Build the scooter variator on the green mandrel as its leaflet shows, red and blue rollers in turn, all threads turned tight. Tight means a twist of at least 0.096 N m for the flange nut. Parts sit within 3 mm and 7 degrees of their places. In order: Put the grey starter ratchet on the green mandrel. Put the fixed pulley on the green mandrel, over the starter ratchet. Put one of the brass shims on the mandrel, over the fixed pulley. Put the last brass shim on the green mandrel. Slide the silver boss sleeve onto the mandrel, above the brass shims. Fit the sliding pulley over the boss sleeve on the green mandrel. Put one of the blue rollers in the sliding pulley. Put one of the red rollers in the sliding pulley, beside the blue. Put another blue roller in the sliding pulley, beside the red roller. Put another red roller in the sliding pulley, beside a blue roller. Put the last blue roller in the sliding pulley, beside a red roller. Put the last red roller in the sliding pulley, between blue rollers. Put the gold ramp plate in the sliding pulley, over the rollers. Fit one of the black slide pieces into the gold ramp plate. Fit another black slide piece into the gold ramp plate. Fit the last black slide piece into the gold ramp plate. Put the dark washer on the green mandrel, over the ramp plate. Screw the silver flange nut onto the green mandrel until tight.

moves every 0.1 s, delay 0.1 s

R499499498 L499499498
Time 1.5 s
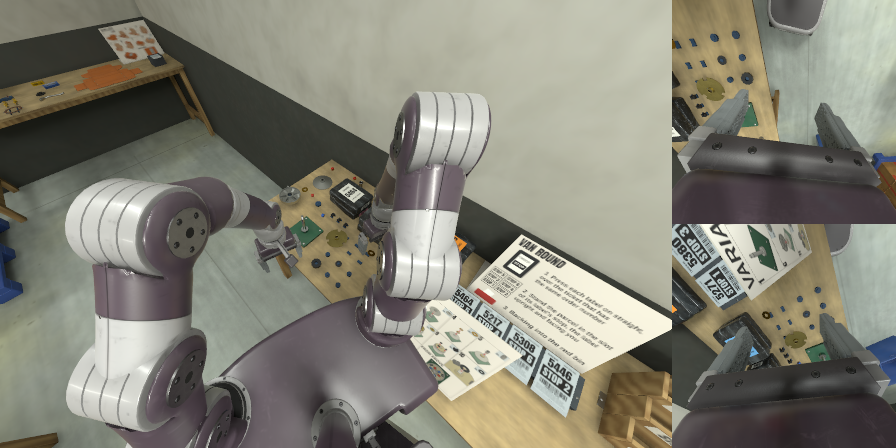C555 R535658341500600500411500454094e532539308 L463658326500600500411500454094e455547282

R499496498 L499497498
R500491499e500492500 L500491499e500492500
R500486499e500486502 L500486499e500486501
R500486498e500486503 L500486499e500486501
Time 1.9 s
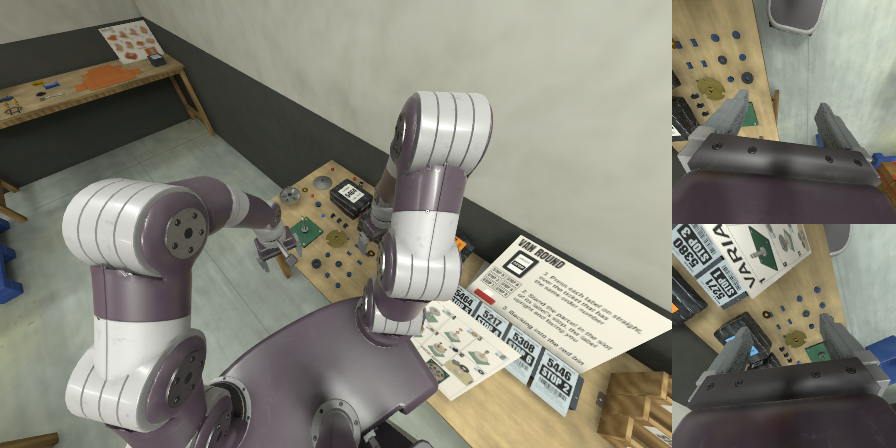C555 R535657341500600500411500454094e532540307 L463657326500600500411500454094e455548282

R499493498 L499493498e500493501
hold
hold
hold
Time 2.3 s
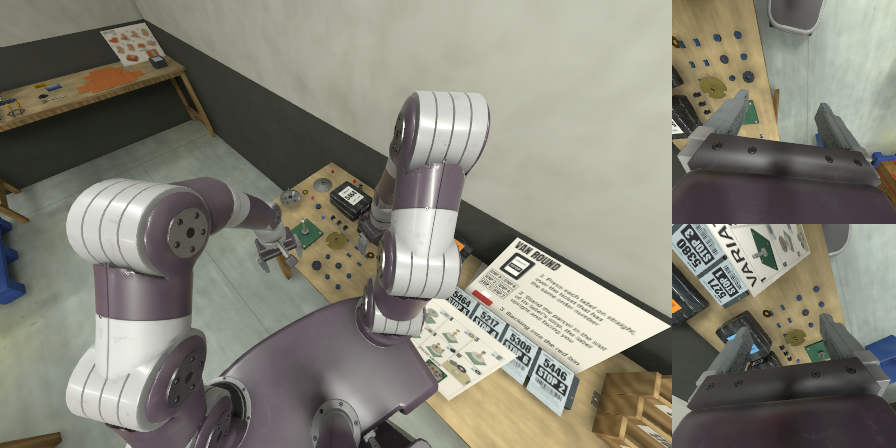C555 R535658341500600500411500454094e532539309 L463658326500600499411500454094e455548283

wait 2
B502502496
B506506489
B511511480
B516516472
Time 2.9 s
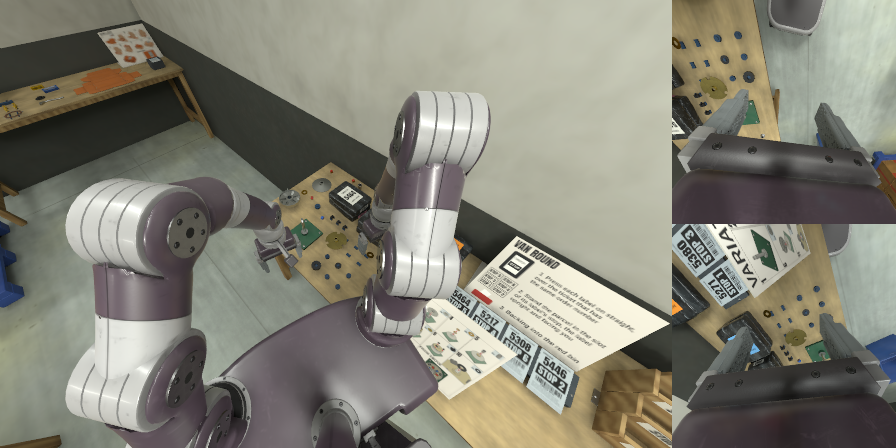C555 R534658341499600500411499454094e531539309 L463658326500600500411500454094e454547283

B520520464
B524524457
L499500500 B529528450
B533531443
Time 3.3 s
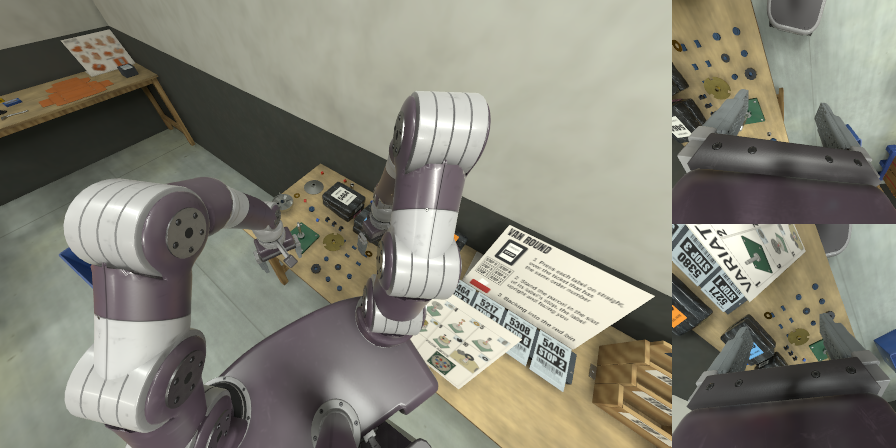C555 R534658341500600500411500454094e532539309 L463658326500600500411500454094e454547283

B537534436
B540537431
B543539427
B545541422
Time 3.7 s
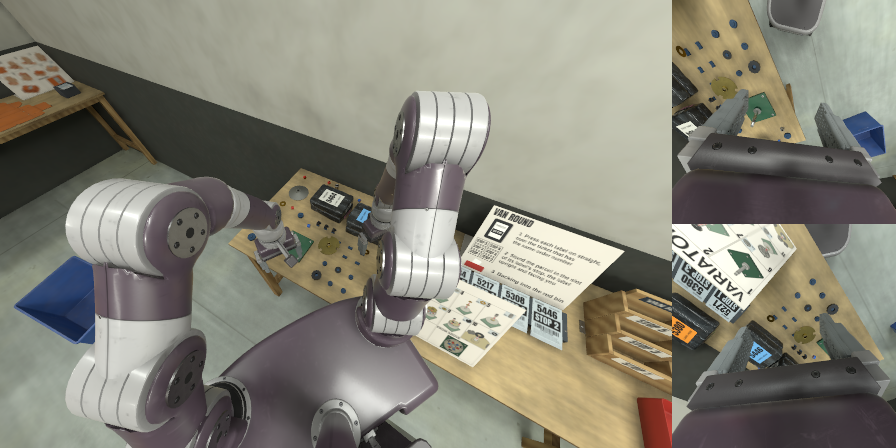C555 R535658341499600500411499454094e532539309 L463658326500600500411500454094e454548283

B547542419
B549544416
B551545414
B551546414
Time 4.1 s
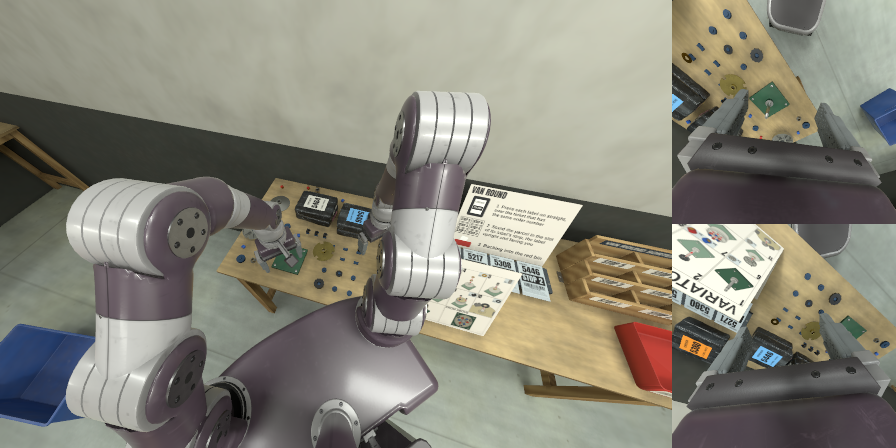C555 R535658342499600500411499454094e532539309 L463658326500600500411500454094e455548283

B551545414
B551545414
B550544415
B548543418
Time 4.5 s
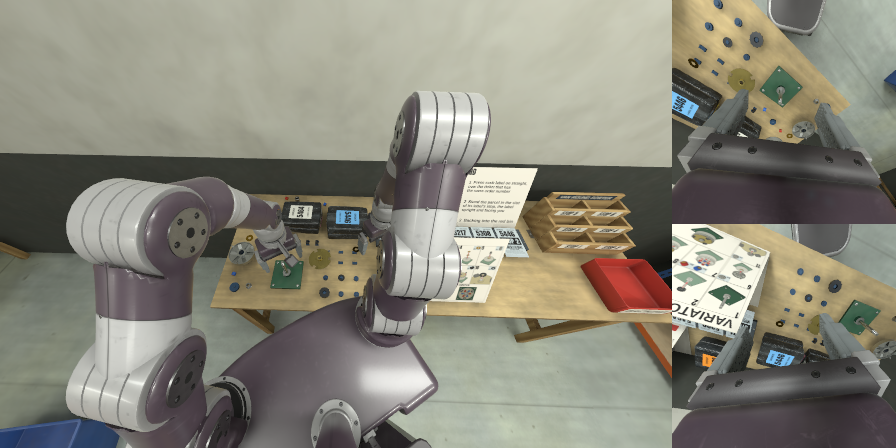C555 R535658342500600500411500454094e533539309 L463658326500600500411500454094e455548283

B545542422
B543540425
B541537430
B538535435
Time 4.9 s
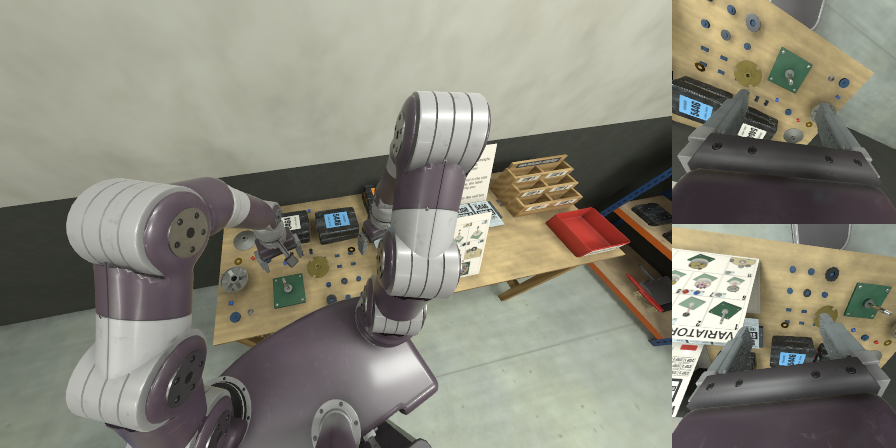C555 R535658341500600500411500454094e533539309 L463658326500600499411500454094e456548283

B534532440
B530528447
B526525455
B522521462
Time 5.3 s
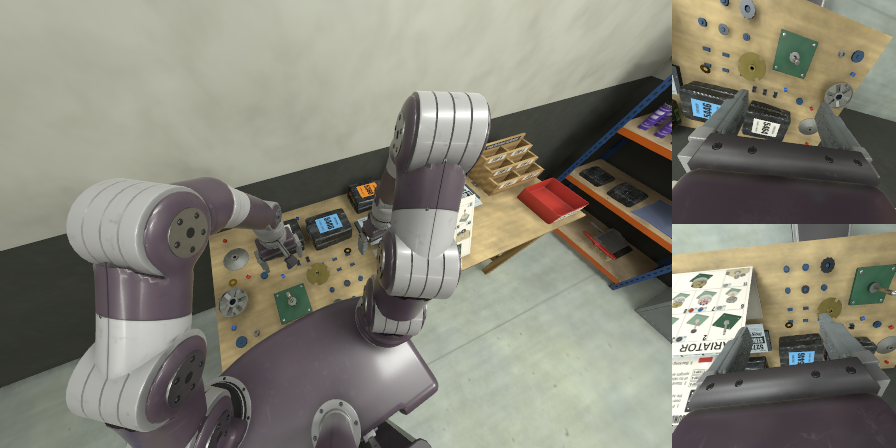C555 R535658341500600500411500454094e533539308 L464658326500600499411500454094e456548282

B517517469
B512512477
B508508486
hold
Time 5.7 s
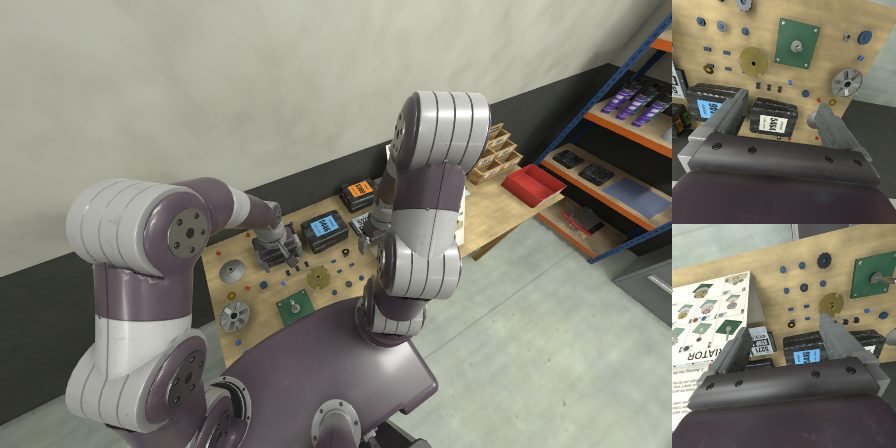C555 R535658341500600500411500454094e533539308 L464658325500600499411500454094e456547282

hold
hold
hold
hold
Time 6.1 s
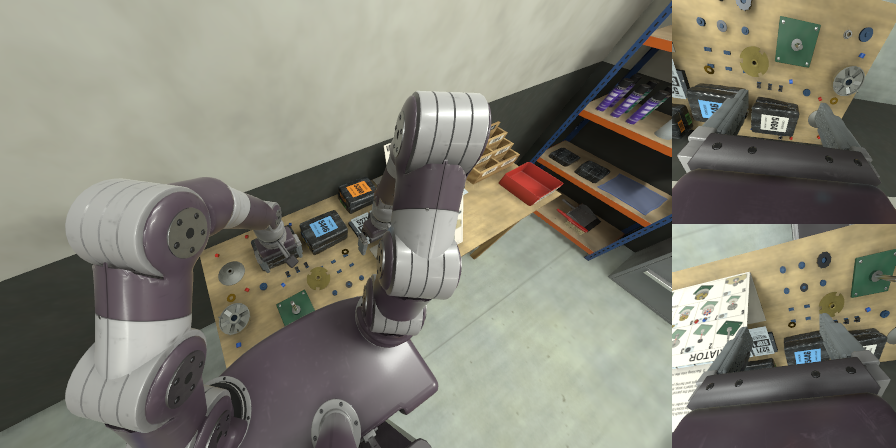C555 R535658341500600500411500454094e532539308 L463658325500600500411500454094e455547282

hold
hold
hold
hold
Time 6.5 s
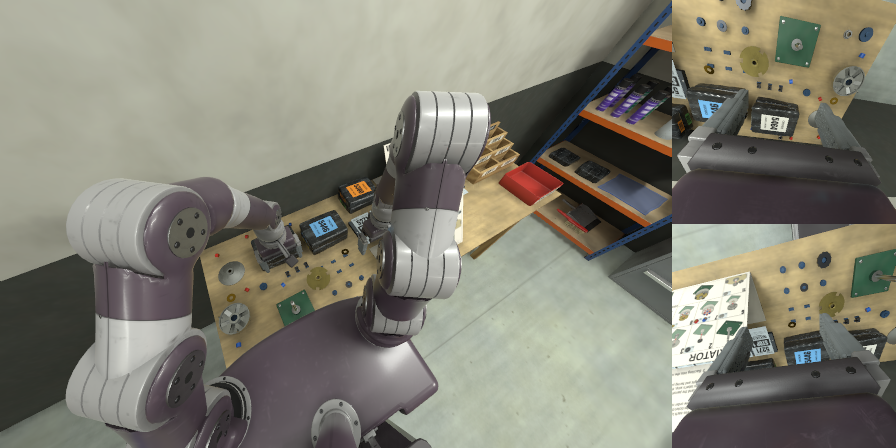C555 R535658341500600500411500454094e533539309 L463658326500600499411500454094e455548282

R492507495497500498474 L491506501500500500460
R483517491494500497500 L481515504
R472527488490499495500 L469524508
R466533484488499493500 L461530511
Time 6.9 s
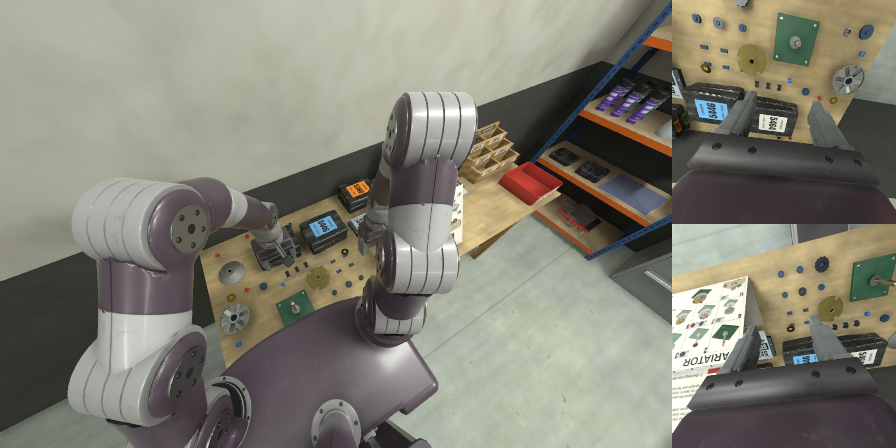C555 R531662340502600495411500454068e530541313 L459661327500600499411500454058e453549286

R466536477486499493500 L457534512
R470536470486500493500 L457534512
R475535463487500493500 L458533511
R480534458488500494500 L458533510
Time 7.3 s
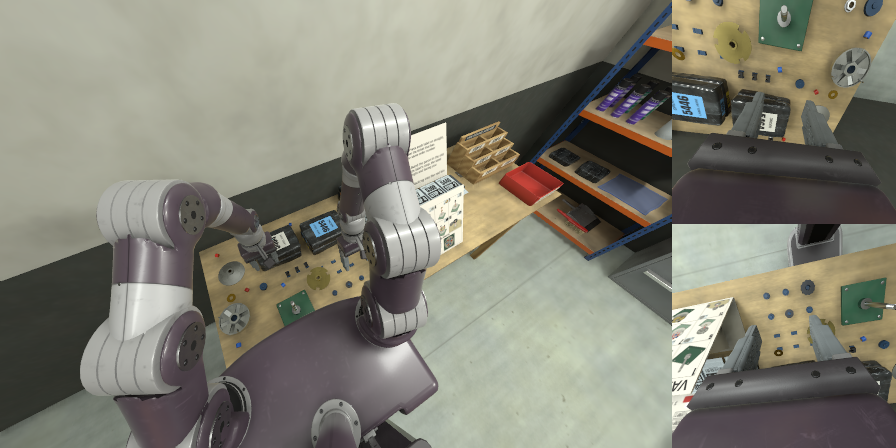C555 R519677331513596476412500453068e516554327 L444675332501600499411500454054e445559295

R485537460489500495500 L458533510
R488543466490500496500 L458534511501499501500
R492549476493500497500 L457534512
R495553486 L457534512
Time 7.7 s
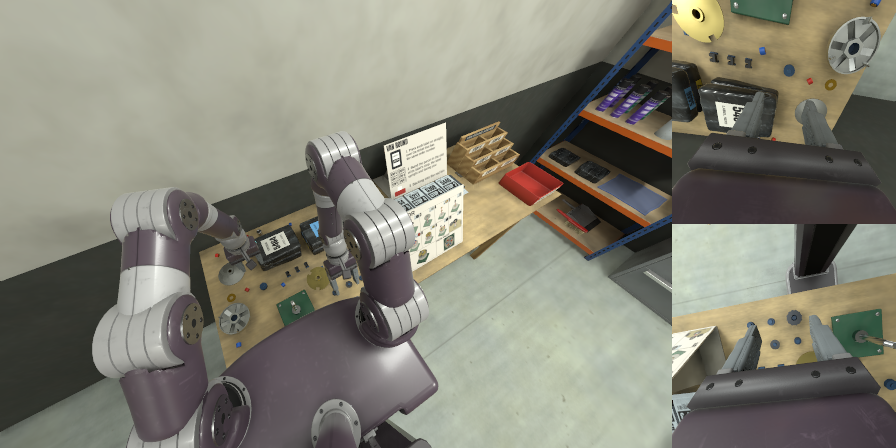C555 R511693316522590461412501452068e500572336 L426689337501600499412500453054e433572303

R498554494 L458533512
R500552497 L459533511
R501542498 L459533511
R501530499 L459534511
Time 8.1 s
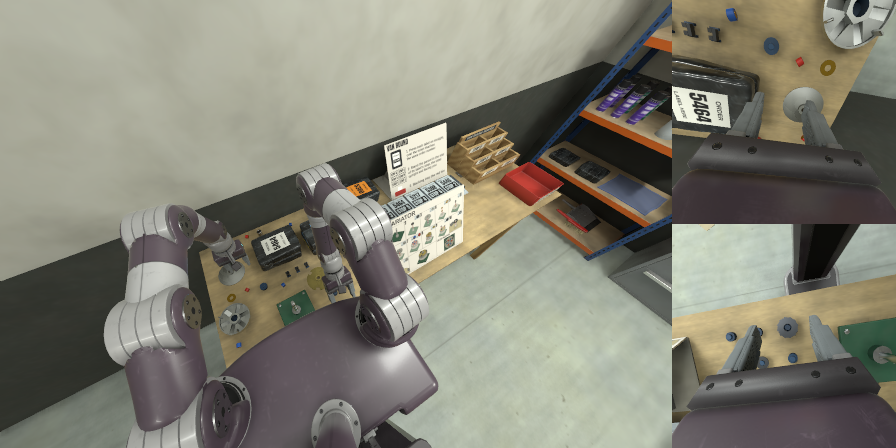C555 R510716312523588458412501453068e494596341 L409703343501600499412500453054e421589306

R500515500 L460534512
R500505500501500501500 L463534511
L472528508
R500499499 L481521504
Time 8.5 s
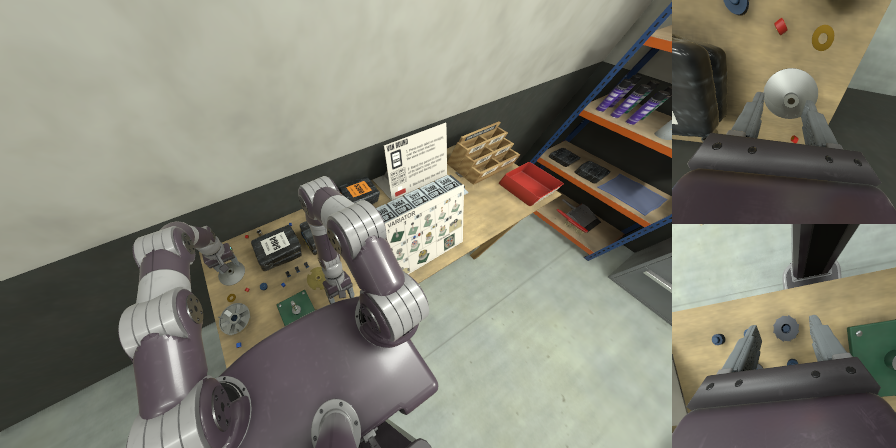C555 R510724312523588459412500453068e494604342 L393718348501600499412500453054e412609307

L491511502
hold
hold
hold
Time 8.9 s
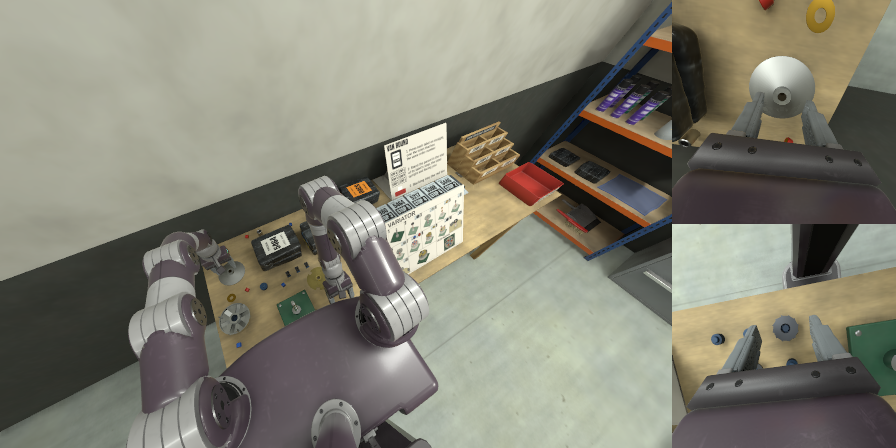C555 R510724312522588459412500453068e494604342 L387724349501600499412500453054e410618306

hold
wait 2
R501499499 L501498499
hold
hold
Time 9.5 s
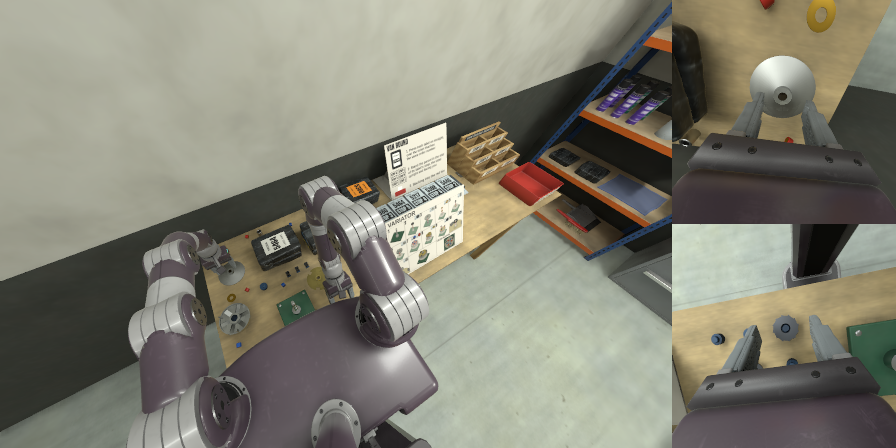C555 R510724312522588459412500453068e494604342 L387724350500600500412500453054e410618306

hold
R500506499
R500513499
R500517499
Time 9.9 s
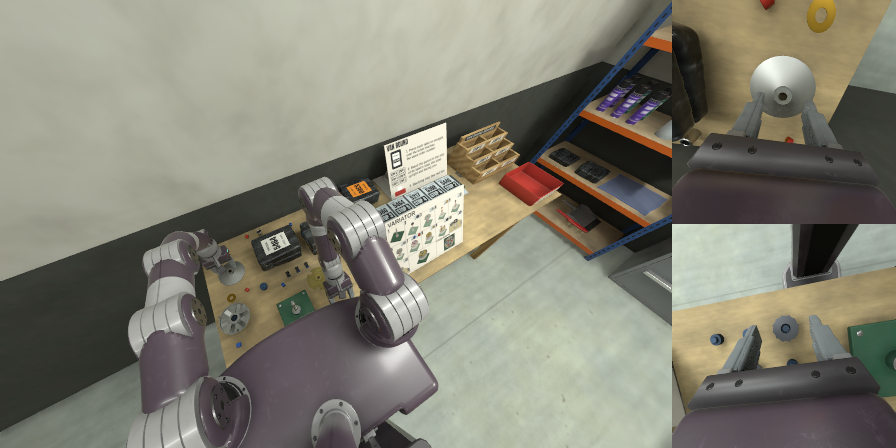C555 R510726312522588459412500453068e494605342 L387724350500600500412500453054e410618306

R500517499
R501516499
R501512499
R500506499
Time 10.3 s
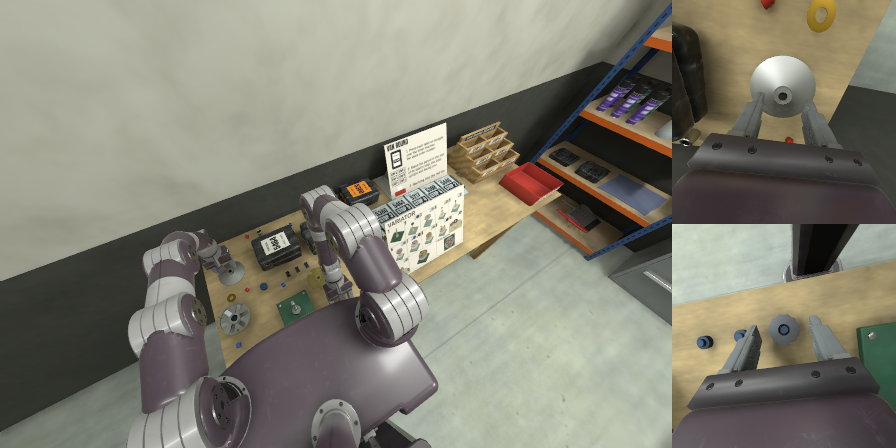C555 R510733312523588459412500453068e493612342 L387724350500600500412500453054e410618306

R500502499
hold
hold
hold
R501499500500500500465
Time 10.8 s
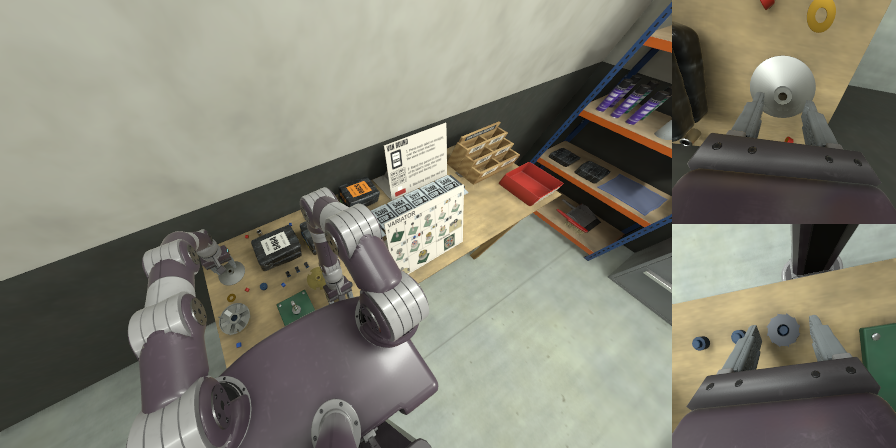C555 R510734312522588459412500453068e493614342 L387724350500600500412500453054e410618306

hold
R500499499
hold
hold
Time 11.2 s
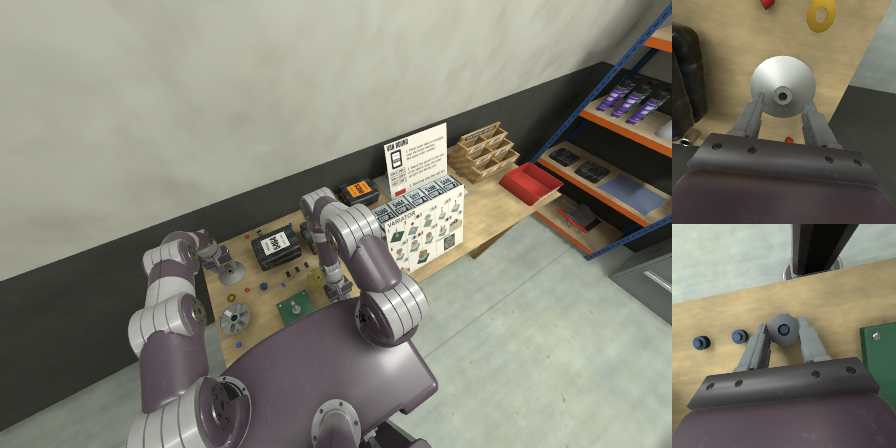C555 R510734312522588459412500453041e493614342 L387724350500600500412500453054e410618306

hold
R501496499
R501491499
R496482500
R487473501
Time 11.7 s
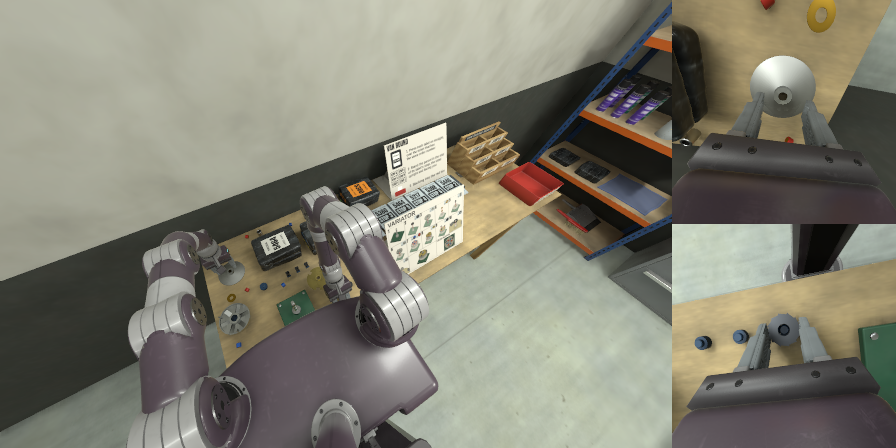C555 R510733312522588459412500453041e494613342 L387724350500600500412500453054e410618306

R477467502
R467465503
R461466504
R458466505499501500500
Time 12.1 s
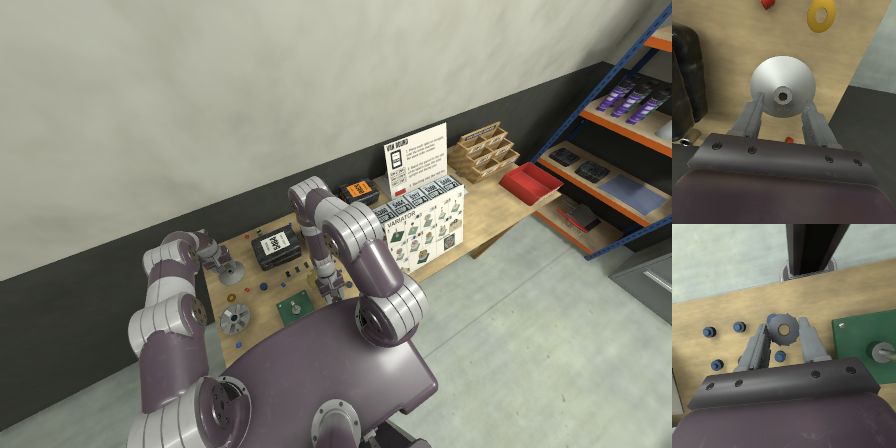C555 R501720313522589460412501452041e487600338 L387724350500600500412500453054e410618306

R458467505
R458468505
R463473504500501500500
R471481503
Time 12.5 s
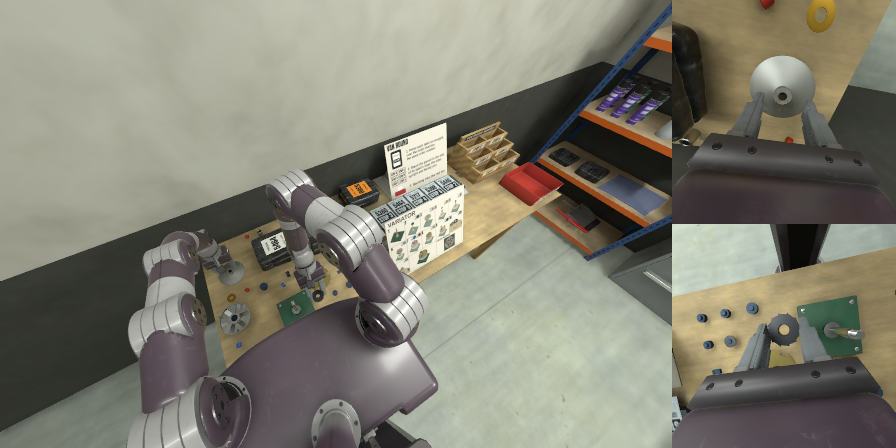C555 R484706315522588459412501453041e480587330 L387724350500600500412500453054e410618306

R482489502
hold
hold
hold
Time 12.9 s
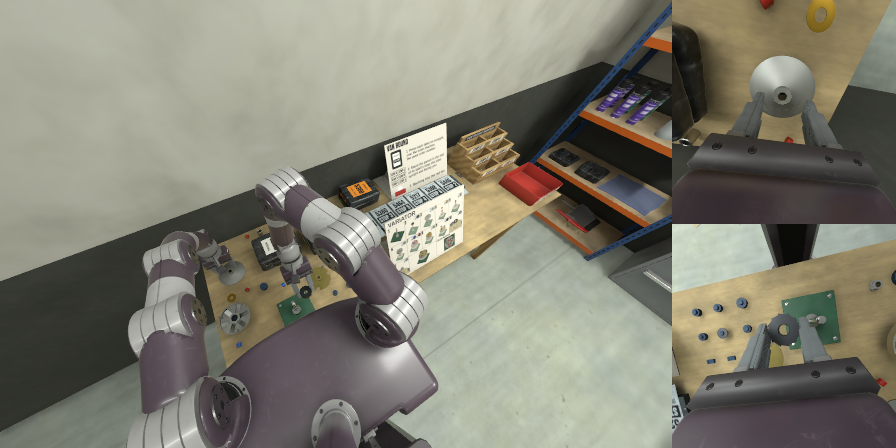C555 R475701316522588459411501454041e478584327 L388724350500600500412500453054e410618306

hold
R500499499
hold
hold
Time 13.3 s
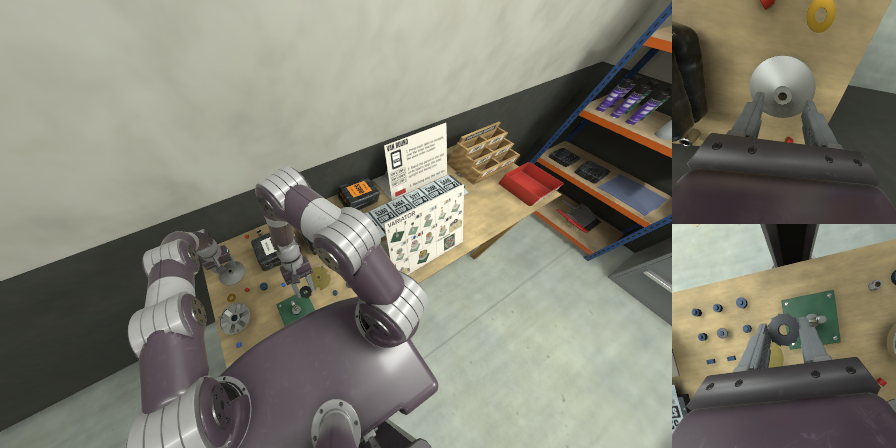C555 R475701316522588459411501454041e478584327 L387724350500600500412500453054e410618306

hold
hold
hold
R502499499
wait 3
R495499496
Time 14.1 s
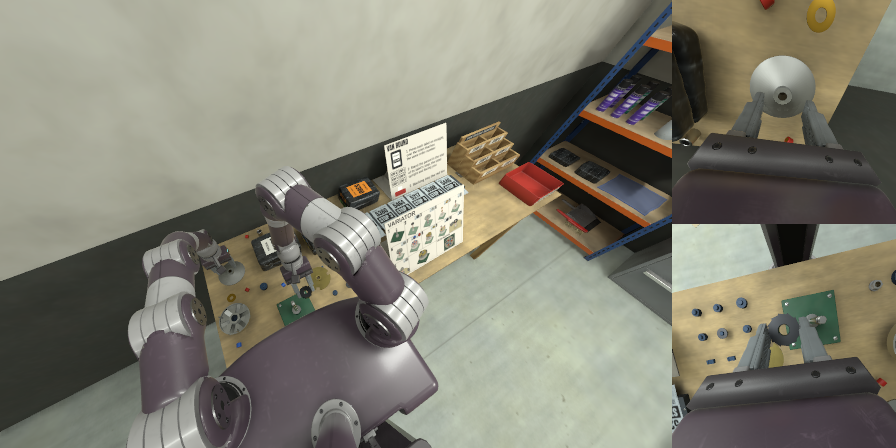C555 R475701316522588459411501454041e478584327 L387724350500600500412500453054e410618306

R488499491
R480499485
R475500482
R479501485
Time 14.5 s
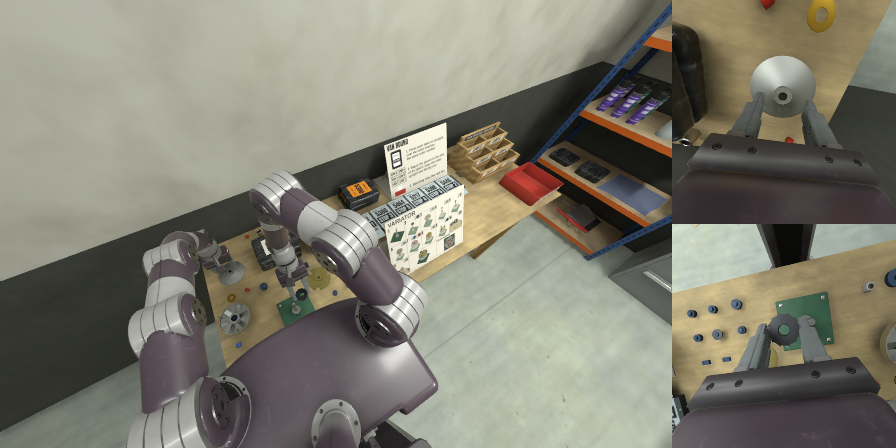C555 R470701313522588459411501453041e475584323 L387724349500600500412500453054e410618306

R486503490
R494504495
R499504498
R501504499
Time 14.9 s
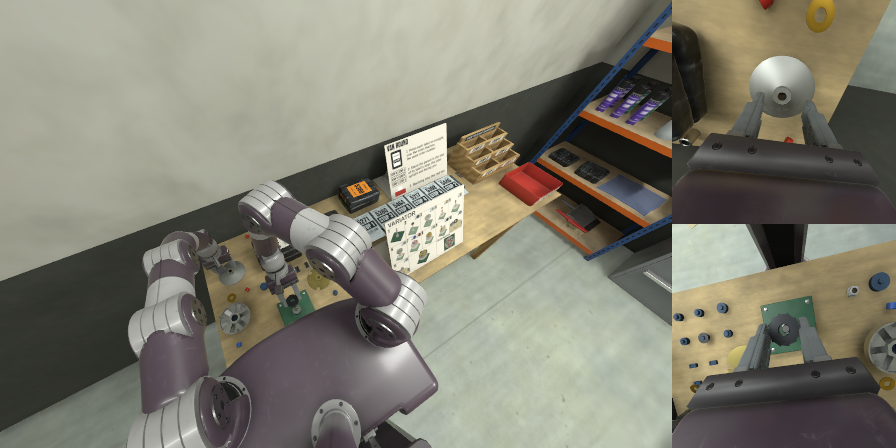C555 R463703308522588459412501453041e471586320 L388724350500600500412500453054e411618306

R501506499
R501507499
R501508500
R501508500
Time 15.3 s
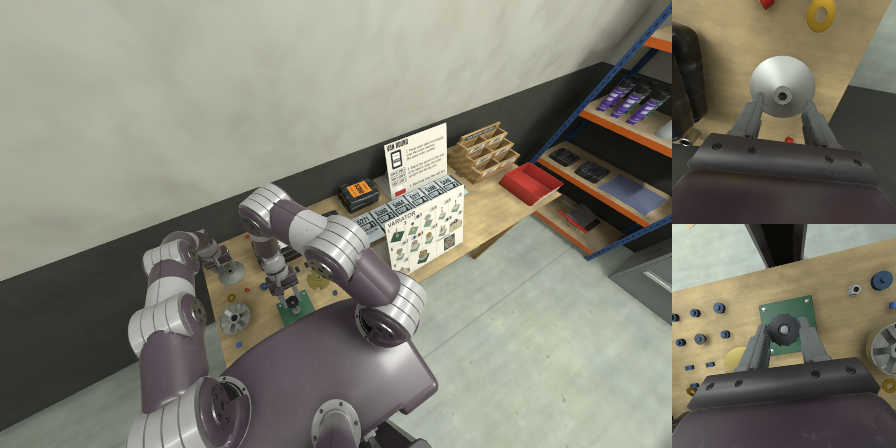C555 R463705308522588459411500454041e470589320 L388724350500600500412500453054e410618306

R501507499
R501504499
R501502499
R502501499
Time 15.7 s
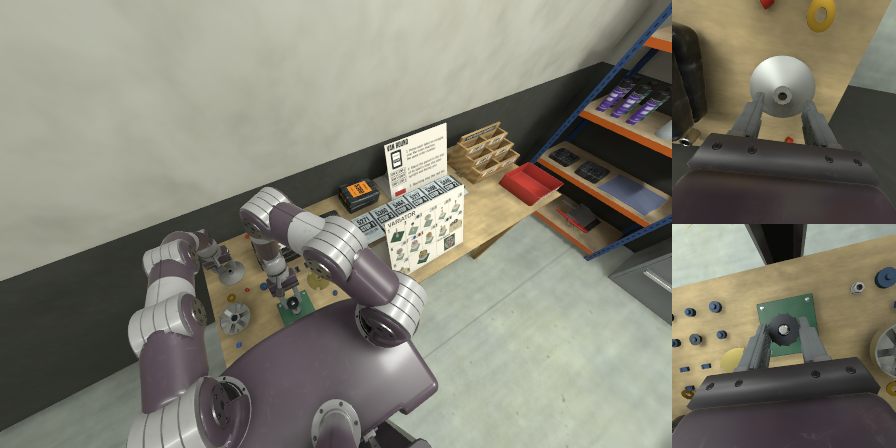C555 R463708308522588459411500454041e469592320 L388724350500600500412500453054e410618306

R502501499
hold
R501501500
R501501501
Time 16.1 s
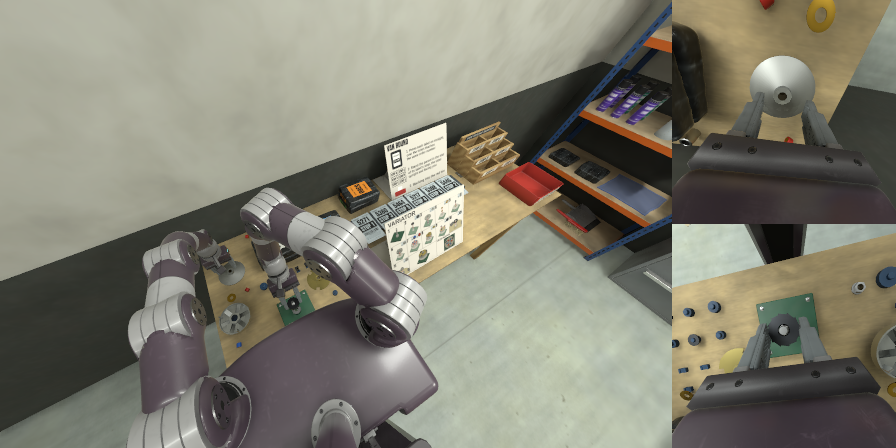C555 R463709308522588459411500454041e469592320 L388724350500600500412500453054e410618306

R501501501
R501501500
hold
hold
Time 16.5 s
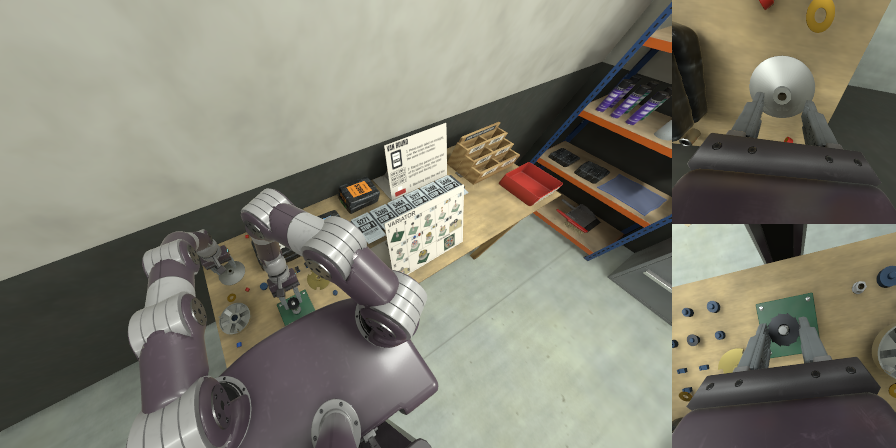C555 R463710308522588458411500454041e469593321 L388724350500600500412500453054e410618306

hold
hold
R501509500
R501519500
R501527500
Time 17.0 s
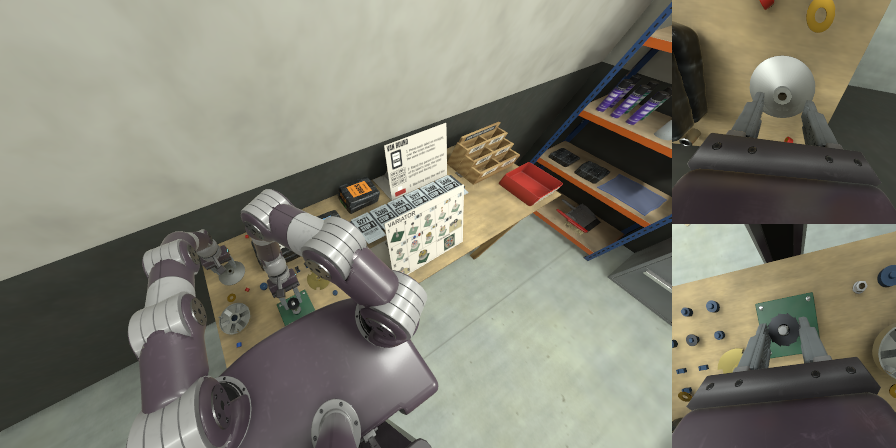C555 R463712308522588459411500454041e469595321 L387724350500600500412500453054e410618306

R501529500
R501528500
R501525500
R501518500
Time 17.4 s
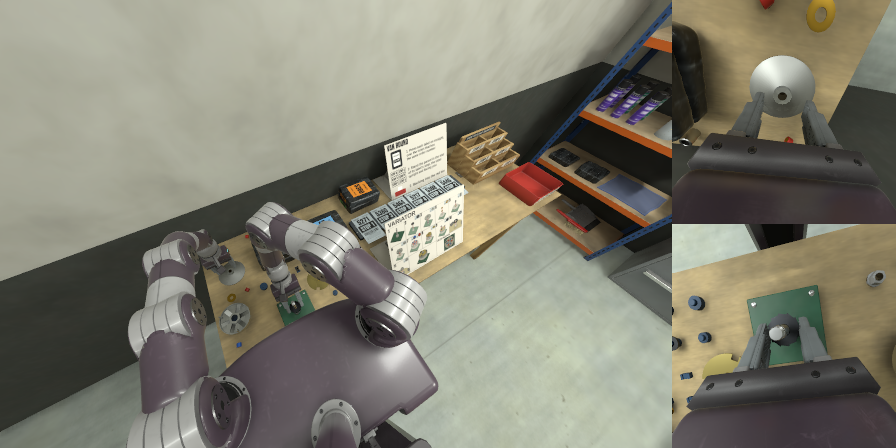C555 R463723308523588458411501453041e468606322 L388724350500600500412500453054e411618306

R501511500
hold
R501501500
hold
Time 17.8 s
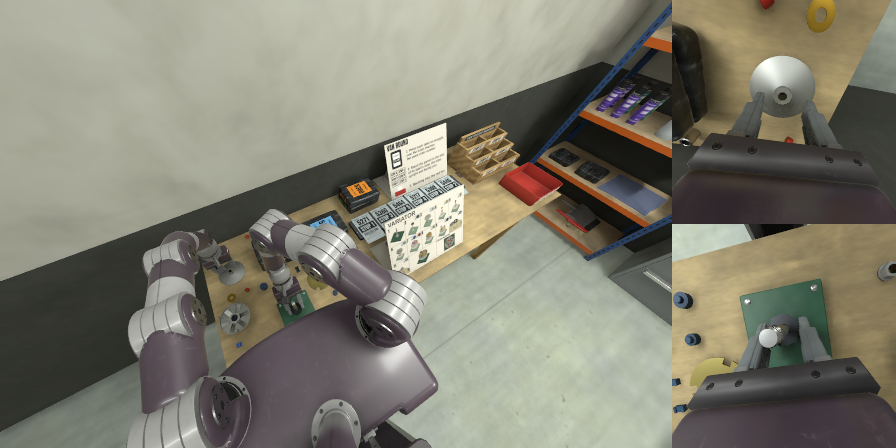C555 R463729308522588458411500454041e467611322 L387724350500600500412500453054e410618306

hold
R501499500500500500500
hold
hold
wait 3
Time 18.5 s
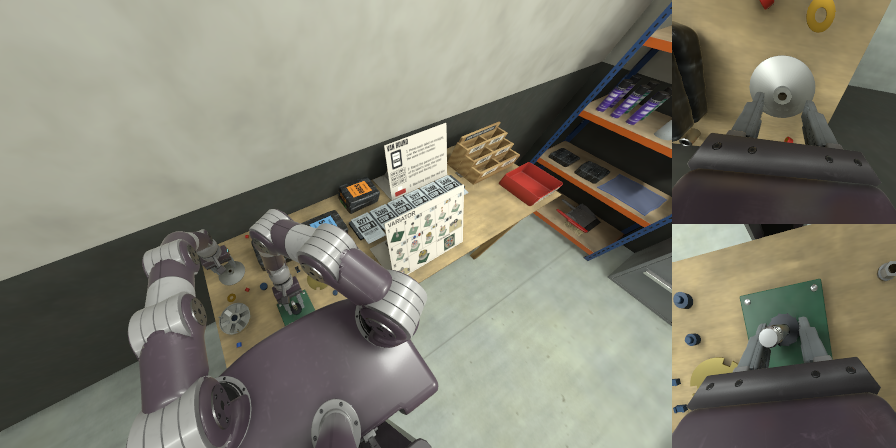C555 R463729308522588458411500454041e467611322 L388724350500600500412500453054e410618306

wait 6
R501499500500500500517 L502510500
L502520501
R500494502 L502523501
R498488504501500501500 L501518500
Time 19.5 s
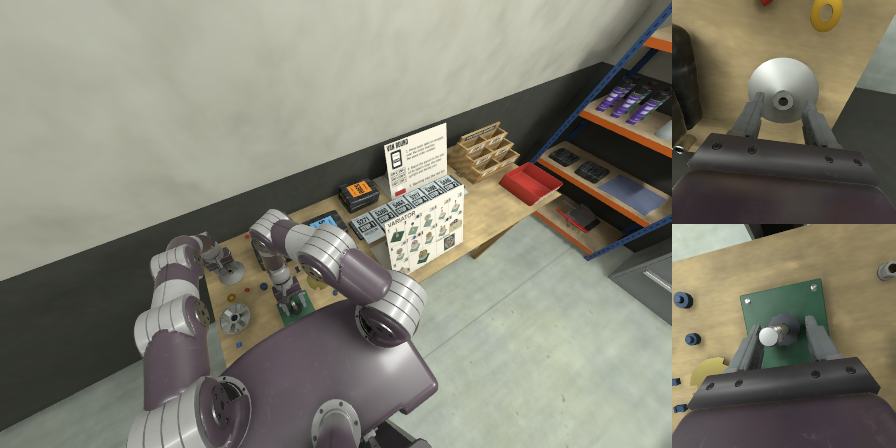C555 R463729308522588458411500454058e467611322 L388730350500600499412500453054e411623305

R499476503 L501511499
R501463501
R502452500
R504448502500500499490
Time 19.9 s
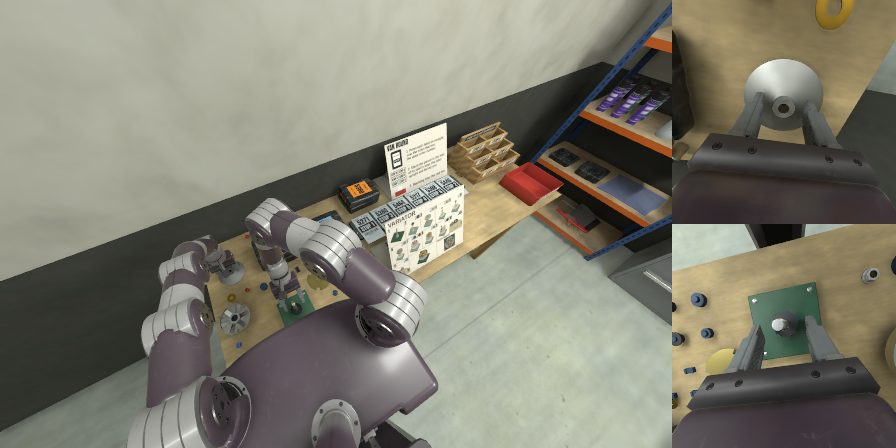C555 R463717310521589459411500454058e468602322 L388734350500600500412500453054e412630304

R512454514501500500500
R522464526502500501500
R530480537505500503500
R533494543508500504500
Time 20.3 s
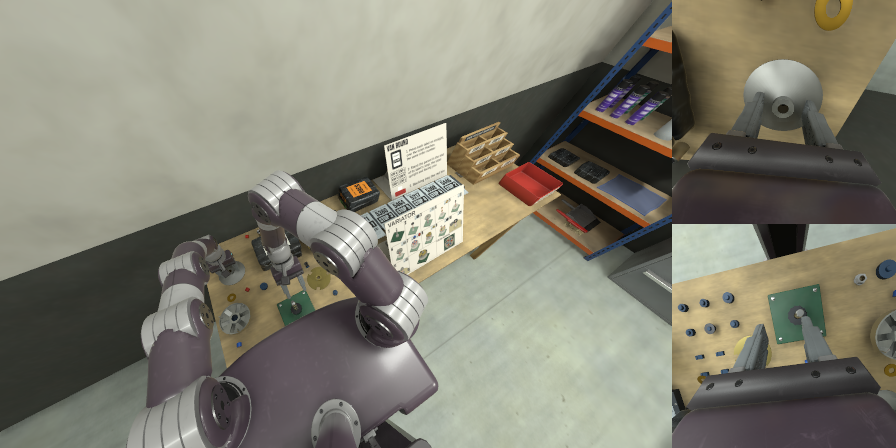C555 R468700318519590462411499454048e475584324 L388734350500600500412500453054e412630305

R534503545510499504500
R534507544510499504500
R533510544509500504500
R533511545509500504500
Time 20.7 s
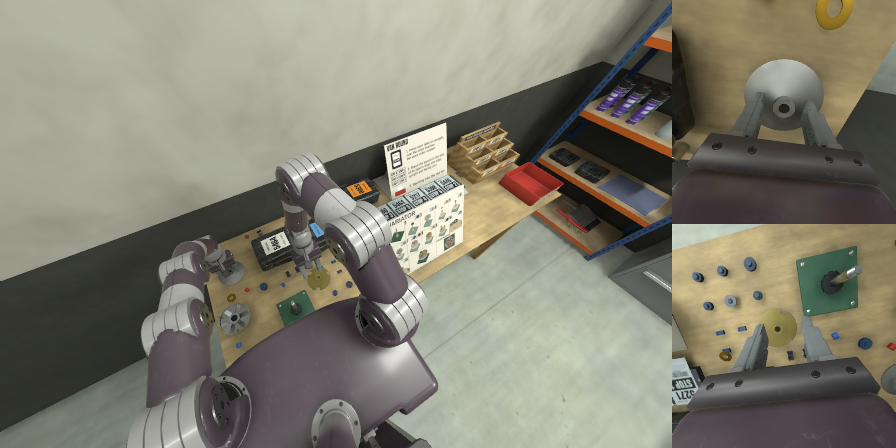C555 R482701336513596474411499454048e487580333 L388734350500600500412500453054e411630304

R534511545509500504500
R534511544509500504500
R534511544510500504500
R533511545511499504500
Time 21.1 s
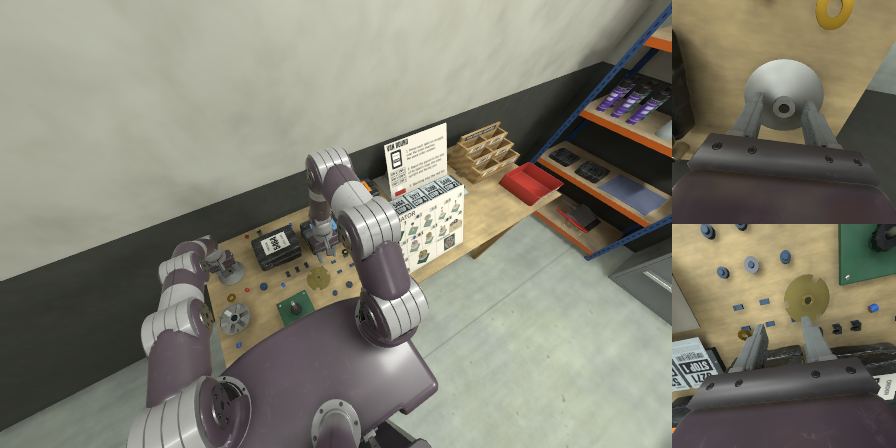C555 R495706355506599485411498454048e500583342 L388734350500600500412500453054e411630304

R533512544511499504500
R531513542510500504500
R525513533507500502500
R517512522
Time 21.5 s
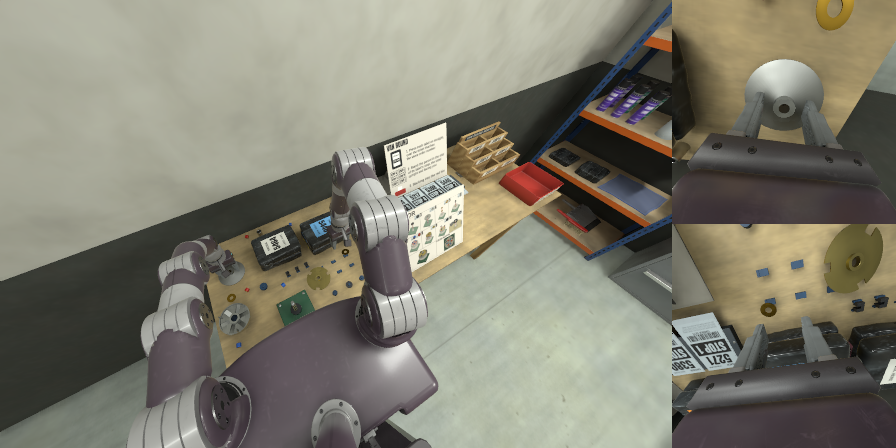C555 R508711373500600498411499454048e513588349 L387734350500600500412500453054e411630304

R509507510
hold
hold
hold
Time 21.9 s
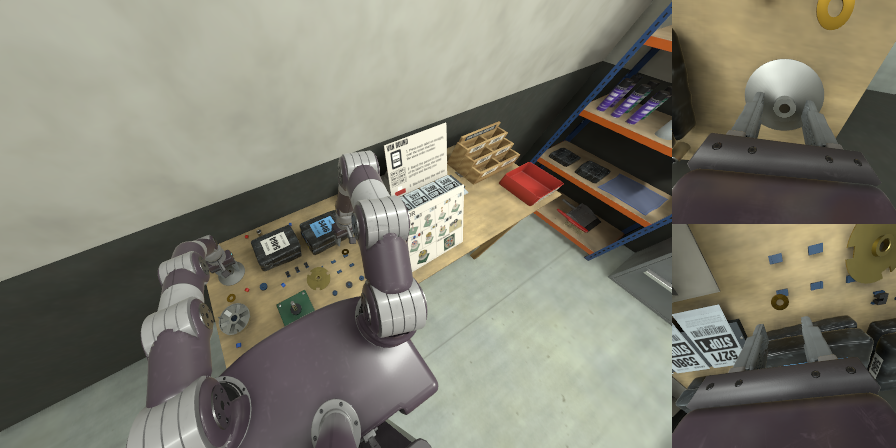C555 R512714377500600500412500453048e517592351 L388734350500600500412500453054e411630304

hold
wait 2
R499499499
hold
hold
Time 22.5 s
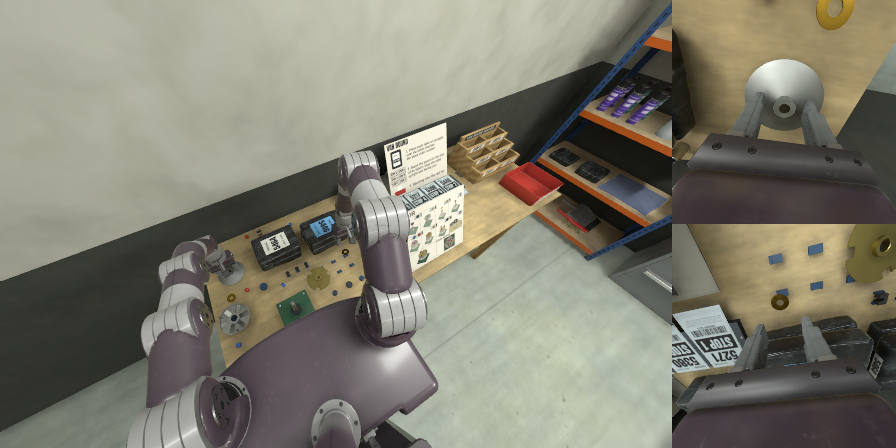C555 R512714377500600500411500453048e517592351 L387734350500600500412500453054e411630304

hold
L500499499501500500460
L500499499501500500460
L501499499500500500460
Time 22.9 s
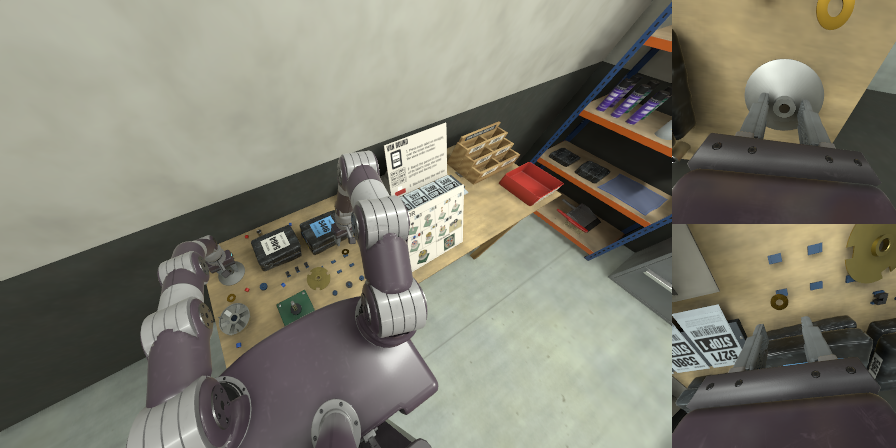C555 R511714377500600500411500453048e517592351 L387734350500600500412500453029e411630304

L501499498500500500490
L500499498500500500490
L500499498500500500490
hold
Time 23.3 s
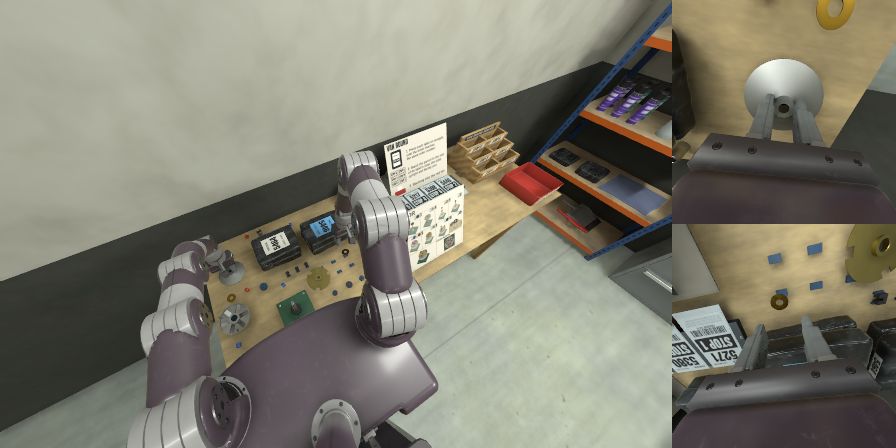C555 R511714377500600500411500453048e517592351 L387734350500600500412500453029e411630304

hold
L500497499
L500494499
L501483499
L503468497
L512456494
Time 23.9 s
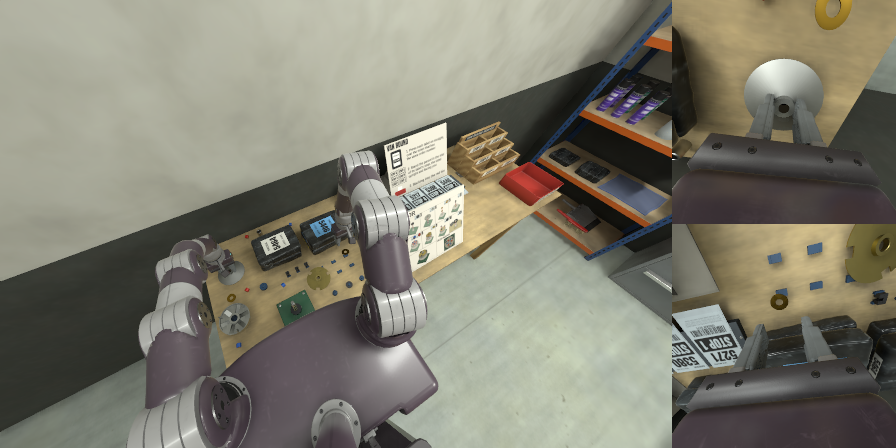C555 R512714377500600500411500453048e517592351 L388731350500600500412500453029e411626304

L525453489
L538458485
L546467482
L550474480
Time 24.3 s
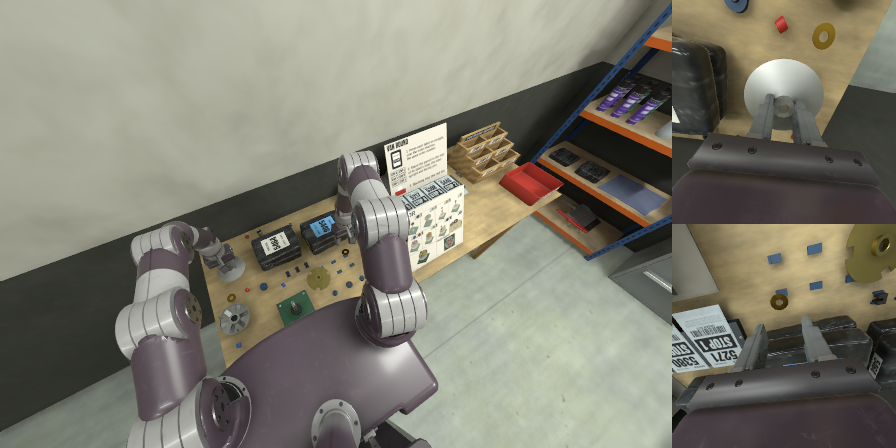C555 R512714377500600500411500454048e517592351 L397714346500600501412500453029e415602307

L552479479
L553482478
L553483478
L553483478
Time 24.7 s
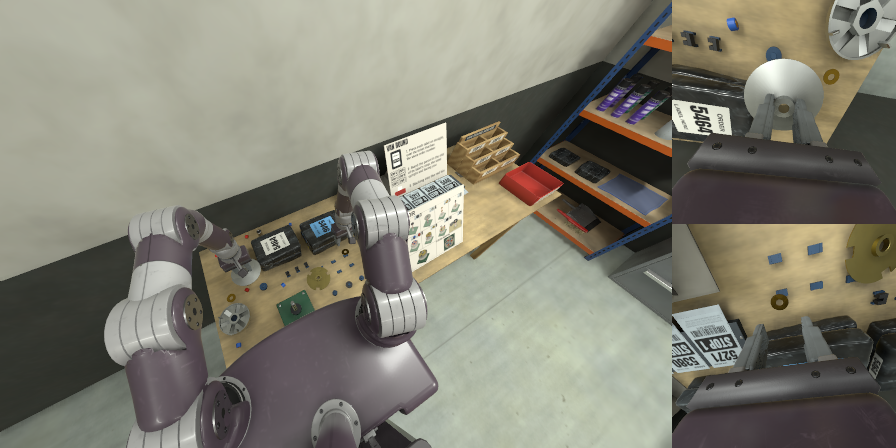C555 R511714377500600500411500453048e517592351 L418705338500600501412500453029e426586306

L553484478
L554485478
L554487478
L547492481
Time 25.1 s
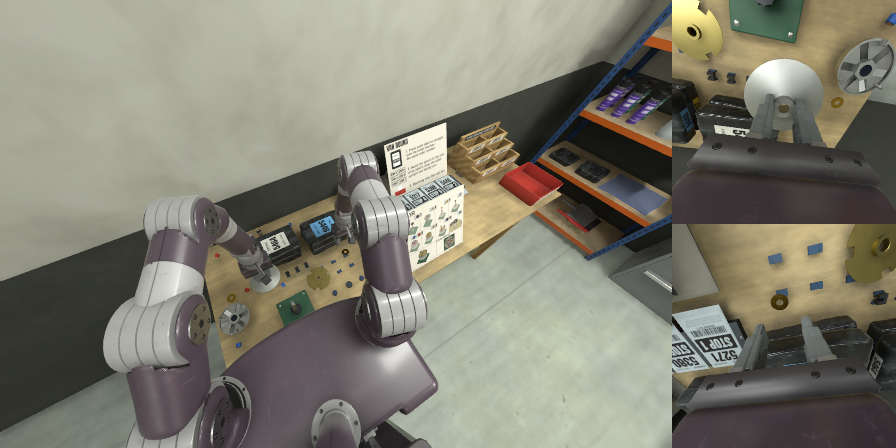C555 R511714377500600500411500453048e517592351 L439699329499600501412500453029e441577304

L535500484
L521503490
L508502495
hold
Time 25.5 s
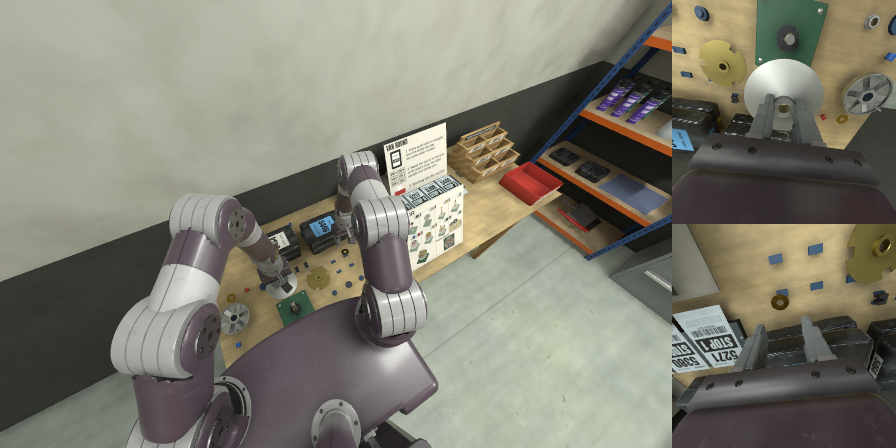C555 R511714378500600500411500454048e516592351 L454698323500600500412500453029e452575303

hold
R500499498
hold
hold
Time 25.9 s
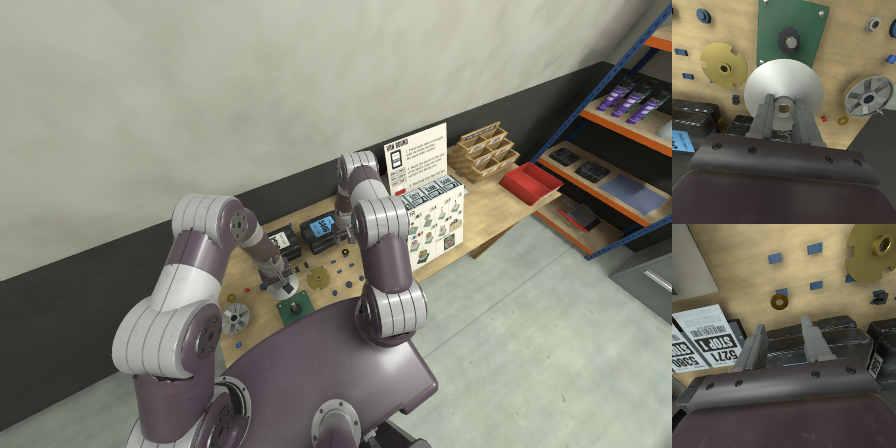C555 R511714378500600500411500453048e517592351 L455698323500600500412500453029e453575303

L500498499
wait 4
L500499498
hold
L499499498
hold
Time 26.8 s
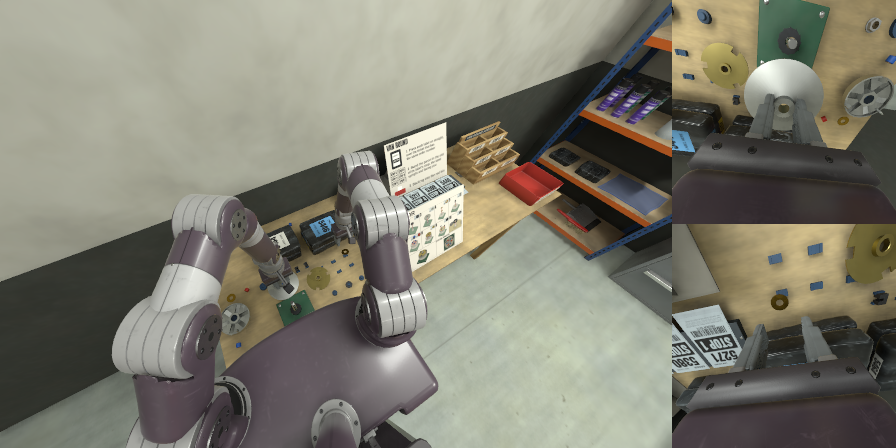C555 R511714377500600500411500453048e516592351 L455698323500600500412500453029e453575303

hold
hold
L505499490
L510498481
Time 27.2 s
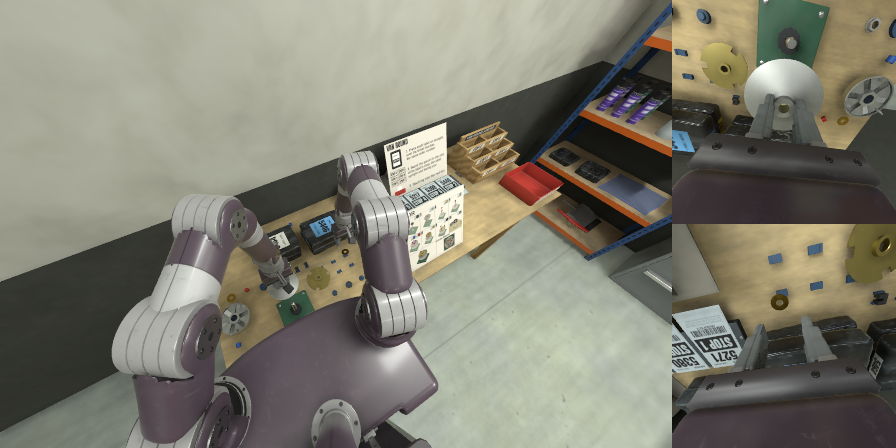C555 R511714377500600500411500453048e516592351 L455698323500600500412500453029e453575302

L516498470
L519499465
L517502469
L511504478
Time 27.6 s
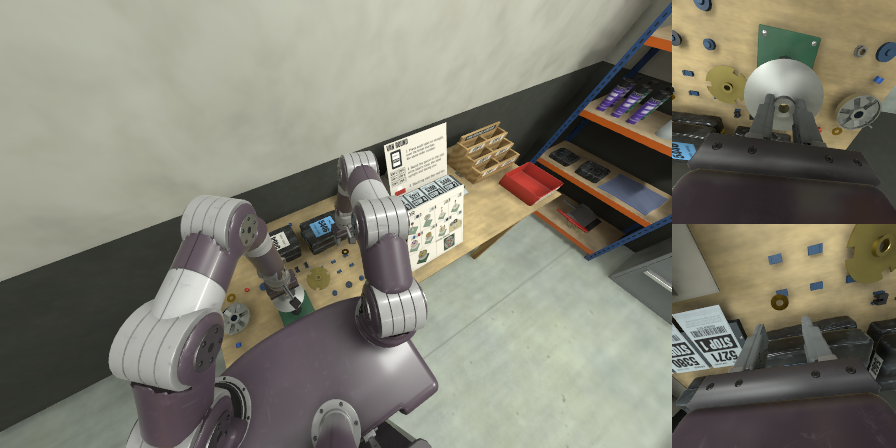C555 R511714378500600500411500453048e516592351 L461698311500600500412500453029e458573300

L505504489
L501504496
L500505499
L500506499
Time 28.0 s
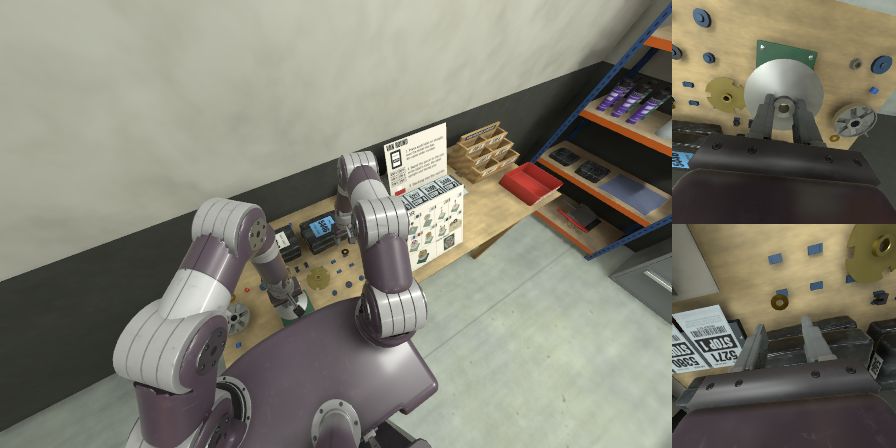C555 R511714378500600500411500453048e516592351 L464701307500600500412500453029e462574299

L500507498
L500507498
L499507498
L499506499
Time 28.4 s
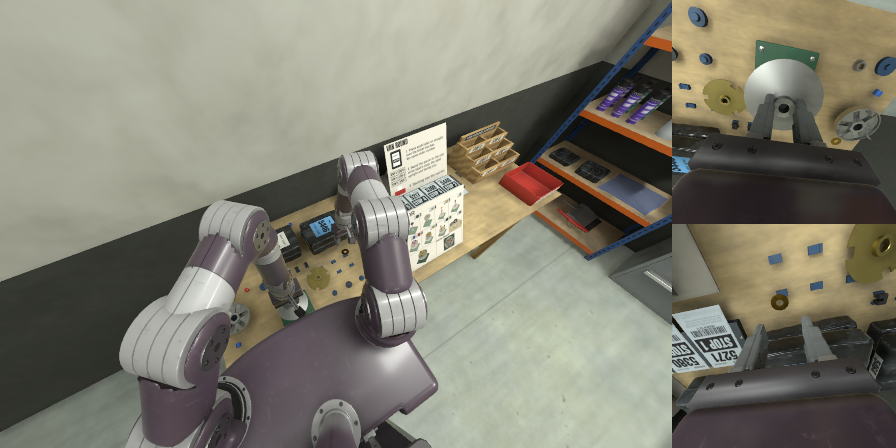C555 R511714378500600500411500453048e516592351 L464704307500600500412500453029e462577301

L499505498
hold
L500501498
L500501498
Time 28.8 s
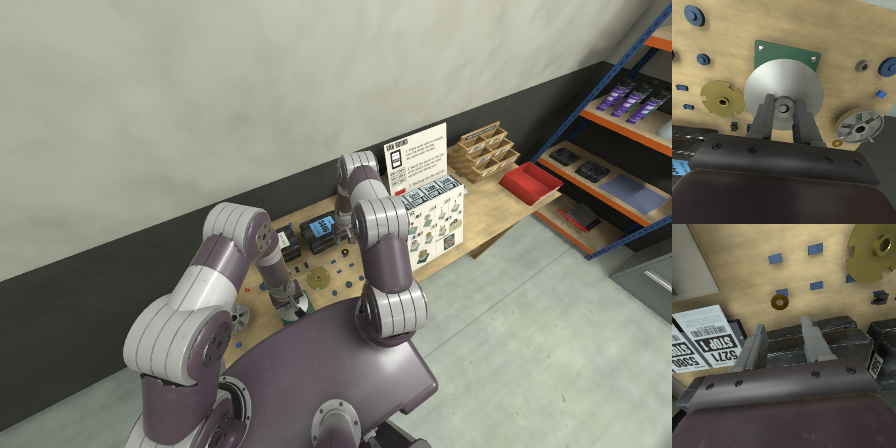C555 R511714377500600500411500453048e516592351 L464706307500600500412500453029e462580301

L500501498
L499501498
L499501498
L498501499
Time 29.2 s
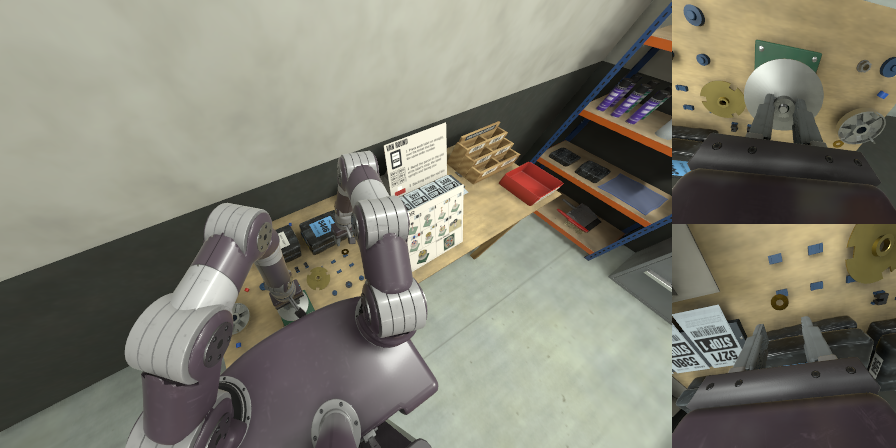C555 R511714377500600500411500453048e516592351 L464707307500600500412500453029e462580302

L498501498
L499501497
hold
hold
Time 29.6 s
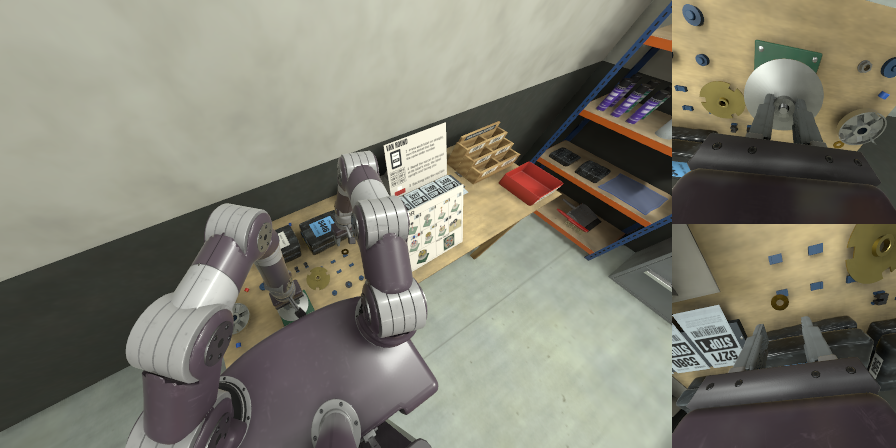C555 R511714378500600500411500454048e516592351 L464708307500600500412500453029e462581302

hold
L499507498
L499516497
L499523497
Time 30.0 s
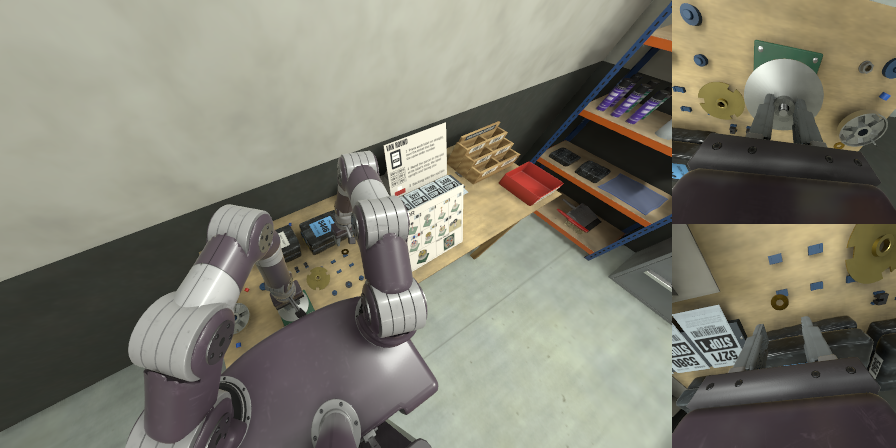C555 R511714378500600500411500453048e516592351 L464710307500600500412500453029e462582303

L499525497
L499524497
L499521497
L499514497
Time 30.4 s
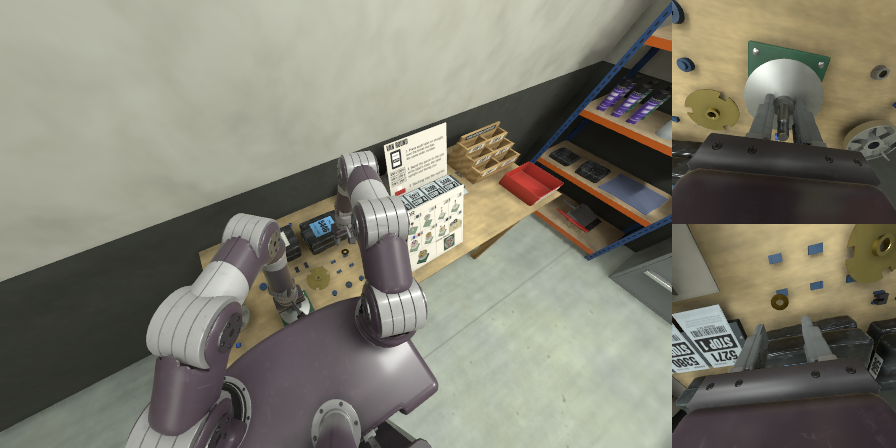C555 R511714377500600500411500453048e516592351 L464720307500600500412500453029e463592305

L499508497
L499503497
hold
hold
L499499499500500500500
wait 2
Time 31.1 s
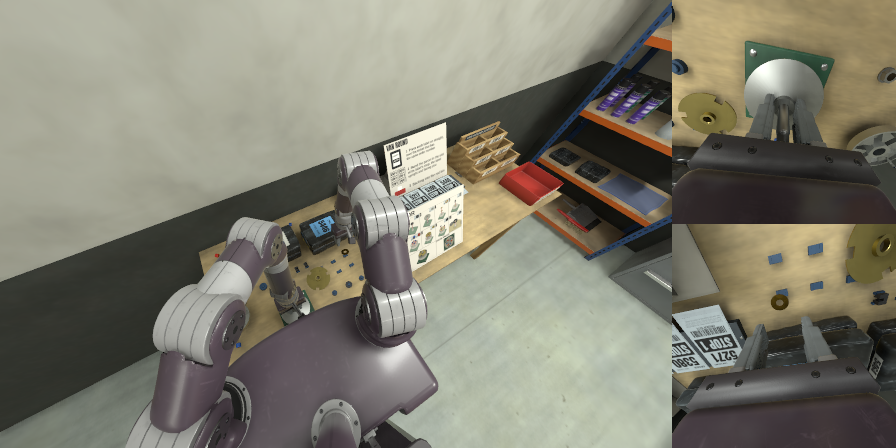C555 R511714377500600500411500453048e516592351 L464723307500600500412500453029e463597306

hold
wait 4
R501511498500499500500 L500499499500500500515
R502525498500497500500 L499498499
R503538498500495500500 L499493498
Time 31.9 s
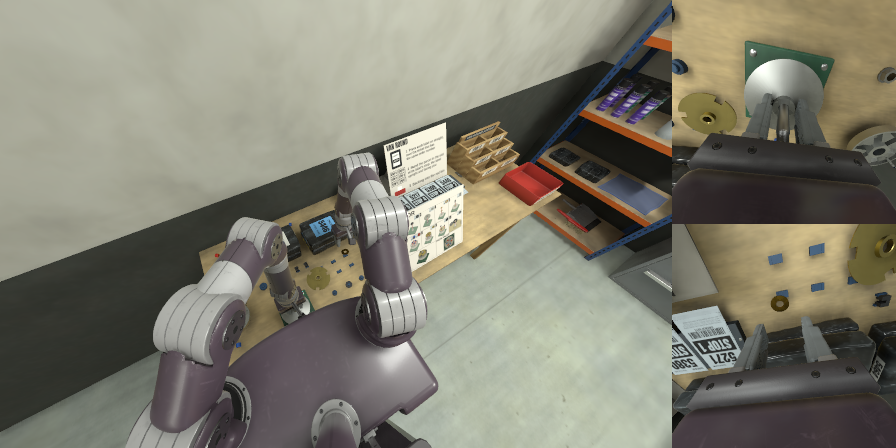C555 R511717378500600500412500453048e516593352 L464723308500600500412500453044e463597307

R504544498500494500500 L499487497
R504537497500496500500 L500476497
R502524497500497500500 L500465499
R501512498 L498455500
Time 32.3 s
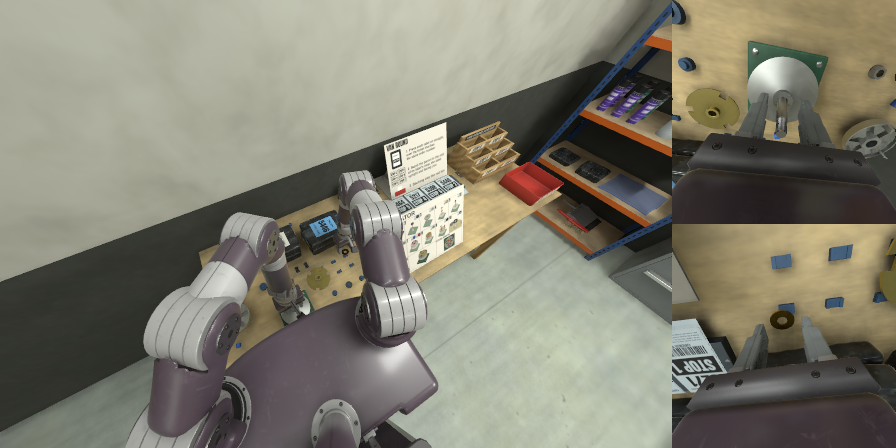C555 R513734377500600499415499447048e517609354 L464716307500600500412500453044e463591305

R500505498 L492453500500500500504
R499502499 L478465503
R499501499 L463484506
R499501500 L453502509
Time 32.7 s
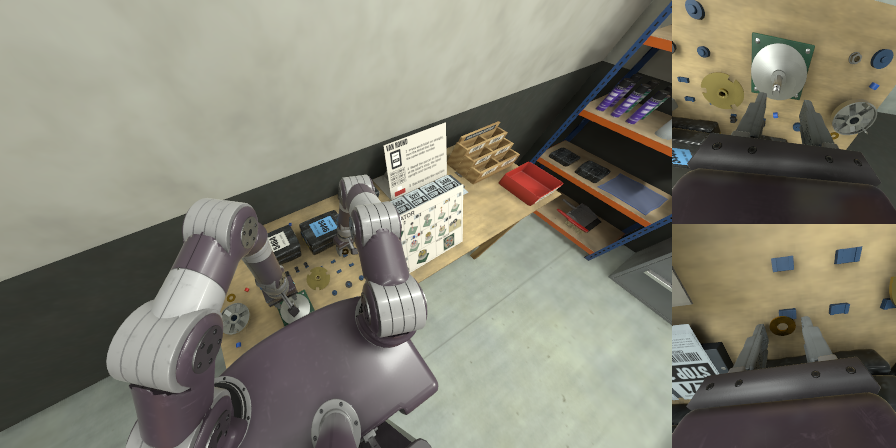C555 R513736377500600499416499446048e517613355 L458700309500600501412501453048e458575300

R499501500 L449512510
L448515510
L449515510
L449515510
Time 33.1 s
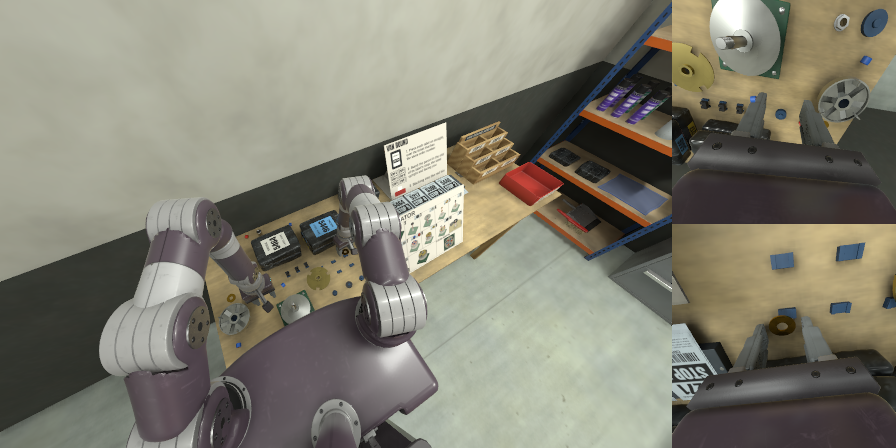C555 R513737377500600499416500446048e517614354 L438705312500600500412501453048e440578303

R501499498 L448515511
L448515512
L448515512
L448515512500499500500
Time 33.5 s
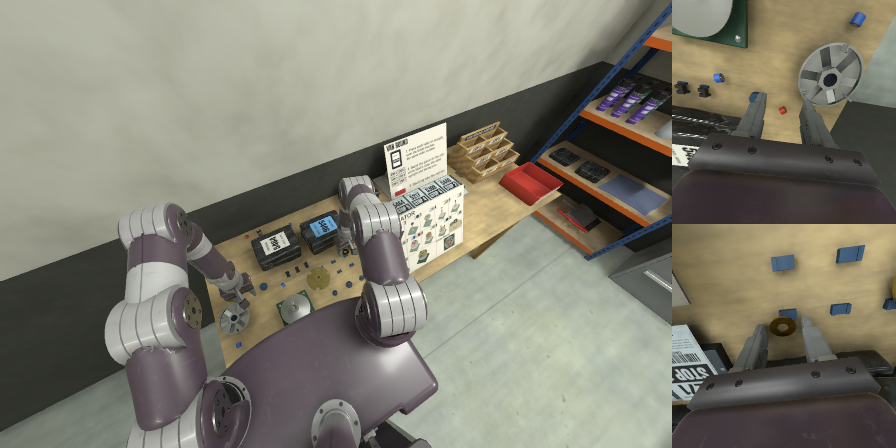C555 R513737377500600499416500446048e518614354 L417712316500600500412500453048e423585306

L449517512
L455523508
L463529505
R500499499 L477529502
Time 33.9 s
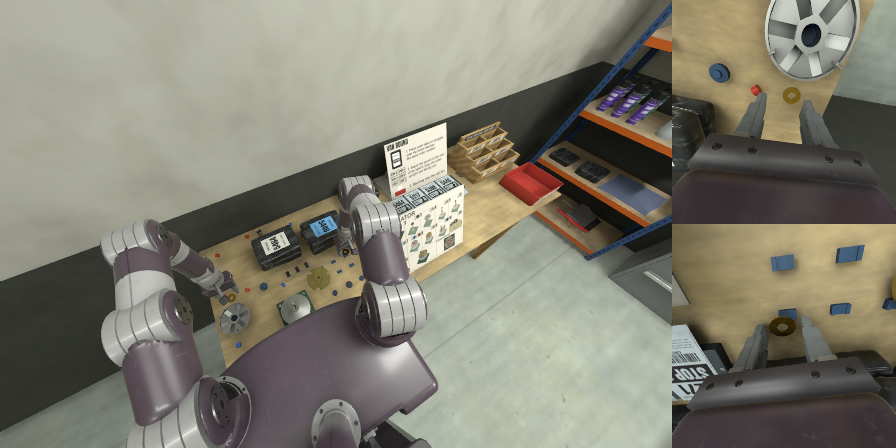C555 R514737377500600499416500446048e518614354 L398721321501600500412501452048e409595304

L490524501
L498514500
L500505499
hold
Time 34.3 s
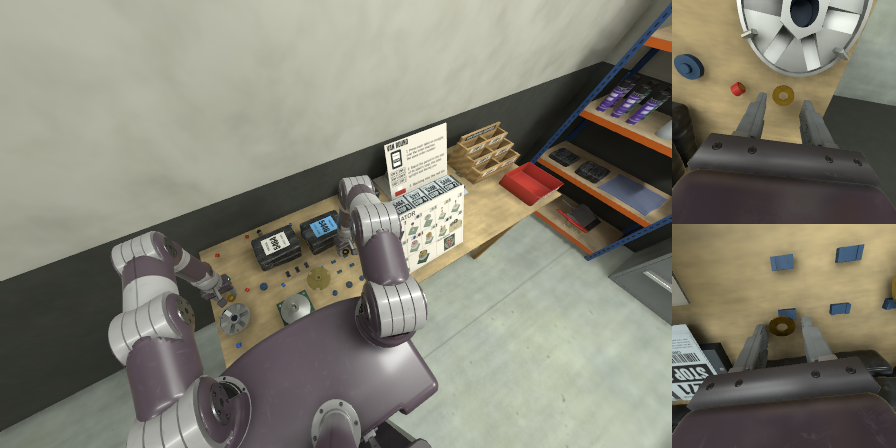C555 R514737377500600499416500446048e518614354 L394729322500600500412500452048e405606303

hold
R500499499501500500482
hold
R500499499500500500500
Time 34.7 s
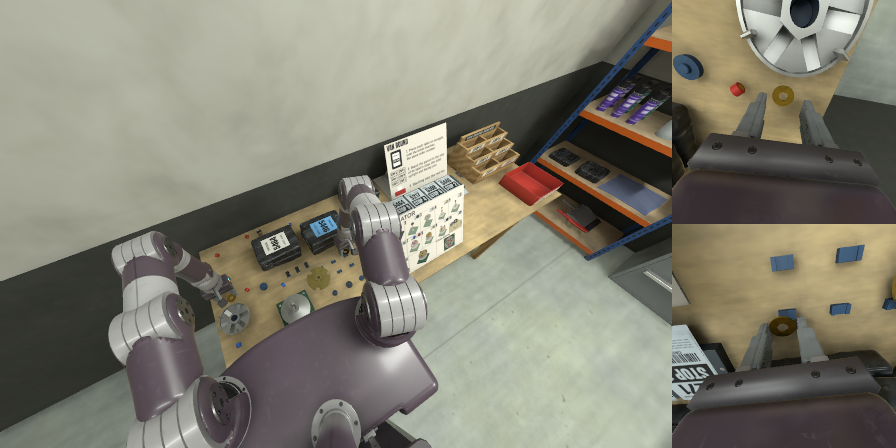C555 R513737377500600499416500446034e518614354 L394729322500600500412500452048e405606303

hold
hold
R502499500500500500495
R502497500
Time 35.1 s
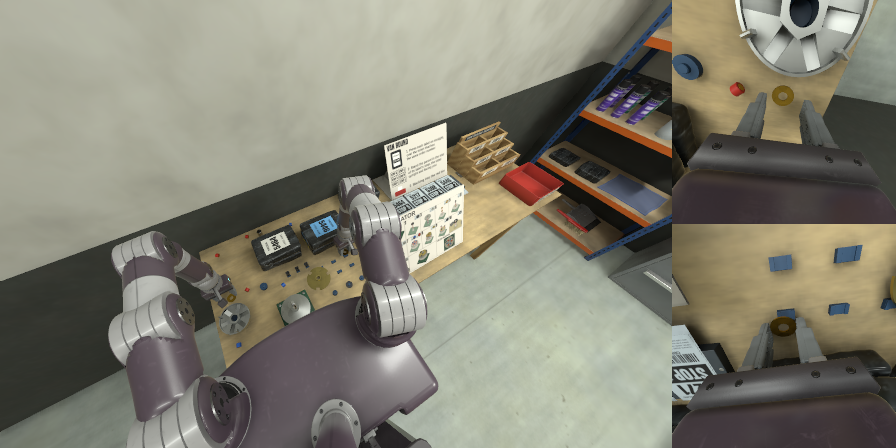C555 R513737377500600499416499446034e518614354 L394729322500600500412500452048e405606303

R502494500
R498486495
R491476486
R482472474502501500500
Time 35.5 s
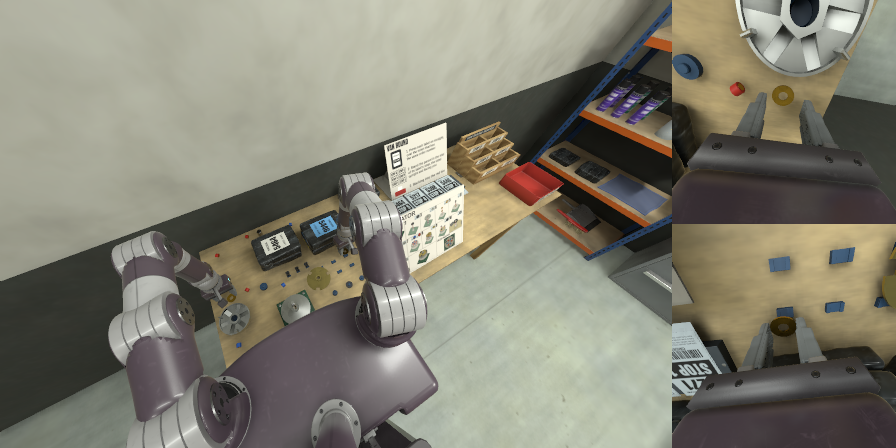C555 R512733375500600499416500446034e517611354 L394729322500600500412500452048e405606303

R474472465504504502500
R469474459506506503500
R468477456506507503500
R468480456505506503500
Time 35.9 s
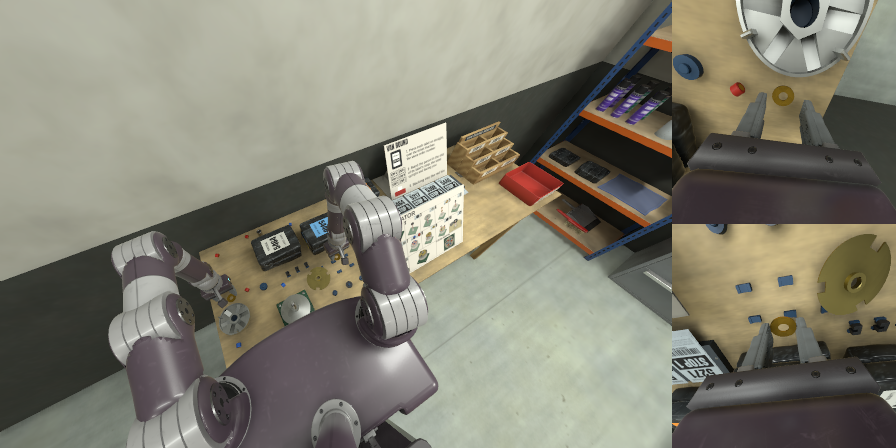C555 R502722361498600507413502451034e509597348 L394729322500600500412500452048e405606303

R467480456504505503500
R468480456504505503500
R468480456505505503500
R468480457505505503500
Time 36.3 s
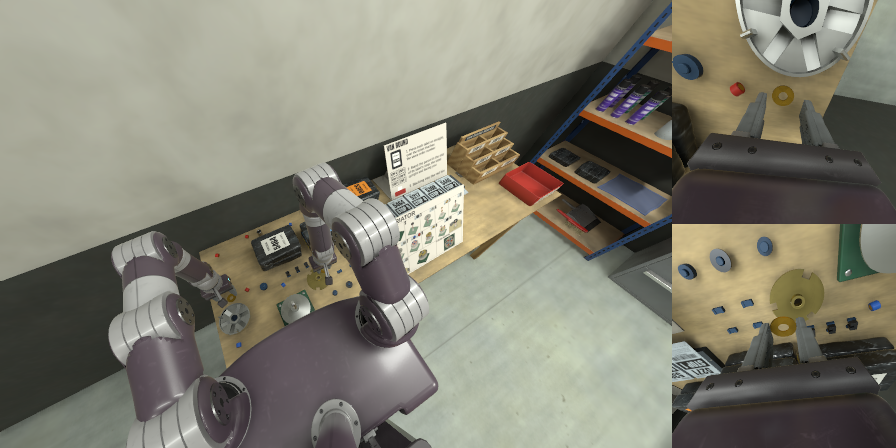C555 R488714344496599515409502459034e494588335 L394729322500600500412500452048e405606303

R468480457505505503500
R469481457505506504500
R468481458506506504500
R472485463505505503500
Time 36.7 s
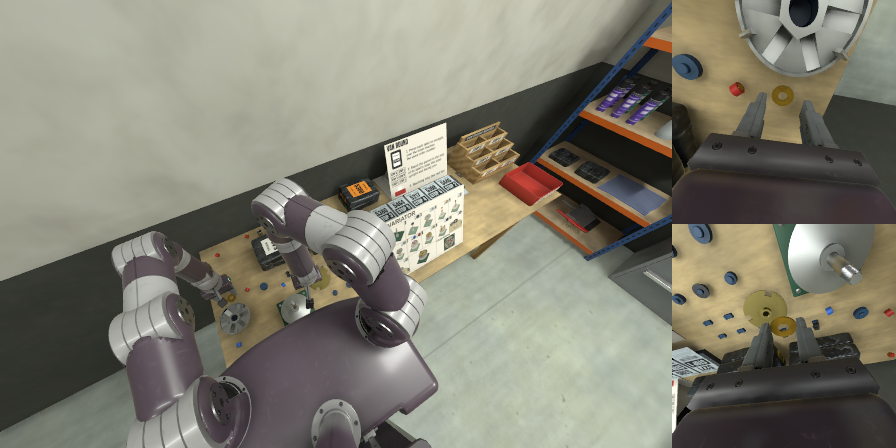C555 R474706326493597523406501467034e479581316 L394729322500600500412500452048e405606303

R479490470
R487495481
R494498492
hold
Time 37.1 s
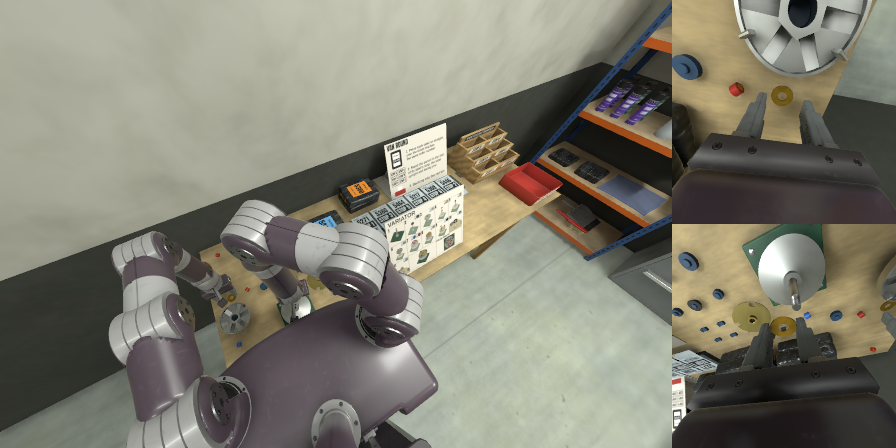C555 R466702316492596527405501470034e472578300 L394729322500600500412500452048e405606304

hold
hold
hold
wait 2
R498499493
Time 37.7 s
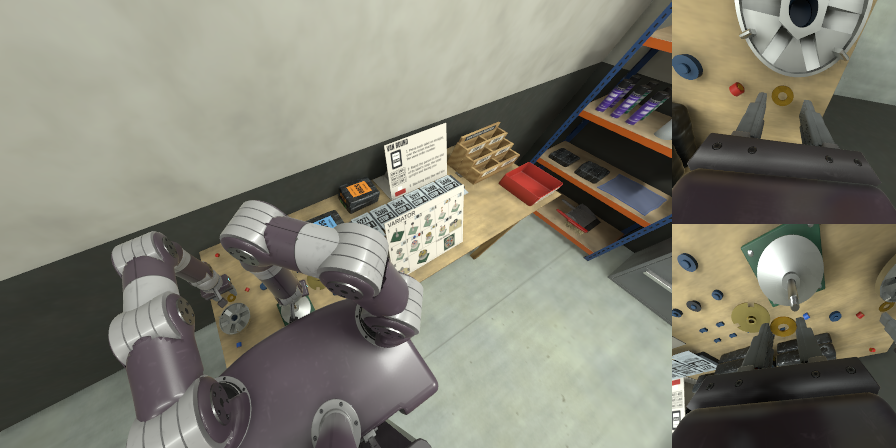C555 R466702315492596526405501469034e472578299 L394729322500600500412500452048e405606304

R495499486
R493502484
R494504486
R497504492
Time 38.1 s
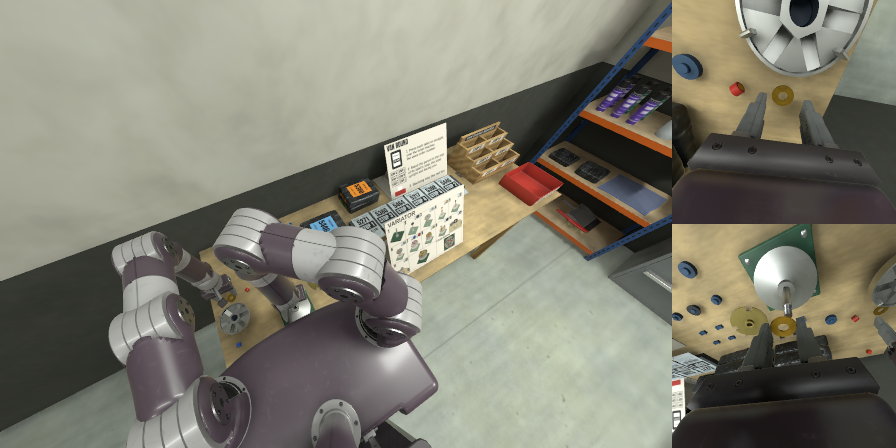C555 R464703311492596527405501470034e470578295 L394729322500600500412500452048e405606303

R500504497
R501505500
R501506500
R501507499
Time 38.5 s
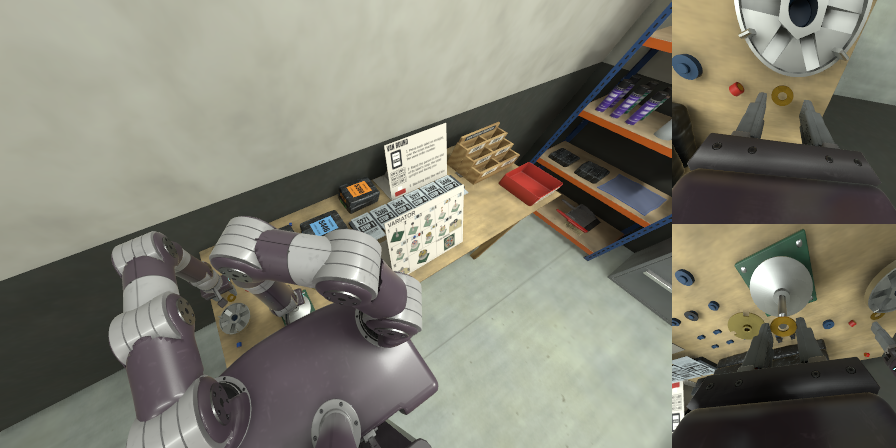C555 R463705309492596526405501470034e468580293 L394729322500600500412500452048e405606304

R501508499
R501508499
R501507500
R501505499
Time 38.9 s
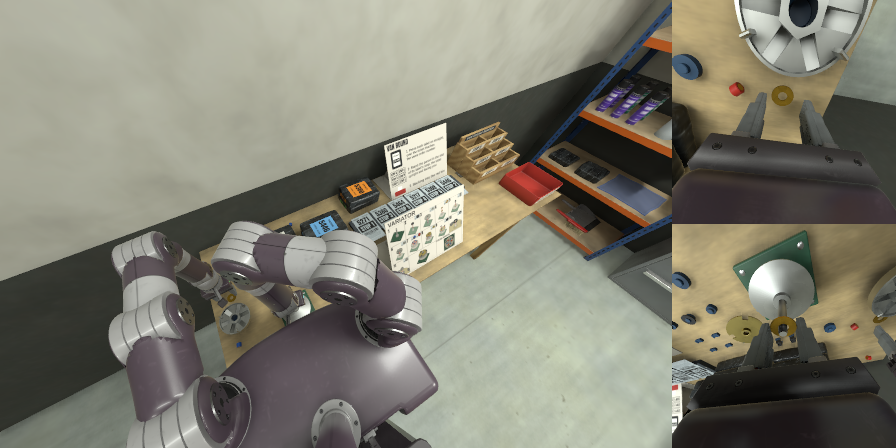C555 R462709309492596527405501470034e467584294 L394729322500600500412500452048e405606304

hold
R501501499
R502501499
R502501499
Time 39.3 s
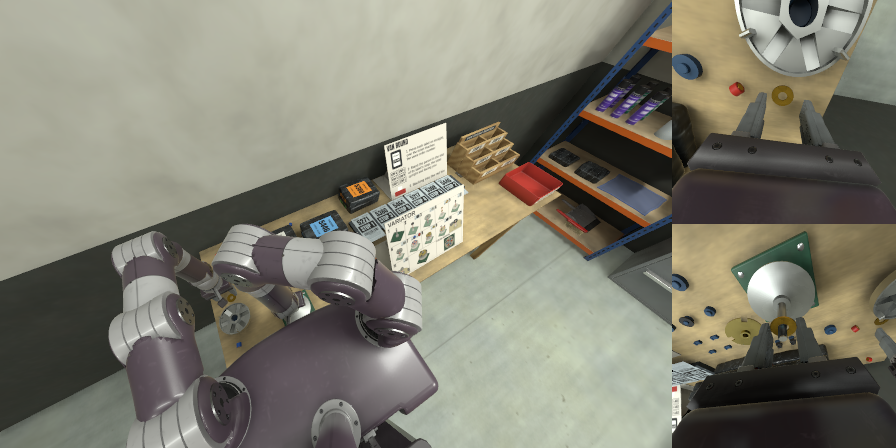C555 R462710309492596526405501469034e467585293 L394729322500600500412500452048e405606303

R502501500
R501502501
R501503501
hold
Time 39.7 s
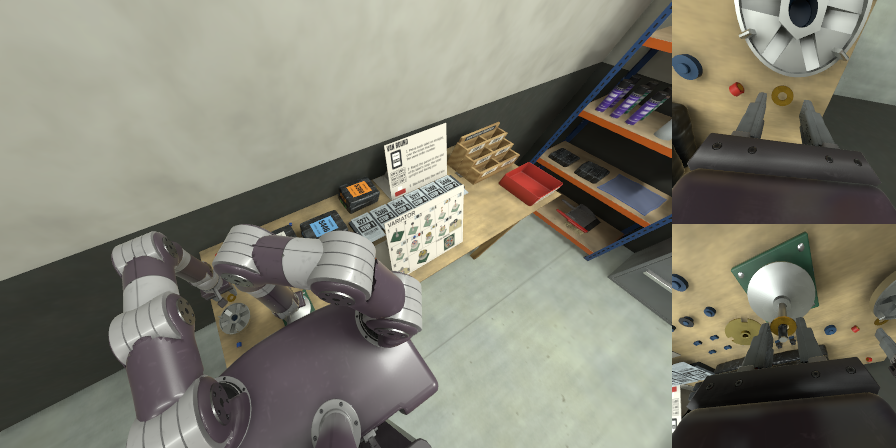C555 R463710309492596527405501469034e467586294 L394729322500600500412500452048e405606304

R500502499
R501501498
hold
hold
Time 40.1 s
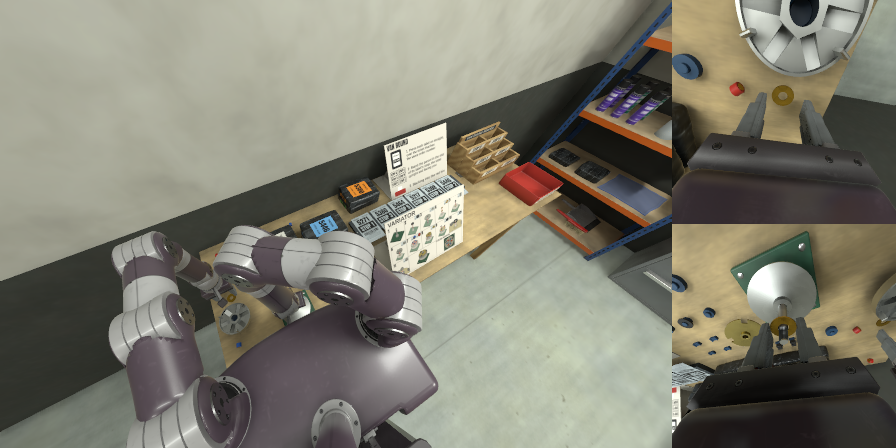C555 R463712309492596527405501470034e466587293 L394729322500600500412500452048e405606303

hold
R501508499
R501516499
R501520499
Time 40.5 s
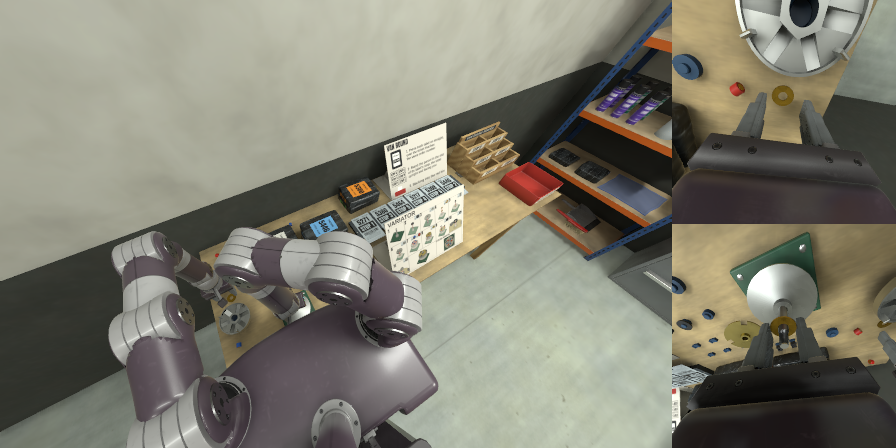C555 R463714309492596526405501470034e466588294 L394729322500600500412500452048e405606303

R501519499
R501515499500500501500
R501509499
hold
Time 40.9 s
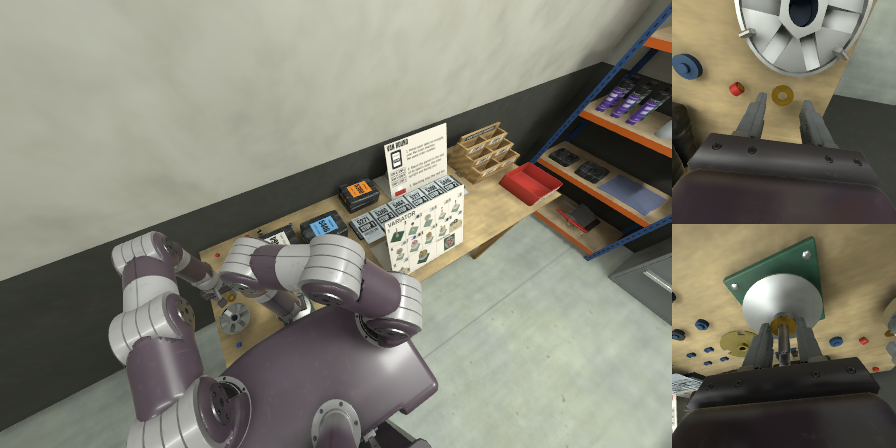C555 R463721309492596527405501470034e465596294 L394729322500600500412500452048e405606303

hold
hold
R501500499500500500514 L501508500
L501515501
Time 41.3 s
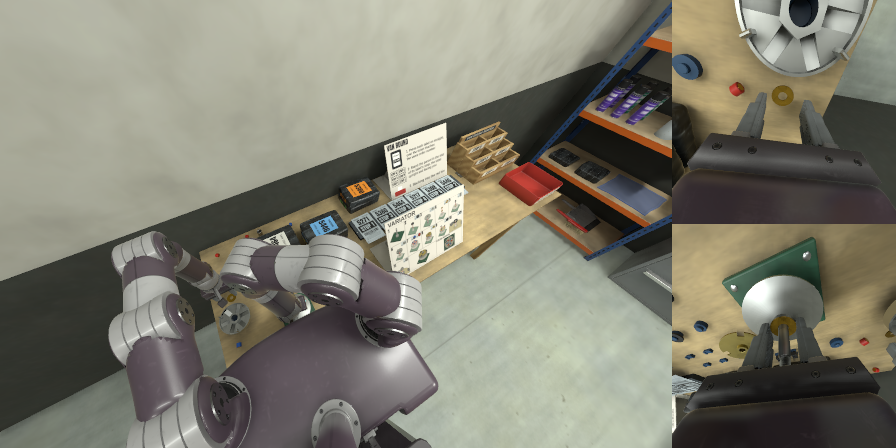C555 R463722309492596527405500470034e464597294 L394730322500600500412500452048e405606303

R500499499 L502512501
hold
hold
L501499499
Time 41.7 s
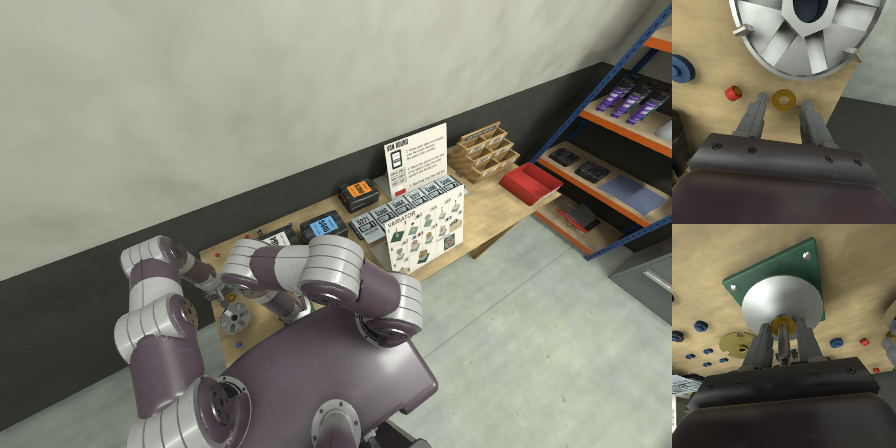C555 R463722309492596527405501470045e464597294 L394734323500600500412500452048e406611304

hold
R501499499
hold
R501497499 L501500500
R502492498e463498507 L501506500e500502501
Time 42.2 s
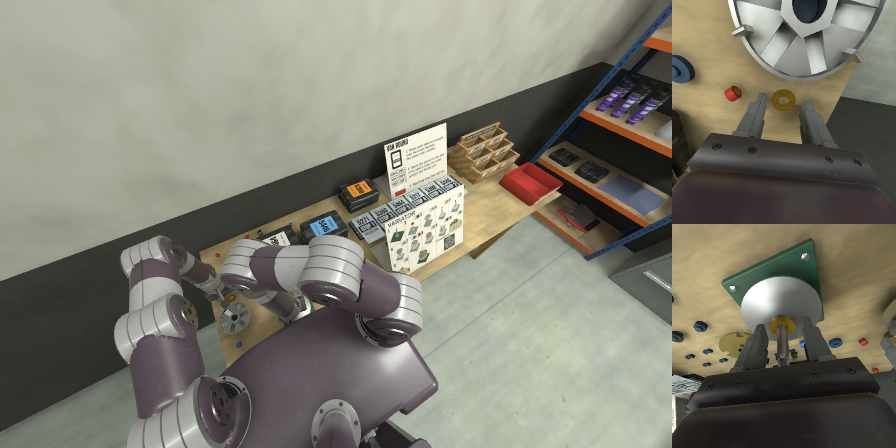C555 R462722309492596527405500470048e464597294 L394734323500600500412500452048e406611304

R502483497 L501510500
R504472496 L501509499
R504461498 L501504500
R504452502 L502501500
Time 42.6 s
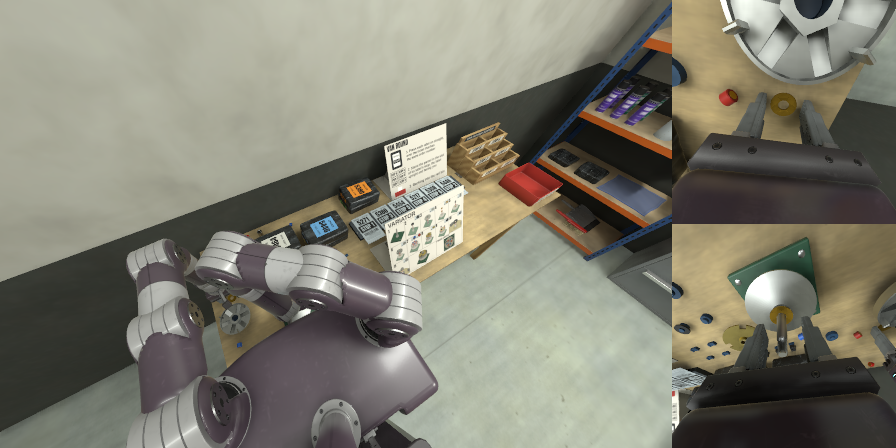C555 R463714308492596527405501470048e457592294 L395738323500600500412500452048e406615304

R509453509499500500500 L502501499
R516468523497498498500 L502501499
R522486535495496497500 L502502499
R526500543493496497500
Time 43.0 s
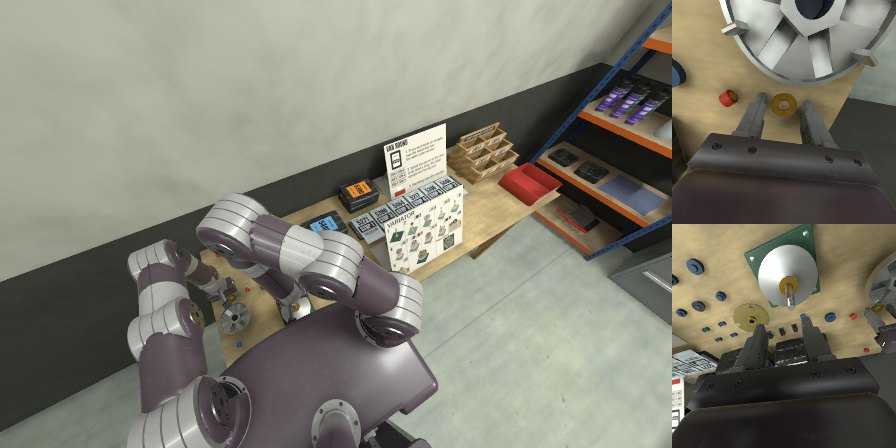C555 R467698315493597523405501467048e464574301 L394738324500600500412500452048e405615305

R528507545493496497500
R529510544494495497500
R529510544494495497500
R528509545494496497500
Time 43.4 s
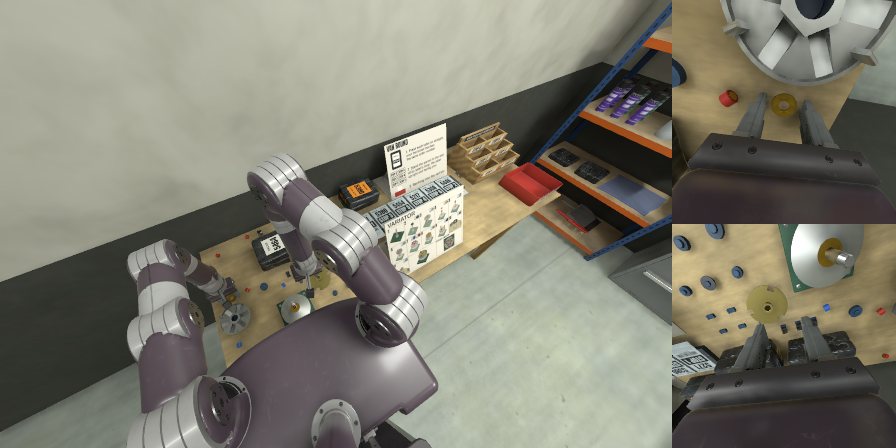C555 R478701333495599513408500461048e477574325 L394738323500600500412500452048e405615304

R526509542495496497500
R522507534496496497500
R517505526497497498500
R514505522497498498500
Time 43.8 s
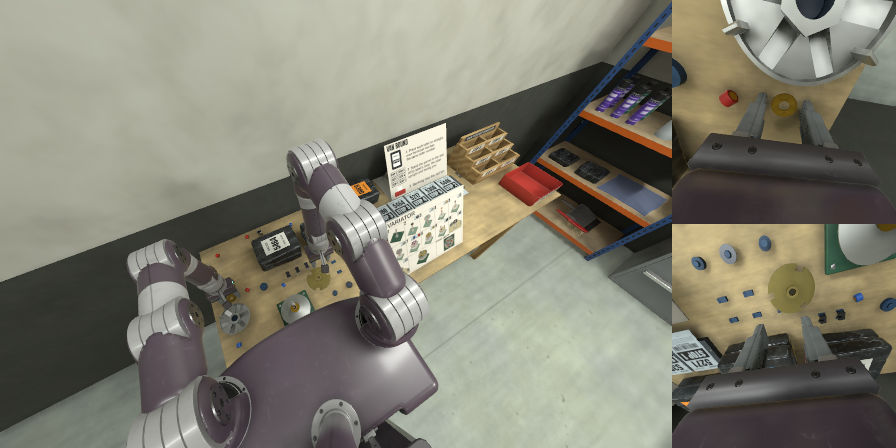C555 R488705349498600505411500455048e492577340 L394738323500600500412500452048e405615304

R512506520498498499500
R510509515498498499500
R509511511
R506508506
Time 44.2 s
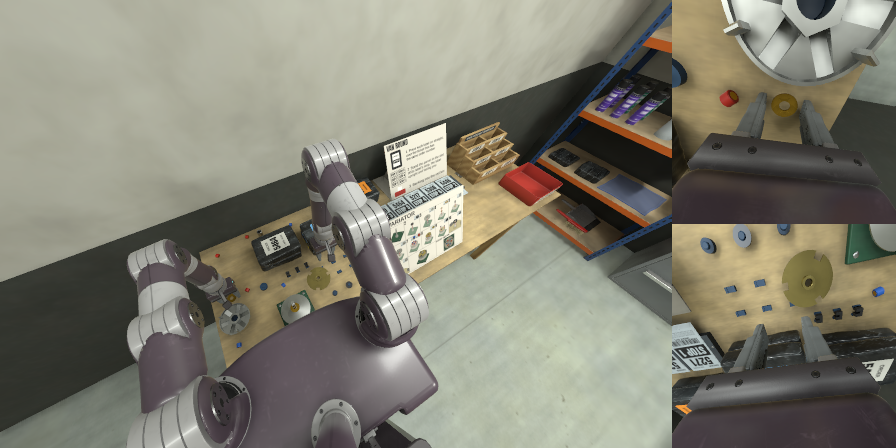C555 R492708357499600500412500453048e498581346 L394738323500600500412500452047e405615304

R503503502500500499500
hold
hold
R500499499500500500500 L501500499
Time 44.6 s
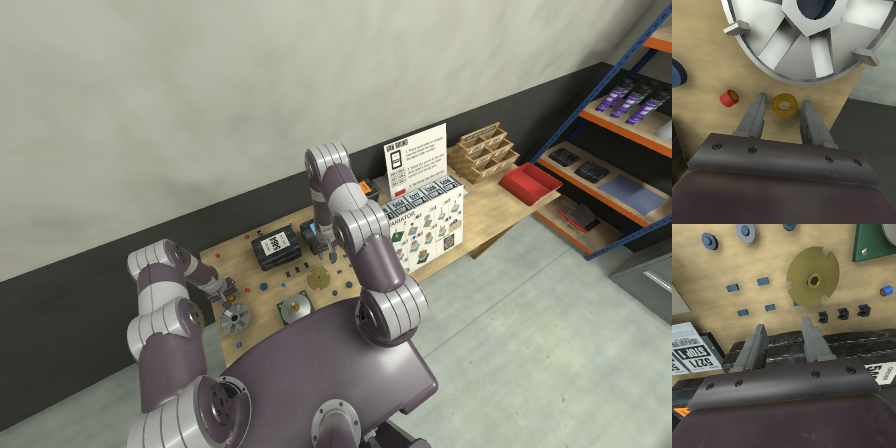C555 R494710359500600500412500453048e499583348 L394738323500600500412500452047e405615304

L501499499
hold
L500499499
hold
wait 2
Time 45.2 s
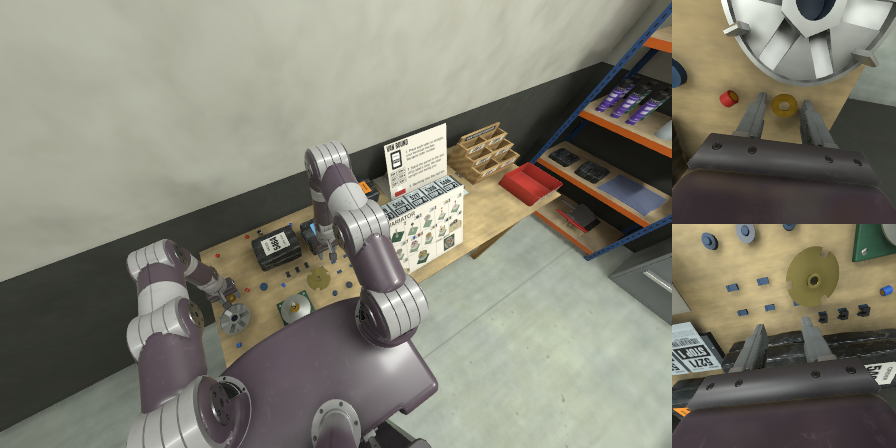C555 R494709359500600500412500453048e499583348 L394738322500600500412500452048e405615304

hold
hold
L501498500
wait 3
L500499499500500500488
hold
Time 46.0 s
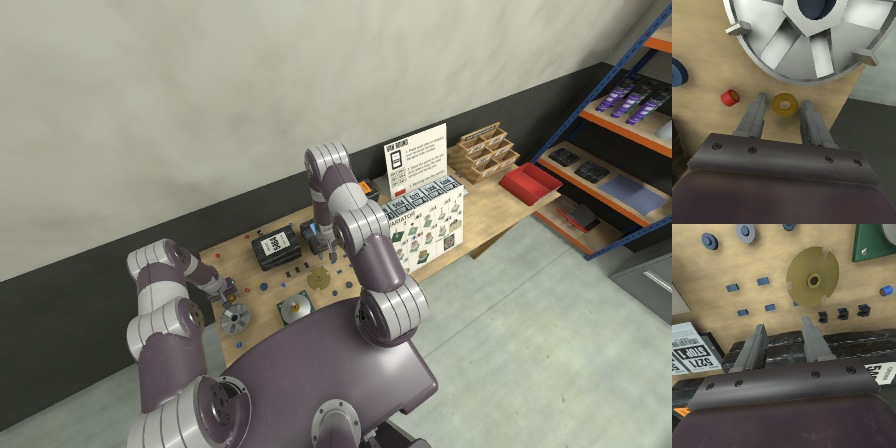C555 R494709359500600500412500453048e499583348 L394738323500600500412500452048e405615304

hold
hold
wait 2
L501500499
hold
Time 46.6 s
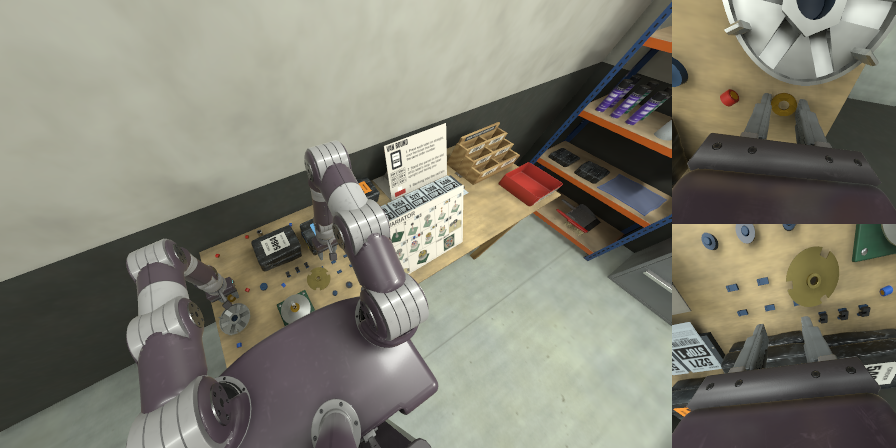C555 R494709359500600500412500453048e499583348 L394738323500600500412500452036e405615304

L501501499
L500501499
hold
hold
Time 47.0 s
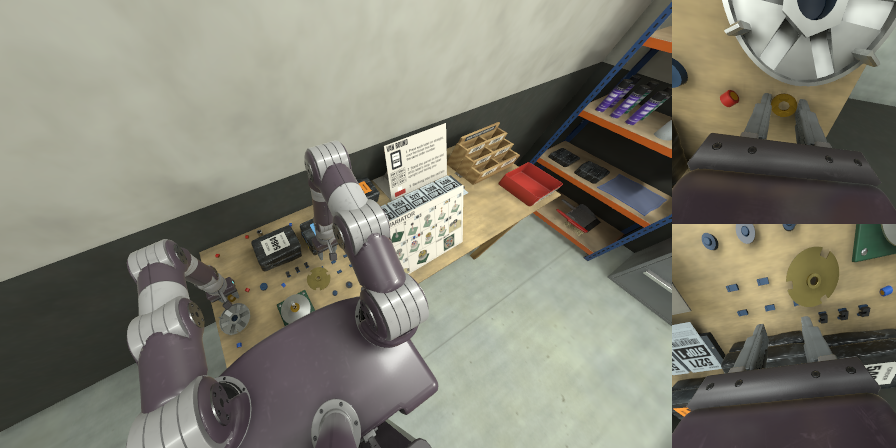C555 R493709359500600500412500453048e499583348 L394738323500600500412500452036e405615304

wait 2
L500501499500500500497
hold
L500501499500500500493
hold
L501499499
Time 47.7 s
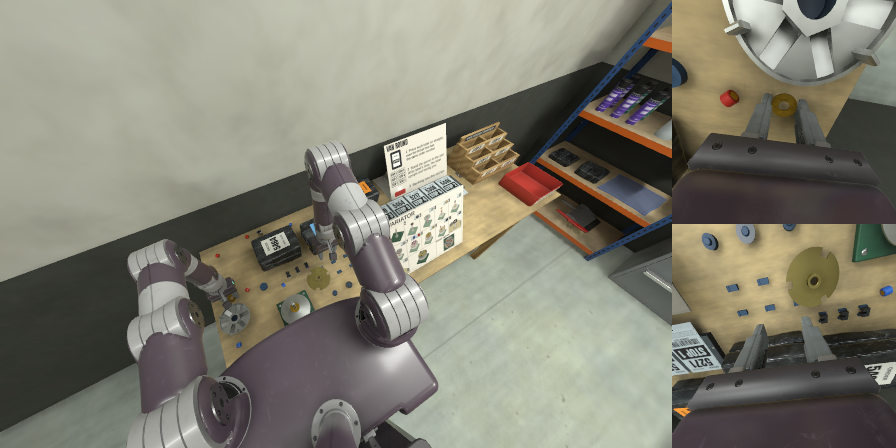C555 R493709359500600500412500453048e499583348 L394738323500600500412500452034e405615304

L501494499
L501484499
L502471499
L511463497
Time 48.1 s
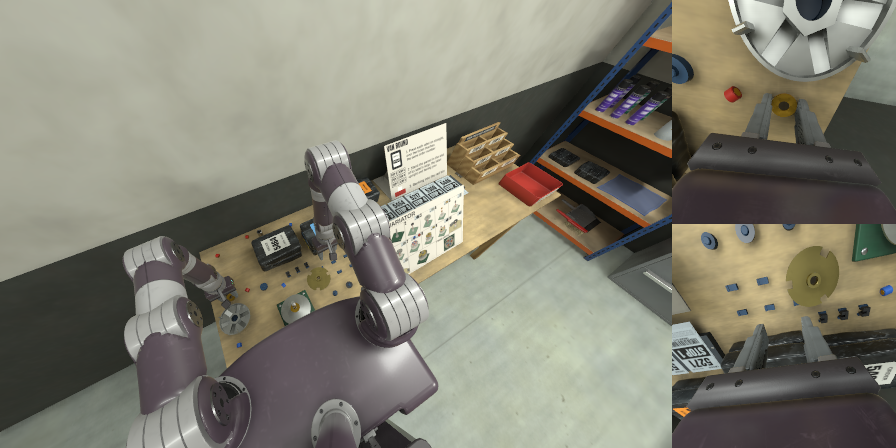C555 R494709359500600500412500453048e499583347 L394734323500600500412500452034e405612304

L523462496
L536467494
L545475493
L550481492
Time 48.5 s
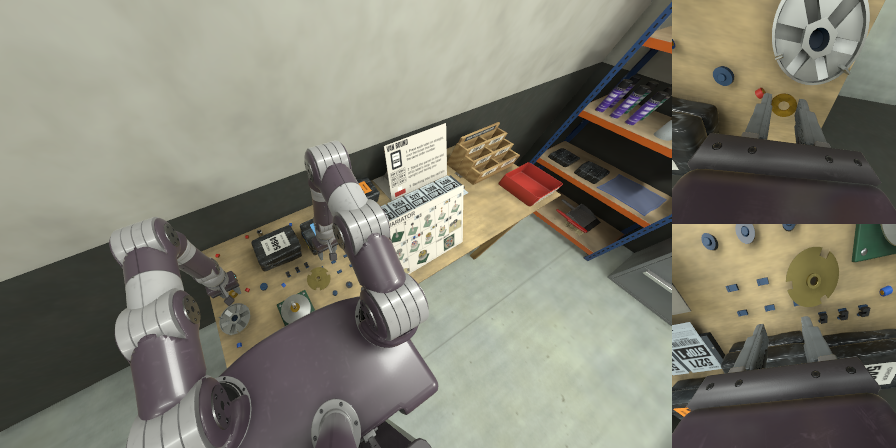C555 R494709359500600500412500453048e499583348 L405720321500600500412500452034e411596306

L551483492
L551482492
L551482492500500500500
L551482492
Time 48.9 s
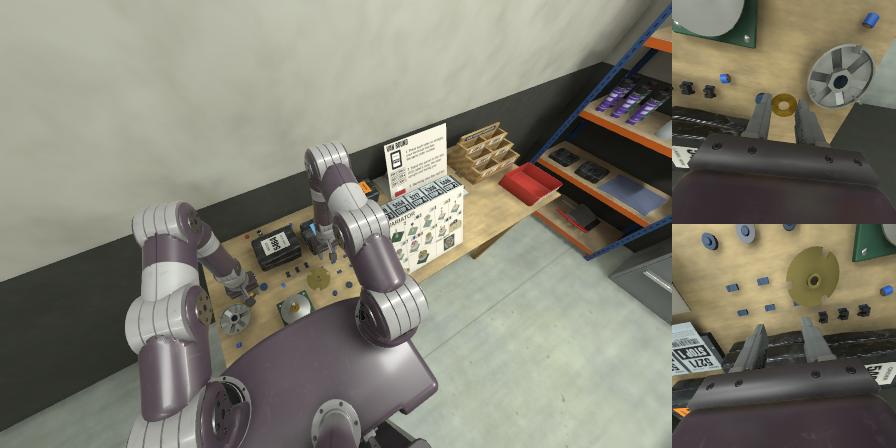C555 R494709359500600500412500453048e499583348 L426713317500600500412500452034e425587309

L551482493
L550482493
L550483493
L543486494
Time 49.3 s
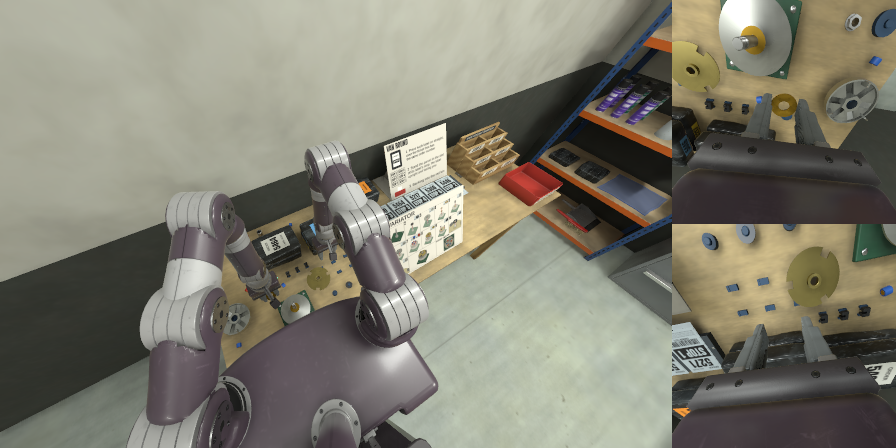C555 R493709359500600500412500453048e499583348 L446705314499600500412499452034e444580309

L532492495
L519496496
L508499498
hold
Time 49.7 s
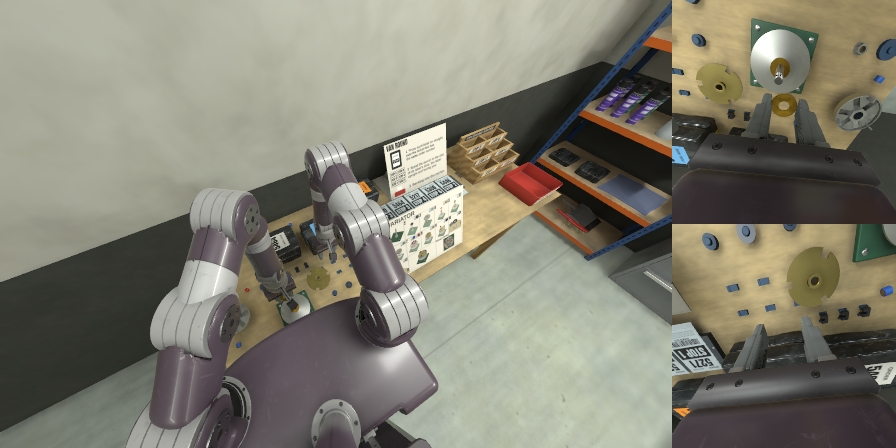C555 R493709359500600500412500453048e498583348 L458703313499600500412500452034e457576307

hold
hold
hold
hold
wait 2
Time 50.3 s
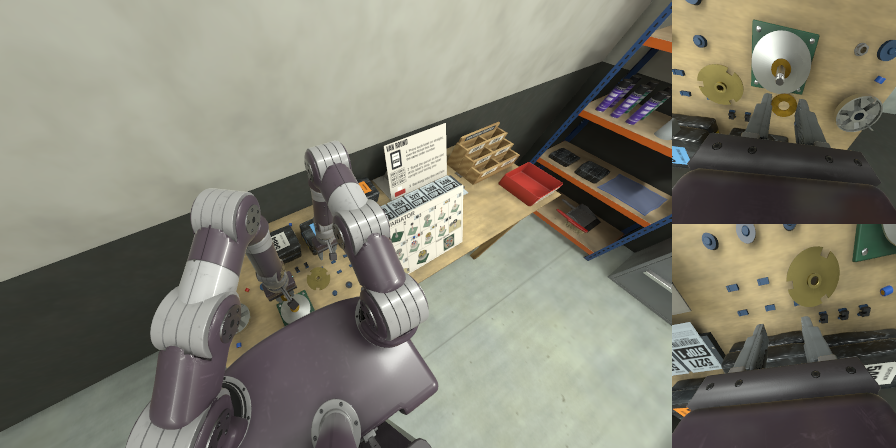C555 R493709359500600500412500453048e499583348 L458703313500600500412500452034e457576307

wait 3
L505499493
L511500488
L514502486
L512503489
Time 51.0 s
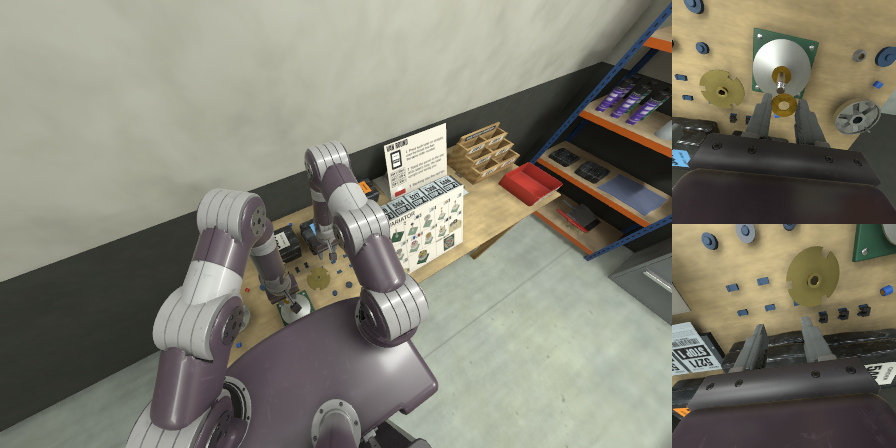C555 R493709359500600500412500453048e499583348 L461703310500600500412500452034e460576306

L507504492
L502504497
L500505499
L499506499
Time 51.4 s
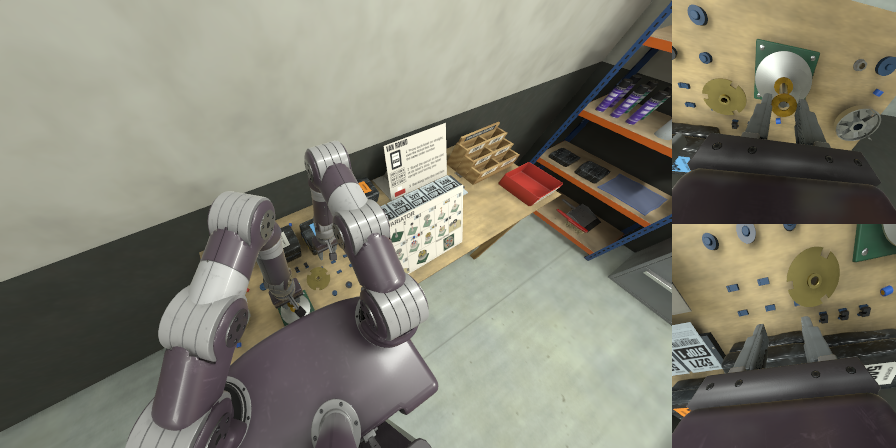C555 R493709359500600500412500453048e499583348 L464705308500600500412500452034e463578306

L499508499
L500508499
L500508498
L500507498
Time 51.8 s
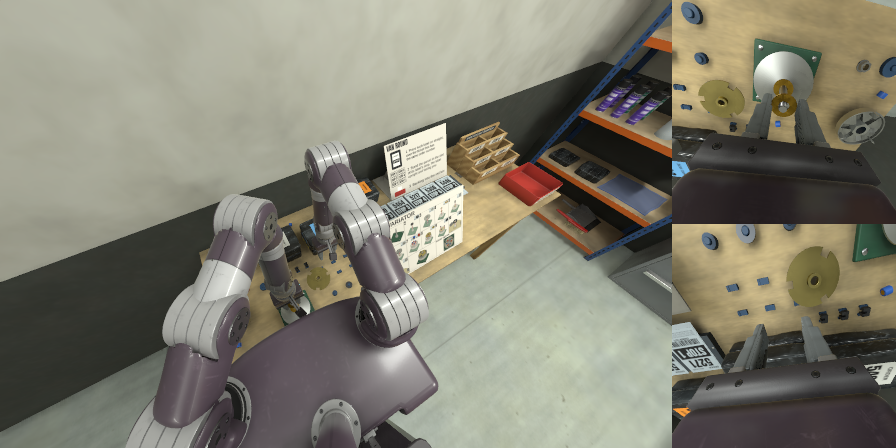C555 R493709359500600500412500453048e499583348 L464708308500600500412500452034e464581308

L499505499
L499503498
L500501498
L501501498
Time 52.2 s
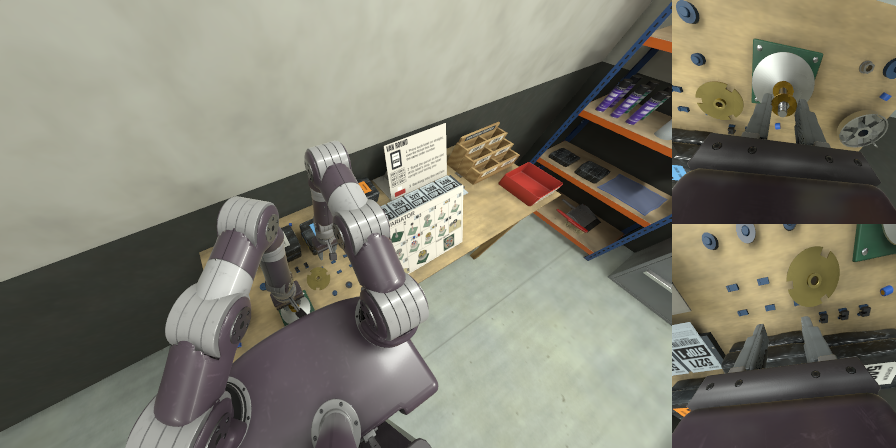C555 R493709359500600500412500453048e499583348 L464711308500600500412500452034e464584309

hold
L499501499
L499501499
L498502499
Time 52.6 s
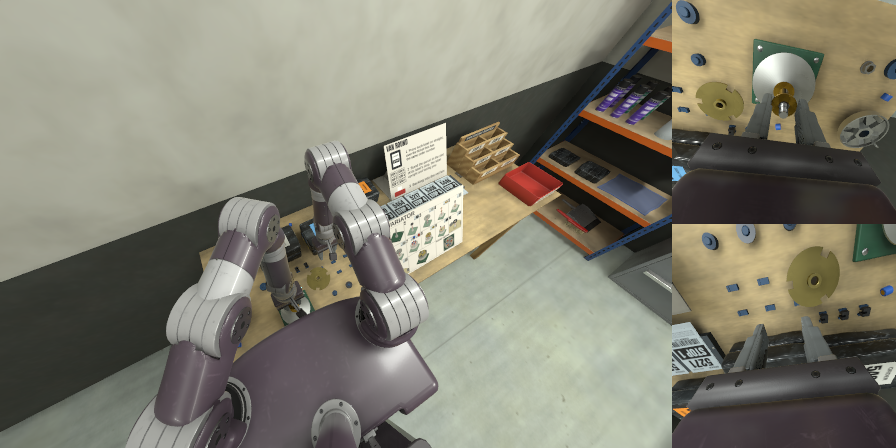C555 R493710359500600500412500453048e499583348 L464711308500600500412500452034e464584309

hold
L499501498
hold
hold
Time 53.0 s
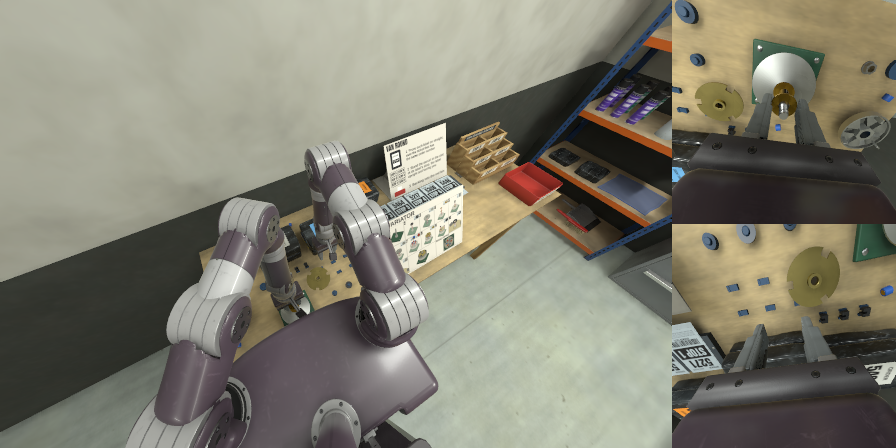C555 R493709359500600500412500453048e498583348 L463712308500600500412500453034e463585309

L499500498
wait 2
L499508498
L499516498
L499520498
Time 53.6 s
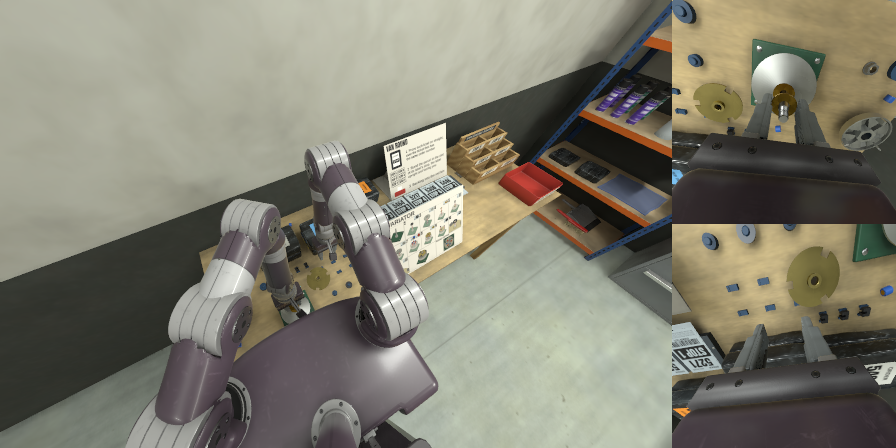C555 R493709359500600500412500453048e498583348 L464714308500600500412500453034e464587310

L499519498
L499515497
L499509497
L499504497
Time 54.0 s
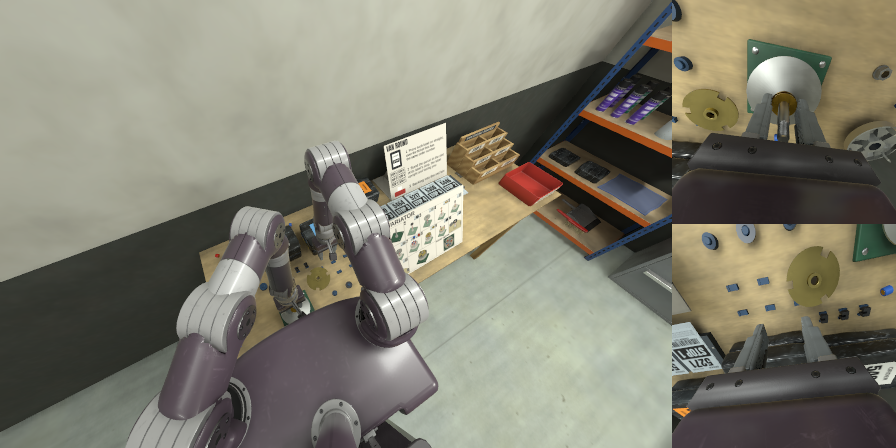C555 R493709359500600500412500453048e499583348 L464721308500600500412500452034e464594311

hold
hold
hold
L499499499500500500500
hold
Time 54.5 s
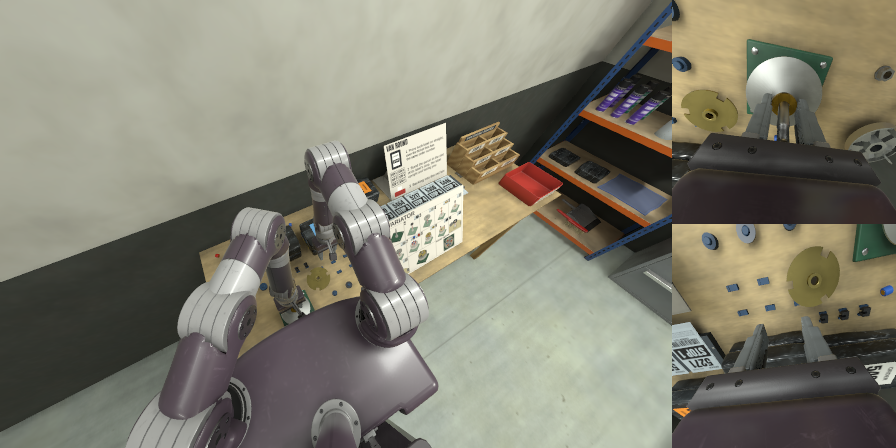C555 R493710359500600500412500453048e499583348 L464722308500600501412500452034e464595311

hold
hold
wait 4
L500499499500500500514
hold
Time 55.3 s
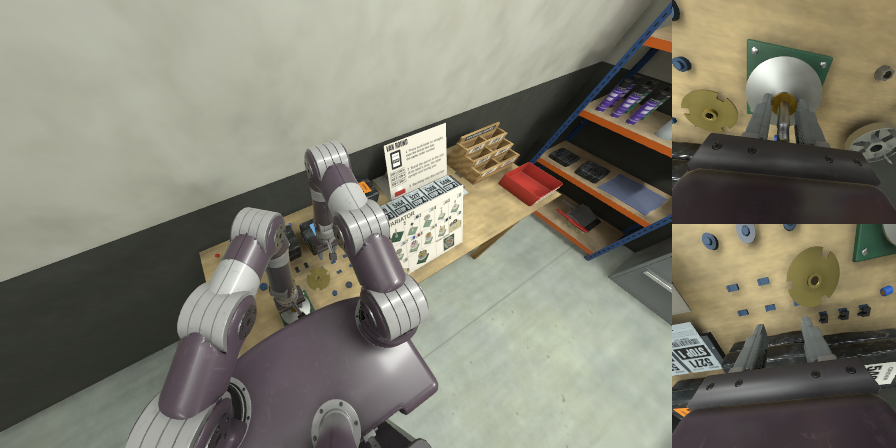C555 R493709359500600500412500453048e499583348 L464722308500600500412500453034e464595312

hold
hold
L499498498
L499493498
L498486499
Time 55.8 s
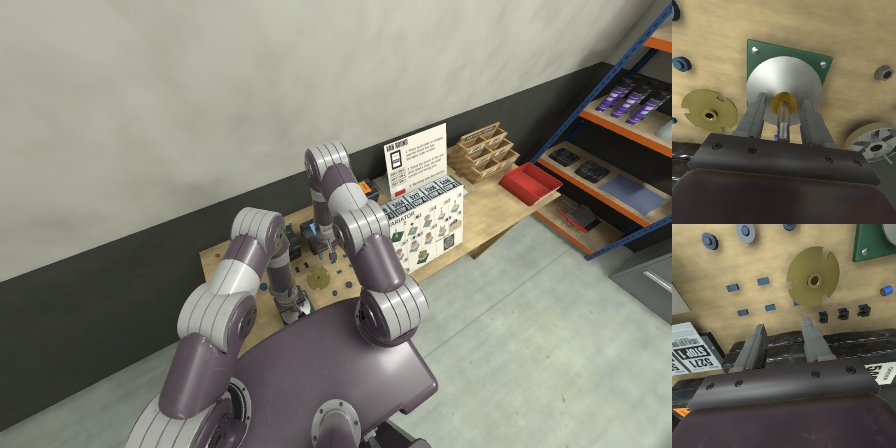C555 R493709359500600500412500453048e499583348 L464722308500600500412500453048e464595312

L492477505
L482473513
L470478524
L461485531
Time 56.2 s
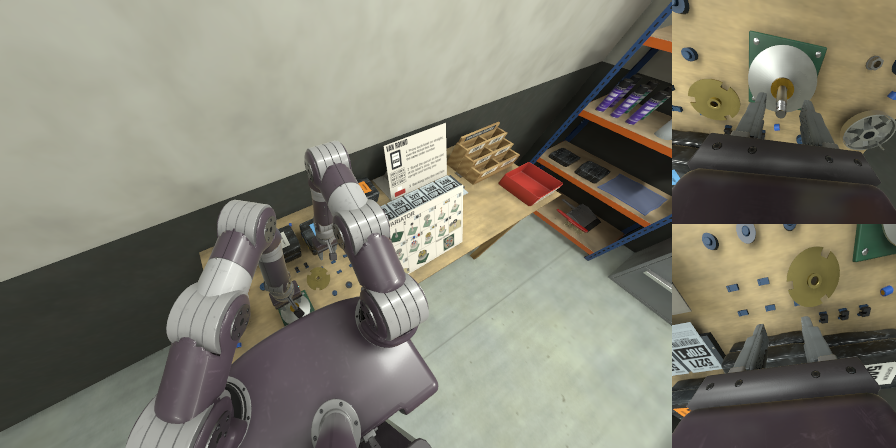C555 R493709359500600500412500453048e498583348 L460713311500600501412500453048e460587310

L457489535
L457489536
L457489536
L460491533
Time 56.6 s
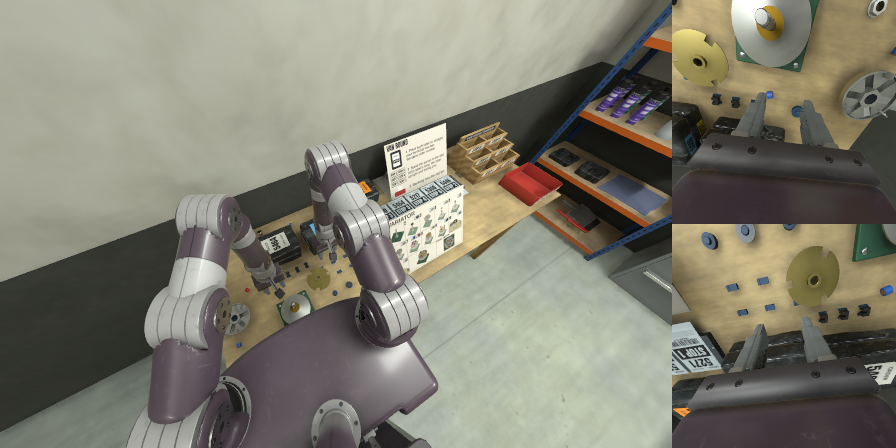C555 R493710359500600500412500453048e499583348 L444708325500600500412500453048e444583310

L469498524500500501500
L479504516
L490504507
hold
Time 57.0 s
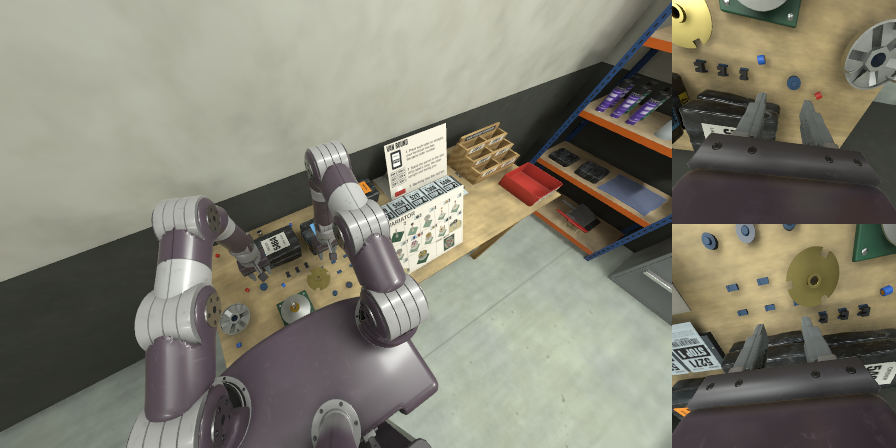C555 R494709359500600500412500453048e499583348 L431707336501600500412500453048e435585310

hold
hold
hold
B501500500
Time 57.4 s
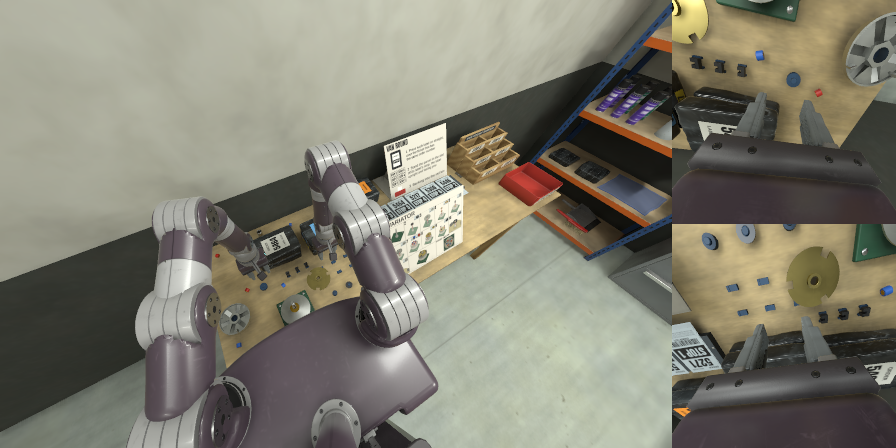C555 R493709359500600500412500453048e499583348 L430707337500600500412500453048e434586311

B508498500
B519495500
B532493500
B542491500
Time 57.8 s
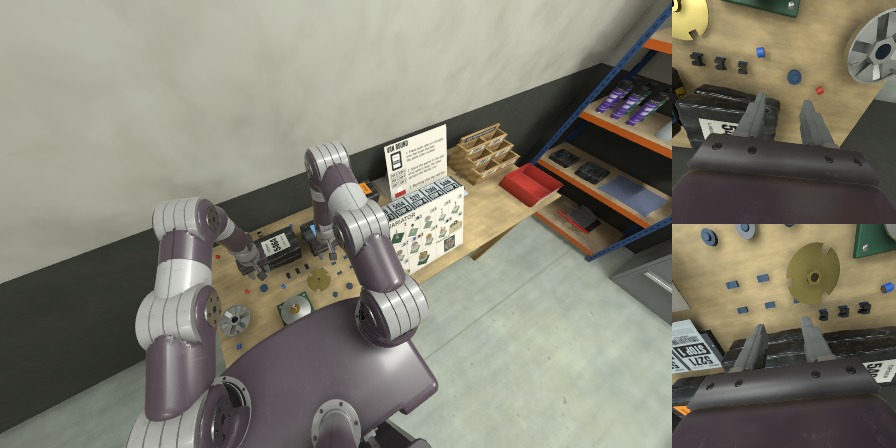C555 R493709360500600500412500453048e498583350 L430707338500600501412500453048e434586313

B550489500
B553487500
B552487500
B548489500
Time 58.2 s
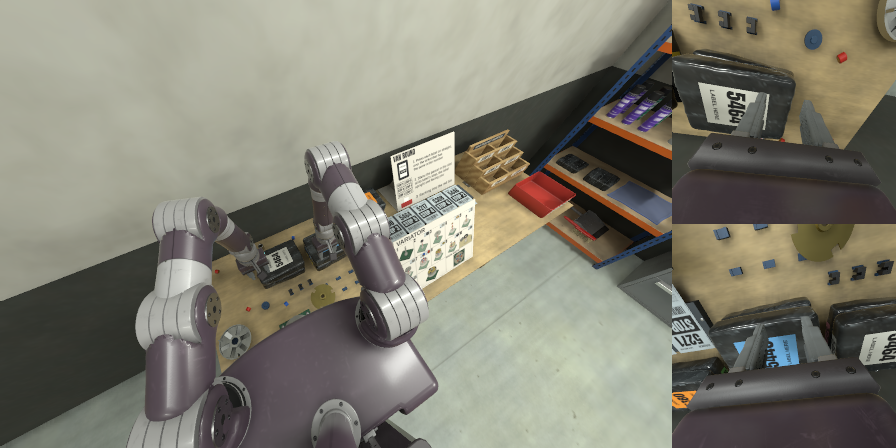C555 R493710359500600500412500453048e499583347 L430708337500600500412500453048e435586310

L501498496 B540491500
B530493500
B518496500
hold
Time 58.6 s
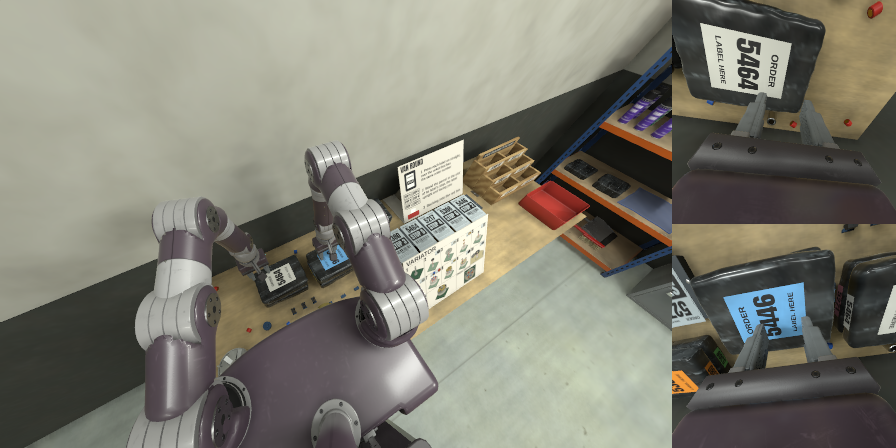C555 R494710357500600500412500453048e500583346 L431708335500600500412500453048e435585309

hold
hold
hold
hold
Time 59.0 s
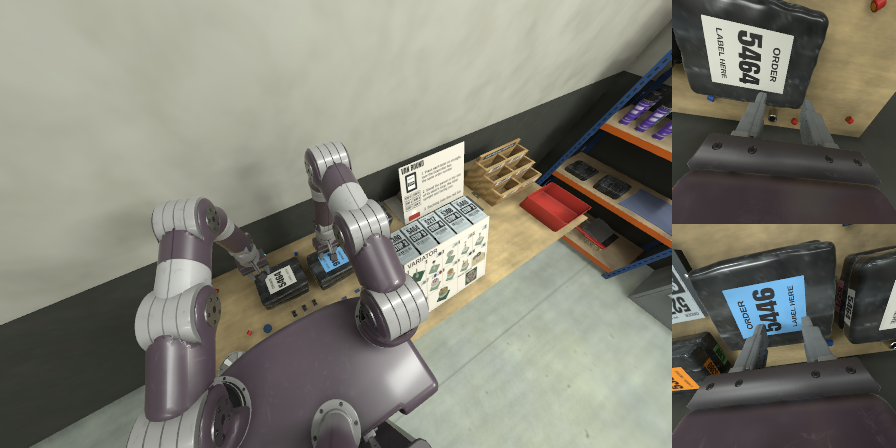C555 R494709358500600500412500453048e499583348 L430707336500600500412500453048e434585311

hold
hold
hold
hold
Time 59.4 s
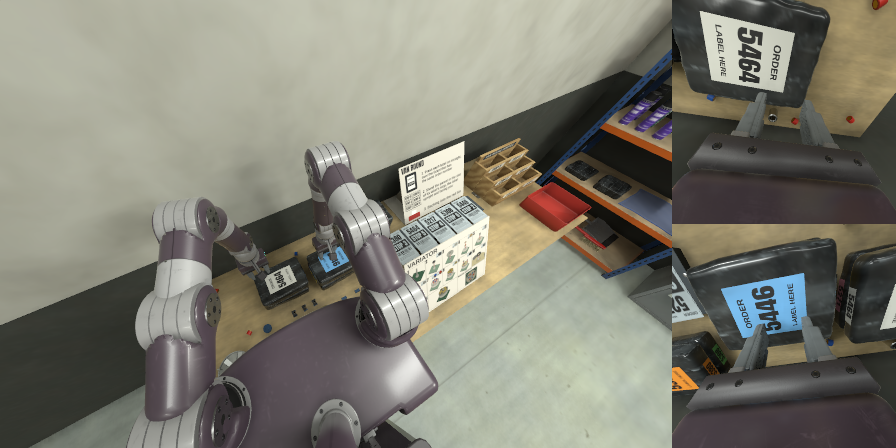C555 R494710358500600500412500453048e499583347 L430708336500600500412500453048e434586310

L497502507
L492507518
L487512529
L485516536
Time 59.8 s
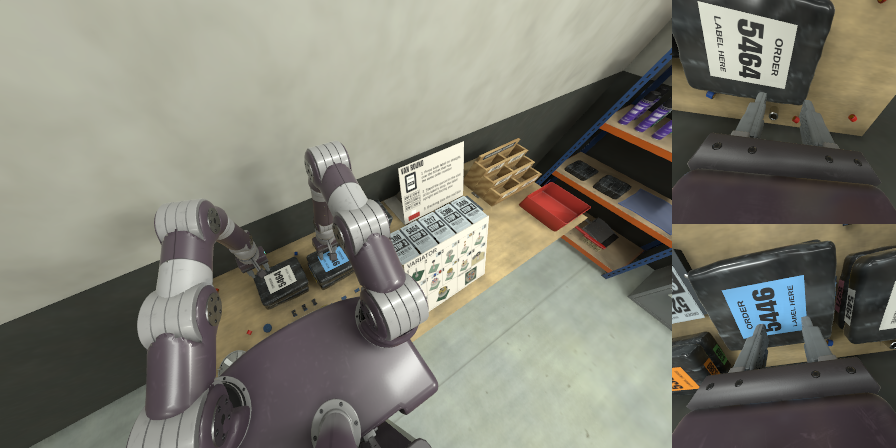C555 R493709359500600500412500453048e499583348 L429709341500600500412500453048e433589312

L484519539
L486521535
L490521523
L495518510
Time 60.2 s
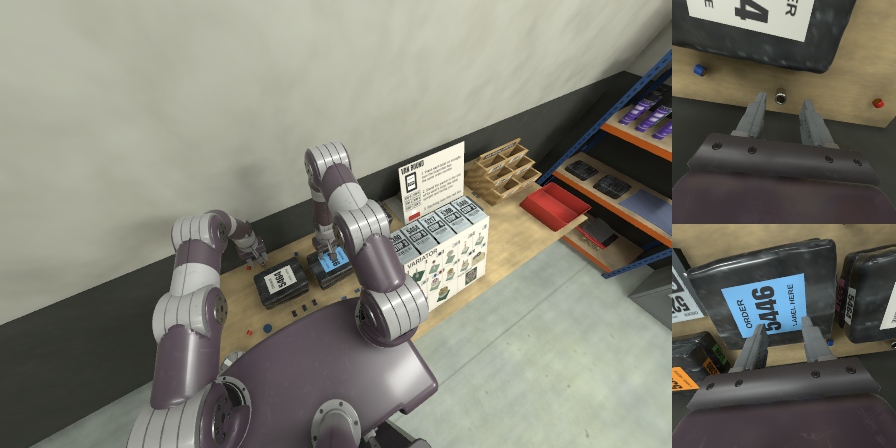C555 R494709359500600500412500453048e499583347 L423717356500600499412500453048e431605314

L499511503
hold
hold
L500499499
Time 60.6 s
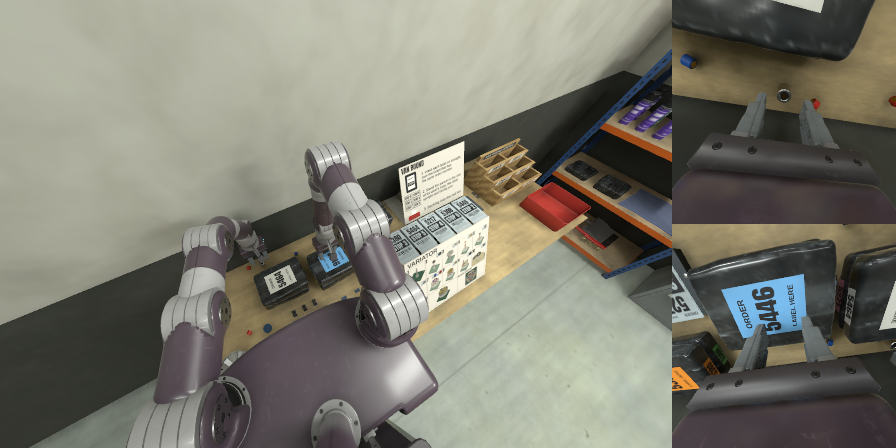C555 R494709359500600500412500453048e499583347 L422722359500600500412500453048e431612314

hold
hold
L500509499
L499518499
L499522498
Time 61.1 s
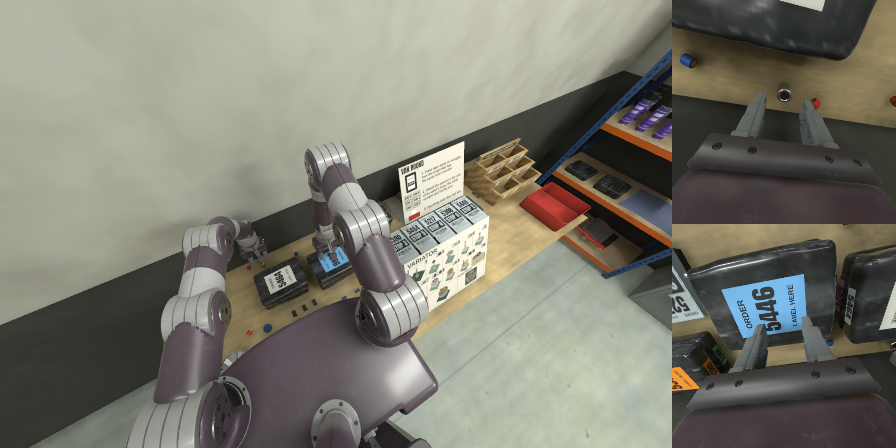C555 R494709359500600500412500453048e499583348 L422723359500600500412500453048e431614314

L500519499
L500517499
L500515498
L500509498
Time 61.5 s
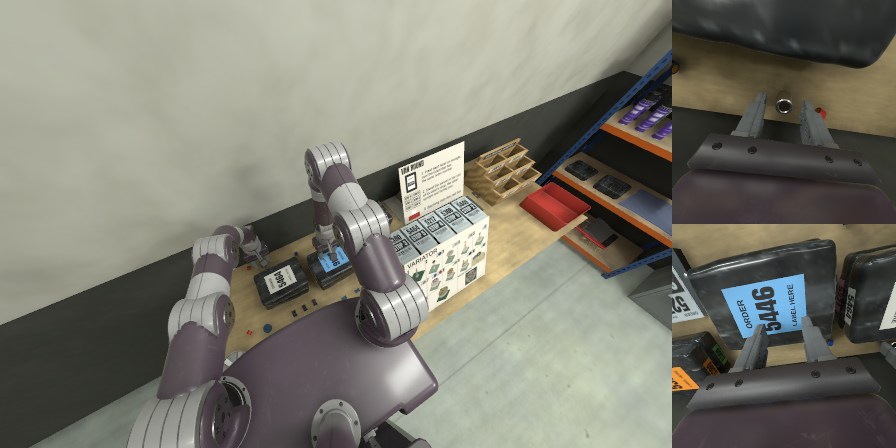C555 R494709359500600500412500453048e499583347 L421732359500600500412500453048e431624313

hold
hold
hold
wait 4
L501498499
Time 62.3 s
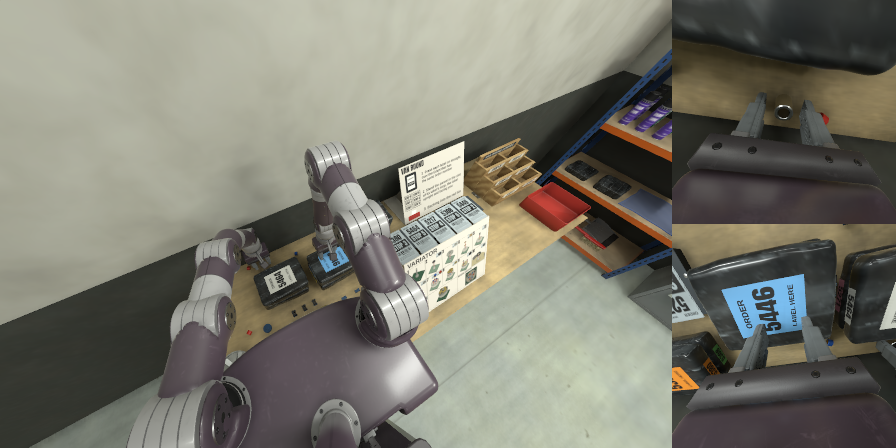C555 R494709359500600500412500453048e499583347 L421735359500600500412500453048e431626312

hold
hold
hold
L500499498500500500469
hold
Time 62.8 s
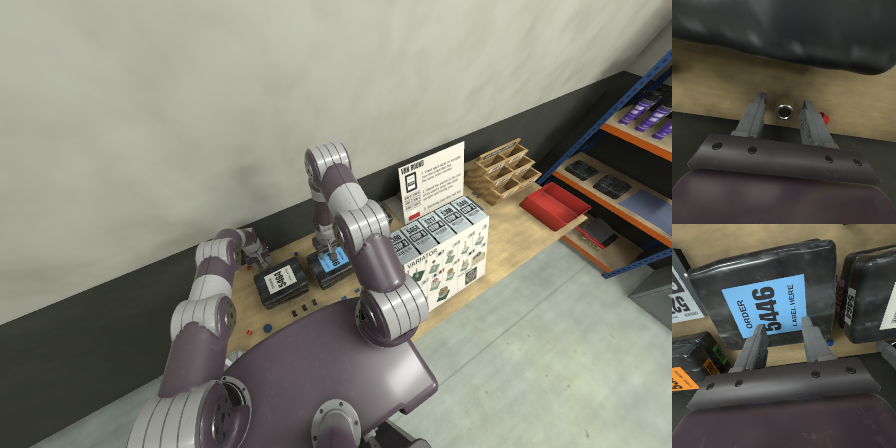C555 R494709359500600500412500453048e499583347 L422734359500600500412500453048e431626313

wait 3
L500499499500500500492
hold
hold
L500497499
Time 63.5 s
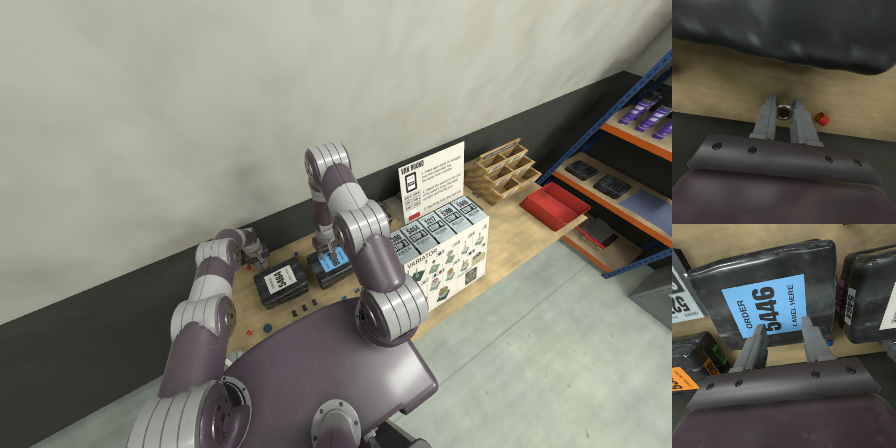C555 R494709359500600500412500453048e499583348 L422735359500600500412500453023e431626313

L500494498
L500485498
L500473499
L502461497
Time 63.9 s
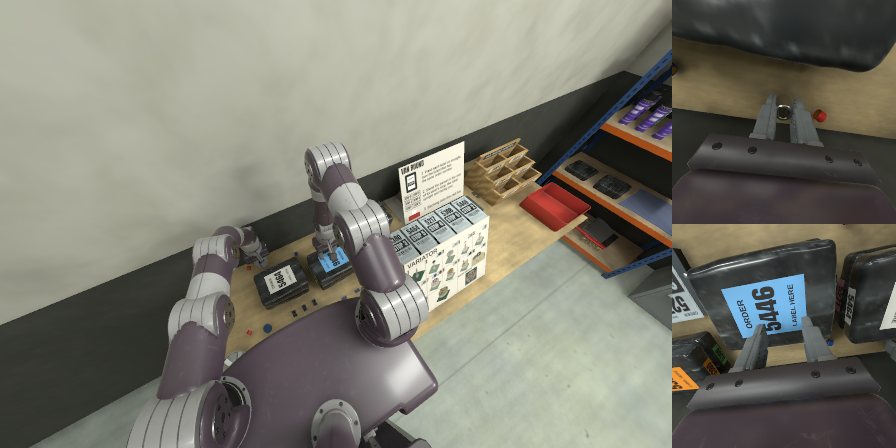C555 R494709359500600500412500453048e499583347 L422731359500600500412500453023e431623313

L505453493500500500500
L511452486
L518458478
L524466470
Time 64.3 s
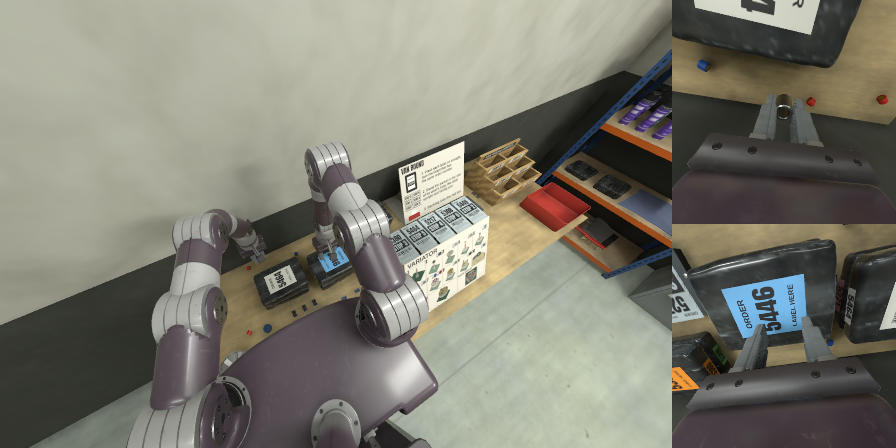C555 R494710358500600500412500453048e499583347 L425713355500600501412500453023e432602314

L528472466
L530477463
L531481462
L532484461
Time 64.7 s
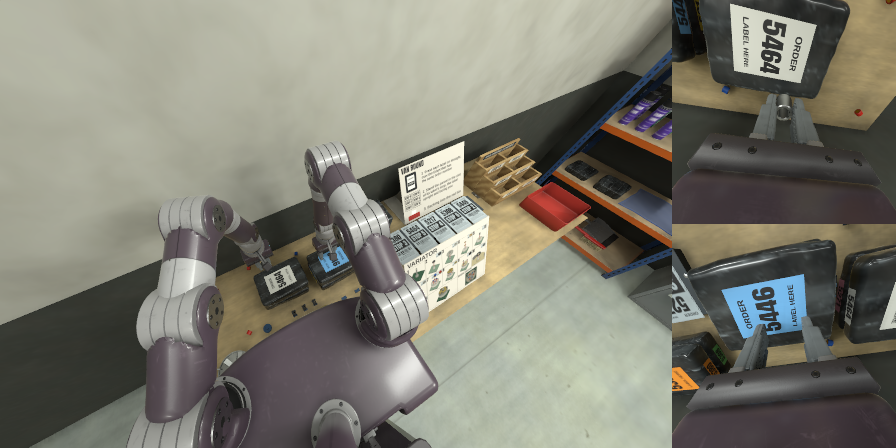C555 R493709359500600500412500453048e499583348 L436702341499600501412500453023e438584310

L532485460
L532486460
L532486461
L527489466
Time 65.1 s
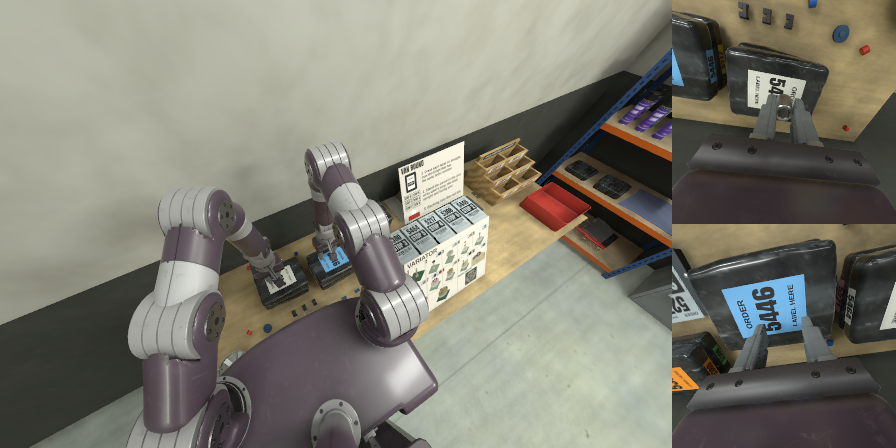C555 R493709359500600500412500453048e499583348 L449696325499600501412500453023e447573306

L521493474
L512497484
L505499492
hold
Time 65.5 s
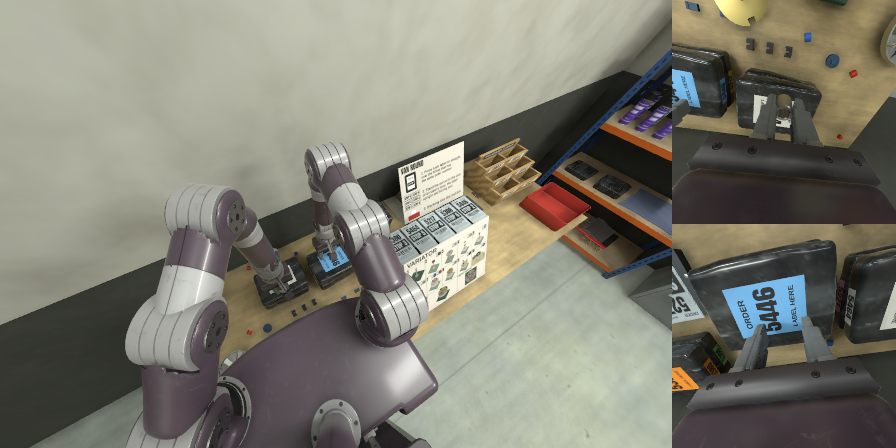C555 R493709359500600500412500453048e499583348 L456694316500600500412500453023e454569302

hold
hold
B497501500
B487503500
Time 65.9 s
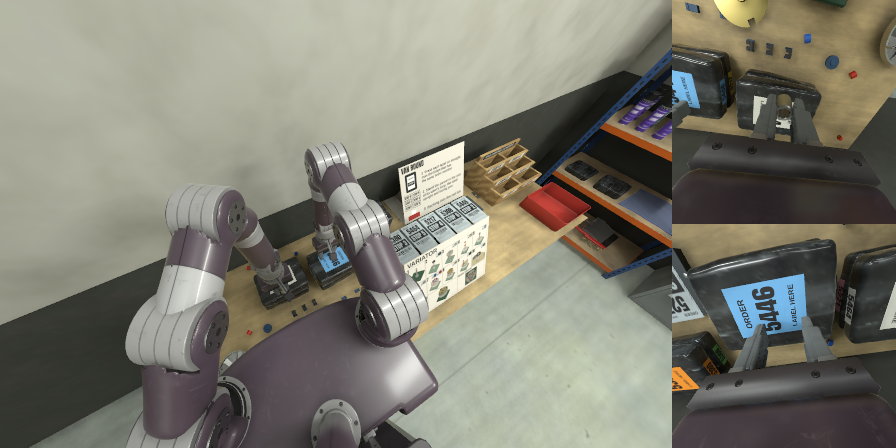C555 R493710359500600500412500453048e499583348 L456694316500600500412500453023e455569302

B472506500
B458509500
B449511500
B442512500
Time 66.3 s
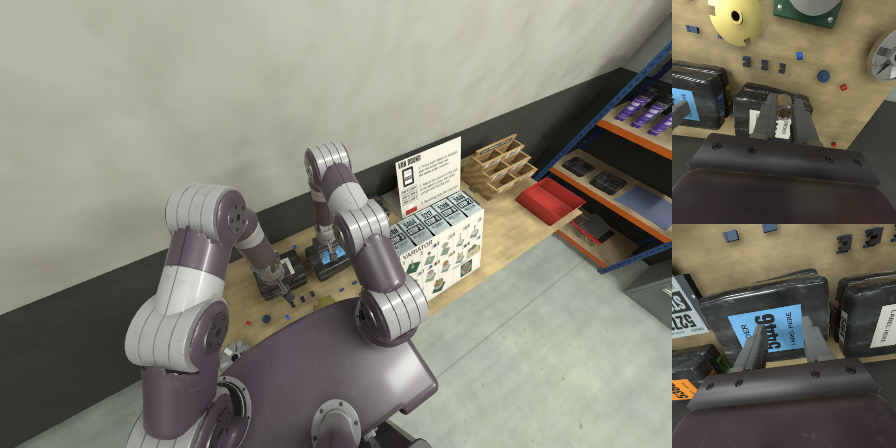C555 R494710357500600500412500453048e499583348 L457694314500600500412500453023e455568302

B440513500
L499500502 B443512500
B450511500
B461508500
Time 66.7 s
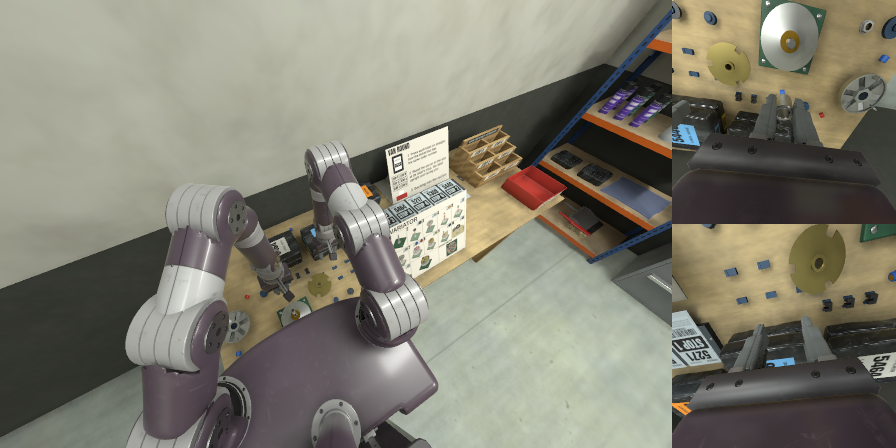C555 R493709360500600500412500453048e498583352 L456694317500600500412500453023e454569306

B474506500
B488503500
hold
hold
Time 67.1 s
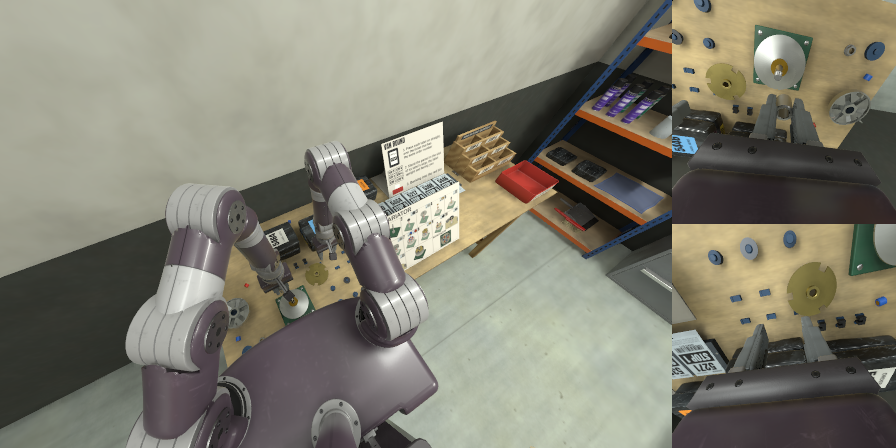C555 R493709360500600500412500453048e498583350 L456693317500600501412500453023e454569305

hold
hold
hold
L504501493
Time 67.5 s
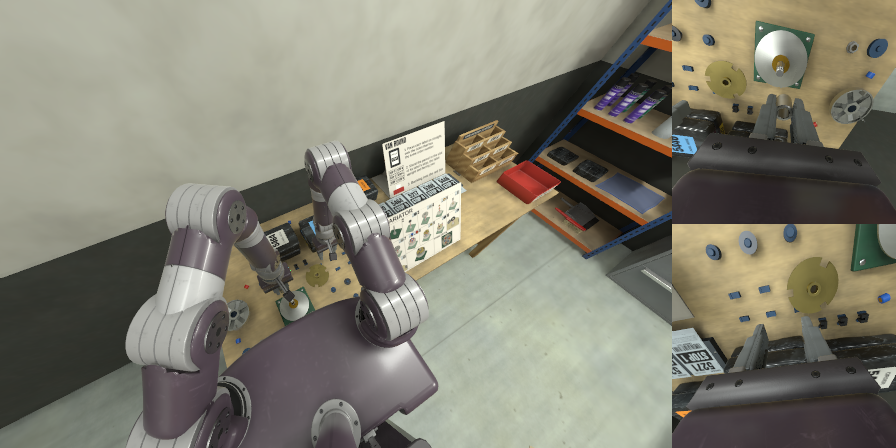C555 R493710358500600500412500453048e499583347 L456694316500600500412500452023e455569301

L505504493
L504503496
hold
hold
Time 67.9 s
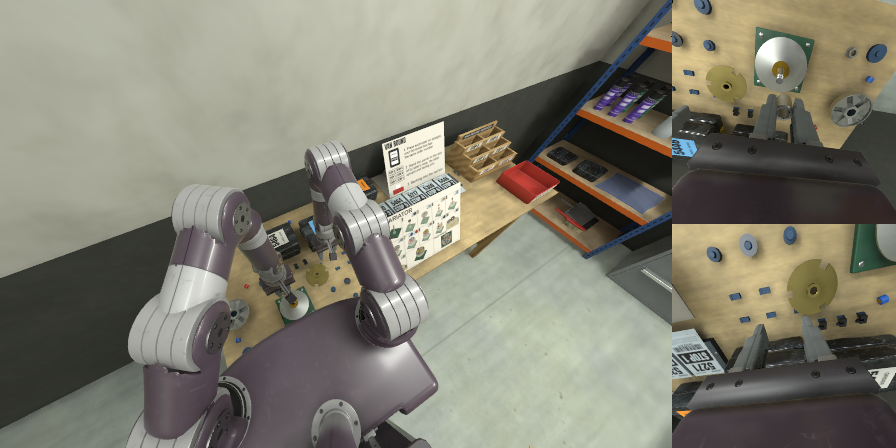C555 R493710359500600500412500453048e499583348 L458695315500600500412500453023e456569302

hold
hold
hold
hold
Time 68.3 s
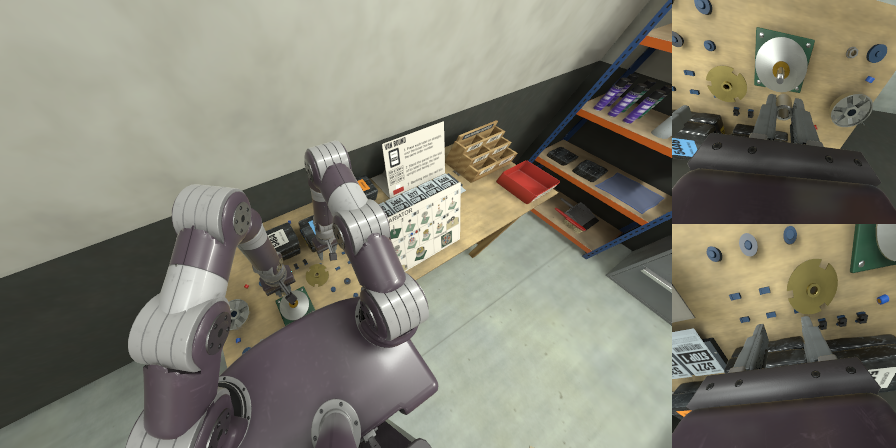C555 R493709359500600500412500453048e499583348 L458695315500600500412500453023e456569302

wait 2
L505505495
L510510491
R500499499 L511512491
L509511492
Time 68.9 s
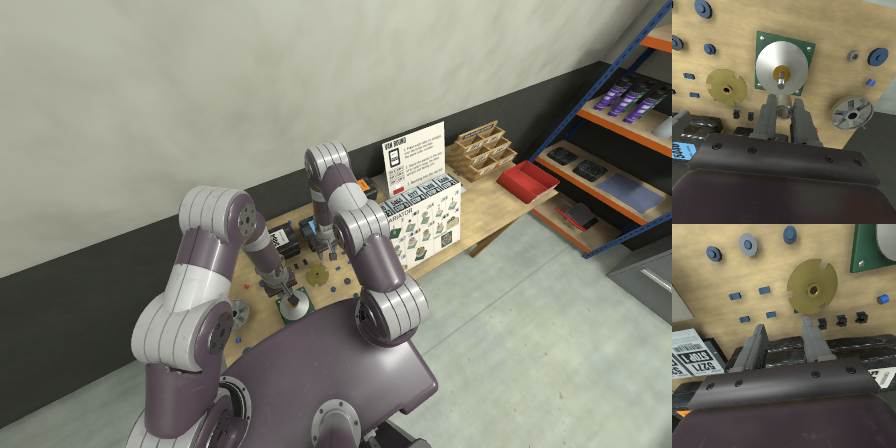C555 R493709359500600500412500453048e499583348 L460697313500600500412500452023e458571303

L504509494
L501506496
L500505498
L500506499
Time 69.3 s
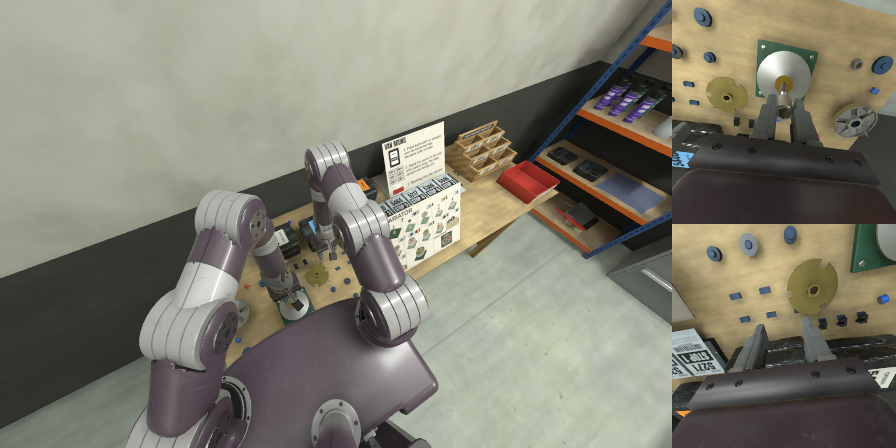C555 R493709359500600500412500453048e499583348 L462701311500600500412500453023e461575304

L500507499
L500507499
L499507498
L499507498
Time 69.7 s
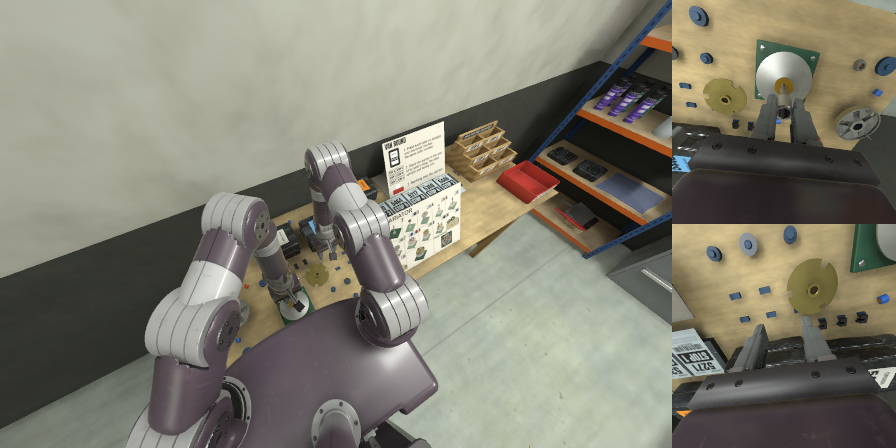C555 R493709359500600500412500453048e499583348 L462705311500600500412500453023e461578306

L499505499
L500503499
Le496503487
L500501498
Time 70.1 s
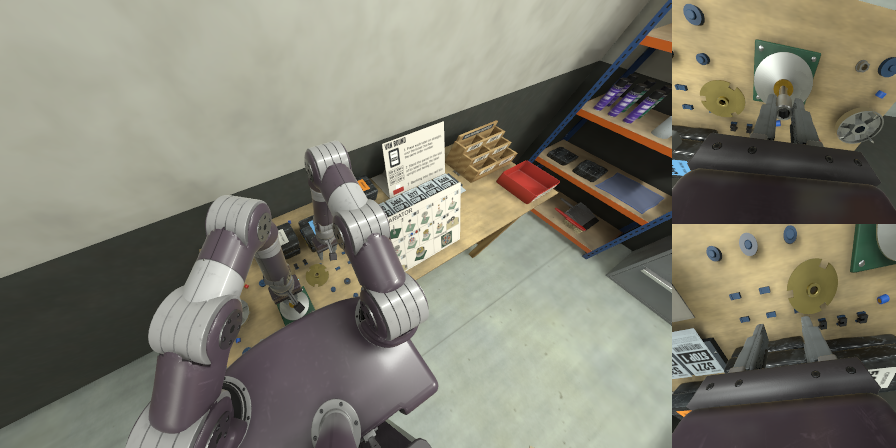C555 R493709359500600500412500453048e499583348 L462707311500600500412500453023e461581307

L500501498
L500501499
L499501500
Le494503487
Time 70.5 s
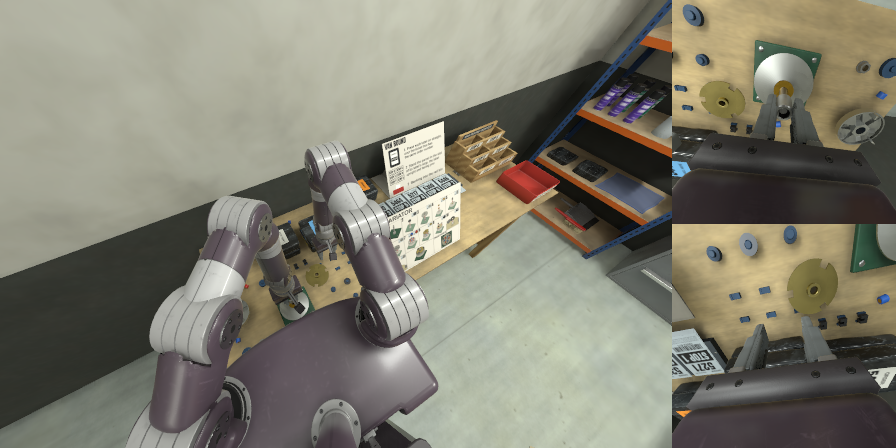C555 R493710359500600500412500453048e499583348 L462708311500600500412500453023e462581307

L499501499
L499501498
Le496502486
Le496502486
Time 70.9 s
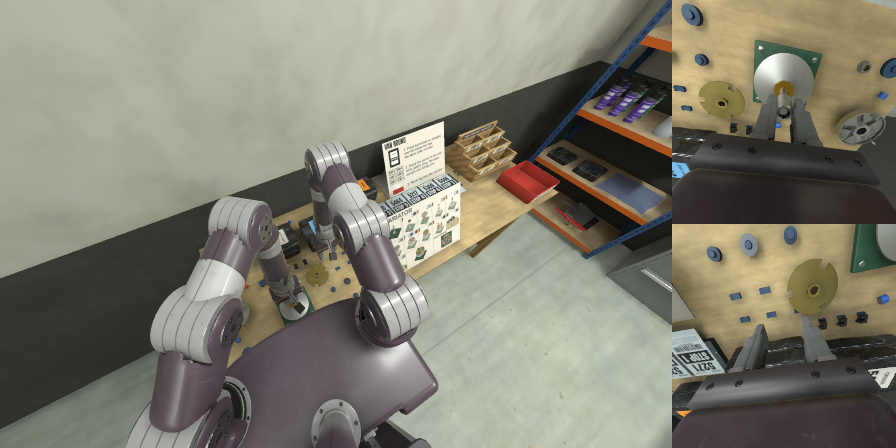C555 R493709359500600500412500453048e499583348 L462709312500600500412500453023e461582307

Le496502486
Le496502486
Le496502486
Le496502486
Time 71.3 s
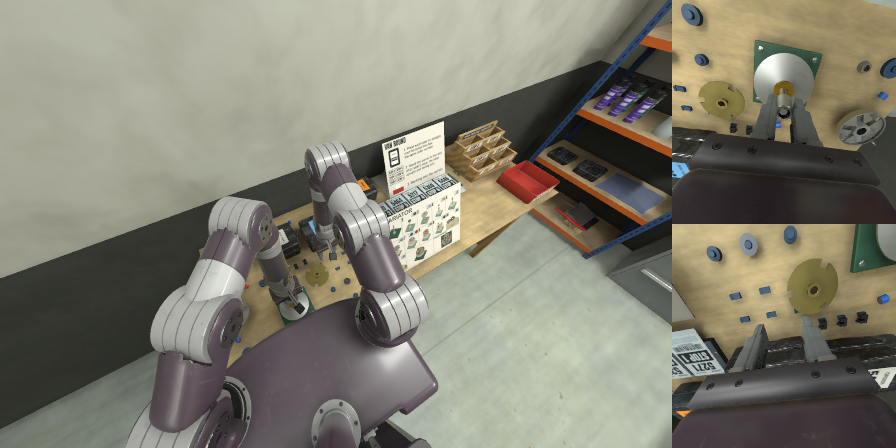C555 R493709359500600500412500453048e499583348 L462709311500600500412500453023e461582307

hold
hold
L499507499
L499515499
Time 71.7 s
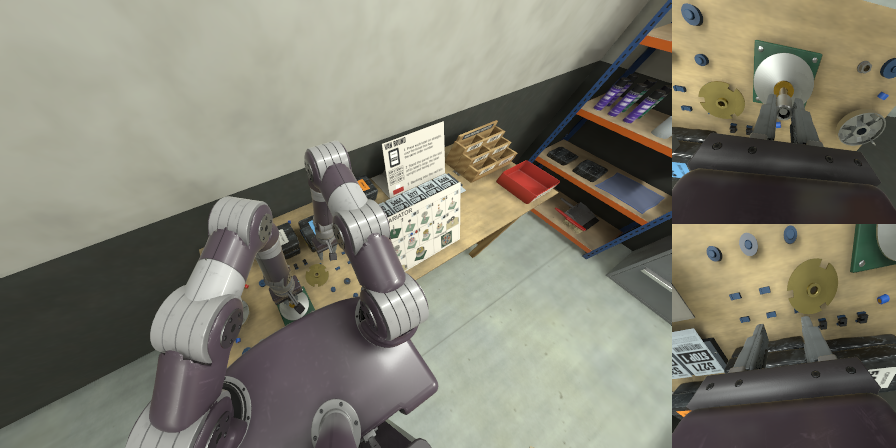C555 R493709359500600500412500453048e499583348 L462709311500600500412500453023e461582307

L499519499
L499518498
L499514498
L499508499
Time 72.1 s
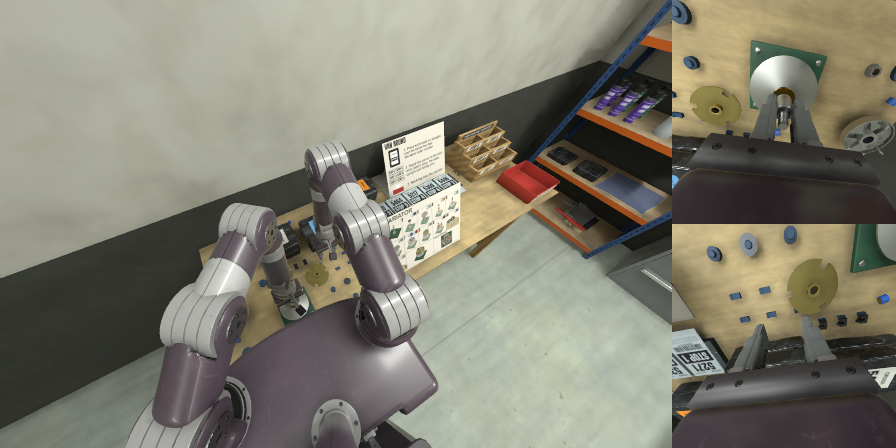C555 R493709359500600500412500453048e498583348 L462717311500600500412500453023e462589309

L499503499
hold
hold
hold
L499499499
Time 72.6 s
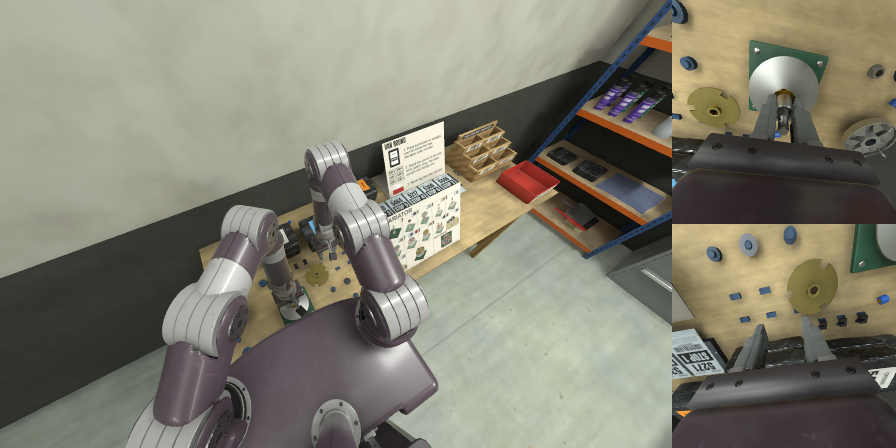C555 R493710359500600500412500453048e498583348 L462718312500600500412500453023e462591310

hold
hold
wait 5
L499499499500500500515
hold
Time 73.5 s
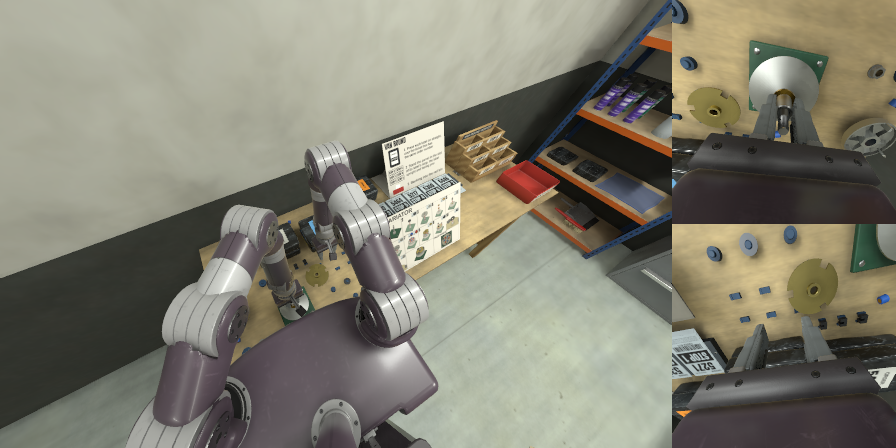C555 R493709359500600500412500453048e498583348 L462718312500600500412500453023e462591310

hold
L500499498
L501498498
L500493499
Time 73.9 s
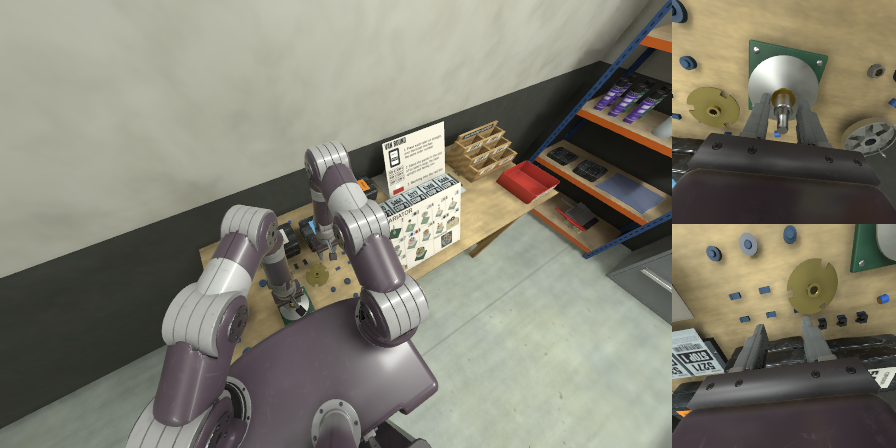C555 R493710359500600500412500453048e499583348 L462718311500600500412500453038e462591310

L500485499
L499472499
L495462498
L483462497
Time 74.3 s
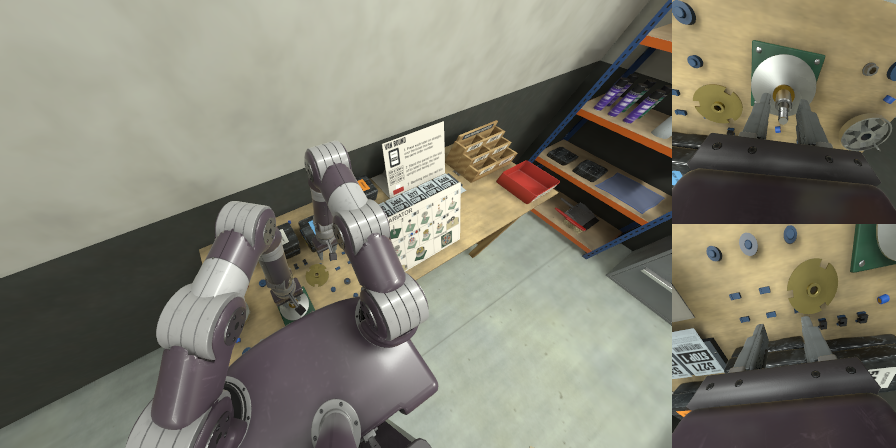C555 R493710359500600500412500453048e499583348 L462711311500600500412500453038e462585308

L469471495500500500518
L455490492
L446507491
L443516491
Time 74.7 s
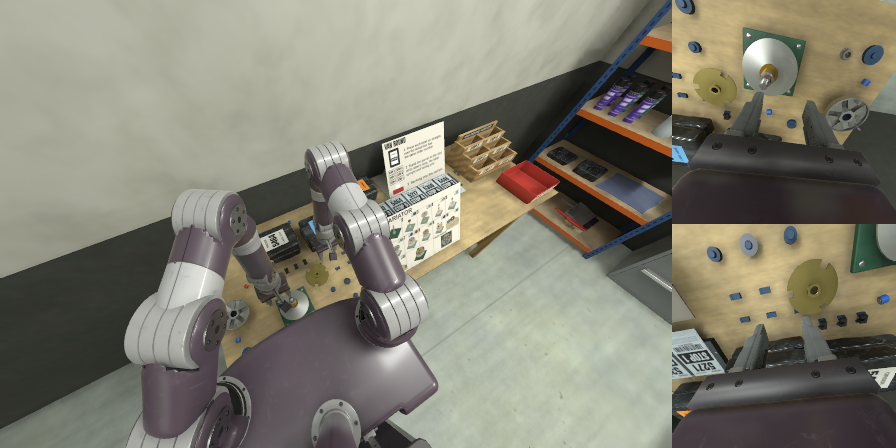C555 R493709359500600500412500453048e498583348 L451700310500600501412500453056e450574305

L443517491
L444516490
L444516490
L445516491
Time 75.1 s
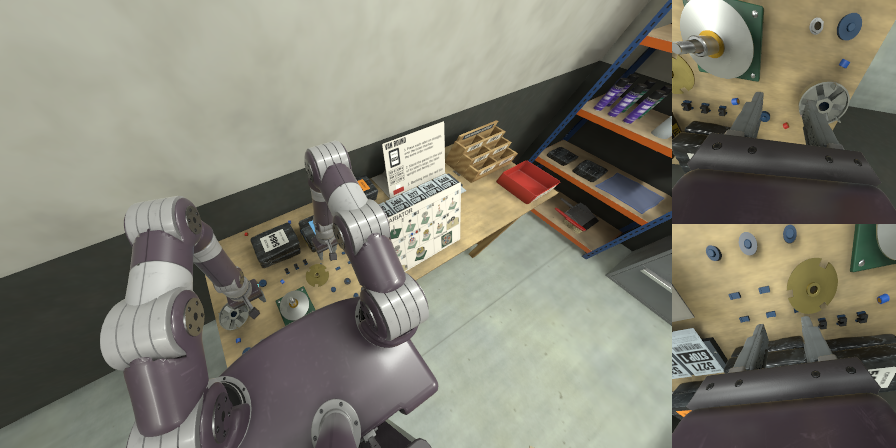C555 R493710359500600500412500453048e499583348 L428707307501600500412501453056e428580305

L448516491
L461517493
L476516496
L489509498
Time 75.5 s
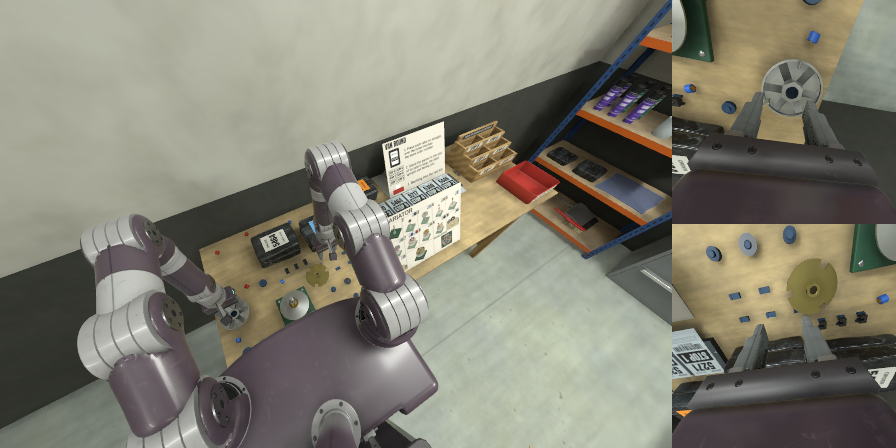C555 R494709359500600500412500453048e499583348 L407714305501600500412501453056e410587300

hold
hold
hold
hold
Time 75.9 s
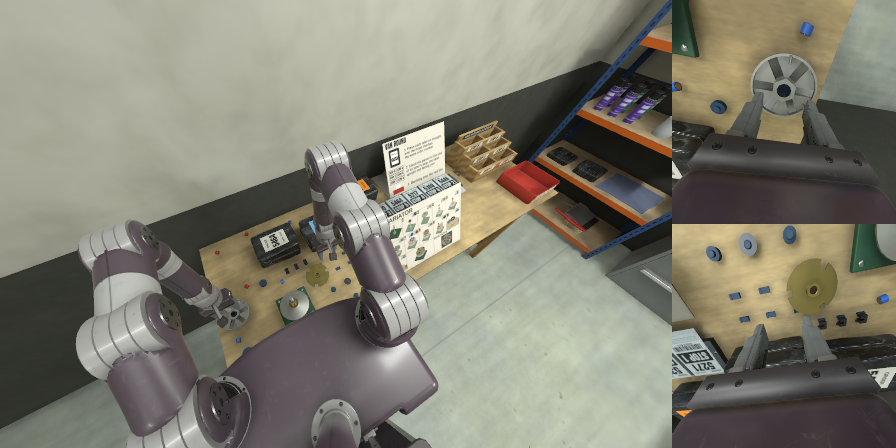C555 R494709359500600500412500453048e499583348 L404716304500600500412500453056e407590299

hold
hold
L501510499
L501520499
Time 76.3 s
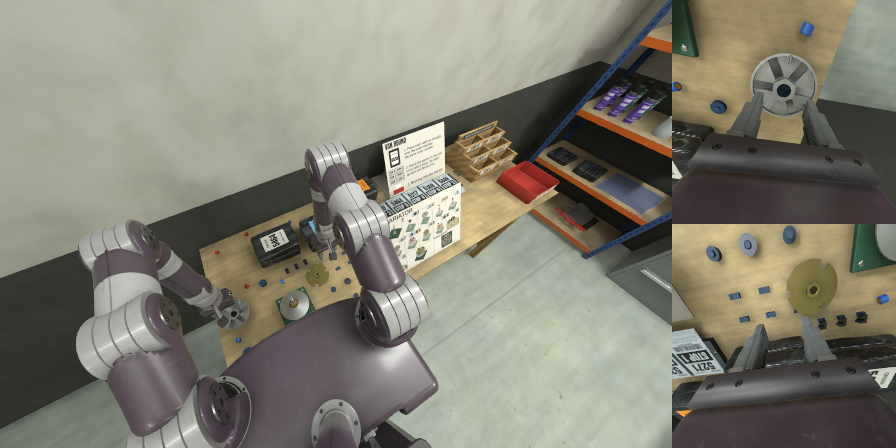C555 R494709359500600500412500453048e499583348 L404717304500600500412500453056e407590299

L501523499
L501521499
L501519499
L500515499
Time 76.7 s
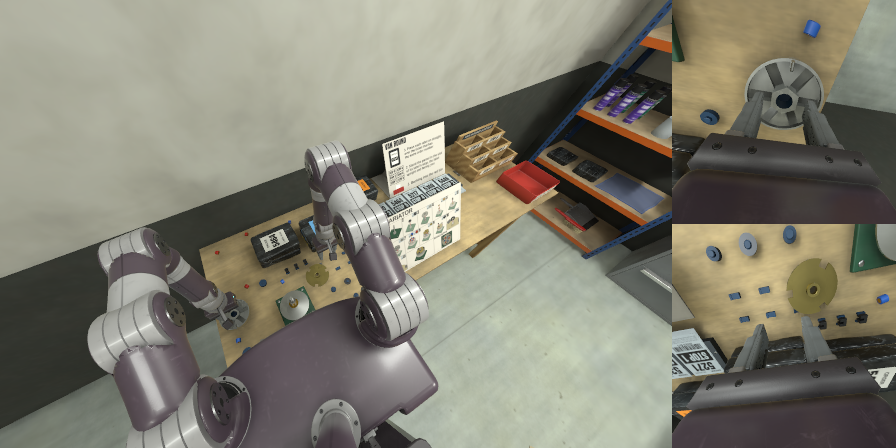C555 R494709359500600500412500453048e499583348 L405727304500600500412500453056e406599301

L500509499
hold
hold
hold
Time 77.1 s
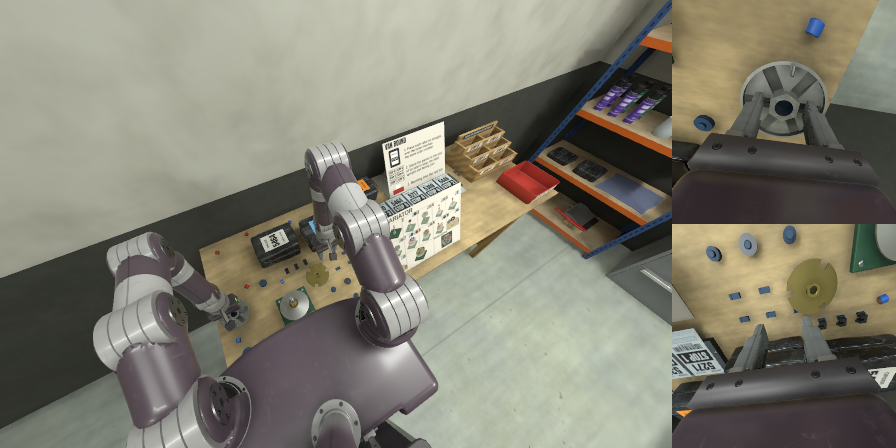C555 R494709359500600500412500453048e499583348 L404730304500600500412500453056e406603301

hold
L501499499500499500460
L501499499500499500460
L500499499500500500460
hold
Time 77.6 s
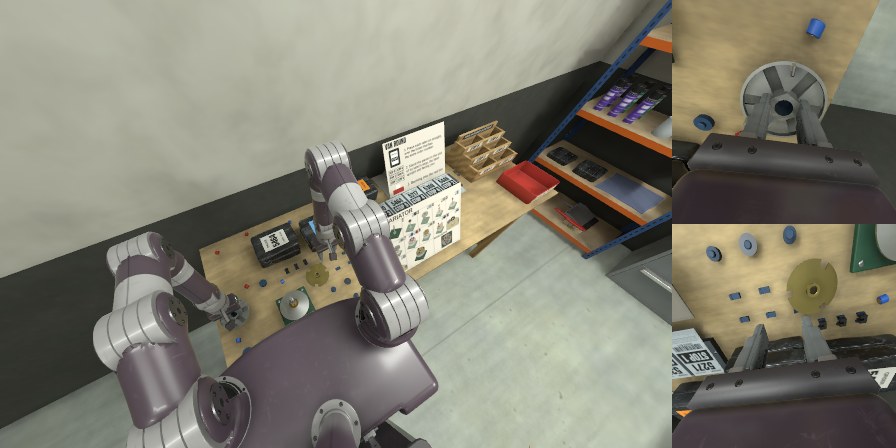C555 R494709359500600500412500453048e499583348 L405730304500600500412500452038e406603301

hold
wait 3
L501496500
L501490500
L503481500
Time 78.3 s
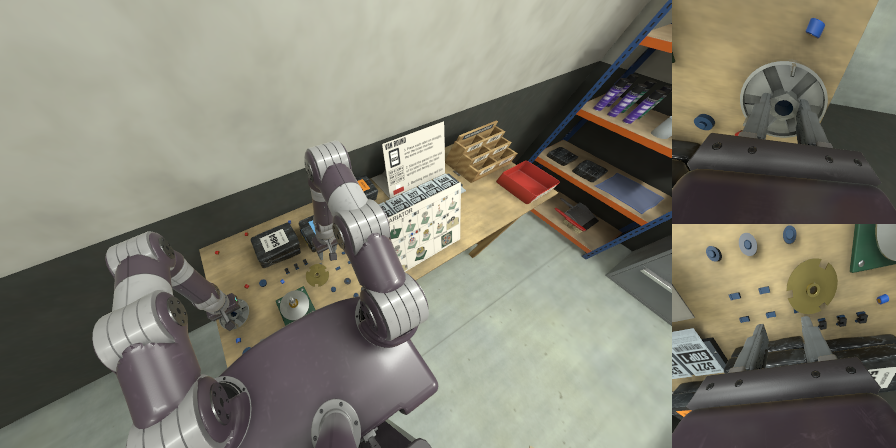C555 R494709359500600500412500453048e499583348 L405729304500600500412500452038e406603301

L509473502
L519468506
L531469510
L540471513
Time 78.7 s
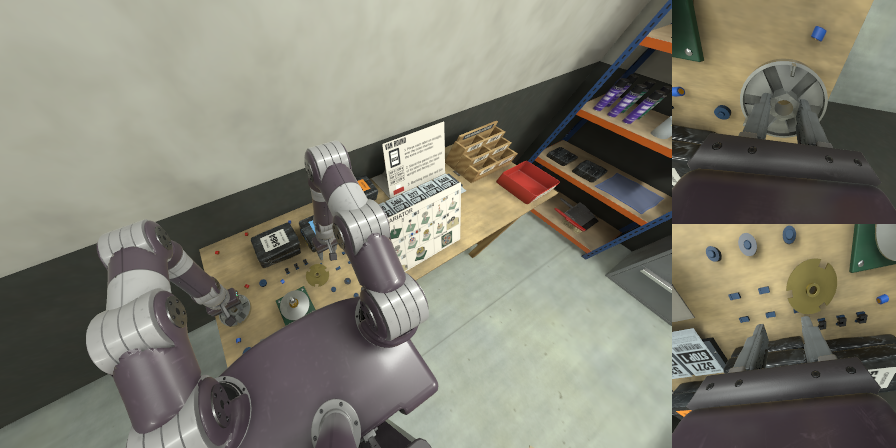C555 R494709359500600500412500453048e500583348 L410718306500600500412500452038e410593302

L543473514
L543473515
L542474514
L541473514
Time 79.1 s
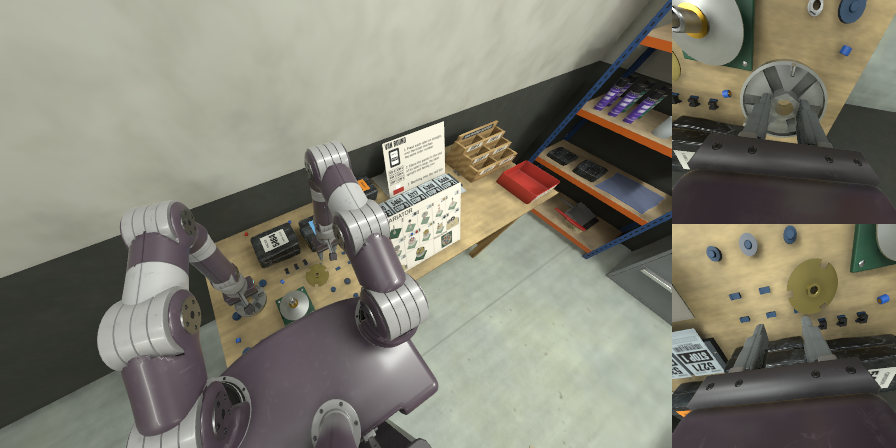C555 R493710359500600500412500453048e499583348 L427707312500600500412500452038e427582305

L541473514
L536478513
L527486510
L517493507
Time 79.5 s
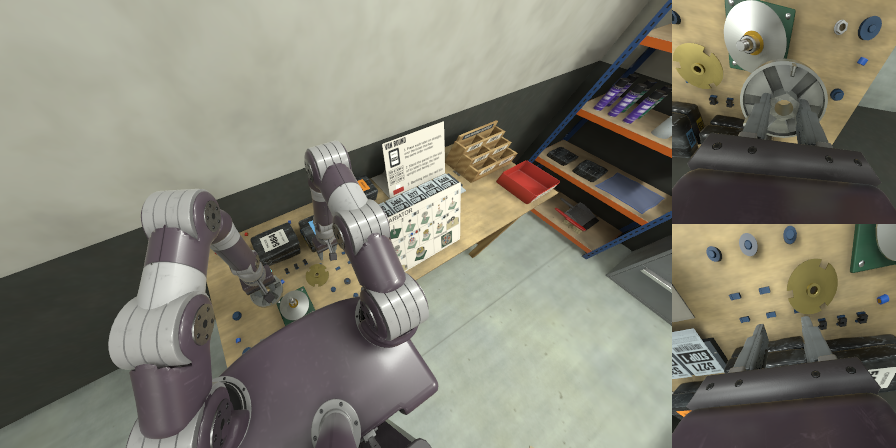C555 R493709359500600500412500453048e499583348 L443698317500600500412500452038e442573304

hold
L501498500
hold
hold
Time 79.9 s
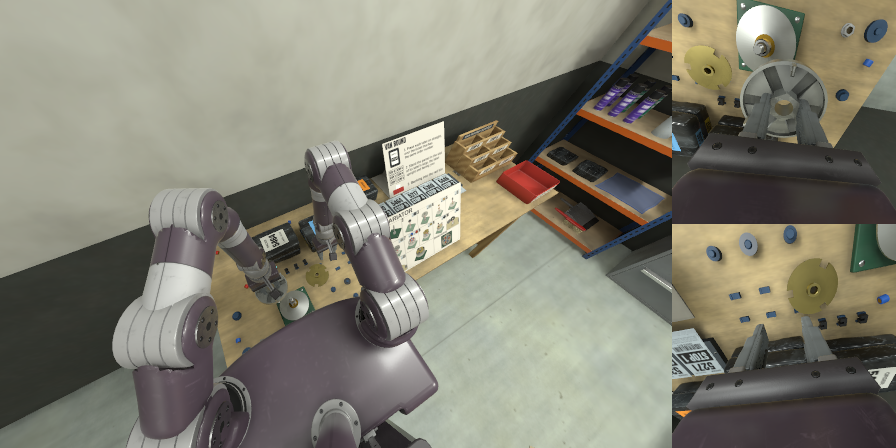C555 R493710359500600500412500453048e499583348 L446697318500600500412500452038e446572304

hold
hold
hold
L509499495
L519499491
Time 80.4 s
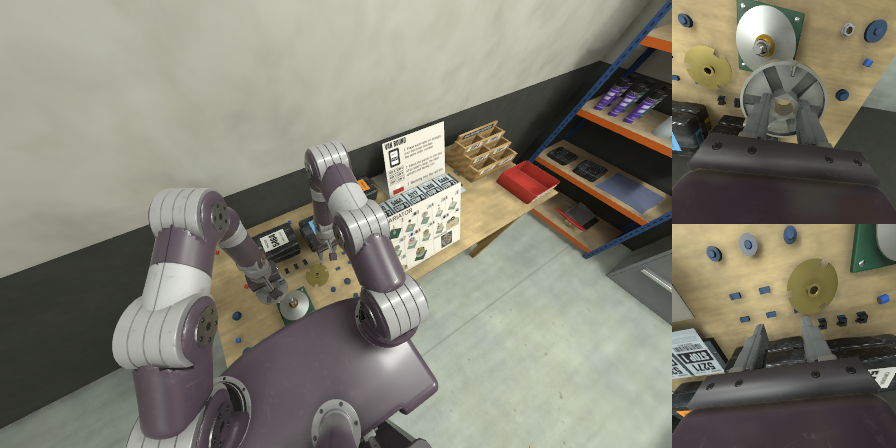C555 R493709359500600500412500453048e499583348 L446697318500600500412500452038e446572304

L531498487
L537499485
L532501486
L522504490500501500500
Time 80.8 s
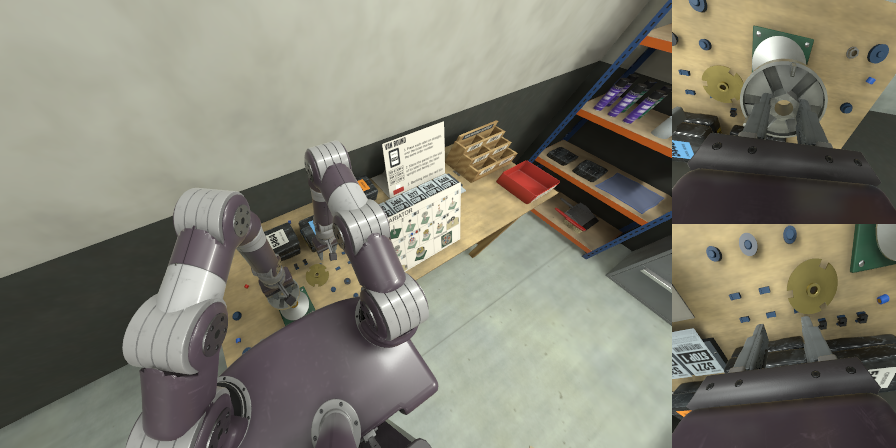C555 R493709359500600500412500453048e499583348 L459698313500600500412500452038e455572303

L510506495
L502507498
L499509498
L500511498
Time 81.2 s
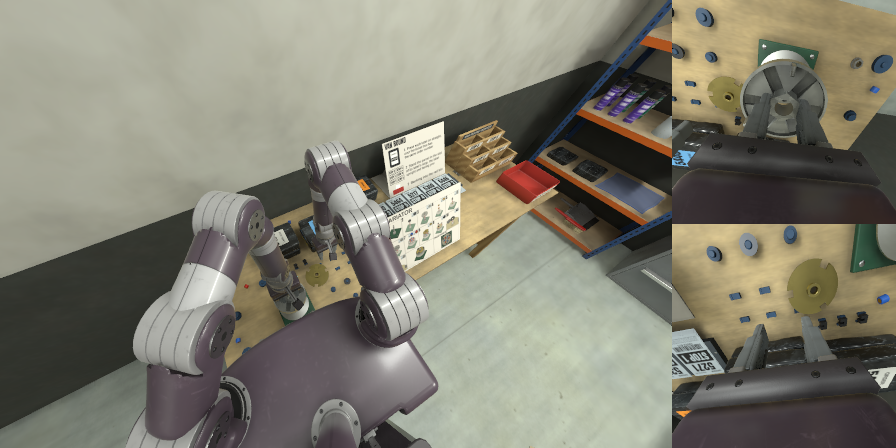C555 R493710359500600500412500453048e499583348 L462701312500600500412500453038e461574303

L500512499
L500511498
L500508499
L500504498
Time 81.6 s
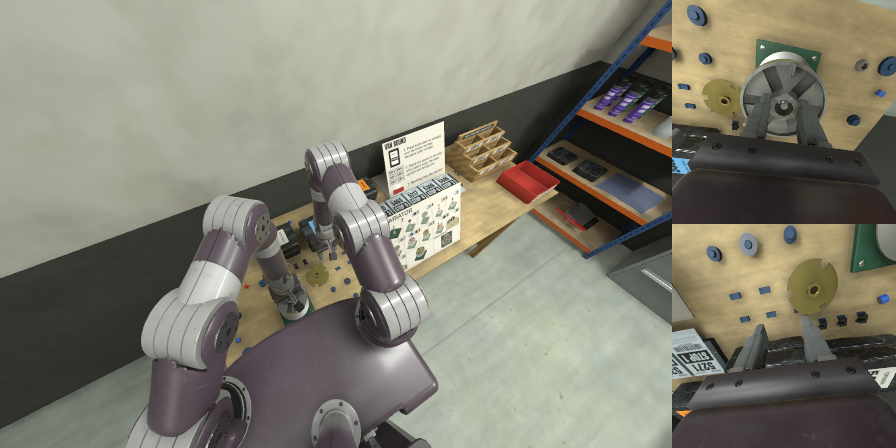C555 R493709359500600500412500453048e499583348 L462706312500600500412500453038e461579305

L500501499
hold
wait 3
L498499499
hold
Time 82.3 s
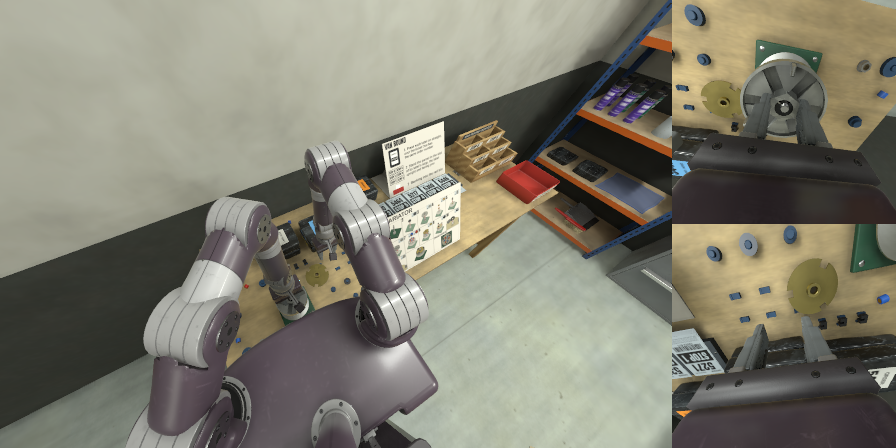C555 R493709359500600500412500453048e499583348 L463707312500600500412500453038e461581306

L498500499
L499500499
L500501499
hold
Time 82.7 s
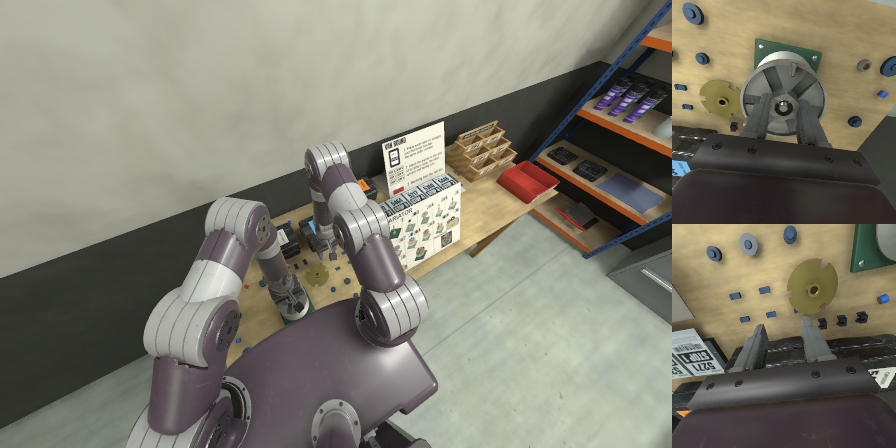C555 R493709359500600500412500453048e499583348 L462708312500600500412500453038e461581306

L500502499
hold
L499501499
hold
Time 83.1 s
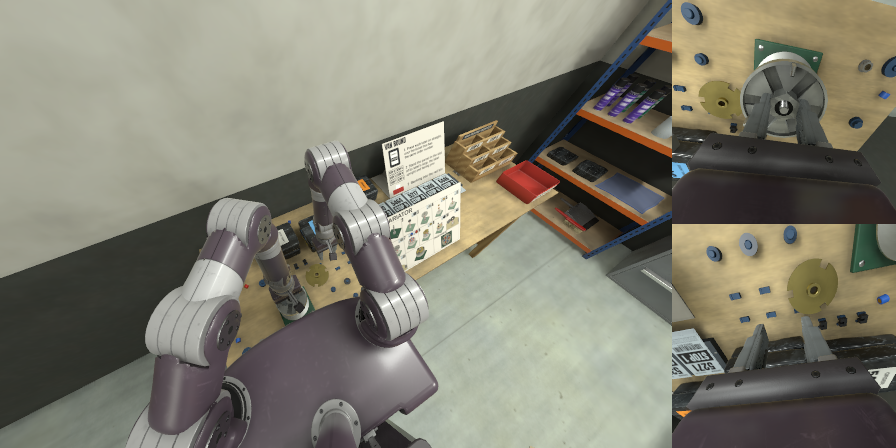C555 R493710359500600500412500453048e499583348 L462709312500600500412500453038e461582307

L499500499
hold
hold
hold
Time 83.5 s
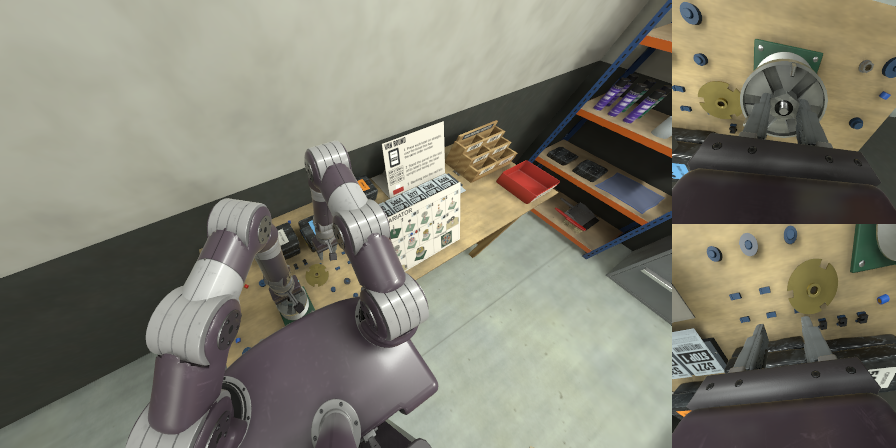C555 R493709359500600500412500453048e499583348 L462709312500600500412500453038e461583307

L499508499
L499517499
L499517499
L499510499
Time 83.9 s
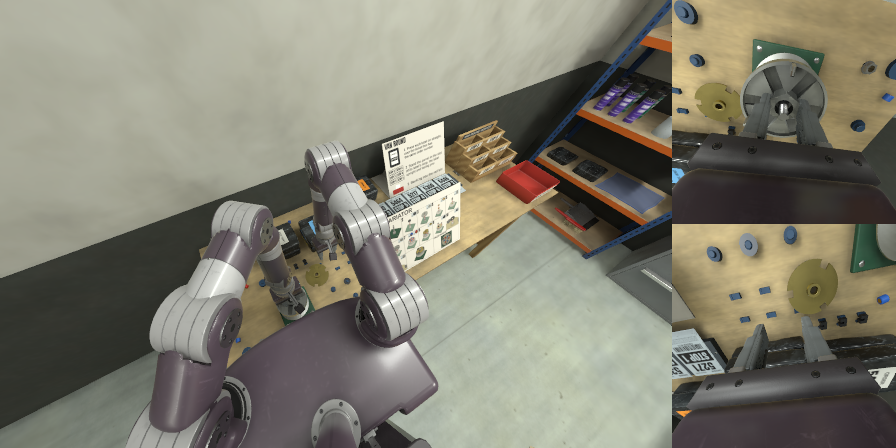C555 R493709359500600500412500453048e499583348 L462713312500600500412500453038e461587308

L499504499
hold
hold
hold
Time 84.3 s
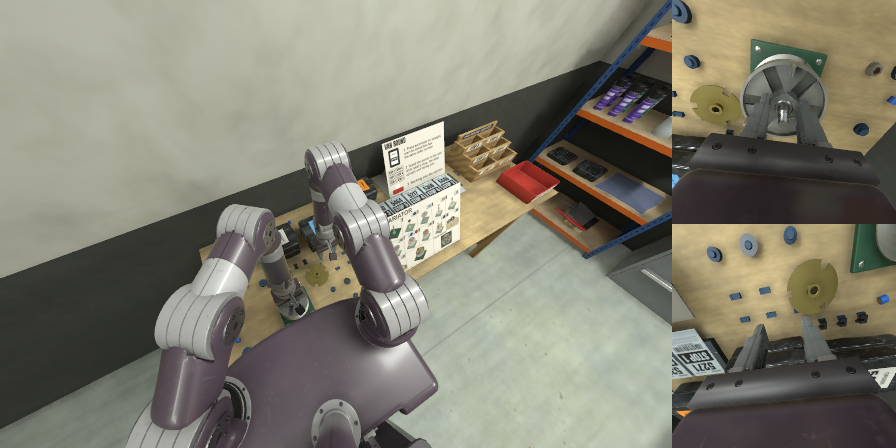C555 R493710359500600500412500453048e498583348 L462716312500600500412500453038e461589309

L499499499
hold
hold
hold
hold
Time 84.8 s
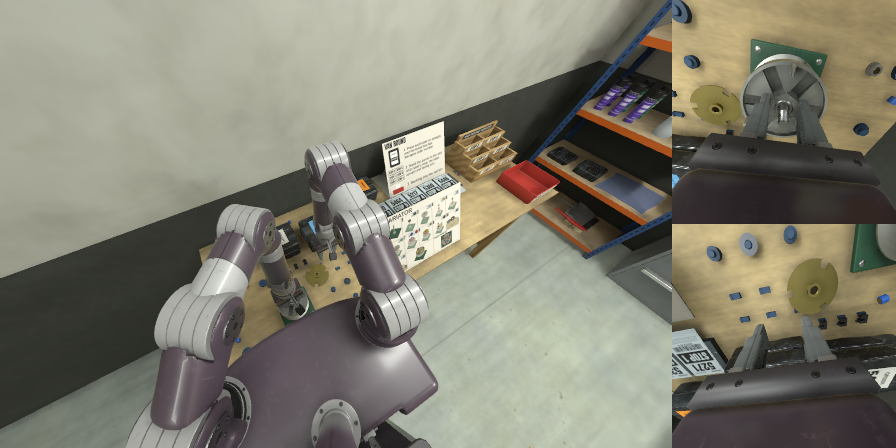C555 R493709359500600500412500453048e499583348 L462716312500600500412500453038e461589309

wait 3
L499499499500500500512
hold
hold
L500499498
L501496498
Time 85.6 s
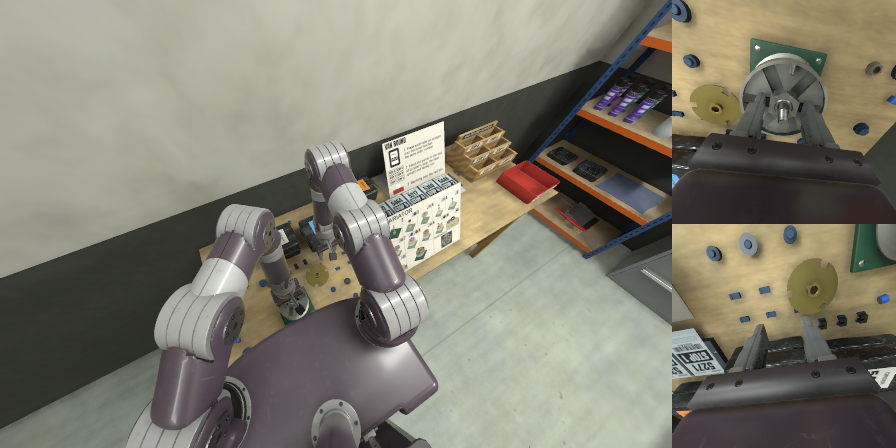C555 R493710359500600500412500453048e499583348 L462716312500600500412500453050e461589309

L500482499
L498468500501500500490
L493462501
R497500498500500500492 L484467503
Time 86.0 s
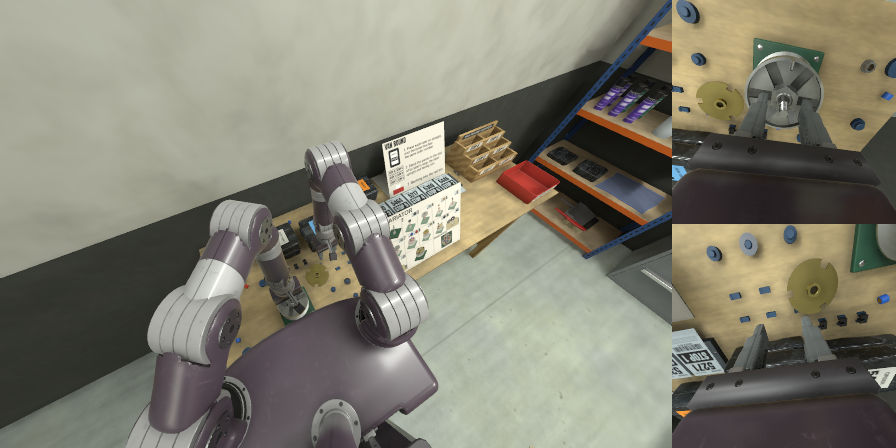C555 R493710359500600500412500453048e499583348 L462709312500600501412500453040e461582306

R489502494500498500500 L468484507
R478505490500496500500 L453500511
R465509486501495500500 L446509512
R456511482501494500500 L444511513
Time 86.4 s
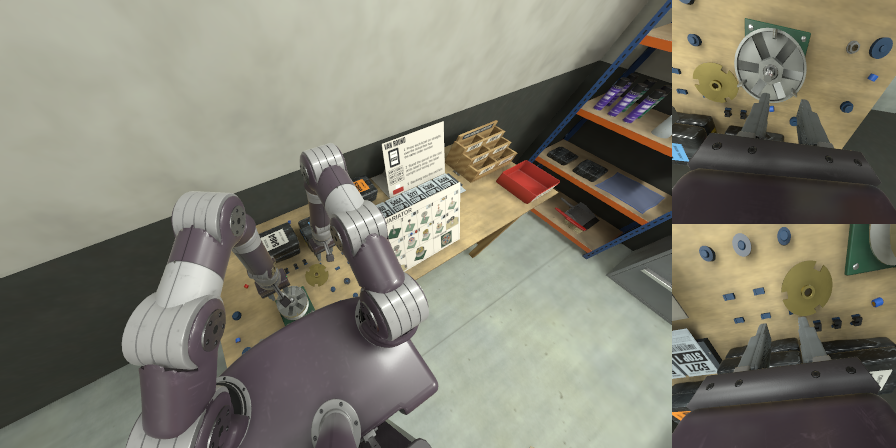C555 R489711357500600500413500450040e494585347 L450701315500600501412500453040e449576305

R453512479500493500500 L445511513
R453512478500492500500 L446510514
R452513479501492500500 L445511513
R453513480501491500500 L446511512
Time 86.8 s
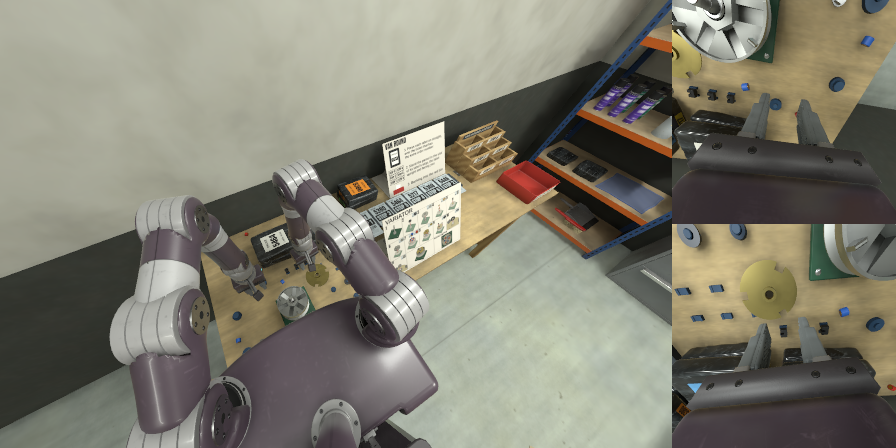C555 R471716349500600500418500442040e480590338 L428706321501600500412501453040e431581306

R454514480500491501500 L446512512
R457515481500493501500 L450512512
R468515485500496501500 L463513508
R479512490 L478513505
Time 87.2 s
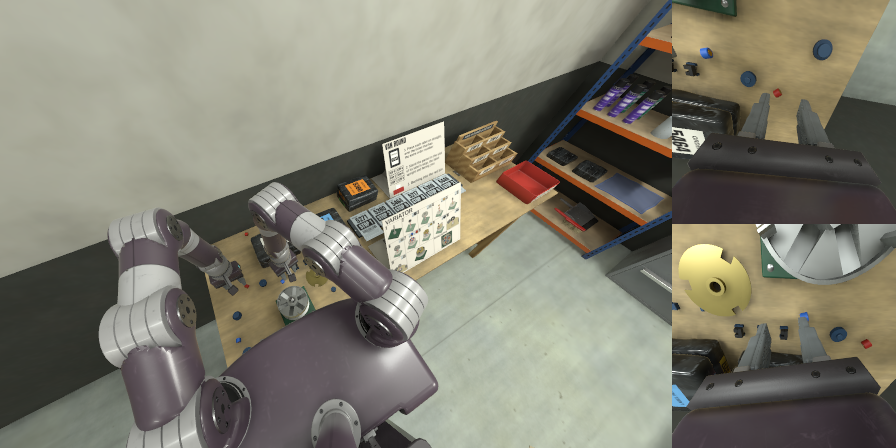C555 R452722341501600501426501433040e469598328 L407712327501600501412501453040e416589305

R491506495 L490508502
hold
hold
hold
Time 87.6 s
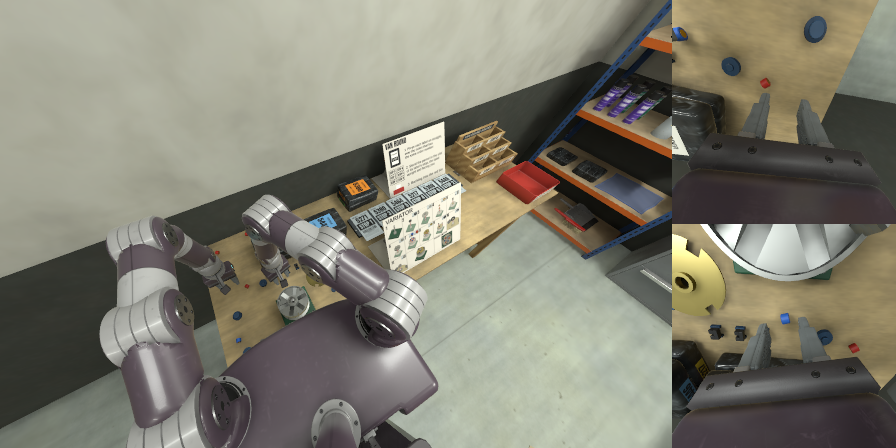C555 R446726339500600501427501432040e466603325 L401715329501600501412501453040e413594304

hold
hold
hold
hold
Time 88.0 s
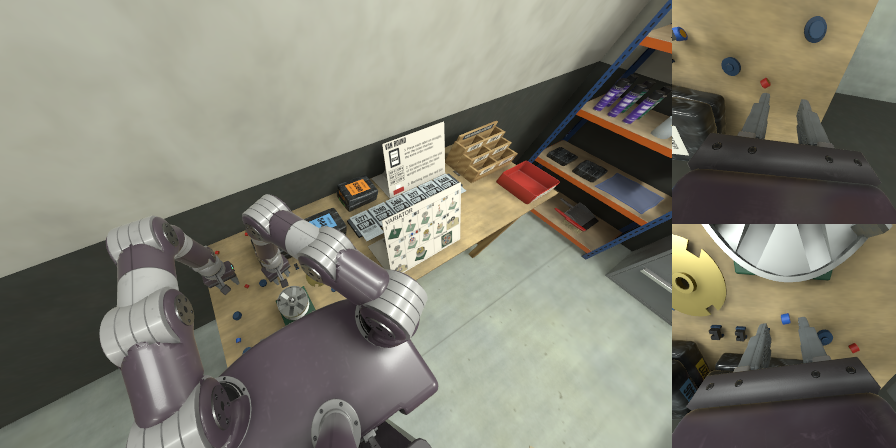C555 R446726339500600501427500432040e466603325 L401715329500600501412501453040e412594304

R502499500 L502499500
hold
R501499500 L502499500
hold
hold
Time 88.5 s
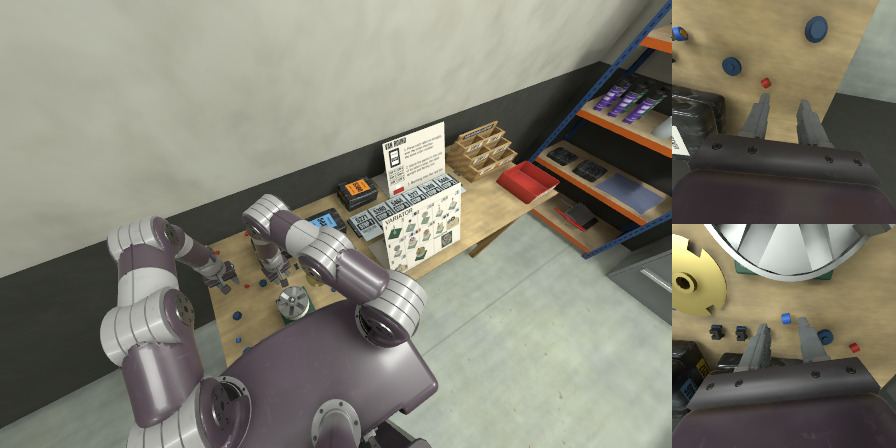C555 R446726339500600501427500432040e466602325 L401715329500600501412501453040e413594305

R499510500500497500489
R497521500500495500500
R497524500500496500500
R498518500
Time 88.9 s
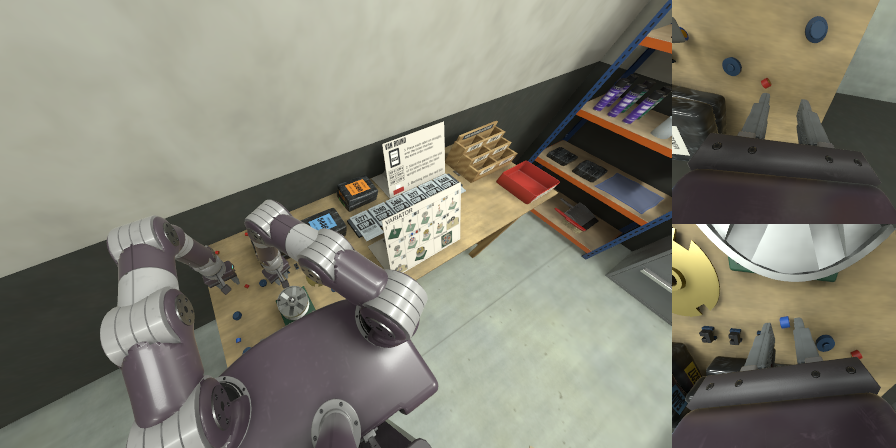C555 R445732339500600500430500429029e465607325 L401715329500600501412501453040e413594305

R500510500500499501500
hold
hold
hold
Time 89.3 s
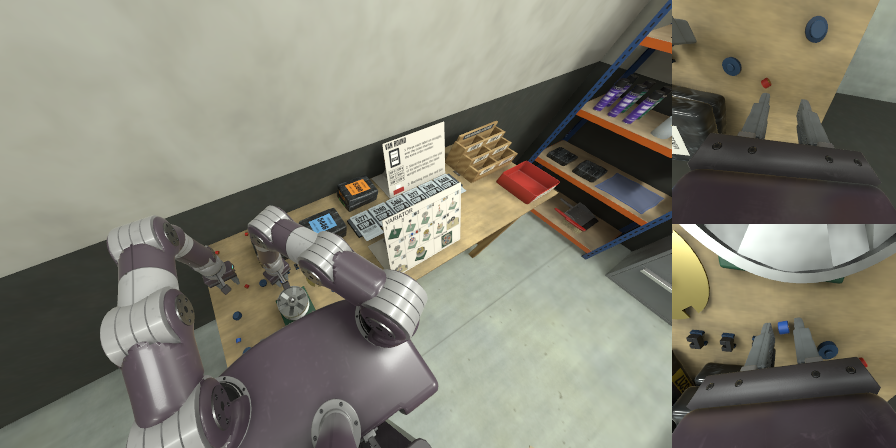C555 R444735339500600500430500428029e465613325 L401715329500600501412501453040e413594305

hold
R501500500500500500480
hold
R501499499
hold
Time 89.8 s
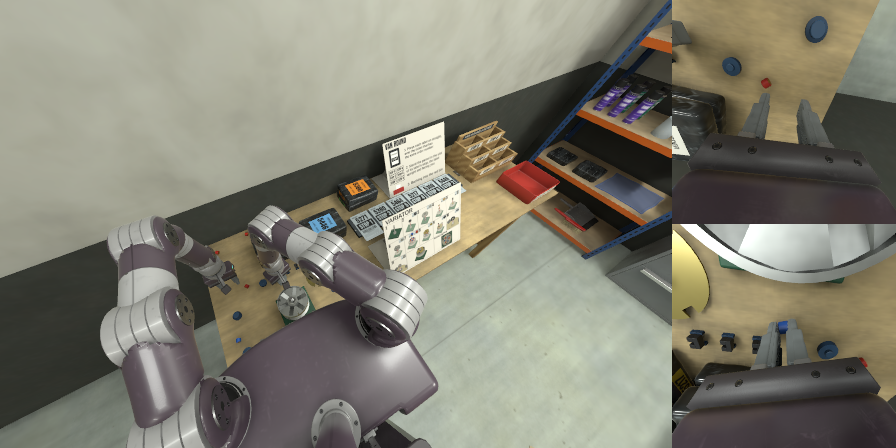C555 R444735340500600500430500428013e465613326 L401715329500600501412501453040e413594305

L497497498
L490493495
R501497500 L486495493
R501494499 L487501493
R501484499 L491505494
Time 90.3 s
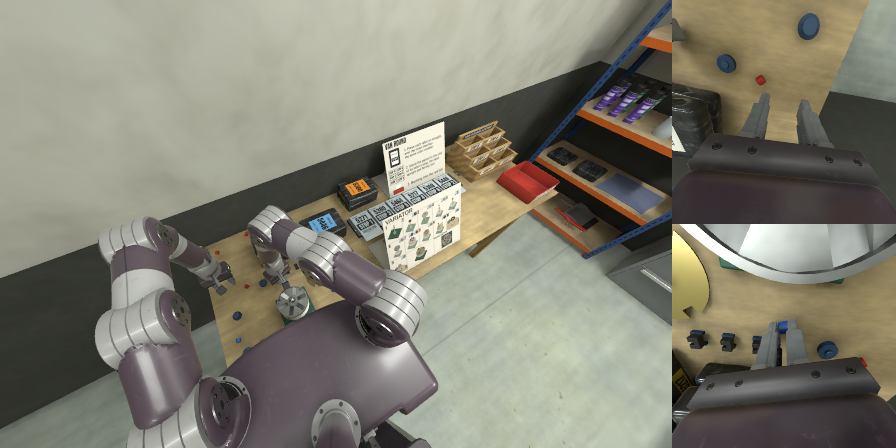C555 R444735339500600500430500428013e465612325 L397714327500600501412501453040e410593303

R501471499
R502458499500501500500
R506450495500504500500
R512454490500512499500
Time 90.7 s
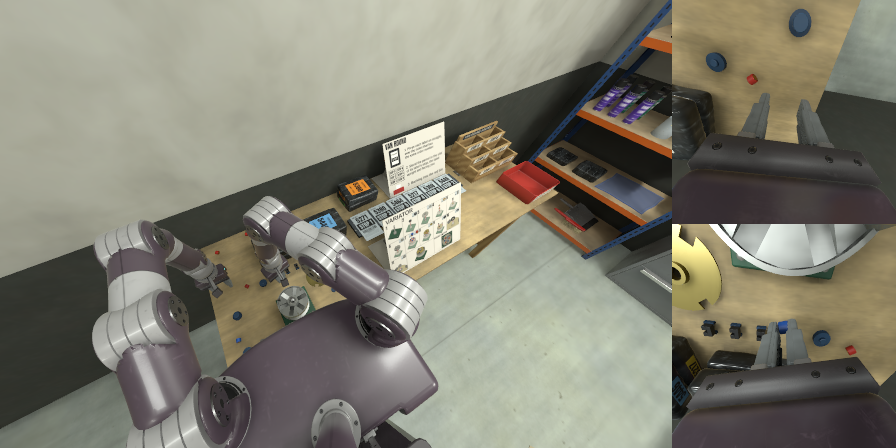C555 R445725339499600500430500429013e466602325 L395716326501600501412501453040e408594302

R518467484500523499500 L501499499
R522480479499531499500
R525486476499534500500
R525490476499534500500
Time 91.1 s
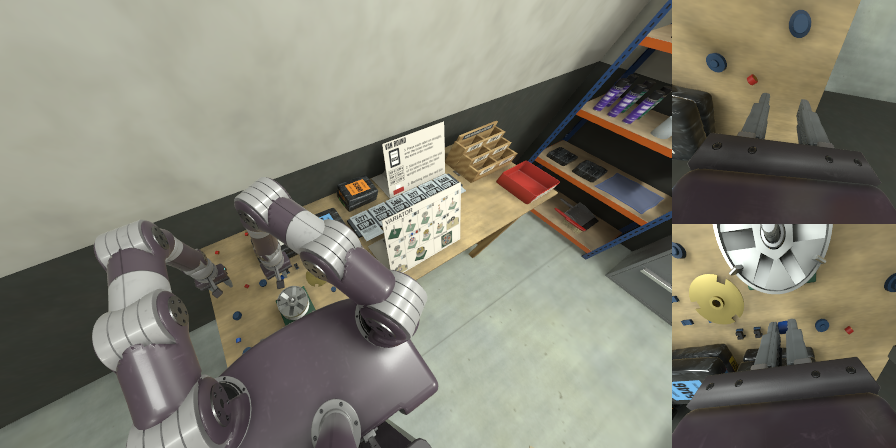C555 R451710334500600501412500452013e468586322 L395715326500600501412501453040e408594302

R524493477500534500500
R519498481500527499500
R514506486500517499500
R508509492500508499500
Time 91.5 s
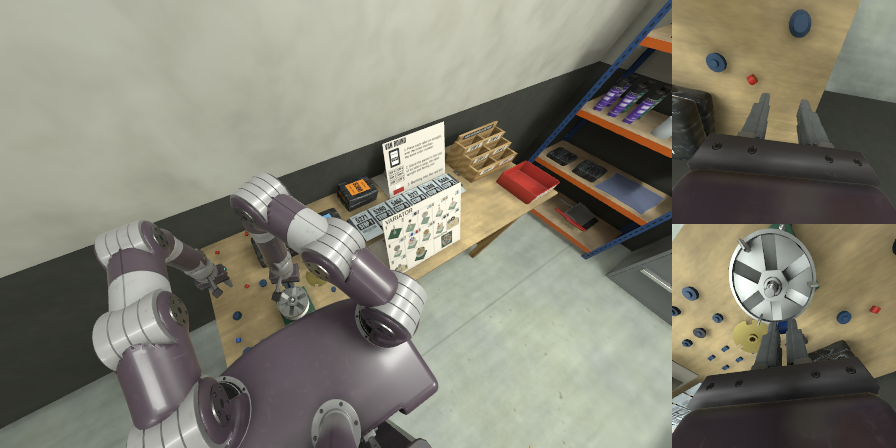C555 R460707324499600500400499496013e469581319 L395715326500600501412501453040e408594302

R504505496
Re509502496
Re510501496
Re510501496
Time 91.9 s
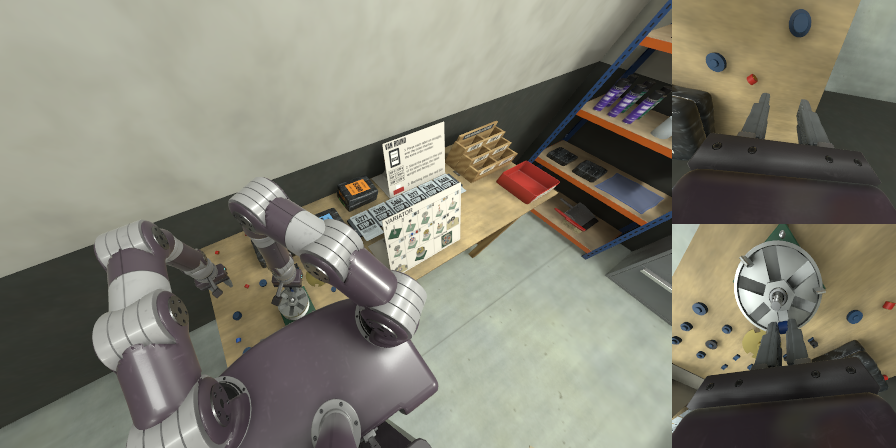C555 R462710322500600500400500503013e468583319 L395716326500600501412501453040e408594302

Re510501496
Re510501496
Re510501496
Re510501496
Re510501496
Re510501496
Re510501496
Re510501496
R502499500
Re510501497
Re510501497
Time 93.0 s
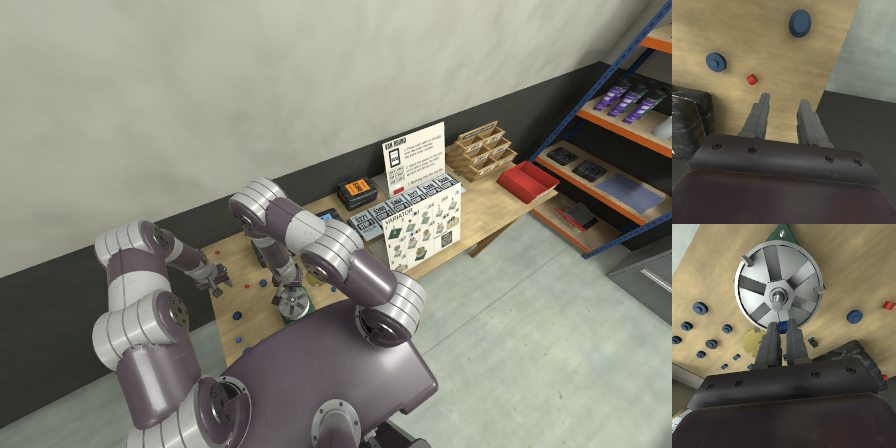C555 R462710322500600500400500503013e468583319 L395715326500600501412501453040e408594302

Re510502496
Re510502496
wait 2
R500502499500501501500
R500505499
R500505499
R500504500
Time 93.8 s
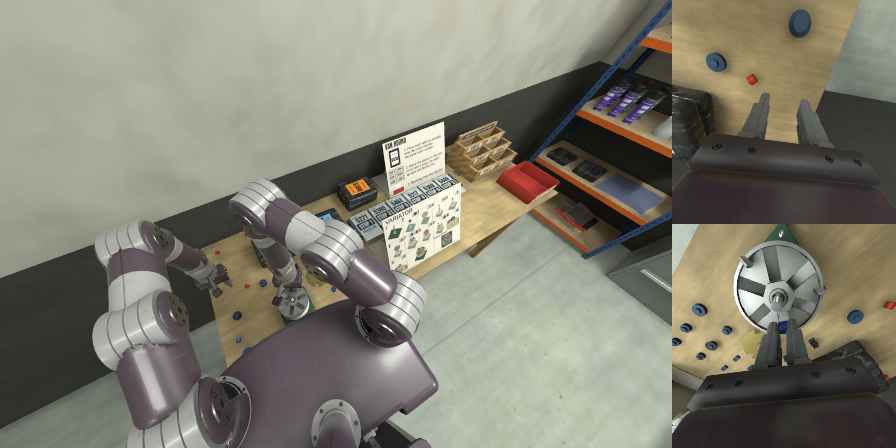C555 R462711322500600500400500504013e467584319 L395715326500600501412501453040e408594302

R501504500
R502503499
R502502499
R502502499
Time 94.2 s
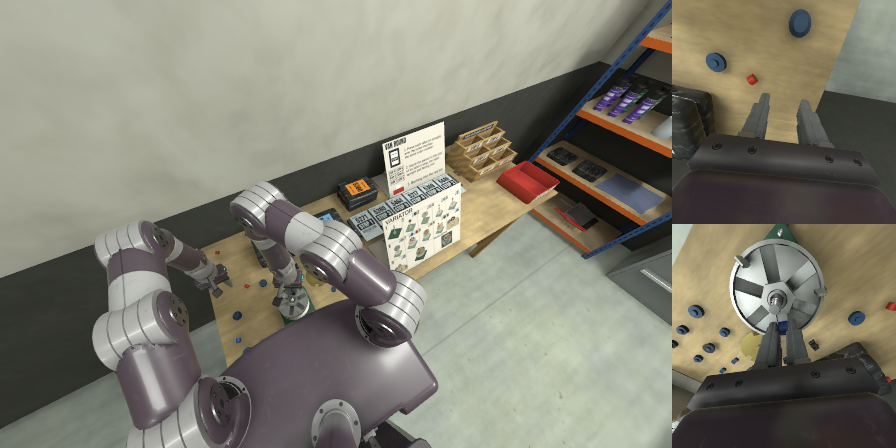C555 R462713322500600500400500504013e467586319 L395716326500600501412501453040e408594302

R501502500
R501502500
hold
R501500499
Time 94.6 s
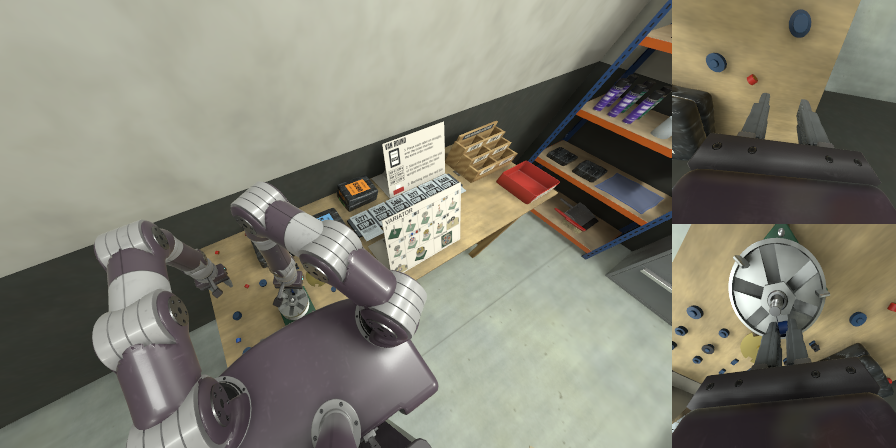C555 R462714322500600500400500504013e467587320 L395715326500600501412501453040e408594302

hold
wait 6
R501500499500500500510 L510491503
R501497499500500500506 L520484507500502501500
R501486499 L535483513500511501500
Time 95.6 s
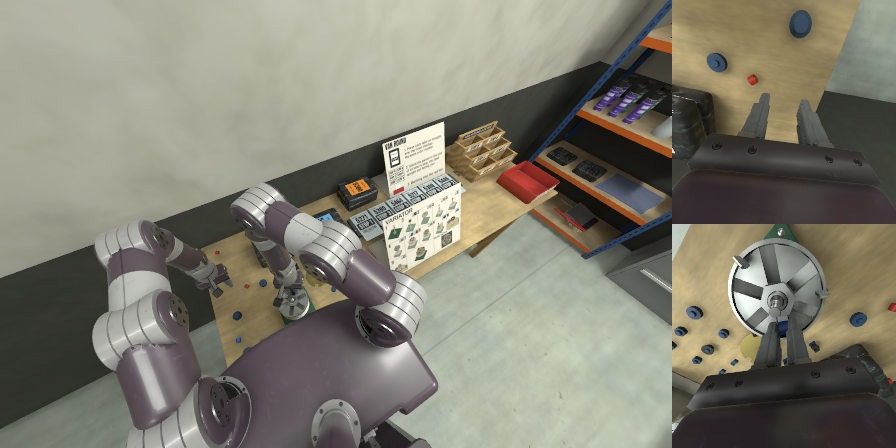C555 R462714322500600500400500504023e467587319 L396714327500600501412501453040e409593303

R503475501 L548486516499519500500
R509473511 L554489519499524500500
R517480522 L553493519500523499500
R525489534 L542499515500515499500
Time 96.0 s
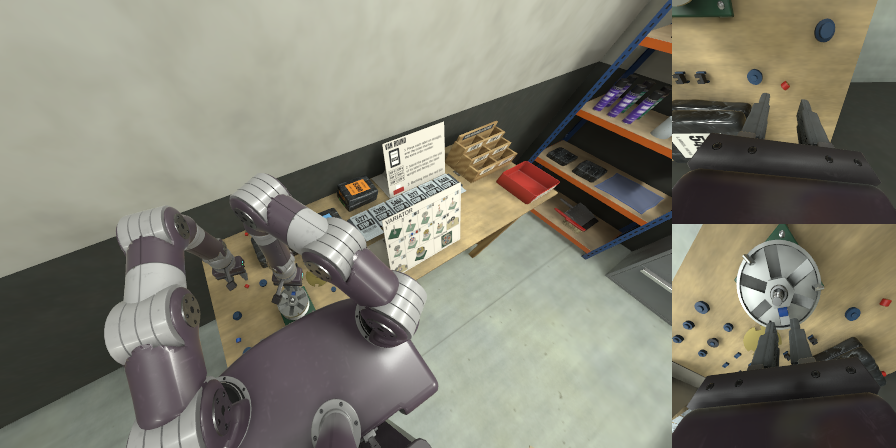C555 R463706324500600500400500504019e470580320 L413709333499600500403499474040e423587307

R530496541500498499521 L529504511500507499500
R531500544 L515504505
R531502545500498500500
R531503545 L501499499501501500500
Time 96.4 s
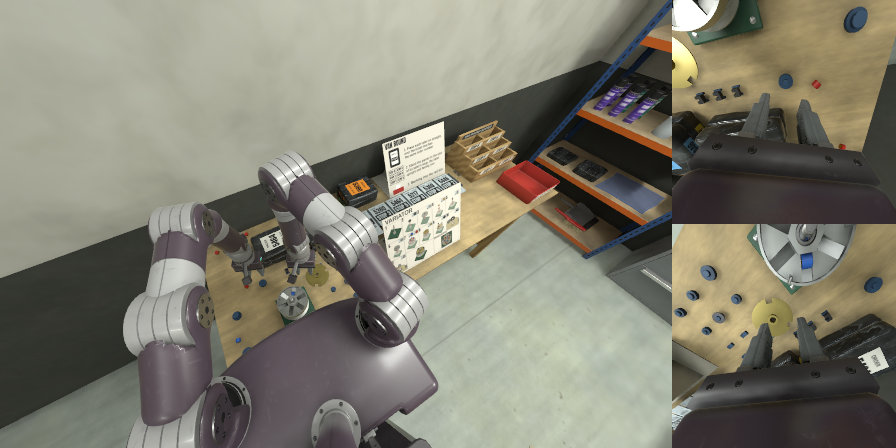C555 R474704339500600500400500502040e481578332 L426710337500600500401500489040e431589310

R531504545500498500500
R531506545500498500500 L501499499500500500500
R530507543501498500500
R524509533
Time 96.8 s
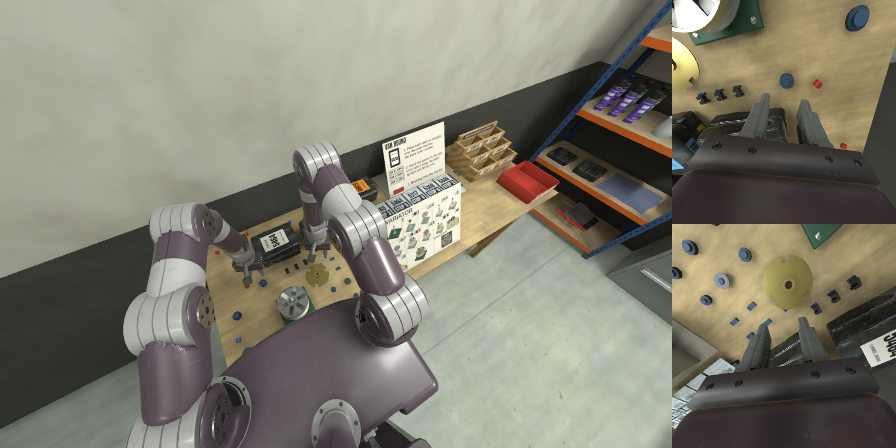C555 R487706358500600499400500499040e496581345 L426709337500600500401500489040e432589310

R516509522
R508505511
hold
hold
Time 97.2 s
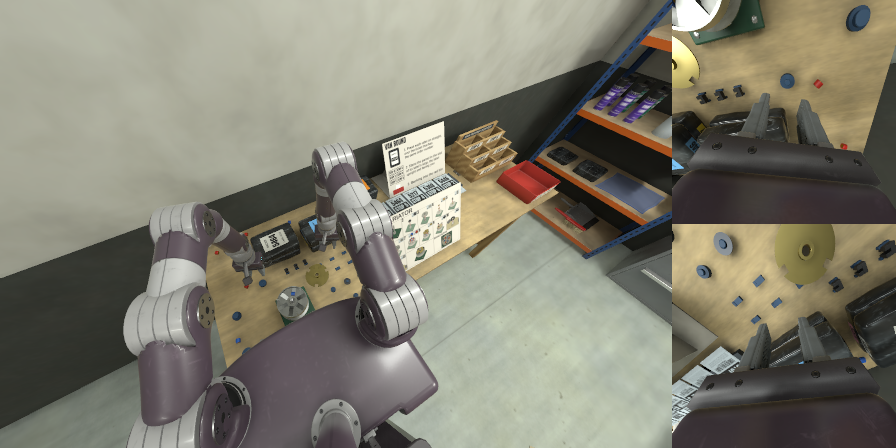C555 R495710368500600500400500498040e502585350 L426710337500600500401500489040e431589309

hold
hold
hold
R499500499 L499499499
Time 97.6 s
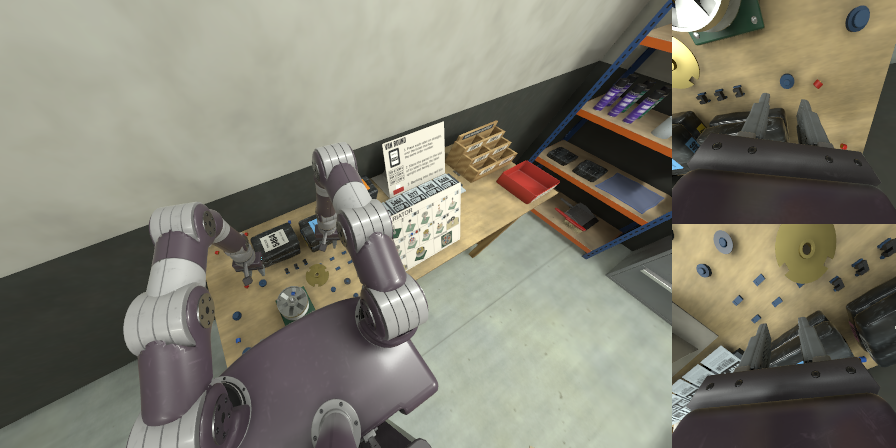C555 R495710369500600500400500498040e503585350 L426710337500600500401500489040e432589310

hold
R499499499 L499499498
hold
hold
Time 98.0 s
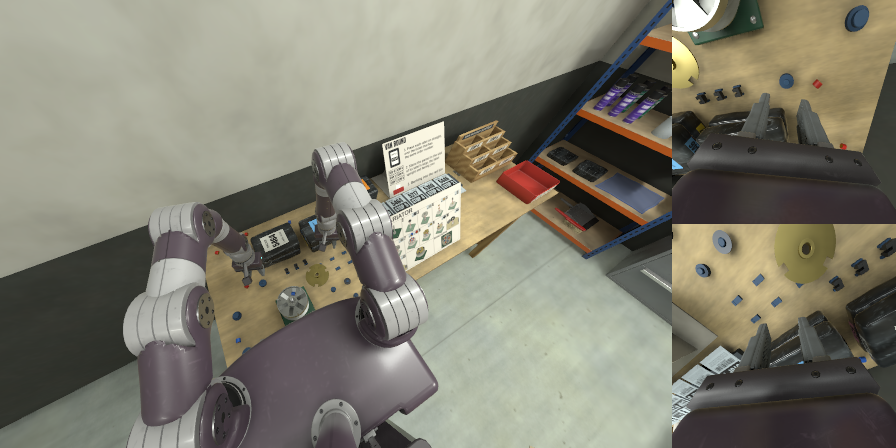C555 R495710369500600500400500498040e502585350 L426709337500600500401500489040e431589310

hold
B503500500
B513500500
B526500500
B538500500
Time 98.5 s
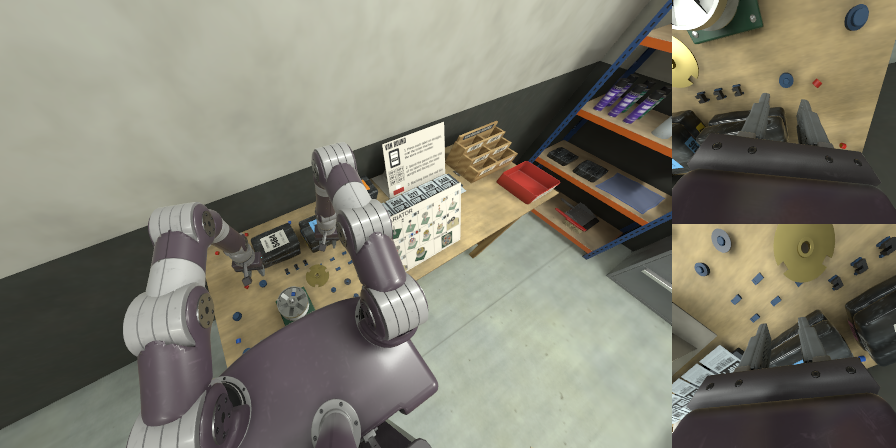C555 R494709370500600501400500498040e501585352 L425709338500600500401500489040e430589311

B546500500
B549501500
B548501500
B542500500
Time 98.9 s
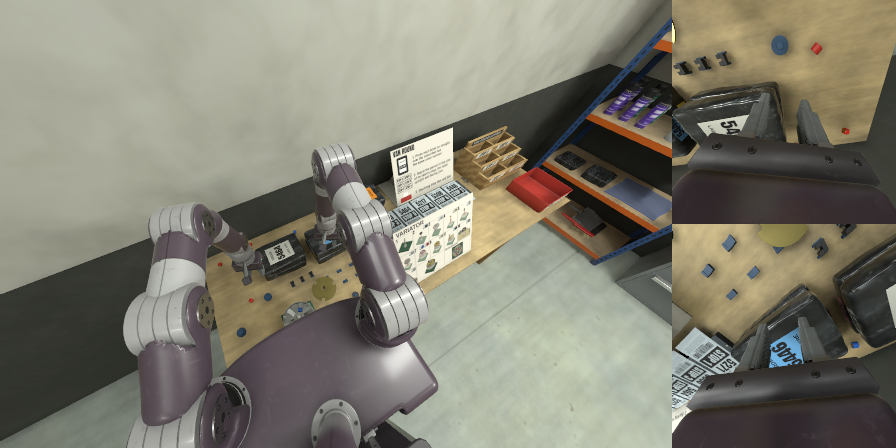C555 R494710369500600500400500498040e502586349 L426710337500600500401500489040e431589309

B532500501
B519500501
hold
hold
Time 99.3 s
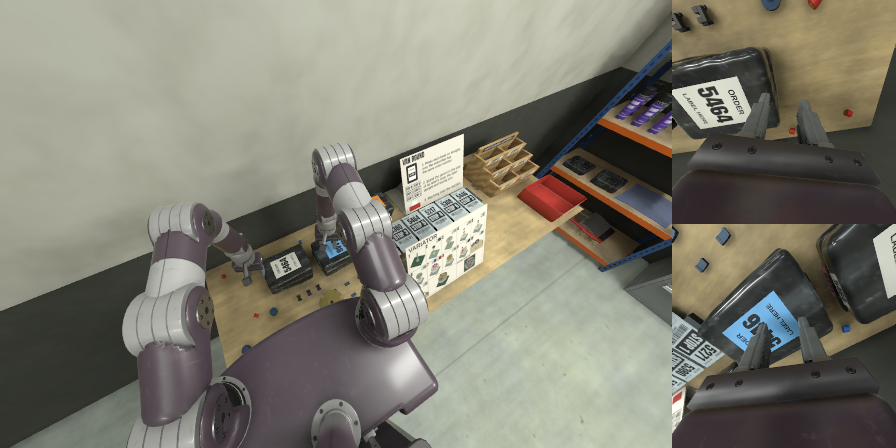C555 R495710367500600500400500498040e504585348 L427710336500600500401500489040e433588307

hold
hold
hold
hold
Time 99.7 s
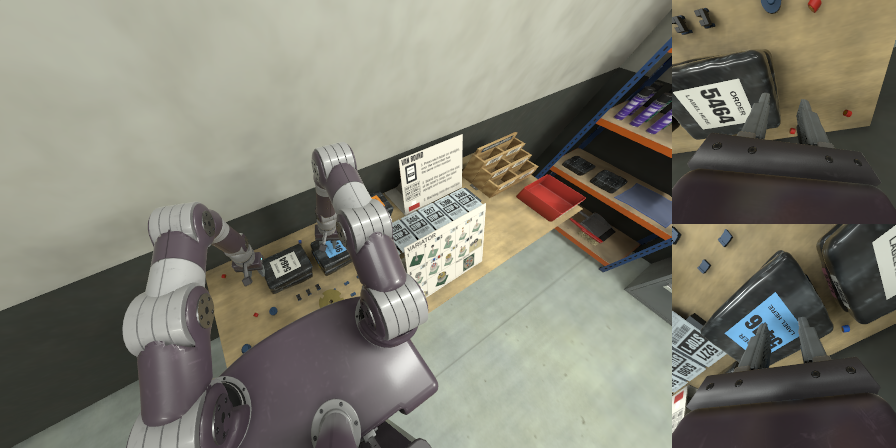C555 R494709369500600501400500498040e502585351 L426709338500600500401500489040e431588311

hold
hold
hold
R500495499500497500500 L490502499
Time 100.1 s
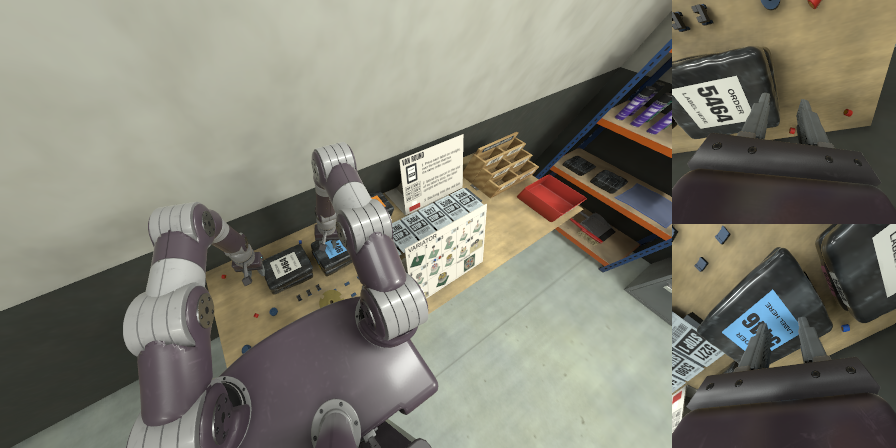C555 R495710369500600500400500498040e503585349 L426710337500600500401500489040e431589309

R498492500500494500500 L478506501
R498496500500494500500 L465510503500501500500
R498503500500495500500 L456513503
L451514503
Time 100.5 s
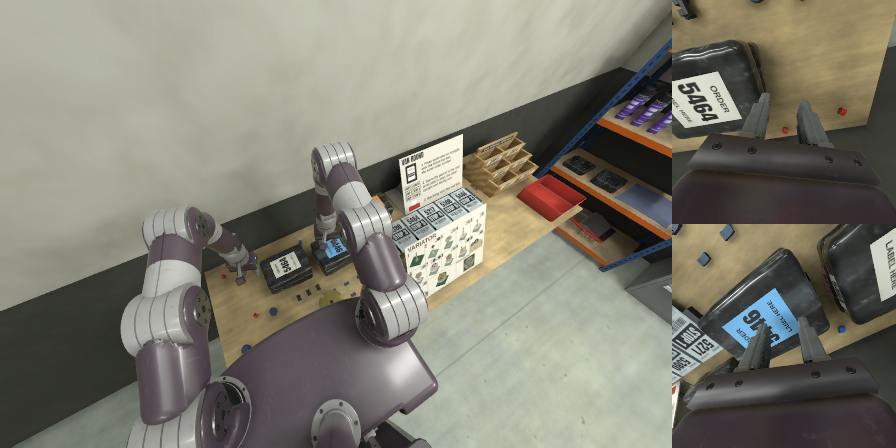C555 R494708369500600500400500492040e502584349 L417712338500600500401500490040e425592309

L449515503500501501500
L449515503501502501500
L452515503502502501500
L456516506509501501500
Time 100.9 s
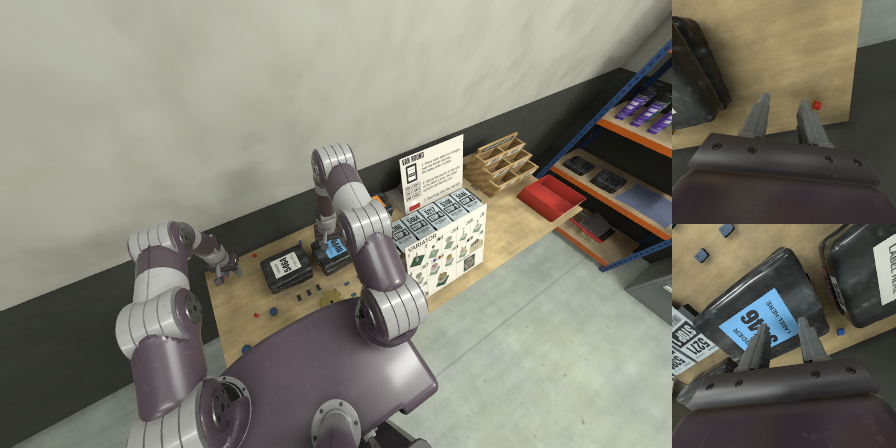C555 R494709369500600500401500490040e503585350 L397719340501600500400501492040e413603306

L462516507517501502500
L475511506519500503500
L488506503516500503500
L496501501509500502500
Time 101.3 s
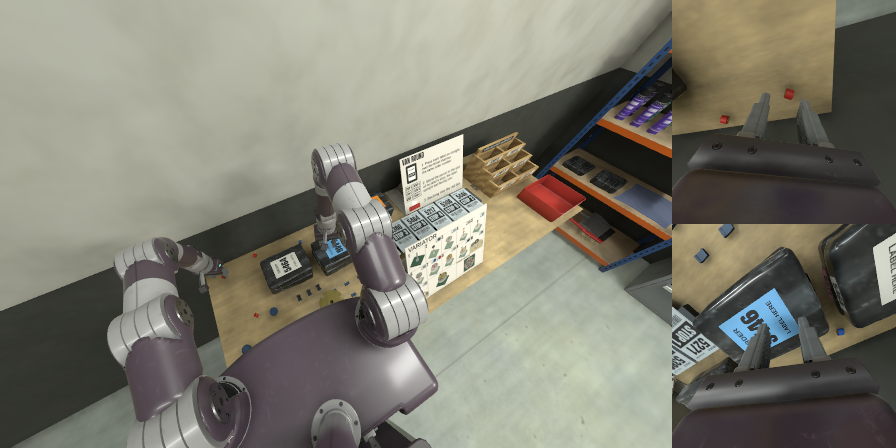C555 R494709369500600500401500490040e503585350 L382725344500598518400501493040e403610301

hold
L500499499
hold
hold
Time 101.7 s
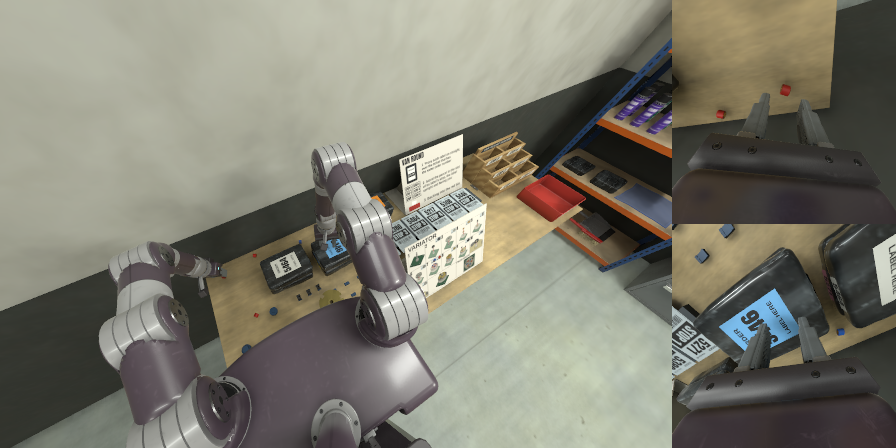C555 R494709369500600500401500490040e502585350 L381726344498597526400500493040e402611300

hold
hold
hold
L502499499
R501499499 L502499498
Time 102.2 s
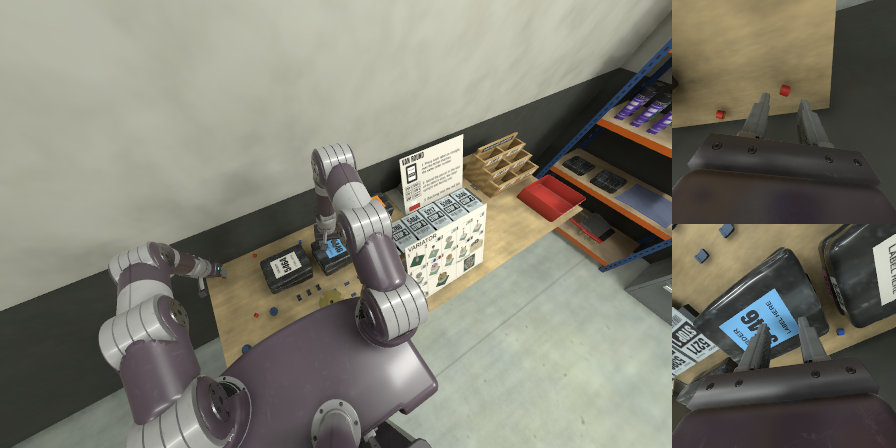C555 R494709369500600500401500490040e503585350 L381726344498597526400500493040e402611300

hold
hold
hold
L501504500501504500500
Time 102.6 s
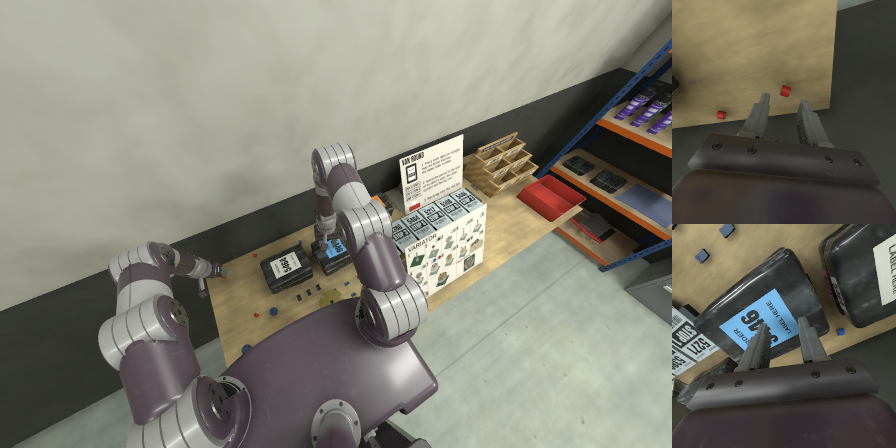C555 R494709369500600500401500490040e503585350 L381726344498597526400500493040e402610300

L500511501501508500500
L500515501500511500500
L500516501500512500500
L500515501500508501500
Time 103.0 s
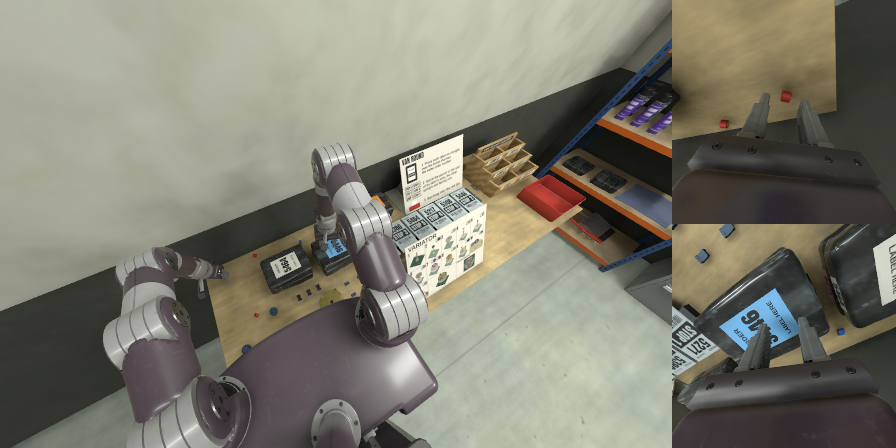C555 R494709369500600500401500490040e503585350 L381731345502597526400500505040e401616299

L500512500
L500505500
L501501499
hold
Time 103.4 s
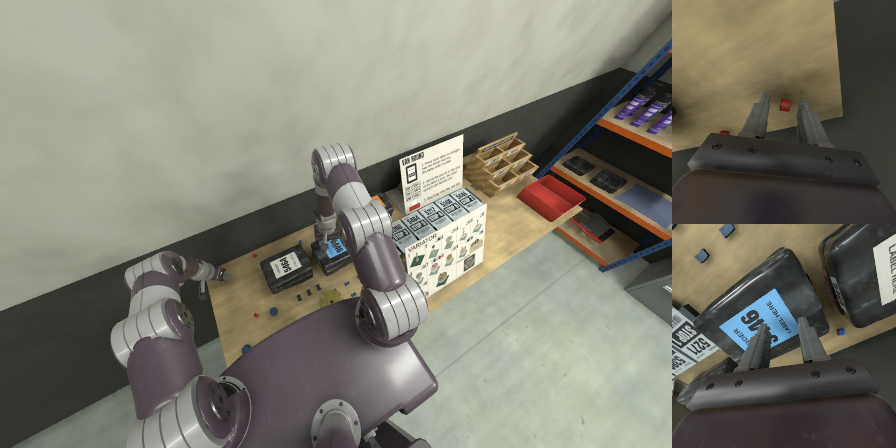C555 R494709369500600500401500490040e503585350 L381735345502597526401500510040e402622299

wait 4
L500499500
hold
L500499499
hold
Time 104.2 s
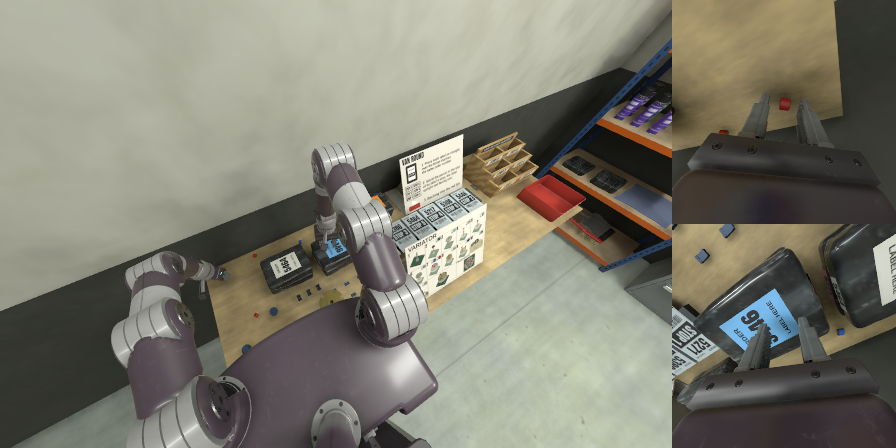C555 R494709369500600500401500490040e503585350 L380735346502597526400499510040e402622299

hold
L501499499500500500470
hold
hold
hold
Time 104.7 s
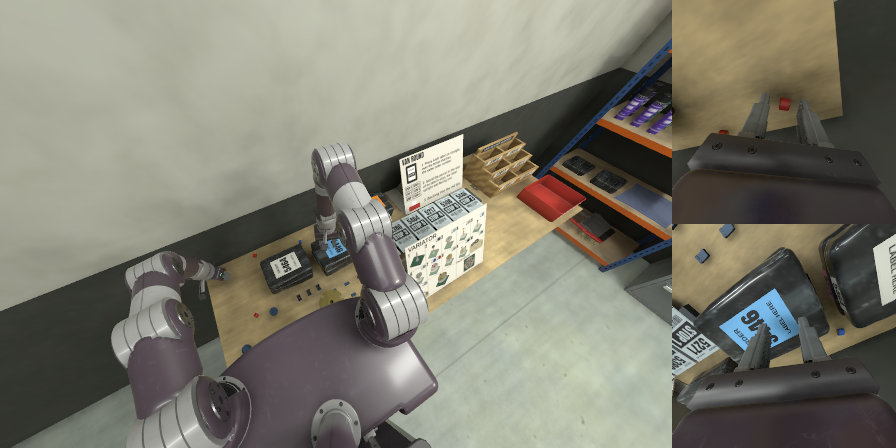C555 R494709369500600500401500490040e503585350 L380735346502597526400500510040e402622299

hold
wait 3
L501499498500500500496
L500499498500500500504
L500498499
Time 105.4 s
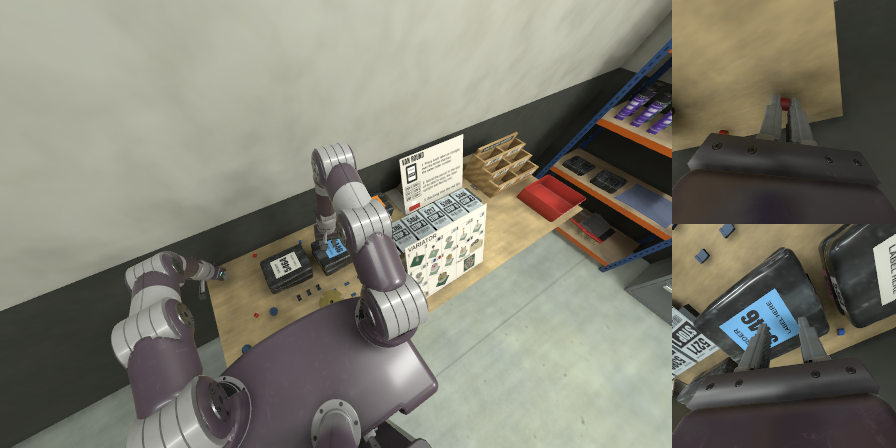C555 R494709369500600500401500490040e503585350 L380735345502597526400500510013e402622299

L500495499
L502491498499500500500
L507486495491500500500
L514480490482499501500
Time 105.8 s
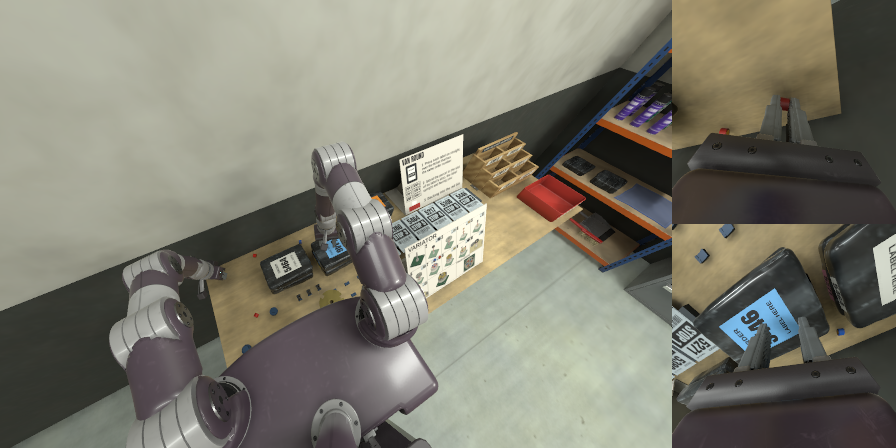C555 R494709369500600500401500490040e503585350 L381733345502597524400500510013e402620299

L525476484481492501500
L536473482485484501500
L544473481492479500500
L547475481497478499500
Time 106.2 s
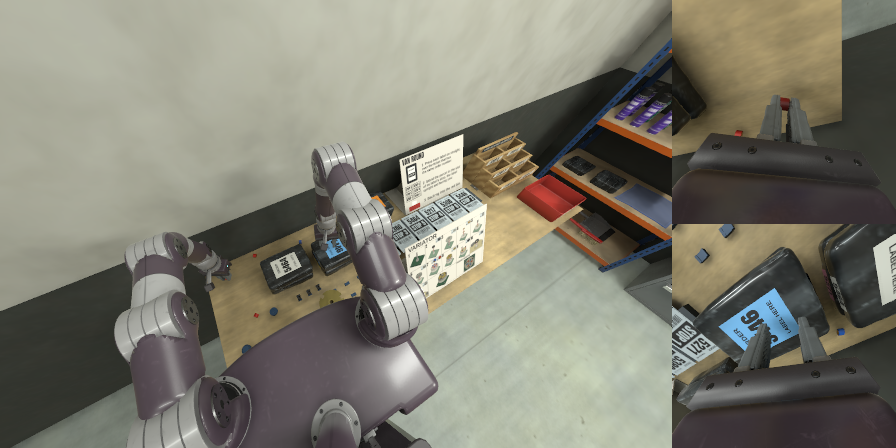C555 R494709369500600500401500490040e503585349 L392723339499600502400499495013e408609304

L548478480499478499500
L548479480499479499500
L548479481499479499500
L549479481499479499500
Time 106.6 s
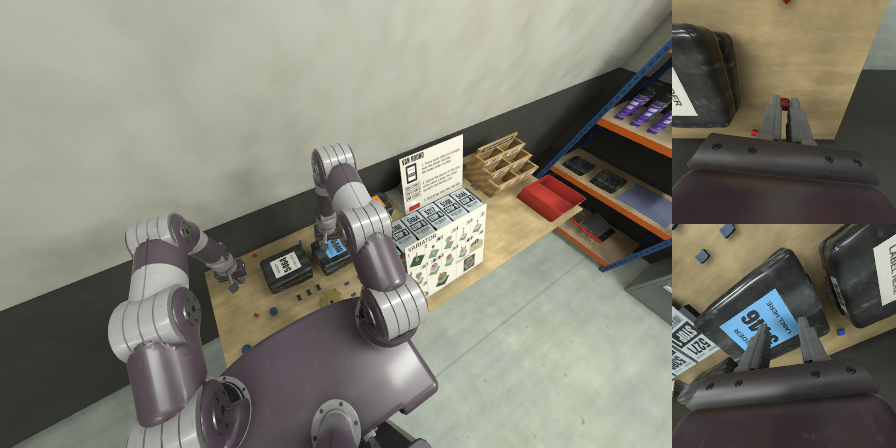C555 R494709369500600500401500490040e503585350 L411714331499600501407499464013e419594307

L549479481500480499500
L549479481500480499500
L548480481500479499500
L548480480499477499500
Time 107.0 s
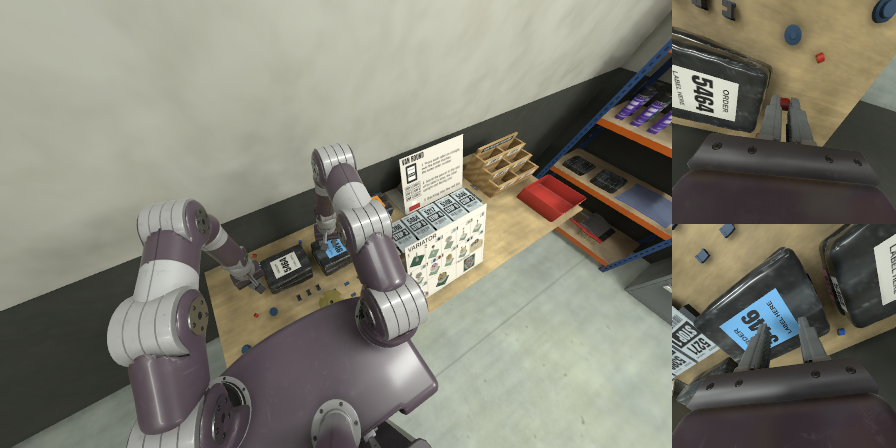C555 R494709369500600500401500490040e502585350 L431706323499600501421500439013e432582306

L547480481499476499500
L545482482500477499500
L537487485500485500500
L526492489
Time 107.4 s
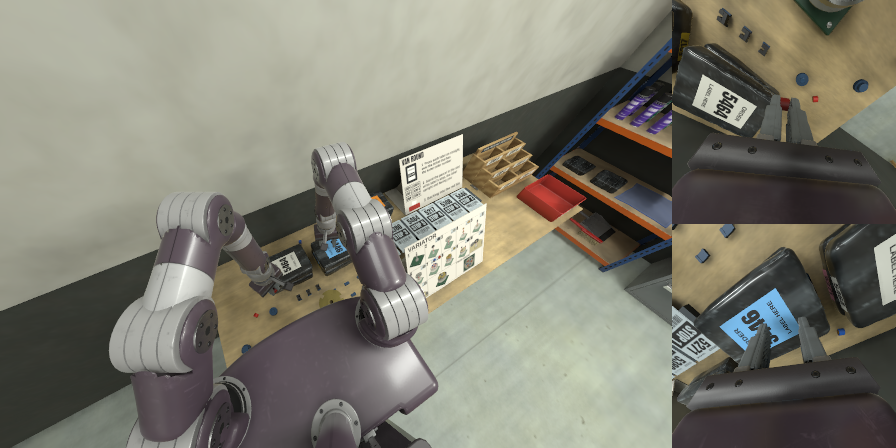C555 R494709369500600500401500490040e502585350 L450698316500600501445500417013e448573303

L514497493
L504499496500499499500
L500500498
hold
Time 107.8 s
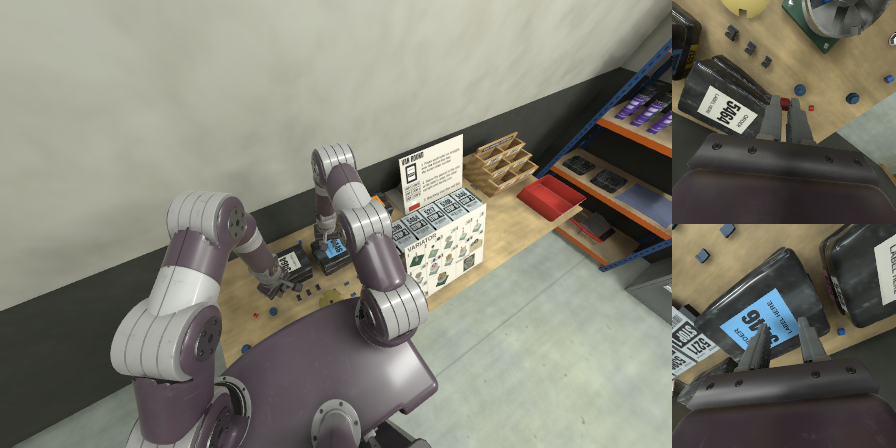C555 R494709369500600500401500490040e502585350 L455697314500600500447500415013e453572302

hold
B499500500
B491500500
B476500500
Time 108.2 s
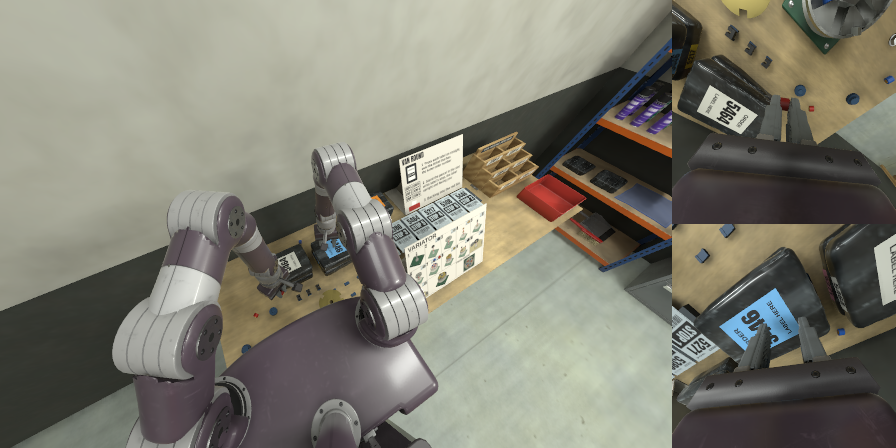C555 R494709369500600500401500490040e502585350 L455697314500600500447500415013e453572302

B460500500
B450500500
B447500499
B451500499
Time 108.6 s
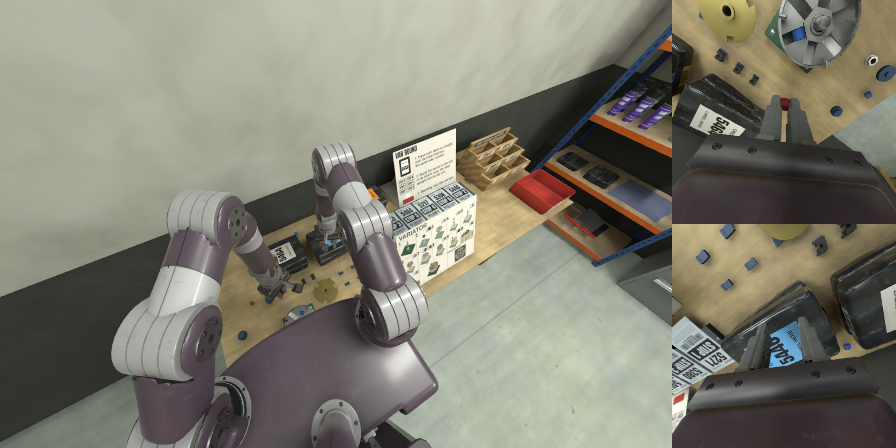C555 R495709368500600500401500490040e501584351 L455697313500600500447500415013e453571303

B463500500
B480500500
hold
hold
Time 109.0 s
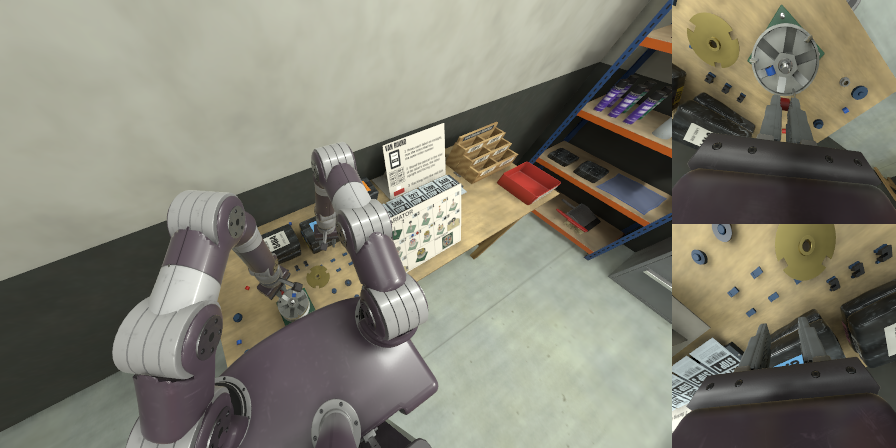C555 R493709371499600501401500490040e500585353 L454697316500600501447500415013e452572305

hold
hold
hold
hold
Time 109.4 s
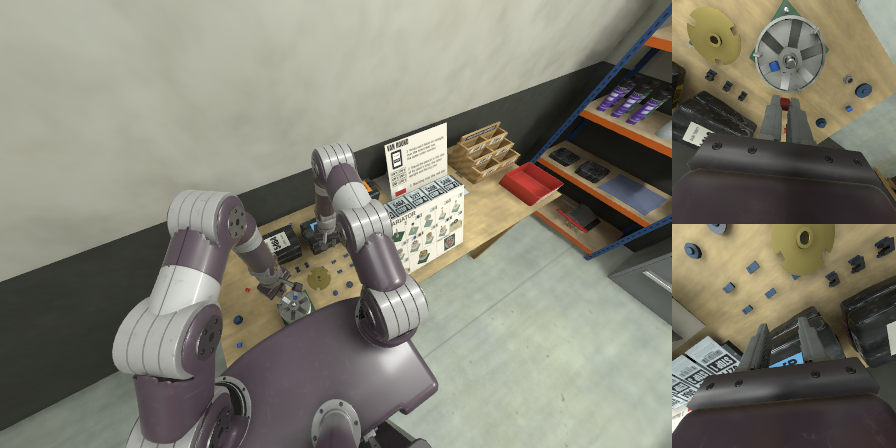C555 R494710369500600500401500490040e503585349 L455697314500600500447500415013e454572301

hold
hold
hold
hold
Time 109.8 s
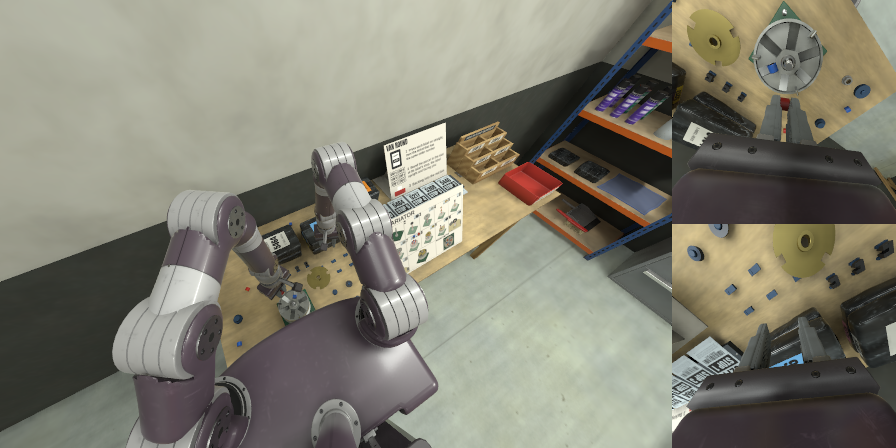C555 R494709370500600500401500490040e502585350 L455697314500600500447500415013e453572302

L500506498
L499513498
L499521499
L499525500
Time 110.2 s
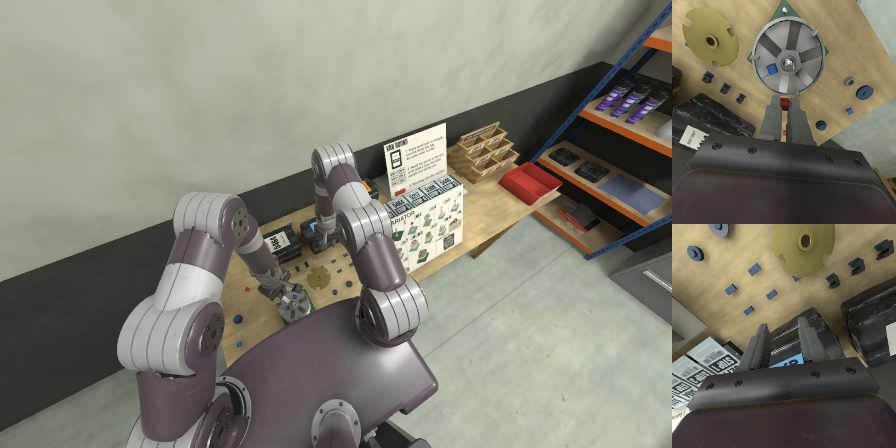C555 R494709369500600500401500490040e502585350 L454701315500600500447500415013e453574303

Re500501501 L499523499e500523504
Re500501501 L499515499e499516500
L500507498
hold
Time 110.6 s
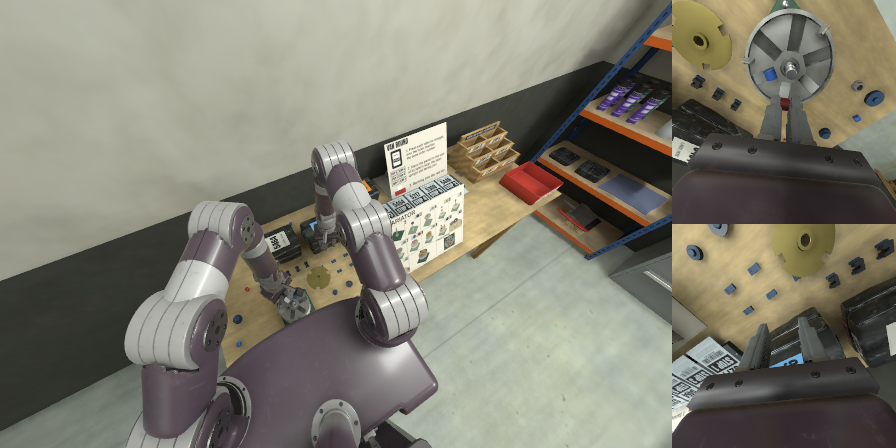C555 R494709369500600500401500490040e502584349 L454709314500600500447500415013e453582305

hold
hold
hold
hold
hold
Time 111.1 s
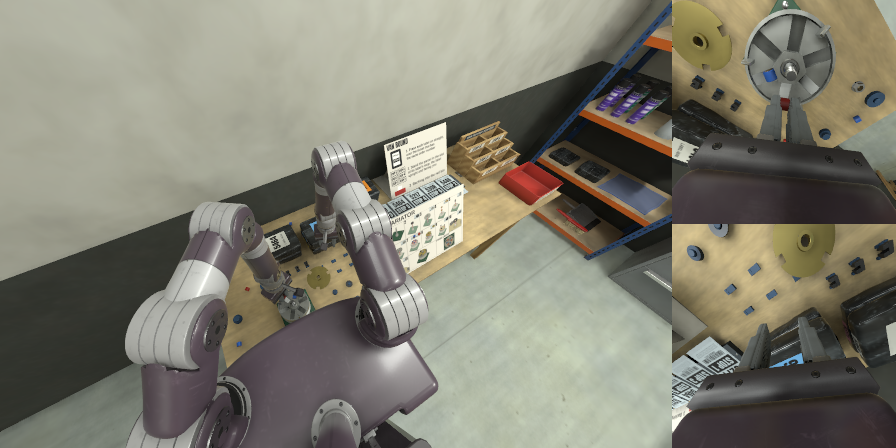C555 R494709369500600500401500490040e502585350 L454709314500600500447500415013e453583306

L502502497
L504504496
L503505497
L501505499
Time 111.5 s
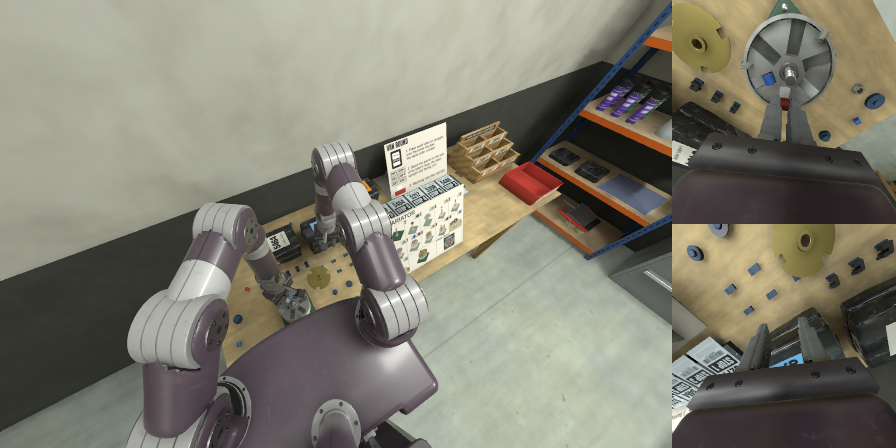C555 R494709369500600500401500490040e502584350 L456710314500600500447500415013e454584306

L500504499
Re500501499 L500503498e500503506
L500502498
L500502499
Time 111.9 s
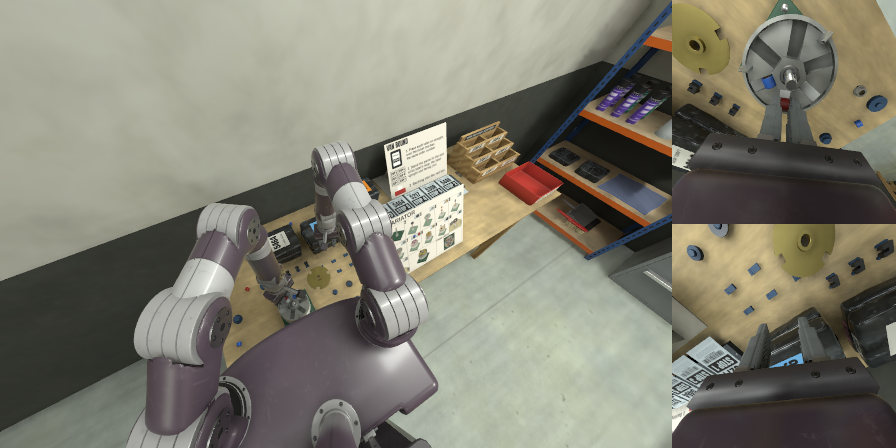C555 R494709369500600500401500490040e502584350 L456712314500600500447500415013e455586307

L500502500
L500502499
hold
hold
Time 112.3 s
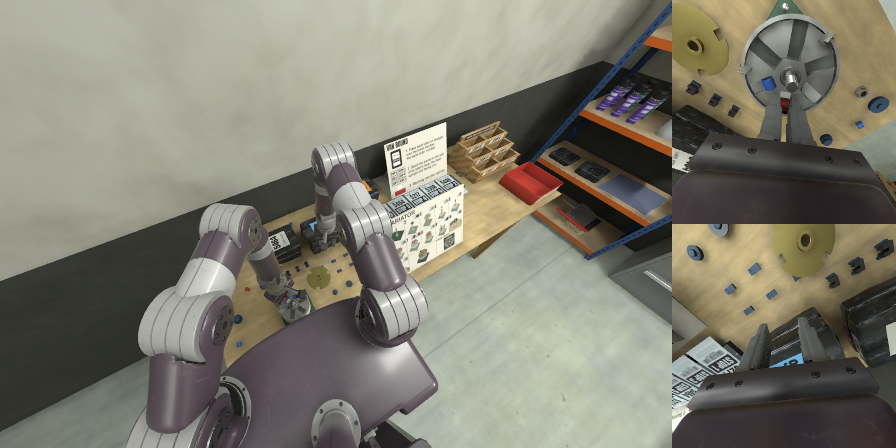C555 R494709369500600500401500490040e502584350 L456713314500600500447500415013e455587308

hold
R490494496 L499499499500500500510
R478489494 L499497499500500500506
R462490491 L499486498
R453495488 L498475498
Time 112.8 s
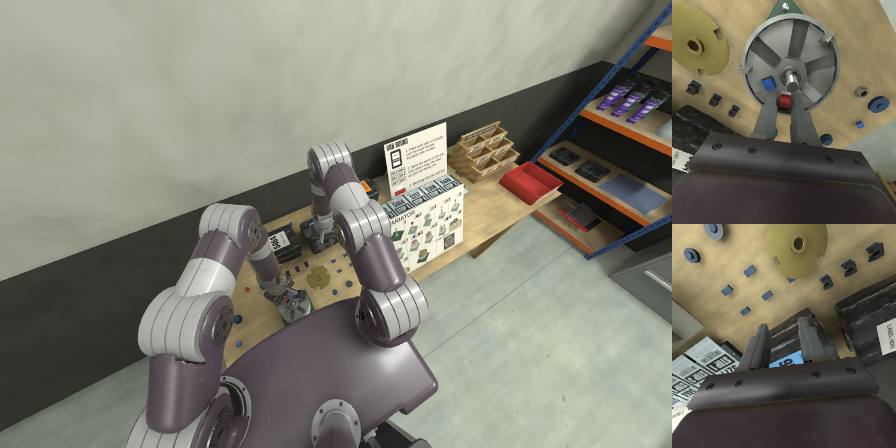C555 R490707368500600500401500490040e499583348 L455713314500600500447500415021e454587308

R459502489 L487475499
R472507492 L475482499
R485506496 L462492500
L454499500500500500521
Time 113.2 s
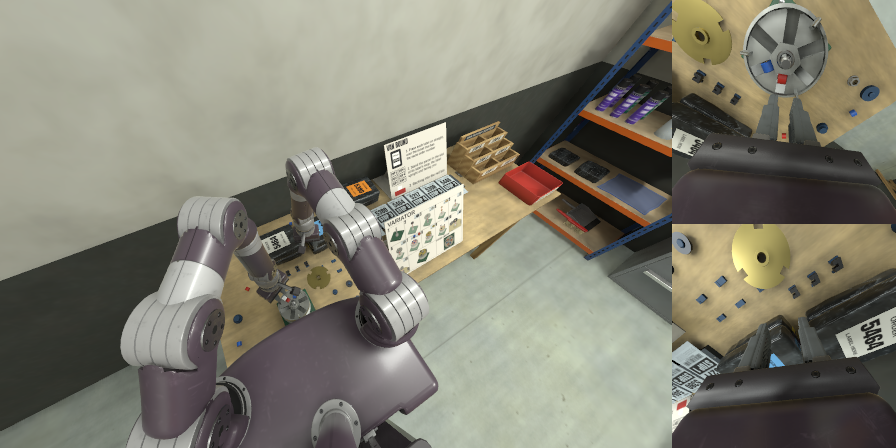C555 R474707365500600500401500490040e489585343 L451704314500600500447500415019e450578305

L450503501
L449505500
L452506501
L455506502
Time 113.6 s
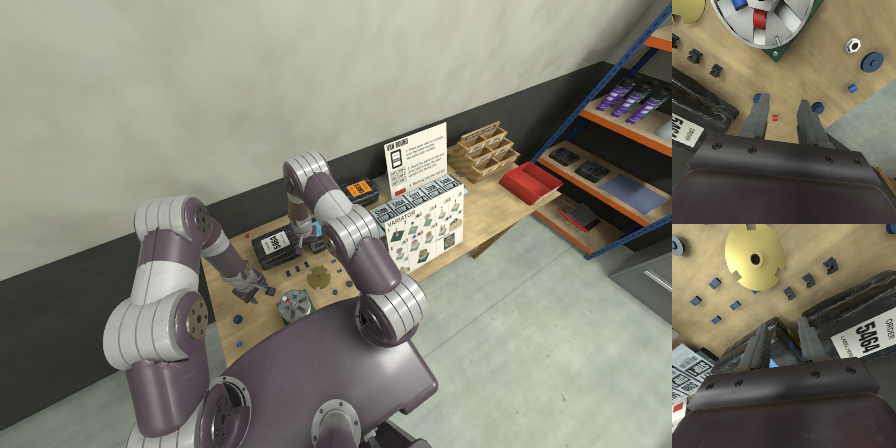C555 R473708364500600500401500490040e488586342 L431705314500600500447500415040e433579305

L454506502
L451507502
L450508502500500500500
L451510501
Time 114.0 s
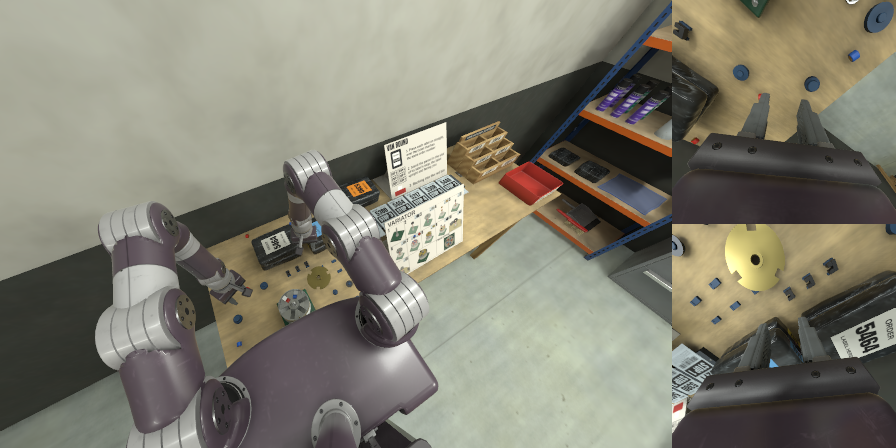C555 R473708364500600500401500490040e488586342 L412708315500600500447500415040e417583303

L459511499
L471510499
L485507499
L494503499
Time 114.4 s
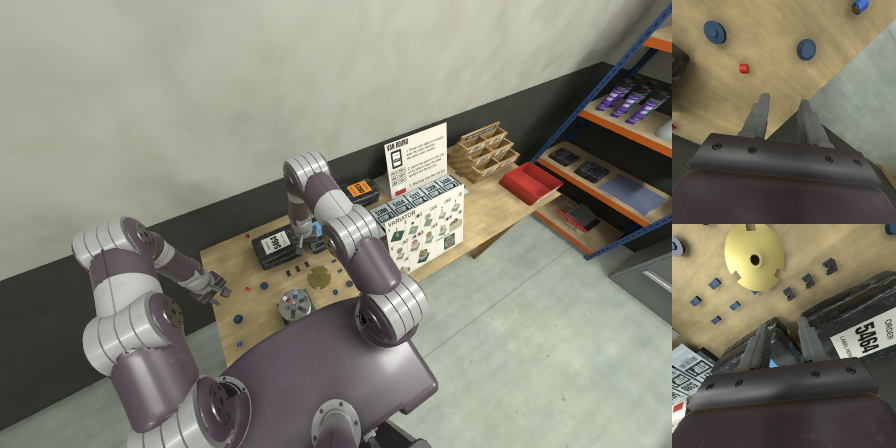C555 R473708364500600500401500490040e489586343 L396713316501600500447500415040e406589299

hold
hold
hold
B504500500
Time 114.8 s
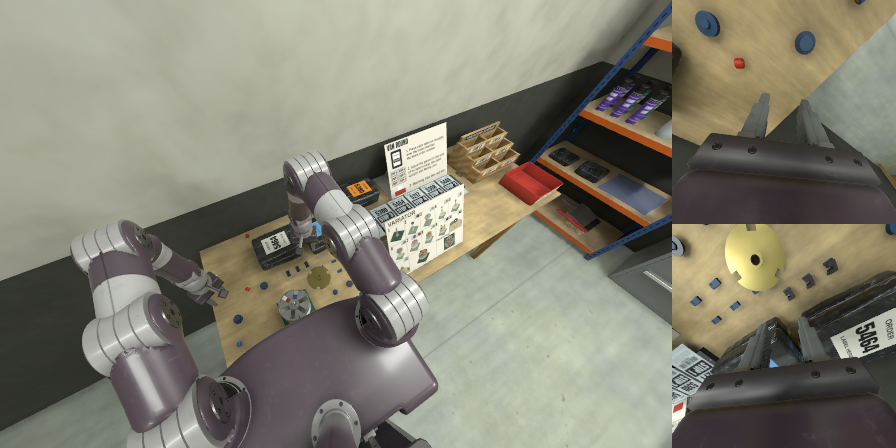C555 R473708364500600500401500490040e488586342 L394714315500600500447500415040e404590299

B515500500
B529500500
B540501500
B545501499
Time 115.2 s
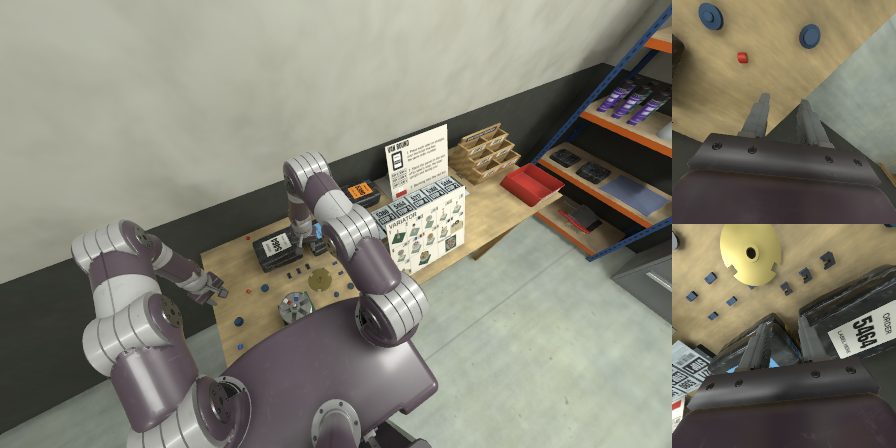C555 R472707366499600501401500490040e487586346 L393713317500600501447500415040e403590302

B545500499
B539500500
B528500500
L504497495 B513500500
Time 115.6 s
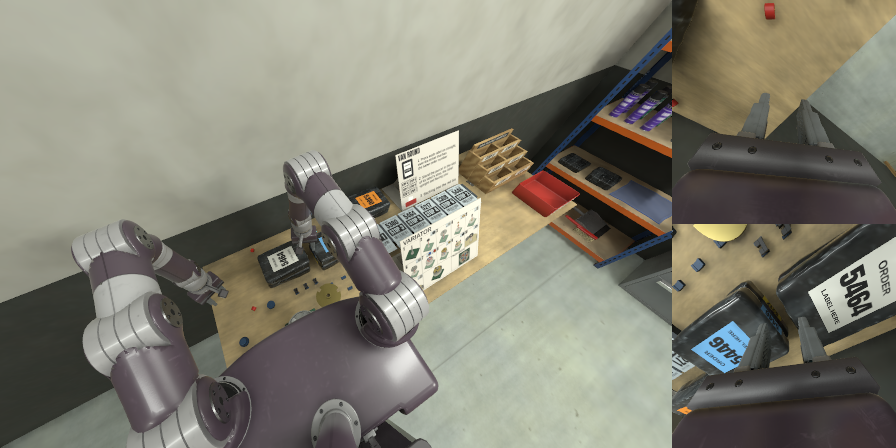C555 R473708364500600500401500490040e489586340 L394714315500600500447500415040e406590297

hold
hold
hold
hold
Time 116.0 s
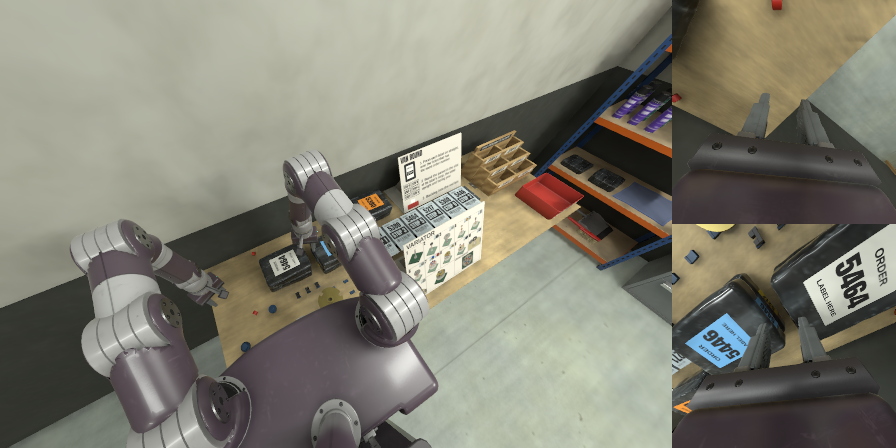C555 R473707364500600500401500490040e488585343 L394714315500600500447500415040e404589299

hold
hold
hold
hold
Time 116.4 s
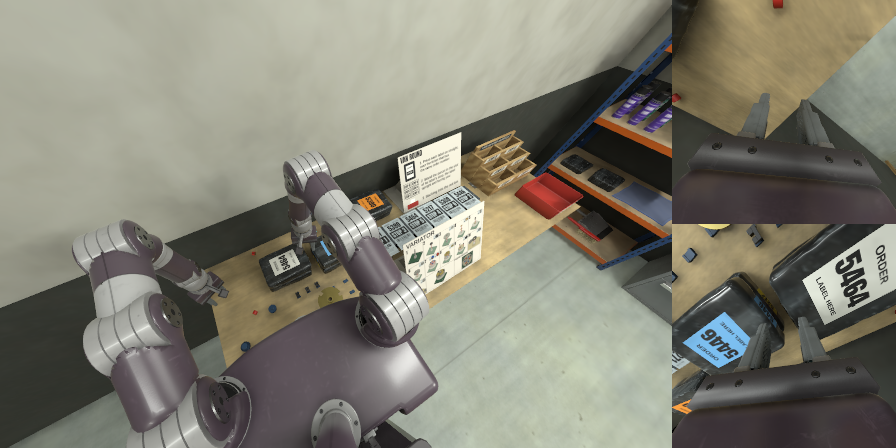C555 R473708364500600500401500490040e489586342 L394714315500600500447500415040e405590299

hold
hold
R496501509
R491502518
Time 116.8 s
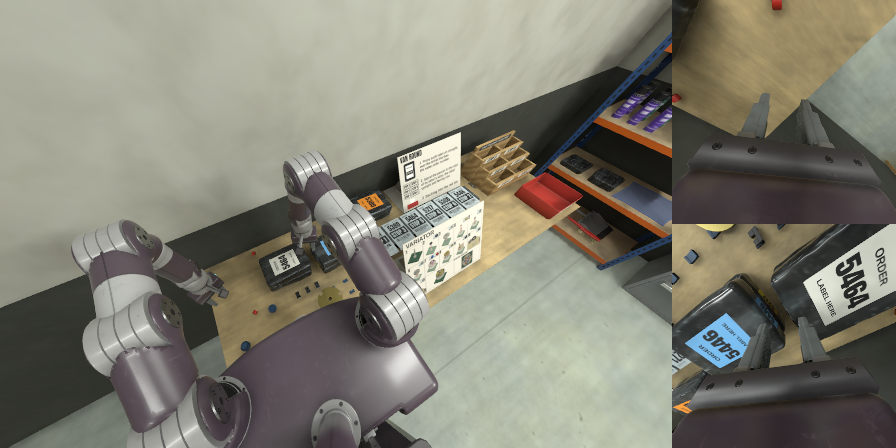C555 R473708365500600500401500490040e488586343 L394714316500600500447500415040e404590300

R485502529
R480503538
R478508541
R479515540502500500500
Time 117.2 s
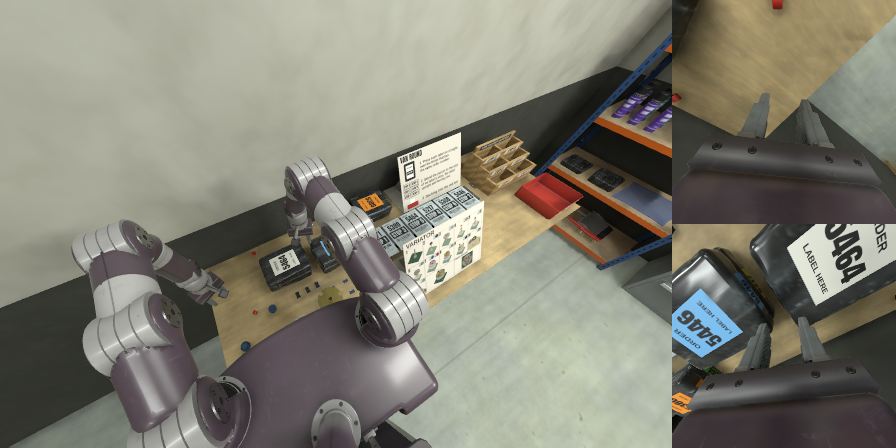C555 R467709376500600500401500490040e488592345 L394714316500600500447500415040e404590299

R483526534506500501500
R487533526511499502500
R493531514511499502500
R497522505509500502500
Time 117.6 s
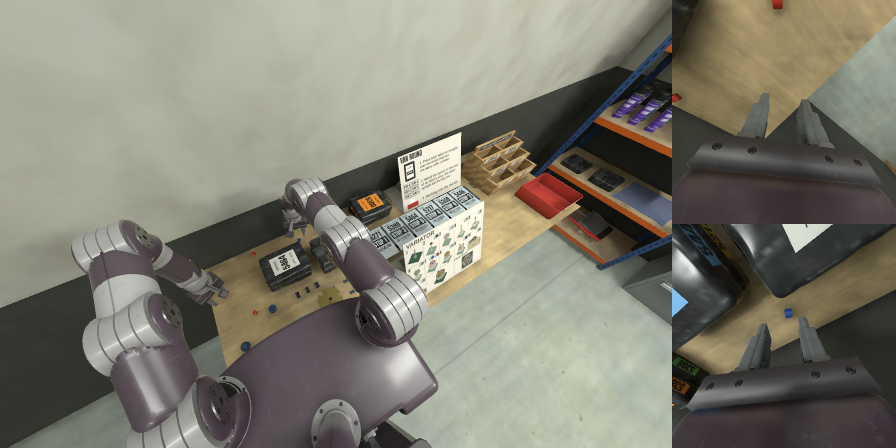C555 R460719390500600506401500490040e487611346 L394714315500600500447500415040e405590299

R499512501
hold
hold
hold
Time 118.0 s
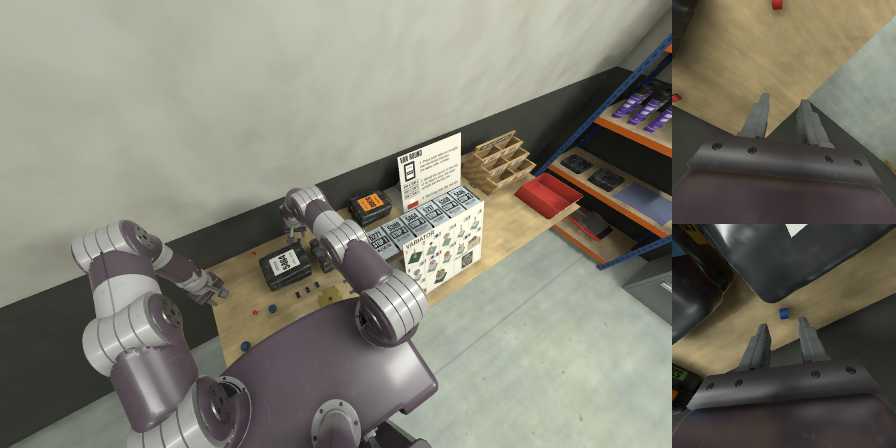C555 R458725392498599514401500490040e486616346 L394714316500600500447500415040e404590299

hold
R500510498500501500500
R500520498
R500523498500501500500
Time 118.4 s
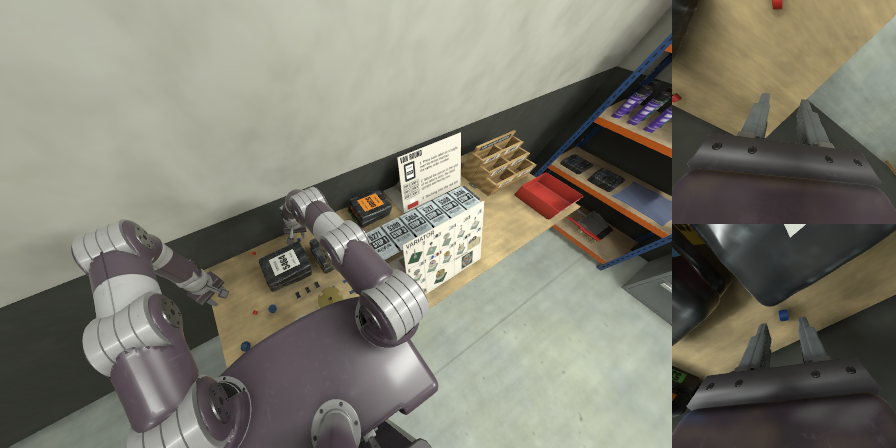C555 R458728392498599513400500490040e486617346 L394714316500600500447500415040e404590299

R500518500501501500500
R500510499
R501503499
hold
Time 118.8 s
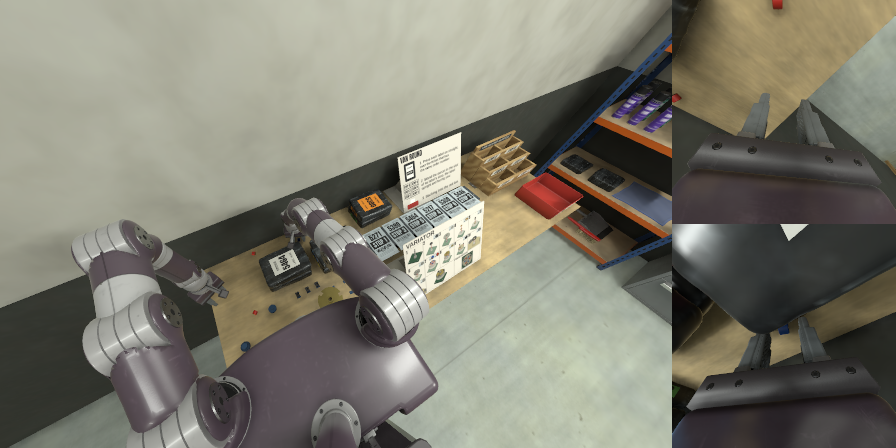C555 R458735392499599514400500491040e486627344 L394714315500600500447500415040e404590299

hold
hold
R501499499500500500469
hold
hold
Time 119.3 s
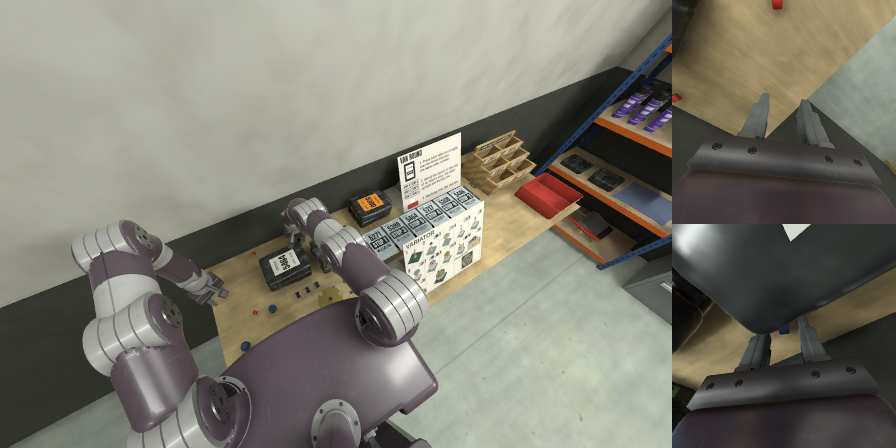C555 R458735392499599514400500491035e486627344 L394714316500600500447500415040e404590299

hold
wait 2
R500497499
R500494499
R501484499498500500500
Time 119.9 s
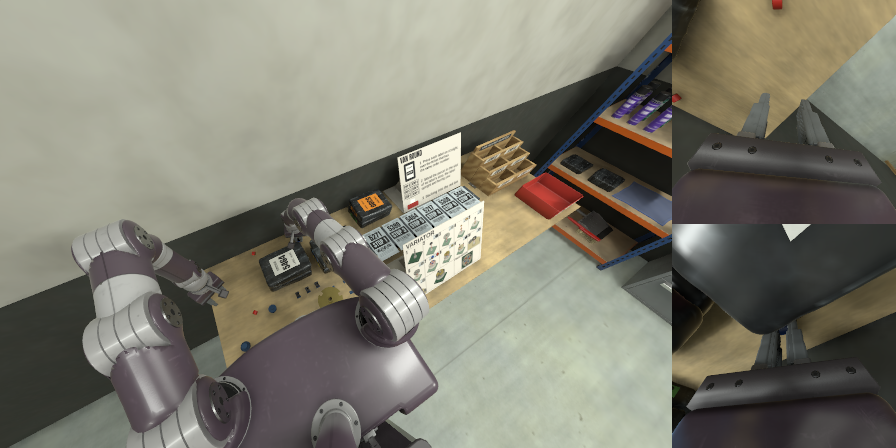C555 R458735392499599514400500491013e486627344 L394714316500600500447500415040e404590299

R502470498496500500500
R502457493493500499500
R503451485491500499500
R505452474491497499500
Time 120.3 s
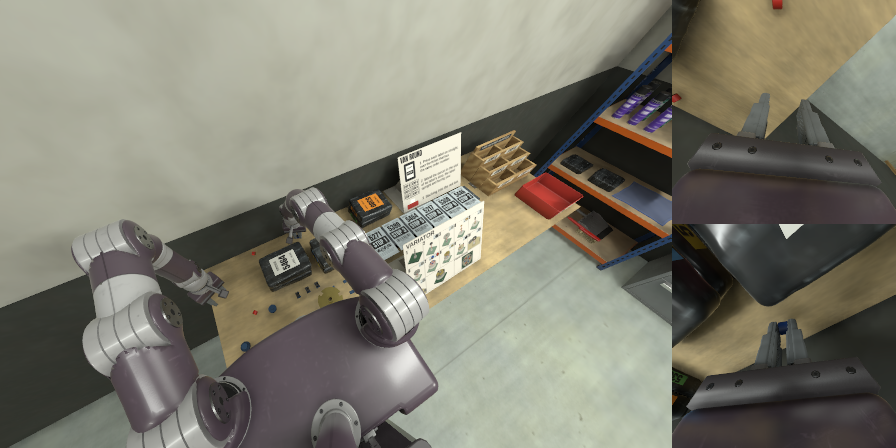C555 R458724391499600509400500491013e486616346 L394714315500600500447500415040e405590299

R507459463494490499500
R508467454496484499500
R508474448498481499500
R509480446498481499500
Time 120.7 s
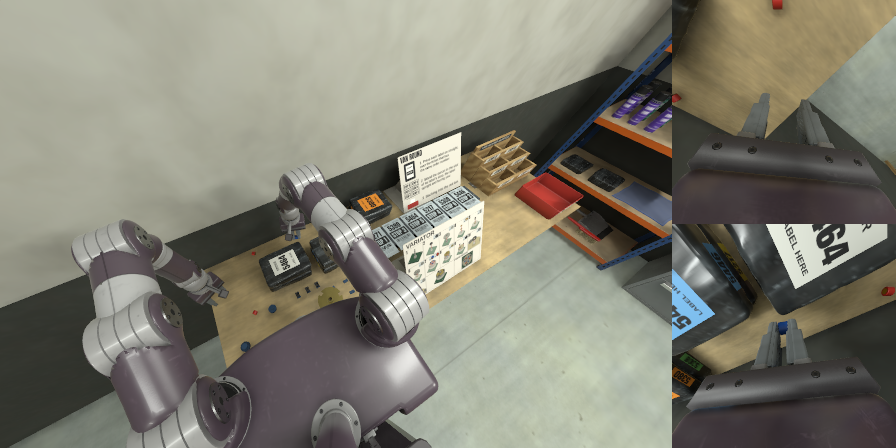C555 R460707377499600502402499479013e485593343 L394714315500600500447500415040e404590299

R509484445499482499500
R509485445499482499500
R509486444499482500500
R509486444499483500500
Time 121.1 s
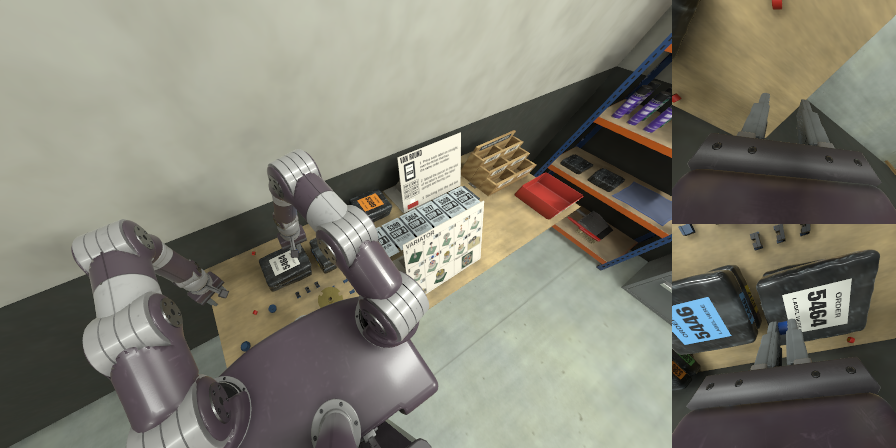C555 R463700355500600501411500454013e482578334 L394714316500600500447500415040e404590299

R509486445499483500500
R509487445499482499500
R510488444499481499500
R510491445499480500500
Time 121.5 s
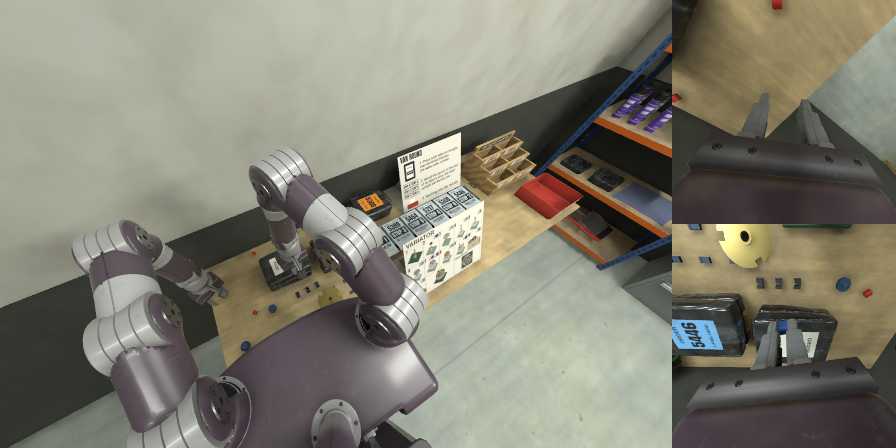C555 R466695333500600501426500433013e479569322 L394714316500600500447500415040e404590299

R510496445499480500500
R509504453500485500500
R508512468500493500500e480512485 Le500501499
R505512484499498500500
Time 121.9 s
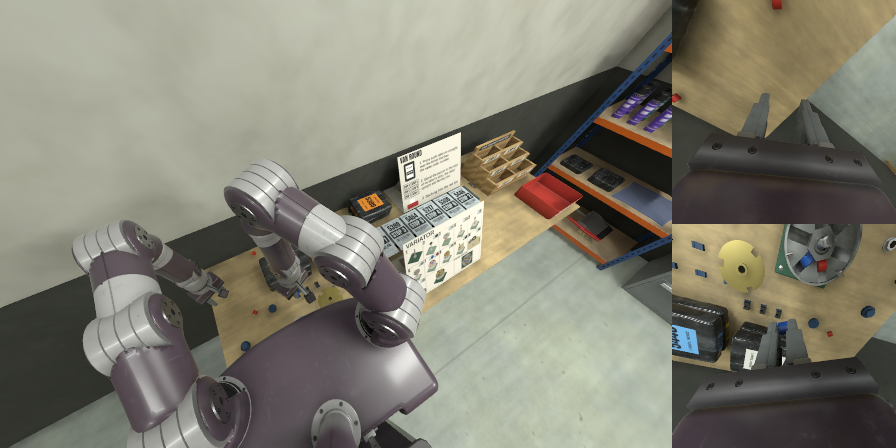C555 R469693311500600501445500416013e474566309 L394714316500600500447500415040e404590300

R502507494
hold
hold
hold
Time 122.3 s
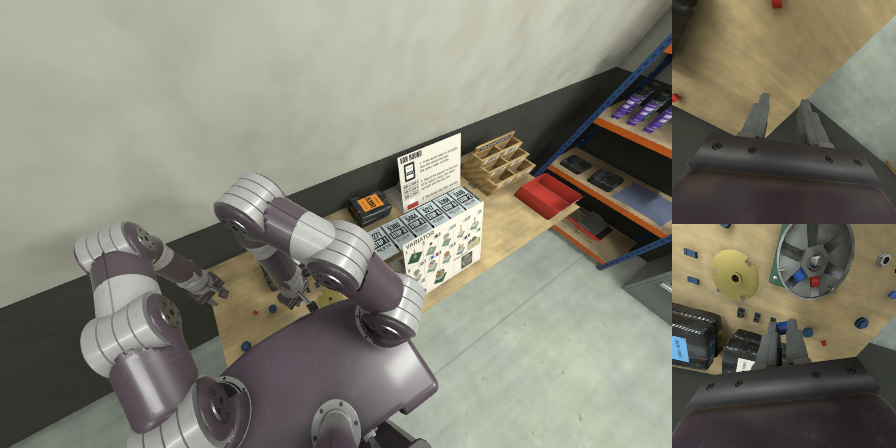C555 R470697307500600500447500415013e470570307 L394715316500600500447500415040e405591299

B496500500
B483500500
B467500500
B455499500
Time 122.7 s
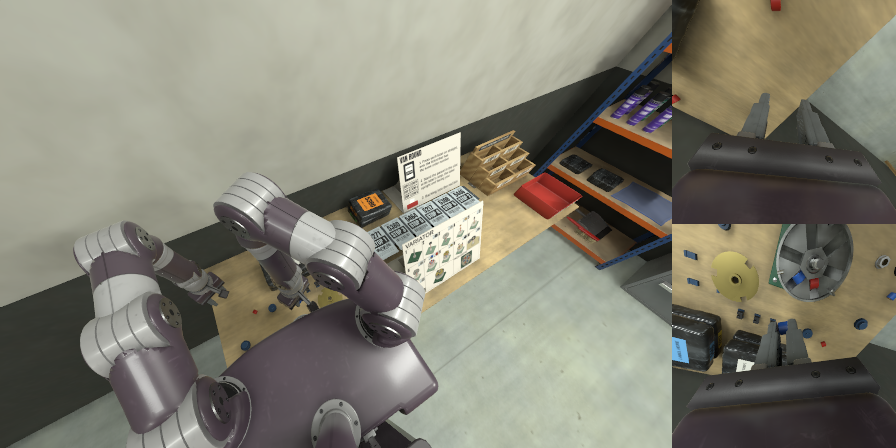C555 R471698306500600499447499415013e471570305 L394715315500600500447500415040e406591297

B450499500
B453499500
B465500500
B482500500
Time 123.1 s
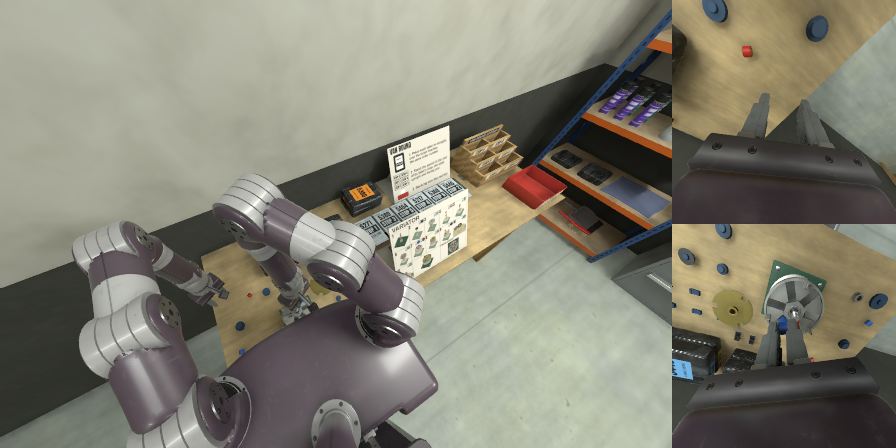C555 R470697308499600501447500415013e469570309 L393714316500600501447500415040e403590301

hold
hold
hold
hold
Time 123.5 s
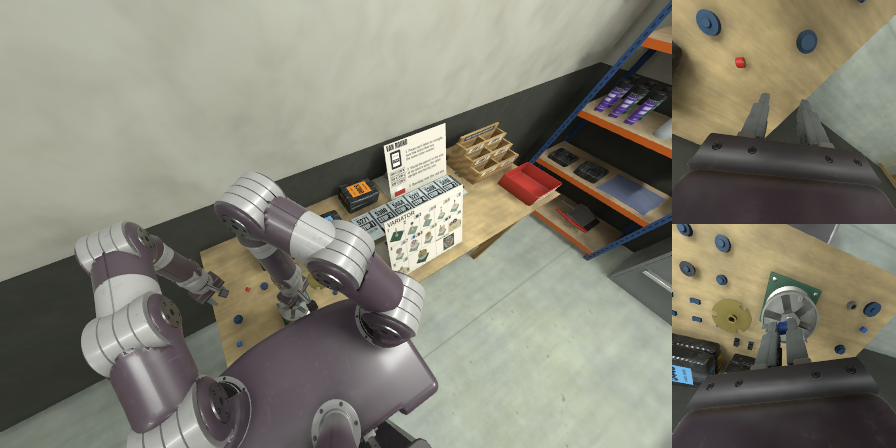C555 R470698308500600500447500415013e470570308 L394715316500600500447500415040e405591299

hold
hold
hold
hold
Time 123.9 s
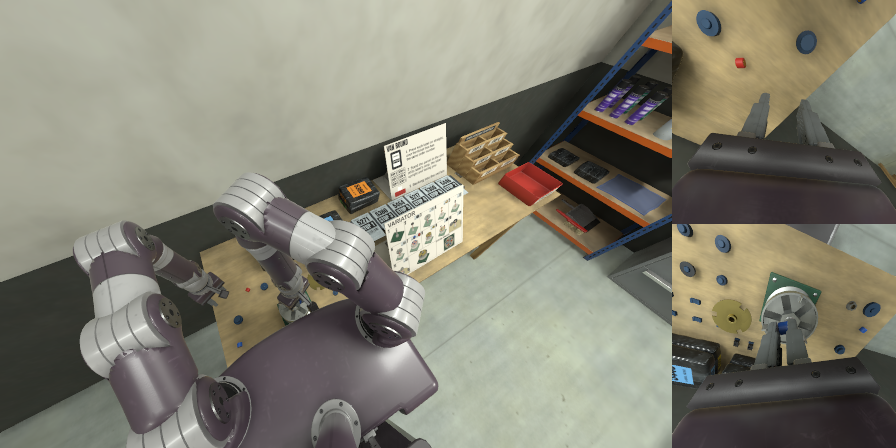C555 R470697307500600500447500415013e470570308 L394714316500600500447500415040e404591300

hold
hold
R498497497500495500500
R493496497500488500500
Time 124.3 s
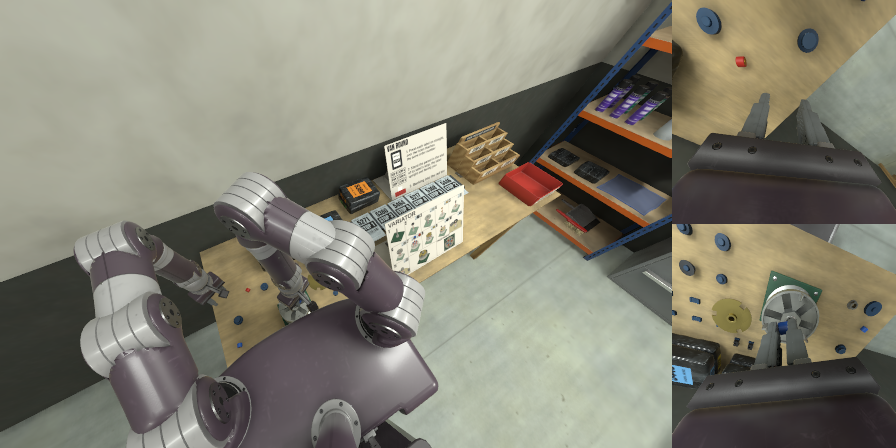C555 R470697307500600500447500415013e470570307 L394715316500600500447500415040e405591299

R490499497500479500500
R489503497500471500500
R486505497500467501500
R485506497500466501500
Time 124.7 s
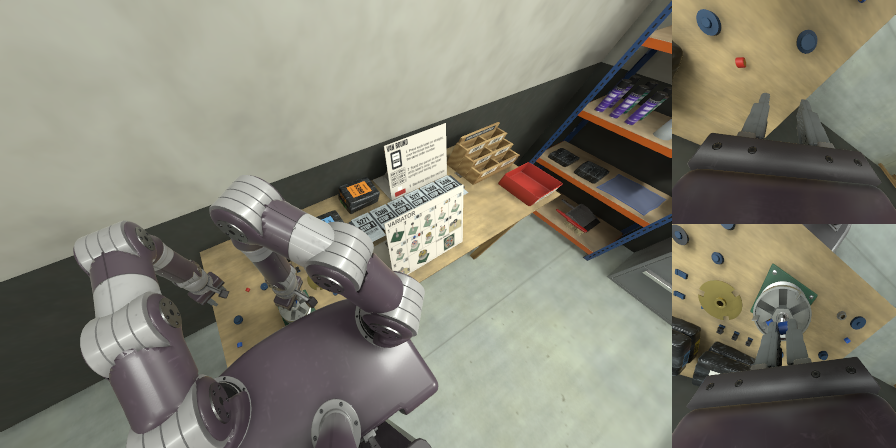C555 R466697306500600500473500404013e469570305 L394715316500600500447500415040e405591300

R485507497500466500500
R486509496500466500500
R488511496500468501500
R490515497500472501500
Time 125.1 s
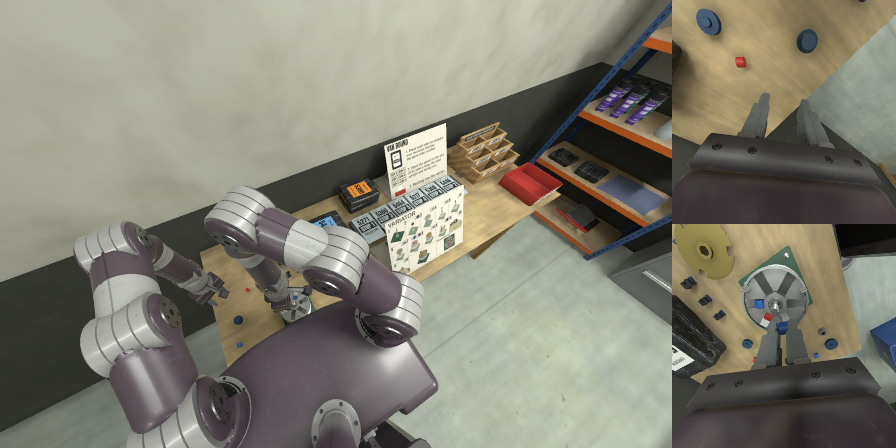C555 R459701305500600499522499402013e466574303 L394715316500600500447500415040e405591299

R492520498500483501500
R496521499
R499514499
hold
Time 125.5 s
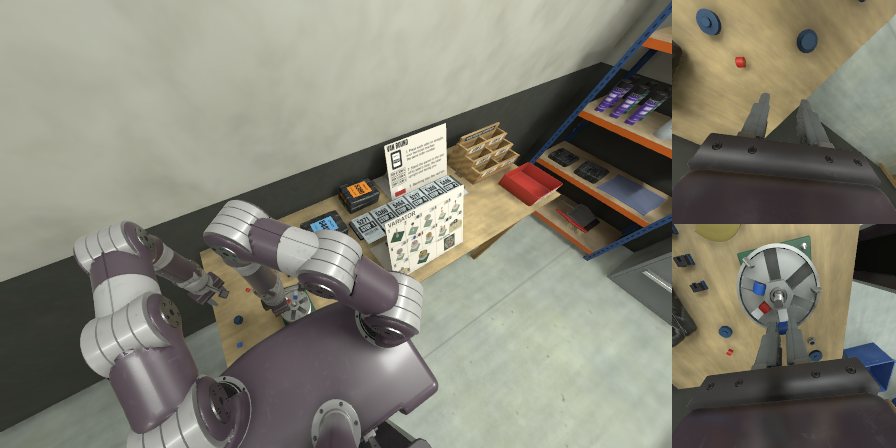C555 R455709304500600499547499412013e463582303 L394715316500600500447500415040e405591299

hold
hold
R502499500
hold
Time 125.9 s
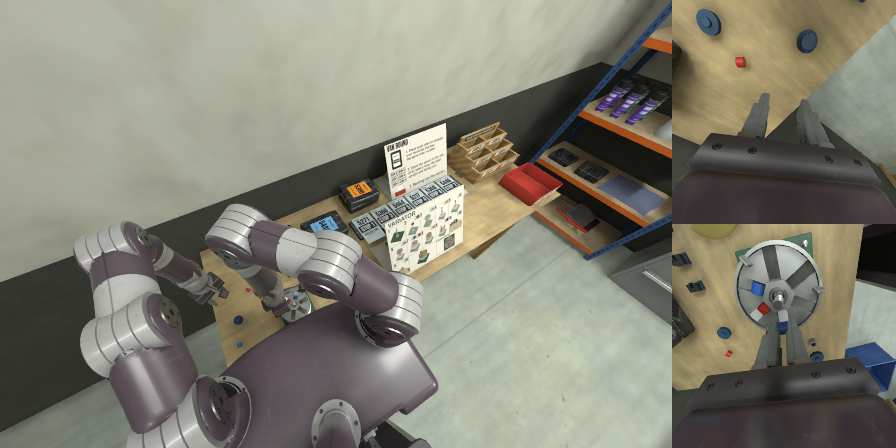C555 R455710304500600499547500412013e463583302 L394715316500600500447500415040e405591299

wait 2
R502503499
R503506499
R503506500
R502505500
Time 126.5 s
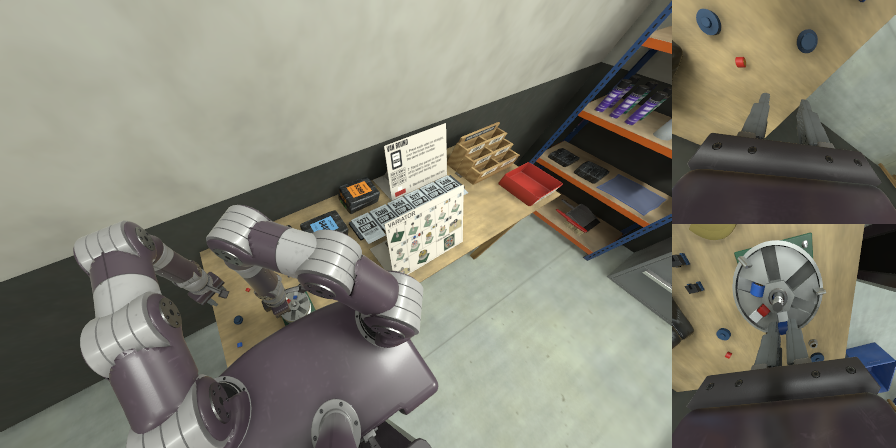C555 R455711304500600499547500412013e462584303 L394715316500600500447500415040e405591299

R501504500
R501503499501500500500
R501502500
R501501500
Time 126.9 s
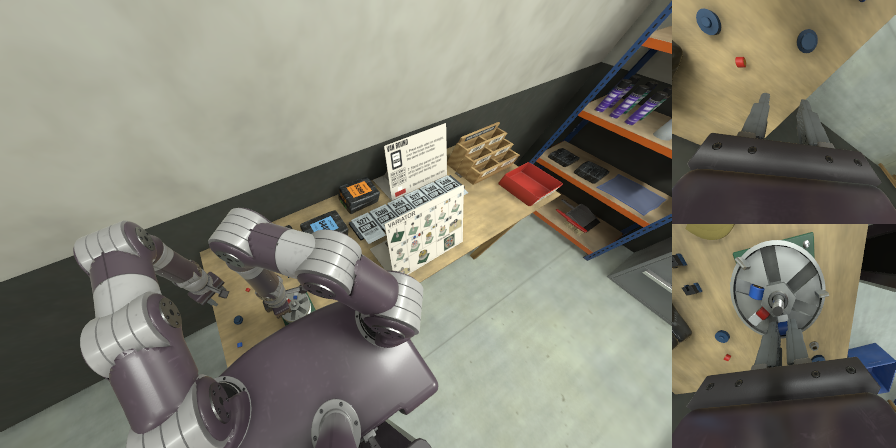C555 R455713304500600500547500411013e463587302 L394715316500600500447500415040e405591299

R502502500
R502502500
hold
R501500499
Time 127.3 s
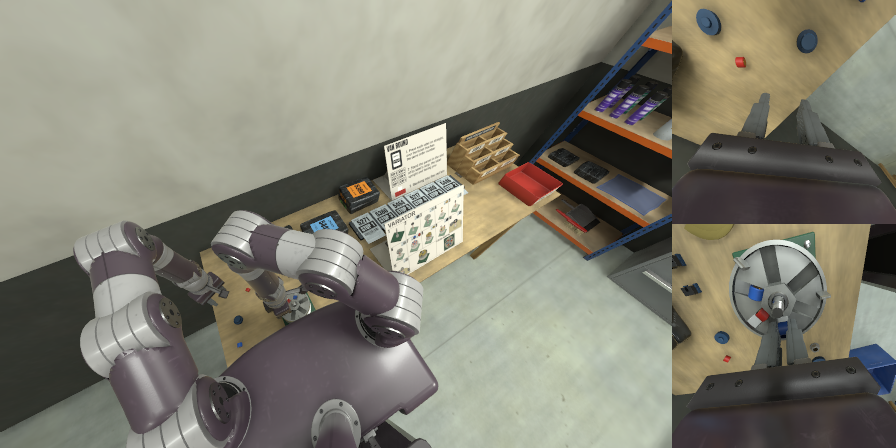C555 R455714305500600500547500412013e463588302 L394715316500600500447500415040e405591299

hold
hold
hold
R502499500
R502499500500500500510 L504495502
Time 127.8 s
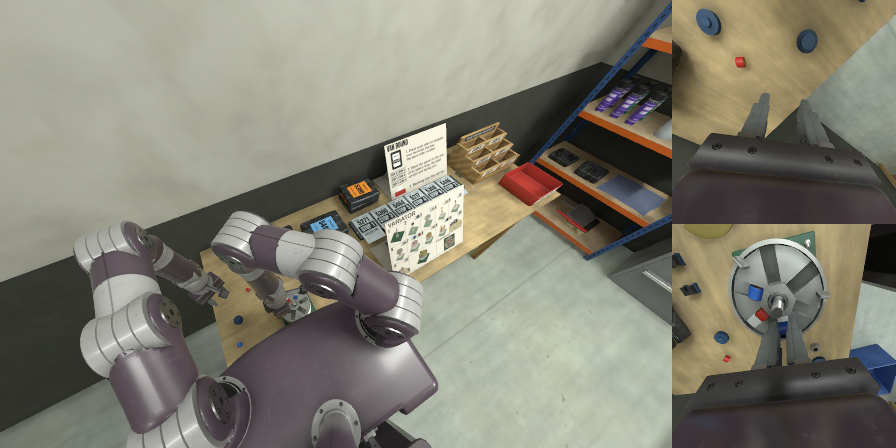C555 R455715304500600500547500412013e463588302 L394715316500600500447500415040e405591299

R502499500500500500506 L509489506
R502492500 L514486511500506500500
R501479500e510481497 L517488515500516500500e508495504
R502468502e515471497 L520491518500525500500
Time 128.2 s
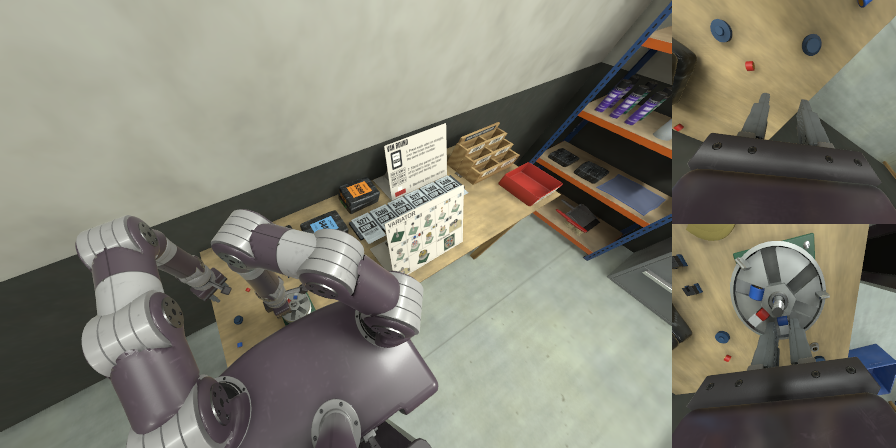C555 R456712304500600500547500412019e463587302 L398711319500600500442500419040e408588300

R504465506500501500500e518468501 L522493518500529500500
R509472518500504500500 L524494521500531500500
R516487533500509500500 L526496522500531500500
R519499545500513500531 L527496523500531500500
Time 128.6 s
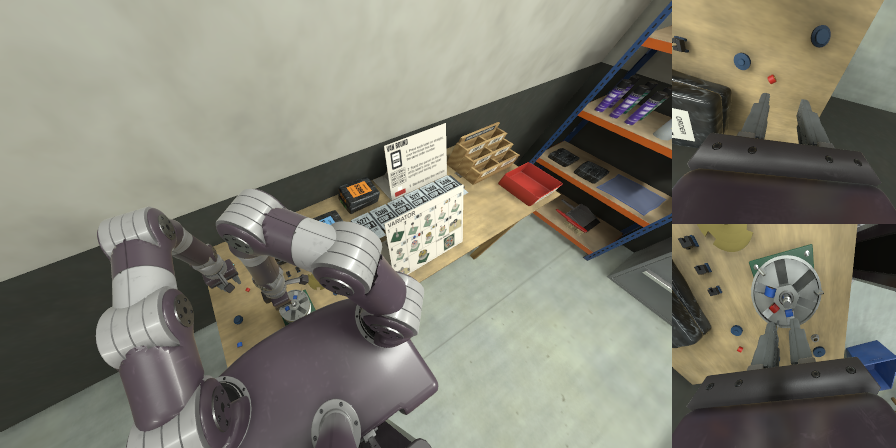C555 R457700310499600500543500410019e470575304 L406708328500600500413500450040e415586305

R521505549500514500500 L525497522500531500500
R521507549500513500500 L522498520501530500500
R522507548500513499500 L520499517501528500500
R521506548501513500500 L518501514500521500500
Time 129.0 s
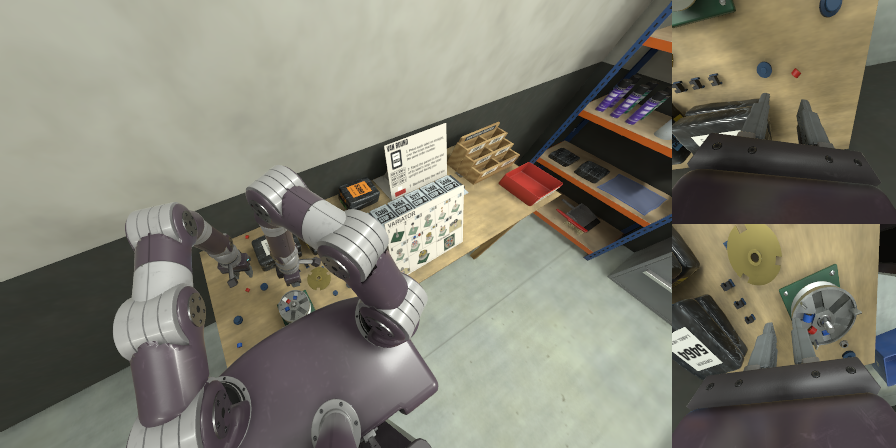C555 R466702329499600499525499403040e477576318 L416708336500600500400500493040e424587308

R522506548501513500500 L516503512500511500500
R521507548501513500500 L512504509
R521508548501513499500 L506502504
R517509540501511499500
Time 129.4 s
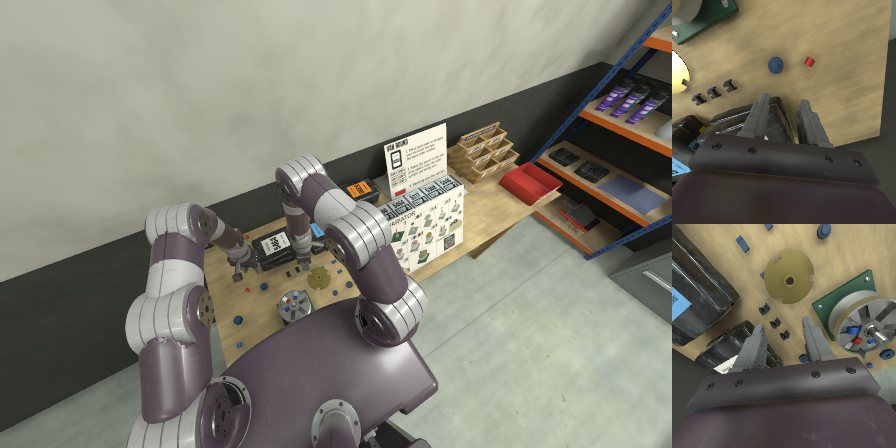C555 R474705350499600499507499400050e487580332 L422709341500600500400500507040e429590310

R512511528501508500500
R506510515501504500500
R503505505
hold
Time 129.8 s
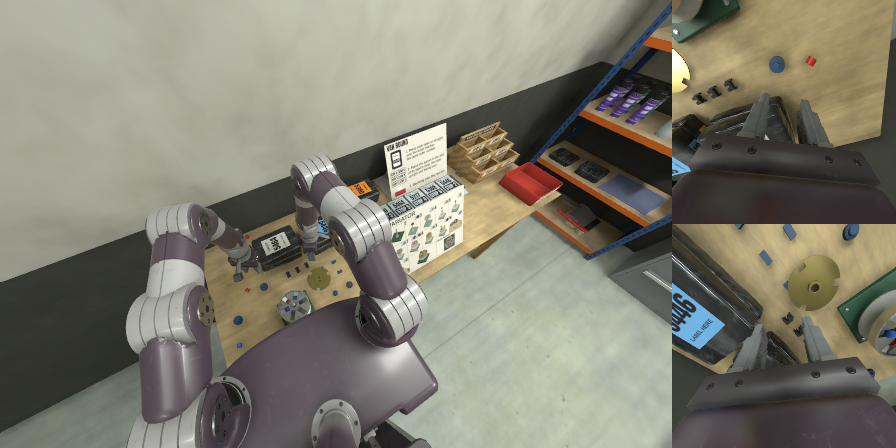C555 R479709360500600499497499400050e492586340 L422709341500600500400500507040e429590310

hold
hold
B503500500
B514500500
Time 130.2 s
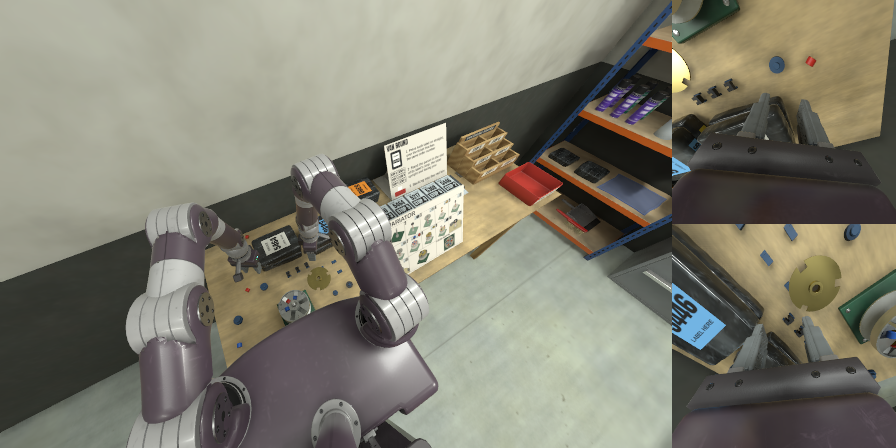C555 R479709360500600500497500400050e492586340 L422709341500600500400500507040e429590310

L500500500 B528500500
B539501500
B543501500
B540500500
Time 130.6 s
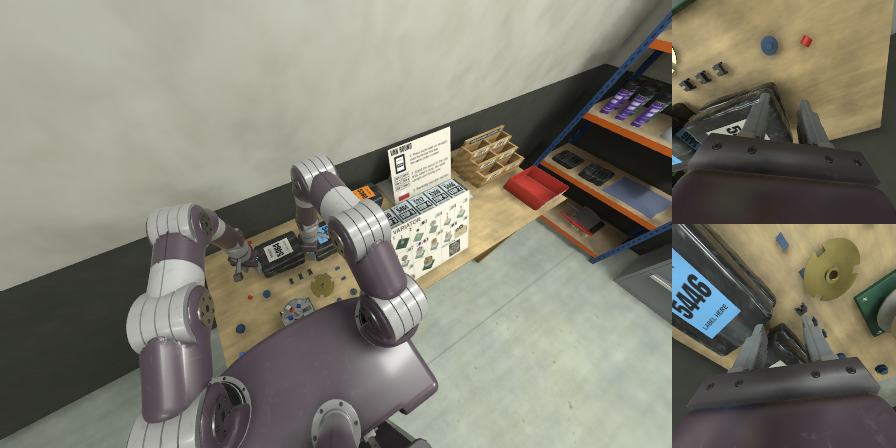C555 R478709361500600500497500400050e492587340 L421709342500600500400500507040e429590310

B530500500
B515500500
R504496493
hold
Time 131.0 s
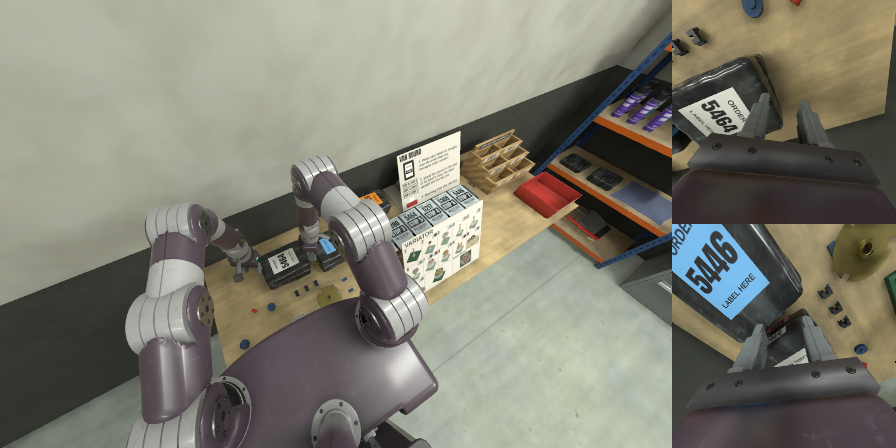C555 R480710358500600499497499400050e494586337 L423710339500600500400500507040e431589307

hold
hold
hold
hold
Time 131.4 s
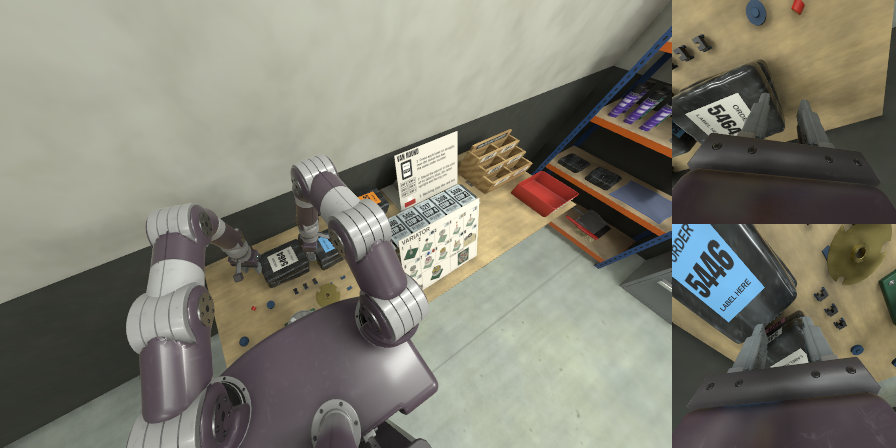C555 R478709361500600500497500400050e492586341 L422709341500600500400500507040e429590311

hold
hold
hold
hold
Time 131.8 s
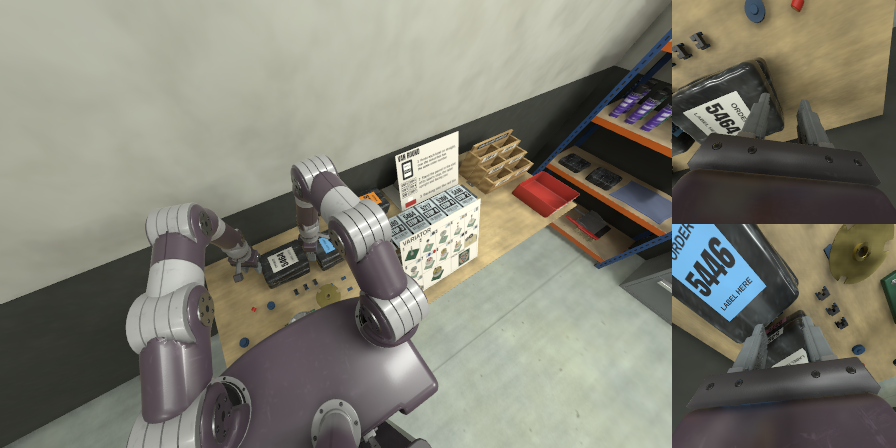C555 R479709360500600500497500400050e492586340 L422709341500600500400500507040e429590310

L494501511505500500500
L488501525510500499500
L481502538516500499500
L476502547521500499500
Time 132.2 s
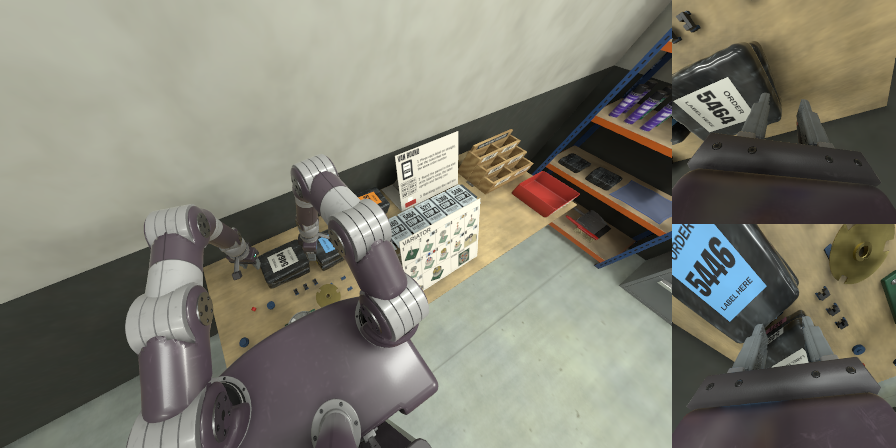C555 R479710360500600500497500400050e492586340 L419710348501600509400500507040e428591310

L473502551523500499500
L472504550523500499500
L478518540519500499500
L485533528513500500500
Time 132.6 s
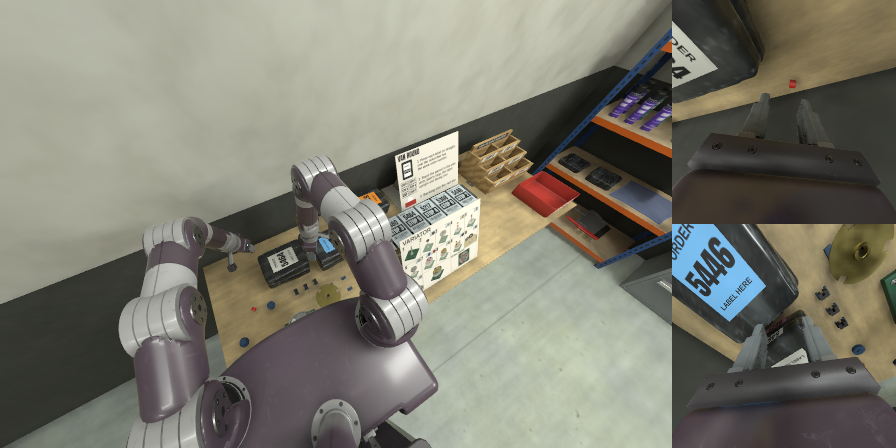C555 R479710360500600500497500400050e492586340 L409712369503592539400500507040e421600309

L492535514508500500500
L498527505
L500514500
L501504499
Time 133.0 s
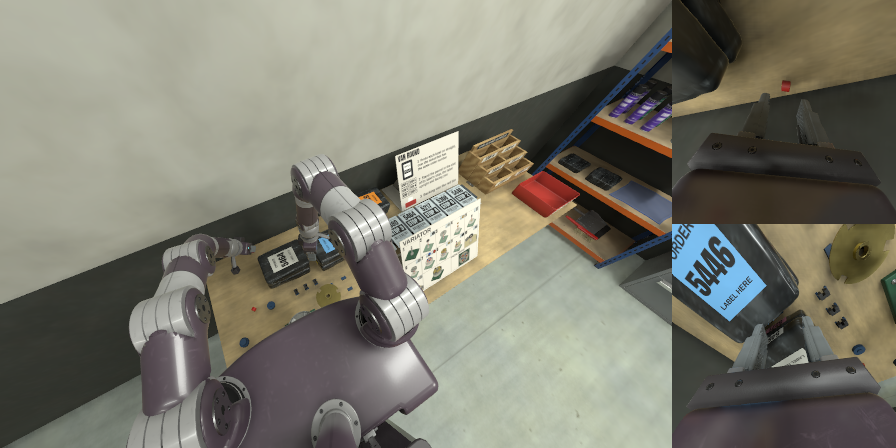C555 R479710360500600500497500400050e492586340 L406726374504589546400500507040e419619306

hold
hold
hold
L500510502500499500489
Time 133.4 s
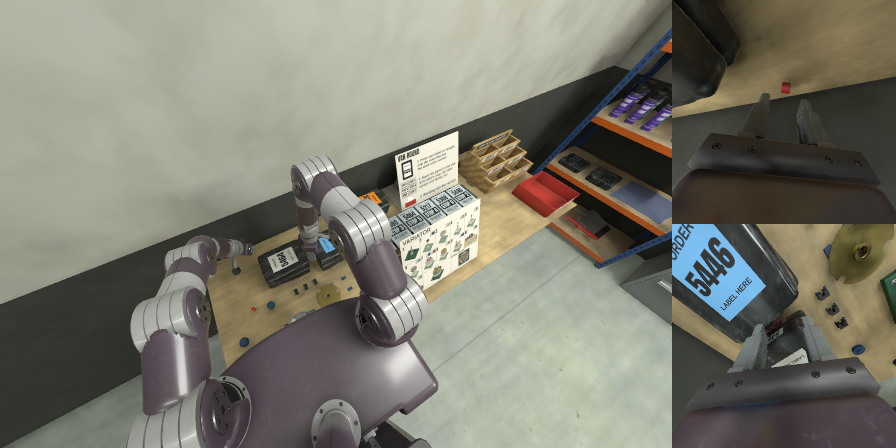C555 R479710360500600500497500400050e492586340 L406726374503588547400500507040e419621306

L500520505500498500500
L501523504
L501518504
L501509502
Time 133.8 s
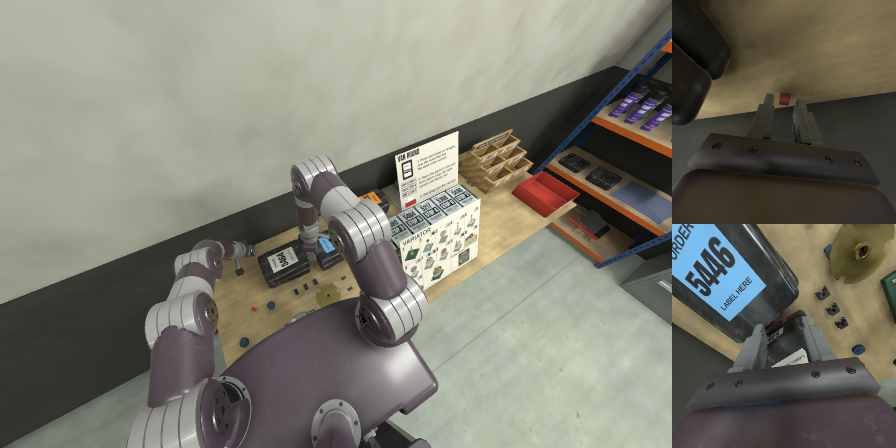C555 R479710360500600500497500400050e492586340 L406734376503588547400500506029e420629307

hold
L500498499
hold
hold
L501499498500499500481
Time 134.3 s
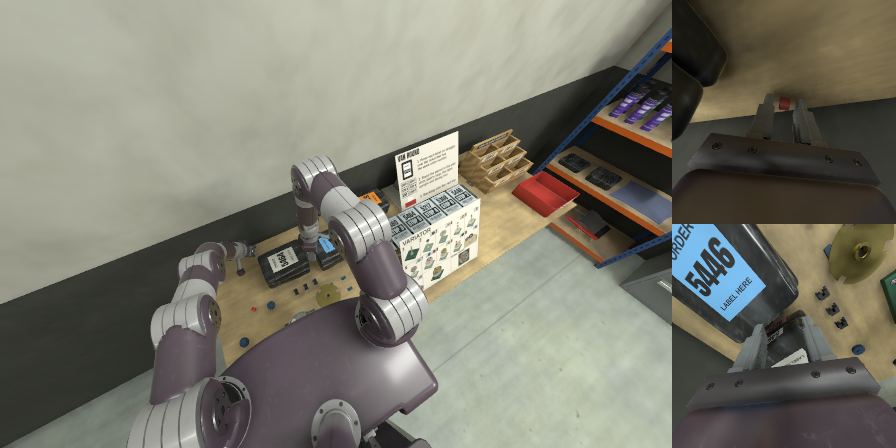C555 R479710360500600500497500400050e492586340 L406735377503588547400500506029e420632307

hold
hold
L500499498500500500496
hold
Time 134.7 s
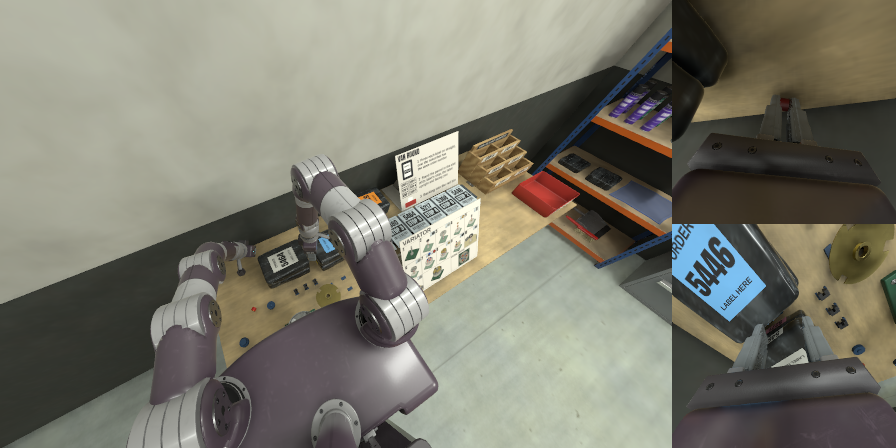C555 R479710360500600500497500400050e492586340 L406735377502588547400500505013e420632307

L500499499500500500496
L500497499
L500494499
L500483498
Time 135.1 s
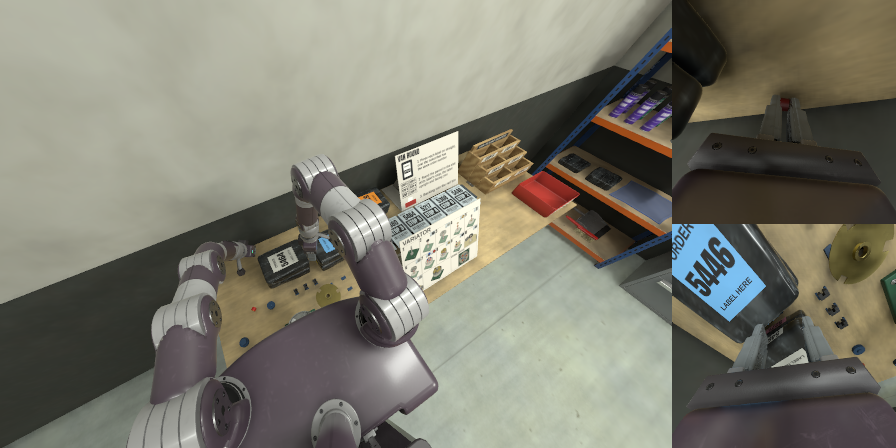C555 R479710360500600500497500400050e492586340 L406735377502588547400500505013e420632307

L501468498
L505456495
L511450488
L519454477497506501500
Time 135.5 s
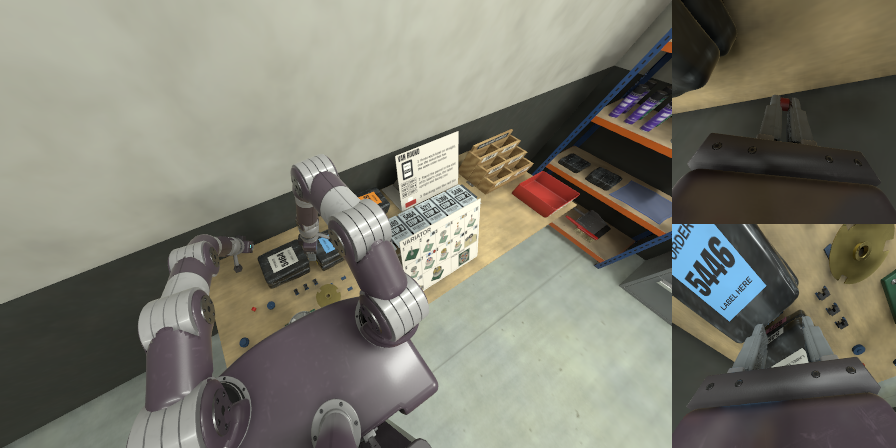C555 R479710360500600500497500400050e492586340 L406724377502588547400500504013e420620307

L528463466493515504500
L536474459490521505500
L540482456489524506500
L540488454489524506500
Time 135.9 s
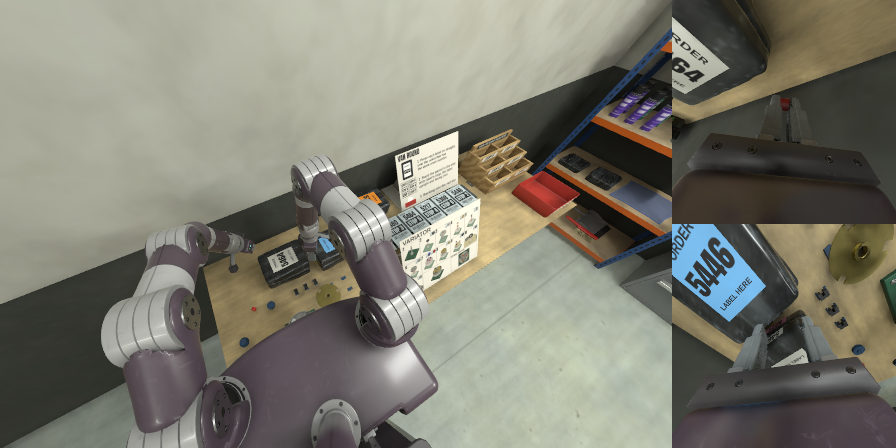C555 R479710360500600500497500400050e492586340 L416708366505591541402496522013e425599304

L540491453489523505500
L541492452489522505500
L540492453490521505500
L540492453490522505500
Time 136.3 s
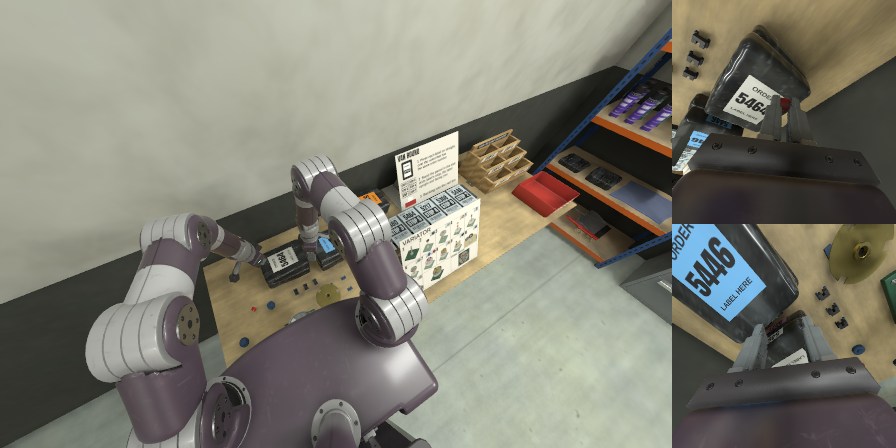C555 R479710360500600500497500400050e492586340 L432704347507597525415493553013e434586302

L540492453489523506500
L536493457490522506500
L529495464491519505500
L524497471492517504500
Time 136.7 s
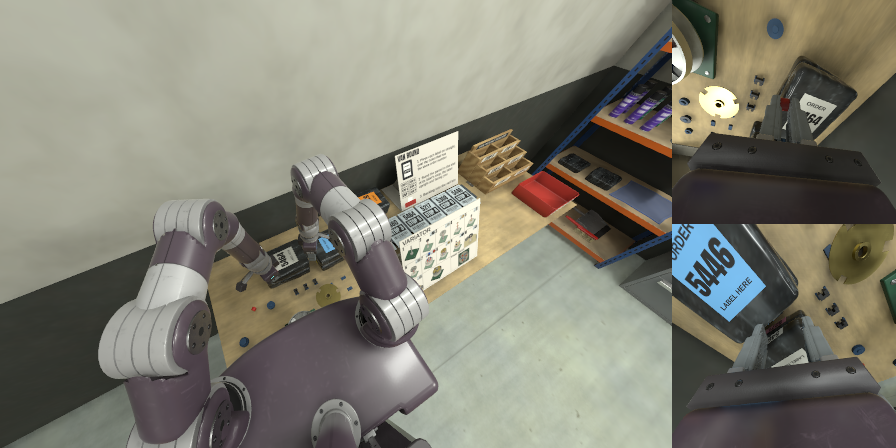C555 R479710360500600500497500400050e492586340 L447700329504599510436495577013e445577304

L521498473493515503500
L520498476
L517498481498503501500
L510499489
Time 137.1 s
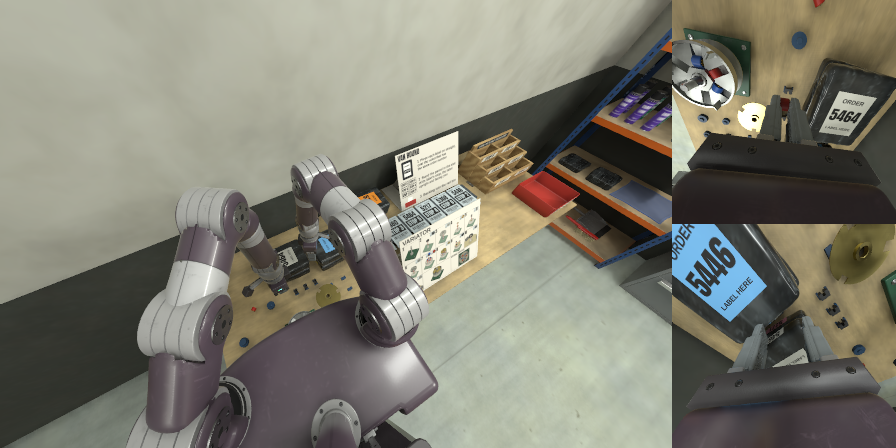C555 R479710360500600500497500400050e492586340 L456700317500600501453500588013e455574305

L503499496
hold
L499499500
hold
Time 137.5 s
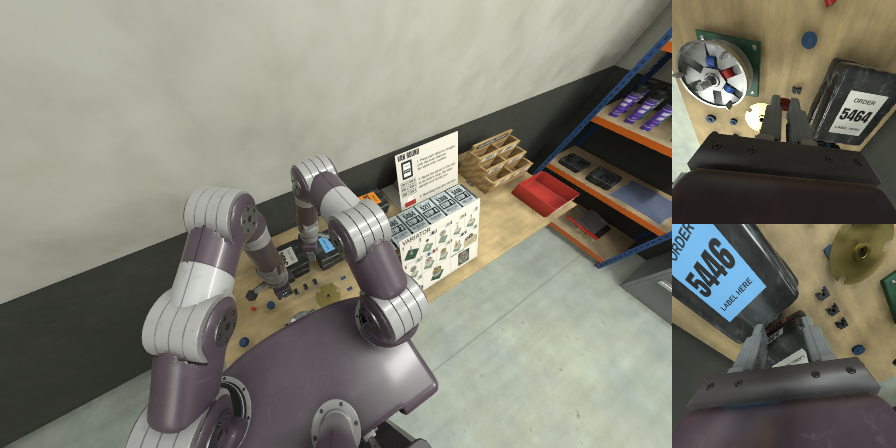C555 R479710360500600500497500400050e492587340 L459699315500600500453500588013e457574305

hold
B498499500
B489496500
B475491500
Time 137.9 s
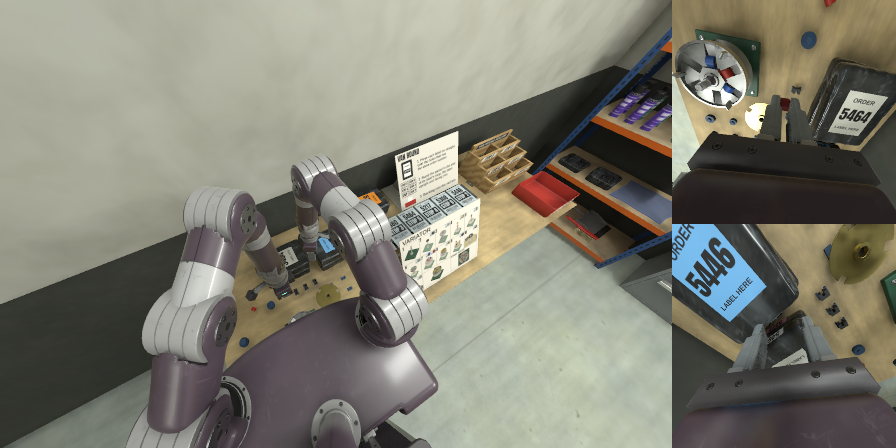C555 R479710360500600500497500400050e492586340 L459699315500600500453500588013e457573305

B461487500
B452484500
B449482500
B454484500
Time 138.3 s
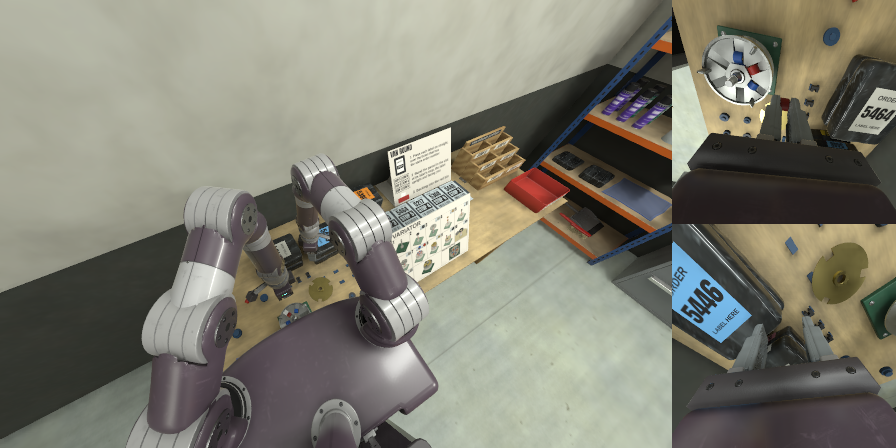C555 R480710359500600500497500400050e493586338 L460699314500600500453500588013e459573304

B464488500
B479493500
hold
hold
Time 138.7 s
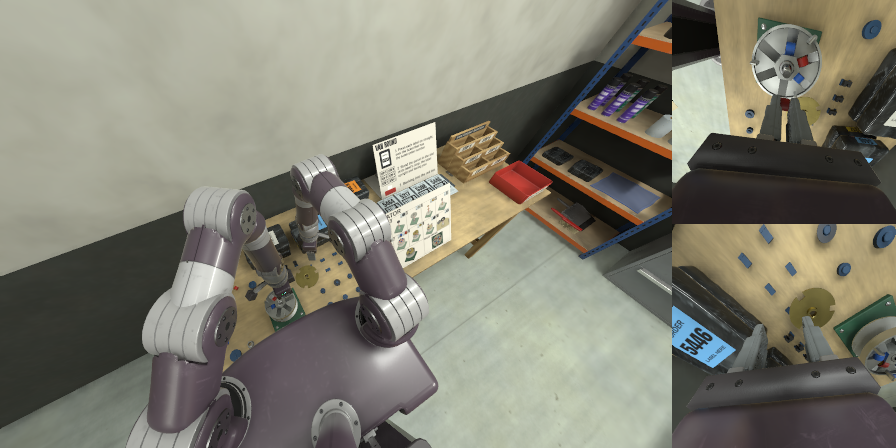C555 R477709362499600500497500400050e489587343 L457699316500600500453500588013e454574308

hold
hold
hold
hold
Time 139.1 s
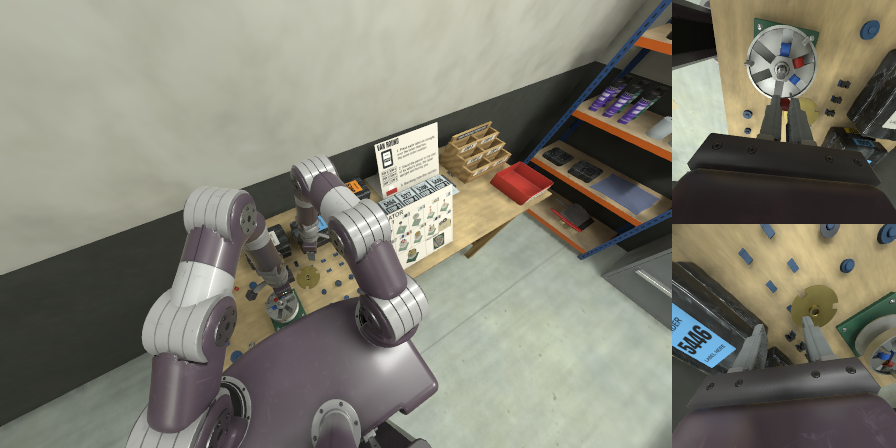C555 R479710360500600499497499400050e493587339 L459700315500600500453501588013e458574304

hold
hold
hold
hold
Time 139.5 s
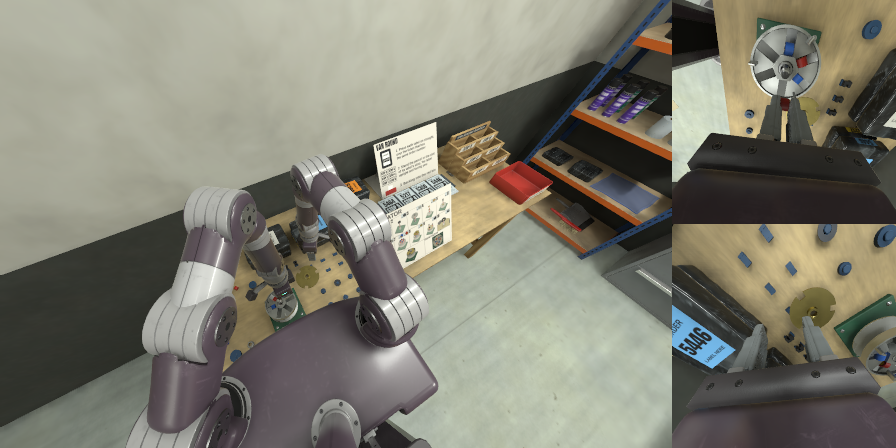C555 R478710361500600500497500400050e492587341 L458699315500600500453500588013e457574306

L500509498
L501519498
L501524498
L500521499
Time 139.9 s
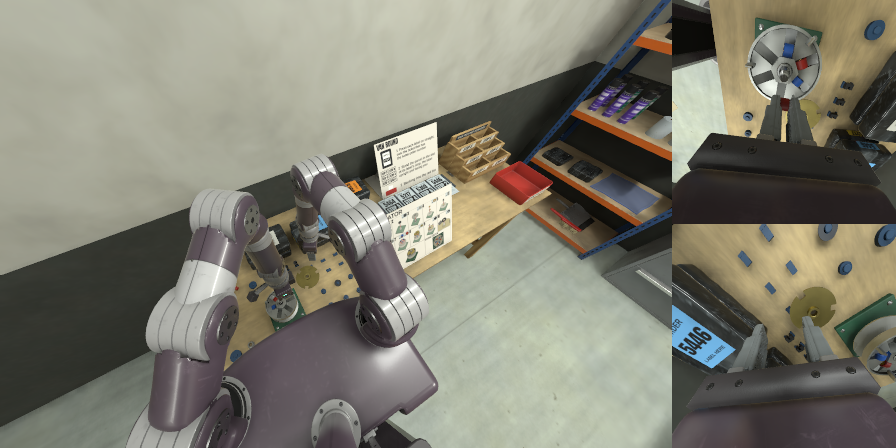C555 R479710360500600500497500400050e492586340 L459704315500600500453500588013e457577307

L499512499
hold
hold
hold
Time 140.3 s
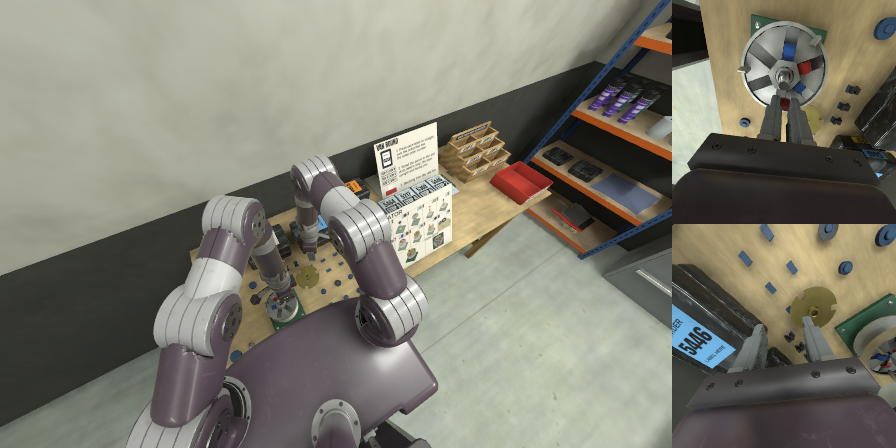C555 R479710360500600500497500400050e492586340 L459709315500600500453500588013e458583309

hold
hold
hold
L502502498
L505505496
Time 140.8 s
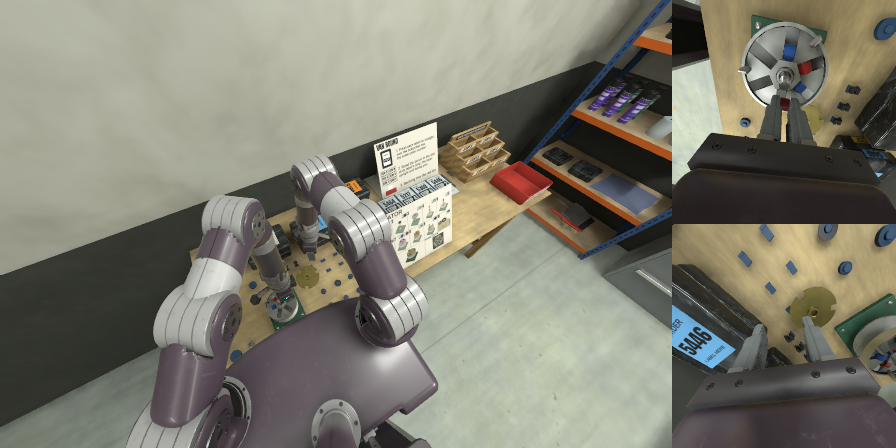C555 R479710360500600500497500400050e492587340 L458709315500600500453500588013e458583309

L504506496
L501505498
L500503499
L500502499
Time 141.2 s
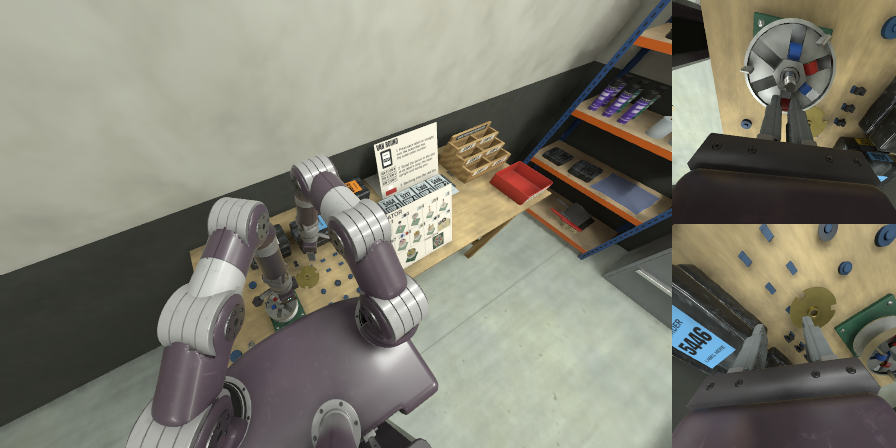C555 R479710360500600500497500400050e492586340 L460712314500600500453500588013e459585310

L500502499
L500502498
L500502498
L500502499
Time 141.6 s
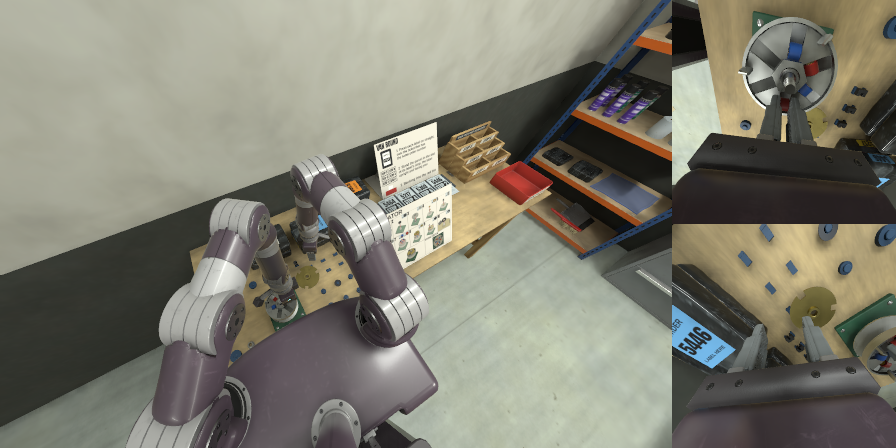C555 R479710360500600500497500400050e492586340 L460713314500600500453500588013e459587310

hold
hold
hold
L500499499501500500510
L500499499501500500506
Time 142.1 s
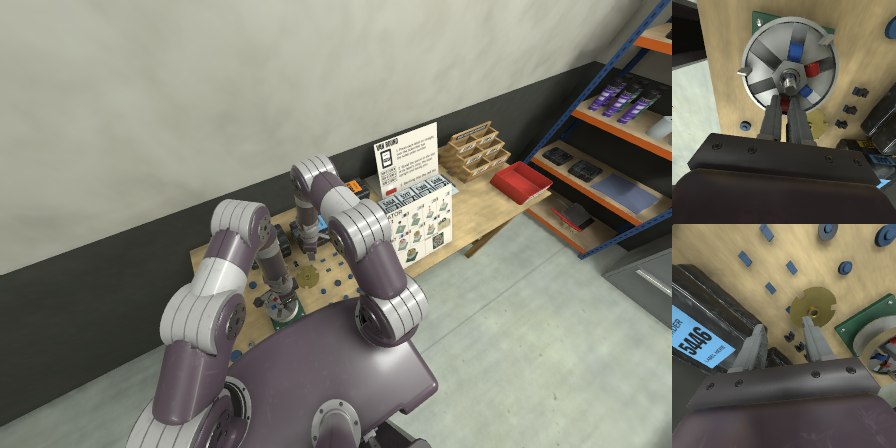C555 R479710360500600500497500400050e492586340 L460714314500600500453500588013e459587310

hold
hold
L500493499
L500481499
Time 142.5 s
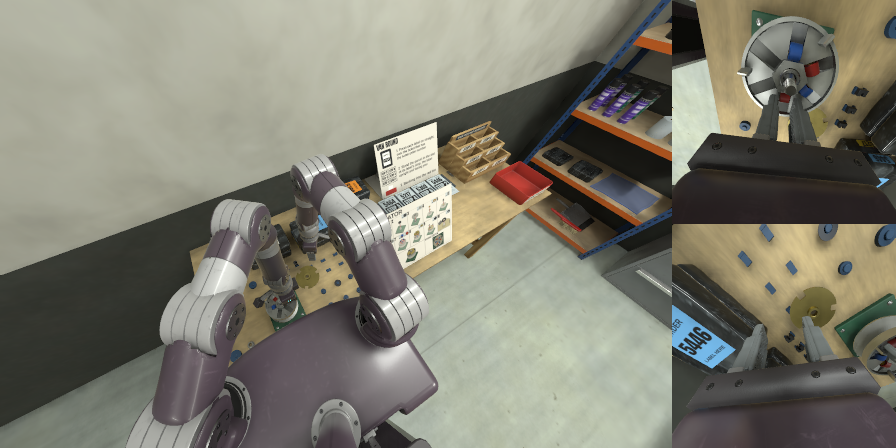C555 R479710360500600500497500400050e492586340 L460714314500600501453499588019e459587310

L497470497
L492465494500501500500
L480474487499502500500
L466492479499503500500
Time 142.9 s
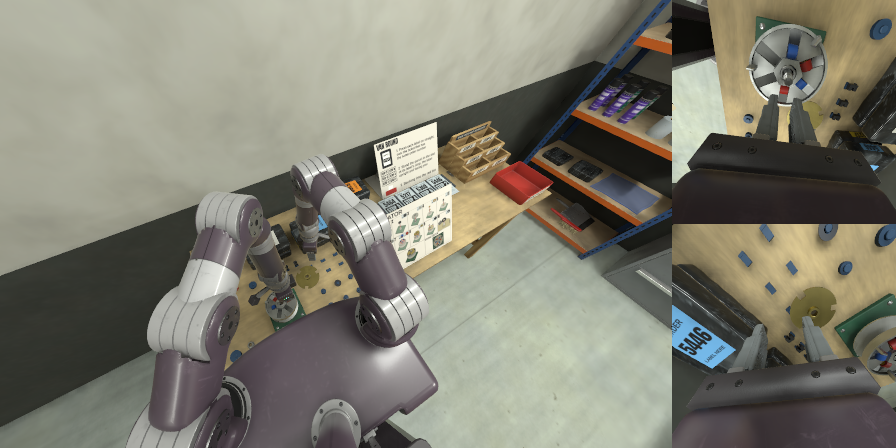C555 R479710360500600500497500400050e492587340 L458703313500600501454499589019e457577306

L456507473500504500521
L453513471500504500500
L452514470500504501500
L453514470500504501500
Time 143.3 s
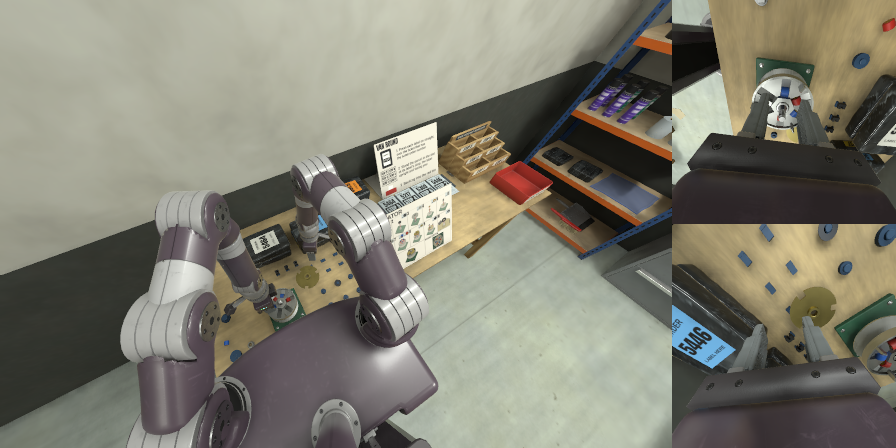C555 R479710360500600500497500400050e492587340 L442703304501600501458500591040e441577306

L454513470500504501500
L454513470500504501500
L453514470500504502500
L453514470499504502500
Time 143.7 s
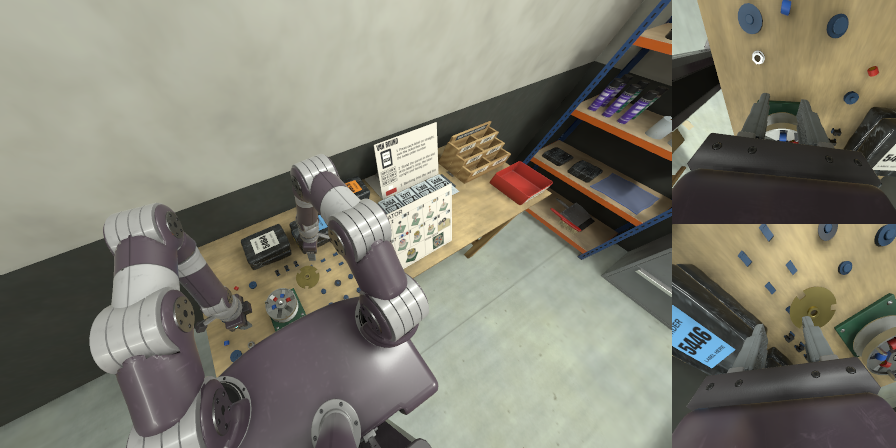C555 R479710360500600500497500400050e492586340 L423709293501600501464500593040e417584302

L456518472499503501500
L462525475500503501500
L473528481
L486527490
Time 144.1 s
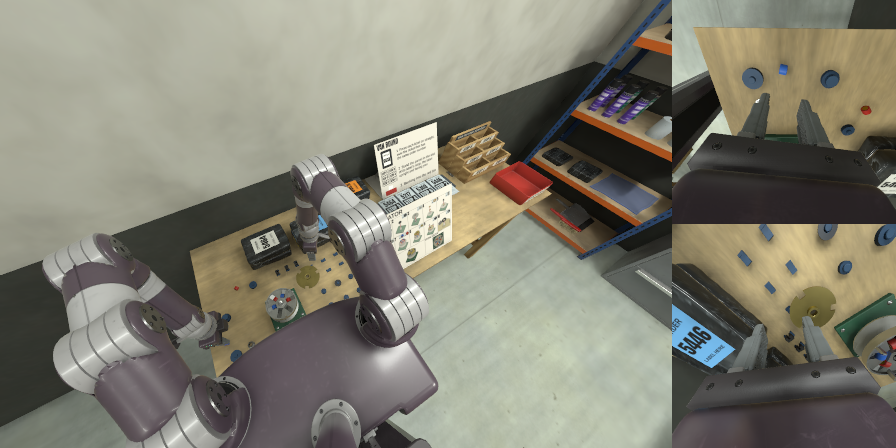C555 R479710360500600500497500400050e493586340 L405717282501600501469500595040e396592291

L496519496499501501500
L500509499
L501501499500500501500
L501499499e498502505
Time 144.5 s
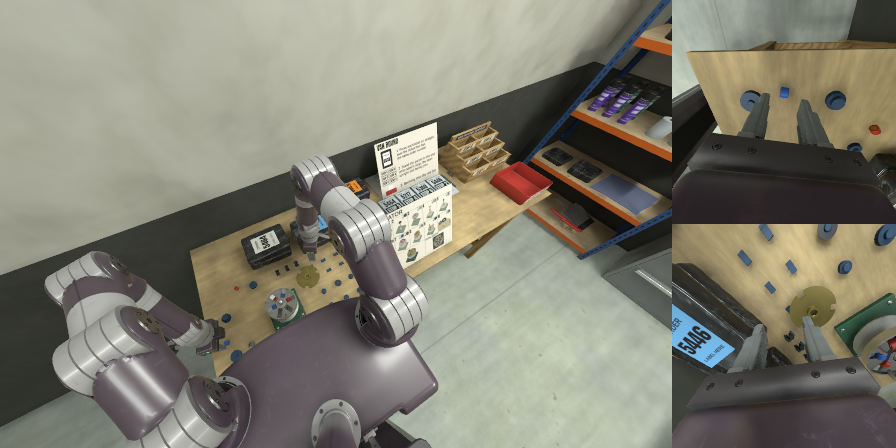C555 R479710360500600500497500400050e493586340 L401726280501600500471500596040e391600288

Re500501499 Le497501505
hold
hold
hold
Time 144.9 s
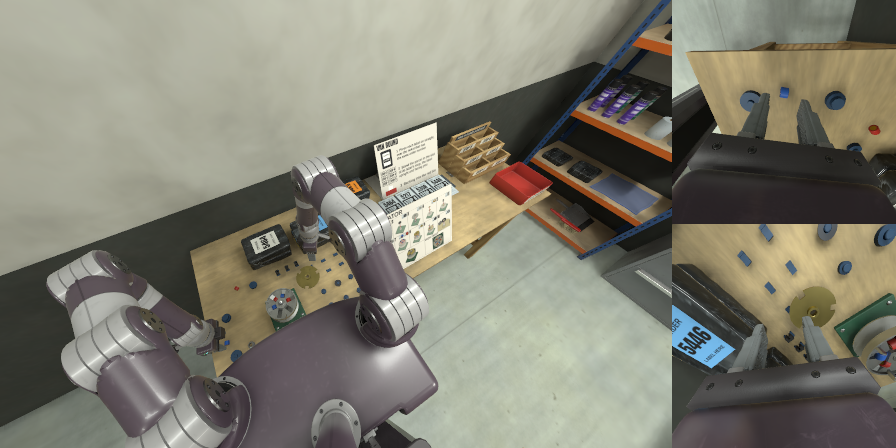C555 R479710360500600500497500400050e493587340 L401726280500600500470500595040e390601289

hold
hold
L501510500500499500489
L501520500500498500500
L501522499500498500500
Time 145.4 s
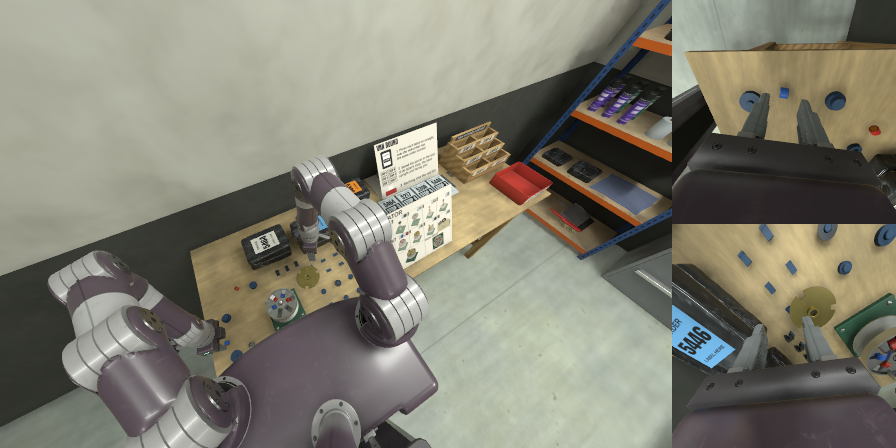C555 R479710360500600500497500400050e492587340 L401728280500600500470500595038e390603290

L501518499
L501510499
hold
hold
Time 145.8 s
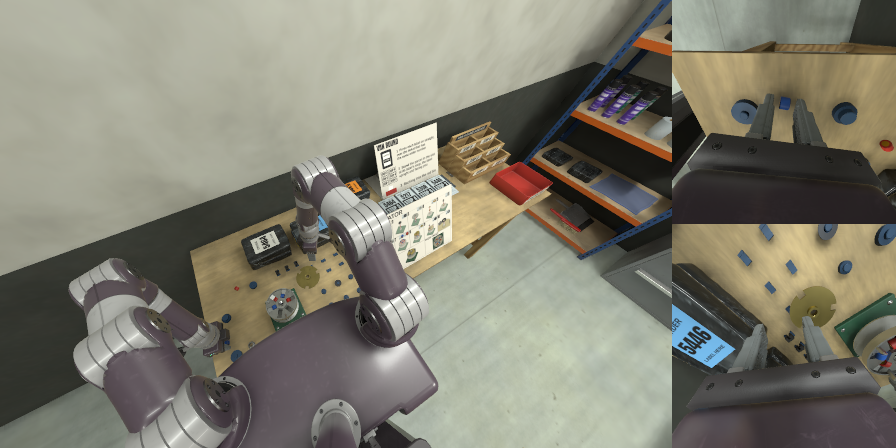C555 R479710360500600500497500400050e493587340 L401736280500600500468500595029e390611290

hold
hold
L500499500500500500480
hold
hold
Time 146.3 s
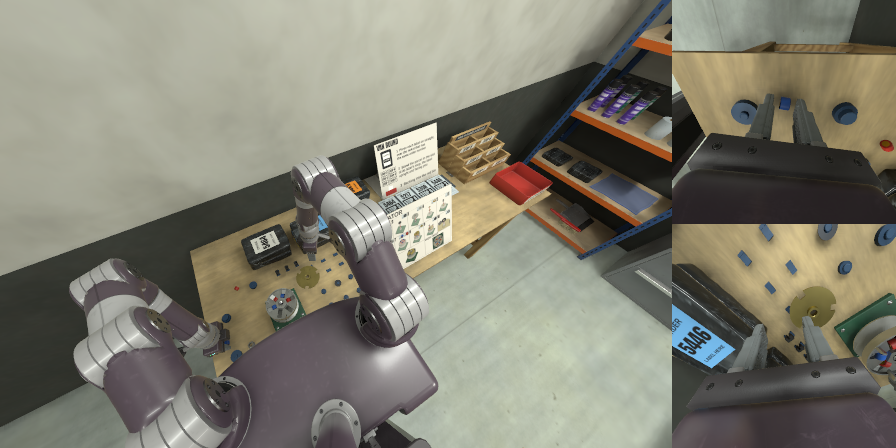C555 R479710360500600500497500400050e493587340 L401736280500600500468500595024e390611290

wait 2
L501499500
L501497500
L501494500
L505486501500501500500
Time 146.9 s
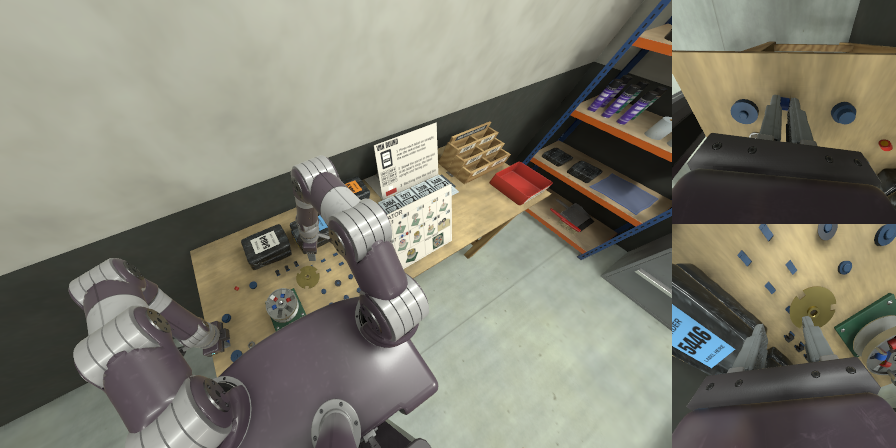C555 R479710360500600500497500400050e493587340 L401735280500600500468500595013e390610290

L511475504500504500500
L522469509500509500500
L535470515500515500500
L544473519500519500500
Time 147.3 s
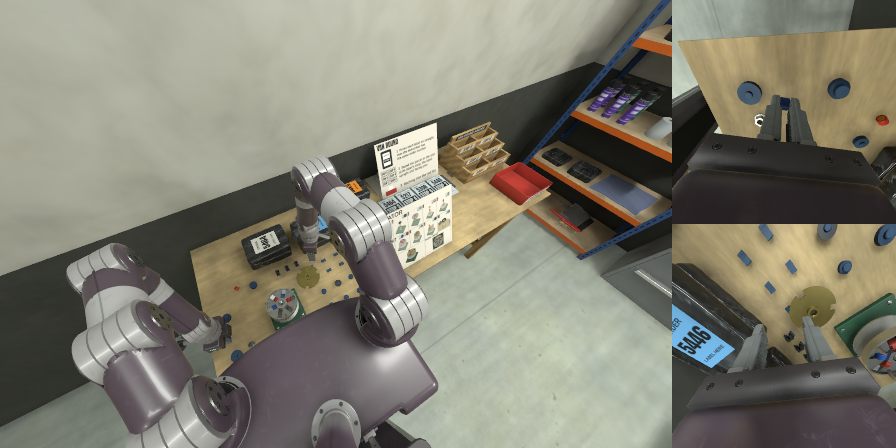C555 R479710361500600500497500400050e493587340 L407725283500600500477500597013e395602294

L547475520500520499500
L547475520500521499500
L546475519500520499500
L546475519501520499500
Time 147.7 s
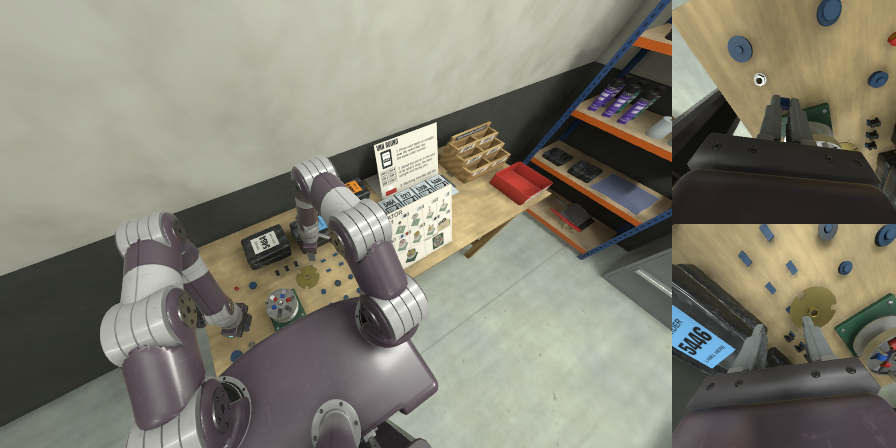C555 R479710360500600500497500400050e492587340 L426714291499600500506500600013e417591305

L547475520500521499500
L547475520500521499500
L547475520500520499500
L543485518500519499500
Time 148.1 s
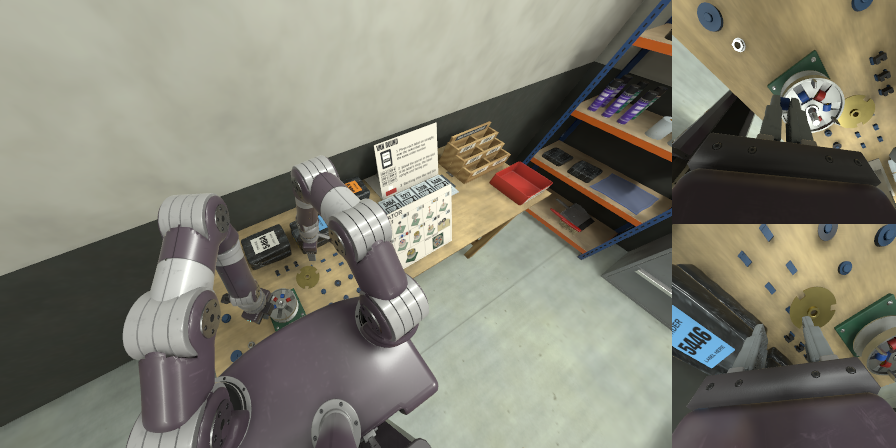C555 R479710360500600500497500400050e492587340 L445704299499600500534500594013e442579308

L537503516500517499500
L526518511500512499500
L513523505500506499500
L504519501
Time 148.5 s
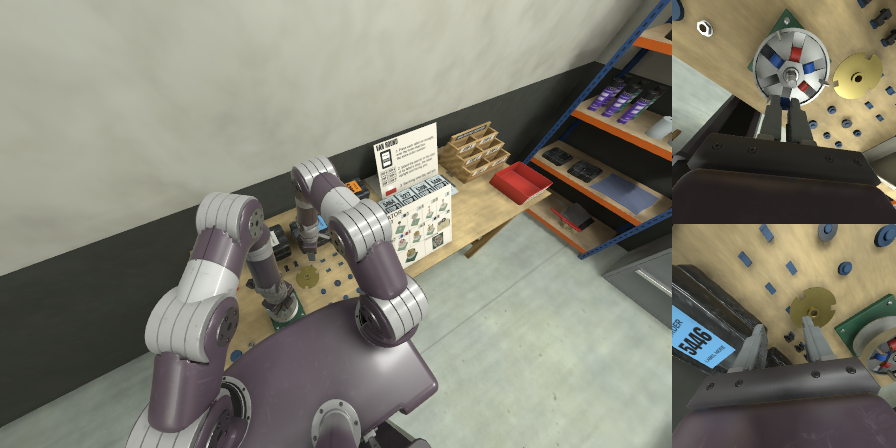C555 R478710361500600500497500400050e492587340 L458706305499600500553500585013e458579307

hold
hold
L500499498
hold
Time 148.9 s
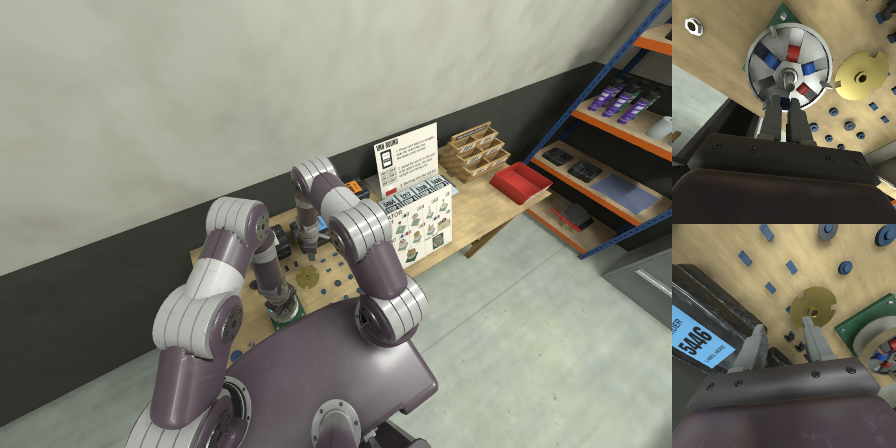C555 R479710360500600500497500400050e492587340 L459710305500600500553500585013e459584309

hold
hold
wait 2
L501503498
L503506497
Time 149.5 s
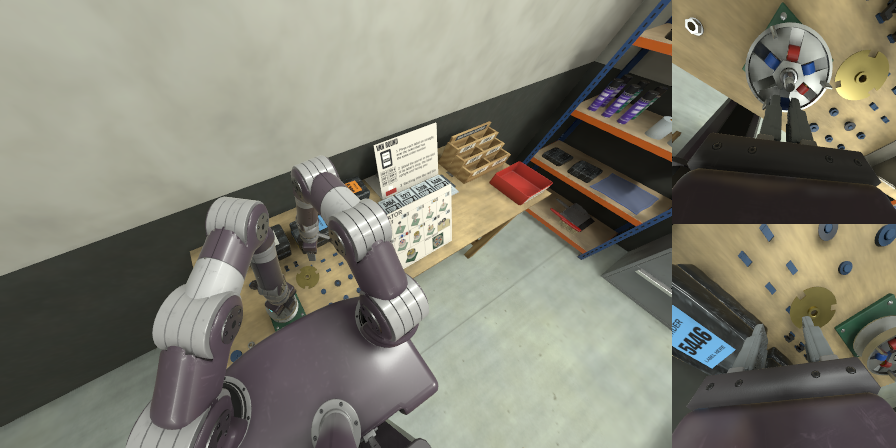C555 R479710360500600500497500400050e492587340 L459710305500600500553500585013e459584309

L503506497
L501504499
L500503500
L500503499
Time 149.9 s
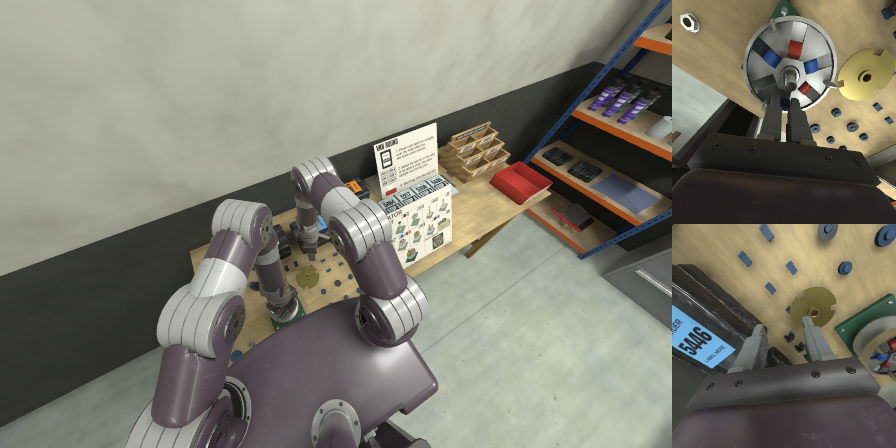C555 R479710360500600500497500400050e492587340 L460713305500600500553500585013e460586309

L500503499
L499502499
L499502499
L500502499
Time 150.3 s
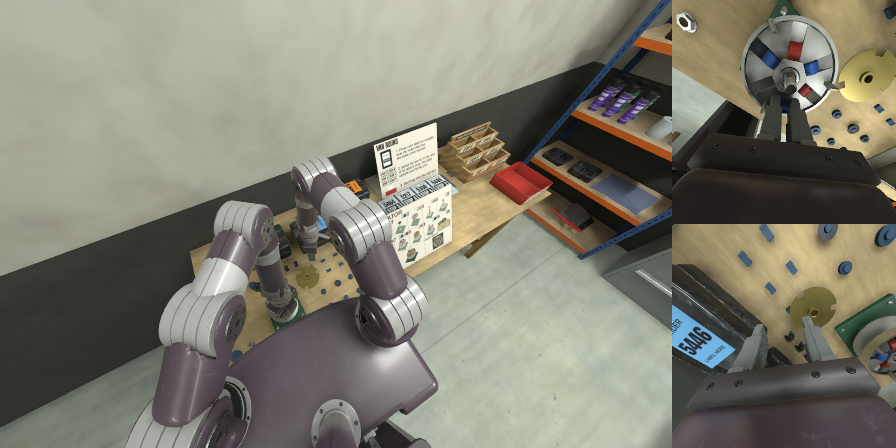C555 R479710360500600500497500400050e492587340 L460714305500600500553500585013e460588310

hold
hold
hold
L500499498500500500510
L500499498500500500506
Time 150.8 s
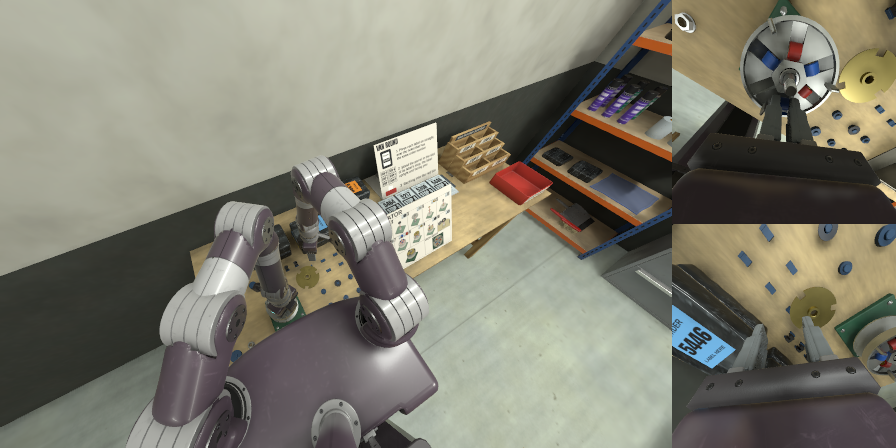C555 R479710360500600500497500400050e492587340 L460715305500600500553500585013e460588310

hold
hold
L500492499
L500479499
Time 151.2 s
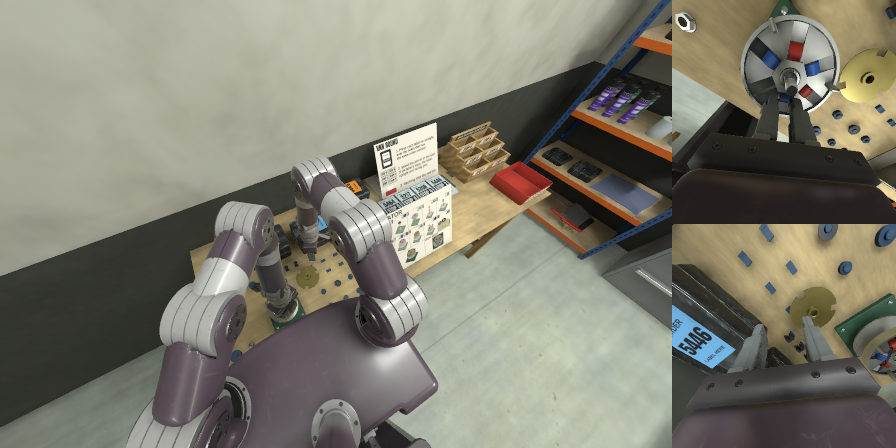C555 R479710360500600500497500400050e492587340 L460715305500600500553500585019e461588310

L496468501
L491465503500499500500
L478474508500498500500
L463492514500497500500
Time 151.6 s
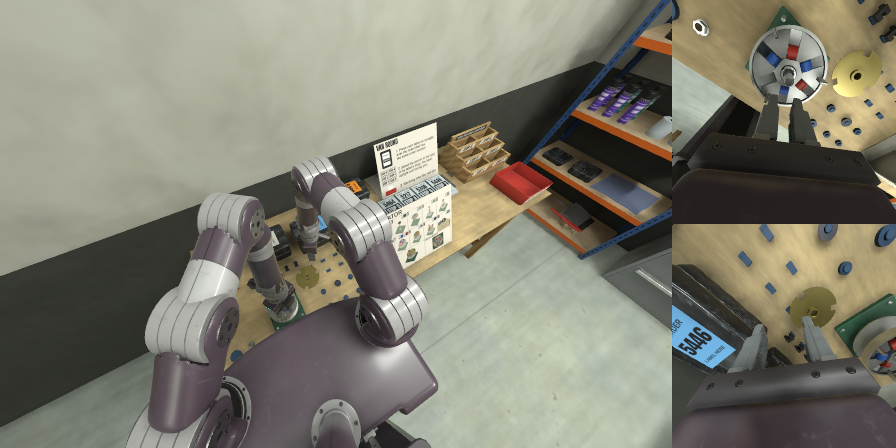C555 R479710360500600500497500400050e492587340 L458704306500600501553500585019e458577306

L452507519500496500521
L448513520500495500500
L448514520500495501500
L449514520500495501500
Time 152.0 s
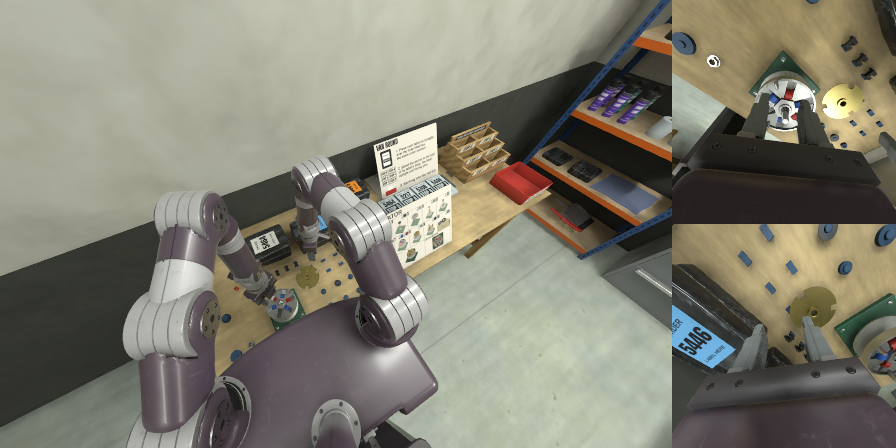C555 R479710360500600500497500400050e492587340 L440704313501600500548499588040e441578307

L449513521500495500500
L449512522500495500500
L449513522501496500500
L449514520501496501500
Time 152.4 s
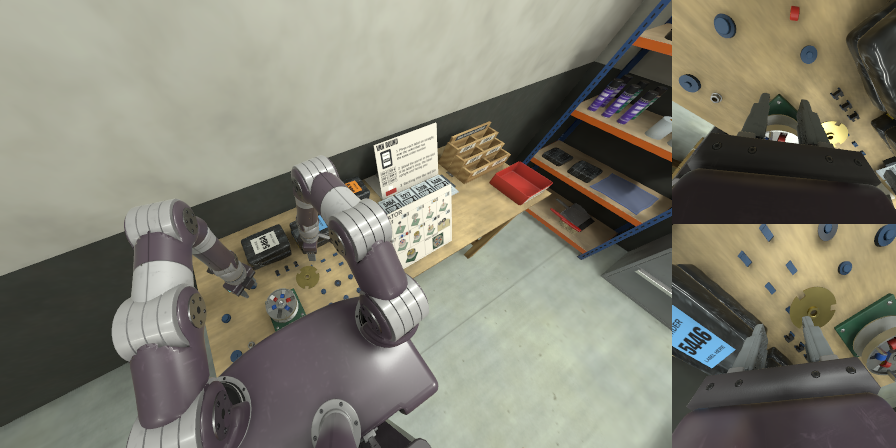C555 R479710360500600500497500400050e492587340 L420710323501600500542500591040e424585307

L451518519501495501500
L456524516500495501500
L468528512
L483527505
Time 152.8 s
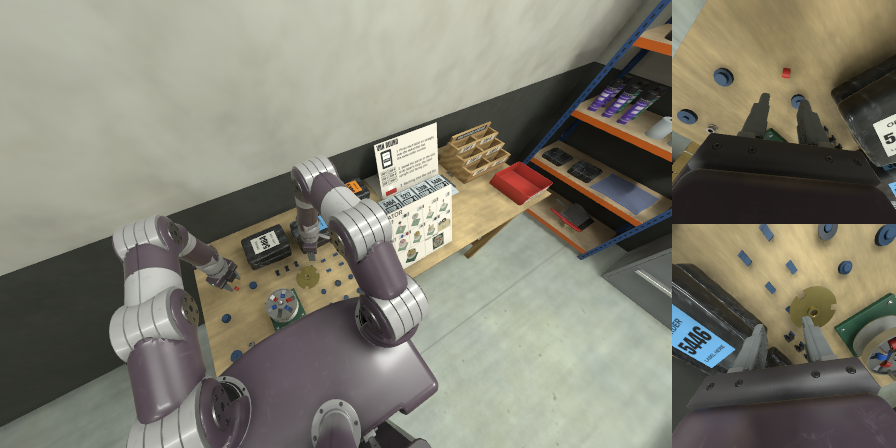C555 R479710360500600500497500400050e493587340 L400718331501600500536500593040e412597306

L494520501
hold
L501502499501500501500
hold
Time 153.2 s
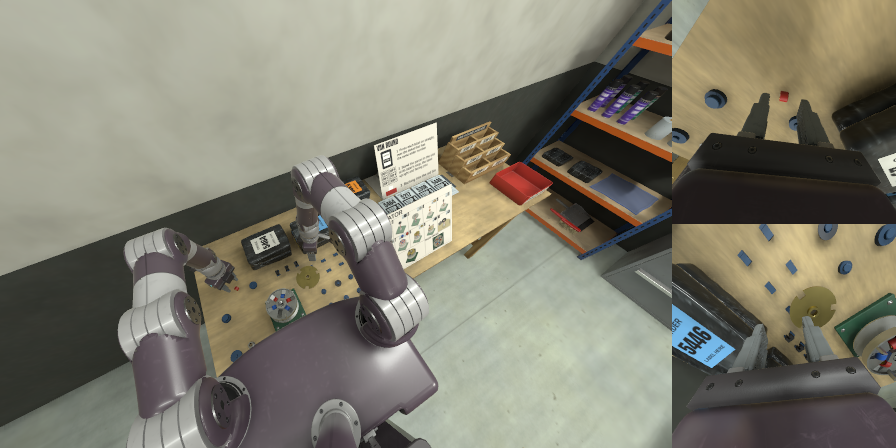C555 R479710360500600500497500400050e493587340 L396726332501600499535500594040e409606306

hold
hold
L503509499
L506519498500499500500
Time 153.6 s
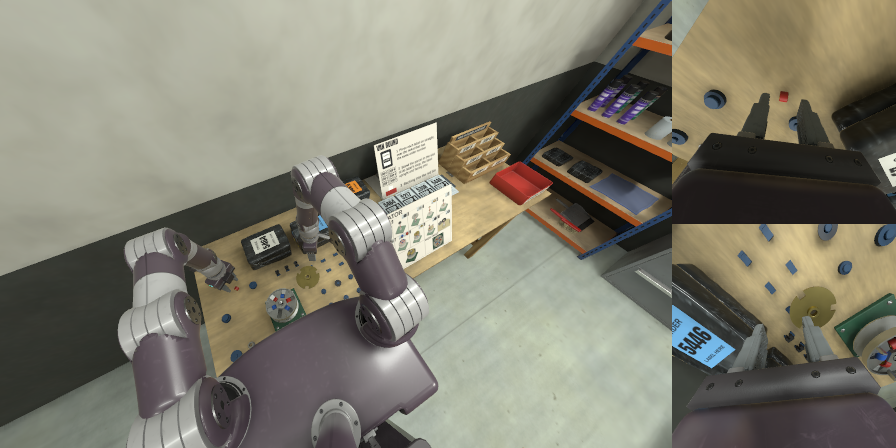C555 R479710360500600500497500400050e493587340 L396726333500600500535500594040e409606306

L506522498
L503518499
L501510499
hold
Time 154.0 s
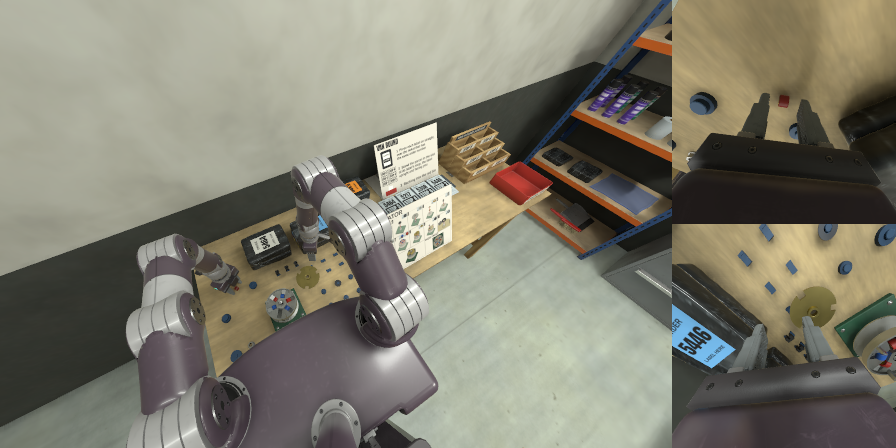C555 R479710360500600500497500400050e492587340 L397735332500600500534500594040e410614306

hold
hold
hold
L501499499500500500469
hold
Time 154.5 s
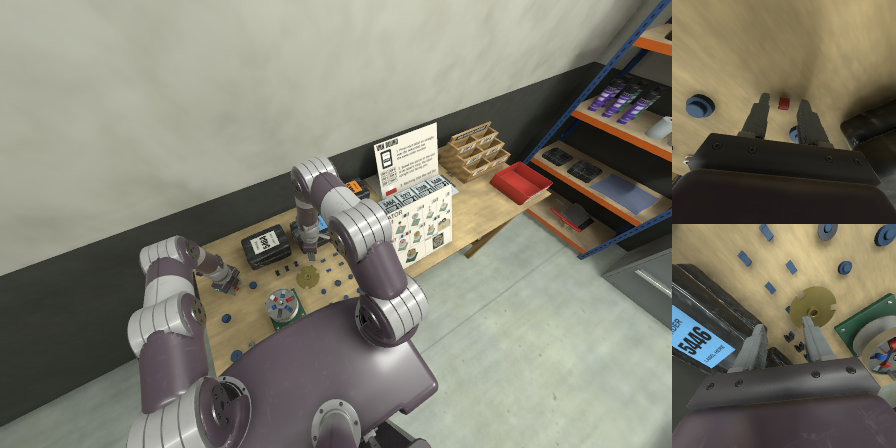C555 R479710360500600500497500400050e492587340 L397735332500600500534500594040e410615306

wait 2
L500499499
hold
L500497499
L500494499
L501484498
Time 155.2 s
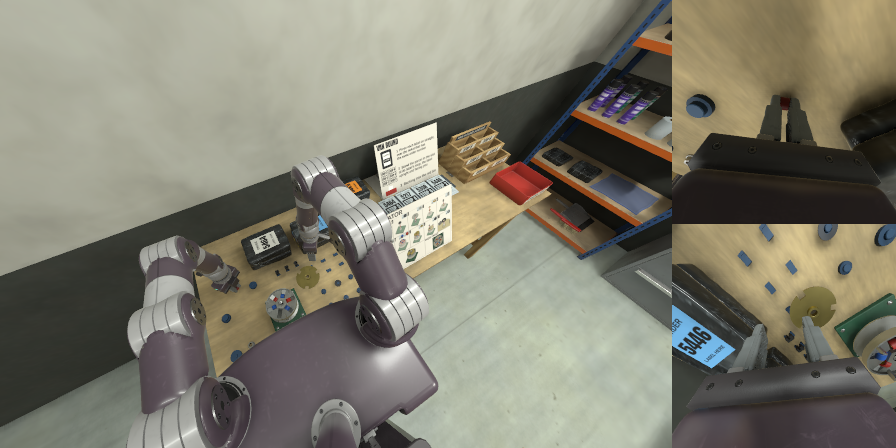C555 R479710360500600500497500400050e493587340 L397735332500600500534500594013e410615306

L503470498
L509462495500493500500
L518462489500482500500
L527469484499472500500
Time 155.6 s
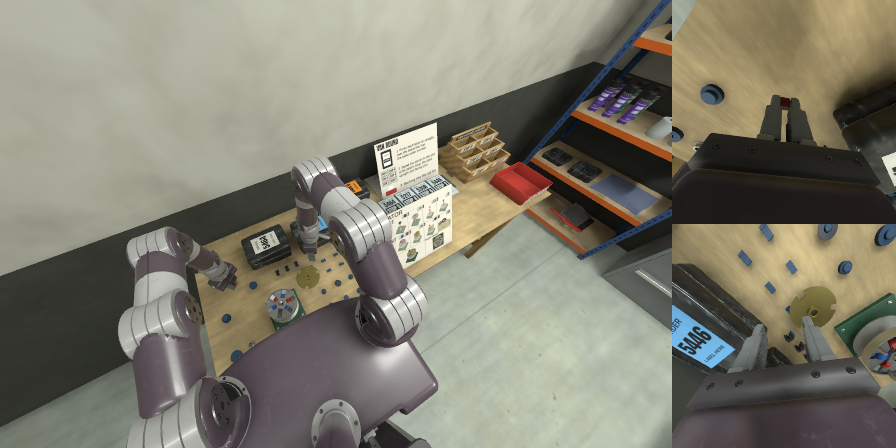C555 R479710360500600500497500400050e493587340 L399725331500600501531499595013e411604306

L533477481499468499500
L535482480499466499500
L535484479500465499500
L535485479500465499500
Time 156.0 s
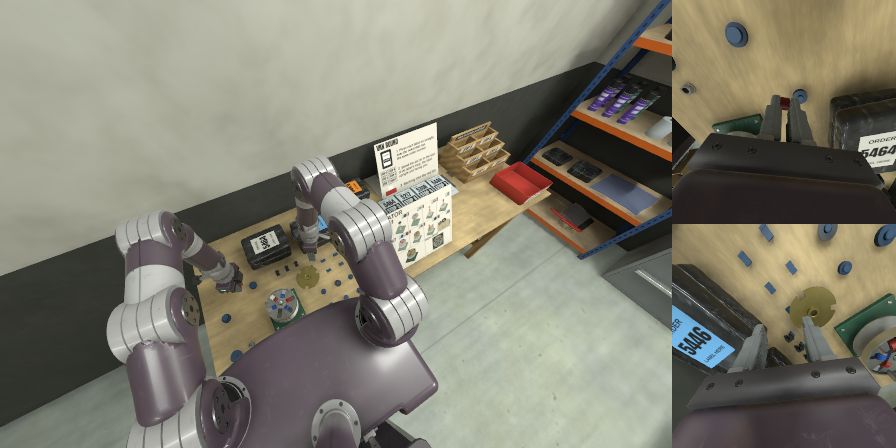C555 R479710360500600500497500400050e492587340 L410714324500600501488499599013e418590306

L535485479499465499500
L536484479499465499500
L535484480499465500500
L535484480499465500500
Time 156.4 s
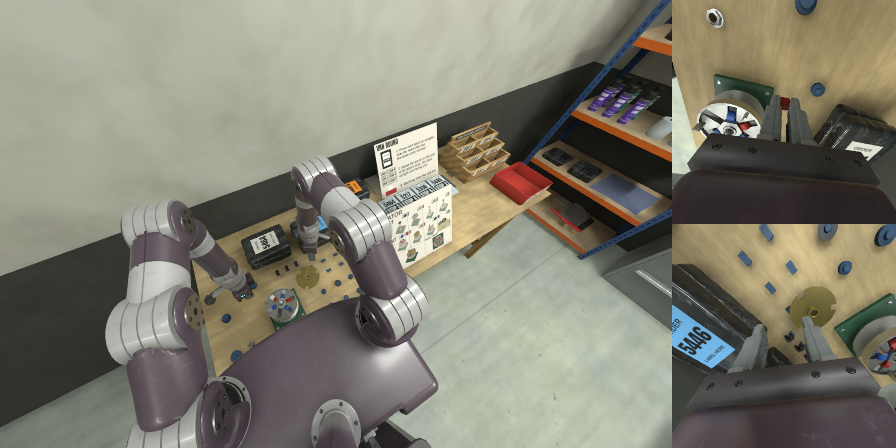C555 R479710360500600500497500400050e492587340 L425708316500600501441499581013e427582306

L536484479500465499500
L536484479500465499500
L535484479500465498500
L532494482500468498500
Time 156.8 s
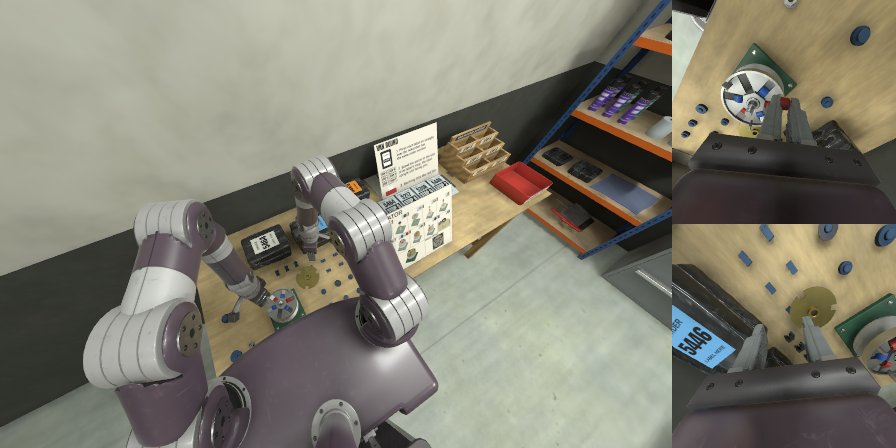C555 R479710360500600500497500400050e492587340 L439702307499600501409498543013e440576300

L527511484499473499500
L518523489499482499500
L509526495500491499500
L503519498
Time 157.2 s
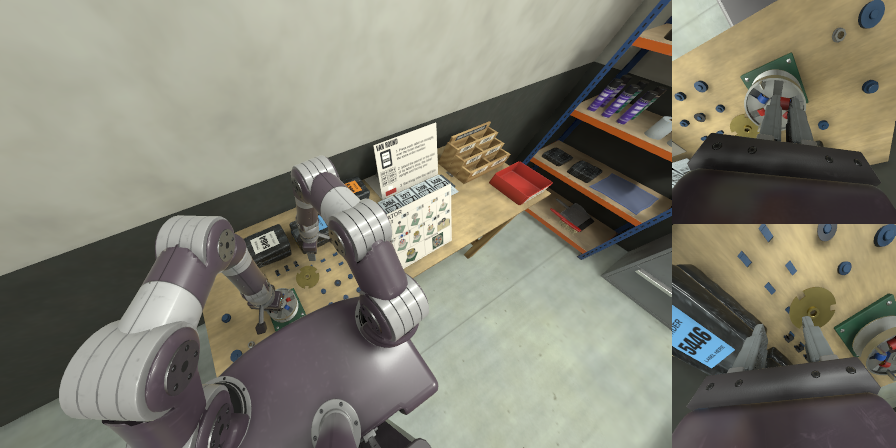C555 R478710361500600500497500400050e492587340 L449705301499600500400499506013e449579294

L501509498
Le500501506
Le500499508
Le500499509
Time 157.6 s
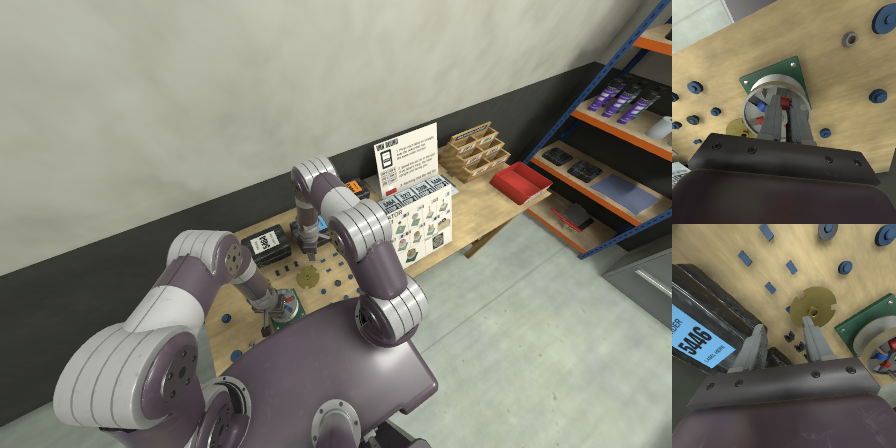C555 R479710360500600500497500400050e492587340 L450710301500600500400500504013e450584292

Le500499509
Le500499509
Le500499508
Le500499509
Le500499509
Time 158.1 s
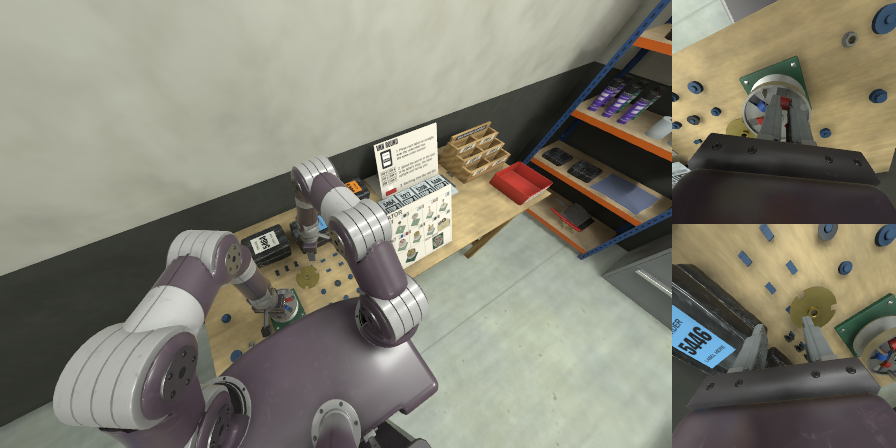C555 R479710360500600500497500400050e492587340 L450710301500600500400500504013e450584292

Le500499508
Le500499508
Le500499508
Le500499509
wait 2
L502502498500501500500
L504505497500502500500
L503506498
L501505499
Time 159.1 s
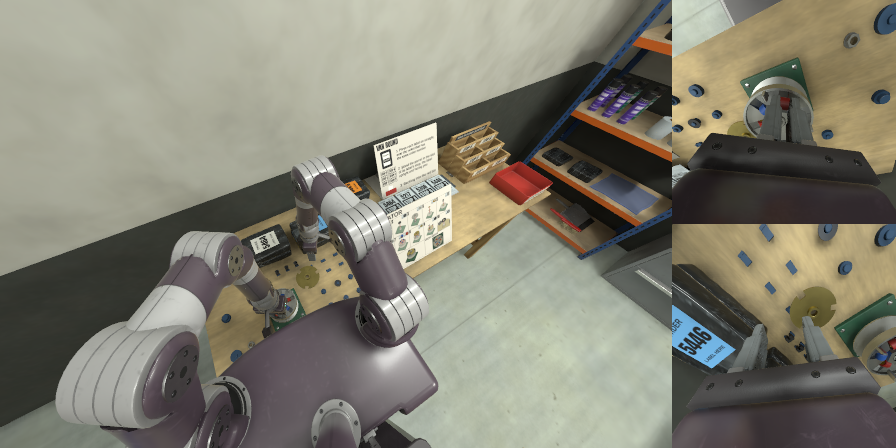C555 R479710360500600500497500400050e492587340 L451712300500600500400500505013e451585292

L500503499
L500502499
L500502499
L501503499
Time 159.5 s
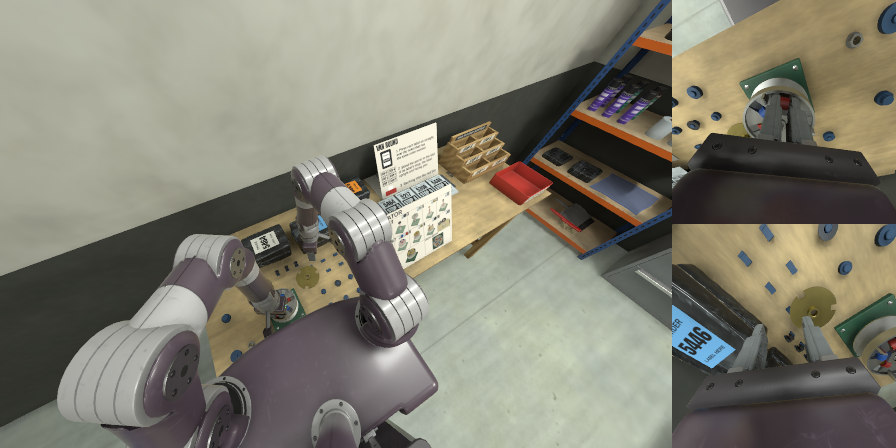C555 R479710360500600500497500400050e492587340 L451714300500600500400500505013e451587292

L501503499
L500502499
hold
hold
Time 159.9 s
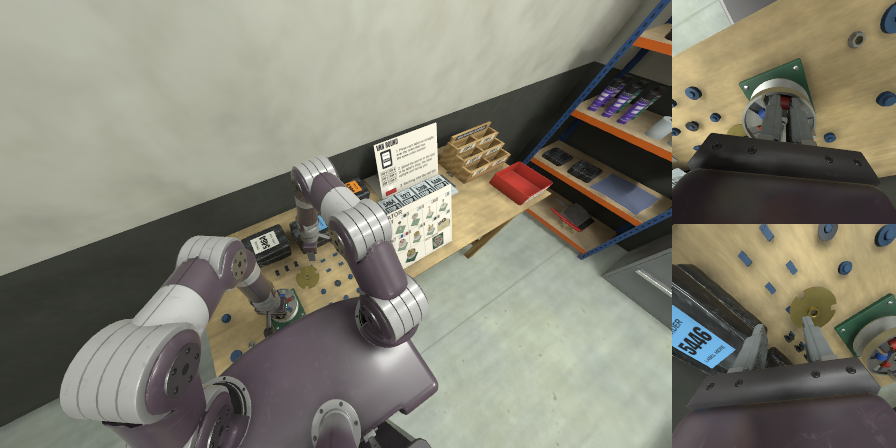C555 R479710360500600500497500400050e492587340 L451715301500600500400500505013e451589292

hold
L500499498500500500510
L500500498500500500506
L500500499
hold
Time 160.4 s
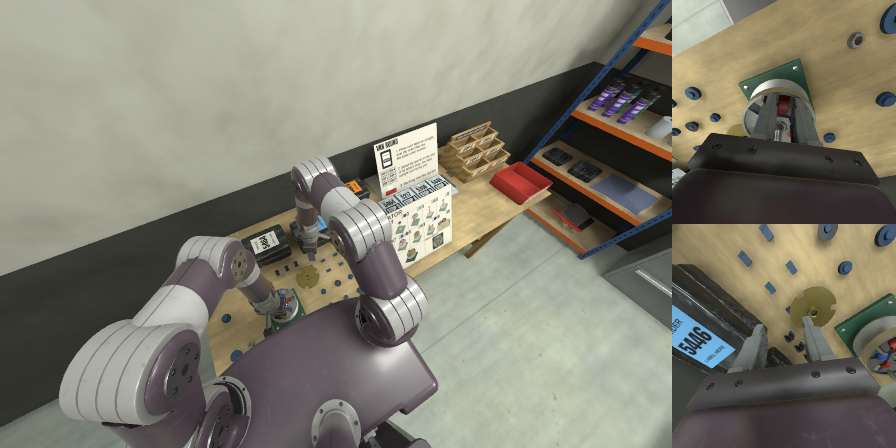C555 R479710360500600500497500400050e492587340 L451715300500600500400500505021e451589291

L501491499
L501478499
L501473498
L502476495
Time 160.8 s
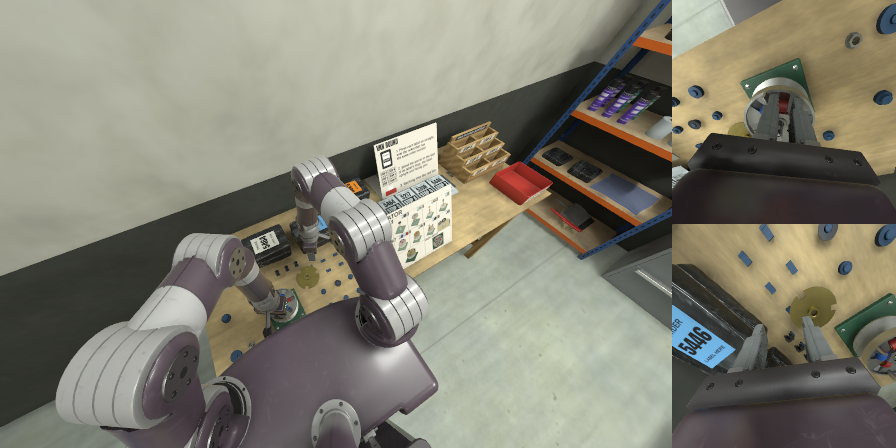C555 R479710360500600500497500400050e492587340 L452711300500600500400500505019e451585291

L504484492500501500531
L505490491
L504496492
L502498495
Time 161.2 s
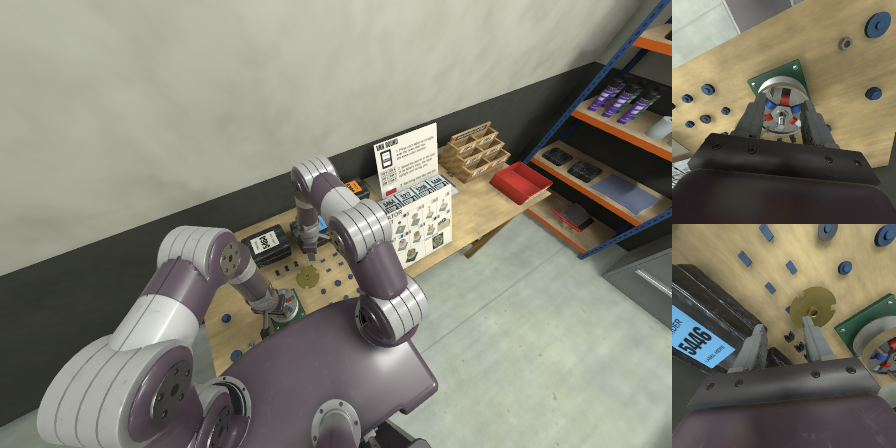C555 R479710361500600500497500400050e492587340 L453704298500600500400500506050e452577289

hold
hold
hold
hold
hold
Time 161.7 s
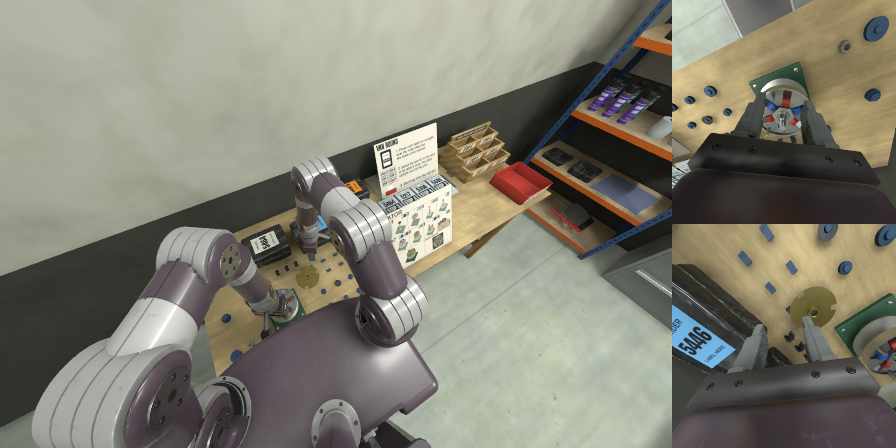C555 R479710361500600500497500400050e492587340 L453703297500600500400500506050e452577288

hold
R497504493501500499500 L492494505
R494509486502500498500 L481490512500501500494
R490516478503500497500 L468494521500509500500
R487521474504500495500 L459501527500518500500
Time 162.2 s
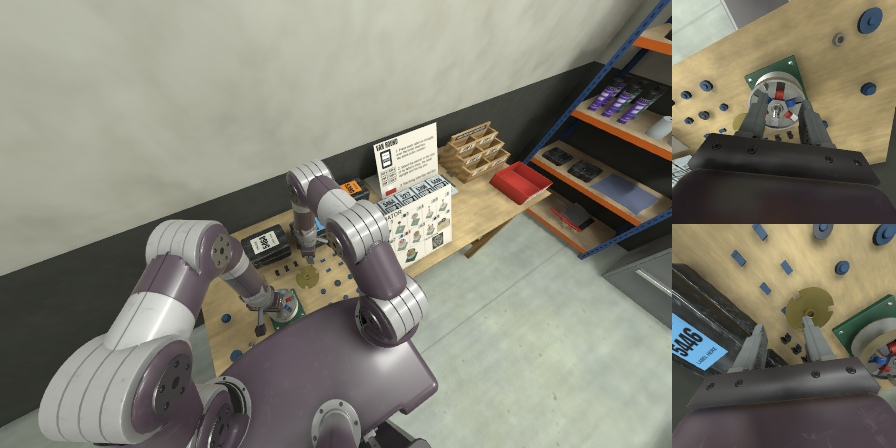C555 R477713357502600502497502400050e489589339 L448701301500600500400500508044e449575291

R488523473503500495500 L456506528500520500500
R489522474503500496500 L458509527501518501500
R492519478502500498500 L459511527501517501500
R495515485 L457512528501518501500
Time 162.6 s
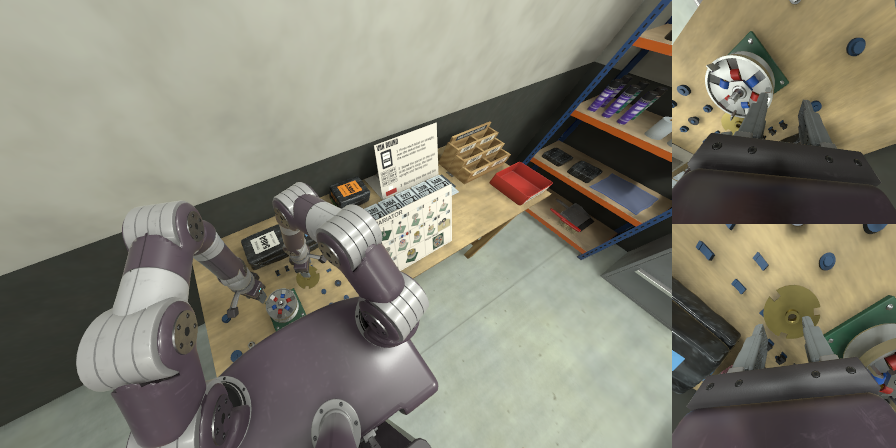C555 R472723346509599506498507400050e482598330 L431703313501600500406501534044e435577300

R498510492 L454512529500519501500
R500504496 L452512531500519501500
L452513531501520501500
R500499499 L453514531501522501500
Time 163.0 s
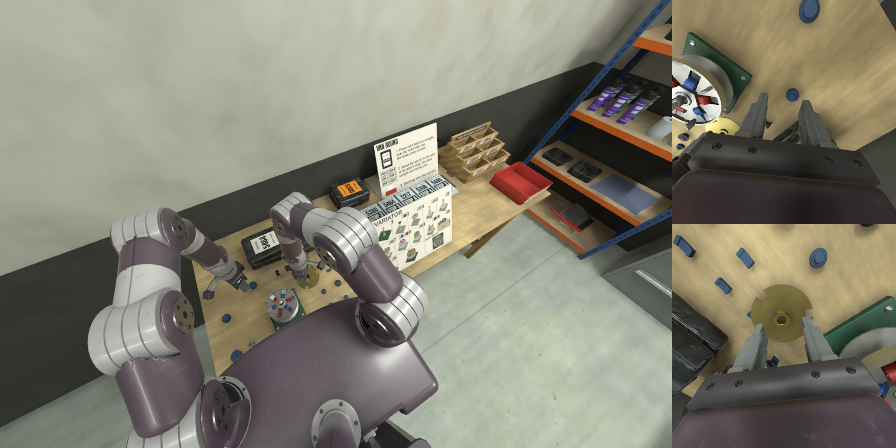C555 R471726344509599507498507400050e480602327 L412709326501600499419502558044e422585304

L461514526501517502500
L472513518
L484509510501502501500
L494504505
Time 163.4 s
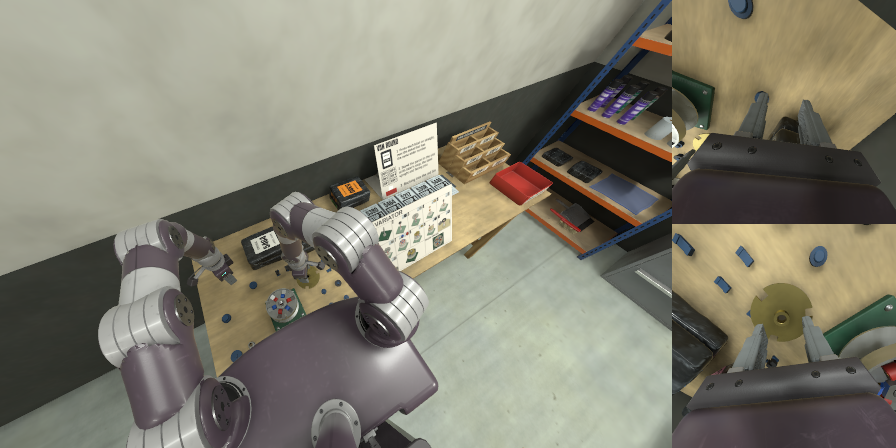C555 R471726344509599507498507400050e481602326 L398714336501600500431501573044e414596304

hold
hold
hold
L501499499
R501501500500500500484
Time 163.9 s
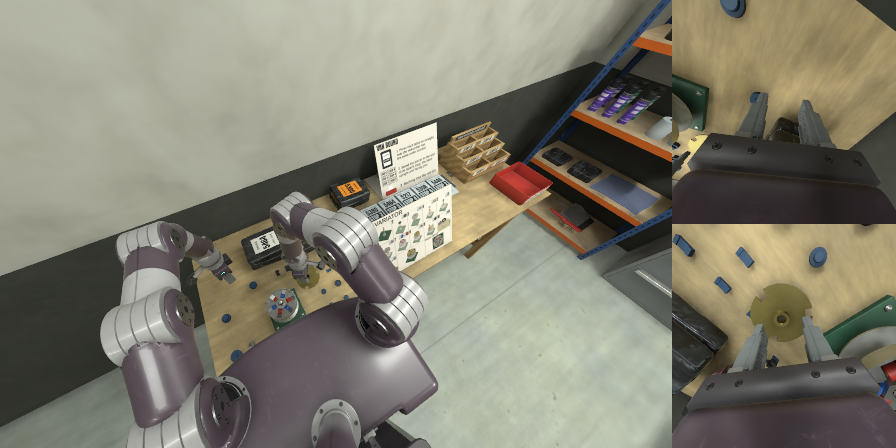C555 R471726344509599507498507400050e480602327 L397715337500600500431500573044e412598305

R502506501
R502512503499500500500
R503516503498500500500
R503518503
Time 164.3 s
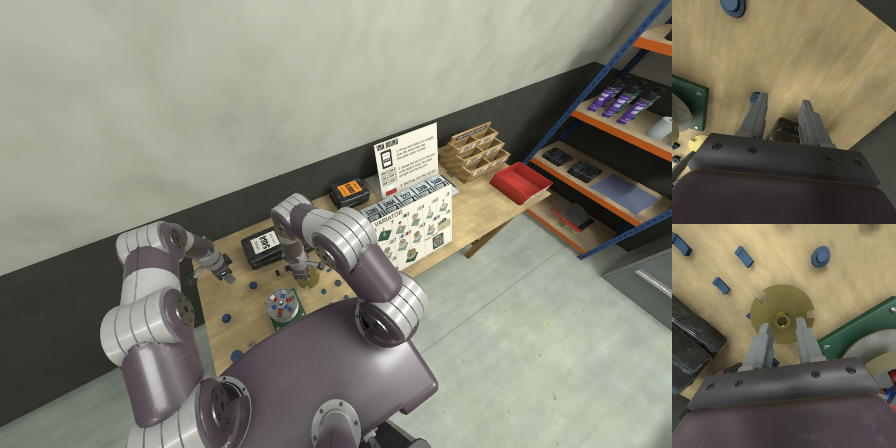C555 R471729345509599506498506400034e480605328 L397715337500600500431500573044e413598305

R502515501499500501500
R501511500
hold
hold
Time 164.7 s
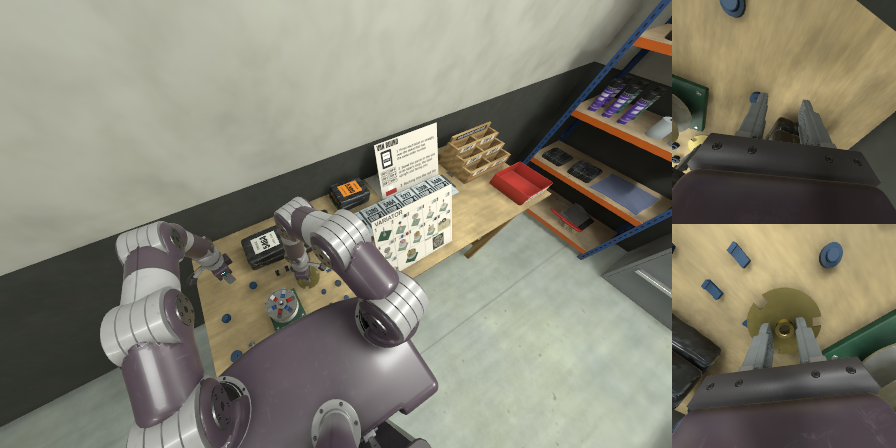C555 R472736345509600504498504400034e480611330 L397715337500600500431500573044e413598304

R501499499
hold
hold
R501499499500500500480
hold
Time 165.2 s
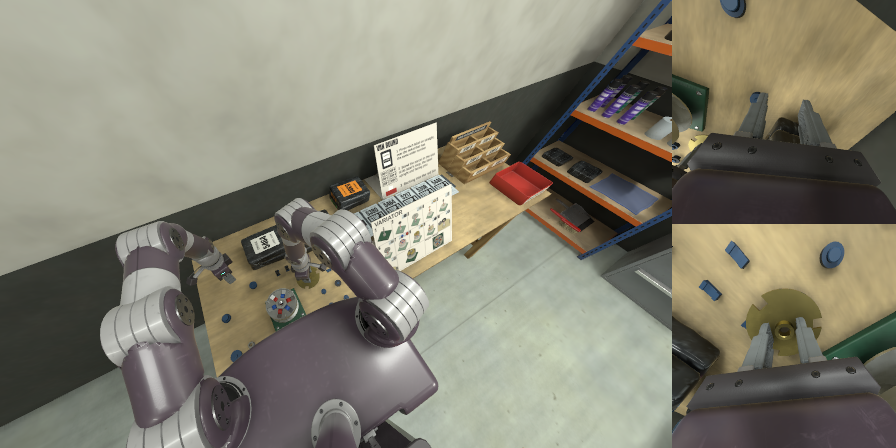C555 R472736345508600504498504400034e480611330 L397715337500600500431500573044e413598304

hold
hold
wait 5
R501497500
R501494500
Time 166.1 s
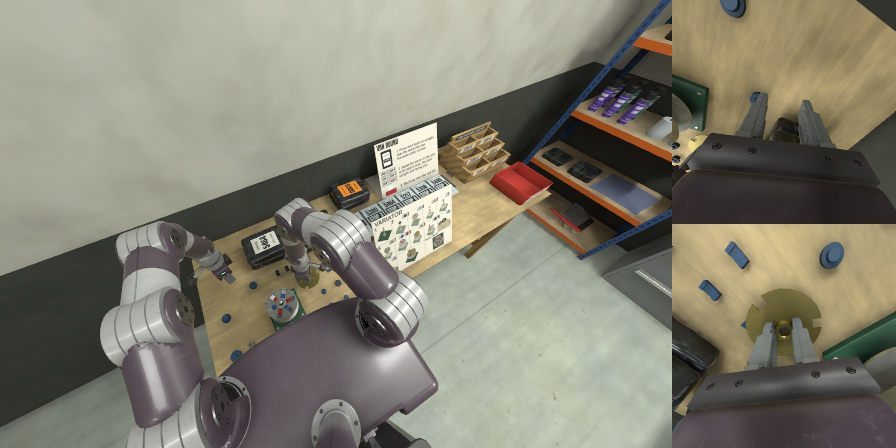C555 R472736345508600504498504400025e480611330 L397715337500600500431500573044e413598304

R501483499
R501468499
R497455496
R491449493
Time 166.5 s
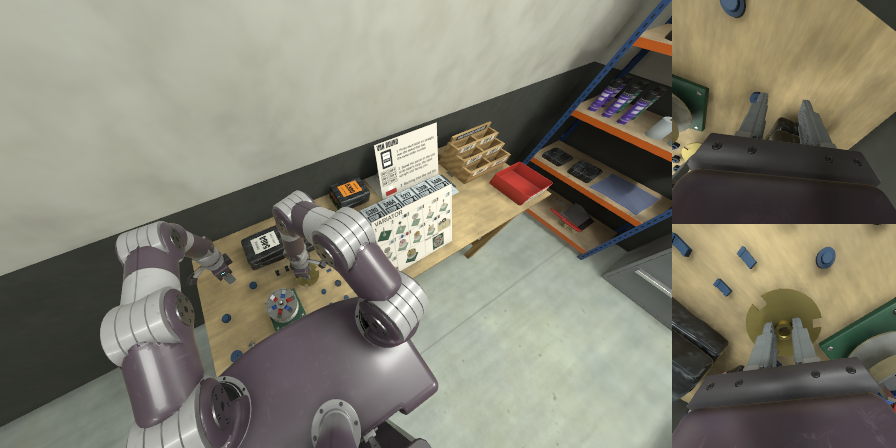C555 R472727345508600504498504400025e481605330 L397715337500600500431500573044e413598304

R481452487499491500500
R471459480497479502500
R464467476496470504500
R461474474496468504500
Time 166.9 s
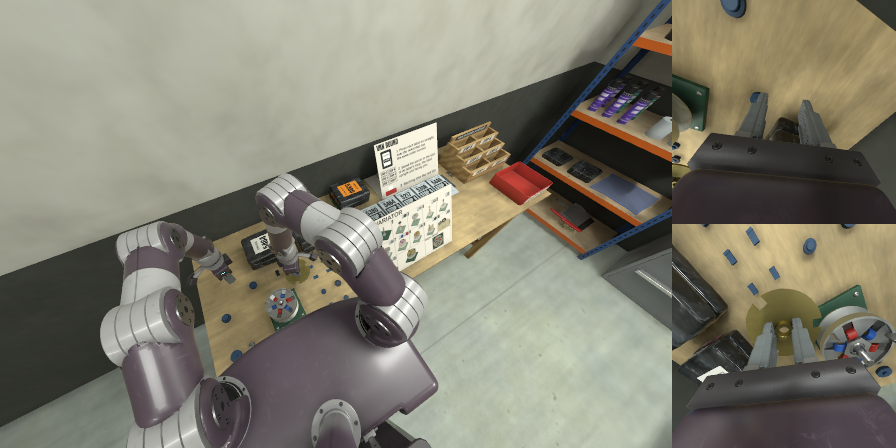C555 R462708340505600504517503401025e478586324 L397715337500600500431500573044e412598305

R465482476497474503500
R473490481497485502500
R485495488498493502500
R494498495
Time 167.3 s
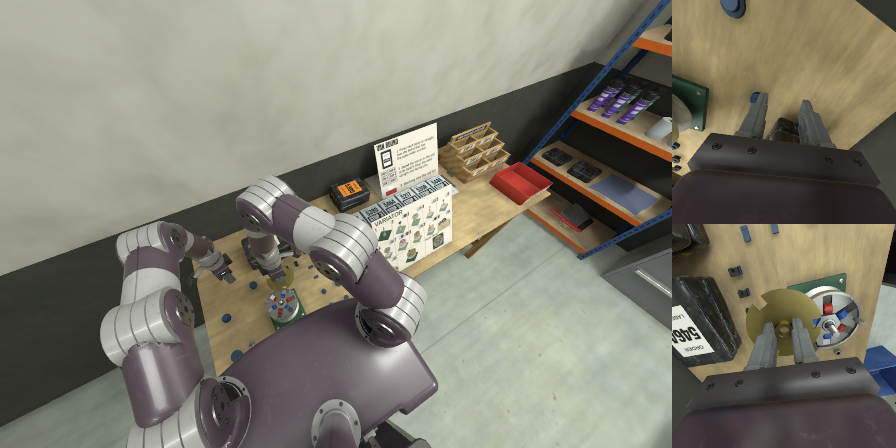C555 R449702331501600500546500411025e473580317 L397715337500600500431500573044e413598305

hold
hold
hold
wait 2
R502499489
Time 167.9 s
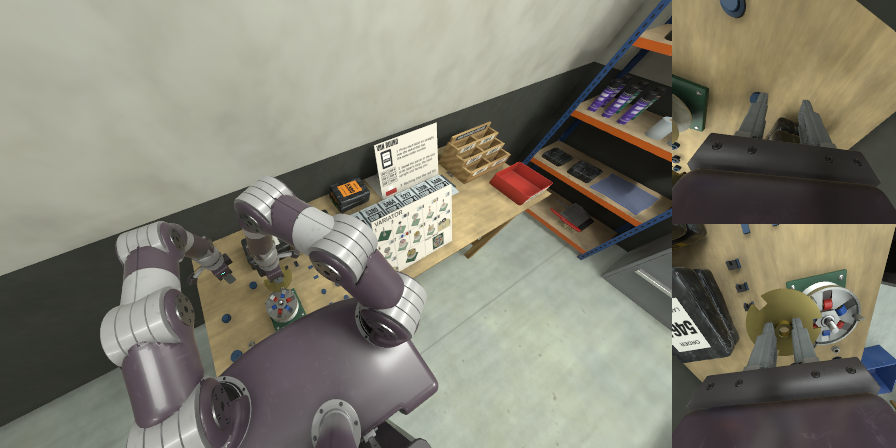C555 R448702330500600500547500412025e472580316 L397715337500600500431500573044e413598305

R504499477
R507498464
R508499457
R508502462
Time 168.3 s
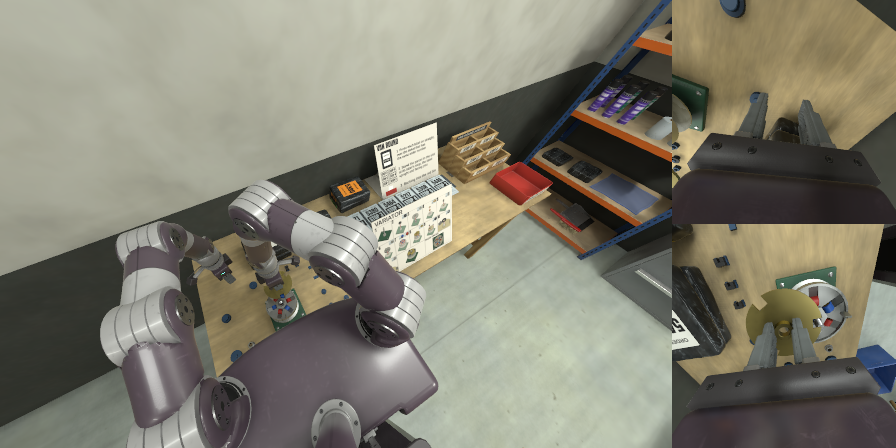C555 R449702322500600500547501412025e471578310 L397715337500600500431500573044e413598304

R506504473
R503504487
R501504496
R501505499
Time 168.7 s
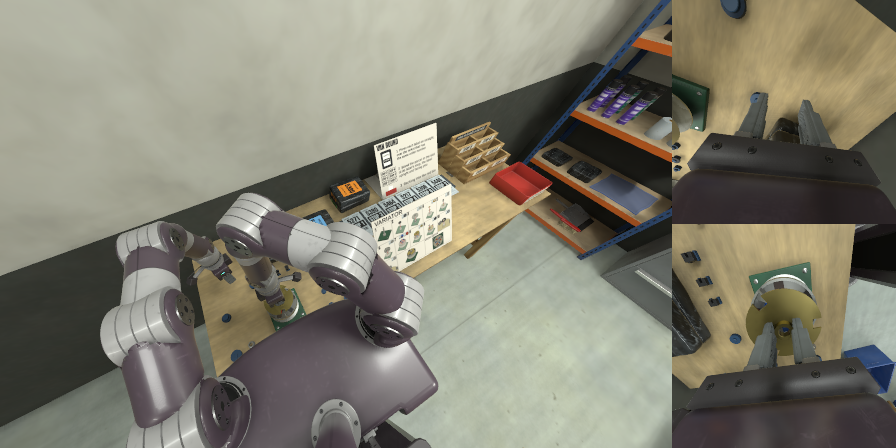C555 R451703311500600500547500412025e468578304 L397715337500600500431500573044e413598305

R501506499
R502507499
R501507499
R501508499
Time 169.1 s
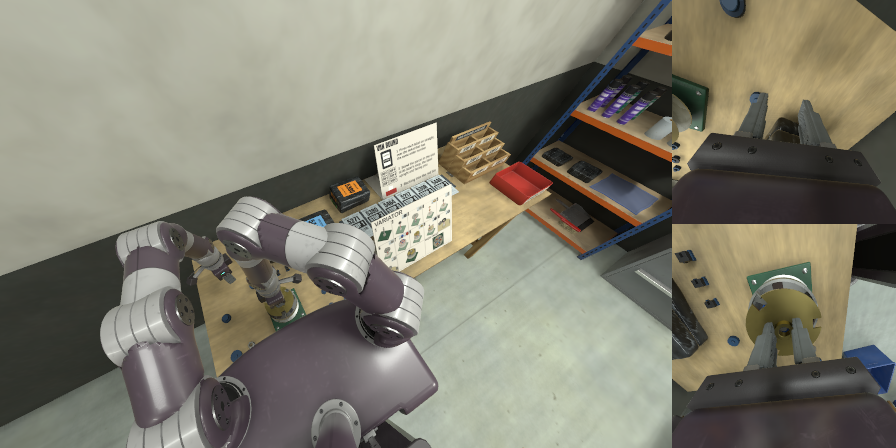C555 R451706310500600500547500412025e467581304 L397715337500600500431500573044e413598305

R501507499
R501505499
R501502499
R501501499
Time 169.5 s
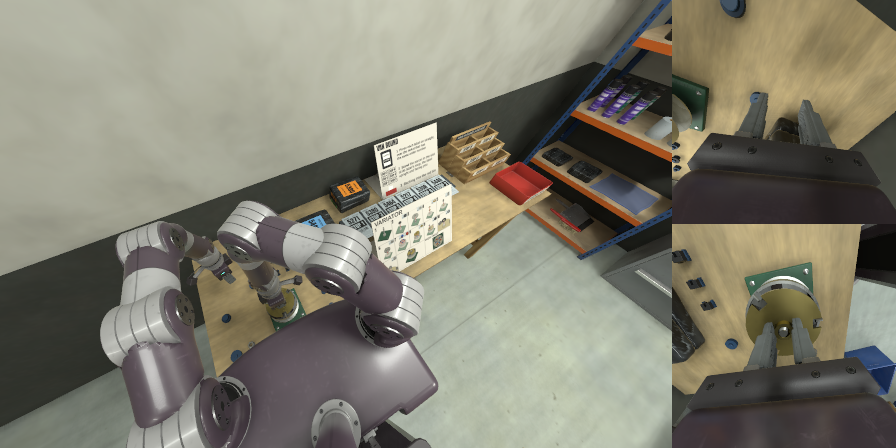C555 R451709310500600500547500412025e466584304 L397715337500600500431500573044e413598305

R501501500
R501501500
R500501500
R500501499
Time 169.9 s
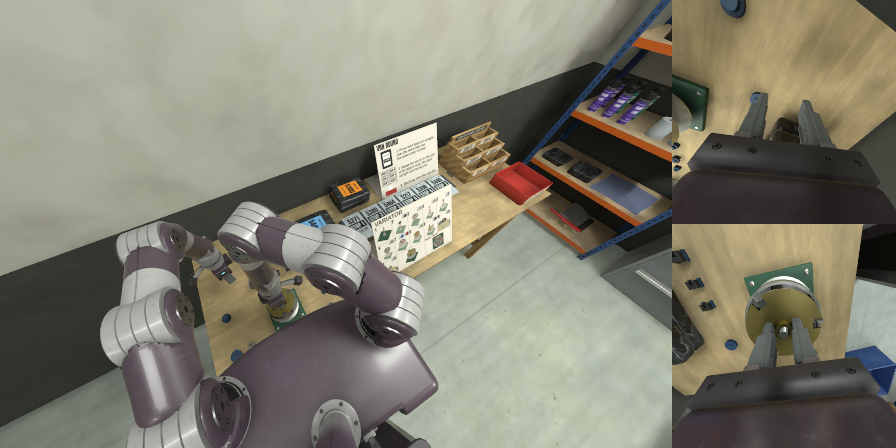C555 R451710310500600500547500412025e466585305 L397715337500600500431500573044e413598305

hold
R500501498
R501502498
hold
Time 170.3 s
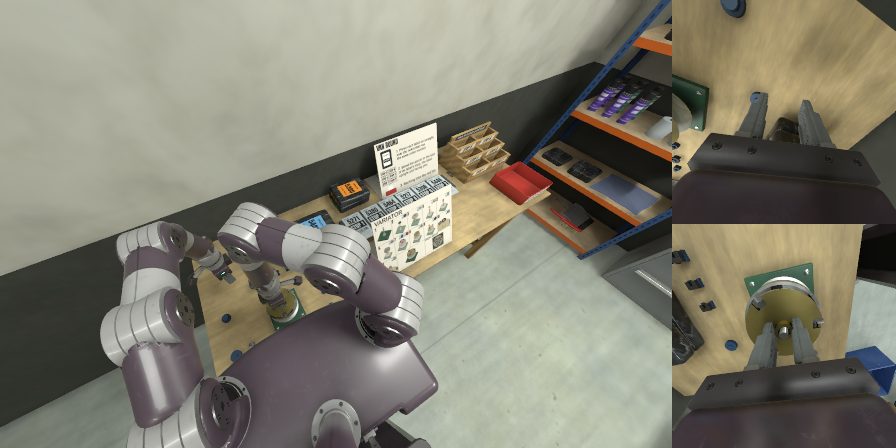C555 R451710310500600500547500412025e466585304 L397715337500600500431500573044e412598305

R500501499
hold
hold
R500502499
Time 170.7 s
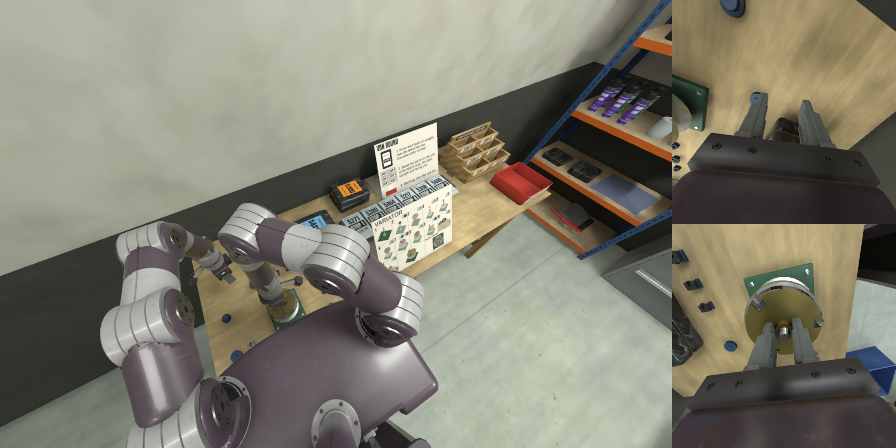C555 R451711310500600500547500412025e466586304 L397715337500600500431500573044e413598304

R500504499
R500503499
hold
hold
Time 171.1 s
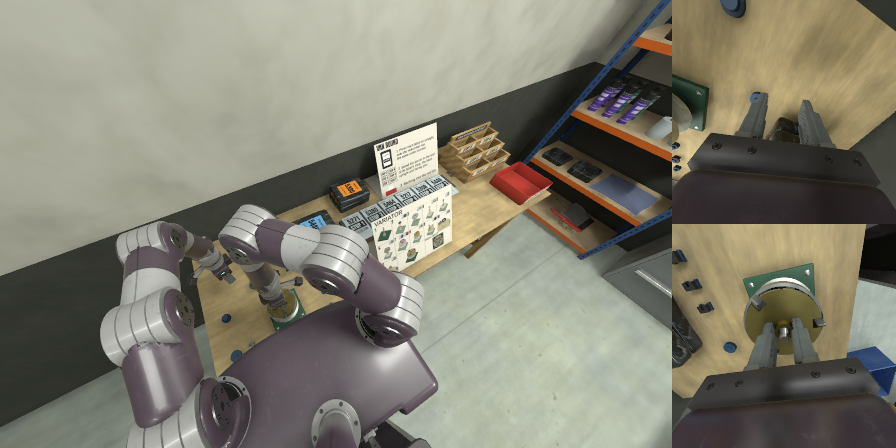C555 R451712310500600500547500412025e465587305 L397715337500600500431500573044e413598305

R500500498500500500513
hold
hold
hold
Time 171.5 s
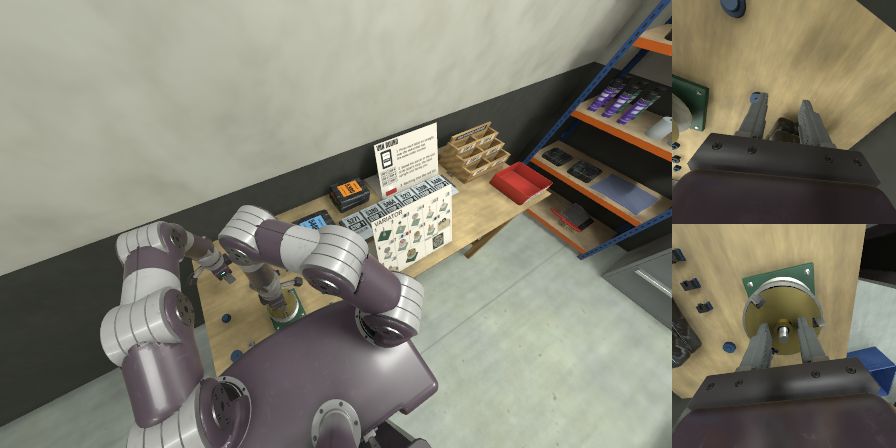C555 R451713310500600500547500412038e465587305 L397715337500600500431500573044e413598305

R501497500
R502490500
R502481501
R504472504
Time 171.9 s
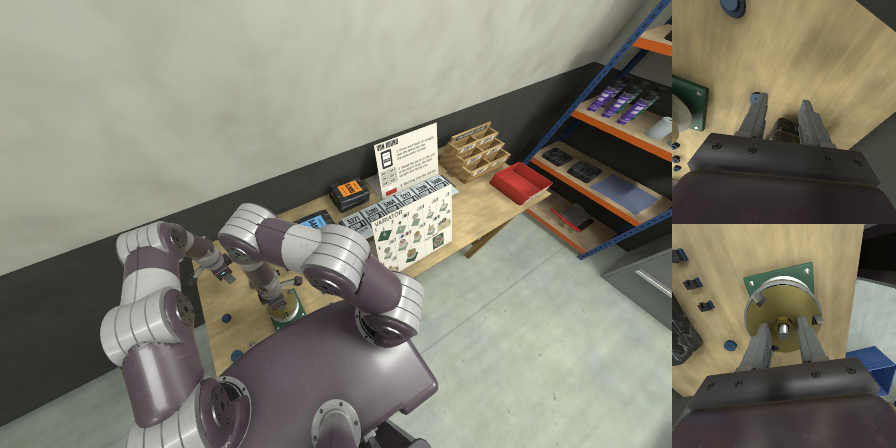C555 R451710310500600500547500412038e466586305 L397715337500600500431500573044e413598305

R509469511500501500500 L502498500
R517481525500504500500 L508492502
R525498538500506500506 L516487505500501500500
R529508545500506500500 L530487510500505500500
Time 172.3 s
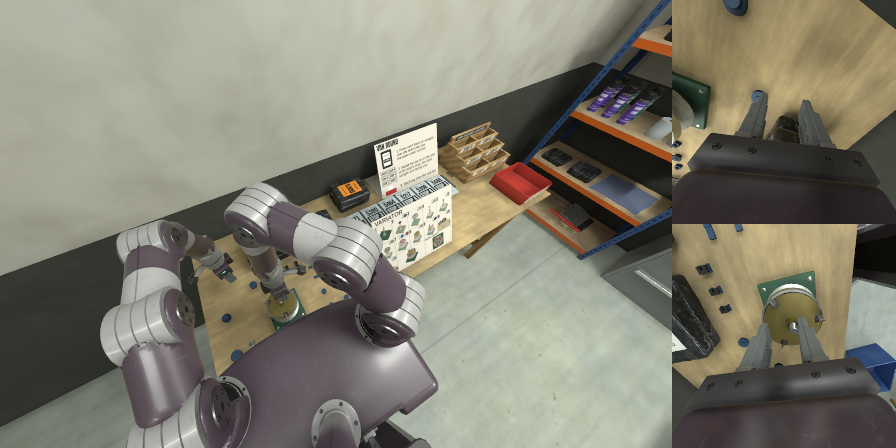C555 R456701318500600500544500410038e472576308 L399713338500600500432500573044e414597305

R530511546500506500500 L543492514500509500500
R530511546501506500500 L549496515500511500500
R531511546501507499500 L551500515500511500500
R529511545501507499500 L550505515500511500500
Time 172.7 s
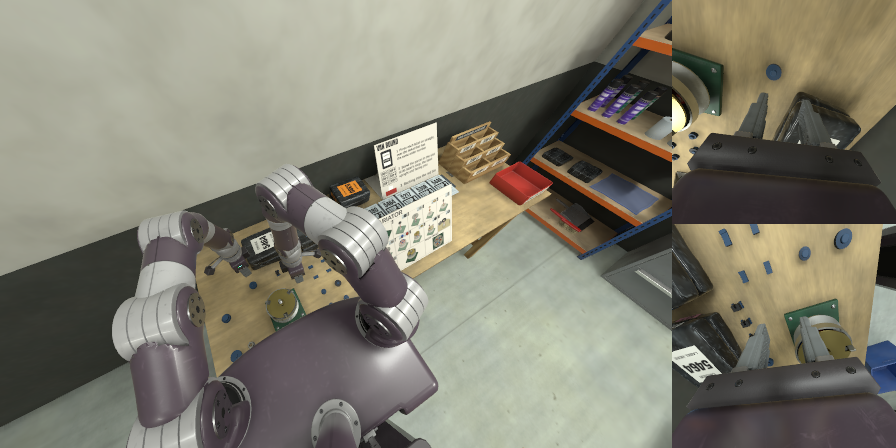C555 R467705337499600500536500407044e480580323 L415711343500600500441500581044e424594308

R529512545501507500500 L548512515500511500500
R529512545501506500500 L540523513503508501500
R527512544501506500500 L531531511507505503500
R521513532501504499500 L518530506507502503500
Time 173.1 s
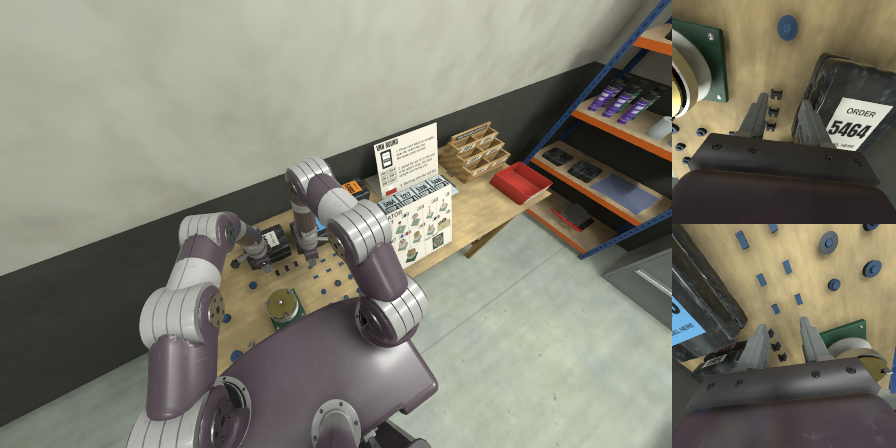C555 R479710356499600499527500404044e490585337 L433718349498600502452497588044e437599312

R513513519501503499500 L508523503506501502500
R506509508 L502513500
hold
hold
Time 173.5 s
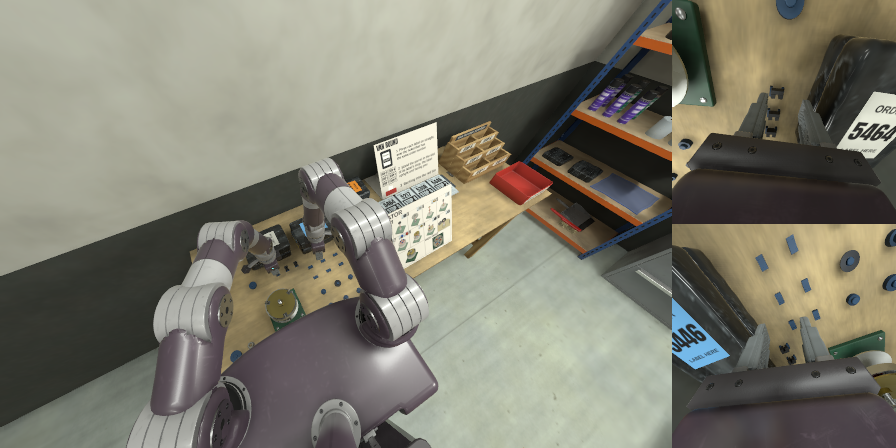C555 R484715363500600500523500403044e495591343 L437726351495600509454490588044e442608313

hold
hold
L501510496496499498500
L503521494492499496500
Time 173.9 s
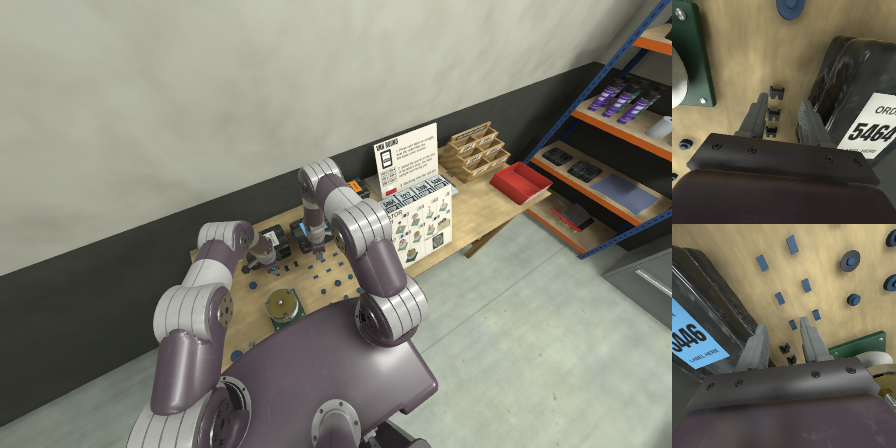C555 R484715363500600500523500403044e495592343 L437727351496600509454490588044e442608313

L503524494493500496500
L502518497
L501510498499500499500
hold
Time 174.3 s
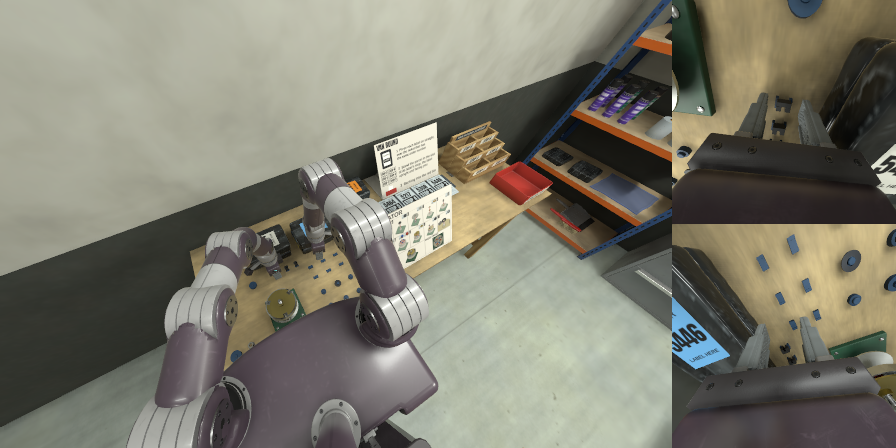C555 R484715363500600500523500403044e495591343 L438736349500600500453500588044e441618313

hold
L500499499
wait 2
L500499499501500500470
hold
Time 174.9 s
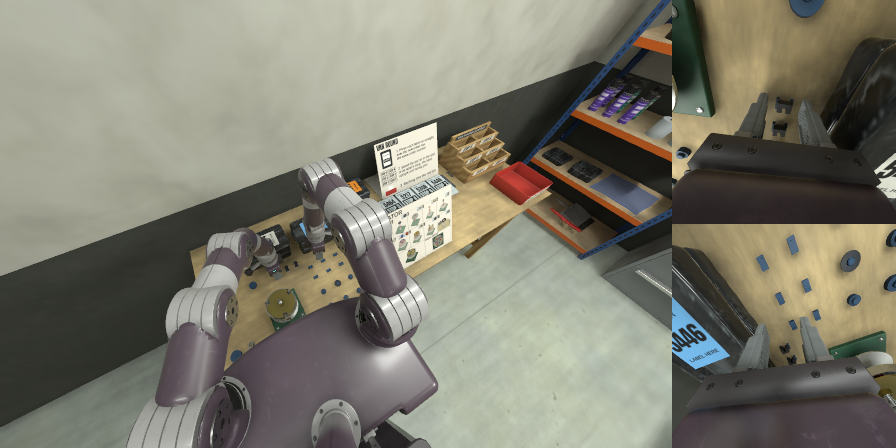C555 R484715363500600500523500403044e495592343 L438736349500600500453500588044e441619313

L500499498500500500500
hold
hold
L500499499500500500494
L500496499
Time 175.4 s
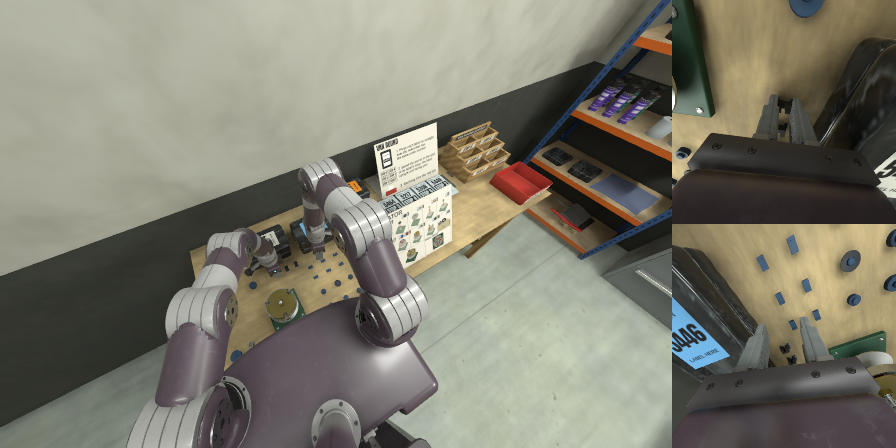C555 R484715363500600500523500403044e495591343 L438736349500600500453500588019e441619313

L500491499
L500480499
L502467497
L507458491500497500500
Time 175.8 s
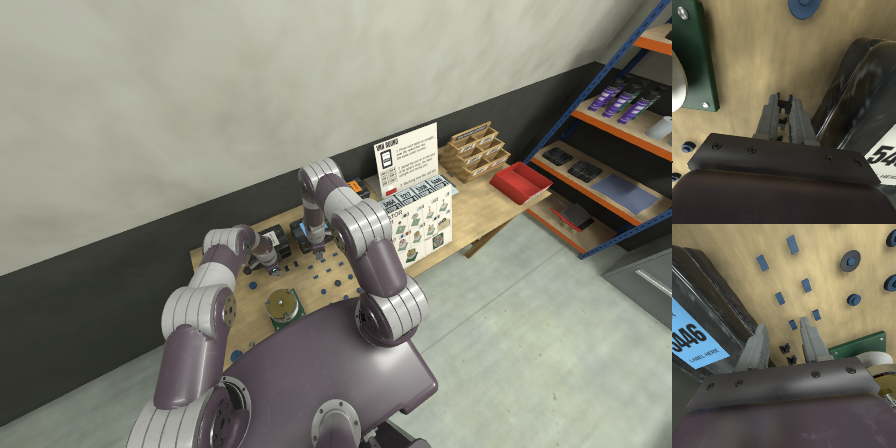C555 R484715363500600500523500403044e495592343 L438730349500600501453500588019e441615313

L513455481499492500500
L520458471499486500500
L526464464499480500500
L530472459499475499500
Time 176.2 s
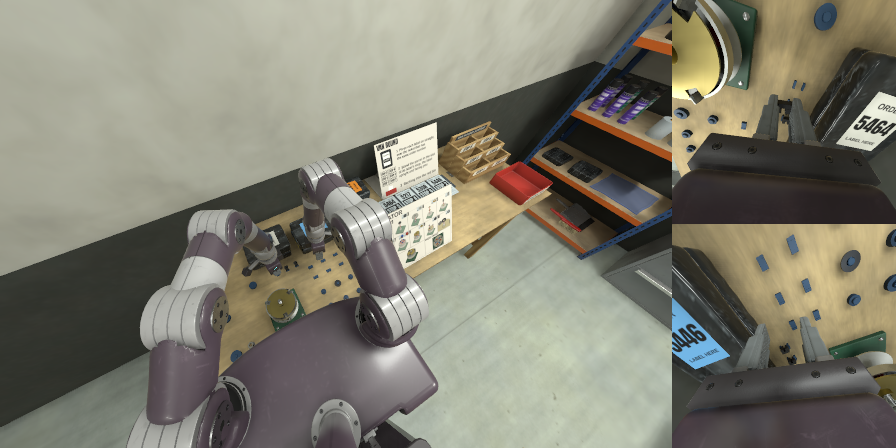C555 R484715363500600500523500403044e495592343 L444713340500600501441499580019e444595311

L531478458499472499500
L527486462499477499500
L520496471499487499500
L512502482
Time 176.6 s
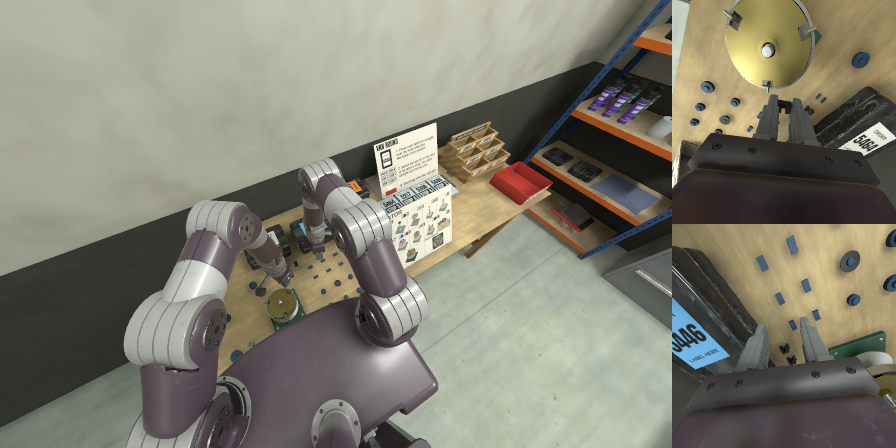C555 R484715363500600500523500403044e495592343 L455705325500600501417499556019e453582306

L506502492
hold
hold
hold
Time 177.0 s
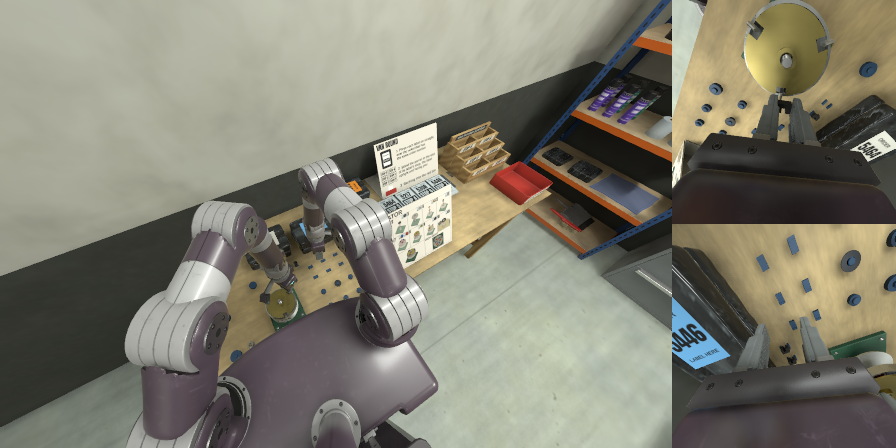C555 R484715363500600500523500403044e495592343 L458706322500600500416500555019e455582305

hold
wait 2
L499502493500499500500
L499504487
L499504489
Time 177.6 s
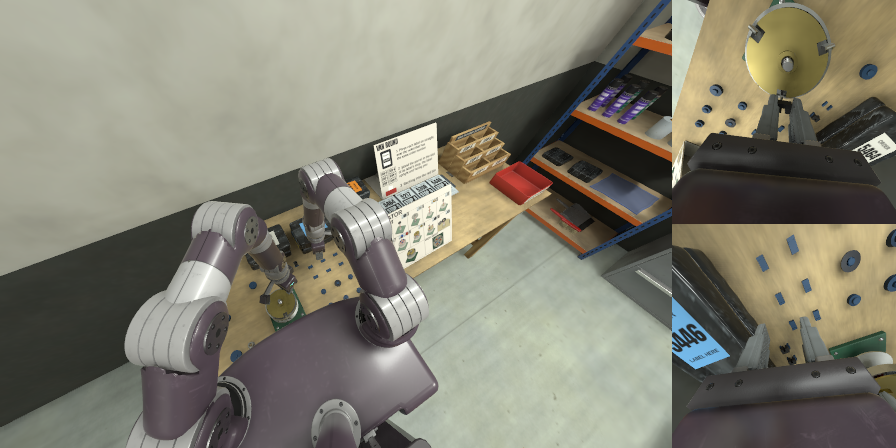C555 R484715363500600500523500403044e495592343 L458707320500600500416500554019e455582305

L500504495
L500504499
L500504500
L500503499
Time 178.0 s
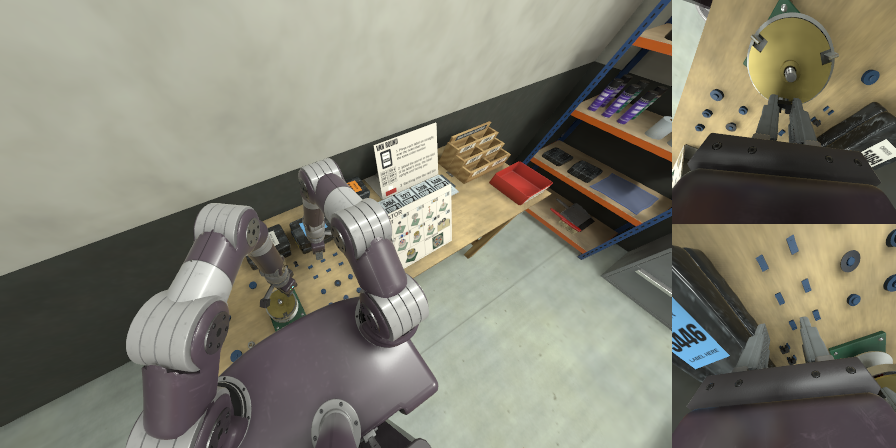C555 R484715363500600500523500403044e495592343 L458709319500600500416500554019e456584305

L501502499
L501502499
L500503499
hold
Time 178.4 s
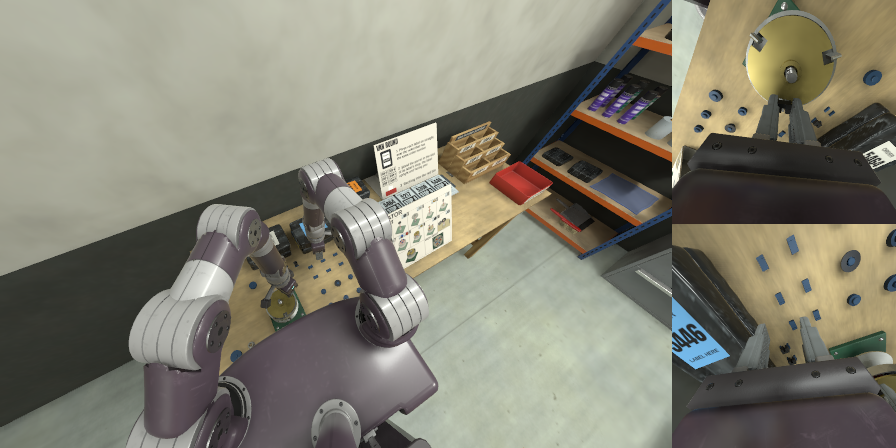C555 R484715363500600500523500403044e495592343 L458711319500600500416500554019e456585306

L500501499
hold
hold
L498500498500499500500
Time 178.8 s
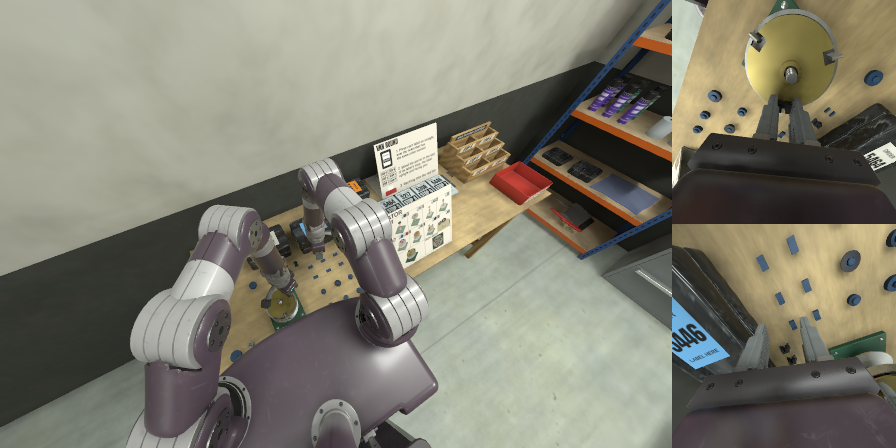C555 R484715363500600500523500403044e495592343 L458711319500600500416500554019e456586306

L497502498500498500500
hold
hold
hold
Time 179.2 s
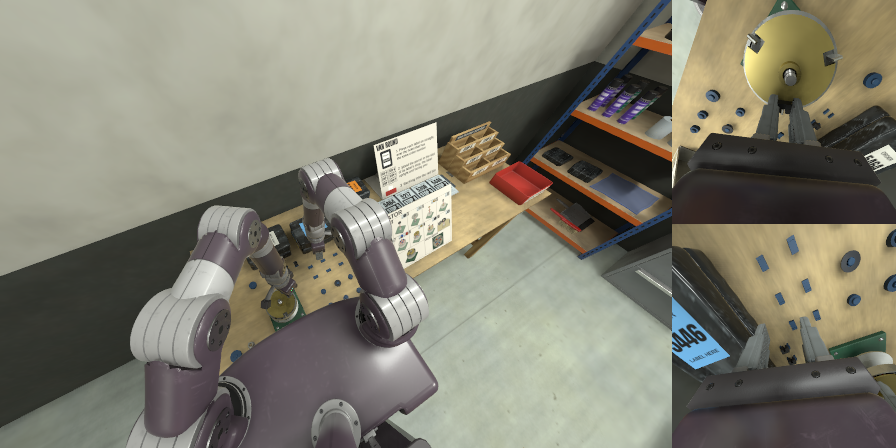C555 R484715363500600500523500403044e495592343 L457712319500600500415500553019e455586306

R489500498500497500500 L499500498500500500510
R477501496500493500500 L499498498500500500509
R464504495500487500500 L499491499
R456507494500484500500 L498483500
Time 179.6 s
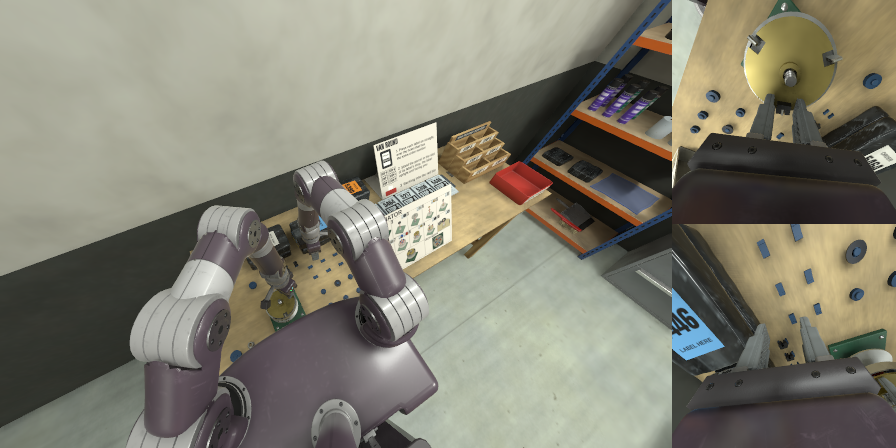C555 R478716363500600500530500405044e492593342 L457711319500600500415500553028e455586306

R452513494500485500500 L490479502500501500500
R456518494500488501500 L480479505500502501500
R470520495500493501500 L466489509500504501500
R484519497 L455501512500506500516
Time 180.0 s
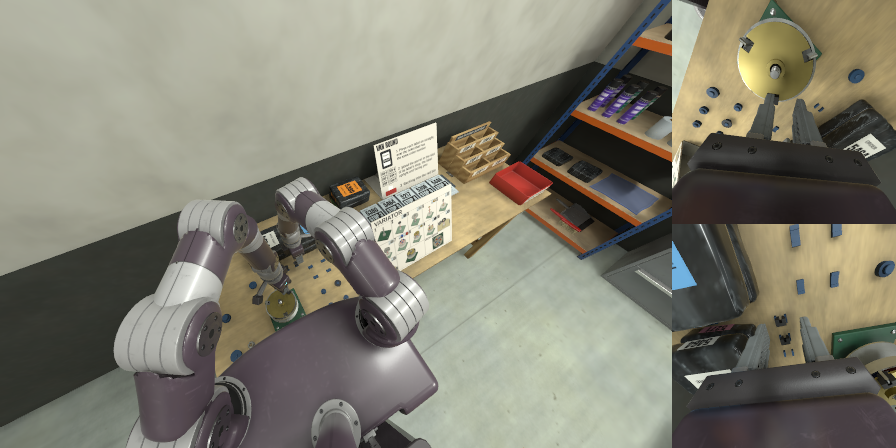C555 R459722361501600500548499412044e481601338 L452704321500600500416500554028e452579304

R494512499501500501500 L450508513500506500500
L449508514500506500500
L448508514500506501500
L449508513500507501500
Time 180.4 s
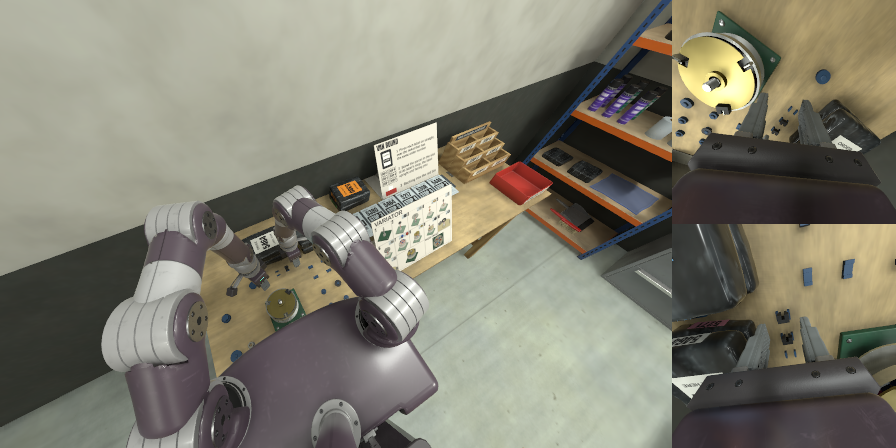C555 R457726360500600500549500413044e479607336 L431707327501600500421501562044e436582305

L449508513501507501500
L449508513501506501500
L450508513500506501500
L453509513500506501500
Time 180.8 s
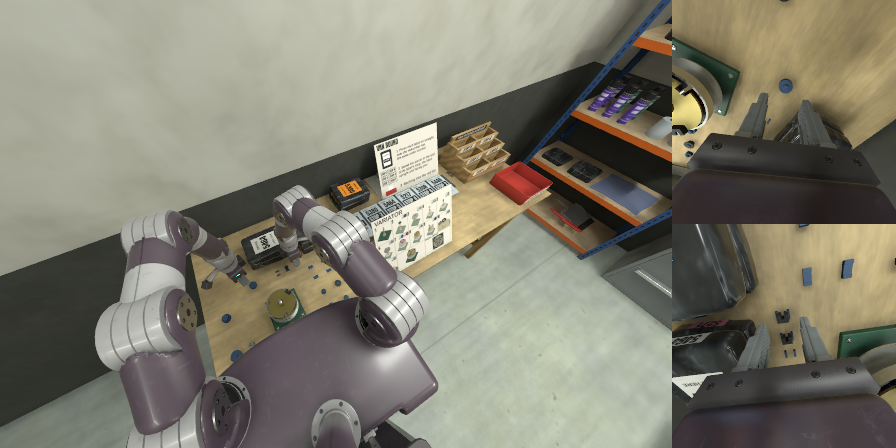C555 R457726360500600500548500413044e479607336 L410710333501600500427501569044e422589305

L465511509500504502500
L478512505501502502500
L490508503501501501500
L498502501
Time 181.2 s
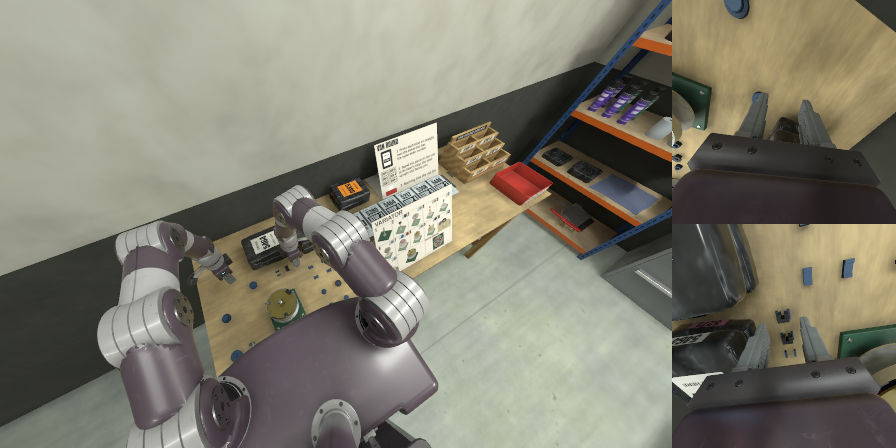C555 R457726360500600500548500413044e480607336 L397715336501600500431501572044e413597304

hold
hold
hold
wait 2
L502500499
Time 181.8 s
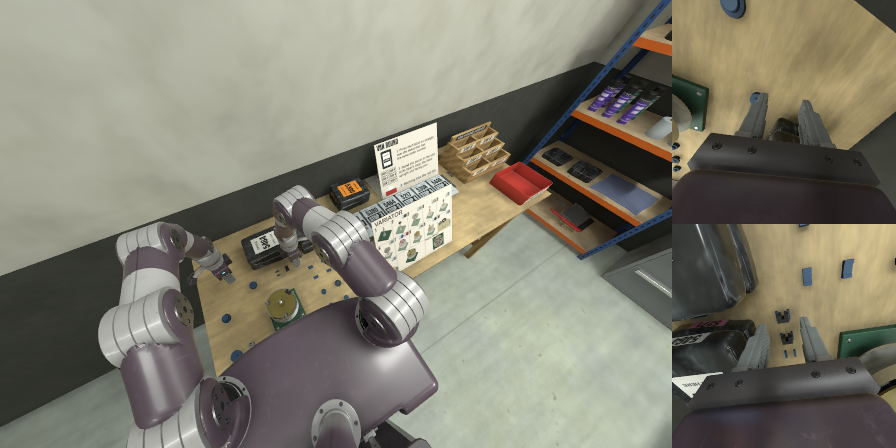C555 R457726360500600500548500413044e479607336 L397715337500600500431500573044e413599304

hold
hold
hold
R501505499497500504500
R502511500495501509500
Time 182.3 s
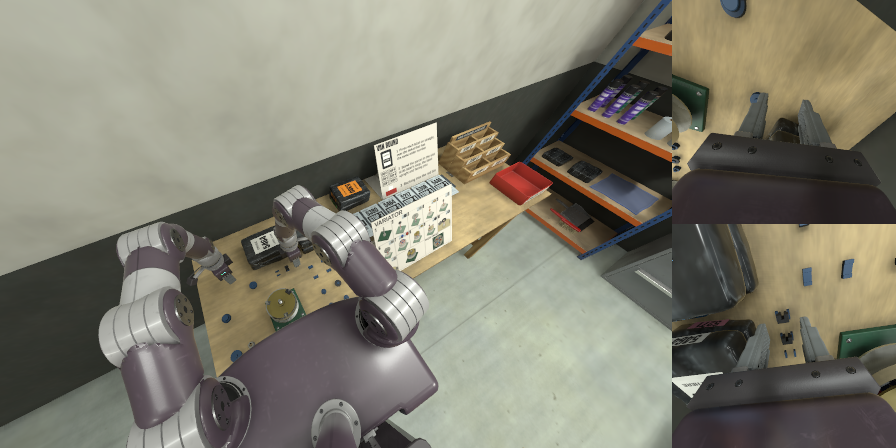C555 R457726360500600500548500413044e479607336 L397715337500600500431500573044e413599304

R502514501493501512500 L501499500
R502515501493501513500
R501515500496501509500
R500513500
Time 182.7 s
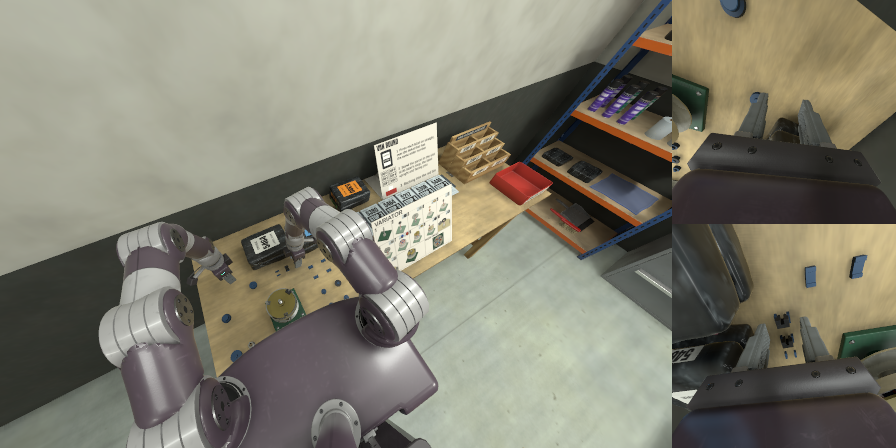C555 R457732360485598491548499412044e485613340 L397715337500600500431500573044e413599304

R500507499
hold
L500499499
hold
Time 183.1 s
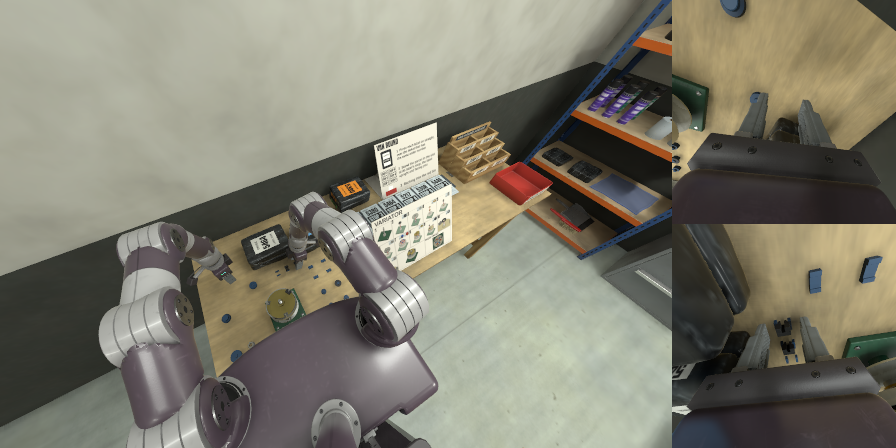C555 R457736361482598490547500412044e487617341 L397715337500600500431500573044e413599304

hold
R501500499500500500470
hold
R501499499
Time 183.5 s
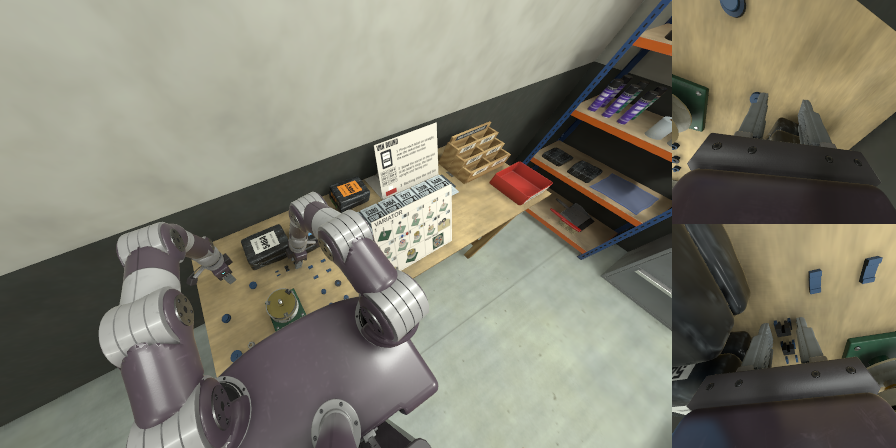C555 R457736361482598490547500412021e487617341 L397715337500600500431500573044e413599304

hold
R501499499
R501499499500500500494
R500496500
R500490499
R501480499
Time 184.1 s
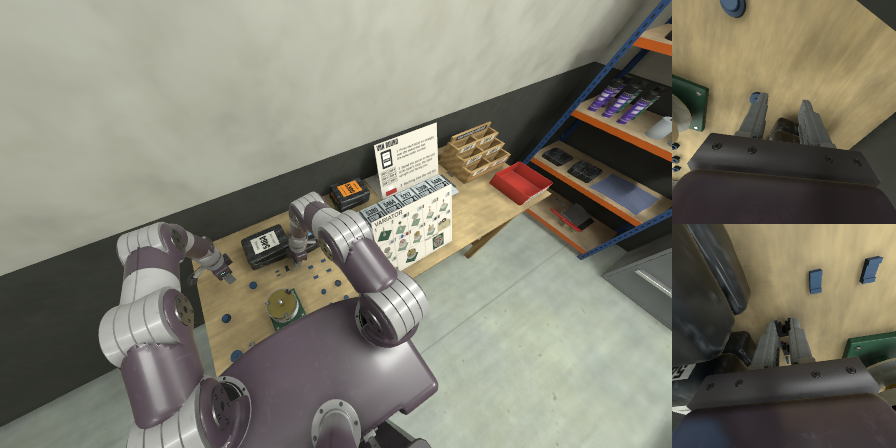C555 R457735361482598490547500412019e487617341 L397715337500600500431500573044e413599304

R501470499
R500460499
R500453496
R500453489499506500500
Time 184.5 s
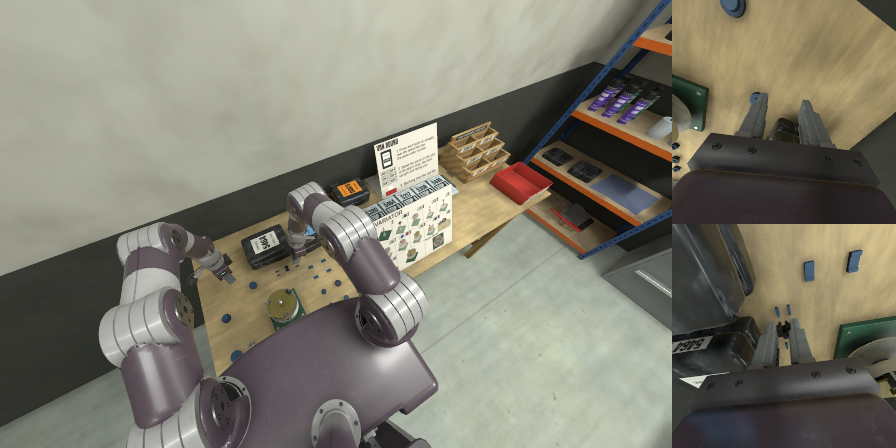C555 R457724361481598491547501412020e487605340 L397715337500600500431500573044e413599304

R500459479499516500500
R499471469499524500500
R499482461500529500500
R499489457500532499500
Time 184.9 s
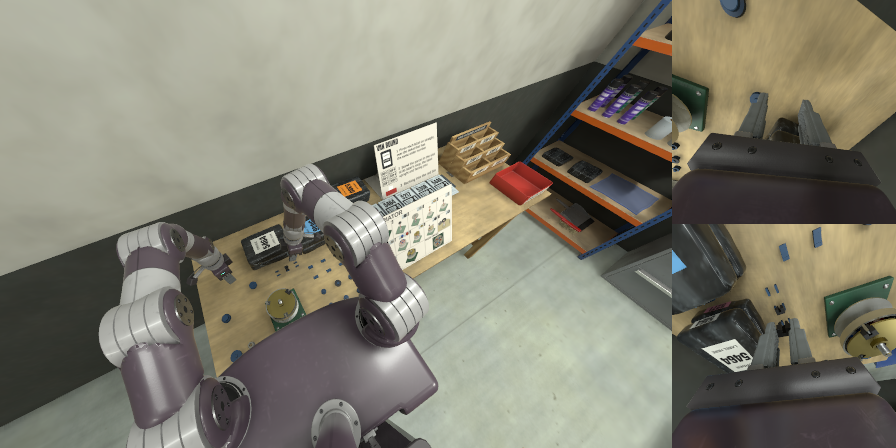C555 R456708354480598495528501404019e487588334 L397715337500600500431500573044e413599304

R500491457500532499500
R501492458500532500500
R502492458500532500500
R502492458500531500500
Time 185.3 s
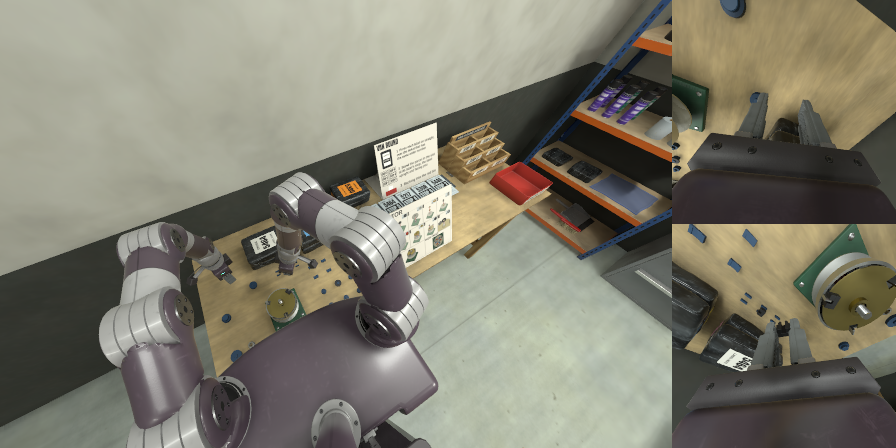C555 R455703336480598505482501402019e486582318 L397715337500600500431500573044e413599304

R501492458500531500500
R501492458500532500500
R501492458500532501500
R500496461500530501500
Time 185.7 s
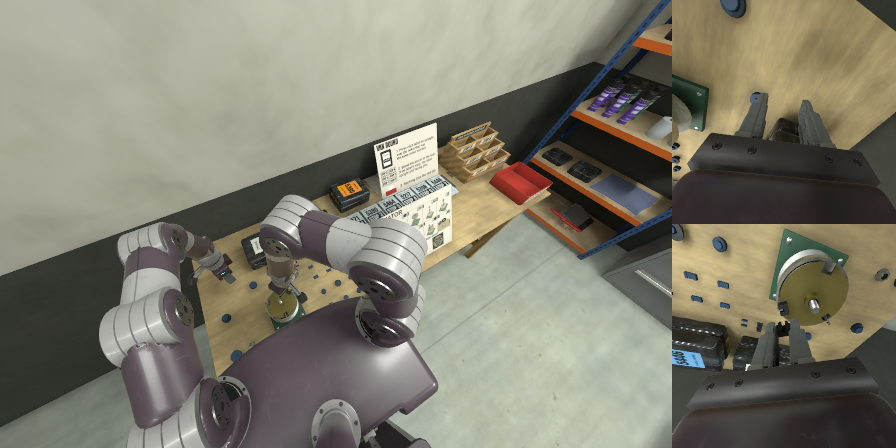C555 R455700319484598514439501421019e485578301 L397715337500600500431500573044e413599305

R501502465500529500500e493503473 Le500501501
R501510473499521500500
R501517485499510500500
R500515494
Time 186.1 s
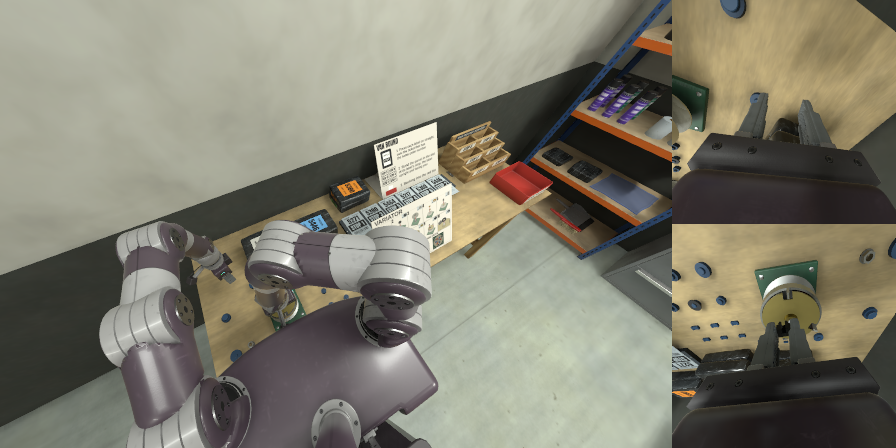C555 R455700304490598519413501451019e484578289 L397715337500600500431500573044e413598305

R500508498
hold
hold
hold
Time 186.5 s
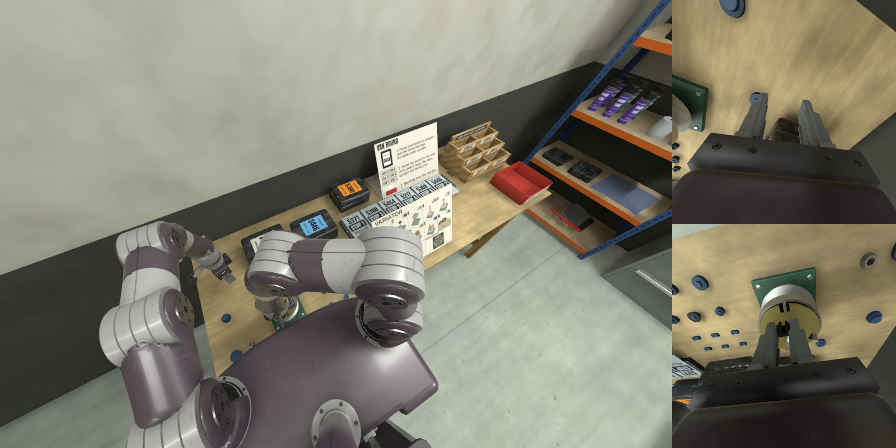C555 R455705303491598518412501453019e483582288 L397715337500600500431500573044e413598305

R501499500
hold
hold
hold
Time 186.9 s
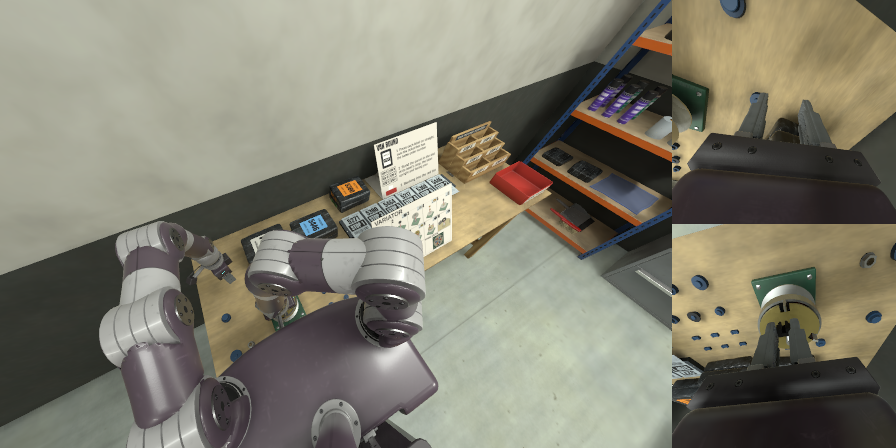C555 R455705303491598518412500452019e483582288 L397715337500600500431500573044e413598305

hold
R502503493
R502507488500501501500
R501507490
R501505496500500500500
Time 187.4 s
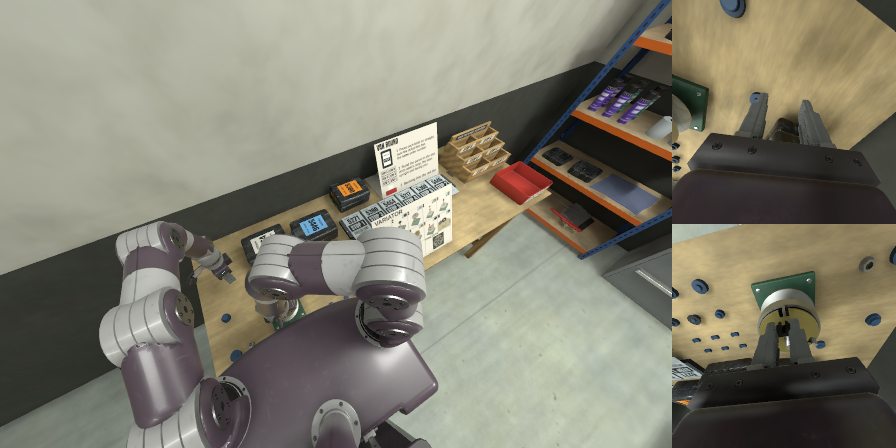C555 R455706300491598518412500453019e483584287 L397715337500600500431500573044e413598305

R502504499
R502503500
R503503499
R502502498
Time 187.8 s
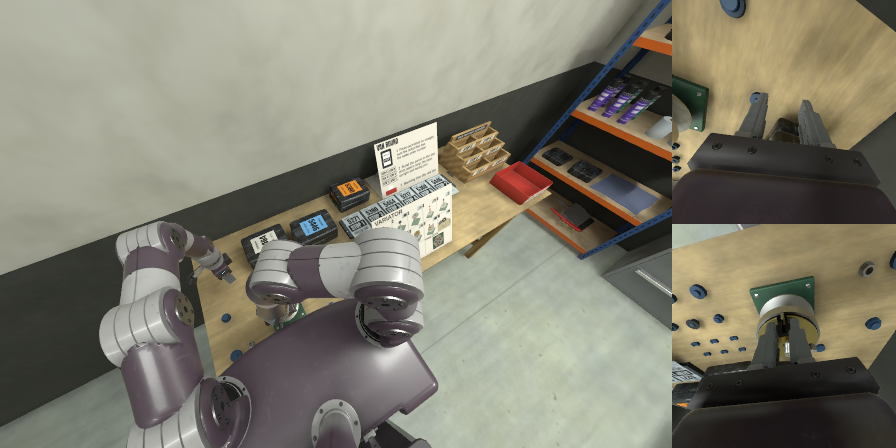C555 R455708300491598518412500453019e483586286 L397715337500600500431500573044e413598305

R502503498
R502504499
hold
hold
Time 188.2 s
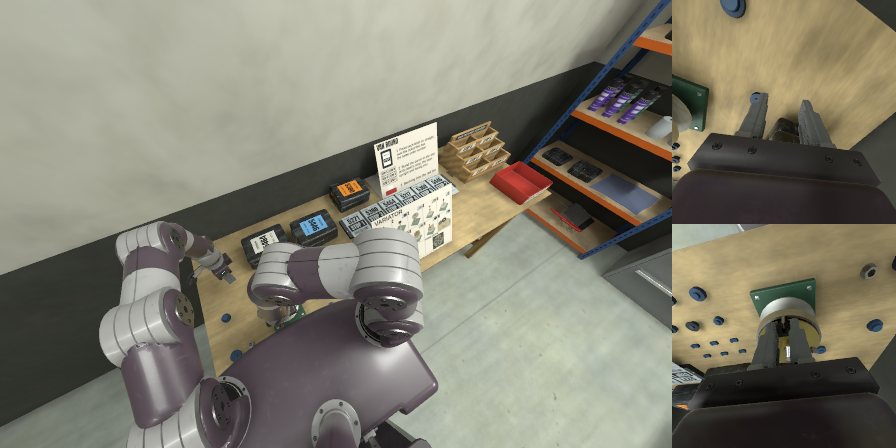C555 R456710299491598518412500453019e483588286 L397715337500600500431500573044e413598305

hold
R500501500
R500502501
R500501501
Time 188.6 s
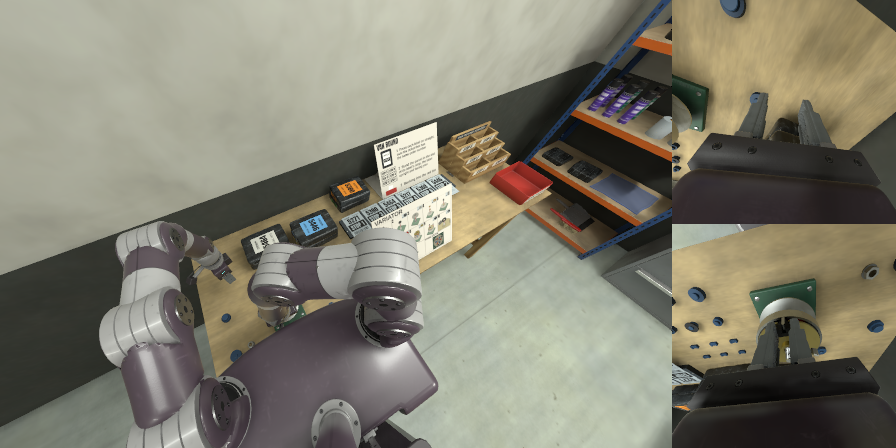C555 R456711299491598518412501453019e483588286 L397715337500600500431500573044e413598305

hold
hold
hold
R500500500500499501510 L503488500
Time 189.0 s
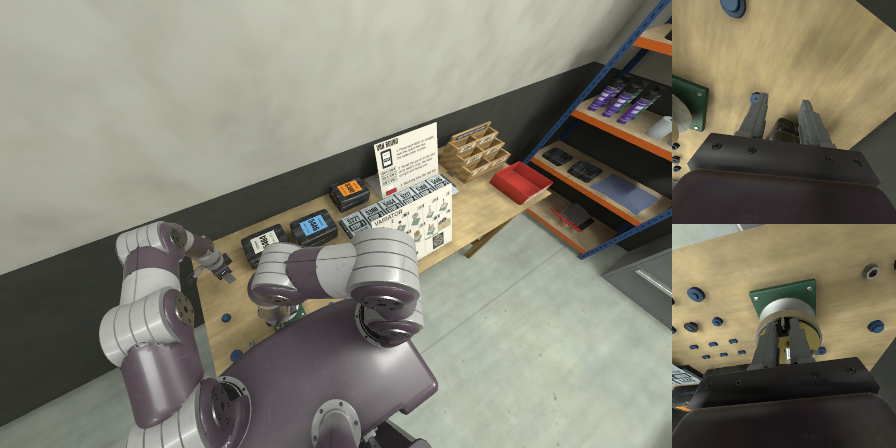C555 R455711300491598518412500453019e482588287 L397715337500600500431500573044e413598305

R500498500500499500509 L508478502
R502491499501500500500 L523480508500503500500
R505484498501500500500 L539490513500506500500
R512482504499496500500 L549500516500508500500
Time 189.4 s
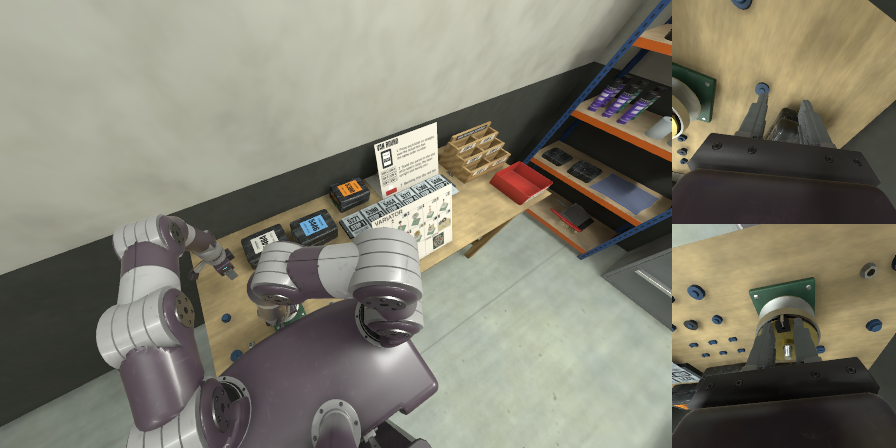C555 R456709300490598519412500452028e483587286 L403708340500600500433500575044e416593305

R520485512498492498500 L553506518500508500500
R530497522497487497500 L553509518500508500500
R537511528497484496516 L552510518500507500500
R541518530497482496500 L552510518500507499500
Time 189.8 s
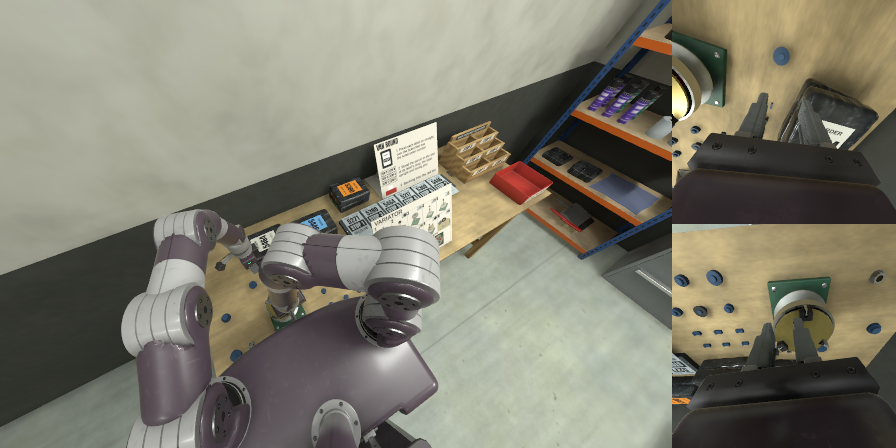C555 R464705306490599514420501440033e488581291 L424711347499600500442500582044e430594310

R541518529497482496500 L551511517500507499500
R539516528497482496500 L545516514501507499500
R537516526498483496500 L537522511501506499500
R536516527498483496500 L525525508501504499500
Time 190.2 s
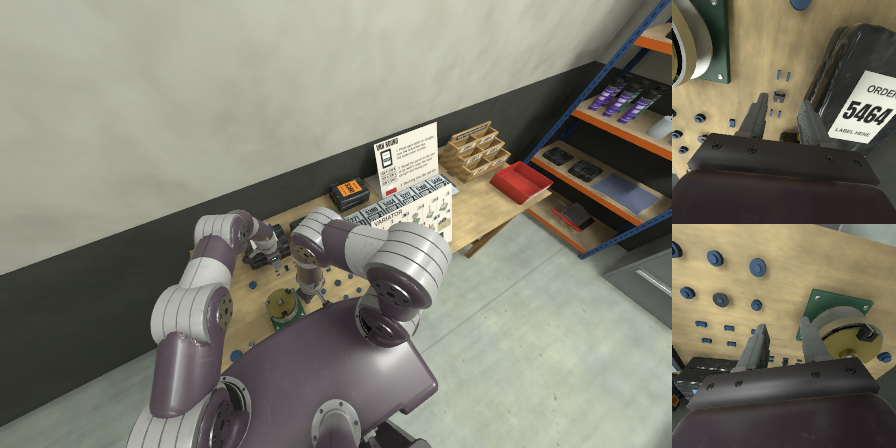C555 R480713319493599507438501421044e497587303 L443717353500600500450500587044e443601313

R538517529498483496500 L512524504
R539518530497482496500 L503517500
R539518529498482496500
R532518523499486496500
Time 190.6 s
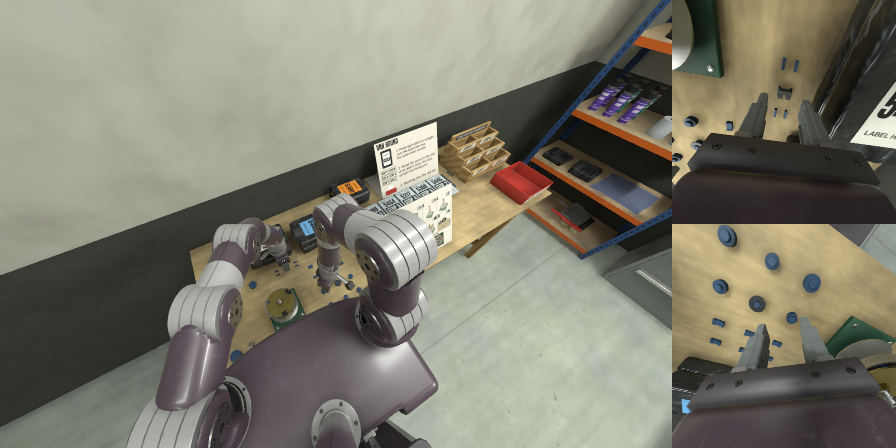C555 R497720332496600501460500408044e505593318 L448725355500600500453500588044e447612314

R521517515500491497500
R511512507500495498500
R504505502
hold
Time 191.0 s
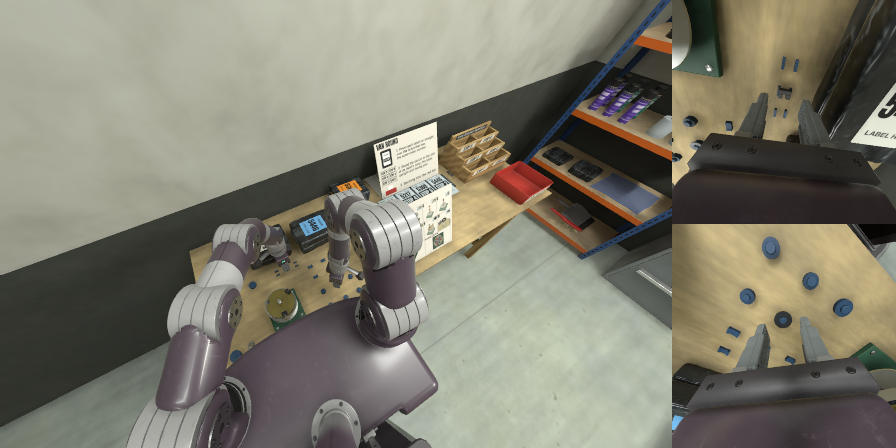C555 R505726337499600499472499404044e509600328 L448725354500600500453500588044e447612314

hold
L500500499
hold
L500503499
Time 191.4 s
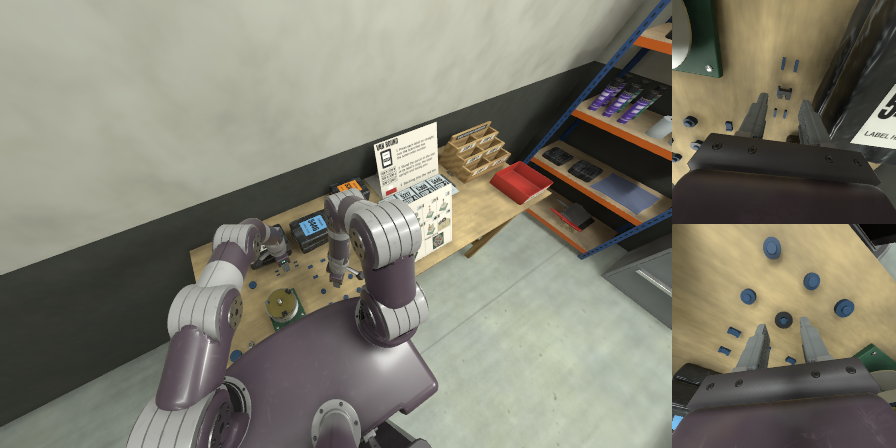C555 R505727338499600500472500404044e509600328 L448726355500600500453500588044e447612314

L500512499500499500500
L500521499500498500500
L500522500
L500517499
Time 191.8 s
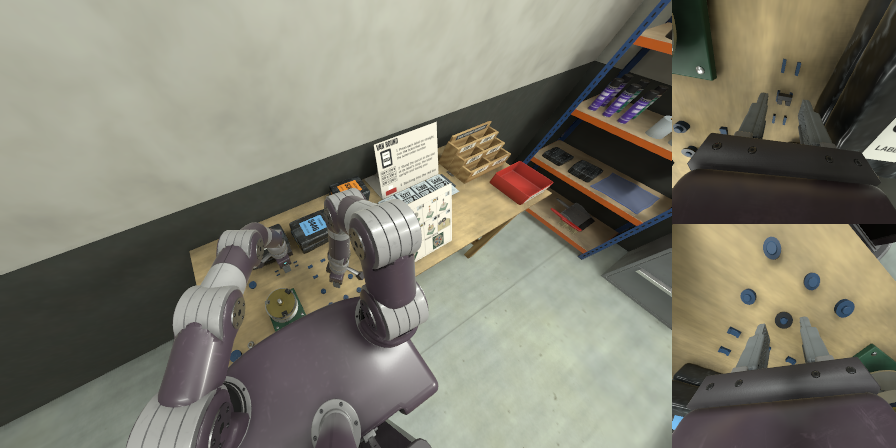C555 R505727338499600500472500404044e509600328 L448732355500600500451500587044e447617314

L500509499
hold
hold
hold
hold
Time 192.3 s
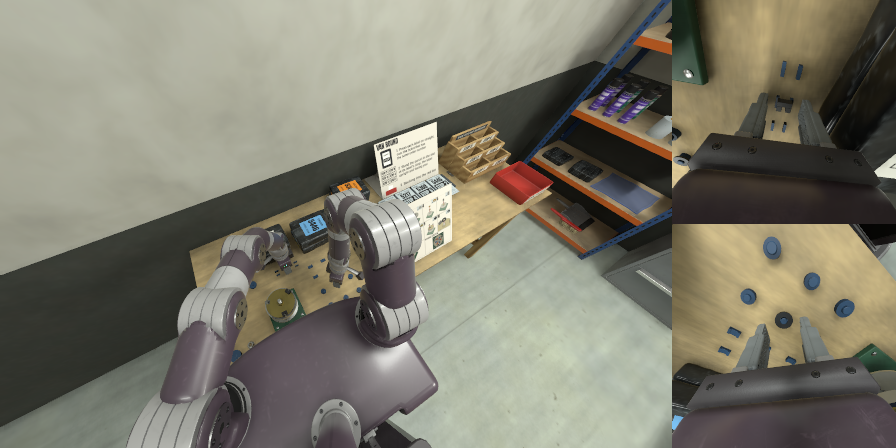C555 R505727337499600500472500404044e509600328 L448735355500600500451500587044e447622313

hold
hold
hold
L499499498
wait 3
L500498499500499500470
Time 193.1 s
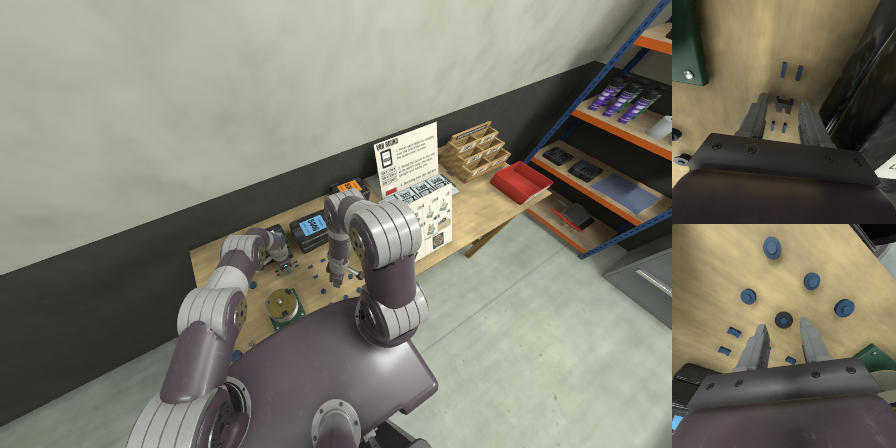C555 R505727337499600500472500404044e509600328 L448735355500600500451500587044e447622313

hold
L500499499
hold
hold
L500499499500500500494
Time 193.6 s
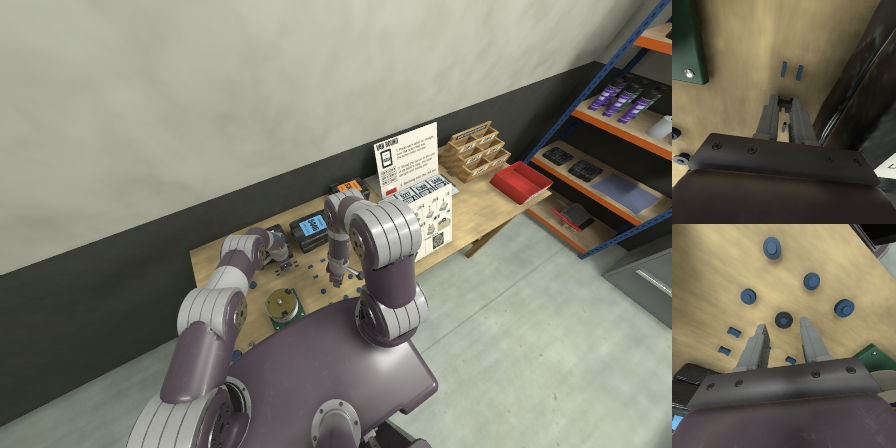C555 R505727338499600500472500404044e509600328 L448735355500600500450500587019e447622314

L500498499
L499492499
L499484498
L499471497
L499462492500499500500
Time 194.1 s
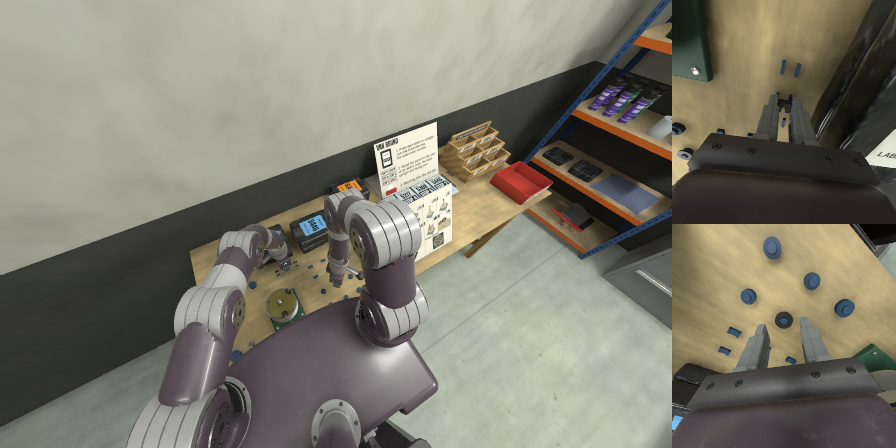C555 R505727337499600500472500404044e509600328 L448731355500600500450500587019e447619314

L496459485500495500500
L494466478499489500500
L495477480498478500500
L496485484499469500500
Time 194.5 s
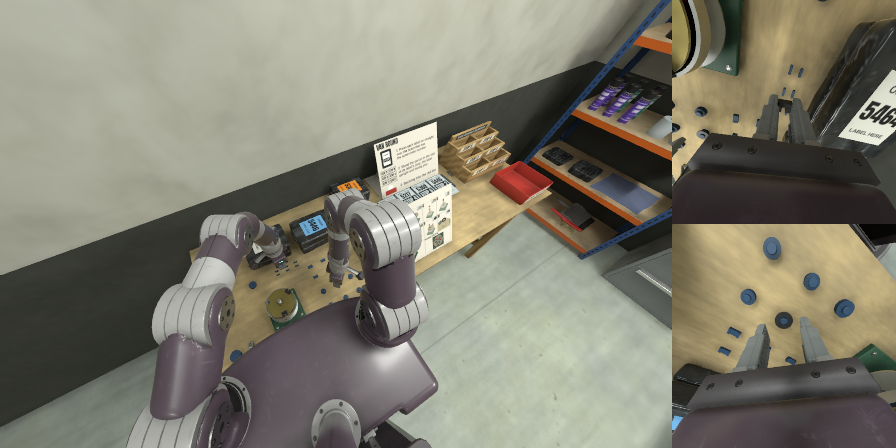C555 R505727338499600500472500404044e509600328 L446716349500600501441499581019e446601313

L496490485499465500500
L496491485499465500500
L496491484500465500500
L496491483500466500500
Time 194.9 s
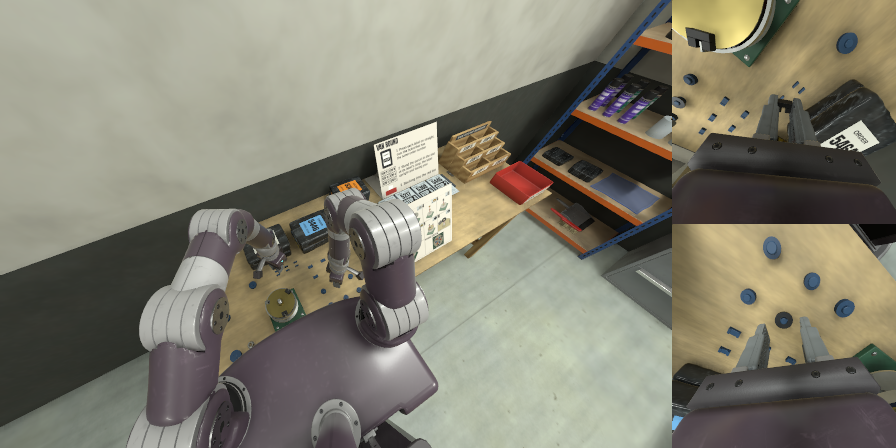C555 R505727337499600500472500404044e509600328 L445712343500600500409500542019e445594311

L495492481500466499500
L495493481500465499500
L495493480500465500500
L495493479499465500500
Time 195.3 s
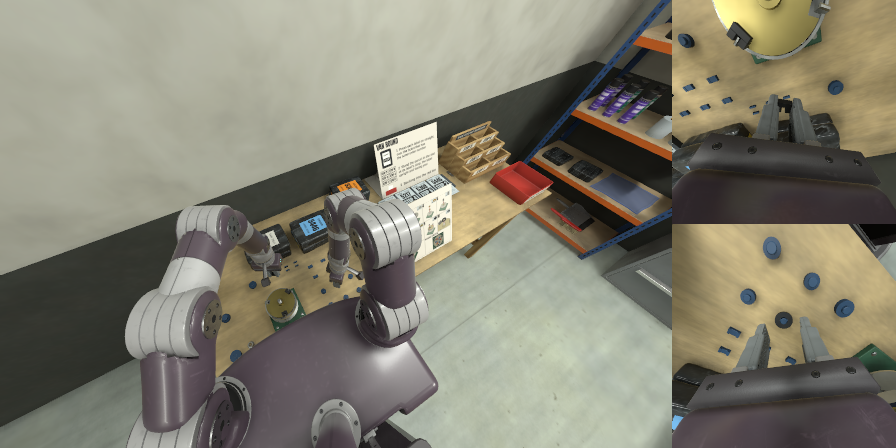C555 R505727338499600500472500404044e509600329 L443709336500600501400500493019e444588309

L495493479499465500500
L495494480500465500500
L495495481500466500500
L496495482500465500500
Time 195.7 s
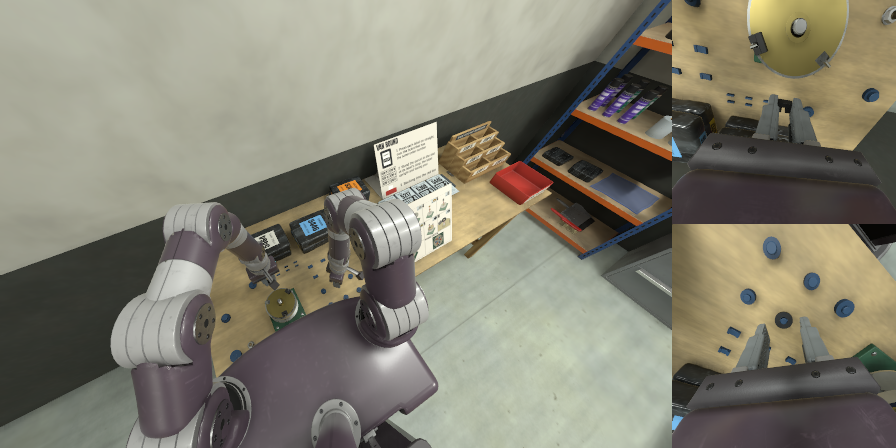C555 R505727338499600500472500404044e509600329 L441707328500600500417500445019e442584306

L496495483500465500500
L496496484500466500500
L496497484500465500500
L497497485500465500500
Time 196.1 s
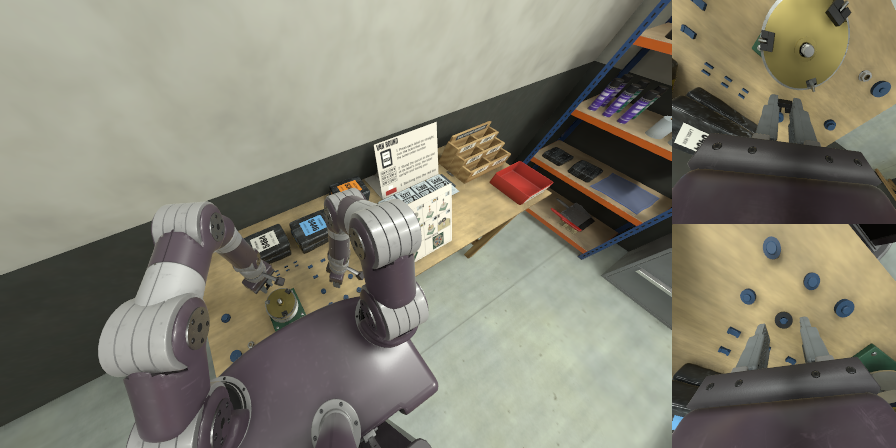C555 R505727338499600500472500404044e509600329 L439705321500600500454500411019e441581304

L497497485500467500500
L496498484500472500500
L495502480500484500500
L495504481
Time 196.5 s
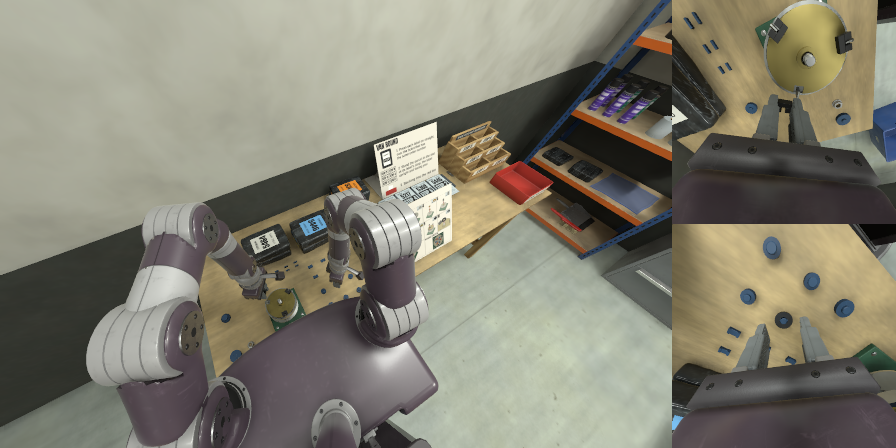C555 R505727338499600500472500404044e509600329 L437704315500600500496500400019e439579302

L497503488500500500500
Le498500505
Le499500506
Le499499506
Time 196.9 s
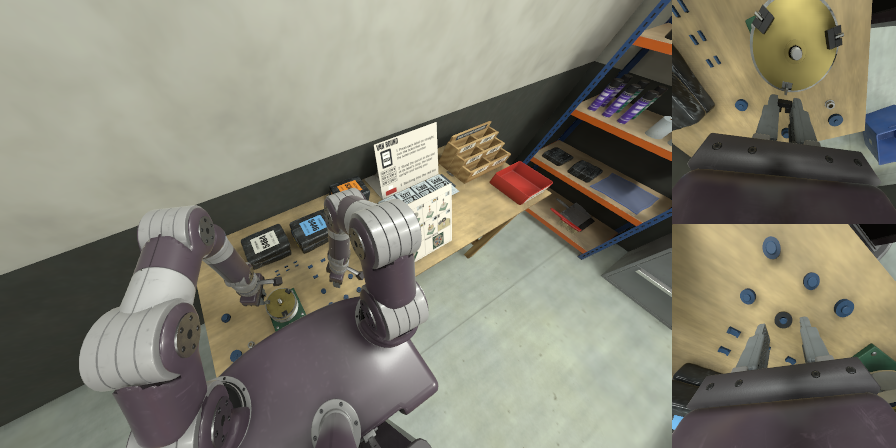C555 R505727338500600500472500404044e509600329 L436706311500600500497500400019e438580301

L501499499500500500500
hold
hold
L505501498
L509502498
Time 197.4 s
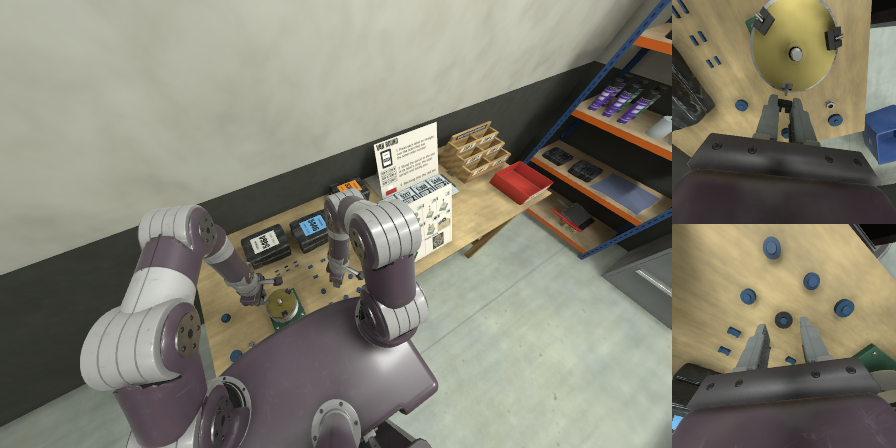C555 R505727338500600500472500404044e509600329 L436706311500600500497500400019e438580301

L511502498
L510502497
L506503498
L502504498
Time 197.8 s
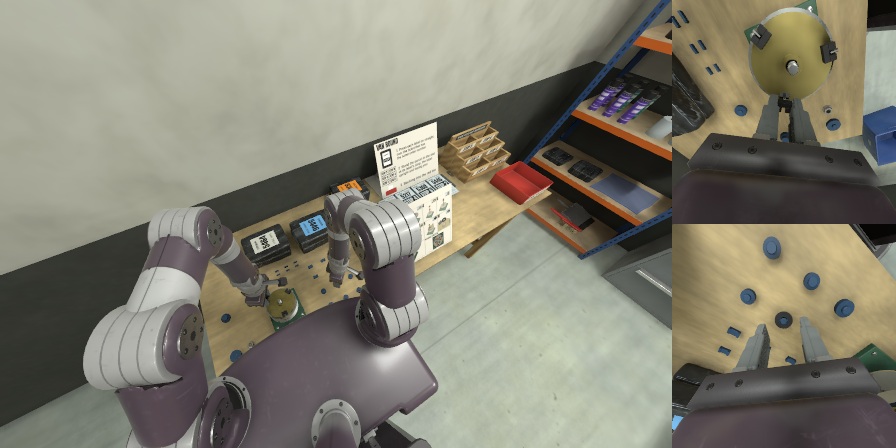C555 R505727338500600500472500404044e509600329 L440707311500600500497500400019e441581301

L500504498500501500500
L499503498
L499503498
L500503499
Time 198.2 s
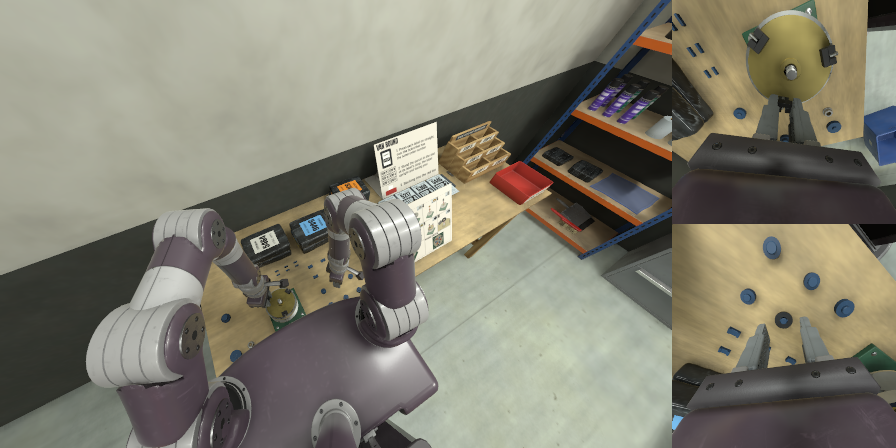C555 R505727338500600500472500404044e509600329 L441708310500600500496500400019e441582301

L500503499
L500503498
L500502498
Le499500514
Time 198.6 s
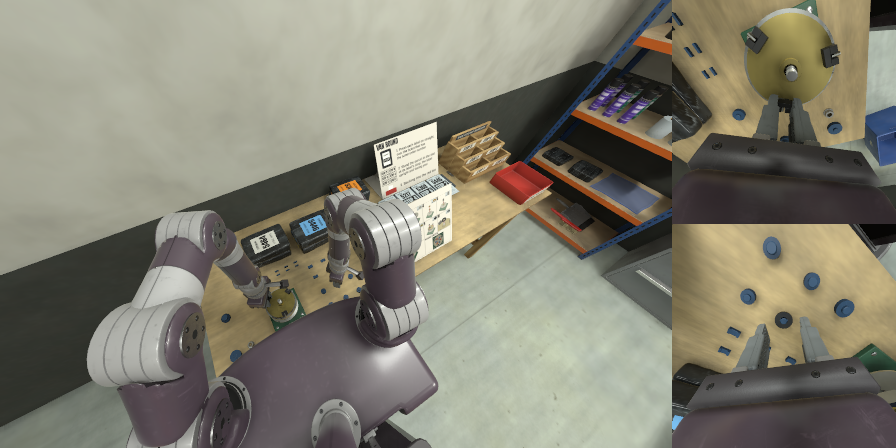C555 R505727338499600500472500404044e509600329 L441710310500600500496500400019e441584302

Le499499514
Le498499514
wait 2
L501501499500499500500
L501502499
hold
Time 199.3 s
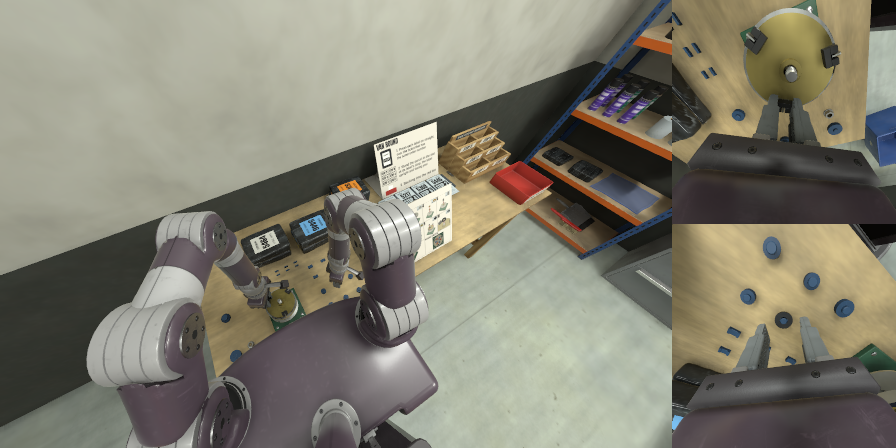C555 R505727338500600500472500404044e509600329 L441711310500600500497500400019e441584302

hold
L501500498
hold
hold
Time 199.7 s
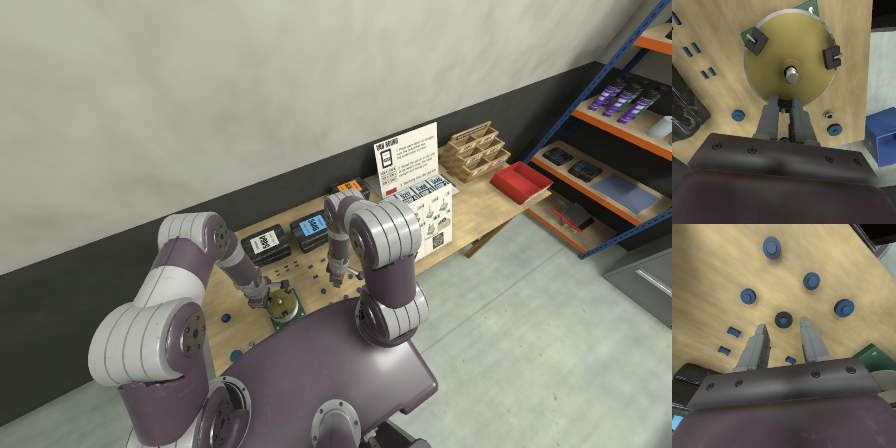C555 R505727338500600500472500404044e509600329 L441711310500600500497500400019e441585302

R499507499 L500500498500500500510
R498515500 L500498498500500500509
R498517501 L500492499
R499515501 L498485498
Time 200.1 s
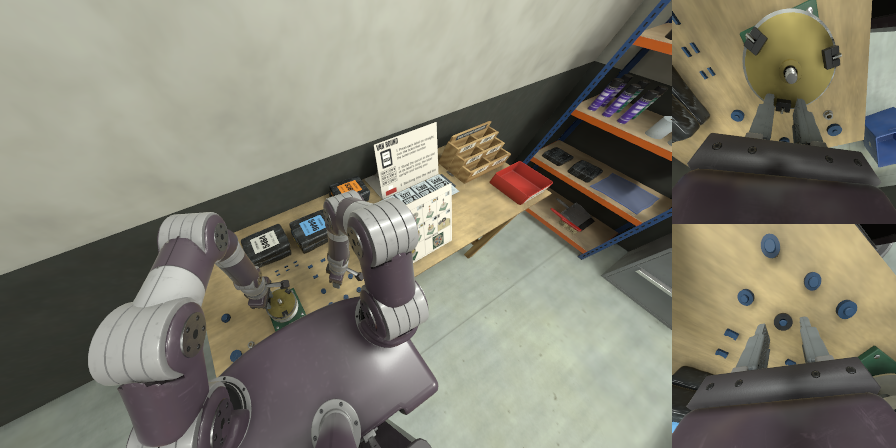C555 R504730338500600500471500404044e509603329 L441711310500600500497500400028e441585302

R499512500 L489482489
R500509499 L478485477500498500500
R499505498 L468493466500495500500
L461500461500493500516
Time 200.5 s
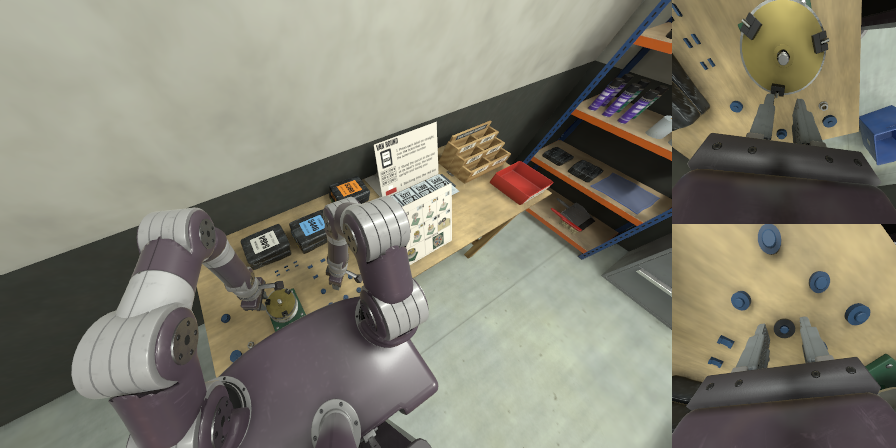C555 R504736338500600500472500404044e508609329 L436705306500600500498500400028e437578298

L458505459500493500500
L458508458500493501500
L458509458499493501500
R501499499 L459510458499493501500
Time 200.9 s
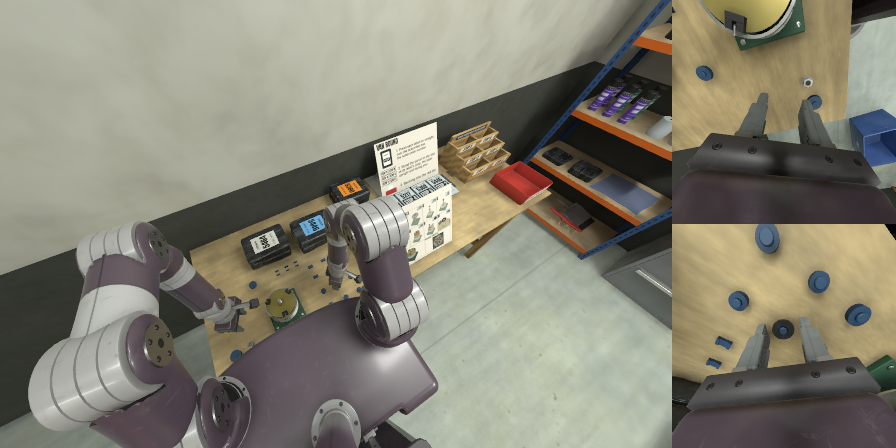C555 R504736338500600500472500404044e509610329 L420706290501600501507501400044e419580290

L460511459499493501500
L462512460500493502500
L470512469500495502500
L480512478
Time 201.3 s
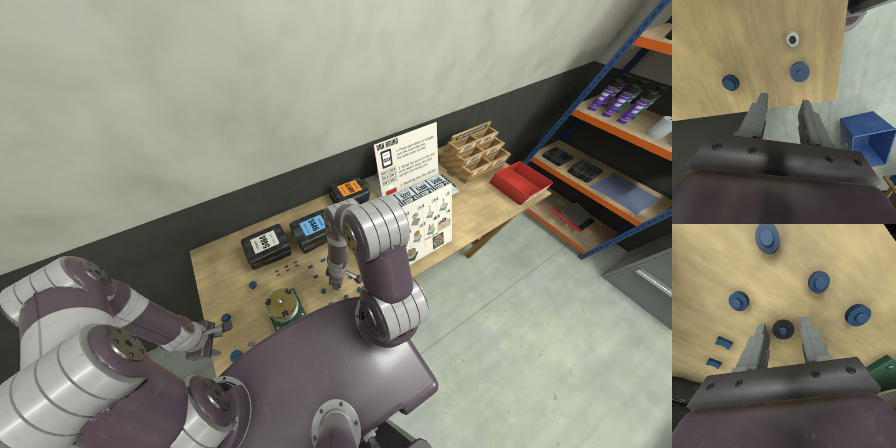C555 R504736338499600500472500404044e509610329 L403711274501600501517501402044e399584275

L490507489
L497502496
hold
hold
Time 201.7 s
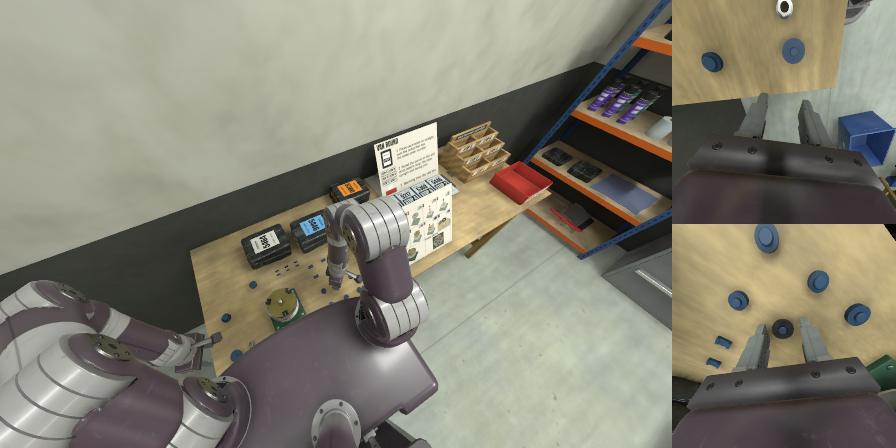C555 R504736338500600500472500404044e509610330 L397714268500600500519500402044e394588270

Le487503511
Le487501511
hold
hold
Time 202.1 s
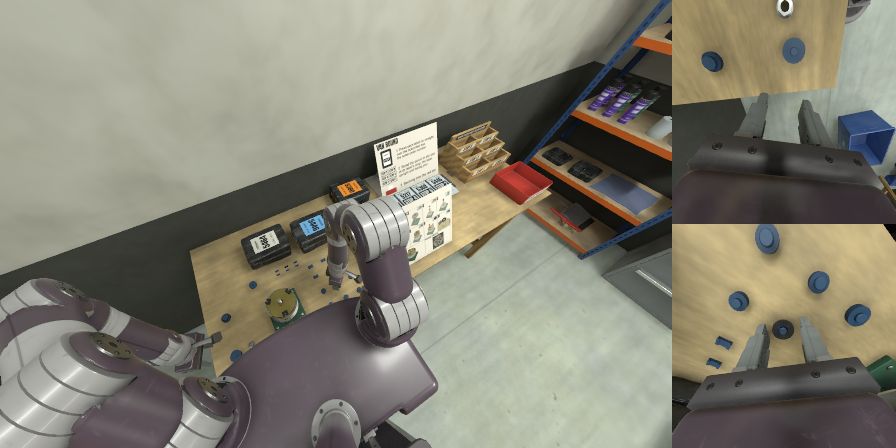C555 R504736338500600500472500404044e509610329 L397714268500600500519500402044e393588271

R501499500500500500480
hold
R501500499
hold
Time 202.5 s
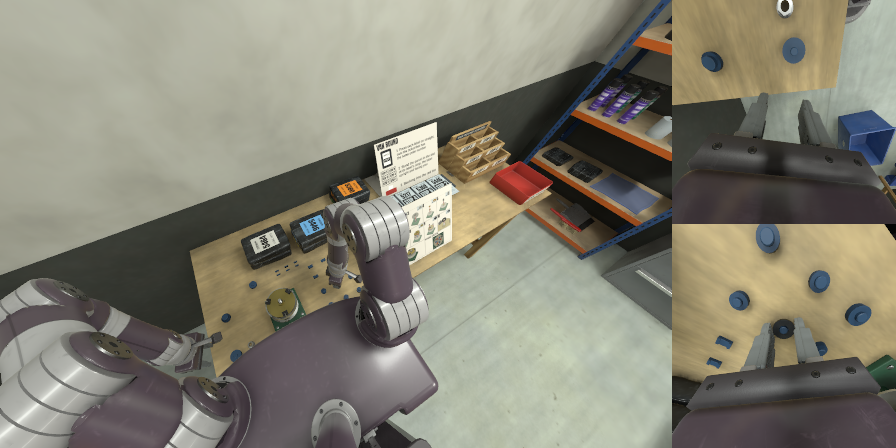C555 R504736338500600500472500404028e509609330 L397714268500600500519500402044e393588270

hold
R501500499500500500494
hold
R500500499
hold
R500500500500500501500
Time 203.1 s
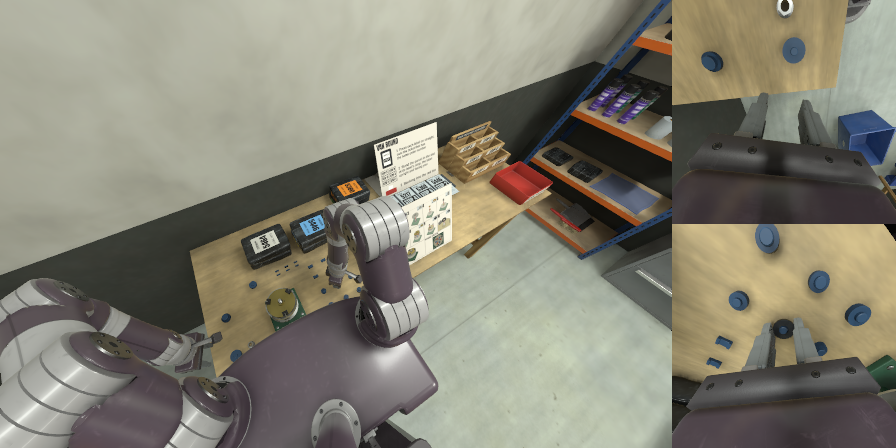C555 R504736338500600500471500404028e509610330 L397714268500600500519500402044e393588271

hold
R500500500
R499500500
R499497500
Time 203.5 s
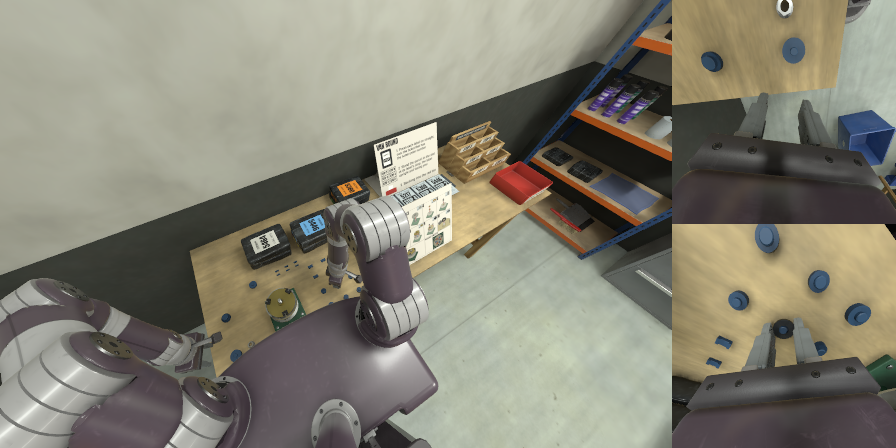C555 R504736338499600500471500404028e509610329 L397714268500600500519500402044e393588271

R500491499e503493493
R495482497
R485473493
R474469489
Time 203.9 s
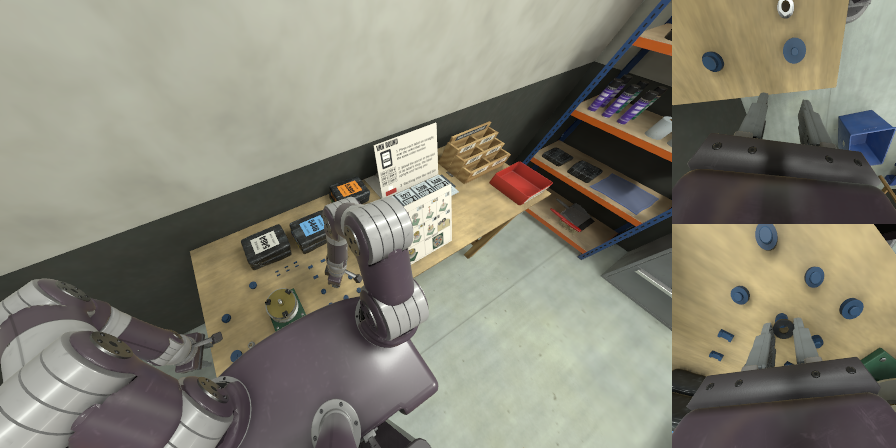C555 R502732338499600500472500404028e508607328 L397715268500600500519500402044e393589270

R464468485e476471479 Le501500500
R457469482
R453468480e474473468
R451469481
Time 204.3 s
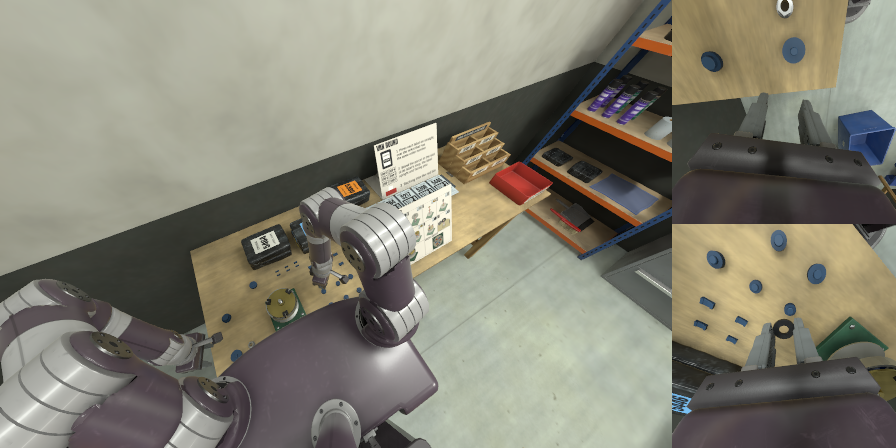C555 R487719331499600501472500404028e497595323 L397715268500600500519500402044e393589271

R452472483
R453473480
R452474481
R451476481
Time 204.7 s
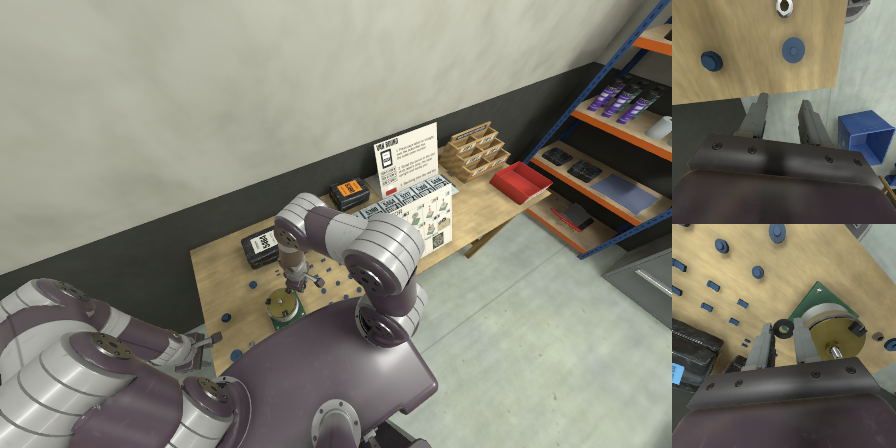C555 R468707324500600501471501404028e489585311 L397714268500600500519500402044e393588271

R450480480
R457490482
R470502487
R484508492
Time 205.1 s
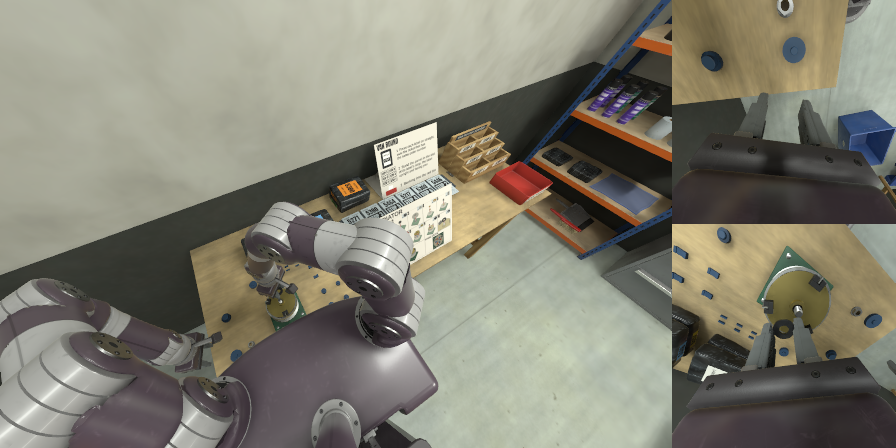C555 R449701316501600500472500404028e482582303 L397714268500600500519500402044e394588271

R494505497
hold
hold
hold
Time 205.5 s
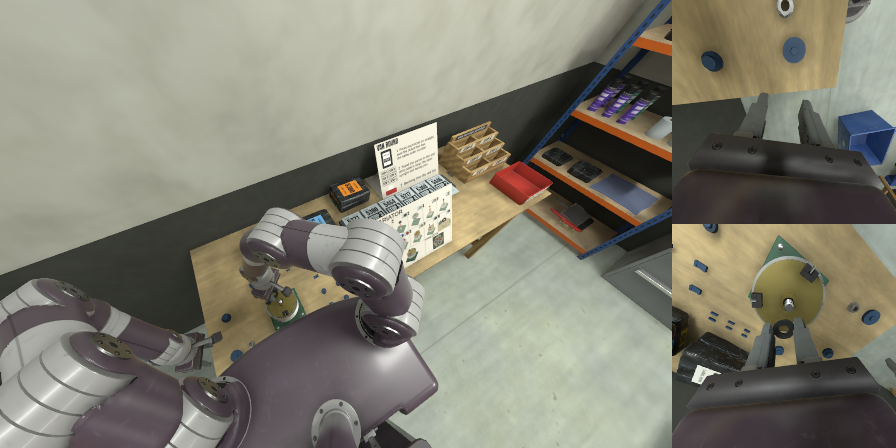C555 R446703315500600500472500404028e479585302 L397714268500600500519500402044e394588271

hold
hold
hold
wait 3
R502499500
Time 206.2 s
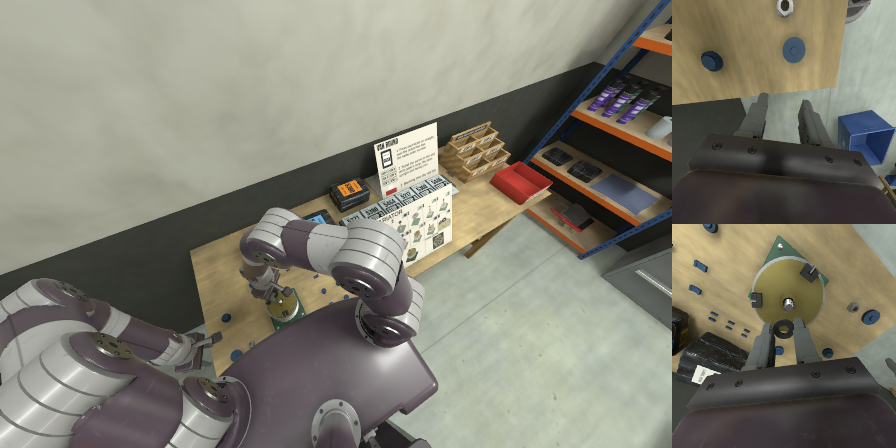C555 R446703315500600500472500404028e479585302 L397714268500600500519500402044e394588271

hold
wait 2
R507499494
R512500490
R514501489
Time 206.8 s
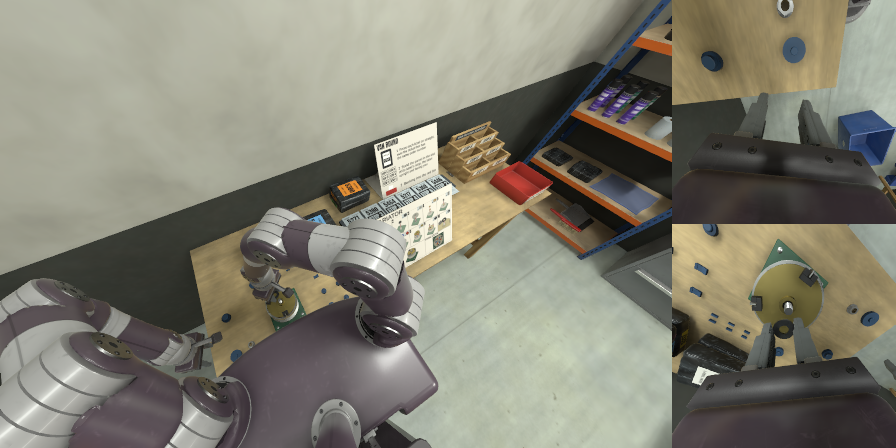C555 R448703314500600500472500404028e479585302 L397714268500600500519500402044e394588270

R512503490
R508504494
R504503497
R502501499
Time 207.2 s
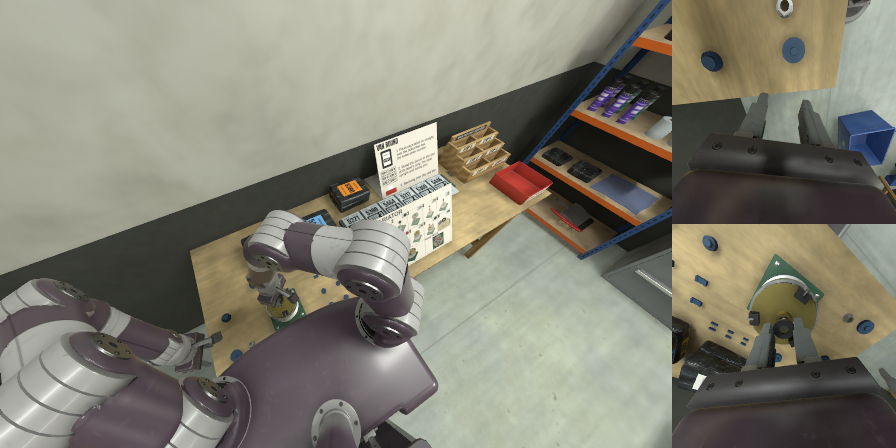C555 R451704311500600500472500404028e480584300 L397714268500600500519500402044e393588271

hold
hold
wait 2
R501500500
R500500501
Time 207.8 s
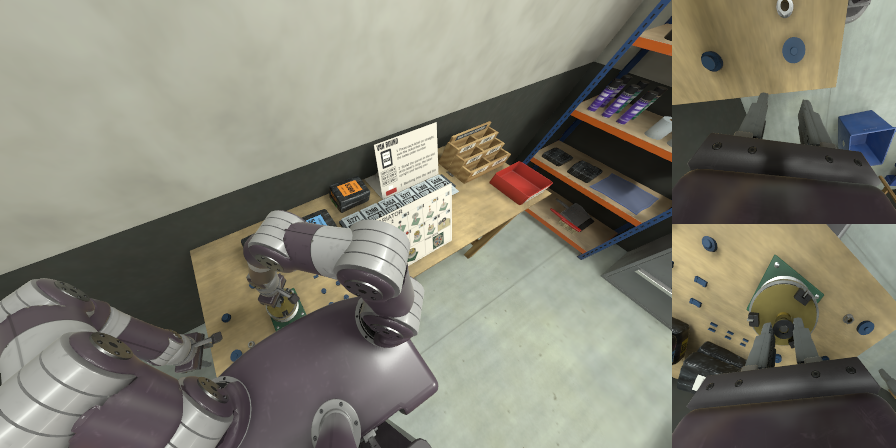C555 R451705311500600500472500404028e480585300 L397714268500600500519500402044e393588271

R500500500
R501500499
R502501499
hold
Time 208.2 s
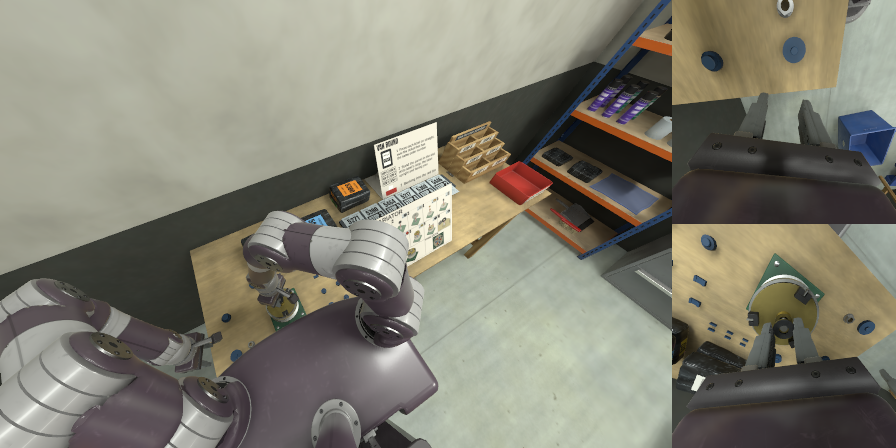C555 R451705311500600500472500404028e480585300 L397714268500600500519500402044e394588271

R502501500
R501501501
R500501500
hold
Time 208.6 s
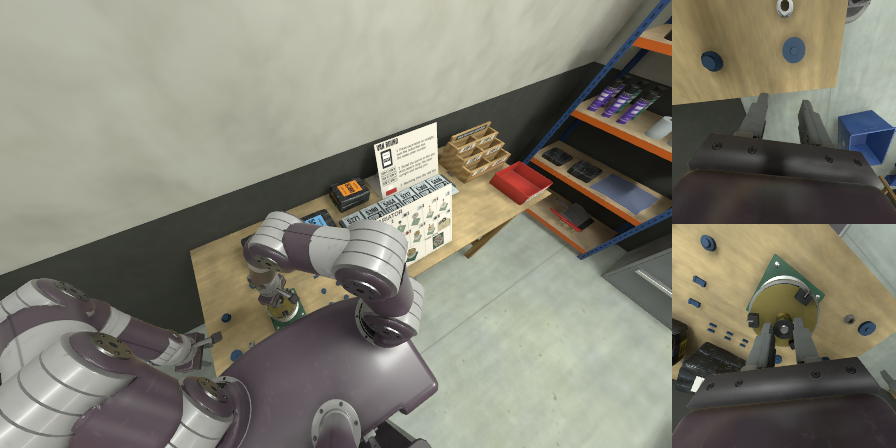C555 R451706311500600500472500404028e480586300 L397714268500600500519500402044e393588271

R501501499
R502501499
hold
R502500500
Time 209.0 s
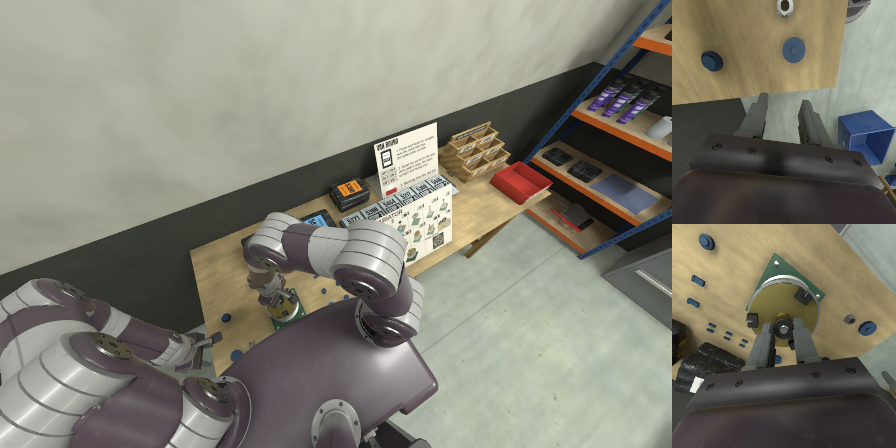C555 R451707311500600500472500404028e479586300 L397714268500600500519500402044e394588271

hold
hold
hold
R502504499
R502509499
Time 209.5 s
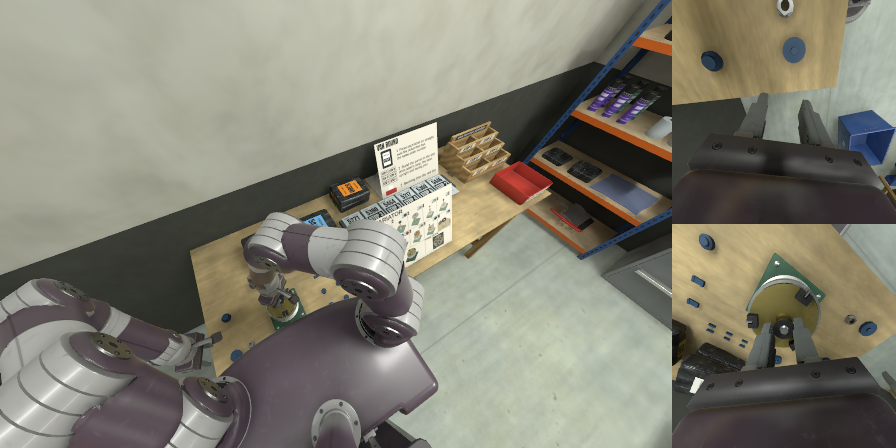C555 R451707311500600500472500404028e479586300 L397714268500600500519500402044e394588271

R501509500
R501506500
hold
hold
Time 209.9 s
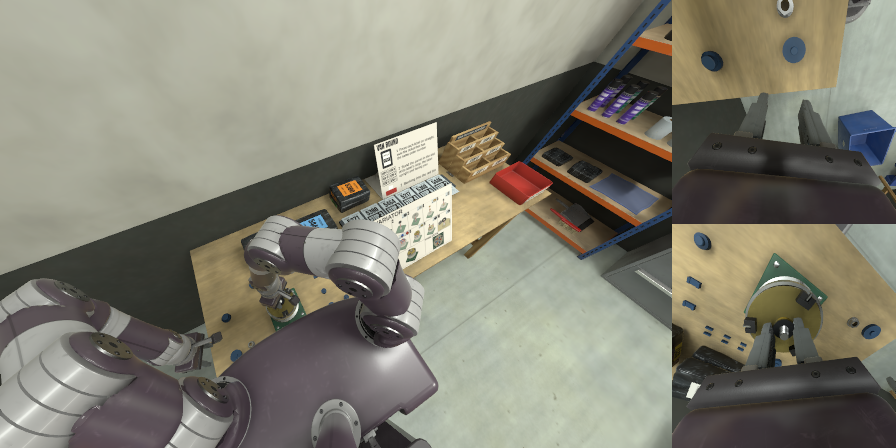C555 R451710311500600500472500404028e478589301 L397714268500600500519500402044e394588271

R502500499500500500512
hold
R501500500
hold
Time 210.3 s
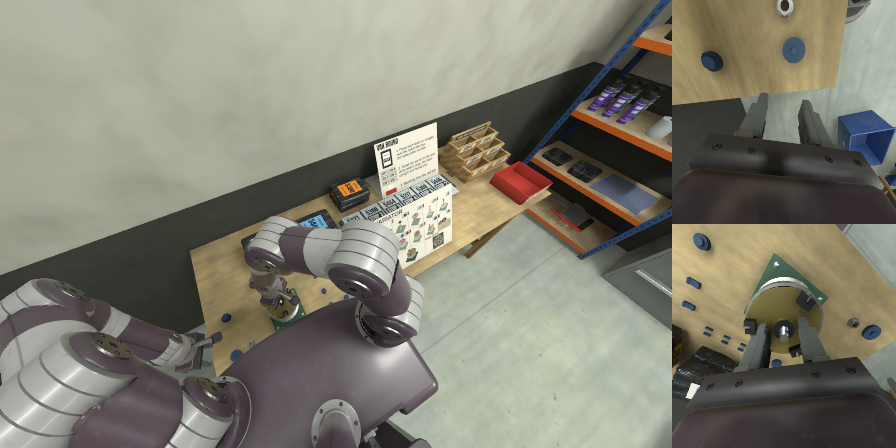C555 R451711311500600500472500404040e478590301 L397714268500600500519500402044e394588271

R501498500 L503500500
R502492499 L511503503
R502485500 L521506507
R507475504 L533510512
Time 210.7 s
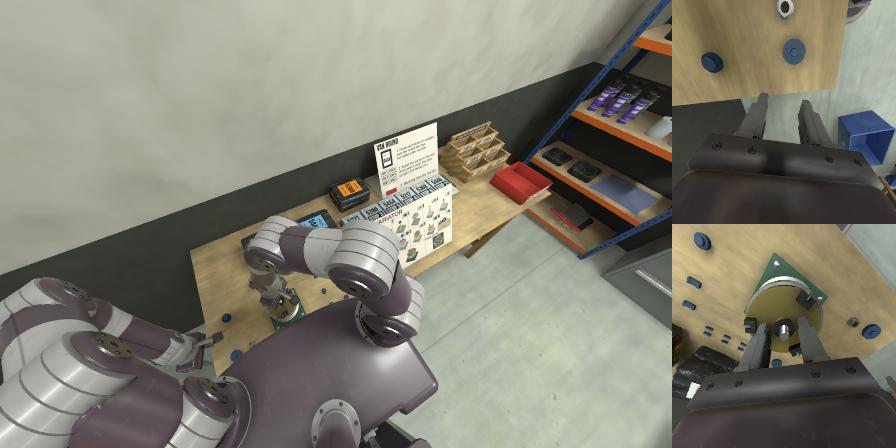C555 R451710311500600500472500404040e479589301 L399715269500600500519500402044e394589272

R515471509 L541514515
R529483517 L545517516
R541501525500500500510 L544518515
R548511529 L534516512
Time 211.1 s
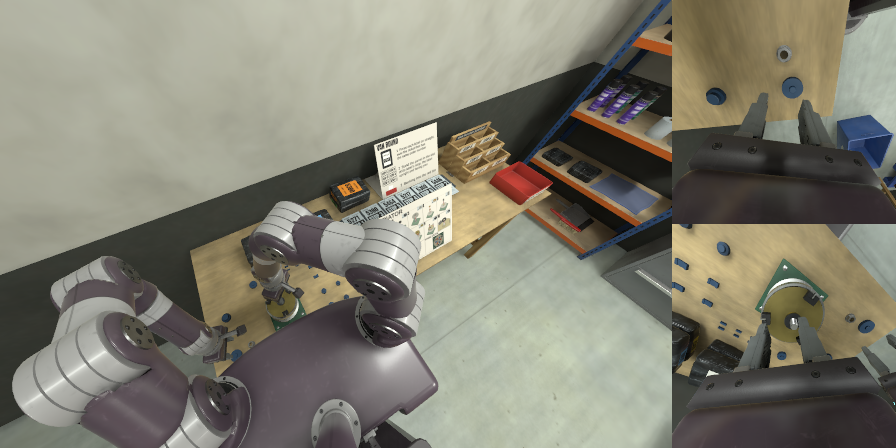C555 R457700315499600500472500404040e485580303 L414721275499600499519500402044e406596285

R549513530 L522513508
R547513529 L511508503
R547514529
R547514529
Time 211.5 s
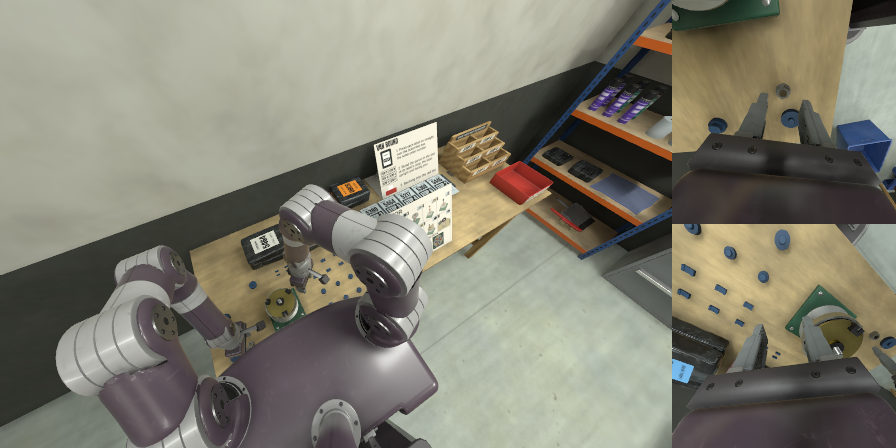C555 R476705327499600499472499404050e493582313 L423727278499600499519500402044e416602293

R546514528
R536515522
R523515513
R511510506
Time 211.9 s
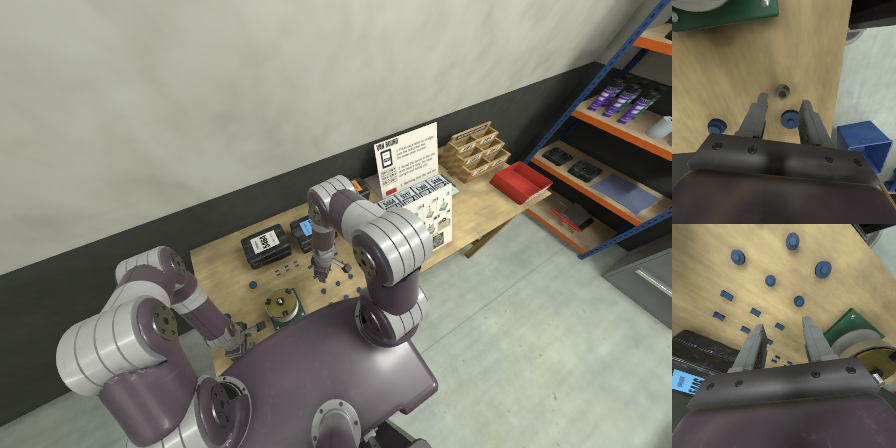C555 R493712339499600499472499404050e503587324 L423727278500600500519500402044e415602293

hold
R501499499
hold
L501500500
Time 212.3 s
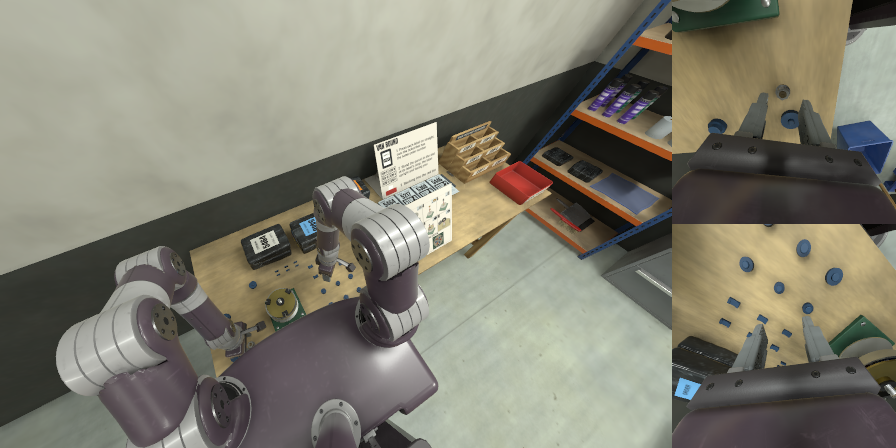C555 R496714340500600500472500404050e505589326 L424727278500600500519500402044e415602293

L501506500500498500500
L500513500500497500500
L500518500
L500518500500498500500
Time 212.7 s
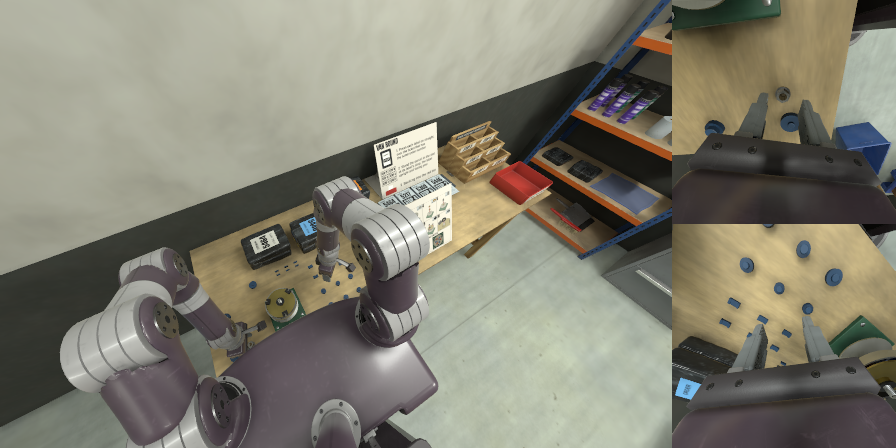C555 R496714340500600500472500404050e504589326 L423730278500600500521500402044e415605293

L500515500
L500512499
L501506499
hold
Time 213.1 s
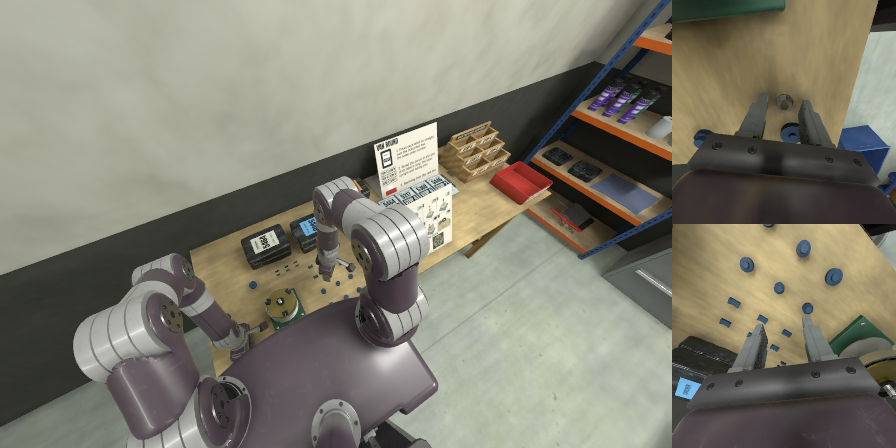C555 R496714340500600500472500404050e505589326 L423737279500600500523500403044e415612293

hold
hold
hold
L500500500500500500469
hold
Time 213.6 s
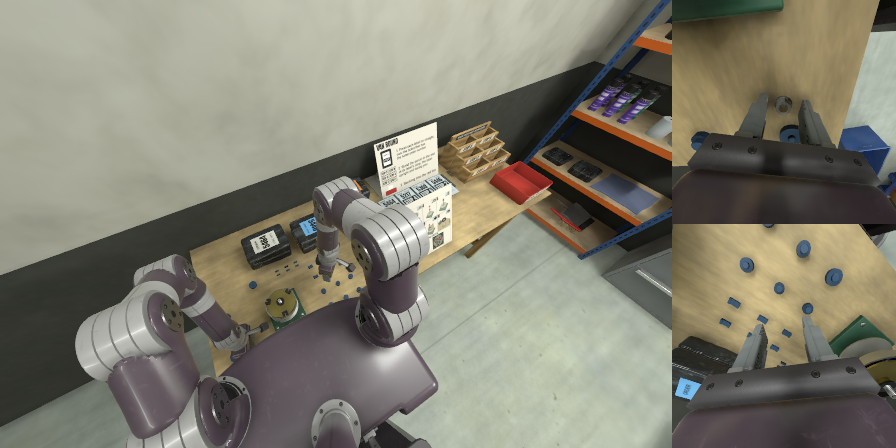C555 R496714340500600500472500404050e505589326 L424737278500600500523500403044e415613293

hold
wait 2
L500499500500500500493
L500497500500500500504
L500494500
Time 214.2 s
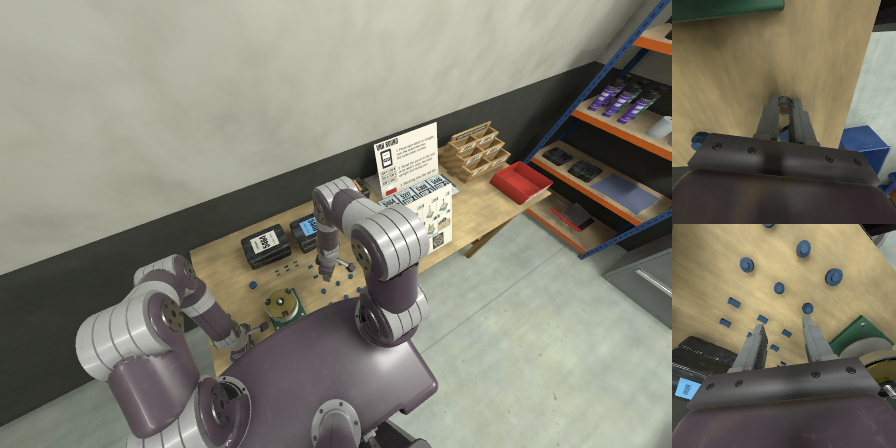C555 R496714340500600500472500404050e505589326 L423737279500600500523500403018e415613293

L502486501
L504474503
L509465508500496500500
L515462515500489500500
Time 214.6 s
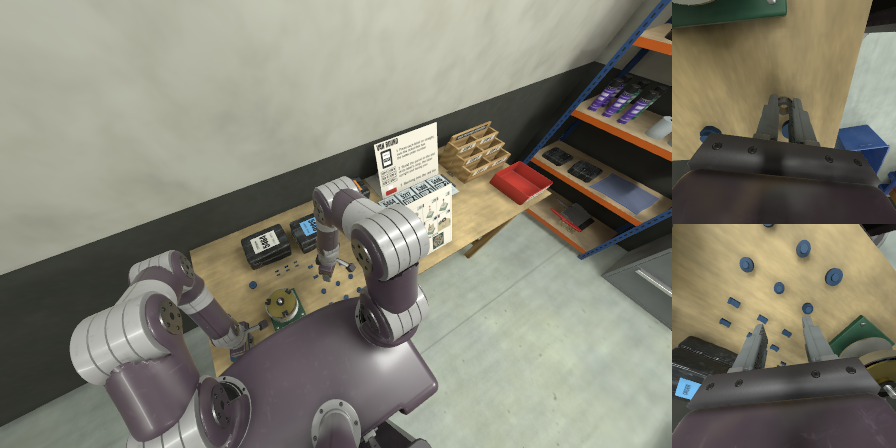C555 R496714340500600500472500404050e505589326 L424731280500600500523500403018e417607294

L520464522500482499500
L524466527500475499500
L526469529500471499500
L528470531500470499500
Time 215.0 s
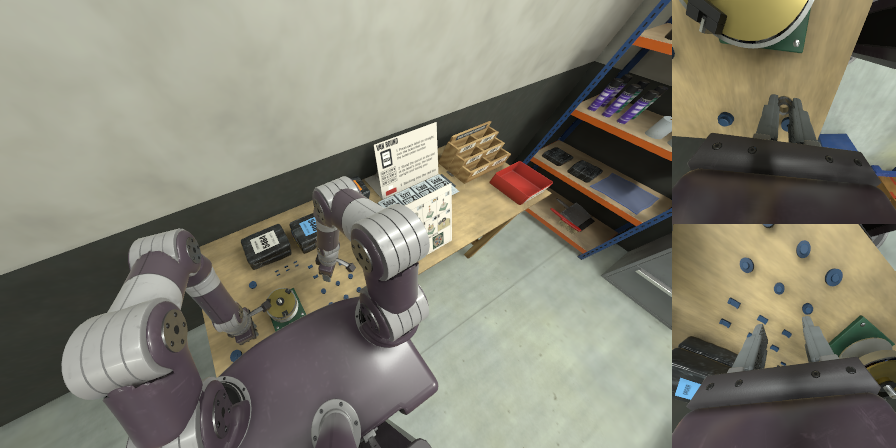C555 R496714340500600500472500404050e504589326 L431716288499600500546500411018e429590297

L527473530500470499500
L524477527500470499500
L520482522500476500500
L516487518500488500500
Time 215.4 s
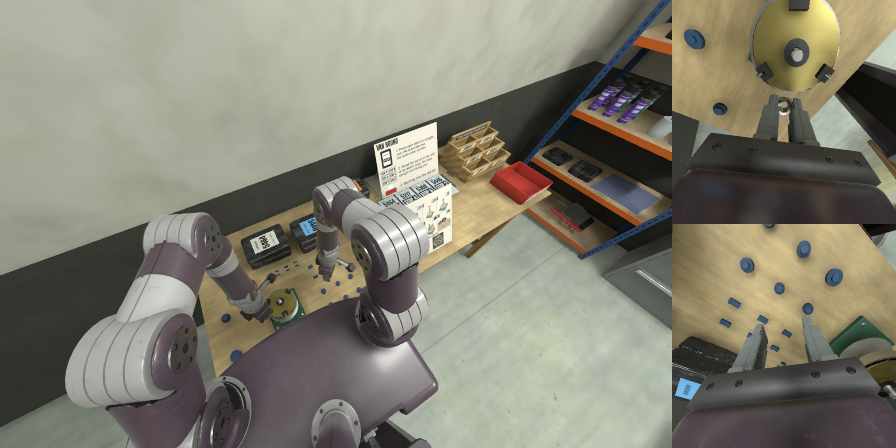C555 R496714340500600500472500404050e504589326 L442705300500600500579500439018e442579297

L511492512
hold
L501498501
hold
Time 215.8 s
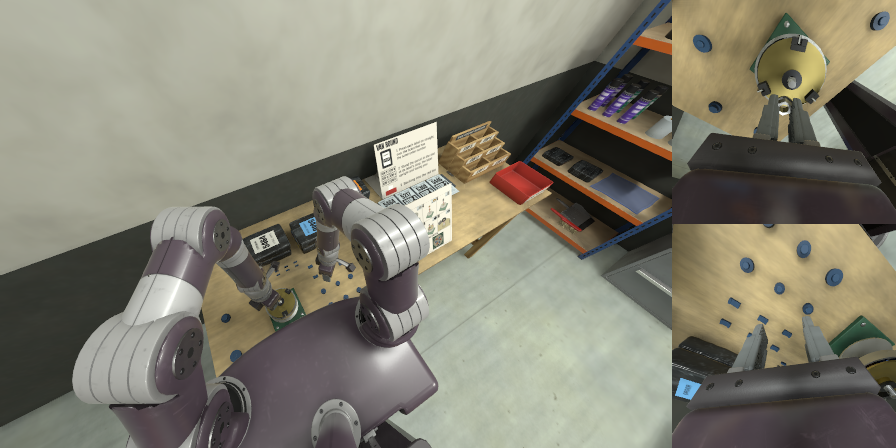C555 R496714340500600500472500404050e504589326 L447702306500600500585500447018e447576297

hold
hold
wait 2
L506500504
L511500509
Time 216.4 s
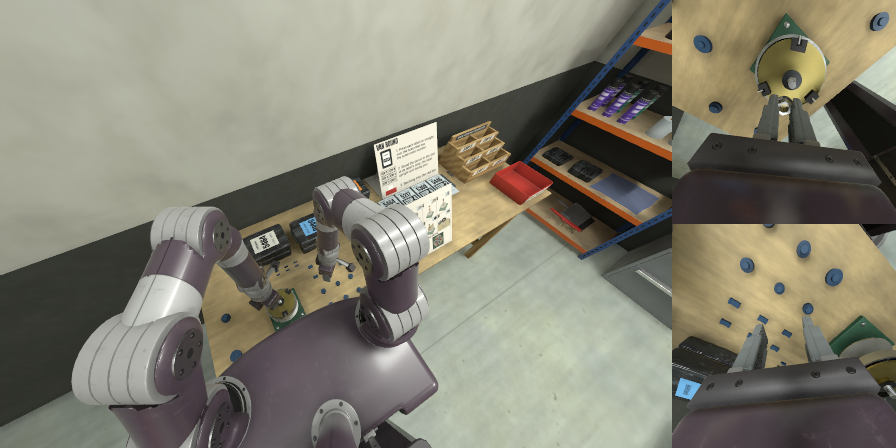C555 R496714340500600500472500404050e504589326 L447702306500600500585500447018e447575297

L513502510
L510504509
L506504506
L502502502
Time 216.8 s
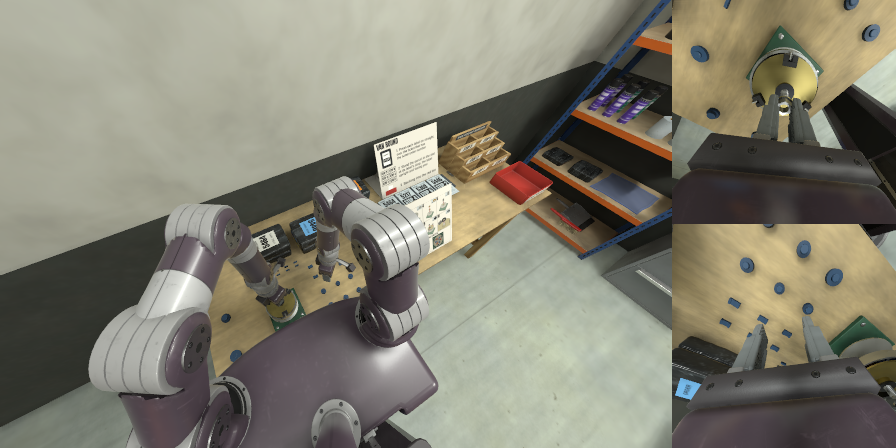C555 R496714340500600500472500404050e504589326 L452703309500600499585500447018e451577300

L500502499
L500502498
L501501499
L501501500
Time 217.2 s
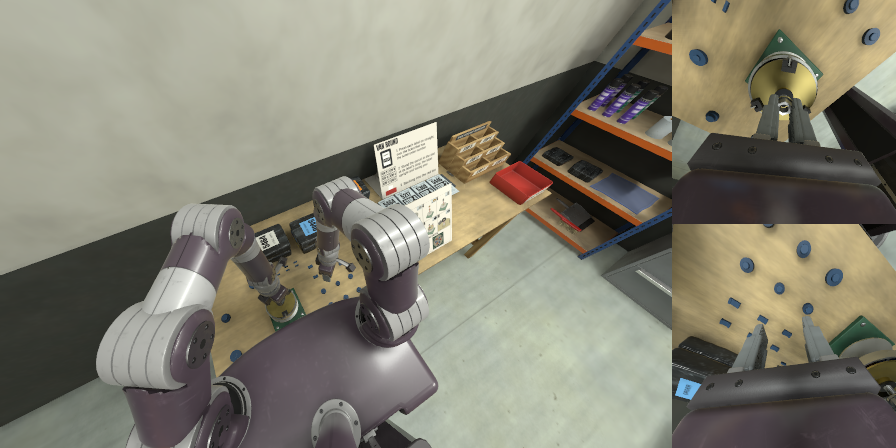C555 R496714340500600500472500404050e504589326 L452704310500600500585500447018e451578301

L500501500
L499502499
hold
L500502498
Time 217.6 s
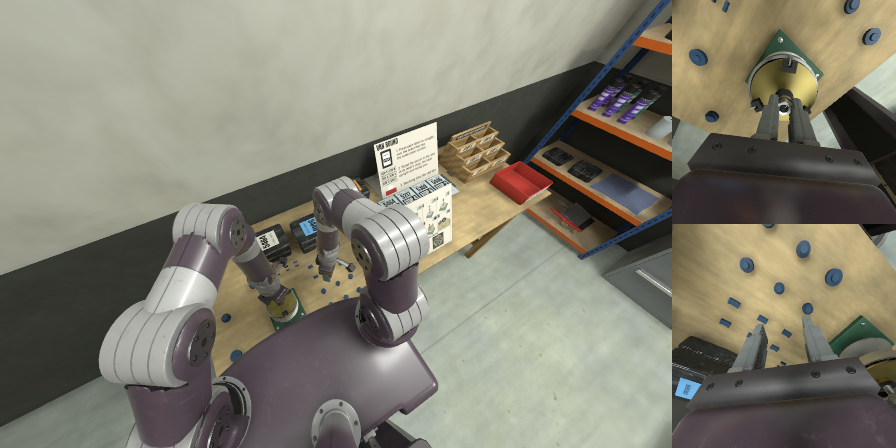C555 R496714340500600500472500404050e504589326 L452705310500600500585500447018e451579302

L501501498
L501501499
L501501499
L500502499
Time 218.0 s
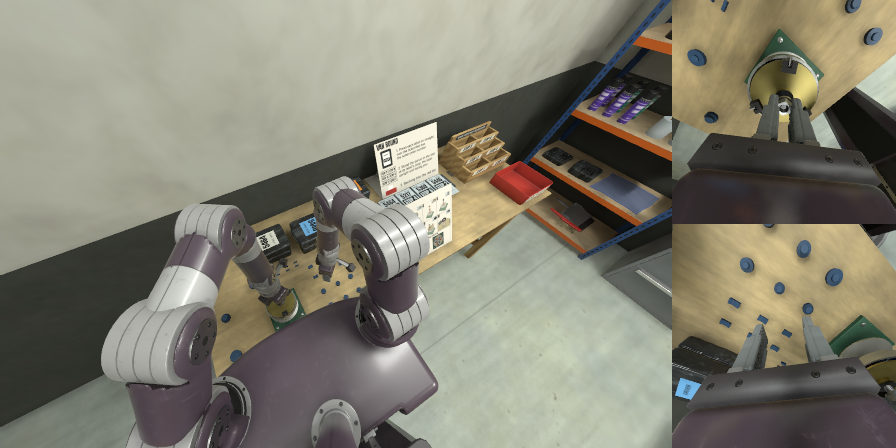C555 R496714340500600500472500404050e504589326 L452706310500600500585500447018e452579302

L500502499
L501502499
L501501499
hold
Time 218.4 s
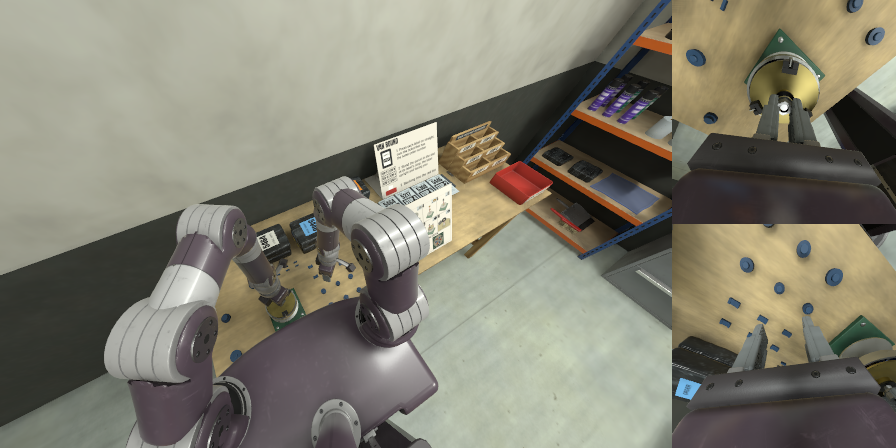C555 R496714340500600500472500404050e505589326 L452707310500600500585500447018e452580302

hold
Re500500499 L501500499500523500500e500501503
L501500499500547500500
L501500499500558500500
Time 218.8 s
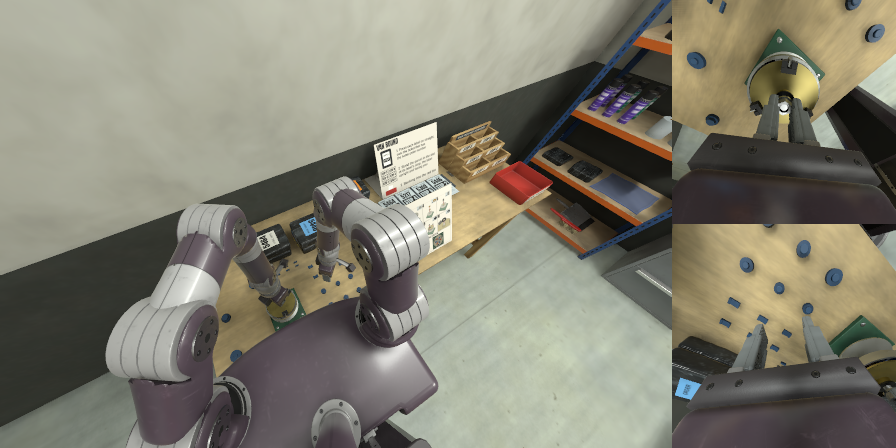C555 R496715340500600500472500404050e505589326 L452707310500600500578500438018e452581303

L501500499501559500500
L501500499501559500500
L501500499500560500500
L501500499500559500500
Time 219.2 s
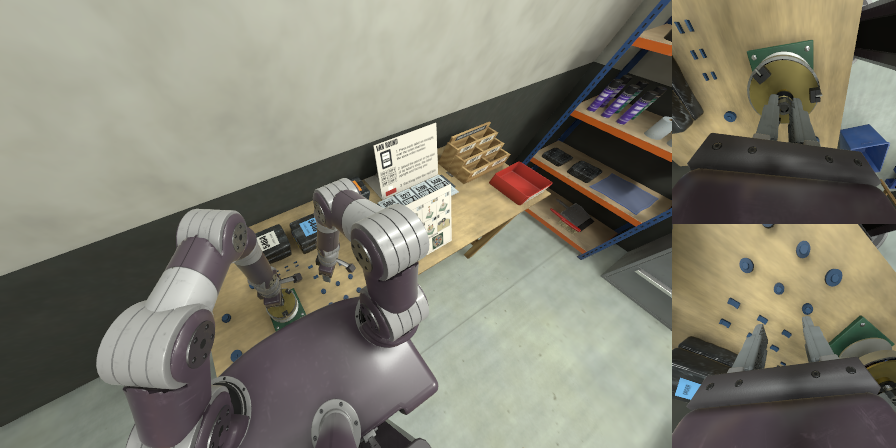C555 R496715340500600500472500404050e504590326 L452708310500600500506500400018e451582301

L501500499500559500500
L501500499500560500500
L501500499500559500500
L501500499500559500500
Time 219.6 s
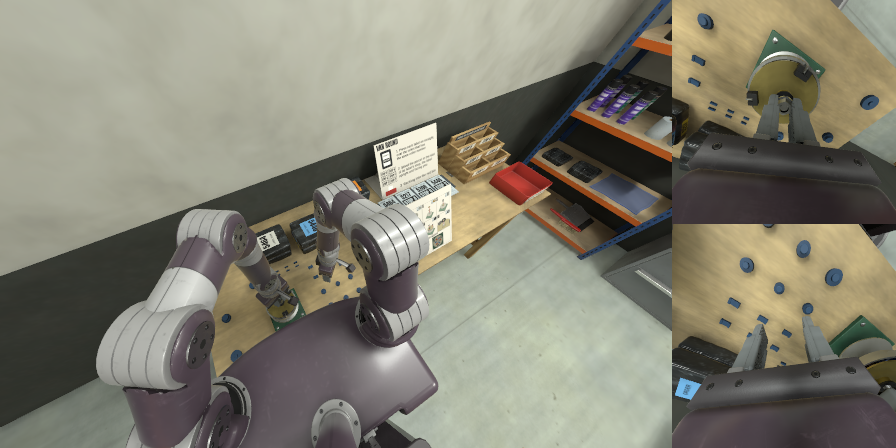C555 R496715340500600500472500404050e505590326 L452708310499600500428500430018e452582301

L501500499500559500500
L501500499500559500500
L501500499500559500500
L501500499500560500500
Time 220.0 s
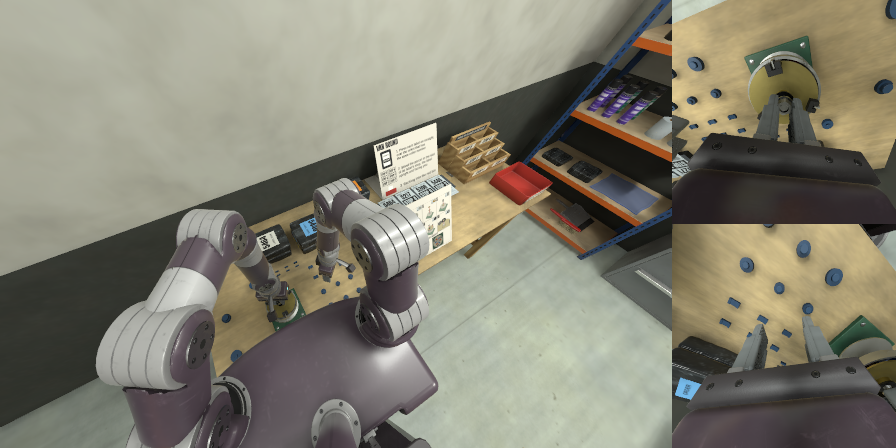C555 R496715340500600500472500404050e505590326 L452708310500600500400500507018e451582301

L501500499500559500500
L501500499500559500500
L501500499500560500500
L501500499500560500500e499501500
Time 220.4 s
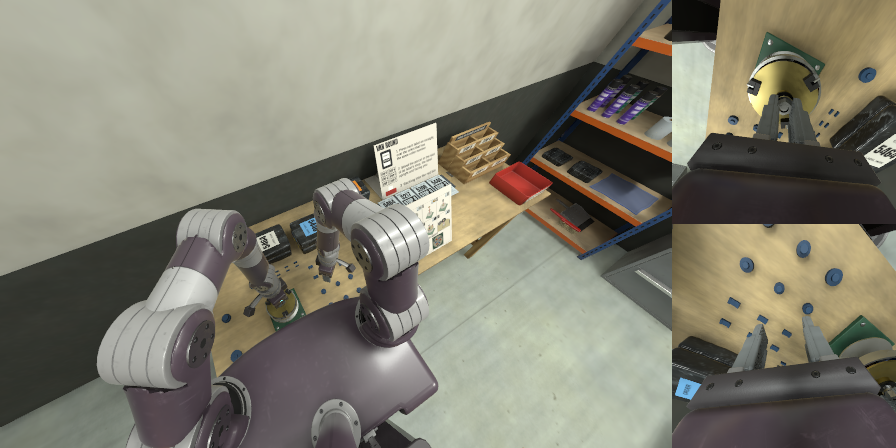C555 R496715340500600500472500404050e505590326 L452708310500600500440500580018e451582301

L501500499500559500500
L501500499500554500500e500501500
L501500499500550500500
L501500499500551500500
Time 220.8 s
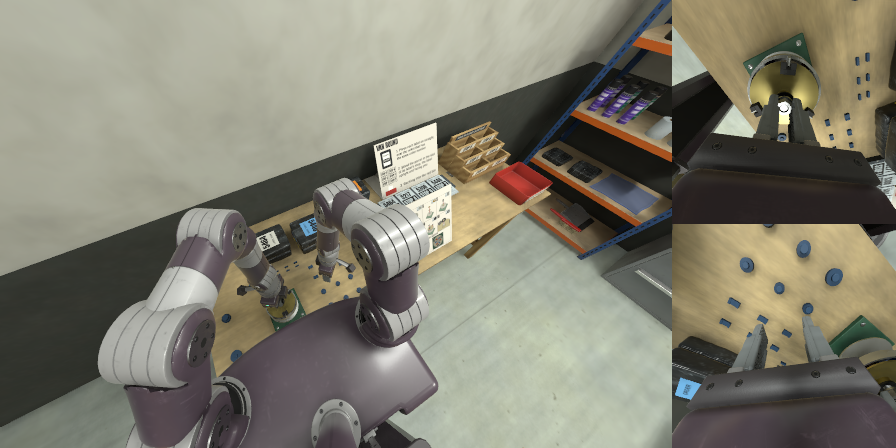C555 R496715340500600500472500404050e505590326 L452708310500600500518500598018e451582301

L501500499500555500500
L501500499500558500500
L501500499500559500500
L501500499500547500500
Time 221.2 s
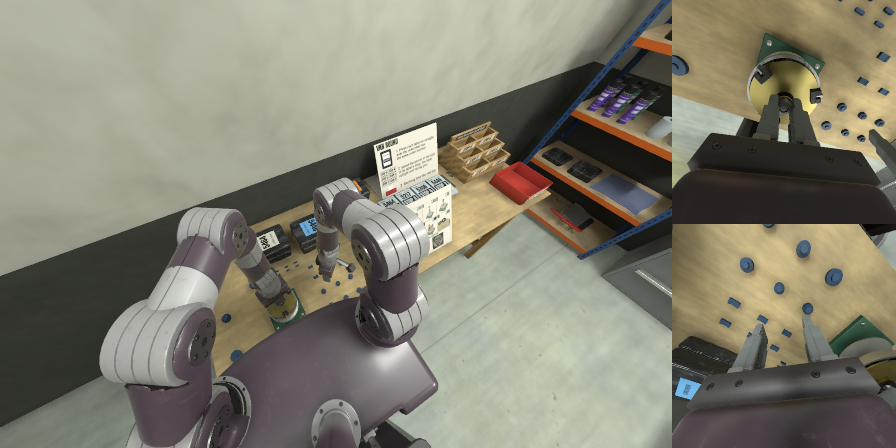C555 R496715340500600500472500404050e505590326 L452708311500600500582500557018e451581302

L501500499500524500500
hold
hold
L500499499
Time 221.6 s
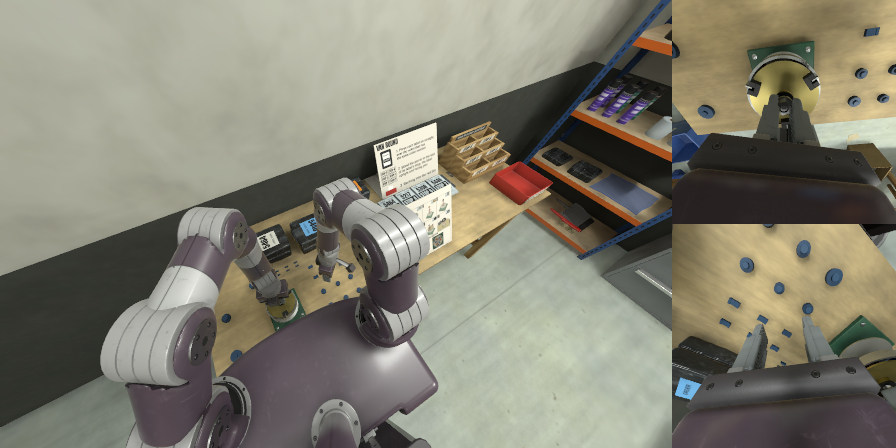C555 R496715340500600500472500404050e505590326 L452708311500600500598500519018e452581302

hold
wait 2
L500499499500500500510
hold
hold
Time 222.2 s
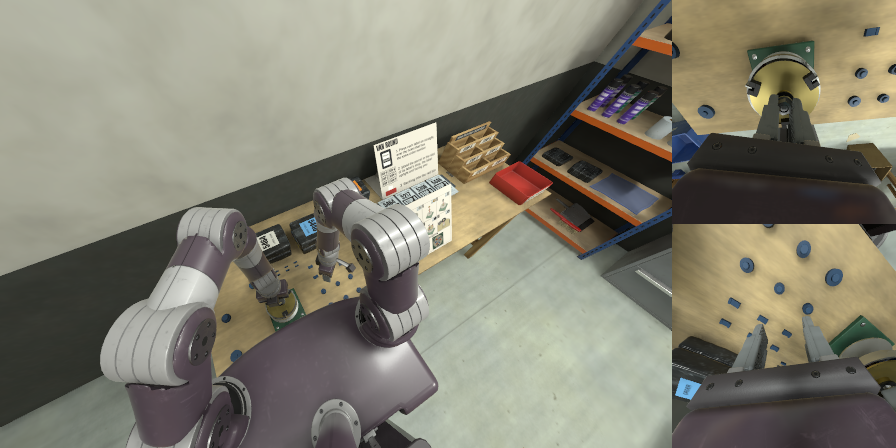C555 R496715340500600500472500404050e505590326 L452708311500600500598500519024e451581302

hold
L500500498500498500500
L501500498500481500500
L501499499501458500500
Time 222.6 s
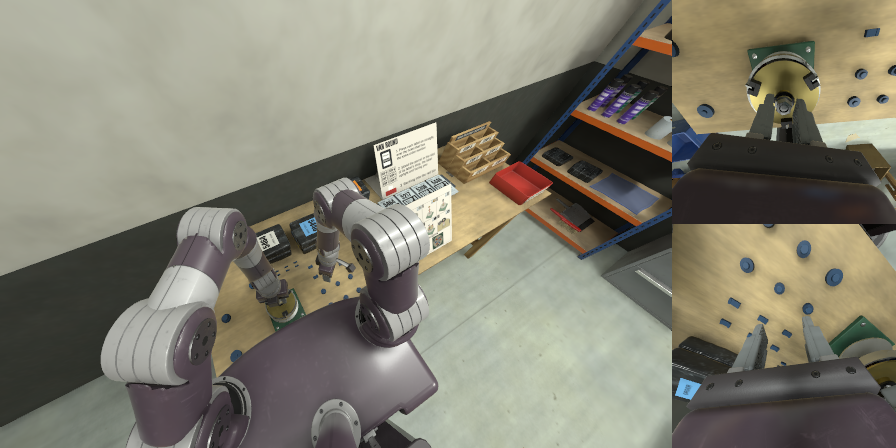C555 R496715340500600500472500404050e504590325 L452708310500600500597500523028e451581302

L501499499501444500500
L501499499500440500500
L500500498500440500500
L500500498500441500500
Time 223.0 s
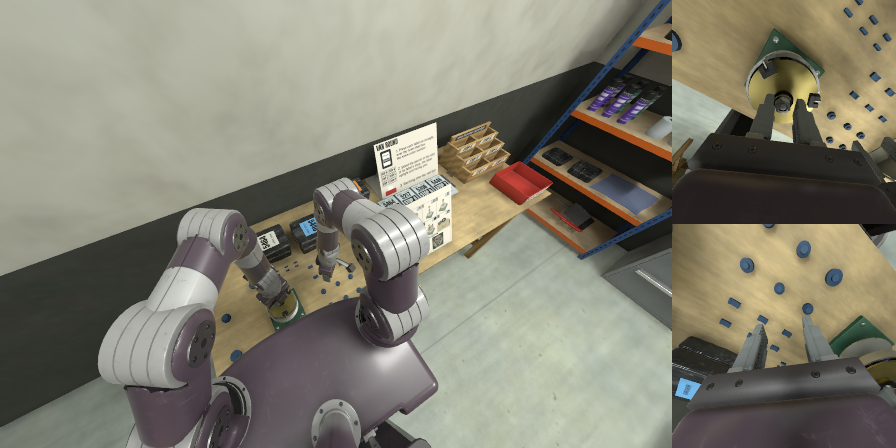C555 R496715340500600500472500404050e504590326 L452707311500600500552500586028e451581301

L500499499500440500500
L500499499500441500500
L500500498499441500500
L500500499500441500500
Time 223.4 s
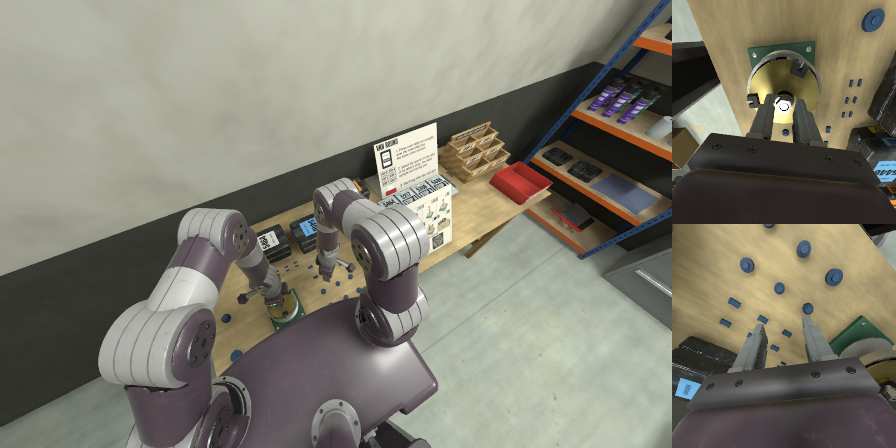C555 R496715340500600500472500404050e504590325 L452707311499600500468500595028e452581301

L500500499500441500500
L500499499500441500500
L500499498500440500500
L500499499500441500500
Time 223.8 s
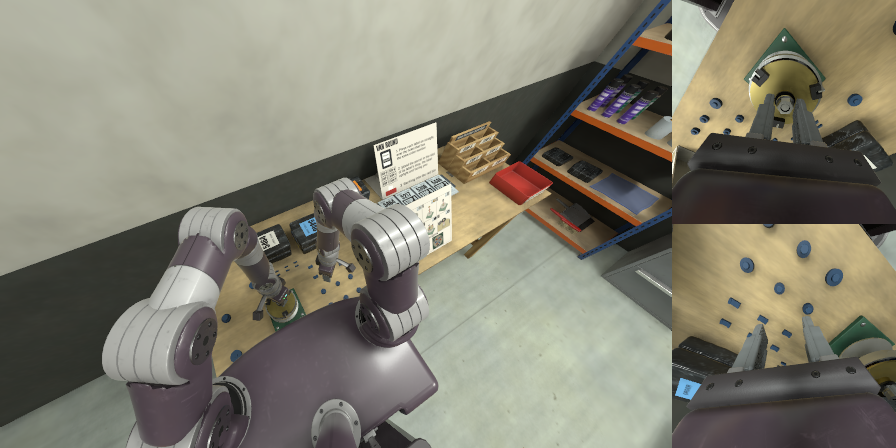C555 R496715340500600500472500404050e504590325 L452708310500600499407500536028e452582302

L500499499500440500500
L500500499500440500500
L500500498500441500500
L500500499500441500500
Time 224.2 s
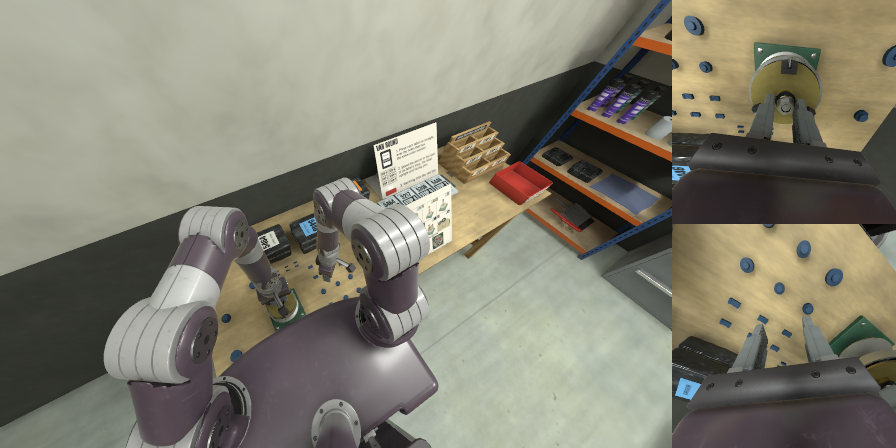C555 R496715340500600500472500404050e504590325 L452708310500600499412499452028e452581302

L499499499501440500500
L499499499501441500500
L500499499501441500500
L500500498500441499500
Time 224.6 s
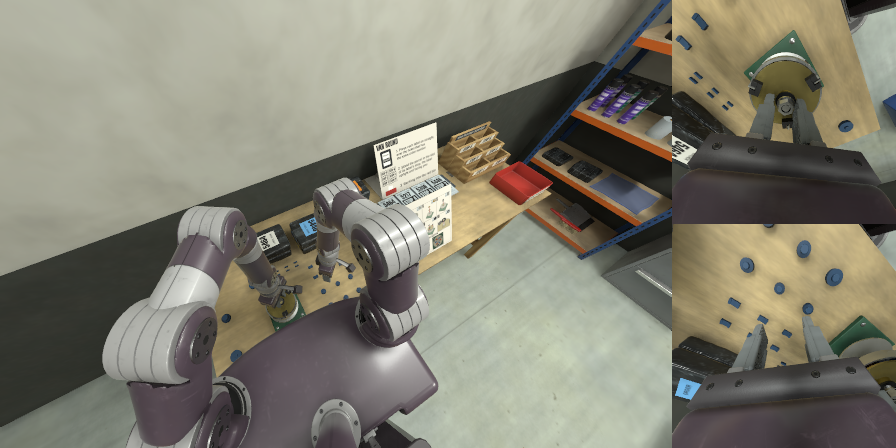C555 R496715340500600500472500404050e504590325 L452707311500600500480500402028e451581302

L500500499500440499500
L500499499500442499500
L500499499500460500500
L500499498500483500486e502497523
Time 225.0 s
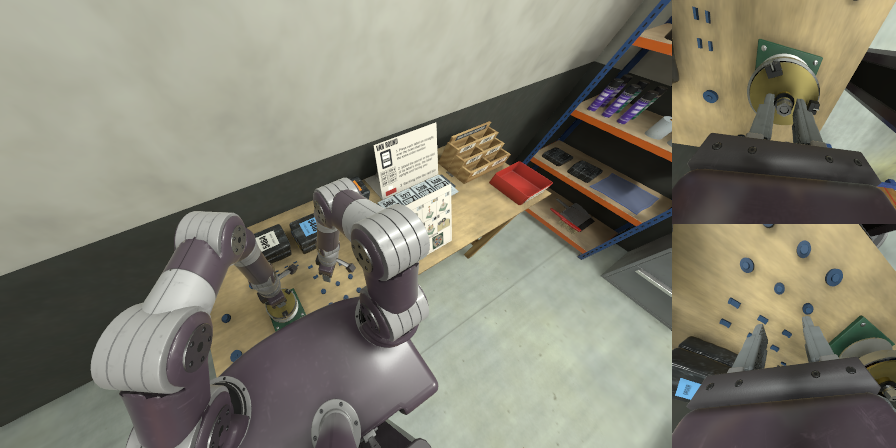C555 R496715340500600500472500404050e504590326 L452708311501600500560499420028e451582300

Le501498519
Le501498517
L500499499e501498517
Le501498517
L500499499501500500495e501498517
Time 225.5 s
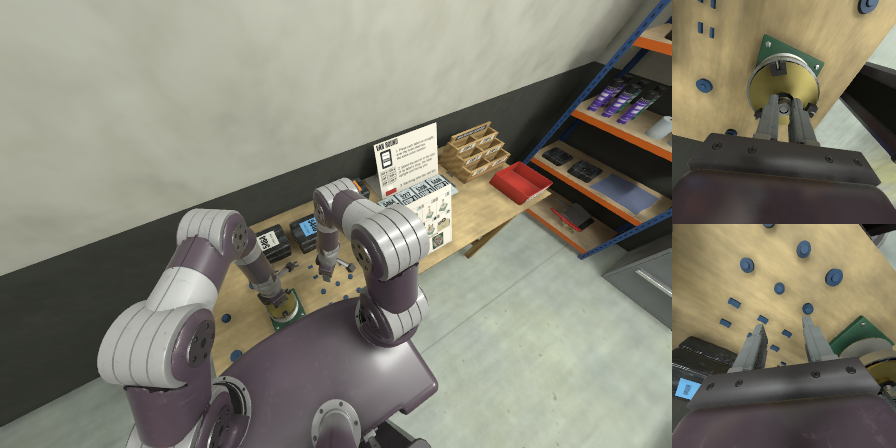C555 R496715340500600500472500404050e504590326 L452708311500600500565499424018e451582301

Le501498517
Le501498517
Le501498517
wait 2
L500499499500524500500
L500499499500548500500
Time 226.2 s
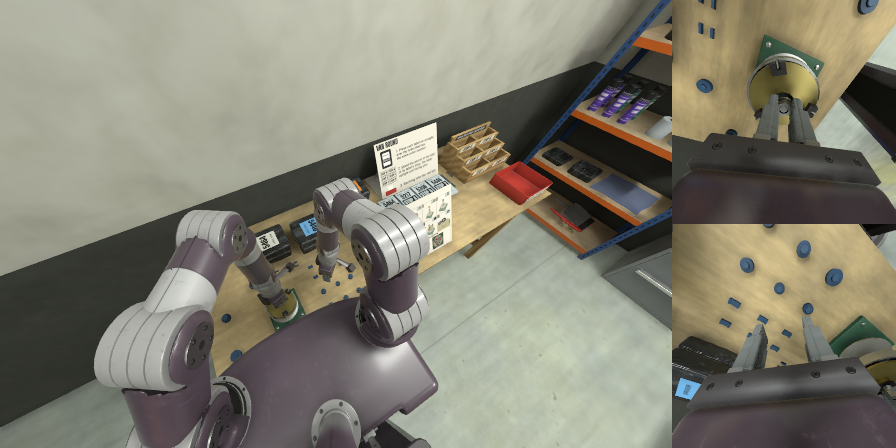C555 R496715340500600500472500404050e504590326 L452708310501600500565500424018e451582300

L500499499500559500500
L500499499500559500500
L500499500500560500500
L500499500500560500500
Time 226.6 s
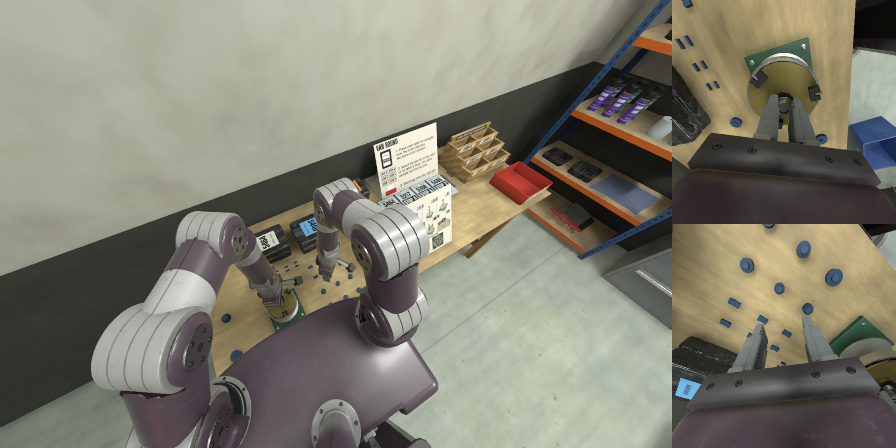C555 R496715340500600500472500404050e504590326 L452708310500600500494500400018e451582300

L500499500500561500500
L500499501500560500500
L500499501500559500500
L500499501500559500500
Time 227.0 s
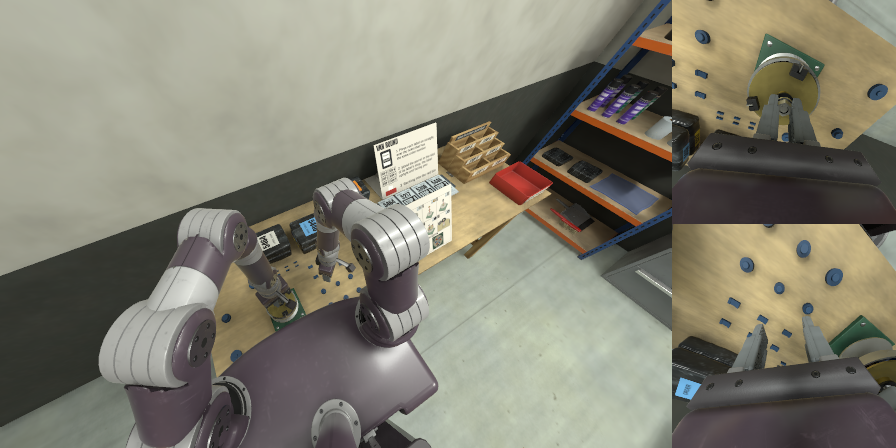C555 R496715340500600500472500404050e505590326 L452708310500600499419499441018e452582302

L501499502500560500500e500500500
L501499502500560500500e500499500
L501499502500560500500e500499499
L502499502501559500500e500500499
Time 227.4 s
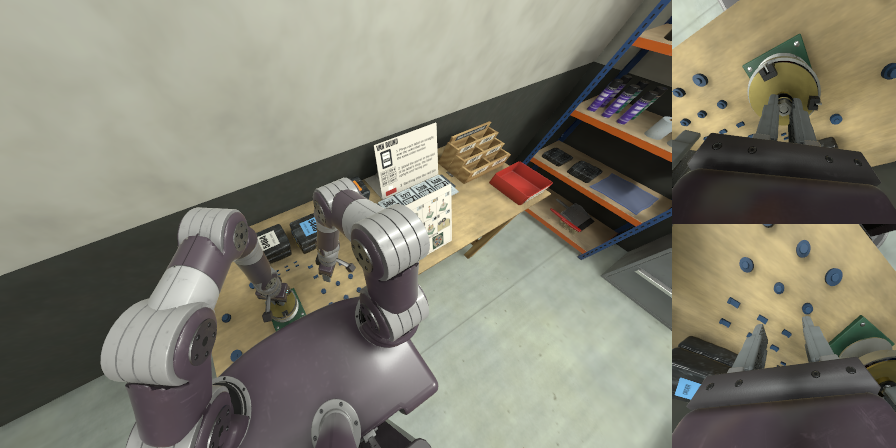C555 R496715340500600500472500404050e505590326 L452708310499600499403500524018e452582302

L502499502501559500500e500500499
L502499502501560500500e501499500
L503499501501561499500e501499500
L503499501500560499500e500499500
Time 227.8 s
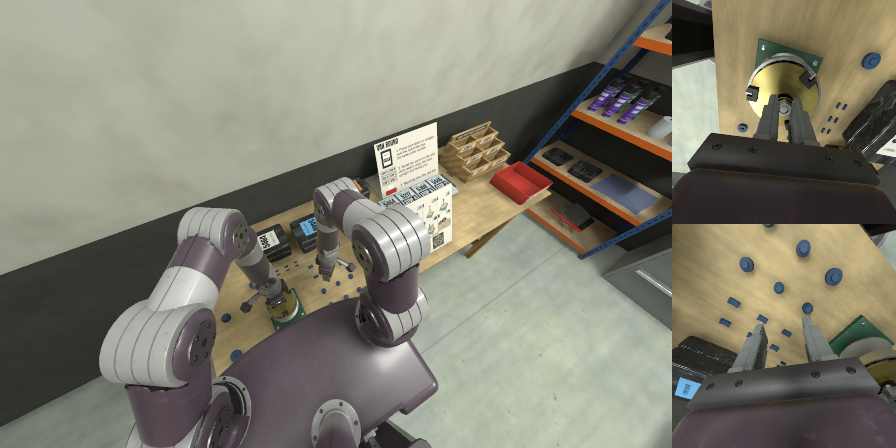C555 R496714340500600500472500404050e505589326 L452707310499600500455500589018e452581302

L503499501500559499500
L503499500500559499500
L503499500501560499500
L503499500501560499500
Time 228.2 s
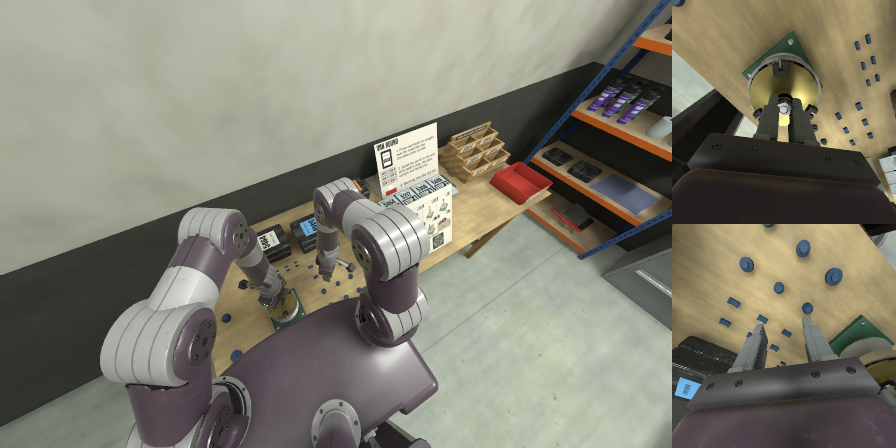C555 R496715340500600500472500404050e505589325 L452708311499600500540500592018e452582302

L503499499500560499500
L503499499500556499500
L503499499500536499500
hold
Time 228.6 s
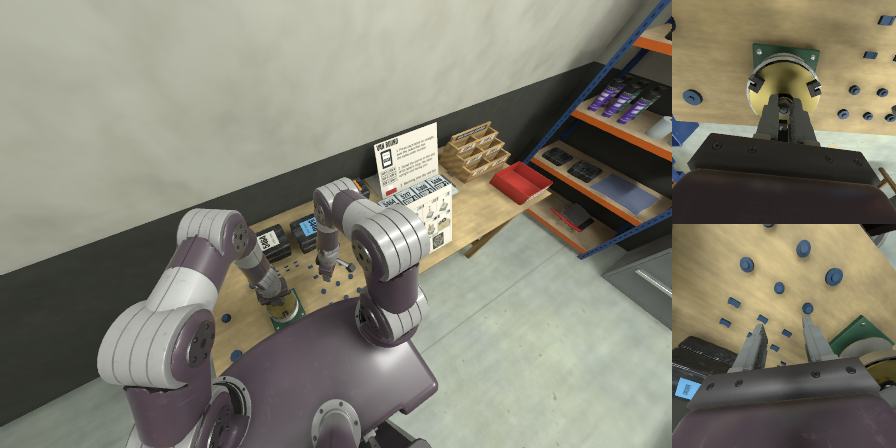C555 R496715340500600500472500404050e505589325 L452708311500600501595500531018e452582301

hold
hold
L501499499500500500500
hold
hold
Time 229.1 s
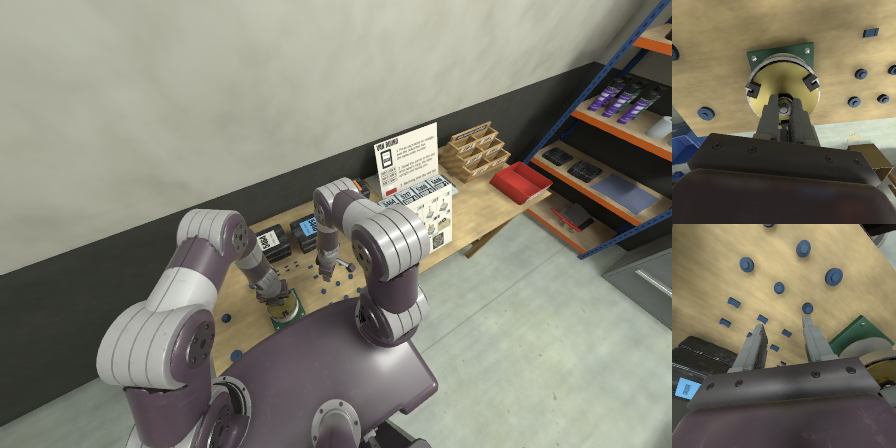C555 R496715340500600500472500404050e505589325 L452708311500600501598500518018e452582301

hold
L500499499500500500500
hold
hold
hold
L500499499500500500500
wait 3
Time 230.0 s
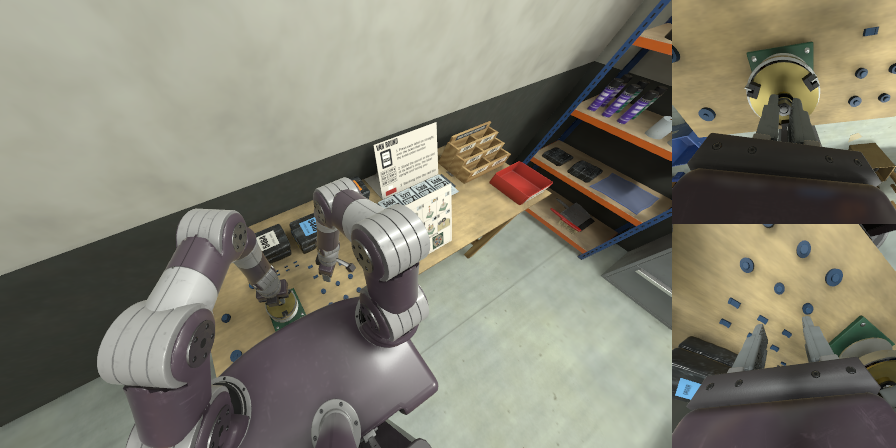C555 R496715340500600500472500404050e505589325 L452708311500600501599500517018e451582301

L500499499500500500510
hold
hold
L500500498
L500500498500497500500
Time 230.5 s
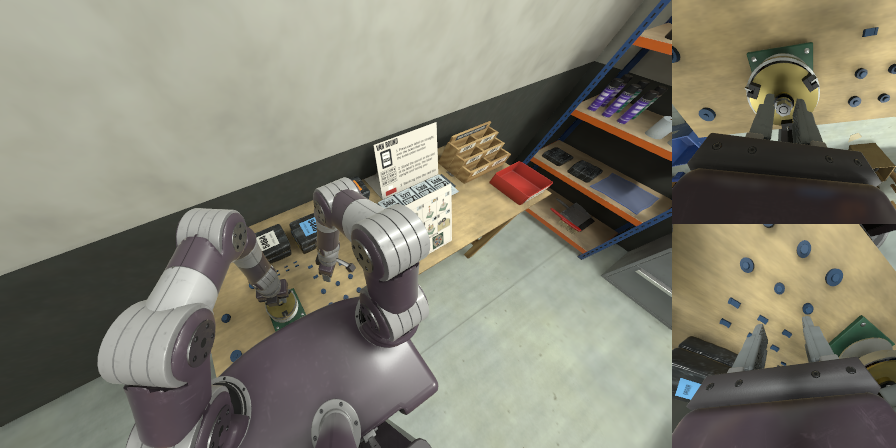C555 R496715340500600500472500404050e504589325 L452708311500600501599500517028e451582301

L501499498500477500500
L502499498500454500500
L502499499500442500500
L501500499500440500500
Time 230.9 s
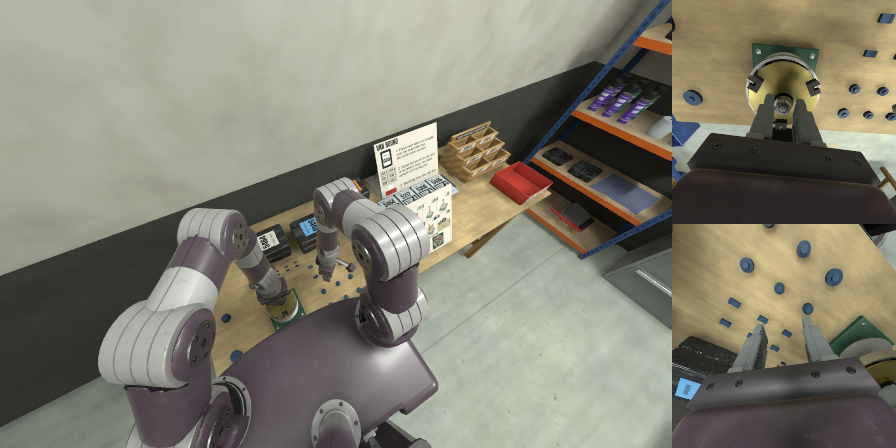C555 R496715340500600500472500404050e505589325 L452708311499600501588500548028e452582301

L500500499500440500500
L500499499500441500500
L500499498500441500500
L500499499500440500500
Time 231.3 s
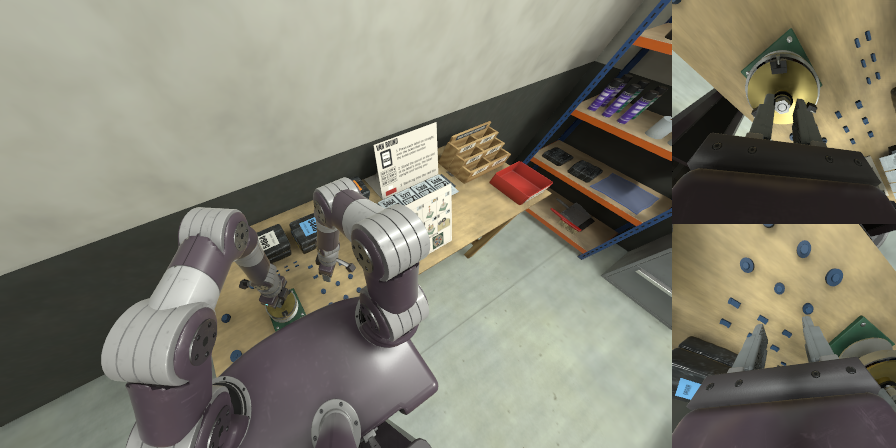C555 R496715340500600500472500404050e504589325 L452708311499600500519500598028e452582302

L500499499500441500500
L500500499500440500500
L500500498500440500500
L499500498500441500500
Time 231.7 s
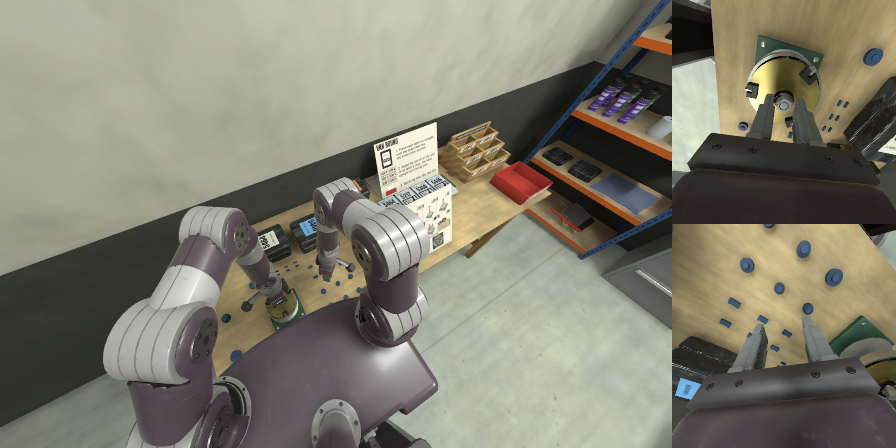C555 R496715340500600500472500404050e504589325 L452708311499600500437500578028e452581302

L499499498500441500500
L500500498500440500500
L500500499500441500500
L500500499500441500500
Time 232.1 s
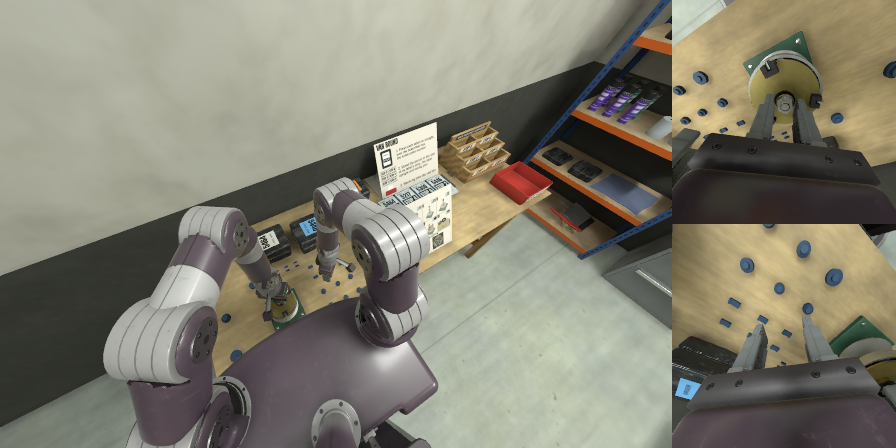C555 R496715340500600500472500404050e505589325 L452708311500600499400500502028e452581302

L500499499500441500500
L500499498500440500500
L500499498500440500500
L500500498500440499500
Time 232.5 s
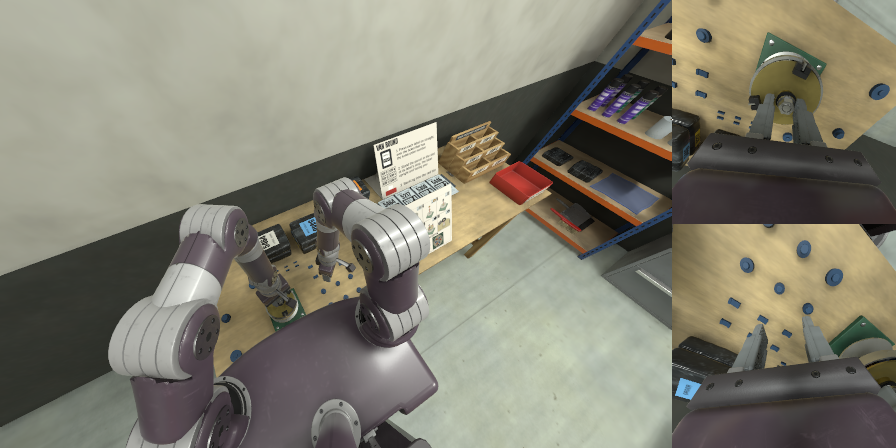C555 R496715340500600500472500404050e505589325 L452708311500600499434499425028e452581303

L500499500501441499500
L500499499501441499500
L500499499500441500500
L500499499500443500500
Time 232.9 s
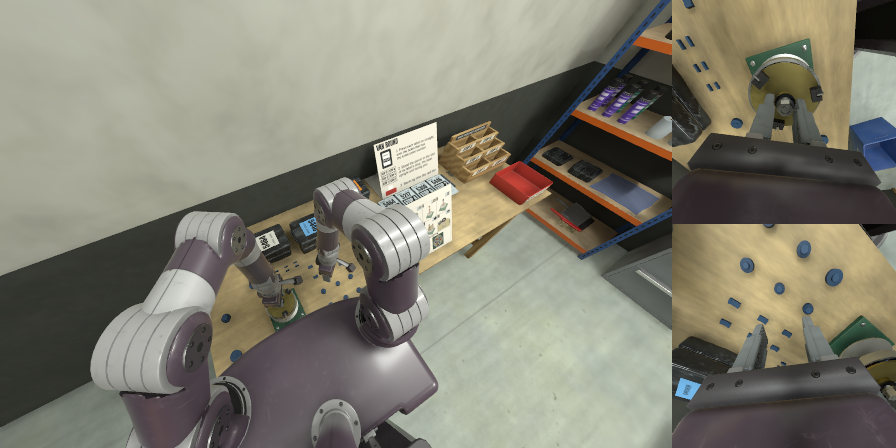C555 R496715340500600500472500404050e505589325 L452708311501600500516500401028e451582300

L500499500500462500500e500500497
L500499500501485500486e501497529
hold
hold
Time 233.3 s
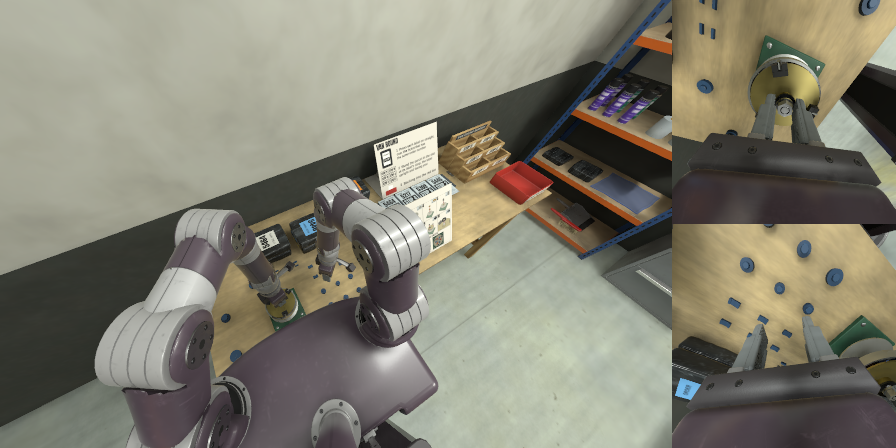C555 R496715340500600500472500404050e504590326 L452708310500600499565500424019e451581303

hold
L502502501501501499495
hold
hold
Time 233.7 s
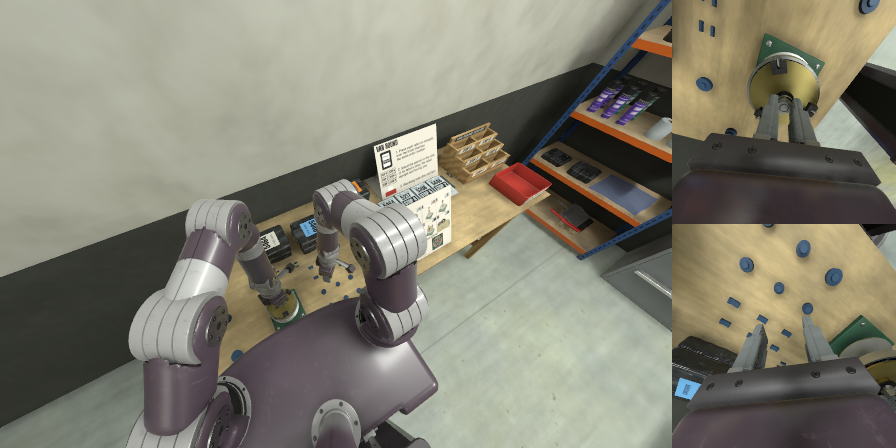C555 R496716340500600500472500404050e504591326 L452709311500600500565500424019e452582308

L501501501500500500500
hold
hold
L502501501501524499500
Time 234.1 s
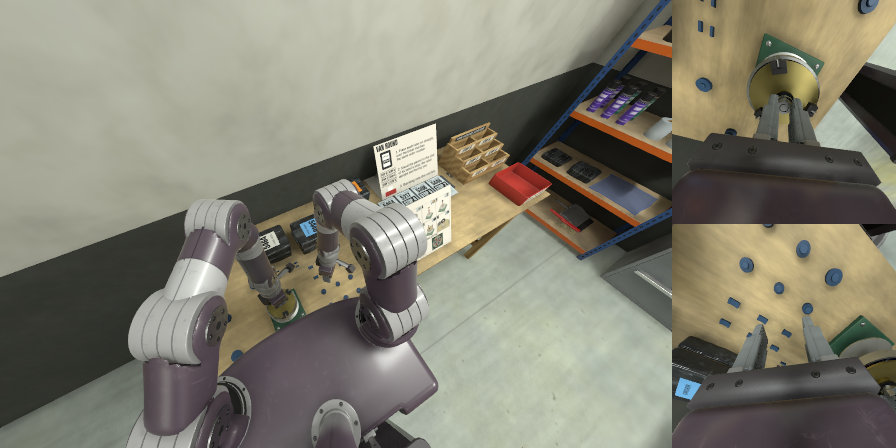C555 R496716340500600500472500404050e504591326 L452709311500600500565499424018e451582308

L502502501501549499500
L502502501501560500500
L502501501501561500500
L501501501501561500500
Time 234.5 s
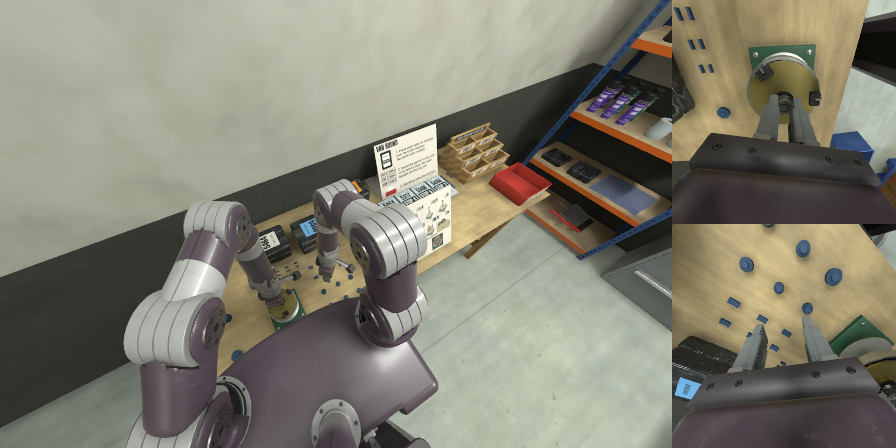C555 R496716340500600500472500404050e505591326 L452709311501600499517499401018e452583306

L502501501501561499500
L502501501501561499500
L502501501501560499500
L502501501501561499500
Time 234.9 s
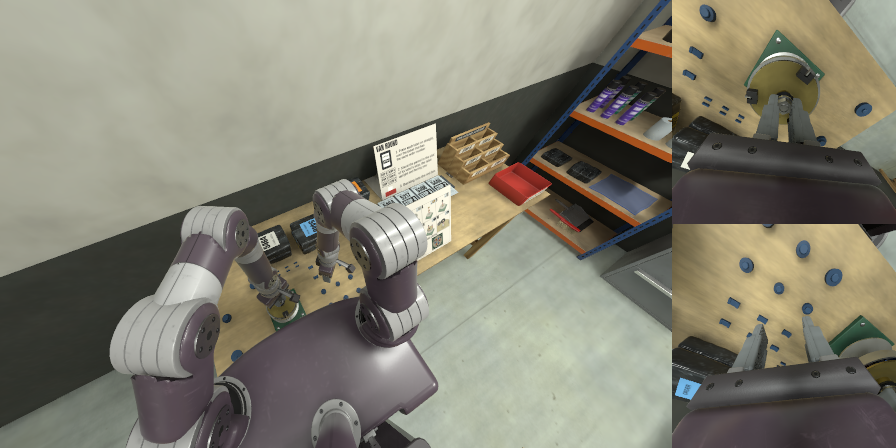C555 R496716340500600500472500404050e504591326 L452709311500600499435499424018e452583304

L502501501501562500500
L502501501500562500500
L502501501500561499500
L502501501500561499500
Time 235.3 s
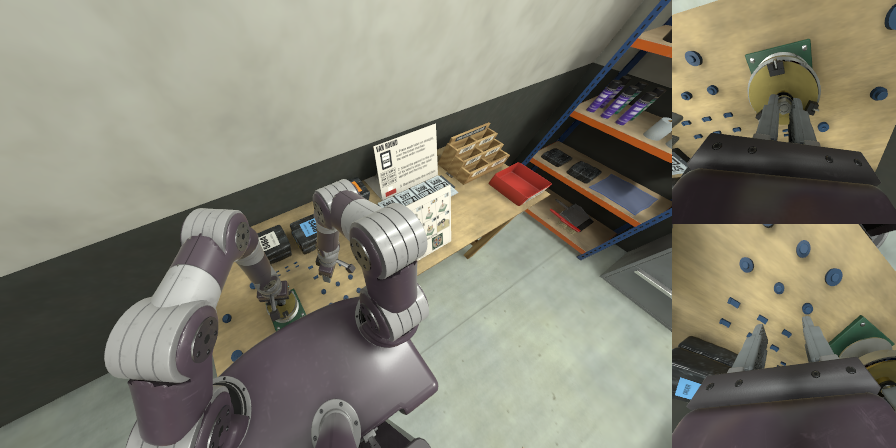C555 R496716340500600500472500404050e504591326 L452709311499600499400499501018e452583303

L502501501501561499500
L502501501501561499500
L502501501501561499500
L502501501501561500500
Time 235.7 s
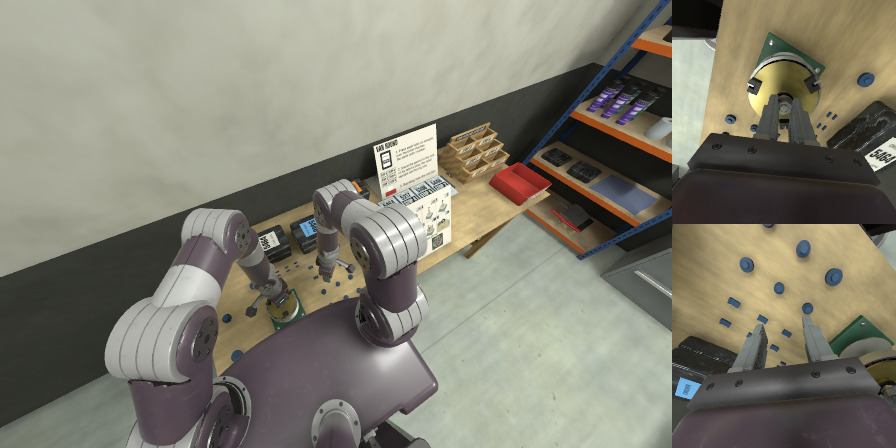C555 R496716340500600500472500404050e504591326 L452709311499600499436500577018e452583303

L502501500501561500500
L502501500500561499500
L502501500500561499500
L502501500500561499500
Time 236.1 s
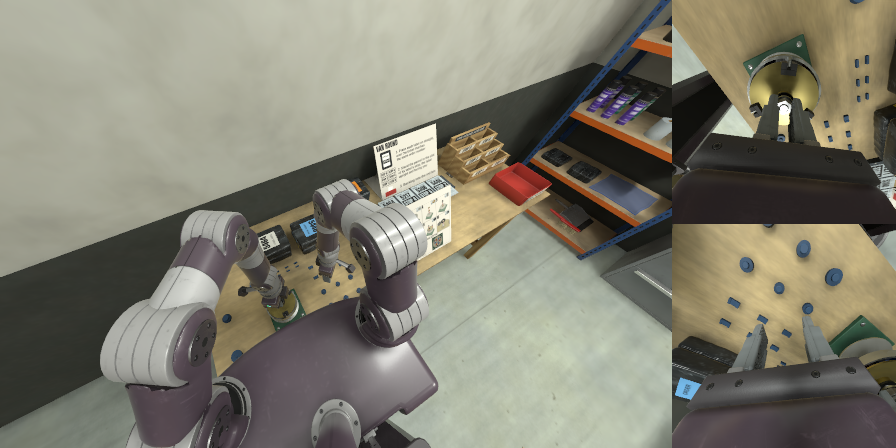C555 R496716340500600500472500404050e504591326 L452709311499600500518500598018e452583302

L502501500501561500500
L502501500501561499500
L502501500500557499500
L502501500500536499500
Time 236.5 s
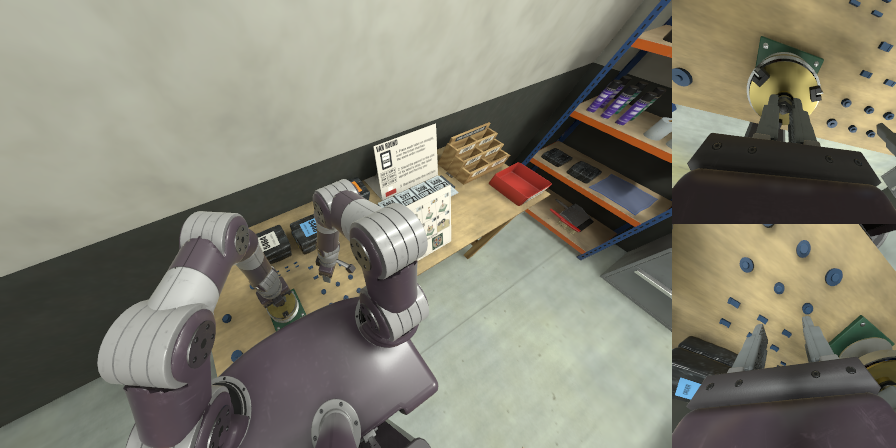C555 R496716340500600500472500404050e504591326 L452709311499600501587500549018e452583301

L502501500500514499500
hold
L502501500500501500500
hold
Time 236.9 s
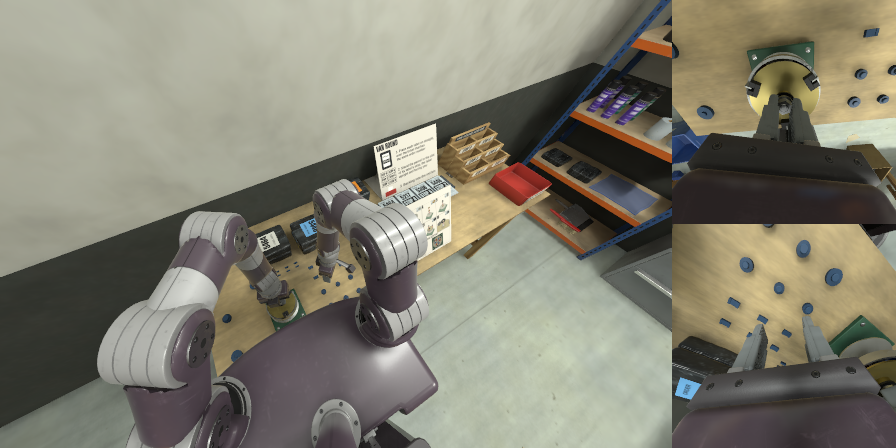C555 R496716340500600500472500404050e505591326 L452709311500600501598500519018e452583301

hold
L501499499500500500500
hold
hold
hold
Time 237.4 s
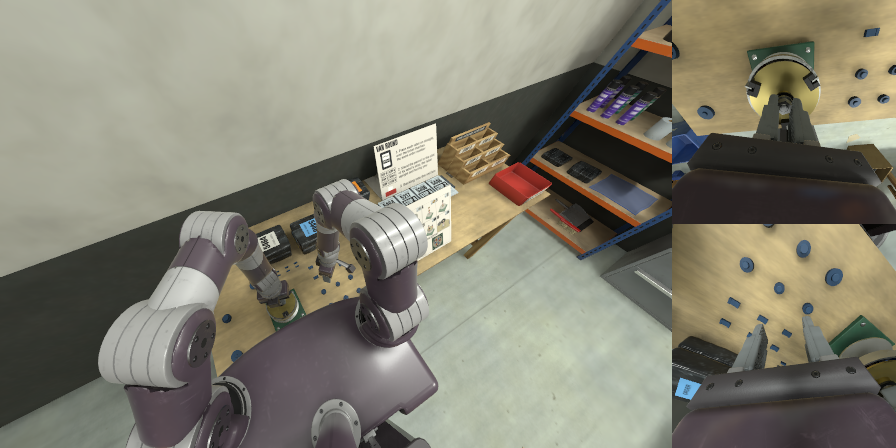C555 R496716340500600500472500404050e504591326 L452709311499600501598500519018e452583301

L500499499
hold
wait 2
L500499499500500500510
hold
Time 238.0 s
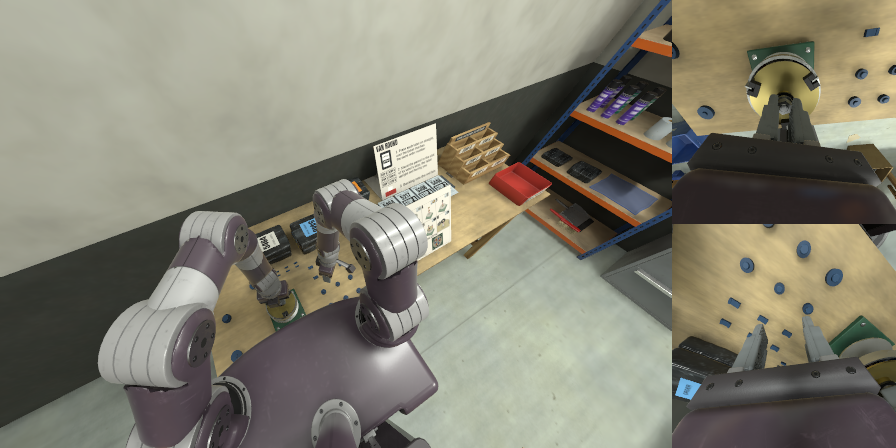C555 R496716340500600500472500404050e504591326 L452709311499600501598500519018e451583301

hold
L501500499500485499500
L502500499501462499500
L501500499501446500500
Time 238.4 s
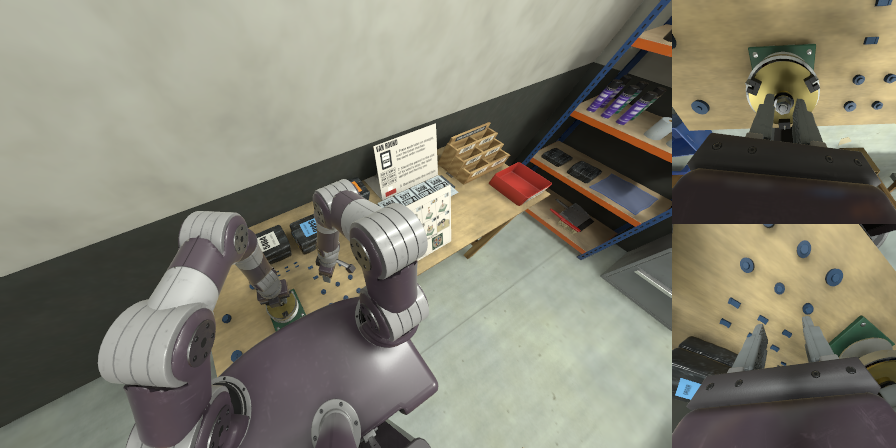C555 R496716340500600500472500404050e504591326 L452709311500600501594500534028e451583301

L501499499500441501500
L500499499499440500500
L500500499500440500500
L500500499500440500500
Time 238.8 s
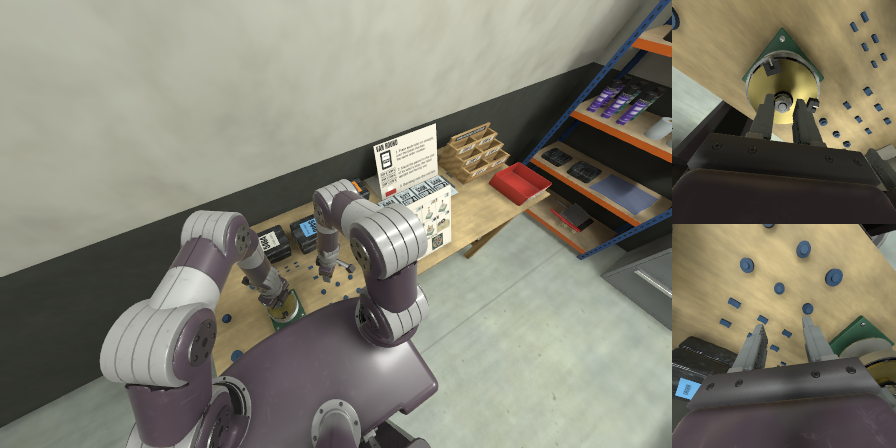C555 R496716340500600500472500404050e504591326 L452709311499600500536500593028e452583301

L500499499500440500500
L500499498500441500500
L500500498500441500500
L500500499500441500500
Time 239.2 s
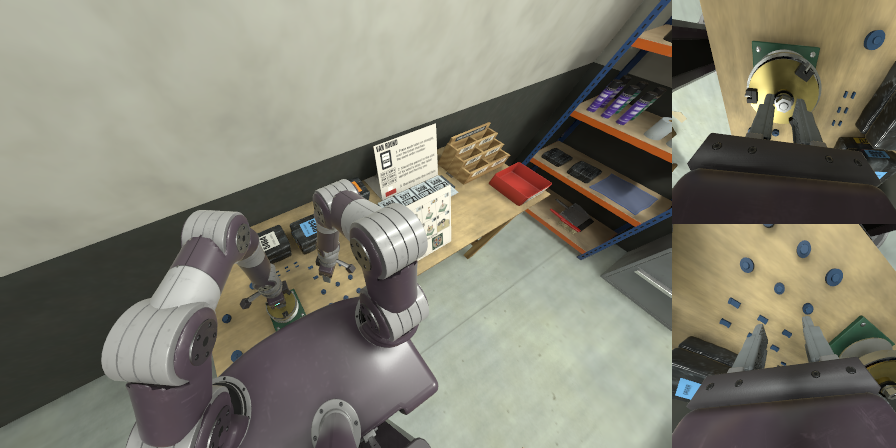C555 R496716340500600500472500404050e504591326 L452709311499600500452500588028e452583302

L500500499500440500500
L500499498500441500500
L500499498500441500500
L500499499500441500500
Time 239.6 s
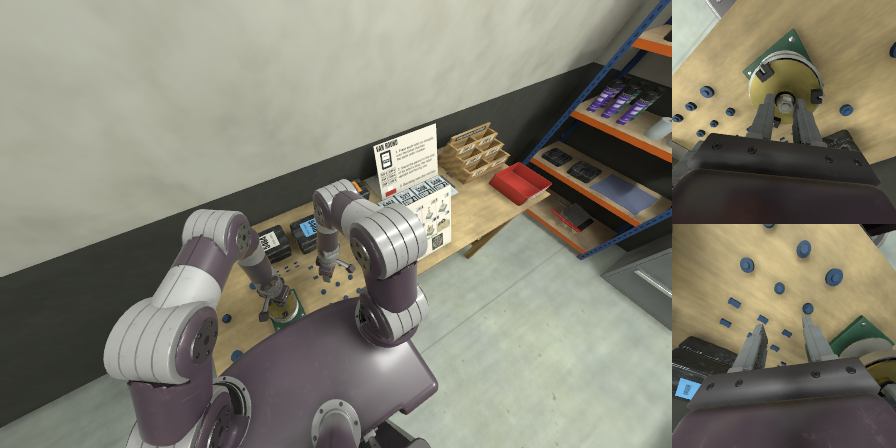C555 R496716340500600500472500404050e504591326 L452709310499600499402499519028e452583302

L500500499500441500500
L500500499500440499500
L499500499500441499500
L499500499500441500500
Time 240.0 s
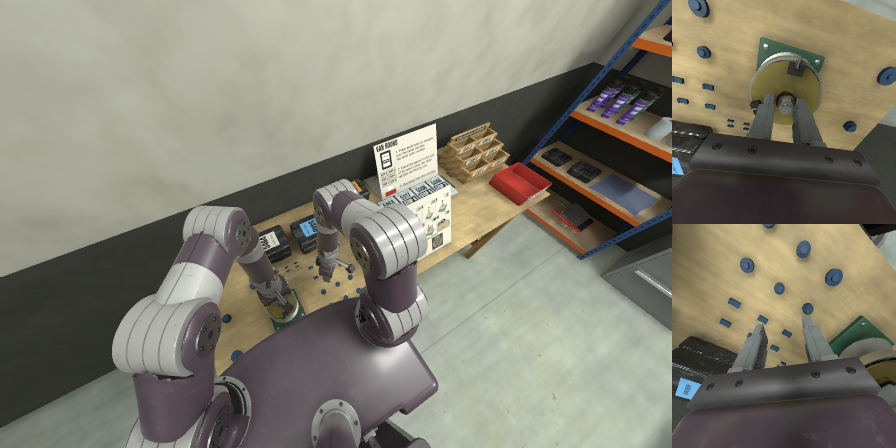C555 R496716340500600500472500404050e504591326 L452709311501600499423500437028e452583304

L500500498500441500500
L501499498500441500500
L500499499501441500500
L500499499501440500500
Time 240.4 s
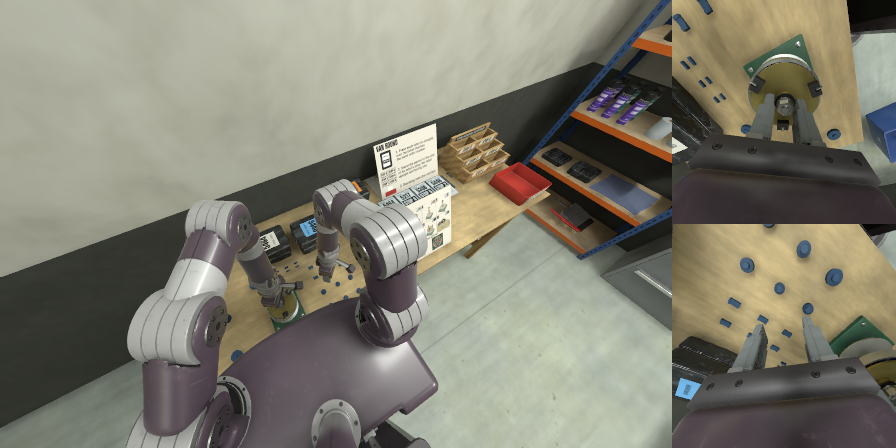C555 R496716340500600500472500404050e504591326 L452709311501600499498499400028e451583307

L500500499500440500500
L500500499500455500500
L500499499500479500486
L500499499500495500500
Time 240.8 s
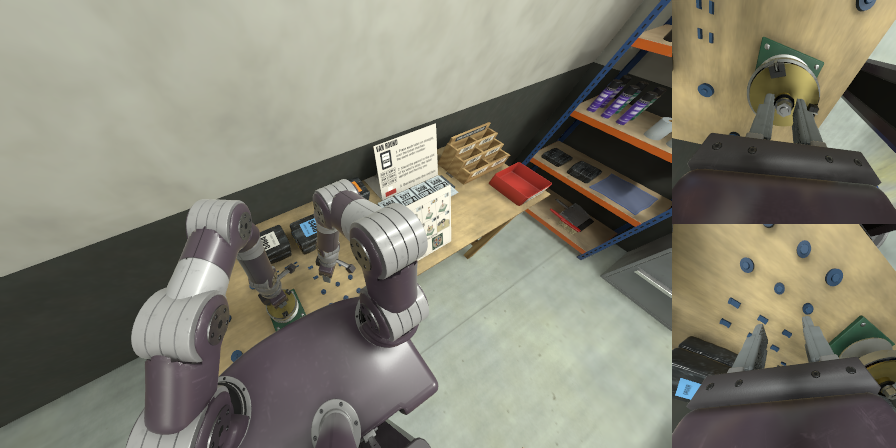C555 R496716340500600500472500404050e504591326 L452710311501600500564500423028e452583308

hold
hold
hold
L500499499501500500495
hold
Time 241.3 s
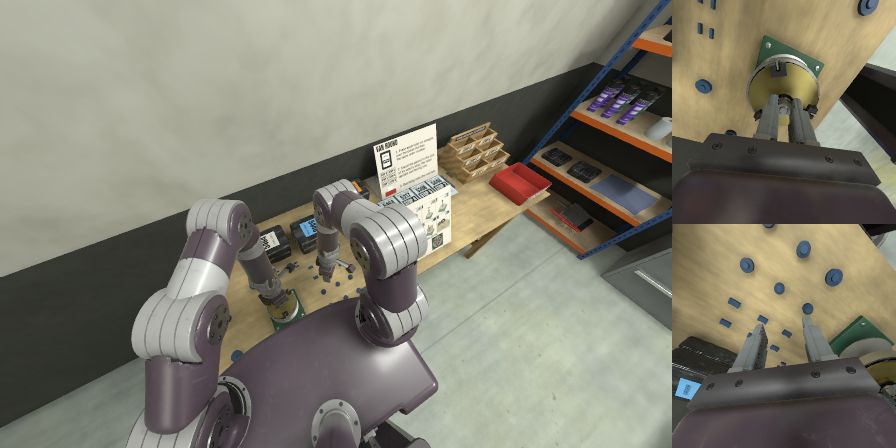C555 R496716340500600500472500404050e504591326 L452710311501600500565499424019e451583308

hold
L500499499500525500500
L500499499500549500500
L500499499500559500500
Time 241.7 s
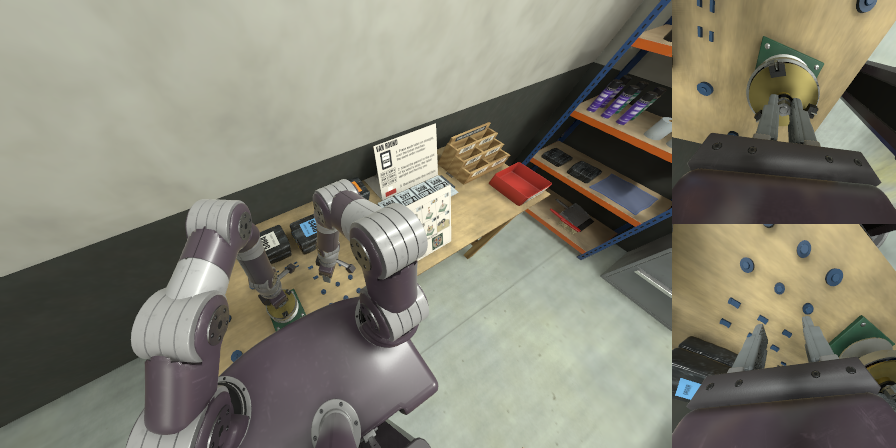C555 R496716340500600500472500404050e504591326 L452710310501600500555500417018e452583308

L499499500500560500500
L499499500500560500500
L499499501500561500500
L499499501501560500500
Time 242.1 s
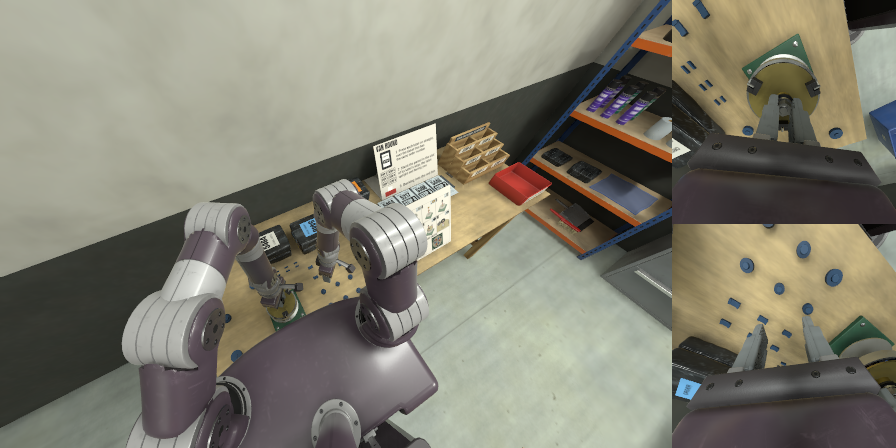C555 R496716340500600500472500404050e504591326 L452710310501600499473499404018e451583306

L499499502501560500500
L500499502501561500500
L500499503501561500500
L501499503501560500500
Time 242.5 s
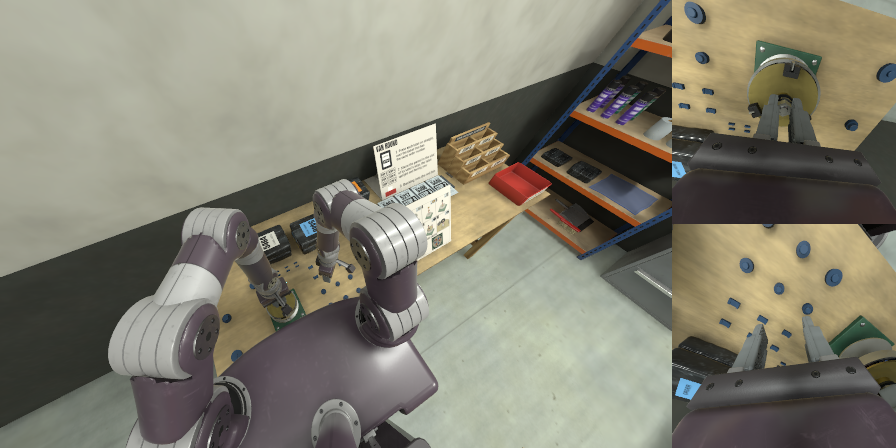C555 R496716340500600500472500404050e504591326 L452710310500600498409499459018e451584303

L501499503501560500500
L502499503501560499500
L502499503501560499500
L503499503501561499500
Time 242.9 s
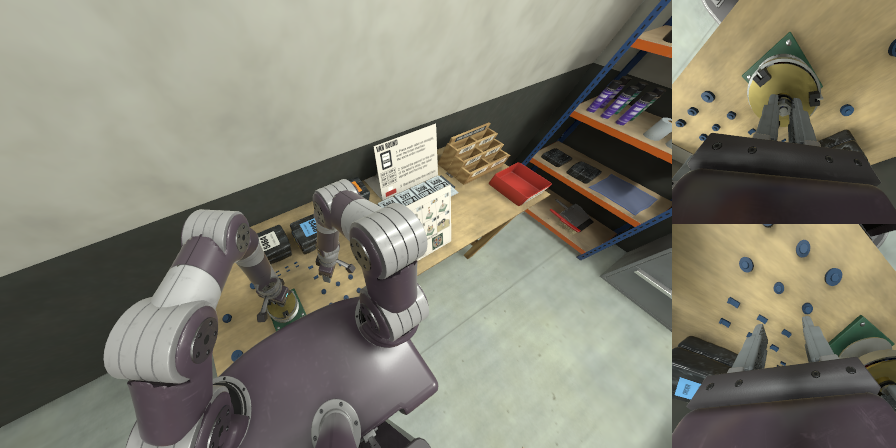C555 R496716340500600500472500404050e505591326 L452710310499600499410500543018e452584303

L503499503501561500500
L504499502501561499500
L504499502501560499500
L504499501500560499500
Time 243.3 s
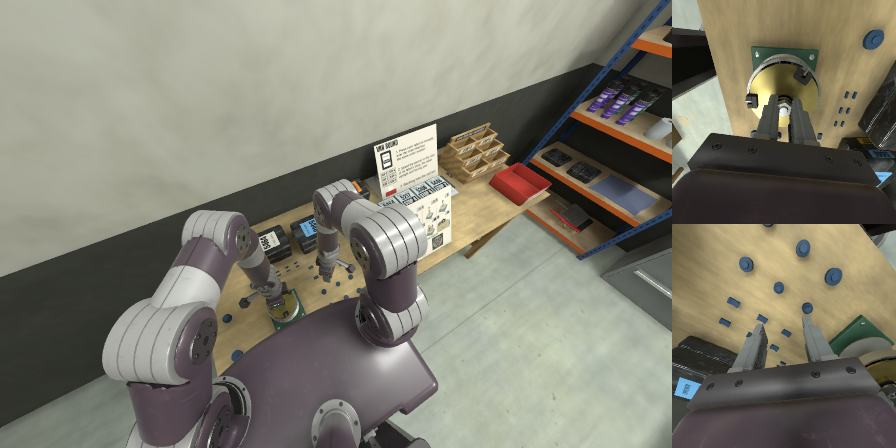C555 R496716340500600500472500404050e505591326 L452710310498600500475500597018e452584302

L505499500500560499500
L505499500500561499500
L505499499500561499500
L504499499500561499500
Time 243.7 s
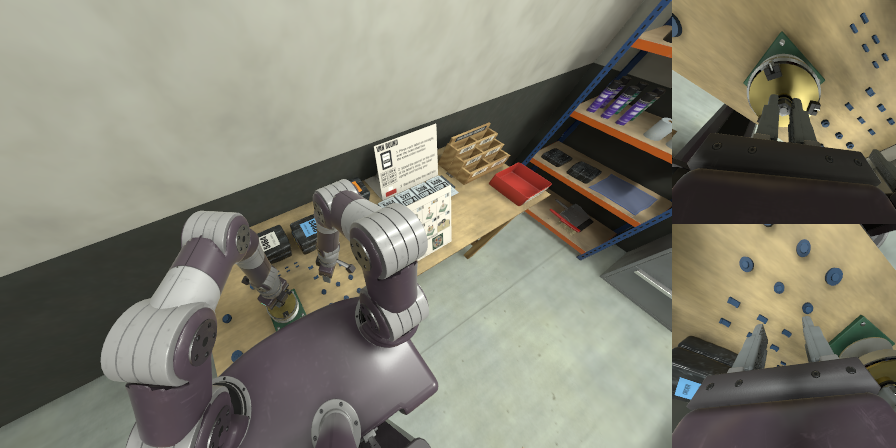C555 R496716340500600500472500404050e505591326 L452710311498600500558501581018e453584301

L504499498500556499500
L503499498500535499500
L503499498500514499500
hold
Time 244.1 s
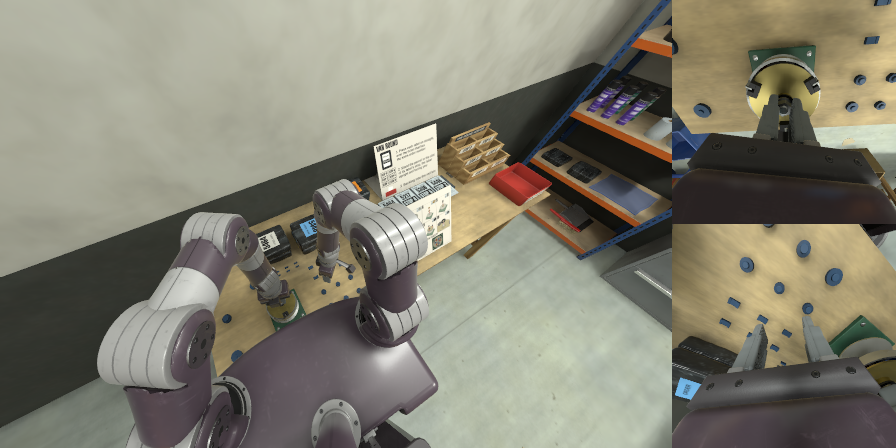C555 R496716340500600500472500404050e505591326 L452710311499600501598501521018e452584300

L503499497499501499500
hold
hold
L501499499500500500500
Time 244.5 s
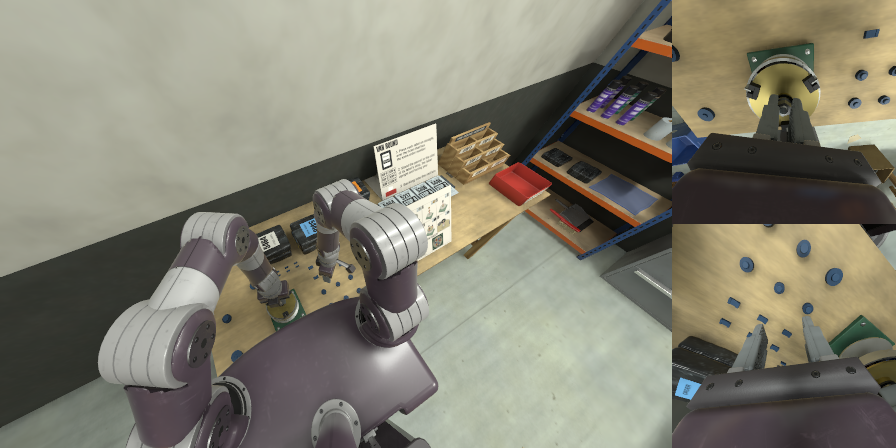C555 R496716340500600500472500404050e505591326 L452710311499600501598501518018e452584301

hold
hold
hold
L500499499
hold
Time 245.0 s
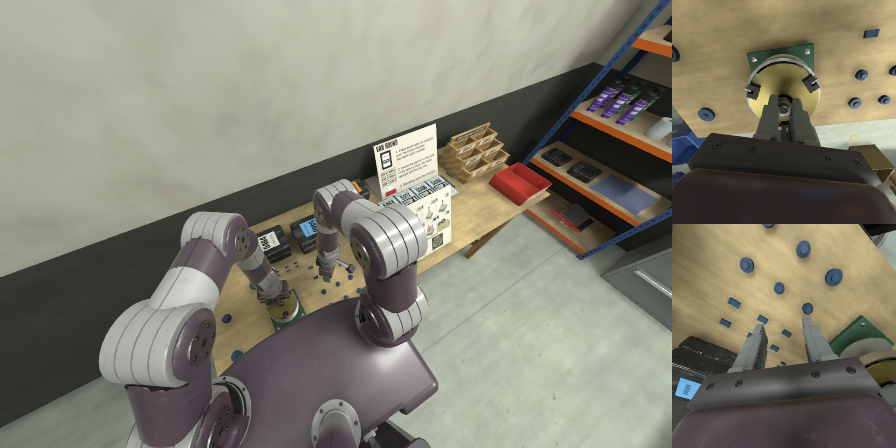C555 R496716340500600500472500404050e504591326 L452710311499600501598501518018e452584301

hold
hold
L500499499500500500510
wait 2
L501500498500485499500
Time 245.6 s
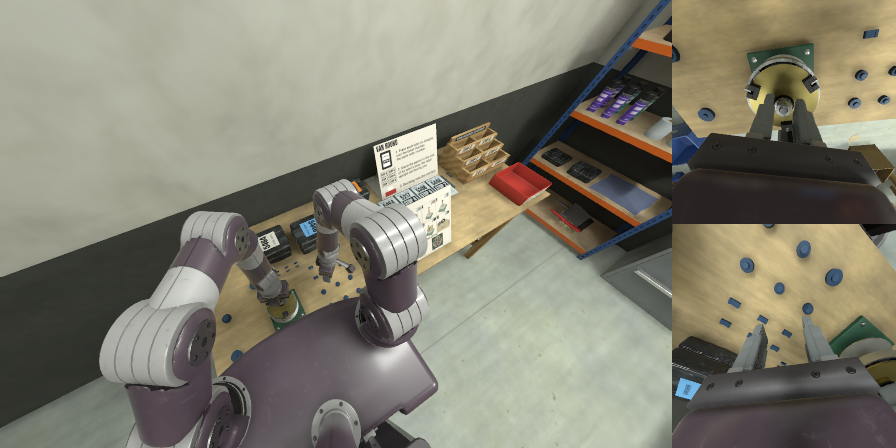C555 R496716340500600500472500404050e504591326 L452710311499600501598501518028e451584301

L502500497500462499500
L502499497500447500500
L501499498500443500500
L500500499500443500500
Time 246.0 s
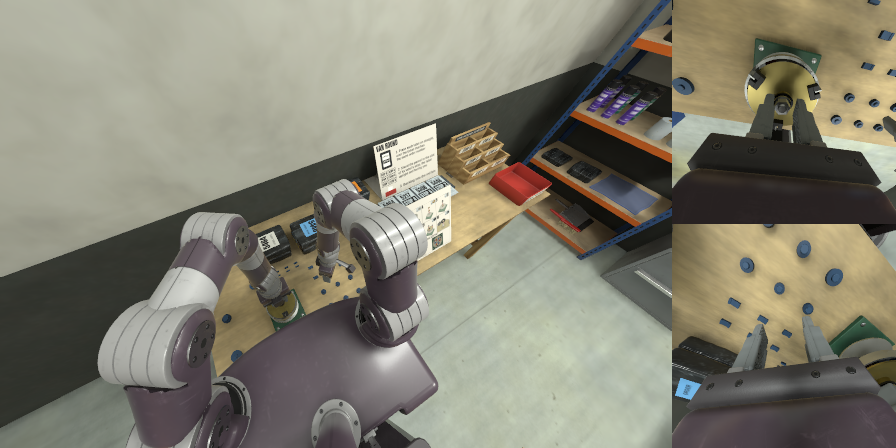C555 R496716340500600500472500404050e504591326 L452710311499600501580500559028e452584301

L500500499500443500500
L500499498500443500500
L500499498500443500500
L500499499500443500500
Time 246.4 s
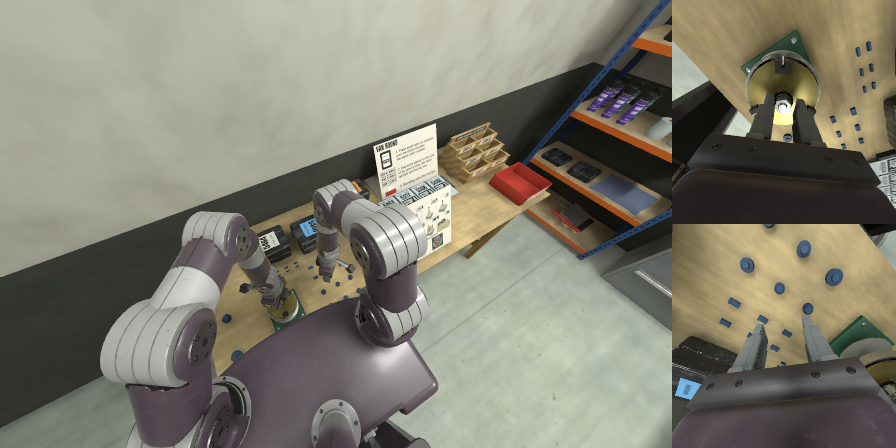C555 R496716340500600500472500404050e504591326 L452710311499600500509500600028e452584301

L500500499500443500500
L500500499500443500500
L500499499500443500500
L500499499500443500500
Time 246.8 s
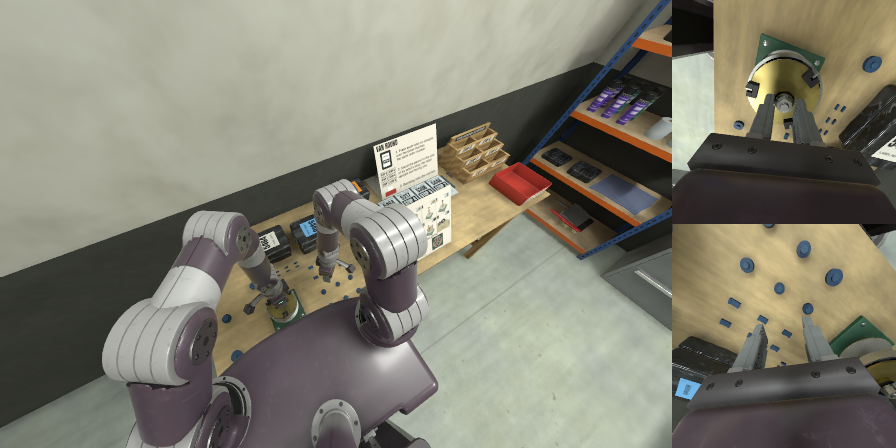C555 R496716340500600500472500404050e504591326 L452710311499600500432500574028e452584302

L500500498500443500500
L500500498500443500500
L500499499500443500500
L499499499500443500500
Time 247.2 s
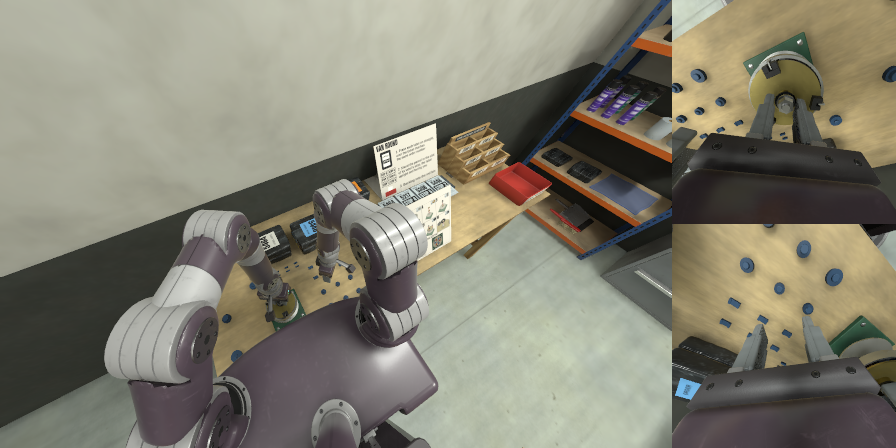C555 R496716340500600500472500404050e504591326 L452710311499600499400499499028e452584302

L499500499500444499500
L500500498500443499500
L500500498500443500500
L500499499500458500500
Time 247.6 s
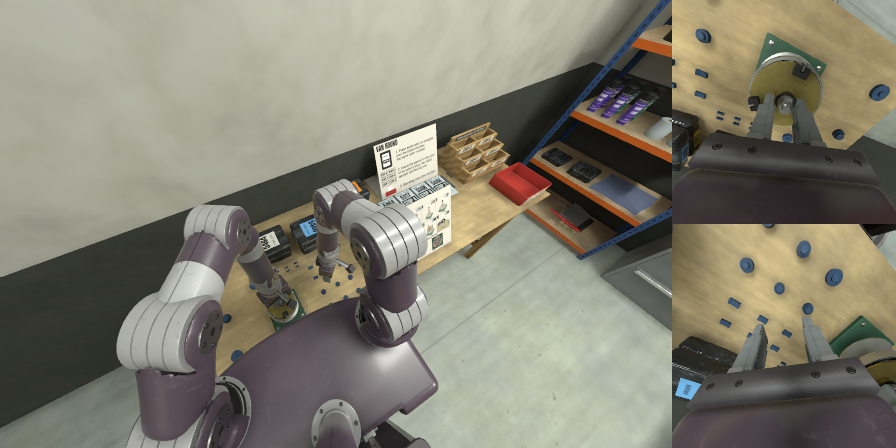C555 R496716340500600500472500404050e504591326 L452710311501600499434500425028e451584306

L500499499501480500486
hold
hold
hold
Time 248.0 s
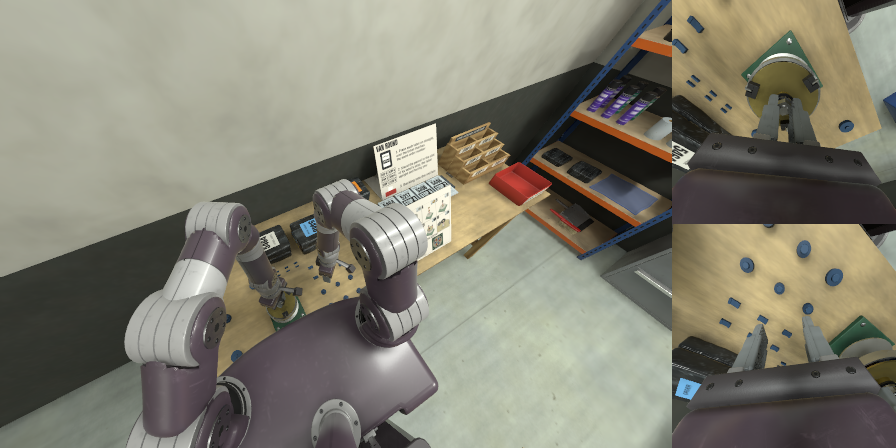C555 R496716340500600500472500404050e504591326 L452710310501600499468499405018e451584307

hold
L501499501500501500495
hold
hold
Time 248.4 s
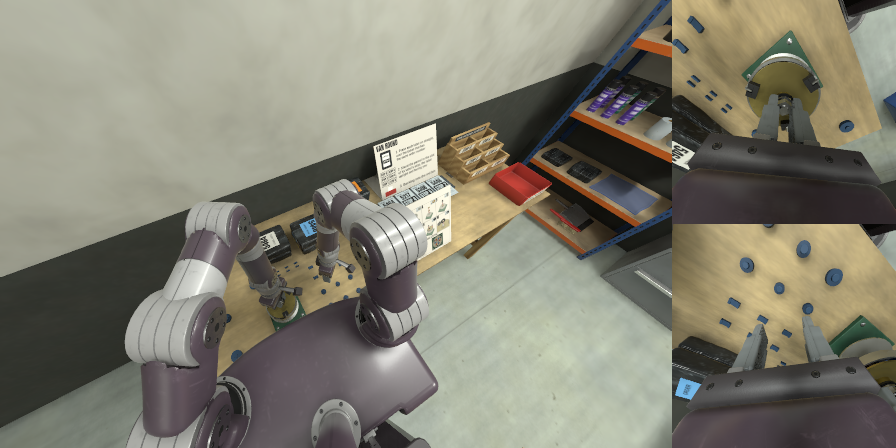C555 R496716340500600500472500404050e504591326 L452710310501600499468499405018e451584307

L501499501501505500500
L501499501501525500500
L501499501501547500500
L501499501501559499500
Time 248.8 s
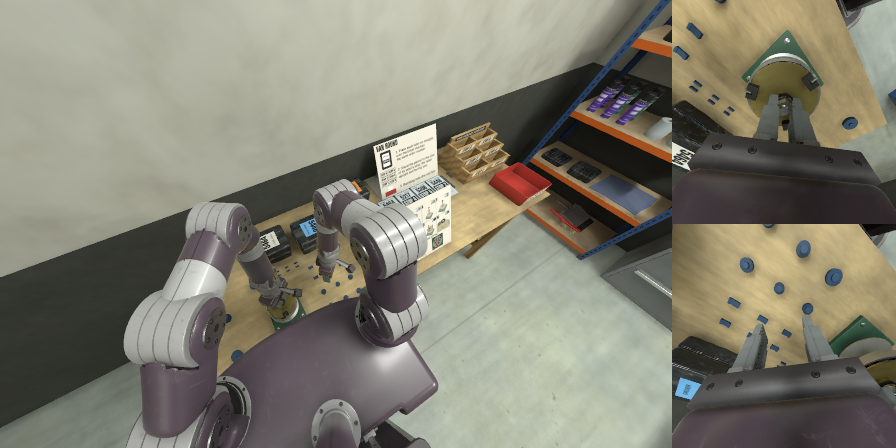C555 R496716340500600500472500404050e504591326 L452710310500600499456499410018e452584306

L501499501501561499500
L501499502501561500500
L501499502501561500500
L501499502501562500500
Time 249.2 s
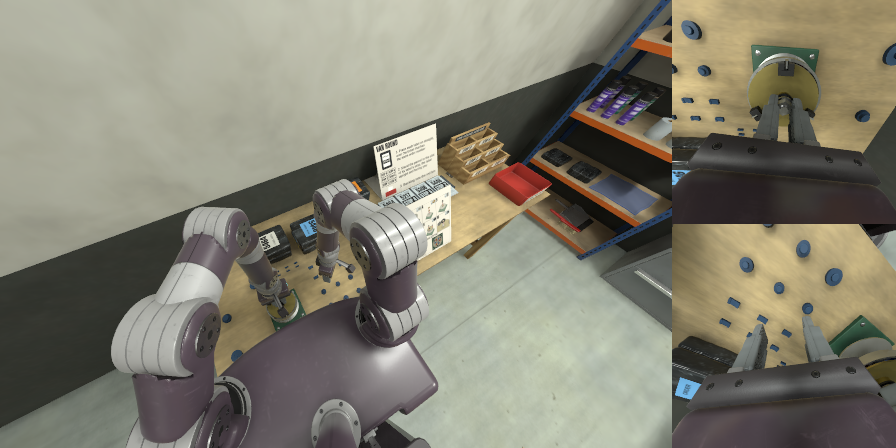C555 R496716340500600500472500404050e504591326 L452710310500600498404499474018e452584303

L502499502501562500500
L502499502501562499500
L502499502501561499500
L503499501501561499500
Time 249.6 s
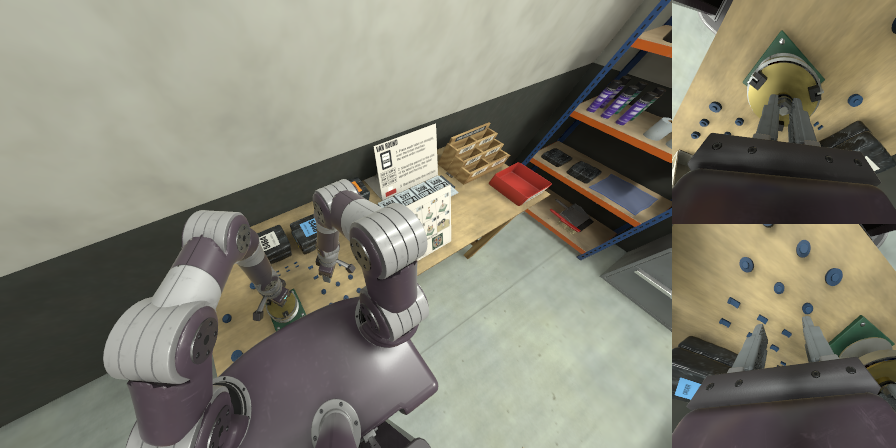C555 R496716340500600500472500404050e505591326 L452710310499600499418500557018e452584302

L503499501501561500500
L503499501501562499500
L503499501500561499500
L503499501500561499500
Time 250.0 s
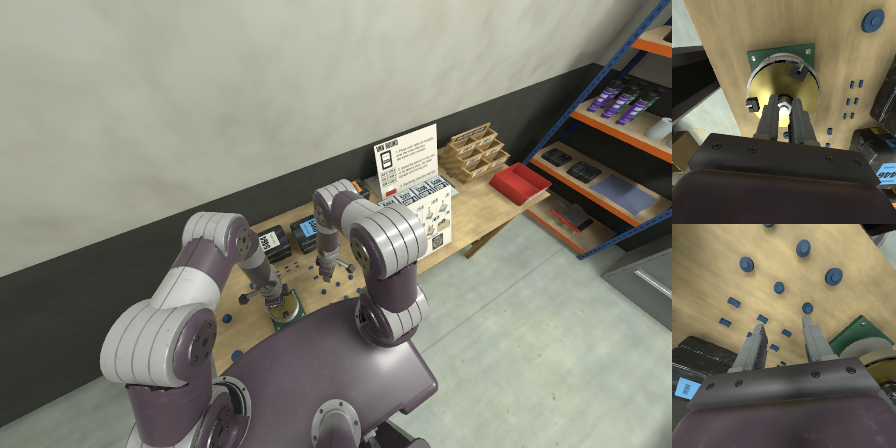C555 R496716340500600500472500404050e505591326 L452710310499600500491500600018e452584301

L503499500501559499500
L503499500501547499500
L503499500500534499500
L503499500500527499500
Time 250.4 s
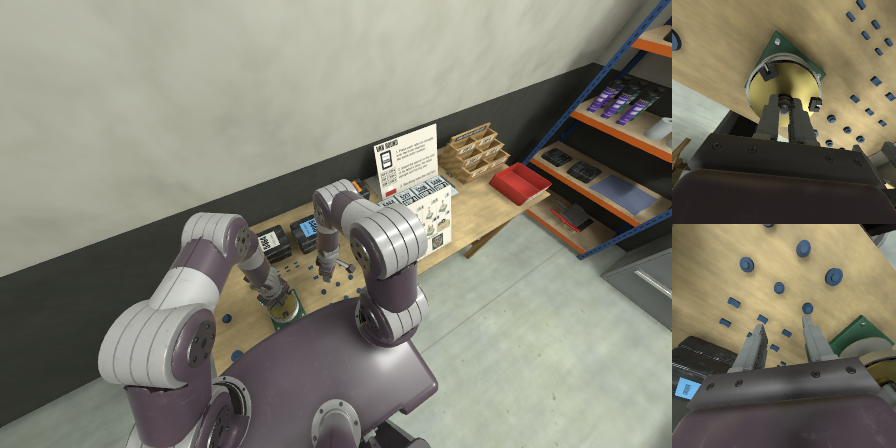C555 R496716340500600500472500404050e505591326 L452710311499600501564500577018e452584301

L503499499500526499500
L503499499501526499500
L503499499501524499500
L503499499500516499500
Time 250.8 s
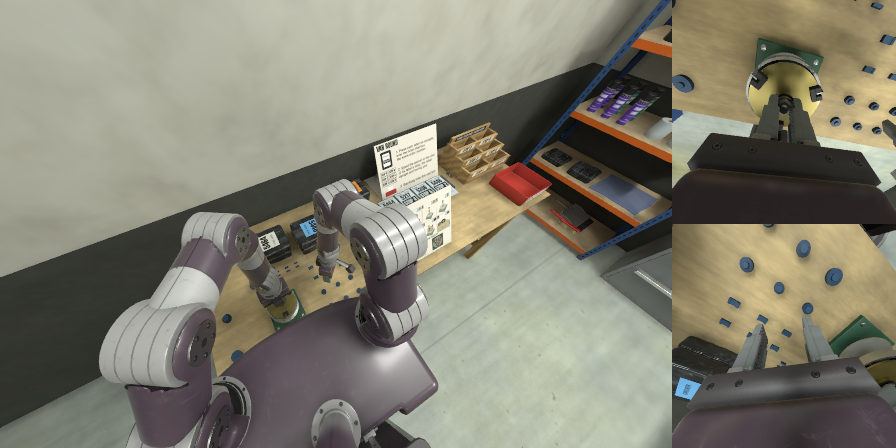C555 R496716340500600500472500404050e505591326 L452710311499600501587500550018e452584301

hold
L502499500
hold
hold
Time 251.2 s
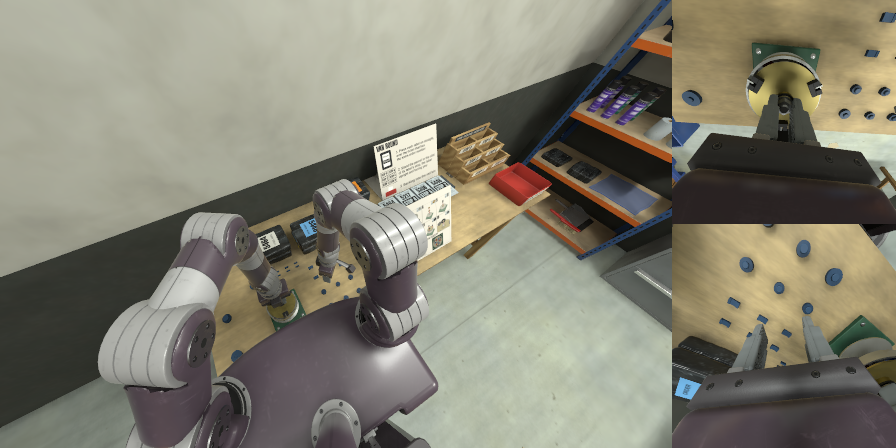C555 R496716340500600500472500404050e505591326 L452710311500600500592500538019e452584301

L501499499500500500500
hold
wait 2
L500499499500500500500
hold
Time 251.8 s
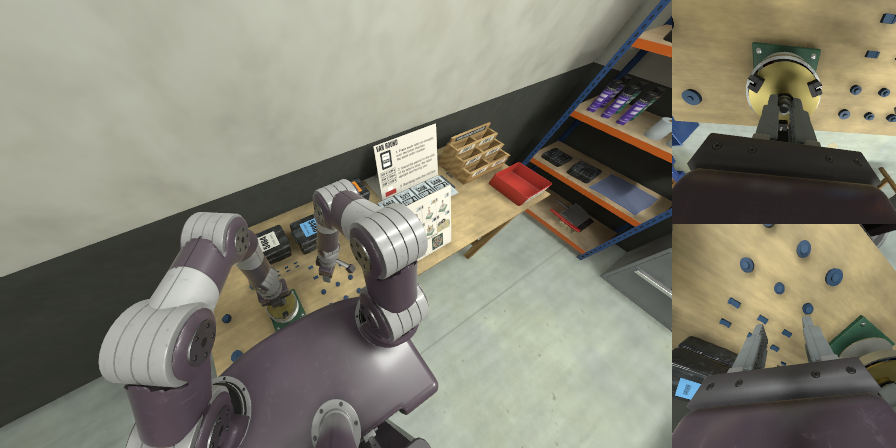C555 R496716340500600500472500404050e504591326 L452710310500600500592500539019e452584301

hold
hold
L500499499500501500511
hold
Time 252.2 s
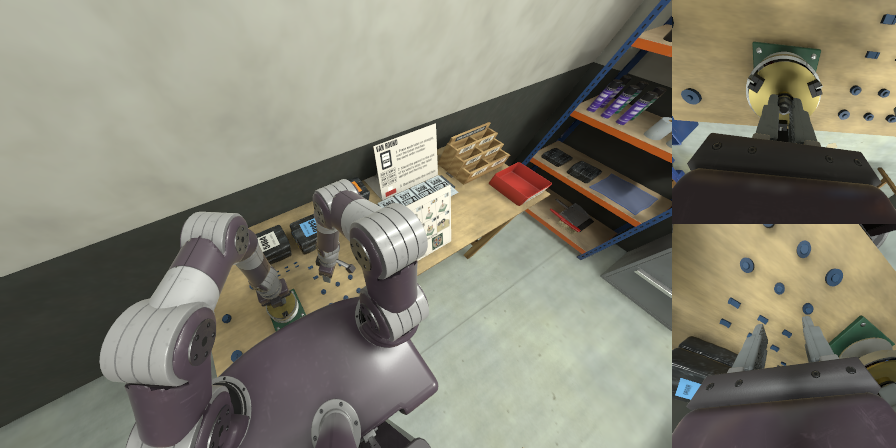C555 R496716340500600500472500404050e504591326 L452710310500600500592500540019e451584301

hold
L501494499501502500500
L502485500501503500500
L497474497
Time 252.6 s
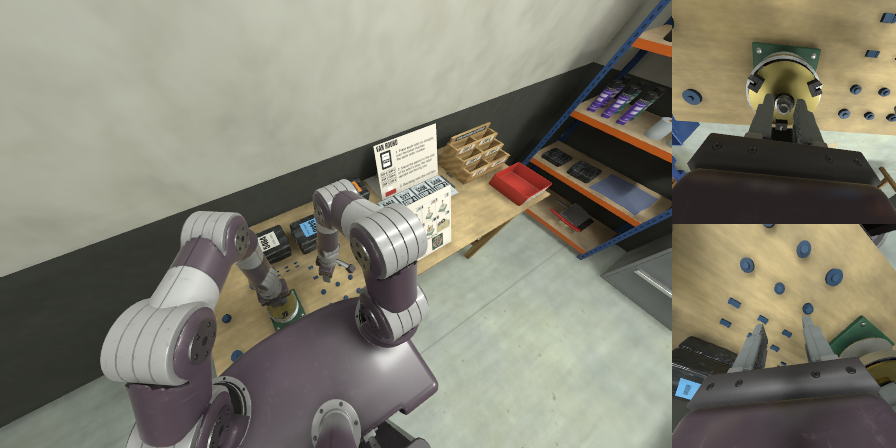C555 R496716340500600500472500404050e504591326 L452709310500600500592500539030e451583301

L490466493500501500530
L481466489
L473471484
L473479483
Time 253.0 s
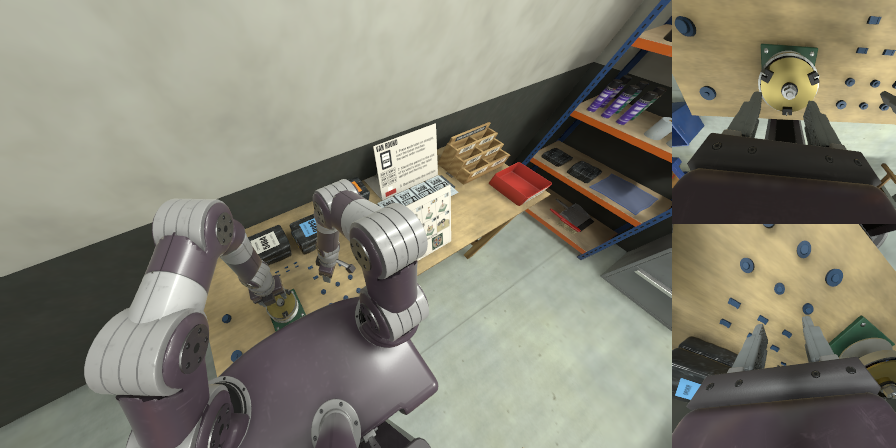C555 R496716340500600500472500404050e504591326 L448697309500600501593500537060e448571298

L479486486
L487492491
hold
hold
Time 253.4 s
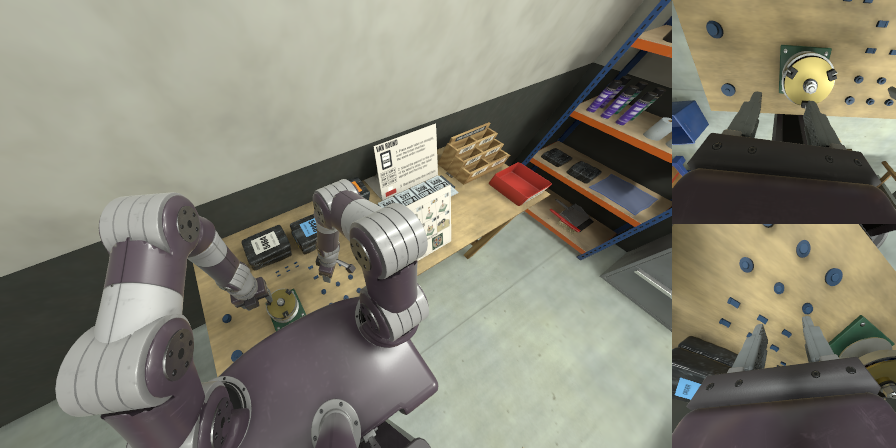C555 R496716340500600500472500404050e505591326 L439690304500600501593500537060e441564294

L501500498500500500500
hold
hold
hold
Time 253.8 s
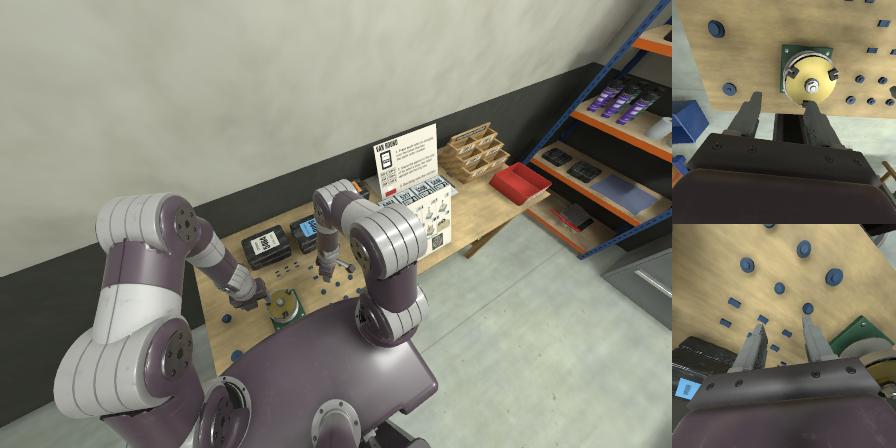C555 R496716340500600500472500404050e504591326 L439690304500600501593500537060e440564293

hold
hold
hold
L500499499
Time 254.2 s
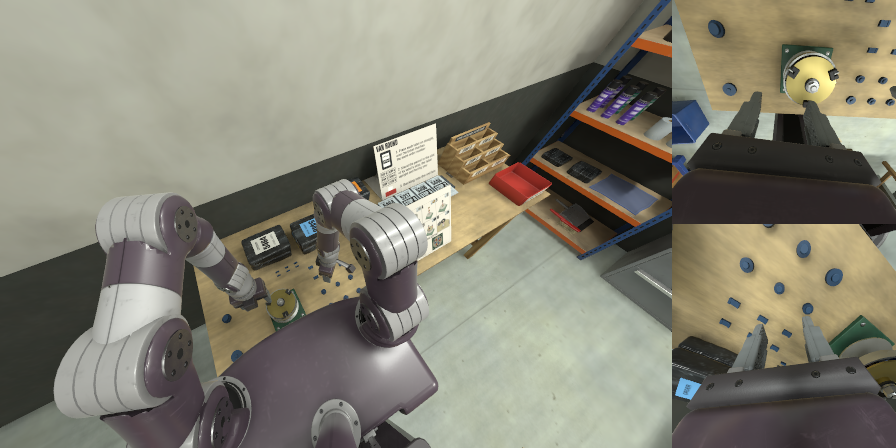C555 R496716340500600500472500404050e504591326 L439690304500600501593500537060e440564294

hold
hold
hold
hold
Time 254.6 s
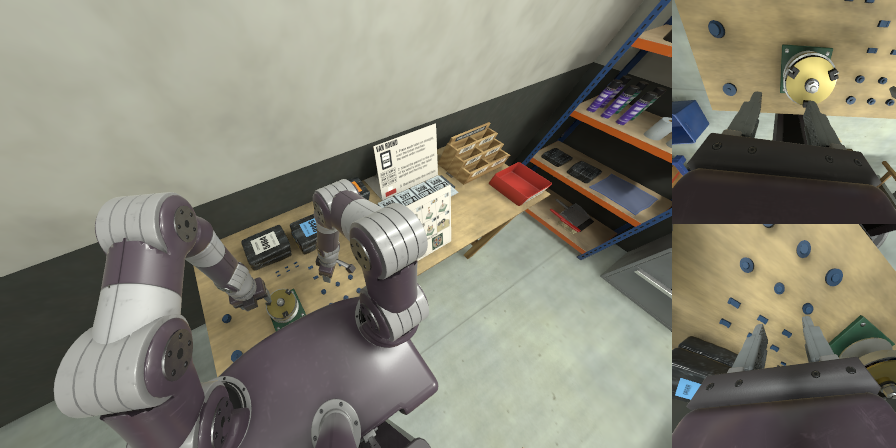C555 R496716340500600500472500404050e504591326 L439690304500600501593500537060e440564294

done
